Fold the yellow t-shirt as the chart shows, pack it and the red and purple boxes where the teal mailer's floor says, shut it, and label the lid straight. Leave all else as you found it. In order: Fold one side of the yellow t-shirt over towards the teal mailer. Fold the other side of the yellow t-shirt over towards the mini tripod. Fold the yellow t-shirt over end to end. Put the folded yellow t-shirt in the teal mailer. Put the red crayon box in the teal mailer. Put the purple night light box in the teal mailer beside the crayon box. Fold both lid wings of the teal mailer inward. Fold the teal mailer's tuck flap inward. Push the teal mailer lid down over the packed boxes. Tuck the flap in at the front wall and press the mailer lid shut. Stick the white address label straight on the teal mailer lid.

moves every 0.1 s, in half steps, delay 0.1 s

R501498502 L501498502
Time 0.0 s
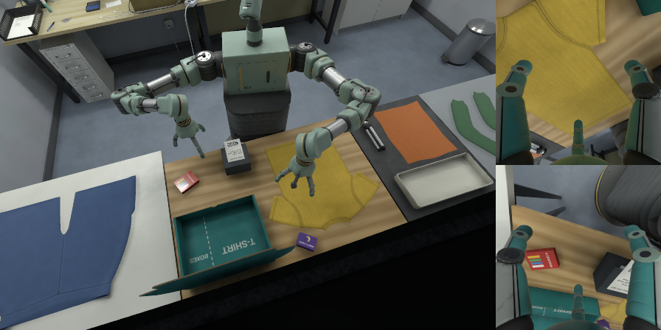C562 R429710392500600500600500507142t500418647i571541647m429541647e368669420 L540708346500600500400500493142t500582647i571459647m429459647e593653393

B499505506
B496518520
B491533537
L517498507 B487545550
R517490507 B486550556
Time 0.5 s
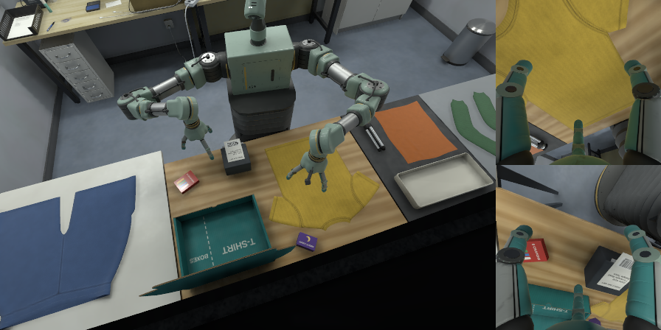C562 R448710390501600501599499516142t500418647i571541647m429541647e385669411 L563709354501600500401501484142t500582647i571459647m429459647e612653406

L506496506 B487547552
B490536540
B495519521
hold
hold
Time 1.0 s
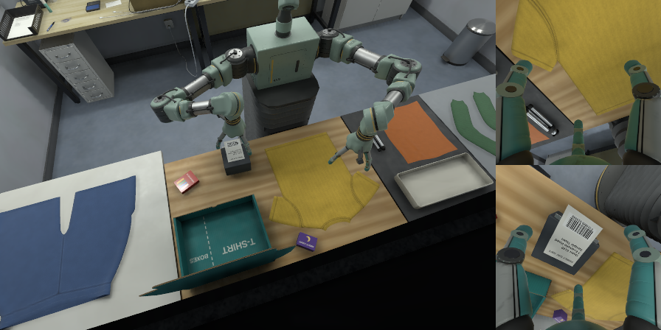C562 R476709391499600500596501528142t500418647i571541647m429541647e408669406 L594708369499600500404499472142t500582647i571459647m429459647e634653425

hold
hold
hold
hold
hold
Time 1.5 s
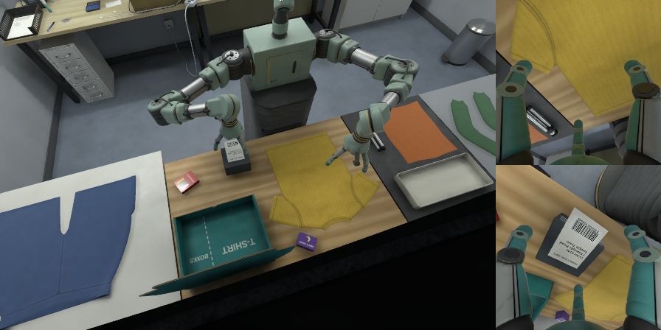C562 R475710390500600500596500528142t500418647i571541647m429541647e408669404 L593708368500600500404500472142t500582647i571459647m429459647e634653425

hold
hold
hold
hold
R516496503500498500500t500502500i499499500m501499500 L507498502500496500500t500498500i498501500m502501500
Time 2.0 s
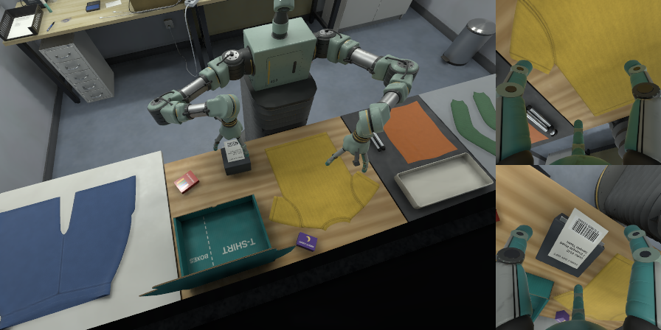C562 R474710390500600500596500527142t500418647i571541647m429541647e408669405 L592708368500600500404500472142t500582647i571459647m429459647e634653425

R529496505500494500500t500510500i492495500m508495500 L510498499500492500500t500490500i491505500m509505500
R553498508500488500500t500512500i490494500m510494500 L519498494500484500500t500488500i490506500m510506500
R575498510500484500500t500510500i491495500m509495500 L527500491500476500500t500489500i490506500m510506500
R594498512500480500500t500507499i491495499m509495499 L532500490500470500500t500493500i491505500m509505500
R607496514500478500500t500506500i491495500m509495500 L537502490500466500500t500494500i490506500m510506500
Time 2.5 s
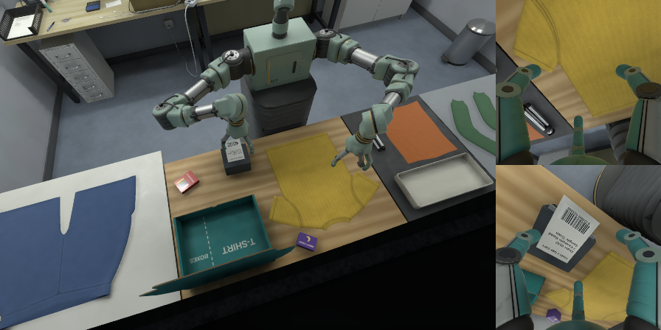C562 R484710391500600501594500535119t500432647i559534647m441534647e418669396 L596709366500600500408500462118t500568647i558467647m442467647e635653425

R614496514498476501500t500505500i491495500m509495500 L539502490498462501500t500495500i490506500m510506500
R616496515498474501500t500506500i490494500m510494500 L539502490498462501500t500494500i490505500m510505500
R617498517500474500500t500507500i490494500m510494500 L538502488498460501500t500493500i490506500m510506500
R616498520500474500500t500508500i490494500m510494500 L536504488500460500500t500492500i490506500m510506500
R614498520499474498500t500508500i490494500m510494500 L536506488500460500500t500492500i490506500m510506500
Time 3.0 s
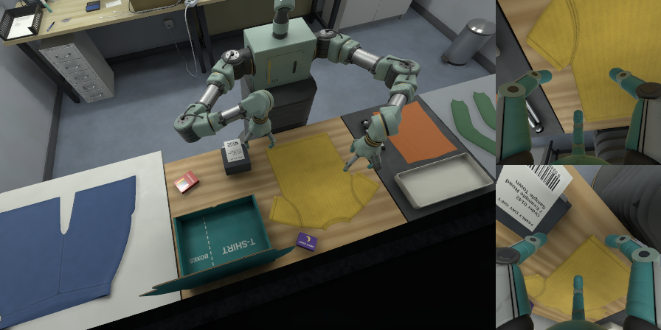C562 R505710393499600500587501549093t500441647i545526647m455526647e437669384 L602709364500600500419500441092t500559647i544474647m456474647e636654426

R612498521499472498500t500508500i490494500m510494500 L534506489500460500500t500492500i490506500m510506500
R610498521499472498500t500508500i489494500m511494500 L534506489500460500500t500491500i490506500m510506500
R609498524500472500500t500508500i489494500m511494500 L532506490500460500500t500491500i489506500m511506500
R605496525500474500500t500511500i494497500m506497500 L531508492500460500500t500489500i495503500m505503500
R603498528500474500500t500512500i495497500m505497500 L529508493500460500500t500488500i495503500m505503500
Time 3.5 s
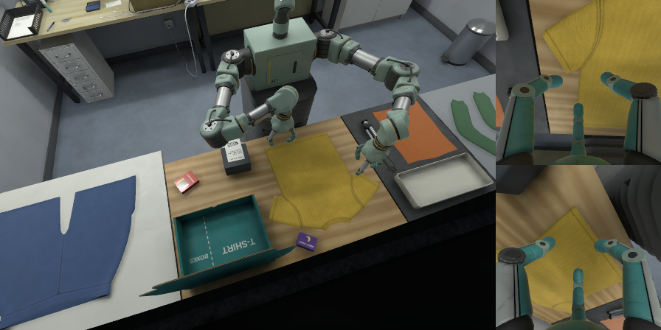C562 R530710398499600500575501566059t500455647i529517647m471517647e467668376 L610711361500600500442500419057t500544647i529483647m471483647e637656426

R600500529499474498500t500512500i497498500m503498500 L529510493500460500500t500487500
R598504529499474498500t500502499i498499499m502499499 L527510493500460500500t500497499i494503498m506503498
R594508531499474498500t500508498i488493496m512493496 L527514493499460498500t500488496i483510493m517510493
R594514531499474498500t500504500i499500500m501500500 L525516492499462498500t500495499i495503499m505503499
R592520531500474500500i501501501m499501501 L525520492499462498500t500487497i489506496m511506496
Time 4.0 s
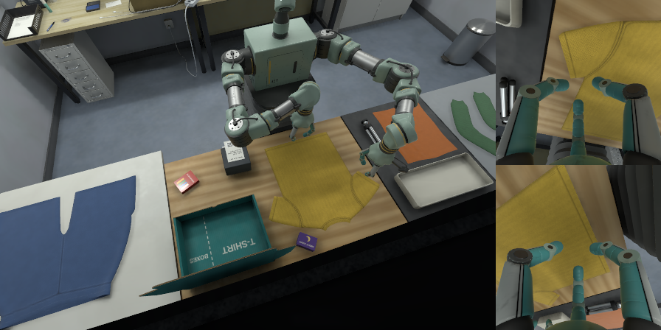C562 R548711402499600500563500578040t500467646i522513645m478513645e484667376 L616714359500600500464500407031t500529645i518490644m482490644e637658426

R591526529500474500500t500501500i501500500m499500500 L523524495500460500500t500502502i506496503m494496503
R590530530500474500500t500501501i502501501m498501501 L522528495500460500500i509495503m491495503
R587536529499474498500t500501500 L522530495500460500500
R585538529499474498500 L522532495498460501500
R583542530499474498500i501501500m499501500 L520534496500460500500
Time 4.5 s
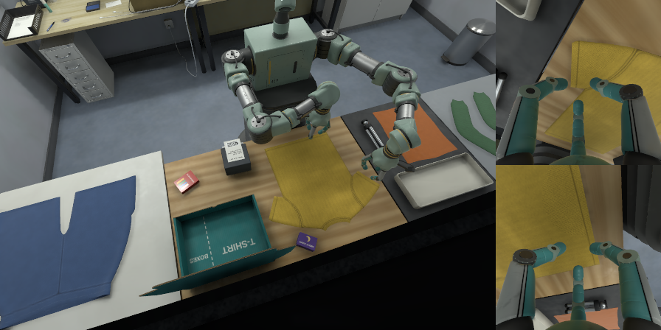C562 R567717408499600500548500588043t500470647i525514647m475514647e503668380 L621720357500600500491500400041t500529647i524486646m476486646e638662426

R582546532499474498500 L520536496500460500500
R580548533499474498500e572536536 L518536496499460498500
R575546530499476498500 L516536497499462498500e492536496
R567542527499478498500 L514532498499466498500
R553534521499482498500 L510528499500474500500
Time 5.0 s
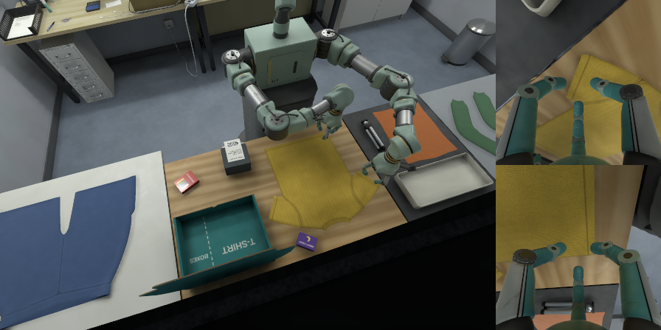C562 R584727414499600500532500595044t500470646i526515647m474515647e518673386 L625727356500600500518500402043t500530647i526485647m474485647e638668426

R537524517500486500500 L506518500500480500500
R520514510 L503510501
hold
hold
hold
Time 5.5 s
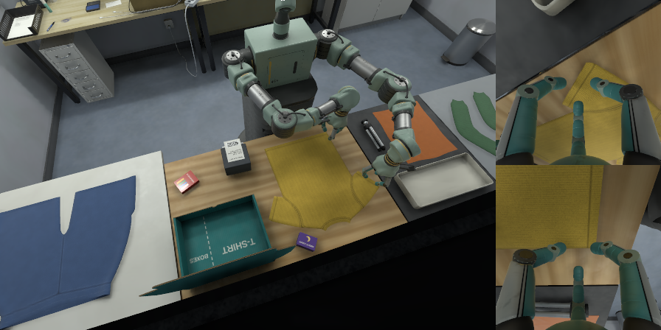C562 R590731416499600500524500597044t500470646i526515647m474515647e526676391 L627731356500600500529500404043t500530647i526485647m474485647e638672426

R499498503499500498500
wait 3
R496496501
hold
L495494504
hold
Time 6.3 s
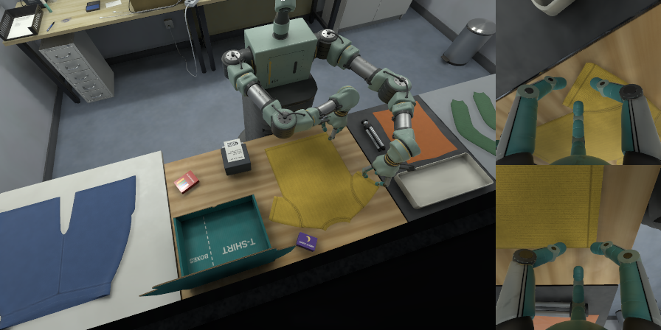C562 R590731416500600500524500597044t500470646i526515647m474515647e525677391 L627731356500600500529500404043t500530647i526485647m474485647e638672426

L495492504
hold
hold
hold
R498502501 L496504501
R497508499 L496510501
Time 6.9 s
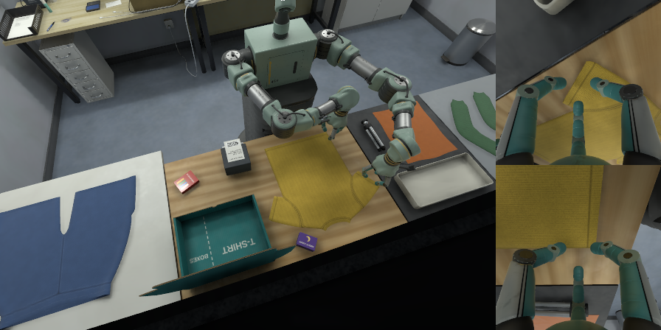C562 R590731416500600500524500597044t500470646i526515647m474515647e525677391 L626731356500600500529500404043t500530647i526485647m474485647e638671426

R499514498 L496514501
R499514498 L496516501
R499514498 L496516501
R497514499 L496516501499498498500
L496510501
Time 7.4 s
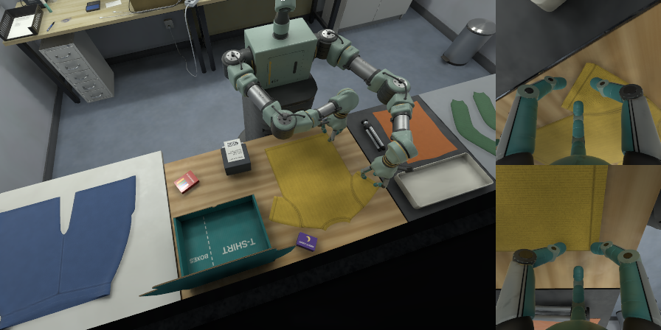C562 R590734416500600500524500597044t500470646i526515647m474515647e525678391 L626734356500600500529500404043t500530647i526485647m474485647e637673426

hold
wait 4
R497496503
hold
R497494503
hold
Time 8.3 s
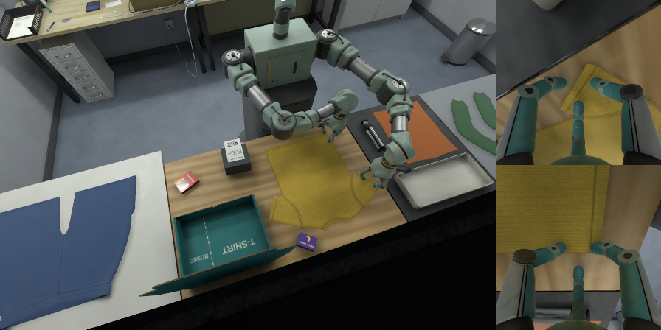C562 R590735416500600500524500597044t500470646i526515647m474515647e525679391 L626735356500600500530500405043t500530647i526485647m474485647e637674426

R496496501
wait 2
L497498503
R498500501 L497500503
R498502501 L499502503
R498504501 L499504503
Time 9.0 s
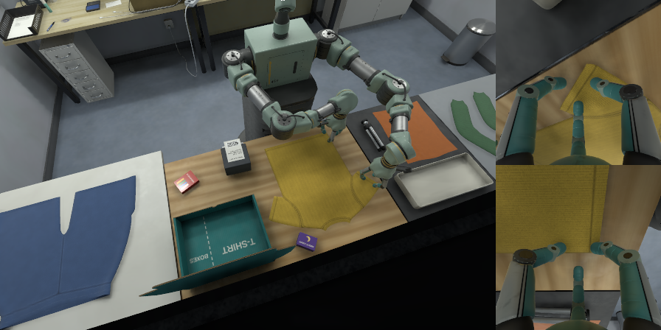C562 R590735416500600500524500597044t500470646i526515647m474515647e525679391 L626736356500600500530500405043t500530647i526485647m474485647e637674426

R499506503 L499504503
R499506503 L497506503
R497504503 L496504501
R496504501 L497506503
R496504501
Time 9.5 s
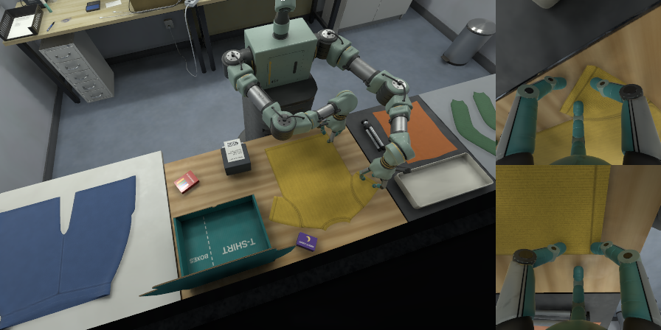C562 R590737416500600500524500597044t500470646i526515647m474515647e525680391 L626737356500600500530500405043t500530647i526485647m475485647e637675426

R498506501
Lt500501500
R498506501
R498504501 Lm498499501
Ri501500501
Rt500500501 L498504501
hold
Lm498498501
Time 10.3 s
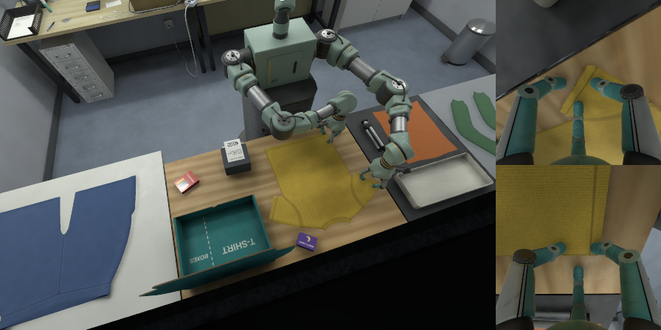C562 R590737416500600500524500597044t500470647i526515646m474515647e525680391 L626737356500600499530499405043t500530646i526485647m475485646e637675426

hold
Rt500505500i497498501m504498500 Lt500497501i496502500m502501501
R497504499m504497500 Lt500496500m503502500
R497504497t500506500i496497500m504497500 L496504501t500495500i495503500
R496504493t500506500i496497500m504497500 L496504501t500495500i495503500m504503500
R496502493t500506500i496497500m504498500 L496504499t500495500i495503500
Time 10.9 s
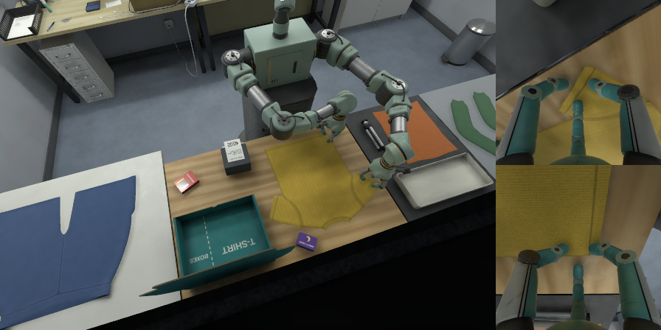C562 R590737415500600500524500597033t500476647i522513646m479512647e525680391 L625737356500600499530499405034t500525646i521488647m478486646e637675426

R496502493t500506500i496497500m505498500 L496504499t500495500i495503500m503503500
R496502495t500505500i496497500m505498500 L496504499t500495500i495503500m503503500
R496502495t500505500i496498500m505497500 L496504499t500496500i495503499m503503500
R496502495t500505500i497498500m504497500 L496504499t500496501i495503500m503502501
R496502493t500505500i497498501m505497500 L496504499t500496501i495503500m503502501
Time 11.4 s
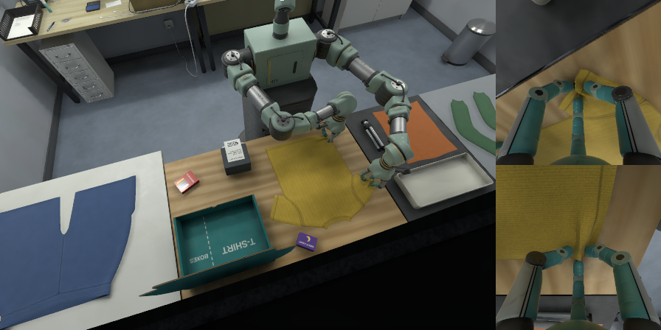C562 R589737414500600500524500597018t500484647i516510646m485509647e524680390 L625737355500600499530499405020t500517646i514492647m483489646e636675425

R494502494t500505500i497498501m505497500 L496504499t500496500m503503500
R494502494t500505500i496497500m505497500 L496504499t500495500i495503500m504503500
R496502493t500505500i496497500m505497500 L496504499t500495500i495503500m504503500
R496504495t500505500i496497500m505497500 L496504499t500495500i494503499m504503500
R496502495t500505500i496497500m506497499 L496504499t500495500i494503499m504504500
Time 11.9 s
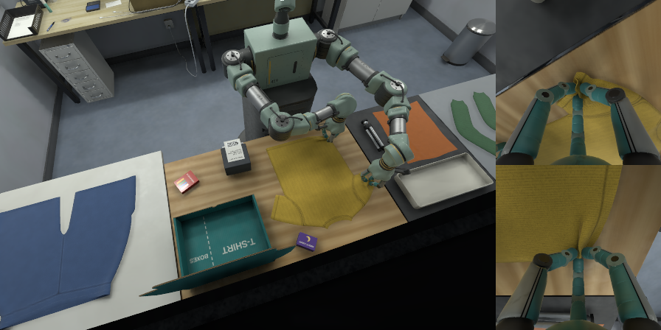C562 R589737412500600500524500597006t500491647i511507647m491505648e523680390 L624737354500600499530499405009t500511647i509495648m487491647e635675425

R496502495i496497500m507496499 L496504499t500495500i494504499m504504500
R496504493t500500499i495496499m507495498 L496504499t500499500i495504499m504504500
Rt500507496i493494495m510494494 Lt500500499i498503498m505504499
R494504496t500519489i479487485m523486482 Lm506505499
Rt500529481i469481472m533480468 L496504501i498502498m506505499
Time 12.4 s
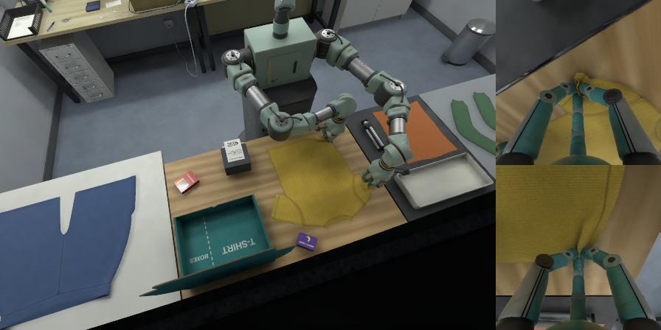C562 R589737412500600500524500597002t500492647i509506647m493504648e523680389 L624737354500600500530499405005t500510647i508495649m491493648e635675424

Rt500531479i466479468m536478464 Lt500492497i488507494m508506495
Lt500481490i475514482m520513484
Rt500530479 Lt500472481i464520468m530519471
Lt500470478i462522463m533521467
Lt500471479i463522464
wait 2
R496496501501498497500 L499486503499502498500
R494488502503498495500 L496472501499502496500
R492482501 L492458501498502494500
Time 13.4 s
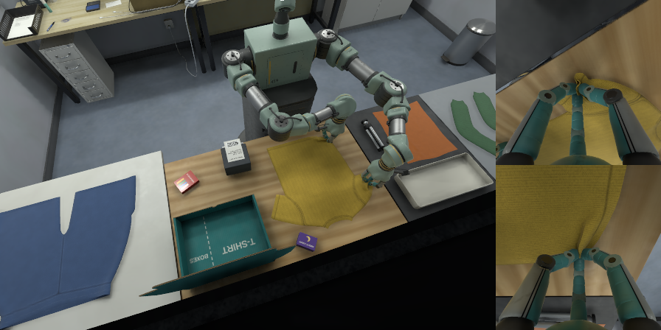C562 R589737411500600500524500597001t500493647i508507647m493505648e522680389 L624737354500600500530500405002t500509647i507495648m493494647e635675424

R492478501502500493500 L487448500498500492500
R490476501502500493500 L483448499498500492500
R490476501502500493500 L479448499498500492500
R487478498502500493500 L473452496498500494500
R487478498504500492500 L471454495498500494500
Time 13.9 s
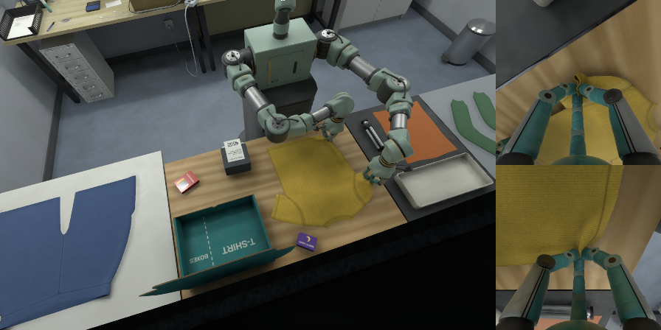C562 R587733411505600501523498597001t500493647i508507647m493505648e519679387 L622728353505600498529497404002t500509647i507495648m493494647e635669424

R485480499504500492500 L466456492498500494500
R482480497504500492500 L462456493498500492500
R482482497501500491500 L460458492498500492500
R482482497501500491500 L456462493498500492500
R480484496501500491500 L453464492498500494500
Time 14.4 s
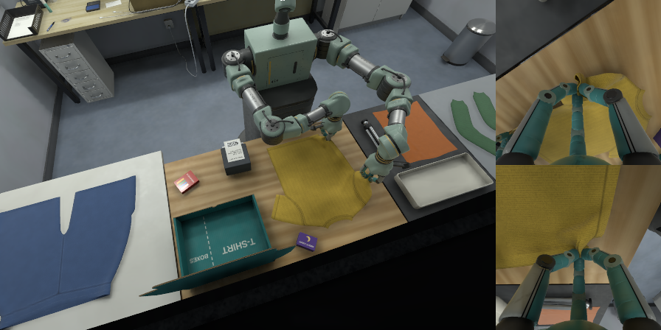C562 R585730410510599504523494597001t500493647i508507647m493505648e514679385 L616720352509600497529494404002t500509647i507495648m493494647e631663421

R478484497502500493500 L451468491498500494500
R477484495502500493500 L448470489498500494500
R478486497502500493500 L448474487498500492500
R477488495502500493500 L446478488498500492500
R475490495502500493500 L444482489498500492500
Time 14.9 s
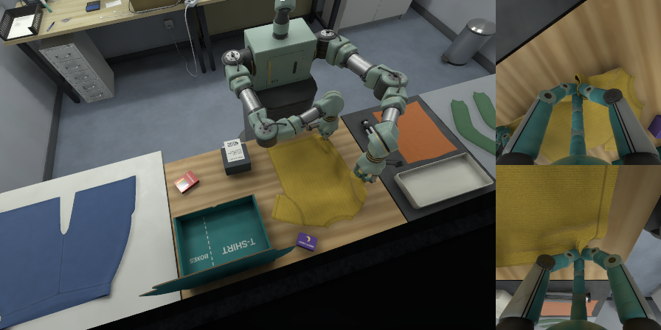C562 R581727409515599505523492597001t500493647i508507647m493505648e508680382 L606714349513599495529492405002t500509647i507495648m493494647e625659418

R475492495502500493500 L443484487498500492500
R476492497502500493500 L444488489
R482494497 L460492492499500496500
R489496499
L492496501
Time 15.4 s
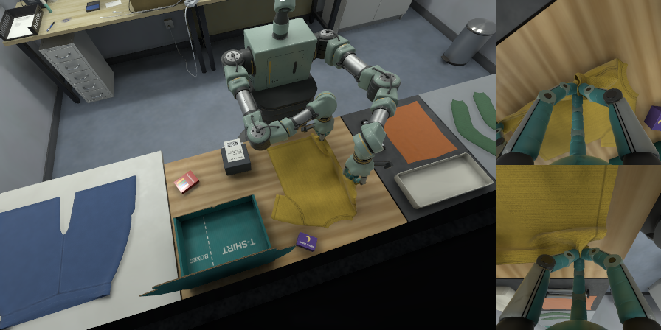C562 R577726408520598506523490597001t500493647i508507647m493505648e502681380 L596711346518598494528489405002t500509647i507495648m493494647e616657414

hold
hold
hold
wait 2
R488492502502502493500 L480494498497500497500
R479486500504502486500 L462490493496500495500
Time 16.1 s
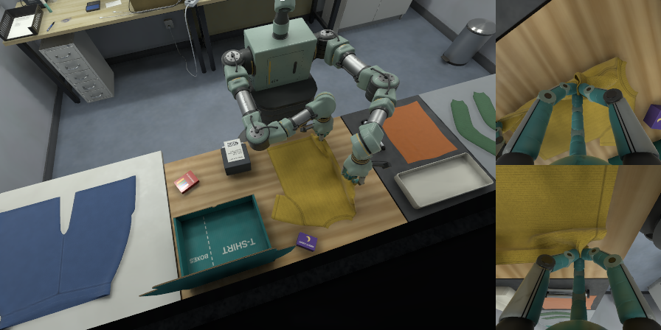C562 R577726408520598506522489597001t500493647i508507647m493505648e501682380 L595711346518598494528489405002t500509647i507495648m493494647e615657413

R472486498503502484500 L446492490496500493500
R470492497504500486500 L439496488498500492500
R472498498503500491500 L441504487498500492500
R476502497504500492500 L446510488498500494500
R479502499502500493500 L450514489498500494500
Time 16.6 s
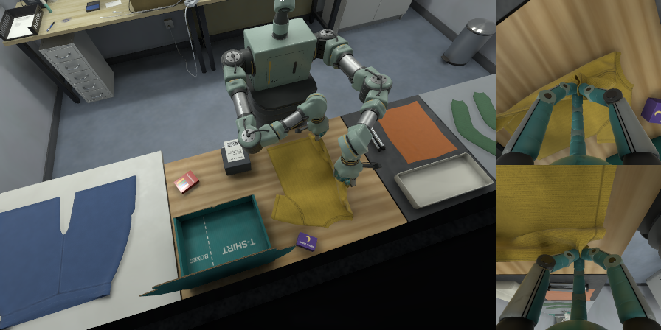C562 R572724408528596508522485596001t500494647i508507647m493505648e493685379 L586711344522597492528486405002t500509647i507495648m493494647e607656410

R478504497502500493500 L451518491498500494500
R480506498501500491500 L453520490496500493500
R480506498501500491500 L453524492496500493500
R481508500503500491500 L458528493496500493500
R483510499504500492500 L462530493
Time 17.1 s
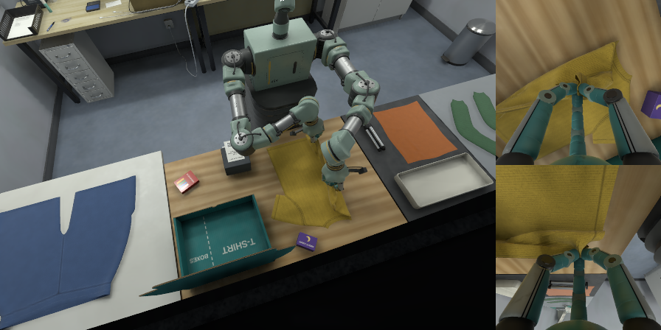C562 R568725407534594509521483596001t500494647i508507647m493505648e486689378 L576715341526596491527483405002t500509647i507495648m493494647e597658407

R485512499504500492500 L467532494498500494500
R485514499502500493500 L468536493498500494500
R487514500501500491500 L472538497498500492500
R489514499501500491500 L475538495496500493500
R490516501501500491500 L479540499496500493500
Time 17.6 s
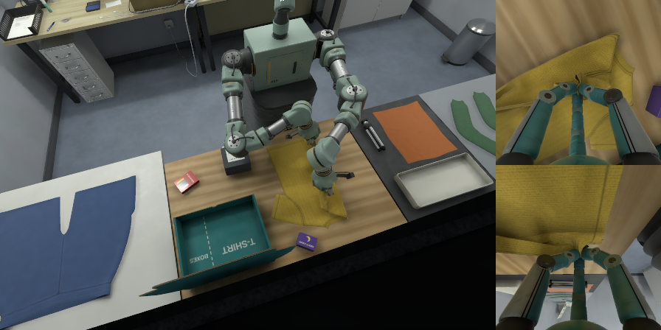C562 R565728406539591511520479596001t500494647i508507647m493506648e478695379 L569723339531595489526481405002t500509647i507495648m493494647e587664406

R494516500501500491500 L485542499498500492500
R494518502504500492500 L488544502498500494500
R496518501504500492500 L492544502498500494500
L496530501
L499516503
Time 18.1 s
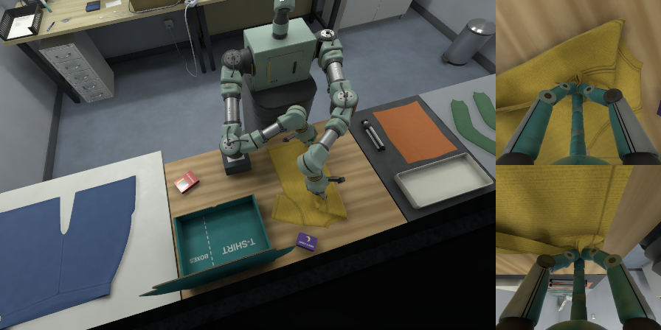C562 R564732406545589513519476595001t500494647i508507647m493506648e473701381 L566732338535593488525478406002t500509647i507495648m493494647e582670405

R501500502499500498500
hold
hold
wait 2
R503498503 L504498505
R506498504 L506498504
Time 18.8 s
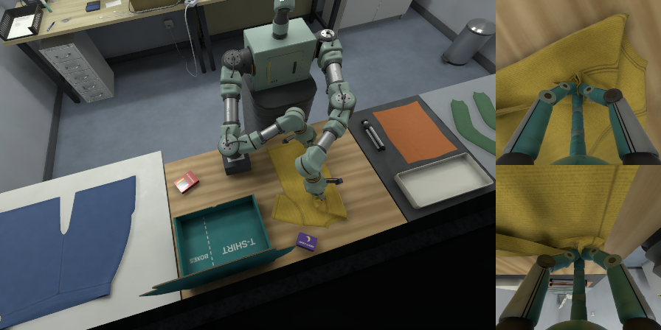C562 R564733406546588513519476595001t500494647i508507647m493506648e473701382 L566733338535593488525478406002t500509647i507495648m493494647e582670405

hold
hold
hold
hold
Re497494499
Re493472492
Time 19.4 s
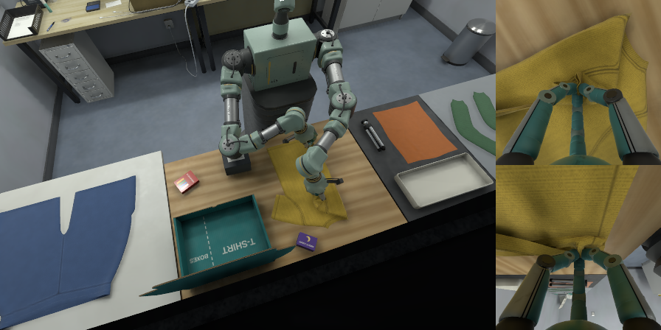C562 R564733406546588513519476595001t500494647i508507647m493506648e473701382 L566733338535593488525478406002t500509647i507495648m493494647e582670405

Re491448484
Re487432479
Re491426480
Re492428482
hold
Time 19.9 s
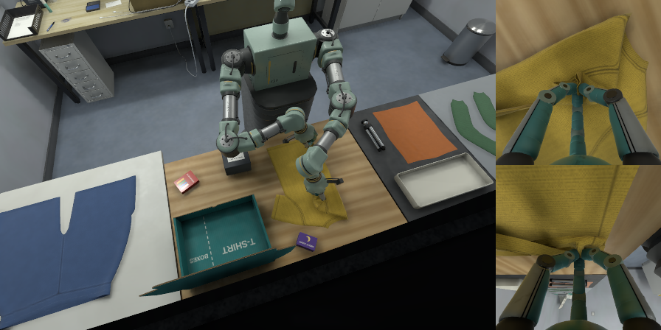C562 R564733406546588513519476595001t500494647i508507647m493506648e472692379 L566733338535593488525478406002t500509647i507495648m493494647e582670405

hold
L501496504
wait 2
L506490504
L508482504501500502500
L514468504501500504500
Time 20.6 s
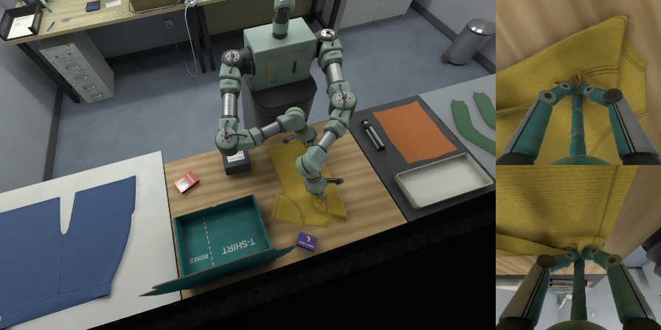C562 R564733406546588513519476595001t500494647i508507647m493506648e471686377 L566733338535593488525478406002t500509647i507495648m493494647e583670405

L518458503502500506500
L525448505502500508500
L531444505503500510500
L536440507504500511500
L538442509504500511500
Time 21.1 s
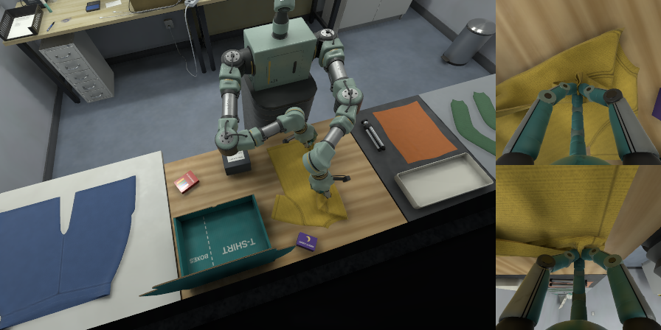C562 R564733406546588513519476595001t500494647i508507647m493506648e471686377 L570726338532594489526480406002t500509647i507495648m493494647e587665406

L543444509503500510500
L545448511503500510500
L547450510503500510500
L550452511503500510500
L552454513503500510500
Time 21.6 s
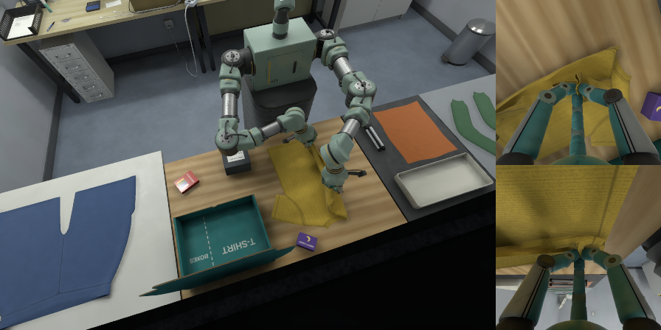C562 R564733406546588513519476595001t500494647i508507647m493506648e471686377 L579714339524597492527485405002t500509647i507495648m493494647e598657408

L555458514503500510500
L557464515503500510500
L559470515503500510500
L564482515502500508500
L564492515502500508500e542508512
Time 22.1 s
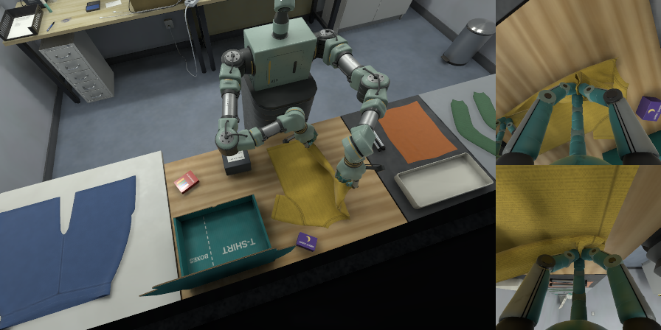C562 R564733406546588513519476595001t500494647i508507647m493506648e471686377 L589708342518598494528489405002t500509647i507495648m493494647e606653410

L561504512e537518509
L552514511502500506500
L538518509
L526518508
hold
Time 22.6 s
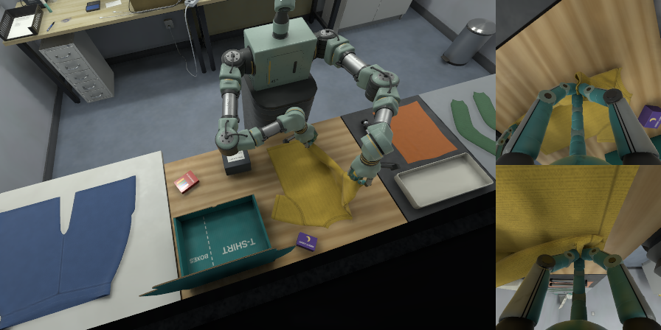C562 R565733406546588513519476595001t500494647i508507647m493506648e471686377 L600709344514599495528492405002t500509647i507495648m493494647e615655413

L506504504
L503500501
hold
hold
hold
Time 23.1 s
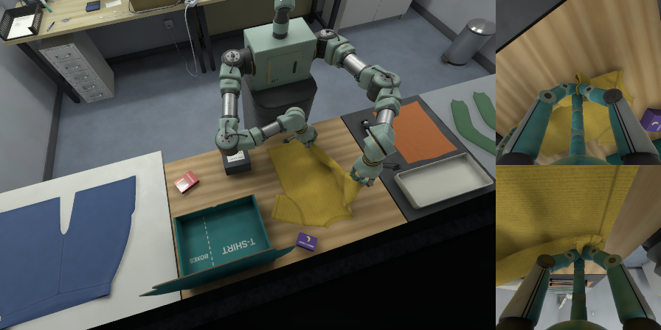C562 R565733406546588513519476595001t500494647i508507647m493506648e471686377 L602710344514599496529492405002t500509647i507495648m493494647e616656414

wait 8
L502500506
L505506509499500503500
L511512515499500504500
L517518520502500506500
L523522526502498506500
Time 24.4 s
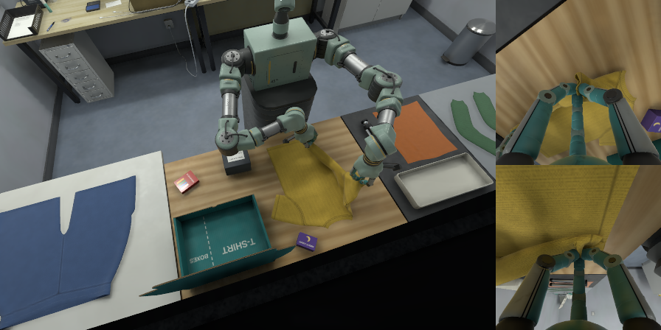C562 R565733406546588513519476595001t500494647i508507647m493506648e471686377 L603712345512599495529492404002t500509647i507495648m493494647e618657415

L526526527502500506500
L526526529502500506500
L524524528502500508500
R499498503 L518518524
L514514517
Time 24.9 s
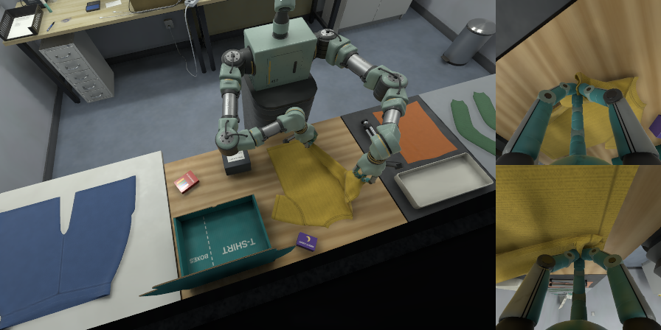C562 R565733406546588513519476595001t500494646i508507647m493506648e471686377 L608717351507600497529495404002t500509647i507495648m493494647e628662419

L507508510501500502500
hold
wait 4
L497496503
hold
hold
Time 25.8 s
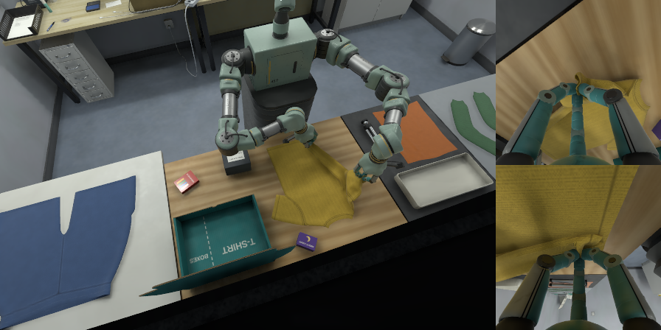C562 R565733406546588513519476595001t500494646i508507647m493506648e471686377 L609719352506600498529496404002t500509647i507495648m493494647e629663420

hold
hold
R503494503 L496492501
R508490504 L493484498499500498500
R514482506499500503500 L488472495499500496500
R521476506 L482462491498500494500
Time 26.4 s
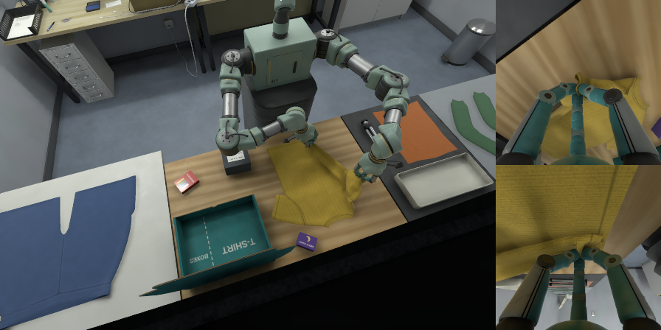C562 R566732406545588513519476595001t500494646i508507647m493506648e473685377 L608717351507600498529496404002t500509647i507495648m493494647e628661419

R523470507497500505500 L475456489498500492500
R526470508497500505500 L468452485497500490500
R519470507497500505500 L458460482496500489500
R514474506 L452466480496500489500
R507478502 L445476478496500489500
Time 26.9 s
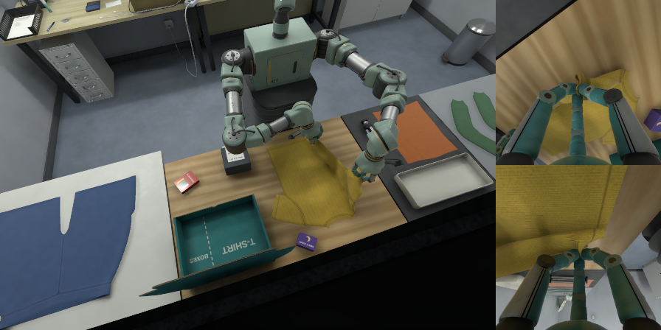C562 R570727407543590512519478596001t500494646i508507647m493506648e479681376 L603710348513599496529492405002t500509647i507495648m493494647e623656417

R503482503 L443482479495500491500
R501486502 L441488479495500491500
R501490502 L441494481495500491500
R496496501 L441504481496500489500
R493502498501500497500 L446516482496500489500
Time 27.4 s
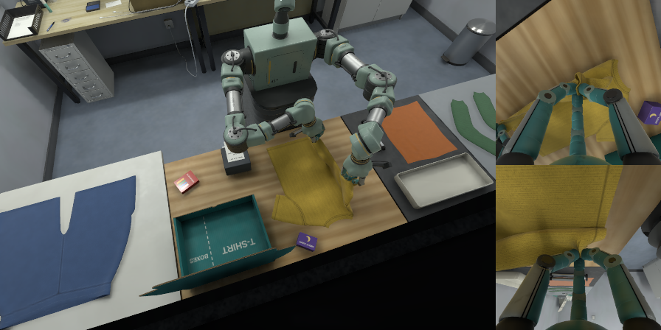C562 R571724407542590512519478596001t500494647i508507647m493506648e481678376 L592707343519598493528488405002t500509647i507495648m493494647e611654412

R487506498 L448528483496500489500
R484510497501500496500 L453536486494500489500
R484512497501498496500 L460542488494500489500
R486514496 L465546490494500489500
R487516498501500497500 L470550493497500490500
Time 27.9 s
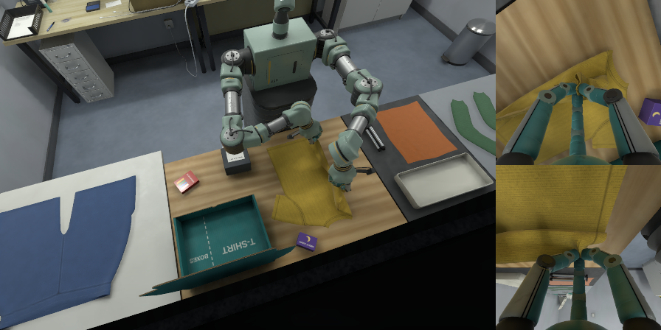C562 R568727406545589513518477596001t500494646i508507647m493506648e476681376 L582715339528596490527483405002t500509647i507495648m493494647e598658408

R487518500 L473552494497500490500
R489518499 L477554495498500492500
R491518499 L480556496498500492500
R493518498 L484554497496500493500
R494518500 L489550499
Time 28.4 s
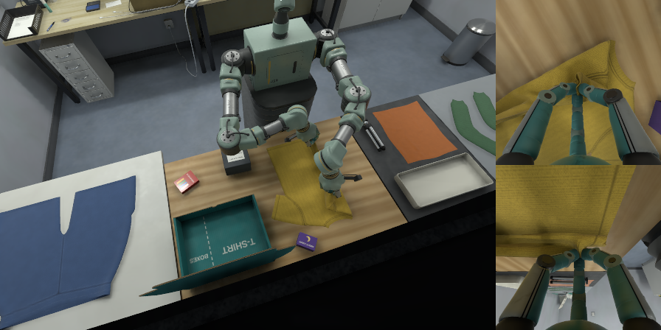C562 R566731405545588513519477595001t500494646i508507647m493506648e473684377 L577726337533594489526480406002t500509647i507495648m493494647e592665406

R494514500 L494540500496500495500
R496510501 L496530501
L499516503
R501502502
R501500502
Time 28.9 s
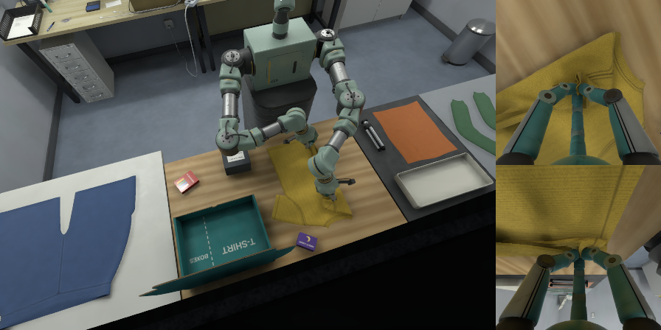C562 R565733405545588513519477595001t500494646i508507647m493506648e472686377 L576733337535593488526478406002t500509647i507495648m493494647e590669406

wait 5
L503496503
hold
hold
hold
R497498503t500529480i467478469m536478465 L499496504t500472480i463522465m532521469
R493496504500498500500t500518487i476484480m525484477 L499496504502500499500t500482487i474516477m522515479
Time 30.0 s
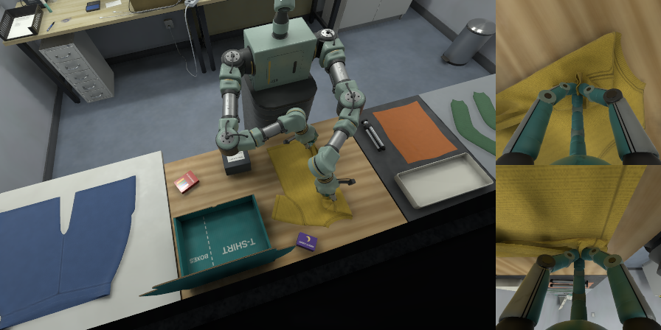C562 R565733405545588513519477595001t500494647i508507647m493506648e472686377 L577733337535593488525478406002t500509647i507495648m493494647e590669406

R493496504t500496496i497496494m502497492 L497496505t500502496i497502493m501503494
R492496502t500480500i514506500m485507498 L495496504t500517500i515492499m485493500
R494496502t500478501i517508501m481510500e491492499 L492496502t500519501i518489500m482491501
R494496500t500481502i518510503m480512502 L492496501t500518502i518489502m481490503
R494496500t500493501i508504501m491505501 Lt500507501i508495501m491496501
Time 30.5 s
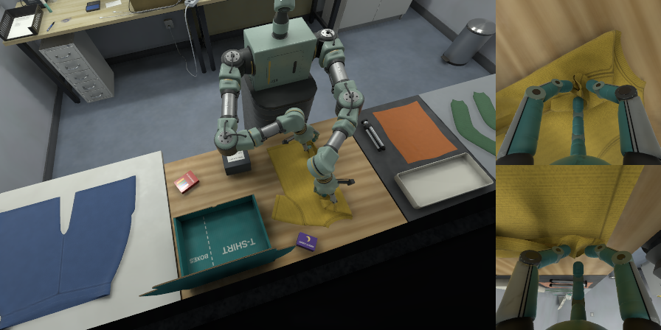C562 R563733405545588513518476596037t500472646i523513646m477513646e470685377 L575732337536593488525479406037t500528646i522487646m478487646e588669406

R492496501t500499500i502501500m498501500 L494496502t500501500m498499500
R492496501t500502500i497498500m502499500 L494496502t500498500
R494496500t500508497i490494496m509495497 L492496502
R494496500t500513495i483490492m516491493 L492496502i499500500
R494496500t500512496i485492493 L492496502
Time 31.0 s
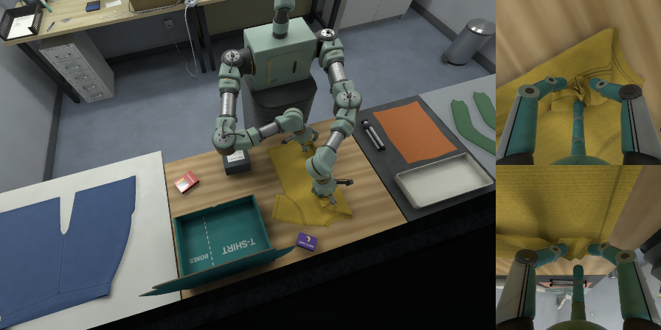C562 R562732404545588513518476596025t500478644i516509643m482510644e469684377 L574732336536593489525479406040t500528647i525486647m476486646e586669405

R494496500t500494502i508505503m493504503 L494496502
R494496500t500490504 L494496502
L496496501
L499496503
hold
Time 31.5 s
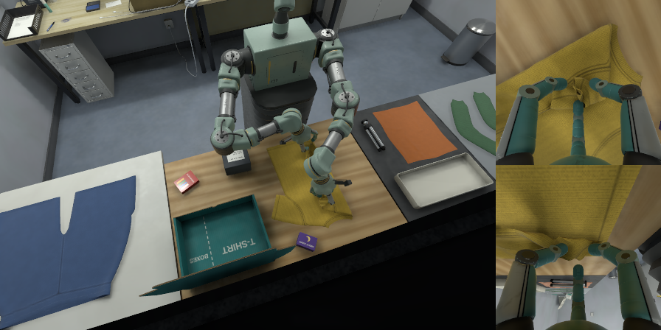C562 R561732404545588513518476596038t500473646i523513646m476513646e467684377 L573732336536593489525479406040t500528646i524486647m476486646e585669405

hold
R498490501499500503500 L497488503499504503500
R496482499496502508500 L492478502497508505500
R486464496494502514500 L489460504497512509500
R479450492494502521500 L487446506495516512500e537480505
R471440488495504523500 L490436509496518514500
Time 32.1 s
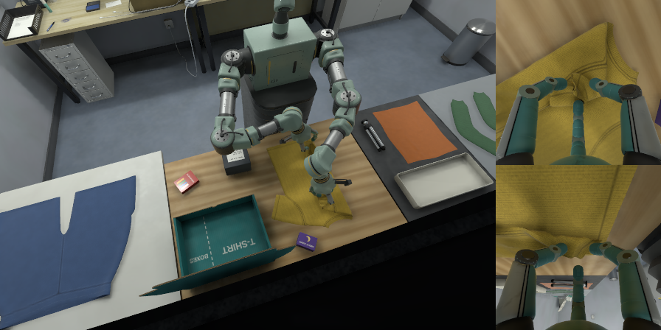C562 R560730403542590512519478596040t500472647i524514646m476514646e468681377 L571729336533593487523478405040t500528646i524486647m476486646e586667405

R469440487495510525500 L495436512499520515500
R469444487496516527500 L498442513504520513500
R469448489496522527500 L499448517506520513500
R469450489497524528500 L500452519508520512500
R467450488497526528500 L501454523508520512500
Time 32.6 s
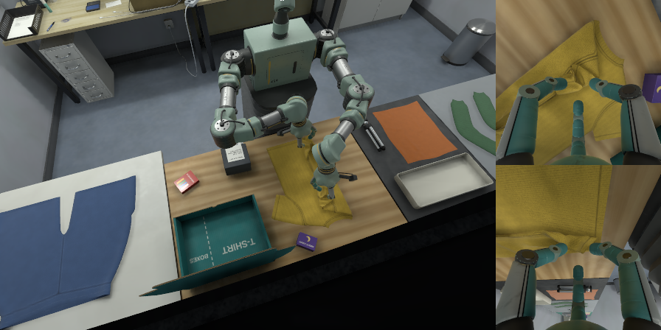C562 R553719400527596506529485594040t500472647i524514646m476514646e471666376 L570718337522596483512480403040t500528646i524486647m476486646e595661407

R464448486498526528500 L502450527507520510500
R460446486498526526500 L503450530507520510500
R460446486497524524500 L503450530507520510500
R462450487497522522500 L503454530507518510500
R467458490498518520500 L502462525506514506500
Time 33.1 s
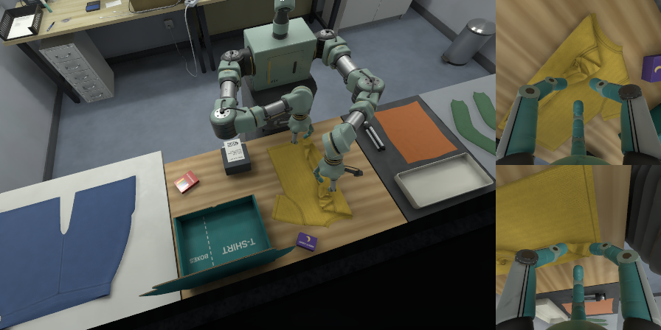C562 R545709397510600501548494588040t500472647i524514646m476514646e472653377 L570709342513598486499486401040t500528646i524486647m476486646e602655409

R477468493499514515500 L502470520504510505500
R486480496 L502482514503506503500
hold
R496494501 L499494504
R499496503
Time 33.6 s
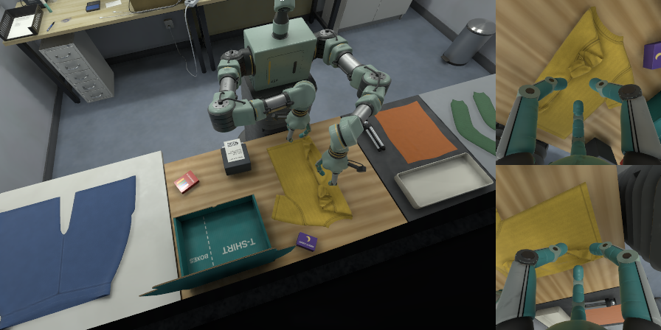C562 R540704395500600500556500583040t500472647i524514646m476514646e472646378 L570704345508599488492489401040t500528646i524486647m476486646e605652410

L499496503
hold
L503500503500502500500t500495500i496503500m503502500
L506506500501506502500
L510516497503512503500m504502500
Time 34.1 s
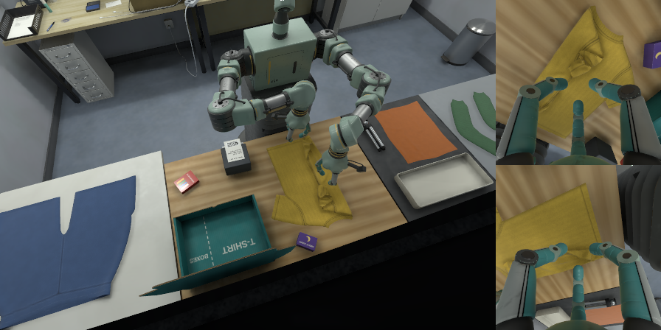C562 R540703395500600500556500583040t500472647i524514646m476514646e472646378 L570704345508599488492489401036t500525647i523487647m477487646e605652410

L513526496506518504500t500497499i495503498m504503499
L517534493506526504500t500491496i488507494m512507495
L520540491508532506500t500500501i500500501m500500501
L522544491508534506500t500503501
L520544491509536508500t500505502i506496503
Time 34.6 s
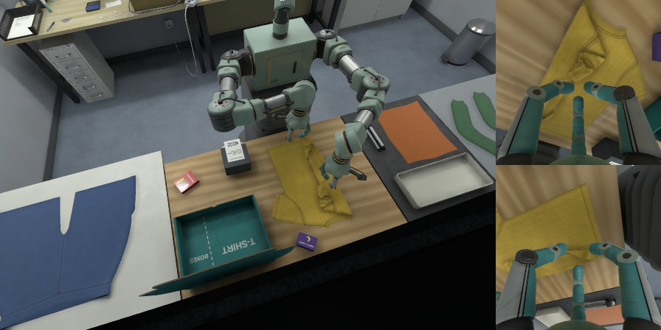C562 R540703395500600500556500583040t500472647i524514646m476514646e472646378 L573710343503600492477493403021t500520646i515491645m484491645e606656410

L518544492509536508500
L517540493507536508500
L515542495507534508500
L513548496506530506500
L513556496506522504500
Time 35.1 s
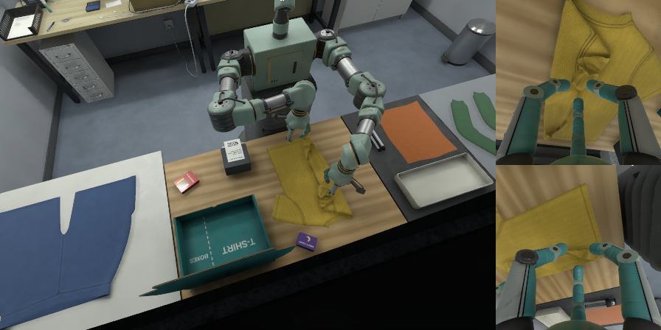C562 R540703395500600500556500583040t500472647i524514646m476514646e472646378 L576719342496600498454496411030t500523646i520488647m480488647e605661409

L511564496
L510562497
L506552500
L505536503
hold
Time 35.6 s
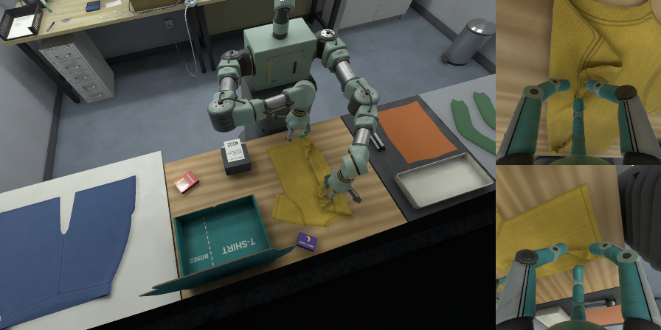C562 R540703395500600500556500583040t500472647i524514646m476514647e472646378 L578732340495600500447498415030t500523646i520488647m480488647e602669408

L501506504
hold
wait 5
L499498504
L499500504
L499502504
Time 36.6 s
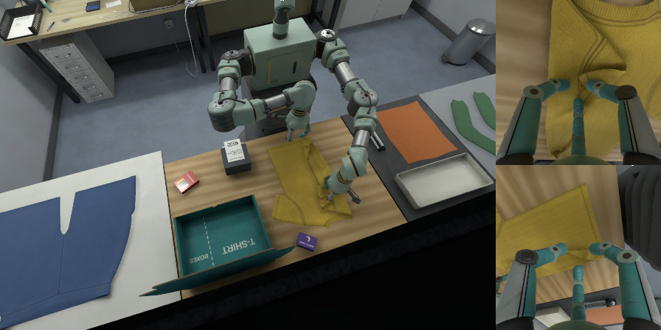C562 R540703395500600500556500583040t500472647i524514646m476514646e472646378 L578733340495600500448498415030t500523646i520488647m480488647e602670408

hold
L499502504
L499502504
hold
L501502504
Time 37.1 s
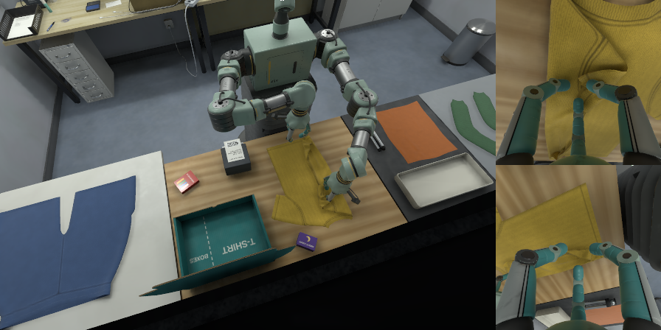C562 R540703395500600500556500583040t500472647i524514646m476514647e472646378 L578734340495600500448498415030t500523646i520488647m480488647e602671408

hold
hold
L499500504
hold
hold
hold
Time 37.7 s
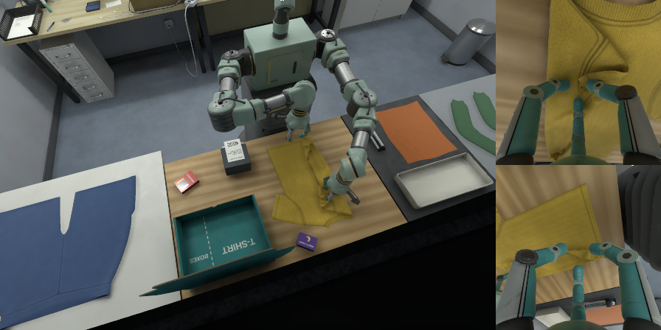C562 R540703395500600500556500583040t500472647i524514646m476514646e472646378 L578735340495600500448498415030t500523646i520488647m480488647e601671408

hold
hold
L499498504
L499500504
L499502504
hold
L499502504
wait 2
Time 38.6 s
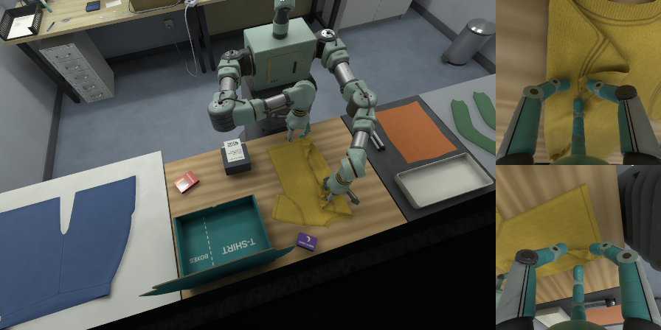C562 R540703395500600500556500583040t500472647i524514646m476514646e472646378 L578735340495600500448498415030t500523646i520488647m480488647e601672408

hold
L500500506
hold
hold
L501500504m500500499
Lt500501501
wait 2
L499500504t500507500i505497500m494497500
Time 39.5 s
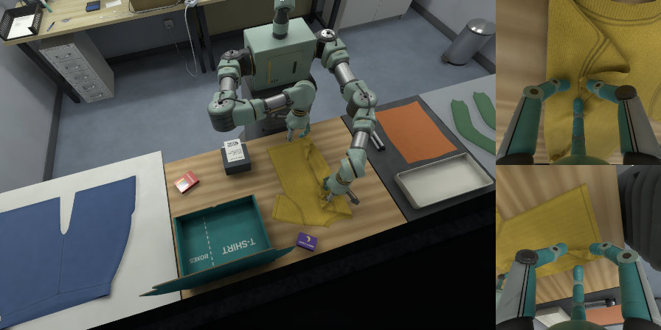C562 R540703395500600500556500583040t500472647i524514646m476514646e472646378 L578736340495600500448497415030t500523647i520488647m480488646e602672408

L497500505t500518500i513493500m487493501
L493500504t500529499i520489500m481489501
L491498505t500537497i528484499m474485500
L491498505t500540494i535480497m467481497
L493498504t500538493i541476494m462478494
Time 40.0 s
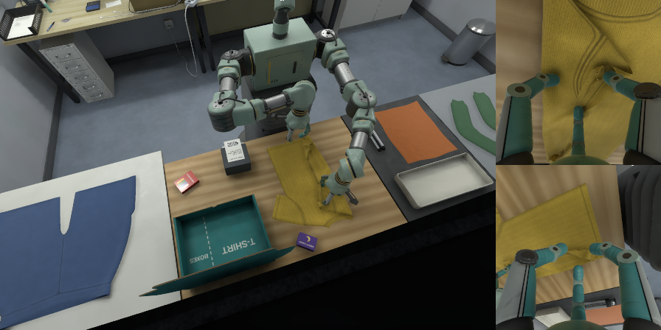C562 R540703395500600500556500583040t500472647i524514646m476514646e472646378 L577736340495600500448498415098t500564644i546474646m453473647e601672408

L493500504t500527497i542476489m467481494
L493498504t500506504i534480487m484490499
L491498505t500495506m499499503
L491498505t500495504i494504505
L490498503t500498502i482511512m505503503
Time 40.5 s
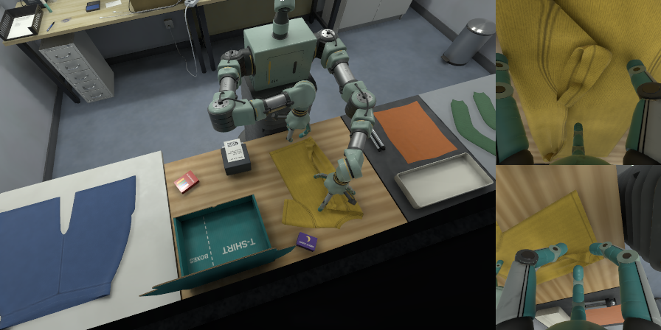C562 R540703395500600500556500583040t500472647i524514646m476514646e472646378 L576736340495600500448498415142t500583646i592447633m425457644e600672408

L490500503i482511511
L491500505i489506506
L491502505t500499500i493504503
L491502505i494503503
L491500505i493504503
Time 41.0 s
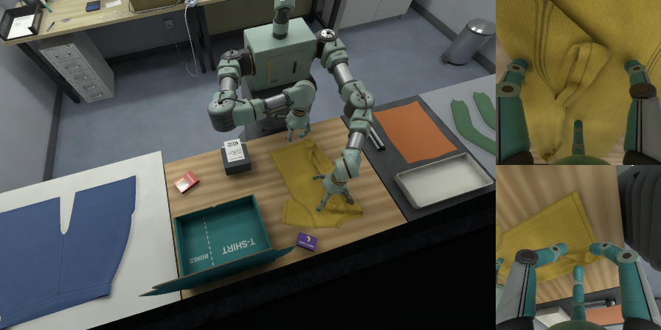C562 R540703395500600500556500583040t500472647i524514646m476514646e472646378 L574736340496600500448498415142t500582647i575457645m428459646e599672407

L491500505i493504504
L491500505i492504504
L489500506
L489500506i492504504
L489500506
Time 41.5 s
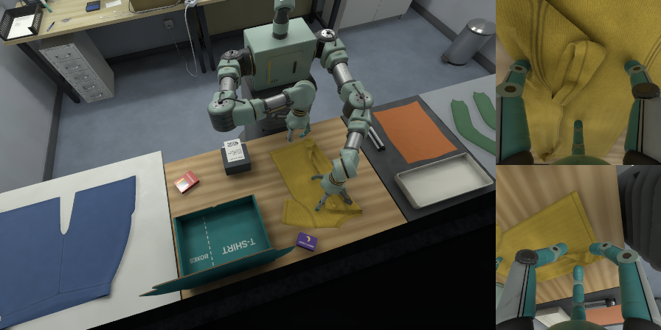C562 R540703395500600500556500583040t500472647i524514646m476514646e472646378 L572736340496600500448498415142t500582647i573458646m429459646e598672407

L489500506i492504503
L489500506i492505503
L491500505
L491500505
L491500505
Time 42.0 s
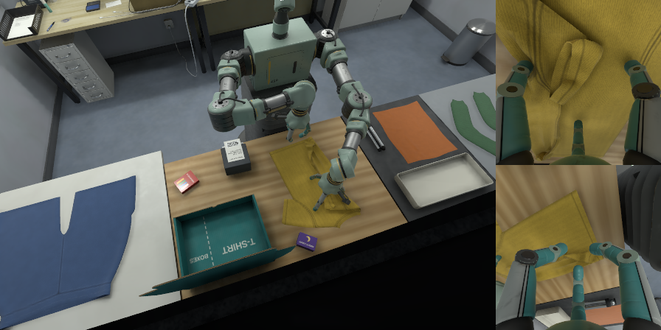C562 R540703395500600500556500583040t500472647i524514646m476514646e472646378 L571736340496600500448498415142t500582647i570460647m429459646e597672407

L489500506
L489500506i495503502
L489500506
L491500505i495502502
L491500505
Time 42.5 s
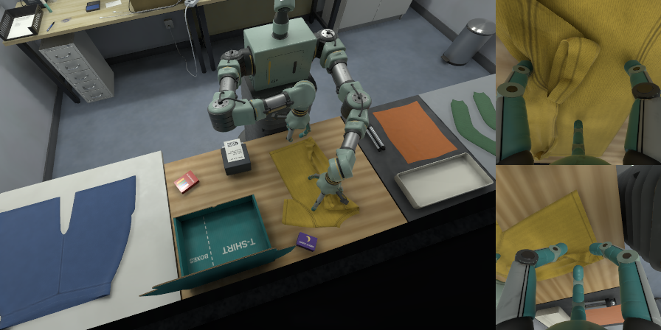C562 R540703395500600500556500583040t500472647i524514646m476514646e472646378 L569736340496600500448498415142t500582647i570460647m429459646e596672407

L491500505i496502502
L491500505
L491500505i496502501
L489500506
L489500506i496502501
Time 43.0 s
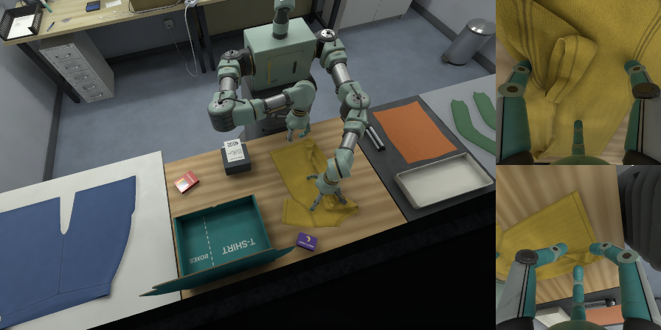C562 R540703395500600500556500583040t500472647i524514646m476514647e472646378 L567736340496600500448498415142t500582647i570459647m429459646e595672407

L489500506i497502501
L491500505
L491500505
L491500505i498501501
L491500505
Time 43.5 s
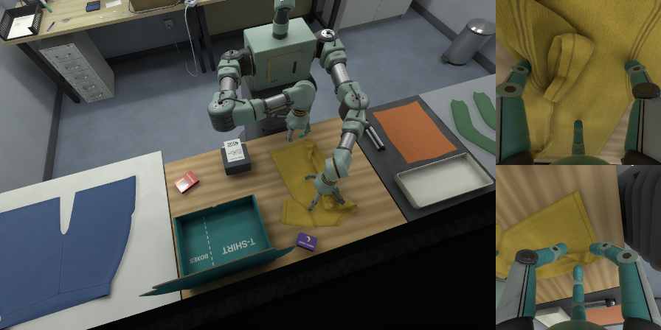C562 R540703395500600500556500583040t500472647i524514646m476514646e472646378 L565736340496600500448498415142t500582647i570459647m429459646e594672406

L491500505
L491500505
hold
Li497502502
hold
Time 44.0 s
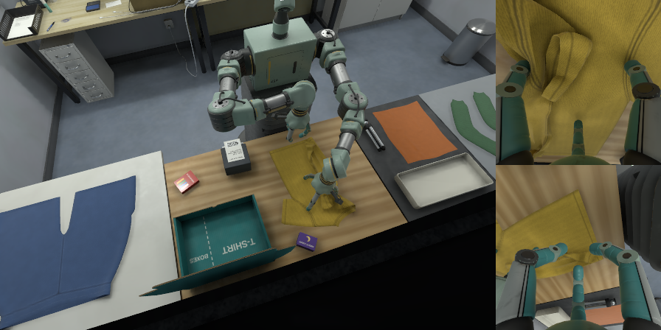C562 R540703395500600500556500583040t500472647i524514646m476514647e472646378 L564736341496600500448498415142t500582647i571459646m429459646e593672406

Li497502502
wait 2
L501500504
L506502504
L512500505
L516502503
L518502505
L518502505
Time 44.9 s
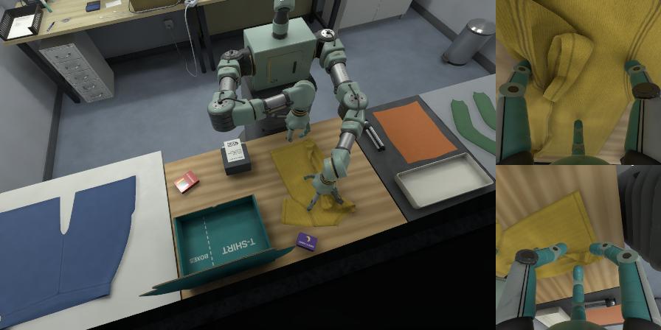C562 R540703395500600500556500583040t500472647i524514646m476514646e472646378 L565736341496600500448498415142t500582647i569460648m429459646e593672406

L518502505i499501500
L518502505
L518502505i500500499
L518502505i501499499
L518502505i502499499
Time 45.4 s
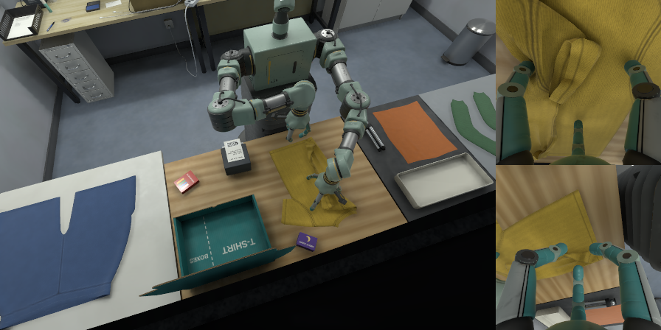C562 R540703395500600500556500583040t500472647i524514646m476514646e472646378 L568736341496600500448498415142t500582647i568461648m429459646e595672407

L518500505
L518500505i502499500
hold
Li501499500
hold
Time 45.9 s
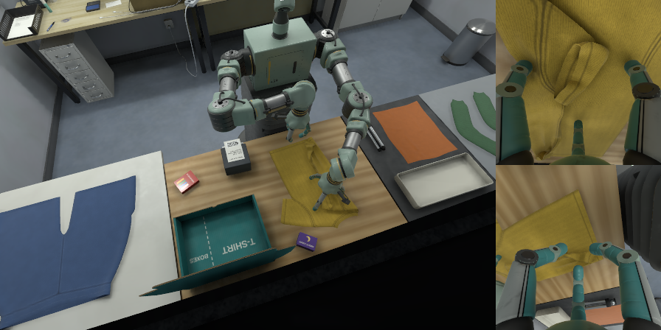C562 R540703395500600500556500583040t500472647i524514646m476514646e472646378 L571736341496600500448498415142t500582647i571459646m429459646e597672407

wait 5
Li499500500
hold
hold
L504500505
L506500506
L509502508i499500501
L513502506
L513500506
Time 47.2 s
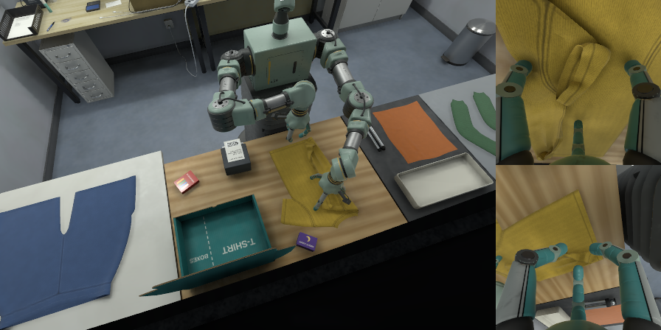C562 R540703395500600500556500583040t500472647i524514646m476514646e472646378 L571736341496600500448498415142t500582647i571459646m429459646e599672407

L514500506i499501501
L513502506
L511502507
hold
L506502504i499500500
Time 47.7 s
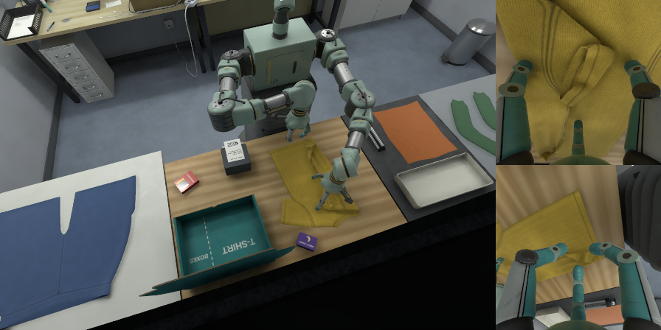C562 R540703395500600500556500583040t500472647i524514646m476514646e472646378 L573736341496600500447498415142t500582647i571460647m429459646e600672408

hold
hold
hold
L501488504t500491500i493504500m508505500
L502474506t500488500i490505500m511506500
L502450506501502502500t500489500i490506500m510506500
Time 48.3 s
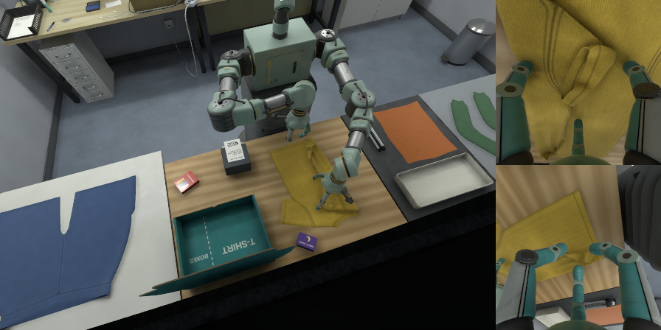C562 R540703395500600500556500583040t500472647i524514646m476514646e472646378 L574735341496600500448498415133t500574647i565463647m436463647e600671408

L505430509500504500500t500492500i491505500m509506500
L510420518497512499500t500494500i491505500m510506500
L517420532499522498500t500495500i490505500m510506500
L529424550499528498500t500495500i491505500m510505500
L536428566499532498500t500493500i491505500m510506500
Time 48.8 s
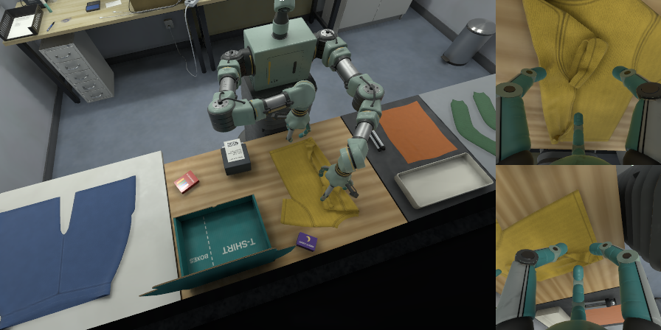C562 R540703395500600500556500583040t500472647i524514646m476514646e472646378 L575723344496600500441498419106t500564647i552470647m449471647e604664409

L542434577499530498500t500492500i491506500m510506500
L544436585499528498500t500492500i490506500m510506500
L545438586499524498500t500492500i490506500m510506500
L544440585499522498500t500492500i490506500m511506500
L543444581501520497500t500492500i489506500m511506500
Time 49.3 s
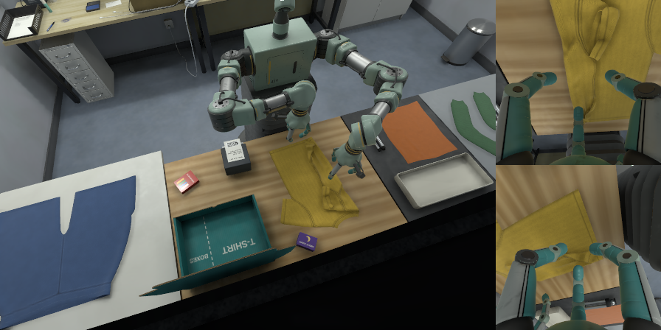C562 R540703395500600500556500583040t500472647i524514646m476514646e472646378 L584710359498600499426498432076t500552647i538478647m463479647e622654417

L538450574501518497500t500489500i489506500m511506500
L532460559501514497500t500488500i489506500m511506500
L523470545502510499500t500488500i490506500m505503500
L513480527t500487500i495503500m505503500
Lt500487499i496503499
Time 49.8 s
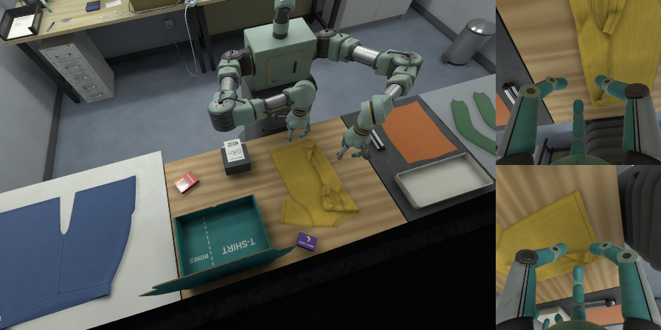C562 R540703395500600500556500583040t500472647i524514646m476514646e472646378 L591701372499600500419499441041t500534647i522487647m477487647e635646427

L502494506500502500500t500496499i494503498m506504498
Lt500489495i482510492m517510492
Lt500498499i498501499m503502499
R499498503 Lt500489497i490506495m511506495
Lt500503503i509495504m491495504
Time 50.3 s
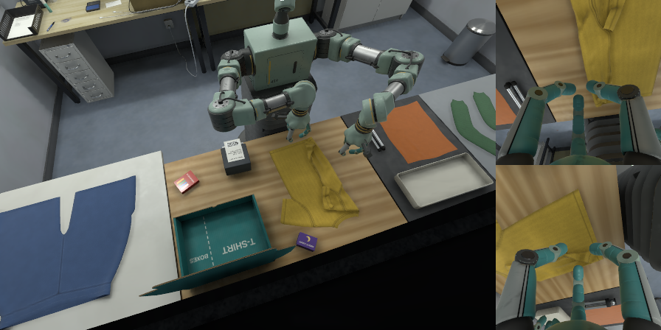C562 R540703395500600500556500583040t500472647i524514646m476514646e472646378 L592701372499600500419499442018t500523644i512493643m488493643e636646428

Lt500500501i501500501m499499501
L496498501t500503503i509495504m491495504
Lt500501501i505497502m495497502
hold
hold
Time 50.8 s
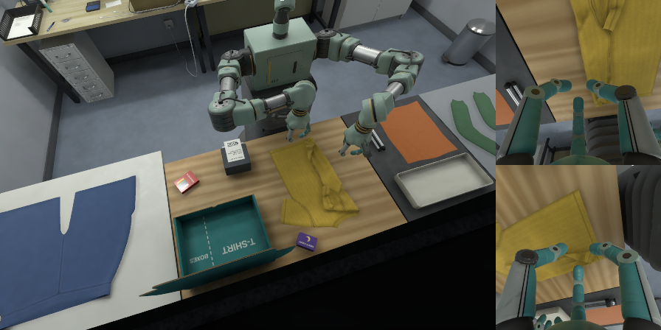C562 R540703395500600500556500583040t500472647i524514646m476514646e472646378 L591701372499600500419499442028t500523647i519489646m482490646e635646428

hold
R494498489500504500500t500502500i498499500m502499500 L496498506t500503500i503498500m497498500
R488498476500508500500t500505498i494496498m507496498 L493498511500502500500
R478498452500516500500t500502500i499499500m502499500 L486498521500504500500
R470500434500522500500t500506498i493496497m507496497 L478498528500506500500
R462502416498528501500t500499501i502501501m498501501 L469500533500510500500
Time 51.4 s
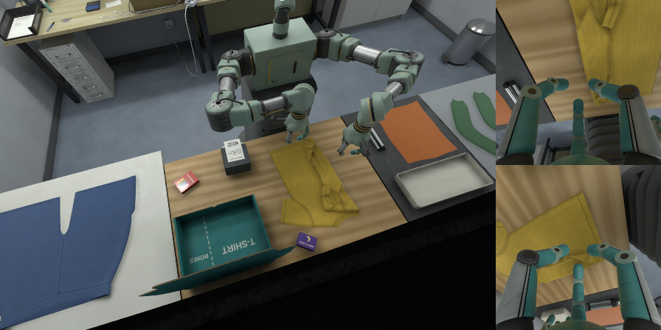C562 R538704389500600500561500579031t500476646i520512645m480512646e468647378 L590701374499600500418499443036t500526647i522487647m478487647e636646428

R459504404498532501500t500498501 L459502536499510498500
R458508396498536501500 L449506537499512498500e489514487
R459510393500538500500 L441508538499512498500
R462514395500540500500 L434510538500512500500
R467514397500540500500 L429512535502512499500
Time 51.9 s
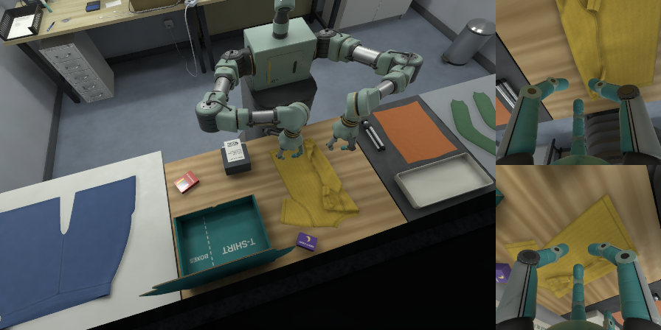C562 R530706368500600500579500562035t500474647i522513646m478513647e460648379 L580702381500600500414500450036t500526647i522487647m478487647e634648426

R473516402498540501500 L424514533500512500500
R479516408498540501500 L422516531500512500500
R485520414498540501500 L419520528500512500500
R489524421498540501500 L418526524
R491530427498540501500 L410532521500508500500
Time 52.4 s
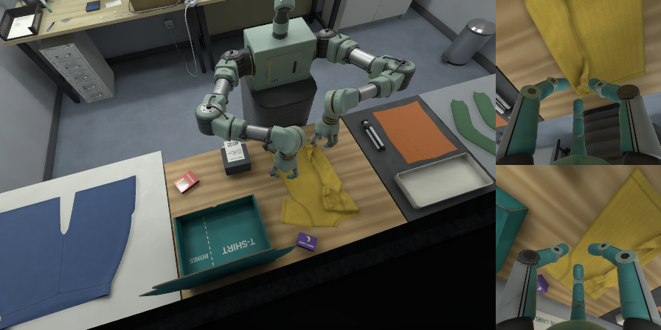C562 R525710349500600501593500537035t500474647i522513646m478513647e461652378 L564706387500600500410500457036t500526647i522487647m478487647e626650420

R492534431497540499500 L404540516500508500500
R492540437497538499500 L399546514
R494542441498536501500 L398550510500506500500
R495542447498534501500 L397552508501506502500
R499542450500532500500 L399552505501506502500
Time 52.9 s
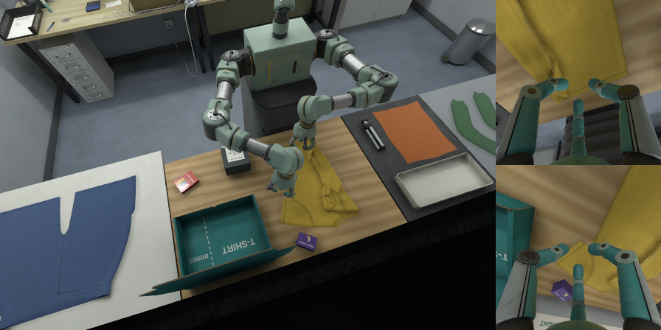C562 R524717337500600500599500514035t500474647i522513646m478513647e465656377 L546715389501600500408501461036t500526647i522487647m478487647e614655413

R502544455500532500500 L401554505499506503500
R503544457500530500500 L400554503
R505542463498528501500 L406552503498504501500e414550480
R505538469498524501500 L414546500500504500500
R503530478498520501500 L431536501500504500500
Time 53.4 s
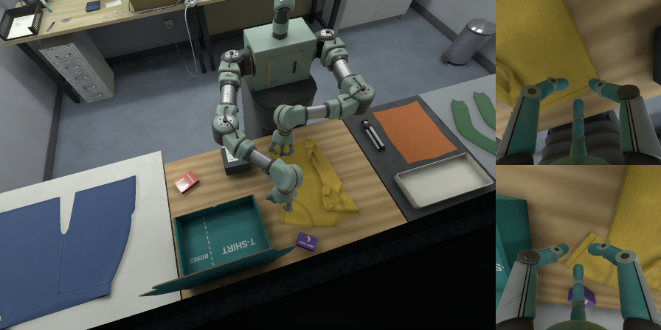C562 R524726327500600501600500493035t500474647i522513646m478513647e472663376 L526726389500600500407500464036t500526647i522487647m478487647e595663407

R503520484497514499500 L450526501
R504510492497508499500 L471514501
L488506502
R501500504500502500500
hold
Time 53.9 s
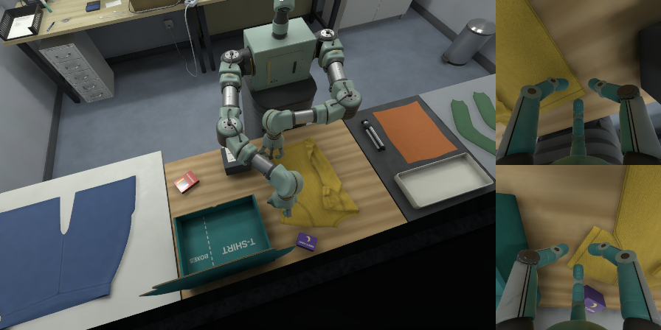C562 R524730324500600500599500484035t500474647i522513646m478513647e475667375 L517731389500600500406500465036t500526647i522487647m478487647e585668405

hold
hold
hold
L503496503
R501494504
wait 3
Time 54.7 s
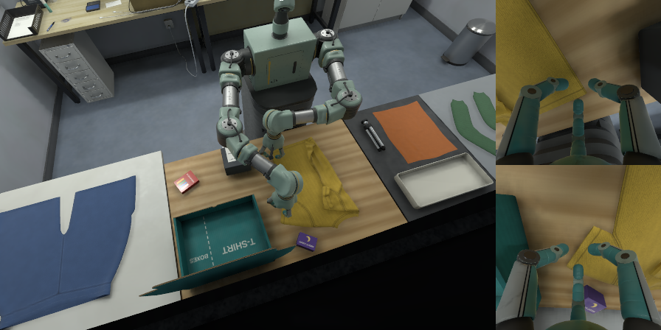C562 R524730324500600500599500484035t500474647i522513646m478513647e475666375 L518730389500600500406500465036t500526647i522487647m478487647e586668405

hold
R503504501 L501504502
R504512499 L501512502
R505518496 L499518503
R505520496 L496520501
R505520496 L496520501498502501500
R506518498 L496518501
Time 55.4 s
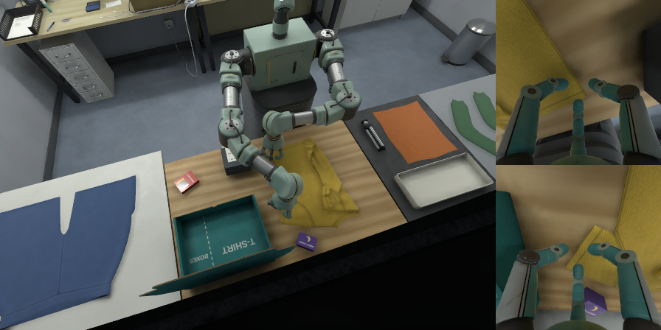C562 R525733323500600500599500484035t500474647i522513646m478513647e477669375 L517734389500600500406500465036t500526647i522487647m478487647e585670405

R504512499 L499512503
hold
hold
hold
R501498504
R501500504 L501500502
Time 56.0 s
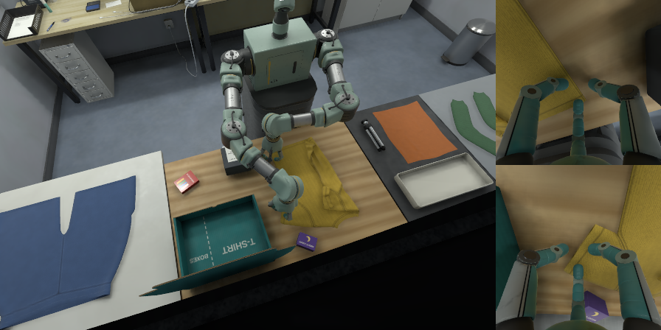C562 R526736323500600500599500484035t500474647i522513646m478513647e479670375 L517736389500600500406500466036t500526647i522487647m478487647e585671405

R501502504 L503502501
R501504504 L503504501
R501504504 L503504501
R501504504 L501504502
R499504504 L501504502
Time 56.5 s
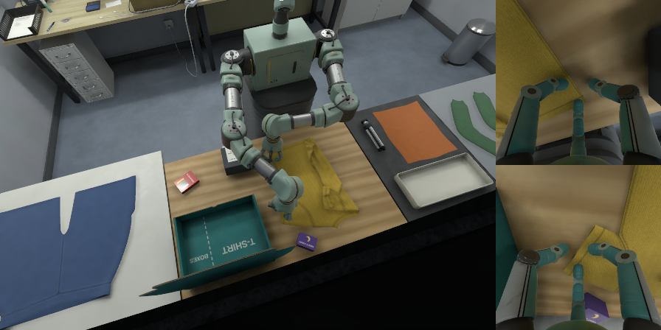C562 R526737323500600500599500484035t500474647i522513646m478513647e479671376 L517737389500600500406500466036t500526647i522487647m478487647e585672405

R499506504 L501504502
L501504502m499500500
Rm499501500
R499504504501500502500
Ri501501501
hold
Rm500501501 Lm499500501
hold
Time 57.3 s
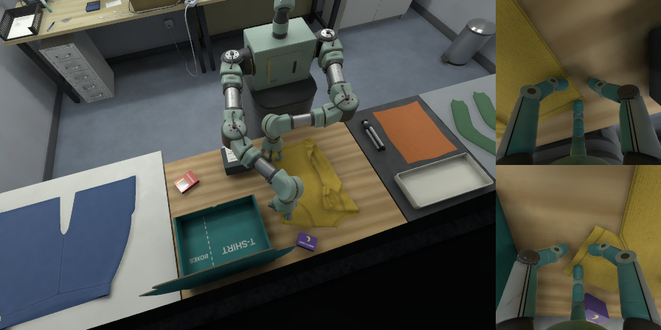C562 R526737323500600500599500484035t500474647i522513646m478513646e479671376 L517737389500600500406500466036t500526647i522487646m478487646e584672405

hold
R501504502t500505500i497498501m504498501 L504502501t500495500i496502501m503502501
R505504503 L509502495
R509504501t500505500i496498500m504498500 L514502491t500495500i496502500m504502500
R511504503t500505500i495498500m505497500 L517502486t500495500i495503500m505502500
Rt500505500i496498500m505498500 L515502489t500495500i496503500m504502500
Rt500505500i496498500 Lt500495500i497502501m504502501
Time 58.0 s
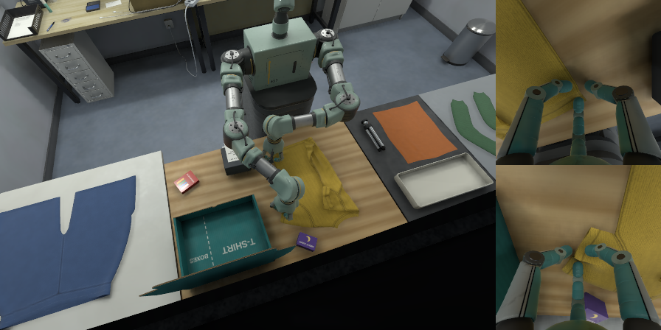C562 R527737322500600500599500484020t500482647i516509646m484508646e481671376 L519737387500600500406500466020t500518647i515491646m483491646e586672405

R503504503t500505500i496498500m504499500 Lt500495500i497502501m504501501
Rt500505500m504499501 L503502501500500500500t500495500i497502501m504501501
Rt500505500i496499501 Lt500495500i496502500m504502500
Rt500505500i497499501m504498501 L501502502t500495500i495503500m505502500
R499504504t500505500i496498500m504498500 L501502502t500495500i495502500m504502500
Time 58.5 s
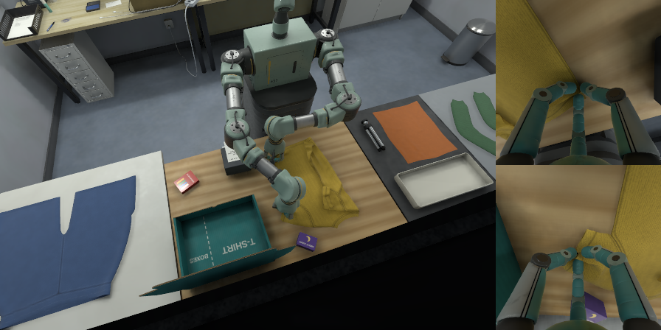C562 R528737322500600500599500484008t500490647i512506647m489506647e482671376 L519737386500600500406500466007t500511647i510495647m489494646e587672406

Rt500505500i495498500m505498500 Lt500495500i496502500m504502500
Rt500506500i495498500m505498500 Lt500494500i495503500m505502500
Rt500507499i495498500m501500500 Lt500494500i495503500
Rt500502498i494497499 Lt500493499i494503499m501500499
R499506504t500510495i490495495m510494495 Lt500491495i490505494m510506494
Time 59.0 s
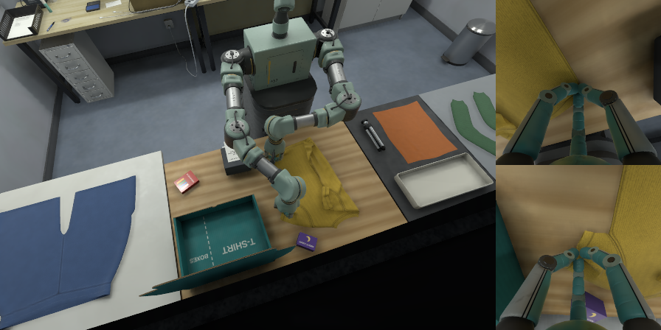C562 R527737322500600499599500484004t500493649i509506648m491506648e481671376 L519737386500600500406500466001t500507649i507497648m490495648e586671406

Rt500521488i478487484m524485484 Lt500480487i476513482m525514483
R499504503t500530480i468481471m534480471 Lt500471478i466519468m535520470
Rt500532477i465479467m536478466 Lt500468476i464521464m537521466
hold
Lt500469477i464521465
hold
R502500506500498500500 L501502504
R512486511498496501500 L506496506500500506500
R524470515497494503500 L513488508497500511500
R535456518493492504500i466480467 L520480510497500516500
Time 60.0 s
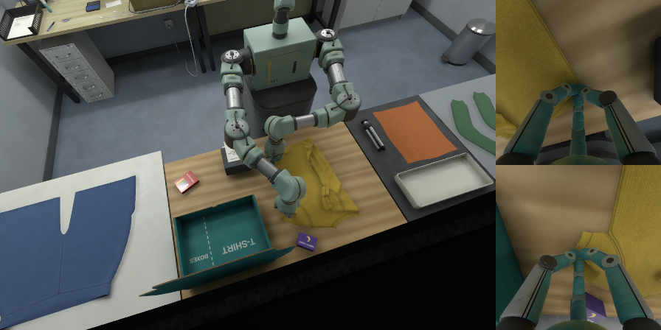C562 R528736323500600499599500485000t500494647i508505647m492506647e482670376 L520737386499600499406499466000t500505647i506497647m491495647e589672406

R542446520491492505500 L525474511493500519500
R543446522491492505500 L525472511493500519500
R542448520491492505500 L523474512493500519500
R540452519493492504500 L522476510493500517500
R540454519493492504500 L522478510493500517500
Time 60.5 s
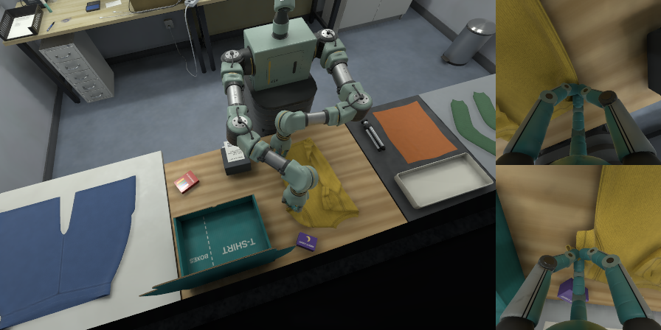C562 R535728325497600494599502490000t500494647i507505647m492506647e484664376 L523733388488599496407487466000t500505647i506497647m492495647e598673407

R540456519493492504500 L524480509495500516500
R542458518491492505500 L523482512495500516500
R542460518491492505500 L523484512495500516500
R542464520491492505500 L522484510493500519500
R540464519491492505500 L522486510493500519500
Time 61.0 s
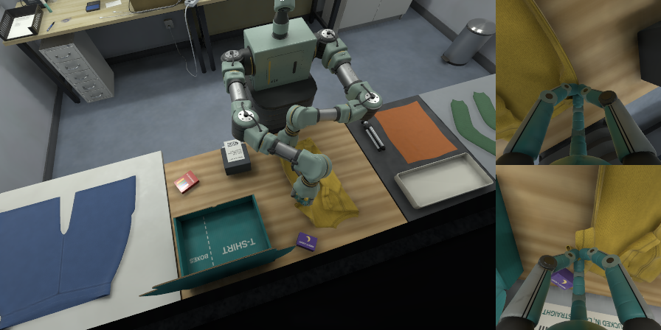C562 R544719328494599488600506496000t500494647i507505647m492506647e491657377 L528729389475596491409474467000t500505647i506497647m492495647e611677411

R540466521491492505500 L522486510493500519500
R540468519490492503500 L522486510493500517500
R537470517492492502500 L521488508493500517500
R527480512 L514490506
hold
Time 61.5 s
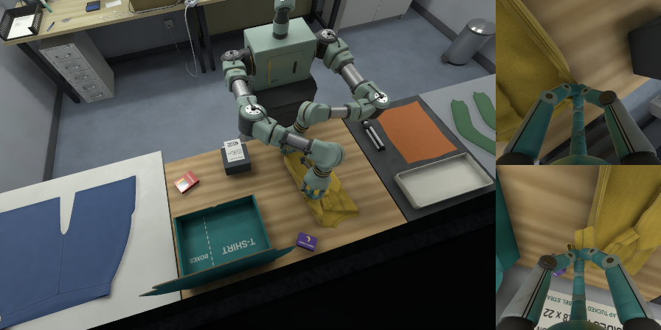C562 R552713331492598482600508500000t500494647i507505647m492506647e496654379 L532726390464592487413462468000t500505647i506496647m492495647e620680415

R504494505
L499498503
hold
hold
hold
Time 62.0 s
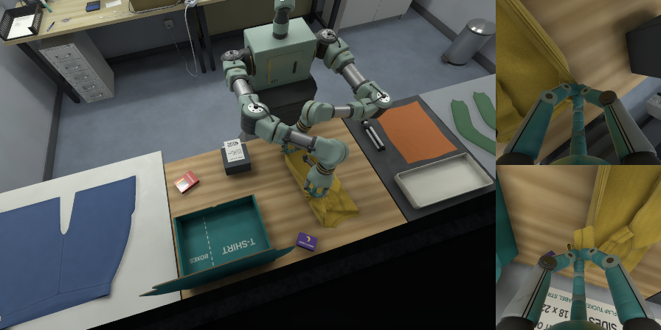C562 R554712332492598482600508502000t500494647i507505647m492506647e498653379 L532726391462591486414459469000t500504647i506496647m492495647e622681417

hold
L499498503
L496500501
R499498503498500501500
hold
L499498503
hold
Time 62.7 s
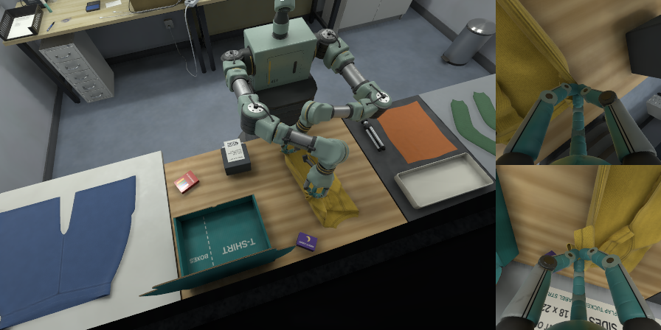C562 R554712332492598481600509502000t500494647i507505647m492506647e498653379 L532726391462591486414459469000t500504647i506496647m492495647e622682416

hold
R510504505499498503500 L506496504497500505500
R521512508496496506500 L513496506495500510500
R529522512494494508500 L517500507494500514500
R533526512492494509500 L520504508494500514500
R532528515492492507500 L518508509494500514500
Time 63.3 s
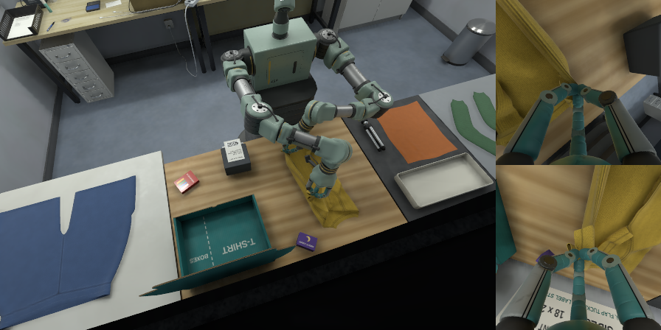C562 R557714333489597479599512503000t500494647i507505647m492506647e501654380 L534726391457589485416454470000t500504647i506496647m492495647e625684419

R532530515492492507500 L515508508494500514500
R530530515492492507500 L515510508494500514500
R530530515492492507500 L515510508494500514500
R530528514492492507500 L517512507495500516500
R530526514492492507500 L515512508495500516500
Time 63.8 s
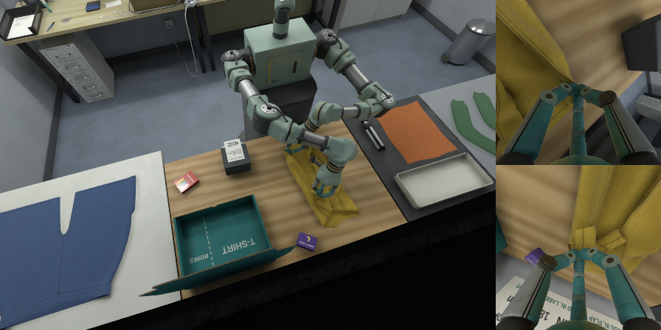C562 R564721335485595472598518508000t500494647i507505647m492506647e509658382 L537729393447583481422444472000t500504647i506496647m492495647e633692427

R530526514494494508500 L515512508495500516500
R530524515494494508500 L515512508494500514500
R530524515492494509500 L515512508494500514500
R530524515492492507500 L514512506494500514500
R530524515492492507500 L514514506494500514500
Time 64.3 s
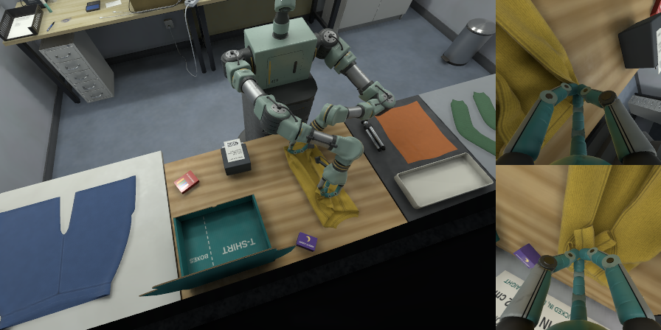C562 R570726337481593468597523511000t500494647i507505647m493506647e516661385 L540731394439576478428435474000t500504647i506496647m492495647e638698433

R527522512492492507500 L513514506494500514500
R520514510 L508510506
L504504505
L499500503499500503500
hold
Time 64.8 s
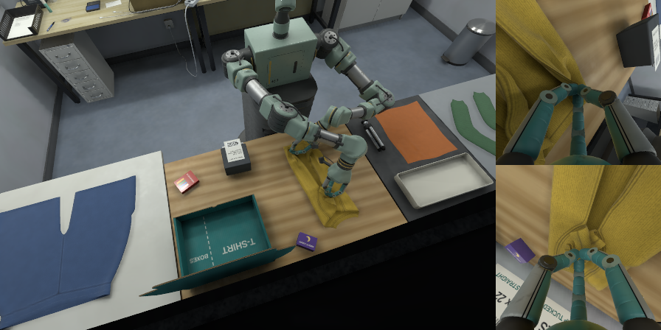C562 R575730339479591463595528514000t500494647i507505647m493506647e523664389 L543733394434571476433430476000t500504647i506496647m492495647e642703440

hold
hold
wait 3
R494498502 L496498501
R494498500 L494498502
hold
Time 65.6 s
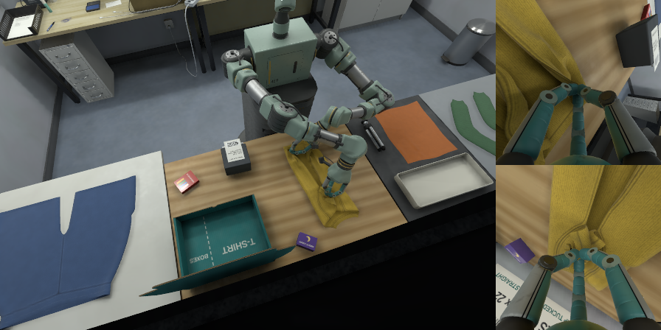C562 R574730339479591463595527514000t500494647i507505647m493506647e523664389 L542733394433571476434429476000t500504647i506496647m492495647e642704440

hold
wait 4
R499496504t500530478i467480468m535479467 L501496502m536521467
R501496504t500520485i476485479m525484478 L503496503t500481485i475515477m526516478
R504494505t500498495i496497494m504496493 L506494504t500504496i497502493m505504493
R506494504t500483499i512506500m488506499 L508494504t500515500i514492499m489494499
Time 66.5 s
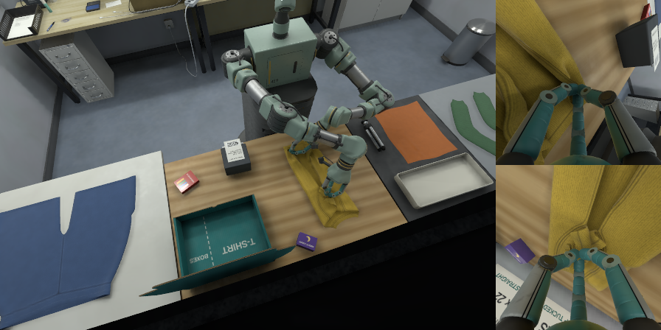C562 R575730338479591463595527514000t500493647i508505646m492505647e523665389 L543733394433571476434429476000t500505647i506497647m491495647e643704441

R506494506t500481500i515509501m485508500 L508494504t500518500i516489500m486491500
R506494506t500483501i516510502m484510502 L507494502t500517501i517488502m485490502
R506494504t500494501i508505501m492504501 L505496503t500509500i508495501m493496501
R506494504i502501500m498501500 L505496503t500503501i502499501m498499501
Rm501499500 L503496503
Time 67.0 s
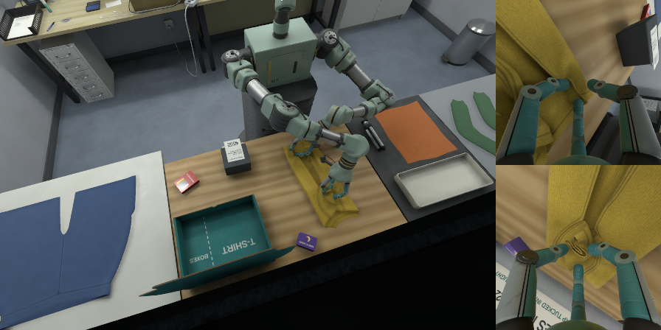C562 R576730339479591463595527514037t500474646i523513646m477513646e525665390 L544733395433571476434429476036t500526646i522487646m478487646e644703442

Rt500501500 Lt500499500
hold
hold
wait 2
R497488503502496499500t500495500i504502500m496503500 L499490503503498497500t500505500i504498500m496498500
R495478504502492499500 L501478502506496492500
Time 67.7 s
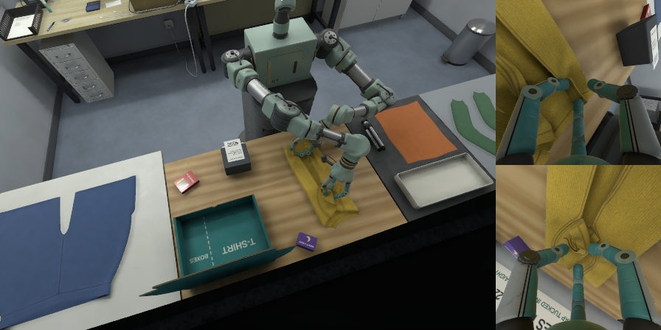C562 R577729339479591463595527514035t500475647i522512646m478512646e526665390 L545732395433571476434429476034t500525646i522487647m478487647e644703442

R490460503503484497500i503502500 L509458503510492486500
R487446504505478496500 L518442505515490482500
R482436504507472496500 L529432505519486479500
R481434506510468497500 L537428505520482479500
R479442507510464499500 L543438503519476479500
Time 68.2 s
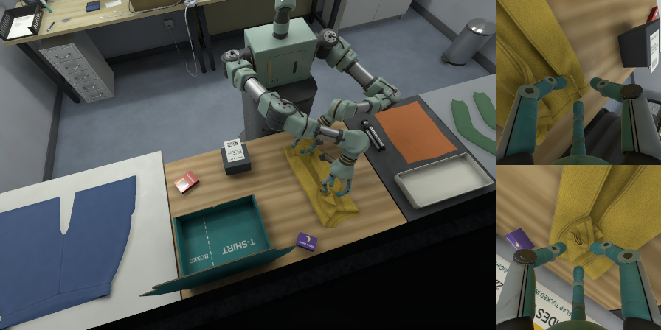C562 R576721340486592464593525528044t500470647i526515646m474515646e518657386 L549724395442579478429439465043t500530646i525485647m474485647e645690436

R477454505511462501500 L546448500517470482500
R472464505509462501500 L554458497516466484500
R467464502509460501500 L561460495515464487500
R463464502509460503500 L572458489515464487500
R458464501509460503500 L577458486515466487500
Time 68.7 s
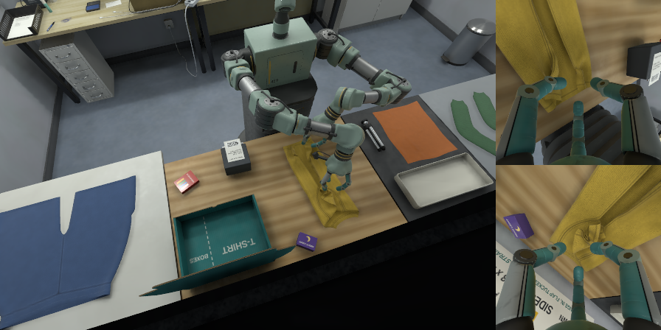C562 R571713340495594467582523553044t500470647i526515646m474515646e507651383 L560714395456587477433452444043t500530646i526485647m474485647e648679437

R458466501509460503500 L581458482515466487500
R456468501509460501500 L582460480515466487500
R456470501509460501500 L579464477515466487500
R458472501509460501500 L574466474515466487500
R462476500509460503500 L562472472515466487500
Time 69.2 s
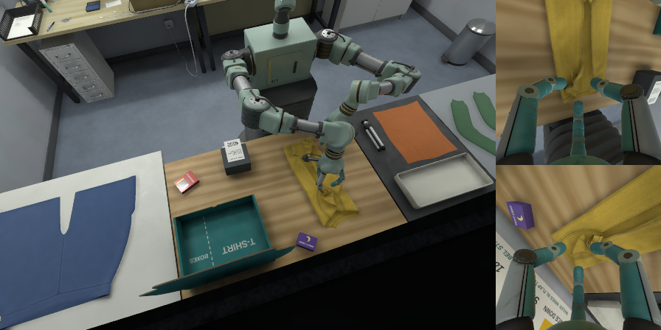C562 R564707340501596472565521573044t500470647i526515646m474515646e497647381 L576708391468592478443463426043t500530646i526485647m474485647e651670440

R466480500509460503500 L552476466513464487500
R473486500508460504500 L538484462511464490500
R477490501505460503500 L527488460510462491500
R482494502503460503500 L518492458506462494500
R484496503499460503500 L513496456503460497500
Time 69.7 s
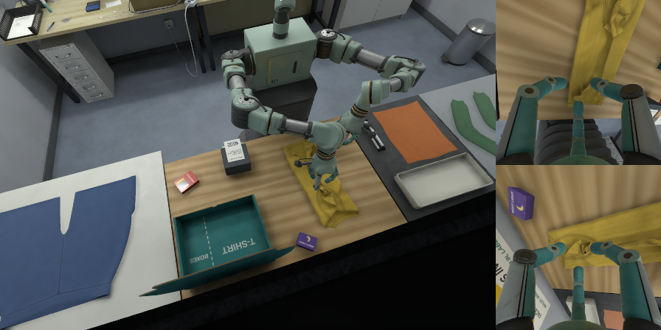C562 R558704340505598479542517589044t500470647i526515646m474515646e490645380 L587704384481596480461474411043t500530646i526485647m474485647e651663439

R484496503497460503500 L512496454500460500500
R487498504495460504500 L512498452500458500500
R488498502495460504500 L512498452500458500500
R488498502495460504500 L511498450500458500500
R488498502495460504500 L511496448498460501500
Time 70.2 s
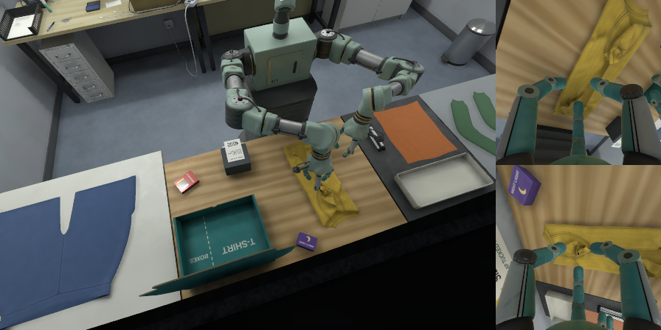C562 R556704340509597479515519597044t500470647i526515646m474515646e485644379 L590704374487597478488476404043t500530646i526485647m474485647e647662435

R490498503495460504500 L510496446498460501500
R490498503494460502500 L510496446500460500500
R492498502494460502500 L510498446500460500500
R494498502494462502500 L510498446500460500500
R495498504497464503500 L507498451500464500500
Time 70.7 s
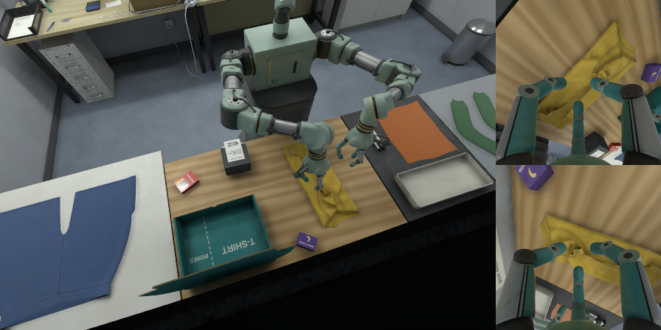C562 R554704340513597479484523596044t500470647i526515646m474515646e480644379 L593703362494597475518477404043t500530646i526485647m474485647e640661428

R497498503497472503500 L506498460500472500500
R497496503499480503500 L503498472498480501500
R499496503498488501500 L503498482498488501500
hold
hold
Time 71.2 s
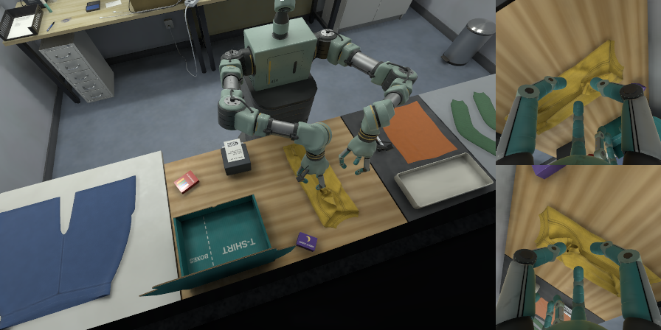C562 R554704340515597479469524592044t500470647i526515646m474515646e479644379 L594704355498597474534477409043t500530646i526485647m474485647e637661425

L499496503
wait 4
L501496502
R501498502
hold
hold
R499498503
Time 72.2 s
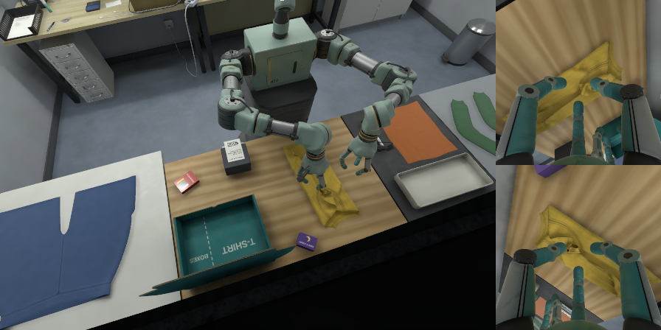C562 R554704340515597479468525591044t500470647i526515646m474515646e479644379 L594703355498597474534476409043t500530646i526485647m474485647e636661425

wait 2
R496498501500498500500 L492498509501504497500t500508500i507496500m493496500
R494496500 L483500514501508497500t500517500i515492500m486492500
R491496499501494502500 L468500525505518496500t500523500i521488500m480488500
R489496497503494503500 L456502533505524496500t500521500i519489500m481489500
R487496494503490503500 L448504540508532493500t500513500e483504487
R485498492503490503500 L443508544508536493500e483506487
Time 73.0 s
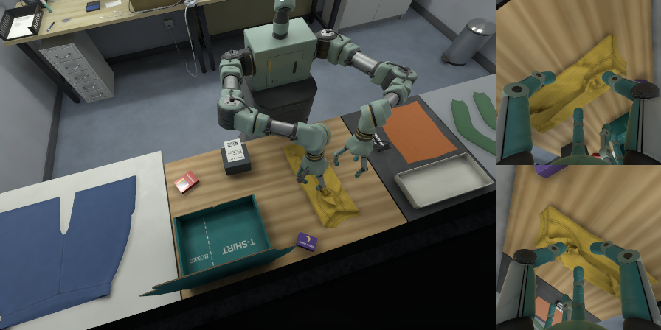C562 R553704340515597481465523591044t500470647i526515646m474515646e479644379 L590704358498597477525478406092t500555647i547473647m454473647e635660425

R485498492503488503500 L441512546510538493500
R483498493503490503500 L441514546510538493500
R483498493503490503500 L443516546510538493500
R483496493503490503500 L447518544510538493500
R483496493503488503500 L451520543508540493500
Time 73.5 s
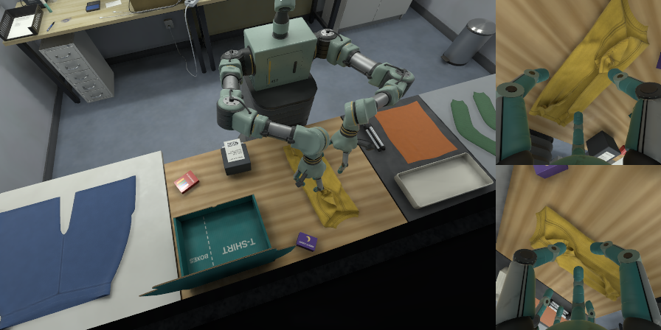C562 R550704338514598484458521589044t500470647i526515646m474515646e478644379 L579707366498599483501483401100t500558647i550471647m450471647e632660422

R483496493504488505500 L453520543508540493500
R483498493504488505500 L458522541508540493500
R482498491504488505500 L458524541510538493500
R477498488504482505500 L454536546511538494500
R472500486506478506500 L448548555510538497500
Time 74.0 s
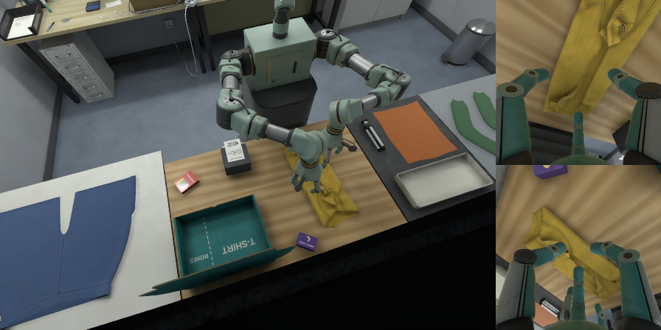C562 R547704336512598487451517585044t500470647i526515646m474515646e478644379 L570711375499599489473490404100t500558647i550471647m450471647e629660420

R469502483509472508500 L446566560508540498500
R469504481509472508500 L448576559508540498500
R469508483509472508500 L456580552508538498500
R470508485506476506500 L464578545508534498500
R475506489504480507500 L476566535506528498500
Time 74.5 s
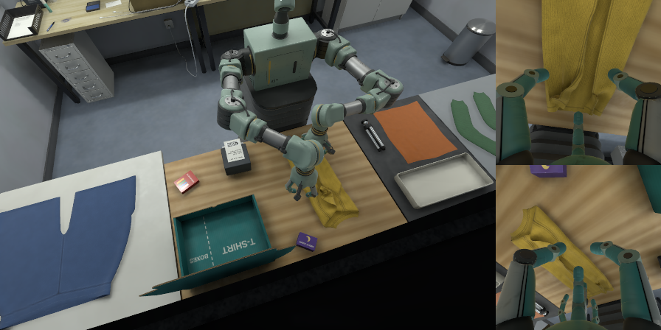C562 R541705333509599495436510576044t500470647i526515646m474515646e479645379 L560724385500600496448496415100t500558647i550471647m450471647e624667417

R481504493504486505500 L485550526504520499500
R489502497 L493530517
hold
R499498503500498500500
L499498503
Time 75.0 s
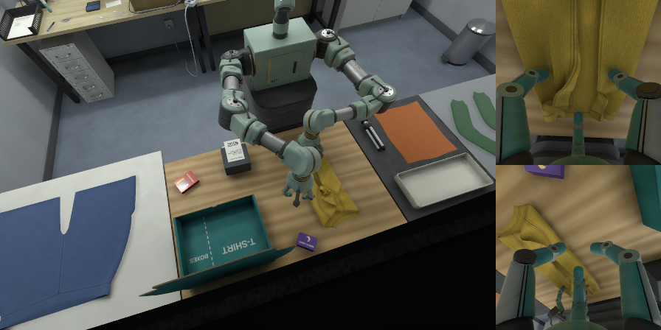C562 R537706331507600498428506570044t500470647i526515646m474515646e480645378 L557735390501600498437499423100t500558647i550471647m450471647e622673416

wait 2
L501498502
L501500502
L501502502
L501504502
L501506502
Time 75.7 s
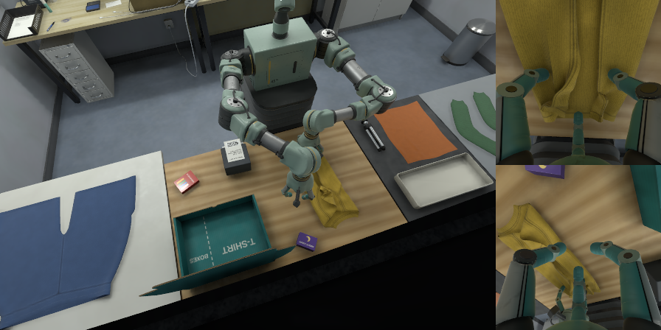C562 R537706331507600498428506569044t500470647i526515646m474515646e480645378 L557735390501600498437499422100t500558647i550471647m450471647e622673416

L501506502
L501506502
L499504503
L499504503
L499504503
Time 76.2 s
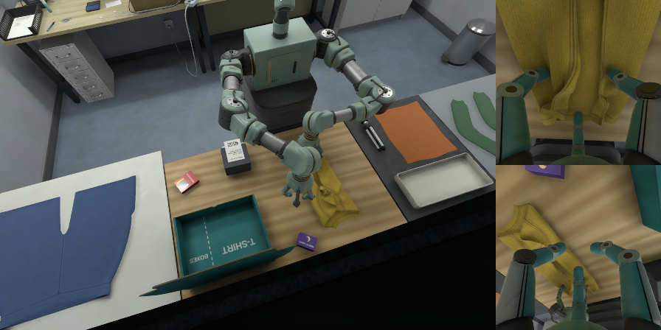C562 R537706331507600498428506569044t500470647i526515646m474515646e480645378 L557736390501600498437499422100t500558647i550471647m450471647e622674416

L501504502
hold
L501502502i500500499
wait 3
L499502504m500500499
L498502507
L497502511500502500500i499500501
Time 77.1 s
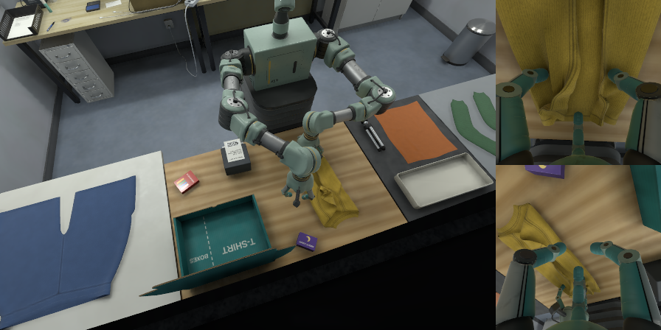C562 R537706331507600498428506569044t500470647i526515646m474515646e480645378 L557737390501600499437499422100t500558647i551471646m450471646e622674416

L495502516i499500501m499500500
L492502521500504500500
L492502526
L490502528500504500500t500499500i497500501m499500501
L490502528
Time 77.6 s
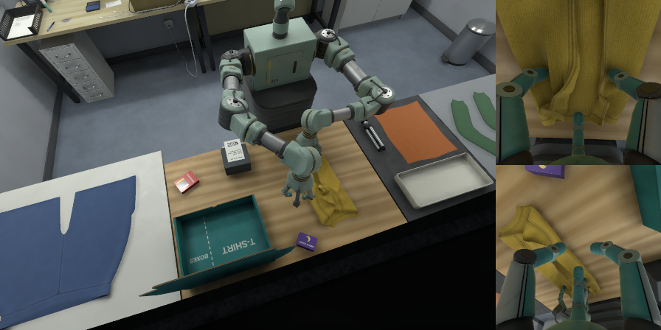C562 R537706331507600498428506569044t500470647i526515646m474515646e480645378 L555737394501600498436499424101t500558647i552471646m450471646e622674416

L490504528500504500500
L491504530
L491504530500504500500i497500500m498499500
L491504530501504502500
L491502530501504502500m497498500
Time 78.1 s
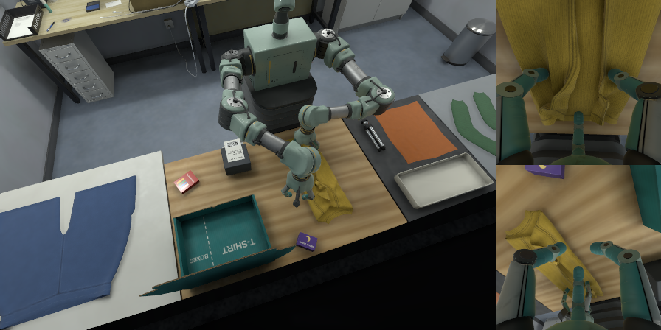C562 R537706331507600498428506569044t500470647i526515646m474515646e480645378 L553737398501600498434499425099t500558647i551471647m451472647e621675415

L491502530500504500500
L491502530500504500500i497499500
L489502531
L490502528500504500500
L490502526
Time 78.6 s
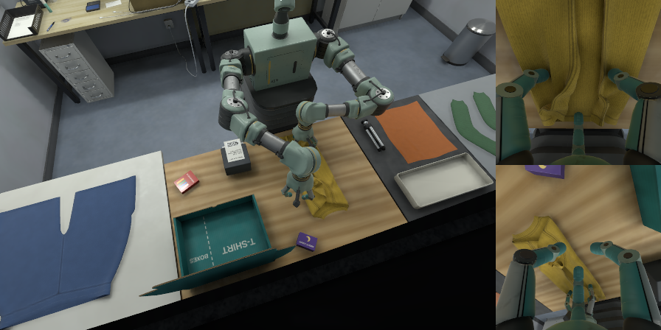C562 R537706331507600498428506569044t500470647i526515646m474515646e480645378 L552737403501600498432499427100t500558647i549471646m449471646e620675415

L493502523500504500500
L493504519i499500501
L496502514m499499501
hold
Li499500500
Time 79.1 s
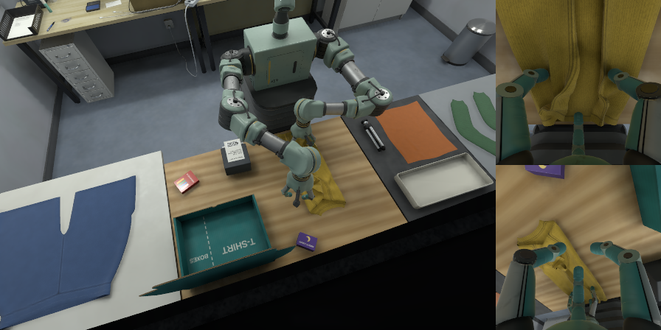C562 R537706331507600498428506569044t500470647i526515646m474515646e480645378 L550737406501600498431499428101t500558647i550471647m449471647e619675415

L499504504m499499500
L499504504m499499500
Lt500499500
Lm499499500
L501496502i498501500
L501490502
L499482504
L499472504
L499464504i501500500m501500500
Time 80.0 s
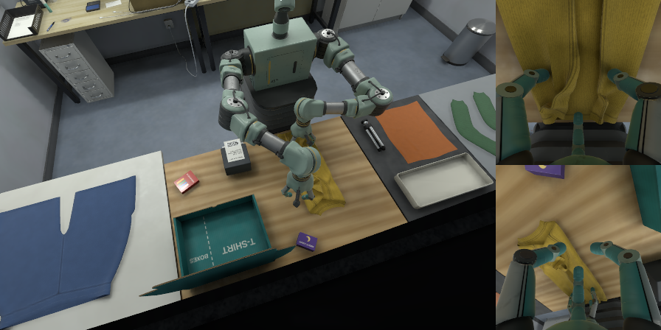C562 R537706331507600498428506569044t500470647i526515646m474515646e480645378 L550735407501600498431499428099t500557647i549471647m449470647e619675414

L501468502t500501500m501501500
L501480502
hold
hold
hold
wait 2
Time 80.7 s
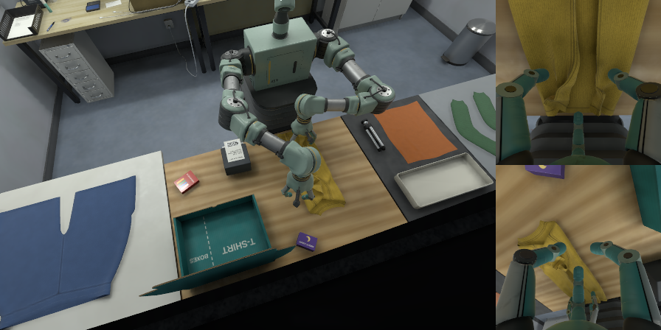C562 R537706331507600498428506569044t500470647i526515646m474515646e480645378 L550731407501600498431499428100t500558647i550471647m450471647e619672414

hold
L501498502
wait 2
R501498502t500503499i497499499m503498499 L510492497500498500500t500492500i493504500m507504500
R503500503501500502500t500512496i486492495m514492495 L518484490500496500500t500488500i490506500m510506500
R505502503t500503499i497498499m503498499 L534472476501492502500t500489500i490506500m510506500
R508504504501500504500t500512496i486492494m514492494 L548462468501488502500t500493500i490506500m510506500
R509508503t500496502i506503503m495503503 L561454455501484502500t500490500i490506500m510506500
R511510503499500504500m494503503 L569450448502480499500t500489500i489506500m511506500
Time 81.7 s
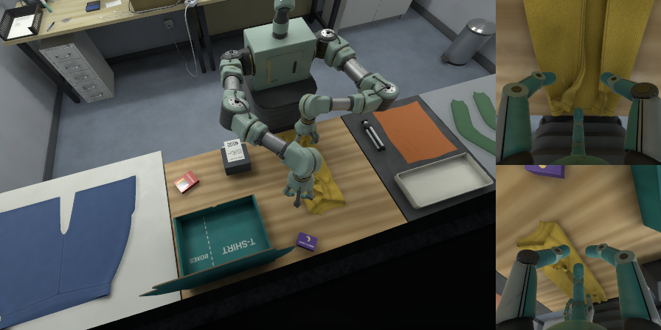C562 R538707330506600499428505569020t500480644i515509643m485509642e483646378 L556727403500600499434499425072t500545647i538478647m462478647e625668418

R513512502499500504500 L573450441502478499500t500488500i489506500m511506500
R513512500499500504500t500497501 L574452436502478499500t500488500i490505500m510506500
R513514502501500504500 L573456432500478500500t500492498i491505497m510506497
R515514501502500506500 L568462425500476500500t500497500i498501500m503502500
R515516501 L563472421500476500500t500494498i492505497m508505497
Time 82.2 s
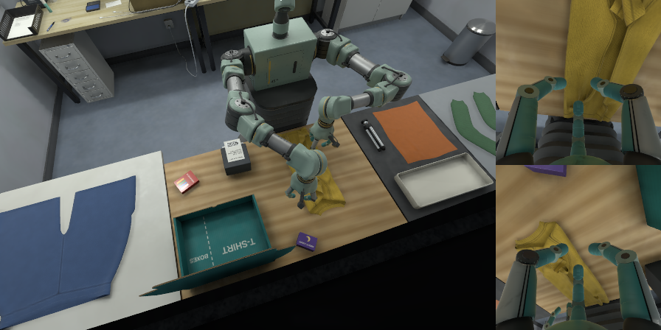C562 R541710330503600499428502569037t500473646i523513647m477513646e488648379 L570718390500600500446500416038t500528646i523487645m477487646e633660423

R517518501501500504500 L558482412500476500500t500485495i482510492m518510492
R515520501 L552492408500478500500t500498499i497502499m503502499
R515520501499500503500 L545500404500482500500t500505502i507496503m493496503
R515520500 L540506403500484500500
R515522500 L538512402499486498500t500504502
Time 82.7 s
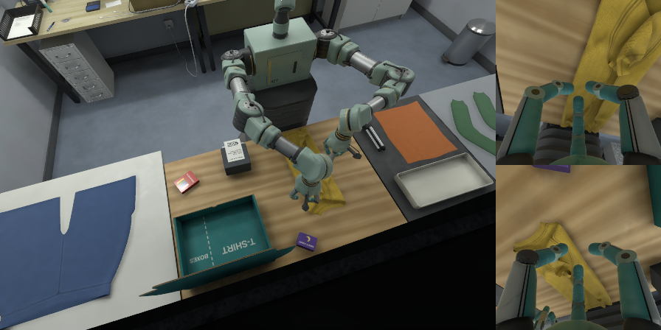C562 R544713330500600500428500569037t500473646i523513647m477513646e492650379 L581716374499600501459500409025t500523645i517490644m484491644e632658422

R515522501500500500500 L538516402497486499500
R515524501 L536520402497486499500
R515526500 L536522402497484499500
R515530500 L533528405499482498500
R515542500 L527540420499484498500
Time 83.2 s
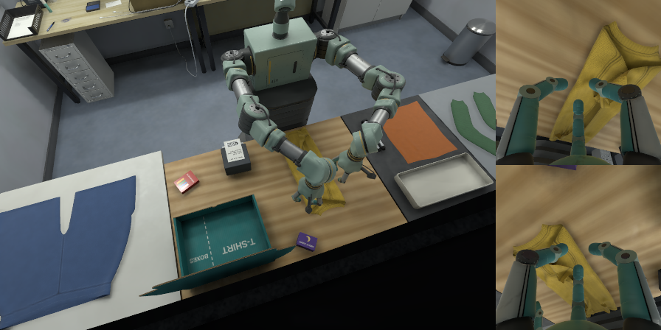C562 R547719329500600500428500569037t500473646i523513647m477513646e497654379 L588719353500600501468501405038t500527646i523486646m477487647e621660416

R513552500 L518550439498488501500
R511552501 L511550463
R505542503 L504542480
R501524504 L500526494
R499510504 L498512501
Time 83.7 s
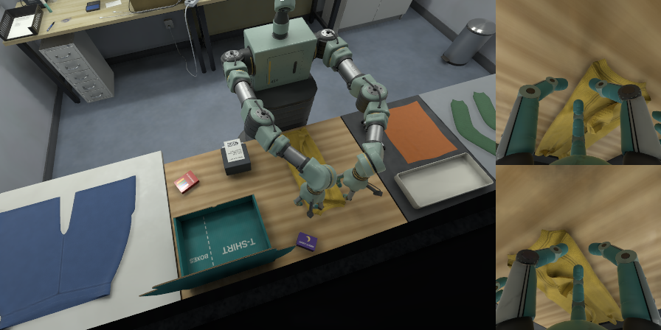C562 R550729328500600500428500569037t500473646i523513647m477513646e502661380 L592729340499600501476500403038t500527646i523486646m477487647e607667409

hold
hold
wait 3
R498498507
L498496507
hold
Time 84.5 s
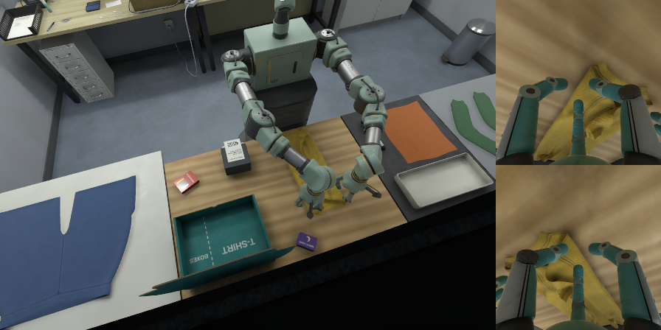C562 R550730328500600500428500569037t500473646i523513647m477513646e502662380 L592730340499600500476500403038t500527646i523486646m477487647e607667409

hold
R497496505
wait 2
R497504505 L497504505
R498512507 L495510504499500498500
R498518507 L495516504
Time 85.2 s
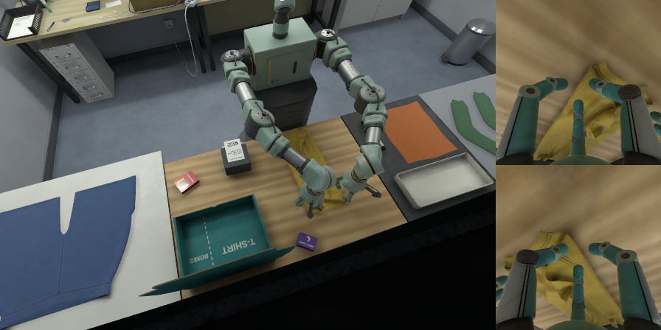C562 R550730328500600500428500569037t500473646i523513647m477513646e502662379 L592730340499600500476500403038t500527646i523486646m477487647e607667410

R498520507 L495518504
R497518505 L495520504
R497518505 L495518504
R499512504 L495512504
hold
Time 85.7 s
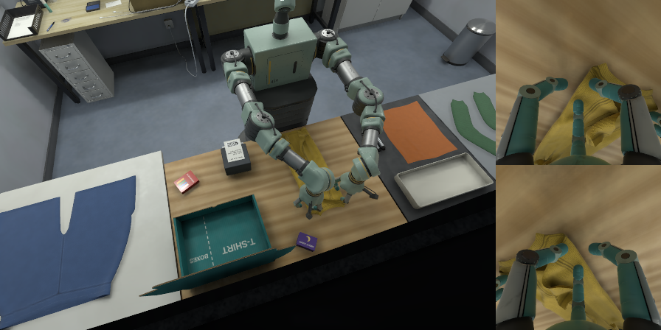C562 R550734328500600500428500569037t500473646i523513647m477513646e502665379 L591735340500600500476500403038t500527646i523486646m477487647e606670409

hold
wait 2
R497498505 L499498504
R497500505 L499500504
R497504505 L499504504
R497506505 L500506506
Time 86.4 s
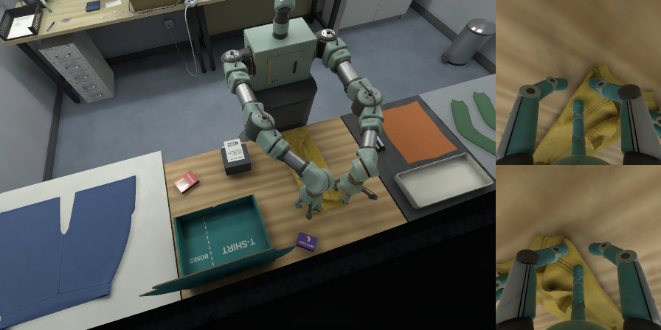C562 R551735328500600500428500569037t500473646i523513647m477513646e502665379 L591735340500600500476500403038t500527646i523486646m477487647e606670409

R497506505 L500506506
R497506505 L500506506
R497506505 L499506504
R497506505
hold
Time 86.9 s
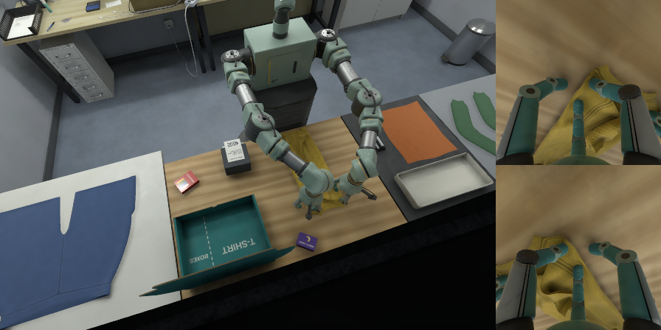C562 R551737329500600500428500569037t500473646i523513647m477513646e502666379 L591737340500600500476500403037t500527646i523486646m477487646e606671409

Rm500501501 L499504504m499499500
hold
Rm499502501
R497506503 L499506504m498499501
Rt500499501m499502501
Lt500500501
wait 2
Rm499502502
Rt500501500i499500500 Lt500499500
R498506507t500505500i496498500m504499501 L497506509t500495500i496502500m503502501
R500506513m504498500 L494504513
R500506519t500505500i496497500m505498500 L488504516t500495500i496502500m503502500
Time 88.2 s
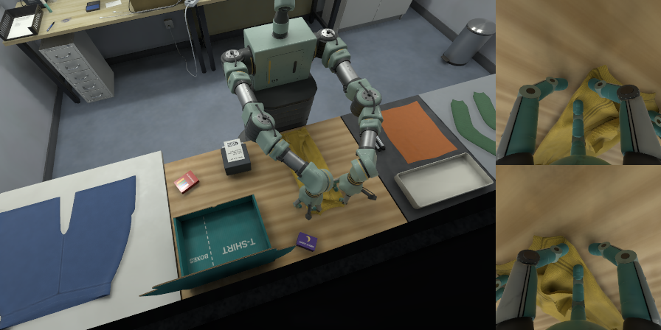C562 R551737329500600500428500569035t500475647i522513647m478513647e502666379 L591737340500600499476499403036t500525647i523487646m478487646e606671409

R500504521t500505500i495497500m504498500 L487506517t500495500i496502500m504502500
R500504519t500505500m503498501 L488504516t500495500i496502500m503502500
Rt500505500i495498500m503498501 L492504513t500496500i496503500m502502501
Rt500505500i495498500m503498501 Lt500496500i496503500m502502501
Rt500505500i495497500m503498501 Lt500495500i496503500m503502501
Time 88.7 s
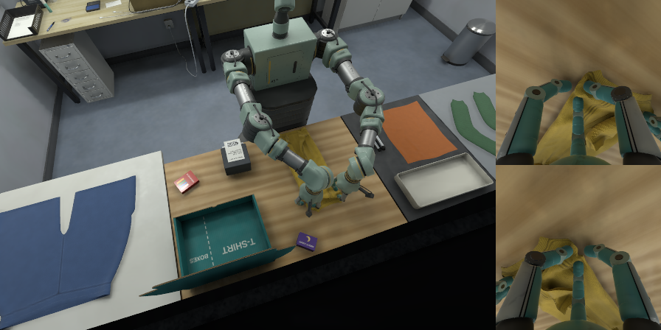C562 R551737331500600500428500569018t500483647i515509647m486508646e500665379 L589737342500600499476499403020t500517646i516490646m485491646e609671410

Rt500506500i495497500m503498501 Li496502500m503502500
Rt500506500i495497500m504498501 L499506504t500495500i496502500m504502500
Rt500506499i495497500m505497500 Lt500500499i496502500m504503500
Rt500507499i495497499m501499499 Lt500501500i496503500m504503500
Rt500507499i495497499 Li495503500m505503500
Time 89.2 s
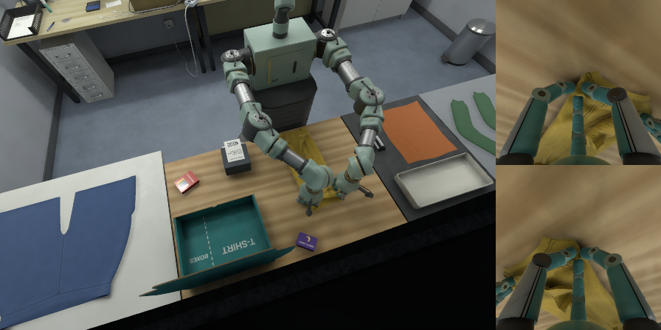C562 R551736332500600500428500569007t500488648i509505647m489507647e500665379 L589736342500600499476499403012t500514647i511493647m487492647e609671410

Rt500502499i495497499 L501506504i495503500m500501500
Ri495497500 Li495503500
Ri495497500m500499500 L501506504i494503499
Rt500502499i498498499 Li493504499
Rt500514493i485491488m515491491 Lt500499500i495503499m501501500
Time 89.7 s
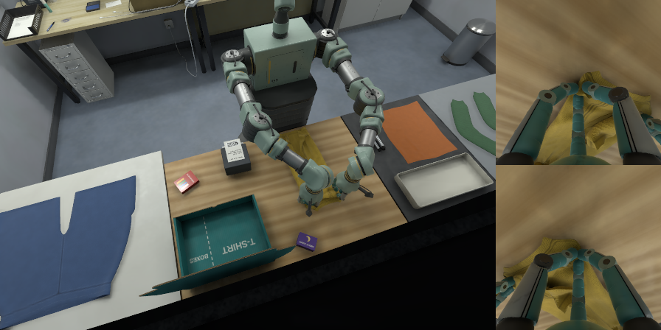C562 R551737332500600500428500569003t500490647i504503648m488507646e500665379 L589736342500600500476500403008t500515647i506497648m488493647e609671410

Rt500524485i473484475m527484480 Lt500487494i484509488m515509491
Rt500529480i467481466m533481471 Lt500477487i472516475m528516479
Ri468481467 Lt500471481i466519465m534519470
hold
Lt500473482
hold
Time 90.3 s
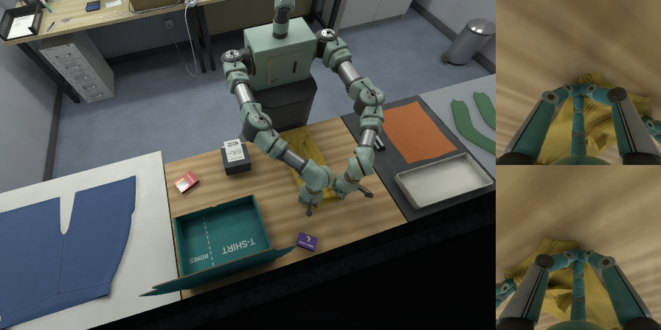C562 R551737331500600500428500569000t500493646i502502646m490506645e500665379 L589737342500600500476500403002t500512645i504498647m490495646e609671410

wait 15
R496502508 L500500506
R493488519500500500500 L495486518499498498500
R489470531497500499500 L491470532497498499500
R486456542497500497500 L487456544496498499500
R484446547495500497500 L487446550494500500500
R484444549495500497500 L487444550494500500500
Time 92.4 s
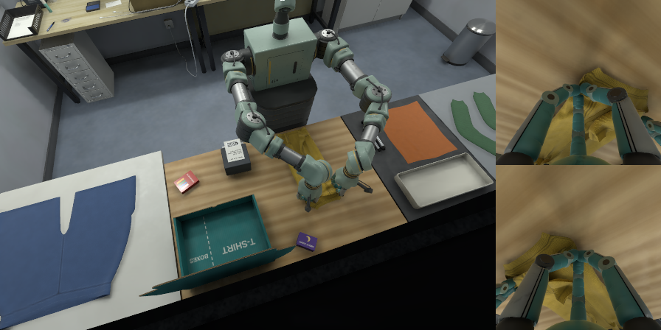C562 R550733336501600498428502569000t500493646i502503646m490506645e494661378 L588733346501600498477499403002t500512645i504498647m490495646e614669412

R484444549495500497500 L487444550494500500500
R484446547495500497500 L488446548
R484448547497500497500 L488448546494500500500
R484450547495500497500 L488450546
R484452547495500497500 L486452549494500500500
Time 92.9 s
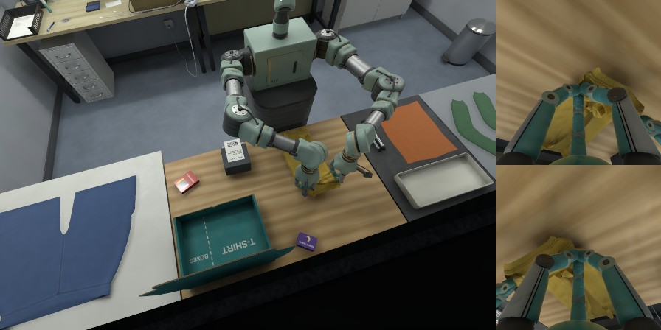C562 R547721346503600494428506569000t500493646i502503646m490506645e481651377 L585721356501600493476494403002t500512645i504498647m490494646e626661418

R486452547494500496500 L486454549494500500500
R486454547 L486454547494500500500
R486456547497500497500 L486456547494500500500
R486458547495500497500 L486456547
R486458547495500497500 L488460548496500501500
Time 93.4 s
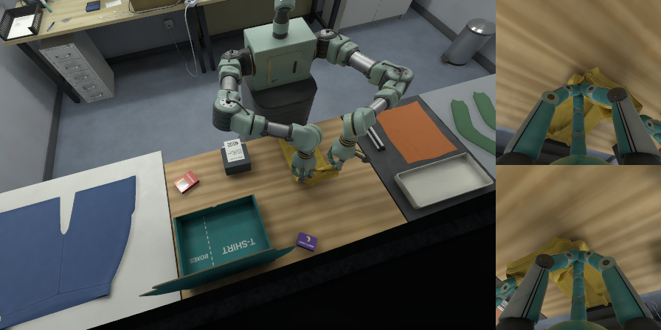C562 R544713355505599491428510569000t500493646i502503646m490506645e473644379 L582713365501599489476489403002t500512645i504498647m490494646e631656422

R486460547495500497500 L488460548494500502500
R486462547495500497500 L488460546494500500500
R486464547495500497500 L488462546494500500500
R486462547494500496500 L486464547496500499500
R487464544 L487466544496500499500
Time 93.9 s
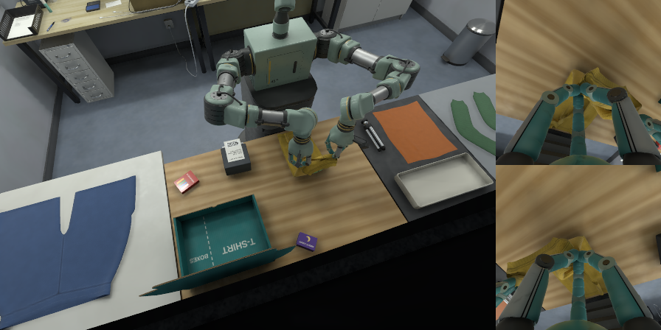C562 R542705363508599487429515568000t500493646i502503646m490506645e468639380 L580705374501599485476485404002t500512645i504498647m490494646e635652426

R490474533 L490474533496500499500
hold
hold
R499496503500500500500
hold
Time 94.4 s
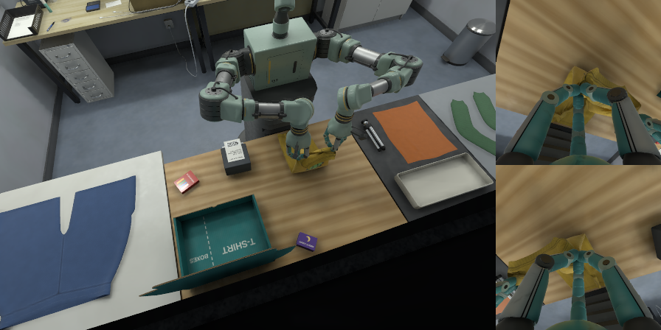C562 R540702367509599486429516568000t500493646i502503646m490506645e466637381 L578702378501599483476484404002t500512645i504498647m490494646e636650427

hold
hold
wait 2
R500498500
R502498499 L500498500
hold
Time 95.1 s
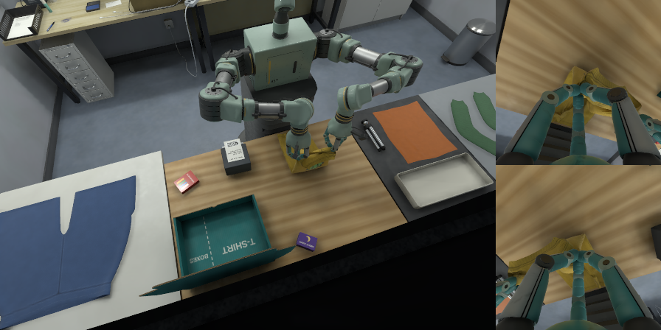C562 R540702367509599486429516568000t500493646i502503646m490506645e466637381 L578702378501599483476484404002t500512645i504498647m490494646e636650427

hold
hold
hold
R496508514497500499500 L497508516499500503500
R492520526497500497500 L494518527497500503500
R488530535495500497500 L491528537
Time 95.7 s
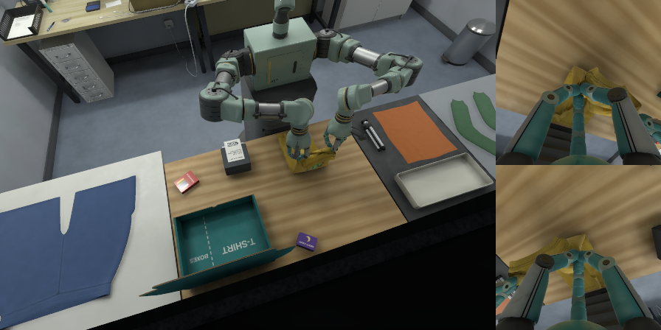C562 R540703368509599485429517568000t500493646i502503646m490506645e466637381 L578703379501599483477483404002t500512645i504498647m490494646e636650427

R488534540497500497500 L489534539496502501500
R488536540497500497500 L489536539496502501500
R488538540497500497500 L489538539496500501500
R488538540497500497500 L489538539496500501500
R488538540 L489536539496500501500
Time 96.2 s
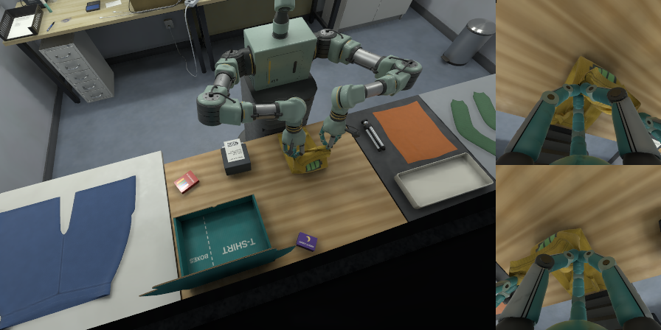C562 R538711376511598483429520568000t500493646i502503646m490506645e462642380 L576711387499598480476480405002t500512645i504498647m490494646e640657429

R487536538497500497500 L490536541496500501500
R488536540 L488534542496500501500
R489536539497500497500 L488534540
R489534539 L488534540496500501500e507536502
R489532539497500497500 L489532539e500536500
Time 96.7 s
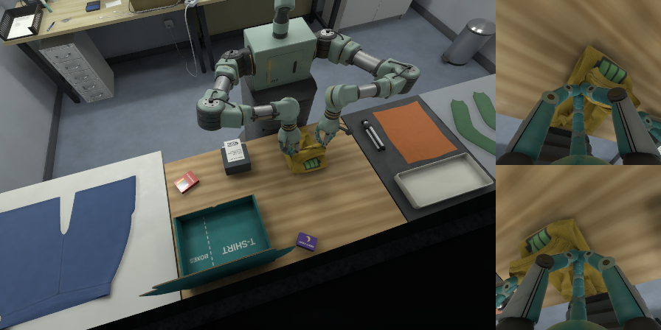C562 R536719383513597481430523567000t500493646i502503646m490506645e462647379 L574719394499597477476478405002t500512645i504498647m490494646e641662429

R488532540 L489532539496500501500
R488532540497500497500 L489532539496500499500
R487530538 L489530539
R487528538497500497500 L489528539496500501500
R488528540 L488528540496500501500
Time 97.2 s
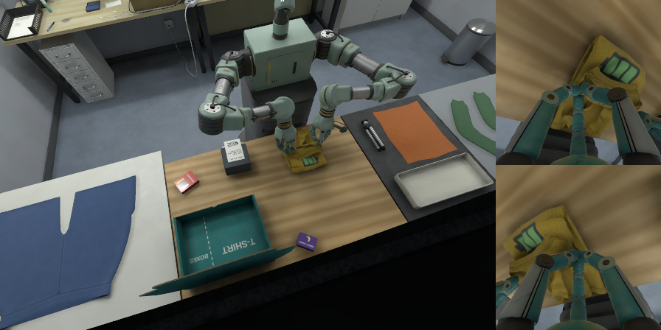C562 R534725390515597479430525567000t500493646i502503646m490506645e462651378 L572725401499597475476476406002t500512645i504498647m490494646e641667429

R489528539497498497500 L489528539496500501500
R489528537 L489526539
R492520528 L492518528498500501500
L495510516
hold
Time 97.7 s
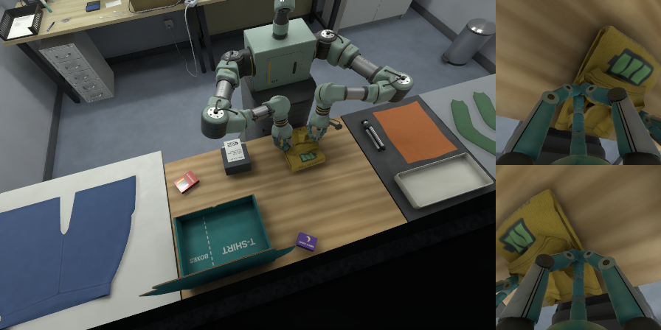C562 R532731397516596478430527566000t500493646i502503646m490506645e463655377 L570730408498596473477473407002t500512645i504498647m490494646e641672429

hold
hold
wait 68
R497498509 L499500509
R495498516503502501500 L497500516501500497500
R494500521503502503500 L494502521504500499500
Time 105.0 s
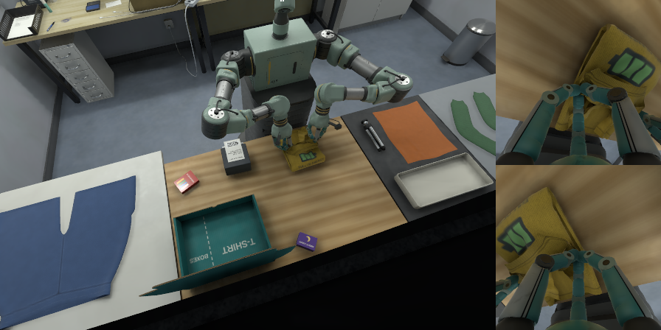C562 R531731398516596478430527566000t500493646i502503646m490506645e464656377 L570731409498596473477473406002t500512645i504498647m490494646e641672429

R495500523506502504500 L493502523506500498500
R493502523506500504500 L493502523506500500500
R495502523506500504500 L495502523506500498500
R495500516
L497500509502500499500
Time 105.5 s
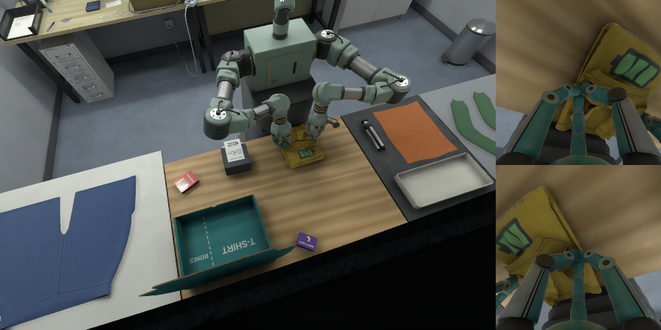C562 R530732401513597481430523568000t500493646i502503646m490506645e465656377 L569731413499597476476477406002t500512645i504498647m490494646e640673428

hold
R499498503
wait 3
R497496503t500526481i470480468m531482473 L501496504t500474483i467519467m533519472
R495496504t500516488i480486480m522487482 L502494506t500483489i477513479m523513482
R493494504t500496497i503499495m502498496 L504494507t500501497i501500494m503502495
R493494504t500483501i521509501m487507501 L505494509t500514501i518489500m488493501
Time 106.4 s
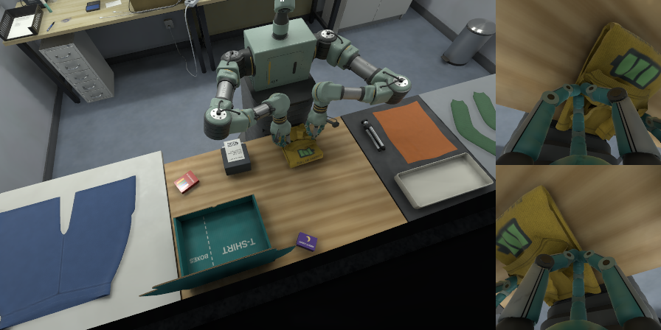C562 R530731402513597482430522568000t500493645i501503645m490505645e465656377 L569731414499597477476477406002t500512645i504498647m490495645e639673428

R493492504t500479502i525512503m484510503 L505494509t500517502i522488501m484490502
R493492504i520511503m485509503 L505492509t500515503i520488503
R493492504i509505501m493504501 L504492507t500506501i509495501m493495501
R493494504t500499500m498501500e496492501 L504492507t500501500
hold
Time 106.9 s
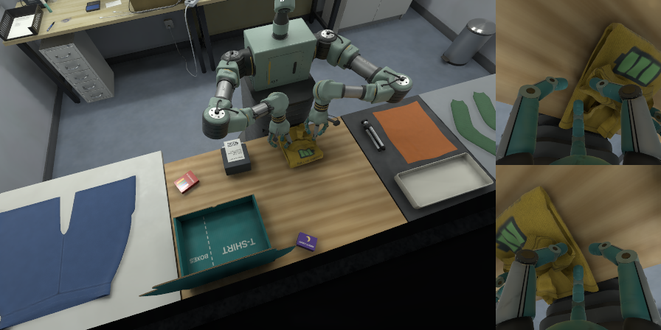C562 R528730403513597481430522568041t500471647i524514646m475514646e464655377 L570730415499597477476477406041t500529647i525486647m476486647e641672429

R497496503
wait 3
R499498503 L499498503
hold
R496492501502500499500 L503492503502500499500
R491484499504500501500 L508484504504500501500
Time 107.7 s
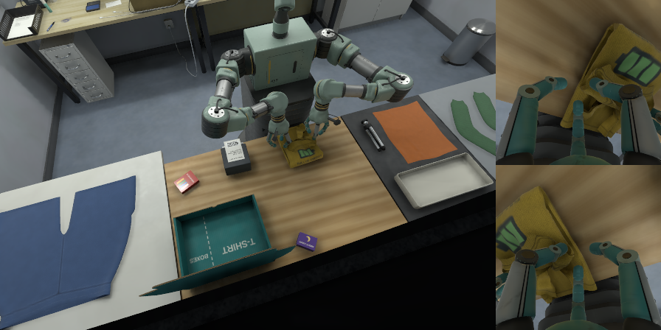C562 R528730403513597482430522568040t500472647i525514646m475514646e464654377 L570730415499597477476477406041t500528646i525486647m476486646e641672429

R486472494507500502500 L513470502509500501500
R480460492510498505500 L518460503511502503500
R483448487513498506500 L520448496515502501500
R490440482515498508500 L518442490517500501500
R500442473516500510500 L515440476519500500500
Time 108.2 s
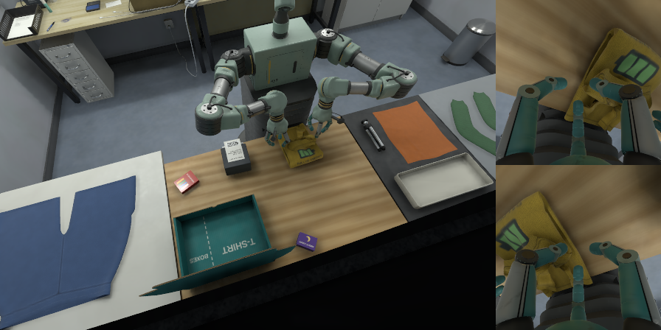C562 R525725402511598487429517568040t500472647i525514646m475514646e458651379 L573725415498598483476483405041t500528646i525486647m476486646e644668431

R509446462514500510500 L513446462518500498500
R514452451512500511500 L514452451516500497500
R516458446509500510500 L514458445514500498500
R516462446509500508500 L514464447511500496500
R516468451507500508500 L513468450510500497500
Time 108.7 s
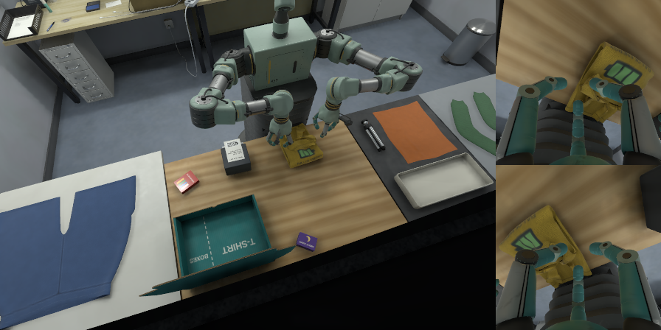C562 R527714393504600497428505569040t500472647i525514646m475514646e457643381 L577714407499600496476496403041t500528646i525486647m476486646e643659431

R512474460 L511474461
R509480470503500503500 L509480470504500499500
R505488484 L505488484
R502492493501500502500
hold
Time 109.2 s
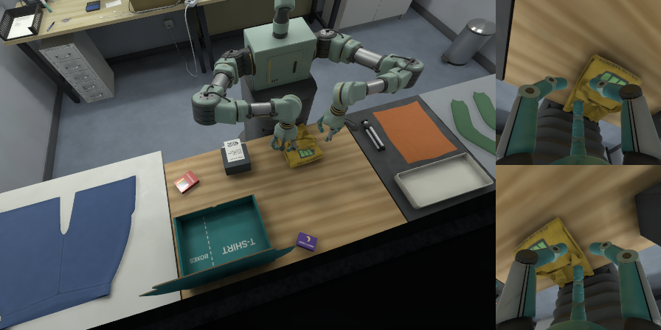C562 R529710385501600500428500569040t500472647i525514646m475514646e459641381 L579710400500600500476500403041t500528646i525486647m476486646e641655430

L500496500500500500500
hold
hold
L499498503
hold
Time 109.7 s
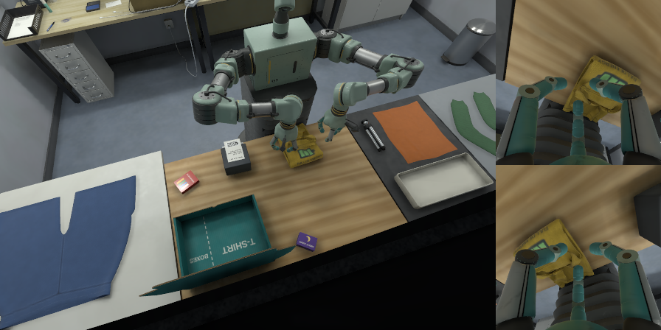C562 R529710385500600500428500569040t500472647i525514646m475514646e459640381 L579710399500600500476500403041t500528646i525486647m476486646e641655430

R502500499t500496500i503502500m497502500 L498500501500502500500t500504500i503498500m496498500
R505502496502498499500 L496502493500504500500
R511506490502496499500 L493506483503510501500t500503500m497499500
R518510484504492499500 L488510470503516503500
R524516476506490498500 L483514461505522503500
R529522472508488499500 L481520454506528504500
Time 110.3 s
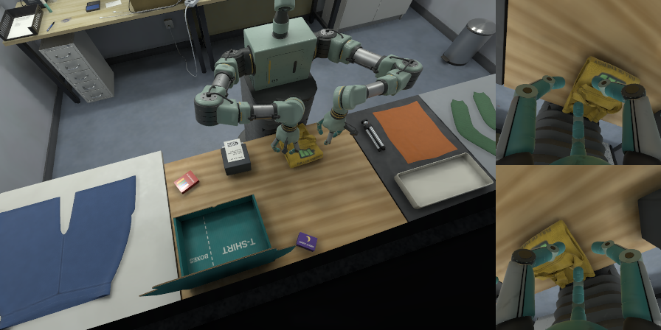C562 R531711383500600502426499567047t500468647i527516646m473516647e461641381 L577711396499600502470501405048t500532646i528484647m472484646e640656429

R533524471508486499500 L480524452508532504500
R531528471508484499500 L481528456508534504500
R528532476510484497500 L483532461508534504500
R526538477510486497500 L485538465506530506500
R524544482508488498500 L486544469506526506500
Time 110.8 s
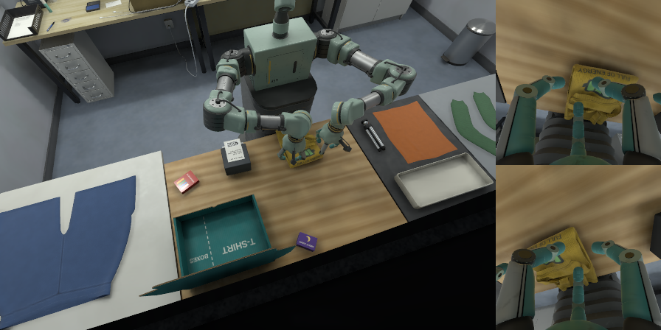C562 R537718377501600509419495559047t500468647i527516646m472516647e468647378 L573718386497600508448505415048t500532646i528484647m472484646e632658423

R520546483508488498500 L487546473506520506500
R515544489506490498500 L489544480506516504500
R510534493506492498500 L494536489503512503500
R506524498 L497524497503510501500
L498512501
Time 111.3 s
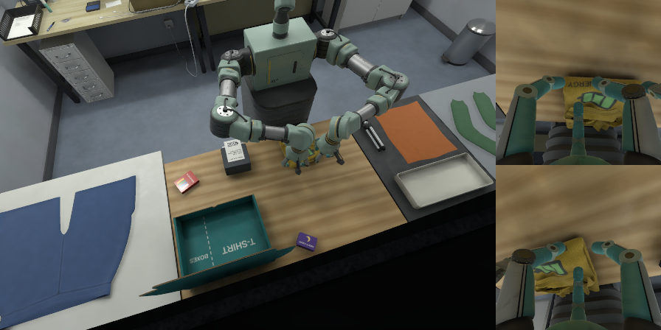C562 R540726374501599514415494553047t500468647i527516646m472516647e471653377 L572726382495599512439507421048t500532646i528484647m472484646e629663420

hold
hold
hold
R501502502 L501502502
R501508502 L501508502
R501518502 L500518500
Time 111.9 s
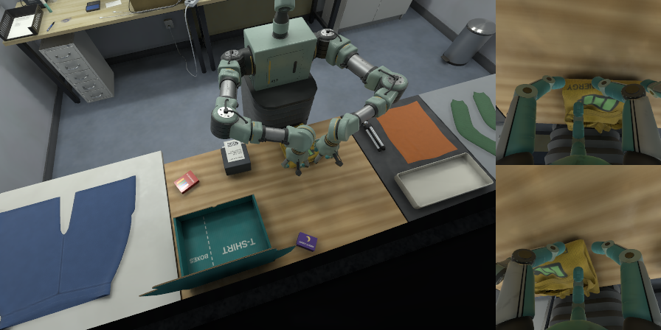C562 R541727374501599514415494553047t500468647i527516646m472516647e472654377 L572727382495599513437507423048t500532646i528484647m472484646e628664419

R501526502 L502524499
R501530502501500502500 L501530497
R501530502 L502530499
R501526502 L500526500
R501520502 L500520500
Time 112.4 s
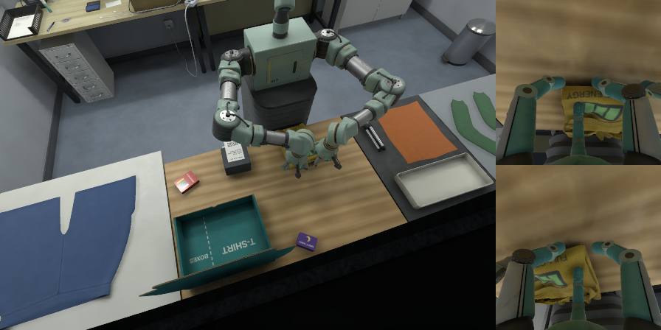C562 R541733374500599514415493553047t500468647i527516646m472516647e473657376 L572733382495599513437507423048t500532646i528484647m472484646e628667419

hold
hold
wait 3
R499500503 L499498503
R499502503 L499502503
R499504503 L499504504
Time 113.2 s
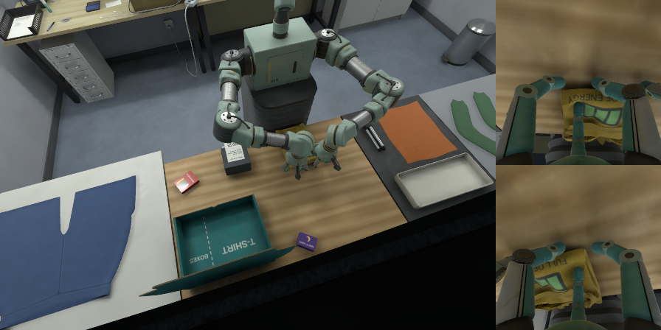C562 R541735374500599514415493553047t500468647i527516646m472516646e473659376 L572735381495599513437507423048t500532646i528484647m472484646e628669419

R499506503 L499506504
R499508503 L499506504
R499508503 L499506503
R501508502 Lm500499501
R501506502 L501502502
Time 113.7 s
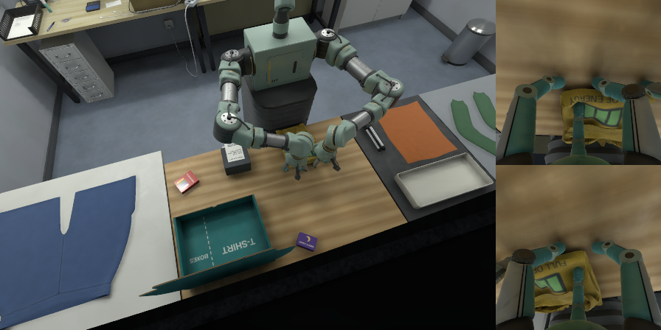C562 R541737374500599514415493553047t500468647i527516646m473516646e473660376 L572736382495599513437507423048t500532646i528484647m473485646e628669419

L501502502m499499501
R499504503m499501501 L501504502
Rt500499500
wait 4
Rt500499501i501500501 Lm499498500
hold
hold
hold
Rt500498500m499501501 Lm499499501
Rt500502500i498499500m501500501 Lt500498500i498501500m501500501
R500504506t500505500i496498500m504498500 L499502504t500496500i496503500m503502500
R499504511 L499502509m504502500
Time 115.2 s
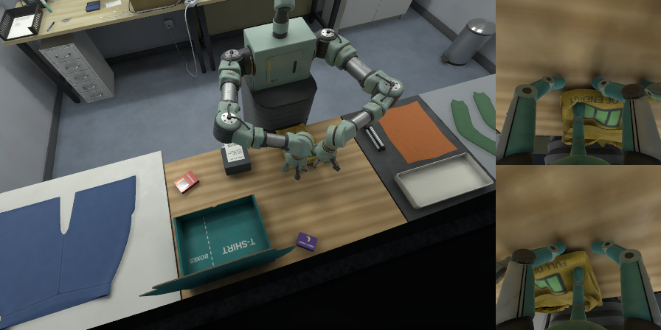C562 R541737374500599514415493553045t500470647i526515647m473515647e473660376 L572737382495599513437507423045t500530646i526485646m473484646e628670419

R498504513t500505500i496497500m504498500 L498502513t500496500i496503500m504502500
R498504513t500505500i496498500m504498500 L496502514t500496500i496502500m504502500
R499502511t500505500i496498500 L497502511t500496500i496502500m504502500
R499502509t500505500i496498500m503498501 Lt500496500i496502500m503501501
Rt500505500i496498500m503499501 Lt500496500i496502500m503501501
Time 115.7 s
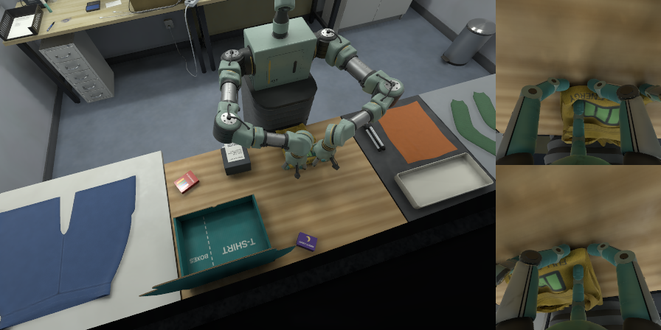C562 R541737376500599515415493553031t500478647i520512647m479512646e473660376 L571737384495599513437507423032t500524646i520488646m479488646e629670419

R499504504t500505500i496498500m503499501 L501504504t500496500i496502500
Rt500505500i496497500m503498501 Lt500496500i496502500m503501501
Rt500506500i496497500m503498501 L501504502t500496500i496502500m504501500
Rt500506500i495497500m499500501 Lt500495500i496503500m501500500
Rt500506500i495497500m499501500 Lt500495500i495503500m499499500
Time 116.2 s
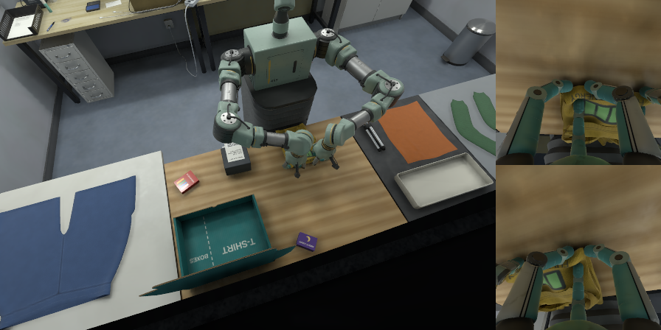C562 R541737377501599515415493553020t500485647i515508647m481511647e473660376 L571737384495599513437507423023t500518647i515491647m480489646e629670419

Rt500506500i495497500 Lt500495500i495503500
R498504501t500507499i494497499 Lt500495500i495503500
Rt500507499i494497499 Lt500494500i495503500m499499501
Rt500508499i493496499m499500501 Lt500494500i494503500
Rt500503498i497498498 Lt500494499i494503499
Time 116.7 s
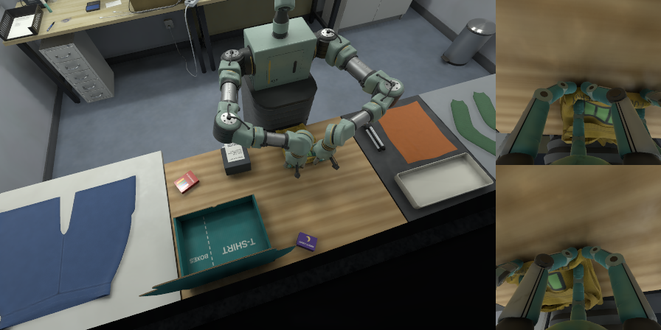C562 R541737377501599515415493553015t500490648i512508648m479512646e473660376 L571737384495599513437507423016t500512648i510495648m478488646e629670419

R499506503t500513493i485491491m512493495 L501504504500500500500t500493499i494503499
Rt500524485i472483479m526485485 Lt500493499i493504499
Rt500532477i464478467m535480474 Lt500493499
Rt500530478m529483478 Lt500493499i494503499
Rt500529479i468477469 Lt500494497i493504496m504501499
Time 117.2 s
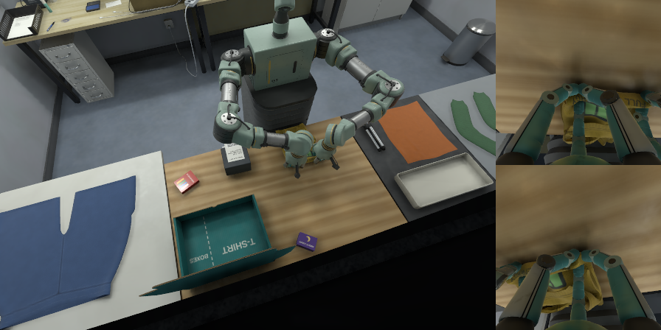C562 R541737377500599514415493553005t500494646i506509646m487508643e473660376 L571737384495599513437507423009t500507648i505497649m478488646e629670419

Rm527484479 Lt500482489i479513484m519510491
Lt500472480i467520469m531517480
R499502503498500501500 Lt500469477i464523462m534519476
L501504502m530516479
Li465524463
hold
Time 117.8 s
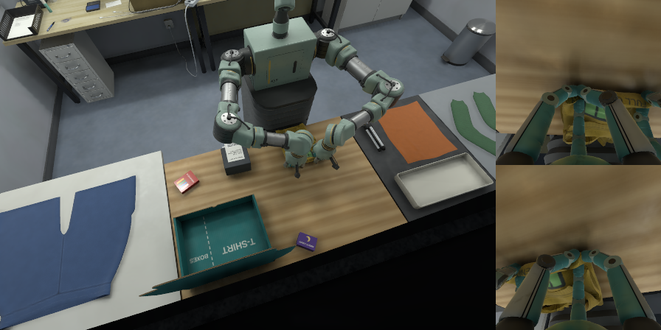C562 R541737377500599514415493553005t500494646i506509646m487508643e473660376 L571737384495599513437507423002t500504646i503495648m484492643e629670420

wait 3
R498496501498500501500 L503498501497500499500
R499488498 L502490499
R499476496494500500500 L503478497495500497500
R501464496492500501500 L503464497492500496500
R501450496490500501500t500527481i471478473m525485482 L503452495491500497500t500473481i467523467m526514482
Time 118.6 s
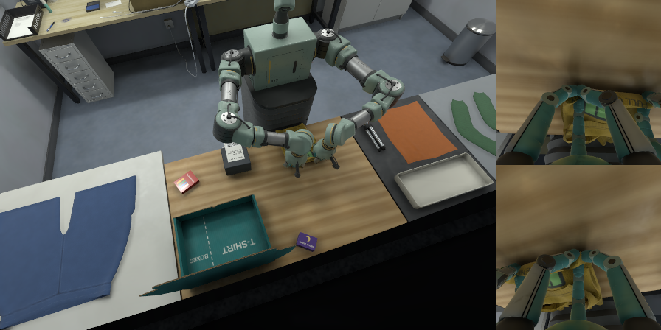C562 R541735376500599512415494553005t500494646i505509646m487508643e473658376 L571735383496599512437506423002t500504646i503495648m485492643e629668420

R501444496490500501500t500521487i477481481m518489489 L503444497491500497500t500479486i472519476m520510488
R501440497489500499500t500516491i484485488m511493494 L503442495491500497500t500485491i479515484m513506494
R501440496489500499500t500515492i485486489m510494495 L501440497490500495500t500485492i480515485m512506495
R501438496489500497500 L501440496488500495500
R499438496489500497500 L501440497488500495500t500485491m512506494
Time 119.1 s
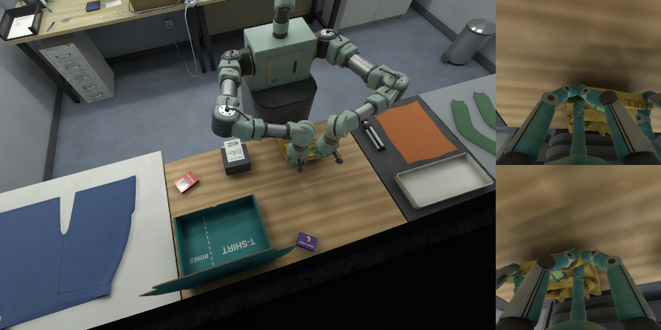C562 R541725375500600505415498553006t500493647i506509646m487508644e473650377 L572725382498600505437503422003t500504647i503495648m484492644e630660420

R499440498491500497500 L501440497489500497500
R500440500491500497500 L501440497491500497500
R500444500491500497500 L499442498491500497500
R500448500 L500448500492500496500
R500458500495500497500 L500458500493500498500
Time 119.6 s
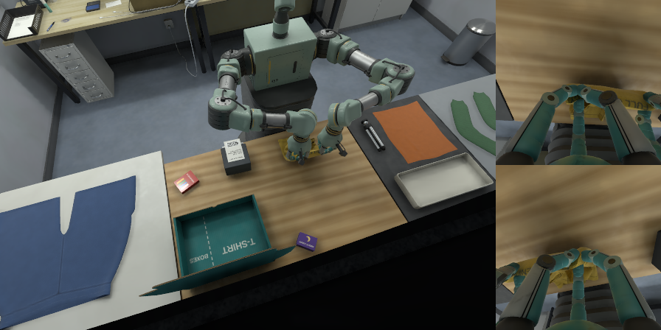C562 R542714374502600499415503553006t500493647i506509646m487508644e471643379 L572714381500600498437499422003t500504647i504495648m484492644e630654422

R500468500 L500468500
R500480500497500499500
L501490502
L501494502
hold
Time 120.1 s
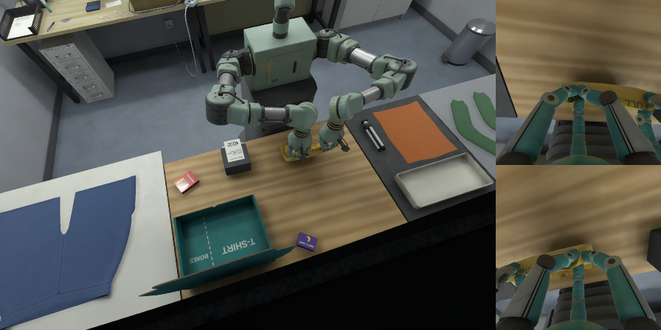C562 R542708373503600496415505553006t500493647i506509646m487508644e470640380 L572709380501600495437497422003t500504647i504495648m484492644e630650422

hold
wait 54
R501488502497500499500 L499490503497500499500
R501478502 L501480502
R500462500495500497500 L500464500495500497500
R500450500493500498500 L500450500493500498500
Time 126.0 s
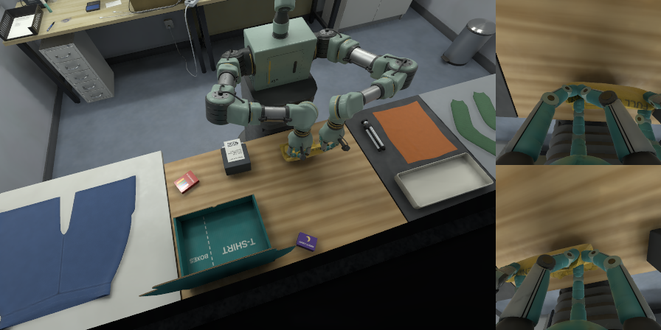C562 R542707373504600495415506553006t500493647i506509646m487508644e470638381 L572707380502600494437496422003t500504647i504495648m484492644e630648423

R499438498492500496500 L499438498491500497500
R499430498492500496500 L499428496491500497500
R501424496490500495500 L501426496491500497500
R501422496490500495500 L501424496491498497500
R501422496490500495500 L501424496491500497500
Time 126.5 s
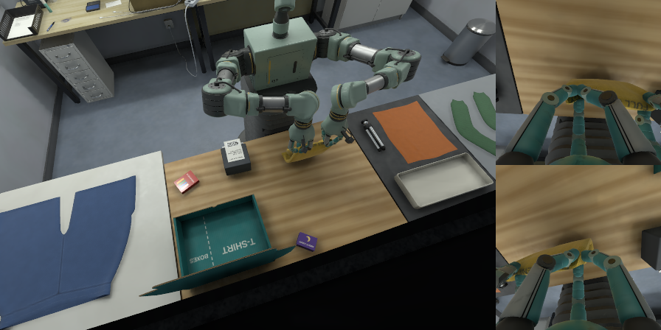C562 R542696372506599490415510552006t500493647i506509646m487508644e469632383 L572696379503599489437493423003t500504647i504495648m484492644e629641425

R503422495490500495500 L501422496488500495500
R503424495491500497500 L501422496488500495500
R503424495489500497500 L501424496488500495500
R503424495488500495500 L503424495489500497500
R503424495488500495500 L503424495489500497500
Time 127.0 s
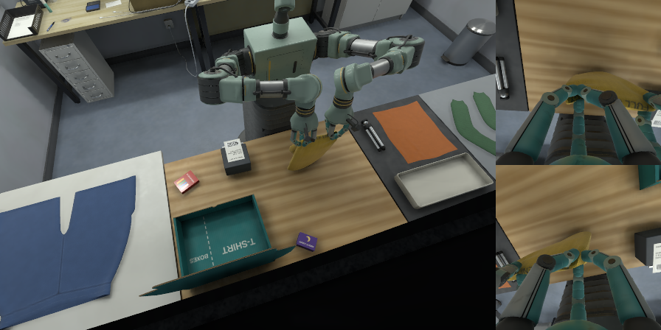C562 R543679370509598483416517551006t500493647i506509646m487508644e467622388 L573679377506598481437489423003t500504647i504495649m485492644e627629429

R501424496488500495500 L503424495489500497500
R502424493488500495500 L500424494488500495500
R503428495489500497500 L502428493488500495500
R503434495491500497500 L502434493491500497500e485472511
R501446496493500498500 L503448497493500498500
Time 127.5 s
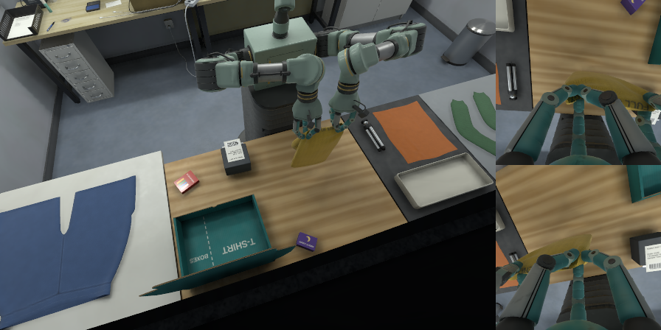C562 R543664368512596475416524550006t500493647i506509646m487508644e467614393 L573665375508596473437484424003t500504647i504495649m485492644e624620432

R501460497495500497500 L501460497495500497500
R499476498 Lm512506494
R498488501497500499500 L500486500497500499500
R499494503
hold
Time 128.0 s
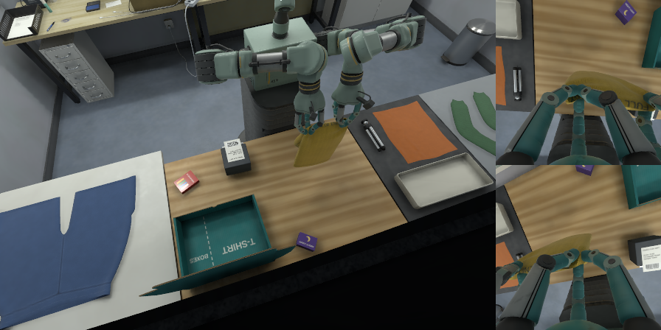C562 R544658368513595472417526549006t500493647i506509646m487508644e467612395 L574659374509595470436483425003t500504647i504495649m485492644e623618433

hold
hold
hold
hold
hold
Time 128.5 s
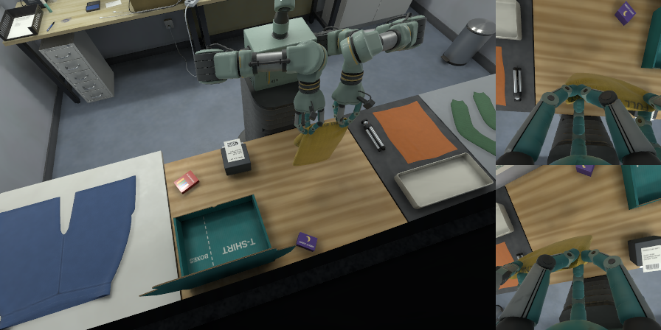C562 R544658368514595472417526549006t500493647i506509646m487508644e467612395 L574658374509595470436483425003t500504647i504495649m485492644e623618434

hold
hold
hold
hold
hold
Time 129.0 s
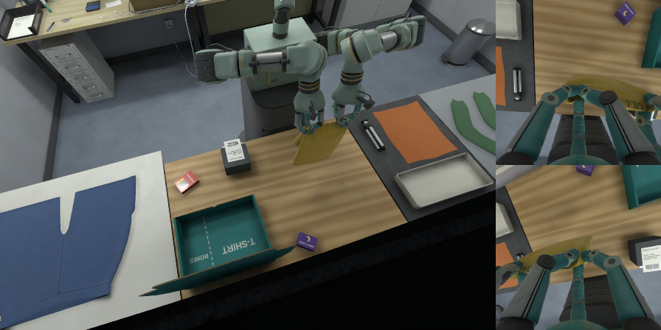C562 R544658368514595472417526549006t500493647i506509646m487508644e467612395 L574658374509595470436483425003t500504647i504495649m485492644e623618434

hold
hold
hold
hold
hold
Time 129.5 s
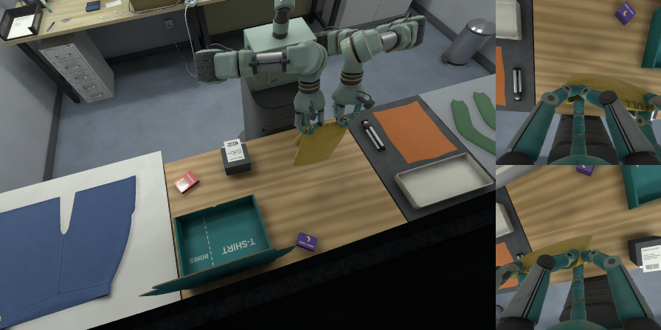C562 R544658368514595472417526549006t500493647i506509646m487508644e467612395 L574658374509595470436483425003t500504647i504495649m485492644e623618433

hold
B500498500
B500492500
B500482500
B500472500
R487498498 B500463500
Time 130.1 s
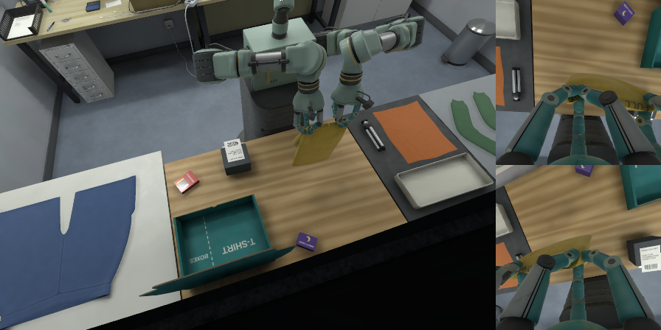C562 R541658367513595472416526549006t500493647i506509646m487508644e461612393 L571659373509595470437482425003t500504647i504495649m485492644e616618432

B500455500
B500448500
B500442501
B500437501
B500433500
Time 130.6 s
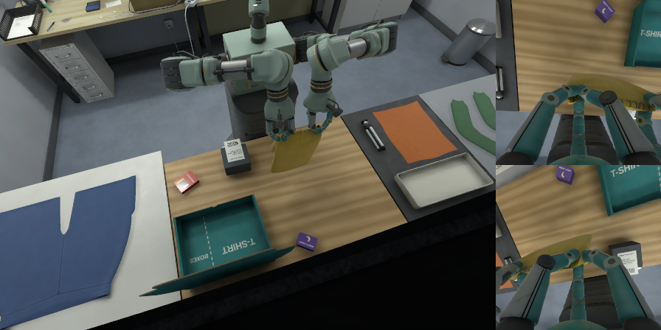C562 R515658359513595472417526549006t500493647i506509646m487508644e434612385 L545658366509595470437482425003t500504647i504495649m485492644e590618424

B500431500
L494498502 B499429500
B499429500
B500431500
B500434500
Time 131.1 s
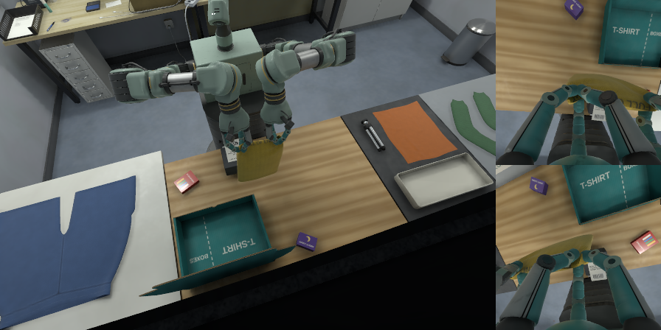C562 R479658349514595472417526549006t500493647i506509646m487508644e400612376 L509659356509595470437483425003t500504647i504495649m485492644e555618414

B500438500
B500443500
B500449500
B500457500
B500466501
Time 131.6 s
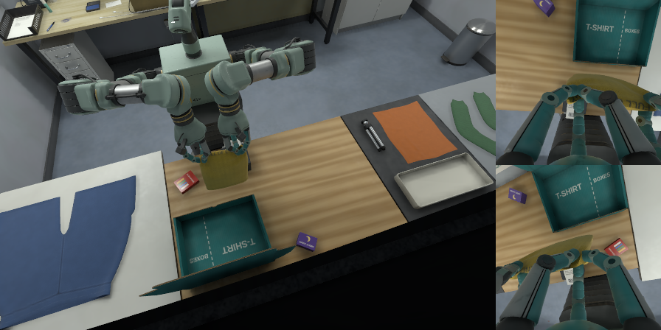C562 R452658341514595472417526549006t500493647i506509646m487508644e376612369 L482659348510595470437483425003t500504647i504495649m485492644e532618408

B500475501
B500484500
B500493500
hold
hold
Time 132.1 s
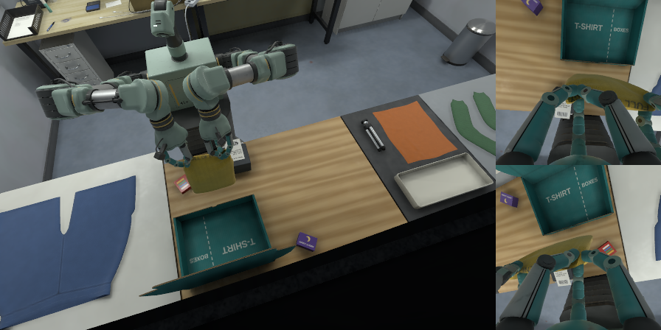C562 R441658338514595472417526548006t500493647i506509646m487508644e366612366 L471659345510595470437483425003t500504647i504495649m485492644e521618405

hold
hold
hold
hold
hold
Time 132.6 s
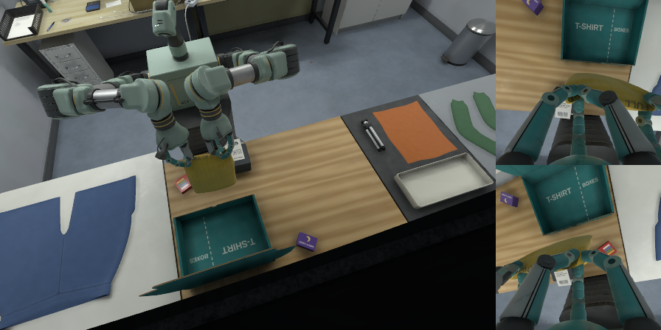C562 R442658338514595472417526548006t500493647i506509646m487508644e365612366 L472659345509595470437483425003t500504647i504495649m485492644e521618405

hold
hold
hold
hold
hold
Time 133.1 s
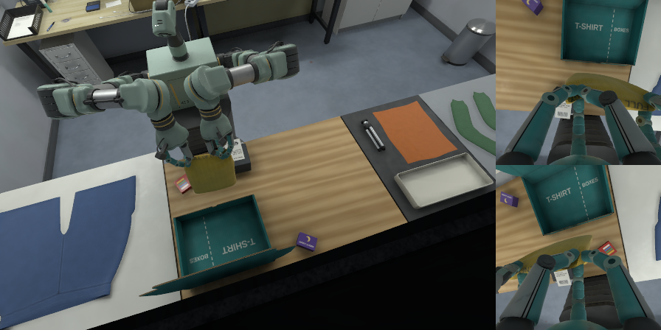C562 R442658338514595472417526548006t500493647i506509646m487508644e365612366 L472659345509595470437483425003t500504647i504495649m485492644e521618405

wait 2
R501498497 L501498497
R502498493 L502498493
R503498484 L503498484
R503498476 L505498477
R505498469 L505496471
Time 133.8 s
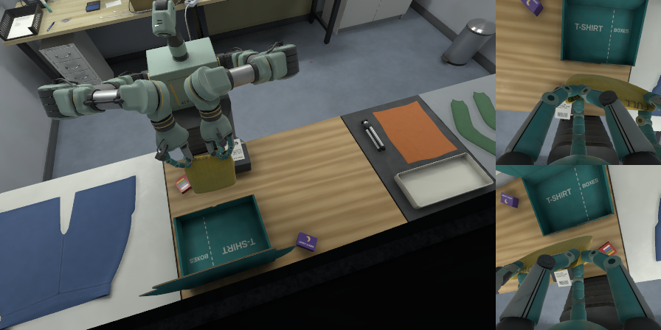C562 R442658337514595472417526548006t500493647i506509646m487508644e366613365 L472659344509595470437483425003t500504647i504495649m485492644e520618404

R505498465 L506496467
R507498462 L507496464
R507498462 L509498462
R509496462500502500500 L509498462
R509498462 L509498462
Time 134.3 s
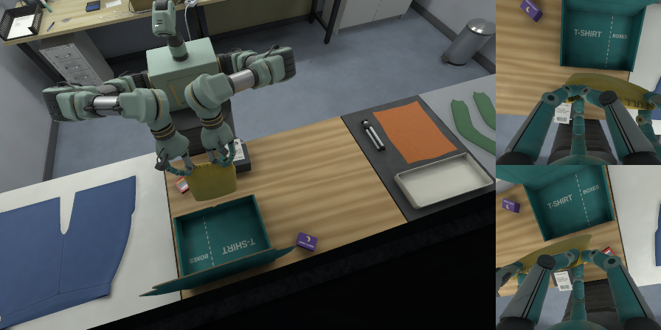C562 R444658329514595472417526548006t500493647i506509646m487508644e369614364 L474659336509595470437483425003t500504647i504495649m485492644e517619401

R509502462499502498500 L509502463498502501500
R510508465 L510508465
R509516468497500499500 L509516470
R508524472 L508524474
R506530479497500499500 L506530479497500499500
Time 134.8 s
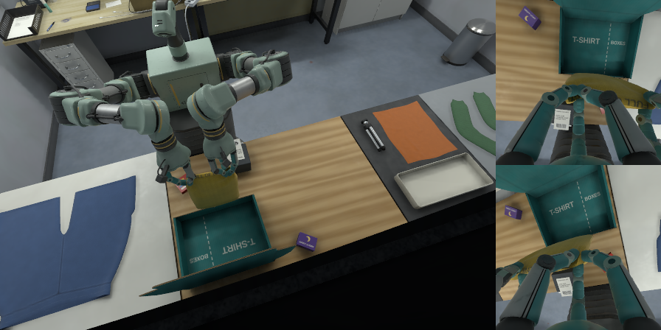C562 R445660322514595472417526549006t500493647i506509646m487508644e372616362 L475660329509595470436482425003t500504647i504495649m485492644e515621399

R505534484497500499500 L505534484
R503536491 L503536491
R502536493497500499500 L503538495
R499538498497500499500 L501538497498500501500
R500538500 L502540499
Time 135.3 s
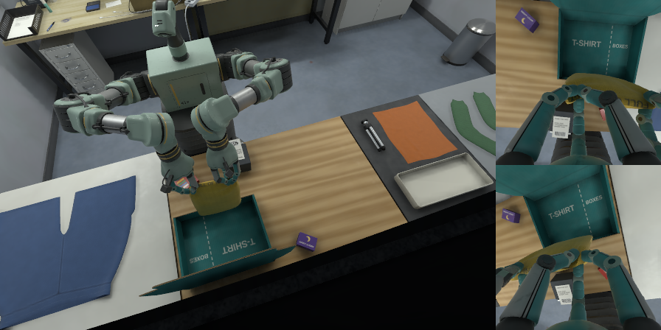C562 R447667318514595471417527549006t500493647i506509646m487508644e373620360 L477667325509595469436482425003t500504647i504495649m485492644e516625397

R501540502 L501538502498500501500
R501540502 L501540502497500499500
R500540500497500499500 L500540500
R500538500 L500540500
R501538496 L501538496498500501500
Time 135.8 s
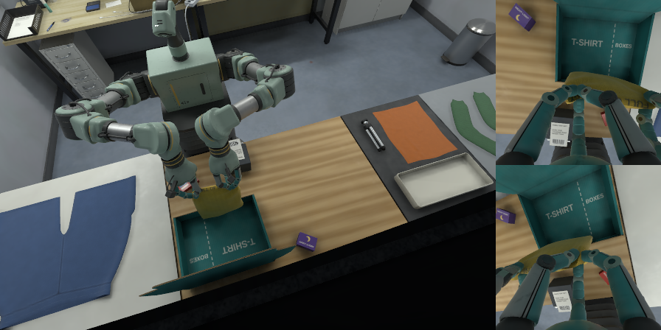C562 R447676317515594470417529548006t500493647i506509646m487508644e371626357 L477676325510594468436481426003t500504647i504495649m485492644e519631395

R503534489 L503534491
R505532482497500499500 L507530481496500499500
R507528477 L509526476
R508524472 L510524472
R508524472497500499500 L508524472
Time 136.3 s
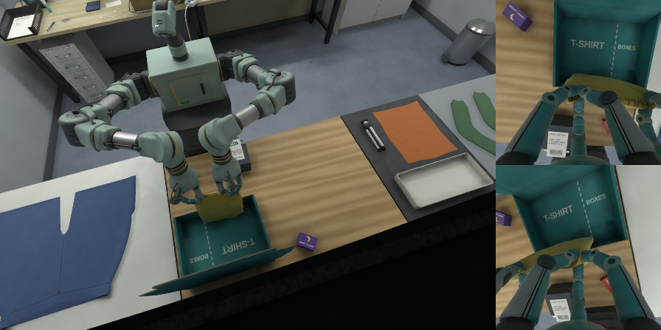C562 R448683314516594469417530548006t500493647i506509646m487508644e372630354 L478683321510594466436480426003t500504647i504495649m485492644e519636393

R508524472 L508526472497500499500
R508528474496500499500 L508528474496500499500
R507528475 L507528477
R507530477495500497500 L507530477496500499500
R507528477 L507530477
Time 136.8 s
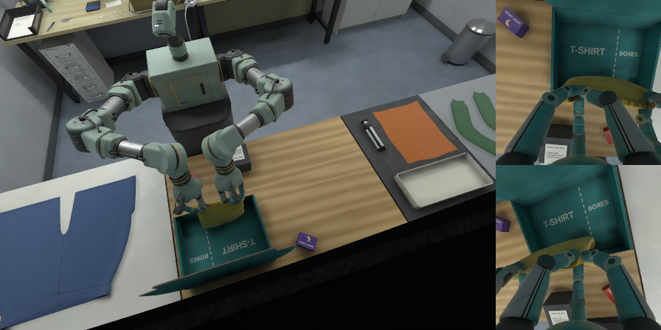C562 R449689308516593467418531547006t500493647i506509646m487508644e374635352 L480689315510593465436479426002t500504647i504495649m485492644e518640391

R507530477 L507530477497500499500
R506528479497500499500 L508528479497500499500
R505526482 L507524481
R504520486497500499500 L504520486497500499500
R503512491 L503514491
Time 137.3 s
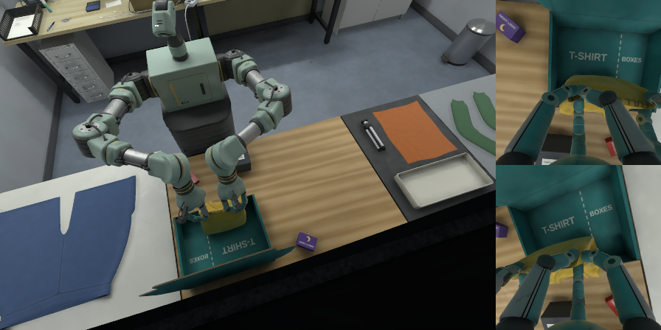C562 R451695303517592466418533547006t500493647i506509646m487508644e376639351 L481695311511592463436478427002t500504647i504495649m485492644e517644389

R503506495
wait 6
L501498504
hold
hold
hold
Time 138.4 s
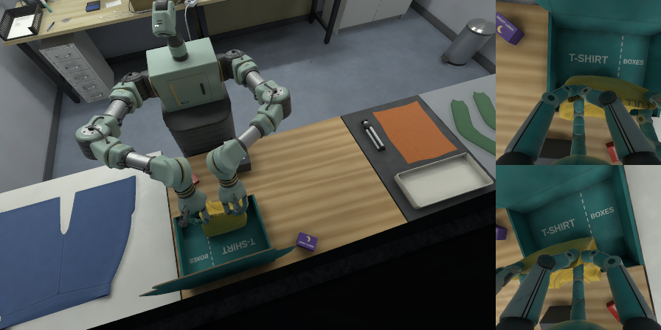C562 R451697302517592465418533547006t500493647i506509646m487508644e376640351 L482697309511592463436478427002t500504647i504495649m485492644e517645388

hold
R500500500 L502498499
R503502495 L503502495498500501500
R505506488 L505506490
R507510483497500499500 L508510485497500499500
R510514478 L510514480496498499500
R511516475495500497500 L511516475
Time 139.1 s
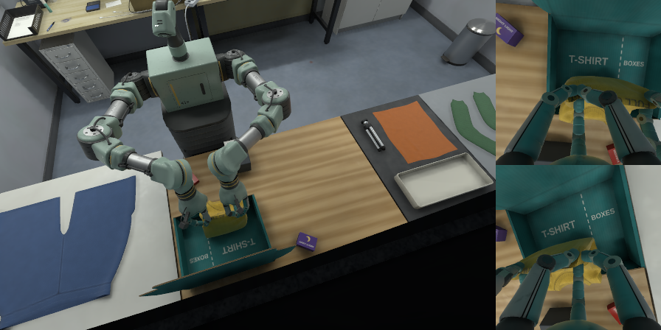C562 R452698300517592465418533547006t500493647i506509646m487508644e378641350 L482698308511592462436478427002t500504647i504495649m485492644e516647388

R512518473 L513518475496500499500
R512520473496500499500 L513520475496500499500
R512520473496500499500 L513522475
R511522475496500499500 L511522475496500499500
R508522474495500497500 L510520474496500499500
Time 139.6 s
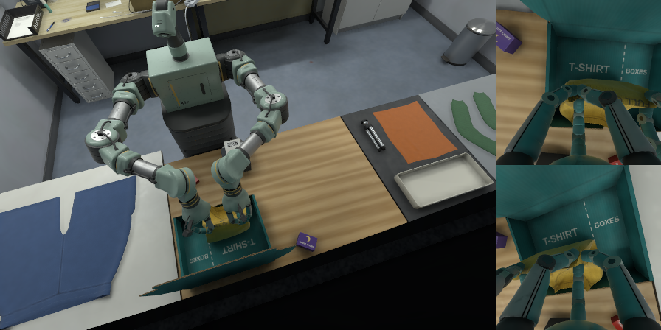C562 R455703293518591462418535546006t500493647i506509646m487508644e382646349 L485703301511591460436476427002t500504647i504495649m485492644e514651386

R508522474 L508522474495500497500
R508522474495500497500 L508522474495500497500
R507522475 L509522476495500497500
R507522475495502497500 L507524477496500499500
R505524477 L507524477496500499500
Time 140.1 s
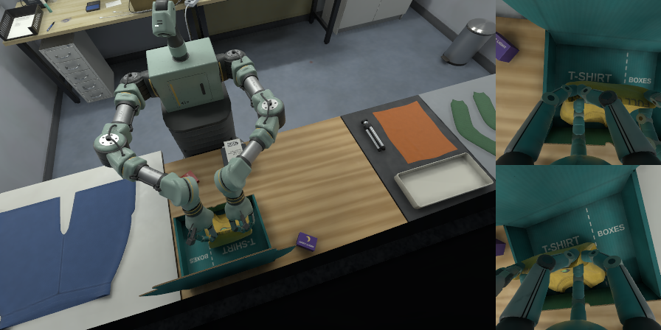C562 R457708288519590460419538545006t500493647i506509646m487508644e385651349 L487708295513590457436475428002t500504647i504495649m485492644e512656384

R507526477495500497500 L507526477494500500500
R507526477495500497500 L508526479493500498500
R506528479495500497500 L508526479
R506526479495500497500 L506526479495500497500
R504526480495500497500 L506526479496500499500
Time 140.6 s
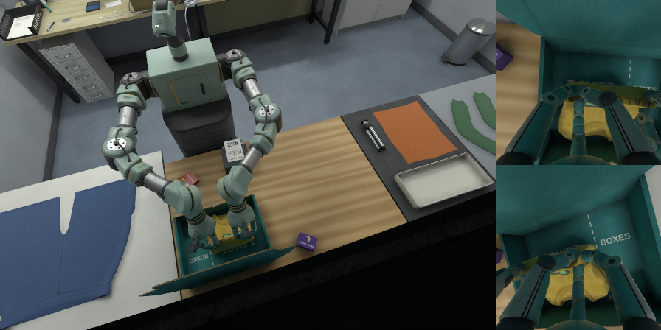C562 R458713283521588458420540544006t500493647i506509646m487508644e388655348 L488713291513588454435473429002t500504647i504495649m485492644e509659383

R506528479495500497500 L506528479495500497500
R507528481495500497500 L507528481496500499500
R507530483 L505530482495500497500
R505528482496500499500 L505530484496500499500
R503530482496500499500 L505528484496500499500
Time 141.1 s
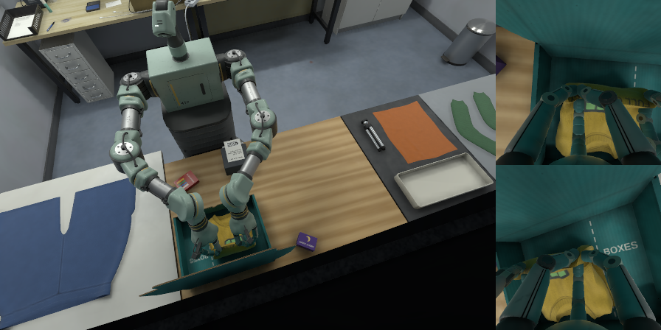C562 R460720277522587455420542543006t500493647i506509646m487508644e392662348 L490720285514587452435471430002t500504647i504495649m485492644e505666381

R503530484 L505530484496500499500
R503530484495500497500 L506530486
R504530486 L506530487496500499500
R503526489 L505528490
R502522493497500499500 L502522493
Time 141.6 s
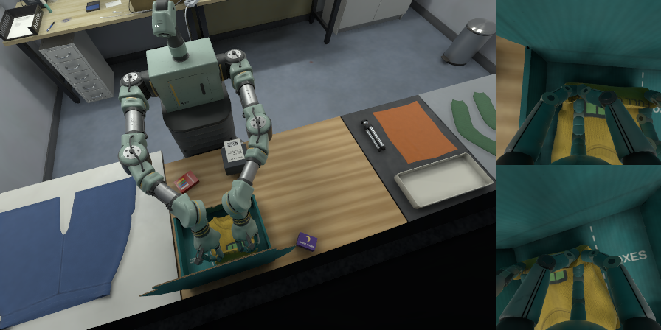C562 R461727273523585453421544542006t500493647i506509646m487508644e396668349 L491727281514585450435470430002t500504647i504495649m485492644e501671379

R501514497 L501516497497500499500
R498508501
R499502503
hold
hold
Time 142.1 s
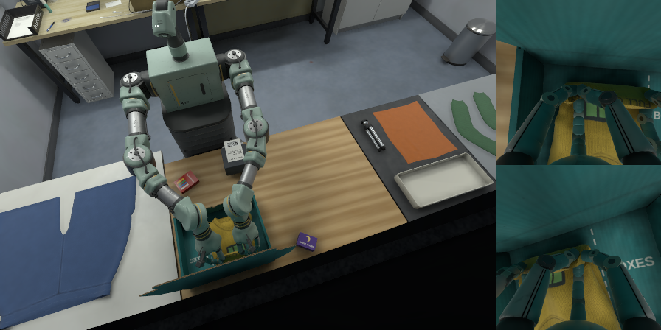C562 R461730272523585452421545541006t500493647i506509646m487508644e397669349 L491730280515585449435469431002t500504647i504495649m485492644e499673379

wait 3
R498496507 L500496506
hold
R496496508
L500496506
R497496505
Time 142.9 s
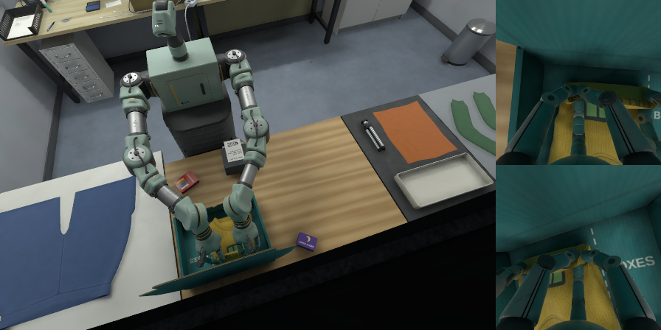C562 R461730272523585452421545541006t500493647i506509646m487508644e396669349 L491730280515585449435469431002t500504647i504495649m485492644e499673379

hold
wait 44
R499496503497500499500 L501496504
R500496500 L501496502496500499500
R499498498495500497500 L502496499
R501498496495500497500 L501498497493500498500
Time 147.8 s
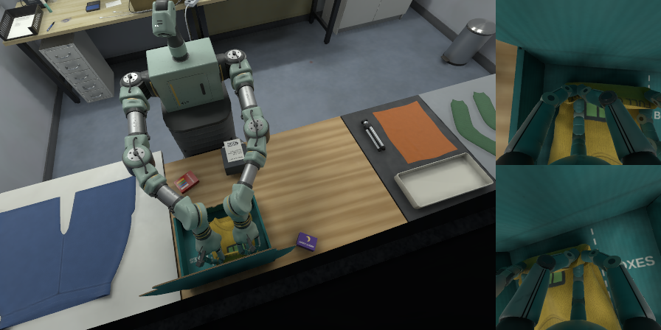C562 R461729272523584452421545541006t500493647i506509646m487508644e396669349 L491730280515585449435469431002t500504647i504495649m485492644e500673379

R501498496492500496500 L503498497493500498500
R501496496 L501498497
R500496500495500497500 L503498501496498499500
hold
L499496504497500499500
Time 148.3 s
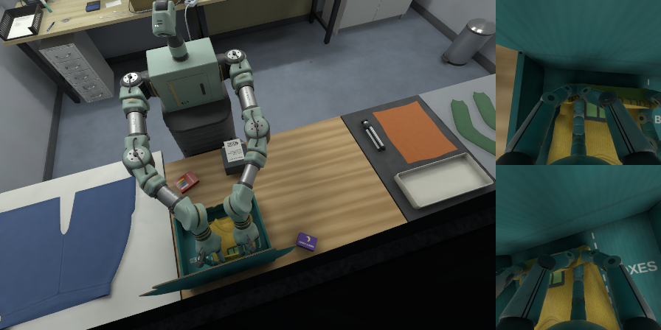C562 R462730270525582449422548539006t500493647i506509646m487508644e395670349 L492730278516582445435467432002t500504647i504495649m485492644e500673379

hold
hold
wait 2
R499494503
R499492503t500509494i491489492m507496497 L499494504t500492494i487511489m509504496
Rt500496498i503496498m500500501 L501492504t500506498i502502495m502500500
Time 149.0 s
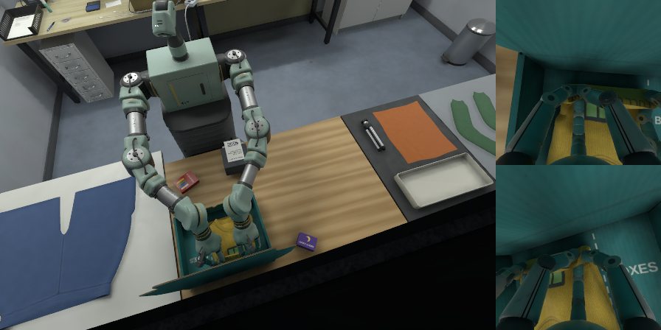C562 R462729270525582448422549539006t500493647i506509646m487508644e395670349 L492730278516582445434467432002t500504647i504495649m485492644e500673379

R499490503t500486499i513502500m494503503 L501490502t500515500i514495498m496497503
R499490503t500485500i514504501m494504503 L501490502t500517500i516492499m495496503
R501490502t500486500i513506501m494504502 L499490503t500514501i515492501m495496503
R501490502t500495501i506503501m497502501 L499490504t500506500i507496501m498498501
Ri501501500m499501500 L499490504
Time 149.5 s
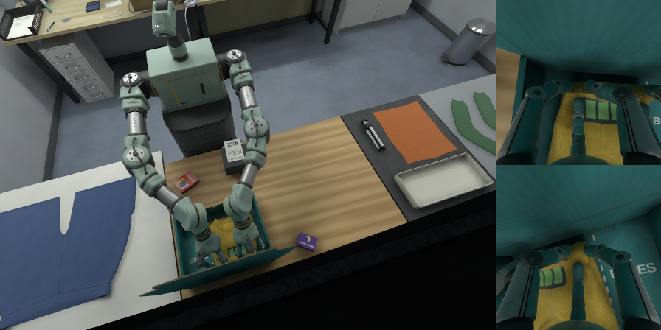C562 R462728270525582448422549539031t500476646i520511646m480511647e396670349 L492729278516582445435467432029t500523647i519489646m480489647e500673379

Rt500502500
hold
hold
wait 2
R498488507 L498486507502500499500
R497476509503500501500 L497476509
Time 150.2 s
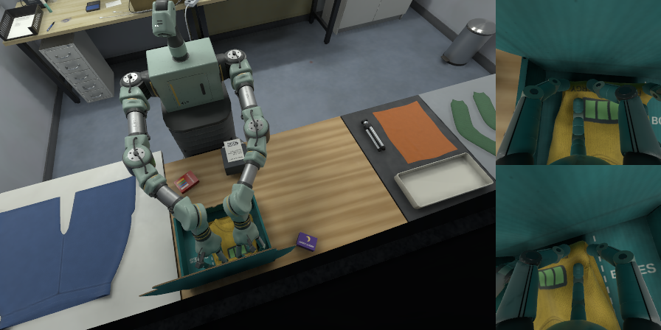C562 R462728270525582448422549539030t500477647i520512647m480511647e396669349 L492728278516582445434467432030t500523647i520488647m480488647e500672379

R495458512 L496458514503500501500
R493446519503500503500 L494446521503500501500
R490434528508500504500 L495434529507500502500
R485430538513500506500 L498428539511500503500
R479430545515500508500 L501432548514500504500e524460509
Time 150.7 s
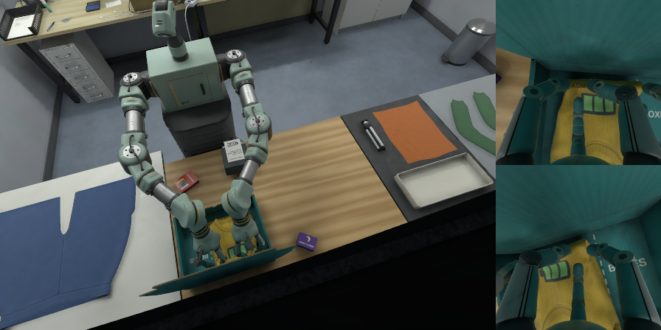C562 R461721272524583450421547540030t500477647i520512647m480511647e394664349 L491720280516583446435468431030t500523647i520488647m480488647e502667380

R473436553515500508500 L505436555512500505500
R470442558515500508500 L508440558511500503500
R467444561514500506500 L511442560511500503500
R465444562513500506500 L511444561509500503500
R465446562512500505500 L509446562509500503500
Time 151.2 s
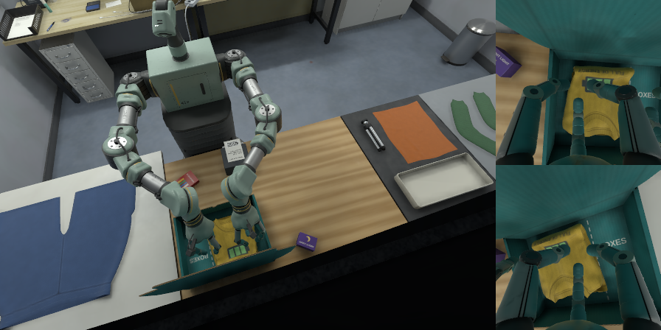C562 R456708282520589459419539544030t500477647i520512647m480511647e388652349 L492708290514587453435472429030t500523646i520488647m480488647e511658383

R468450559510500505500 L508450558509500503500
R471454553510500505500 L509454554
R476464543508500504500 L508464544507500502500
R483472533505500503500 L507474534
R490484520 L502484520
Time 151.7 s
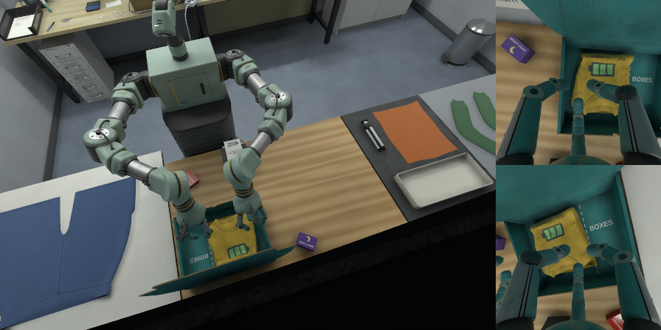C562 R450698293517592465418533547030t500477647i520512647m480511647e378642350 L494698301512590459436475427030t500523646i520488647m480488647e520649389

R495490510503500501500
L499496504
hold
hold
hold
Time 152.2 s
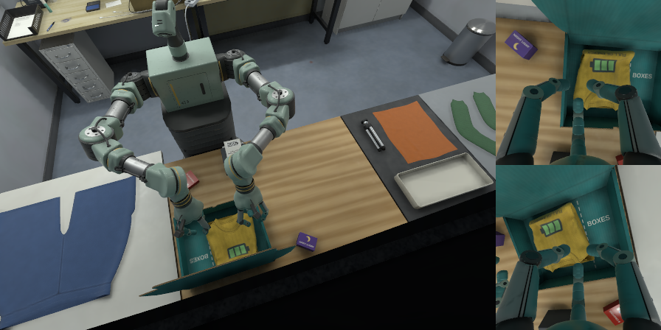C562 R449697295516593467418531547030t500477647i520512647m480511647e378641350 L495697303512591460436476427030t500523647i520488647m480488647e521648389

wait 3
R500498500 L500496500
hold
hold
L499498503
hold
hold
R495498510t500492500i507504500m493504500 L503498503498496501500t500508500i507496500m493496500
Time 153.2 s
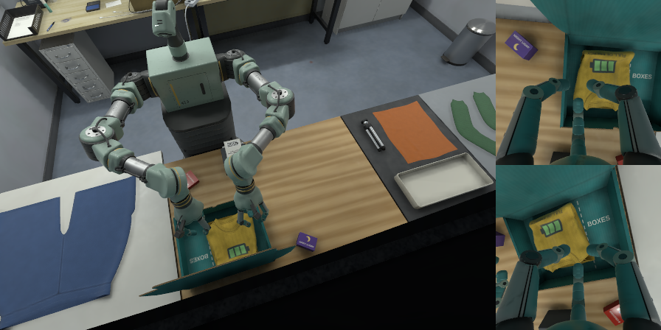C562 R449697294516593467418531547030t500477647i520512647m480511647e378642350 L495697302512591459436476427030t500523647i520488647m480488647e520648389

R490498520503502501500t500483500i515508500m486508500 L510498505498490501500t500516500i514492500m485492500
R481500533504504501500t500476500i521512500m479512500 L521498506495484504500t500523500i520488500m479488500
R474500544507506502500t500474500i524514500m476514500 L528498508493478504500t500521500i519489500m480489500
R469504554509506501500t500474500i524514500m476514500 L536498507489472506500m487492499
R465504560509506503500t500475500i524514500m476514500 L540498506487466506500
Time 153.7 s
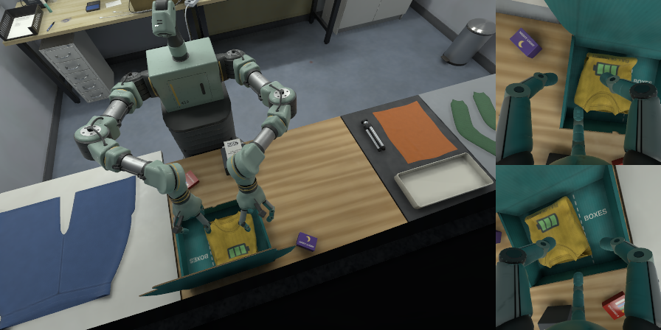C562 R446698300515594469419529550093t500444647i547527647m453527647e374640350 L499697303514589458445472422082t500550647i542476647m457476647e523649391

R463508562509506503500t500481500i519511499m481511499 L544500505487464506500
R463510562511508503500t500487499 L544500505488464508500
R465512562511508503500t500493499 L543502503488464508500
R465510560512508505500 L543502503488464508500
R468510559512508505500t500499500 L542502501487464506500
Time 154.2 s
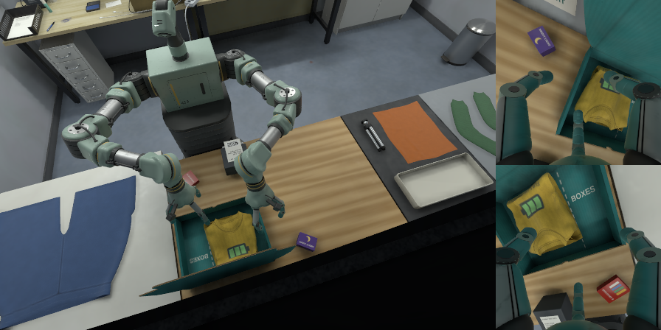C562 R439700313512596475421524556136t500423646i566538646m435538647e365639351 L508698303521587455468462413087t500552647i544474647m455474646e528651393

R468512559512508505500t500501500 L542502501487464506500
R470514558511508503500 L542502499487464506500
R472514555511508503500 L542504499487464506500
R473514553511508503500 L541504497487464506500
R474516550511508503500 L539504498485464507500
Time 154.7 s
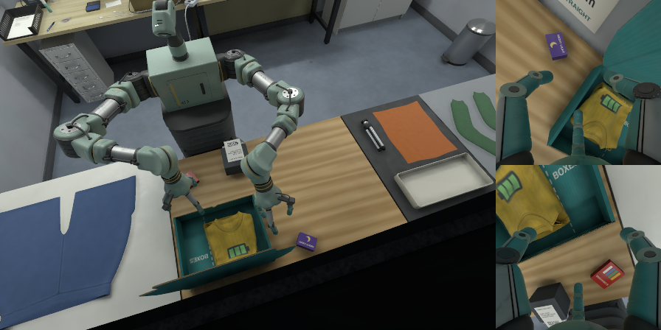C562 R433703323509598481424518562135t500424646i566538646m434538646e361639352 L516699303528584453489455412087t500552647i544474647m455474646e529652394

R476516550511506503500 L541504495485464507500
R479518551509506503500 L541506495485464507500
R479520553509506503500 L542508493485464507500
R479522553508508504500 L543512490483464506500
R479524553508508504500 L544516488482464504500
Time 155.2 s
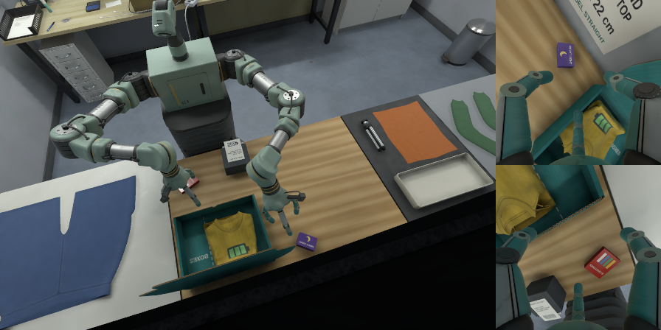C562 R428708334506599488427512567135t500424646i566538646m434538646e356641352 L525701301536581453516445418087t500552647i544474647m455474646e530656394

R479526551508506504500 L544520488482466504500e491520490
R481530550508506504500 L544524486482466504500e485520486
R480532548507506502500 L545528483482466504500e480516483
R482534548507506502500 L544532480482466504500e476522483
R483534545507506502500 L544534480482466504500e469522476
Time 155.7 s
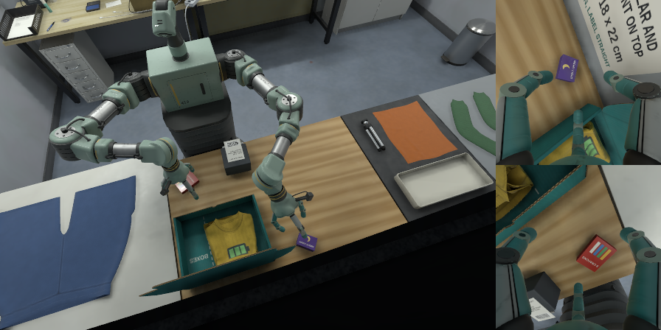C562 R425713343503600493429507570135t500424646i566538646m434538646e354643352 L534705298545577454535437430087t500552647i544474647m455474646e529658393

R484536543508506504500 L543536478482466504500e462524474
R484538543508508504500 L543538476482466504500
R487538538508508504500 L540536474482468504500
R488534533507506502500 L534534476484470503500
R492528526 L528526483486476502500e449530472
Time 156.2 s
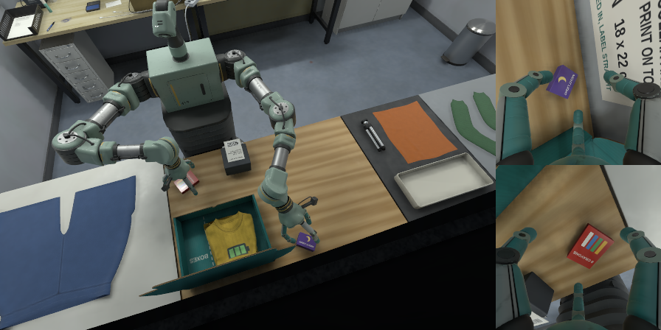C562 R422721351501600497433502574135t500424646i566538646m434538646e352648351 L543713292553573456551431448087t500552647i544474647m455474646e523663389

R493520519504502501500 L520520489490482501500
R498512513503502501500 L511508494
R498504507
hold
hold
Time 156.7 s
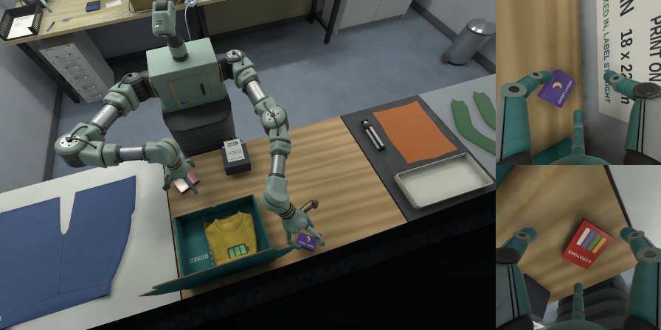C562 R421725354500600500434500575135t500424646i566538646m434538646e352651350 L546717289557571458556429457087t500552647i544474647m455474646e517667385

hold
hold
hold
L500498506
hold
L501496508
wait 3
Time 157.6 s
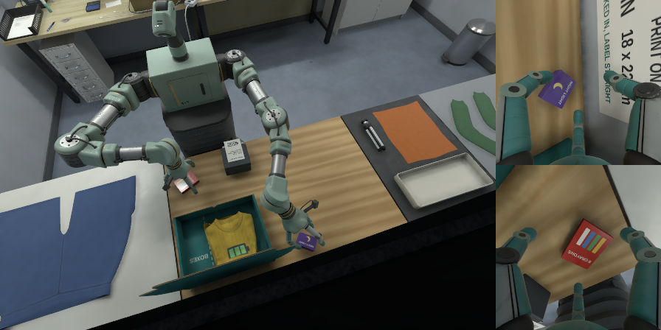C562 R420725354500600500434500575135t500424646i566538646m434538646e352651350 L547717290557571458556429457087t500552647i544474647m455474646e517667385

hold
R501502504 L499502504
R501506504 L499506503
R501514504 L501516502
R501518502 L503522501
R501524502 L504530501
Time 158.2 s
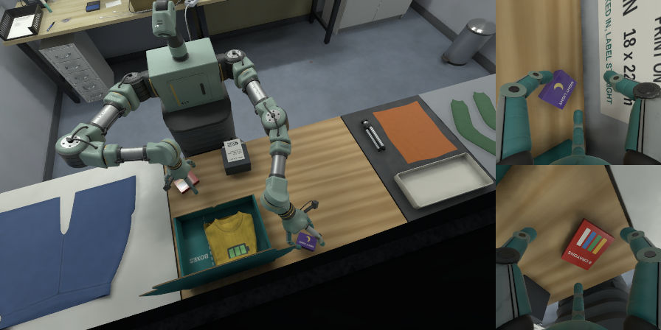C562 R421727354500600500434500575135t500424646i566538646m434538646e352653350 L547719290557571458556429457087t500552647i544474647m455474646e516668385

R501528502 L504532501498500501500
R501530502 L504536501
R499530503 L503536501
R499530503 L503534501
R499528503 L503530501
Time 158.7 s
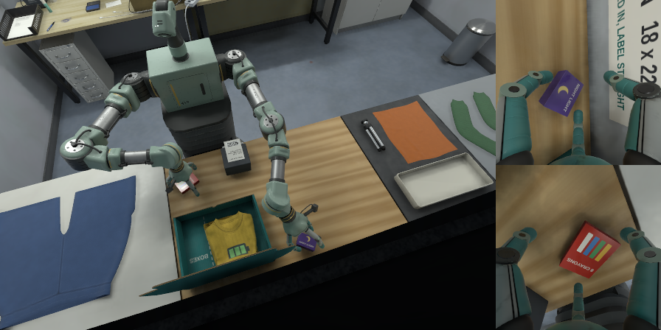C562 R421732354500600500434500575135t500424646i566538646m434538646e353656349 L548726289557571457557429458087t500552647i544474647m455474646e515672384

R501520502 L503524501
R501514502 L503516501
hold
hold
hold
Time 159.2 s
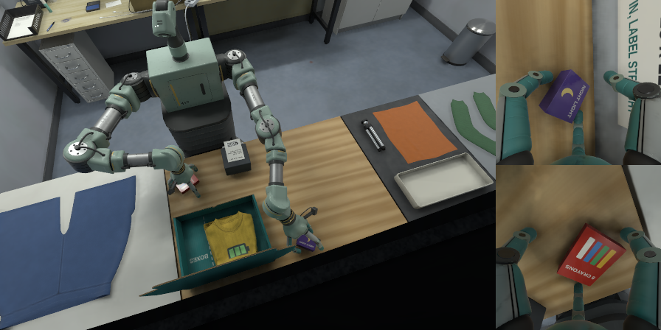C562 R421736354500600500434500575135t500424646i566538646m434538646e353659349 L548731288557571457556429458087t500552647i544474647m455474646e511677383

R501498502
hold
hold
hold
hold
L499496509
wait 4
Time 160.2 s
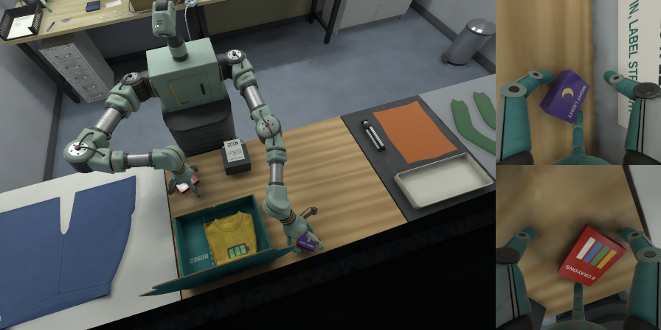C562 R421736354500600500434500575135t500424646i566538646m434538646e353659349 L548731288557571457556429458087t500552647i544474647m455474646e511677383

Rt500505500i495497500m505497500 Lt500492500i493504500m507504500
Lt500488500i490506500m510506500
Rt500504500i495497500 Lt500488500i490506500m510506500
Rt500502500i495497500m504498500 L498496507t500488500i489506500m510506500
Rt500502500i495497500m504498500 Lt500498500i497502500m502501500
Rt500502500i495497500m504498500 Lt500494499i491505498m508505499
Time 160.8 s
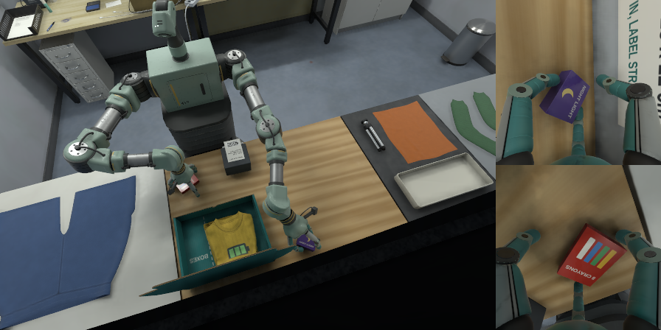C562 R421736354500600500434500575121t500430647i559534646m441534647e353659349 L548731288557571457557429458059t500536647i533481647m466481647e512677383

Rt500503500i495497500m504497500 Lt500491497i486508495m514508496
Rt500504500i495497500m505497500 Lt500487496i483510494m518510494
Rt500504500i495497500m505497500
Rt500504500i499500500m501500500
Rt500504500 Lt500508503i499497501m503497501
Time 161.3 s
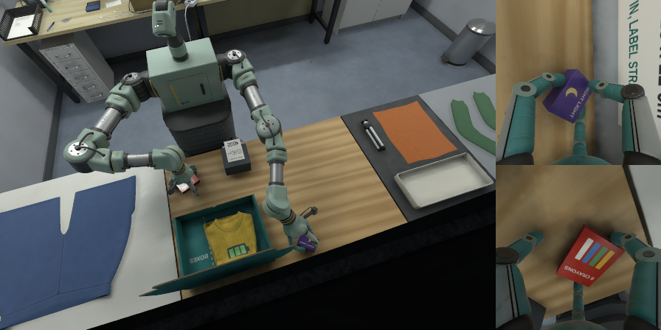C562 R421737354500600500434500575110t500435647i554530646m445531646e353659349 L548731288557571457556429458045t500524643i531489645m469487645e512677383

Rt500504500 Lt500509504m503497502
Rt500504500 Li498496501m504496502
Rt500503500 Li496496500
Rt500503500 Li494496500m506499500
Li493497500m506500499
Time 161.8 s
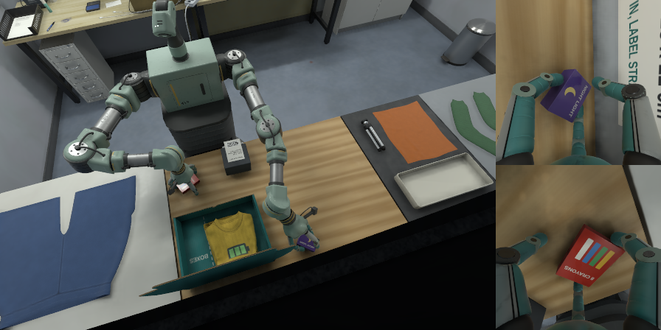C562 R421736354500600500434500575107t500440647i554531646m445531646e353659349 L548731288557571457556429458054t500533647i533484647m468482648e512677383

Rt500502500 Li493498499m507501498
Li492500499
Rt500501500 Li491501498m508502498
Rt500498500i497498500m503499500 L498496507
Rt500503500i490495501m509495501 Li490501498m508503498
Rt500508500i484491500m516491500 Li490502498m509503498
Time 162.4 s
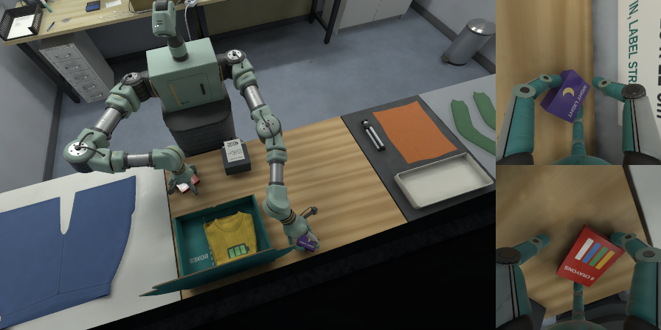C562 R421737354500600500434500575105t500442647i554530646m445531646e353659349 L548731288557571457556429458055t500533647i532481648m469482648e512677383

Rt500512500i480489500m520489500 Li489502497m510503497
Li489503497
Li488503497m511503497
Li488503497
Ri481496499 Li487503496m512503497
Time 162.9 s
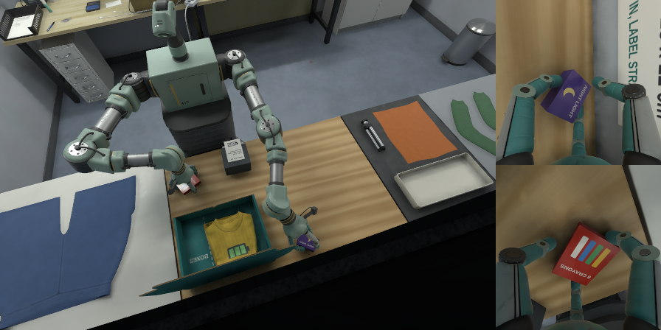C562 R421736354500600500434500575091t500454647i552523647m447524647e353659349 L548731288557571457556429458054t500533647i531482647m469483647e512677383

hold
Li486503496m513503497
hold
Lm514503496
Li486503496
Li485503496m515503496
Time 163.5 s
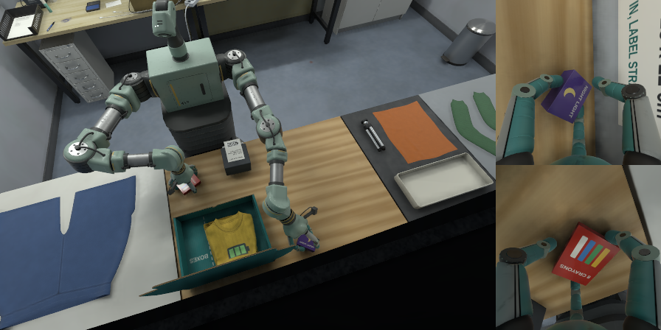C562 R421736354500600500434500575091t500454647i552522647m446524647e354659349 L548731288557571457556429458053t500533647i531483647m469483647e512677383

hold
Li484503496m516503496
hold
Li483503496
Lm517503496
hold
Li482503495m518503495
hold
Li481503495
Lm519503495
Li481503494
Li480503494m520503495
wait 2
Li479503494m521503494
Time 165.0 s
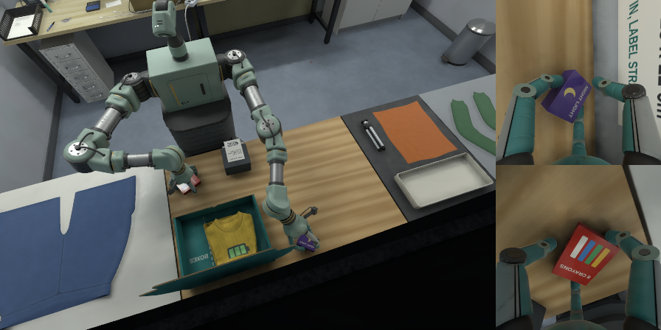C562 R421736354500600500434500575091t500454647i552522647m446524647e353659349 L548731288557571457556429458052t500533647i531483647m469483647e512677383

hold
Lm522503494
Li478503493
Lm522503493
hold
Li477503493m523503493
Lm523504493
hold
Li476503492
Lm524504492
hold
Li475503492
Lm525504492
Lm525505492
Li474503491
Lm525505491
Lm526505491
hold
Li473503491
hold
Li473503490m527505491
Li472503490
hold
Lm527505490
hold
Li471503490m528506490
Li471503489
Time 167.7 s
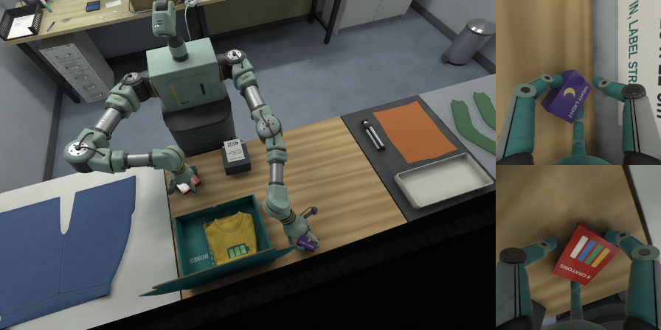C562 R421736354500600500434500575091t500454647i552522647m446524647e353659349 L548731288557571457556429458052t500533647i530483647m470483647e512677383

hold
hold
Li470503489m529506490
hold
Lm529506489
hold
Li470504488m530506489
Li469504488
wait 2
Lm531506489
Rt500509500 Lm531506488
Rt500508501i489498500m512498500 Li468504488
Rt500508501
Rt500508500 Li468504487m532507488
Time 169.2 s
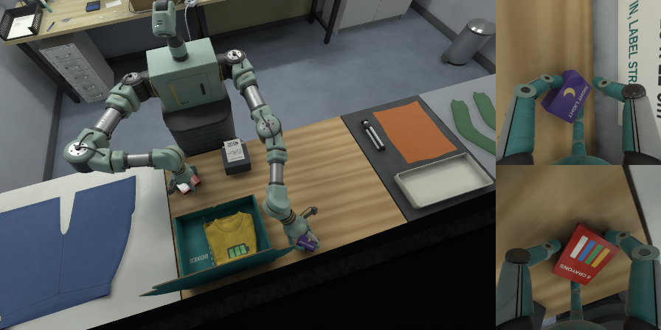C562 R421736354500600500434500575086t500462647i552522647m446524647e353659349 L548731288557571457556429458052t500533647i530483647m470483647e512677383

Rt500509499
Rt500509499m512497500
Rt500509499i490499500m510497500 Li467504487
hold
Rt500504499 Li467505487m533507487
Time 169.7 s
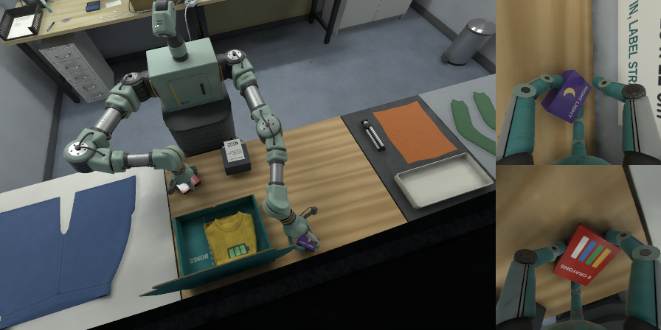C562 R421736354500600500434500575082t500470647i552524647m446525646e353659349 L548731288557571457556429458052t500533647i530483647m470483647e512677383

Rt500507498
Rt500509497i490496500 Li466505486
Rt500512496
Rt500513495
Rt500513495i490495500m511494500
Rt500513495i490494500 Lm534507487
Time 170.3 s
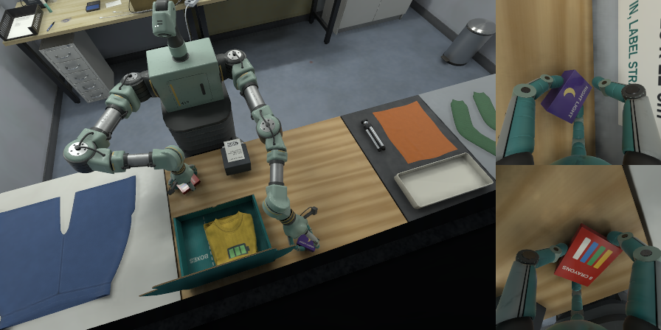C562 R421736354500600500434500575080t500475646i552526647m446527646e353659349 L548731288557571457556429458052t500533647i530483647m470483647e512677383

R499494503 L498492507i465505486
R499486503 L498486507m534507486
R499472503 L497476509i465505485
R500458500 L495464510
R500444500 L492452515
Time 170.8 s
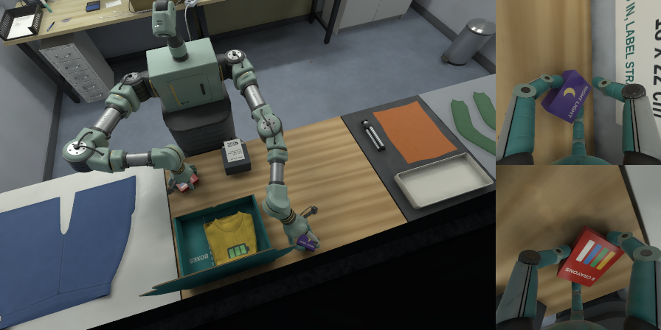C562 R421733354500600500434500575077t500478645i552526647m446526646e353657349 L548728288557571457556429458052t500533647i530483647m470483647e513675384

R501436497500496500500 L490444516i464505485m535507486
R503432491500488500500 L490438520
R507432481500480500500 L487436525
R509436470500474500500 L488436529
R512438465500474500500 L487438531501500502500m535507485
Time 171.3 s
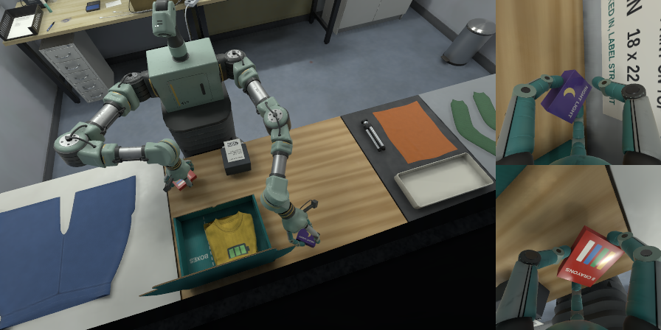C562 R421721351500600500428500569077t500478645i552526647m446526646e352649351 L546717292557570457556429458052t500533647i530483647m470483647e520665387

R512442460500476500500 L487442531i463506484
R511448461500478500500 L487446531
R510456465500482500500 L488454527m536507485
R507466475500486500500 L490462522
R505476484 L492476515
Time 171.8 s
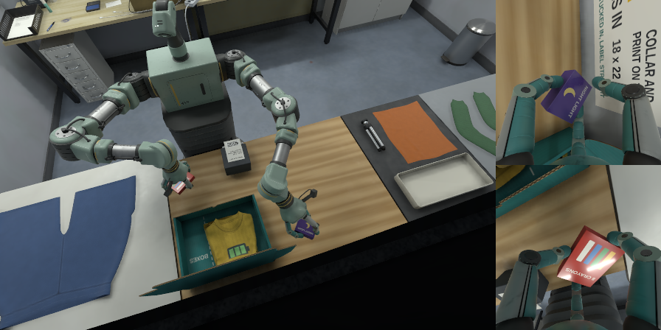C562 R424712344500600500419500558077t500478645i552525647m446526646e354643352 L544708296556571457557429458051t500533647i530483647m470483647e525658390

R501486491 L497484509
R499492498500498500500 Li462506483m536508484
hold
hold
Lm537508484
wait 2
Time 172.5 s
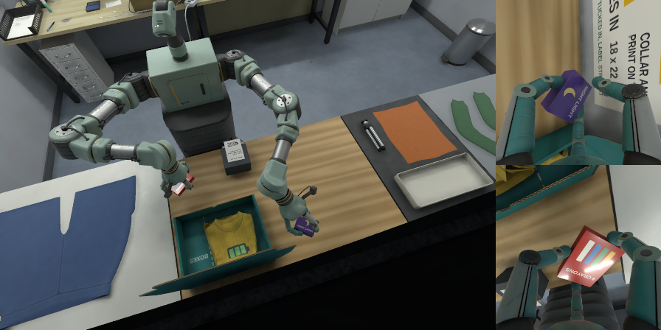C562 R424710342500600500417500556077t500478645i552525647m446526646e355641352 L543705298556571458557430458051t500533647i530483647m470483647e527656392

Li461506483
hold
L500498500i461506482m537508483
hold
Lm538508483
L498496501
hold
Li460506482
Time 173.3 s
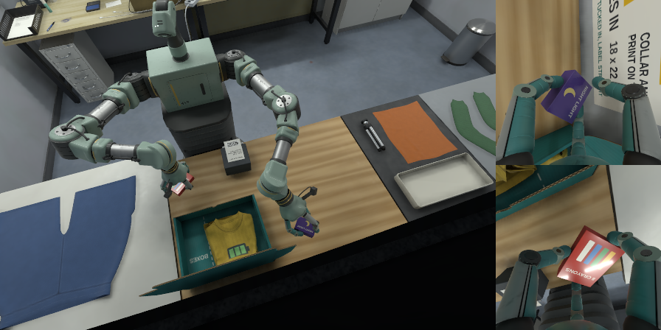C562 R424710342500600500417500556077t500478645i552525647m446526646e355641352 L544706297556571458557430458051t500533647i530483647m470483647e526656391

hold
Li499500500m501500500
hold
Li499500500m501500500
hold
hold
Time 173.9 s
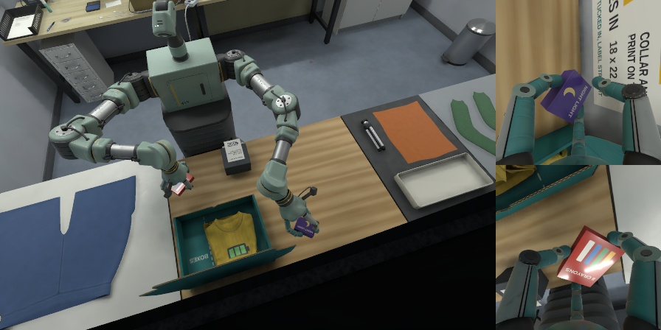C562 R424710342500600500417500556077t500478645i552525647m446526646e355641352 L544706297556571458557430458054t500533647i532483647m468483647e526656391

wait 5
R503498495500496500500
R506498486500492500500
R509498470500484500500
R514496458500478500500
R517496448498470501500
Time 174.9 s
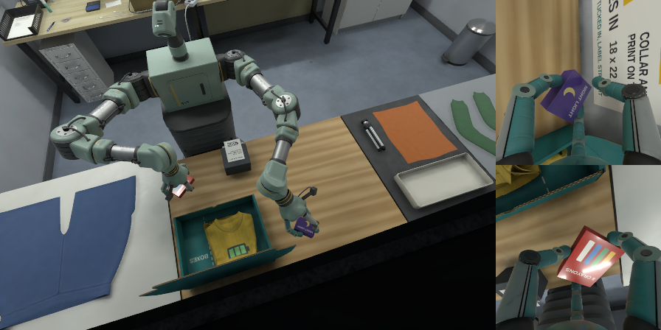C562 R425710339500600500414500552077t500478645i552525647m446526646e356642352 L543705297556571458557430458054t500533647i532483647m468483647e526656391

R520496443498466501500
R520498439498464501500
R520498439500464500500
R520498439500464500500
R519496441500464500500
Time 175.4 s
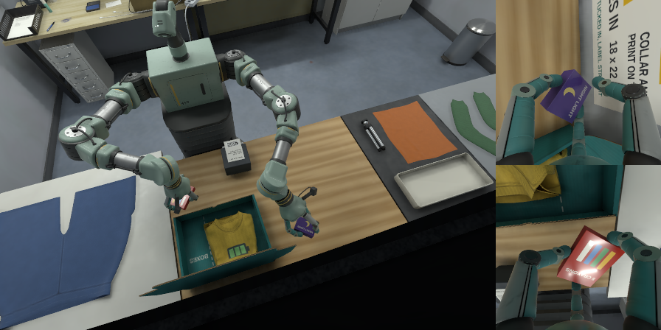C562 R429710327500600500405500530077t500478645i552525647m446526646e362641351 L544706297556571458557430457054t500533647i532483647m468483647e526656391

R519496441497464499500
R519496441497464499500
R521500434497464499500
R525502427498464501500
R525508421498462501500
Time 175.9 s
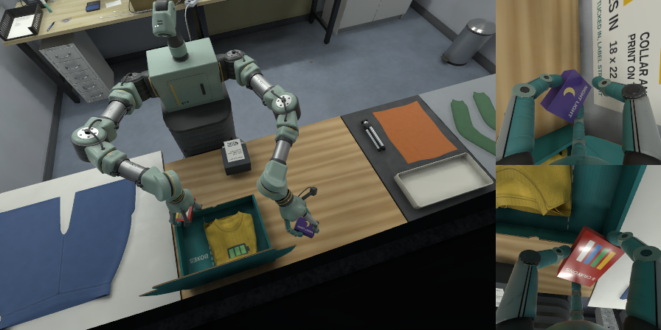C562 R433710314500600500400500505077t500479645i552525647m446526646e371643350 L544705297556571458557430458054t500533647i532483647m468483647e526656391

R525512421500464500500
R525516427500466500500
R522516436498468501500
R516514451498474501500
R510508465497480499500
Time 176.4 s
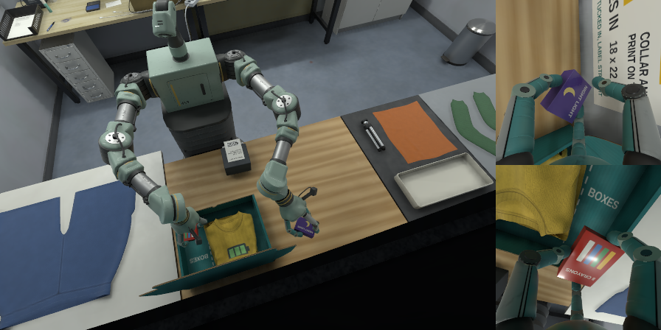C562 R439714297500600500402500480077t500479645i552525647m446526646e391650350 L544706297556571458557430457054t500533647i532483647m468483647e526656391

R505504482
hold
hold
hold
hold
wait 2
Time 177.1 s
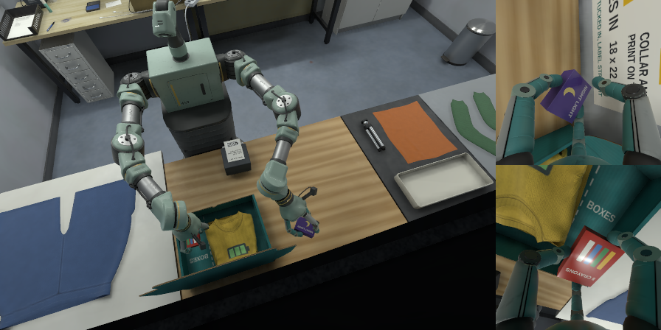C562 R440714294500600500403500475077t500479645i552525647m446526646e395652350 L544706297556571458557430458054t500533647i532483647m468483647e526656391

R494498508
hold
hold
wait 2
R497502505
R497510505
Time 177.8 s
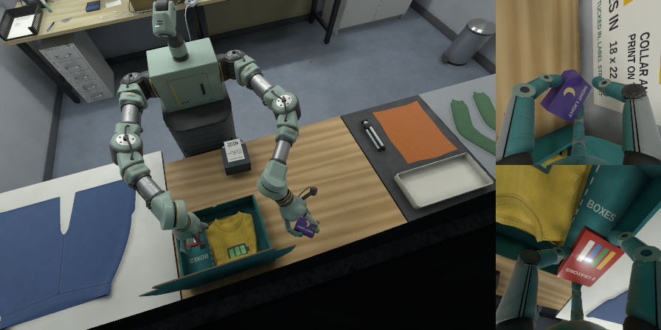C562 R439715295500600500403500475077t500479645i552525647m446526646e394652350 L544706297556571458557430458054t500533647i532483647m468483647e526656391

R497522505
R497532505
R497540505
R497546505
R496550506
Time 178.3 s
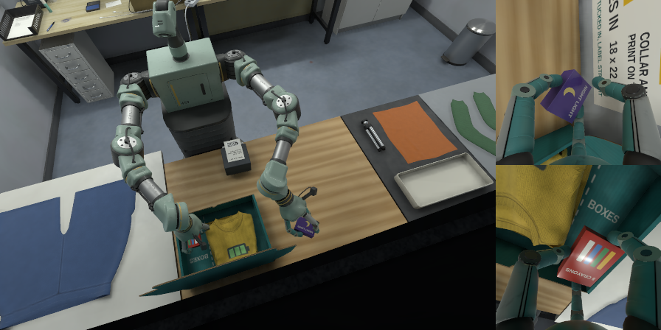C562 R439721295500600500403500475077t500479645i552525647m446526646e393656349 L544706297556571458557430458054t500533647i532483647m468483647e526656391

R497550505501498502500
R497548505
R497542505
R497534505500500500500
R497524505
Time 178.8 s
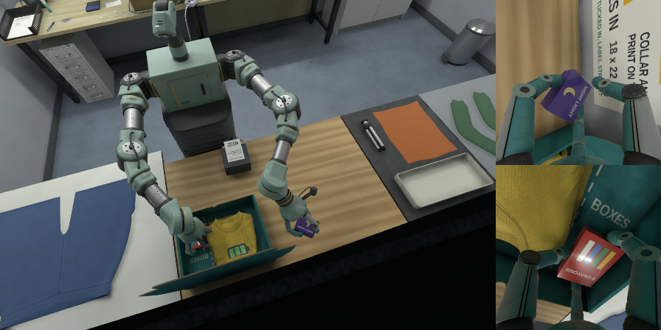C562 R439731295499600500403499474077t500479645i552525647m446526646e394661349 L544706297556571458557430457054t500533647i532483647m468483647e526656391

hold
R497504505
hold
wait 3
R497502505
R497504505
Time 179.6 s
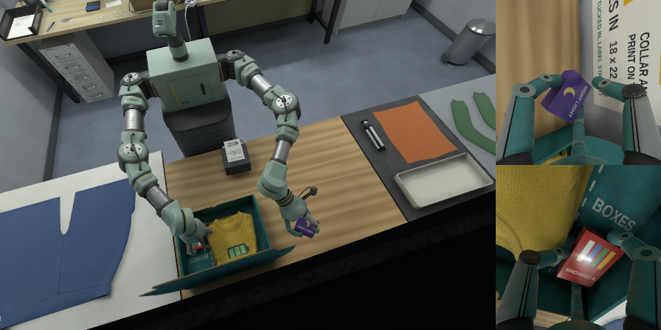C562 R439733295500600500403500475077t500479645i552525647m446526646e394663349 L544706297556571458557430458054t500533647i532483647m468483647e526656391

R497508505
R497508503
R497510503
R497508503
R497506505
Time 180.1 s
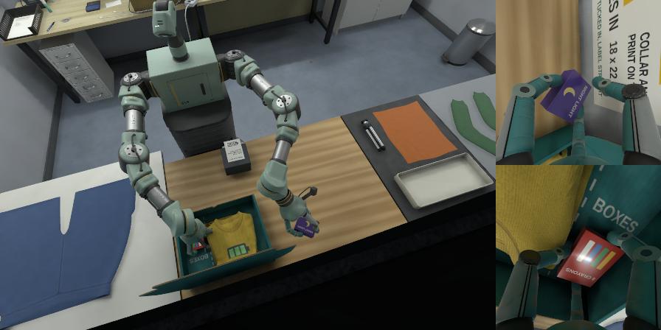C562 R439735295500600500403500475077t500479645i552525647m446526646e394664349 L544706297556571458557430458054t500533647i532483647m468483647e526656391

hold
R497500505499500498500
hold
hold
hold
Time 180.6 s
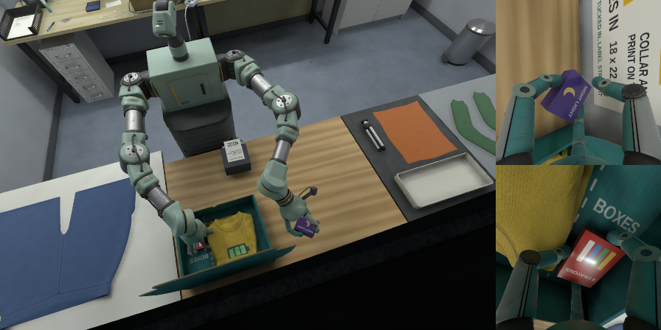C562 R439736295500600500403500475077t500479645i552525647m446526646e394665348 L544706297556571458557430458054t500533647i532483647m468483647e526656391

Rt500493500i508504499m493504499
Rt500494500i509505499m492505499
Rt500494500m492505499
Rt500497501i505505500m496504500
Ri501504501m500504501
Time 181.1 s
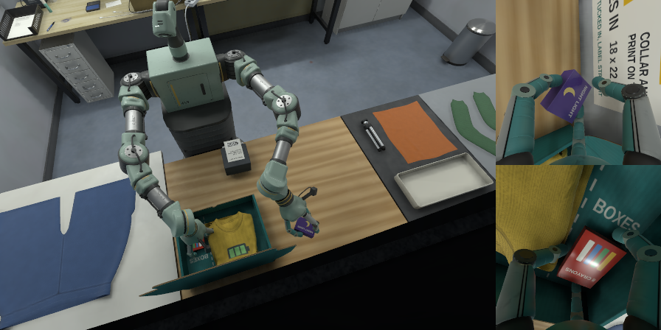C562 R439736295500600500403500475094t500472645i561530646m438531645e394665348 L544706297556571458557430457054t500533647i532483647m468483647e526656391

Rt500500502i500504501
Rt500500501m502502501
Rt500500501i499501500
Ri499501500
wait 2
Li492503499m508502499
hold
Li492502499
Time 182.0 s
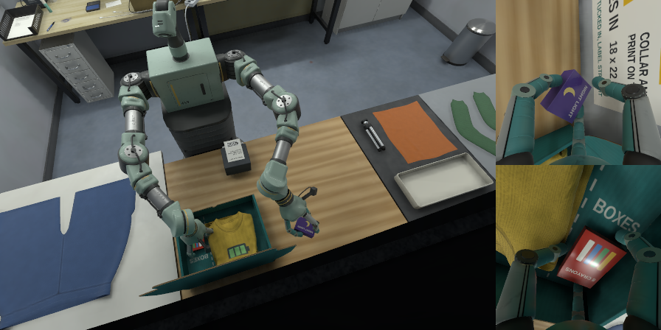C562 R439736295500600500403500475095t500472646i560535647m440534647e394665348 L544706297556571458557430458054t500533647i532483647m468483647e526656391

hold
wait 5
R497488505
R497474505
R497452505
R497432505
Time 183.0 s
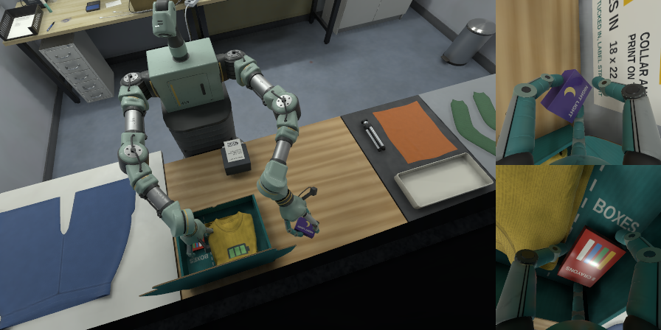C562 R439735295500600500403500475095t500472647i560535647m440534647e394664348 L544706297556571458557430458053t500533647i532484648m468483648e526656391

R496416506
R494406506
R489400506
R485400507
R479412507494506496500
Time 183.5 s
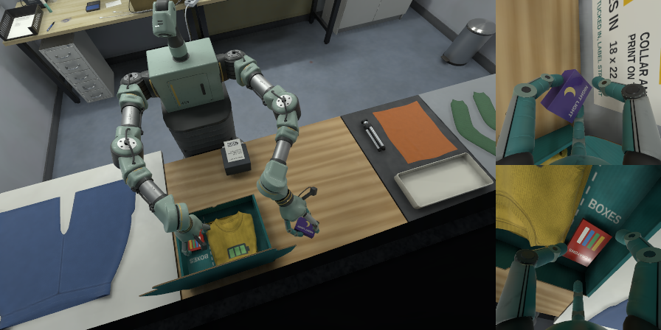C562 R439719295500600500403500474095t500472647i560535647m440534647e393654349 L544706297556571458557430458053t500533647i532484648m468483648e526656391

R475426506489512491500
R466440505483520487500
R457450503480524483500
R450454501477524480500
R444458501477524480500
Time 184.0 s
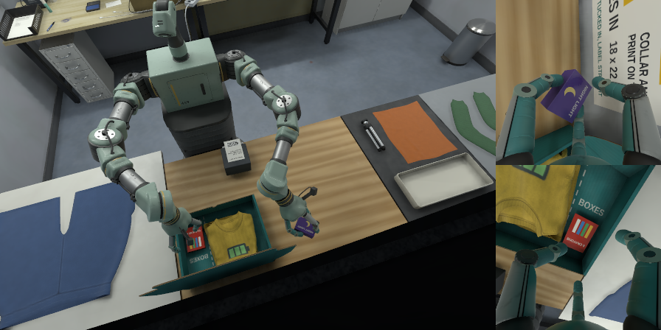C562 R433704295507599490401505485095t500472647i560535647m440534647e375643350 L544706297556571458557430458053t500533647i532484648m468483648e526656391

R439458499476524478500
R436460497477526480500
R436462496478526478500
R439466494478524478500
R445472492479522475500
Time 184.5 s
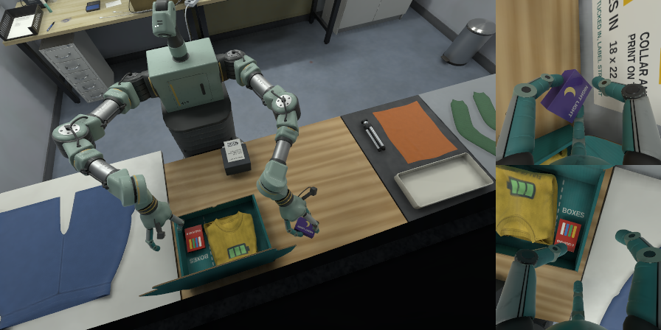C562 R421696293518594472402518500095t500472647i560535647m440534647e352640353 L543705297556571458557430458053t500533647i532484648m468483648e526656391

R451476493479520473500
R453478492481520473500
R453478492482518470500
R453480490482518470500
R453480490482518470500
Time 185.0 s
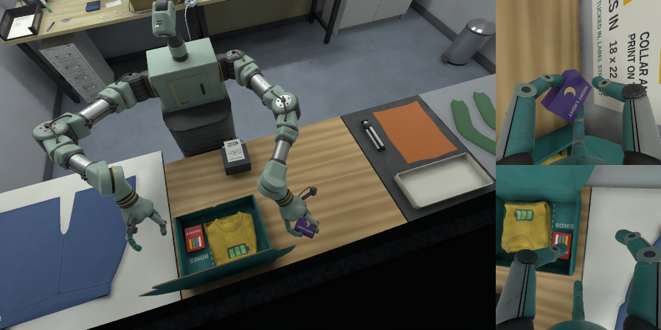C562 R412692291528586457407535509095t500472647i560535647m440534647e338643357 L543705297556571458557430457053t500533647i532484648m468483648e526656391

R453482490480520471500
R450482489480520471500
R450484489480520471500
R450484487480518471500
R452484488483516472500
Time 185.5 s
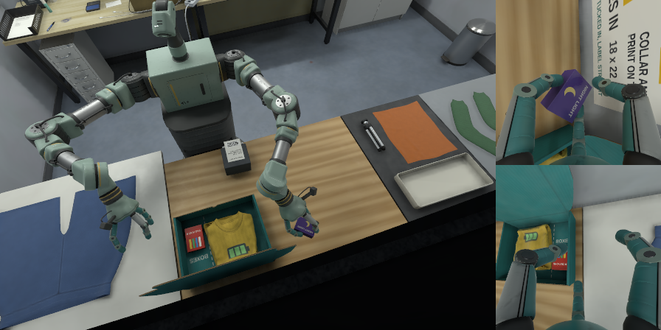C562 R402688287538571441419557516095t500472647i560535647m440534647e321652365 L543705297556571458557430457053t500533647i532484648m468483648e526656391

R456488487484516476500
R465490490488512481500
R475492493491510486500
R487494498495506491500 L501498504
R494494500
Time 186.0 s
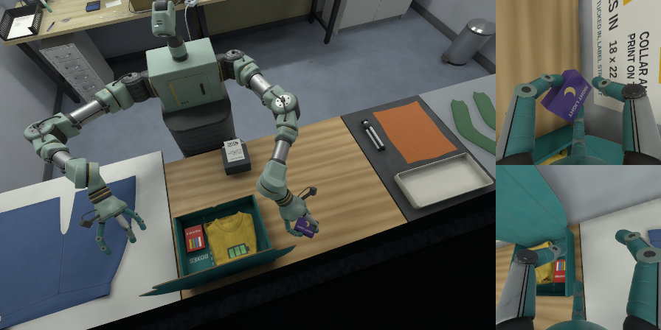C562 R394686285542559431430569517095t500472647i560535647m440534647e314657369 L543705297556571458557430457053t500533647i532484648m468483648e526656391

hold
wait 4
R504496501
hold
hold
hold
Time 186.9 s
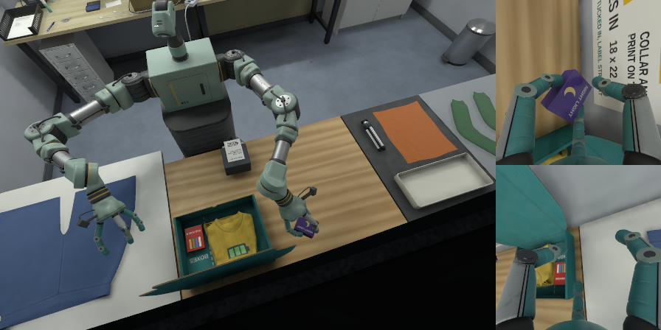C562 R394686284542558430431571517095t500472647i560535647m440534647e314658369 L543706297556571458557430457053t500533647i532484648m468483648e526656391

hold
L492494509500504500500
L482490514500508500500
L465484522500514500500
L449482523500518500500
L431480522500522500500
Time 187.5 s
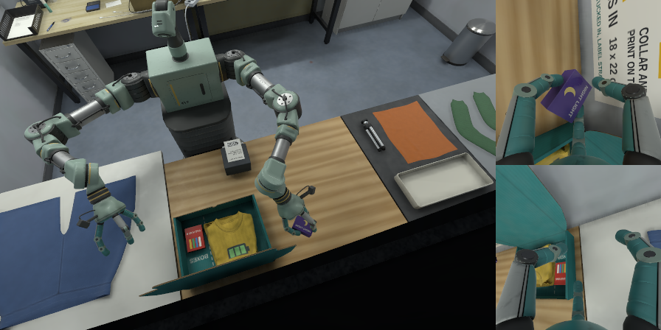C562 R394686284542558430431571517095t500472647i560535647m440534647e314658369 L540704299554571455555430455053t500533647i532484648m468483648e529654393

L419482516500522500500
L411486510500522500500
L407488505500522500500
L408492500500526500500
L408494496500528500500
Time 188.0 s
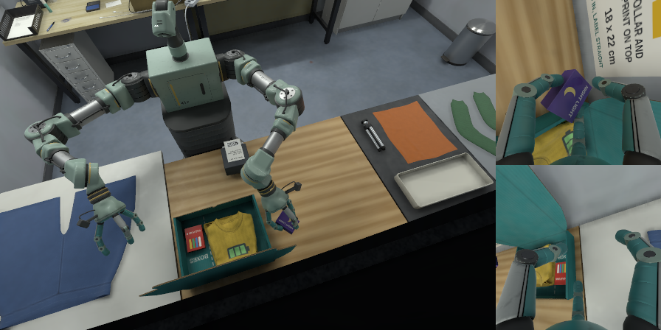C562 R394686284542558430431571517095t500472647i560535647m440534647e314658369 L523702300547571447547429447053t500533647i532484648m468483648e528651394

L409496491500530500500
L408498490500530500500
L410498487500528500500
L410498487500526500500
L409496485500526500500
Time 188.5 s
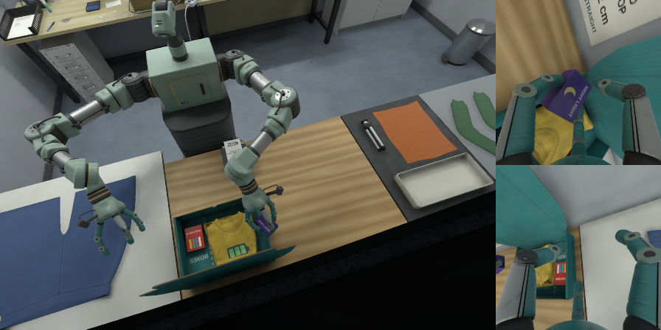C562 R394686284542558430431571517095t500472647i560535647m440534647e314658369 L506702298537571440536429439053t500533647i532484648m468483648e525651391

L411498485500526500500
L411498485498524501500
L413498484499524503500
L410496483499524503500
L412496482500526500500
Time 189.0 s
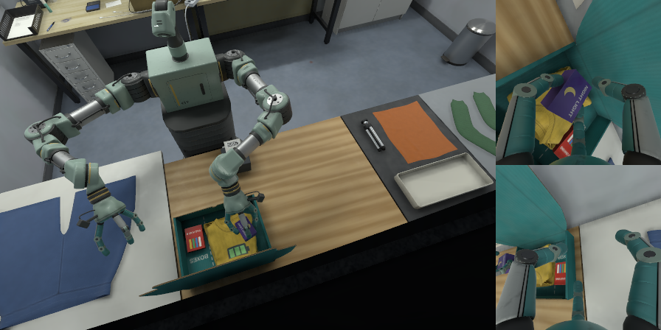C562 R394686284542558430431571517095t500472647i560535647m440534647e314658369 L485702294524571434524429434053t500533647i532484648m468483648e516652386

L412496482500528500500
L412498480500530500500
L413498478500528500500
L414500473498526501500
L416502468498524501500
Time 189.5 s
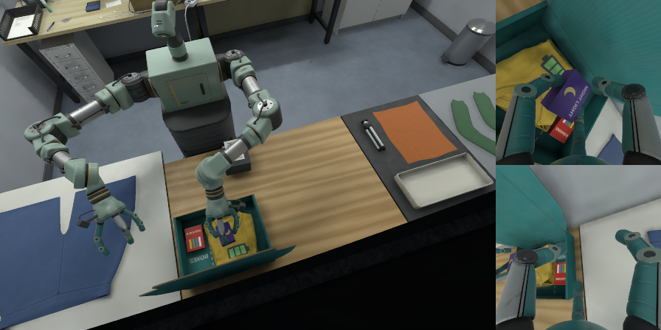C562 R394686284542558430431571517095t500472647i560535647m440534647e314658369 L467702289511571430511430430053t500533647i532484648m468483648e506655382

L421508463500522500500
L425510455500520500500
L427514450500520500500
L432520446498522501500
L438524444498524501500
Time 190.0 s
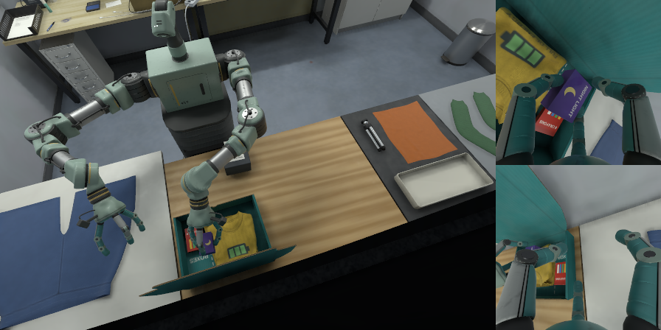C562 R394686284542558430431571517095t500472647i560535647m440534647e314658369 L452704281502571430501430429053t500533647i532484648m468483648e494659378

L454538448498524501500
L471550455498520501500
L486564469
L496566480498506501500
L501558491
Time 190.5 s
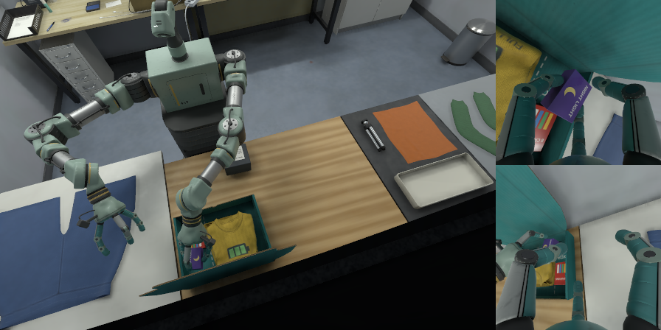C562 R394686284542558430431571517095t500472647i560535647m440534647e314657369 L442714269491571430491430430053t500533647i532484648m468483648e474671376

L502542499
L502524506
hold
hold
hold
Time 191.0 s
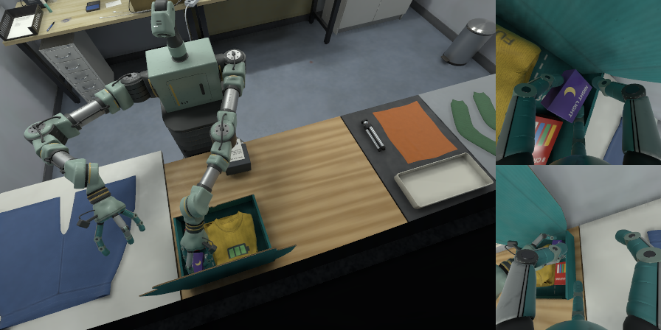C562 R394686284542558430431571517095t500472647i560535647m440534647e314657369 L442721268490571430490429430053t500533647i532484648m468483648e469675377

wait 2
L503496510
L503500510
L505504509
L505510509
L503512510
L503512510
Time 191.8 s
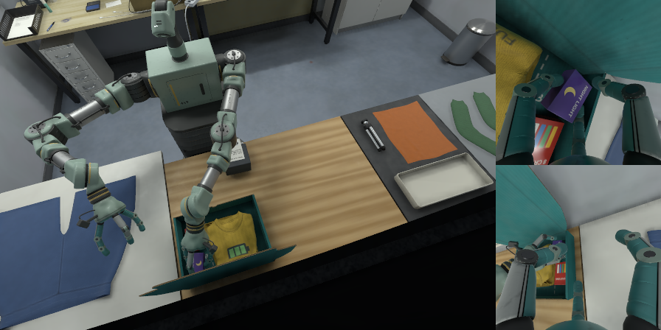C562 R394686284542558430431571517095t500472647i560535647m440534647e314657369 L442723268491571430490429430053t500533647i532484648m468483648e469675377

L503512510
L504510511
L504510511
L506510511500500500500
L505510509
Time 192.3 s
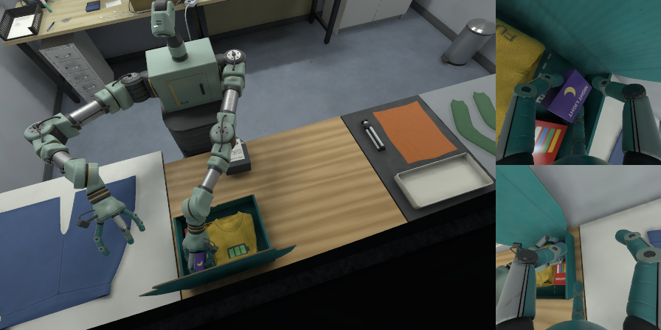C562 R394686284542558430431571517095t500472647i560535647m440534647e314657369 L442726268491571430490429430053t500533647i532484648m468483648e468678377

L503510510
L503508510
L501506510
L503504510
L501504510
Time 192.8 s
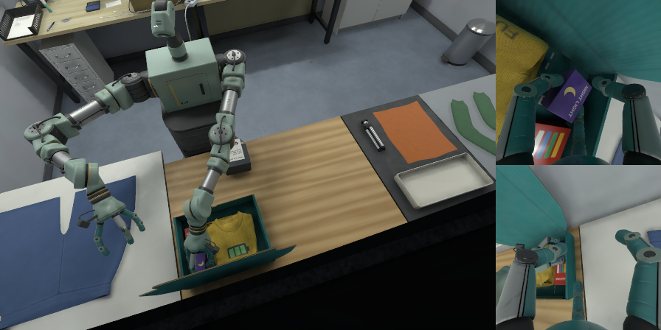C562 R394686284542558430431571517095t500472647i560535647m440534647e314657369 L443728268491571430490429430053t500533647i532484648m468483648e466679378

L503504510
L504504511
hold
hold
hold
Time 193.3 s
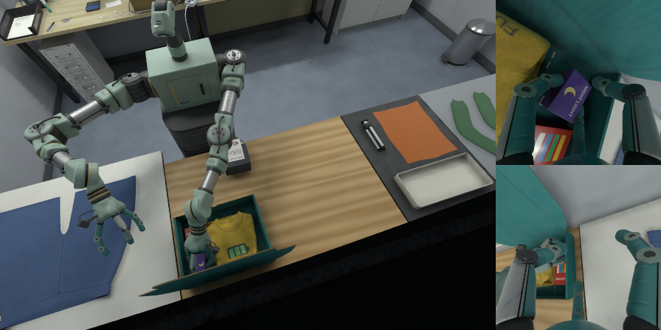C562 R394686284542558430431571517095t500472647i560535647m440534647e314657369 L443730268491571430490429430053t500533647i532484648m469483648e465680378

hold
hold
Li506497500m494497500
Li506496500m494496500
Li507496500m493496500
Li504497500m495497500
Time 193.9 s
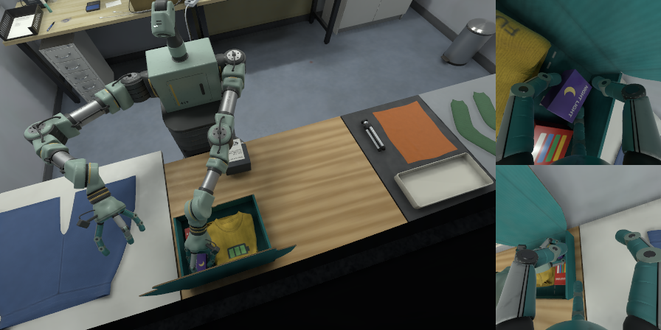C562 R394686284542558430431571517095t500472647i560535647m440534647e314657369 L443730268491571430490429430060t500533647i536481648m464481648e465680378

Li501498499m499498499
hold
Li499499499
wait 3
L501484510
L502470512
L504450518
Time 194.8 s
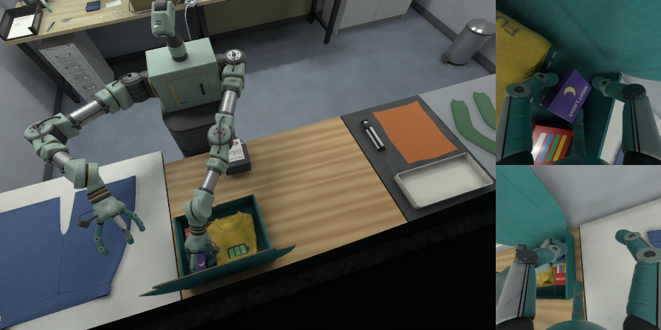C562 R394686284542558430431571517095t500472647i560535647m440534647e314658369 L442730268491571430490429430063t500533647i537479647m462478647e467679378

L505434523
L508418531
L510406532
L515402535
L522406535500502500500
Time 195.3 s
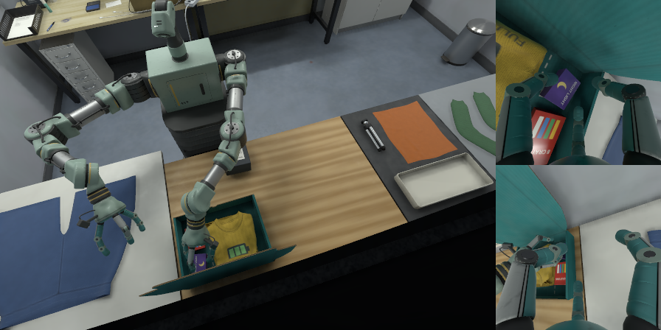C562 R394686284542558430431571517095t500472647i560535647m440534647e314657369 L443718271491571430490429430063t500533647i537479647m462478647e480671376

R506496498497496499500 L535418537494508496500
R511496494495492497500 L549430541488516489500
R517496488494488496500 L565446544483520487500
R522494484494488496500 L576456547483522487500
R525492479494488496500 L584462546484520488500
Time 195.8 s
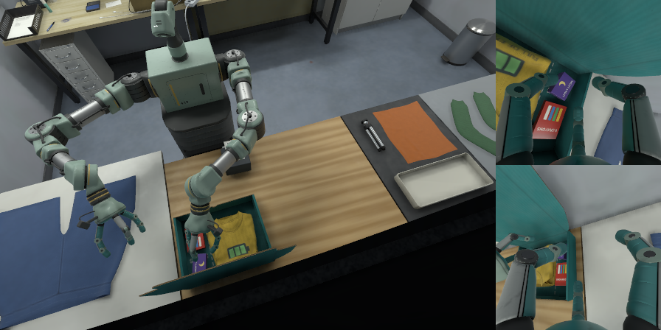C562 R395686282546556431432572512095t500472647i560535647m440534647e315659368 L452701279489567426481426436063t500533647i537479647m462478647e503660380

R527492479495490497500e525500479 L588466545484518488500
R528494476497490497500e527498479 L589468543484518490500
R529496478497490497500 L591468540486518490500
R530494476497490497500 L592470538486518490500
R528494476495488497500 L593470533486518488500
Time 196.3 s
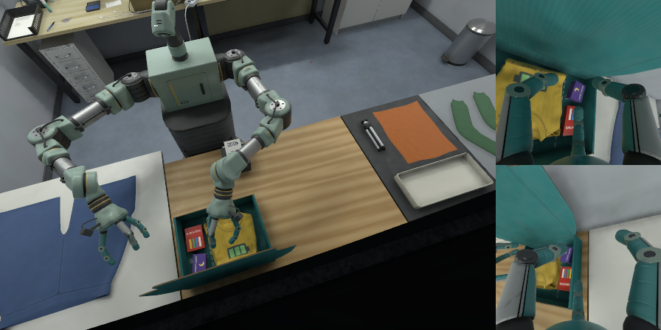C562 R401685277552553433433574506095t500472647i560535647m440534647e319659365 L470694286484559421468421448063t500533647i537479647m462478647e525658390

R530492476494488496500 L594472531484518488500
R530492476494486496500 L597472526484518488500e570498553
R532494475494486496500 L598474523484518488500
R532492475494484496500 L599474521486518488500
R531492473494486494500 L600476516486516490500
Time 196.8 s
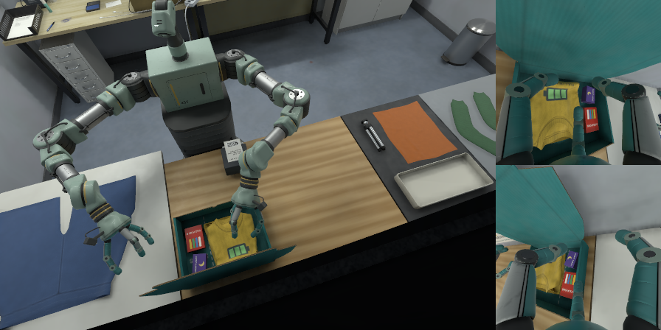C562 R406684272559549436434576498095t500472647i560535647m440534647e323660362 L487689291479553418456420460063t500533647i537479647m462478647e537657399

R531494473494486494500 L601476514486516490500
R531494473494486496500 L600478510486516490500
R532494475494486496500 L599480508486516490500
R532492475494488496500 L593482508486514490500
R529494478494488496500 L586484506487514492500
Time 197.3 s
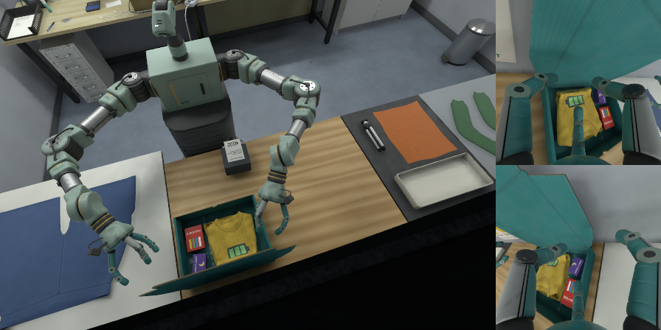C562 R413683267567545441438577489095t500472647i560535647m440534647e330663357 L506685293473547416446420473063t500533647i537479647m462478647e547658409

R524494482 L569486505489510493500
R515494489497494499500 L549488503492508494500
R509496495 L528492503
hold
R501496502
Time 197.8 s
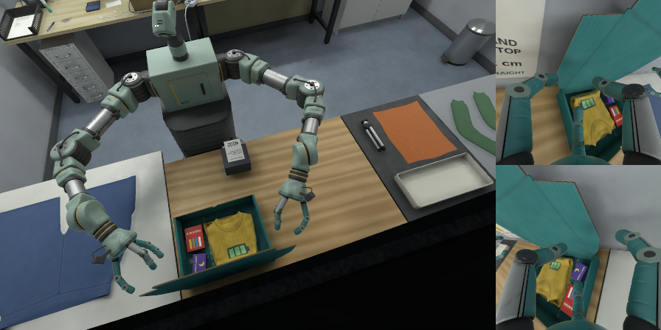C562 R417683263571542444440578483095t500472647i560535647m440534647e336666354 L520683293469542415441421482063t500533647i537479647m462478647e551662413

hold
hold
Lt500509500i497502500m492495500
Lt500512501
Lt500512501m492495500
Lt500512500m493496500
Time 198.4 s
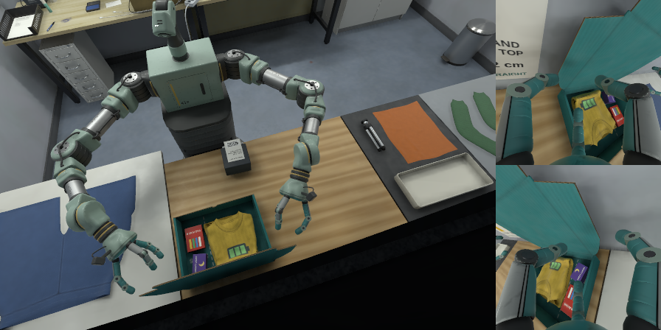C562 R417683262571542444440578483095t500472647i560535647m440534647e336666354 L521683293469542415441421483071t500540647i536480647m457475647e551662414

Lt500510500
Lt500508501m496498501
Lt500505501m497498501
Lt500504501m497498501
Lt500505501m497498501
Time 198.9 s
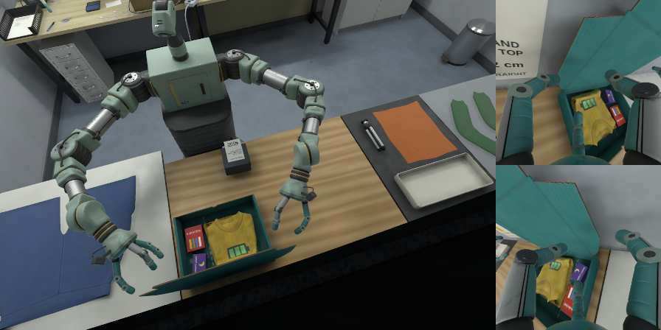C562 R417683262571542444440578483095t500472647i560535647m440534647e336666354 L521683293469542415441421483087t500555648i535480647m449470648e551662414

Lm496498500
Lt500505500m496498500
Lt500505500m496498500
Lt500505500
Lt500504500m497498500
Rt500490501i491495501m502500501 Lt500504500m497498500
Rt500488502 Lt500504500
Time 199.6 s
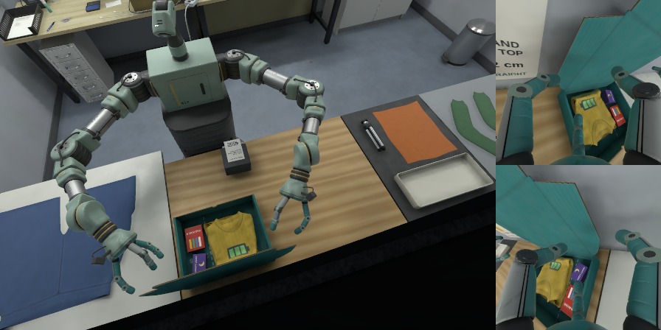C562 R417683262571542444440578483095t500472647i560534647m440534647e336666354 L520683293469542415441421483098t500565649i535480647m442467648e551662414

Rt500488501i491495501m501500501 Lt500504500m497499500
Rt500488501i491495501 Lt500504500m497499500
Rt500488501i491495501m499500501 Lt500504500m497499500
Rt500488500i491495500 Lt500504500m497498500
Rt500489500i491495500m498501501 Lt500504500
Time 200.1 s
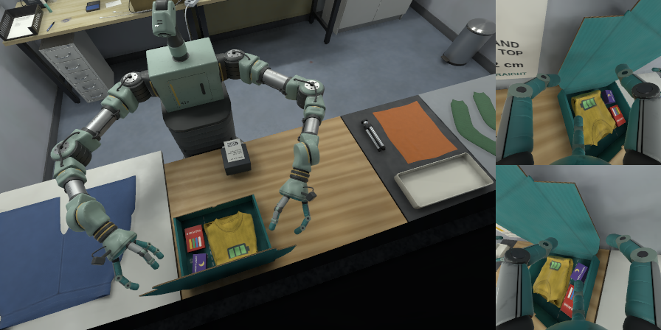C562 R417683262571542444440578483097t500453649i547527648m441534648e336666354 L520683293469542415441421483105t500571649i535480647m438465648e551662414

Rt500491500i492495499m497502500 Lt500504499m497498500
Ri494496499m497502500 Lt500505499m497498500
Rt500495500i495497499m496502499 Lt500505499m497498500
Rt500496500m496502499 Lt500504499m496498499
Rt500496500 Lt500504499m496498499
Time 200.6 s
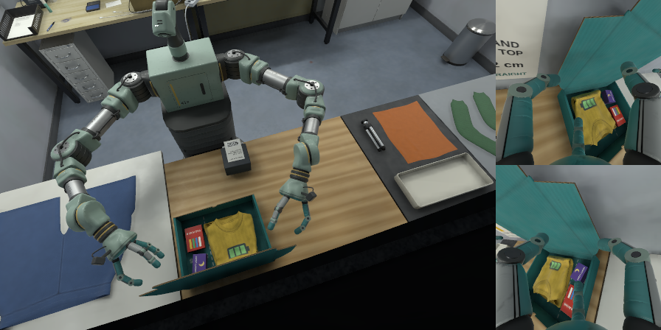C562 R417683262571542444440578483100t500440649i535520647m436537648e336666354 L521683293469542415441421483115t500579648i535480647m433461648e551662414

Rt500497501m497502500 Lt500504499m497498499
Rt500497501 Lt500504499
Rt500496500m498501499 Lt500503499
R502498499t500495500m497502499 L499496498
R503498495499498498500t500495499 L500496494500502500500
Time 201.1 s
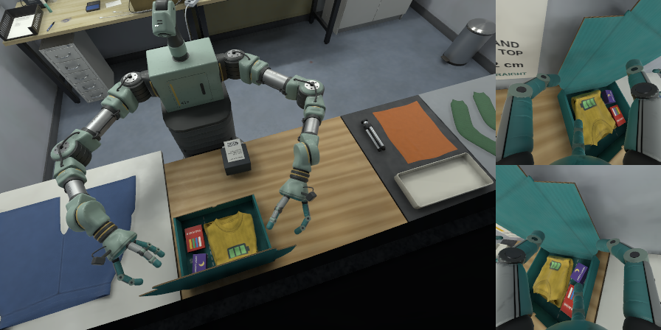C562 R417683262571542444440578483108t500433649i534520647m432539647e336666354 L521683293469542415441421483121t500585646i535480647m429459647e551662413

R504498492t500496500 L499498490
R506498492t500496500 L498498488
R503496491 L498498488t500499500
R503496491t500496499 L500496487
R503496491t500495499 L500498487
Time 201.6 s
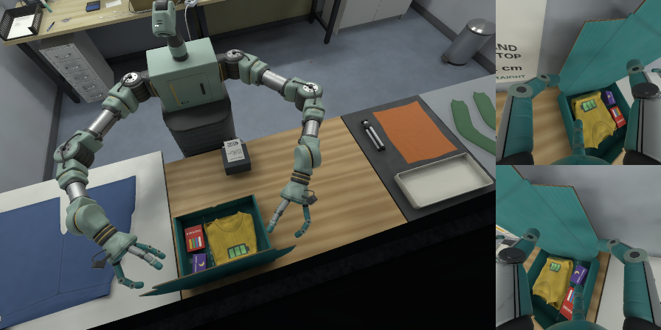C562 R418683260572542445441579482114t500427649i534520647m429541647e339667353 L521683290468542415441421483121t500584646i535480647m429459647e549663411

R506498492500498500500 L500498487
R505498490t500496499 L500498487500502500500
R505498490t500496499 L501496489
R505496490 L501496489
R505496490t500497499 L501496489
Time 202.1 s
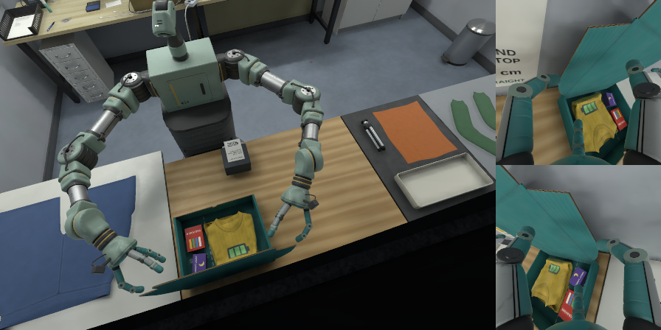C562 R419683257573542445441579482118t500420648i534520647m429541647e342667352 L521683287468542415440421483121t500584646i535480647m429459647e547664408

R505496490t500497499 L503496489
R505498490t500497499 L503498489
R505498490 L503498489
R505496488t500498499 L503498489
R505496488500498500500 L503496489
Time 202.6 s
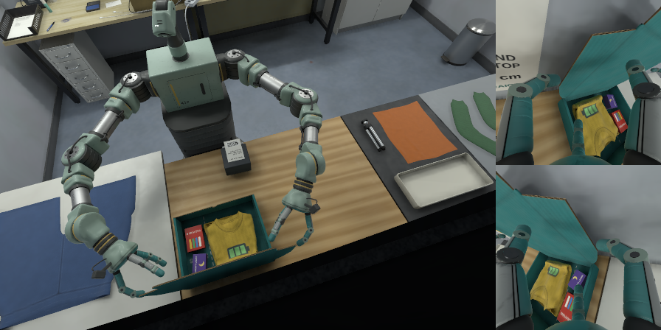C562 R420683255573542445441579482121t500416646i534520647m429541647e346667350 L521683284467542415440421484121t500584646i535480647m429459647e544665405

R507496489t500499500 L503496489
R508496491 L500496487
R508496491 L498496488
R508496491 L498496488
R508496493 L496496489
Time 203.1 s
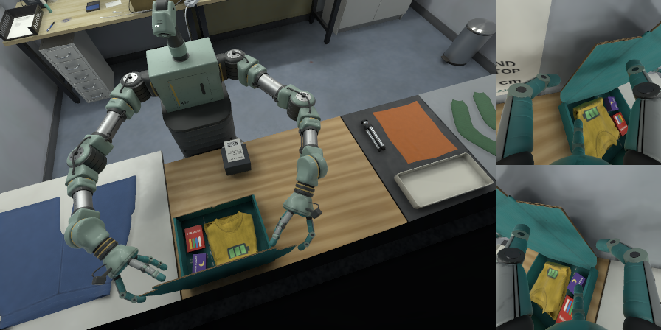C562 R422683252573542446441579481122t500415646i534520647m429541647e351667349 L522683281468542415441421483121t500584646i535480647m429459647e541665402

R511496494 L497498490
R511496496t500501500 L495498491
R512496498 L491498492
R514496504 L487496494
R514496506 L484496497
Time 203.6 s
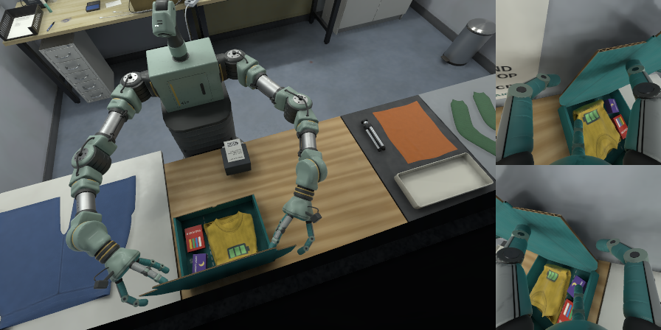C562 R424683250573542446441579481121t500416646i534520647m429541647e356666348 L521683278468542415440421483121t500584646i535480647m429459647e538665399

R513496508 L483496499
R514498510 L484496501
R514498510500502500500 L484496501
R514498512500508500500 L484496503499494498500
R513498515500512500500 L483496506499488498500
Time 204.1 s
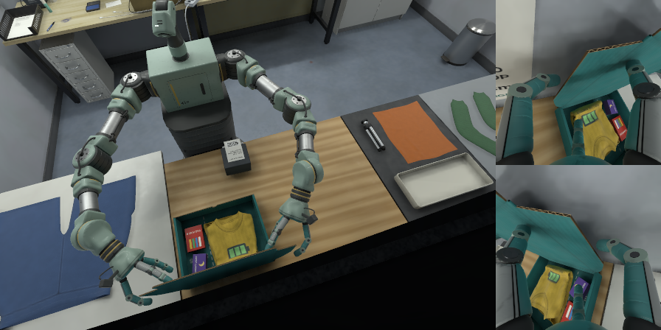C562 R427683250573542446441579482121t500416646i534520647m429541647e357666348 L518683277468542415440421483121t500584646i535480647m429459647e537665398

R512496517498516501500 L482496508500484500500
R510496518500518500500 L482498510500482500500
R511494520500520500500 L483496512500480500500
R511496520500522500500i499500499 L483498512500480500500
R513496521500522500500t500499500 L480498511500478500500t500501500i499500500
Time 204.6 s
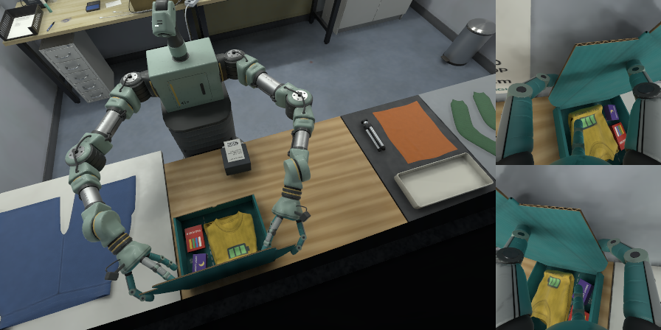C562 R429683252565542436439578490122t500416646i536521647m429541647e351663349 L515683278479543412442422476122t500584646i536480647m429459647e539659401

R512496519500522500500i497498499 L480498511501478502500i497500499
R512496519500520500500t500500501i494497499 L478498511501478502500i495501499
R513498521500520500500t500499500i492495499 L478498511501480502500t500501500i492502499
R515496520502520499500t500498499 L478498509500480500500t500502499i491503499
R517496522502520499500t500496498 L478498509500480500500t500503499
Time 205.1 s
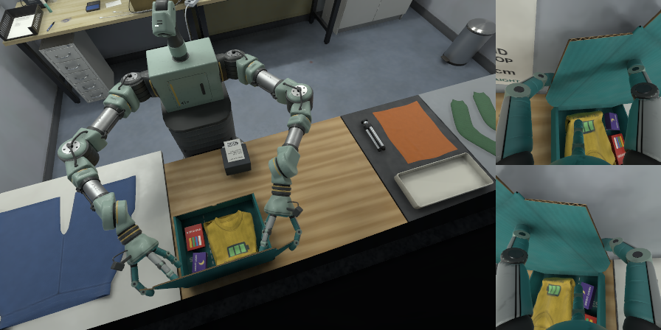C562 R430683255555542428438578498125t500415646i538522647m429541647e349658350 L513683280492542410447422468125t500586646i538478647m429459647e539655401

R519496519502518499500t500496497 L475498508500482500500
R519496519500516500500 L475496508501484502500e480492483
R519496519500514500500 L475496508501486502500e480492483
R517496520500514500500e522492495 L475498508501486502500e477488482
R517496520500514500500t500508504i493497499e522490495 L477498507500486500500e477494482
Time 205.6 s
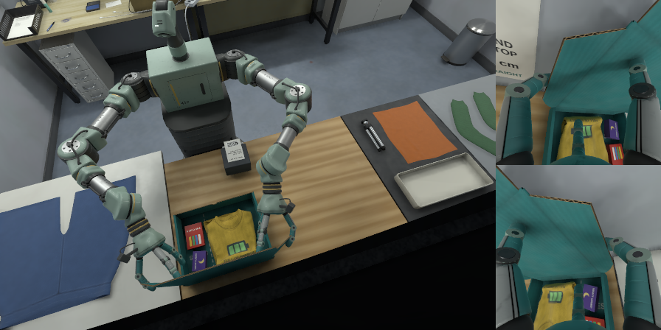C562 R432683257547542422438579504127t500411643i539522647m429541647e350657350 L511683281501542409450421463126t500588645i538477647m429459647e537654400

Rt500506503i491496499 L481498506e480496483
Rt500506503 L487498504t500498500i497503500e486502488
Rt500506503 Lt500502498i495506499
Ri492494499 Li493507499
Ri493493499 Lt500499499i493508499
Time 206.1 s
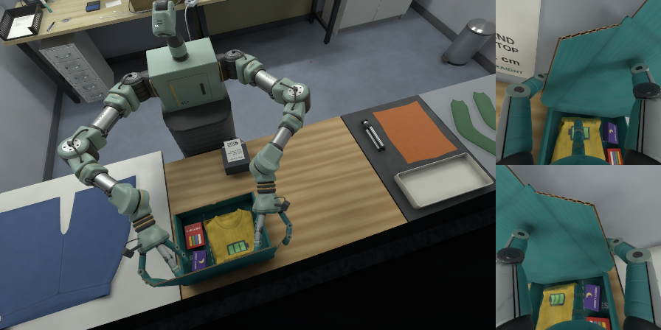C562 R433683259544541420439579507123t500417647i538523647m429541647e351656350 L509683281506542409452421461126t500588644i538478647m429459647e536653399

Lt500495502i493507499
Li493506499
R504498505 Lt500496502i492505498
R506498506503502501500 L491496505503498501500t500494503
R510498511503506501500 L487496504503496501500i491504499
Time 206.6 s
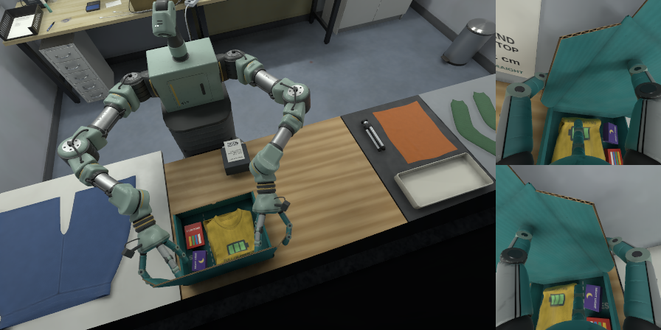C562 R433683259544541420439579507121t500419648i538521647m429541647e351656350 L509683281506542409452421461123t500585645i537480647m429459647e535653399

R513498515503508501500 L483496506503494501500t500494503i491503499
R516498516503508501500t500493496i494499499 L479498507502492499500t500495503
R516498516503508501500t500490495i490499499 L477498507502492499500
R516498518502508499500t500495498i489500499 L477500507502492499500t500501500
R516498516502508499500t500501501i488501499 L477498505
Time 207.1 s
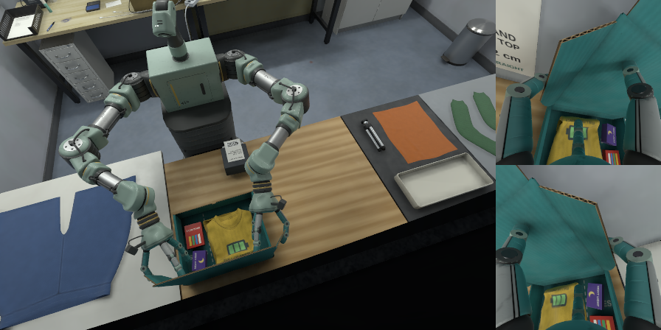C562 R434683260539542418439578511126t500413645i539522647m429541647e353655349 L507683282510542410454421458120t500579649i537478647m429459647e534652398

R513500515 L480498504503496501500
R509500510i490499499
Ri491496499 Lt500504498i494505500
Ri492495499 Lt500505497i493507499
R499498503500500500500t500501500i493493499 L501498502500500500500t500505497
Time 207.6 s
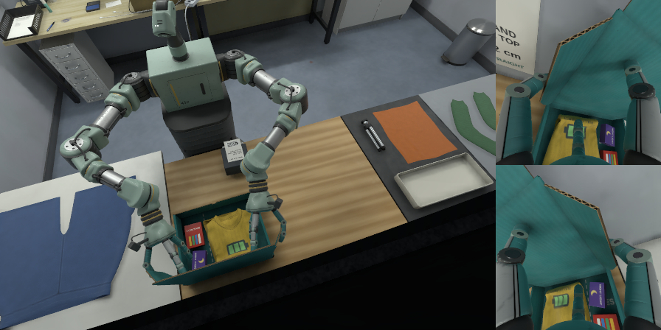C562 R435683262537542417439579513125t500415646i538524647m429541647e354654349 L505683282512543410456421457124t500584647i539478647m429459647e533651397

Ri493492499 Lt500502499i493507499
Rt500500499i493492499 Lt500499501
Lt500498501i492506499
Rt500501501i496498499 Li491505499
R504494507t500502501i493498499 L495496504i491504499
R509494510i490497499 L489496506
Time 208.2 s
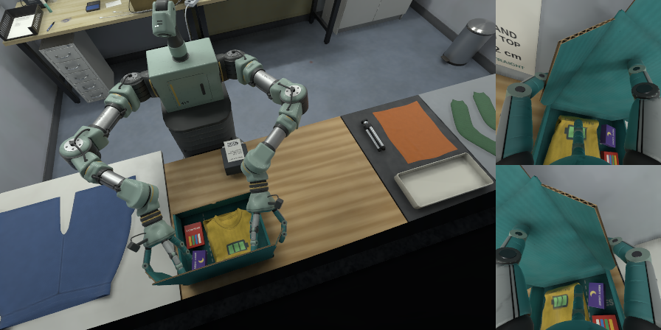C562 R435683261537542417440579513124t500415646i539522647m429541647e354655349 L506683282512542410456421457124t500585646i537479647m429459647e533652397

R512496511500502500500t500501501i491497499 L485496505500498500500i491503499
R515498514t500503502 L481498506t500501500
R516498516t500504502i492495499 L478498505500498500500t500501500
R518498515t500499500i492494499 L477498505t500499500
R517498513t500495498i493492499 L478498505t500499500i492506499
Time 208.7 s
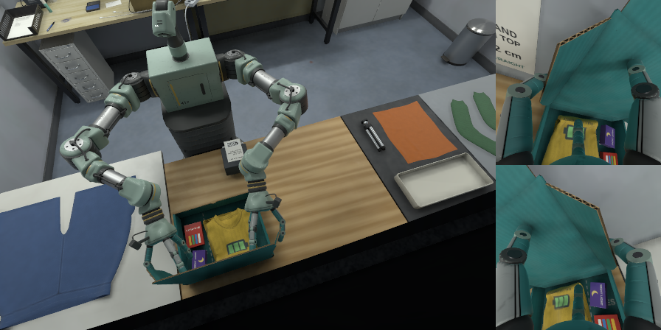C562 R436682263536542417440579513123t500419648i539524648m429541647e355654349 L504682283514542410456421457125t500586646i538477648m429459647e532651396

Rt500496498i493492499 Lt500499500i492506499
Lt500499500
R508496506500500500500t500501500
hold
Rt500501500
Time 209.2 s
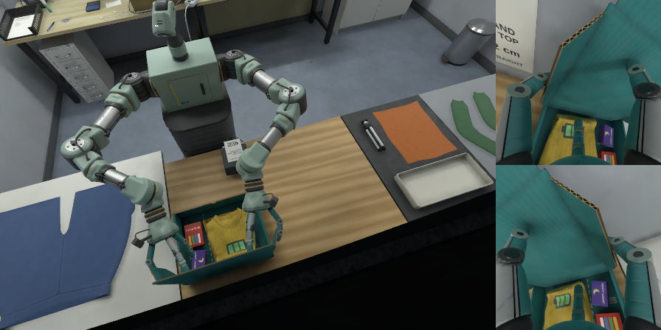C562 R437683264536542416440579514126t500415646i540523648m429541647e355654349 L503682283514542410456421456124t500583646i539477648m429459647e532651396

Rt500501500
R499496504500500500500 L499496504500500500500
Lt500501500
hold
R503496503 L497498503
Ri493493499
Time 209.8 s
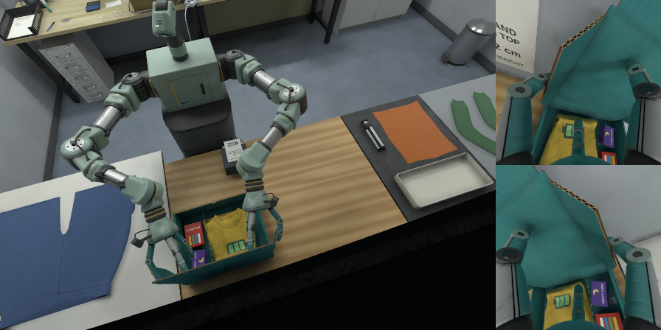C562 R437683263535542416440579514124t500417646i540522648m429541647e355654349 L503682283514542410456421456124t500584646i538477648m429459647e532651396

R506496504 L494498502
R510498505500498500500 L491500499
R513498508501496502500i493493499 L487502498i492506499
R516498510 L483502499
R517496513 L480500502
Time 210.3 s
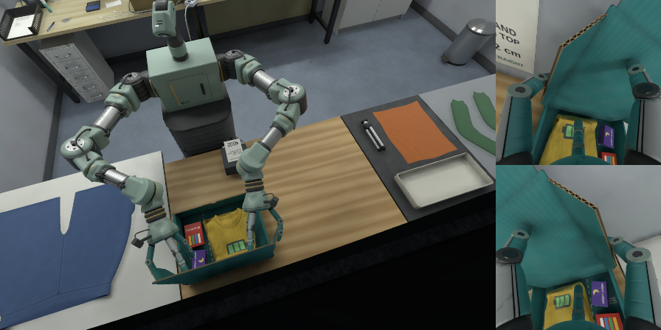C562 R437683264535542416440579514125t500417646i540521648m429541647e355654349 L503683283515542410456421456124t500584646i539478648m429459647e531651396

R519496515 L478500503
R519496515 L476498504
R519496515 L476498504
R517496513500500500500 L478498503
R519496513 L478500503
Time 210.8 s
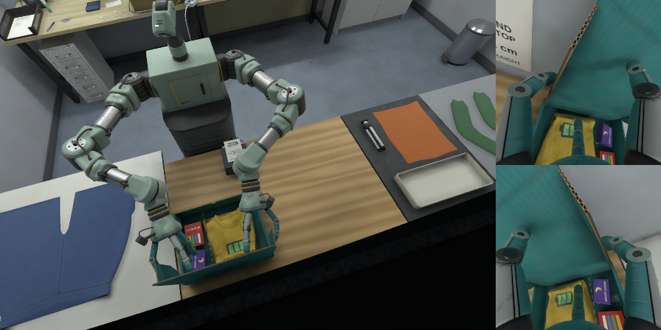C562 R440683265536542417439578514125t500417646i541521648m429541647e357654349 L500683283515542410456421456124t500584646i539478648m429459647e530651395

R519496513 L477498501
R521496512 L477498501
R520496510 L479498499
R520496510 L479498499
R520496508 L480498498
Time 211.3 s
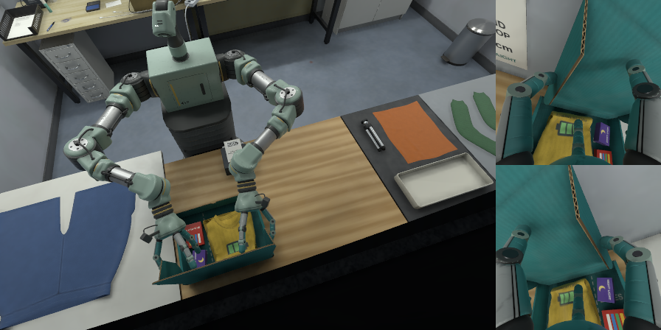C562 R442683267535542416440578514125t500417646i541521648m429541647e359654348 L496683283515542410456421456124t500584646i539478648m429459647e528651394

R520496508 L479500499
R517496507 L482500497
Li491506499
L490498501i491506499
Li492506499
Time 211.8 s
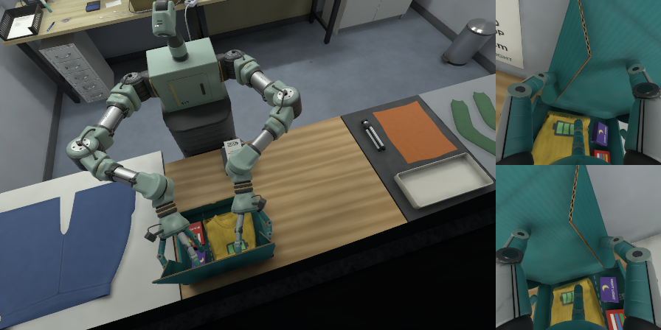C562 R445683267535542416440578514125t500417646i540522648m429541647e361654348 L494683282515541410456421456125t500584646i539478648m429459647e526651392

Ri493493499
hold
R502498506 L497498505503502501500
R489498504 L507498510
R476498504500498500500 L519498519i492506499
R463496503i493493499 L529498524503502501500
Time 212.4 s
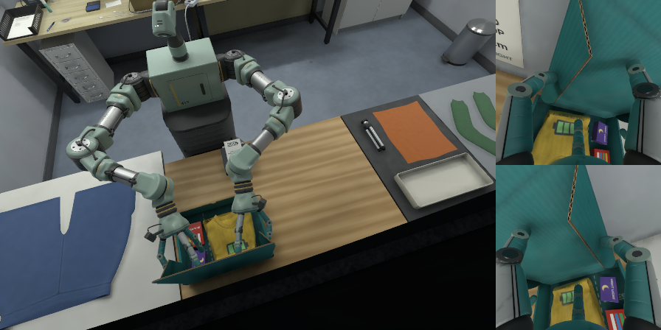C562 R444683267535542416440578514124t500417646i540521648m429541647e360654348 L495683282514542410456421456124t500584646i539479648m429459647e527651393

R457496510 L531498532
R454496519i495494499 L529496543i494505499
R455496536i495494499e451494512 L520496556i494505499e535490531
R457496556 L508496571
R462496565i496495499 L497496577i495504499
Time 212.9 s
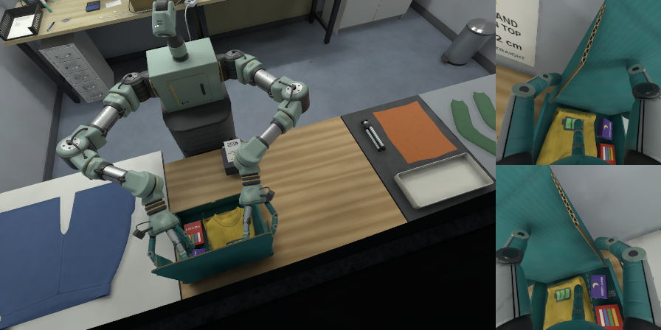C562 R436683270536542417440579513120t500417646i535515647m429541647e352654350 L500683290513543411457422456120t500584646i534483648m429459647e534650398

R473496553t500499500i496496499 L496496558i495504499
L496498533i496503499
hold
hold
hold
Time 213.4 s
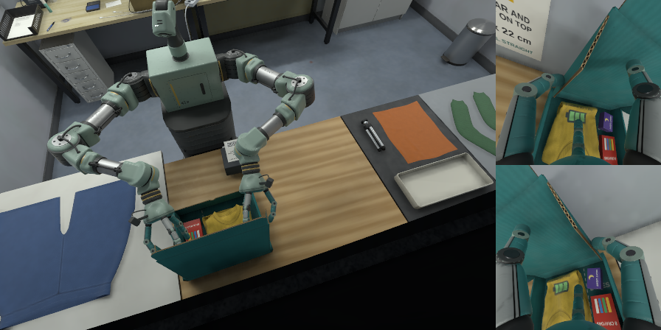C562 R431683278536542417440578513118t500415646i533511647m429541647e344653352 L500683298513543411457422456117t500584646i531486647m429459647e539648403

Ri497499499
Lt500501500
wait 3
R494498500502498499500 L505496503
R486498496502496499500 L513496502501502502500
R474498492503494497500 L525496505501506504500
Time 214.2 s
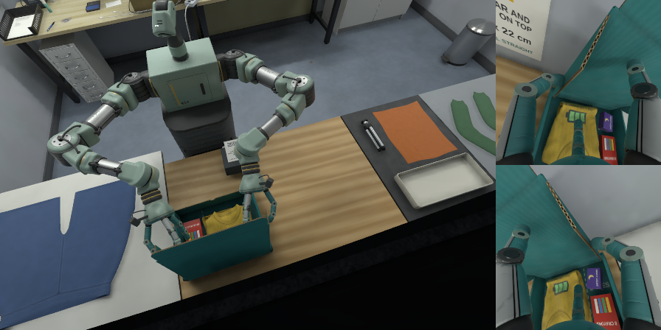C562 R431683278536542417439578514118t500415646i533511646m429541647e344653352 L500683298513543411456422455118t500585646i531486647m429459647e539648403

R465496490503492497500 L537498509502508506500
R460496494507486496500 L540496519502516508500
R456492501510478493500 L538494526504522511500
R454490513512474492500 L534490535504526513500
R452484520513470489500 L531488543505528515500
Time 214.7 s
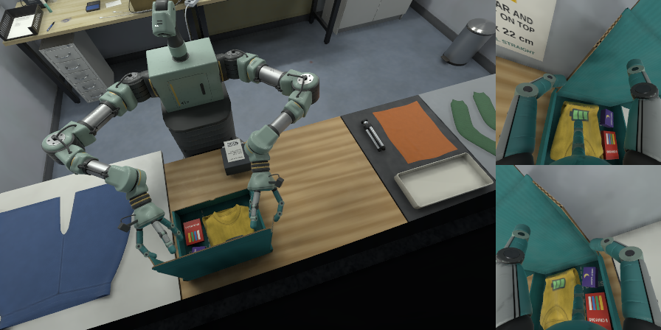C562 R424683276545545423441579512116t500415646i531510646m429541647e334654356 L506683301503546411456420458117t500585646i529487647m429459647e547650411

R452482520513470489500 L531484543506530517500
R451478512515470489500 L534478540506532517500e535488556
R451472503513472489500e467490521 L540474533505530515500e529486550
R450468495513472489500 L543468528505528515500
R451466493513472489500 L543466524505526515500
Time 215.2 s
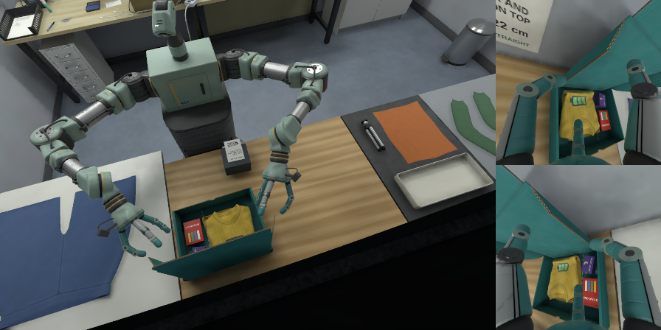C562 R416680279561548437444582509116t500415646i531510646m429541647e325653361 L512680308482548414457418463117t500585646i529487647m429459647e554650422

R453466492513472489500 L542464520505526515500
R455466489513472489500 L541466516505528515500
R460468486511472490500 L539468511505528515500
R470470478510472491500 L538472500505528515500
R479476473510476491500 L533476491504524513500
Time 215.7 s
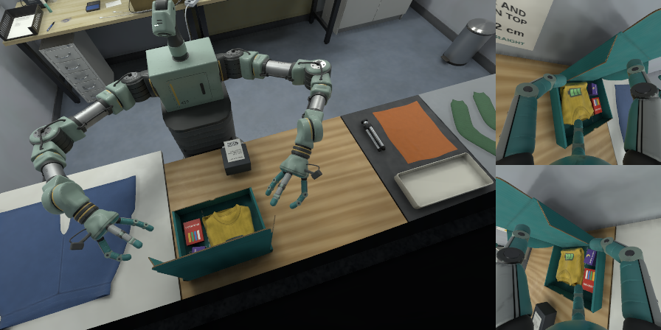C562 R405674276575549456448585506116t500415646i531510646m429541647e325656361 L521673311460549422459415468117t500585646i529487647m429459647e558653426

R487482473508480493500 L523484486501520510500
R495488478504486494500 L517488486500514506500
R498492488
L504494499501504502500
hold
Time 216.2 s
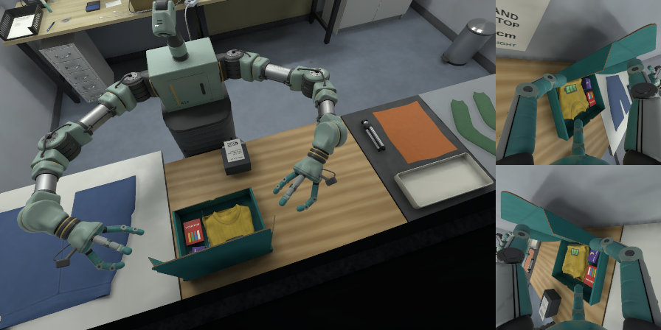C562 R404671271582547467452587504116t500415646i531510646m429541647e332657357 L525671309449547428461413471117t500585646i529487647m429459647e555656421

R499496504500500500500
hold
R501498502
hold
hold
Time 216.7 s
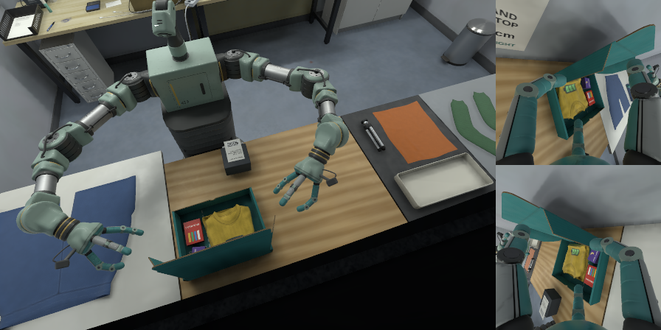C562 R404671271582547467452587504116t500415646i531510646m429541647e332657357 L525671308448547428461413471117t500585646i529487647m429459647e555656421

R501498502t500508501i493504501m504497500 L498498501t500492501i493500500m504502500
R504498499 L499498496
R506498494t500507500i494502501m504498500 L499498492t500494500i493500500
R510498491t500509500i495498500m504498500 L500498487t500492499i494502499m503502499
R512500486498502501500t500510500i495497500m504498500 L499500484499498498500t500491500i495503500
R512500486t500510500i495497500m504498500 L498500482t500490500i495503500m503502500
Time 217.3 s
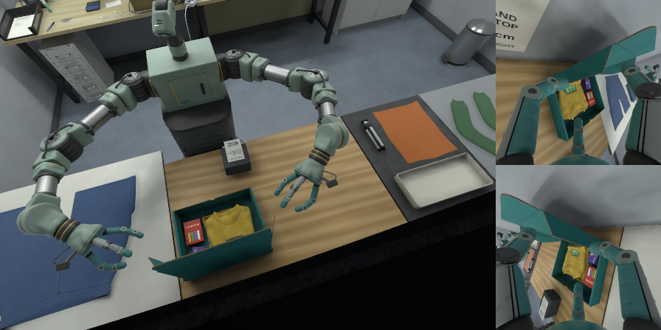C562 R405671270582547467452587504099t500428647i523513647m436537647e335657355 L525671307448547428461413471099t500574647i521488647m435462647e554656419

R513500483t500509500i495497500m503498500 L498500480t500490500i496502500m504502500
R513498483498502501500t500509500i495497500m503498500 L498500480497498499500t500489500i495503500m504503500
R513498483t500509500i495497500m503498500 L500500479t500490500i495503500m504502500
R513498483t500508500i495497500m503498500 L500500479t500491500i495503500m504502500
R513498483499502503500t500507500i495497500m504498500 L500500479t500493500i495503500m504502500
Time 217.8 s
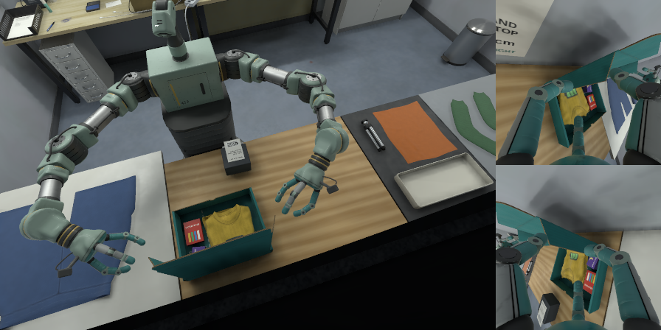C562 R407672266581547466451587504080t500443647i516509647m441534647e341657353 L525672302450547427461413471079t500557647i514492647m440466647e551656414

R513500483i495497500 L500500479t500495500i495503500m504502500
R513500483t500504500i495497500m504498500 L498500480499498498500t500495500i495503500m504502500
R512500486498502501500t500504500i494497500m504498500 L499498484t500495500i495503500m504503500
R509498489t500504499i494497499 L498498486t500495500i495503500m504503500
R506498494t500505499i494497499m504498499 Lt500495500m504503500
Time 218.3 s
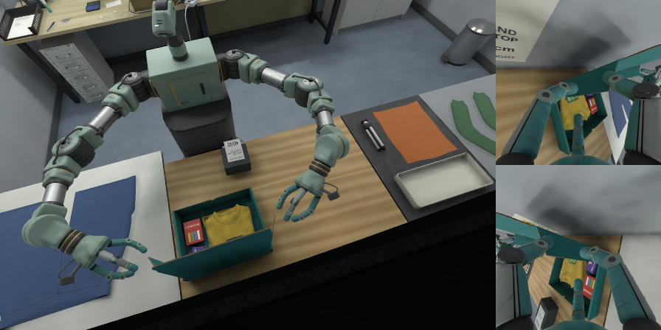C562 R410672261581547465451587504065t500450647i508505647m446531647e348656350 L525672297451547427460413471063t500549647i507496647m446469647e547656410

Rt500505500m504498500 L499496496t500495500i497502499m504502500
Rt500505500m504497500 Lt500495500m504502500
Rt500505500m505497500 Lt500495500m504502500
Rt500505500 Lt500494500m504502500
Rt500505500m504497500 Lt500494500m504502500
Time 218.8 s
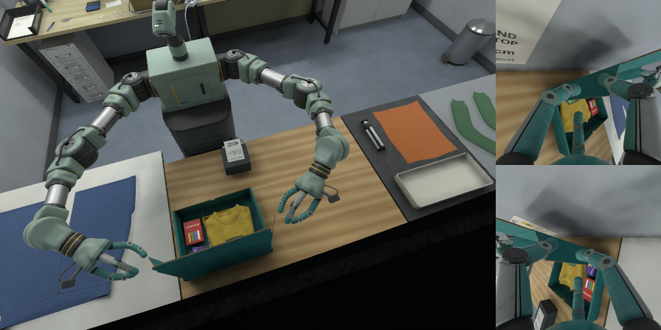C562 R410672260581547464451587504051t500458647i503502646m452528646e350656350 L525672296451547427460413471051t500541647i504498646m452472647e547656409

Rt500505500m505497500 Lt500494500m504502500
Rt500505500 Lt500494499m504503500
Rt500505500m505498500 Lt500494499m504503500
R501496508t500505500m505498500 Lt500494500m504503500
Rt500505500m504498500 Lm504502500
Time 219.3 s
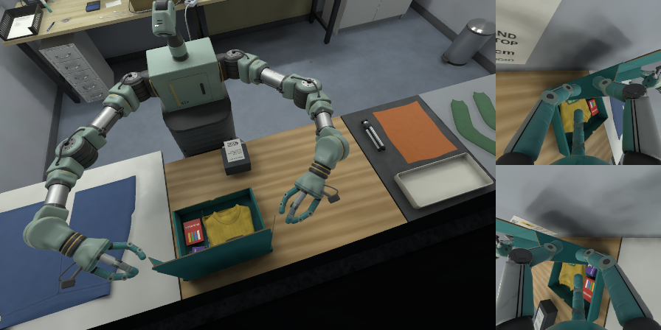C562 R410672260581547464451587504043t500465647i503502646m457524646e350656350 L525672296451547427460413471042t500533646i504498646m457475647e547656409

Rt500505500m504497500 Lt500496500m505502500
Rt500505500m504497500 Lt500495500m505502500
Rt500505500m504497500 Lt500495500m504502500
Rt500505500m504498500 Lt500495500m504503500
Rt500505500m504498500 Lt500495500m504503500
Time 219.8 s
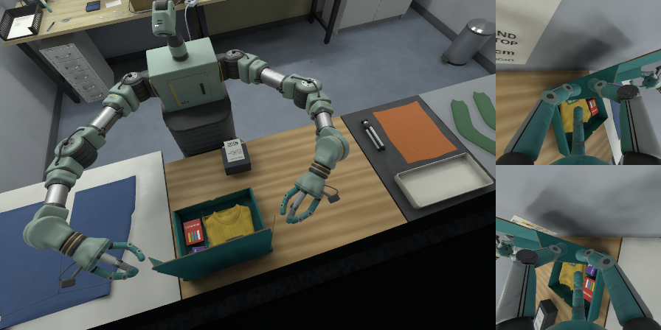C562 R410672260580547464451587504033t500473647i503502646m464521647e349656350 L525672296451547427460413471032t500525647i504498646m463479647e547656409

Rt500505500m504498500 Lt500495500m504503500
Rt500505500m504498500 Lt500495500m504502500
Rt500505500m504498500 Lt500495500m505502500
Rt500505500m504498500 Lt500495500m505502500
Rt500505500m504497500 Lt500495500m504503500
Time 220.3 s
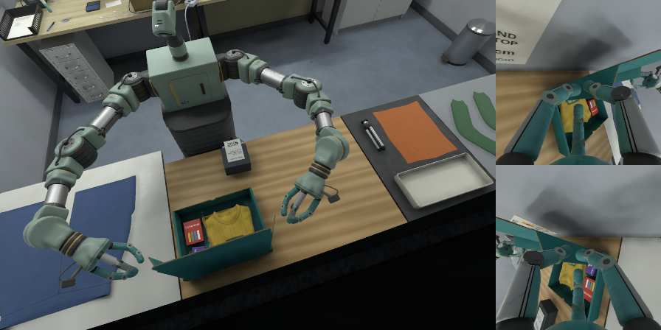C562 R410672260581547464451587504023t500481647i503502646m469518647e349656350 L525672296451547427460413471022t500517647i504498646m469482647e547656409

Rt500505500m504497500 Lt500495500m504503500
Rt500505500m504498500 Lt500495500m504503500
Rt500505500m504498500 Lt500495500m505502500
Rt500505500m504498500 Lt500494500m505502500
Rt500505500m504498500 Lt500494499m505502500
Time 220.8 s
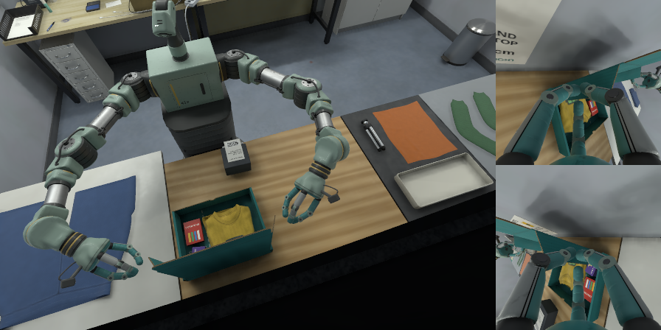C562 R410672260581547464451587504014t500488647i503502646m475515647e349656350 L525672296451547427460413471013t500511647i504497647m475486647e547656409

Rt500506500m504498500 Lt500494499m504503500
Rt500506499m504498500 Lm504503500
Rt500505499m504497500 Lm504503500
Rm504497500 Lt500497499m505503500
Rm504497500 Lm505503500
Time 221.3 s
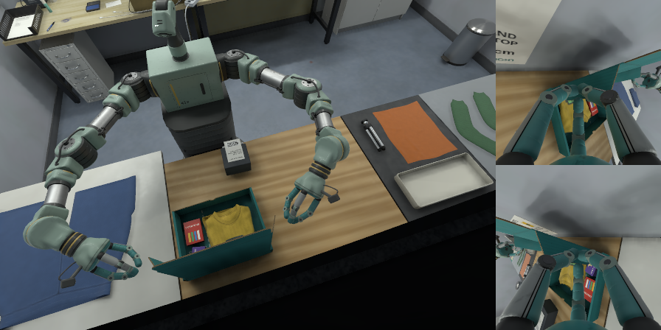C562 R410672260581547464451587504008t500493648i504505647m480511647e349656350 L525672296451547427460413471007t500507648i504495647m481489647e547656409

Rm504498500 Lm505503500
Rm505498500 Lm505503500
Rm505498500 Lm505503500
Rm505497500 Lm505503500
R504498505m505497500 L497498503i500503499m505503499
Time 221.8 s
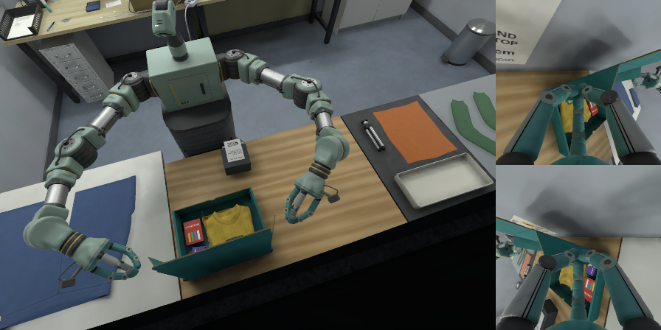C562 R410672260581547464451587504003t500493648i504505647m487508647e349656350 L525672296451547427460413471001t500507648i504495647m489494647e547656409

R508498504m505497500 L494498500m506503499
R511500503m505497500 L492500496m506503499
R513500502i500497499m506497499 L489500493t500496498i498503499m503501499
R515500501i499497499m503498499 L491500492t500494497i494505497m505503497
R516498503t500506497i495495496m506497496 L489498493i495505497
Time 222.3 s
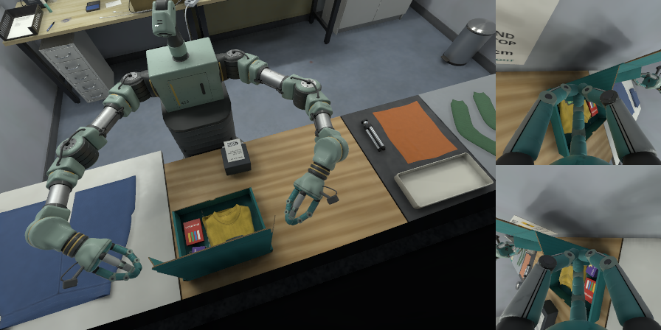C562 R412672260581547464451587504000t500493648i505505648m491505648e351656350 L524672295451547427460413471000t500507648i505495648m492496648e545656408

R516498503 L490498495i495505497
R516498503 L490498495
R516498503i495495497 L490498495
R513500502t500505497 L490498495t500495497
R513500502 L490498495
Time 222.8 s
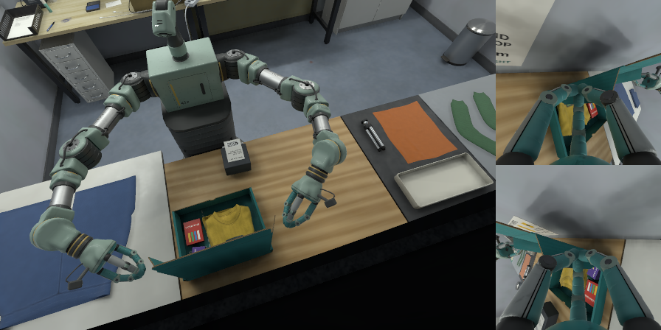C562 R416673259581547464451587504000t500494648i504505647m492504647e354656349 L523673293451547427460413471000t500507648i505495648m492496647e544656406

R513500502 L489500493i495504497
R516498503i495496497 L489500493m505502497
R516498503 L489500493
R514498504t500504497i496496497m505497497 L490498495
R513498506 L489498499
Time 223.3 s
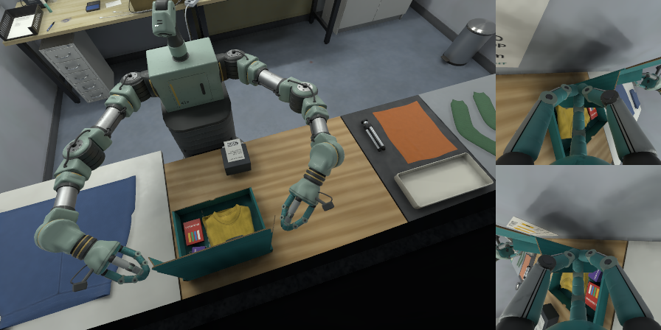C562 R418673258581547464451587504000t500494647i504505647m492504647e357656348 L521673291451547427460413471000t500507647i504495647m492496647e542656404

R512498511 L486498502t500496497i496504497
R511498515 L485498505
R510498518 L485496507i496503497
R509498520 L484496509
R508498518i496497498 L484496509
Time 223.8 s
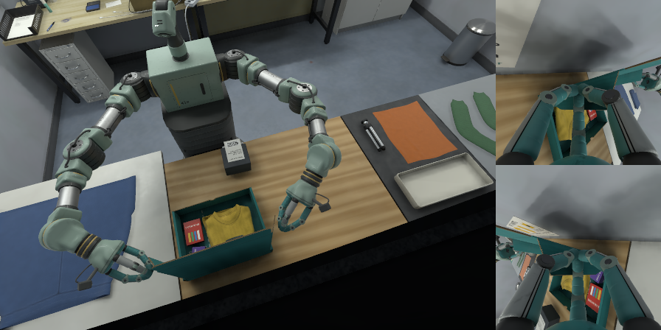C562 R421673259581547464451587504000t500493647i504505647m492504647e356656349 L519673290451547427460413471000t500507647i504495647m492496647e542656404

R508498518 L484498509
R508498518t500504498 L484498509501500502500
R508498518501500497500 L484498509
R509498520501498497500 L484498509501502502500m504502497
R509498520m504498497 L484498509
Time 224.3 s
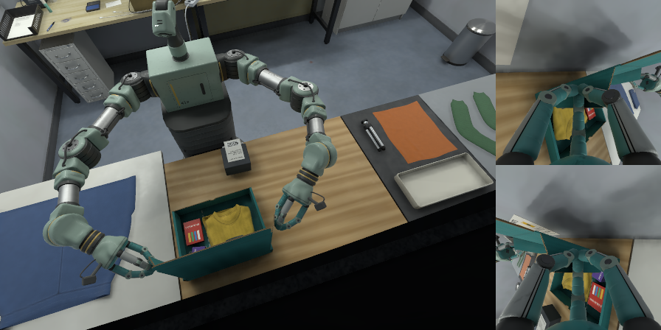C562 R423673262581547464451587504000t500493647i504505647m492504647e351657350 L515673292451547427461413471000t500507647i505495647m492496647e543656405

R508498518502498499500 L485498511t500496498
R506498519502498499500m504498498 L485498511501502502500
R506498519 L485498513501502502500
R506498519502496499500 L487500511501504502500
R506500519 L485500511501504502500m504503498
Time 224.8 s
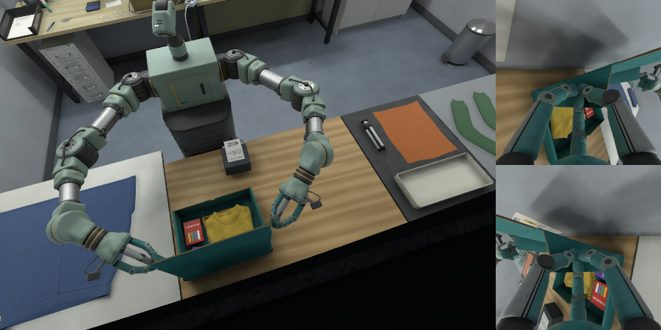C562 R424673265581547466451587504000t500493647i504505647m492504646e349657350 L513673293449547428461413471000t500507647i504495647m492496646e544656406

R506500519502496499500 L485500511i496503497
R506500519i496497497 L485500513503502501500i497503497
R504500520502498499500 L487500513503502501500t500495498i495504497m505503498
R504500520502498499500i497497497m503497498 L487500513t500490495i489508493m511506494
R504500518502498499500 L485502513501504502500t500486492i484511488m516509489
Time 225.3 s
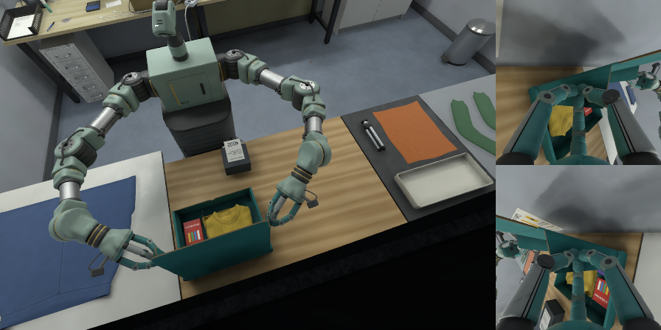C562 R425674268582547468451587504000t500493647i504505647m492505646e347657351 L511674295447547429461413471000t500507646i505495646m492496646e545656407

R504502518504496499500t500505498i495496497m505496497 L485502513501504502500t500486492i483512488m517509489
R504502518t500509495i489492493m510494493 L485502513
R504502520t500514492i484489488m516490489 L485502513501502502500t500486493
R504502520502498499500i483488488 L485504513503502501500
R502504518502498499500t500514493i484488489m516491490 L488504514503502501500t500486493
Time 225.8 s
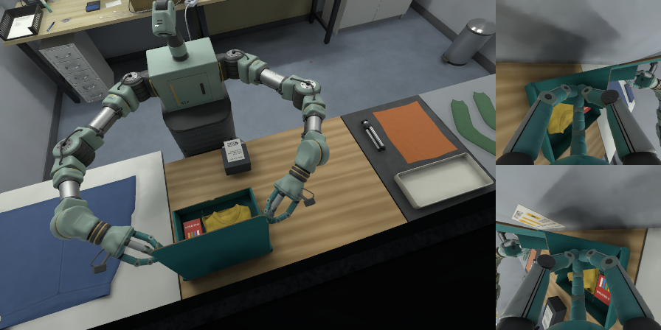C562 R425675271583547470452588505000t500495646i504505646m492503646e345658351 L508675297446547430462412471000t500505646i504495646m493496646e546657408

R502504518 L490506514503502501500
R500506519502498499500i484488489 L490506516503504501500i483513488
R500506519504498501500t500514493m517491490 L490506516t500488493i485512489m515509490
R499506517i483487488 L490506516505502503500t500495497i493507495m507505496
R499506517504498501500 L490506516t500498498i496505497m503503498
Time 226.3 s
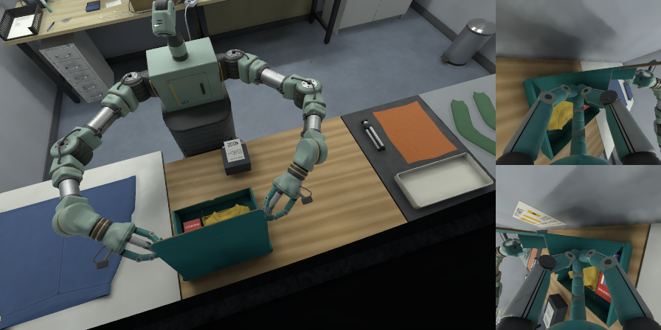C562 R425676274583547472452588506000t500495646i503505647m492504646e342659352 L507676299444547432462412470000t500504646i504494647m493496646e547657410

R499504517503496501500t500514492m517491489 L490506516504502501500i496504498
R499504517 L490504516503502501500
R500502515503498501500t500511494i487489491m513493492 Li496504497
Rt500504498i495495497m505497497 Lt500493496i491507493m510506494
R502500508t500503498i496495497m504498498 Lt500488493i485510489m515509490
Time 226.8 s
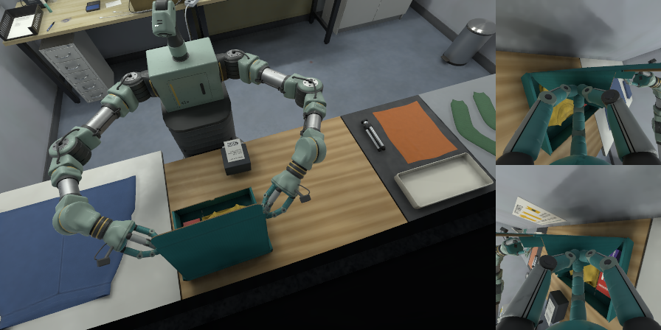C562 R424677276584548474452587507000t500495647i504505647m492504647e340659353 L506677302443548433463413468000t500506646i504494647m491496647e549658411

Rt500503498i496495497 Lt500490494i487509491m513508491
Ri496496497m504497497 Lt500498499i496504498m504502498
Rt500503498 Lt500499499i497503498m503502498
R502498506t500505497i493494496m507496496 L496500506500502500500i497503498m503502498
R499502511500498500500t500510494i488491491m513493492 L494502508t500497497i495504496m506503496
R498504513t500513492i484489488m516490489 L494504513t500492495i489508492m512507493
R497504516t500506496i492494494m509495495 L492506513503502501500t500489493i485510489m516509490
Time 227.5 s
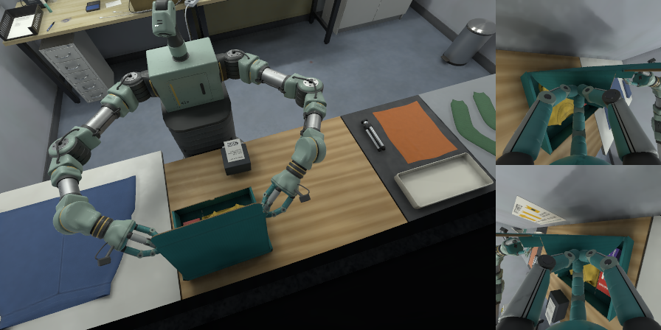C562 R424677277584549475451587507000t500495646i504505647m492504646e340659353 L506677302443548434463413469000t500506645i504494646m492496646e549658412

R497504516502498499500t500502498i497497498m503498498 L494506514t500495497i493505495m508504495
R497504516 L494506514503502501500t500499500i498502499m502501499
R496506514t500502498 L497506516t500503501i502499501m500500501
R496504514500498500500 L497506516502502499500i502499501
R497506516501498502500i497498498 L497506516
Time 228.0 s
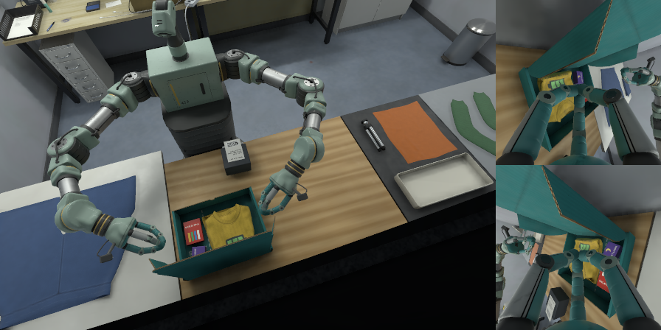C562 R424679279584549476452587508000t500493646i504505647m491503646e338660354 L505679305442549435463413468000t500508646i505494646m491497646e550658413

R495504516503498501500 L497504516503502501500t500499500m503501500
R495506516e498498501 L496504514i499501500m504501500
R494506514 L496506514t500501500i501501500e501498502
R496506514502498499500 L496506514t500499498i495504497m506503496e501498504
R496504514t500504499 L497504516500502500500t500493495i488507492m512506491e503502501
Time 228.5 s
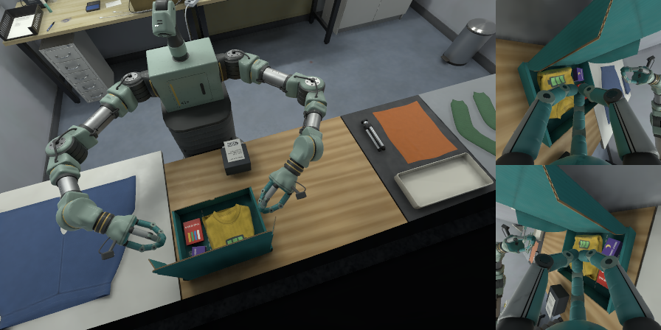C562 R423681282584549477451587508000t500493646i504505646m491503646e335660355 L504681307441549436463413467001t500509646i507494647m492497648e551658415

R497506516 L497506516503502501500t500488493i484509488m516509488e501504502
R497506516503500501500 L497506516t500494497i491505494m510505494e501508497
R495508516503500501500 L494508514t500501500i498500499m503501498e501504502
R494506514i496497498 L494506514i499500499e502506499
R496506514503498501500 L494506514503502501500m503500498
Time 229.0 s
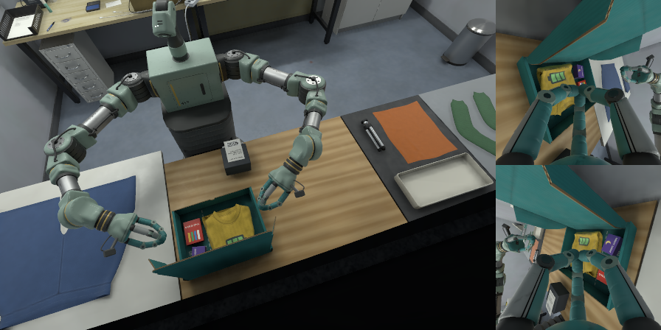C562 R422682284584550479451587509000t500493646i504506647m491503646e334661356 L503682310440550437463413466000t500509645i505496645m493499646e552659416

R496506514 L496506514t500499500
R496506514m504498498 L498508513
R496508514502498499500 L498510513503500501500t500498500
R496508514 L496508514i497501499
R496508514503498501500 L496506514504502501500
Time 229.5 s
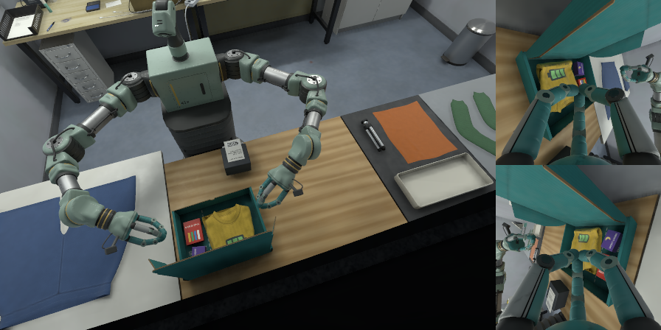C562 R421684287584550480451586510000t500493646i504505647m491503646e332662357 L503685312439550439464413465000t500509645i506495645m492498646e554660418

R496508514503500501500 L496506514
R496508514503500501500m505498498 L496508514
R496508514503500501500 L496508514502500499500
R496508514503498501500 L496508514502500499500
R495508512503498501500 L496508514503500501500
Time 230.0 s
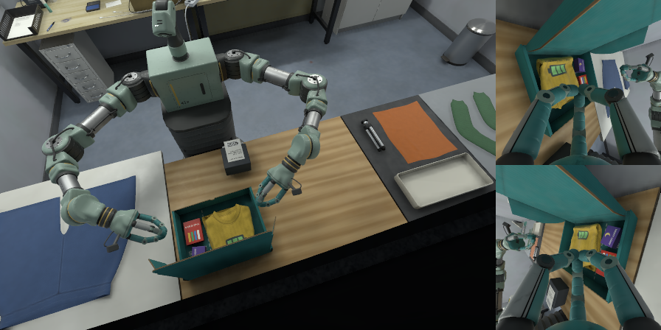C562 R421687289584551482450586511000t500493646i504505647m491503646e330662357 L502687314439551440464414464000t500509646i505495646m492497646e554660419

R495508512503498501500 L496508514503500501500t500498499
R497508511503500501500 L497508511504502501500m504501499
R498508513503500501500 L497508511i497502499
R498508513503500501500 L495508512
R495508512 L496510514503500501500
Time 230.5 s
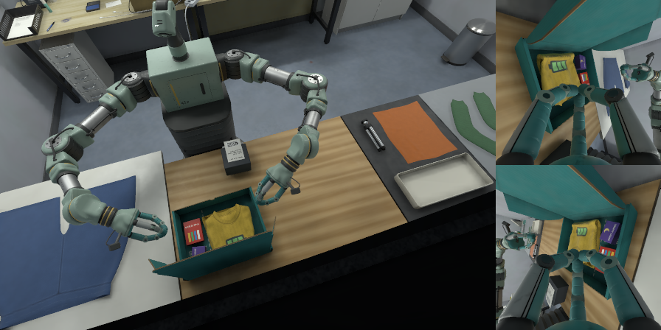C562 R420689291583552483449585512000t500493646i504505647m491503646e329663358 L501689316438552442464415462000t500508645i505495646m492497646e555661420

R495508512503500501500 L496508514503500501500
R495508512503498501500 L497510511i496502498
R497508511504498501500 L497510511
R497510511 L497510511502502499500m505502497
R497510511 L497510511m505502497
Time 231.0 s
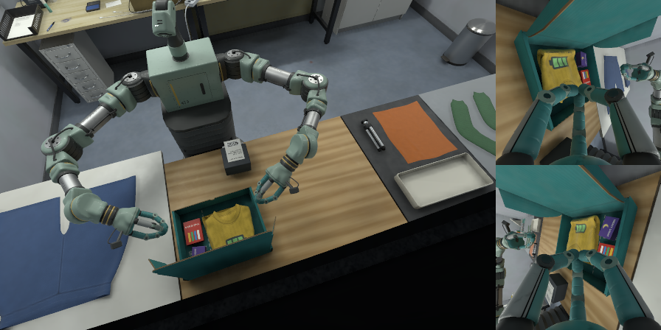C562 R419691293583553485448584514000t500493646i504505647m491503646e328664358 L501691318438553443464415461000t500509645i505495646m492497646e556662421

R497510511503500501500 L497510511504502501500m505501498
R495510512 L497510511
R497510511503500501500 L497510511
R497510509 L497510511503500501500
R497510509503498501500 L497510511
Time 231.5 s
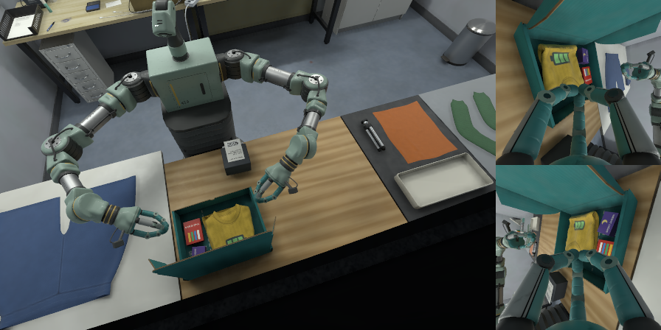C562 R419694294583554486448584515000t500493646i504505647m491503646e327664359 L500694320437554444464416460000t500509645i505495646m492497646e556663421

R497510509 L497510509
R497510511503498501500 L497510509502500499500
R497510511 L497510509
R497510509m505498498 L499510511503502501500
R497510509503500501500 L499510511503502501500
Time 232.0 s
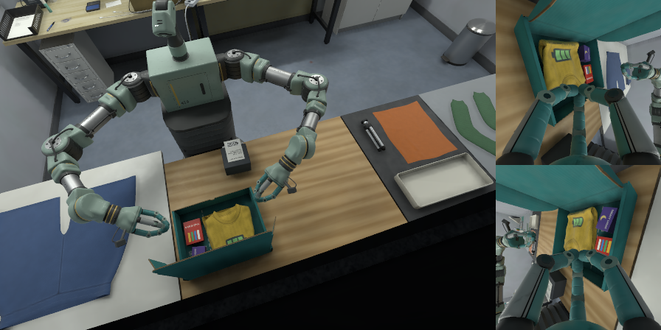C562 R418696296583555487447583516000t500493646i504505647m491503646e326666360 L500697322437555445464416458000t500509645i505495646m492497646e557664422

R497510509 L499510509
R499512509 L497510509502500499500
R497512509 L497512509502500499500
R497512509 L497512509
R497510509503500501500 L499512509502500499500i497502498
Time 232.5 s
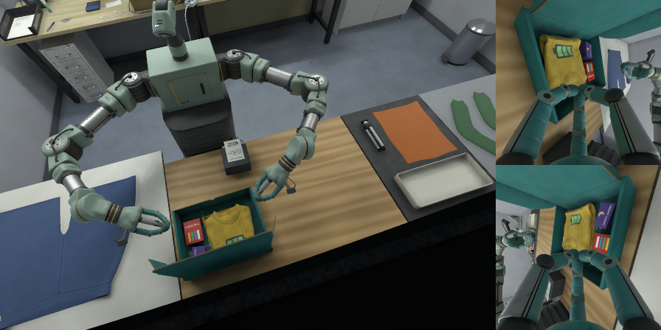C562 R418699297582555488447583517000t500493646i504505647m491503647e325667360 L499699323436555446464417457000t500509645i505495646m492497646e557665423

R498510507 L499510509
R498510507 L499510509502500499500
R498510507 L499510509
R497510509 L498512507
R497512509501500502500 L498512507
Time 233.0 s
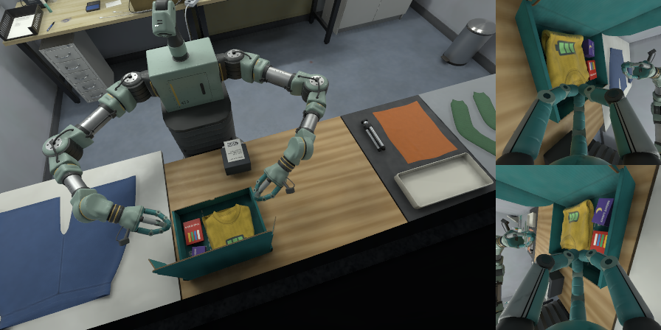C562 R417702298582556489446582518000t500493646i504505647m491503647e324668360 L499702324436556447464418456000t500509645i505495646m493497646e558666423

R499512509 L498512507502500499500
R499512509 L499512509
R498512507t500504498 L499510509
R498512507m506498497 L499512509
R498510507501500502500 L498510507
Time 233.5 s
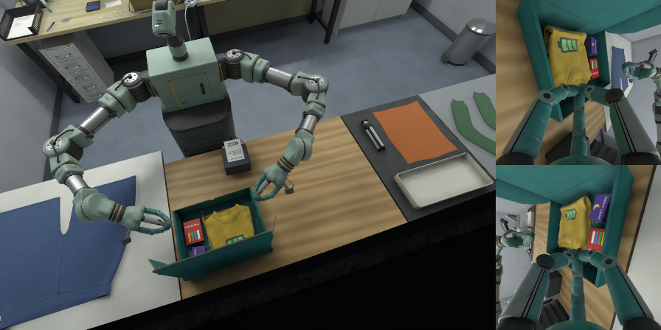C562 R416705300582557489446582518000t500493646i504505647m491503647e323669361 L499705326436557448464418456000t500509645i505495646m493497646e558667424

R498510507 L498512507502500499500
R498510507m505498498 L498510507
R498512507 L498512507
R500512506 L497512505
R500512506501500502500 L497512505502498499500
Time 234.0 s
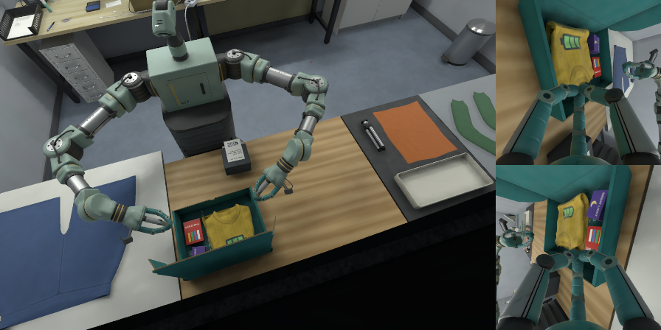C562 R416707300581557489445581519000t500493646i504505647m492503647e323670361 L499708326437557448463419455000t500509645i505495646m493497646e558668424

R500512506 L498512507
R498512507 L498512507
R497512505501502502500 L500512506
R497512505 L499514504499500498500
R499512504 L497514505501500497500
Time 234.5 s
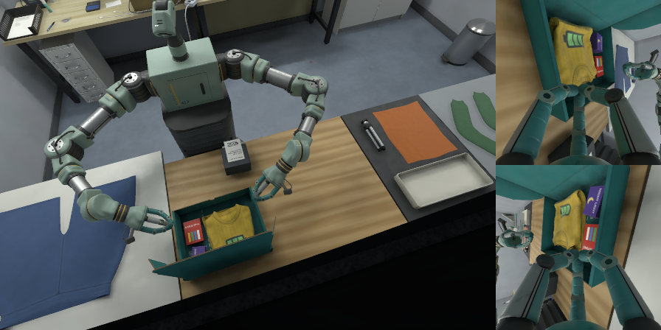C562 R416711301581558489444581519000t500493646i504505647m492503647e323671362 L499711327437558448464419454000t500509645i505495646m493497646e558669425

R499512504 L497512505
R499508504
L499502504
hold
hold
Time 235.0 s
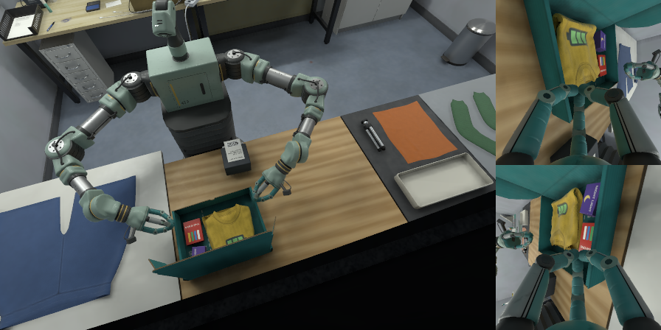C562 R416713302580559489444580520000t500493646i504505647m492503647e322672362 L498713328438559449463420453000t500509645i505495646m493497646e558670425

hold
hold
hold
R500498500
R499498498
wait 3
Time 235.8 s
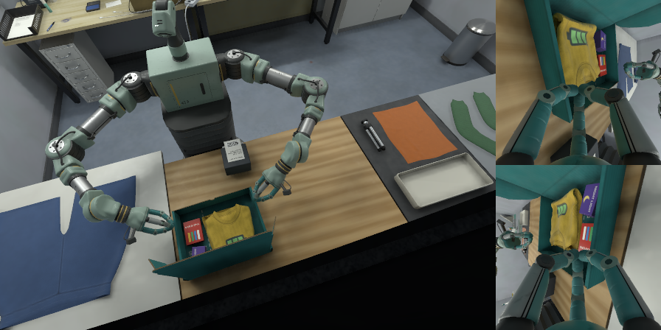C562 R416713301580559489444580520000t500493646i504505647m492503647e323672362 L498713328438559448463420453000t500509645i505495646m493497646e558670425

hold
R498488507500502500500 L501490502497500499500
R497476511500504500500 L504480501497498497500
R498458513500508500500 L512466498494498496500
R498442513501510497500 L520454498494496494500
R499428511501512497500e489460510 L529444493491496492500
R501424510501512497500 L534442489491496492500
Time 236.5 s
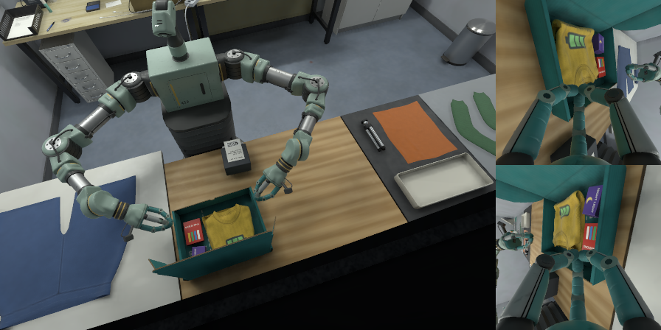C562 R415707303580558486445581522000t500493646i504505647m492503647e320668363 L501708327440559446461419455000t500509645i505495646m493497646e559666426

R500440506499510498500 L527456491
Rt500505498 L515474495497498497500
hold
R501494502
Rt500504498
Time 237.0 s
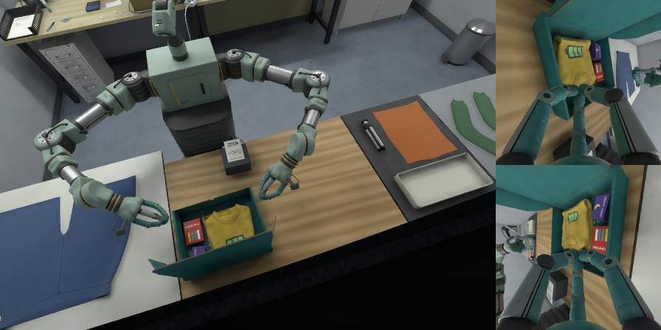C562 R415699303580557482447581525000t500494646i504506647m492504647e319664364 L505702325443559443460419457000t500509645i505495646m493497646e559664427

hold
R503482503500504500500t500498501i501500500m501501500 L506486500497498497500t500502500i499500499m501500498
R510460505501514497500t500473505i523513505m480513504 L519472494494496494500t500514502i512493502m489493501
R520440504501522496500t500447503i545525503m460524503 L531456486491496490500t500524502i525485502m477485501
R533428506500526494500t500447500i548527500m456526501 L539450479488494489500t500527501i528484501m474484501
R543426503500526494500t500464496i538521495m464521496 L545450475488494489500t500520499i520489499e494474494
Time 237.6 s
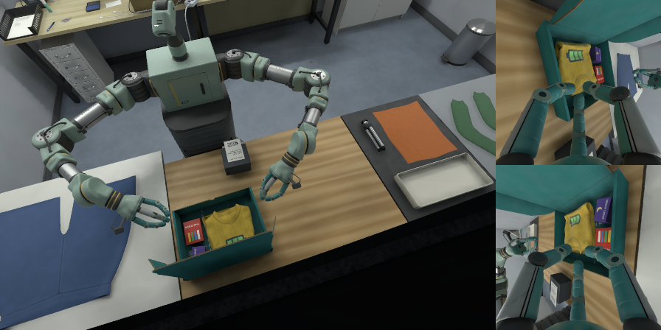C562 R417694303579557477450582528043t500468652i523516651m476514651e318661365 L507699324445559441458419458022t500521647i515489648m484492647e559662427

R551426502501524496500t500481495i521511495 L546452473488494489500t500510499
R553428502501524496500t500492497i510504497 L545456471491496490500i504499499
R555428501501522496500e543440484 L542456468491496490500
R557430501501522496500e546438485 L538458467491496490500
R559432500501522496500e552436485 L535460466489494491500
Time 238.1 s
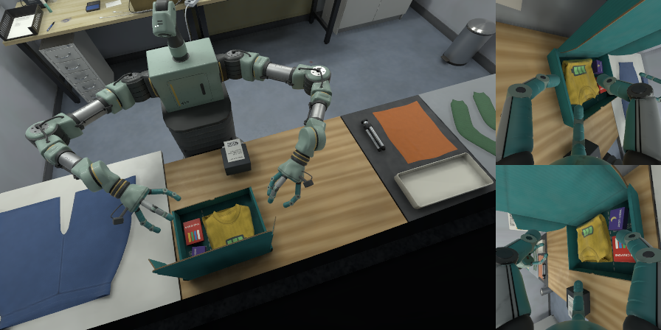C562 R427678302576554463459583537124t500430646i561536647m440535647e325648363 L517689317452558434453420463065t500540646i535479647m465480647e558657425

R560434497501524496500i500499500 L530464463489494491500i500501500
R561436493501524496500 L527464460489494491500
R561438489501522496500 L524466457491496490500
R560440485501520496500 L521468453491496490500
R561442480501516496500 L519470454491496492500
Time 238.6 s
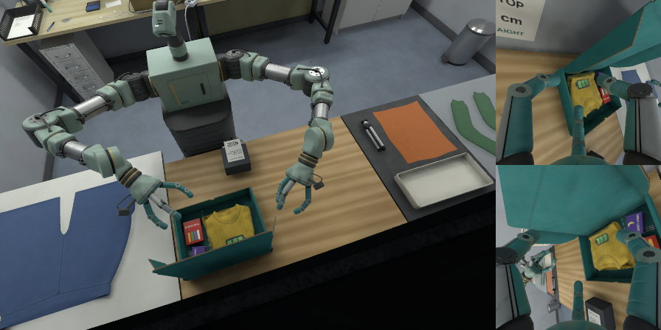C562 R440666300570552452467584544124t500430646i561535647m440535647e336636360 L524682309458556429449420467065t500540646i535480647m465480647e555655420

R562442476501516496500 L516472453491496492500
R562446472501516496500 L516474453494496494500
R564450469501516496500 L516476453494496494500
R561454468499514498500 L512480454494496494500
R557458467499514498500 L511482456492496494500
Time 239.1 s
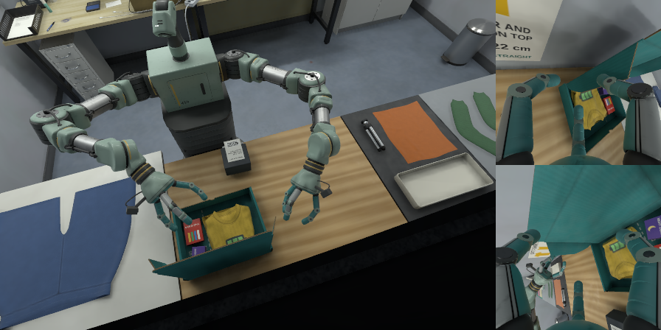C562 R452655294566551445475584548124t500430646i561535647m440535647e351630358 L528677298462554425446421470065t500540646i535480647m465480647e549653412

R548466472499512498500 L509486463494496494500
R537474478499510498500 L508490472
R523482486499506498500 L503494484497498497500
L500496494
R504494499
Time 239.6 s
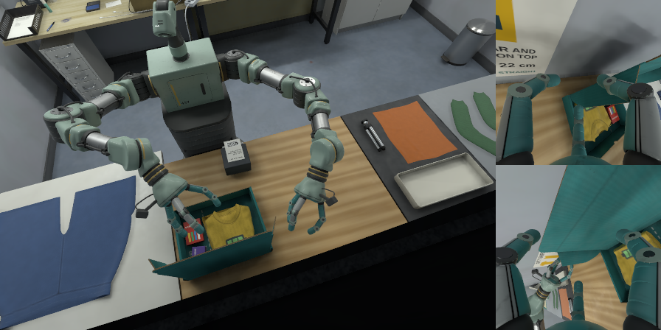C562 R461650289563550440479584549124t500430646i561535647m440535647e362627357 L530676291465553423444422471065t500540646i535480647m465480647e545654407

hold
L497496503
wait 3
R497498503
R495498504 L495496504
hold
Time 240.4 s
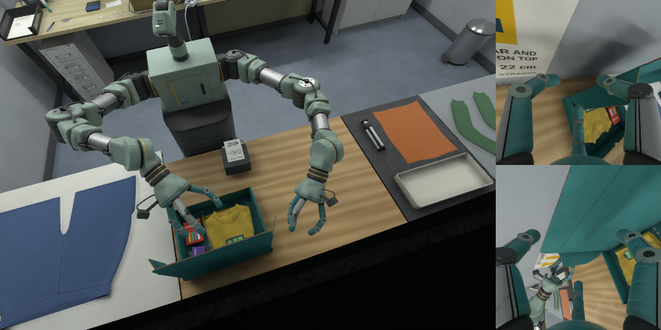C562 R461650288563550440479585549124t500430646i561535647m440535647e362627357 L530675291466553422444422472065t500540646i535480647m465480647e545654407

hold
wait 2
R498498501
R501498496
R501498491
R503498489
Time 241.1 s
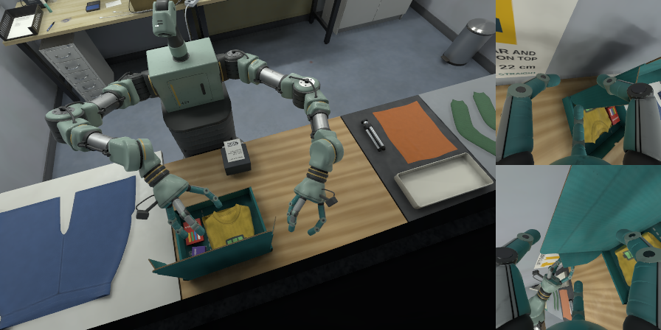C562 R461650288563550440479585549124t500430646i561535647m440535647e362628356 L529675291466553422444422472065t500540646i535480647m465480647e545654407

R502498487
R503498489
R503498489
R503498489
R503500489
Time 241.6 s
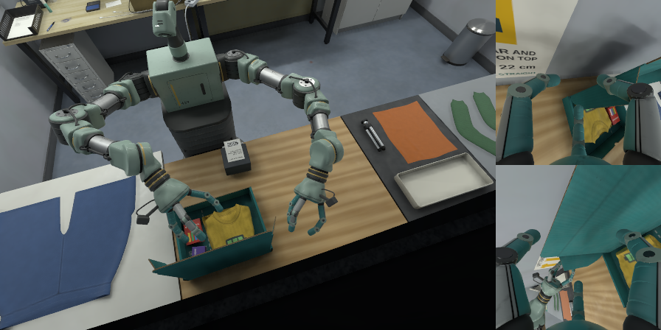C562 R462650285563550440479585549124t500430646i561535647m440535647e364629356 L530675291466553422444422472065t500540646i535480647m465480647e545654407

R503498489
R503498489
R502498487
R500498487
R503500489
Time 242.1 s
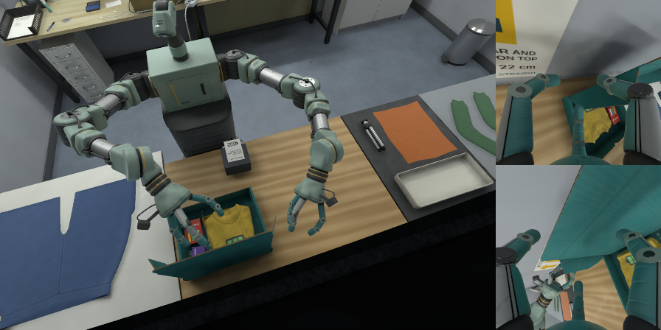C562 R463650282563550440479585549124t500430646i561535647m440535647e367630355 L530675291466553422444422472065t500540646i535480647m465480647e545654407

R503500489
R503500489
R503498489
R503498489
R503498489
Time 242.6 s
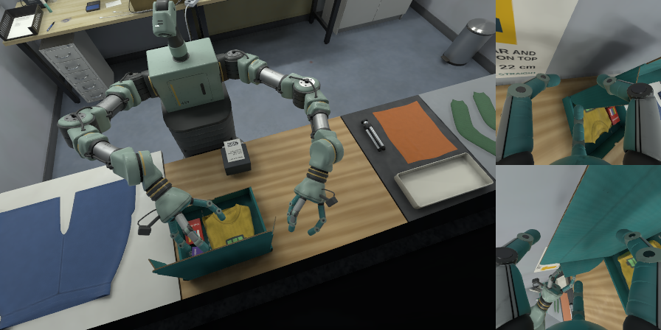C562 R464651279563550440479585549124t500430646i561535647m440535647e369631354 L530675291466553422444422472065t500540646i535480647m465480647e545654407

R503498489
R501500489
R501500489
R501502489
R501506491
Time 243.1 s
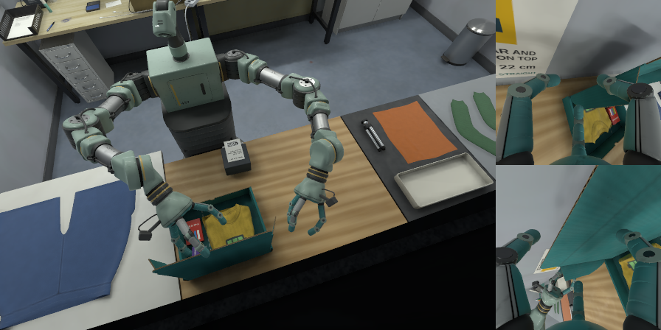C562 R465651276563550440479585549124t500430646i561535647m440535647e371632354 L530675291466553422444422472065t500540646i535480647m465480647e545653407

R500508494
R499510496
R499510498
R499512498
R499512498
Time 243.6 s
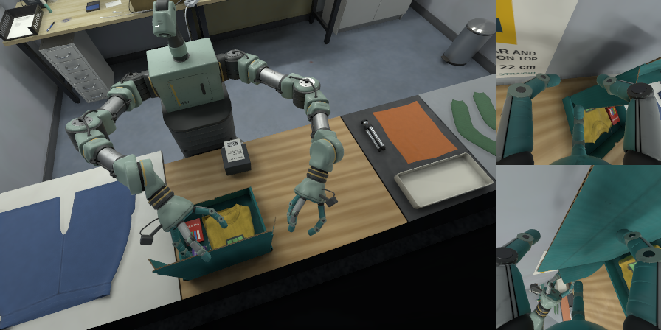C562 R465653274563550440479585549124t500430646i561535647m440535647e373634353 L530675291466553422444422472065t500540646i535480647m465480647e545653407

R498514501
R499514503
R497514505
R496512508
R495508510
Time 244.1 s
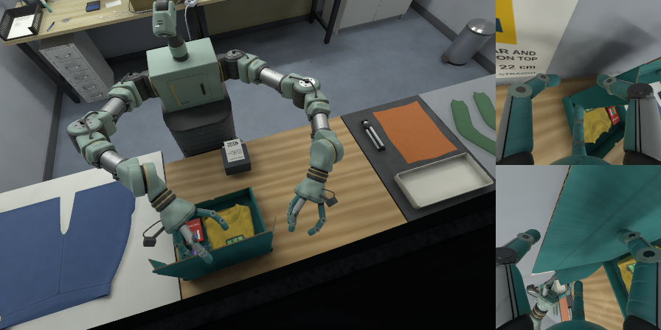C562 R466656274563550440479585549124t500430646i561535647m440535647e373636352 L530675291466553422444422472065t500540646i535480647m465480647e545653407

R494504513
R492500515
R493498517e496494501
R493498519
R493498519
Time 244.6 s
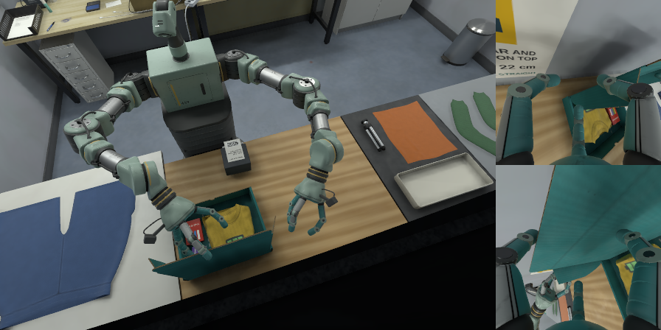C562 R465657276563550440479585549124t500429646i561535647m440535647e370635352 L530675291466553422444422472065t500540646i535480647m465480647e545653407

R493500519
R493500517
R493502517
R493502517t500501501
R493502517
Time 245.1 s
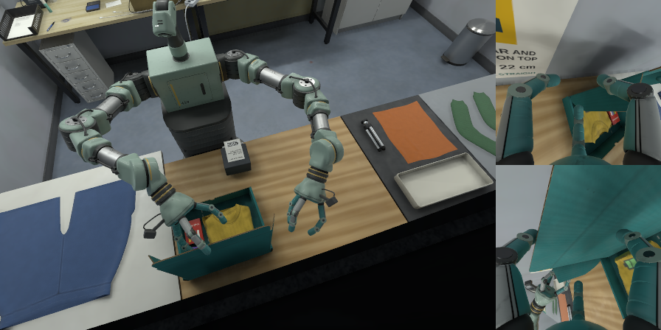C562 R464658279563550440479585549125t500429646i561535647m440535647e368634353 L530675291466553422444422472065t500540646i535480647m465480647e545653407

R493502517t500502501
R493504517
R493504517
R493506517t500503501
R495506516
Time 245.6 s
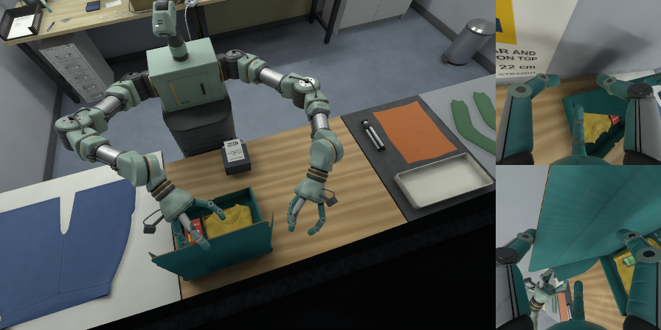C562 R463658282563550440479585549125t500428647i561535647m440535647e365633354 L530675291466553422444422472065t500540646i535480647m465480647e545653407

R495506516t500504500
R495508516t500505500
R495508516
R494510514t500505501
R494508514t500505501
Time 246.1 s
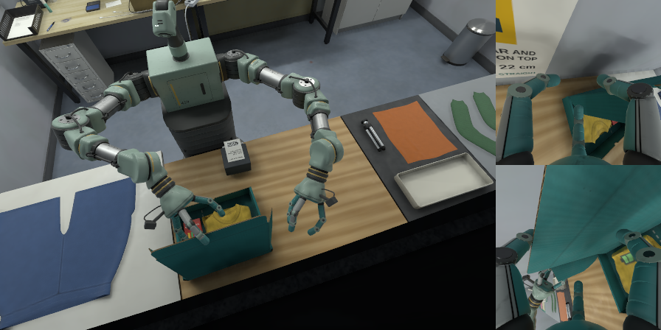C562 R462660285563550440479585549124t500429646i561535647m440535647e363632354 L530675291466553422444422472065t500540646i535480647m465480647e545654407

R492510515
R494510514
R494514514
R495514512t500505502
R495516512t500506502
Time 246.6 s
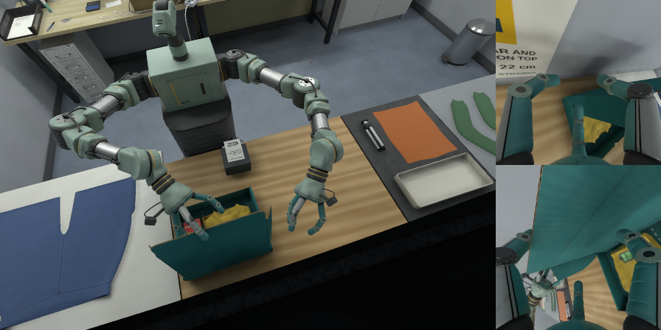C562 R461661287563549440479585548125t500429646i561535647m440535647e361632354 L530675291466553422444422472065t500540646i535480647m465480647e545654407

R495516510
Rt500509502
R497514503503502501500
Rt500510502 L498498501
hold
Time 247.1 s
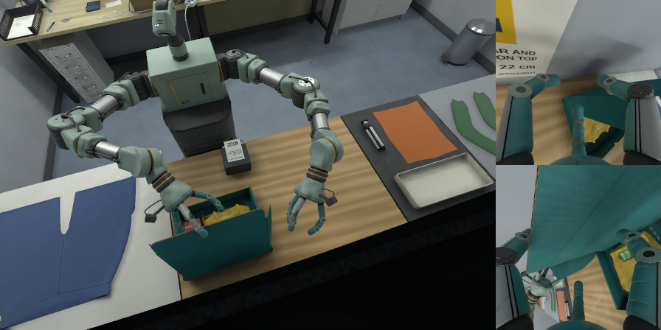C562 R461661289563549439480586547126t500427646i561535647m440535647e360633354 L529675291466553422444422472065t500540646i535480647m465480647e544654407

Rt500511503
R497512499503500501500
R494512496497496505500t500512503
R491514490490490509500
R490516489485486511500t500512502
R489516487483486512500t500512502
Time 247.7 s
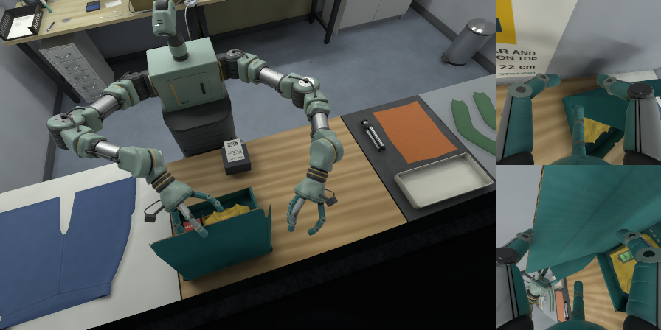C562 R460661288563547439478587544125t500428647i561535647m440535647e359633354 L529675291466553422444422472065t500540646i535480647m465480647e544654407

R489516487482486510500e497510497
R491516486482488508500e496514495
R495518485482490504500
R498518486483492499500t500511502
R500520485484492497500
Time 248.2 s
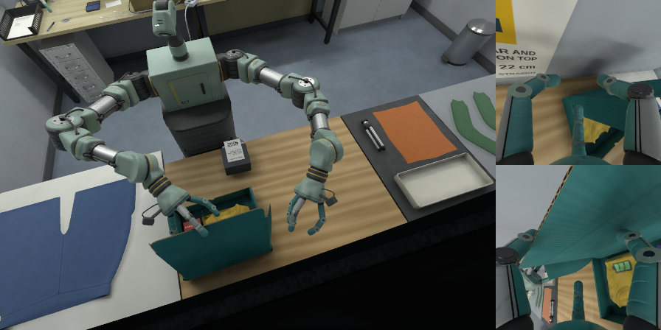C562 R459662286567541438470591527124t500430647i561535647m440535647e356636354 L529675291466553422444422472065t500540646i535480647m465480647e544654407

R504520486487494492500
R506522486488494489500
R506524487490494489500t500512502
R506526487488492489500
R503530491487492494500i501497500
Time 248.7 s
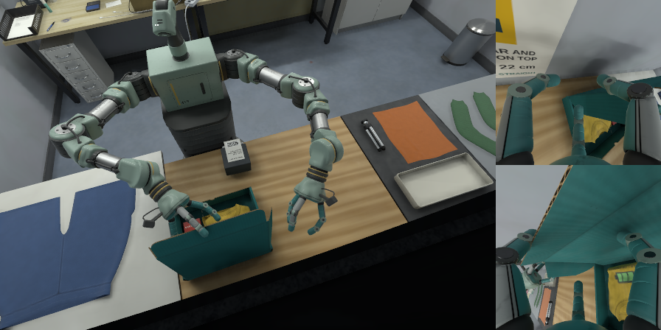C562 R460662284571531437474595518125t500429647i560537647m440535647e355642352 L529675291466553422444422472065t500540646i535480647m465480647e544654407

R498530492489494497500i501496500
R495530497490494503500
R495528497t500513502
hold
hold
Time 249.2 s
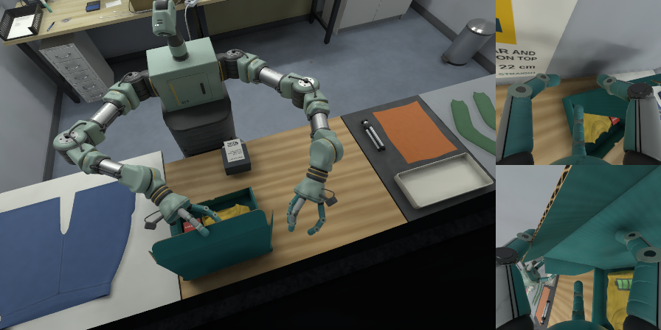C562 R460665283575524438475597508124t500429646i561533647m440535647e353649350 L529675291466553422444422472065t500540646i535480647m465480647e544654407

Rt500514502i500501500
Ri500502500
hold
hold
Rt500511502
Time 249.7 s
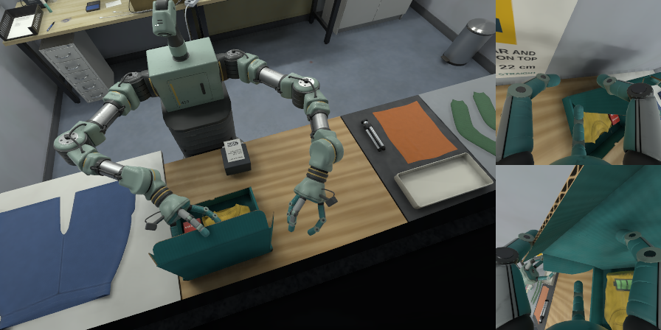C562 R460666283575524438475597508123t500432647i561535647m440535647e353650350 L529675291466553422444422472065t500540646i535480647m465480647e544654407

hold
Rt500510502
Rt500509502
hold
Rt500508502
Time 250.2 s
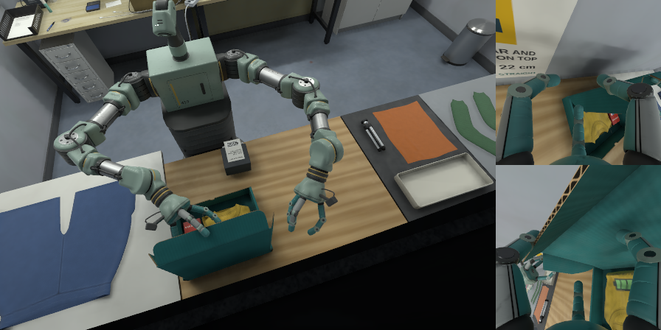C562 R460666283575524438475596508123t500432647i561535647m440535647e353650350 L529675291466553422444422472065t500540646i535480647m465480647e544654407

R498512501
R497516503504502501500
R496518508
R497520509507504502500t500509501
R497520509507504502500
R497520509509504501500t500508501
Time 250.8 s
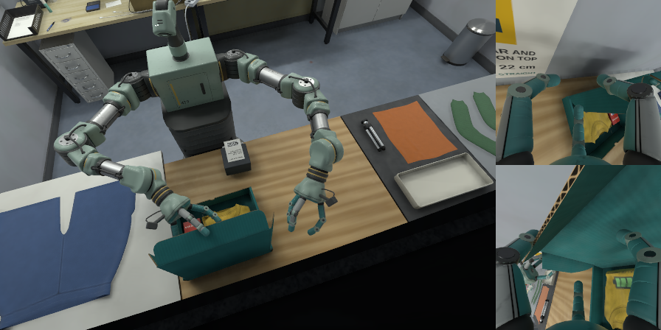C562 R460667284574526438475596510123t500432647i561535647m440535647e352651350 L529675291466553422444422472065t500540646i535480647m465480647e544654407

R497522509509502501500
R496522508509502501500e503494501
R496522508509502503500t500507501e504494501
R496522508509502503500e506494500
R498520507509502503500
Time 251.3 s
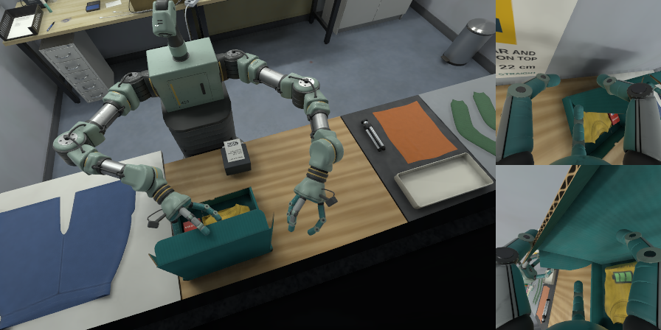C562 R459670286573529438475596515124t500429646i561535647m440535647e352650351 L529675291466553422444422472065t500540646i535480647m465480647e544654407

R498522507511502503500
R497524505511502503500t500509502
R499524504511502503500
R499526503511504503500t500511502
R501526502511504503500
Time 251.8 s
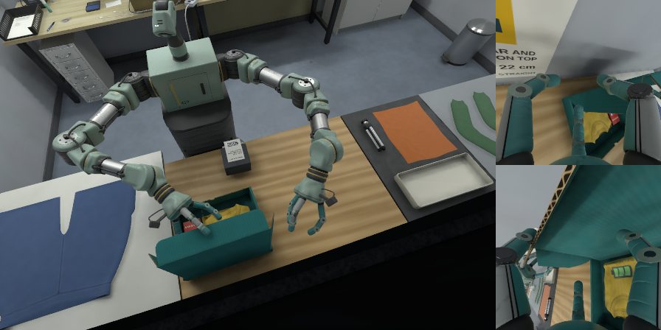C562 R459672287573532439475595520126t500427646i561535647m440535647e352650351 L529675291466553422444422472065t500540646i535480647m465480647e544654407

R501526502511504503500t500513502
R500526500511502503500t500514502
R501524497511502503500
R501524497511502503500t500513502
R503522495511504501500t500513502
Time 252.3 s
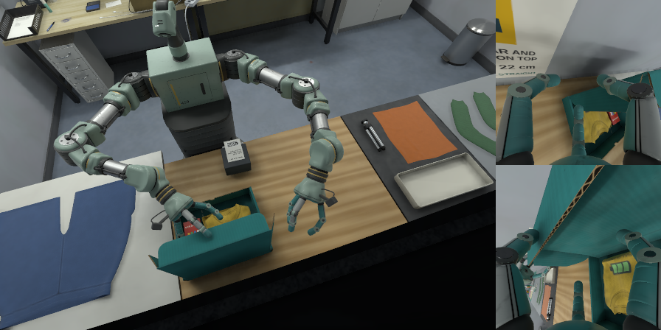C562 R460676287572536440475593526124t500430647i561535647m440535647e353650350 L529675291466553422444422472065t500540646i535480647m465480647e544654407

R501522497509504501500
R501518497
hold
hold
hold
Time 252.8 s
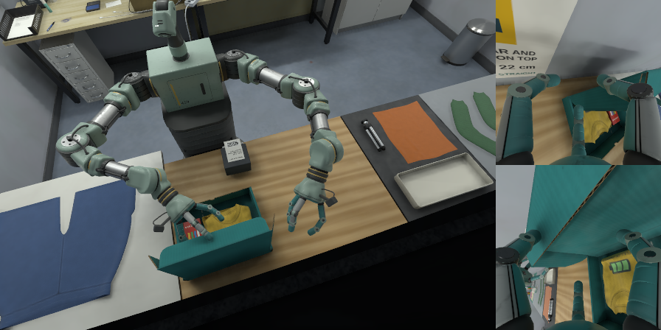C562 R460678286571537440476593529123t500431647i561535647m440535647e354651350 L529675291466553422444422472065t500540646i535480647m465480647e544654407

Rt500510501
hold
hold
hold
R499496503503500503500t500509501
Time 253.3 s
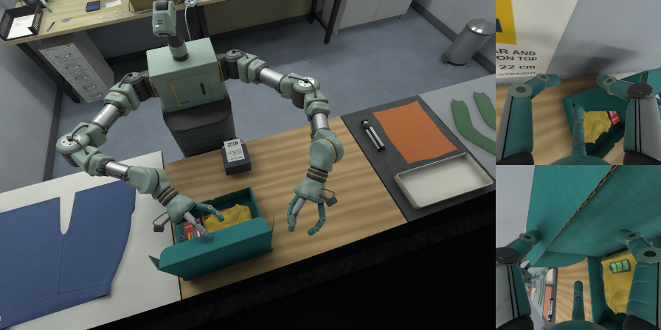C562 R460678286571537440476593529123t500431647i561535647m440535647e354651350 L529675291466553422444422472065t500540646i535480647m465480647e544654407

R497484503501498504500
R498468501499498503500
R499460496496498501500t500507501e510468505
R502454487496498499500t500505501
R505450477494498500500t500503501
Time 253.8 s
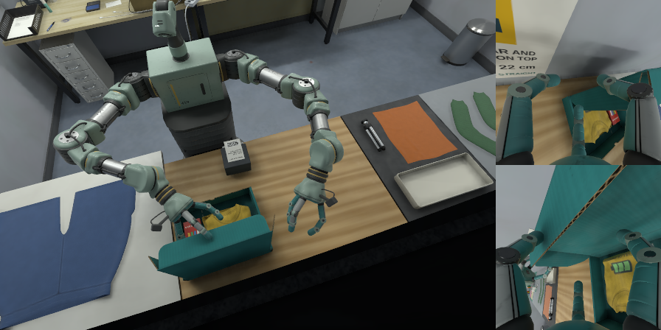C562 R460672286571537440474593527120t500435647i561535647m440535647e354646351 L529675291466553422444422472065t500540646i535480647m465480647e544654407

R509448468494498502500t500502500
R508448466495498504500t500501500
R502456480495498504500t500499500
R493466504495496504500t500496499
R475476527496496506500t500494499
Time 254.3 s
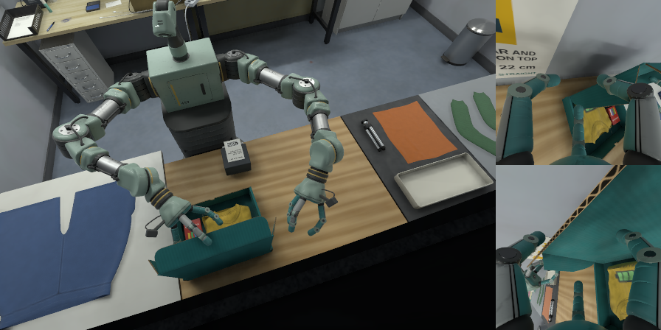C562 R461664280572536441472593523120t500435648i561535647m440535647e358639352 L530675291466553422444422472065t500540646i535480647m465480647e544654407

R462482539496494508500
R465488534e468482512
hold
hold
hold
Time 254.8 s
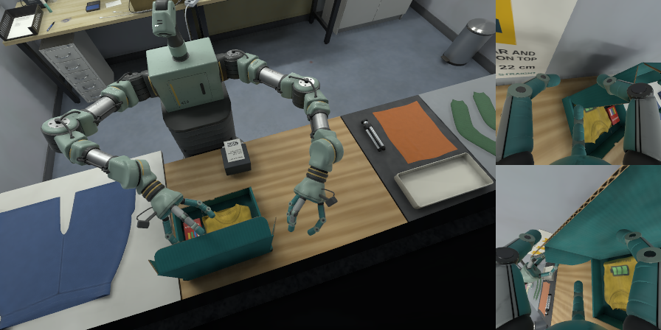C562 R456661285572537442469593521123t500431647i561535647m440535647e352636354 L529675291466553422444422472065t500540646i535480647m465480647e545653407

hold
hold
R472492517495496504500t500509500i493496500m507496500
R445490526490492509500t500513500i490494500m510494500
R421494528490490514500i490494500m510494500
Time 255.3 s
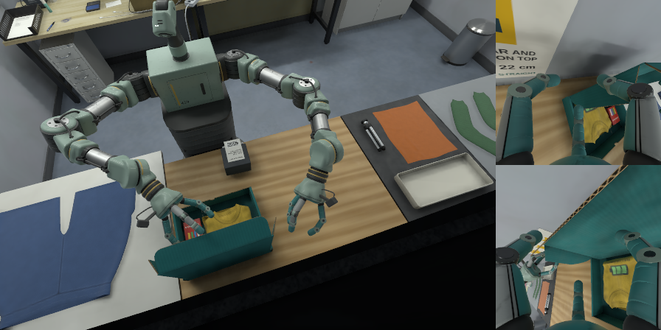C562 R455661286572538442467592519115t500435647i557533647m443533647e352636355 L530675291466553422444422472065t500540646i535480647m465480647e545653407

R411504523490488516500t500506500i490494500m510494500
R409512512492488515500t500503500i489494500m510494500
R409516504492488515500t500503500i489494500m510494500
R410518500494488514500t500506500i490494500m510494500
R410518495494488514500t500508500i496497500m505497500
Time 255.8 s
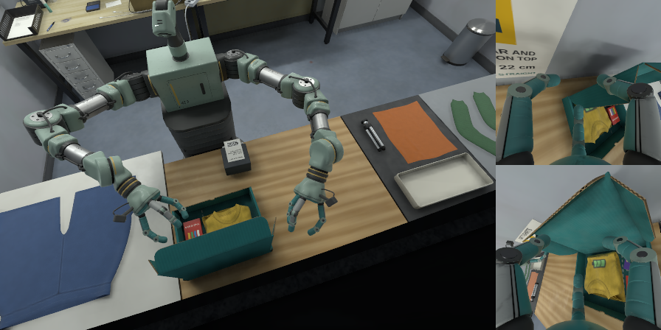C562 R437663289573542445457590511084t500445647i541524647m458524647e337635360 L529675291466553422444422472065t500540646i535480647m465480647e545653407

R412518488494488514500t500508500i496497500m504498500
R414520480492490515500t500511500i496498500m504498500
R419520469492490515500t500502499i494497499m506497499
R423520462494490514500t500502500i498499500m502499500
R428520452494490513500t500503500i497498500m503498500
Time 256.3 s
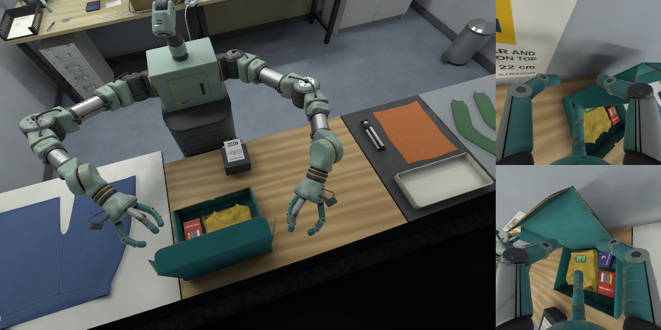C562 R420668285572547449447585503066t500456646i534520646m466520646e326642364 L529675291466553422444422472065t500540646i535480647m465480647e545653407

R434522446494490513500t500510499i492495498m508495498
R444522438492490513500t500501500i499500500m501500500
R455522431492490515500t500499500i503502500m497502500
R475520424494490513500t500498500i505503501m495503501
R493518420495494510500
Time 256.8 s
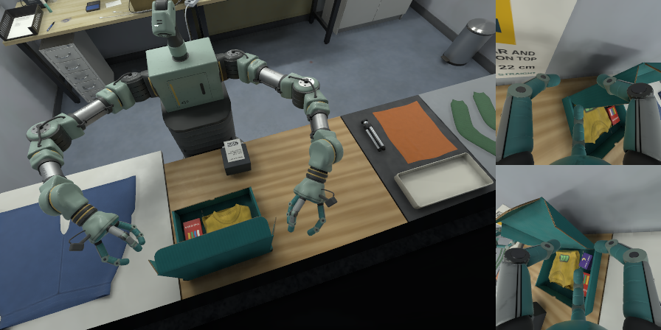C562 R408672273571551452440580496061t500460646i533519646m467519646e327649361 L529675291466553422444422472065t500540646i535480647m465480647e544653407

R510514421
R515510428497498505500
R515504443
R512500458
R508498479
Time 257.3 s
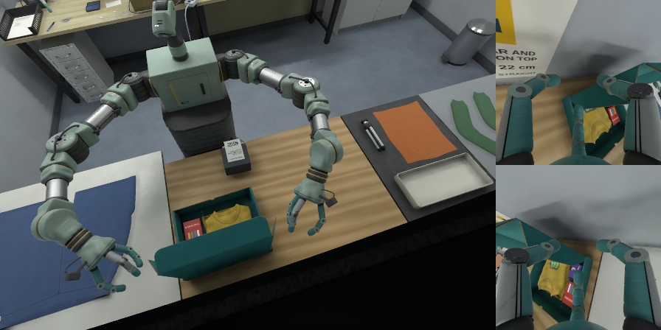C562 R409675257570553453437577493063t500460646i534520646m466520646e343653353 L529675291466553422444422472065t500540646i535480647m465480647e545653407

hold
hold
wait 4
R499498504
R501498504 L496498501
R507496502 L494498500
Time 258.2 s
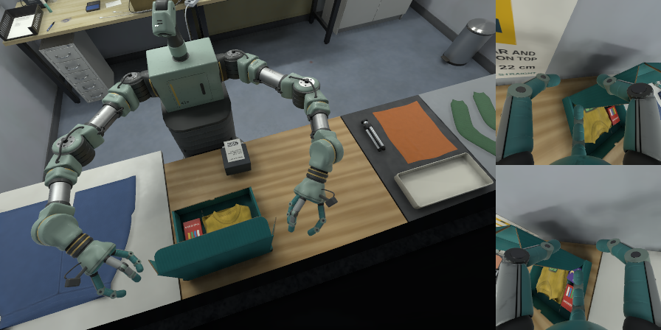C562 R410675255570553453437577493063t500460646i534520646m466520646e349653351 L529675291466553422444422472065t500540646i535480647m465480647e545653407

R511496501 L492496496
R515496500 L492496494
R515496501 L491496492
R515496501 L491496492501498502500
R515496501499502498500 L489496493
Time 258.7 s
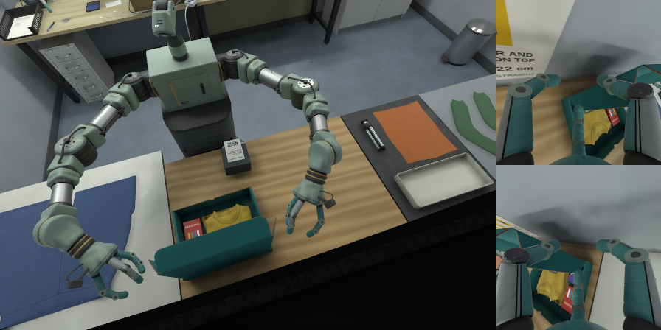C562 R412675254570553453437577493063t500460646i534520646m466520646e352653350 L528675289466553422444422472065t500540646i535480647m465480647e543653405

R515496500 L489496493
R515496500 L489496493
R515496501502500499500 L490496495
R513496502 L490496495
R514496504 L488496495
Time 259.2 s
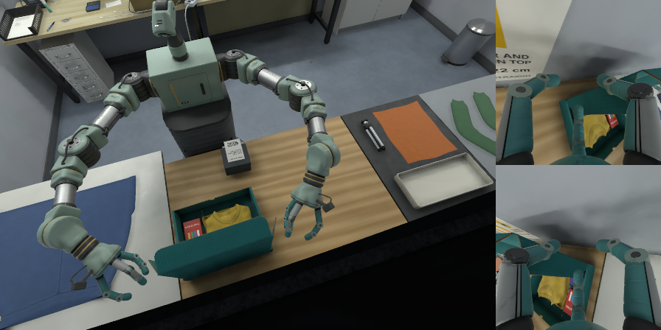C562 R415675253570553452437578494063t500460646i534520646m466520646e355653349 L526675287466553422445422471065t500540646i535480647m465480647e541653403

R514496504 L488496495
R514496504 L488496495
R516496503 L488496495
R516496505 L488496495
R516496505 L488496495
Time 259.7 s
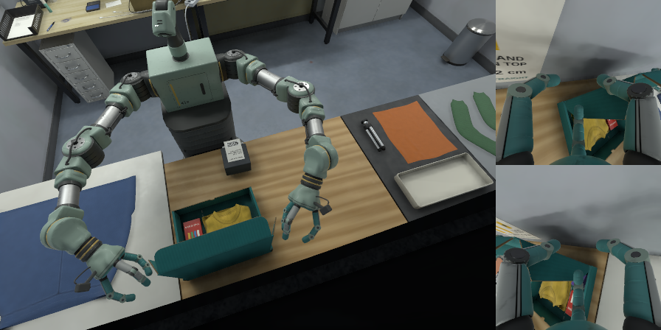C562 R418675252570553453437578494063t500460646i534520646m466520646e359653349 L524675285466553422445422471065t500540646i535480647m465480647e539653402

R514496504 L488496495
R514496504 L488496495
R514496504 L489496497
R516498505 L489496497
R515496508 L487496498
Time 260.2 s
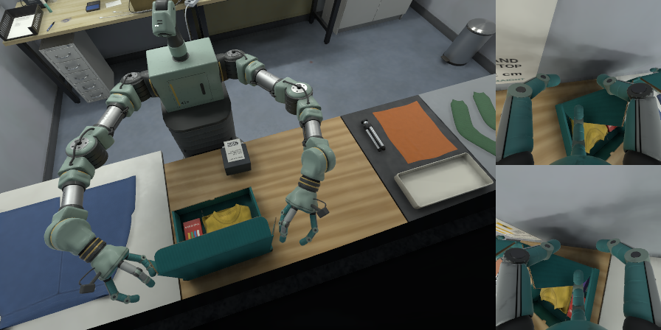C562 R421675252570553453437578494063t500460646i534520646m466520646e362653348 L522675284466553422445422471065t500540646i535480647m465480647e537653400

R515496508 L487496498
R513496508 L487496498
R516496510 L487496498
R516496510 L487496500
R516496510 L485496500
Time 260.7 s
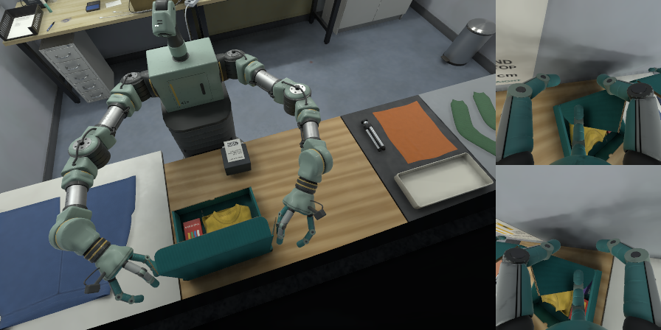C562 R424674252570553453437578494063t500460646i534520646m466520646e364653348 L520674282466553422445422471065t500540646i535480647m465480647e535653399

R514496510 L485496500
R511498513503504497500 L487498504502496506500
R507500517508506493500 L488502508506494511500
R502502518513510489500 L487504513507490517500
R502504520515510489500 L488504514507490517500
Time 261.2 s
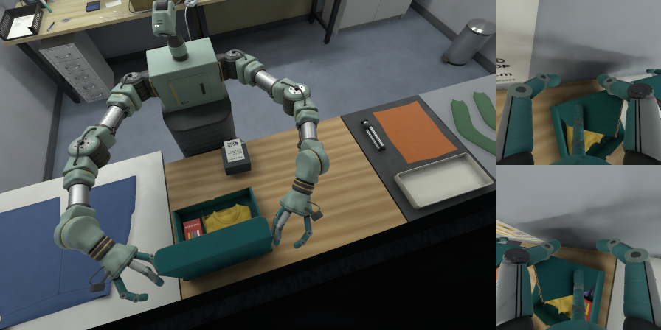C562 R426674253570553453438579496063t500460646i534520646m466520646e363652348 L518674282466553422447421469064t500540646i535480647m465480647e535652399

R502504520515508489500m499499500 L488504514507492517500
R504504520516508491500m498499500 L487504513507492517500
R506504519516506491500 L487504511507494517500
R504504518517506493500m498498500 L487504511509494514500
R506504517515504493500 L487504511508498512500m498502500
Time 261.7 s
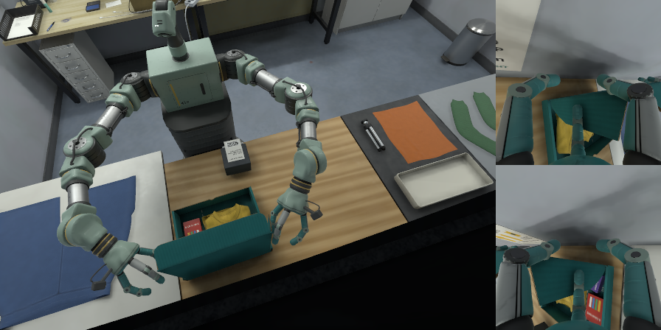C562 R427676256571553454444582508063t500460646i534520646m466521646e359653349 L516676284464553423459417462064t500540646i535480647m467479647e537653400

R506504519511500496500m497497501 L485504511507500510500m497502500
R506504519508498498500m496497501 L485504511506504506500m496502500
R504504520504494501500m495497501 L485502511503506503500
R504504520503490501500m494497501 L485502513502510499500m493502501
R504504520501488502500m492498501 L483502514500512500500m492502501
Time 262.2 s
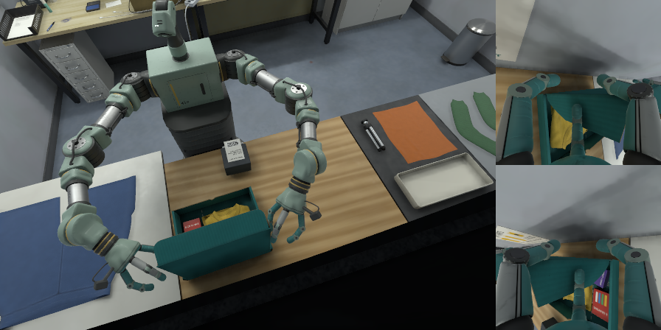C562 R428677258573554458446583515061t500460646i534520646m469520646e358653349 L514677285461555426463417458062t500540646i535480647m470479645e537653400

R506504519500486500500 L485504513499514498500m491502501
R507504521498486501500m491498501 L485504513499514496500m490502502
R507504521496486501500m490498501 L485504513499514496500m489502502
R507504521497486503500m489499501 L483504514499514496500m489501502
R506504519497486503500m488499501 L483504514498514494500m488501502
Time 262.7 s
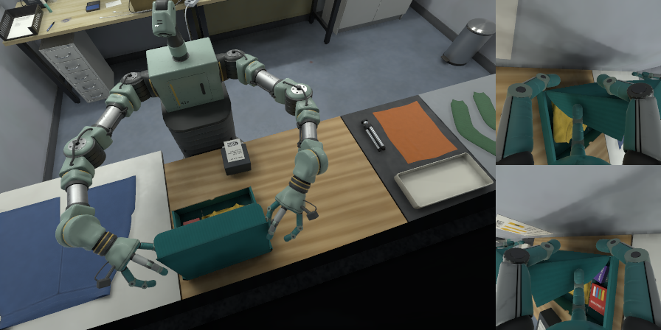C562 R428678261575555465444582509061t500460646i534520646m469519646e358654348 L512678288455556430457418462062t500540646i535480647m469481646e537654400

R506504519495486504500 L483504514498514494500
R507506521493486504500m488500501 L485504513498514492500m488501502
R507506521493486504500m489500502 L483506514496514493500
R507506521493488504500m489500502 L485504513496514493500m490501501
R506504519493488504500 L485504513496514493500
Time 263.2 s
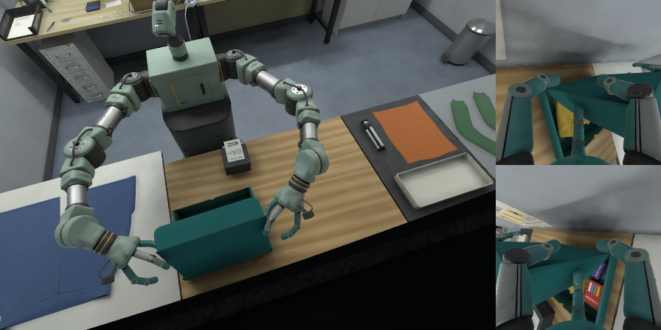C562 R428679264577557469441581501064t500460646i534520646m465520646e358654348 L510679290452557433451419467065t500540646i535480647m464480647e537654400

R506502517m493499501 L489502512t500499500
Lt500497499i496502499m503502499
Rt500502500i497498500m501499499 L494500506499502498500t500492499i490506498m513505498
R502498508500498500500t500506500i492495499m509496498 Lt500488497i484509495m519509495
Rt500510498i488493497m515493496 Lt500490498i488507497m517509496
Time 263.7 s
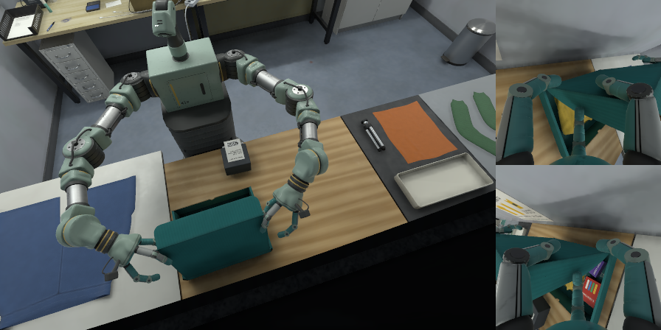C562 R428680266577557472439579496064t500461646i533519646m462521647e357654349 L509680292449557435447420471057t500536646i529483645m465480646e538655400

Rt500507499i492495498 Lt500497500i498501500m507505499
Rt500501500i499499500m506495499 Lt500503501i505497502m498501501
Rt500497501i504502501m499498501 Lt500505501i508495502m494500502
Rt500496501i506504502m495499502 Lt500505501i507496502m493499502
Rt500496501i505503501m494500502 Lt500505501i506497501m492498502
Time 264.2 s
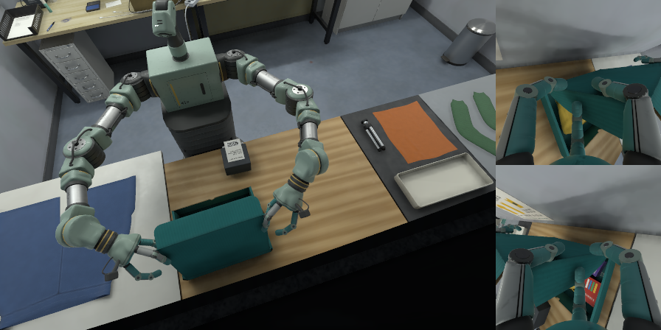C562 R428680266577558472439579496046t500467646i526515645m475518644e358654349 L509680292450558436446421471044t500532645i525485645m477484644e538655400

Ri504503501m493501502 L493500504t500504501i504498501m491498502
R505500509t500497500i503502500 L492502507i503498501
R506502513m493501502 L489504510502500499500t500502500
R505502515500498500500t500497500i504502500m490502502 L485504513503502501500i502499500m492499502
R506504517501496502500m489502502 L486504515502504499500
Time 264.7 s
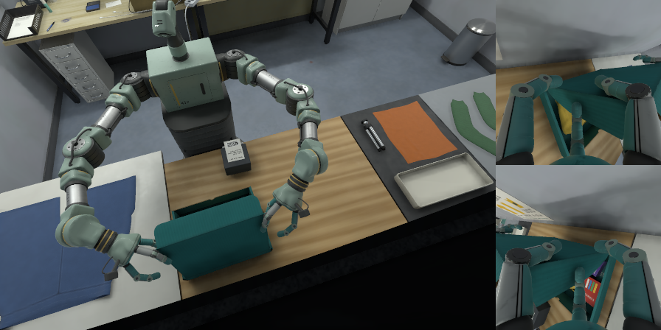C562 R428680266577558472439579495056t500462646i532519646m474519645e356654349 L509680292450558436446421471055t500538646i532482646m475481644e539655401

R506504517497494503500m487502502 L486504515499506496500
R506504519495492504500m487501502 L485506513498508494500t500502501i502499501m489498503
R504504520493492504500m487500502 L485506513498510492500i502499500m488498503
R504504520491490505500m489498502 L485504513497510490500m487499503
R504504520492490507500m491497501 L486504515497512490500m489501502
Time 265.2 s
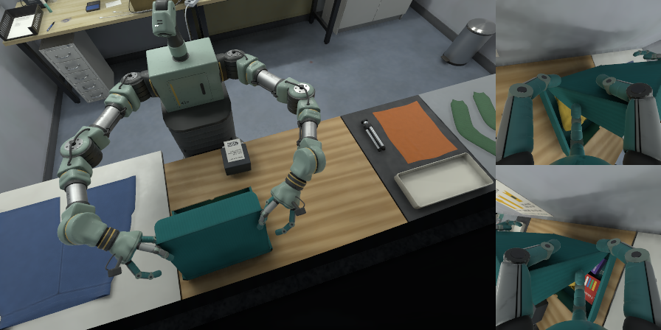C562 R428682269577559474437577491065t500460646i535520646m465523646e354654349 L507682294449559438442423474063t500540647i534480647m469477646e540655402

R504504518492488507500m493497501 L486504515494512489500m491502501
R504504518492488507500m495497501e509496501 L488506514494512489500m493504501
R504504518489486506500m497496501 L487506513494512489500t500499499
R504504520488486508500 L487506513496514489500m496504500
R504504520488486508500m500496500 L485504513496514489500m498504500
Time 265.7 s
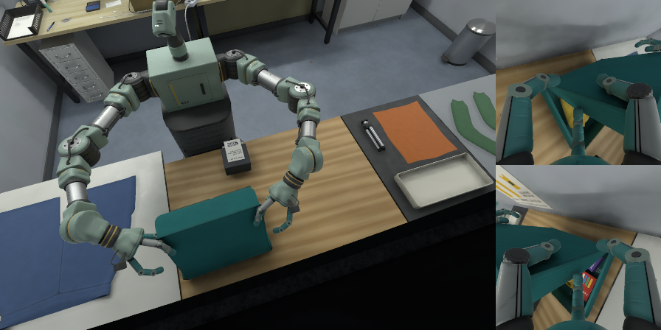C562 R428683271576561477435574482067t500460646i535520646m460521647e354653350 L505683297448561440436426480067t500540647i535480646m462478647e540655403

R504504518488486508500 L485504513494514489500m499504500
R504504518489486506500m501497499 L488504514494512489500
R504504518489488506500m502497499 L490506514495510491500m500505499
R504504518489488506500m503497499 L490506514498508492500m501505499
R502506518489490506500 L490506514498508492500m502504499
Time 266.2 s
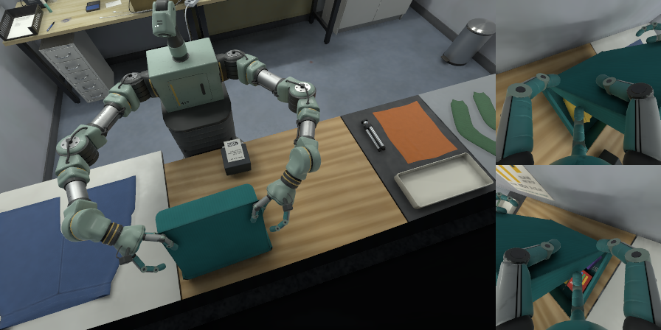C562 R429684274575563479434569471066t500460646i535520646m461520647e352653350 L503684299448563443429431488066t500539646i535480646m462479647e541655403

R502506518491490505500m504497500 L490506514t500501501m502504500
R502508518493492504500 L492506513496506495500m502504500
R501508516492494502500t500500501m504497500 L492506513496504495500m502504500
R501508516492496502500m504497500 L494508513496504495500m502504500
R501508516492496502500m504497499 L494508513496504495500
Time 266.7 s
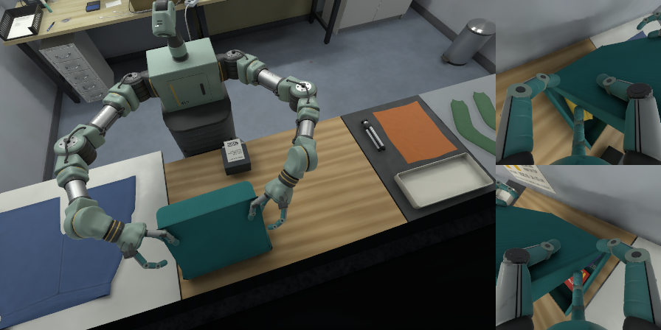C562 R428686277574564481434565463065t500460647i535520646m464520647e350653350 L502686301448565444426434492065t500540647i535480646m464480647e542655404

R503508516492496502500 L494508513497504497500m502503500
R502510514494496502500m504497499 L494508513497504497500
R502510514494496502500t500500499 L494508513497504497500t500499499
R500510515494496502500 L494510513496504495500
R500510515492496502500 L494510513496506495500
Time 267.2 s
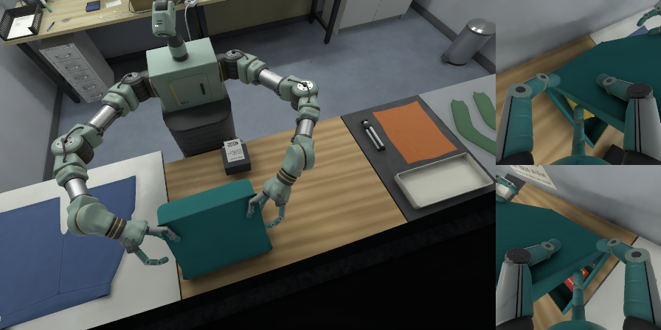C562 R428688279574565481434563459064t500460647i535520646m466520646e347654351 L501688303448565444424436496064t500540647i535480646m465481647e544656406

R500510515494496502500 L494512513m502502499
R499508511494496502500m501497500 L495510512497504497500t500499500
R501506508 L496506508
hold
Rm501498500 Lm501502500
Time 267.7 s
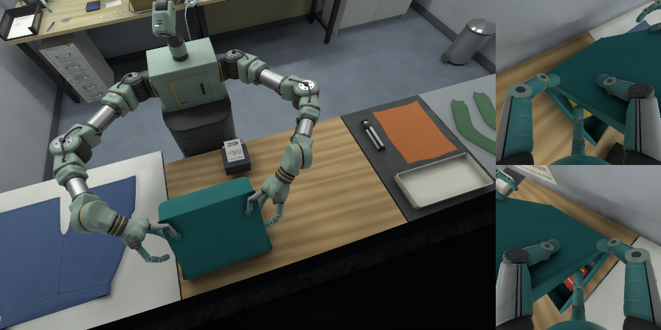C562 R428690281573565480434560455063t500460646i535520646m466519646e345655352 L500690305448565444422438499064t500541646i535480646m466480646e545657407

hold
Rm500498500
L498498501500500500500
Lt500498500m501501500
Rm500499500 Lt500498501
hold
Rm499499500 L497500503
R502502506t500501501 L497502505
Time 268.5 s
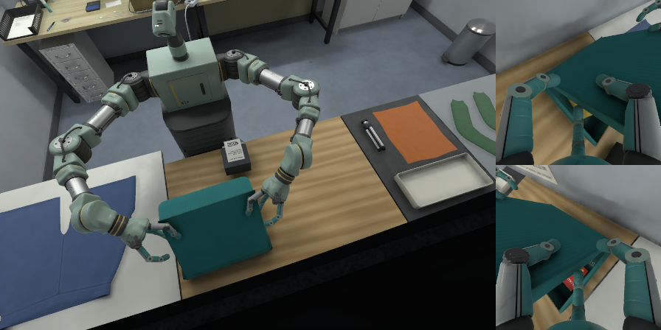C562 R428690281573565480434560455063t500460646i535520646m466520646e345655352 L500690305448565445422438499064t500539647i535480646m465480646e545656407

R501506508 L497506509
R499510511 L495510512
R499510511 L495510512498498501500
R500510513m499499501 L495510512t500500499
R500510513496498499500 L495510512495500497500m500502501
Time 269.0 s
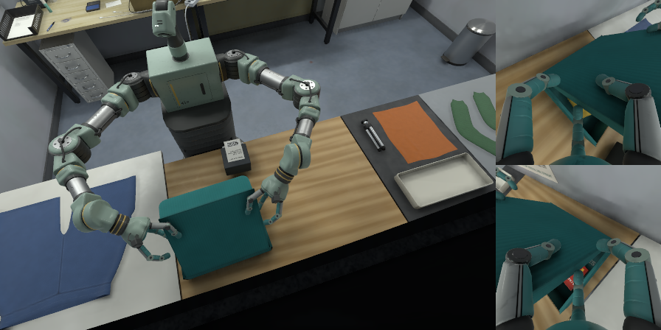C562 R427692283573565480434560455063t500461647i535520646m466520646e343656352 L499692307449565444422438499063t500539647i535480646m467479646e546657409

R498510513494496500500 L495510512494504496500
R498510513492496501500t500499499 L494510513494506496500m499503501
R497510511492496501500m499498500 L495510512492506496500e503502501
R499510511491494499500 L495510512492506496500e503504503
R497510511491494499500m499497500 L495510512490506495500m499503500e506508504
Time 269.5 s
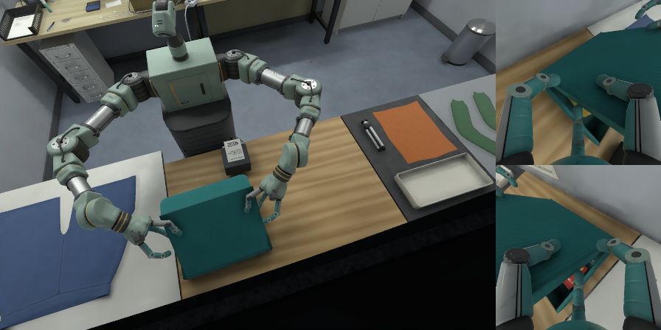C562 R427694285573565479435558451064t500460646i535520646m465521647e341657353 L499694308449564443420440504063t500540646i535480646m467480647e548658410

R498508513489494499500 L495510512490506495500m499502500
R498510513489494499500 L495510512490506495500
R498510513489494497500 L495512512490506495500m499502499
R497512511489492497500 L495512512490508495500
R497510511489492497500 L495512510490508495500
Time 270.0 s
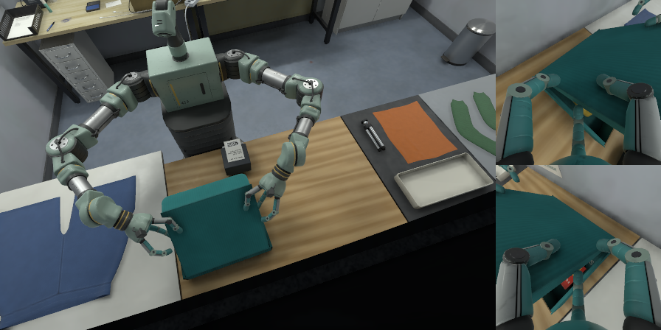C562 R426697287575562478438554443065t500460646i535520646m464520647e337660354 L498697310448562441418444512064t500540646i535480646m465480647e550660413

R499510511489492499500m501498499 L495512510490508495500m499502500
R499510511487494500500 L495512510490508495500
R499510511487494500500 L495512512489508493500m500502500
R497510511487494500500 L497512511489506493500m501502500
R497510511489494499500m503498500 L497510509489506493500
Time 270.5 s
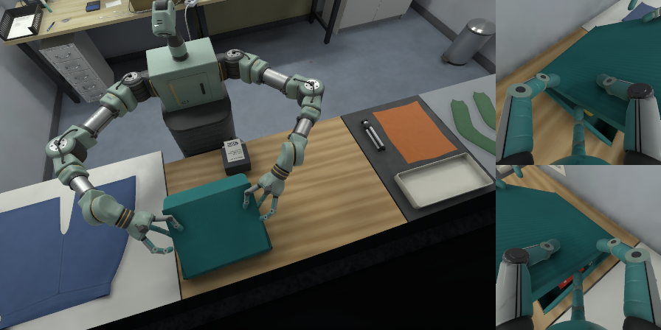C562 R426699288576561477441550437065t500460646i535520646m463520646e335662355 L497699312448561440417448519065t500540646i535480646m464480646e551662414

R497512509489494499500 L497512509489506493500
R499512509489494499500m504498500 L497512509489506493500t500499500m502502500
R499512509487494500500 L497512509489506493500t500499501m503502500
R501512508487494500500 L497512509489506493500
R499512509487494500500m503497499 L496512508489506493500t500498500
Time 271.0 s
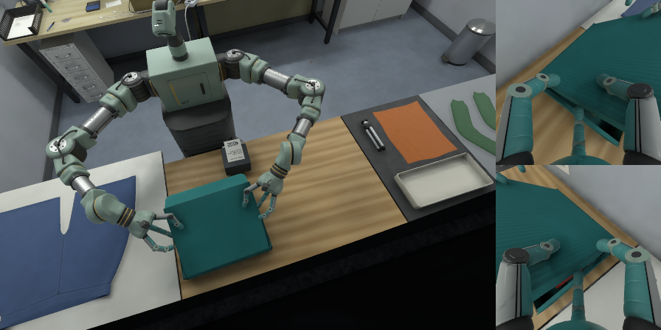C562 R425702289577559475444544430065t500460646i535520646m465520647e332664356 L497702313448559438416453526066t500541647i535480646m463480647e553664416

R501512508490494501500t500501500 L498514507489506493500m504502500
R501512508490496501500t500501501 L498512507489506493500
R500510506490496501500m503498500 L497512505492506494500m505502499
L497506505494504496500
Lt500497499
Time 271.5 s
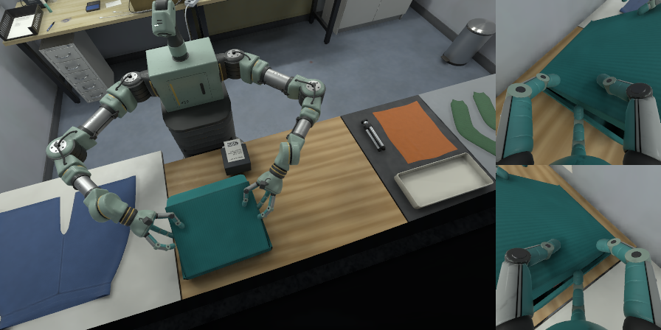C562 R425705291577557474446538425063t500460647i535520646m466520646e330667357 L497705314448557436415459533064t500541647i535480646m465480647e554666417

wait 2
Rt500500499
Rm502498500
hold
Rm501498500
hold
Lt500499500
hold
Rm501499499 L503498501
R499498503 L509496503
R494498502 L516488503
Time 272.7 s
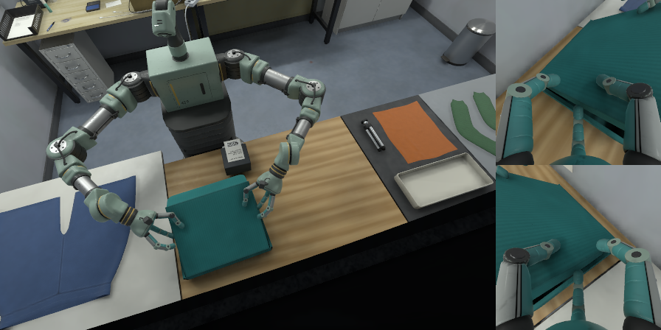C562 R425705291577557473446538425063t500460646i535520646m466520647e330667357 L497705315448557436415460533064t500540647i535480646m466480647e554666418

R492498501m500499500 L518476503501500497500
R489498499 L516460499502502493500m500501500
Rm499501501 L511444496503504489500t500501500m498499500
L506440492504508486500
L503442489507510481500
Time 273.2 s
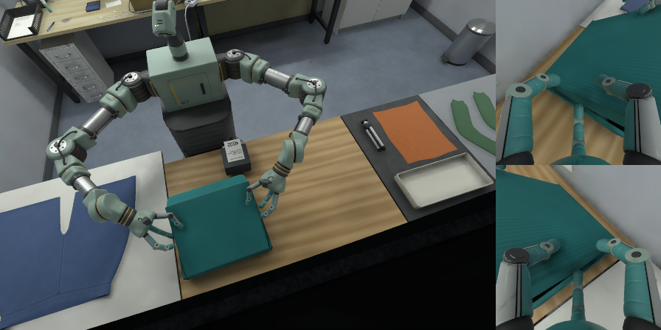C562 R424705290578557474446538425064t500460646i535520646m466519646e329667357 L500700314449559437414462534062t500539646i535480646m467482646e554663418

L502456487507510483500
Rt500501501 L501470491505506488500
hold
hold
Rt500501500
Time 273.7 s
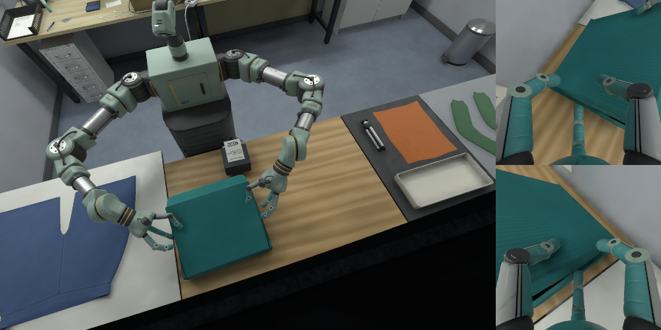C562 R423705290578557473446538425064t500460647i535520646m465520647e329667357 L500692312452566442412469537063t500540646i535480646m466481646e550656414

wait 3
R501498504t500501499 L501500502
R503498503
hold
hold
L501498502
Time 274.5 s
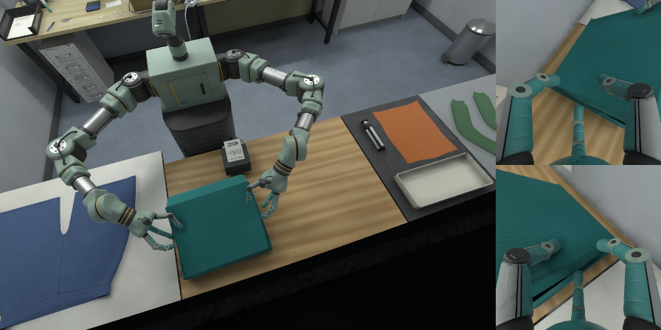C562 R424705290578557474446538425064t500460646i535520646m465520647e329667357 L501693312452566442412469537063t500540646i535480646m466481646e550656414

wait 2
L489496493503506489500t500497500i497501500m502501500
L479494481506510479500t500495500i496502500m504502500
L465494469508514474500
L460496460510514472500t500495500i496502500m504502500
L454500456510512474500t500495500i496502500m504502500
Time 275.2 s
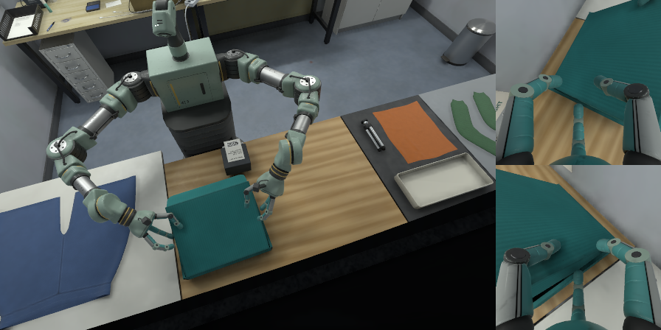C562 R424705290578557474446538425063t500461646i535520646m465520647e329667357 L498693309456572447412477541055t500535646i531482646m469482646e546653409

L454500454508512474500t500495500i496502500
L454502456507512477500t500495500i496502500m503502500
Rt500500501 L456506455507512477500t500495500i497502500m503502500
L457510457506510479500t500495500i497502500m503502500
L457516457505508482500t500495500i497502500m503502500
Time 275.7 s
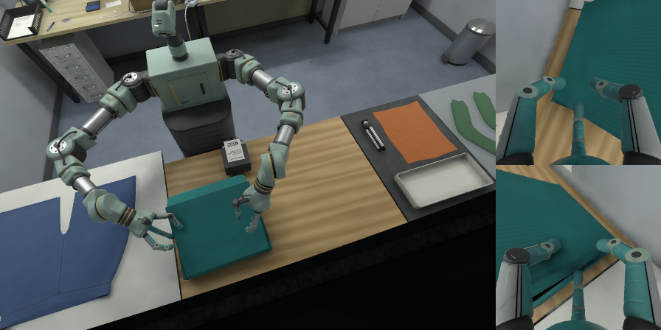C562 R424705290578557474446538425064t500460647i535520646m465520647e329667357 L488694298466583456413490548041t500526646i526485646m474485646e526648393

L460522460504506486500t500495500i497502500m503502500
Rt500500499 L462528462504506486500t500495500i497502500m503502500
L466530467505506488500t500495500i497502500m503502500
L469530470503506489500t500495500i497502500m503502500
L476524478501504491500t500495500i497502500m503502500
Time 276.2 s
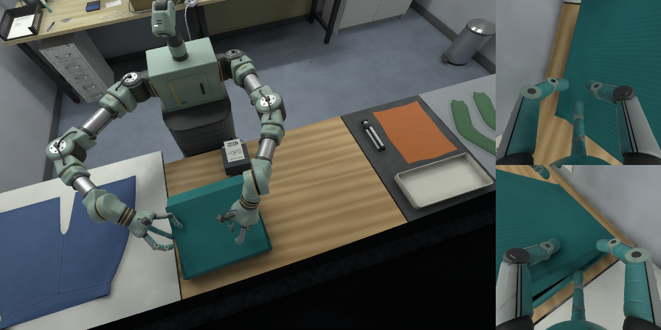C562 R424705290578557474446538425064t500460646i535520646m465520647e329667357 L481700291472587460415496552030t500519646i522487646m478488646e512650385

L482516485500502494500t500495500i497502500m503501500
L490508495t500495500i496502500m503501500
Rt500501500 Lt500495500m503501500
L499498504500500500500t500495500i496502500m503502500
Lt500495500i496502500m503502500
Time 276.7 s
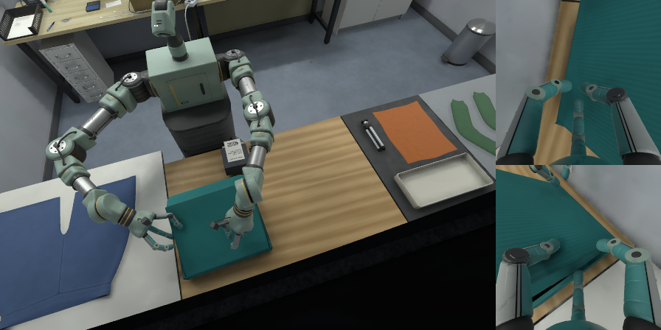C562 R424705290578557473446538425064t500460646i535520646m465520647e329667357 L478703287474588461415499553017t500511647i517490646m483490646e502653381

L500498506t500495500i496502500m503502500
Lt500495500i496502500m503502500
Lt500496500i496502500m503502500
Li496502500m503502500
Li496503500m504502500
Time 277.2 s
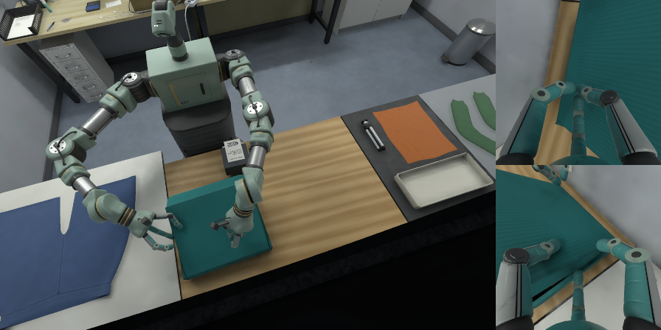C562 R424705290578557474446538425064t500460646i535520646m465520647e329667357 L478703287474588461415499553006t500504647i511493646m487493646e502653381

Li496503500
Rt500501501 Li496503500m504502500
Li495503500m504502501
Li494503499m504502500
Li495503499m505503500
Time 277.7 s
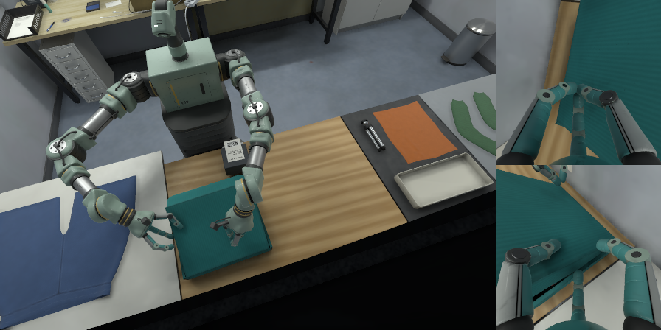C562 R424705290578557474446538425064t500460647i535520646m465520647e329667357 L478703287474588461415499553001t500505647i508495648m491495647e502653381

L503498510t500497498i496503497m503502498
Lt500495498i493504496m506503497
Rt500501500 L503496510t500495497
Rt500501499
Lm505503497
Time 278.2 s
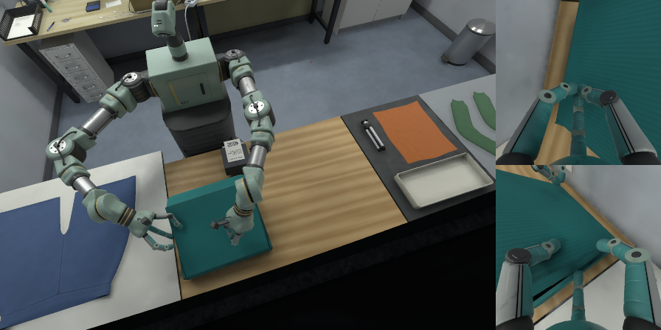C562 R424705290578557474446538425064t500460647i535520646m465520647e329667357 L478703288474588461415499553000t500505647i507496648m492495647e503653381

Rt500500499 Lt500495498
hold
L500500506t500496497
L500504506t500496497
L498508507
L497510505t500496498
L496512506i494503496
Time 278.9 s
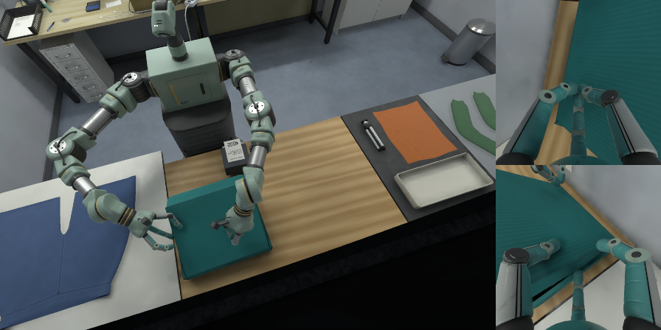C562 R424705290578557474446538425064t500460646i535520646m465520647e329667357 L478703288474588461415499553000t500506647i507496648m493496647e503653381

L496512506i494503497
L496512506
Rt500501500 L497512505t500496498
L497512505i494502497
L498514507m504502498
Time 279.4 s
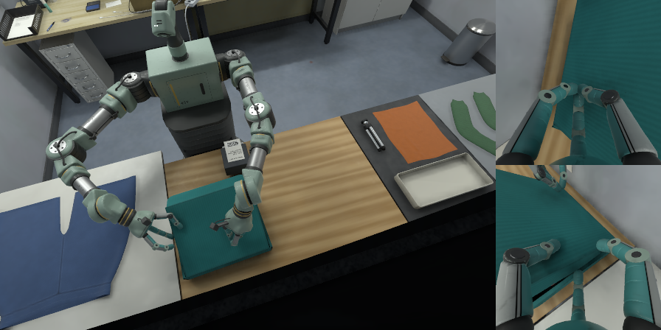C562 R424705290578557474446538425064t500460646i535520646m465520647e329667357 L477706287474588461415499553000t500506647i507496648m493496647e503655381

L499512511
L500512513t500497498i495502497
L500510513
L497510511
L497510511
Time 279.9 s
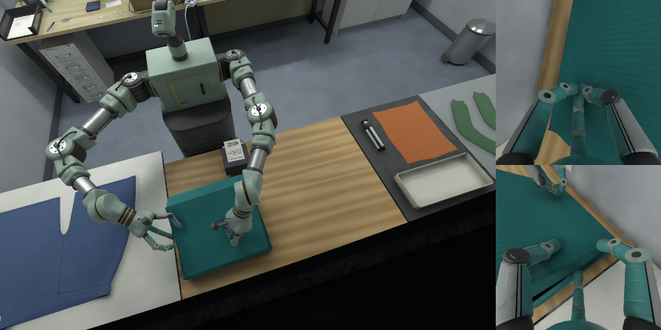C562 R424705290578557474446538425064t500460646i535520646m465520647e329667357 L477710288474588461415499553000t500506646i507495647m492496647e505656381

L498510513
Rt500501501 L500510513
L499510511
Lt500494497i491505495m507505496
Rt500499500 Lt500489494i485508490m513508491
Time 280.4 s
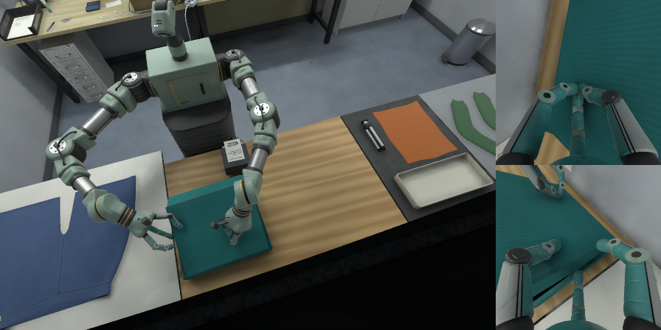C562 R423705290578557473446538425063t500461647i535520646m465520647e329667357 L476711289474588461415499553000t500506646i507495647m494495646e507656382

L501504508t500486492i482510488m515510489
hold
Lt500487493i482511488
Lm515510490
R501494504 L500504506
R496488501 L500506506t500487493
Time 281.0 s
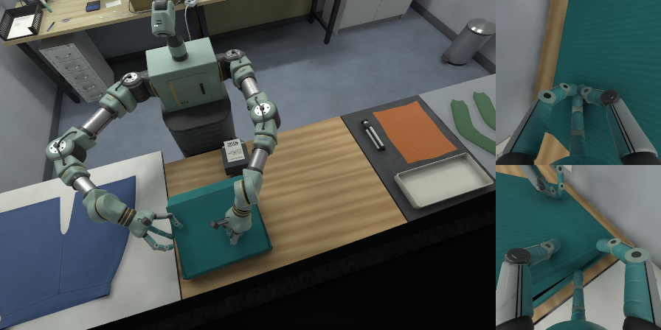C562 R424705290578557473446538425064t500460647i535520646m465520647e329667357 L476711290474588461415499553000t500504646i506495647m495495646e508656382

R492478501 L498510507
R485464500 L498510507
R486450502 L498510507
R488438508501506502500 L500508506501500502500
R495438510501508502500 L500508506
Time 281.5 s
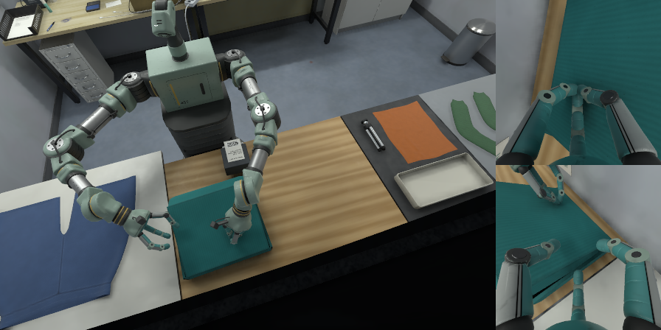C562 R421698290577557473446538425064t500460647i535520646m465520647e328664358 L476712290474588461415499553000t500504646i506495647m494495646e508657382

R497454511503508501500
hold
hold
hold
hold
hold
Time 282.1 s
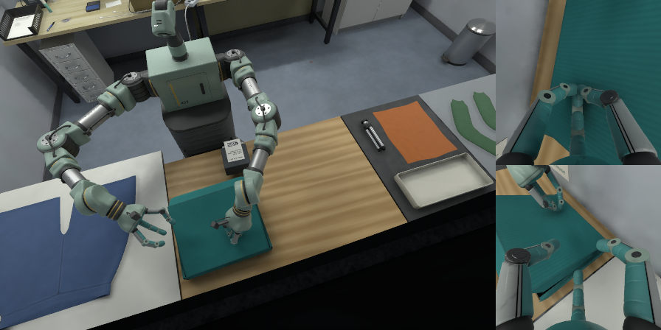C562 R420693291576558471443539427064t500460647i535520646m465520647e327660359 L476713290474588461415498553000t500504646i506495647m495495646e508657382

hold
R503496503
R505496503
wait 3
R499478515501506502500t500499500i501501501m499501500e497474505
R498460528501512504500t500490500i508505501m492505500e491458511
R499444542502516506500t500485500i513507501m487507500
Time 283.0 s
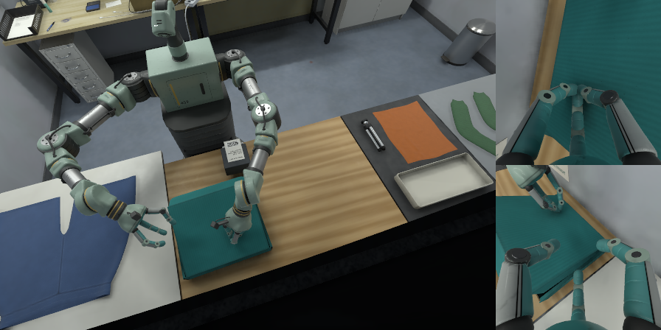C562 R421692292576558470442539428066t500459647i536520647m465520647e326657360 L476713290474588461415498553000t500504646i506495647m495495646e508657382

R502444552504518505500i511506500
R507454561506520504500t500494499
R511466566506524506500
R520480569506524506500
R529492570506524506500
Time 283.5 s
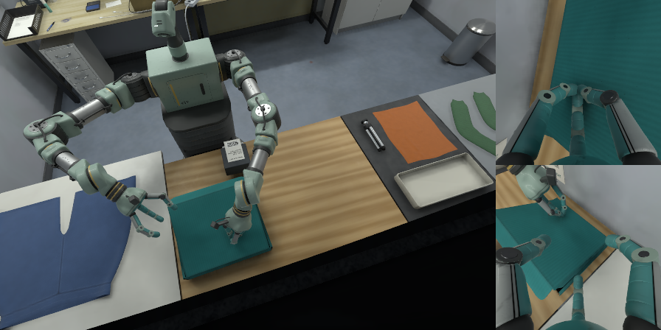C562 R421683302569562462431538438093t500445646i547527647m453527647e323646365 L476713290474588461415498553000t500504646i506495647m495495646e508658382

R537498568506522504500
R540502567504520505500
R544502564504518505500
R547504562504518505500
R549504562505518503500e553466483
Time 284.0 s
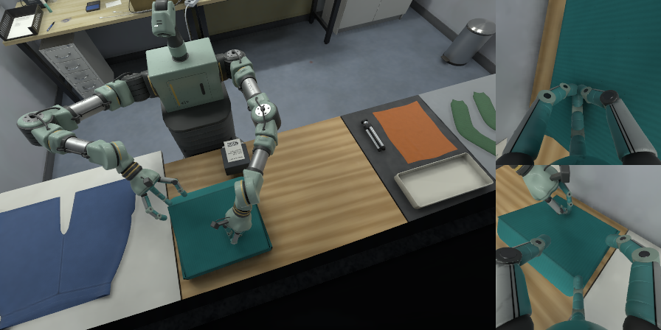C562 R427683313561565455422537449093t500445646i547527647m453527647e326640365 L476713290474588461415498553000t500504646i506495647m495495646e508658382

R553506559505518503500
R554508556503518503500
R557510553504516505500
R558514551503514503500
R558518549503512503500
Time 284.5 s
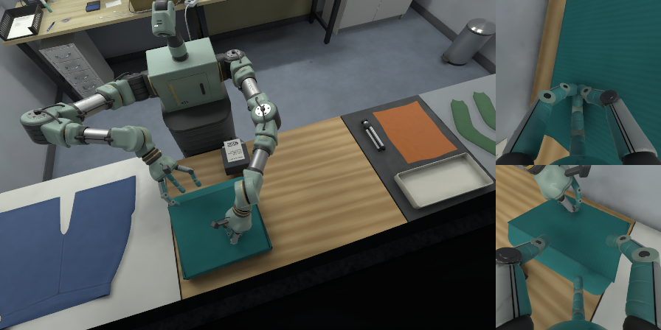C562 R437685324553568450416536460093t500445646i547527647m453527647e337634361 L476713290474588461415498553000t500504646i506495647m495495646e508658382

R556524545503510501500
R557528540503508501500
R553530535501508502500
R549530528501506502500
R539526523501506502500
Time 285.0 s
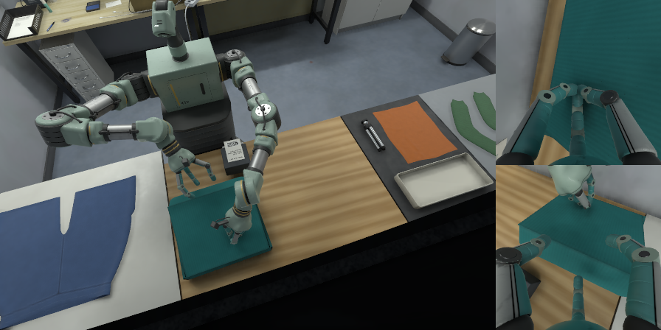C562 R449691333548570447412535468093t500445646i547527647m453527647e355632356 L476713290473588461415498553000t500504646i506495647m495495646e508658382

R530518515
R518510509
hold
hold
hold
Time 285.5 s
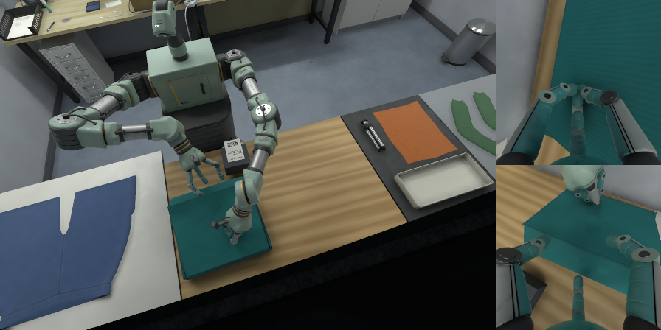C562 R454694335546571446411535470093t500445646i547527647m453527647e361632354 L476713290473588461415498553000t500504646i506495647m495495646e508658382

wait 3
R499498503
hold
hold
R500498500
R503498495
R503498491
R505498488e502500499
R505498488502500499500
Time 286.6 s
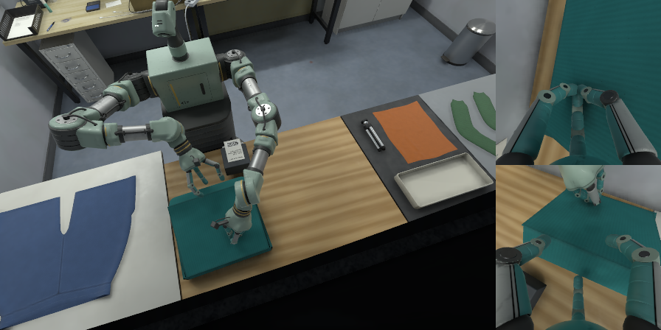C562 R454694334546571446411535469093t500445646i547527647m453527647e361633354 L476713290473588461415498553000t500504646i506495647m495495646e508658382

R503500491
R504504492
R502510493
R502512493
R503512495
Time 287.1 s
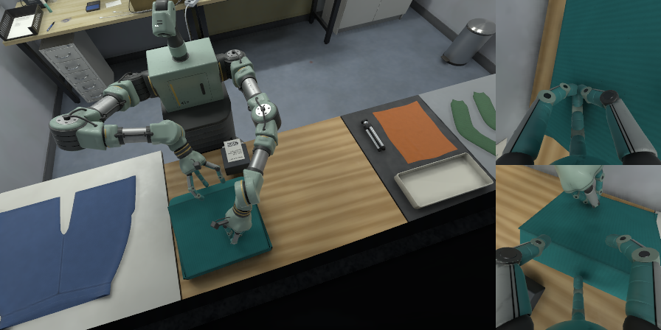C562 R455695332547571447412536470093t500445646i547527647m453527647e361633354 L476713290473588461415498553000t500504646i506495647m495495646e508658382

R503510495
R503510495
R504510494
R504512492
R505510490
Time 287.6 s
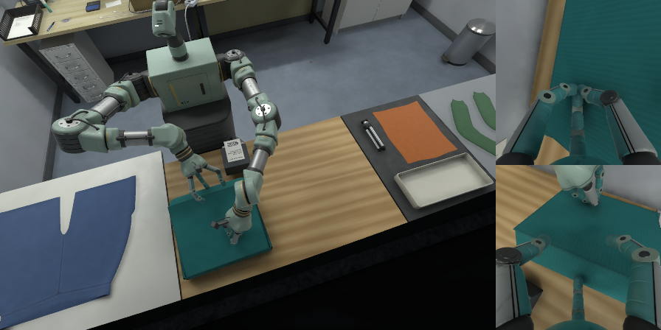C562 R455698331547571447412536470094t500445646i547527647m452527647e361635353 L476713290473588461415498553000t500504646i506495647m495495646e508658382

R505510490m501500500
R505508490
R505508490m502500500
R505508490m503500500
R505506488
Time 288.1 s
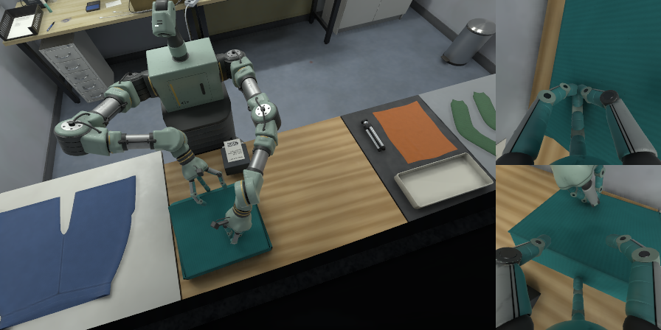C562 R456700329546571447411535470095t500446646i547527647m450528646e362637352 L476713290473588461415498553000t500504646i506495647m495495646e508658382

R505506488m504500500
R504504486
R504504486m505500500
R506502486
R505500488
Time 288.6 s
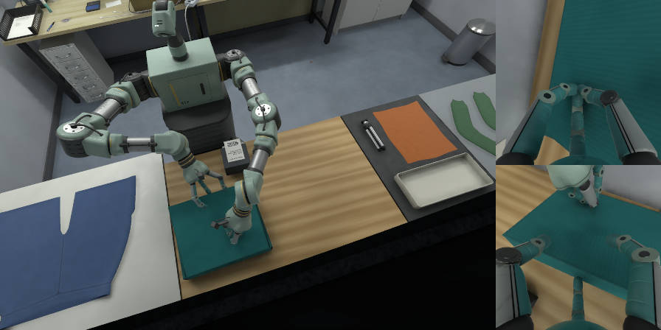C562 R457702326546571448411536470095t500446646i547527647m450528646e363639352 L476713290473588461415498553000t500504646i506495647m495495646e508658382

Rm506499501
Rm507499501
hold
Rm508499501
hold
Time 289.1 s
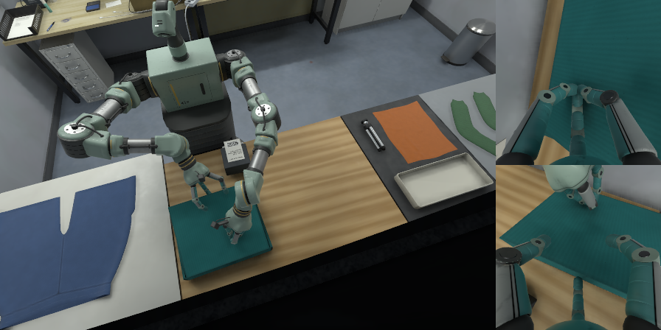C562 R457702325546572448411535470095t500446646i547527647m451528647e363639351 L476713290473588461415498553000t500504646i506495647m495495646e508658382

hold
Rm508498500
R503498497 L499500504
R503498495m508498500 L499502504
R504498492m508498500 Lt500487493
R503500491 L499504504
R504504492m508498500 L500506506
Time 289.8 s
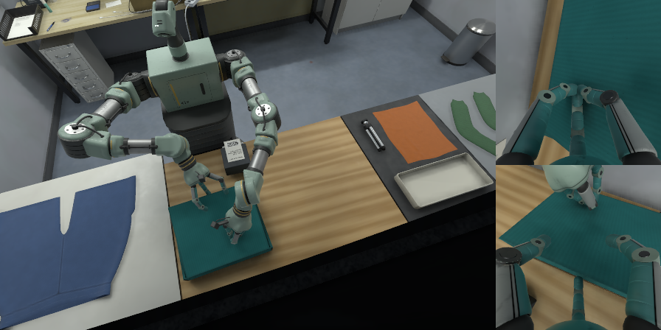C562 R457702324546572448411535470094t500446646i547527647m452528647e363640351 L476713290473588461415498553000t500504646i506495647m495495646e508658382

R503508495m508497500
R502512499 L498508507i482512488
R502512499m509497500
R503512501 L498508507
R502512499 L500508506
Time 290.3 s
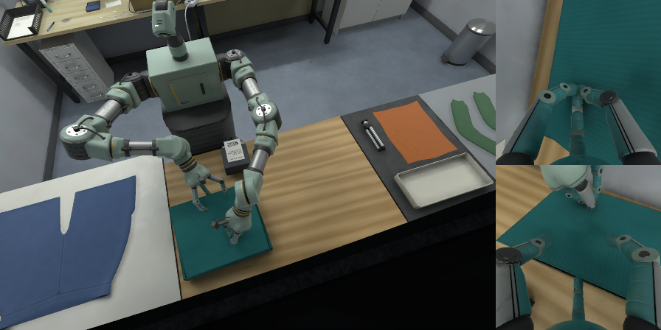C562 R458704324546572448411535470094t500445646i547527647m452528646e364641351 L476714290473588461415498553000t500504646i506495647m495494646e509658382

R502512499 L500508506
R500512500 L498508507
R500512500
R502512499 L498508507
R502510499
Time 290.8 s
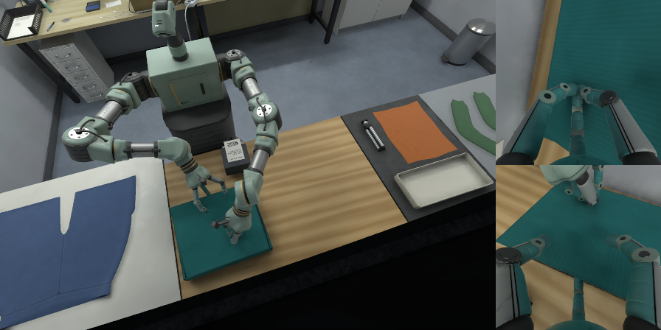C562 R457707324546572448411535470093t500445646i547527647m453528646e364643350 L476715291473588461415498553000t500504646i506495647m495494646e509658383

R502508499 L498506507
hold
R502502499m507497500
hold
Rm507497501
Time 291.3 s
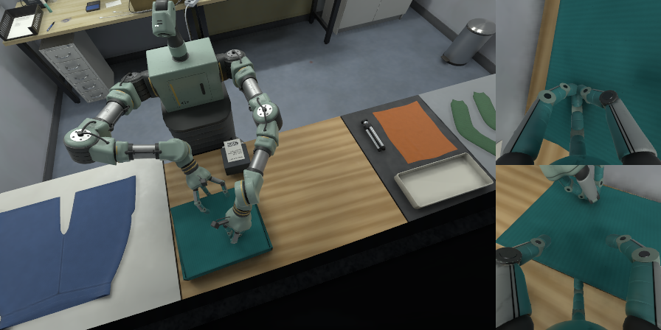C562 R457710324546572448411535470093t500445646i547527647m453528646e364645350 L476715291473588461415498553000t500504646i506495647m495494646e510659383

hold
hold
R500496500
R499496504m506497500 L499504504
R497496509
R497496511 L500506506
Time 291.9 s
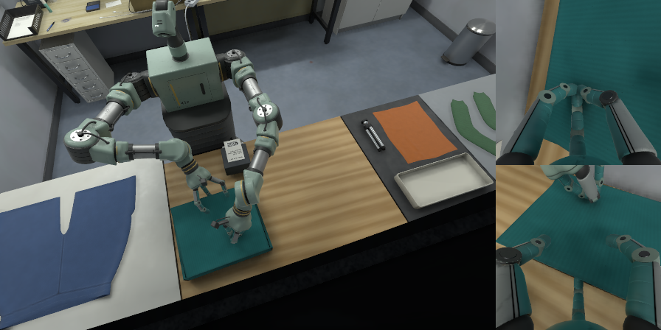C562 R457710325546572448411535470093t500445646i547527647m453528647e364645350 L476716291473588461415498553000t500504646i506495647m495494646e510659383

R496496514m506497500
R496496514
R497494516 L500508506
R495492516m502499500
R494490514m498501500e501486504
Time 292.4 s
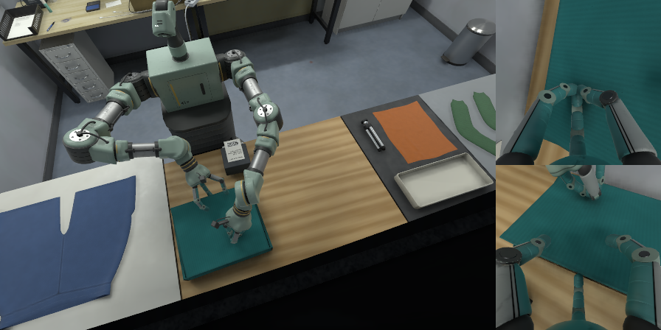C562 R456709328547571447412536470089t500445646i547527647m458525647e363645350 L476716291473588461415498553000t500504646i506495647m495494646e510659383

R494490513m495502500e497488503 L500508506
R494488513m495502500
R494488514
R494488513 L500508506502500499500
R494488513
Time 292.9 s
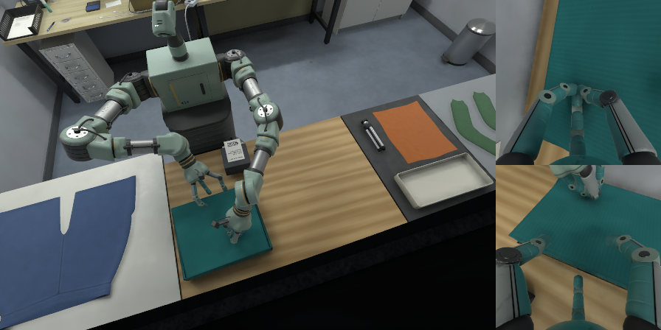C562 R455707330547571447412536470093t500445646i547527647m453527647e362642351 L476716291473588461415498553000t500504646i506495647m495494646e510659383

R494488513
R493488511 L500506506
R493486511
R492486509
R492486509 L500506506
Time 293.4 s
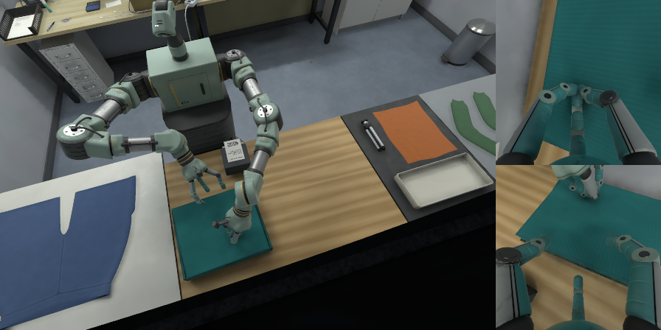C562 R454705332547571447412536470093t500445646i547527647m453527647e361640351 L476717291473588461415498553000t500504646i506495647m495494646e510659383

R492486509
R495486510 L500508506
R495486510
R494486508 L498508507
R492486509 L498506507
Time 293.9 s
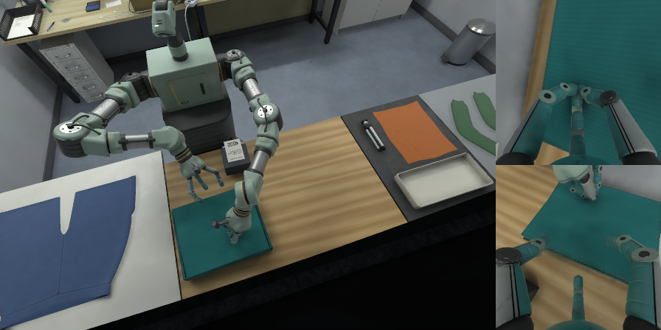C562 R452703333547571447412536470093t500445646i547527647m453527647e360639352 L476717291473588461415498553000t500504646i506495647m495494646e510659383

R492486507
R492486509 L500508506
R492486507
R492486507 L498510507
L498508507
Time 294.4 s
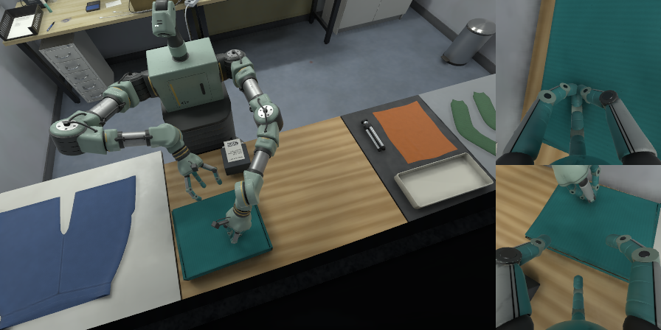C562 R450701334547571447412536470093t500445646i547527647m453527647e358637353 L476718292473588461415498553000t500504646i506495647m495494646e510660383

L498510507
L498512507
L500510506
L500510506
L500512506
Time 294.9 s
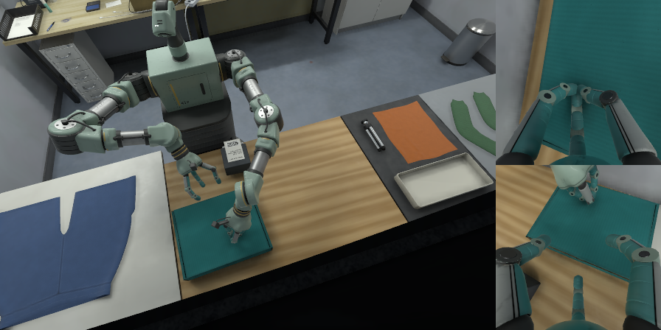C562 R450700334547571447412536470093t500445646i547527647m453527647e357637353 L476719292473588461415498553000t500504646i507495647m495494646e511660383

L500514506
L499512504
hold
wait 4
R493494498t500505501i496498500m504498500 L499502504
R485492492 L500494506
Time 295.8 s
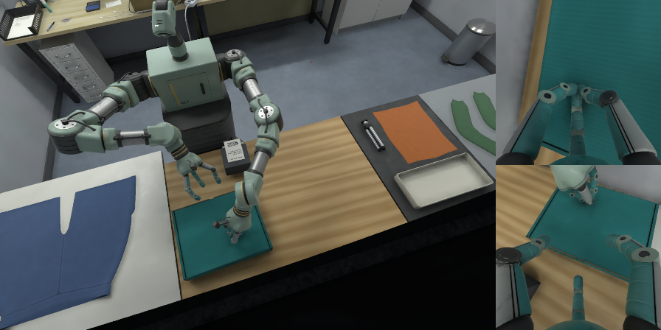C562 R450700334547571447412536470093t500445646i547527647m453527647e357637353 L476720292473588461415498553000t500504646i507495647m495494646e511661383

R469488483t500505500 L500482506
R461488477t500504500i496498500m504498500 L500470506
R466490479t500504500i496498500m504498500 L500470506m515511489
R480494490t500505500i496498500m504498500
Rt500505500i496498500m504498500
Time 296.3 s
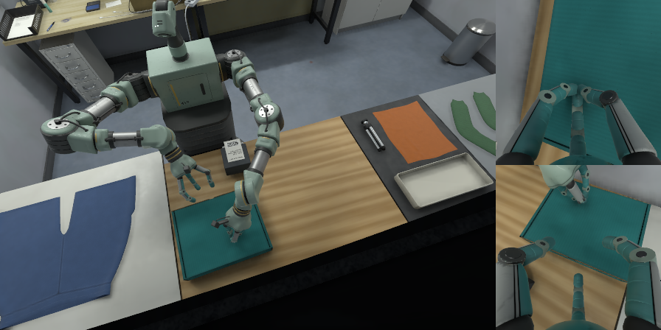C562 R445699331547571447412536470080t500452647i542524647m458524647e350637355 L476717292474588461415498553000t500504646i506495647m495495646e511659383

Rt500505500i496497500m504497500 L503496503
Rt500505500i496497500m504497500
Rt500505500i495497500m505497500
Rt500506500i495497500m505497500 Lt500490495i486509491m511509493
R498498501t500506500i495497500m505497500 L499494504t500494496i491506494m506505495
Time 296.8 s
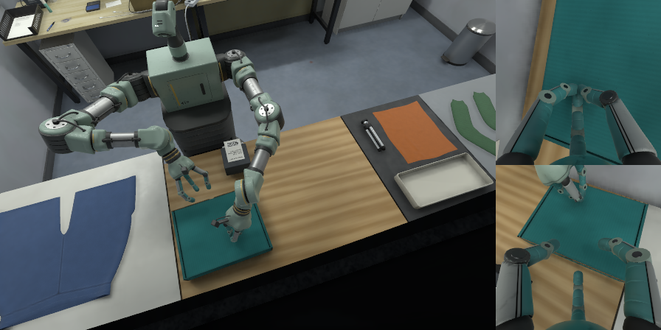C562 R444699330547571447412536470066t500460647i537521647m464521647e349637355 L476716292473588461415498553000t500504646i506495647m495495646e511658383

R487496492508502498500t500506500i495497500m505497500 L502480506496496501500t500500498i496503496m502502497
R472494479517506494500t500506500i495497500m505497500 L504464507494492502500t500510499i505497498m493497499
R457494465525508492500t500506500i495497500m505497500 L507454510494490500500t500516500i512493500m488494501
R449494458527508491500t500506500i495497500m505497500e442514516 L506452513494488500500t500515501
R442494451529508491500t500506500i495497500m505497500e443514518 L509452516494488502500
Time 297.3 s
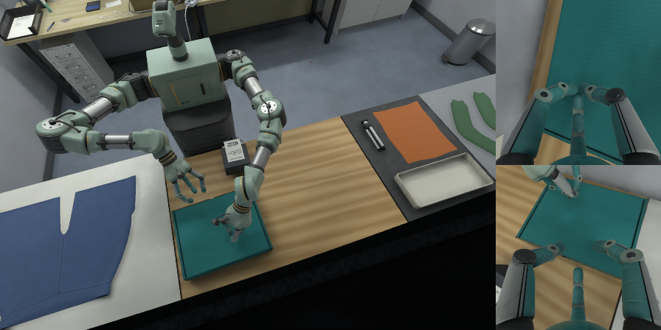C562 R440698327547574451412539475049t500470647i529517647m471516647e344639356 L476712293474587459414498550010t500513646i510493646m489493645e513655385

R439492448529510491500t500506500i495497500m505497500e447518517 L512452517494488502500t500503500
R441492448529510491500t500506500i495497500m505497500 L512452519494488502500e520466517
R441494448529508491500t500506500i495497500m505497500 L514454518494486502500e518464517
R439496448527508491500t500506500i495497500m505497500 L513452521494484502500t500499500i500501499m500501499
R437498449527508491500t500506500i495497500m505497500 L516452524492482502500
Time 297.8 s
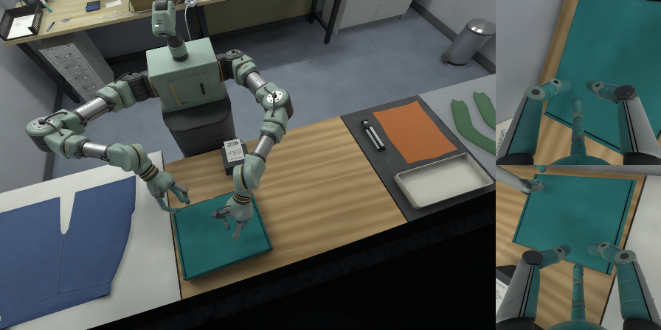C562 R429698317549579464413549489031t500479647i522512647m478512647e333642360 L478703295477585453410500543027t500522646i519489647m482489647e519648389

R437500449525508492500t500506500i495497500m506497500 L517450526492482502500i500501500m500501500
R438502451525508492500t500506500i494497500m506497500 L519450527492482502500
R441504454523506493500t500506499i494497499m506497499 L521452527492482502500
R445506459521506493500t500506499i494497499m506497499 L521456527492484502500
R457504465515506495500t500505500i495497500m505497500 L517464522494486502500
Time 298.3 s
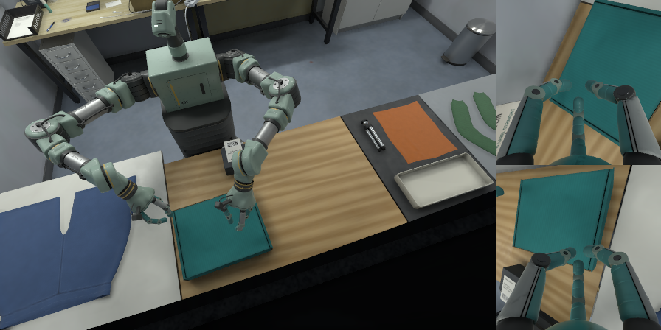C562 R416699307552582476416554503013t500488647i514508647m486508647e327647361 L482693299483583446405500531026t500521646i519490647m482490647e524640394

R469502474511504496500t500504500i496498500m504497500 L514472518496490501500
R481500487t500504500i496497500m504497500
Ri495497500m505497500
Ri495497500m505497500
Ri498499498m503498498 L501496504
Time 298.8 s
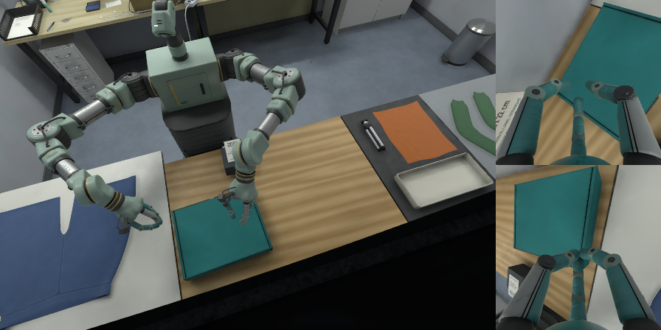C562 R409700301554582481418556509001t500494647i508505648m492505648e326650361 L484689302485581443403500525026t500521646i518490647m482490647e527636398

Rt500506497i494497496m507496496
hold
hold
Rt500505498
L500498500
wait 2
Rm506496497
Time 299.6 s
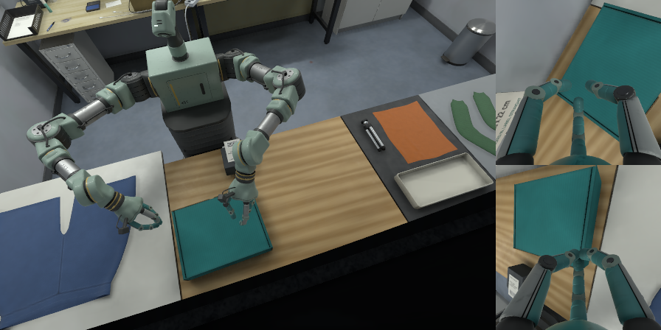C562 R409700301554582481418556509000t500494647i507505647m493505648e326650361 L484688302486581443403500525026t500521646i518490647m482490647e527636398

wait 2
Rm505497496
Rt500504497 L497498503499500503500
Rm505497497 L489498504497502505500
L477500505497504511500e499508496
Rt500504498 L465500507497508516500e501512496
L452500507494510521500e501512496
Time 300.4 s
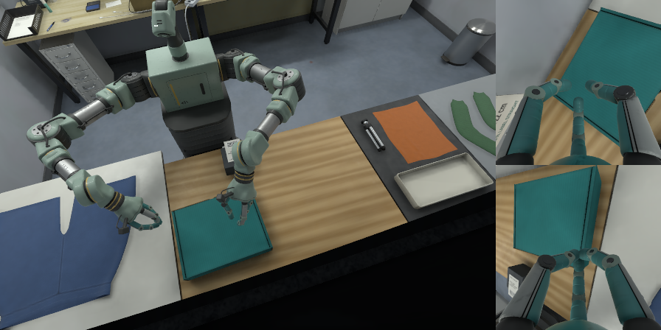C562 R409700301554582481418556509000t500494646i507505647m493505647e326650361 L482689302482580443404497526026t500521646i518490647m482490647e527637398

L442498508494512527500e504520494
Rt500504498 L430496512494514533500e505520496
L423490514491514538500e507522496
L415484517491514545500e510526497
L412476520491512549500e511528496
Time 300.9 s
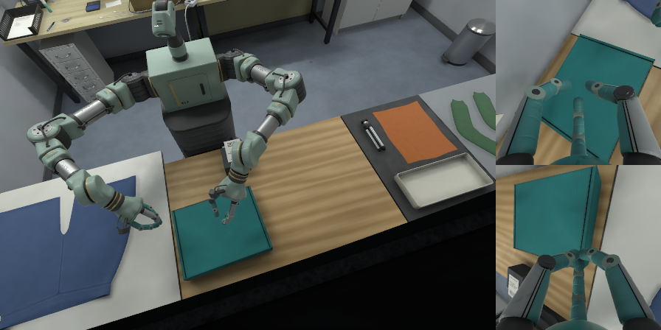C562 R409700301554582481418556509000t500494647i507505647m493505647e326650361 L466688304459570442410476536026t500521646i519490647m482490647e529639398

L411468523491510556500e511530496
L413460524490508560500e514534498
L419452524489504564500e514538498
Rt500503498 L430442523490500566500e516540499
Rm505498497 L442434521491494570500e516542499
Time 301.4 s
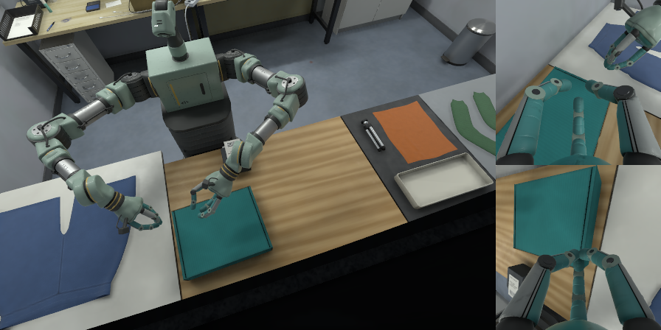C562 R409700301554582481418556509000t500494647i507505647m493505647e326650361 L450681307434546441426448542026t500521646i519490647m482490647e531643398

L457430518492490572500e517544501
L473430515494484571500e517544501
L492434509495478571500
L512438505500472571500
L528448502503468568500
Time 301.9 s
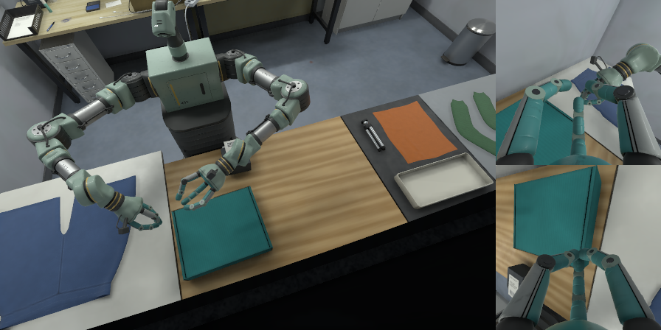C562 R409700301554582481418556509000t500494646i507505647m493505647e326650361 L443665309428505431458418538026t500521646i519490647m482490647e535650399

L546458498506464565500e518550505
L559474496509460560500e519548507
L570490496511456555500
L580506500514452550500
L585522504518450543500
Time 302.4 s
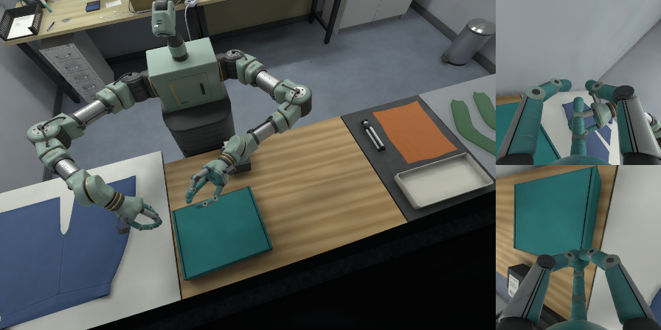C562 R409700301554582481418556509000t500494646i507505647m493505647e326650361 L455660307452485414487404524026t500521646i518490647m482490647e539658400

L587534508520450536500
L587544514522452529500
L584550519523454524500e511528509
Ri496498497e507500496 L582556526523456518500
L575558530523458514500
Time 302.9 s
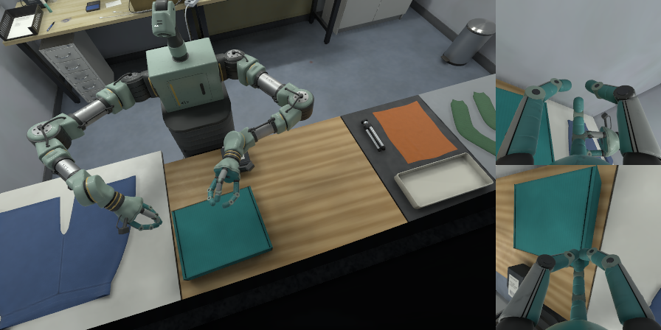C562 R409700302554582481418556509000t500494646i507505647m493505647e326651361 L473669309486492401502400508026t500521646i518490647m482490647e542665403

Ri496498498 L570556536523460507500
L563556539523464505500
L557552540521468501500
Rm504498498 L548546539521472500500
L541540537518478496500
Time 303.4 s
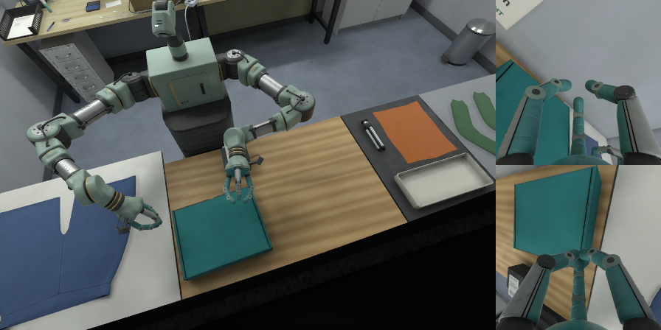C562 R409700301554582481418556509000t500494646i507505647m493505647e326650361 L485680316508506401506400495026t500521646i518490647m482490647e543669404

L534534535516482497500
L531528530513484496500
L523522526511486496500
L517514520510490497500
L511508513506494498500
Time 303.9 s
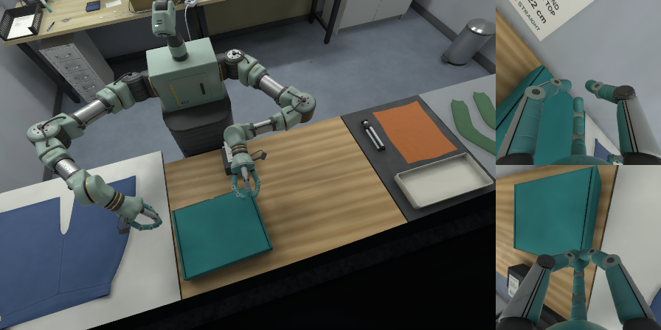C562 R409700301554582481418556509000t500494646i507505647m493505647e326650361 L492687322520516403505401485026t500521646i518490647m482490647e544672405

hold
L504500505
hold
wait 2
B498500500
B492500500
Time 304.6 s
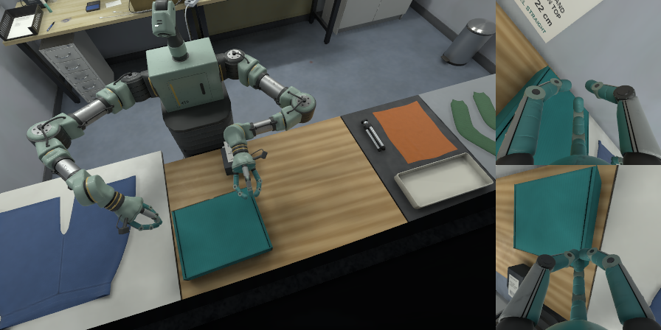C562 R409700301554582481418556509000t500494646i507505647m493505647e326650361 L493689323522517404504402483026t500521646i518490647m482490647e545672406

B482500500
Ri495497498 B470500500
B459500500
Rt500503498 B450500500
B443500500
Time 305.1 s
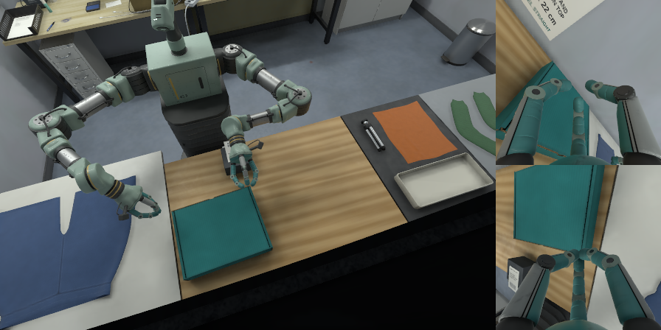C562 R405700318554582481418556509000t500494646i507505647m493505647e321650378 L488688339522517404504402483026t500521646i518490647m482490647e540672422

L501498502 B437500500
B432500500
B430500499
B430500499
B431500500
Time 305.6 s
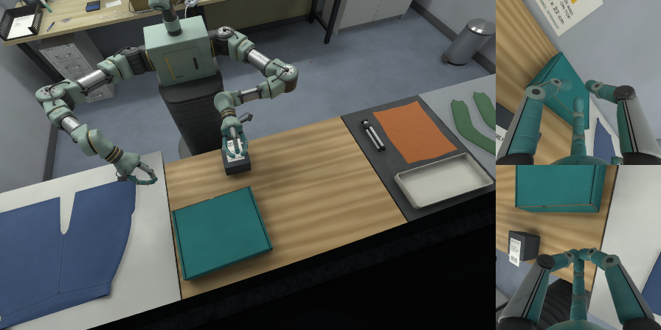C562 R396700348554582481418556509000t500494646i507505647m493505647e314650404 L480688369522517404504402483026t500521646i518490647m482490647e532672448

B434500500
B440500500
B447500500
B455500500
B465500500
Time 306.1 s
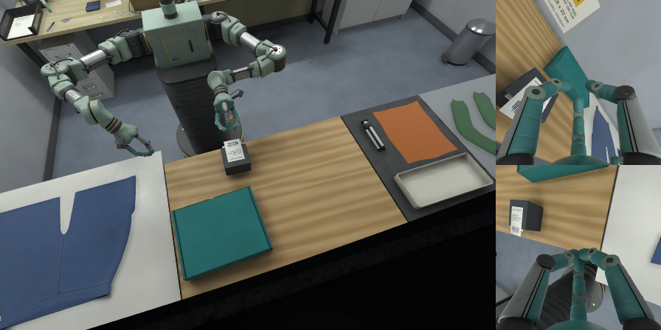C562 R387699378554582481418556509000t500494646i507505647m493505647e305650435 L471688399522517404504402483026t500521646i518490647m482490647e523672479

B475500500
B487500500
hold
hold
hold
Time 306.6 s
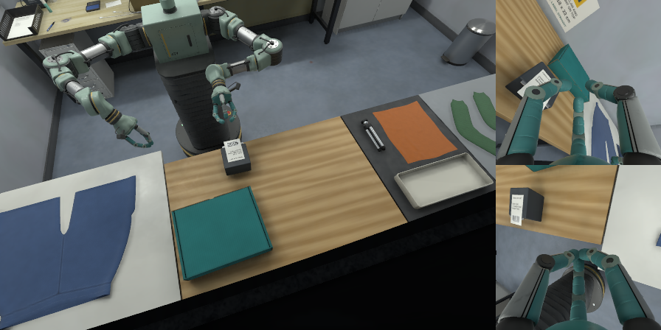C562 R385700386554582481418556510000t500494646i507505647m493505647e302650446 L468689407522518404504402483026t500521646i518490647m482490647e520672490

hold
hold
Rt500503498
hold
hold
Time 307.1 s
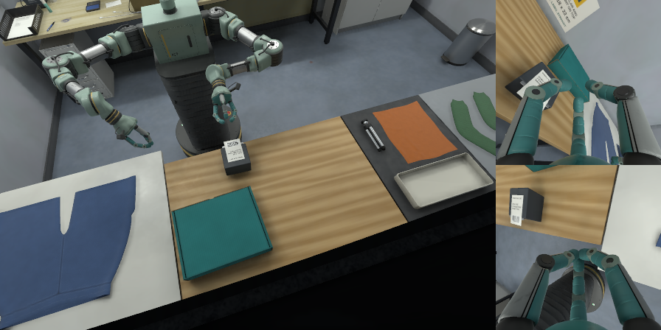C562 R384699386554582481418556509000t500493646i507505647m493505647e301650446 L468688407522517404504402483026t500521646i518490647m482490647e520672490

hold
hold
hold
L500504506
L500514506
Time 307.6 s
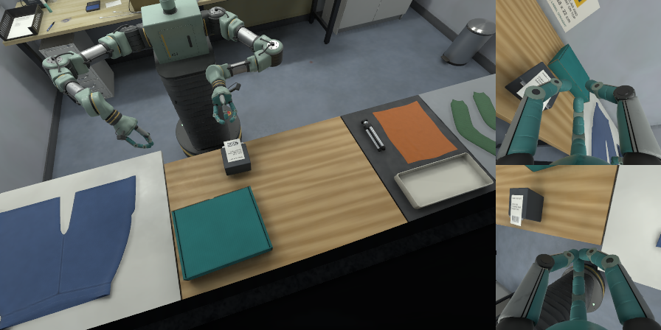C562 R385700386554582481418556510000t500493646i507504647m493505647e302650446 L468688407522517404504402483026t500521646i518490647m482490647e520672490

Rm505498498 L499530511
L500542513497500499500
L499552517
L499560517
L499564515497500499500
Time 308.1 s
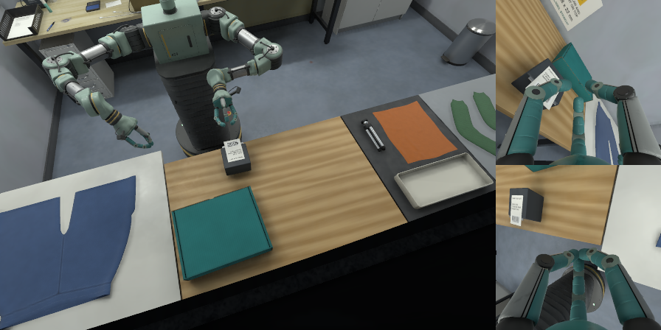C562 R385700386554582481418556510000t500493646i507504647m493505647e302650446 L468697409522516404504401484026t500521646i518490647m482490647e520679491

Rm505497497 L500568513
L499568511e492540502
L499566511
L499566511
L501566508
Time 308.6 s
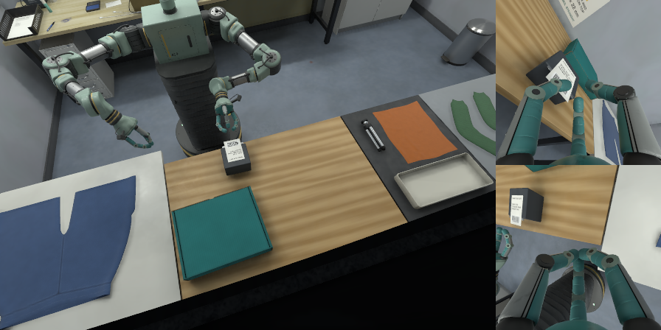C562 R385700386554582481418556510000t500493646i507504647m493504647e302650446 L468710411522515404503401485026t500521646i518490647m482490647e519686492

L501562504
L502556499
L504540492
L505524488
L503510489
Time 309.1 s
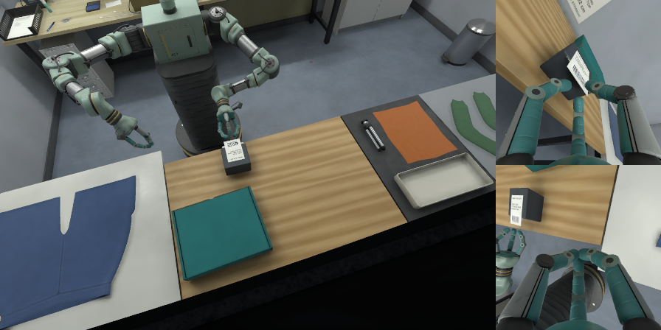C562 R385700386554582481418556510000t500493646i507504647m493504647e302650446 L468722410522516404503401485026t500521646i518490647m482490647e518694493

hold
hold
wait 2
L502496499
L503498495
L505498488
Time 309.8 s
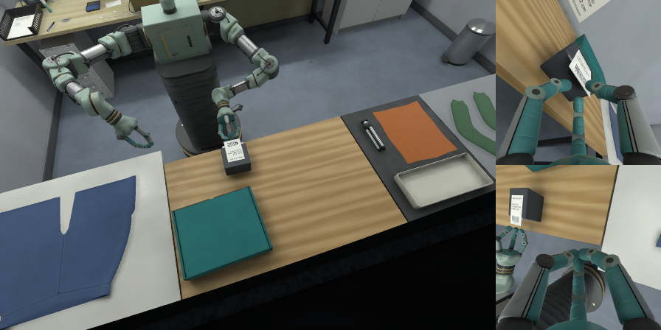C562 R385700386554582481418556510000t500493646i507504647m493504647e302650446 L469722409522516404503401485026t500521646i518490647m482490647e517693492

L505498484500498500500
Rm504498498 L508496479e494486487
L509496476e491486486
L508498474e494484487
L507498477e492490488
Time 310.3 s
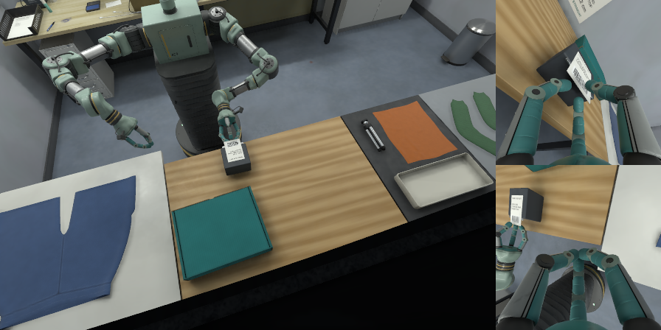C562 R384700386554582481418556510000t500493646i507504647m493504647e302650446 L470723405523516404503401485026t500521646i518490647m482490647e517692491

L505498482e493492490
L505498488
hold
hold
hold
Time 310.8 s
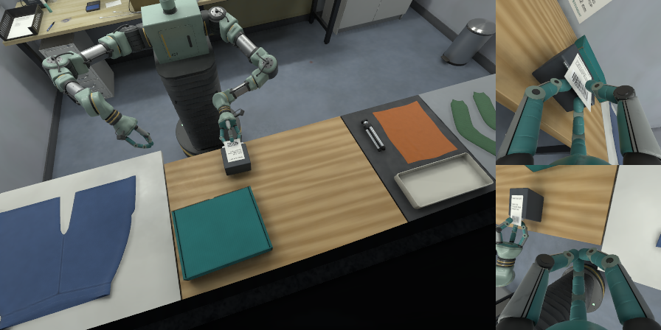C562 R385700386554582481418556509000t500493646i507504647m493504647e302650446 L471723401523516404503401485026t500521646i518490647m482490647e516690489

L501496502
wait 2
Lt500495500i495502500m505502500
hold
Lt500495500i495503500m505503500
Lt500495500i495503500m505503500
Lt500495500i495503500m505503500
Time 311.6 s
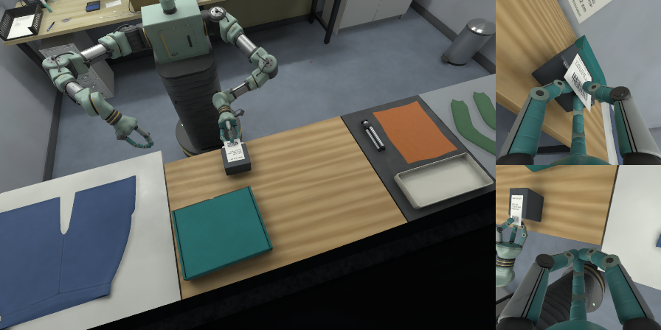C562 R385700386554582481418556510000t500493646i507504647m493504647e302650446 L471723401523516404503401485015t500516646i514492647m487492647e516690489

Lt500495500i495503500m505503500
Lt500495500i495503499m505503499
Lt500495500i495503499m505503499
Lt500499500i495503500m505503500
Lt500498498i496502498m503502498
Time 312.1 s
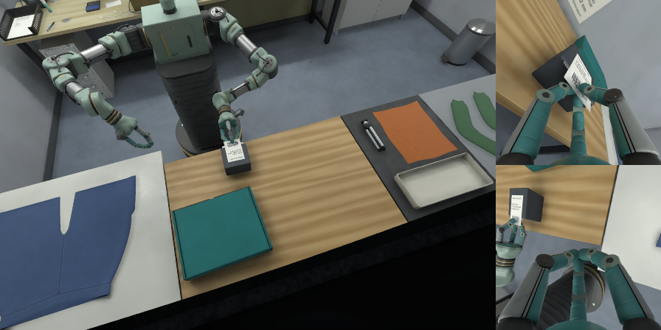C562 R384700386554582481418556510000t500493646i507504647m493504647e302650446 L471723401523516404503401485002t500510647i508495647m492495647e516690489

Lt500494496i493504495m507504495
L500498500t500491495i489506492m511506492
Lm510506493
hold
Lt500492496
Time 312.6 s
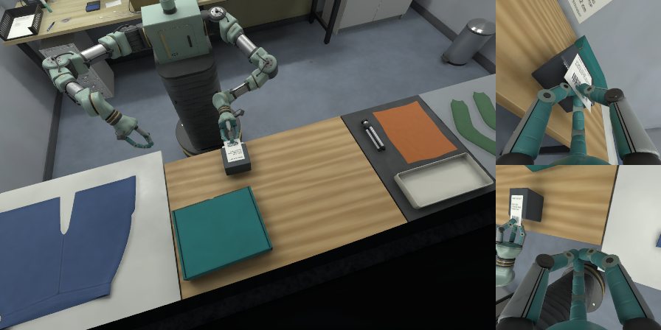C562 R385700386554582481418556510000t500493646i507504647m493504647e302650446 L471723401523516404503401485000t500509646i506496646m494497646e516690489

hold
hold
hold
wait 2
L499496504
L500494506
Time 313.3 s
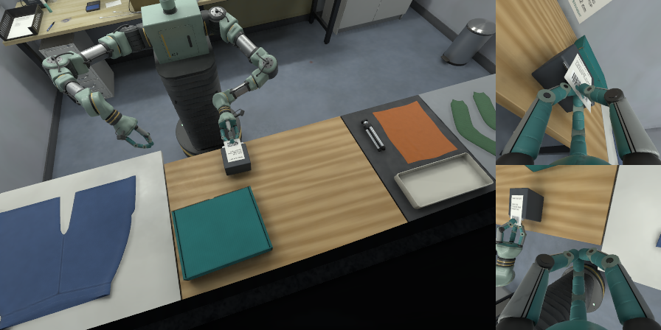C562 R385700386554582481418556510000t500493646i507504647m493504647e302650446 L471723401523516404503401485000t500509646i506496646m494497646e516690489

L499492509
L497488511
L496486514
L497484516
L497482516
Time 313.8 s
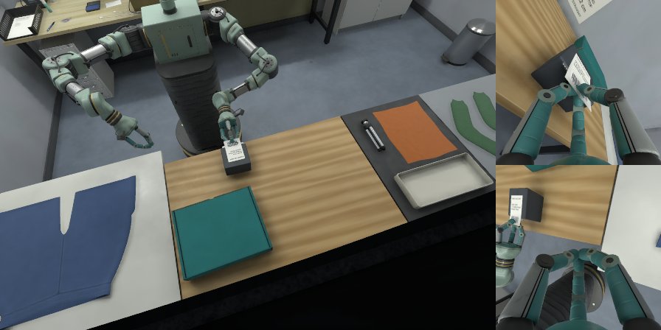C562 R385700386554582481418556510000t500493646i507504647m493504647e301650446 L471722402523516404503401484000t500509646i506497646m494497646e516690489

L499484511
L501484508
L501484508
L499484511
L499484511
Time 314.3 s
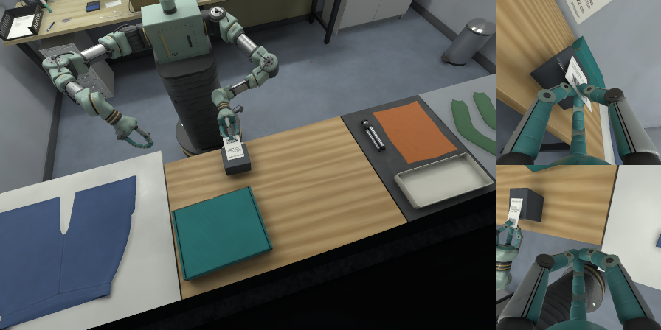C562 R385700386554582481418556510000t500493646i507504647m493504647e302650446 L470719404523516404503401485000t500509646i506497646m494497646e517689490

L499484511
L499482509
L499482509
L499484509
L499484511
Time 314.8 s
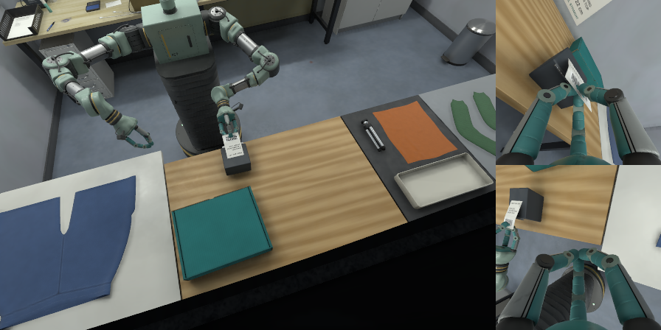C562 R385700386554582481418556510000t500493646i507504647m493504647e302650446 L470716405523516404503401485000t500509646i506497646m494497646e518688491

L499486509
hold
hold
L501496504
hold
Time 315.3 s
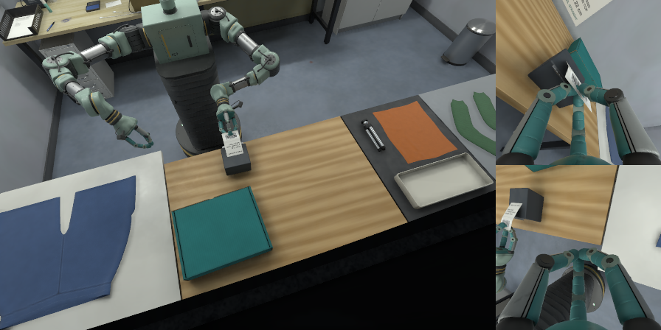C562 R385700386554582481418556510000t500493646i507504647m493504647e302650446 L469714407523516404503401485000t500509646i506497646m494497646e518688491

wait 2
L501494502
L501488502
L501482502
L499474503
L499470503499500503500
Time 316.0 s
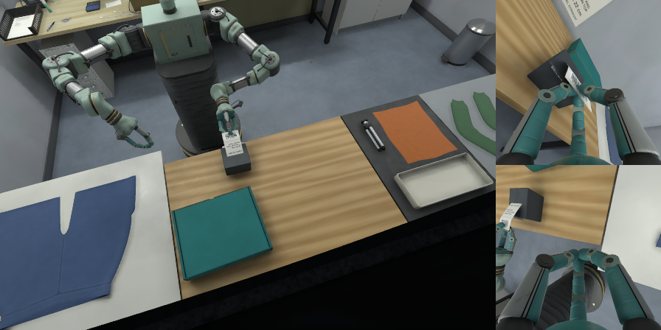C562 R385700386554582481418556510000t500493646i507504647m493504647e302650446 L469713407523516404503401485000t500509646i506497646m494497646e518687491

L499464503e503474495
L499464503503500503500e500472494
L498462501507500502500
L495462497511498503500
L492462496513498502500
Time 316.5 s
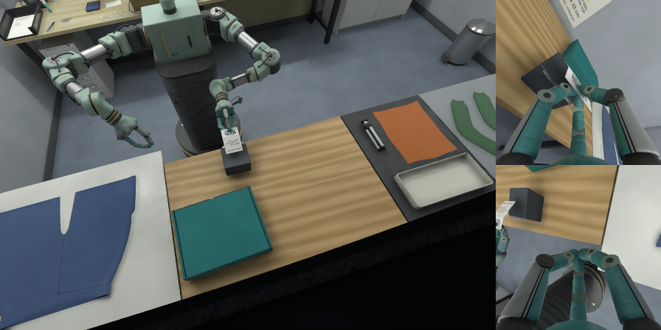C562 R385700386554582481418556510000t500493646i507504647m493504647e302650446 L469707407523517404505401484000t500509646i506497646m494497646e519683490

L488462495514498504500
L486464496514498504500
L486466496512498505500
Rm505498497 L488470495511498503500
L491474497
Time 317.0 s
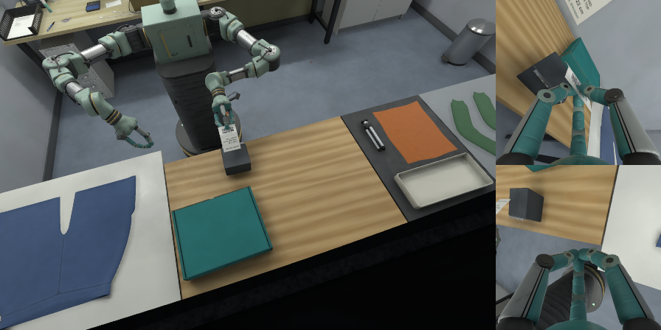C562 R384700386554582481418556510000t500493646i507504647m493504647e302650446 L467700405524527407508404474000t500509646i506497646m494497646e517675487

L493480498506500500500
hold
hold
hold
hold
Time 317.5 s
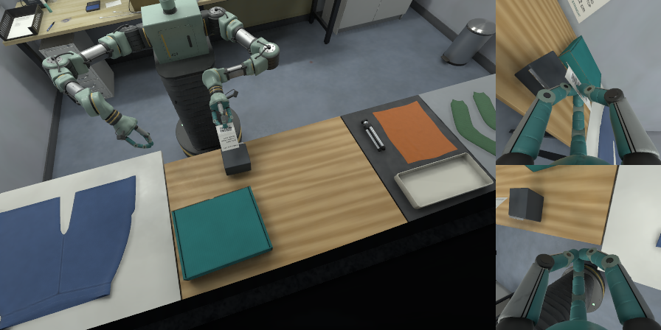C562 R384700386554582481418556510000t500493646i507504647m493504647e302650446 L466697404524531408508405470000t500509646i506497646m494497646e516673486

B502500500
B507500500
B514500500
B522500500
B529500500
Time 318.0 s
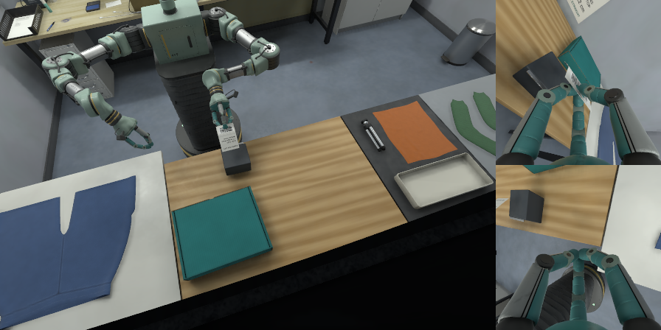C562 R385699383554582481418556509000t500493646i507504647m493504647e303650441 L466697401524530408508405471000t500509646i506497646m494497646e517673481

B536500500
B542500500
B547500500
B550500500
B553500500
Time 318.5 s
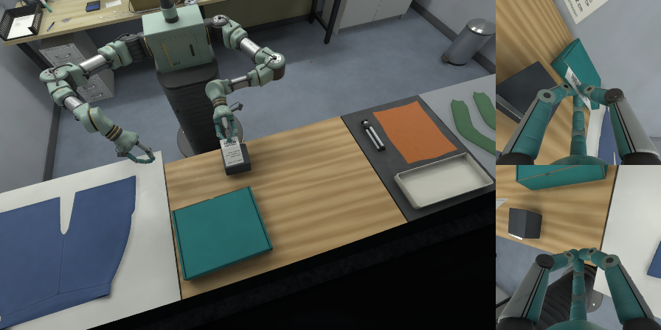C562 R391700363554582481418556510000t500493646i507504647m493504647e309650420 L472697381524531408508405470000t500509646i506497646m494497646e523673460

B555500500
B557500500
B556500500
B555500500
B552500500
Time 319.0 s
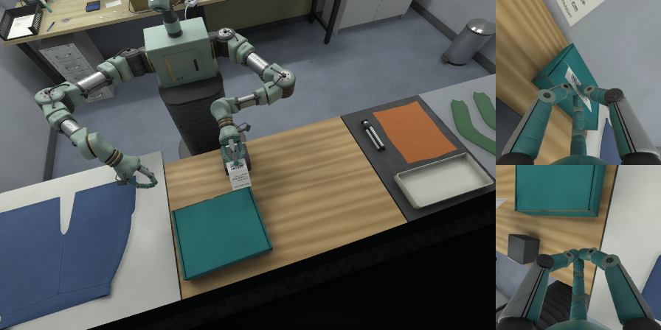C562 R399700335554582481418556510000t500493646i507504647m493504647e317650392 L480697353524531408508405470000t500509646i506497646m494497646e531673432

B549500499
B544500499
B539500500
B532500501
B525500500
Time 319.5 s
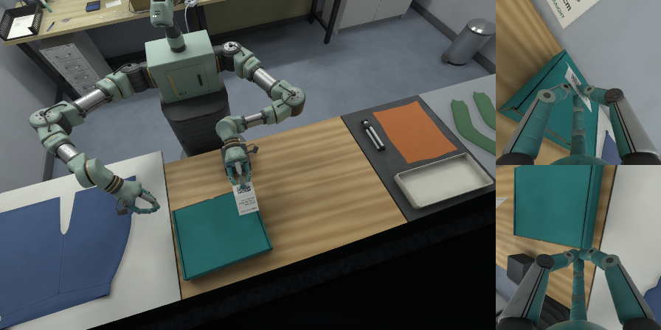C562 R405700314554582481418556510000t500493646i507504647m493504647e322650375 L486697332524531408508405470000t500509646i506497646m494497646e537673414

B518500500
B511500500
hold
hold
hold
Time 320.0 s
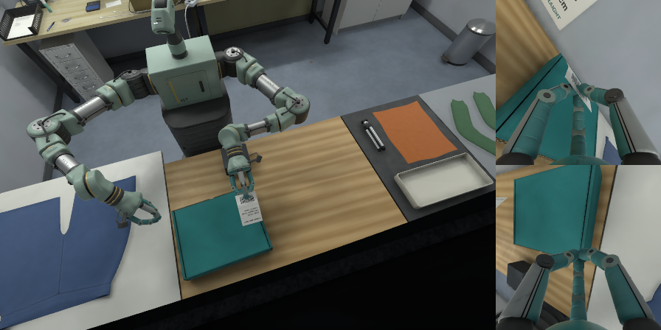C562 R407700306554582481418556510000t500493646i507504647m493504647e324650366 L489697324524531408508405470000t500509646i506497646m494497646e539673406

hold
hold
L494500496
L486498494503500501500
L472496490504498501500
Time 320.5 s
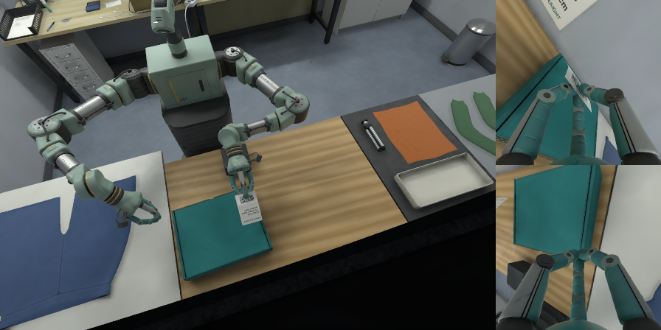C562 R408700306554582481418556510000t500493646i507504647m493504647e325650366 L488697324524531408508405470000t500509646i506497646m494497646e538673405

L461496483507498502500
L450496476509496503500
L445498472509496503500
L440500469511496503500
L440500469511496503500
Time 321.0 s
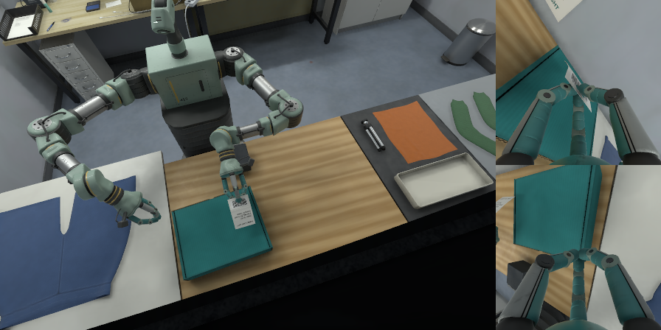C562 R407700306554582481418556510000t500493646i507504647m493504647e325650366 L479698320525536410510407465000t500509646i506497646m494497646e529672397

R501496504 L438500470514496504500
L440500469514496506500
L440504469516494505500
L443506468516494505500
L448514470514496504500
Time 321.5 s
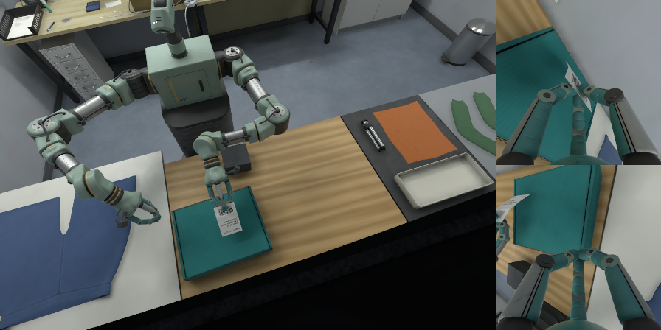C562 R407700306554582481418556510000t500493646i507504647m493504647e324650366 L467699313527546415514411456000t500509646i506497646m494497646e514670389

L458518474
L471522482
L482522489
hold
hold
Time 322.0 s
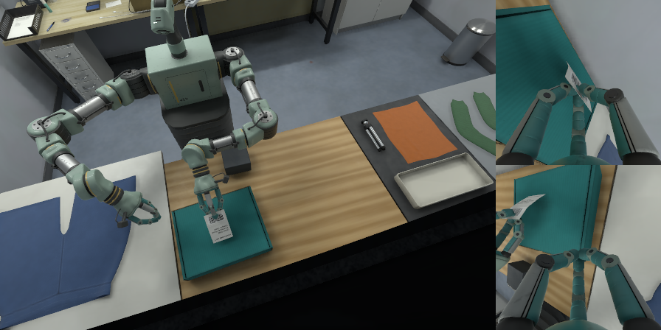C562 R407700306554582481418556510000t500493646i507504647m493504647e325650366 L460703308527550418516414452000t500509646i506497646m494497646e507672386

hold
hold
R508498499498498501500 L501500504
R520498496498496501500 L501504504
R537500490496492501500 L501510504498500501500
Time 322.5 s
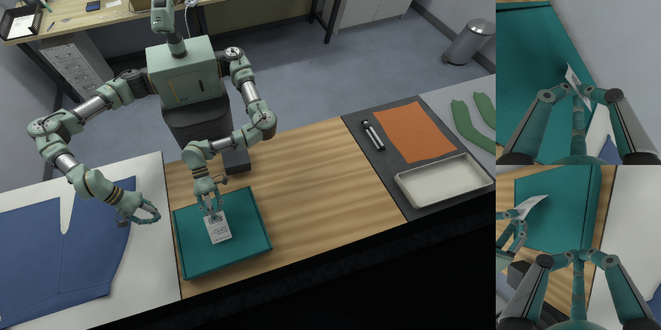C562 R407700306554582481418556509000t500493646i507504647m493504647e325650366 L459704308527550418516414452000t500509646i506497646m494497646e507672386

R549500484496488501500 L501516504
R562502478495484504500 L500520506
R570504475495482504500 L498520513
R576504475494482502500 L497520516
R578504475492480502500 L495520518
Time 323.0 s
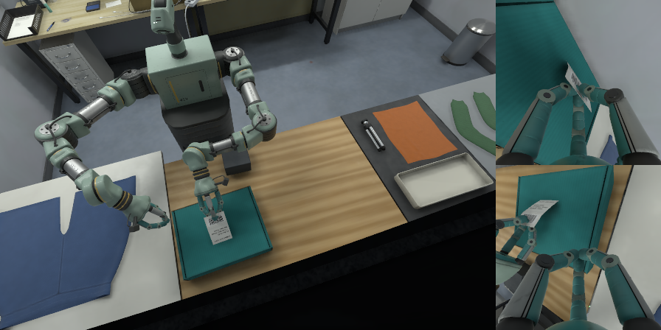C562 R418701302554583484416555500000t500493646i507504647m493504647e337650360 L459708308527550418516413453000t500509646i506497646m494497646e507675386

R576506475492480502500 L495520518
R578504475492478502500 L495522518
R577506477492478502500 L497524516
R577506477490476503500 L499524515
R574510480491476505500 L498522513
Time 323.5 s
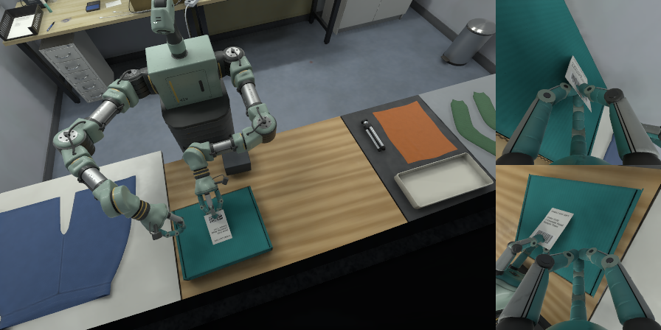C562 R432702297555583488416553486000t500493646i507504647m493504647e351652355 L458712311527550418516413453000t500509646i506497646m494497646e507678387

R572510483491474505500 L497520511
R570510490490478503500 L499516509
R568512495492480502500 L500512506
R569516499
R571520500
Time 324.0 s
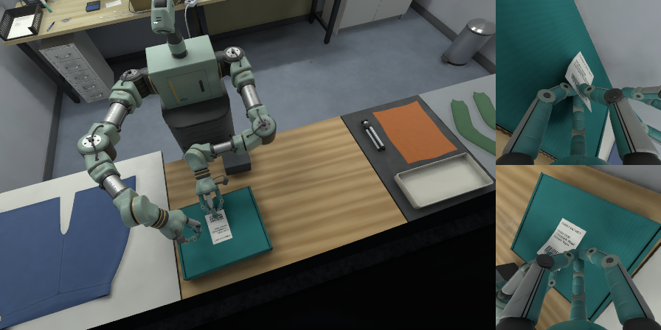C562 R447705293554584492419550470000t500493646i507504647m493504647e369655352 L458717313527550418516413453000t500509646i506497646m494497646e507681387

R574528501
R572532502
R561538506
R546542506
R528540508
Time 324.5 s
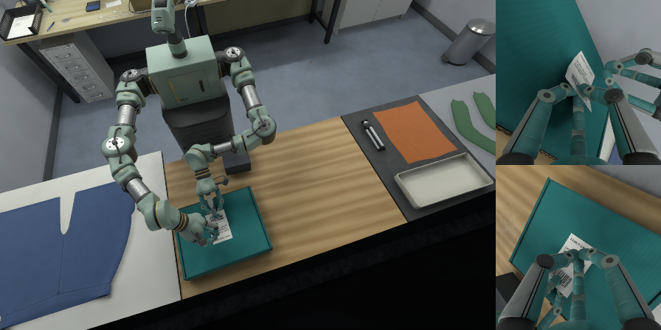C562 R461711292554584493419549467000t500493646i507504647m493504647e385660352 L458717313527550418516413453000t500509646i506497646m494497646e507681387

R513532506
R504520507
hold
hold
R499498504
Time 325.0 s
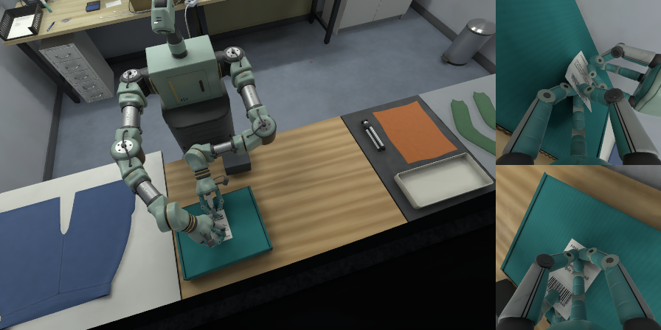C562 R465717293554584493419549467000t500493646i507504647m493504647e389664353 L458717313527550418516413453000t500509646i506497646m494497646e507681387

hold
hold
hold
hold
R497500505
R497502505
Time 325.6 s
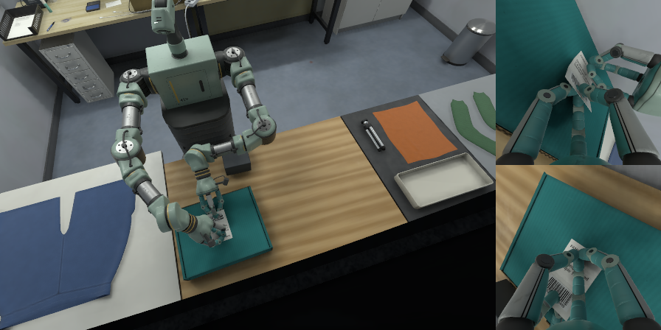C562 R465717292554584493419549467000t500493646i507504647m493504647e389664353 L458717313527550418516413453000t500509646i506497646m494497646e507681387

R497504505
R499504504
R500504506
R500506506
R500506506
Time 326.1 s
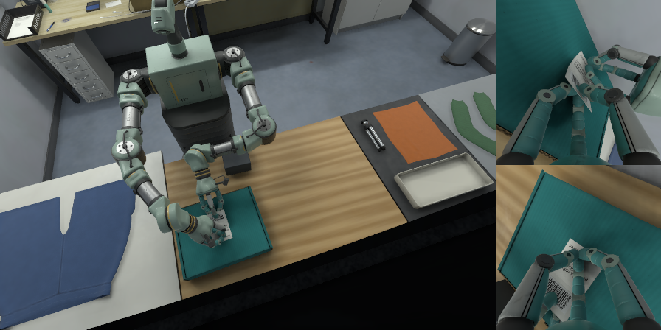C562 R465719292554584493419549467000t500493646i507504647m493504647e389665352 L458717313527550418516413453000t500509646i506497646m494497646e507681387

R497506505
R499506504
hold
Rt500503498
R499502504
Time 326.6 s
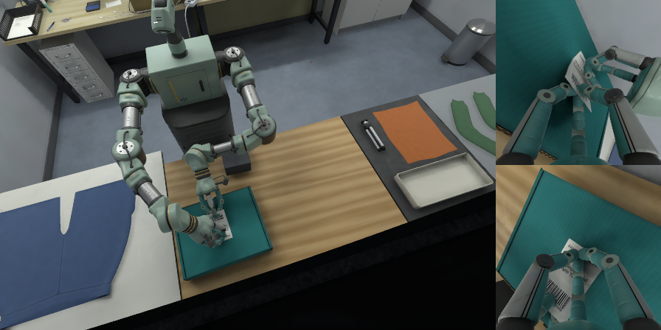C562 R465719292554584493419549467000t500493646i507504647m494503646e389665352 L458717313527550418516413453000t500509646i506497646m494497646e507681387

hold
R499504504m504499499
hold
Rm504500499
hold
Rt500503498
hold
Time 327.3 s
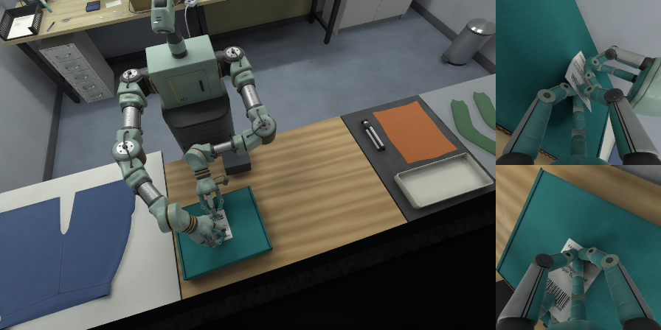C562 R465720292554584493419549467000t500492646i507504647m494503646e389665352 L458717313527550418516413453000t500509646i506497646m494497646e507681387

Lt500494497i493504496m507504496
Lt500498499i497501499m502501499
Rm503501499 Lt500501500i501500500m499500500
Rt500503499 Lt500502500i502499500m498499500
Lt500503500i503499500m497498500
L499498503t500504500i504498500m496498500
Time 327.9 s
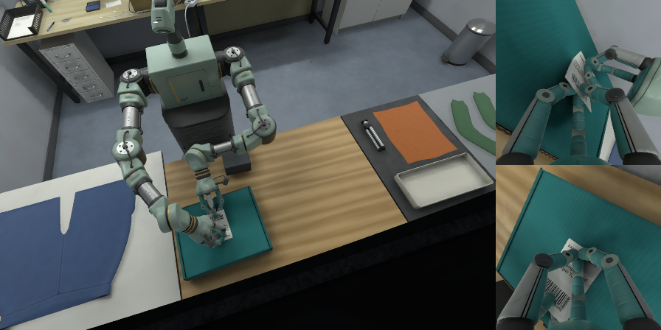C562 R465720292554584493419549467000t500492646i507503647m494503646e389665352 L458717313527550418516413453003t500511646i508495646m493496645e507681387

Rm503501499 Lt500505500i506497500m492496501
Li506497500m490495501
Lm490495501
Rt500502498 Lt500501500m492496501
hold
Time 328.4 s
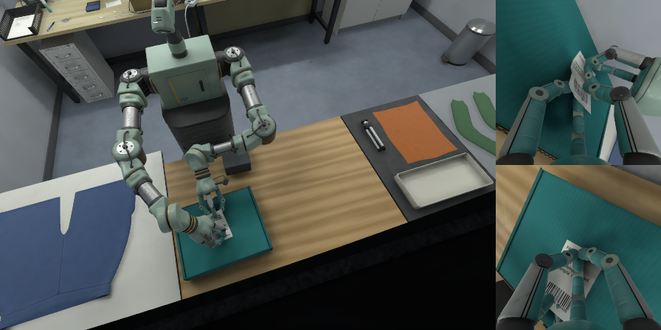C562 R465720292554584493419549467000t500492646i507503647m494503646e389665352 L458717313527550418516413453019t500516646i515492646m484490646e507681387

Lm497499501
hold
Lm499501500
Lm502502500
L499496509m504502500
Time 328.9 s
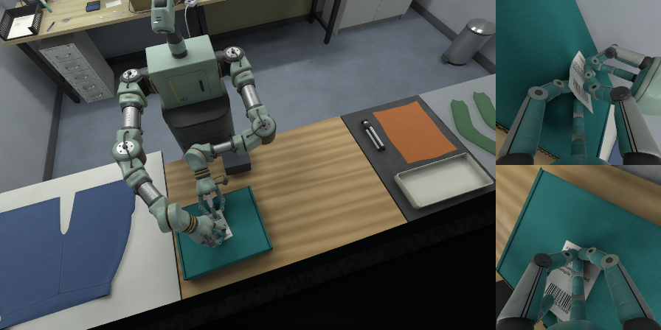C562 R465720292554584493419549467000t500491645i507503647m494503646e389665352 L458717313527550418516413453021t500517646i515492646m481490647e507681387

L497496516
L493496525
L490494535
L487492544
L486488549e497498499
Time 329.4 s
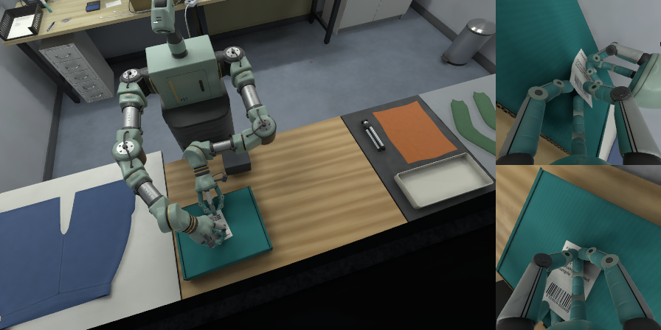C562 R465720292554584493419549467000t500491645i507503647m494503645e389665352 L456716318527550418516413453018t500517646i515492646m485491647e507682387

L489480550
L494472548
L500466546
L506462544
L510462543
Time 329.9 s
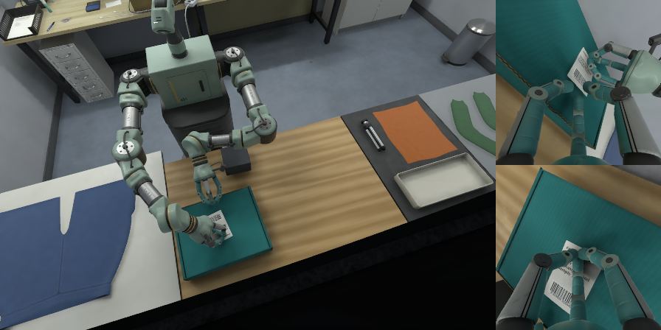C562 R465720292554584493419549467000t500491645i507503647m494503645e389665352 L455712327527550417516413453018t500517646i515492646m485491647e508680387

L515462541
L523464539
L529464537
L533466536
L534468535
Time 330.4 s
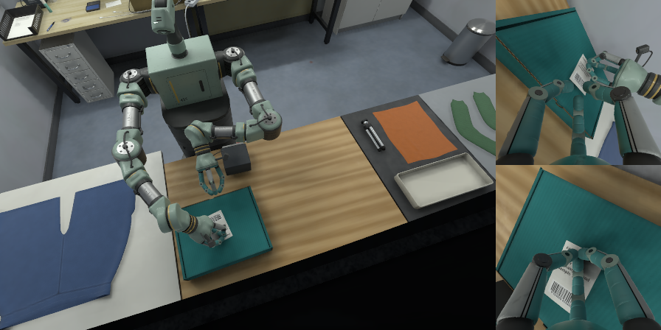C562 R465720292554584493419549467000t500491645i507503647m494503645e389665352 L459706334527550417516413453018t500517646i515492646m485491647e512675388

R499504504 L536468533
L538470532
L535470531
Rm502502499 L532474528
L524476522
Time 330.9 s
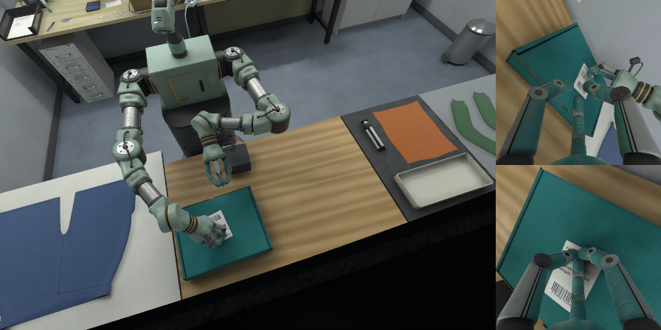C562 R465720292554584493419549467000t500491645i507503647m494503645e389665352 L467699340527550417516413453018t500517646i515492646m485491647e520668392

L520484517
L510488511
hold
Ri495499498
R499504504
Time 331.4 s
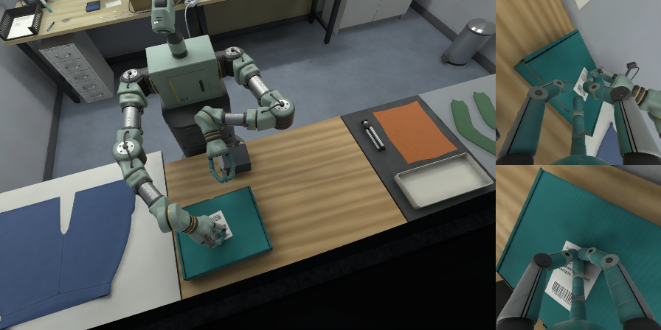C562 R465720292554584493419549467000t500491645i507503646m494503645e389665352 L469697342527550418516413453018t500517646i515492646m485491647e523666394

hold
hold
hold
hold
L498498501
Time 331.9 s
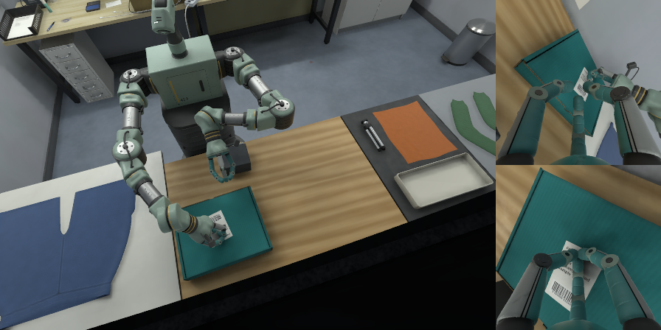C562 R465720292554584493419549467000t500491645i507503646m494503645e389666352 L469697342527550418516413453018t500517646i515492646m485491647e523665394

hold
hold
L499498503
hold
Rm503501500
hold
hold
L499498503
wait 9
R499504504500504500500
R499502504500506500500
R499502504500508500500
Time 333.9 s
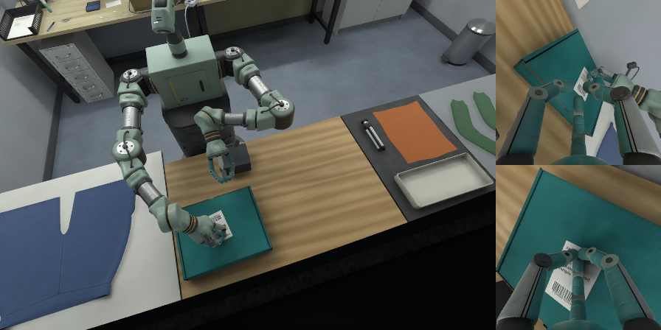C562 R465720292554584492419549468000t500491645i507503647m494503645e388665352 L469697342527550418516413453018t500517646i515492646m485491647e522666394

R499504504500508500500
R499504504500510500500
R500502506498510501500
R500502506498510501500m502502499
R499502504500508500500
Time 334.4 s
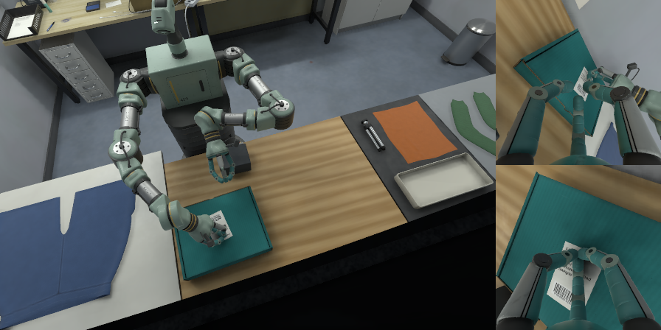C562 R465720293553584488417549473000t500491645i507503647m494503645e385664352 L469697342527550418516413453018t500517646i515492646m485491647e523666394

R499504504500508500500
R499502504500508500500
R499504504501508502500
R499504504501508502500
Rm502501500
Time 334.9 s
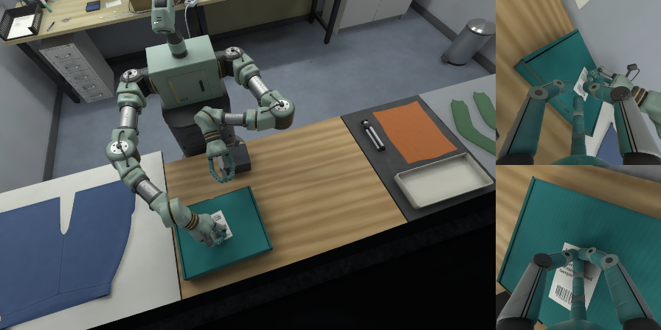C562 R465720292553584485416549478000t500492645i507503646m494503645e384664352 L469697342527550418516413453018t500517646i515492646m485491647e523666394

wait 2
R499504504500500500500
Ri496499498
hold
R499502504
R499500504
hold
R499498504t500503499
hold
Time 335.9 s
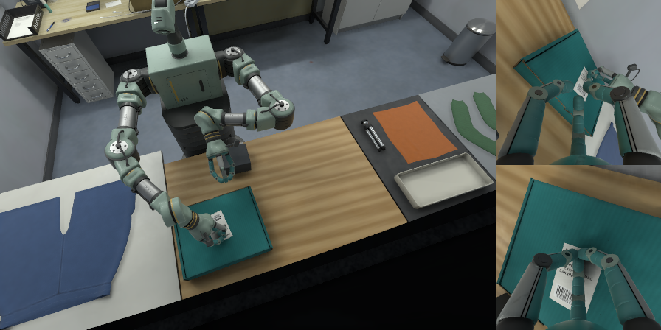C562 R465720292552584485415549479000t500492645i507503647m494503645e384663352 L469697342527550418516413453018t500517646i515492646m485491647e522666394

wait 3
R499498504
hold
hold
R499492504
R497486505
R489480510
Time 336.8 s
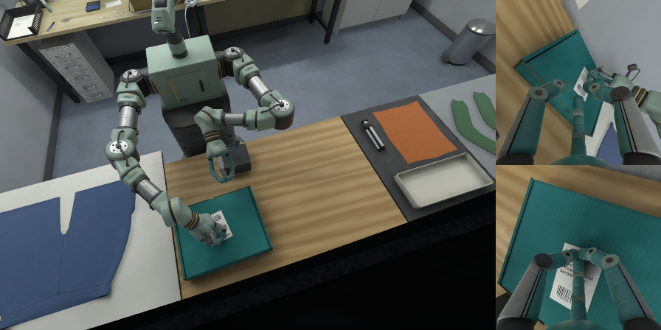C562 R465719293552584485415549479000t500492645i507504647m494504646e384663352 L469697342527550418516413453018t500517646i515492646m485491647e522666394

R478480516t500503499
R466482524t500498501i497499500m499502501
R457488531
R452492532m500501501
R450494535
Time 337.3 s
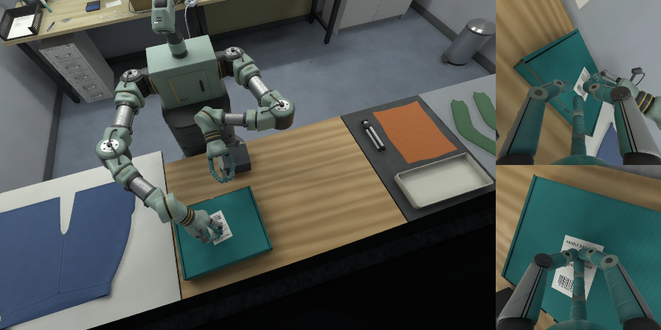C562 R460717295552584485415549479002t500491646i507504647m492506647e377660351 L469697342527550418516413453018t500517646i515492646m485491647e522666394

R450496535m502500500
R452496534t500496500m499502500
R452498534t500501497i491496495m505498496
R452498532t500508495i485492491m512494492
R455502531t500512494i483491488m516492489
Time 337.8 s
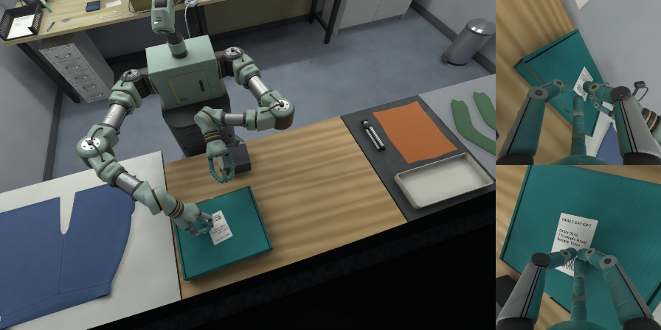C562 R450716302552584484415549479001t500489645i504502646m492506646e360657352 L469697342527550418516413453018t500517646i515492646m485491647e523666394

R461504527t500508496i487494491m512495492
R473508521t500500501i496499498m502500499
R485512513t500499500i497499498m501501499
Rt500499500i497499498
Rm502500499
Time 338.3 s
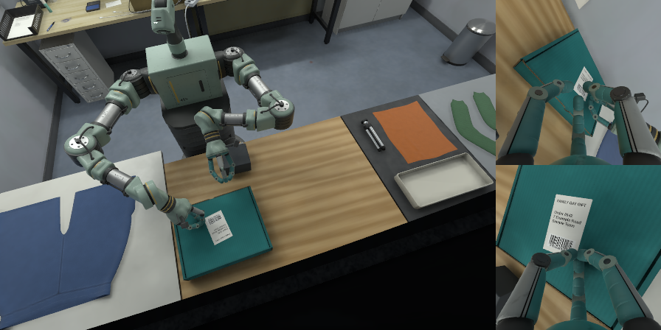C562 R443718306552584484415549479001t500490645i504502646m492506646e354657353 L469697342527550418516413453018t500517646i515492646m485491647e523666394

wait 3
Rt500501500
hold
hold
Rt500502500
Rm503499499
hold
R501498502
R503498501t500501499
R504500501
R506500500
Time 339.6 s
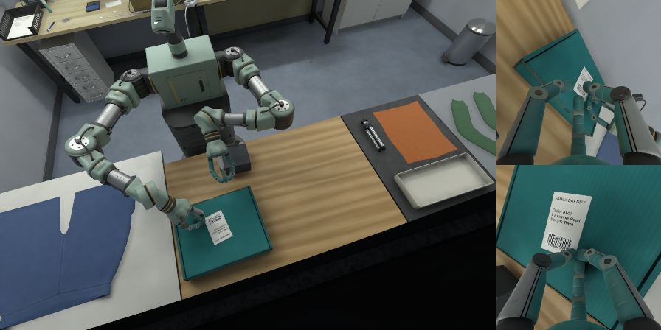C562 R443719306552584485415549479001t500490646i504503646m492506646e354658353 L469697342527550418516413453018t500517646i515492646m485491647e522666394

Ri496498498
hold
Rt500502500
hold
Rm503499499
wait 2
R501498502
hold
R503500503
R503500503
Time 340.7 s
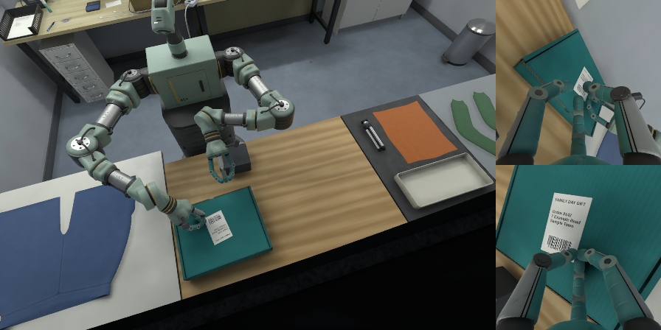C562 R444719306552584485415549479001t500490646i504503646m492506646e355658353 L469697342527550418516413453018t500517646i515492646m485491647e522666394

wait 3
R503498503
hold
R506498504
R508498504
R510498505
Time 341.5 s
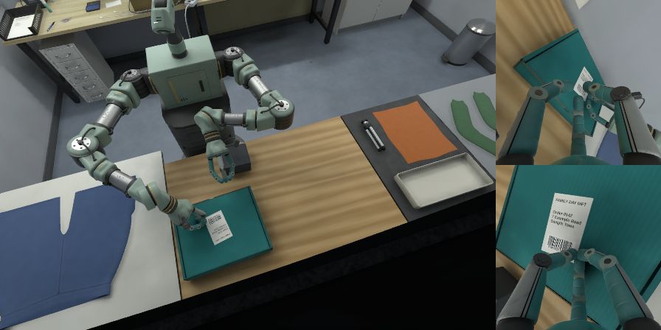C562 R445719306552584485415549479001t500490646i504503646m492506646e355658353 L469697342527550418516413453018t500517646i515492646m485491647e522666394

R510498505
R510498505
R508498506
R508498506
hold
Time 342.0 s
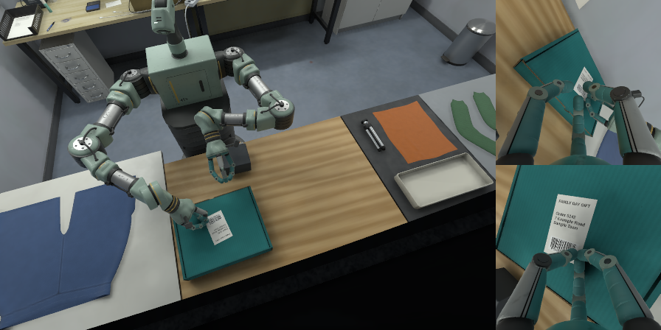C562 R446719306552584485415549479001t500490646i504503646m492506646e357658353 L469697342527550418516413453018t500517646i515492646m485491647e523666394

Ri496498498
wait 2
R503498503
hold
R506498504
hold
R506498504
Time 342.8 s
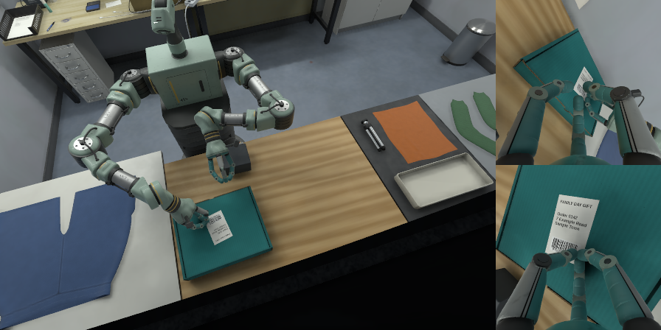C562 R447719307552584485415549479001t500490646i505503647m493507646e357658353 L469697342527550418516413453018t500517646i515492646m485491647e522666394

R506498504i496498498m501499499
R506498504
R506498504
hold
R506498504
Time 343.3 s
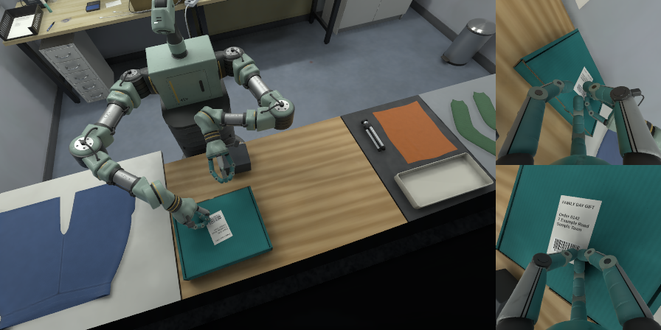C562 R448719307552584485415549479001t500490646i505503647m492506645e358658353 L469697342527550418516413453018t500517646i515492646m485491647e522666394

hold
R503498503
hold
hold
R503490501t500499500i499499499m500501500
R504480501500502500500t500490500i509505500m491506501
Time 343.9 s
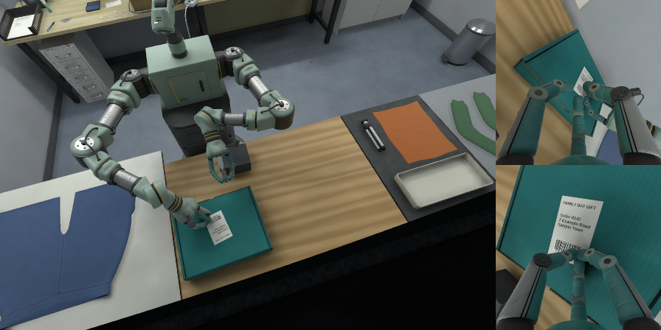C562 R449719307552584485415549479001t500490646i505503647m492506646e358658353 L469697342527550418516413453018t500517646i515492646m485491647e522666394

R506476500502510499500t500480501i520512501m481512502
R508476499504518501500t500479500i523513500m480512501
R510482497509528501500i517510500m486507500
R512484492509536501500t500495500
R515486487511540501500m498500500
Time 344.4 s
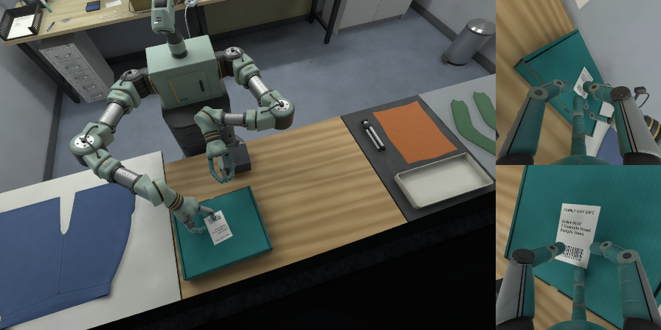C562 R450716306550585482414549489048t500468646i526515647m472518647e360655353 L469697342527550418516413453018t500517646i515492646m485491647e522666394

R518486486509542501500
R522486483511542501500m500499500
R524486482509542501500m501499500
R523488480511542503500
R523490480511542503500i499500500m501499500
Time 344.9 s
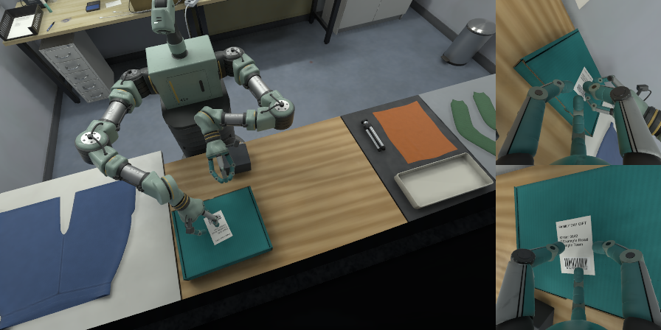C562 R454714302542587474415548521049t500468647i528516647m472517647e369651353 L469697342527550418516413453018t500517646i515492646m485491647e522666394

R523492480511542503500m501499500
R524494482509542501500
R524496482509542501500
R523498480509542501500
R525498479511542501500
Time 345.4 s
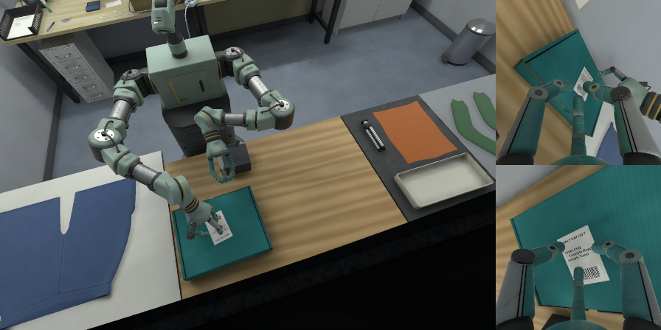C562 R459713297533589470425544549048t500468647i528516647m472516647e381649353 L469697342527550418516413453018t500517646i515492646m485491647e522666394

R527500479511540501500
R527500479511540503500
R525502479509542503500
R522502483509542503500
R517502486509542501500
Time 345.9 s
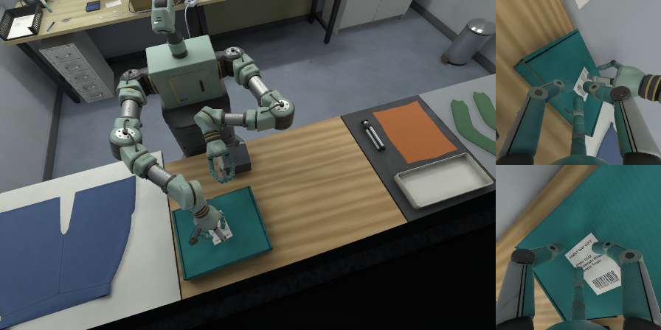C562 R463714292524592469439539569048t500468647i528516647m472516647e393651355 L469697342527550418516413453018t500517646i515492646m485491647e522666394

R512502492509538501500
R507504496506532500500
R502512499504522501500
R499518503
R497516503
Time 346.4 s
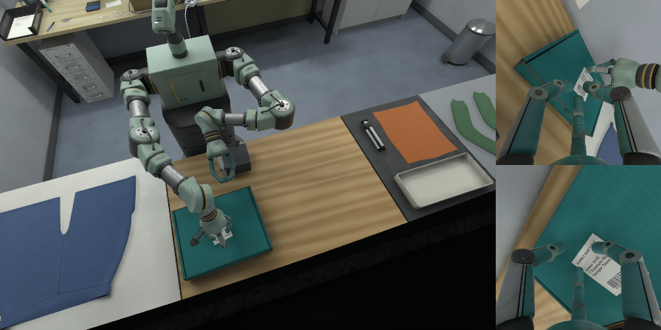C562 R465716290516594469457534584048t500468647i528516647m472516647e406655358 L469697342527550418516413453018t500517646i515492646m485491647e522665394

hold
hold
hold
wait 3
R496498506
R494498508
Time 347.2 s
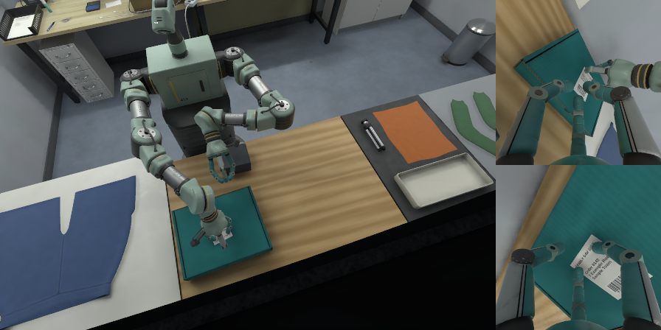C562 R465718290515594469458534584048t500468647i528516647m472516647e406656358 L469697342527550418516413453018t500517646i515492646m485491647e522666394

hold
R496496506
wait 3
R497498505
R497500505
hold
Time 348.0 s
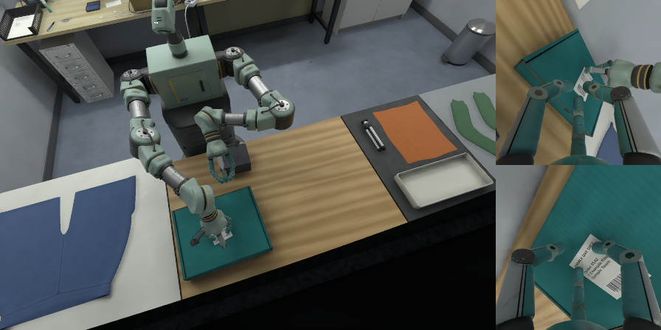C562 R465718291515594469457534584048t500468647i528516647m472516647e405656358 L469697342527550418516413453018t500517646i515492646m485491647e522666394

R497502503
R497502503
hold
R497500505
R497500505
R497502505
hold
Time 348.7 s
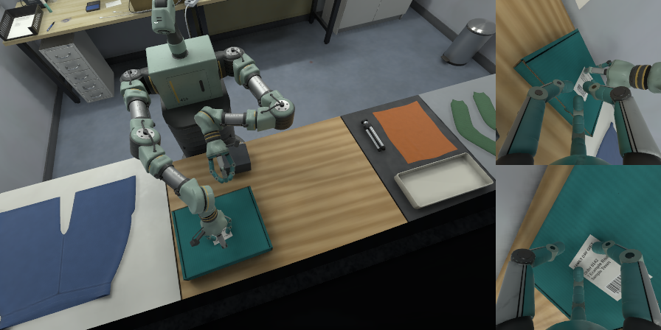C562 R465718291515594469458534584048t500468647i528516646m472516646e405656358 L469697342527550418516413453018t500517646i515492646m485491647e522666394

hold
Rm499500500
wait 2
R497502503500502500500
hold
R494502502500506500500
R494502502500506500500
R494502500500506500500
R494502500500506500500i501501501m500501501
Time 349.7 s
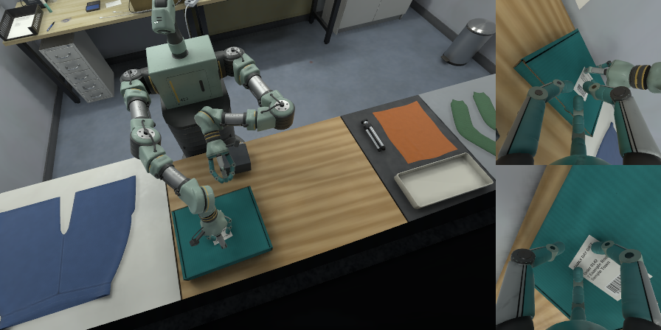C562 R465718290515594469460534585047t500468647i527515646m472516646e406656358 L469697342527550418516413453018t500517646i515492646m485491647e523666394

R494502500500506500500i502501501
R492502501500508500500
R491502499500508500500
R491504499500508500500
R491504499498506501500i502501501m501501500
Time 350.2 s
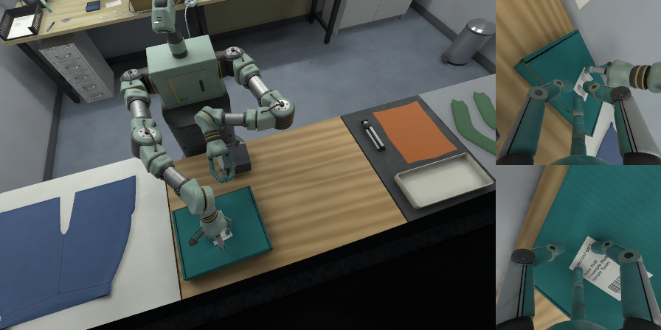C562 R464718290514594469463534587048t500468647i527515647m471516647e406657358 L469697342527550418516413453018t500517646i515492646m485491647e523666394

R492504501498506501500
R492502501498506501500i503501501
R491502499500508500500
Rm501501500
R494504500500506500500i503502500
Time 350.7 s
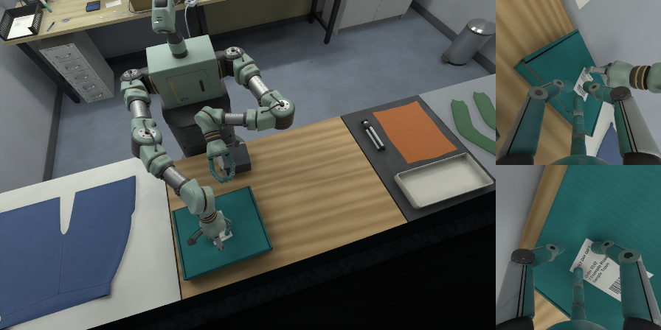C562 R463718289512594468468534588048t500468647i527515647m472516647e407657359 L469697342527550418516413453018t500517646i515492646m485491647e523666394

R494504502500506500500m501501500
hold
R494502502i503502501
hold
Ri503502501m501500500
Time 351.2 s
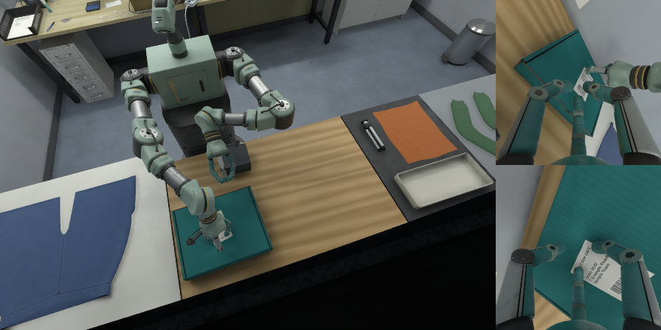C562 R463718289512594468471534589048t500468647i528516646m472516646e407657359 L469697342527550418516413453018t500517646i515492646m485491647e523666394

Ri503502501
R497496505
R496492506
R494486506500498500500
R492484509502492499500i502502501m499500500
R489482512506484500500i499500500
R486484521510476499500i498499499
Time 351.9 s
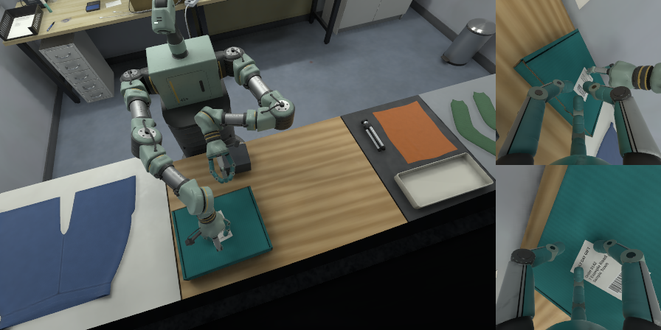C562 R462717289512594469468533589050t500468647i530518647m473516646e406655358 L469697342527550418516413453018t500517646i515492646m485491647e522666394

R481484527512470498500
R478486535514468498500
R475488540514466498500i499499500
R472490543516466497500
R472492543516466497500
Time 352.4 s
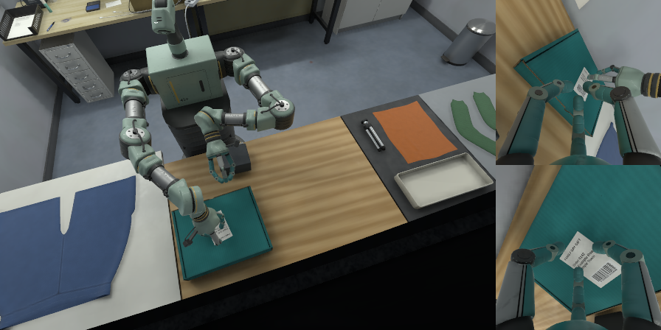C562 R459715295519596482449526582048t500468647i528516646m472516646e397652356 L469697342527550418516413453018t500517646i515492646m485491647e522666394

R474494542516468497500
R476498541516468497500
R474500542516468497500
R474502542516466497500
R474502542514466498500
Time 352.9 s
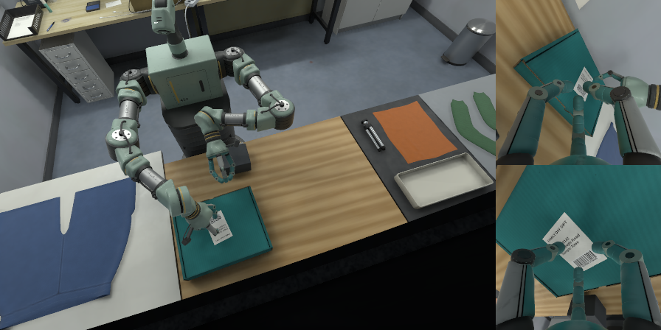C562 R454714303523597496434519572048t500468647i528516646m472516646e390652354 L469697342527550418516413453018t500517646i515492646m485491647e522666394

R477504539514466498500
R483504531514468498500
R488506521514472498500
R493510511
R496516508504490499500
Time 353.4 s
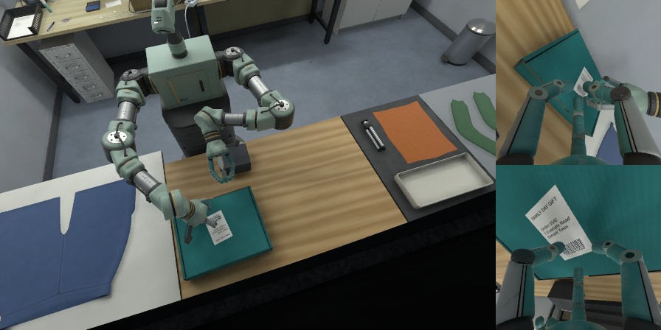C562 R451716309524596511419514557048t500468647i528516646m472516646e387654353 L469697342527550418516413453018t500517646i515492646m485491647e522666394

hold
R497506505
R499500504500500500500
R499498504
hold
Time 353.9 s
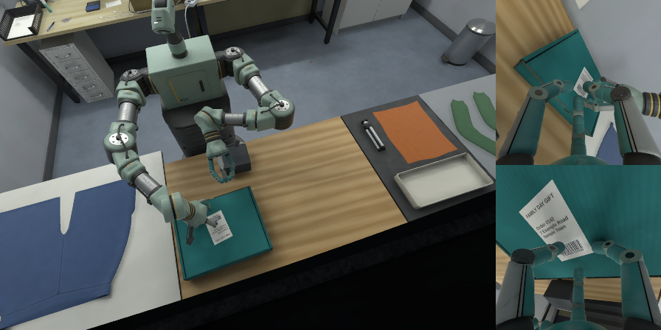C562 R451718309524596512418514555048t500468647i528516646m472516646e387655353 L469697342527550418516413453018t500517646i515492646m485491647e522666394

hold
hold
hold
R499498503
R499500504
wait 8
R501500504i500501500
Ri500501501
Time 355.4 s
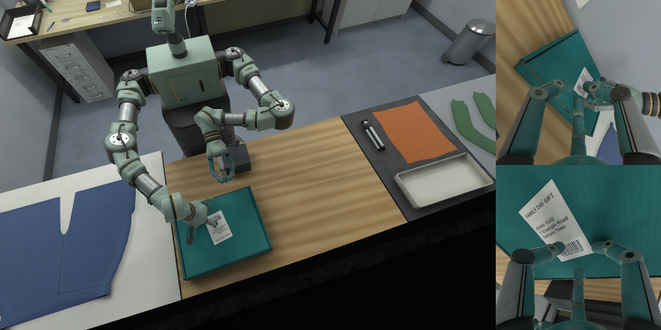C562 R451718309524596512418514555048t500468647i528516646m472516646e387655353 L469697342527550418516413453018t500517646i515492646m485491647e522666394

hold
hold
R501500504
hold
R504500505
R504500507
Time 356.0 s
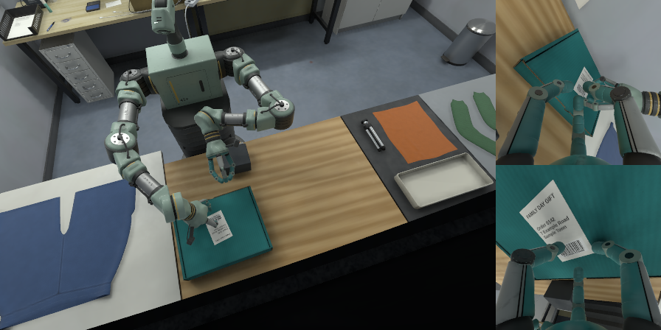C562 R451718309524596512418514555048t500468647i527516647m472516646e388655353 L469697342527550418516413453018t500517646i515492646m485491647e522666394

R504500507
R506500506
R506500506
R506500506
R504500507i501500500
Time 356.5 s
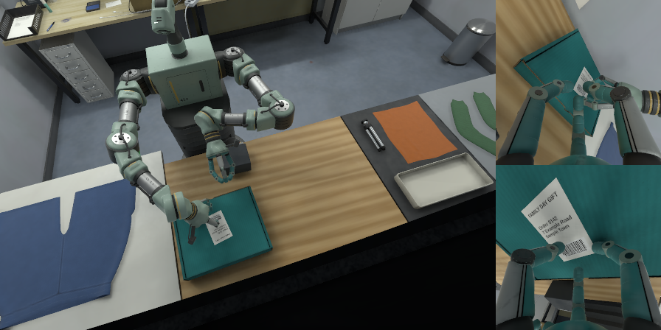C562 R452718310524596512418513555048t500468647i527516647m472516646e389655353 L469697342527550418516413453018t500517646i515492646m485491647e522666394

R504500507
R504500507
R504500507
R504498507i500499500
R504500507
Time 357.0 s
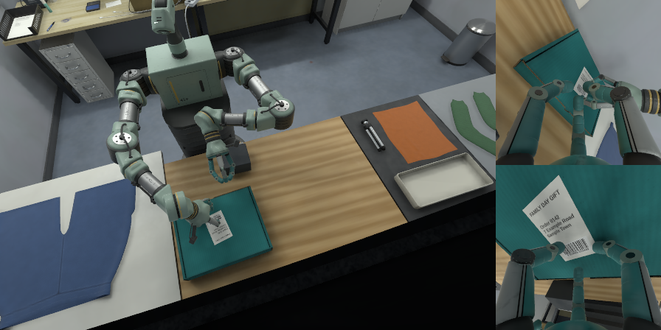C562 R453718310524596512418513556049t500468647i529517647m472516646e389655353 L469697342527550418516413453018t500517646i515492646m485491647e522666394

R504500507
hold
Ri498498500
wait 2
Ri497498500
R502498506
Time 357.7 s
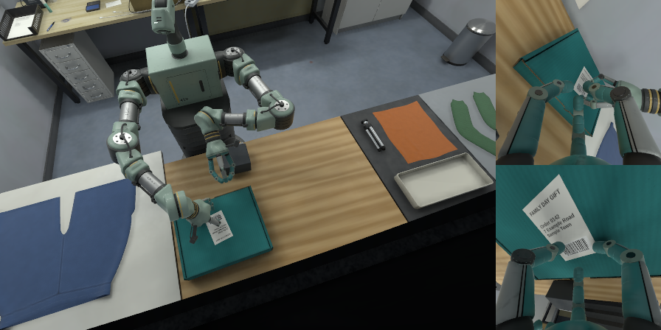C562 R453718310524596512418513556049t500468647i529517647m472516646e389655354 L469697342527550418516413453018t500517646i515492646m485491647e522666394

Ri497498500
hold
R501496504
R501496504
hold
R501494504
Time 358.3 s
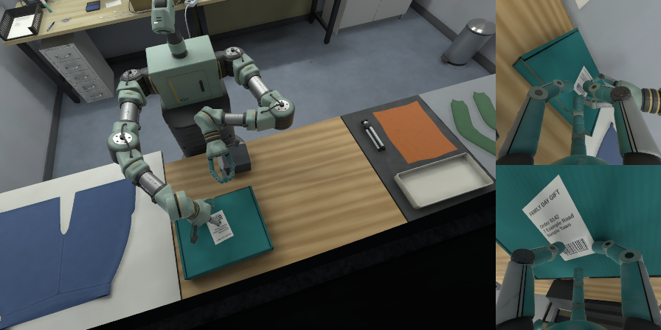C562 R454718310524596512418513555048t500468647i528516647m472516646e390655354 L469697342527550418516413453018t500517646i515492646m485491647e522666394

hold
R501492504
Ri497498499
R499492504
hold
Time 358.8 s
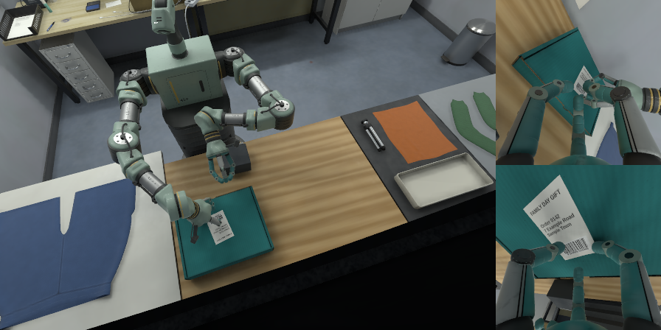C562 R454717310524596512418514555048t500468647i528516647m472516646e390655354 L469697342527550418516413453018t500517646i515492646m485491647e522666394

hold
hold
hold
Ri498498498
hold
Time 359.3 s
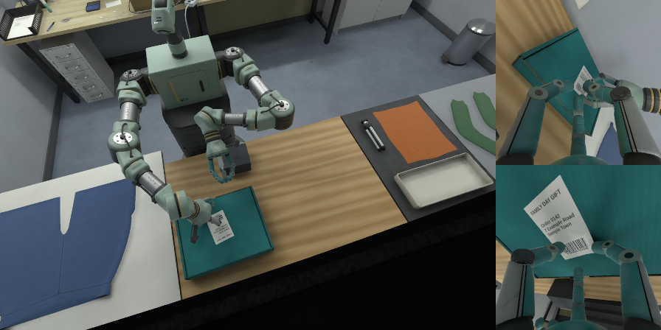C562 R454717310524596512418514555048t500468647i528516647m472516646e390655354 L469697342527550418516413453018t500517646i515492646m485491647e522665394

hold
Ri498498499
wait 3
Ri498499500
hold
R499496504
R499496504i499499500
hold
R499494504
hold
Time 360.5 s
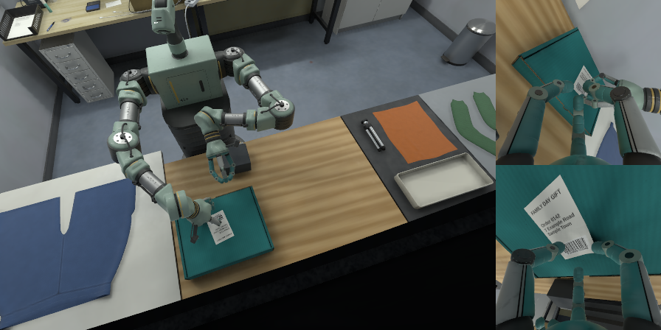C562 R454717310524596512418514555048t500468647i527516647m472516646e390655354 L469697342527550418516413453018t500517646i515492646m485491647e522666394

hold
hold
R499494504
hold
hold
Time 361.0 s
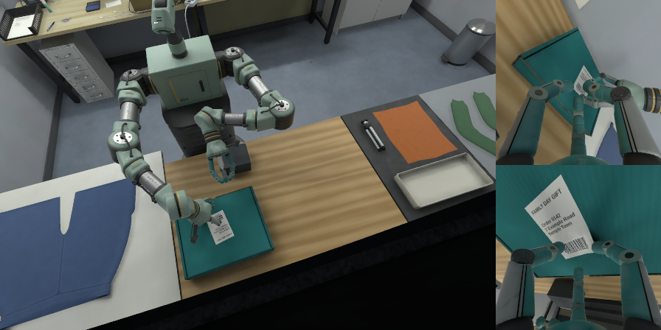C562 R454717311524596512418514555048t500468647i528516647m472516646e390654354 L469697342527550418516413453018t500517646i515492646m485491647e522666394

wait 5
Ri498499499
hold
hold
R499496504
R499494504
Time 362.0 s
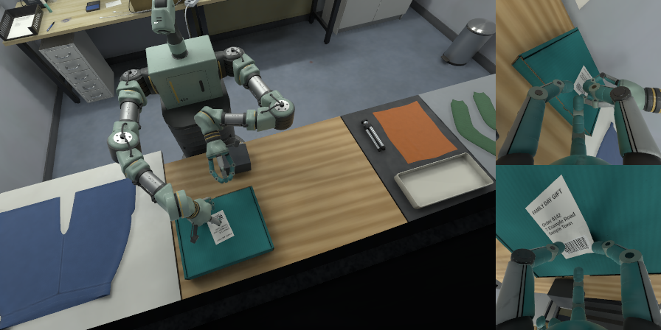C562 R454717311524596512418514555048t500468647i528516647m472516646e390654354 L469697342527550418516413453018t500517646i515492646m485491647e522666394

hold
R499492504
R499492504
R499492504
R499492504
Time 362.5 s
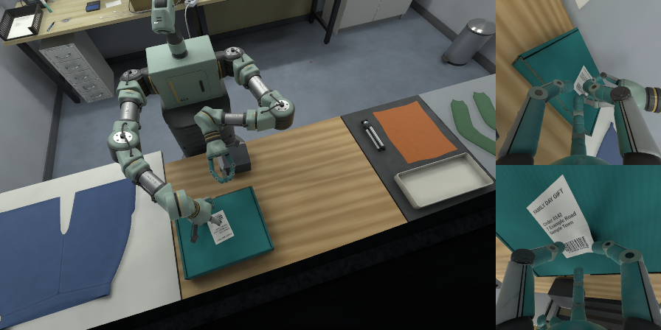C562 R454716311524596512418514555048t500468647i528516647m472516646e390654354 L469697342527550418516413453018t500517646i515492646m485491647e522666394

R499492504
R502492506
hold
hold
R499494504i498498499
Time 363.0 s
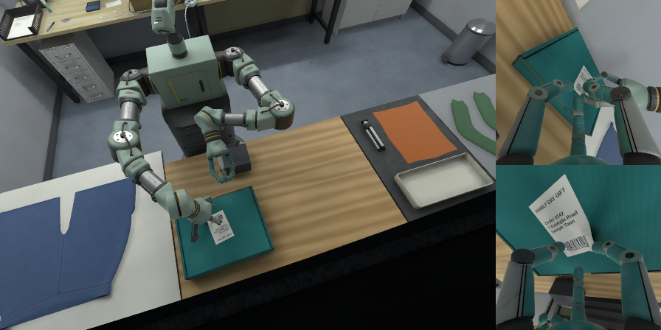C562 R455715311524596512418514555048t500468647i528516647m472516646e391654354 L469697342527550418516413453018t500517646i515492646m485491647e522666394

R499492504
R502492506
hold
R499494504
R499494504
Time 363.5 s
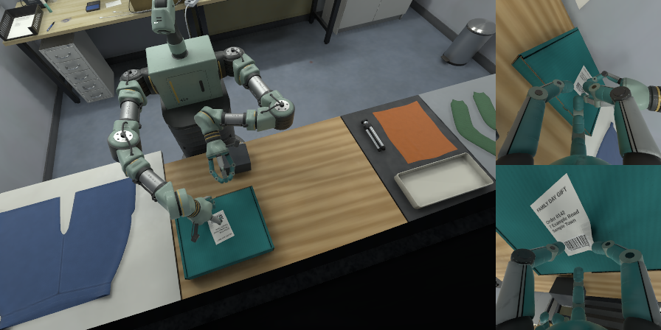C562 R455714311524596512418514555048t500468647i528516646m472516646e391653354 L469697342527550418516413453018t500517646i515492646m485491647e522666394

hold
hold
hold
hold
hold
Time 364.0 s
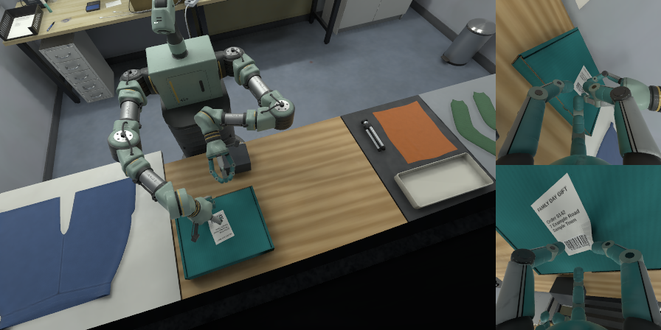C562 R455714311524596512418514555048t500468647i528516646m472516646e391653354 L469697342527550418516413453018t500517646i515492646m485491647e522666394

hold
L504502499
Ri499498500 L510506493503500501500
L520514483
L528520476505500503500
L536528467507500502500
L542530461509500503500
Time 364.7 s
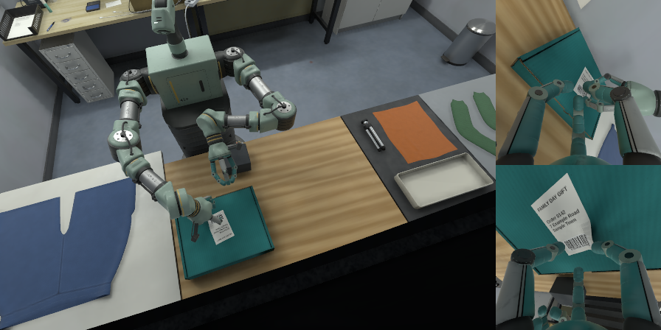C562 R455714311524596512418514555048t500468647i527516647m472516646e391653354 L472700339527551418516414451018t500517646i515492646m485491647e525670395

Ri499499499 L543534459511500503500
L543536459512500505500
L538540461512500505500
L533544460512500505500
L524546465
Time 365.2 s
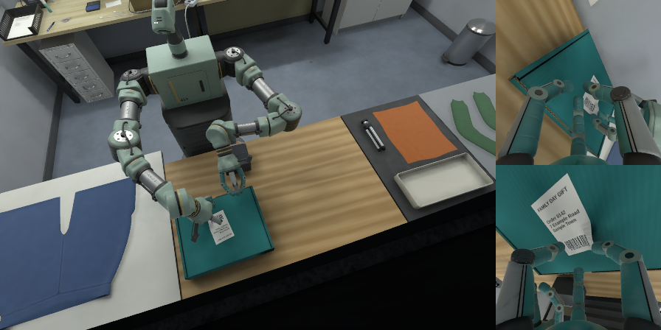C562 R455714311524596512418514555048t500468647i527516646m472516646e391653354 L481708330526559423519419444018t500517646i515492646m485491647e531678400

L519546469
L512540477
L506530487
L503518495
Ri500498500 L500506500
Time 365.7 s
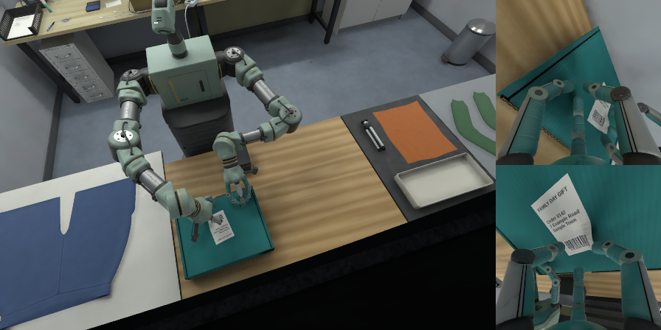C562 R455714311524596512418514555048t500468647i527516646m472516646e391653354 L484717324525561425520421442018t500517646i515492646m485491647e532683401

hold
hold
L499498503
L499502503
L499506503
L499508503
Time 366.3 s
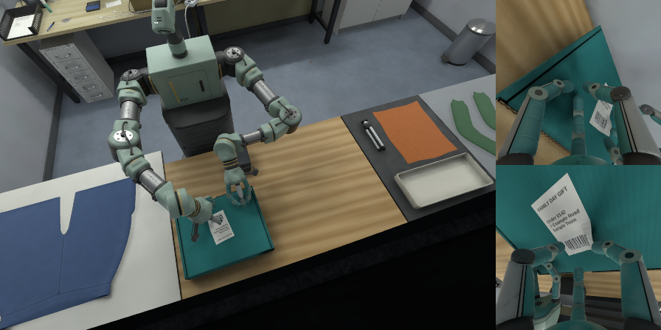C562 R455714311524596512418514555048t500468647i528516647m472516646e391653354 L484718324525561425520421442018t500517646i515492646m485491647e532683401

L499508503
Ri500499499 L499510503
L499510503
L498512501
L500508500i499497501
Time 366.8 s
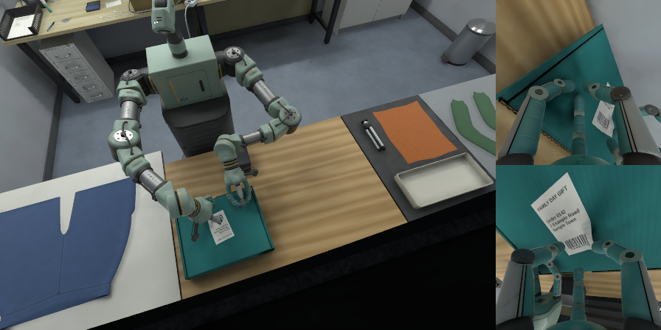C562 R455714311524596512418514555048t500468647i528516646m472516646e391653354 L484720324525561425520421442016t500517646i515494646m485494646e532685401

Lm500496500
Ri499499500 Li500495502m500495501
L498506501i500495502
Ri499500500 Li500494502m500494501
Ri500501500 L499508503m500494501
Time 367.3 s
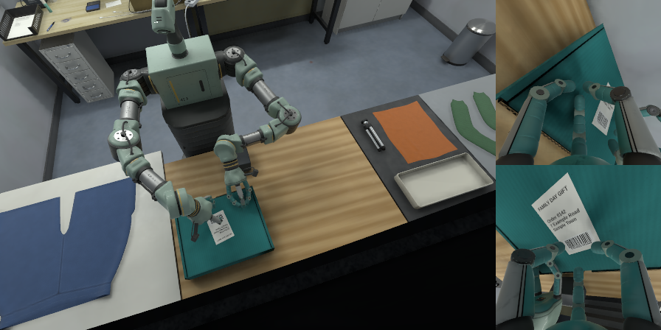C562 R455714311524596512418514555048t500468647i527515646m472516646e391653354 L484720324525561425520421442016t500517646i514494646m486494646e532685401

Li500493501
Li501493502m499493502
Li501492502
Lm499492502
Li501491502
Lm499492502
R496500501 Li501490501m499491502
R494502502 Li501490501
R491504499 Li501490502
R489504499 Li501490502
R489506497 Lm498491502
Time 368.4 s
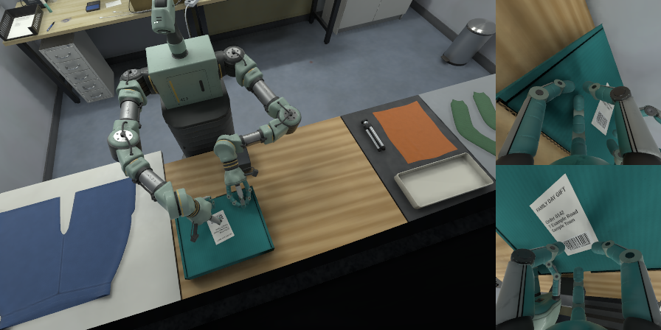C562 R454715311524596512418514555048t500468647i528516646m472516646e391654354 L484720324525560424519420443016t500517646i514493646m486493646e532685401

R489508497 L499508503i502489502
R489510499 Lm498491502
R492510501 Lm498491503
R494510502 Lm498491503
R497508503
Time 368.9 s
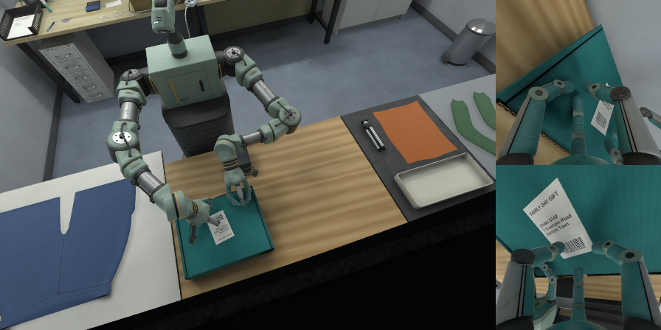C562 R453717310524596512418514555048t500468647i528516646m472516646e389654354 L484719324525560424519420443017t500517646i514492646m486492646e531685401

R499506503 Li502490502
R499504503 L499510504
Lm497491502
L499508504
hold
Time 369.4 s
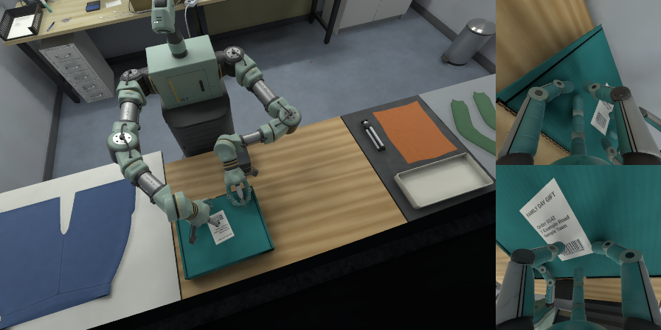C562 R453718310524596512418514555048t500468647i528516646m472516646e389655353 L484719324525560424519420443017t500517646i514491646m486491647e532685401

Li502490503
Li503491503m497492502
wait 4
R499500504
Li504492502
Lm497493501
hold
hold
Li505492502m497494502
R501498502
R501500502
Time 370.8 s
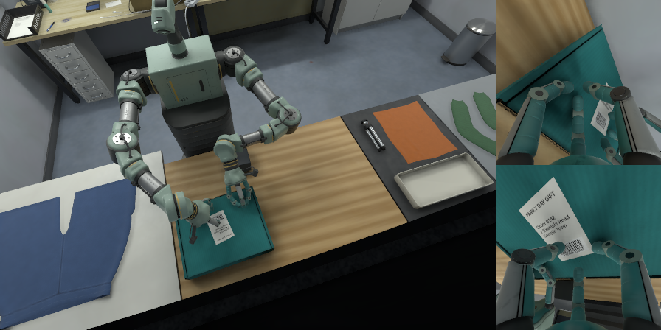C562 R453718310524596512418514555048t500468647i528516646m472516646e389655353 L484719324525560424520420443018t500517646i514491646m485491646e532685401

Li505492503
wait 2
Ri500500501
Li505493503
Ri501500501
Li506493503
Lm496495503
Ri501501500
hold
R501500504
R502500506
R504500505
R504500507i501501501
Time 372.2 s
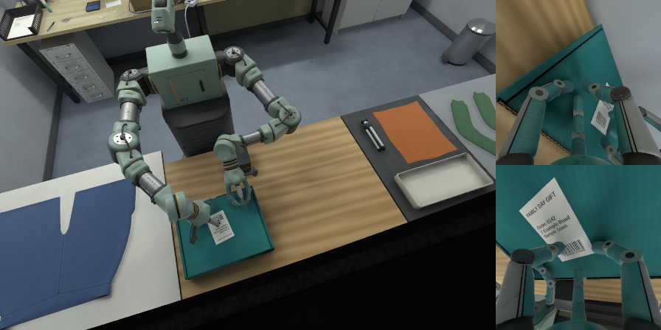C562 R453718310524596512418514555048t500468647i528516646m472516646e390656353 L484719324525561424520420443017t500517646i515492647m486492647e532685401

R506500506 Lm495494502
R506500506 Li506492503
R506500506
R506500506i500500501
R504500507
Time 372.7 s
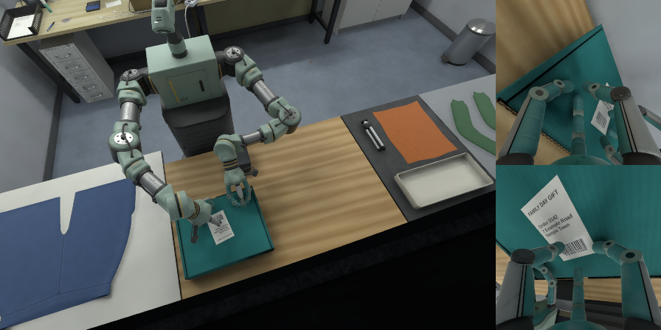C562 R454718311524596512418514555049t500468647i528517647m472516646e390656354 L484719324525561424519420443017t500517646i515492647m486492647e532685401

R504500507
R504500507i499500500
R506502506
R506502506i498499500
R506502506
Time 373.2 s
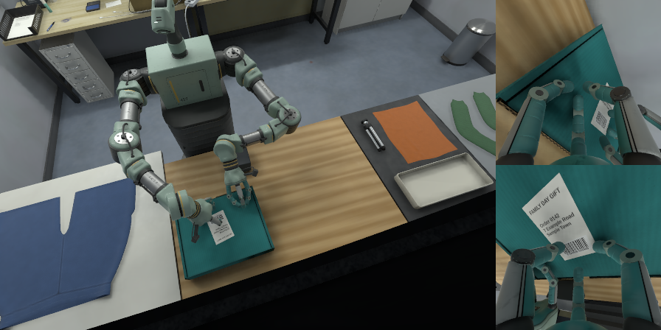C562 R455718311524596512418514555050t500468647i530517647m472516646e391655354 L484719324525561424519420443017t500517646i515492647m486492647e531685401

R507502508i497498500
R507502508i496498499 Li506491502
R507502508i495497499 Lm494494501
R507502508
R507502508i494496499 Lm494494502
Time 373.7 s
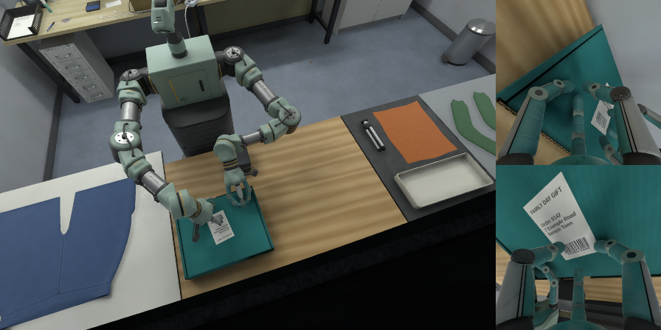C562 R455718311523597511418513556051t500468647i531518647m472516646e391655354 L484719324525561424519420443018t500517646i515492646m485491646e531685401

Ri493496499 L499510504
R509502510
Ri492495498 L499508504i505492503
Ri491495498 Lm495494503
R507502508i490494498
Ri489493498 L501510504m496494503
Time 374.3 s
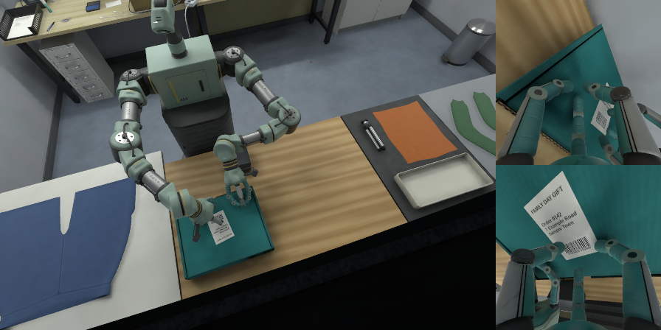C562 R456718311523597511418513556051t500468647i532518647m472516646e392655354 L484719324525560424519420443018t500517646i515492646m485491646e531685401

Ri488493498 Li504491503m496494503
L501508502
Ri487492497 Lm496494503
R501498504500500500500 Li504491503
Ri486492496
Li503492503
Lm497494502
Ri487492496
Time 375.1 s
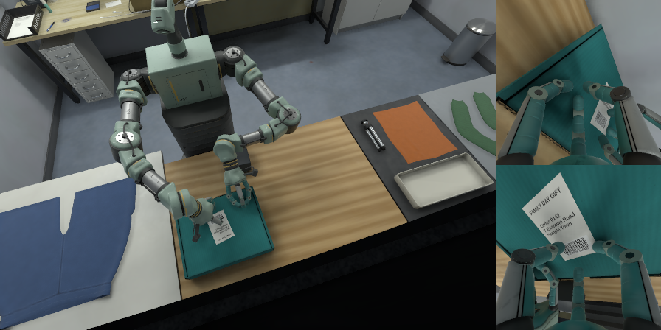C562 R455718311522597511418513556049t500468647i529517647m472516646e392655354 L484719324525561425519421443019t500517646i516491647m485491647e532685401

L501510502m497495502
R504498505 Li502492502
R503498503i487492495
R499496503 L501508502
R494492502 Lm498495502
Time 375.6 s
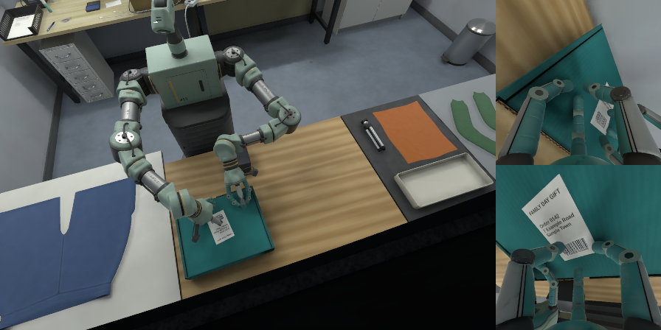C562 R455718311522597511418513556048t500468647i528516647m472516646e391655354 L484719324525561425519420443019t500517646i516491647m485491647e531685401

R492488501i489493496
R491482505i491494496
R496480506496494501500i494496497 Li501492501m498495501
R501480508489488504500i496498498
R507486508481480506500i499500500
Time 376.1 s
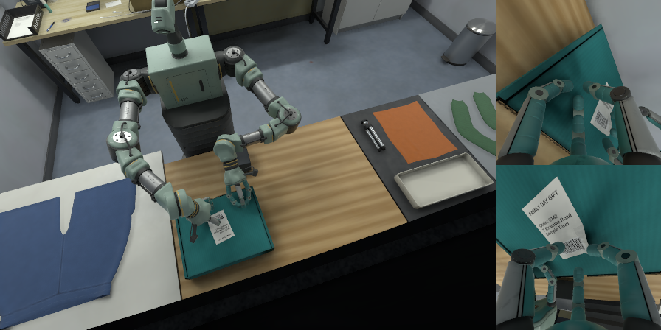C562 R453716311523597511418513555042t500468647i520510644m472516646e390654354 L484719324525561425519421442019t500517646i516491647m485491647e532685401

R511488507477476505500i502503501
R513490506475474506500i504503502
R515492508475474506500i507505503 Lm499496501
R515496508475472508500i507504502 L499508503i501493501
R513496506475472508500 Lm500496500
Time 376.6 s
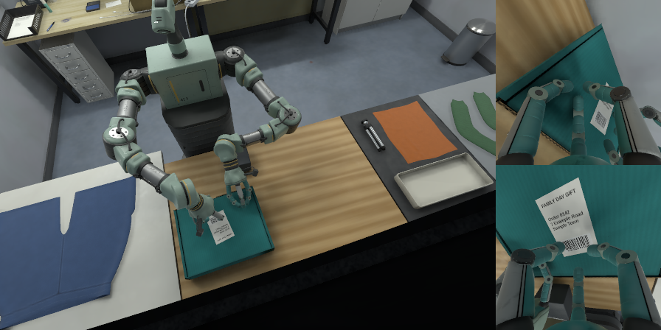C562 R456714312517598498409517537045t500468647i523514646m472516646e389649355 L484719324525561425519421443019t500517646i515491647m484491647e532685401

R508498504475472508500i503502501
R504502501475474508500 Li500493501
R504502501475474508500
R504504501475474506500 Lm501496501
R503506501477476505500
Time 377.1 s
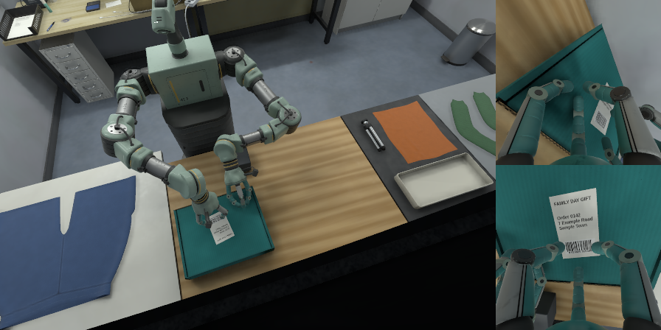C562 R457715311514598485403516518048t500468647i527516647m472516646e389646355 L484719324525561425519421443019t500517646i515491647m484491646e531685401

R501510502483480506500
R499512503490488503500
R499510503 Lm501496501
R499508503
R498504501 Li499493502m502496501
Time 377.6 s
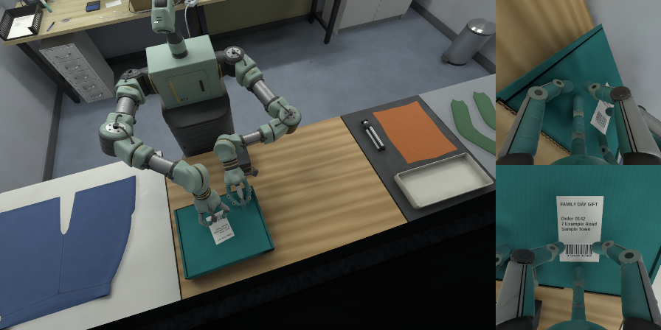C562 R458717311513596476401514504048t500468647i527516647m472516646e388645355 L484719324525561425519421443019t500517646i516491647m485491647e531685401

hold
Li499493501
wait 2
Li499493501m501496500
hold
R500498500
R499498498
hold
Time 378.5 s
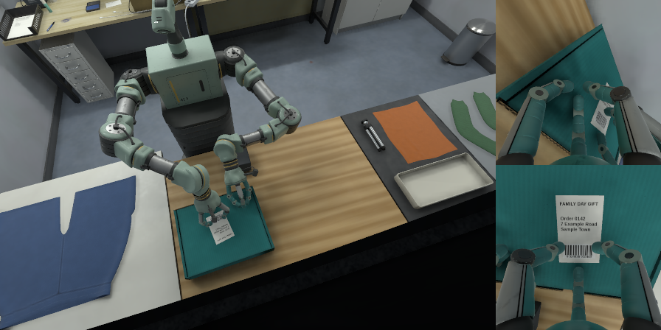C562 R458717311513596476401515504048t500468647i527516647m472516646e388646355 L484719324525561425519421442018t500517646i515492647m485492647e531685401

Lm502496500
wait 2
R499500503 Li499492500
hold
R498502501
R496502501 Lm501496500
R496502501 Li498493501
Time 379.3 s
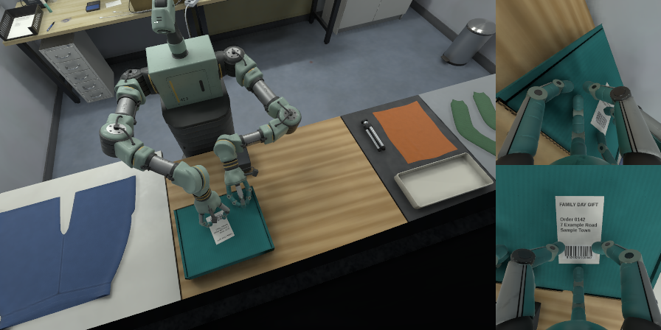C562 R458718311513596476401514504048t500468647i527516647m472516646e388646355 L484719324525561425519421442018t500517646i515491646m486492646e531685401

R496502501 Lm500496500
hold
L499508503
hold
Li498492502
hold
R501498502 Li499492502m500495501
hold
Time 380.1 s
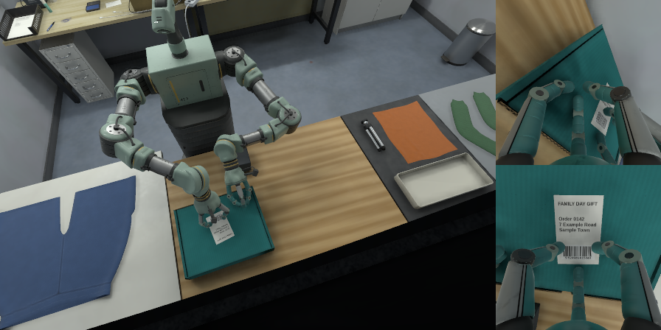C562 R457718311513596476401514504048t500468647i527516647m472516646e388646355 L485719324525561425519421443017t500517646i514492647m486491646e532685401

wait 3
R498500501 Li500491501m500496502
hold
hold
Li500491501
Lm498495501
hold
hold
Rm500500501
R500500500
R499500498 Lm498495502
R501500496 Li501491502m497495502
R503500495
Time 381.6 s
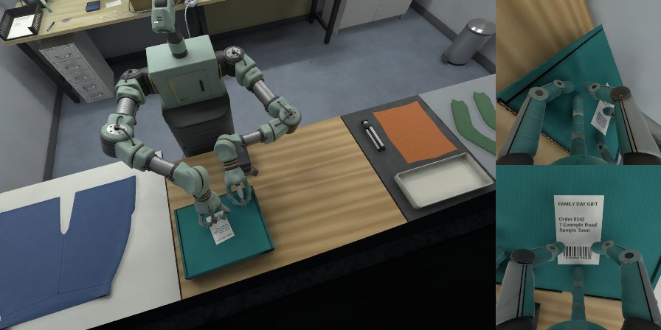C562 R458718310513596476401514504048t500468647i527516647m472516647e388647355 L485719324525561425519420443017t500517646i514492646m486491646e532685401

R503500495
R503500495
hold
R501500496
R501500497
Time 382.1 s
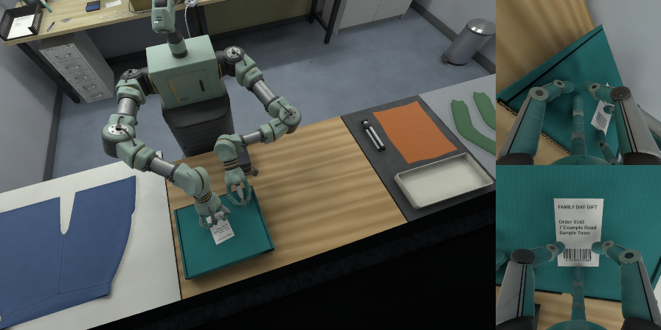C562 R458718309513596476401514505048t500468647i527516647m472516647e389647355 L485719324525561425519420443017t500517646i514492646m486491646e532685401

R503500497 Lm496495502
R503500497 Li502491502
hold
R501502497m501499500
R501502497
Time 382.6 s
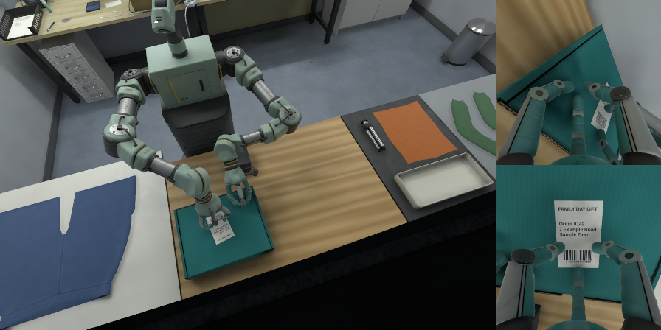C562 R458718309513596476401514505049t500468647i527516647m471517647e390647355 L485719324525561425519420443017t500517646i514492646m486491646e532685401

hold
hold
Lm495496502
Rm503498499
hold
Rm503497499 Li503491502
Lm495495502
Rm504497500
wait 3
R501500497m504496499
R501498497
Rm505496499 Li504491502
hold
R501496497
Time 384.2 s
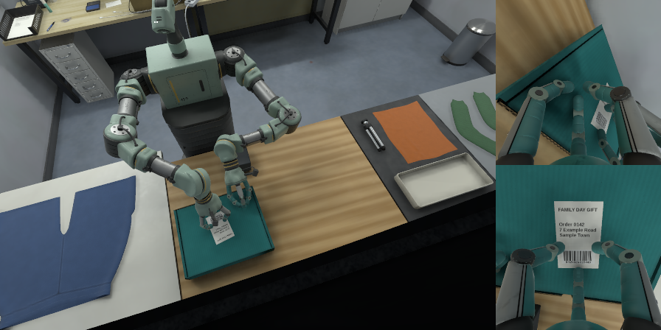C562 R458718308513596477401514504049t500468647i527516647m471517647e390647355 L485719324525561424519420443017t500517646i514492646m485492646e532685401

Lm495495503
Li504491503
Rm506495498
Rm507495498
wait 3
Rm508494497
R501496497
Lm495495502
R501494497m508494497
hold
Rm508494497
hold
hold
Rm509494497
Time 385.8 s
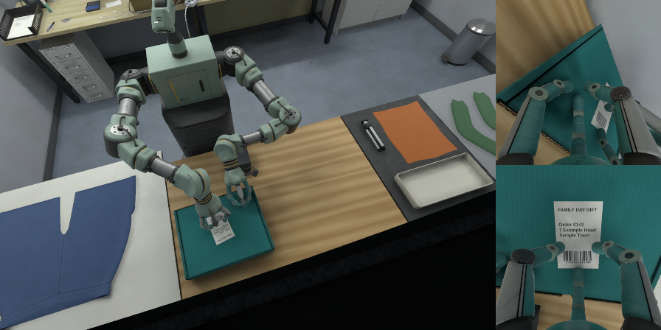C562 R459718308513596477401514504048t500468647i527516647m472516647e390647355 L485719324525561424519420443018t500517646i514492646m485492647e532685401

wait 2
R501492497
Lm496494501
Li505491503
R502490499
Lm498494502
hold
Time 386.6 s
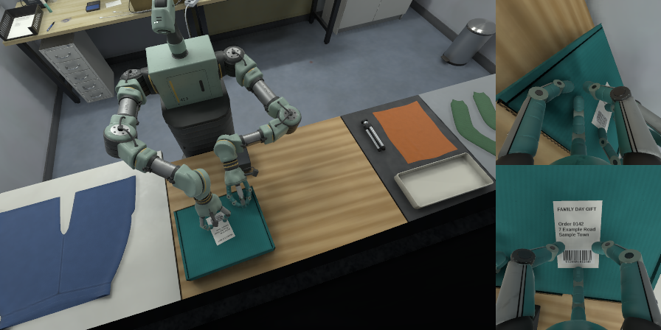C562 R459718308513596477401514504048t500468647i527516647m472516647e390647355 L485719324525560424519420443018t500517646i515492647m484491646e532685401

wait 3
Lm498494502
Lm499494502
hold
hold
R501490497
Li503490502
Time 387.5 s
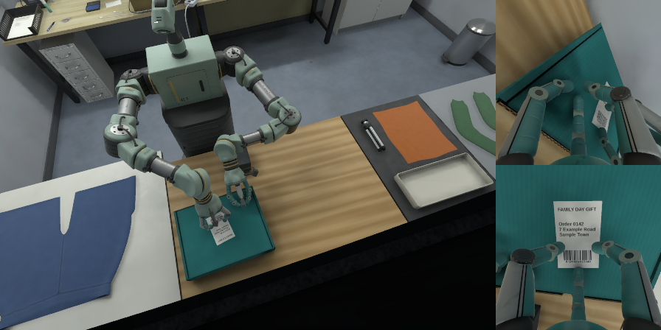C562 R459718308513596476401514504048t500468647i527516647m472516647e390647355 L484719324525560424519420443018t500517646i515492647m485491647e532685401

R501488497
R502488499
R502488499
R502488499 Lm499495501
R501488497
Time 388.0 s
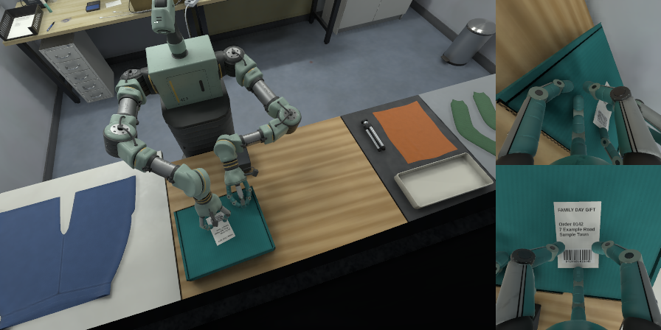C562 R459717308513596476401514504048t500468647i527516647m473516647e390647355 L484719324525560424519420443018t500517646i515491647m485491647e532685401

R501488497
hold
R502490499 Li502490502
Lm500494500
hold
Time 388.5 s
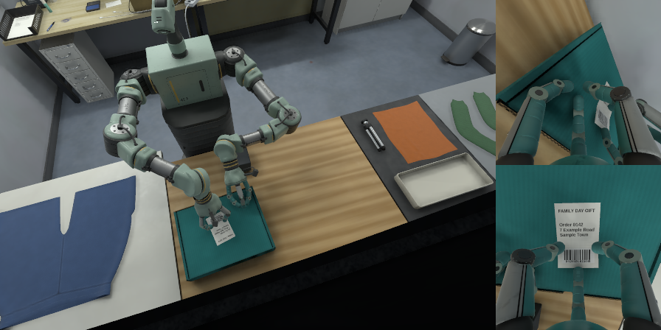C562 R459716308513596476401514504048t500468647i527516647m473516647e391646356 L484719324525560424519420443018t500517646i515492647m485492647e532685401

hold
R502492499 Lm500495501
hold
R501490497m507495497
R501488497
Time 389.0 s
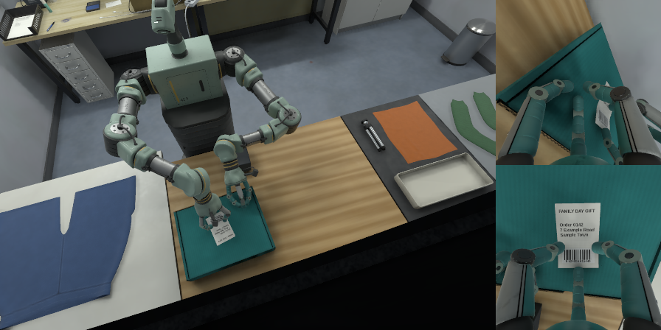C562 R459716308513596476401514504048t500468647i527516647m473516647e391646356 L484719324525560424519420443018t500517646i515492647m485491646e531685401

R501488497
R501488497
R503488497
Rm507495497 Lm501495501
hold
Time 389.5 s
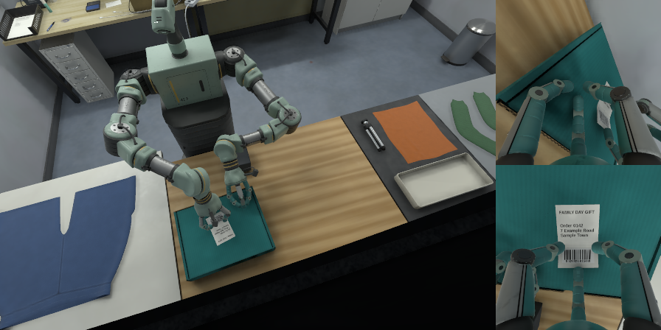C562 R459715307513596477401514504048t500468647i527516647m473516646e391646356 L484719324525560424519420443018t500517646i515492647m485491646e532685401

Li501490501
Rm506495497
hold
hold
R501492497
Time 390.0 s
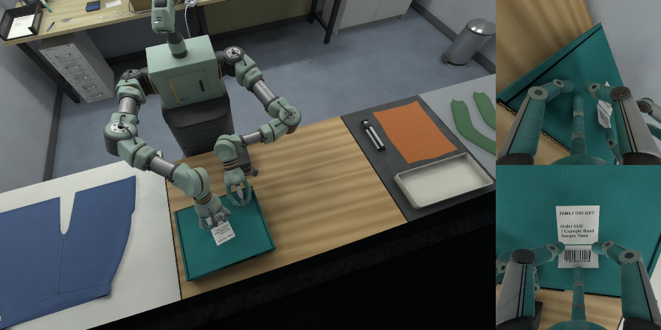C562 R459714307513596477401514504048t500468647i527516647m473516646e391646356 L484719324525560424519420443018t500517646i515491646m485491647e532685401

R501490497
R501488497
R503488497m506495498 Li500490502m501496501
hold
R503490497
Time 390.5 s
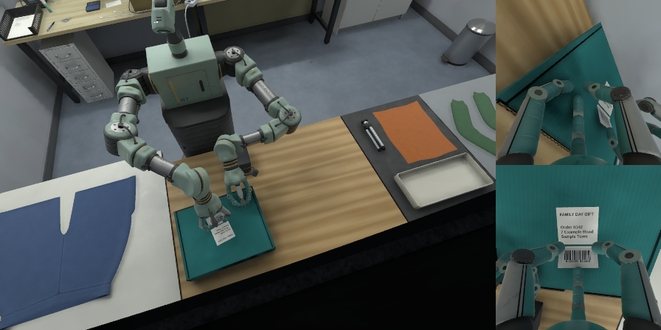C562 R459713307513596476401514504048t500468647i527516647m472516646e392645356 L484719324525560424519420443018t500517646i515491647m485491647e532685401

R503490497
R503490497
hold
hold
Rm506496498 Li499490502
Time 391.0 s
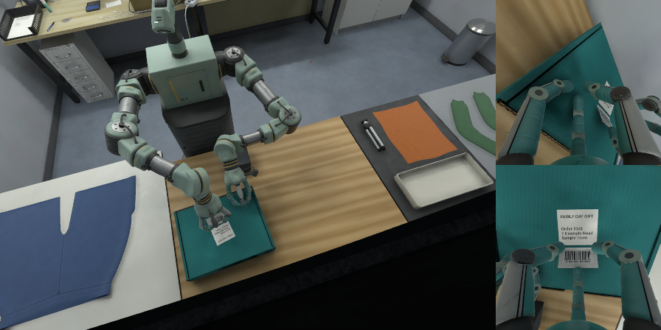C562 R460713306513596476401514504048t500468647i527516647m472516646e392645356 L484719324525560424519420443018t500517646i515491647m485491647e532685401

hold
hold
R502494499m506496499
R501492497 Li500490501
R501490497
R503490497
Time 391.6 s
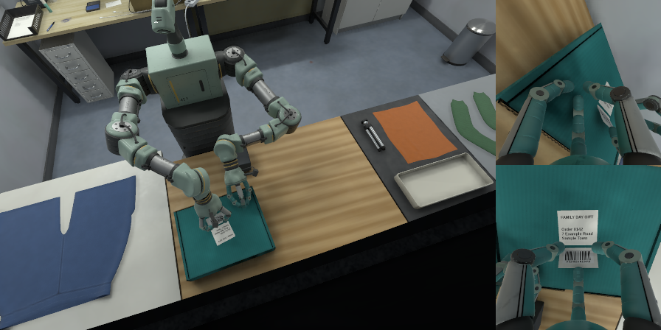C562 R460712306513596476401514504048t500468647i527516647m472516647e393645356 L484719324525560424519420443018t500517646i515492647m485491647e532685401

R503490497m507495498
R503490497 Li500490501m501496500
hold
R503492495
Rm506495497 Li500490501
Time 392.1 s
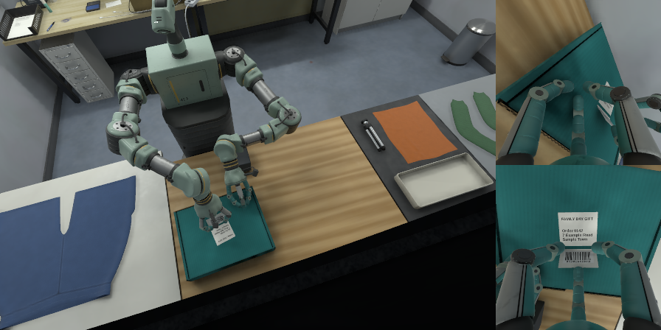C562 R460711305513596476401514504048t500468647i527516647m473516647e393645357 L484719324525560424519420443018t500517646i515492647m485491647e532685401

R501494497
hold
Rm499500500
Rm497501501
Rm496501501
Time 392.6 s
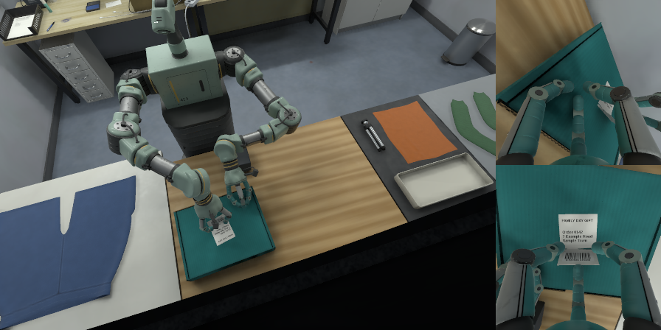C562 R460711304513596476401514504043t500468647i527516647m478512644e394645357 L484719324525561424519420443018t500517646i515492646m485492647e532685401

Rm496502502
Rm496502501
Rm496501501
Rm497501501
R499498503498500501500
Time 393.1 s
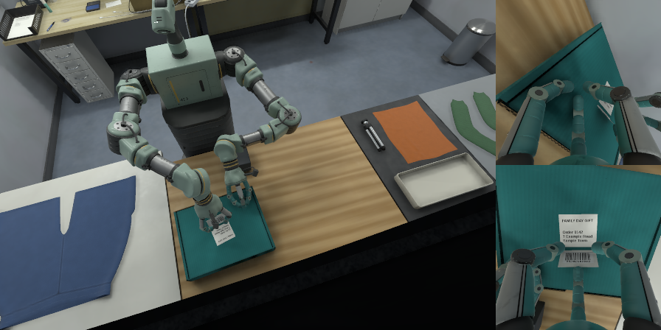C562 R461711304513596476401514504047t500468647i527516647m473515646e394645357 L484719324525560424519420443018t500517646i515492646m485492647e532685401

R499496503494498500500m500501500
R499494503489498497500
R499492503486498494500
R498492501483500493500
R499492503480500490500
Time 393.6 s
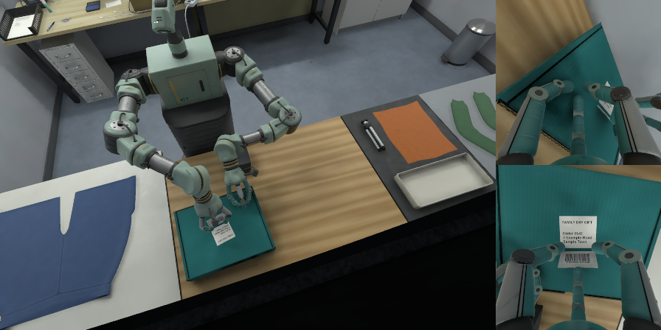C562 R461710304515594471401516503048t500468647i527516647m472516647e392644356 L484719324525560424519420443018t500517646i515492646m485492647e532685401

R499492503478500490500
R499492503477500488500
R499492503477498488500
R499494503477500488500
R499494503477500488500
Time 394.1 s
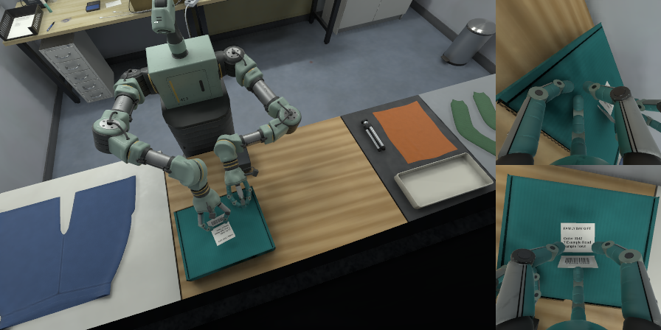C562 R461709304521588457403523499048t500468647i527516647m473516646e385641356 L484719324525560424519420443018t500517646i515492646m485492647e532685401

R499494503477500488500
R501494502479498488500
R499494503479498488500 Lm500495500
R499496503477500488500 Lm500495501
R499496503477500488500
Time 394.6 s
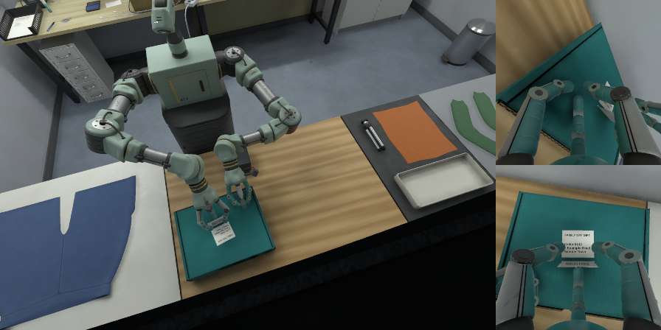C562 R461707304529577443405531494048t500468647i527516647m473516646e379641355 L485719324525560424519420443018t500517646i515492646m485491646e532685401

R499496503477500488500
R499496503480500490500
R499498503482500491500
R501498502487500492500
R501498502490500495500
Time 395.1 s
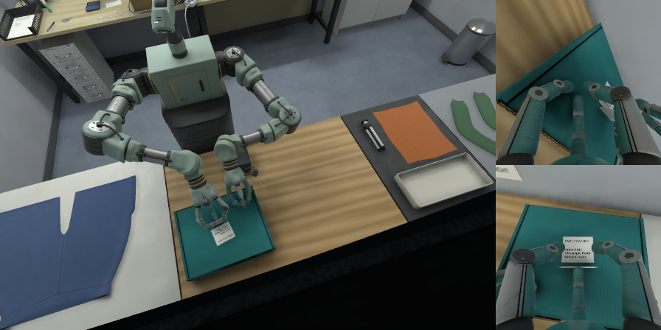C562 R461707304533567434407536490048t500468647i527516647m473516646e377642355 L485719324525560424519420443018t500517646i515492646m485491646e532685401

hold
R499496503497500499500
hold
hold
R500500500 Li500489502
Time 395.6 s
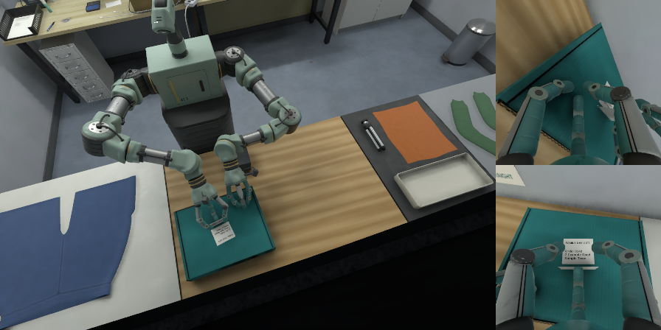C562 R461707304535564432408538489048t500468647i527516647m473516646e376643355 L485719324525560424519420443018t500517646i515492646m485491646e532685401

R500502500
R500506500
R500508500
R498510501502500499500
R499510503504500501500 Li500490502m500496501
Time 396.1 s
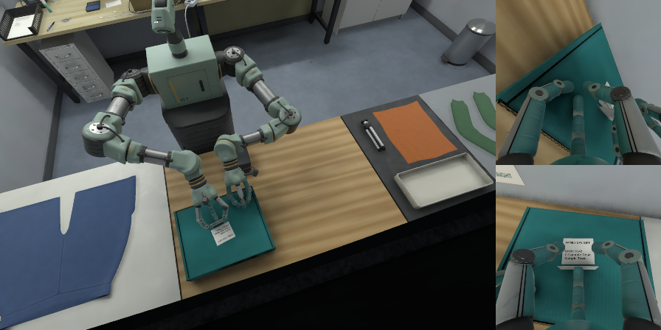C562 R461708303535564432408538489048t500468647i527516647m473516646e376644354 L485719324525560424519420443018t500517646i515491647m485491647e532685401

R499510503505500503500
R499510504507500502500
R499510504508500506500
R497510505513500506500
R497508505513500506500
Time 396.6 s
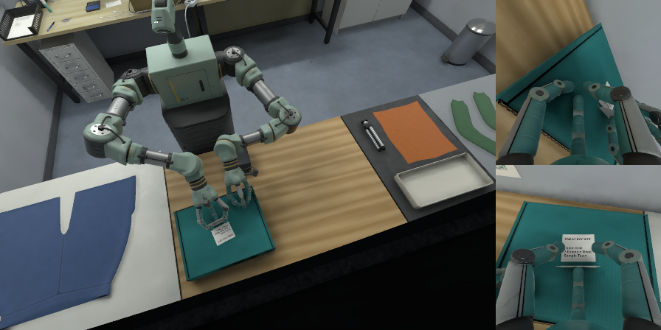C562 R461711304533569435407536491048t500468647i527516647m473516646e377644354 L485719324525560424519420443018t500517646i514492647m485491647e532685401

R497506505513500506500
R499506504510500505500
R499504504508500504500
hold
R499500503503500501500
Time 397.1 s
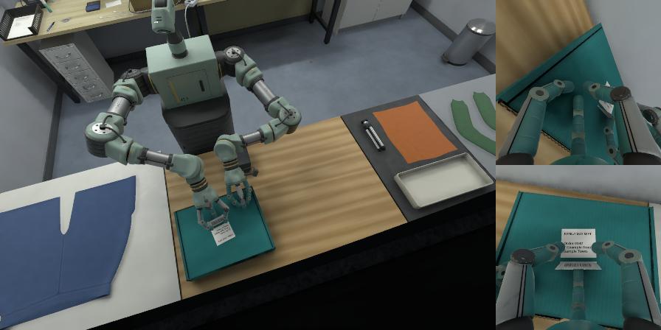C562 R461712305531574440406534493048t500468647i527516647m473516646e378644354 L485719324525560424519420443018t500517646i514492647m485491647e532685401

Li501490501
hold
hold
R497500503t500504500i496497500m503498500
R496502506t500512500i489493500m510494500
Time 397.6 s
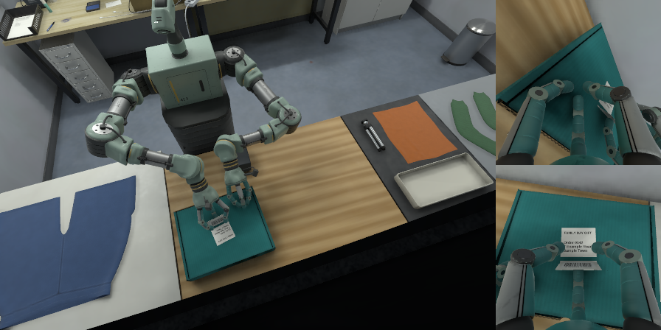C562 R461712305530574440406534494047t500468647i527516647m473516646e378644354 L484719324525560424519420443018t500517646i515491647m485491647e532685401

R496504506t500512500
R496504508503500501500t500512500i490494500m510494500
R496504508t500505500m504498500e504498501
R496504508t500504500m504498500
R496504508t500504498i494497497m505497498
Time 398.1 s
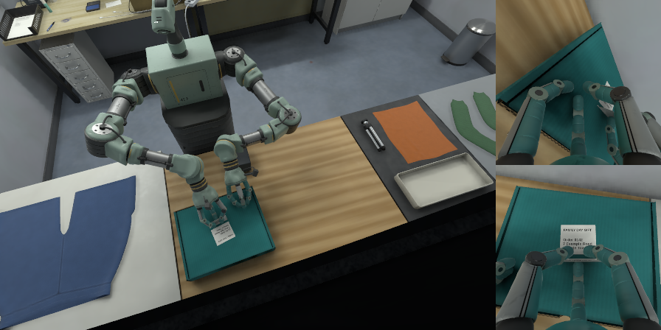C562 R460714306530575441406533494019t500483647i514508647m484509647e378644354 L484719324525560424519420443018t500517646i515491647m485491647e532685401

R496504508503500501500t500501500i499500500m502499500
R496504508
R496504508i502501501
R496504508
R496504508
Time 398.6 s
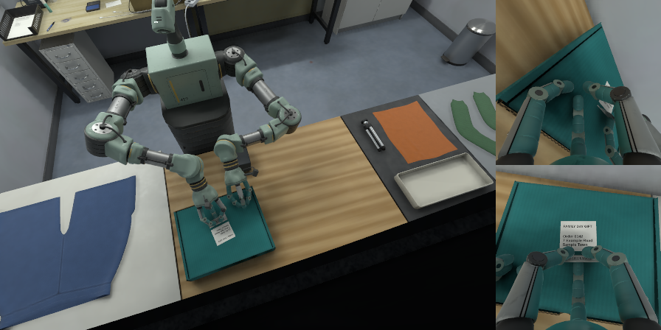C562 R459715307530576442406533494016t500484647i513508647m486508647e378643354 L484719324525560424519420443018t500517646i515491647m485491647e532685401

R496504508503500501500
R496504506
R497502505
hold
hold
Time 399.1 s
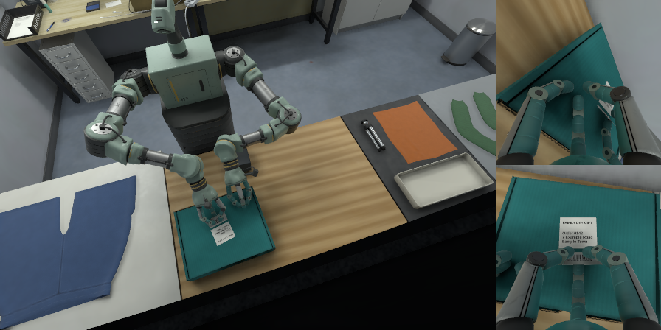C562 R459716308529577443405532495016t500484647i514508647m486508647e378644354 L484719324525560424519420443018t500517646i515491647m485491647e532685401

hold
R497502505t500504500i496498500m504498500
R496506508t500505500i495497500
R497508509t500505500m505497500 Lm499496500
R496506508t500505500i495497500m505497500
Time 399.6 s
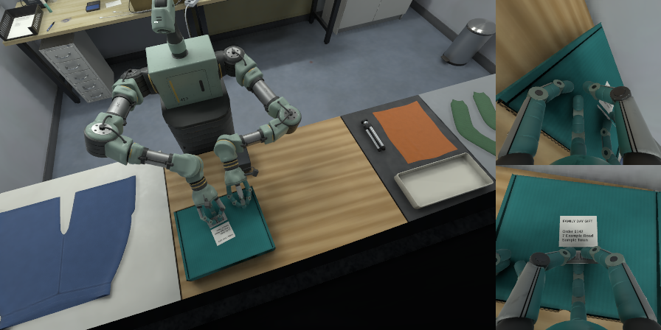C562 R458717309529577443405532495008t500488647i510506647m489506647e377644354 L484719324525560424519420443018t500517646i515491647m485491647e532685401

Rt500505500i495497500m505497500
Rt500505500i495497500m505497500 Li501490502
R499500503t500502499i498499499m502499499 Lm500496501
Rt500506497i492496495m508495495
Rt500510494i486493491m514492491
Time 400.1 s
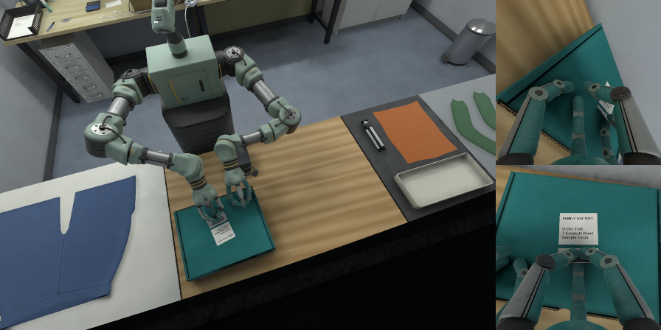C562 R458717309529577443405532495002t500491647i507504648m491505648e377644354 L485719324525560424519420443018t500517646i514492646m485491646e532685401

Ri488493492m513493492
Ri488493492m513493492
Rt500509495i488493492 Lm500497502
hold
hold
hold
Li501490502m499496501
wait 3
R500496500503500501500
R500496500505500503500
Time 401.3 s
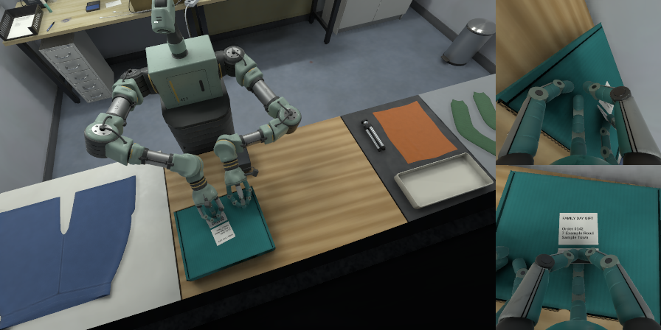C562 R458718309529577443405532495000t500493646i506503647m493504647e377645354 L485719324525560424519420443017t500517646i515491647m486492647e532685401

R501494497510500505500
R501492496513500508500
R503490495518500509500 Lm498496500
R502488493520500510500
R504488492523500512500
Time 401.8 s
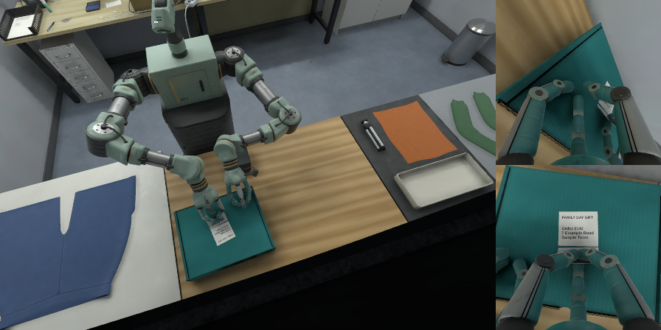C562 R458717309526582448404529497000t500493646i506503647m493504647e379643355 L485719324525560424519420443017t500517646i515492647m486492647e532685401

R504486492523500512500
R504486492520500510500
R504486492518500509500
R504486492515500508500 Li502489502
R504486494513500506500 Lm499496501
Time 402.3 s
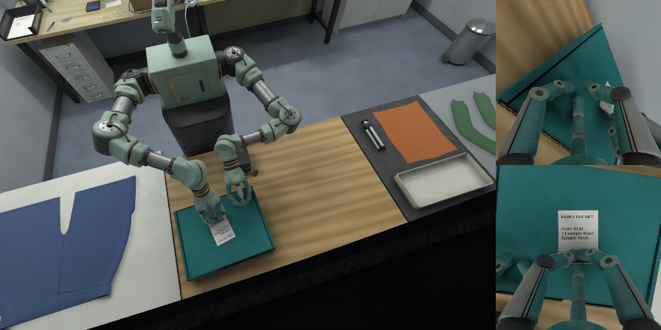C562 R459715307519591462402521501000t500493646i506503646m493504647e385643355 L485719324525560424519420443018t500517646i514492646m485491646e531685401

R504486494509500503500 Lm499496502
R503486495507500502500 Li503489502
R503486495505500503500
R503486495
R504486492503500501500
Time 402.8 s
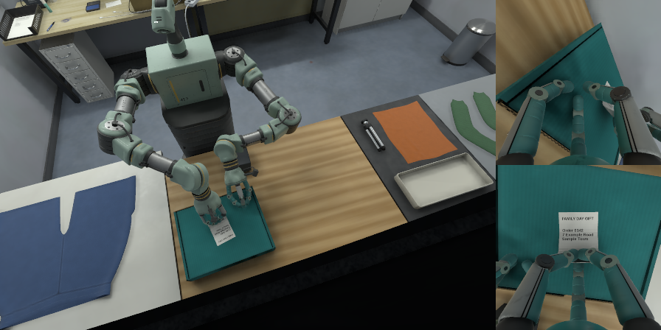C562 R460712306517593468402518502000t500493646i506503646m493504647e389643356 L484719324525560424519420443018t500517646i515491647m486491646e532685401

R504486492503500501500
R504486492
R504488492
R502488493
R502490493
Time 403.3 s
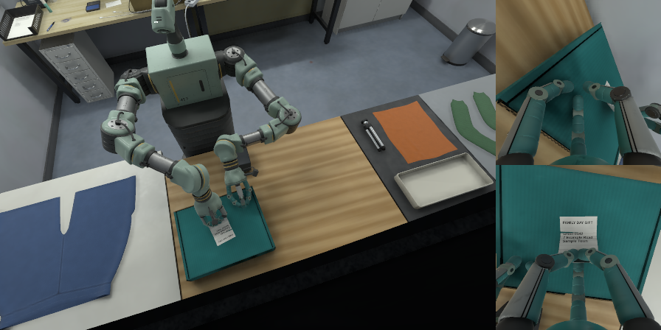C562 R461710304516594469402517502000t500493646i506503646m493504647e391643357 L484719324525560424519420443018t500517646i515491647m486491647e532685401

R503492495 Lm498497502
hold
R501496497 Li502490503
hold
Lm497496501
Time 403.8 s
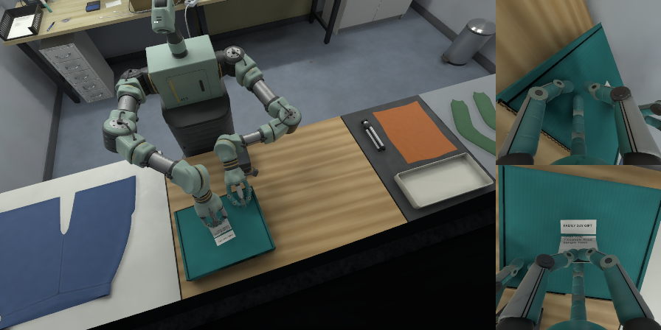C562 R461709303516594469402517502000t500493646i506503646m493504647e392643357 L484719324525560424519420443017t500517646i515491647m486492647e532685401

hold
hold
R500498500
R501498497
R503496495 Li503489502
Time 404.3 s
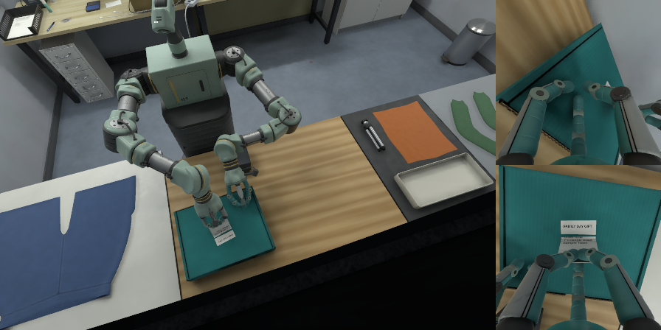C562 R462709303516594469402517502000t500493646i506503646m493504647e392643357 L485719324525561425519420443017t500517646i514492647m485492647e532685401

R504496492
R505494488t500510494i486492491m514492491 Lm498496501
R506494486t500511494i485492490m516491490
R508494485t500513493i483491489m517490489
R508494485 Li504489502
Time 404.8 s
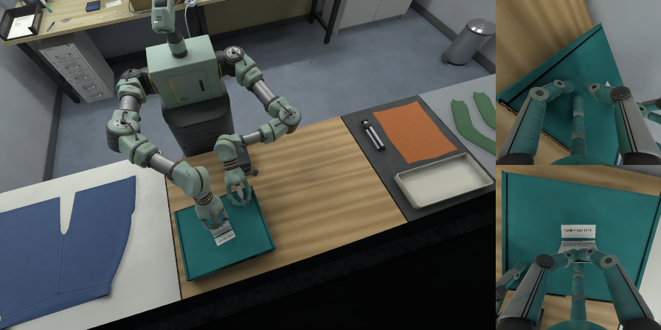C562 R463707301516594469402517502000t500493646i506503646m493504646e395643357 L485719324525560424519420443018t500517646i514492647m485492647e531685401

R506492487
R506488487
R503484491500500500500t500510495i486492491m515491491 L497508503m498496501
R502480493t500508495i488493492m512493492
R501476496t500510495i486492491m514492491
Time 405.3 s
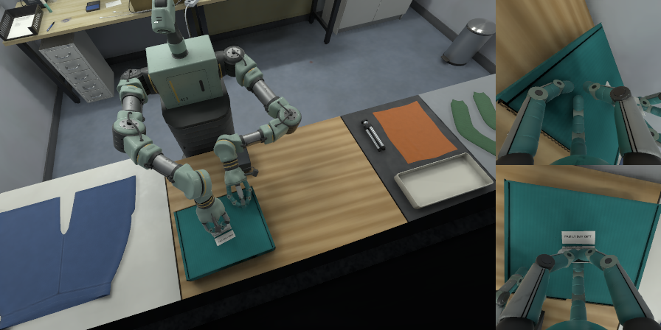C562 R464706298516594470401517502000t500493646i506503647m493504647e398645358 L485719324525561425519420443018t500517646i515491646m485492646e532685401

R501474497500500500500t500511494i485492490m515491490
R503480495t500509495i488494492m512493492
R504482492
R505484490 Lm498496502
R505486490m512493493
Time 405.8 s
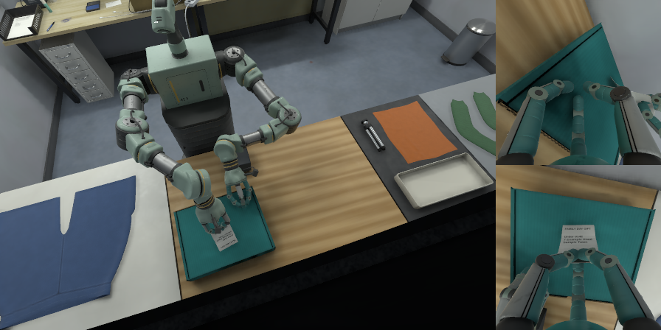C562 R465702296516594470401517502000t500493646i506503646m493504646e401644359 L485719324525561424519420443018t500517646i515491646m485491646e531685401

R504486492
R502484493 Li504490503
R501482497
R499480498497500499500
R498478501
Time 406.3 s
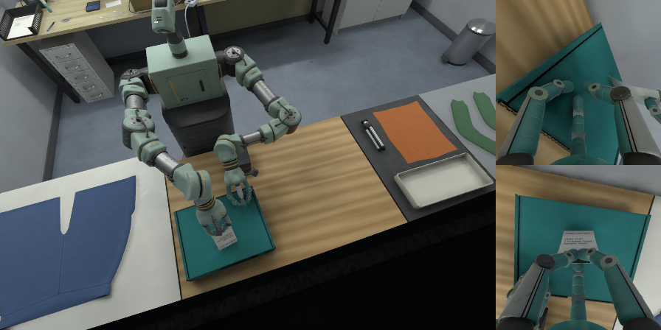C562 R466699294516594470401517502000t500493646i506503646m493504647e405644360 L484719324525561424519420443018t500517646i515491647m486491647e531685401

R498478501495500497500
R498480501
R496482501
R497486503497500499500
R497488503
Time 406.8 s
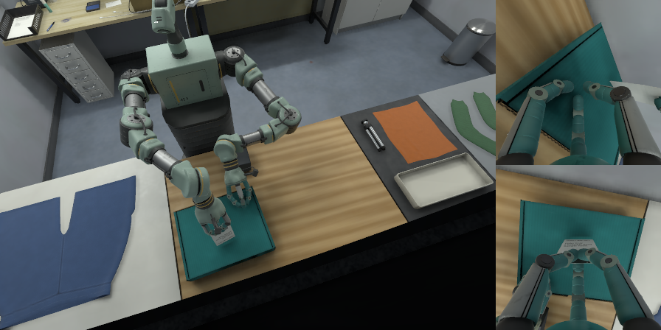C562 R466696294517593468402518502000t500493646i506503646m493504647e404642361 L484719324525560424519420443018t500517646i515491647m486491647e531685401

hold
hold
Lm497496501
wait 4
R497500505
hold
hold
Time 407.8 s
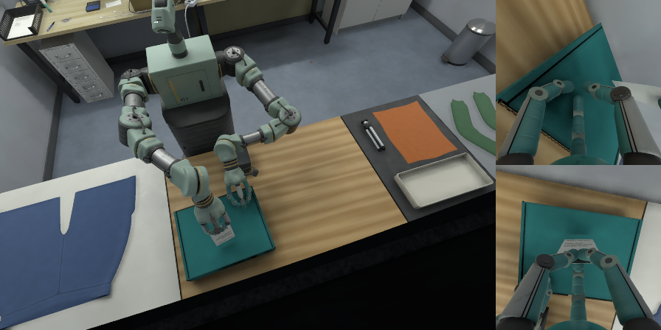C562 R466695294517593467402518502000t500493646i506503646m493504647e403641361 L485719324525561424519420443018t500517646i515491647m485491646e531685401

Lm497497502
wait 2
R497498503497500499500
R494498506495502497500
R492500507490504495500
R489502510486506494500
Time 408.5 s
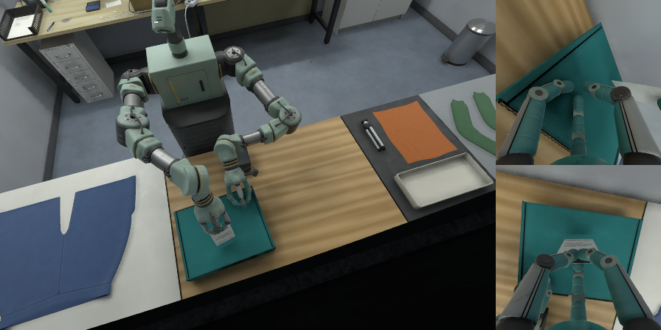C562 R466695294517592465402519502000t500493646i506503646m493504647e402641360 L484719324525561424519420443018t500517646i515492647m485492647e531685401

R487504513483508493500
R486506515480508492500
R486506515480510490500
R486508515478510490500 Lm497496502
R486510515478510490500
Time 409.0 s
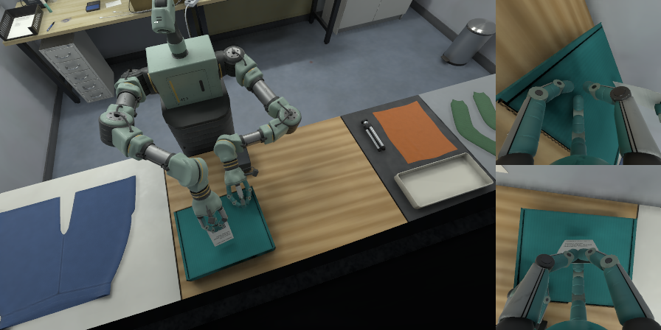C562 R463696296520585451403525505000t500493646i506503646m493504647e390636359 L484719324525561424519420443018t500517646i515492647m485492647e531685401

R488510516478508490500
R488510514480508490500e480486502
R488512514482508491500e486490502 Li503490503
R491508511485508492500
R492506509
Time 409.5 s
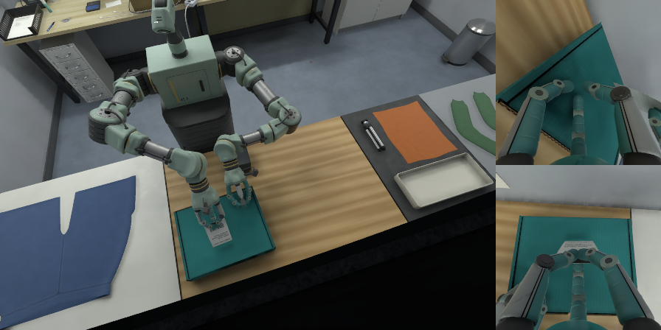C562 R461698299522576439406532507000t500493646i506503646m493504647e385633359 L484719324525561424519420443018t500517646i515492647m485492647e532685401

R496504506495502497500
R497502503497500499500 Lm497496501
hold
hold
hold
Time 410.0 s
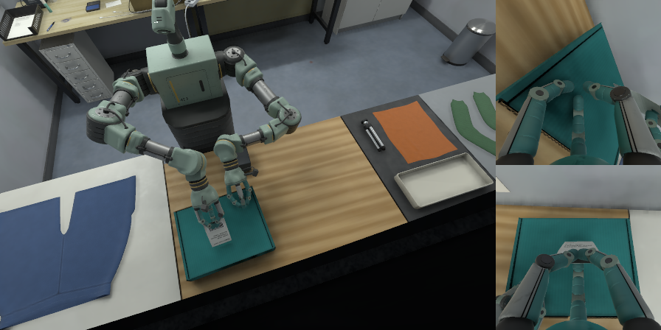C562 R461699299522574437406534507000t500493646i506503646m493504647e385633359 L484719324525561425519420443018t500517646i515492647m485491647e531685401

Li504489502
hold
hold
R500498500
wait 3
R498500501
R498504501
R499508503501502497500
R499514503
R496514508
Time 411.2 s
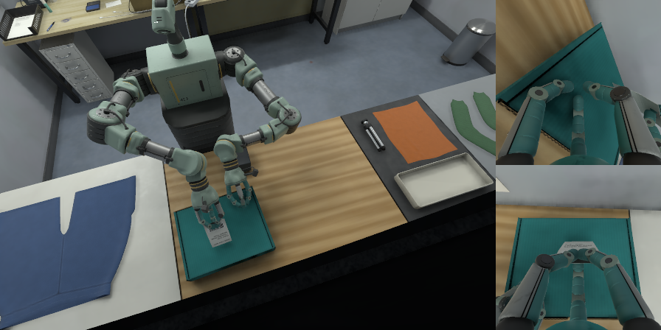C562 R461700299522574437406534507000t500493646i506503646m493504647e385634359 L484719324525561424519420443018t500517646i515492647m485491646e531685401

R495514512 Lm497496502
R493512517499500498500
R492512521 Li503489502
R492514521
R492514520
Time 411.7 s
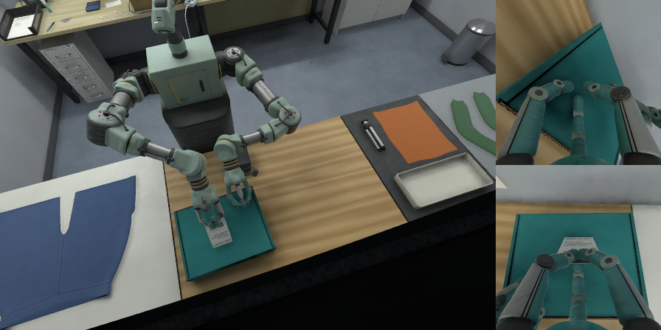C562 R460703301523574437407535507000t500493646i506503646m493504647e383634358 L484719324525561424519420443018t500517646i515491647m485491647e531685401

R493516517
R493516517
R495518516
R494518514
R495520512
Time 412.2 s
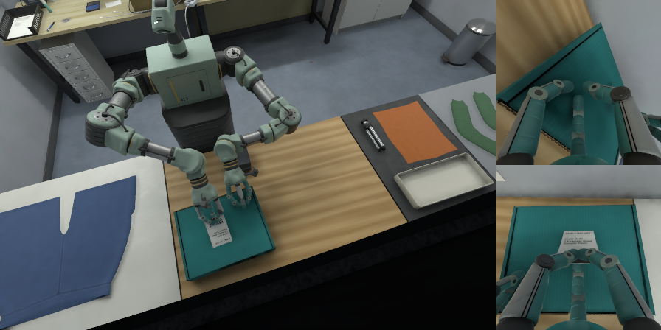C562 R459706304523574437407535507000t500493646i506503646m493504647e383635358 L484719324525561424519420443018t500517646i515491646m485491647e532685401

R495520512
R495522512 Li503489503
R495522512
R497522509
R497522509 Lm497497502
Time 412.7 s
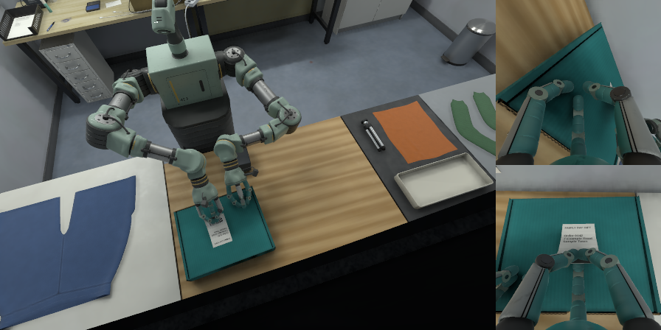C562 R458711307523574437407535507000t500493646i506503646m493504647e382637357 L484719324525561424519420443018t500517646i515491647m485491647e532685401

R498522507
R498522507
R497522505 Li503489502
R497518505
R499514503
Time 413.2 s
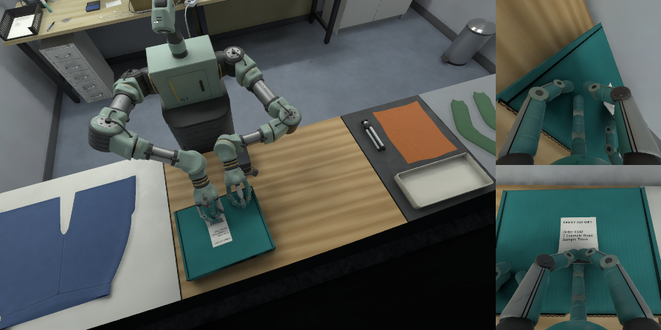C562 R458716308523574437407535508000t500493646i506503646m493504647e383640356 L484719324525561424519420443018t500517646i515492647m485492647e531685401

R499510503
hold
hold
hold
hold
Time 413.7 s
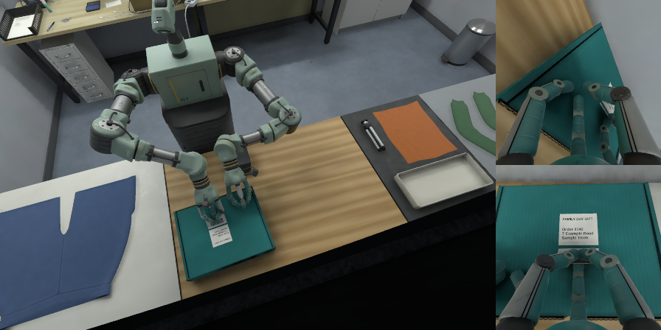C562 R458718308523574437407535507000t500493646i506503646m493504647e383641356 L484719324525561424519420443018t500517646i515492647m485492647e532685401

hold
Li502489502m497496501
hold
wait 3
R498496501
hold
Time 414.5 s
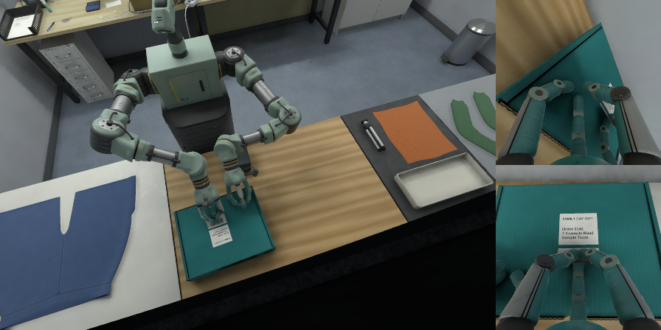C562 R458718308523574437407535508000t500493646i506503646m493504647e383641356 L485719324525561424519420443018t500517646i515491647m485491647e531685401

R498494501
hold
hold
Li503489502m498496501
hold
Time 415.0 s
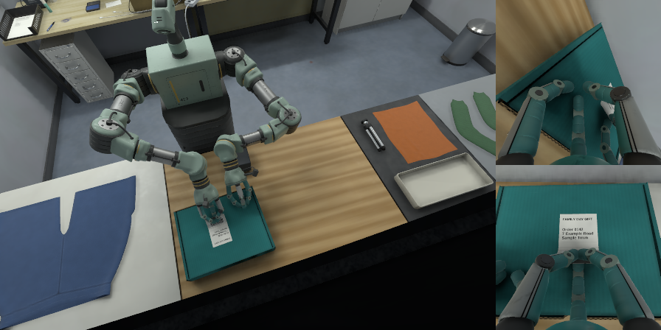C562 R458718308523574437407535508000t500493646i506503646m493504647e383641356 L485719324525561424519420443018t500517646i515491647m485491647e531685401

hold
Lm498496502
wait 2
L498498501e499486496
Le502456493
Le501426489
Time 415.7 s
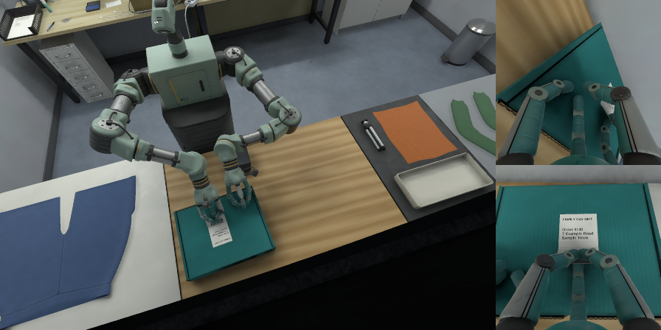C562 R458718308523574437407535508000t500493646i506503646m493504647e383641356 L484719324525561425519421442019t500517646i515490647m485491647e532684401

R499496503 Lm498498501e498408488
Re504502499 Li502492502e489404487
Li502493502m499499500e483404487
Li502494502m499500500e477406486
Le469406487
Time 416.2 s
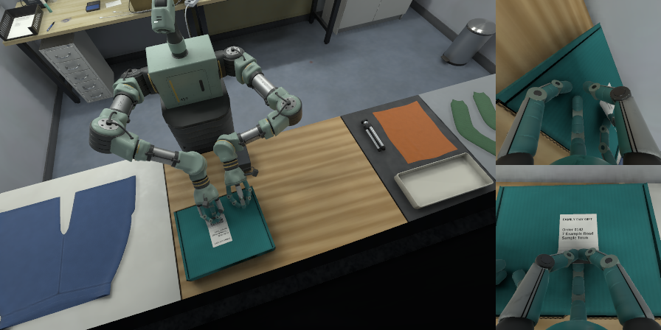C562 R458717308523574437407535508000t500493646i506503646m493504647e383640356 L484719324525560424519420443021t500517646i515489647m484489648e531667399

Li501495502m500501500e462408487
Le456408489
Lm501502499e450414489
Li501495501e442414489
Le434418490
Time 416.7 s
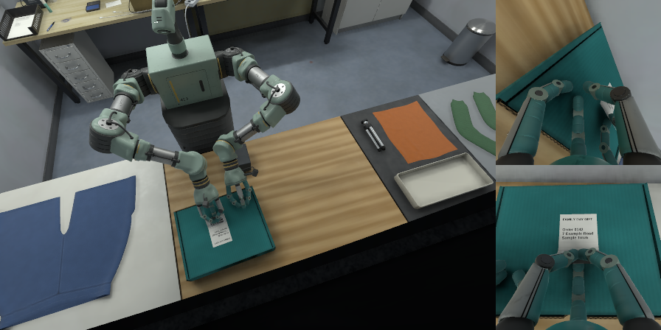C562 R458717308523574437407535508000t500493646i506503646m493504647e383640356 L484719324525561425519421442019t500517646i515490647m484491647e524648397

Li501495501e428422492
L501500502t500505500i505493501m496498500e435436494
L501496504i506492501e451454497
L503492503502502499500i507492501m497498500e475470502
L504484501500510500500e503482510
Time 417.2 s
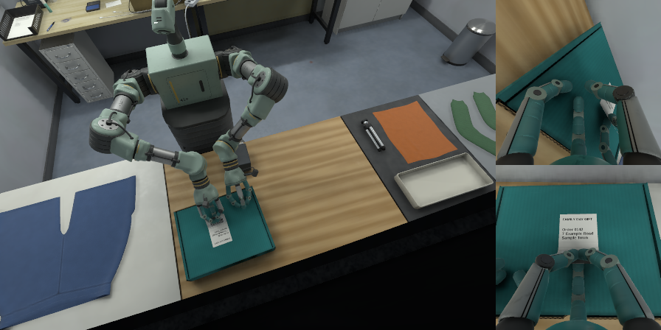C562 R458717308523574437407535508000t500493646i506503646m493504647e383641356 L484719324525561425519421442025t500521646i517489647m482490647e511633396

L505482496500520500500i506494501
L506482492500530500500
L506482487500536500500i500502499
L508484485498540501500i497505499
L507484481499540503500i497506499
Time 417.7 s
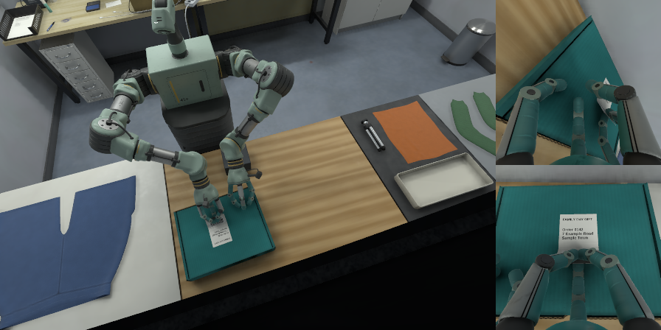C562 R458717308523574437407535508000t500493646i506503646m493504647e383640356 L485716322510561422508421439030t500522646i522485647m481489647e518631400

L508486479499540503500
L507486475499542503500
L506486473498542501500i499501500
L506488473498542501500
L504490473498542501500
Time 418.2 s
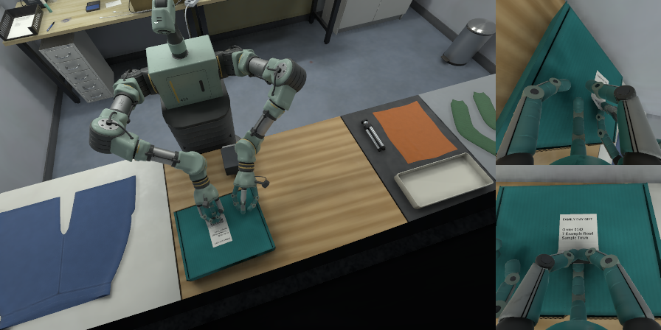C562 R458717308523574437407535508000t500493646i506503646m493504647e383640356 L486714317489561421493421440028t500522646i520489647m481489647e526632405

L504492473498542501500
L502494474500542500500
L501496477500540500500
L499498477500540500500
L496498476499540503500
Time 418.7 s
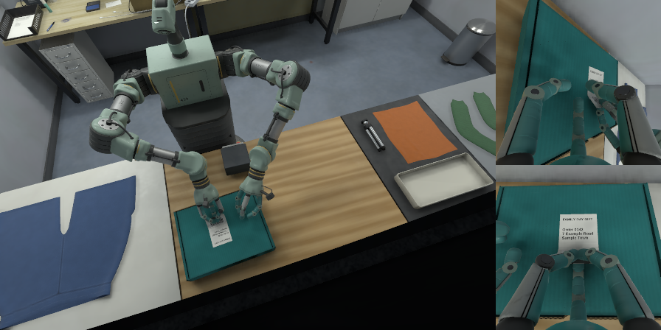C562 R458717308523574437407535508000t500493646i506503646m493504647e383640356 L486713311467560427476420445027t500522646i519489647m481489647e530636406

L494498475499542503500
L491498473499542503500
L489498472498542501500
L487498473498542501500
L485498473498542501500e470564459
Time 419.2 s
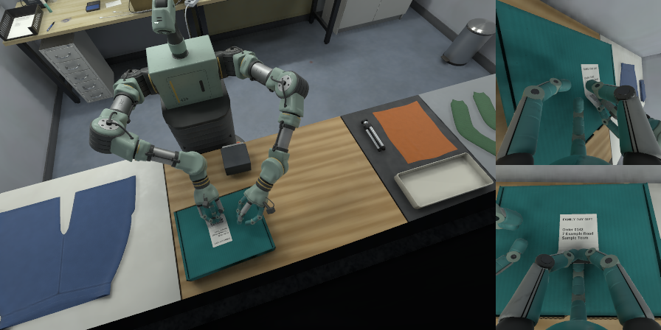C562 R458717308523574437407535508000t500493646i506503646m493504647e383640356 L485713306447560440462420454027t500522646i519489647m481489647e530643403

L483500474500540500500e466574459
L484500476500536500500e459580452
L487502479500530500500e454574456
L491502484501524502500e453566465
L491500492501516502500e462548474
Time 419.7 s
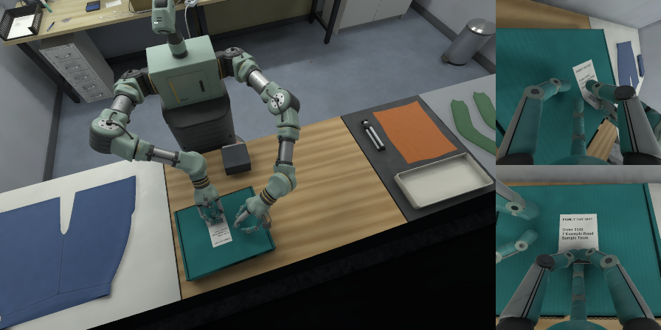C562 R458717308523574437407535508000t500493646i506503646m493504647e383640356 L482714300433559455451420466027t500522646i519489647m481489647e524655396

hold
hold
hold
hold
hold
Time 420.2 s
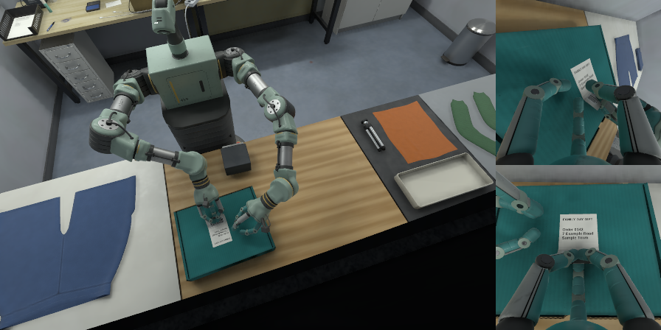C562 R458717308523574437407535508000t500493646i506503646m493504647e383640356 L481714300431559459450419468027t500522646i519489647m481489647e520660393

hold
L497496503
hold
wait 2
L493498504
L490498501
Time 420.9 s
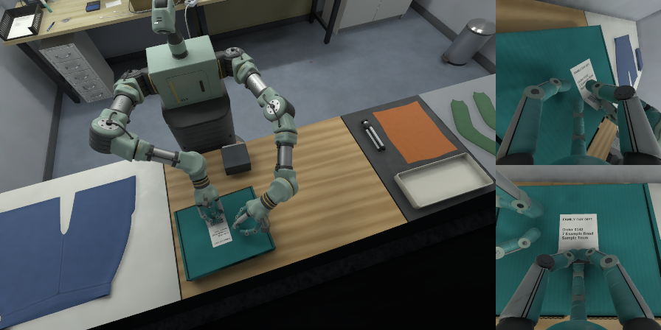C562 R458717308523574437407535508000t500493646i506503646m493504647e383640356 L481714299431559459450419468027t500522646i519489647m481489647e520660393

L481498500e486516490
L475496495497500499500e486520490
L471498495e481518487
L468498493
L466500492
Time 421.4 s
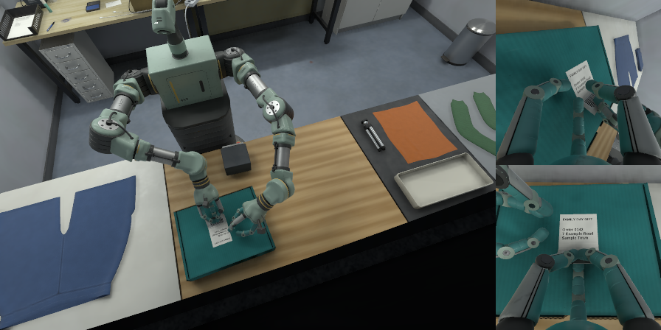C562 R458717308523574437407535508000t500493646i506503646m493504647e383640356 L477714298431559458450419469027t500522646i519489647m481489647e519661392

R498498501 L463498491
L463500491
L464502493498502501500
L470506493
R499500503 L473510496
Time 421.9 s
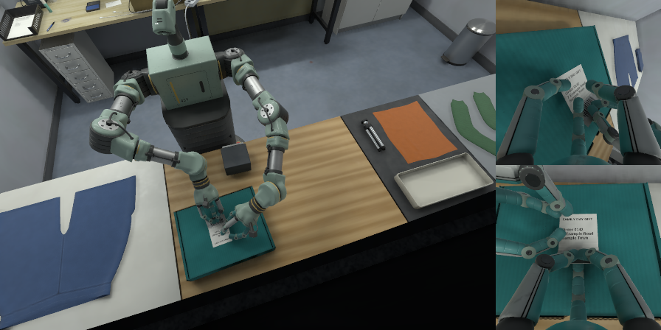C562 R458718308523574437407535507000t500493646i506503646m493504647e383641356 L470715295430559459450419470027t500522646i519489647m481489647e514663389

L481512500
L488510502
hold
L497502503
hold
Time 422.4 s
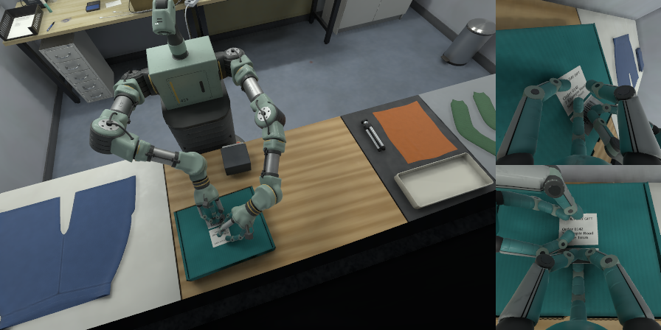C562 R458718308523574437407535508000t500493646i506503646m493504647e383641356 L467717295430558459450419470027t500522646i519489647m481489647e512665388

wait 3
L497500505
L497502505
L497506505
L499508504
L499508504
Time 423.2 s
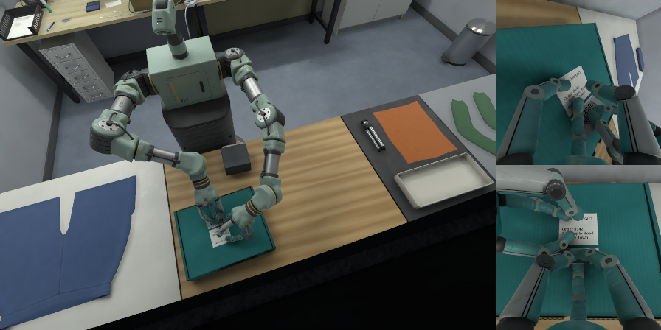C562 R458718308523574437407535508000t500493646i506503646m493504647e383641356 L467718295430558459450419470027t500522646i519489647m481489647e512666388

L499508504i500499500
L497508505m500499500
L497506505
Li501496501m500497500
L497506505i501495501m500496501
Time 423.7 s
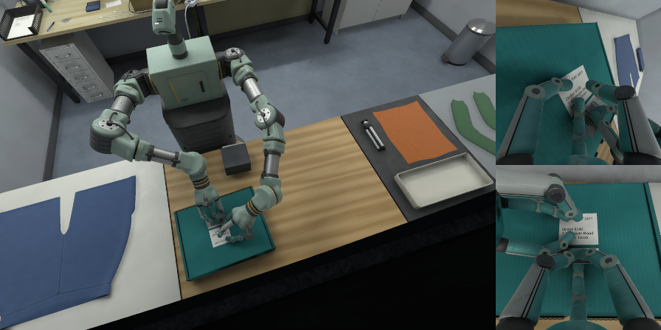C562 R458718308523574437407535508000t500493646i506503646m493504647e383641356 L468719295430558458450419470026t500522646i518492646m481491646e511667388

hold
Li501494502
L497508505i502493502m500495501
hold
Li502492502m500494501
hold
Li502491502
Lm500493501
Li503491502
Li503490503m500493502
Rt500504498i494497497m507496497
Rt500501500i499500500m501500500 Li503490503m500493502
Rt500498500i501501500m499501500 L497510505i503490502m500493501
Rt500497500i502501500m498501500 L497510505i503490502m500493501
Rt500496499i503502499m497502499 Li503490502m500493501
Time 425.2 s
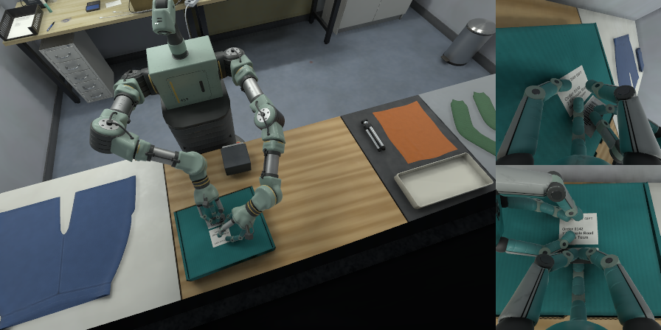C562 R458718308523574437407535507002t500491647i507504647m491505647e383641356 L467718295430558458450418471027t500522646i518490647m481489647e511667388

Rt500496500i505503500m495503500 L497508505
Rt500496500m496503499 Li503490502
Rm497502499
hold
Li504490502
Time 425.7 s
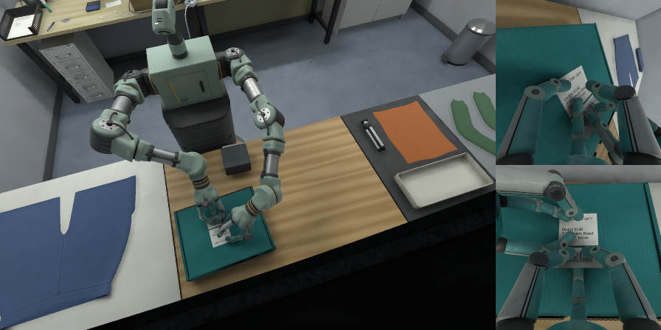C562 R458718308523574437407535508013t500486646i512507647m486508647e383641356 L467718294430558458450419471027t500522646i519489647m481489647e511667388

R499496503
Rm501499499 L500508506
R499494503 Lm499494500
hold
Rm502499500 Lm499495500
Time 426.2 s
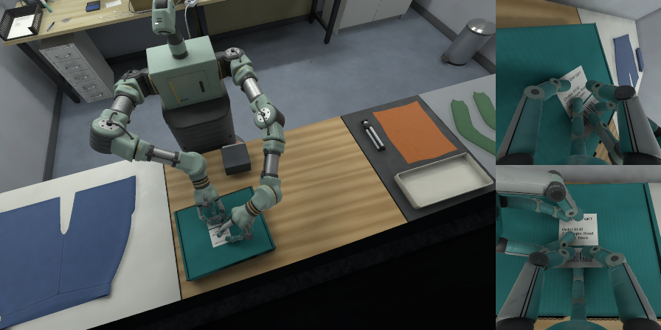C562 R458718308523574437407535508014t500486646i512507647m485508646e383641356 L467718294430558458450419471028t500522646i519489647m482488647e511666388

R498496507 Lm499495501
R495496512m502499500 Lm499496501
R493496519
R491496524 Li504491502
R490496528
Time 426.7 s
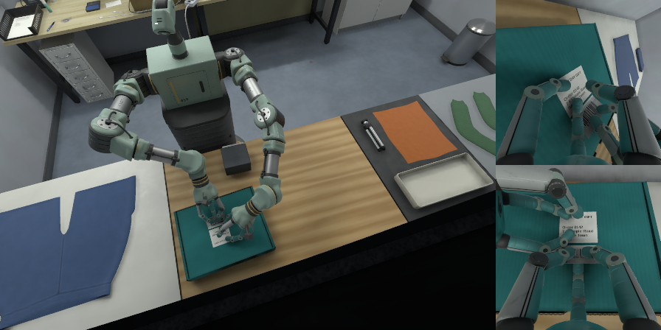C562 R457717310523574437407535507012t500486646i512507647m487507646e382640356 L467718295430558458450419471028t500522646i519489647m481488646e512666388

R489496531 Lm498497502
R490496533
R487494531
R487492531 L499506504
R486488530 L499508504
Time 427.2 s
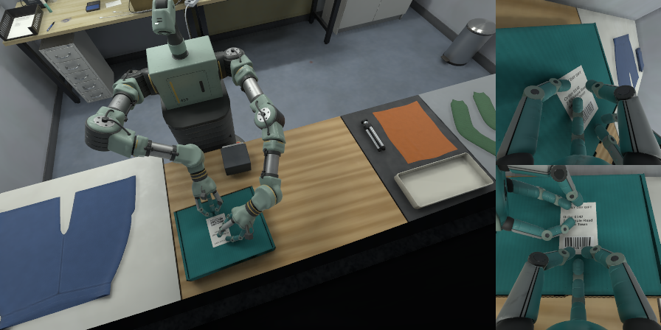C562 R455717316523574437407535507012t500486646i512507647m488507646e380638357 L467718295430558458450419471028t500522646i519489647m482488647e511666388

R488484527 Lm498497501
R485480524
R483478520 Lm498498501
R484476516 Li504492502
R485476511
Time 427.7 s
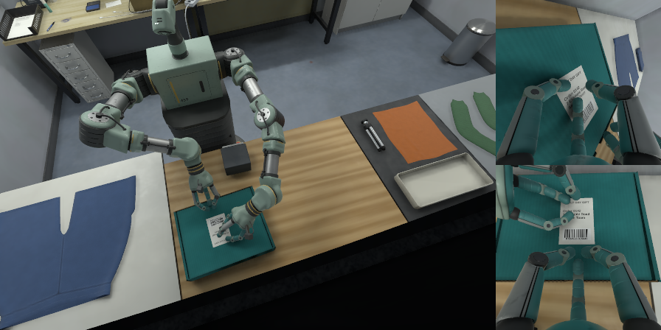C562 R452713321523574437407535507012t500486646i512507647m488507646e377634358 L467718295430558458450419471028t500522646i519489647m481488647e511667388

R486478509 Lm497498500
R489480506
R493486504
hold
Lm499499501
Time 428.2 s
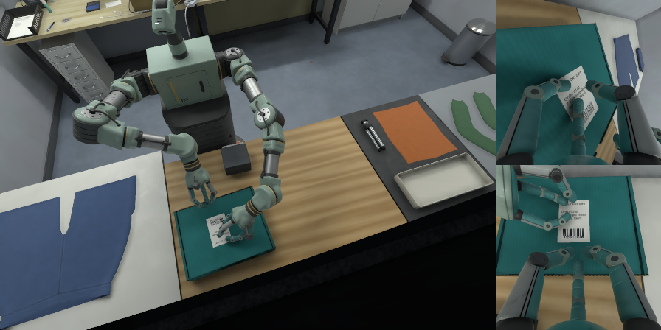C562 R450710322523574437407535507012t500486646i512507647m488507646e375632359 L467718294430558458450419471028t500522646i519489646m480488646e511667388

Li505492502
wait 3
L497508505
L493508504
L490508503
L488508502499500498500m500499501
L484508501
L482508502i505492503
R498498501 L481508500m500498500
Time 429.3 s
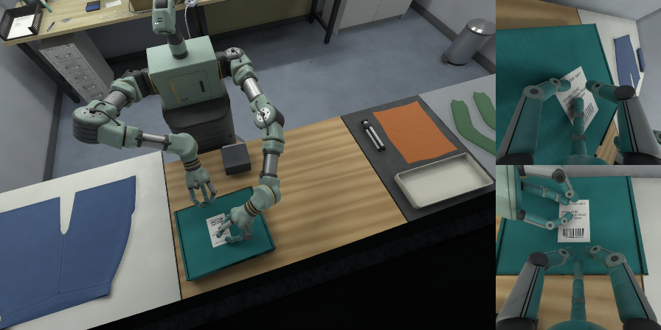C562 R450710322523574437407535507012t500486646i512507647m488507646e375632359 L466718294431558457449419471028t500522646i519489646m481489647e511666388

L481508500m500498500
L481508500
L482508502500500500500
L482508504
L484508503i503492502
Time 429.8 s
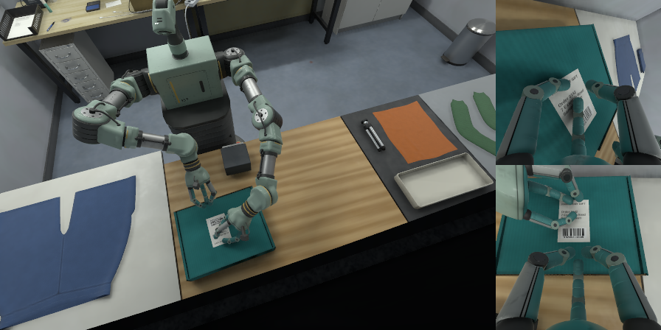C562 R450710322523574437407535507012t500486646i512507647m488507646e375632359 L464718293431558457449419471028t500522646i520489647m481489647e509666387

Li502492502
hold
hold
Li501492502
hold
Rt500496500i504503499m496502500 Lm499498500
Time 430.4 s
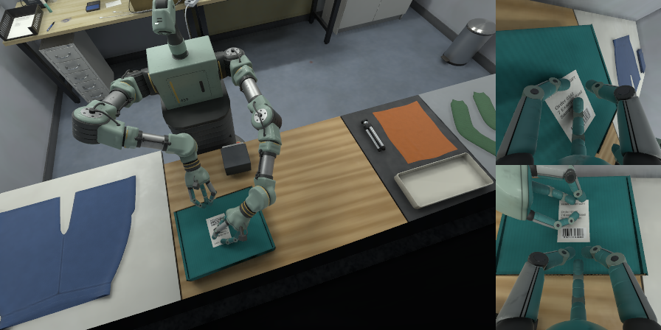C562 R450710322523574437407535508012t500486646i512507647m488507646e375632359 L463718293431558457449419472028t500522646i520489647m481489647e509666387

R495496504505500503500t500487500i511507499m489507500 Li500493501
R490492507509500503500t500483500i515509500m485509500
R483486514516500505500
R476482518521500508500e483478507
R469478522527500512500
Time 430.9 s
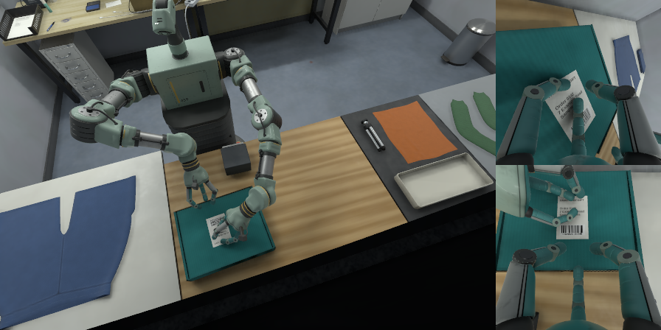C562 R448709324521579442406532510046t500469646i527516647m473516646e373630360 L463718293431558457449419472028t500522646i520489647m481489646e509666387

R466476526531500513500 Li500493501m499498501
R463476529534500514500 Li499493501
R463474529536500514500
R467474527533498512500
R471476526531498511500
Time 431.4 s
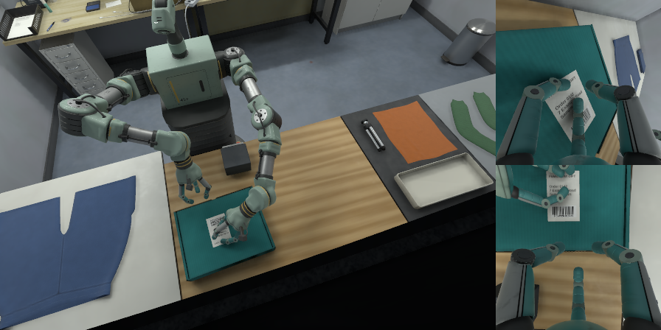C562 R441705329514591460404521515048t500468646i528516647m472516646e369625362 L463718293431558457449419472028t500522646i520489647m481489646e509666387

R475482521524500509500
R480486517519500507500 Li498493500
R489492510512500505500
R494494506 L496508508
hold
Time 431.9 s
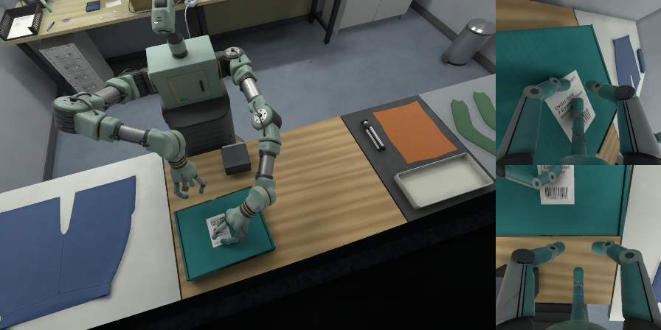C562 R437702333509596474403514518048t500468646i528516647m472516646e366624363 L463718293431558457449419472028t500522646i520489647m481489646e509666387

Lm499498501
R501498502 L496508508
Li497493500
L494508506
L492508507i497493501
L487510504
L482510504
L475510502
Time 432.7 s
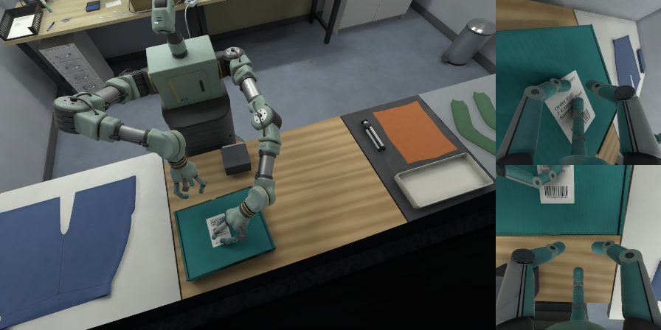C562 R437702333509596474402513518048t500468646i528516647m472516646e366624363 L462718292431558457449419472026t500522646i517489646m481490646e508667387

L472510503
L467510502499500498500i501493501
L468510504
L467510509i502493502m498496502
L473510515i503493502
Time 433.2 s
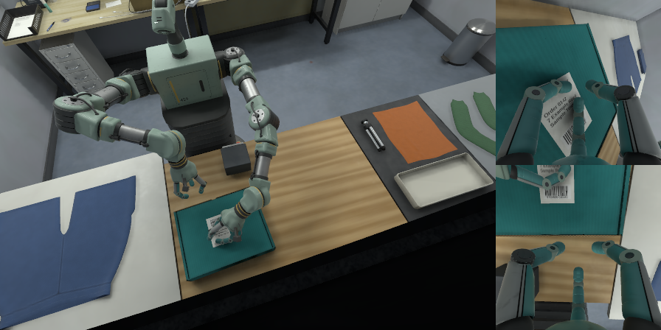C562 R437702333509596474402513518048t500468646i528516647m472516646e366624363 L458719292432558456449419472025t500522646i516489646m482490646e506666386

L476508523i503493502
L482510529i503493502
L483508533502502499500m496495502
L486510534
L488508533m495494502
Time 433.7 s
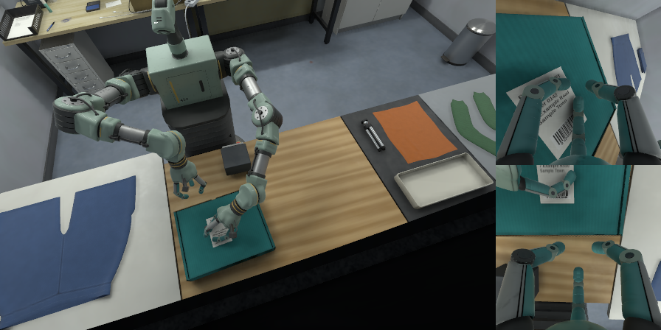C562 R437702333509596474402513518048t500468646i528516647m472516646e366624363 L454719296432558456448419473027t500522646i521489647m483490647e510663388

L490510533i498492501
L491510532
L495510531i498492500m495494501
L503510530i498492500
L512510525i498492500m494493502
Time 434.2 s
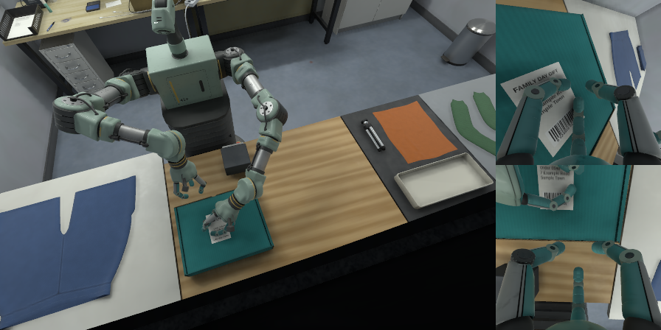C562 R437702333509596474402513518048t500468646i528516647m472516646e366624363 L453719301432558456448419473027t500522646i520489647m482490646e515660390

L518508524
L523508520
L527508519i499492501
L528510516m497492502
L528510516
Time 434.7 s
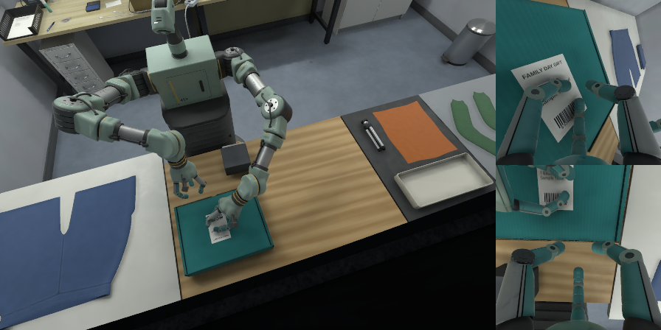C562 R437702333509596474403514518048t500468646i528516647m472516646e366624363 L456719304431558456448419473028t500522646i518489646m479491647e518659392

L528508516m498491502
L528508516
L530508515i502492501m499491501
L526510517m500490501
L519510521i503492501
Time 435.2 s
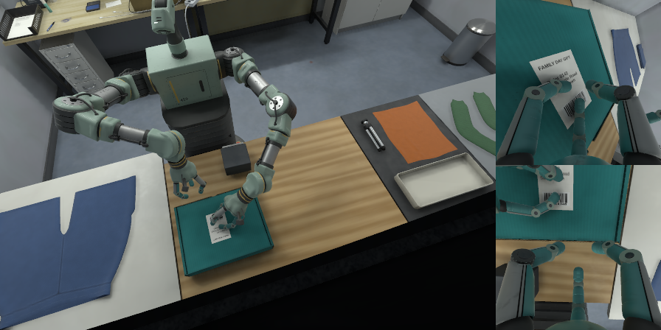C562 R437702333509596474402514518048t500468646i528516647m472516646e366624363 L461719306431558456449419473027t500522646i517489646m479490647e523659394

L510508526i503493502
L503508528i503493502m500490502
L497510530i503493502
L493510532
L492510534i500494501
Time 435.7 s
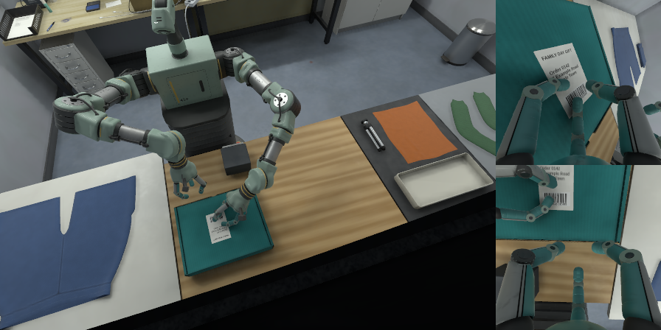C562 R437702333509596474402513518048t500468646i528516647m472516646e366624363 L462718309432558456448419473028t500522646i521488647m484489646e526657396

L490510535m495491503
L486510530i498494501m493492503
L482510523
L477510514i497495500m492492503
L473510507i497495500m492493503
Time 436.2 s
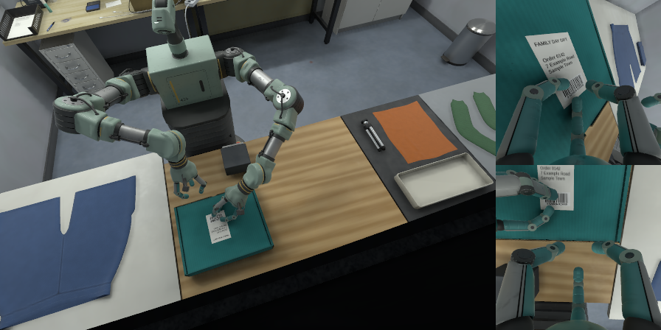C562 R437702333509596474402513518048t500468646i528516647m472516646e366624363 L460718314432558456448419473028t500522646i521488648m484488646e528655398

L469510502i497495500m491493503
L468510500i497496500m491493503
L468508498m491493503
L468508498
L467508496m492493503
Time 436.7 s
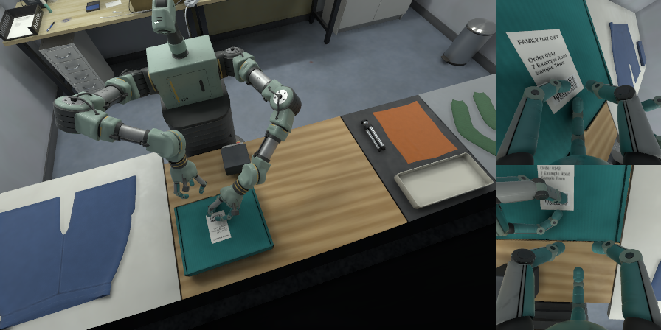C562 R437702333509596474402513518048t500468646i528516647m472516646e366624363 L456718314432559456448419473028t500522646i518488647m481488647e526655397

L467510496m493494503
L469510495i501497500
L471510495i502498501
L475508495m496494502
L479508499i503498501
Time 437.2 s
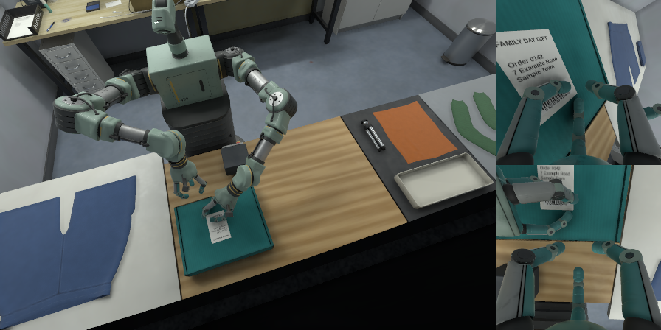C562 R437702333509596474402513518048t500468646i528516647m472516646e366624363 L450719312432559457448419472028t500522646i517488646m479489647e521655394

L485508499i503498501
L490508501m497494502
hold
Lm498493501
Li502498501
Lm499493501
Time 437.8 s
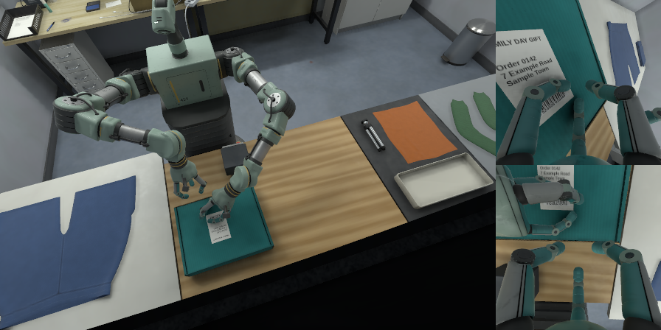C562 R437702333509596474402513518048t500468646i528516647m472516646e366624363 L449719311432559457448419472029t500522646i519489646m479489647e520655393

L497506503t500505500i506496501m495491501
L499496503t500513501i515490501m486486501
L504482505t500521500i525485499m476480499
L518464511503496497500t500525500i533479498m466475498
L534452521504490494500t500526499i538476494m460472493
L557444532508484493500t500521500i531481494m463475491
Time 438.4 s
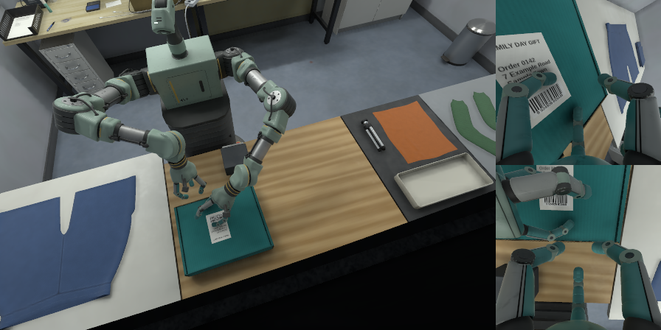C562 R437702332509596474402513518048t500468646i528516647m472516646e366624363 L450715312432559457448420471084t500546647i546473646m457474646e520652394

L573442544508482493500i508496500m473482491
L586444550508482493500i494505503m501503502
L589448555508484493500i489507504m514512507
R503500497 L592450557508484491500m517514507
R508502491 L590452557510484491500i496502501
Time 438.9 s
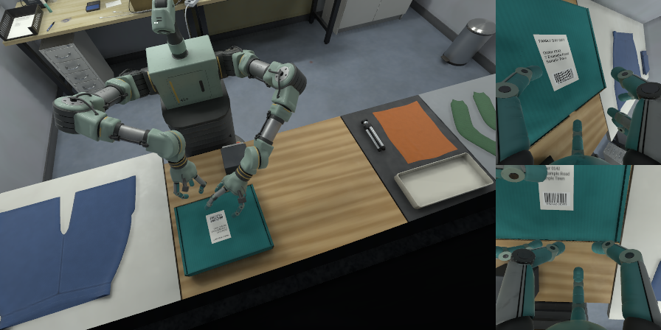C562 R437702333509596474402513518048t500468646i528516647m472516646e366624363 L467704321442565452448424460116t500563647i556467646m440464645e529633407

R518504484 L587454562510484491500
R524508476 L584458565510484493500m502502501
R530510469 L584460572508486493500
R535512464498502501500 L581462575508486493500e536458579
R538512462 L580464577508486493500e546472584
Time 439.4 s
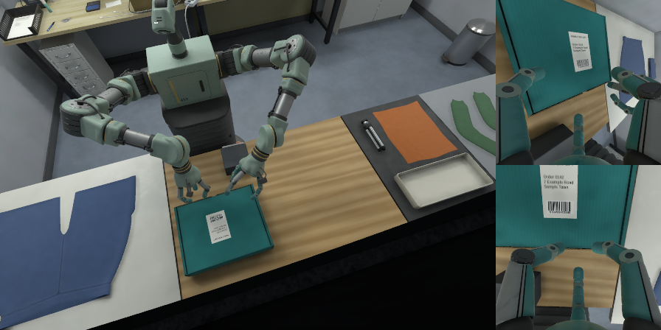C562 R442704327508596474402513518048t500468646i528516647m472516646e372627361 L485696334451571450450430450111t500563647i555468646m445469647e536620422

R538512461 L576468579508486493500e551488587
R538512461499502498500 L571470576508488493500e552500584
R538514461499502498500 L563474570506488494500e550508578
R538516461 L550478557e542512564
R536518463 L537484543503494497500e532514546
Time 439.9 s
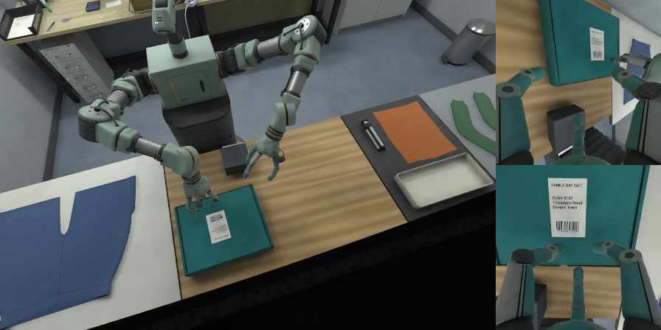C562 R449707320508596474403513519048t500468646i528516647m472516646e379631359 L499691348457575450452434443110t500563647i555468646m445469647e544619437

R533524464499502498500 L521490527503496497500e518514524
R529530467 Le509510508
R523534474
R517536482498502501500
R511532490
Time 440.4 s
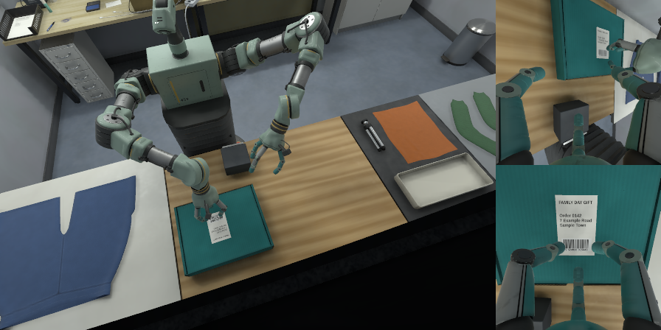C562 R456713313508596474403514520048t500468646i528516647m472516646e388638358 L503690352460576450452436440110t500563647i555468646m445469647e548620444

R507526496
hold
hold
hold
hold
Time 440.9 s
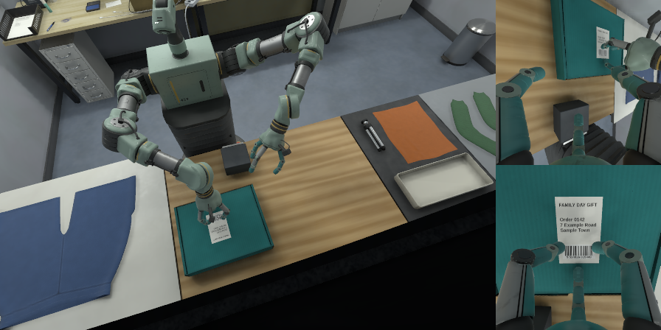C562 R457717312508596473403513521048t500468646i528516647m472516646e391641357 L503690352460576450452436440110t500563647i555468646m445469647e548620444

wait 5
R497498503
R497500503
R497502503
R496504501
hold
R496502501
hold
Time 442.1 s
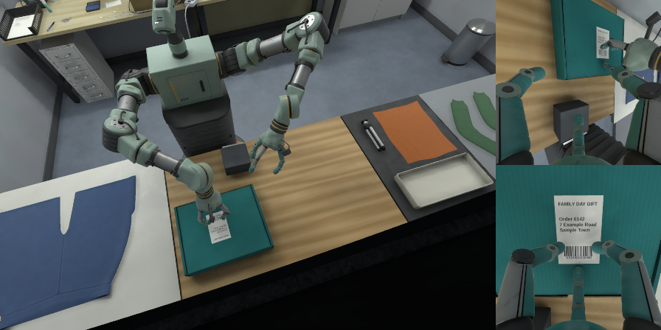C562 R457718312508596473403513521048t500468646i528516647m472516646e391642357 L503690352460576450452436440110t500563647i555468646m445469647e548620444

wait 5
R497498503 L498498501
hold
hold
L496496501
hold
Rm500500501
hold
hold
R498500501
R499500498
R499500496
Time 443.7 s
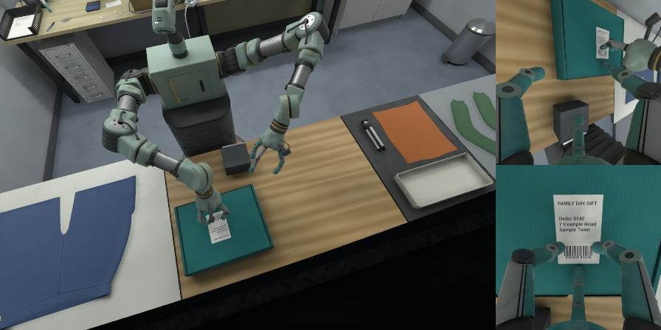C562 R457718312508596473403513521048t500468646i528516647m473516647e391642357 L503690352460576450452436441110t500563647i555468646m445469647e548620444

R501500496
R500500494m499500500
R500500494
R500500494
R500500494
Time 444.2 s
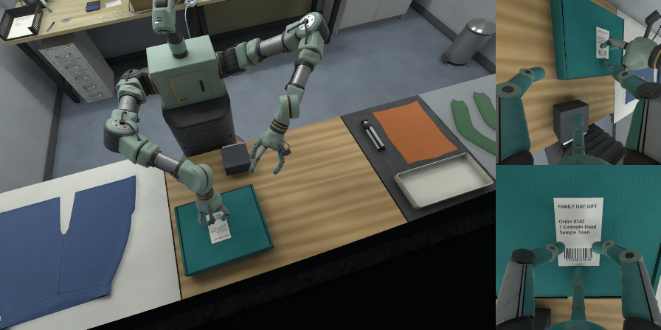C562 R458718310508596474403513521048t500468646i528516647m472516647e392643357 L503690352460576450452436441110t500563647i555468646m445469647e548620444

hold
R500500494
hold
R500500494
R500500494m501499500
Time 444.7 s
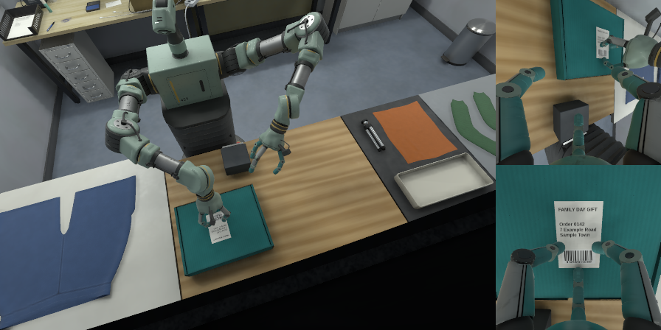C562 R458718310508596474403513521049t500468646i528516647m471517647e393643357 L503690352460576450452436441110t500563647i555468646m445469647e548620444

R499500492m502499500
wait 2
Rm503499500
hold
Rm503498500
Rm503498500
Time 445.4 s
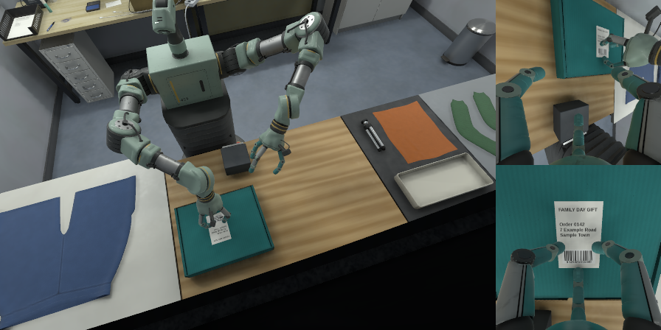C562 R458718309508596474403513521049t500468646i528516647m471517647e393644357 L503690352460576450452436441110t500563647i555468646m445469647e548620444

Rm503498500
hold
Rm503499499
hold
R497500499
hold
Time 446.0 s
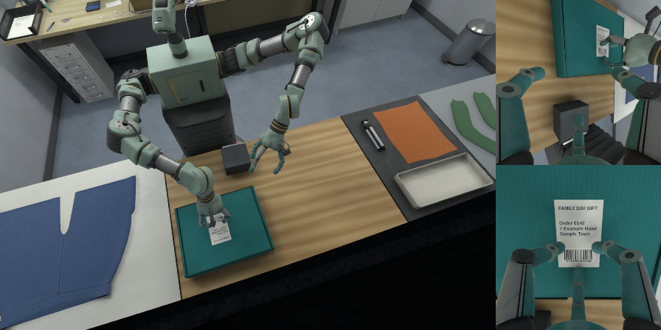C562 R458718308508596474403513521048t500468646i528516647m473515647e393644357 L503690352460576450452436441110t500563647i555468646m445469647e548620444

R499498496
R500498494
R501498491m502500500
R501498491
R503498489
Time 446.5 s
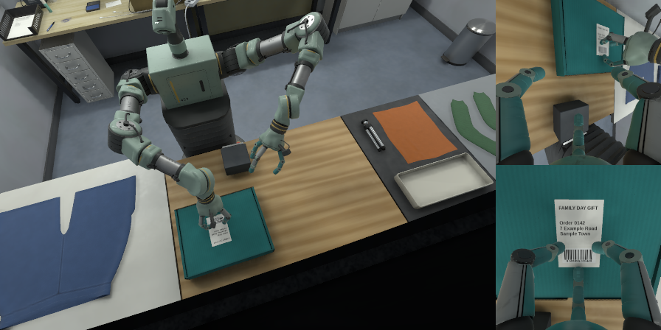C562 R459719307508596474403513521048t500468646i528516647m473516646e394644357 L503690352460576450452436441110t500563647i555468646m445469647e548620444

R503498489
R502498487m501499500
R501498489m501499500
R501498489
R501500489
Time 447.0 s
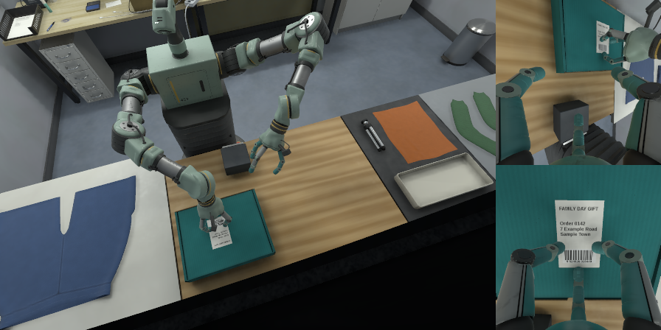C562 R460718304508596474403513521048t500468646i528516647m473516647e396646357 L503690352460576450452436441110t500563647i555468646m445469647e548620444

R502500487m501499500
R503500489
R501500491
R500500494
hold
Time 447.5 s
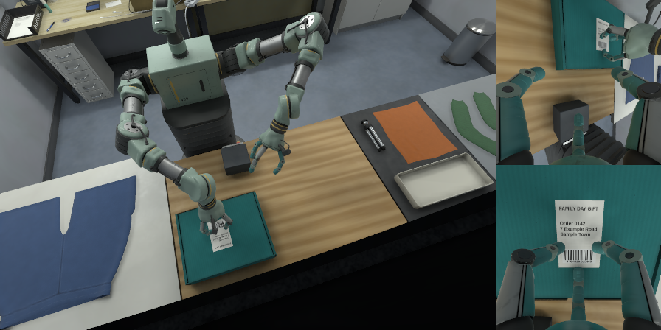C562 R460718302508596474403513521048t500468646i528516647m472516647e398648357 L503690352460576450452436441110t500563647i555468646m445469647e548620444

hold
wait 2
R497498503
R496498506
R495496510
R494494513
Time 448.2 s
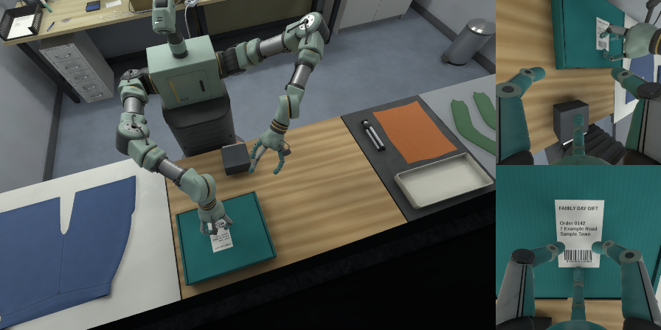C562 R460718302508596474403513521047t500468646i528516647m473515647e398648357 L503690352460576450452436440110t500563647i555468646m445469647e548620444

R493486517
R492476521m499501500
R490462526
R490454526m500500499
R490460522
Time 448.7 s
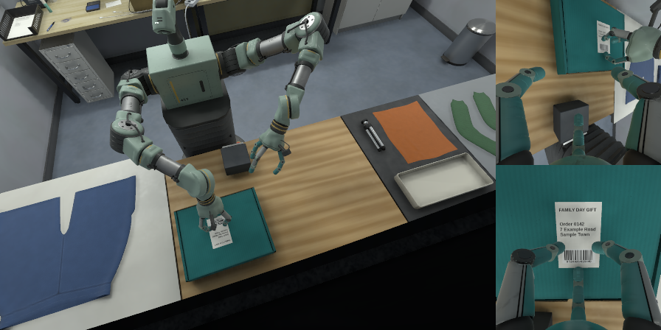C562 R459715306508596473403514521048t500468646i528516647m472516647e396644357 L503690352460576450452436440110t500563647i555468646m445469647e548620444

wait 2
R497496503
Rm502499499
hold
Rm503498499
hold
R498498501m503498499
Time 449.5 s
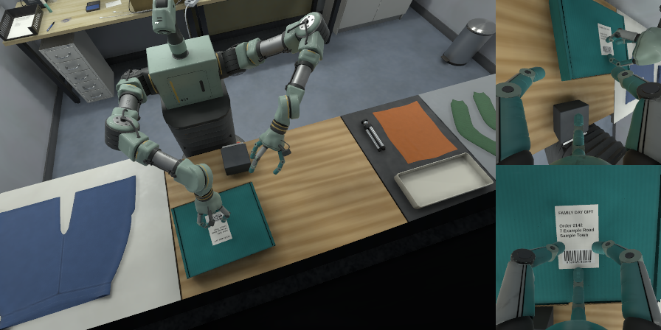C562 R459712307508596473403514521049t500468646i528516647m471517647e394641358 L503690352460576450452436440110t500563647i555468646m445469647e548620444

R499500498502500499500m504498499
R500502494
R499504492
R501506489m504498499
R501508489
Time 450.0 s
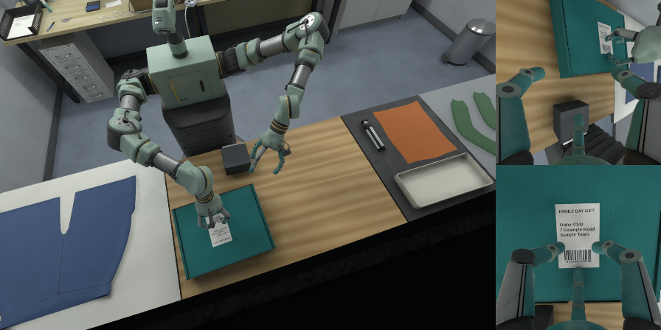C562 R459713306508596474403514521048t500468646i528516647m472516647e395642358 L503690352460576450452436440110t500563647i555468646m445469647e548620444

R501510489
R501510491
R501510491
R499508492
R500506494m502498498
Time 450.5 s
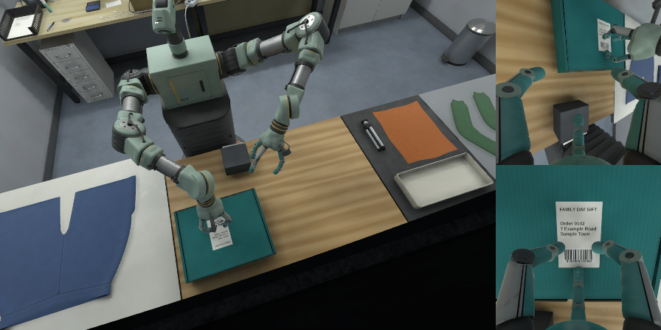C562 R460716303508596474403514521047t500468646i528516647m473516647e397645358 L503690352460576450452436440110t500563647i555468646m445469647e548620444

R498506494
R499506498
R499506498m502499499
R497504499
R498502501m502500500
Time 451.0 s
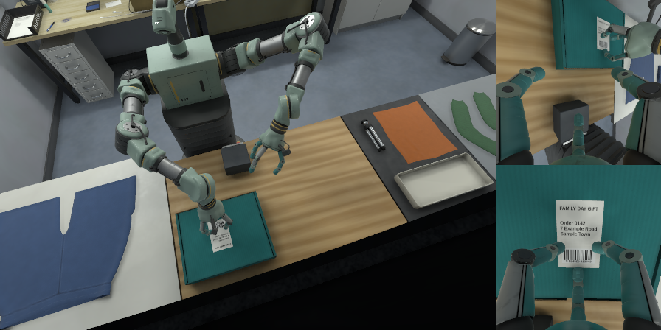C562 R460718302508596474403514521047t500468646i528516647m473515646e398647357 L503690352460576450452436441110t500563647i555468646m445469647e548620444

hold
hold
hold
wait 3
R496498501506500498500
R496498499513500496500
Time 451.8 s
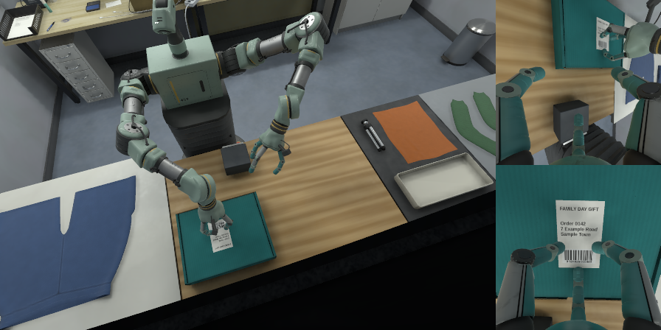C562 R460718302508596474403514521048t500468646i528516647m472516647e399648357 L503690352460576450452436441110t500563647i555468646m445469647e548620444

R495500497519500494500
R495502497523498493500
R494502500525500492500
R496502499525500492500
R496504499521500493500
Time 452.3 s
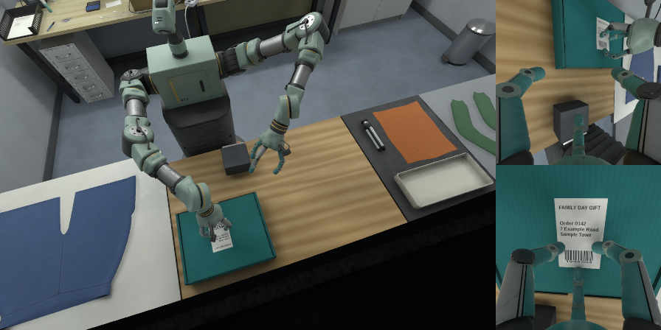C562 R460719301513599489404515523047t500468646i528516647m473516646e402654357 L503690352460576450452436441110t500563647i555468646m445469647e548620444

R496504499519500494500
R494502500515500495500m501499500
R495500504513500496500e584562534
R496500508509500495500m501499500e571552532
hold
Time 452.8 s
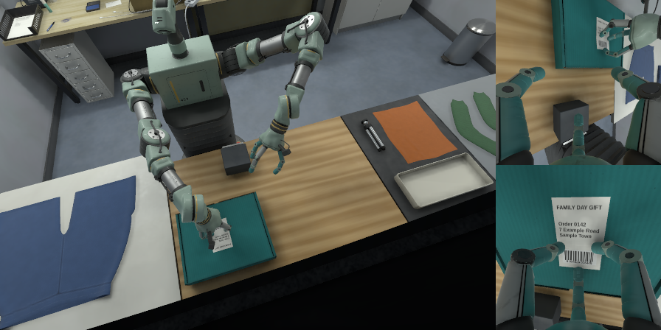C562 R460719301516599500404515525048t500468646i527516646m472516647e415663362 L503690352460576450452436441110t500563647i555468646m445469647e548620444

hold
hold
Rm500498500
Ri501500501m500497500
hold
Rm499497500
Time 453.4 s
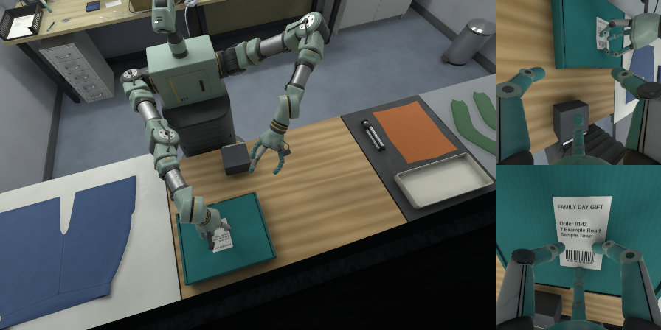C562 R460719301517599501404516525047t500468646i528516646m474517647e418664363 L503690352460576450452436441110t500563647i555468646m445469647e548620444

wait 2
R493506504498500501500e465486482
R496508506496500499500m498497499
hold
R497506509497500497500m500497499
hold
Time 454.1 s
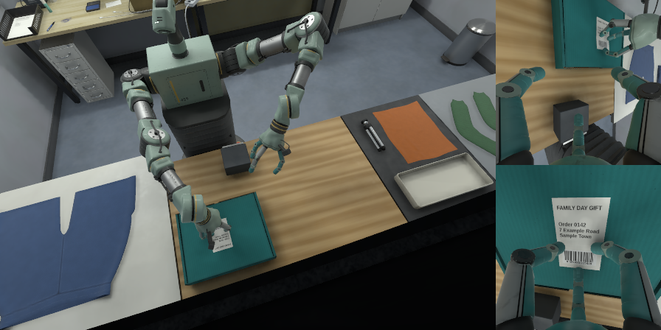C562 R460719301516599499404516524047t500468646i526515646m472516646e411661360 L503690352460576450452436441110t500563647i555468646m445469647e548620444

Ri503501502m500497500
R498506507
Ri504502502
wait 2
Ri499500500m494504500
Ri499500500
Ri500500501m493504501
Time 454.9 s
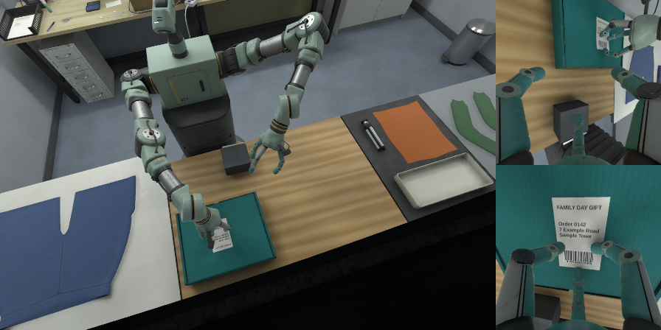C562 R460719301517599498404517524047t500468646i526515646m472516646e408659359 L503690352460576450452436441110t500563647i555468646m445469647e548620444

Ri501500500m492505501
Rm492505501
Rm493504500
Rm494504500
Rm493504500
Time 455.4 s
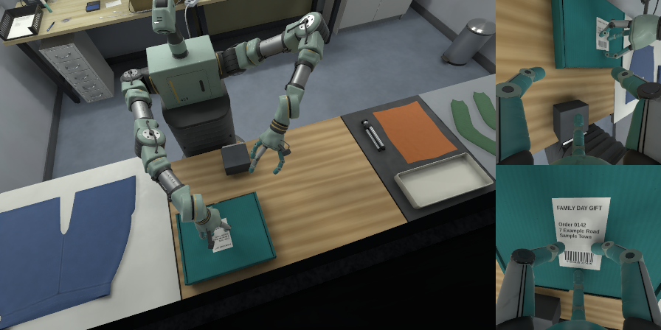C562 R460720301517599498404517524054t500468646i526516645m463521647e408659359 L503690352460576450452436441110t500563647i555468646m445469647e548620444

Rm494504500
Rm496503500
Rm499501500
Rm503499501
Rm506498501
Rm506497501
R496502506m507496500
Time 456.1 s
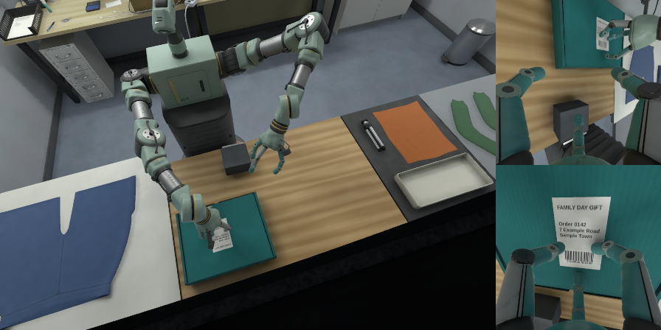C562 R460720301517599499404517524057t500468646i527515645m460523647e408659359 L503690352460576450452436441110t500563647i555468646m445469647e548620444

R497500505m507495499
R497496503m507495499
R497490505m502498499
R496488506m497501500
Rm495503500
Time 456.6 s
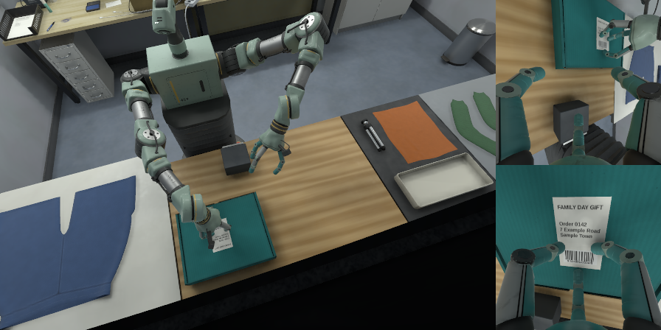C562 R460719301517599499404517524051t500468646i526516645m467518646e408658359 L503690351460577450452436440110t500563647i555468646m445469647e548620444

R494492506m495503500
Rm496503500
hold
hold
hold
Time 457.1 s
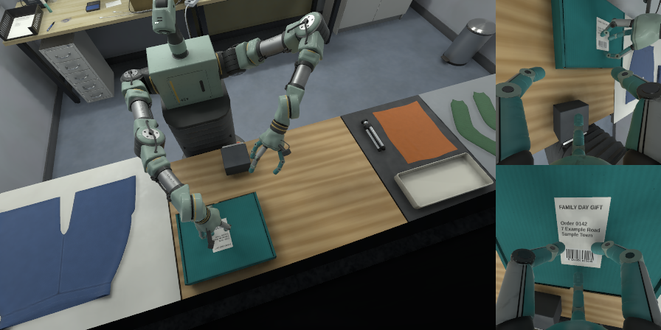C562 R460718301517599499404517524056t500468646i527516646m461522646e408658359 L503690352460576450452436441110t500563647i555468646m445469647e548620444

hold
Rt500508500i495497501m507496500
R496498508501500502500t500512500i492495501m510494500
R496498508499500504500t500512500i491495501m510494500
R497498509500498506500i491494500m510494500
R495496512498498507500t500505500i495497500m510494500
R495496512499498509500i496498500m510494500
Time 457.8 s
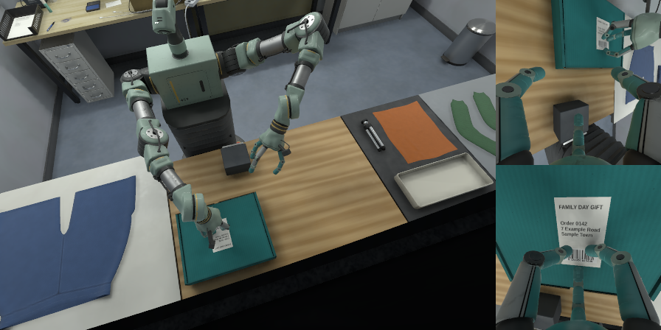C562 R460718301515599499404515524030t500481646i517510647m473515646e410659360 L503690352460576450452436440110t500563647i555468646m445469647e548620444

R495496512499500509500i498499500m510494500
R495498512499500509500t500502500i497498499m501499500
R495498512499500509500t500507498i492495496m505497497e535522518
R494496514499498509500t500501500i499499500m502499500e526514515
Rt500503498i495497498m507496498
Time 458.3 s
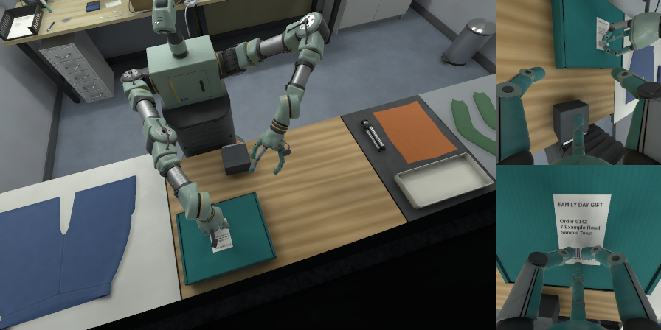C562 R460718302509600498403509523014t500487646i510506645m483510645e416661363 L503690352460576450452436441110t500563647i555468646m445469647e548620444

Rt500497501i504502502m503499502
R493498511499500503500t500497501
R494498513499500504500
Re498496501
R495496512499500503500
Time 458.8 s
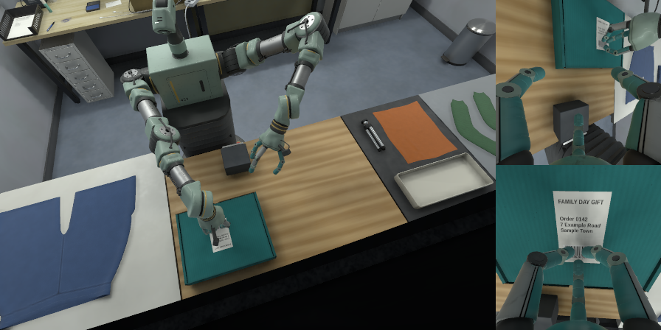C562 R460718303505600497403506523015t500484647i513507647m486508647e419661364 L503690352460576450452436441110t500563647i555468646m445469647e548620444

R495496512499500503500
hold
R492498509
hold
hold
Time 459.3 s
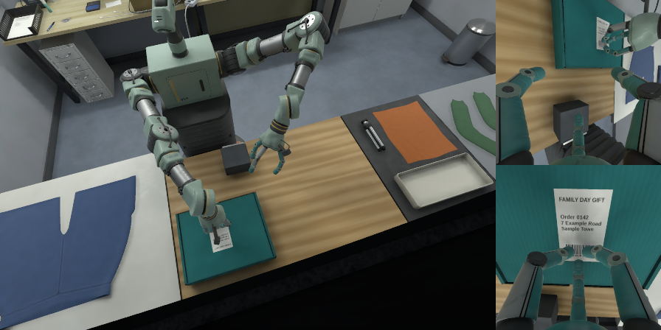C562 R461718303504600497403504522016t500484647i514508647m486508647e418660364 L503690352460576450452436440110t500563647i555468646m445469647e548619444

hold
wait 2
R494502508498500501500
R494512506493500504500
R496518506
R496520506492500502500
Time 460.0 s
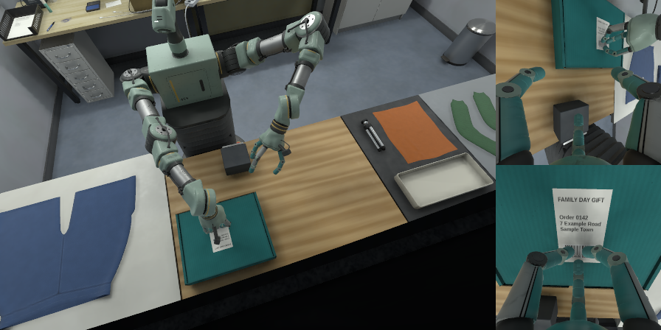C562 R460720303502600495403503522016t500484647i514508647m486508647e415658362 L503690352460576450452436441110t500563647i555468646m445469647e548619444

R496518506
R495518504m499500500
hold
R496514501i500501500
Rm498501501
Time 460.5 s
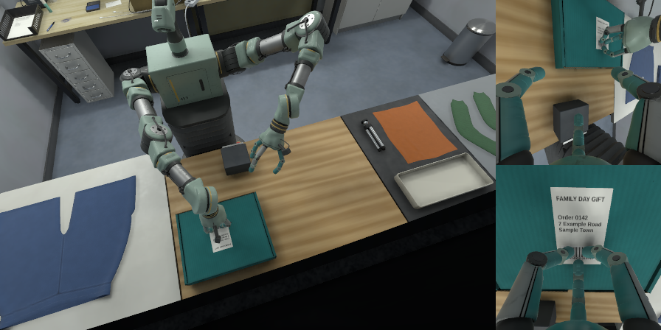C562 R460720303502600493403504523015t500484646i514507646m487507646e414658362 L503690352460576450452435441110t500563647i555468646m445469647e548619444

hold
Rm498501502
Ri501501501
Rm497501503
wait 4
Rt500499501m496502503
Ri501502501
hold
hold
Rm495502504
R497512503
hold
Rm494503503
Ri501501500
Rm493503503
Rt500499500
Ri501500501
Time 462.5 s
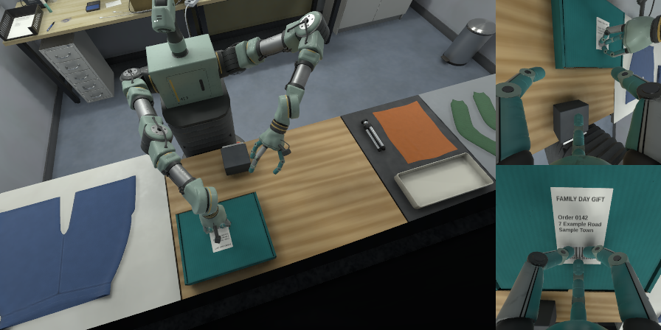C562 R460720303502600493403504523016t500483647i514509647m487507646e414658362 L503690352460576450452436441110t500563647i555468646m445469647e548619443

Rm493503504
R497498503m492503504
R497500503i501499500
R497502503t500501500m492504504
R496496508i500499499
R494488513
R493474517i499500500
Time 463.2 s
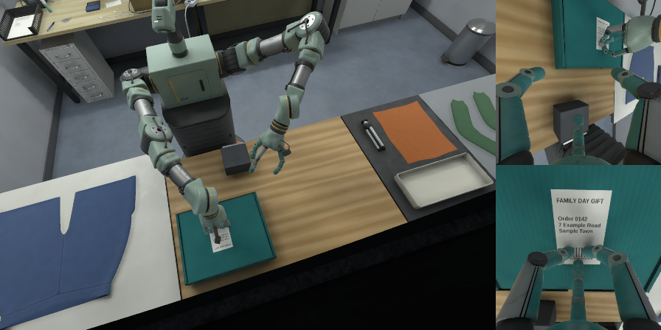C562 R460719303502600493403503522018t500484647i514508646m484509649e413657361 L503690352460576450452436440110t500563647i555468646m445469647e548619444

R490464522m496502501
R491466518m503499498
R492478515m505497497
Rm505498498
hold
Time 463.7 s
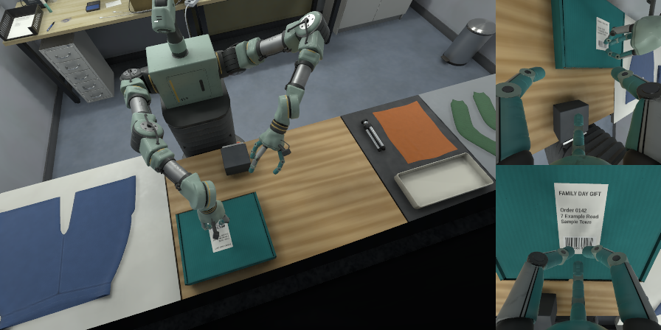C562 R460715306502600493403504522018t500484647i514508647m484509648e409651360 L503690352460576450452436441110t500563647i555468646m445469647e548619444

Rm502499499
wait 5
R494492506t500492500i507504500m493504500
R492486509497500499500t500484500i514508500m486508500
R490476514495500497500t500477500i520512500m480512500
R487468519493500498500t500474500i523514500m477513500
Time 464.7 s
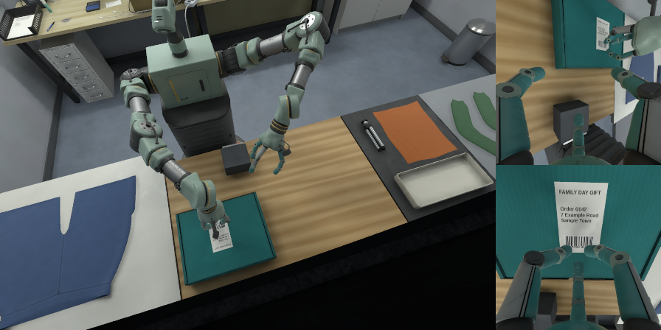C562 R459714306502600492403504522036t500473647i522513647m478513647e406648360 L503690352460576450452436440110t500563647i555468646m445469647e548619444

R483462526493500498500t500473500i525514500m476514500
R483460533493500498500t500473500i525514500m475514500
R482460535495500497500t500475499i525514499m475514499
R481462538495500497500t500477499i523513499m477513499
R477464539495500497500t500485500i516509499m484509499
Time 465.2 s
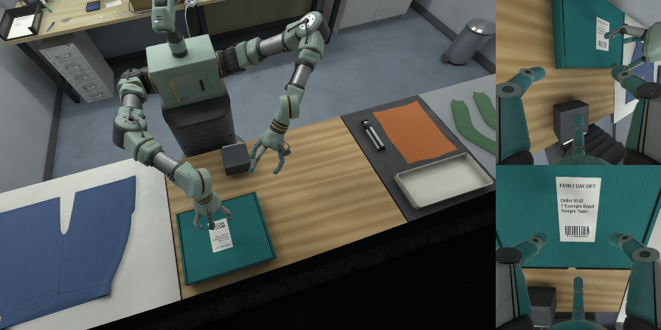C562 R457708310503599488403506522112t500435647i555532648m445532647e398640359 L503690352460576450452436441110t500563647i555468646m445469647e548619444

R475468540
R471472541497500499500t500494500
R469474541497500499500t500497499
R467476542497500499500t500499499
R467478540
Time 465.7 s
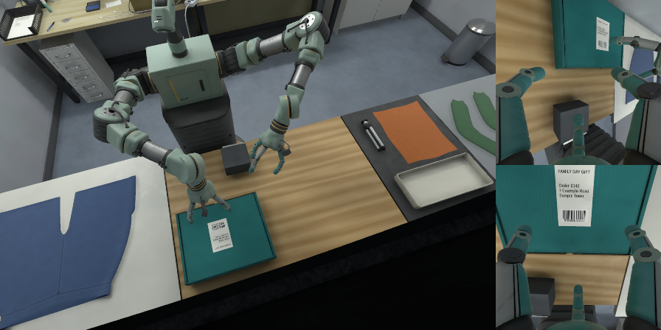C562 R453702318504599485403508522142t500417647i571541646m429541646e388632360 L503690352460576450452436441110t500563647i555468646m445469647e548619444

R467478540497500499500
R467480540
R465480543
R465482543
R465482543498500501500
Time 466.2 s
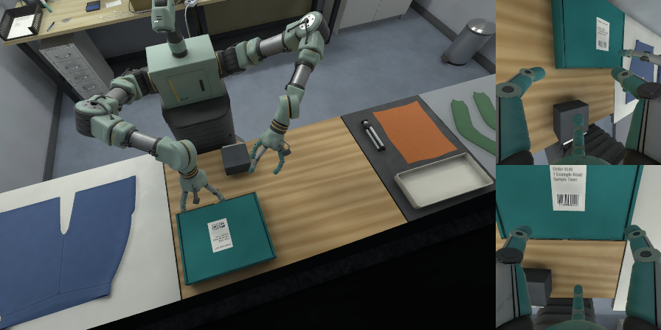C562 R446697326505598483403509522142t500418646i571541646m429541646e377625362 L503690352460576450452436441110t500563647i555468646m445469647e548619444

R465482541
R467482540497500499500
R467482540
R465482541
R465482541
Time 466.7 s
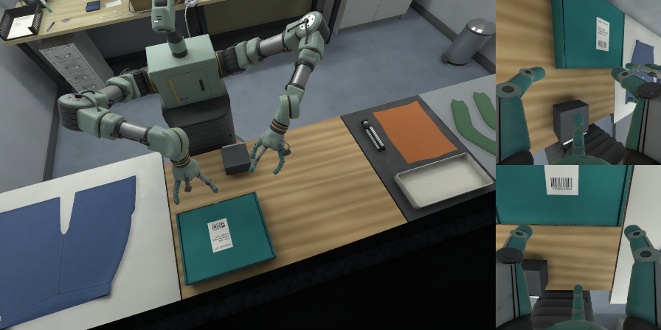C562 R439694334506598482403510522142t500418646i571541647m429541646e369621364 L503690352460576450452436441110t500563647i555468646m445469647e548619444

R465482543500500500500
R465482543
R467482542498500501500
R467484540
R468484538497500499500
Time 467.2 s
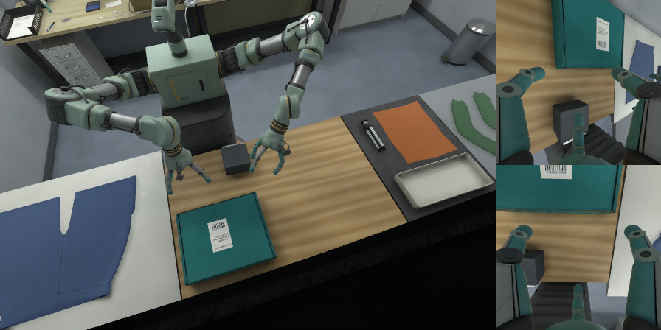C562 R433691343506598481403510522142t500418646i571541646m429541646e361617367 L503690352460576450452436441110t500563647i555468646m445469647e548620444

R469486535
R476488529
R482490523
R488492514
hold
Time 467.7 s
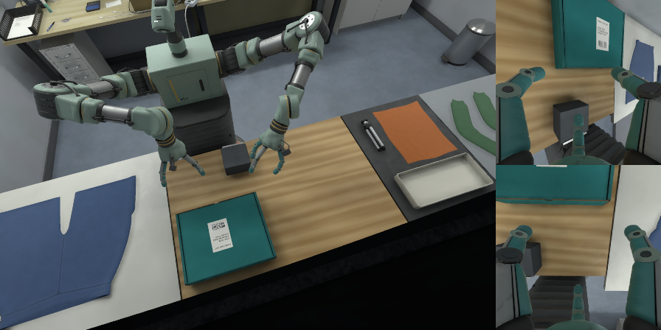C562 R428689348506598480403511522142t500418646i571541646m429541646e356616369 L502690352460576450452436441110t500563647i555468646m445469647e548620444

hold
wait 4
R500498500
R502498499
hold
hold
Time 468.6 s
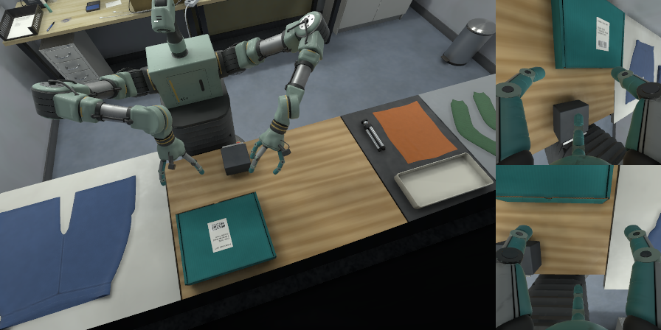C562 R428688349506598480403511521142t500418646i571541646m429541646e356615369 L503690352460577450452436440110t500563647i555468646m445469647e548619444

hold
hold
hold
hold
hold
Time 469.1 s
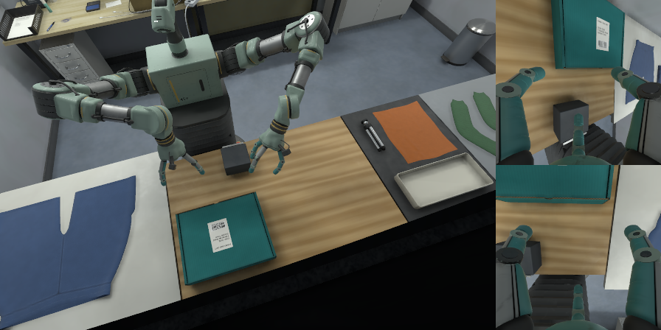C562 R428689349506598480403511521142t500418646i571541646m429541646e356615369 L503690352460576450452436441110t500563647i555468646m445469647e548619444

hold
hold
hold
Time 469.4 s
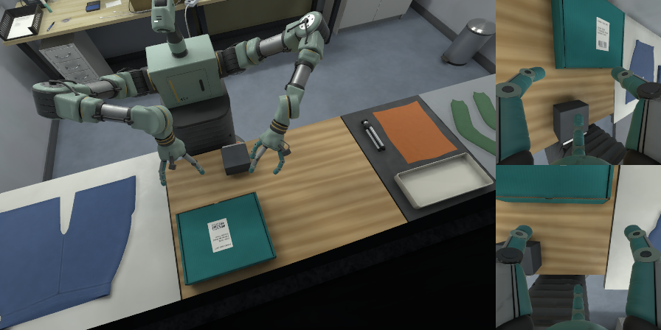C562 R428689349506598480403510521142t500418646i571541646m429541646e356615369 L503690352460576450452436441110t500563647i555468646m445469647e548619444

hold
hold
hold
hold
hold
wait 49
done
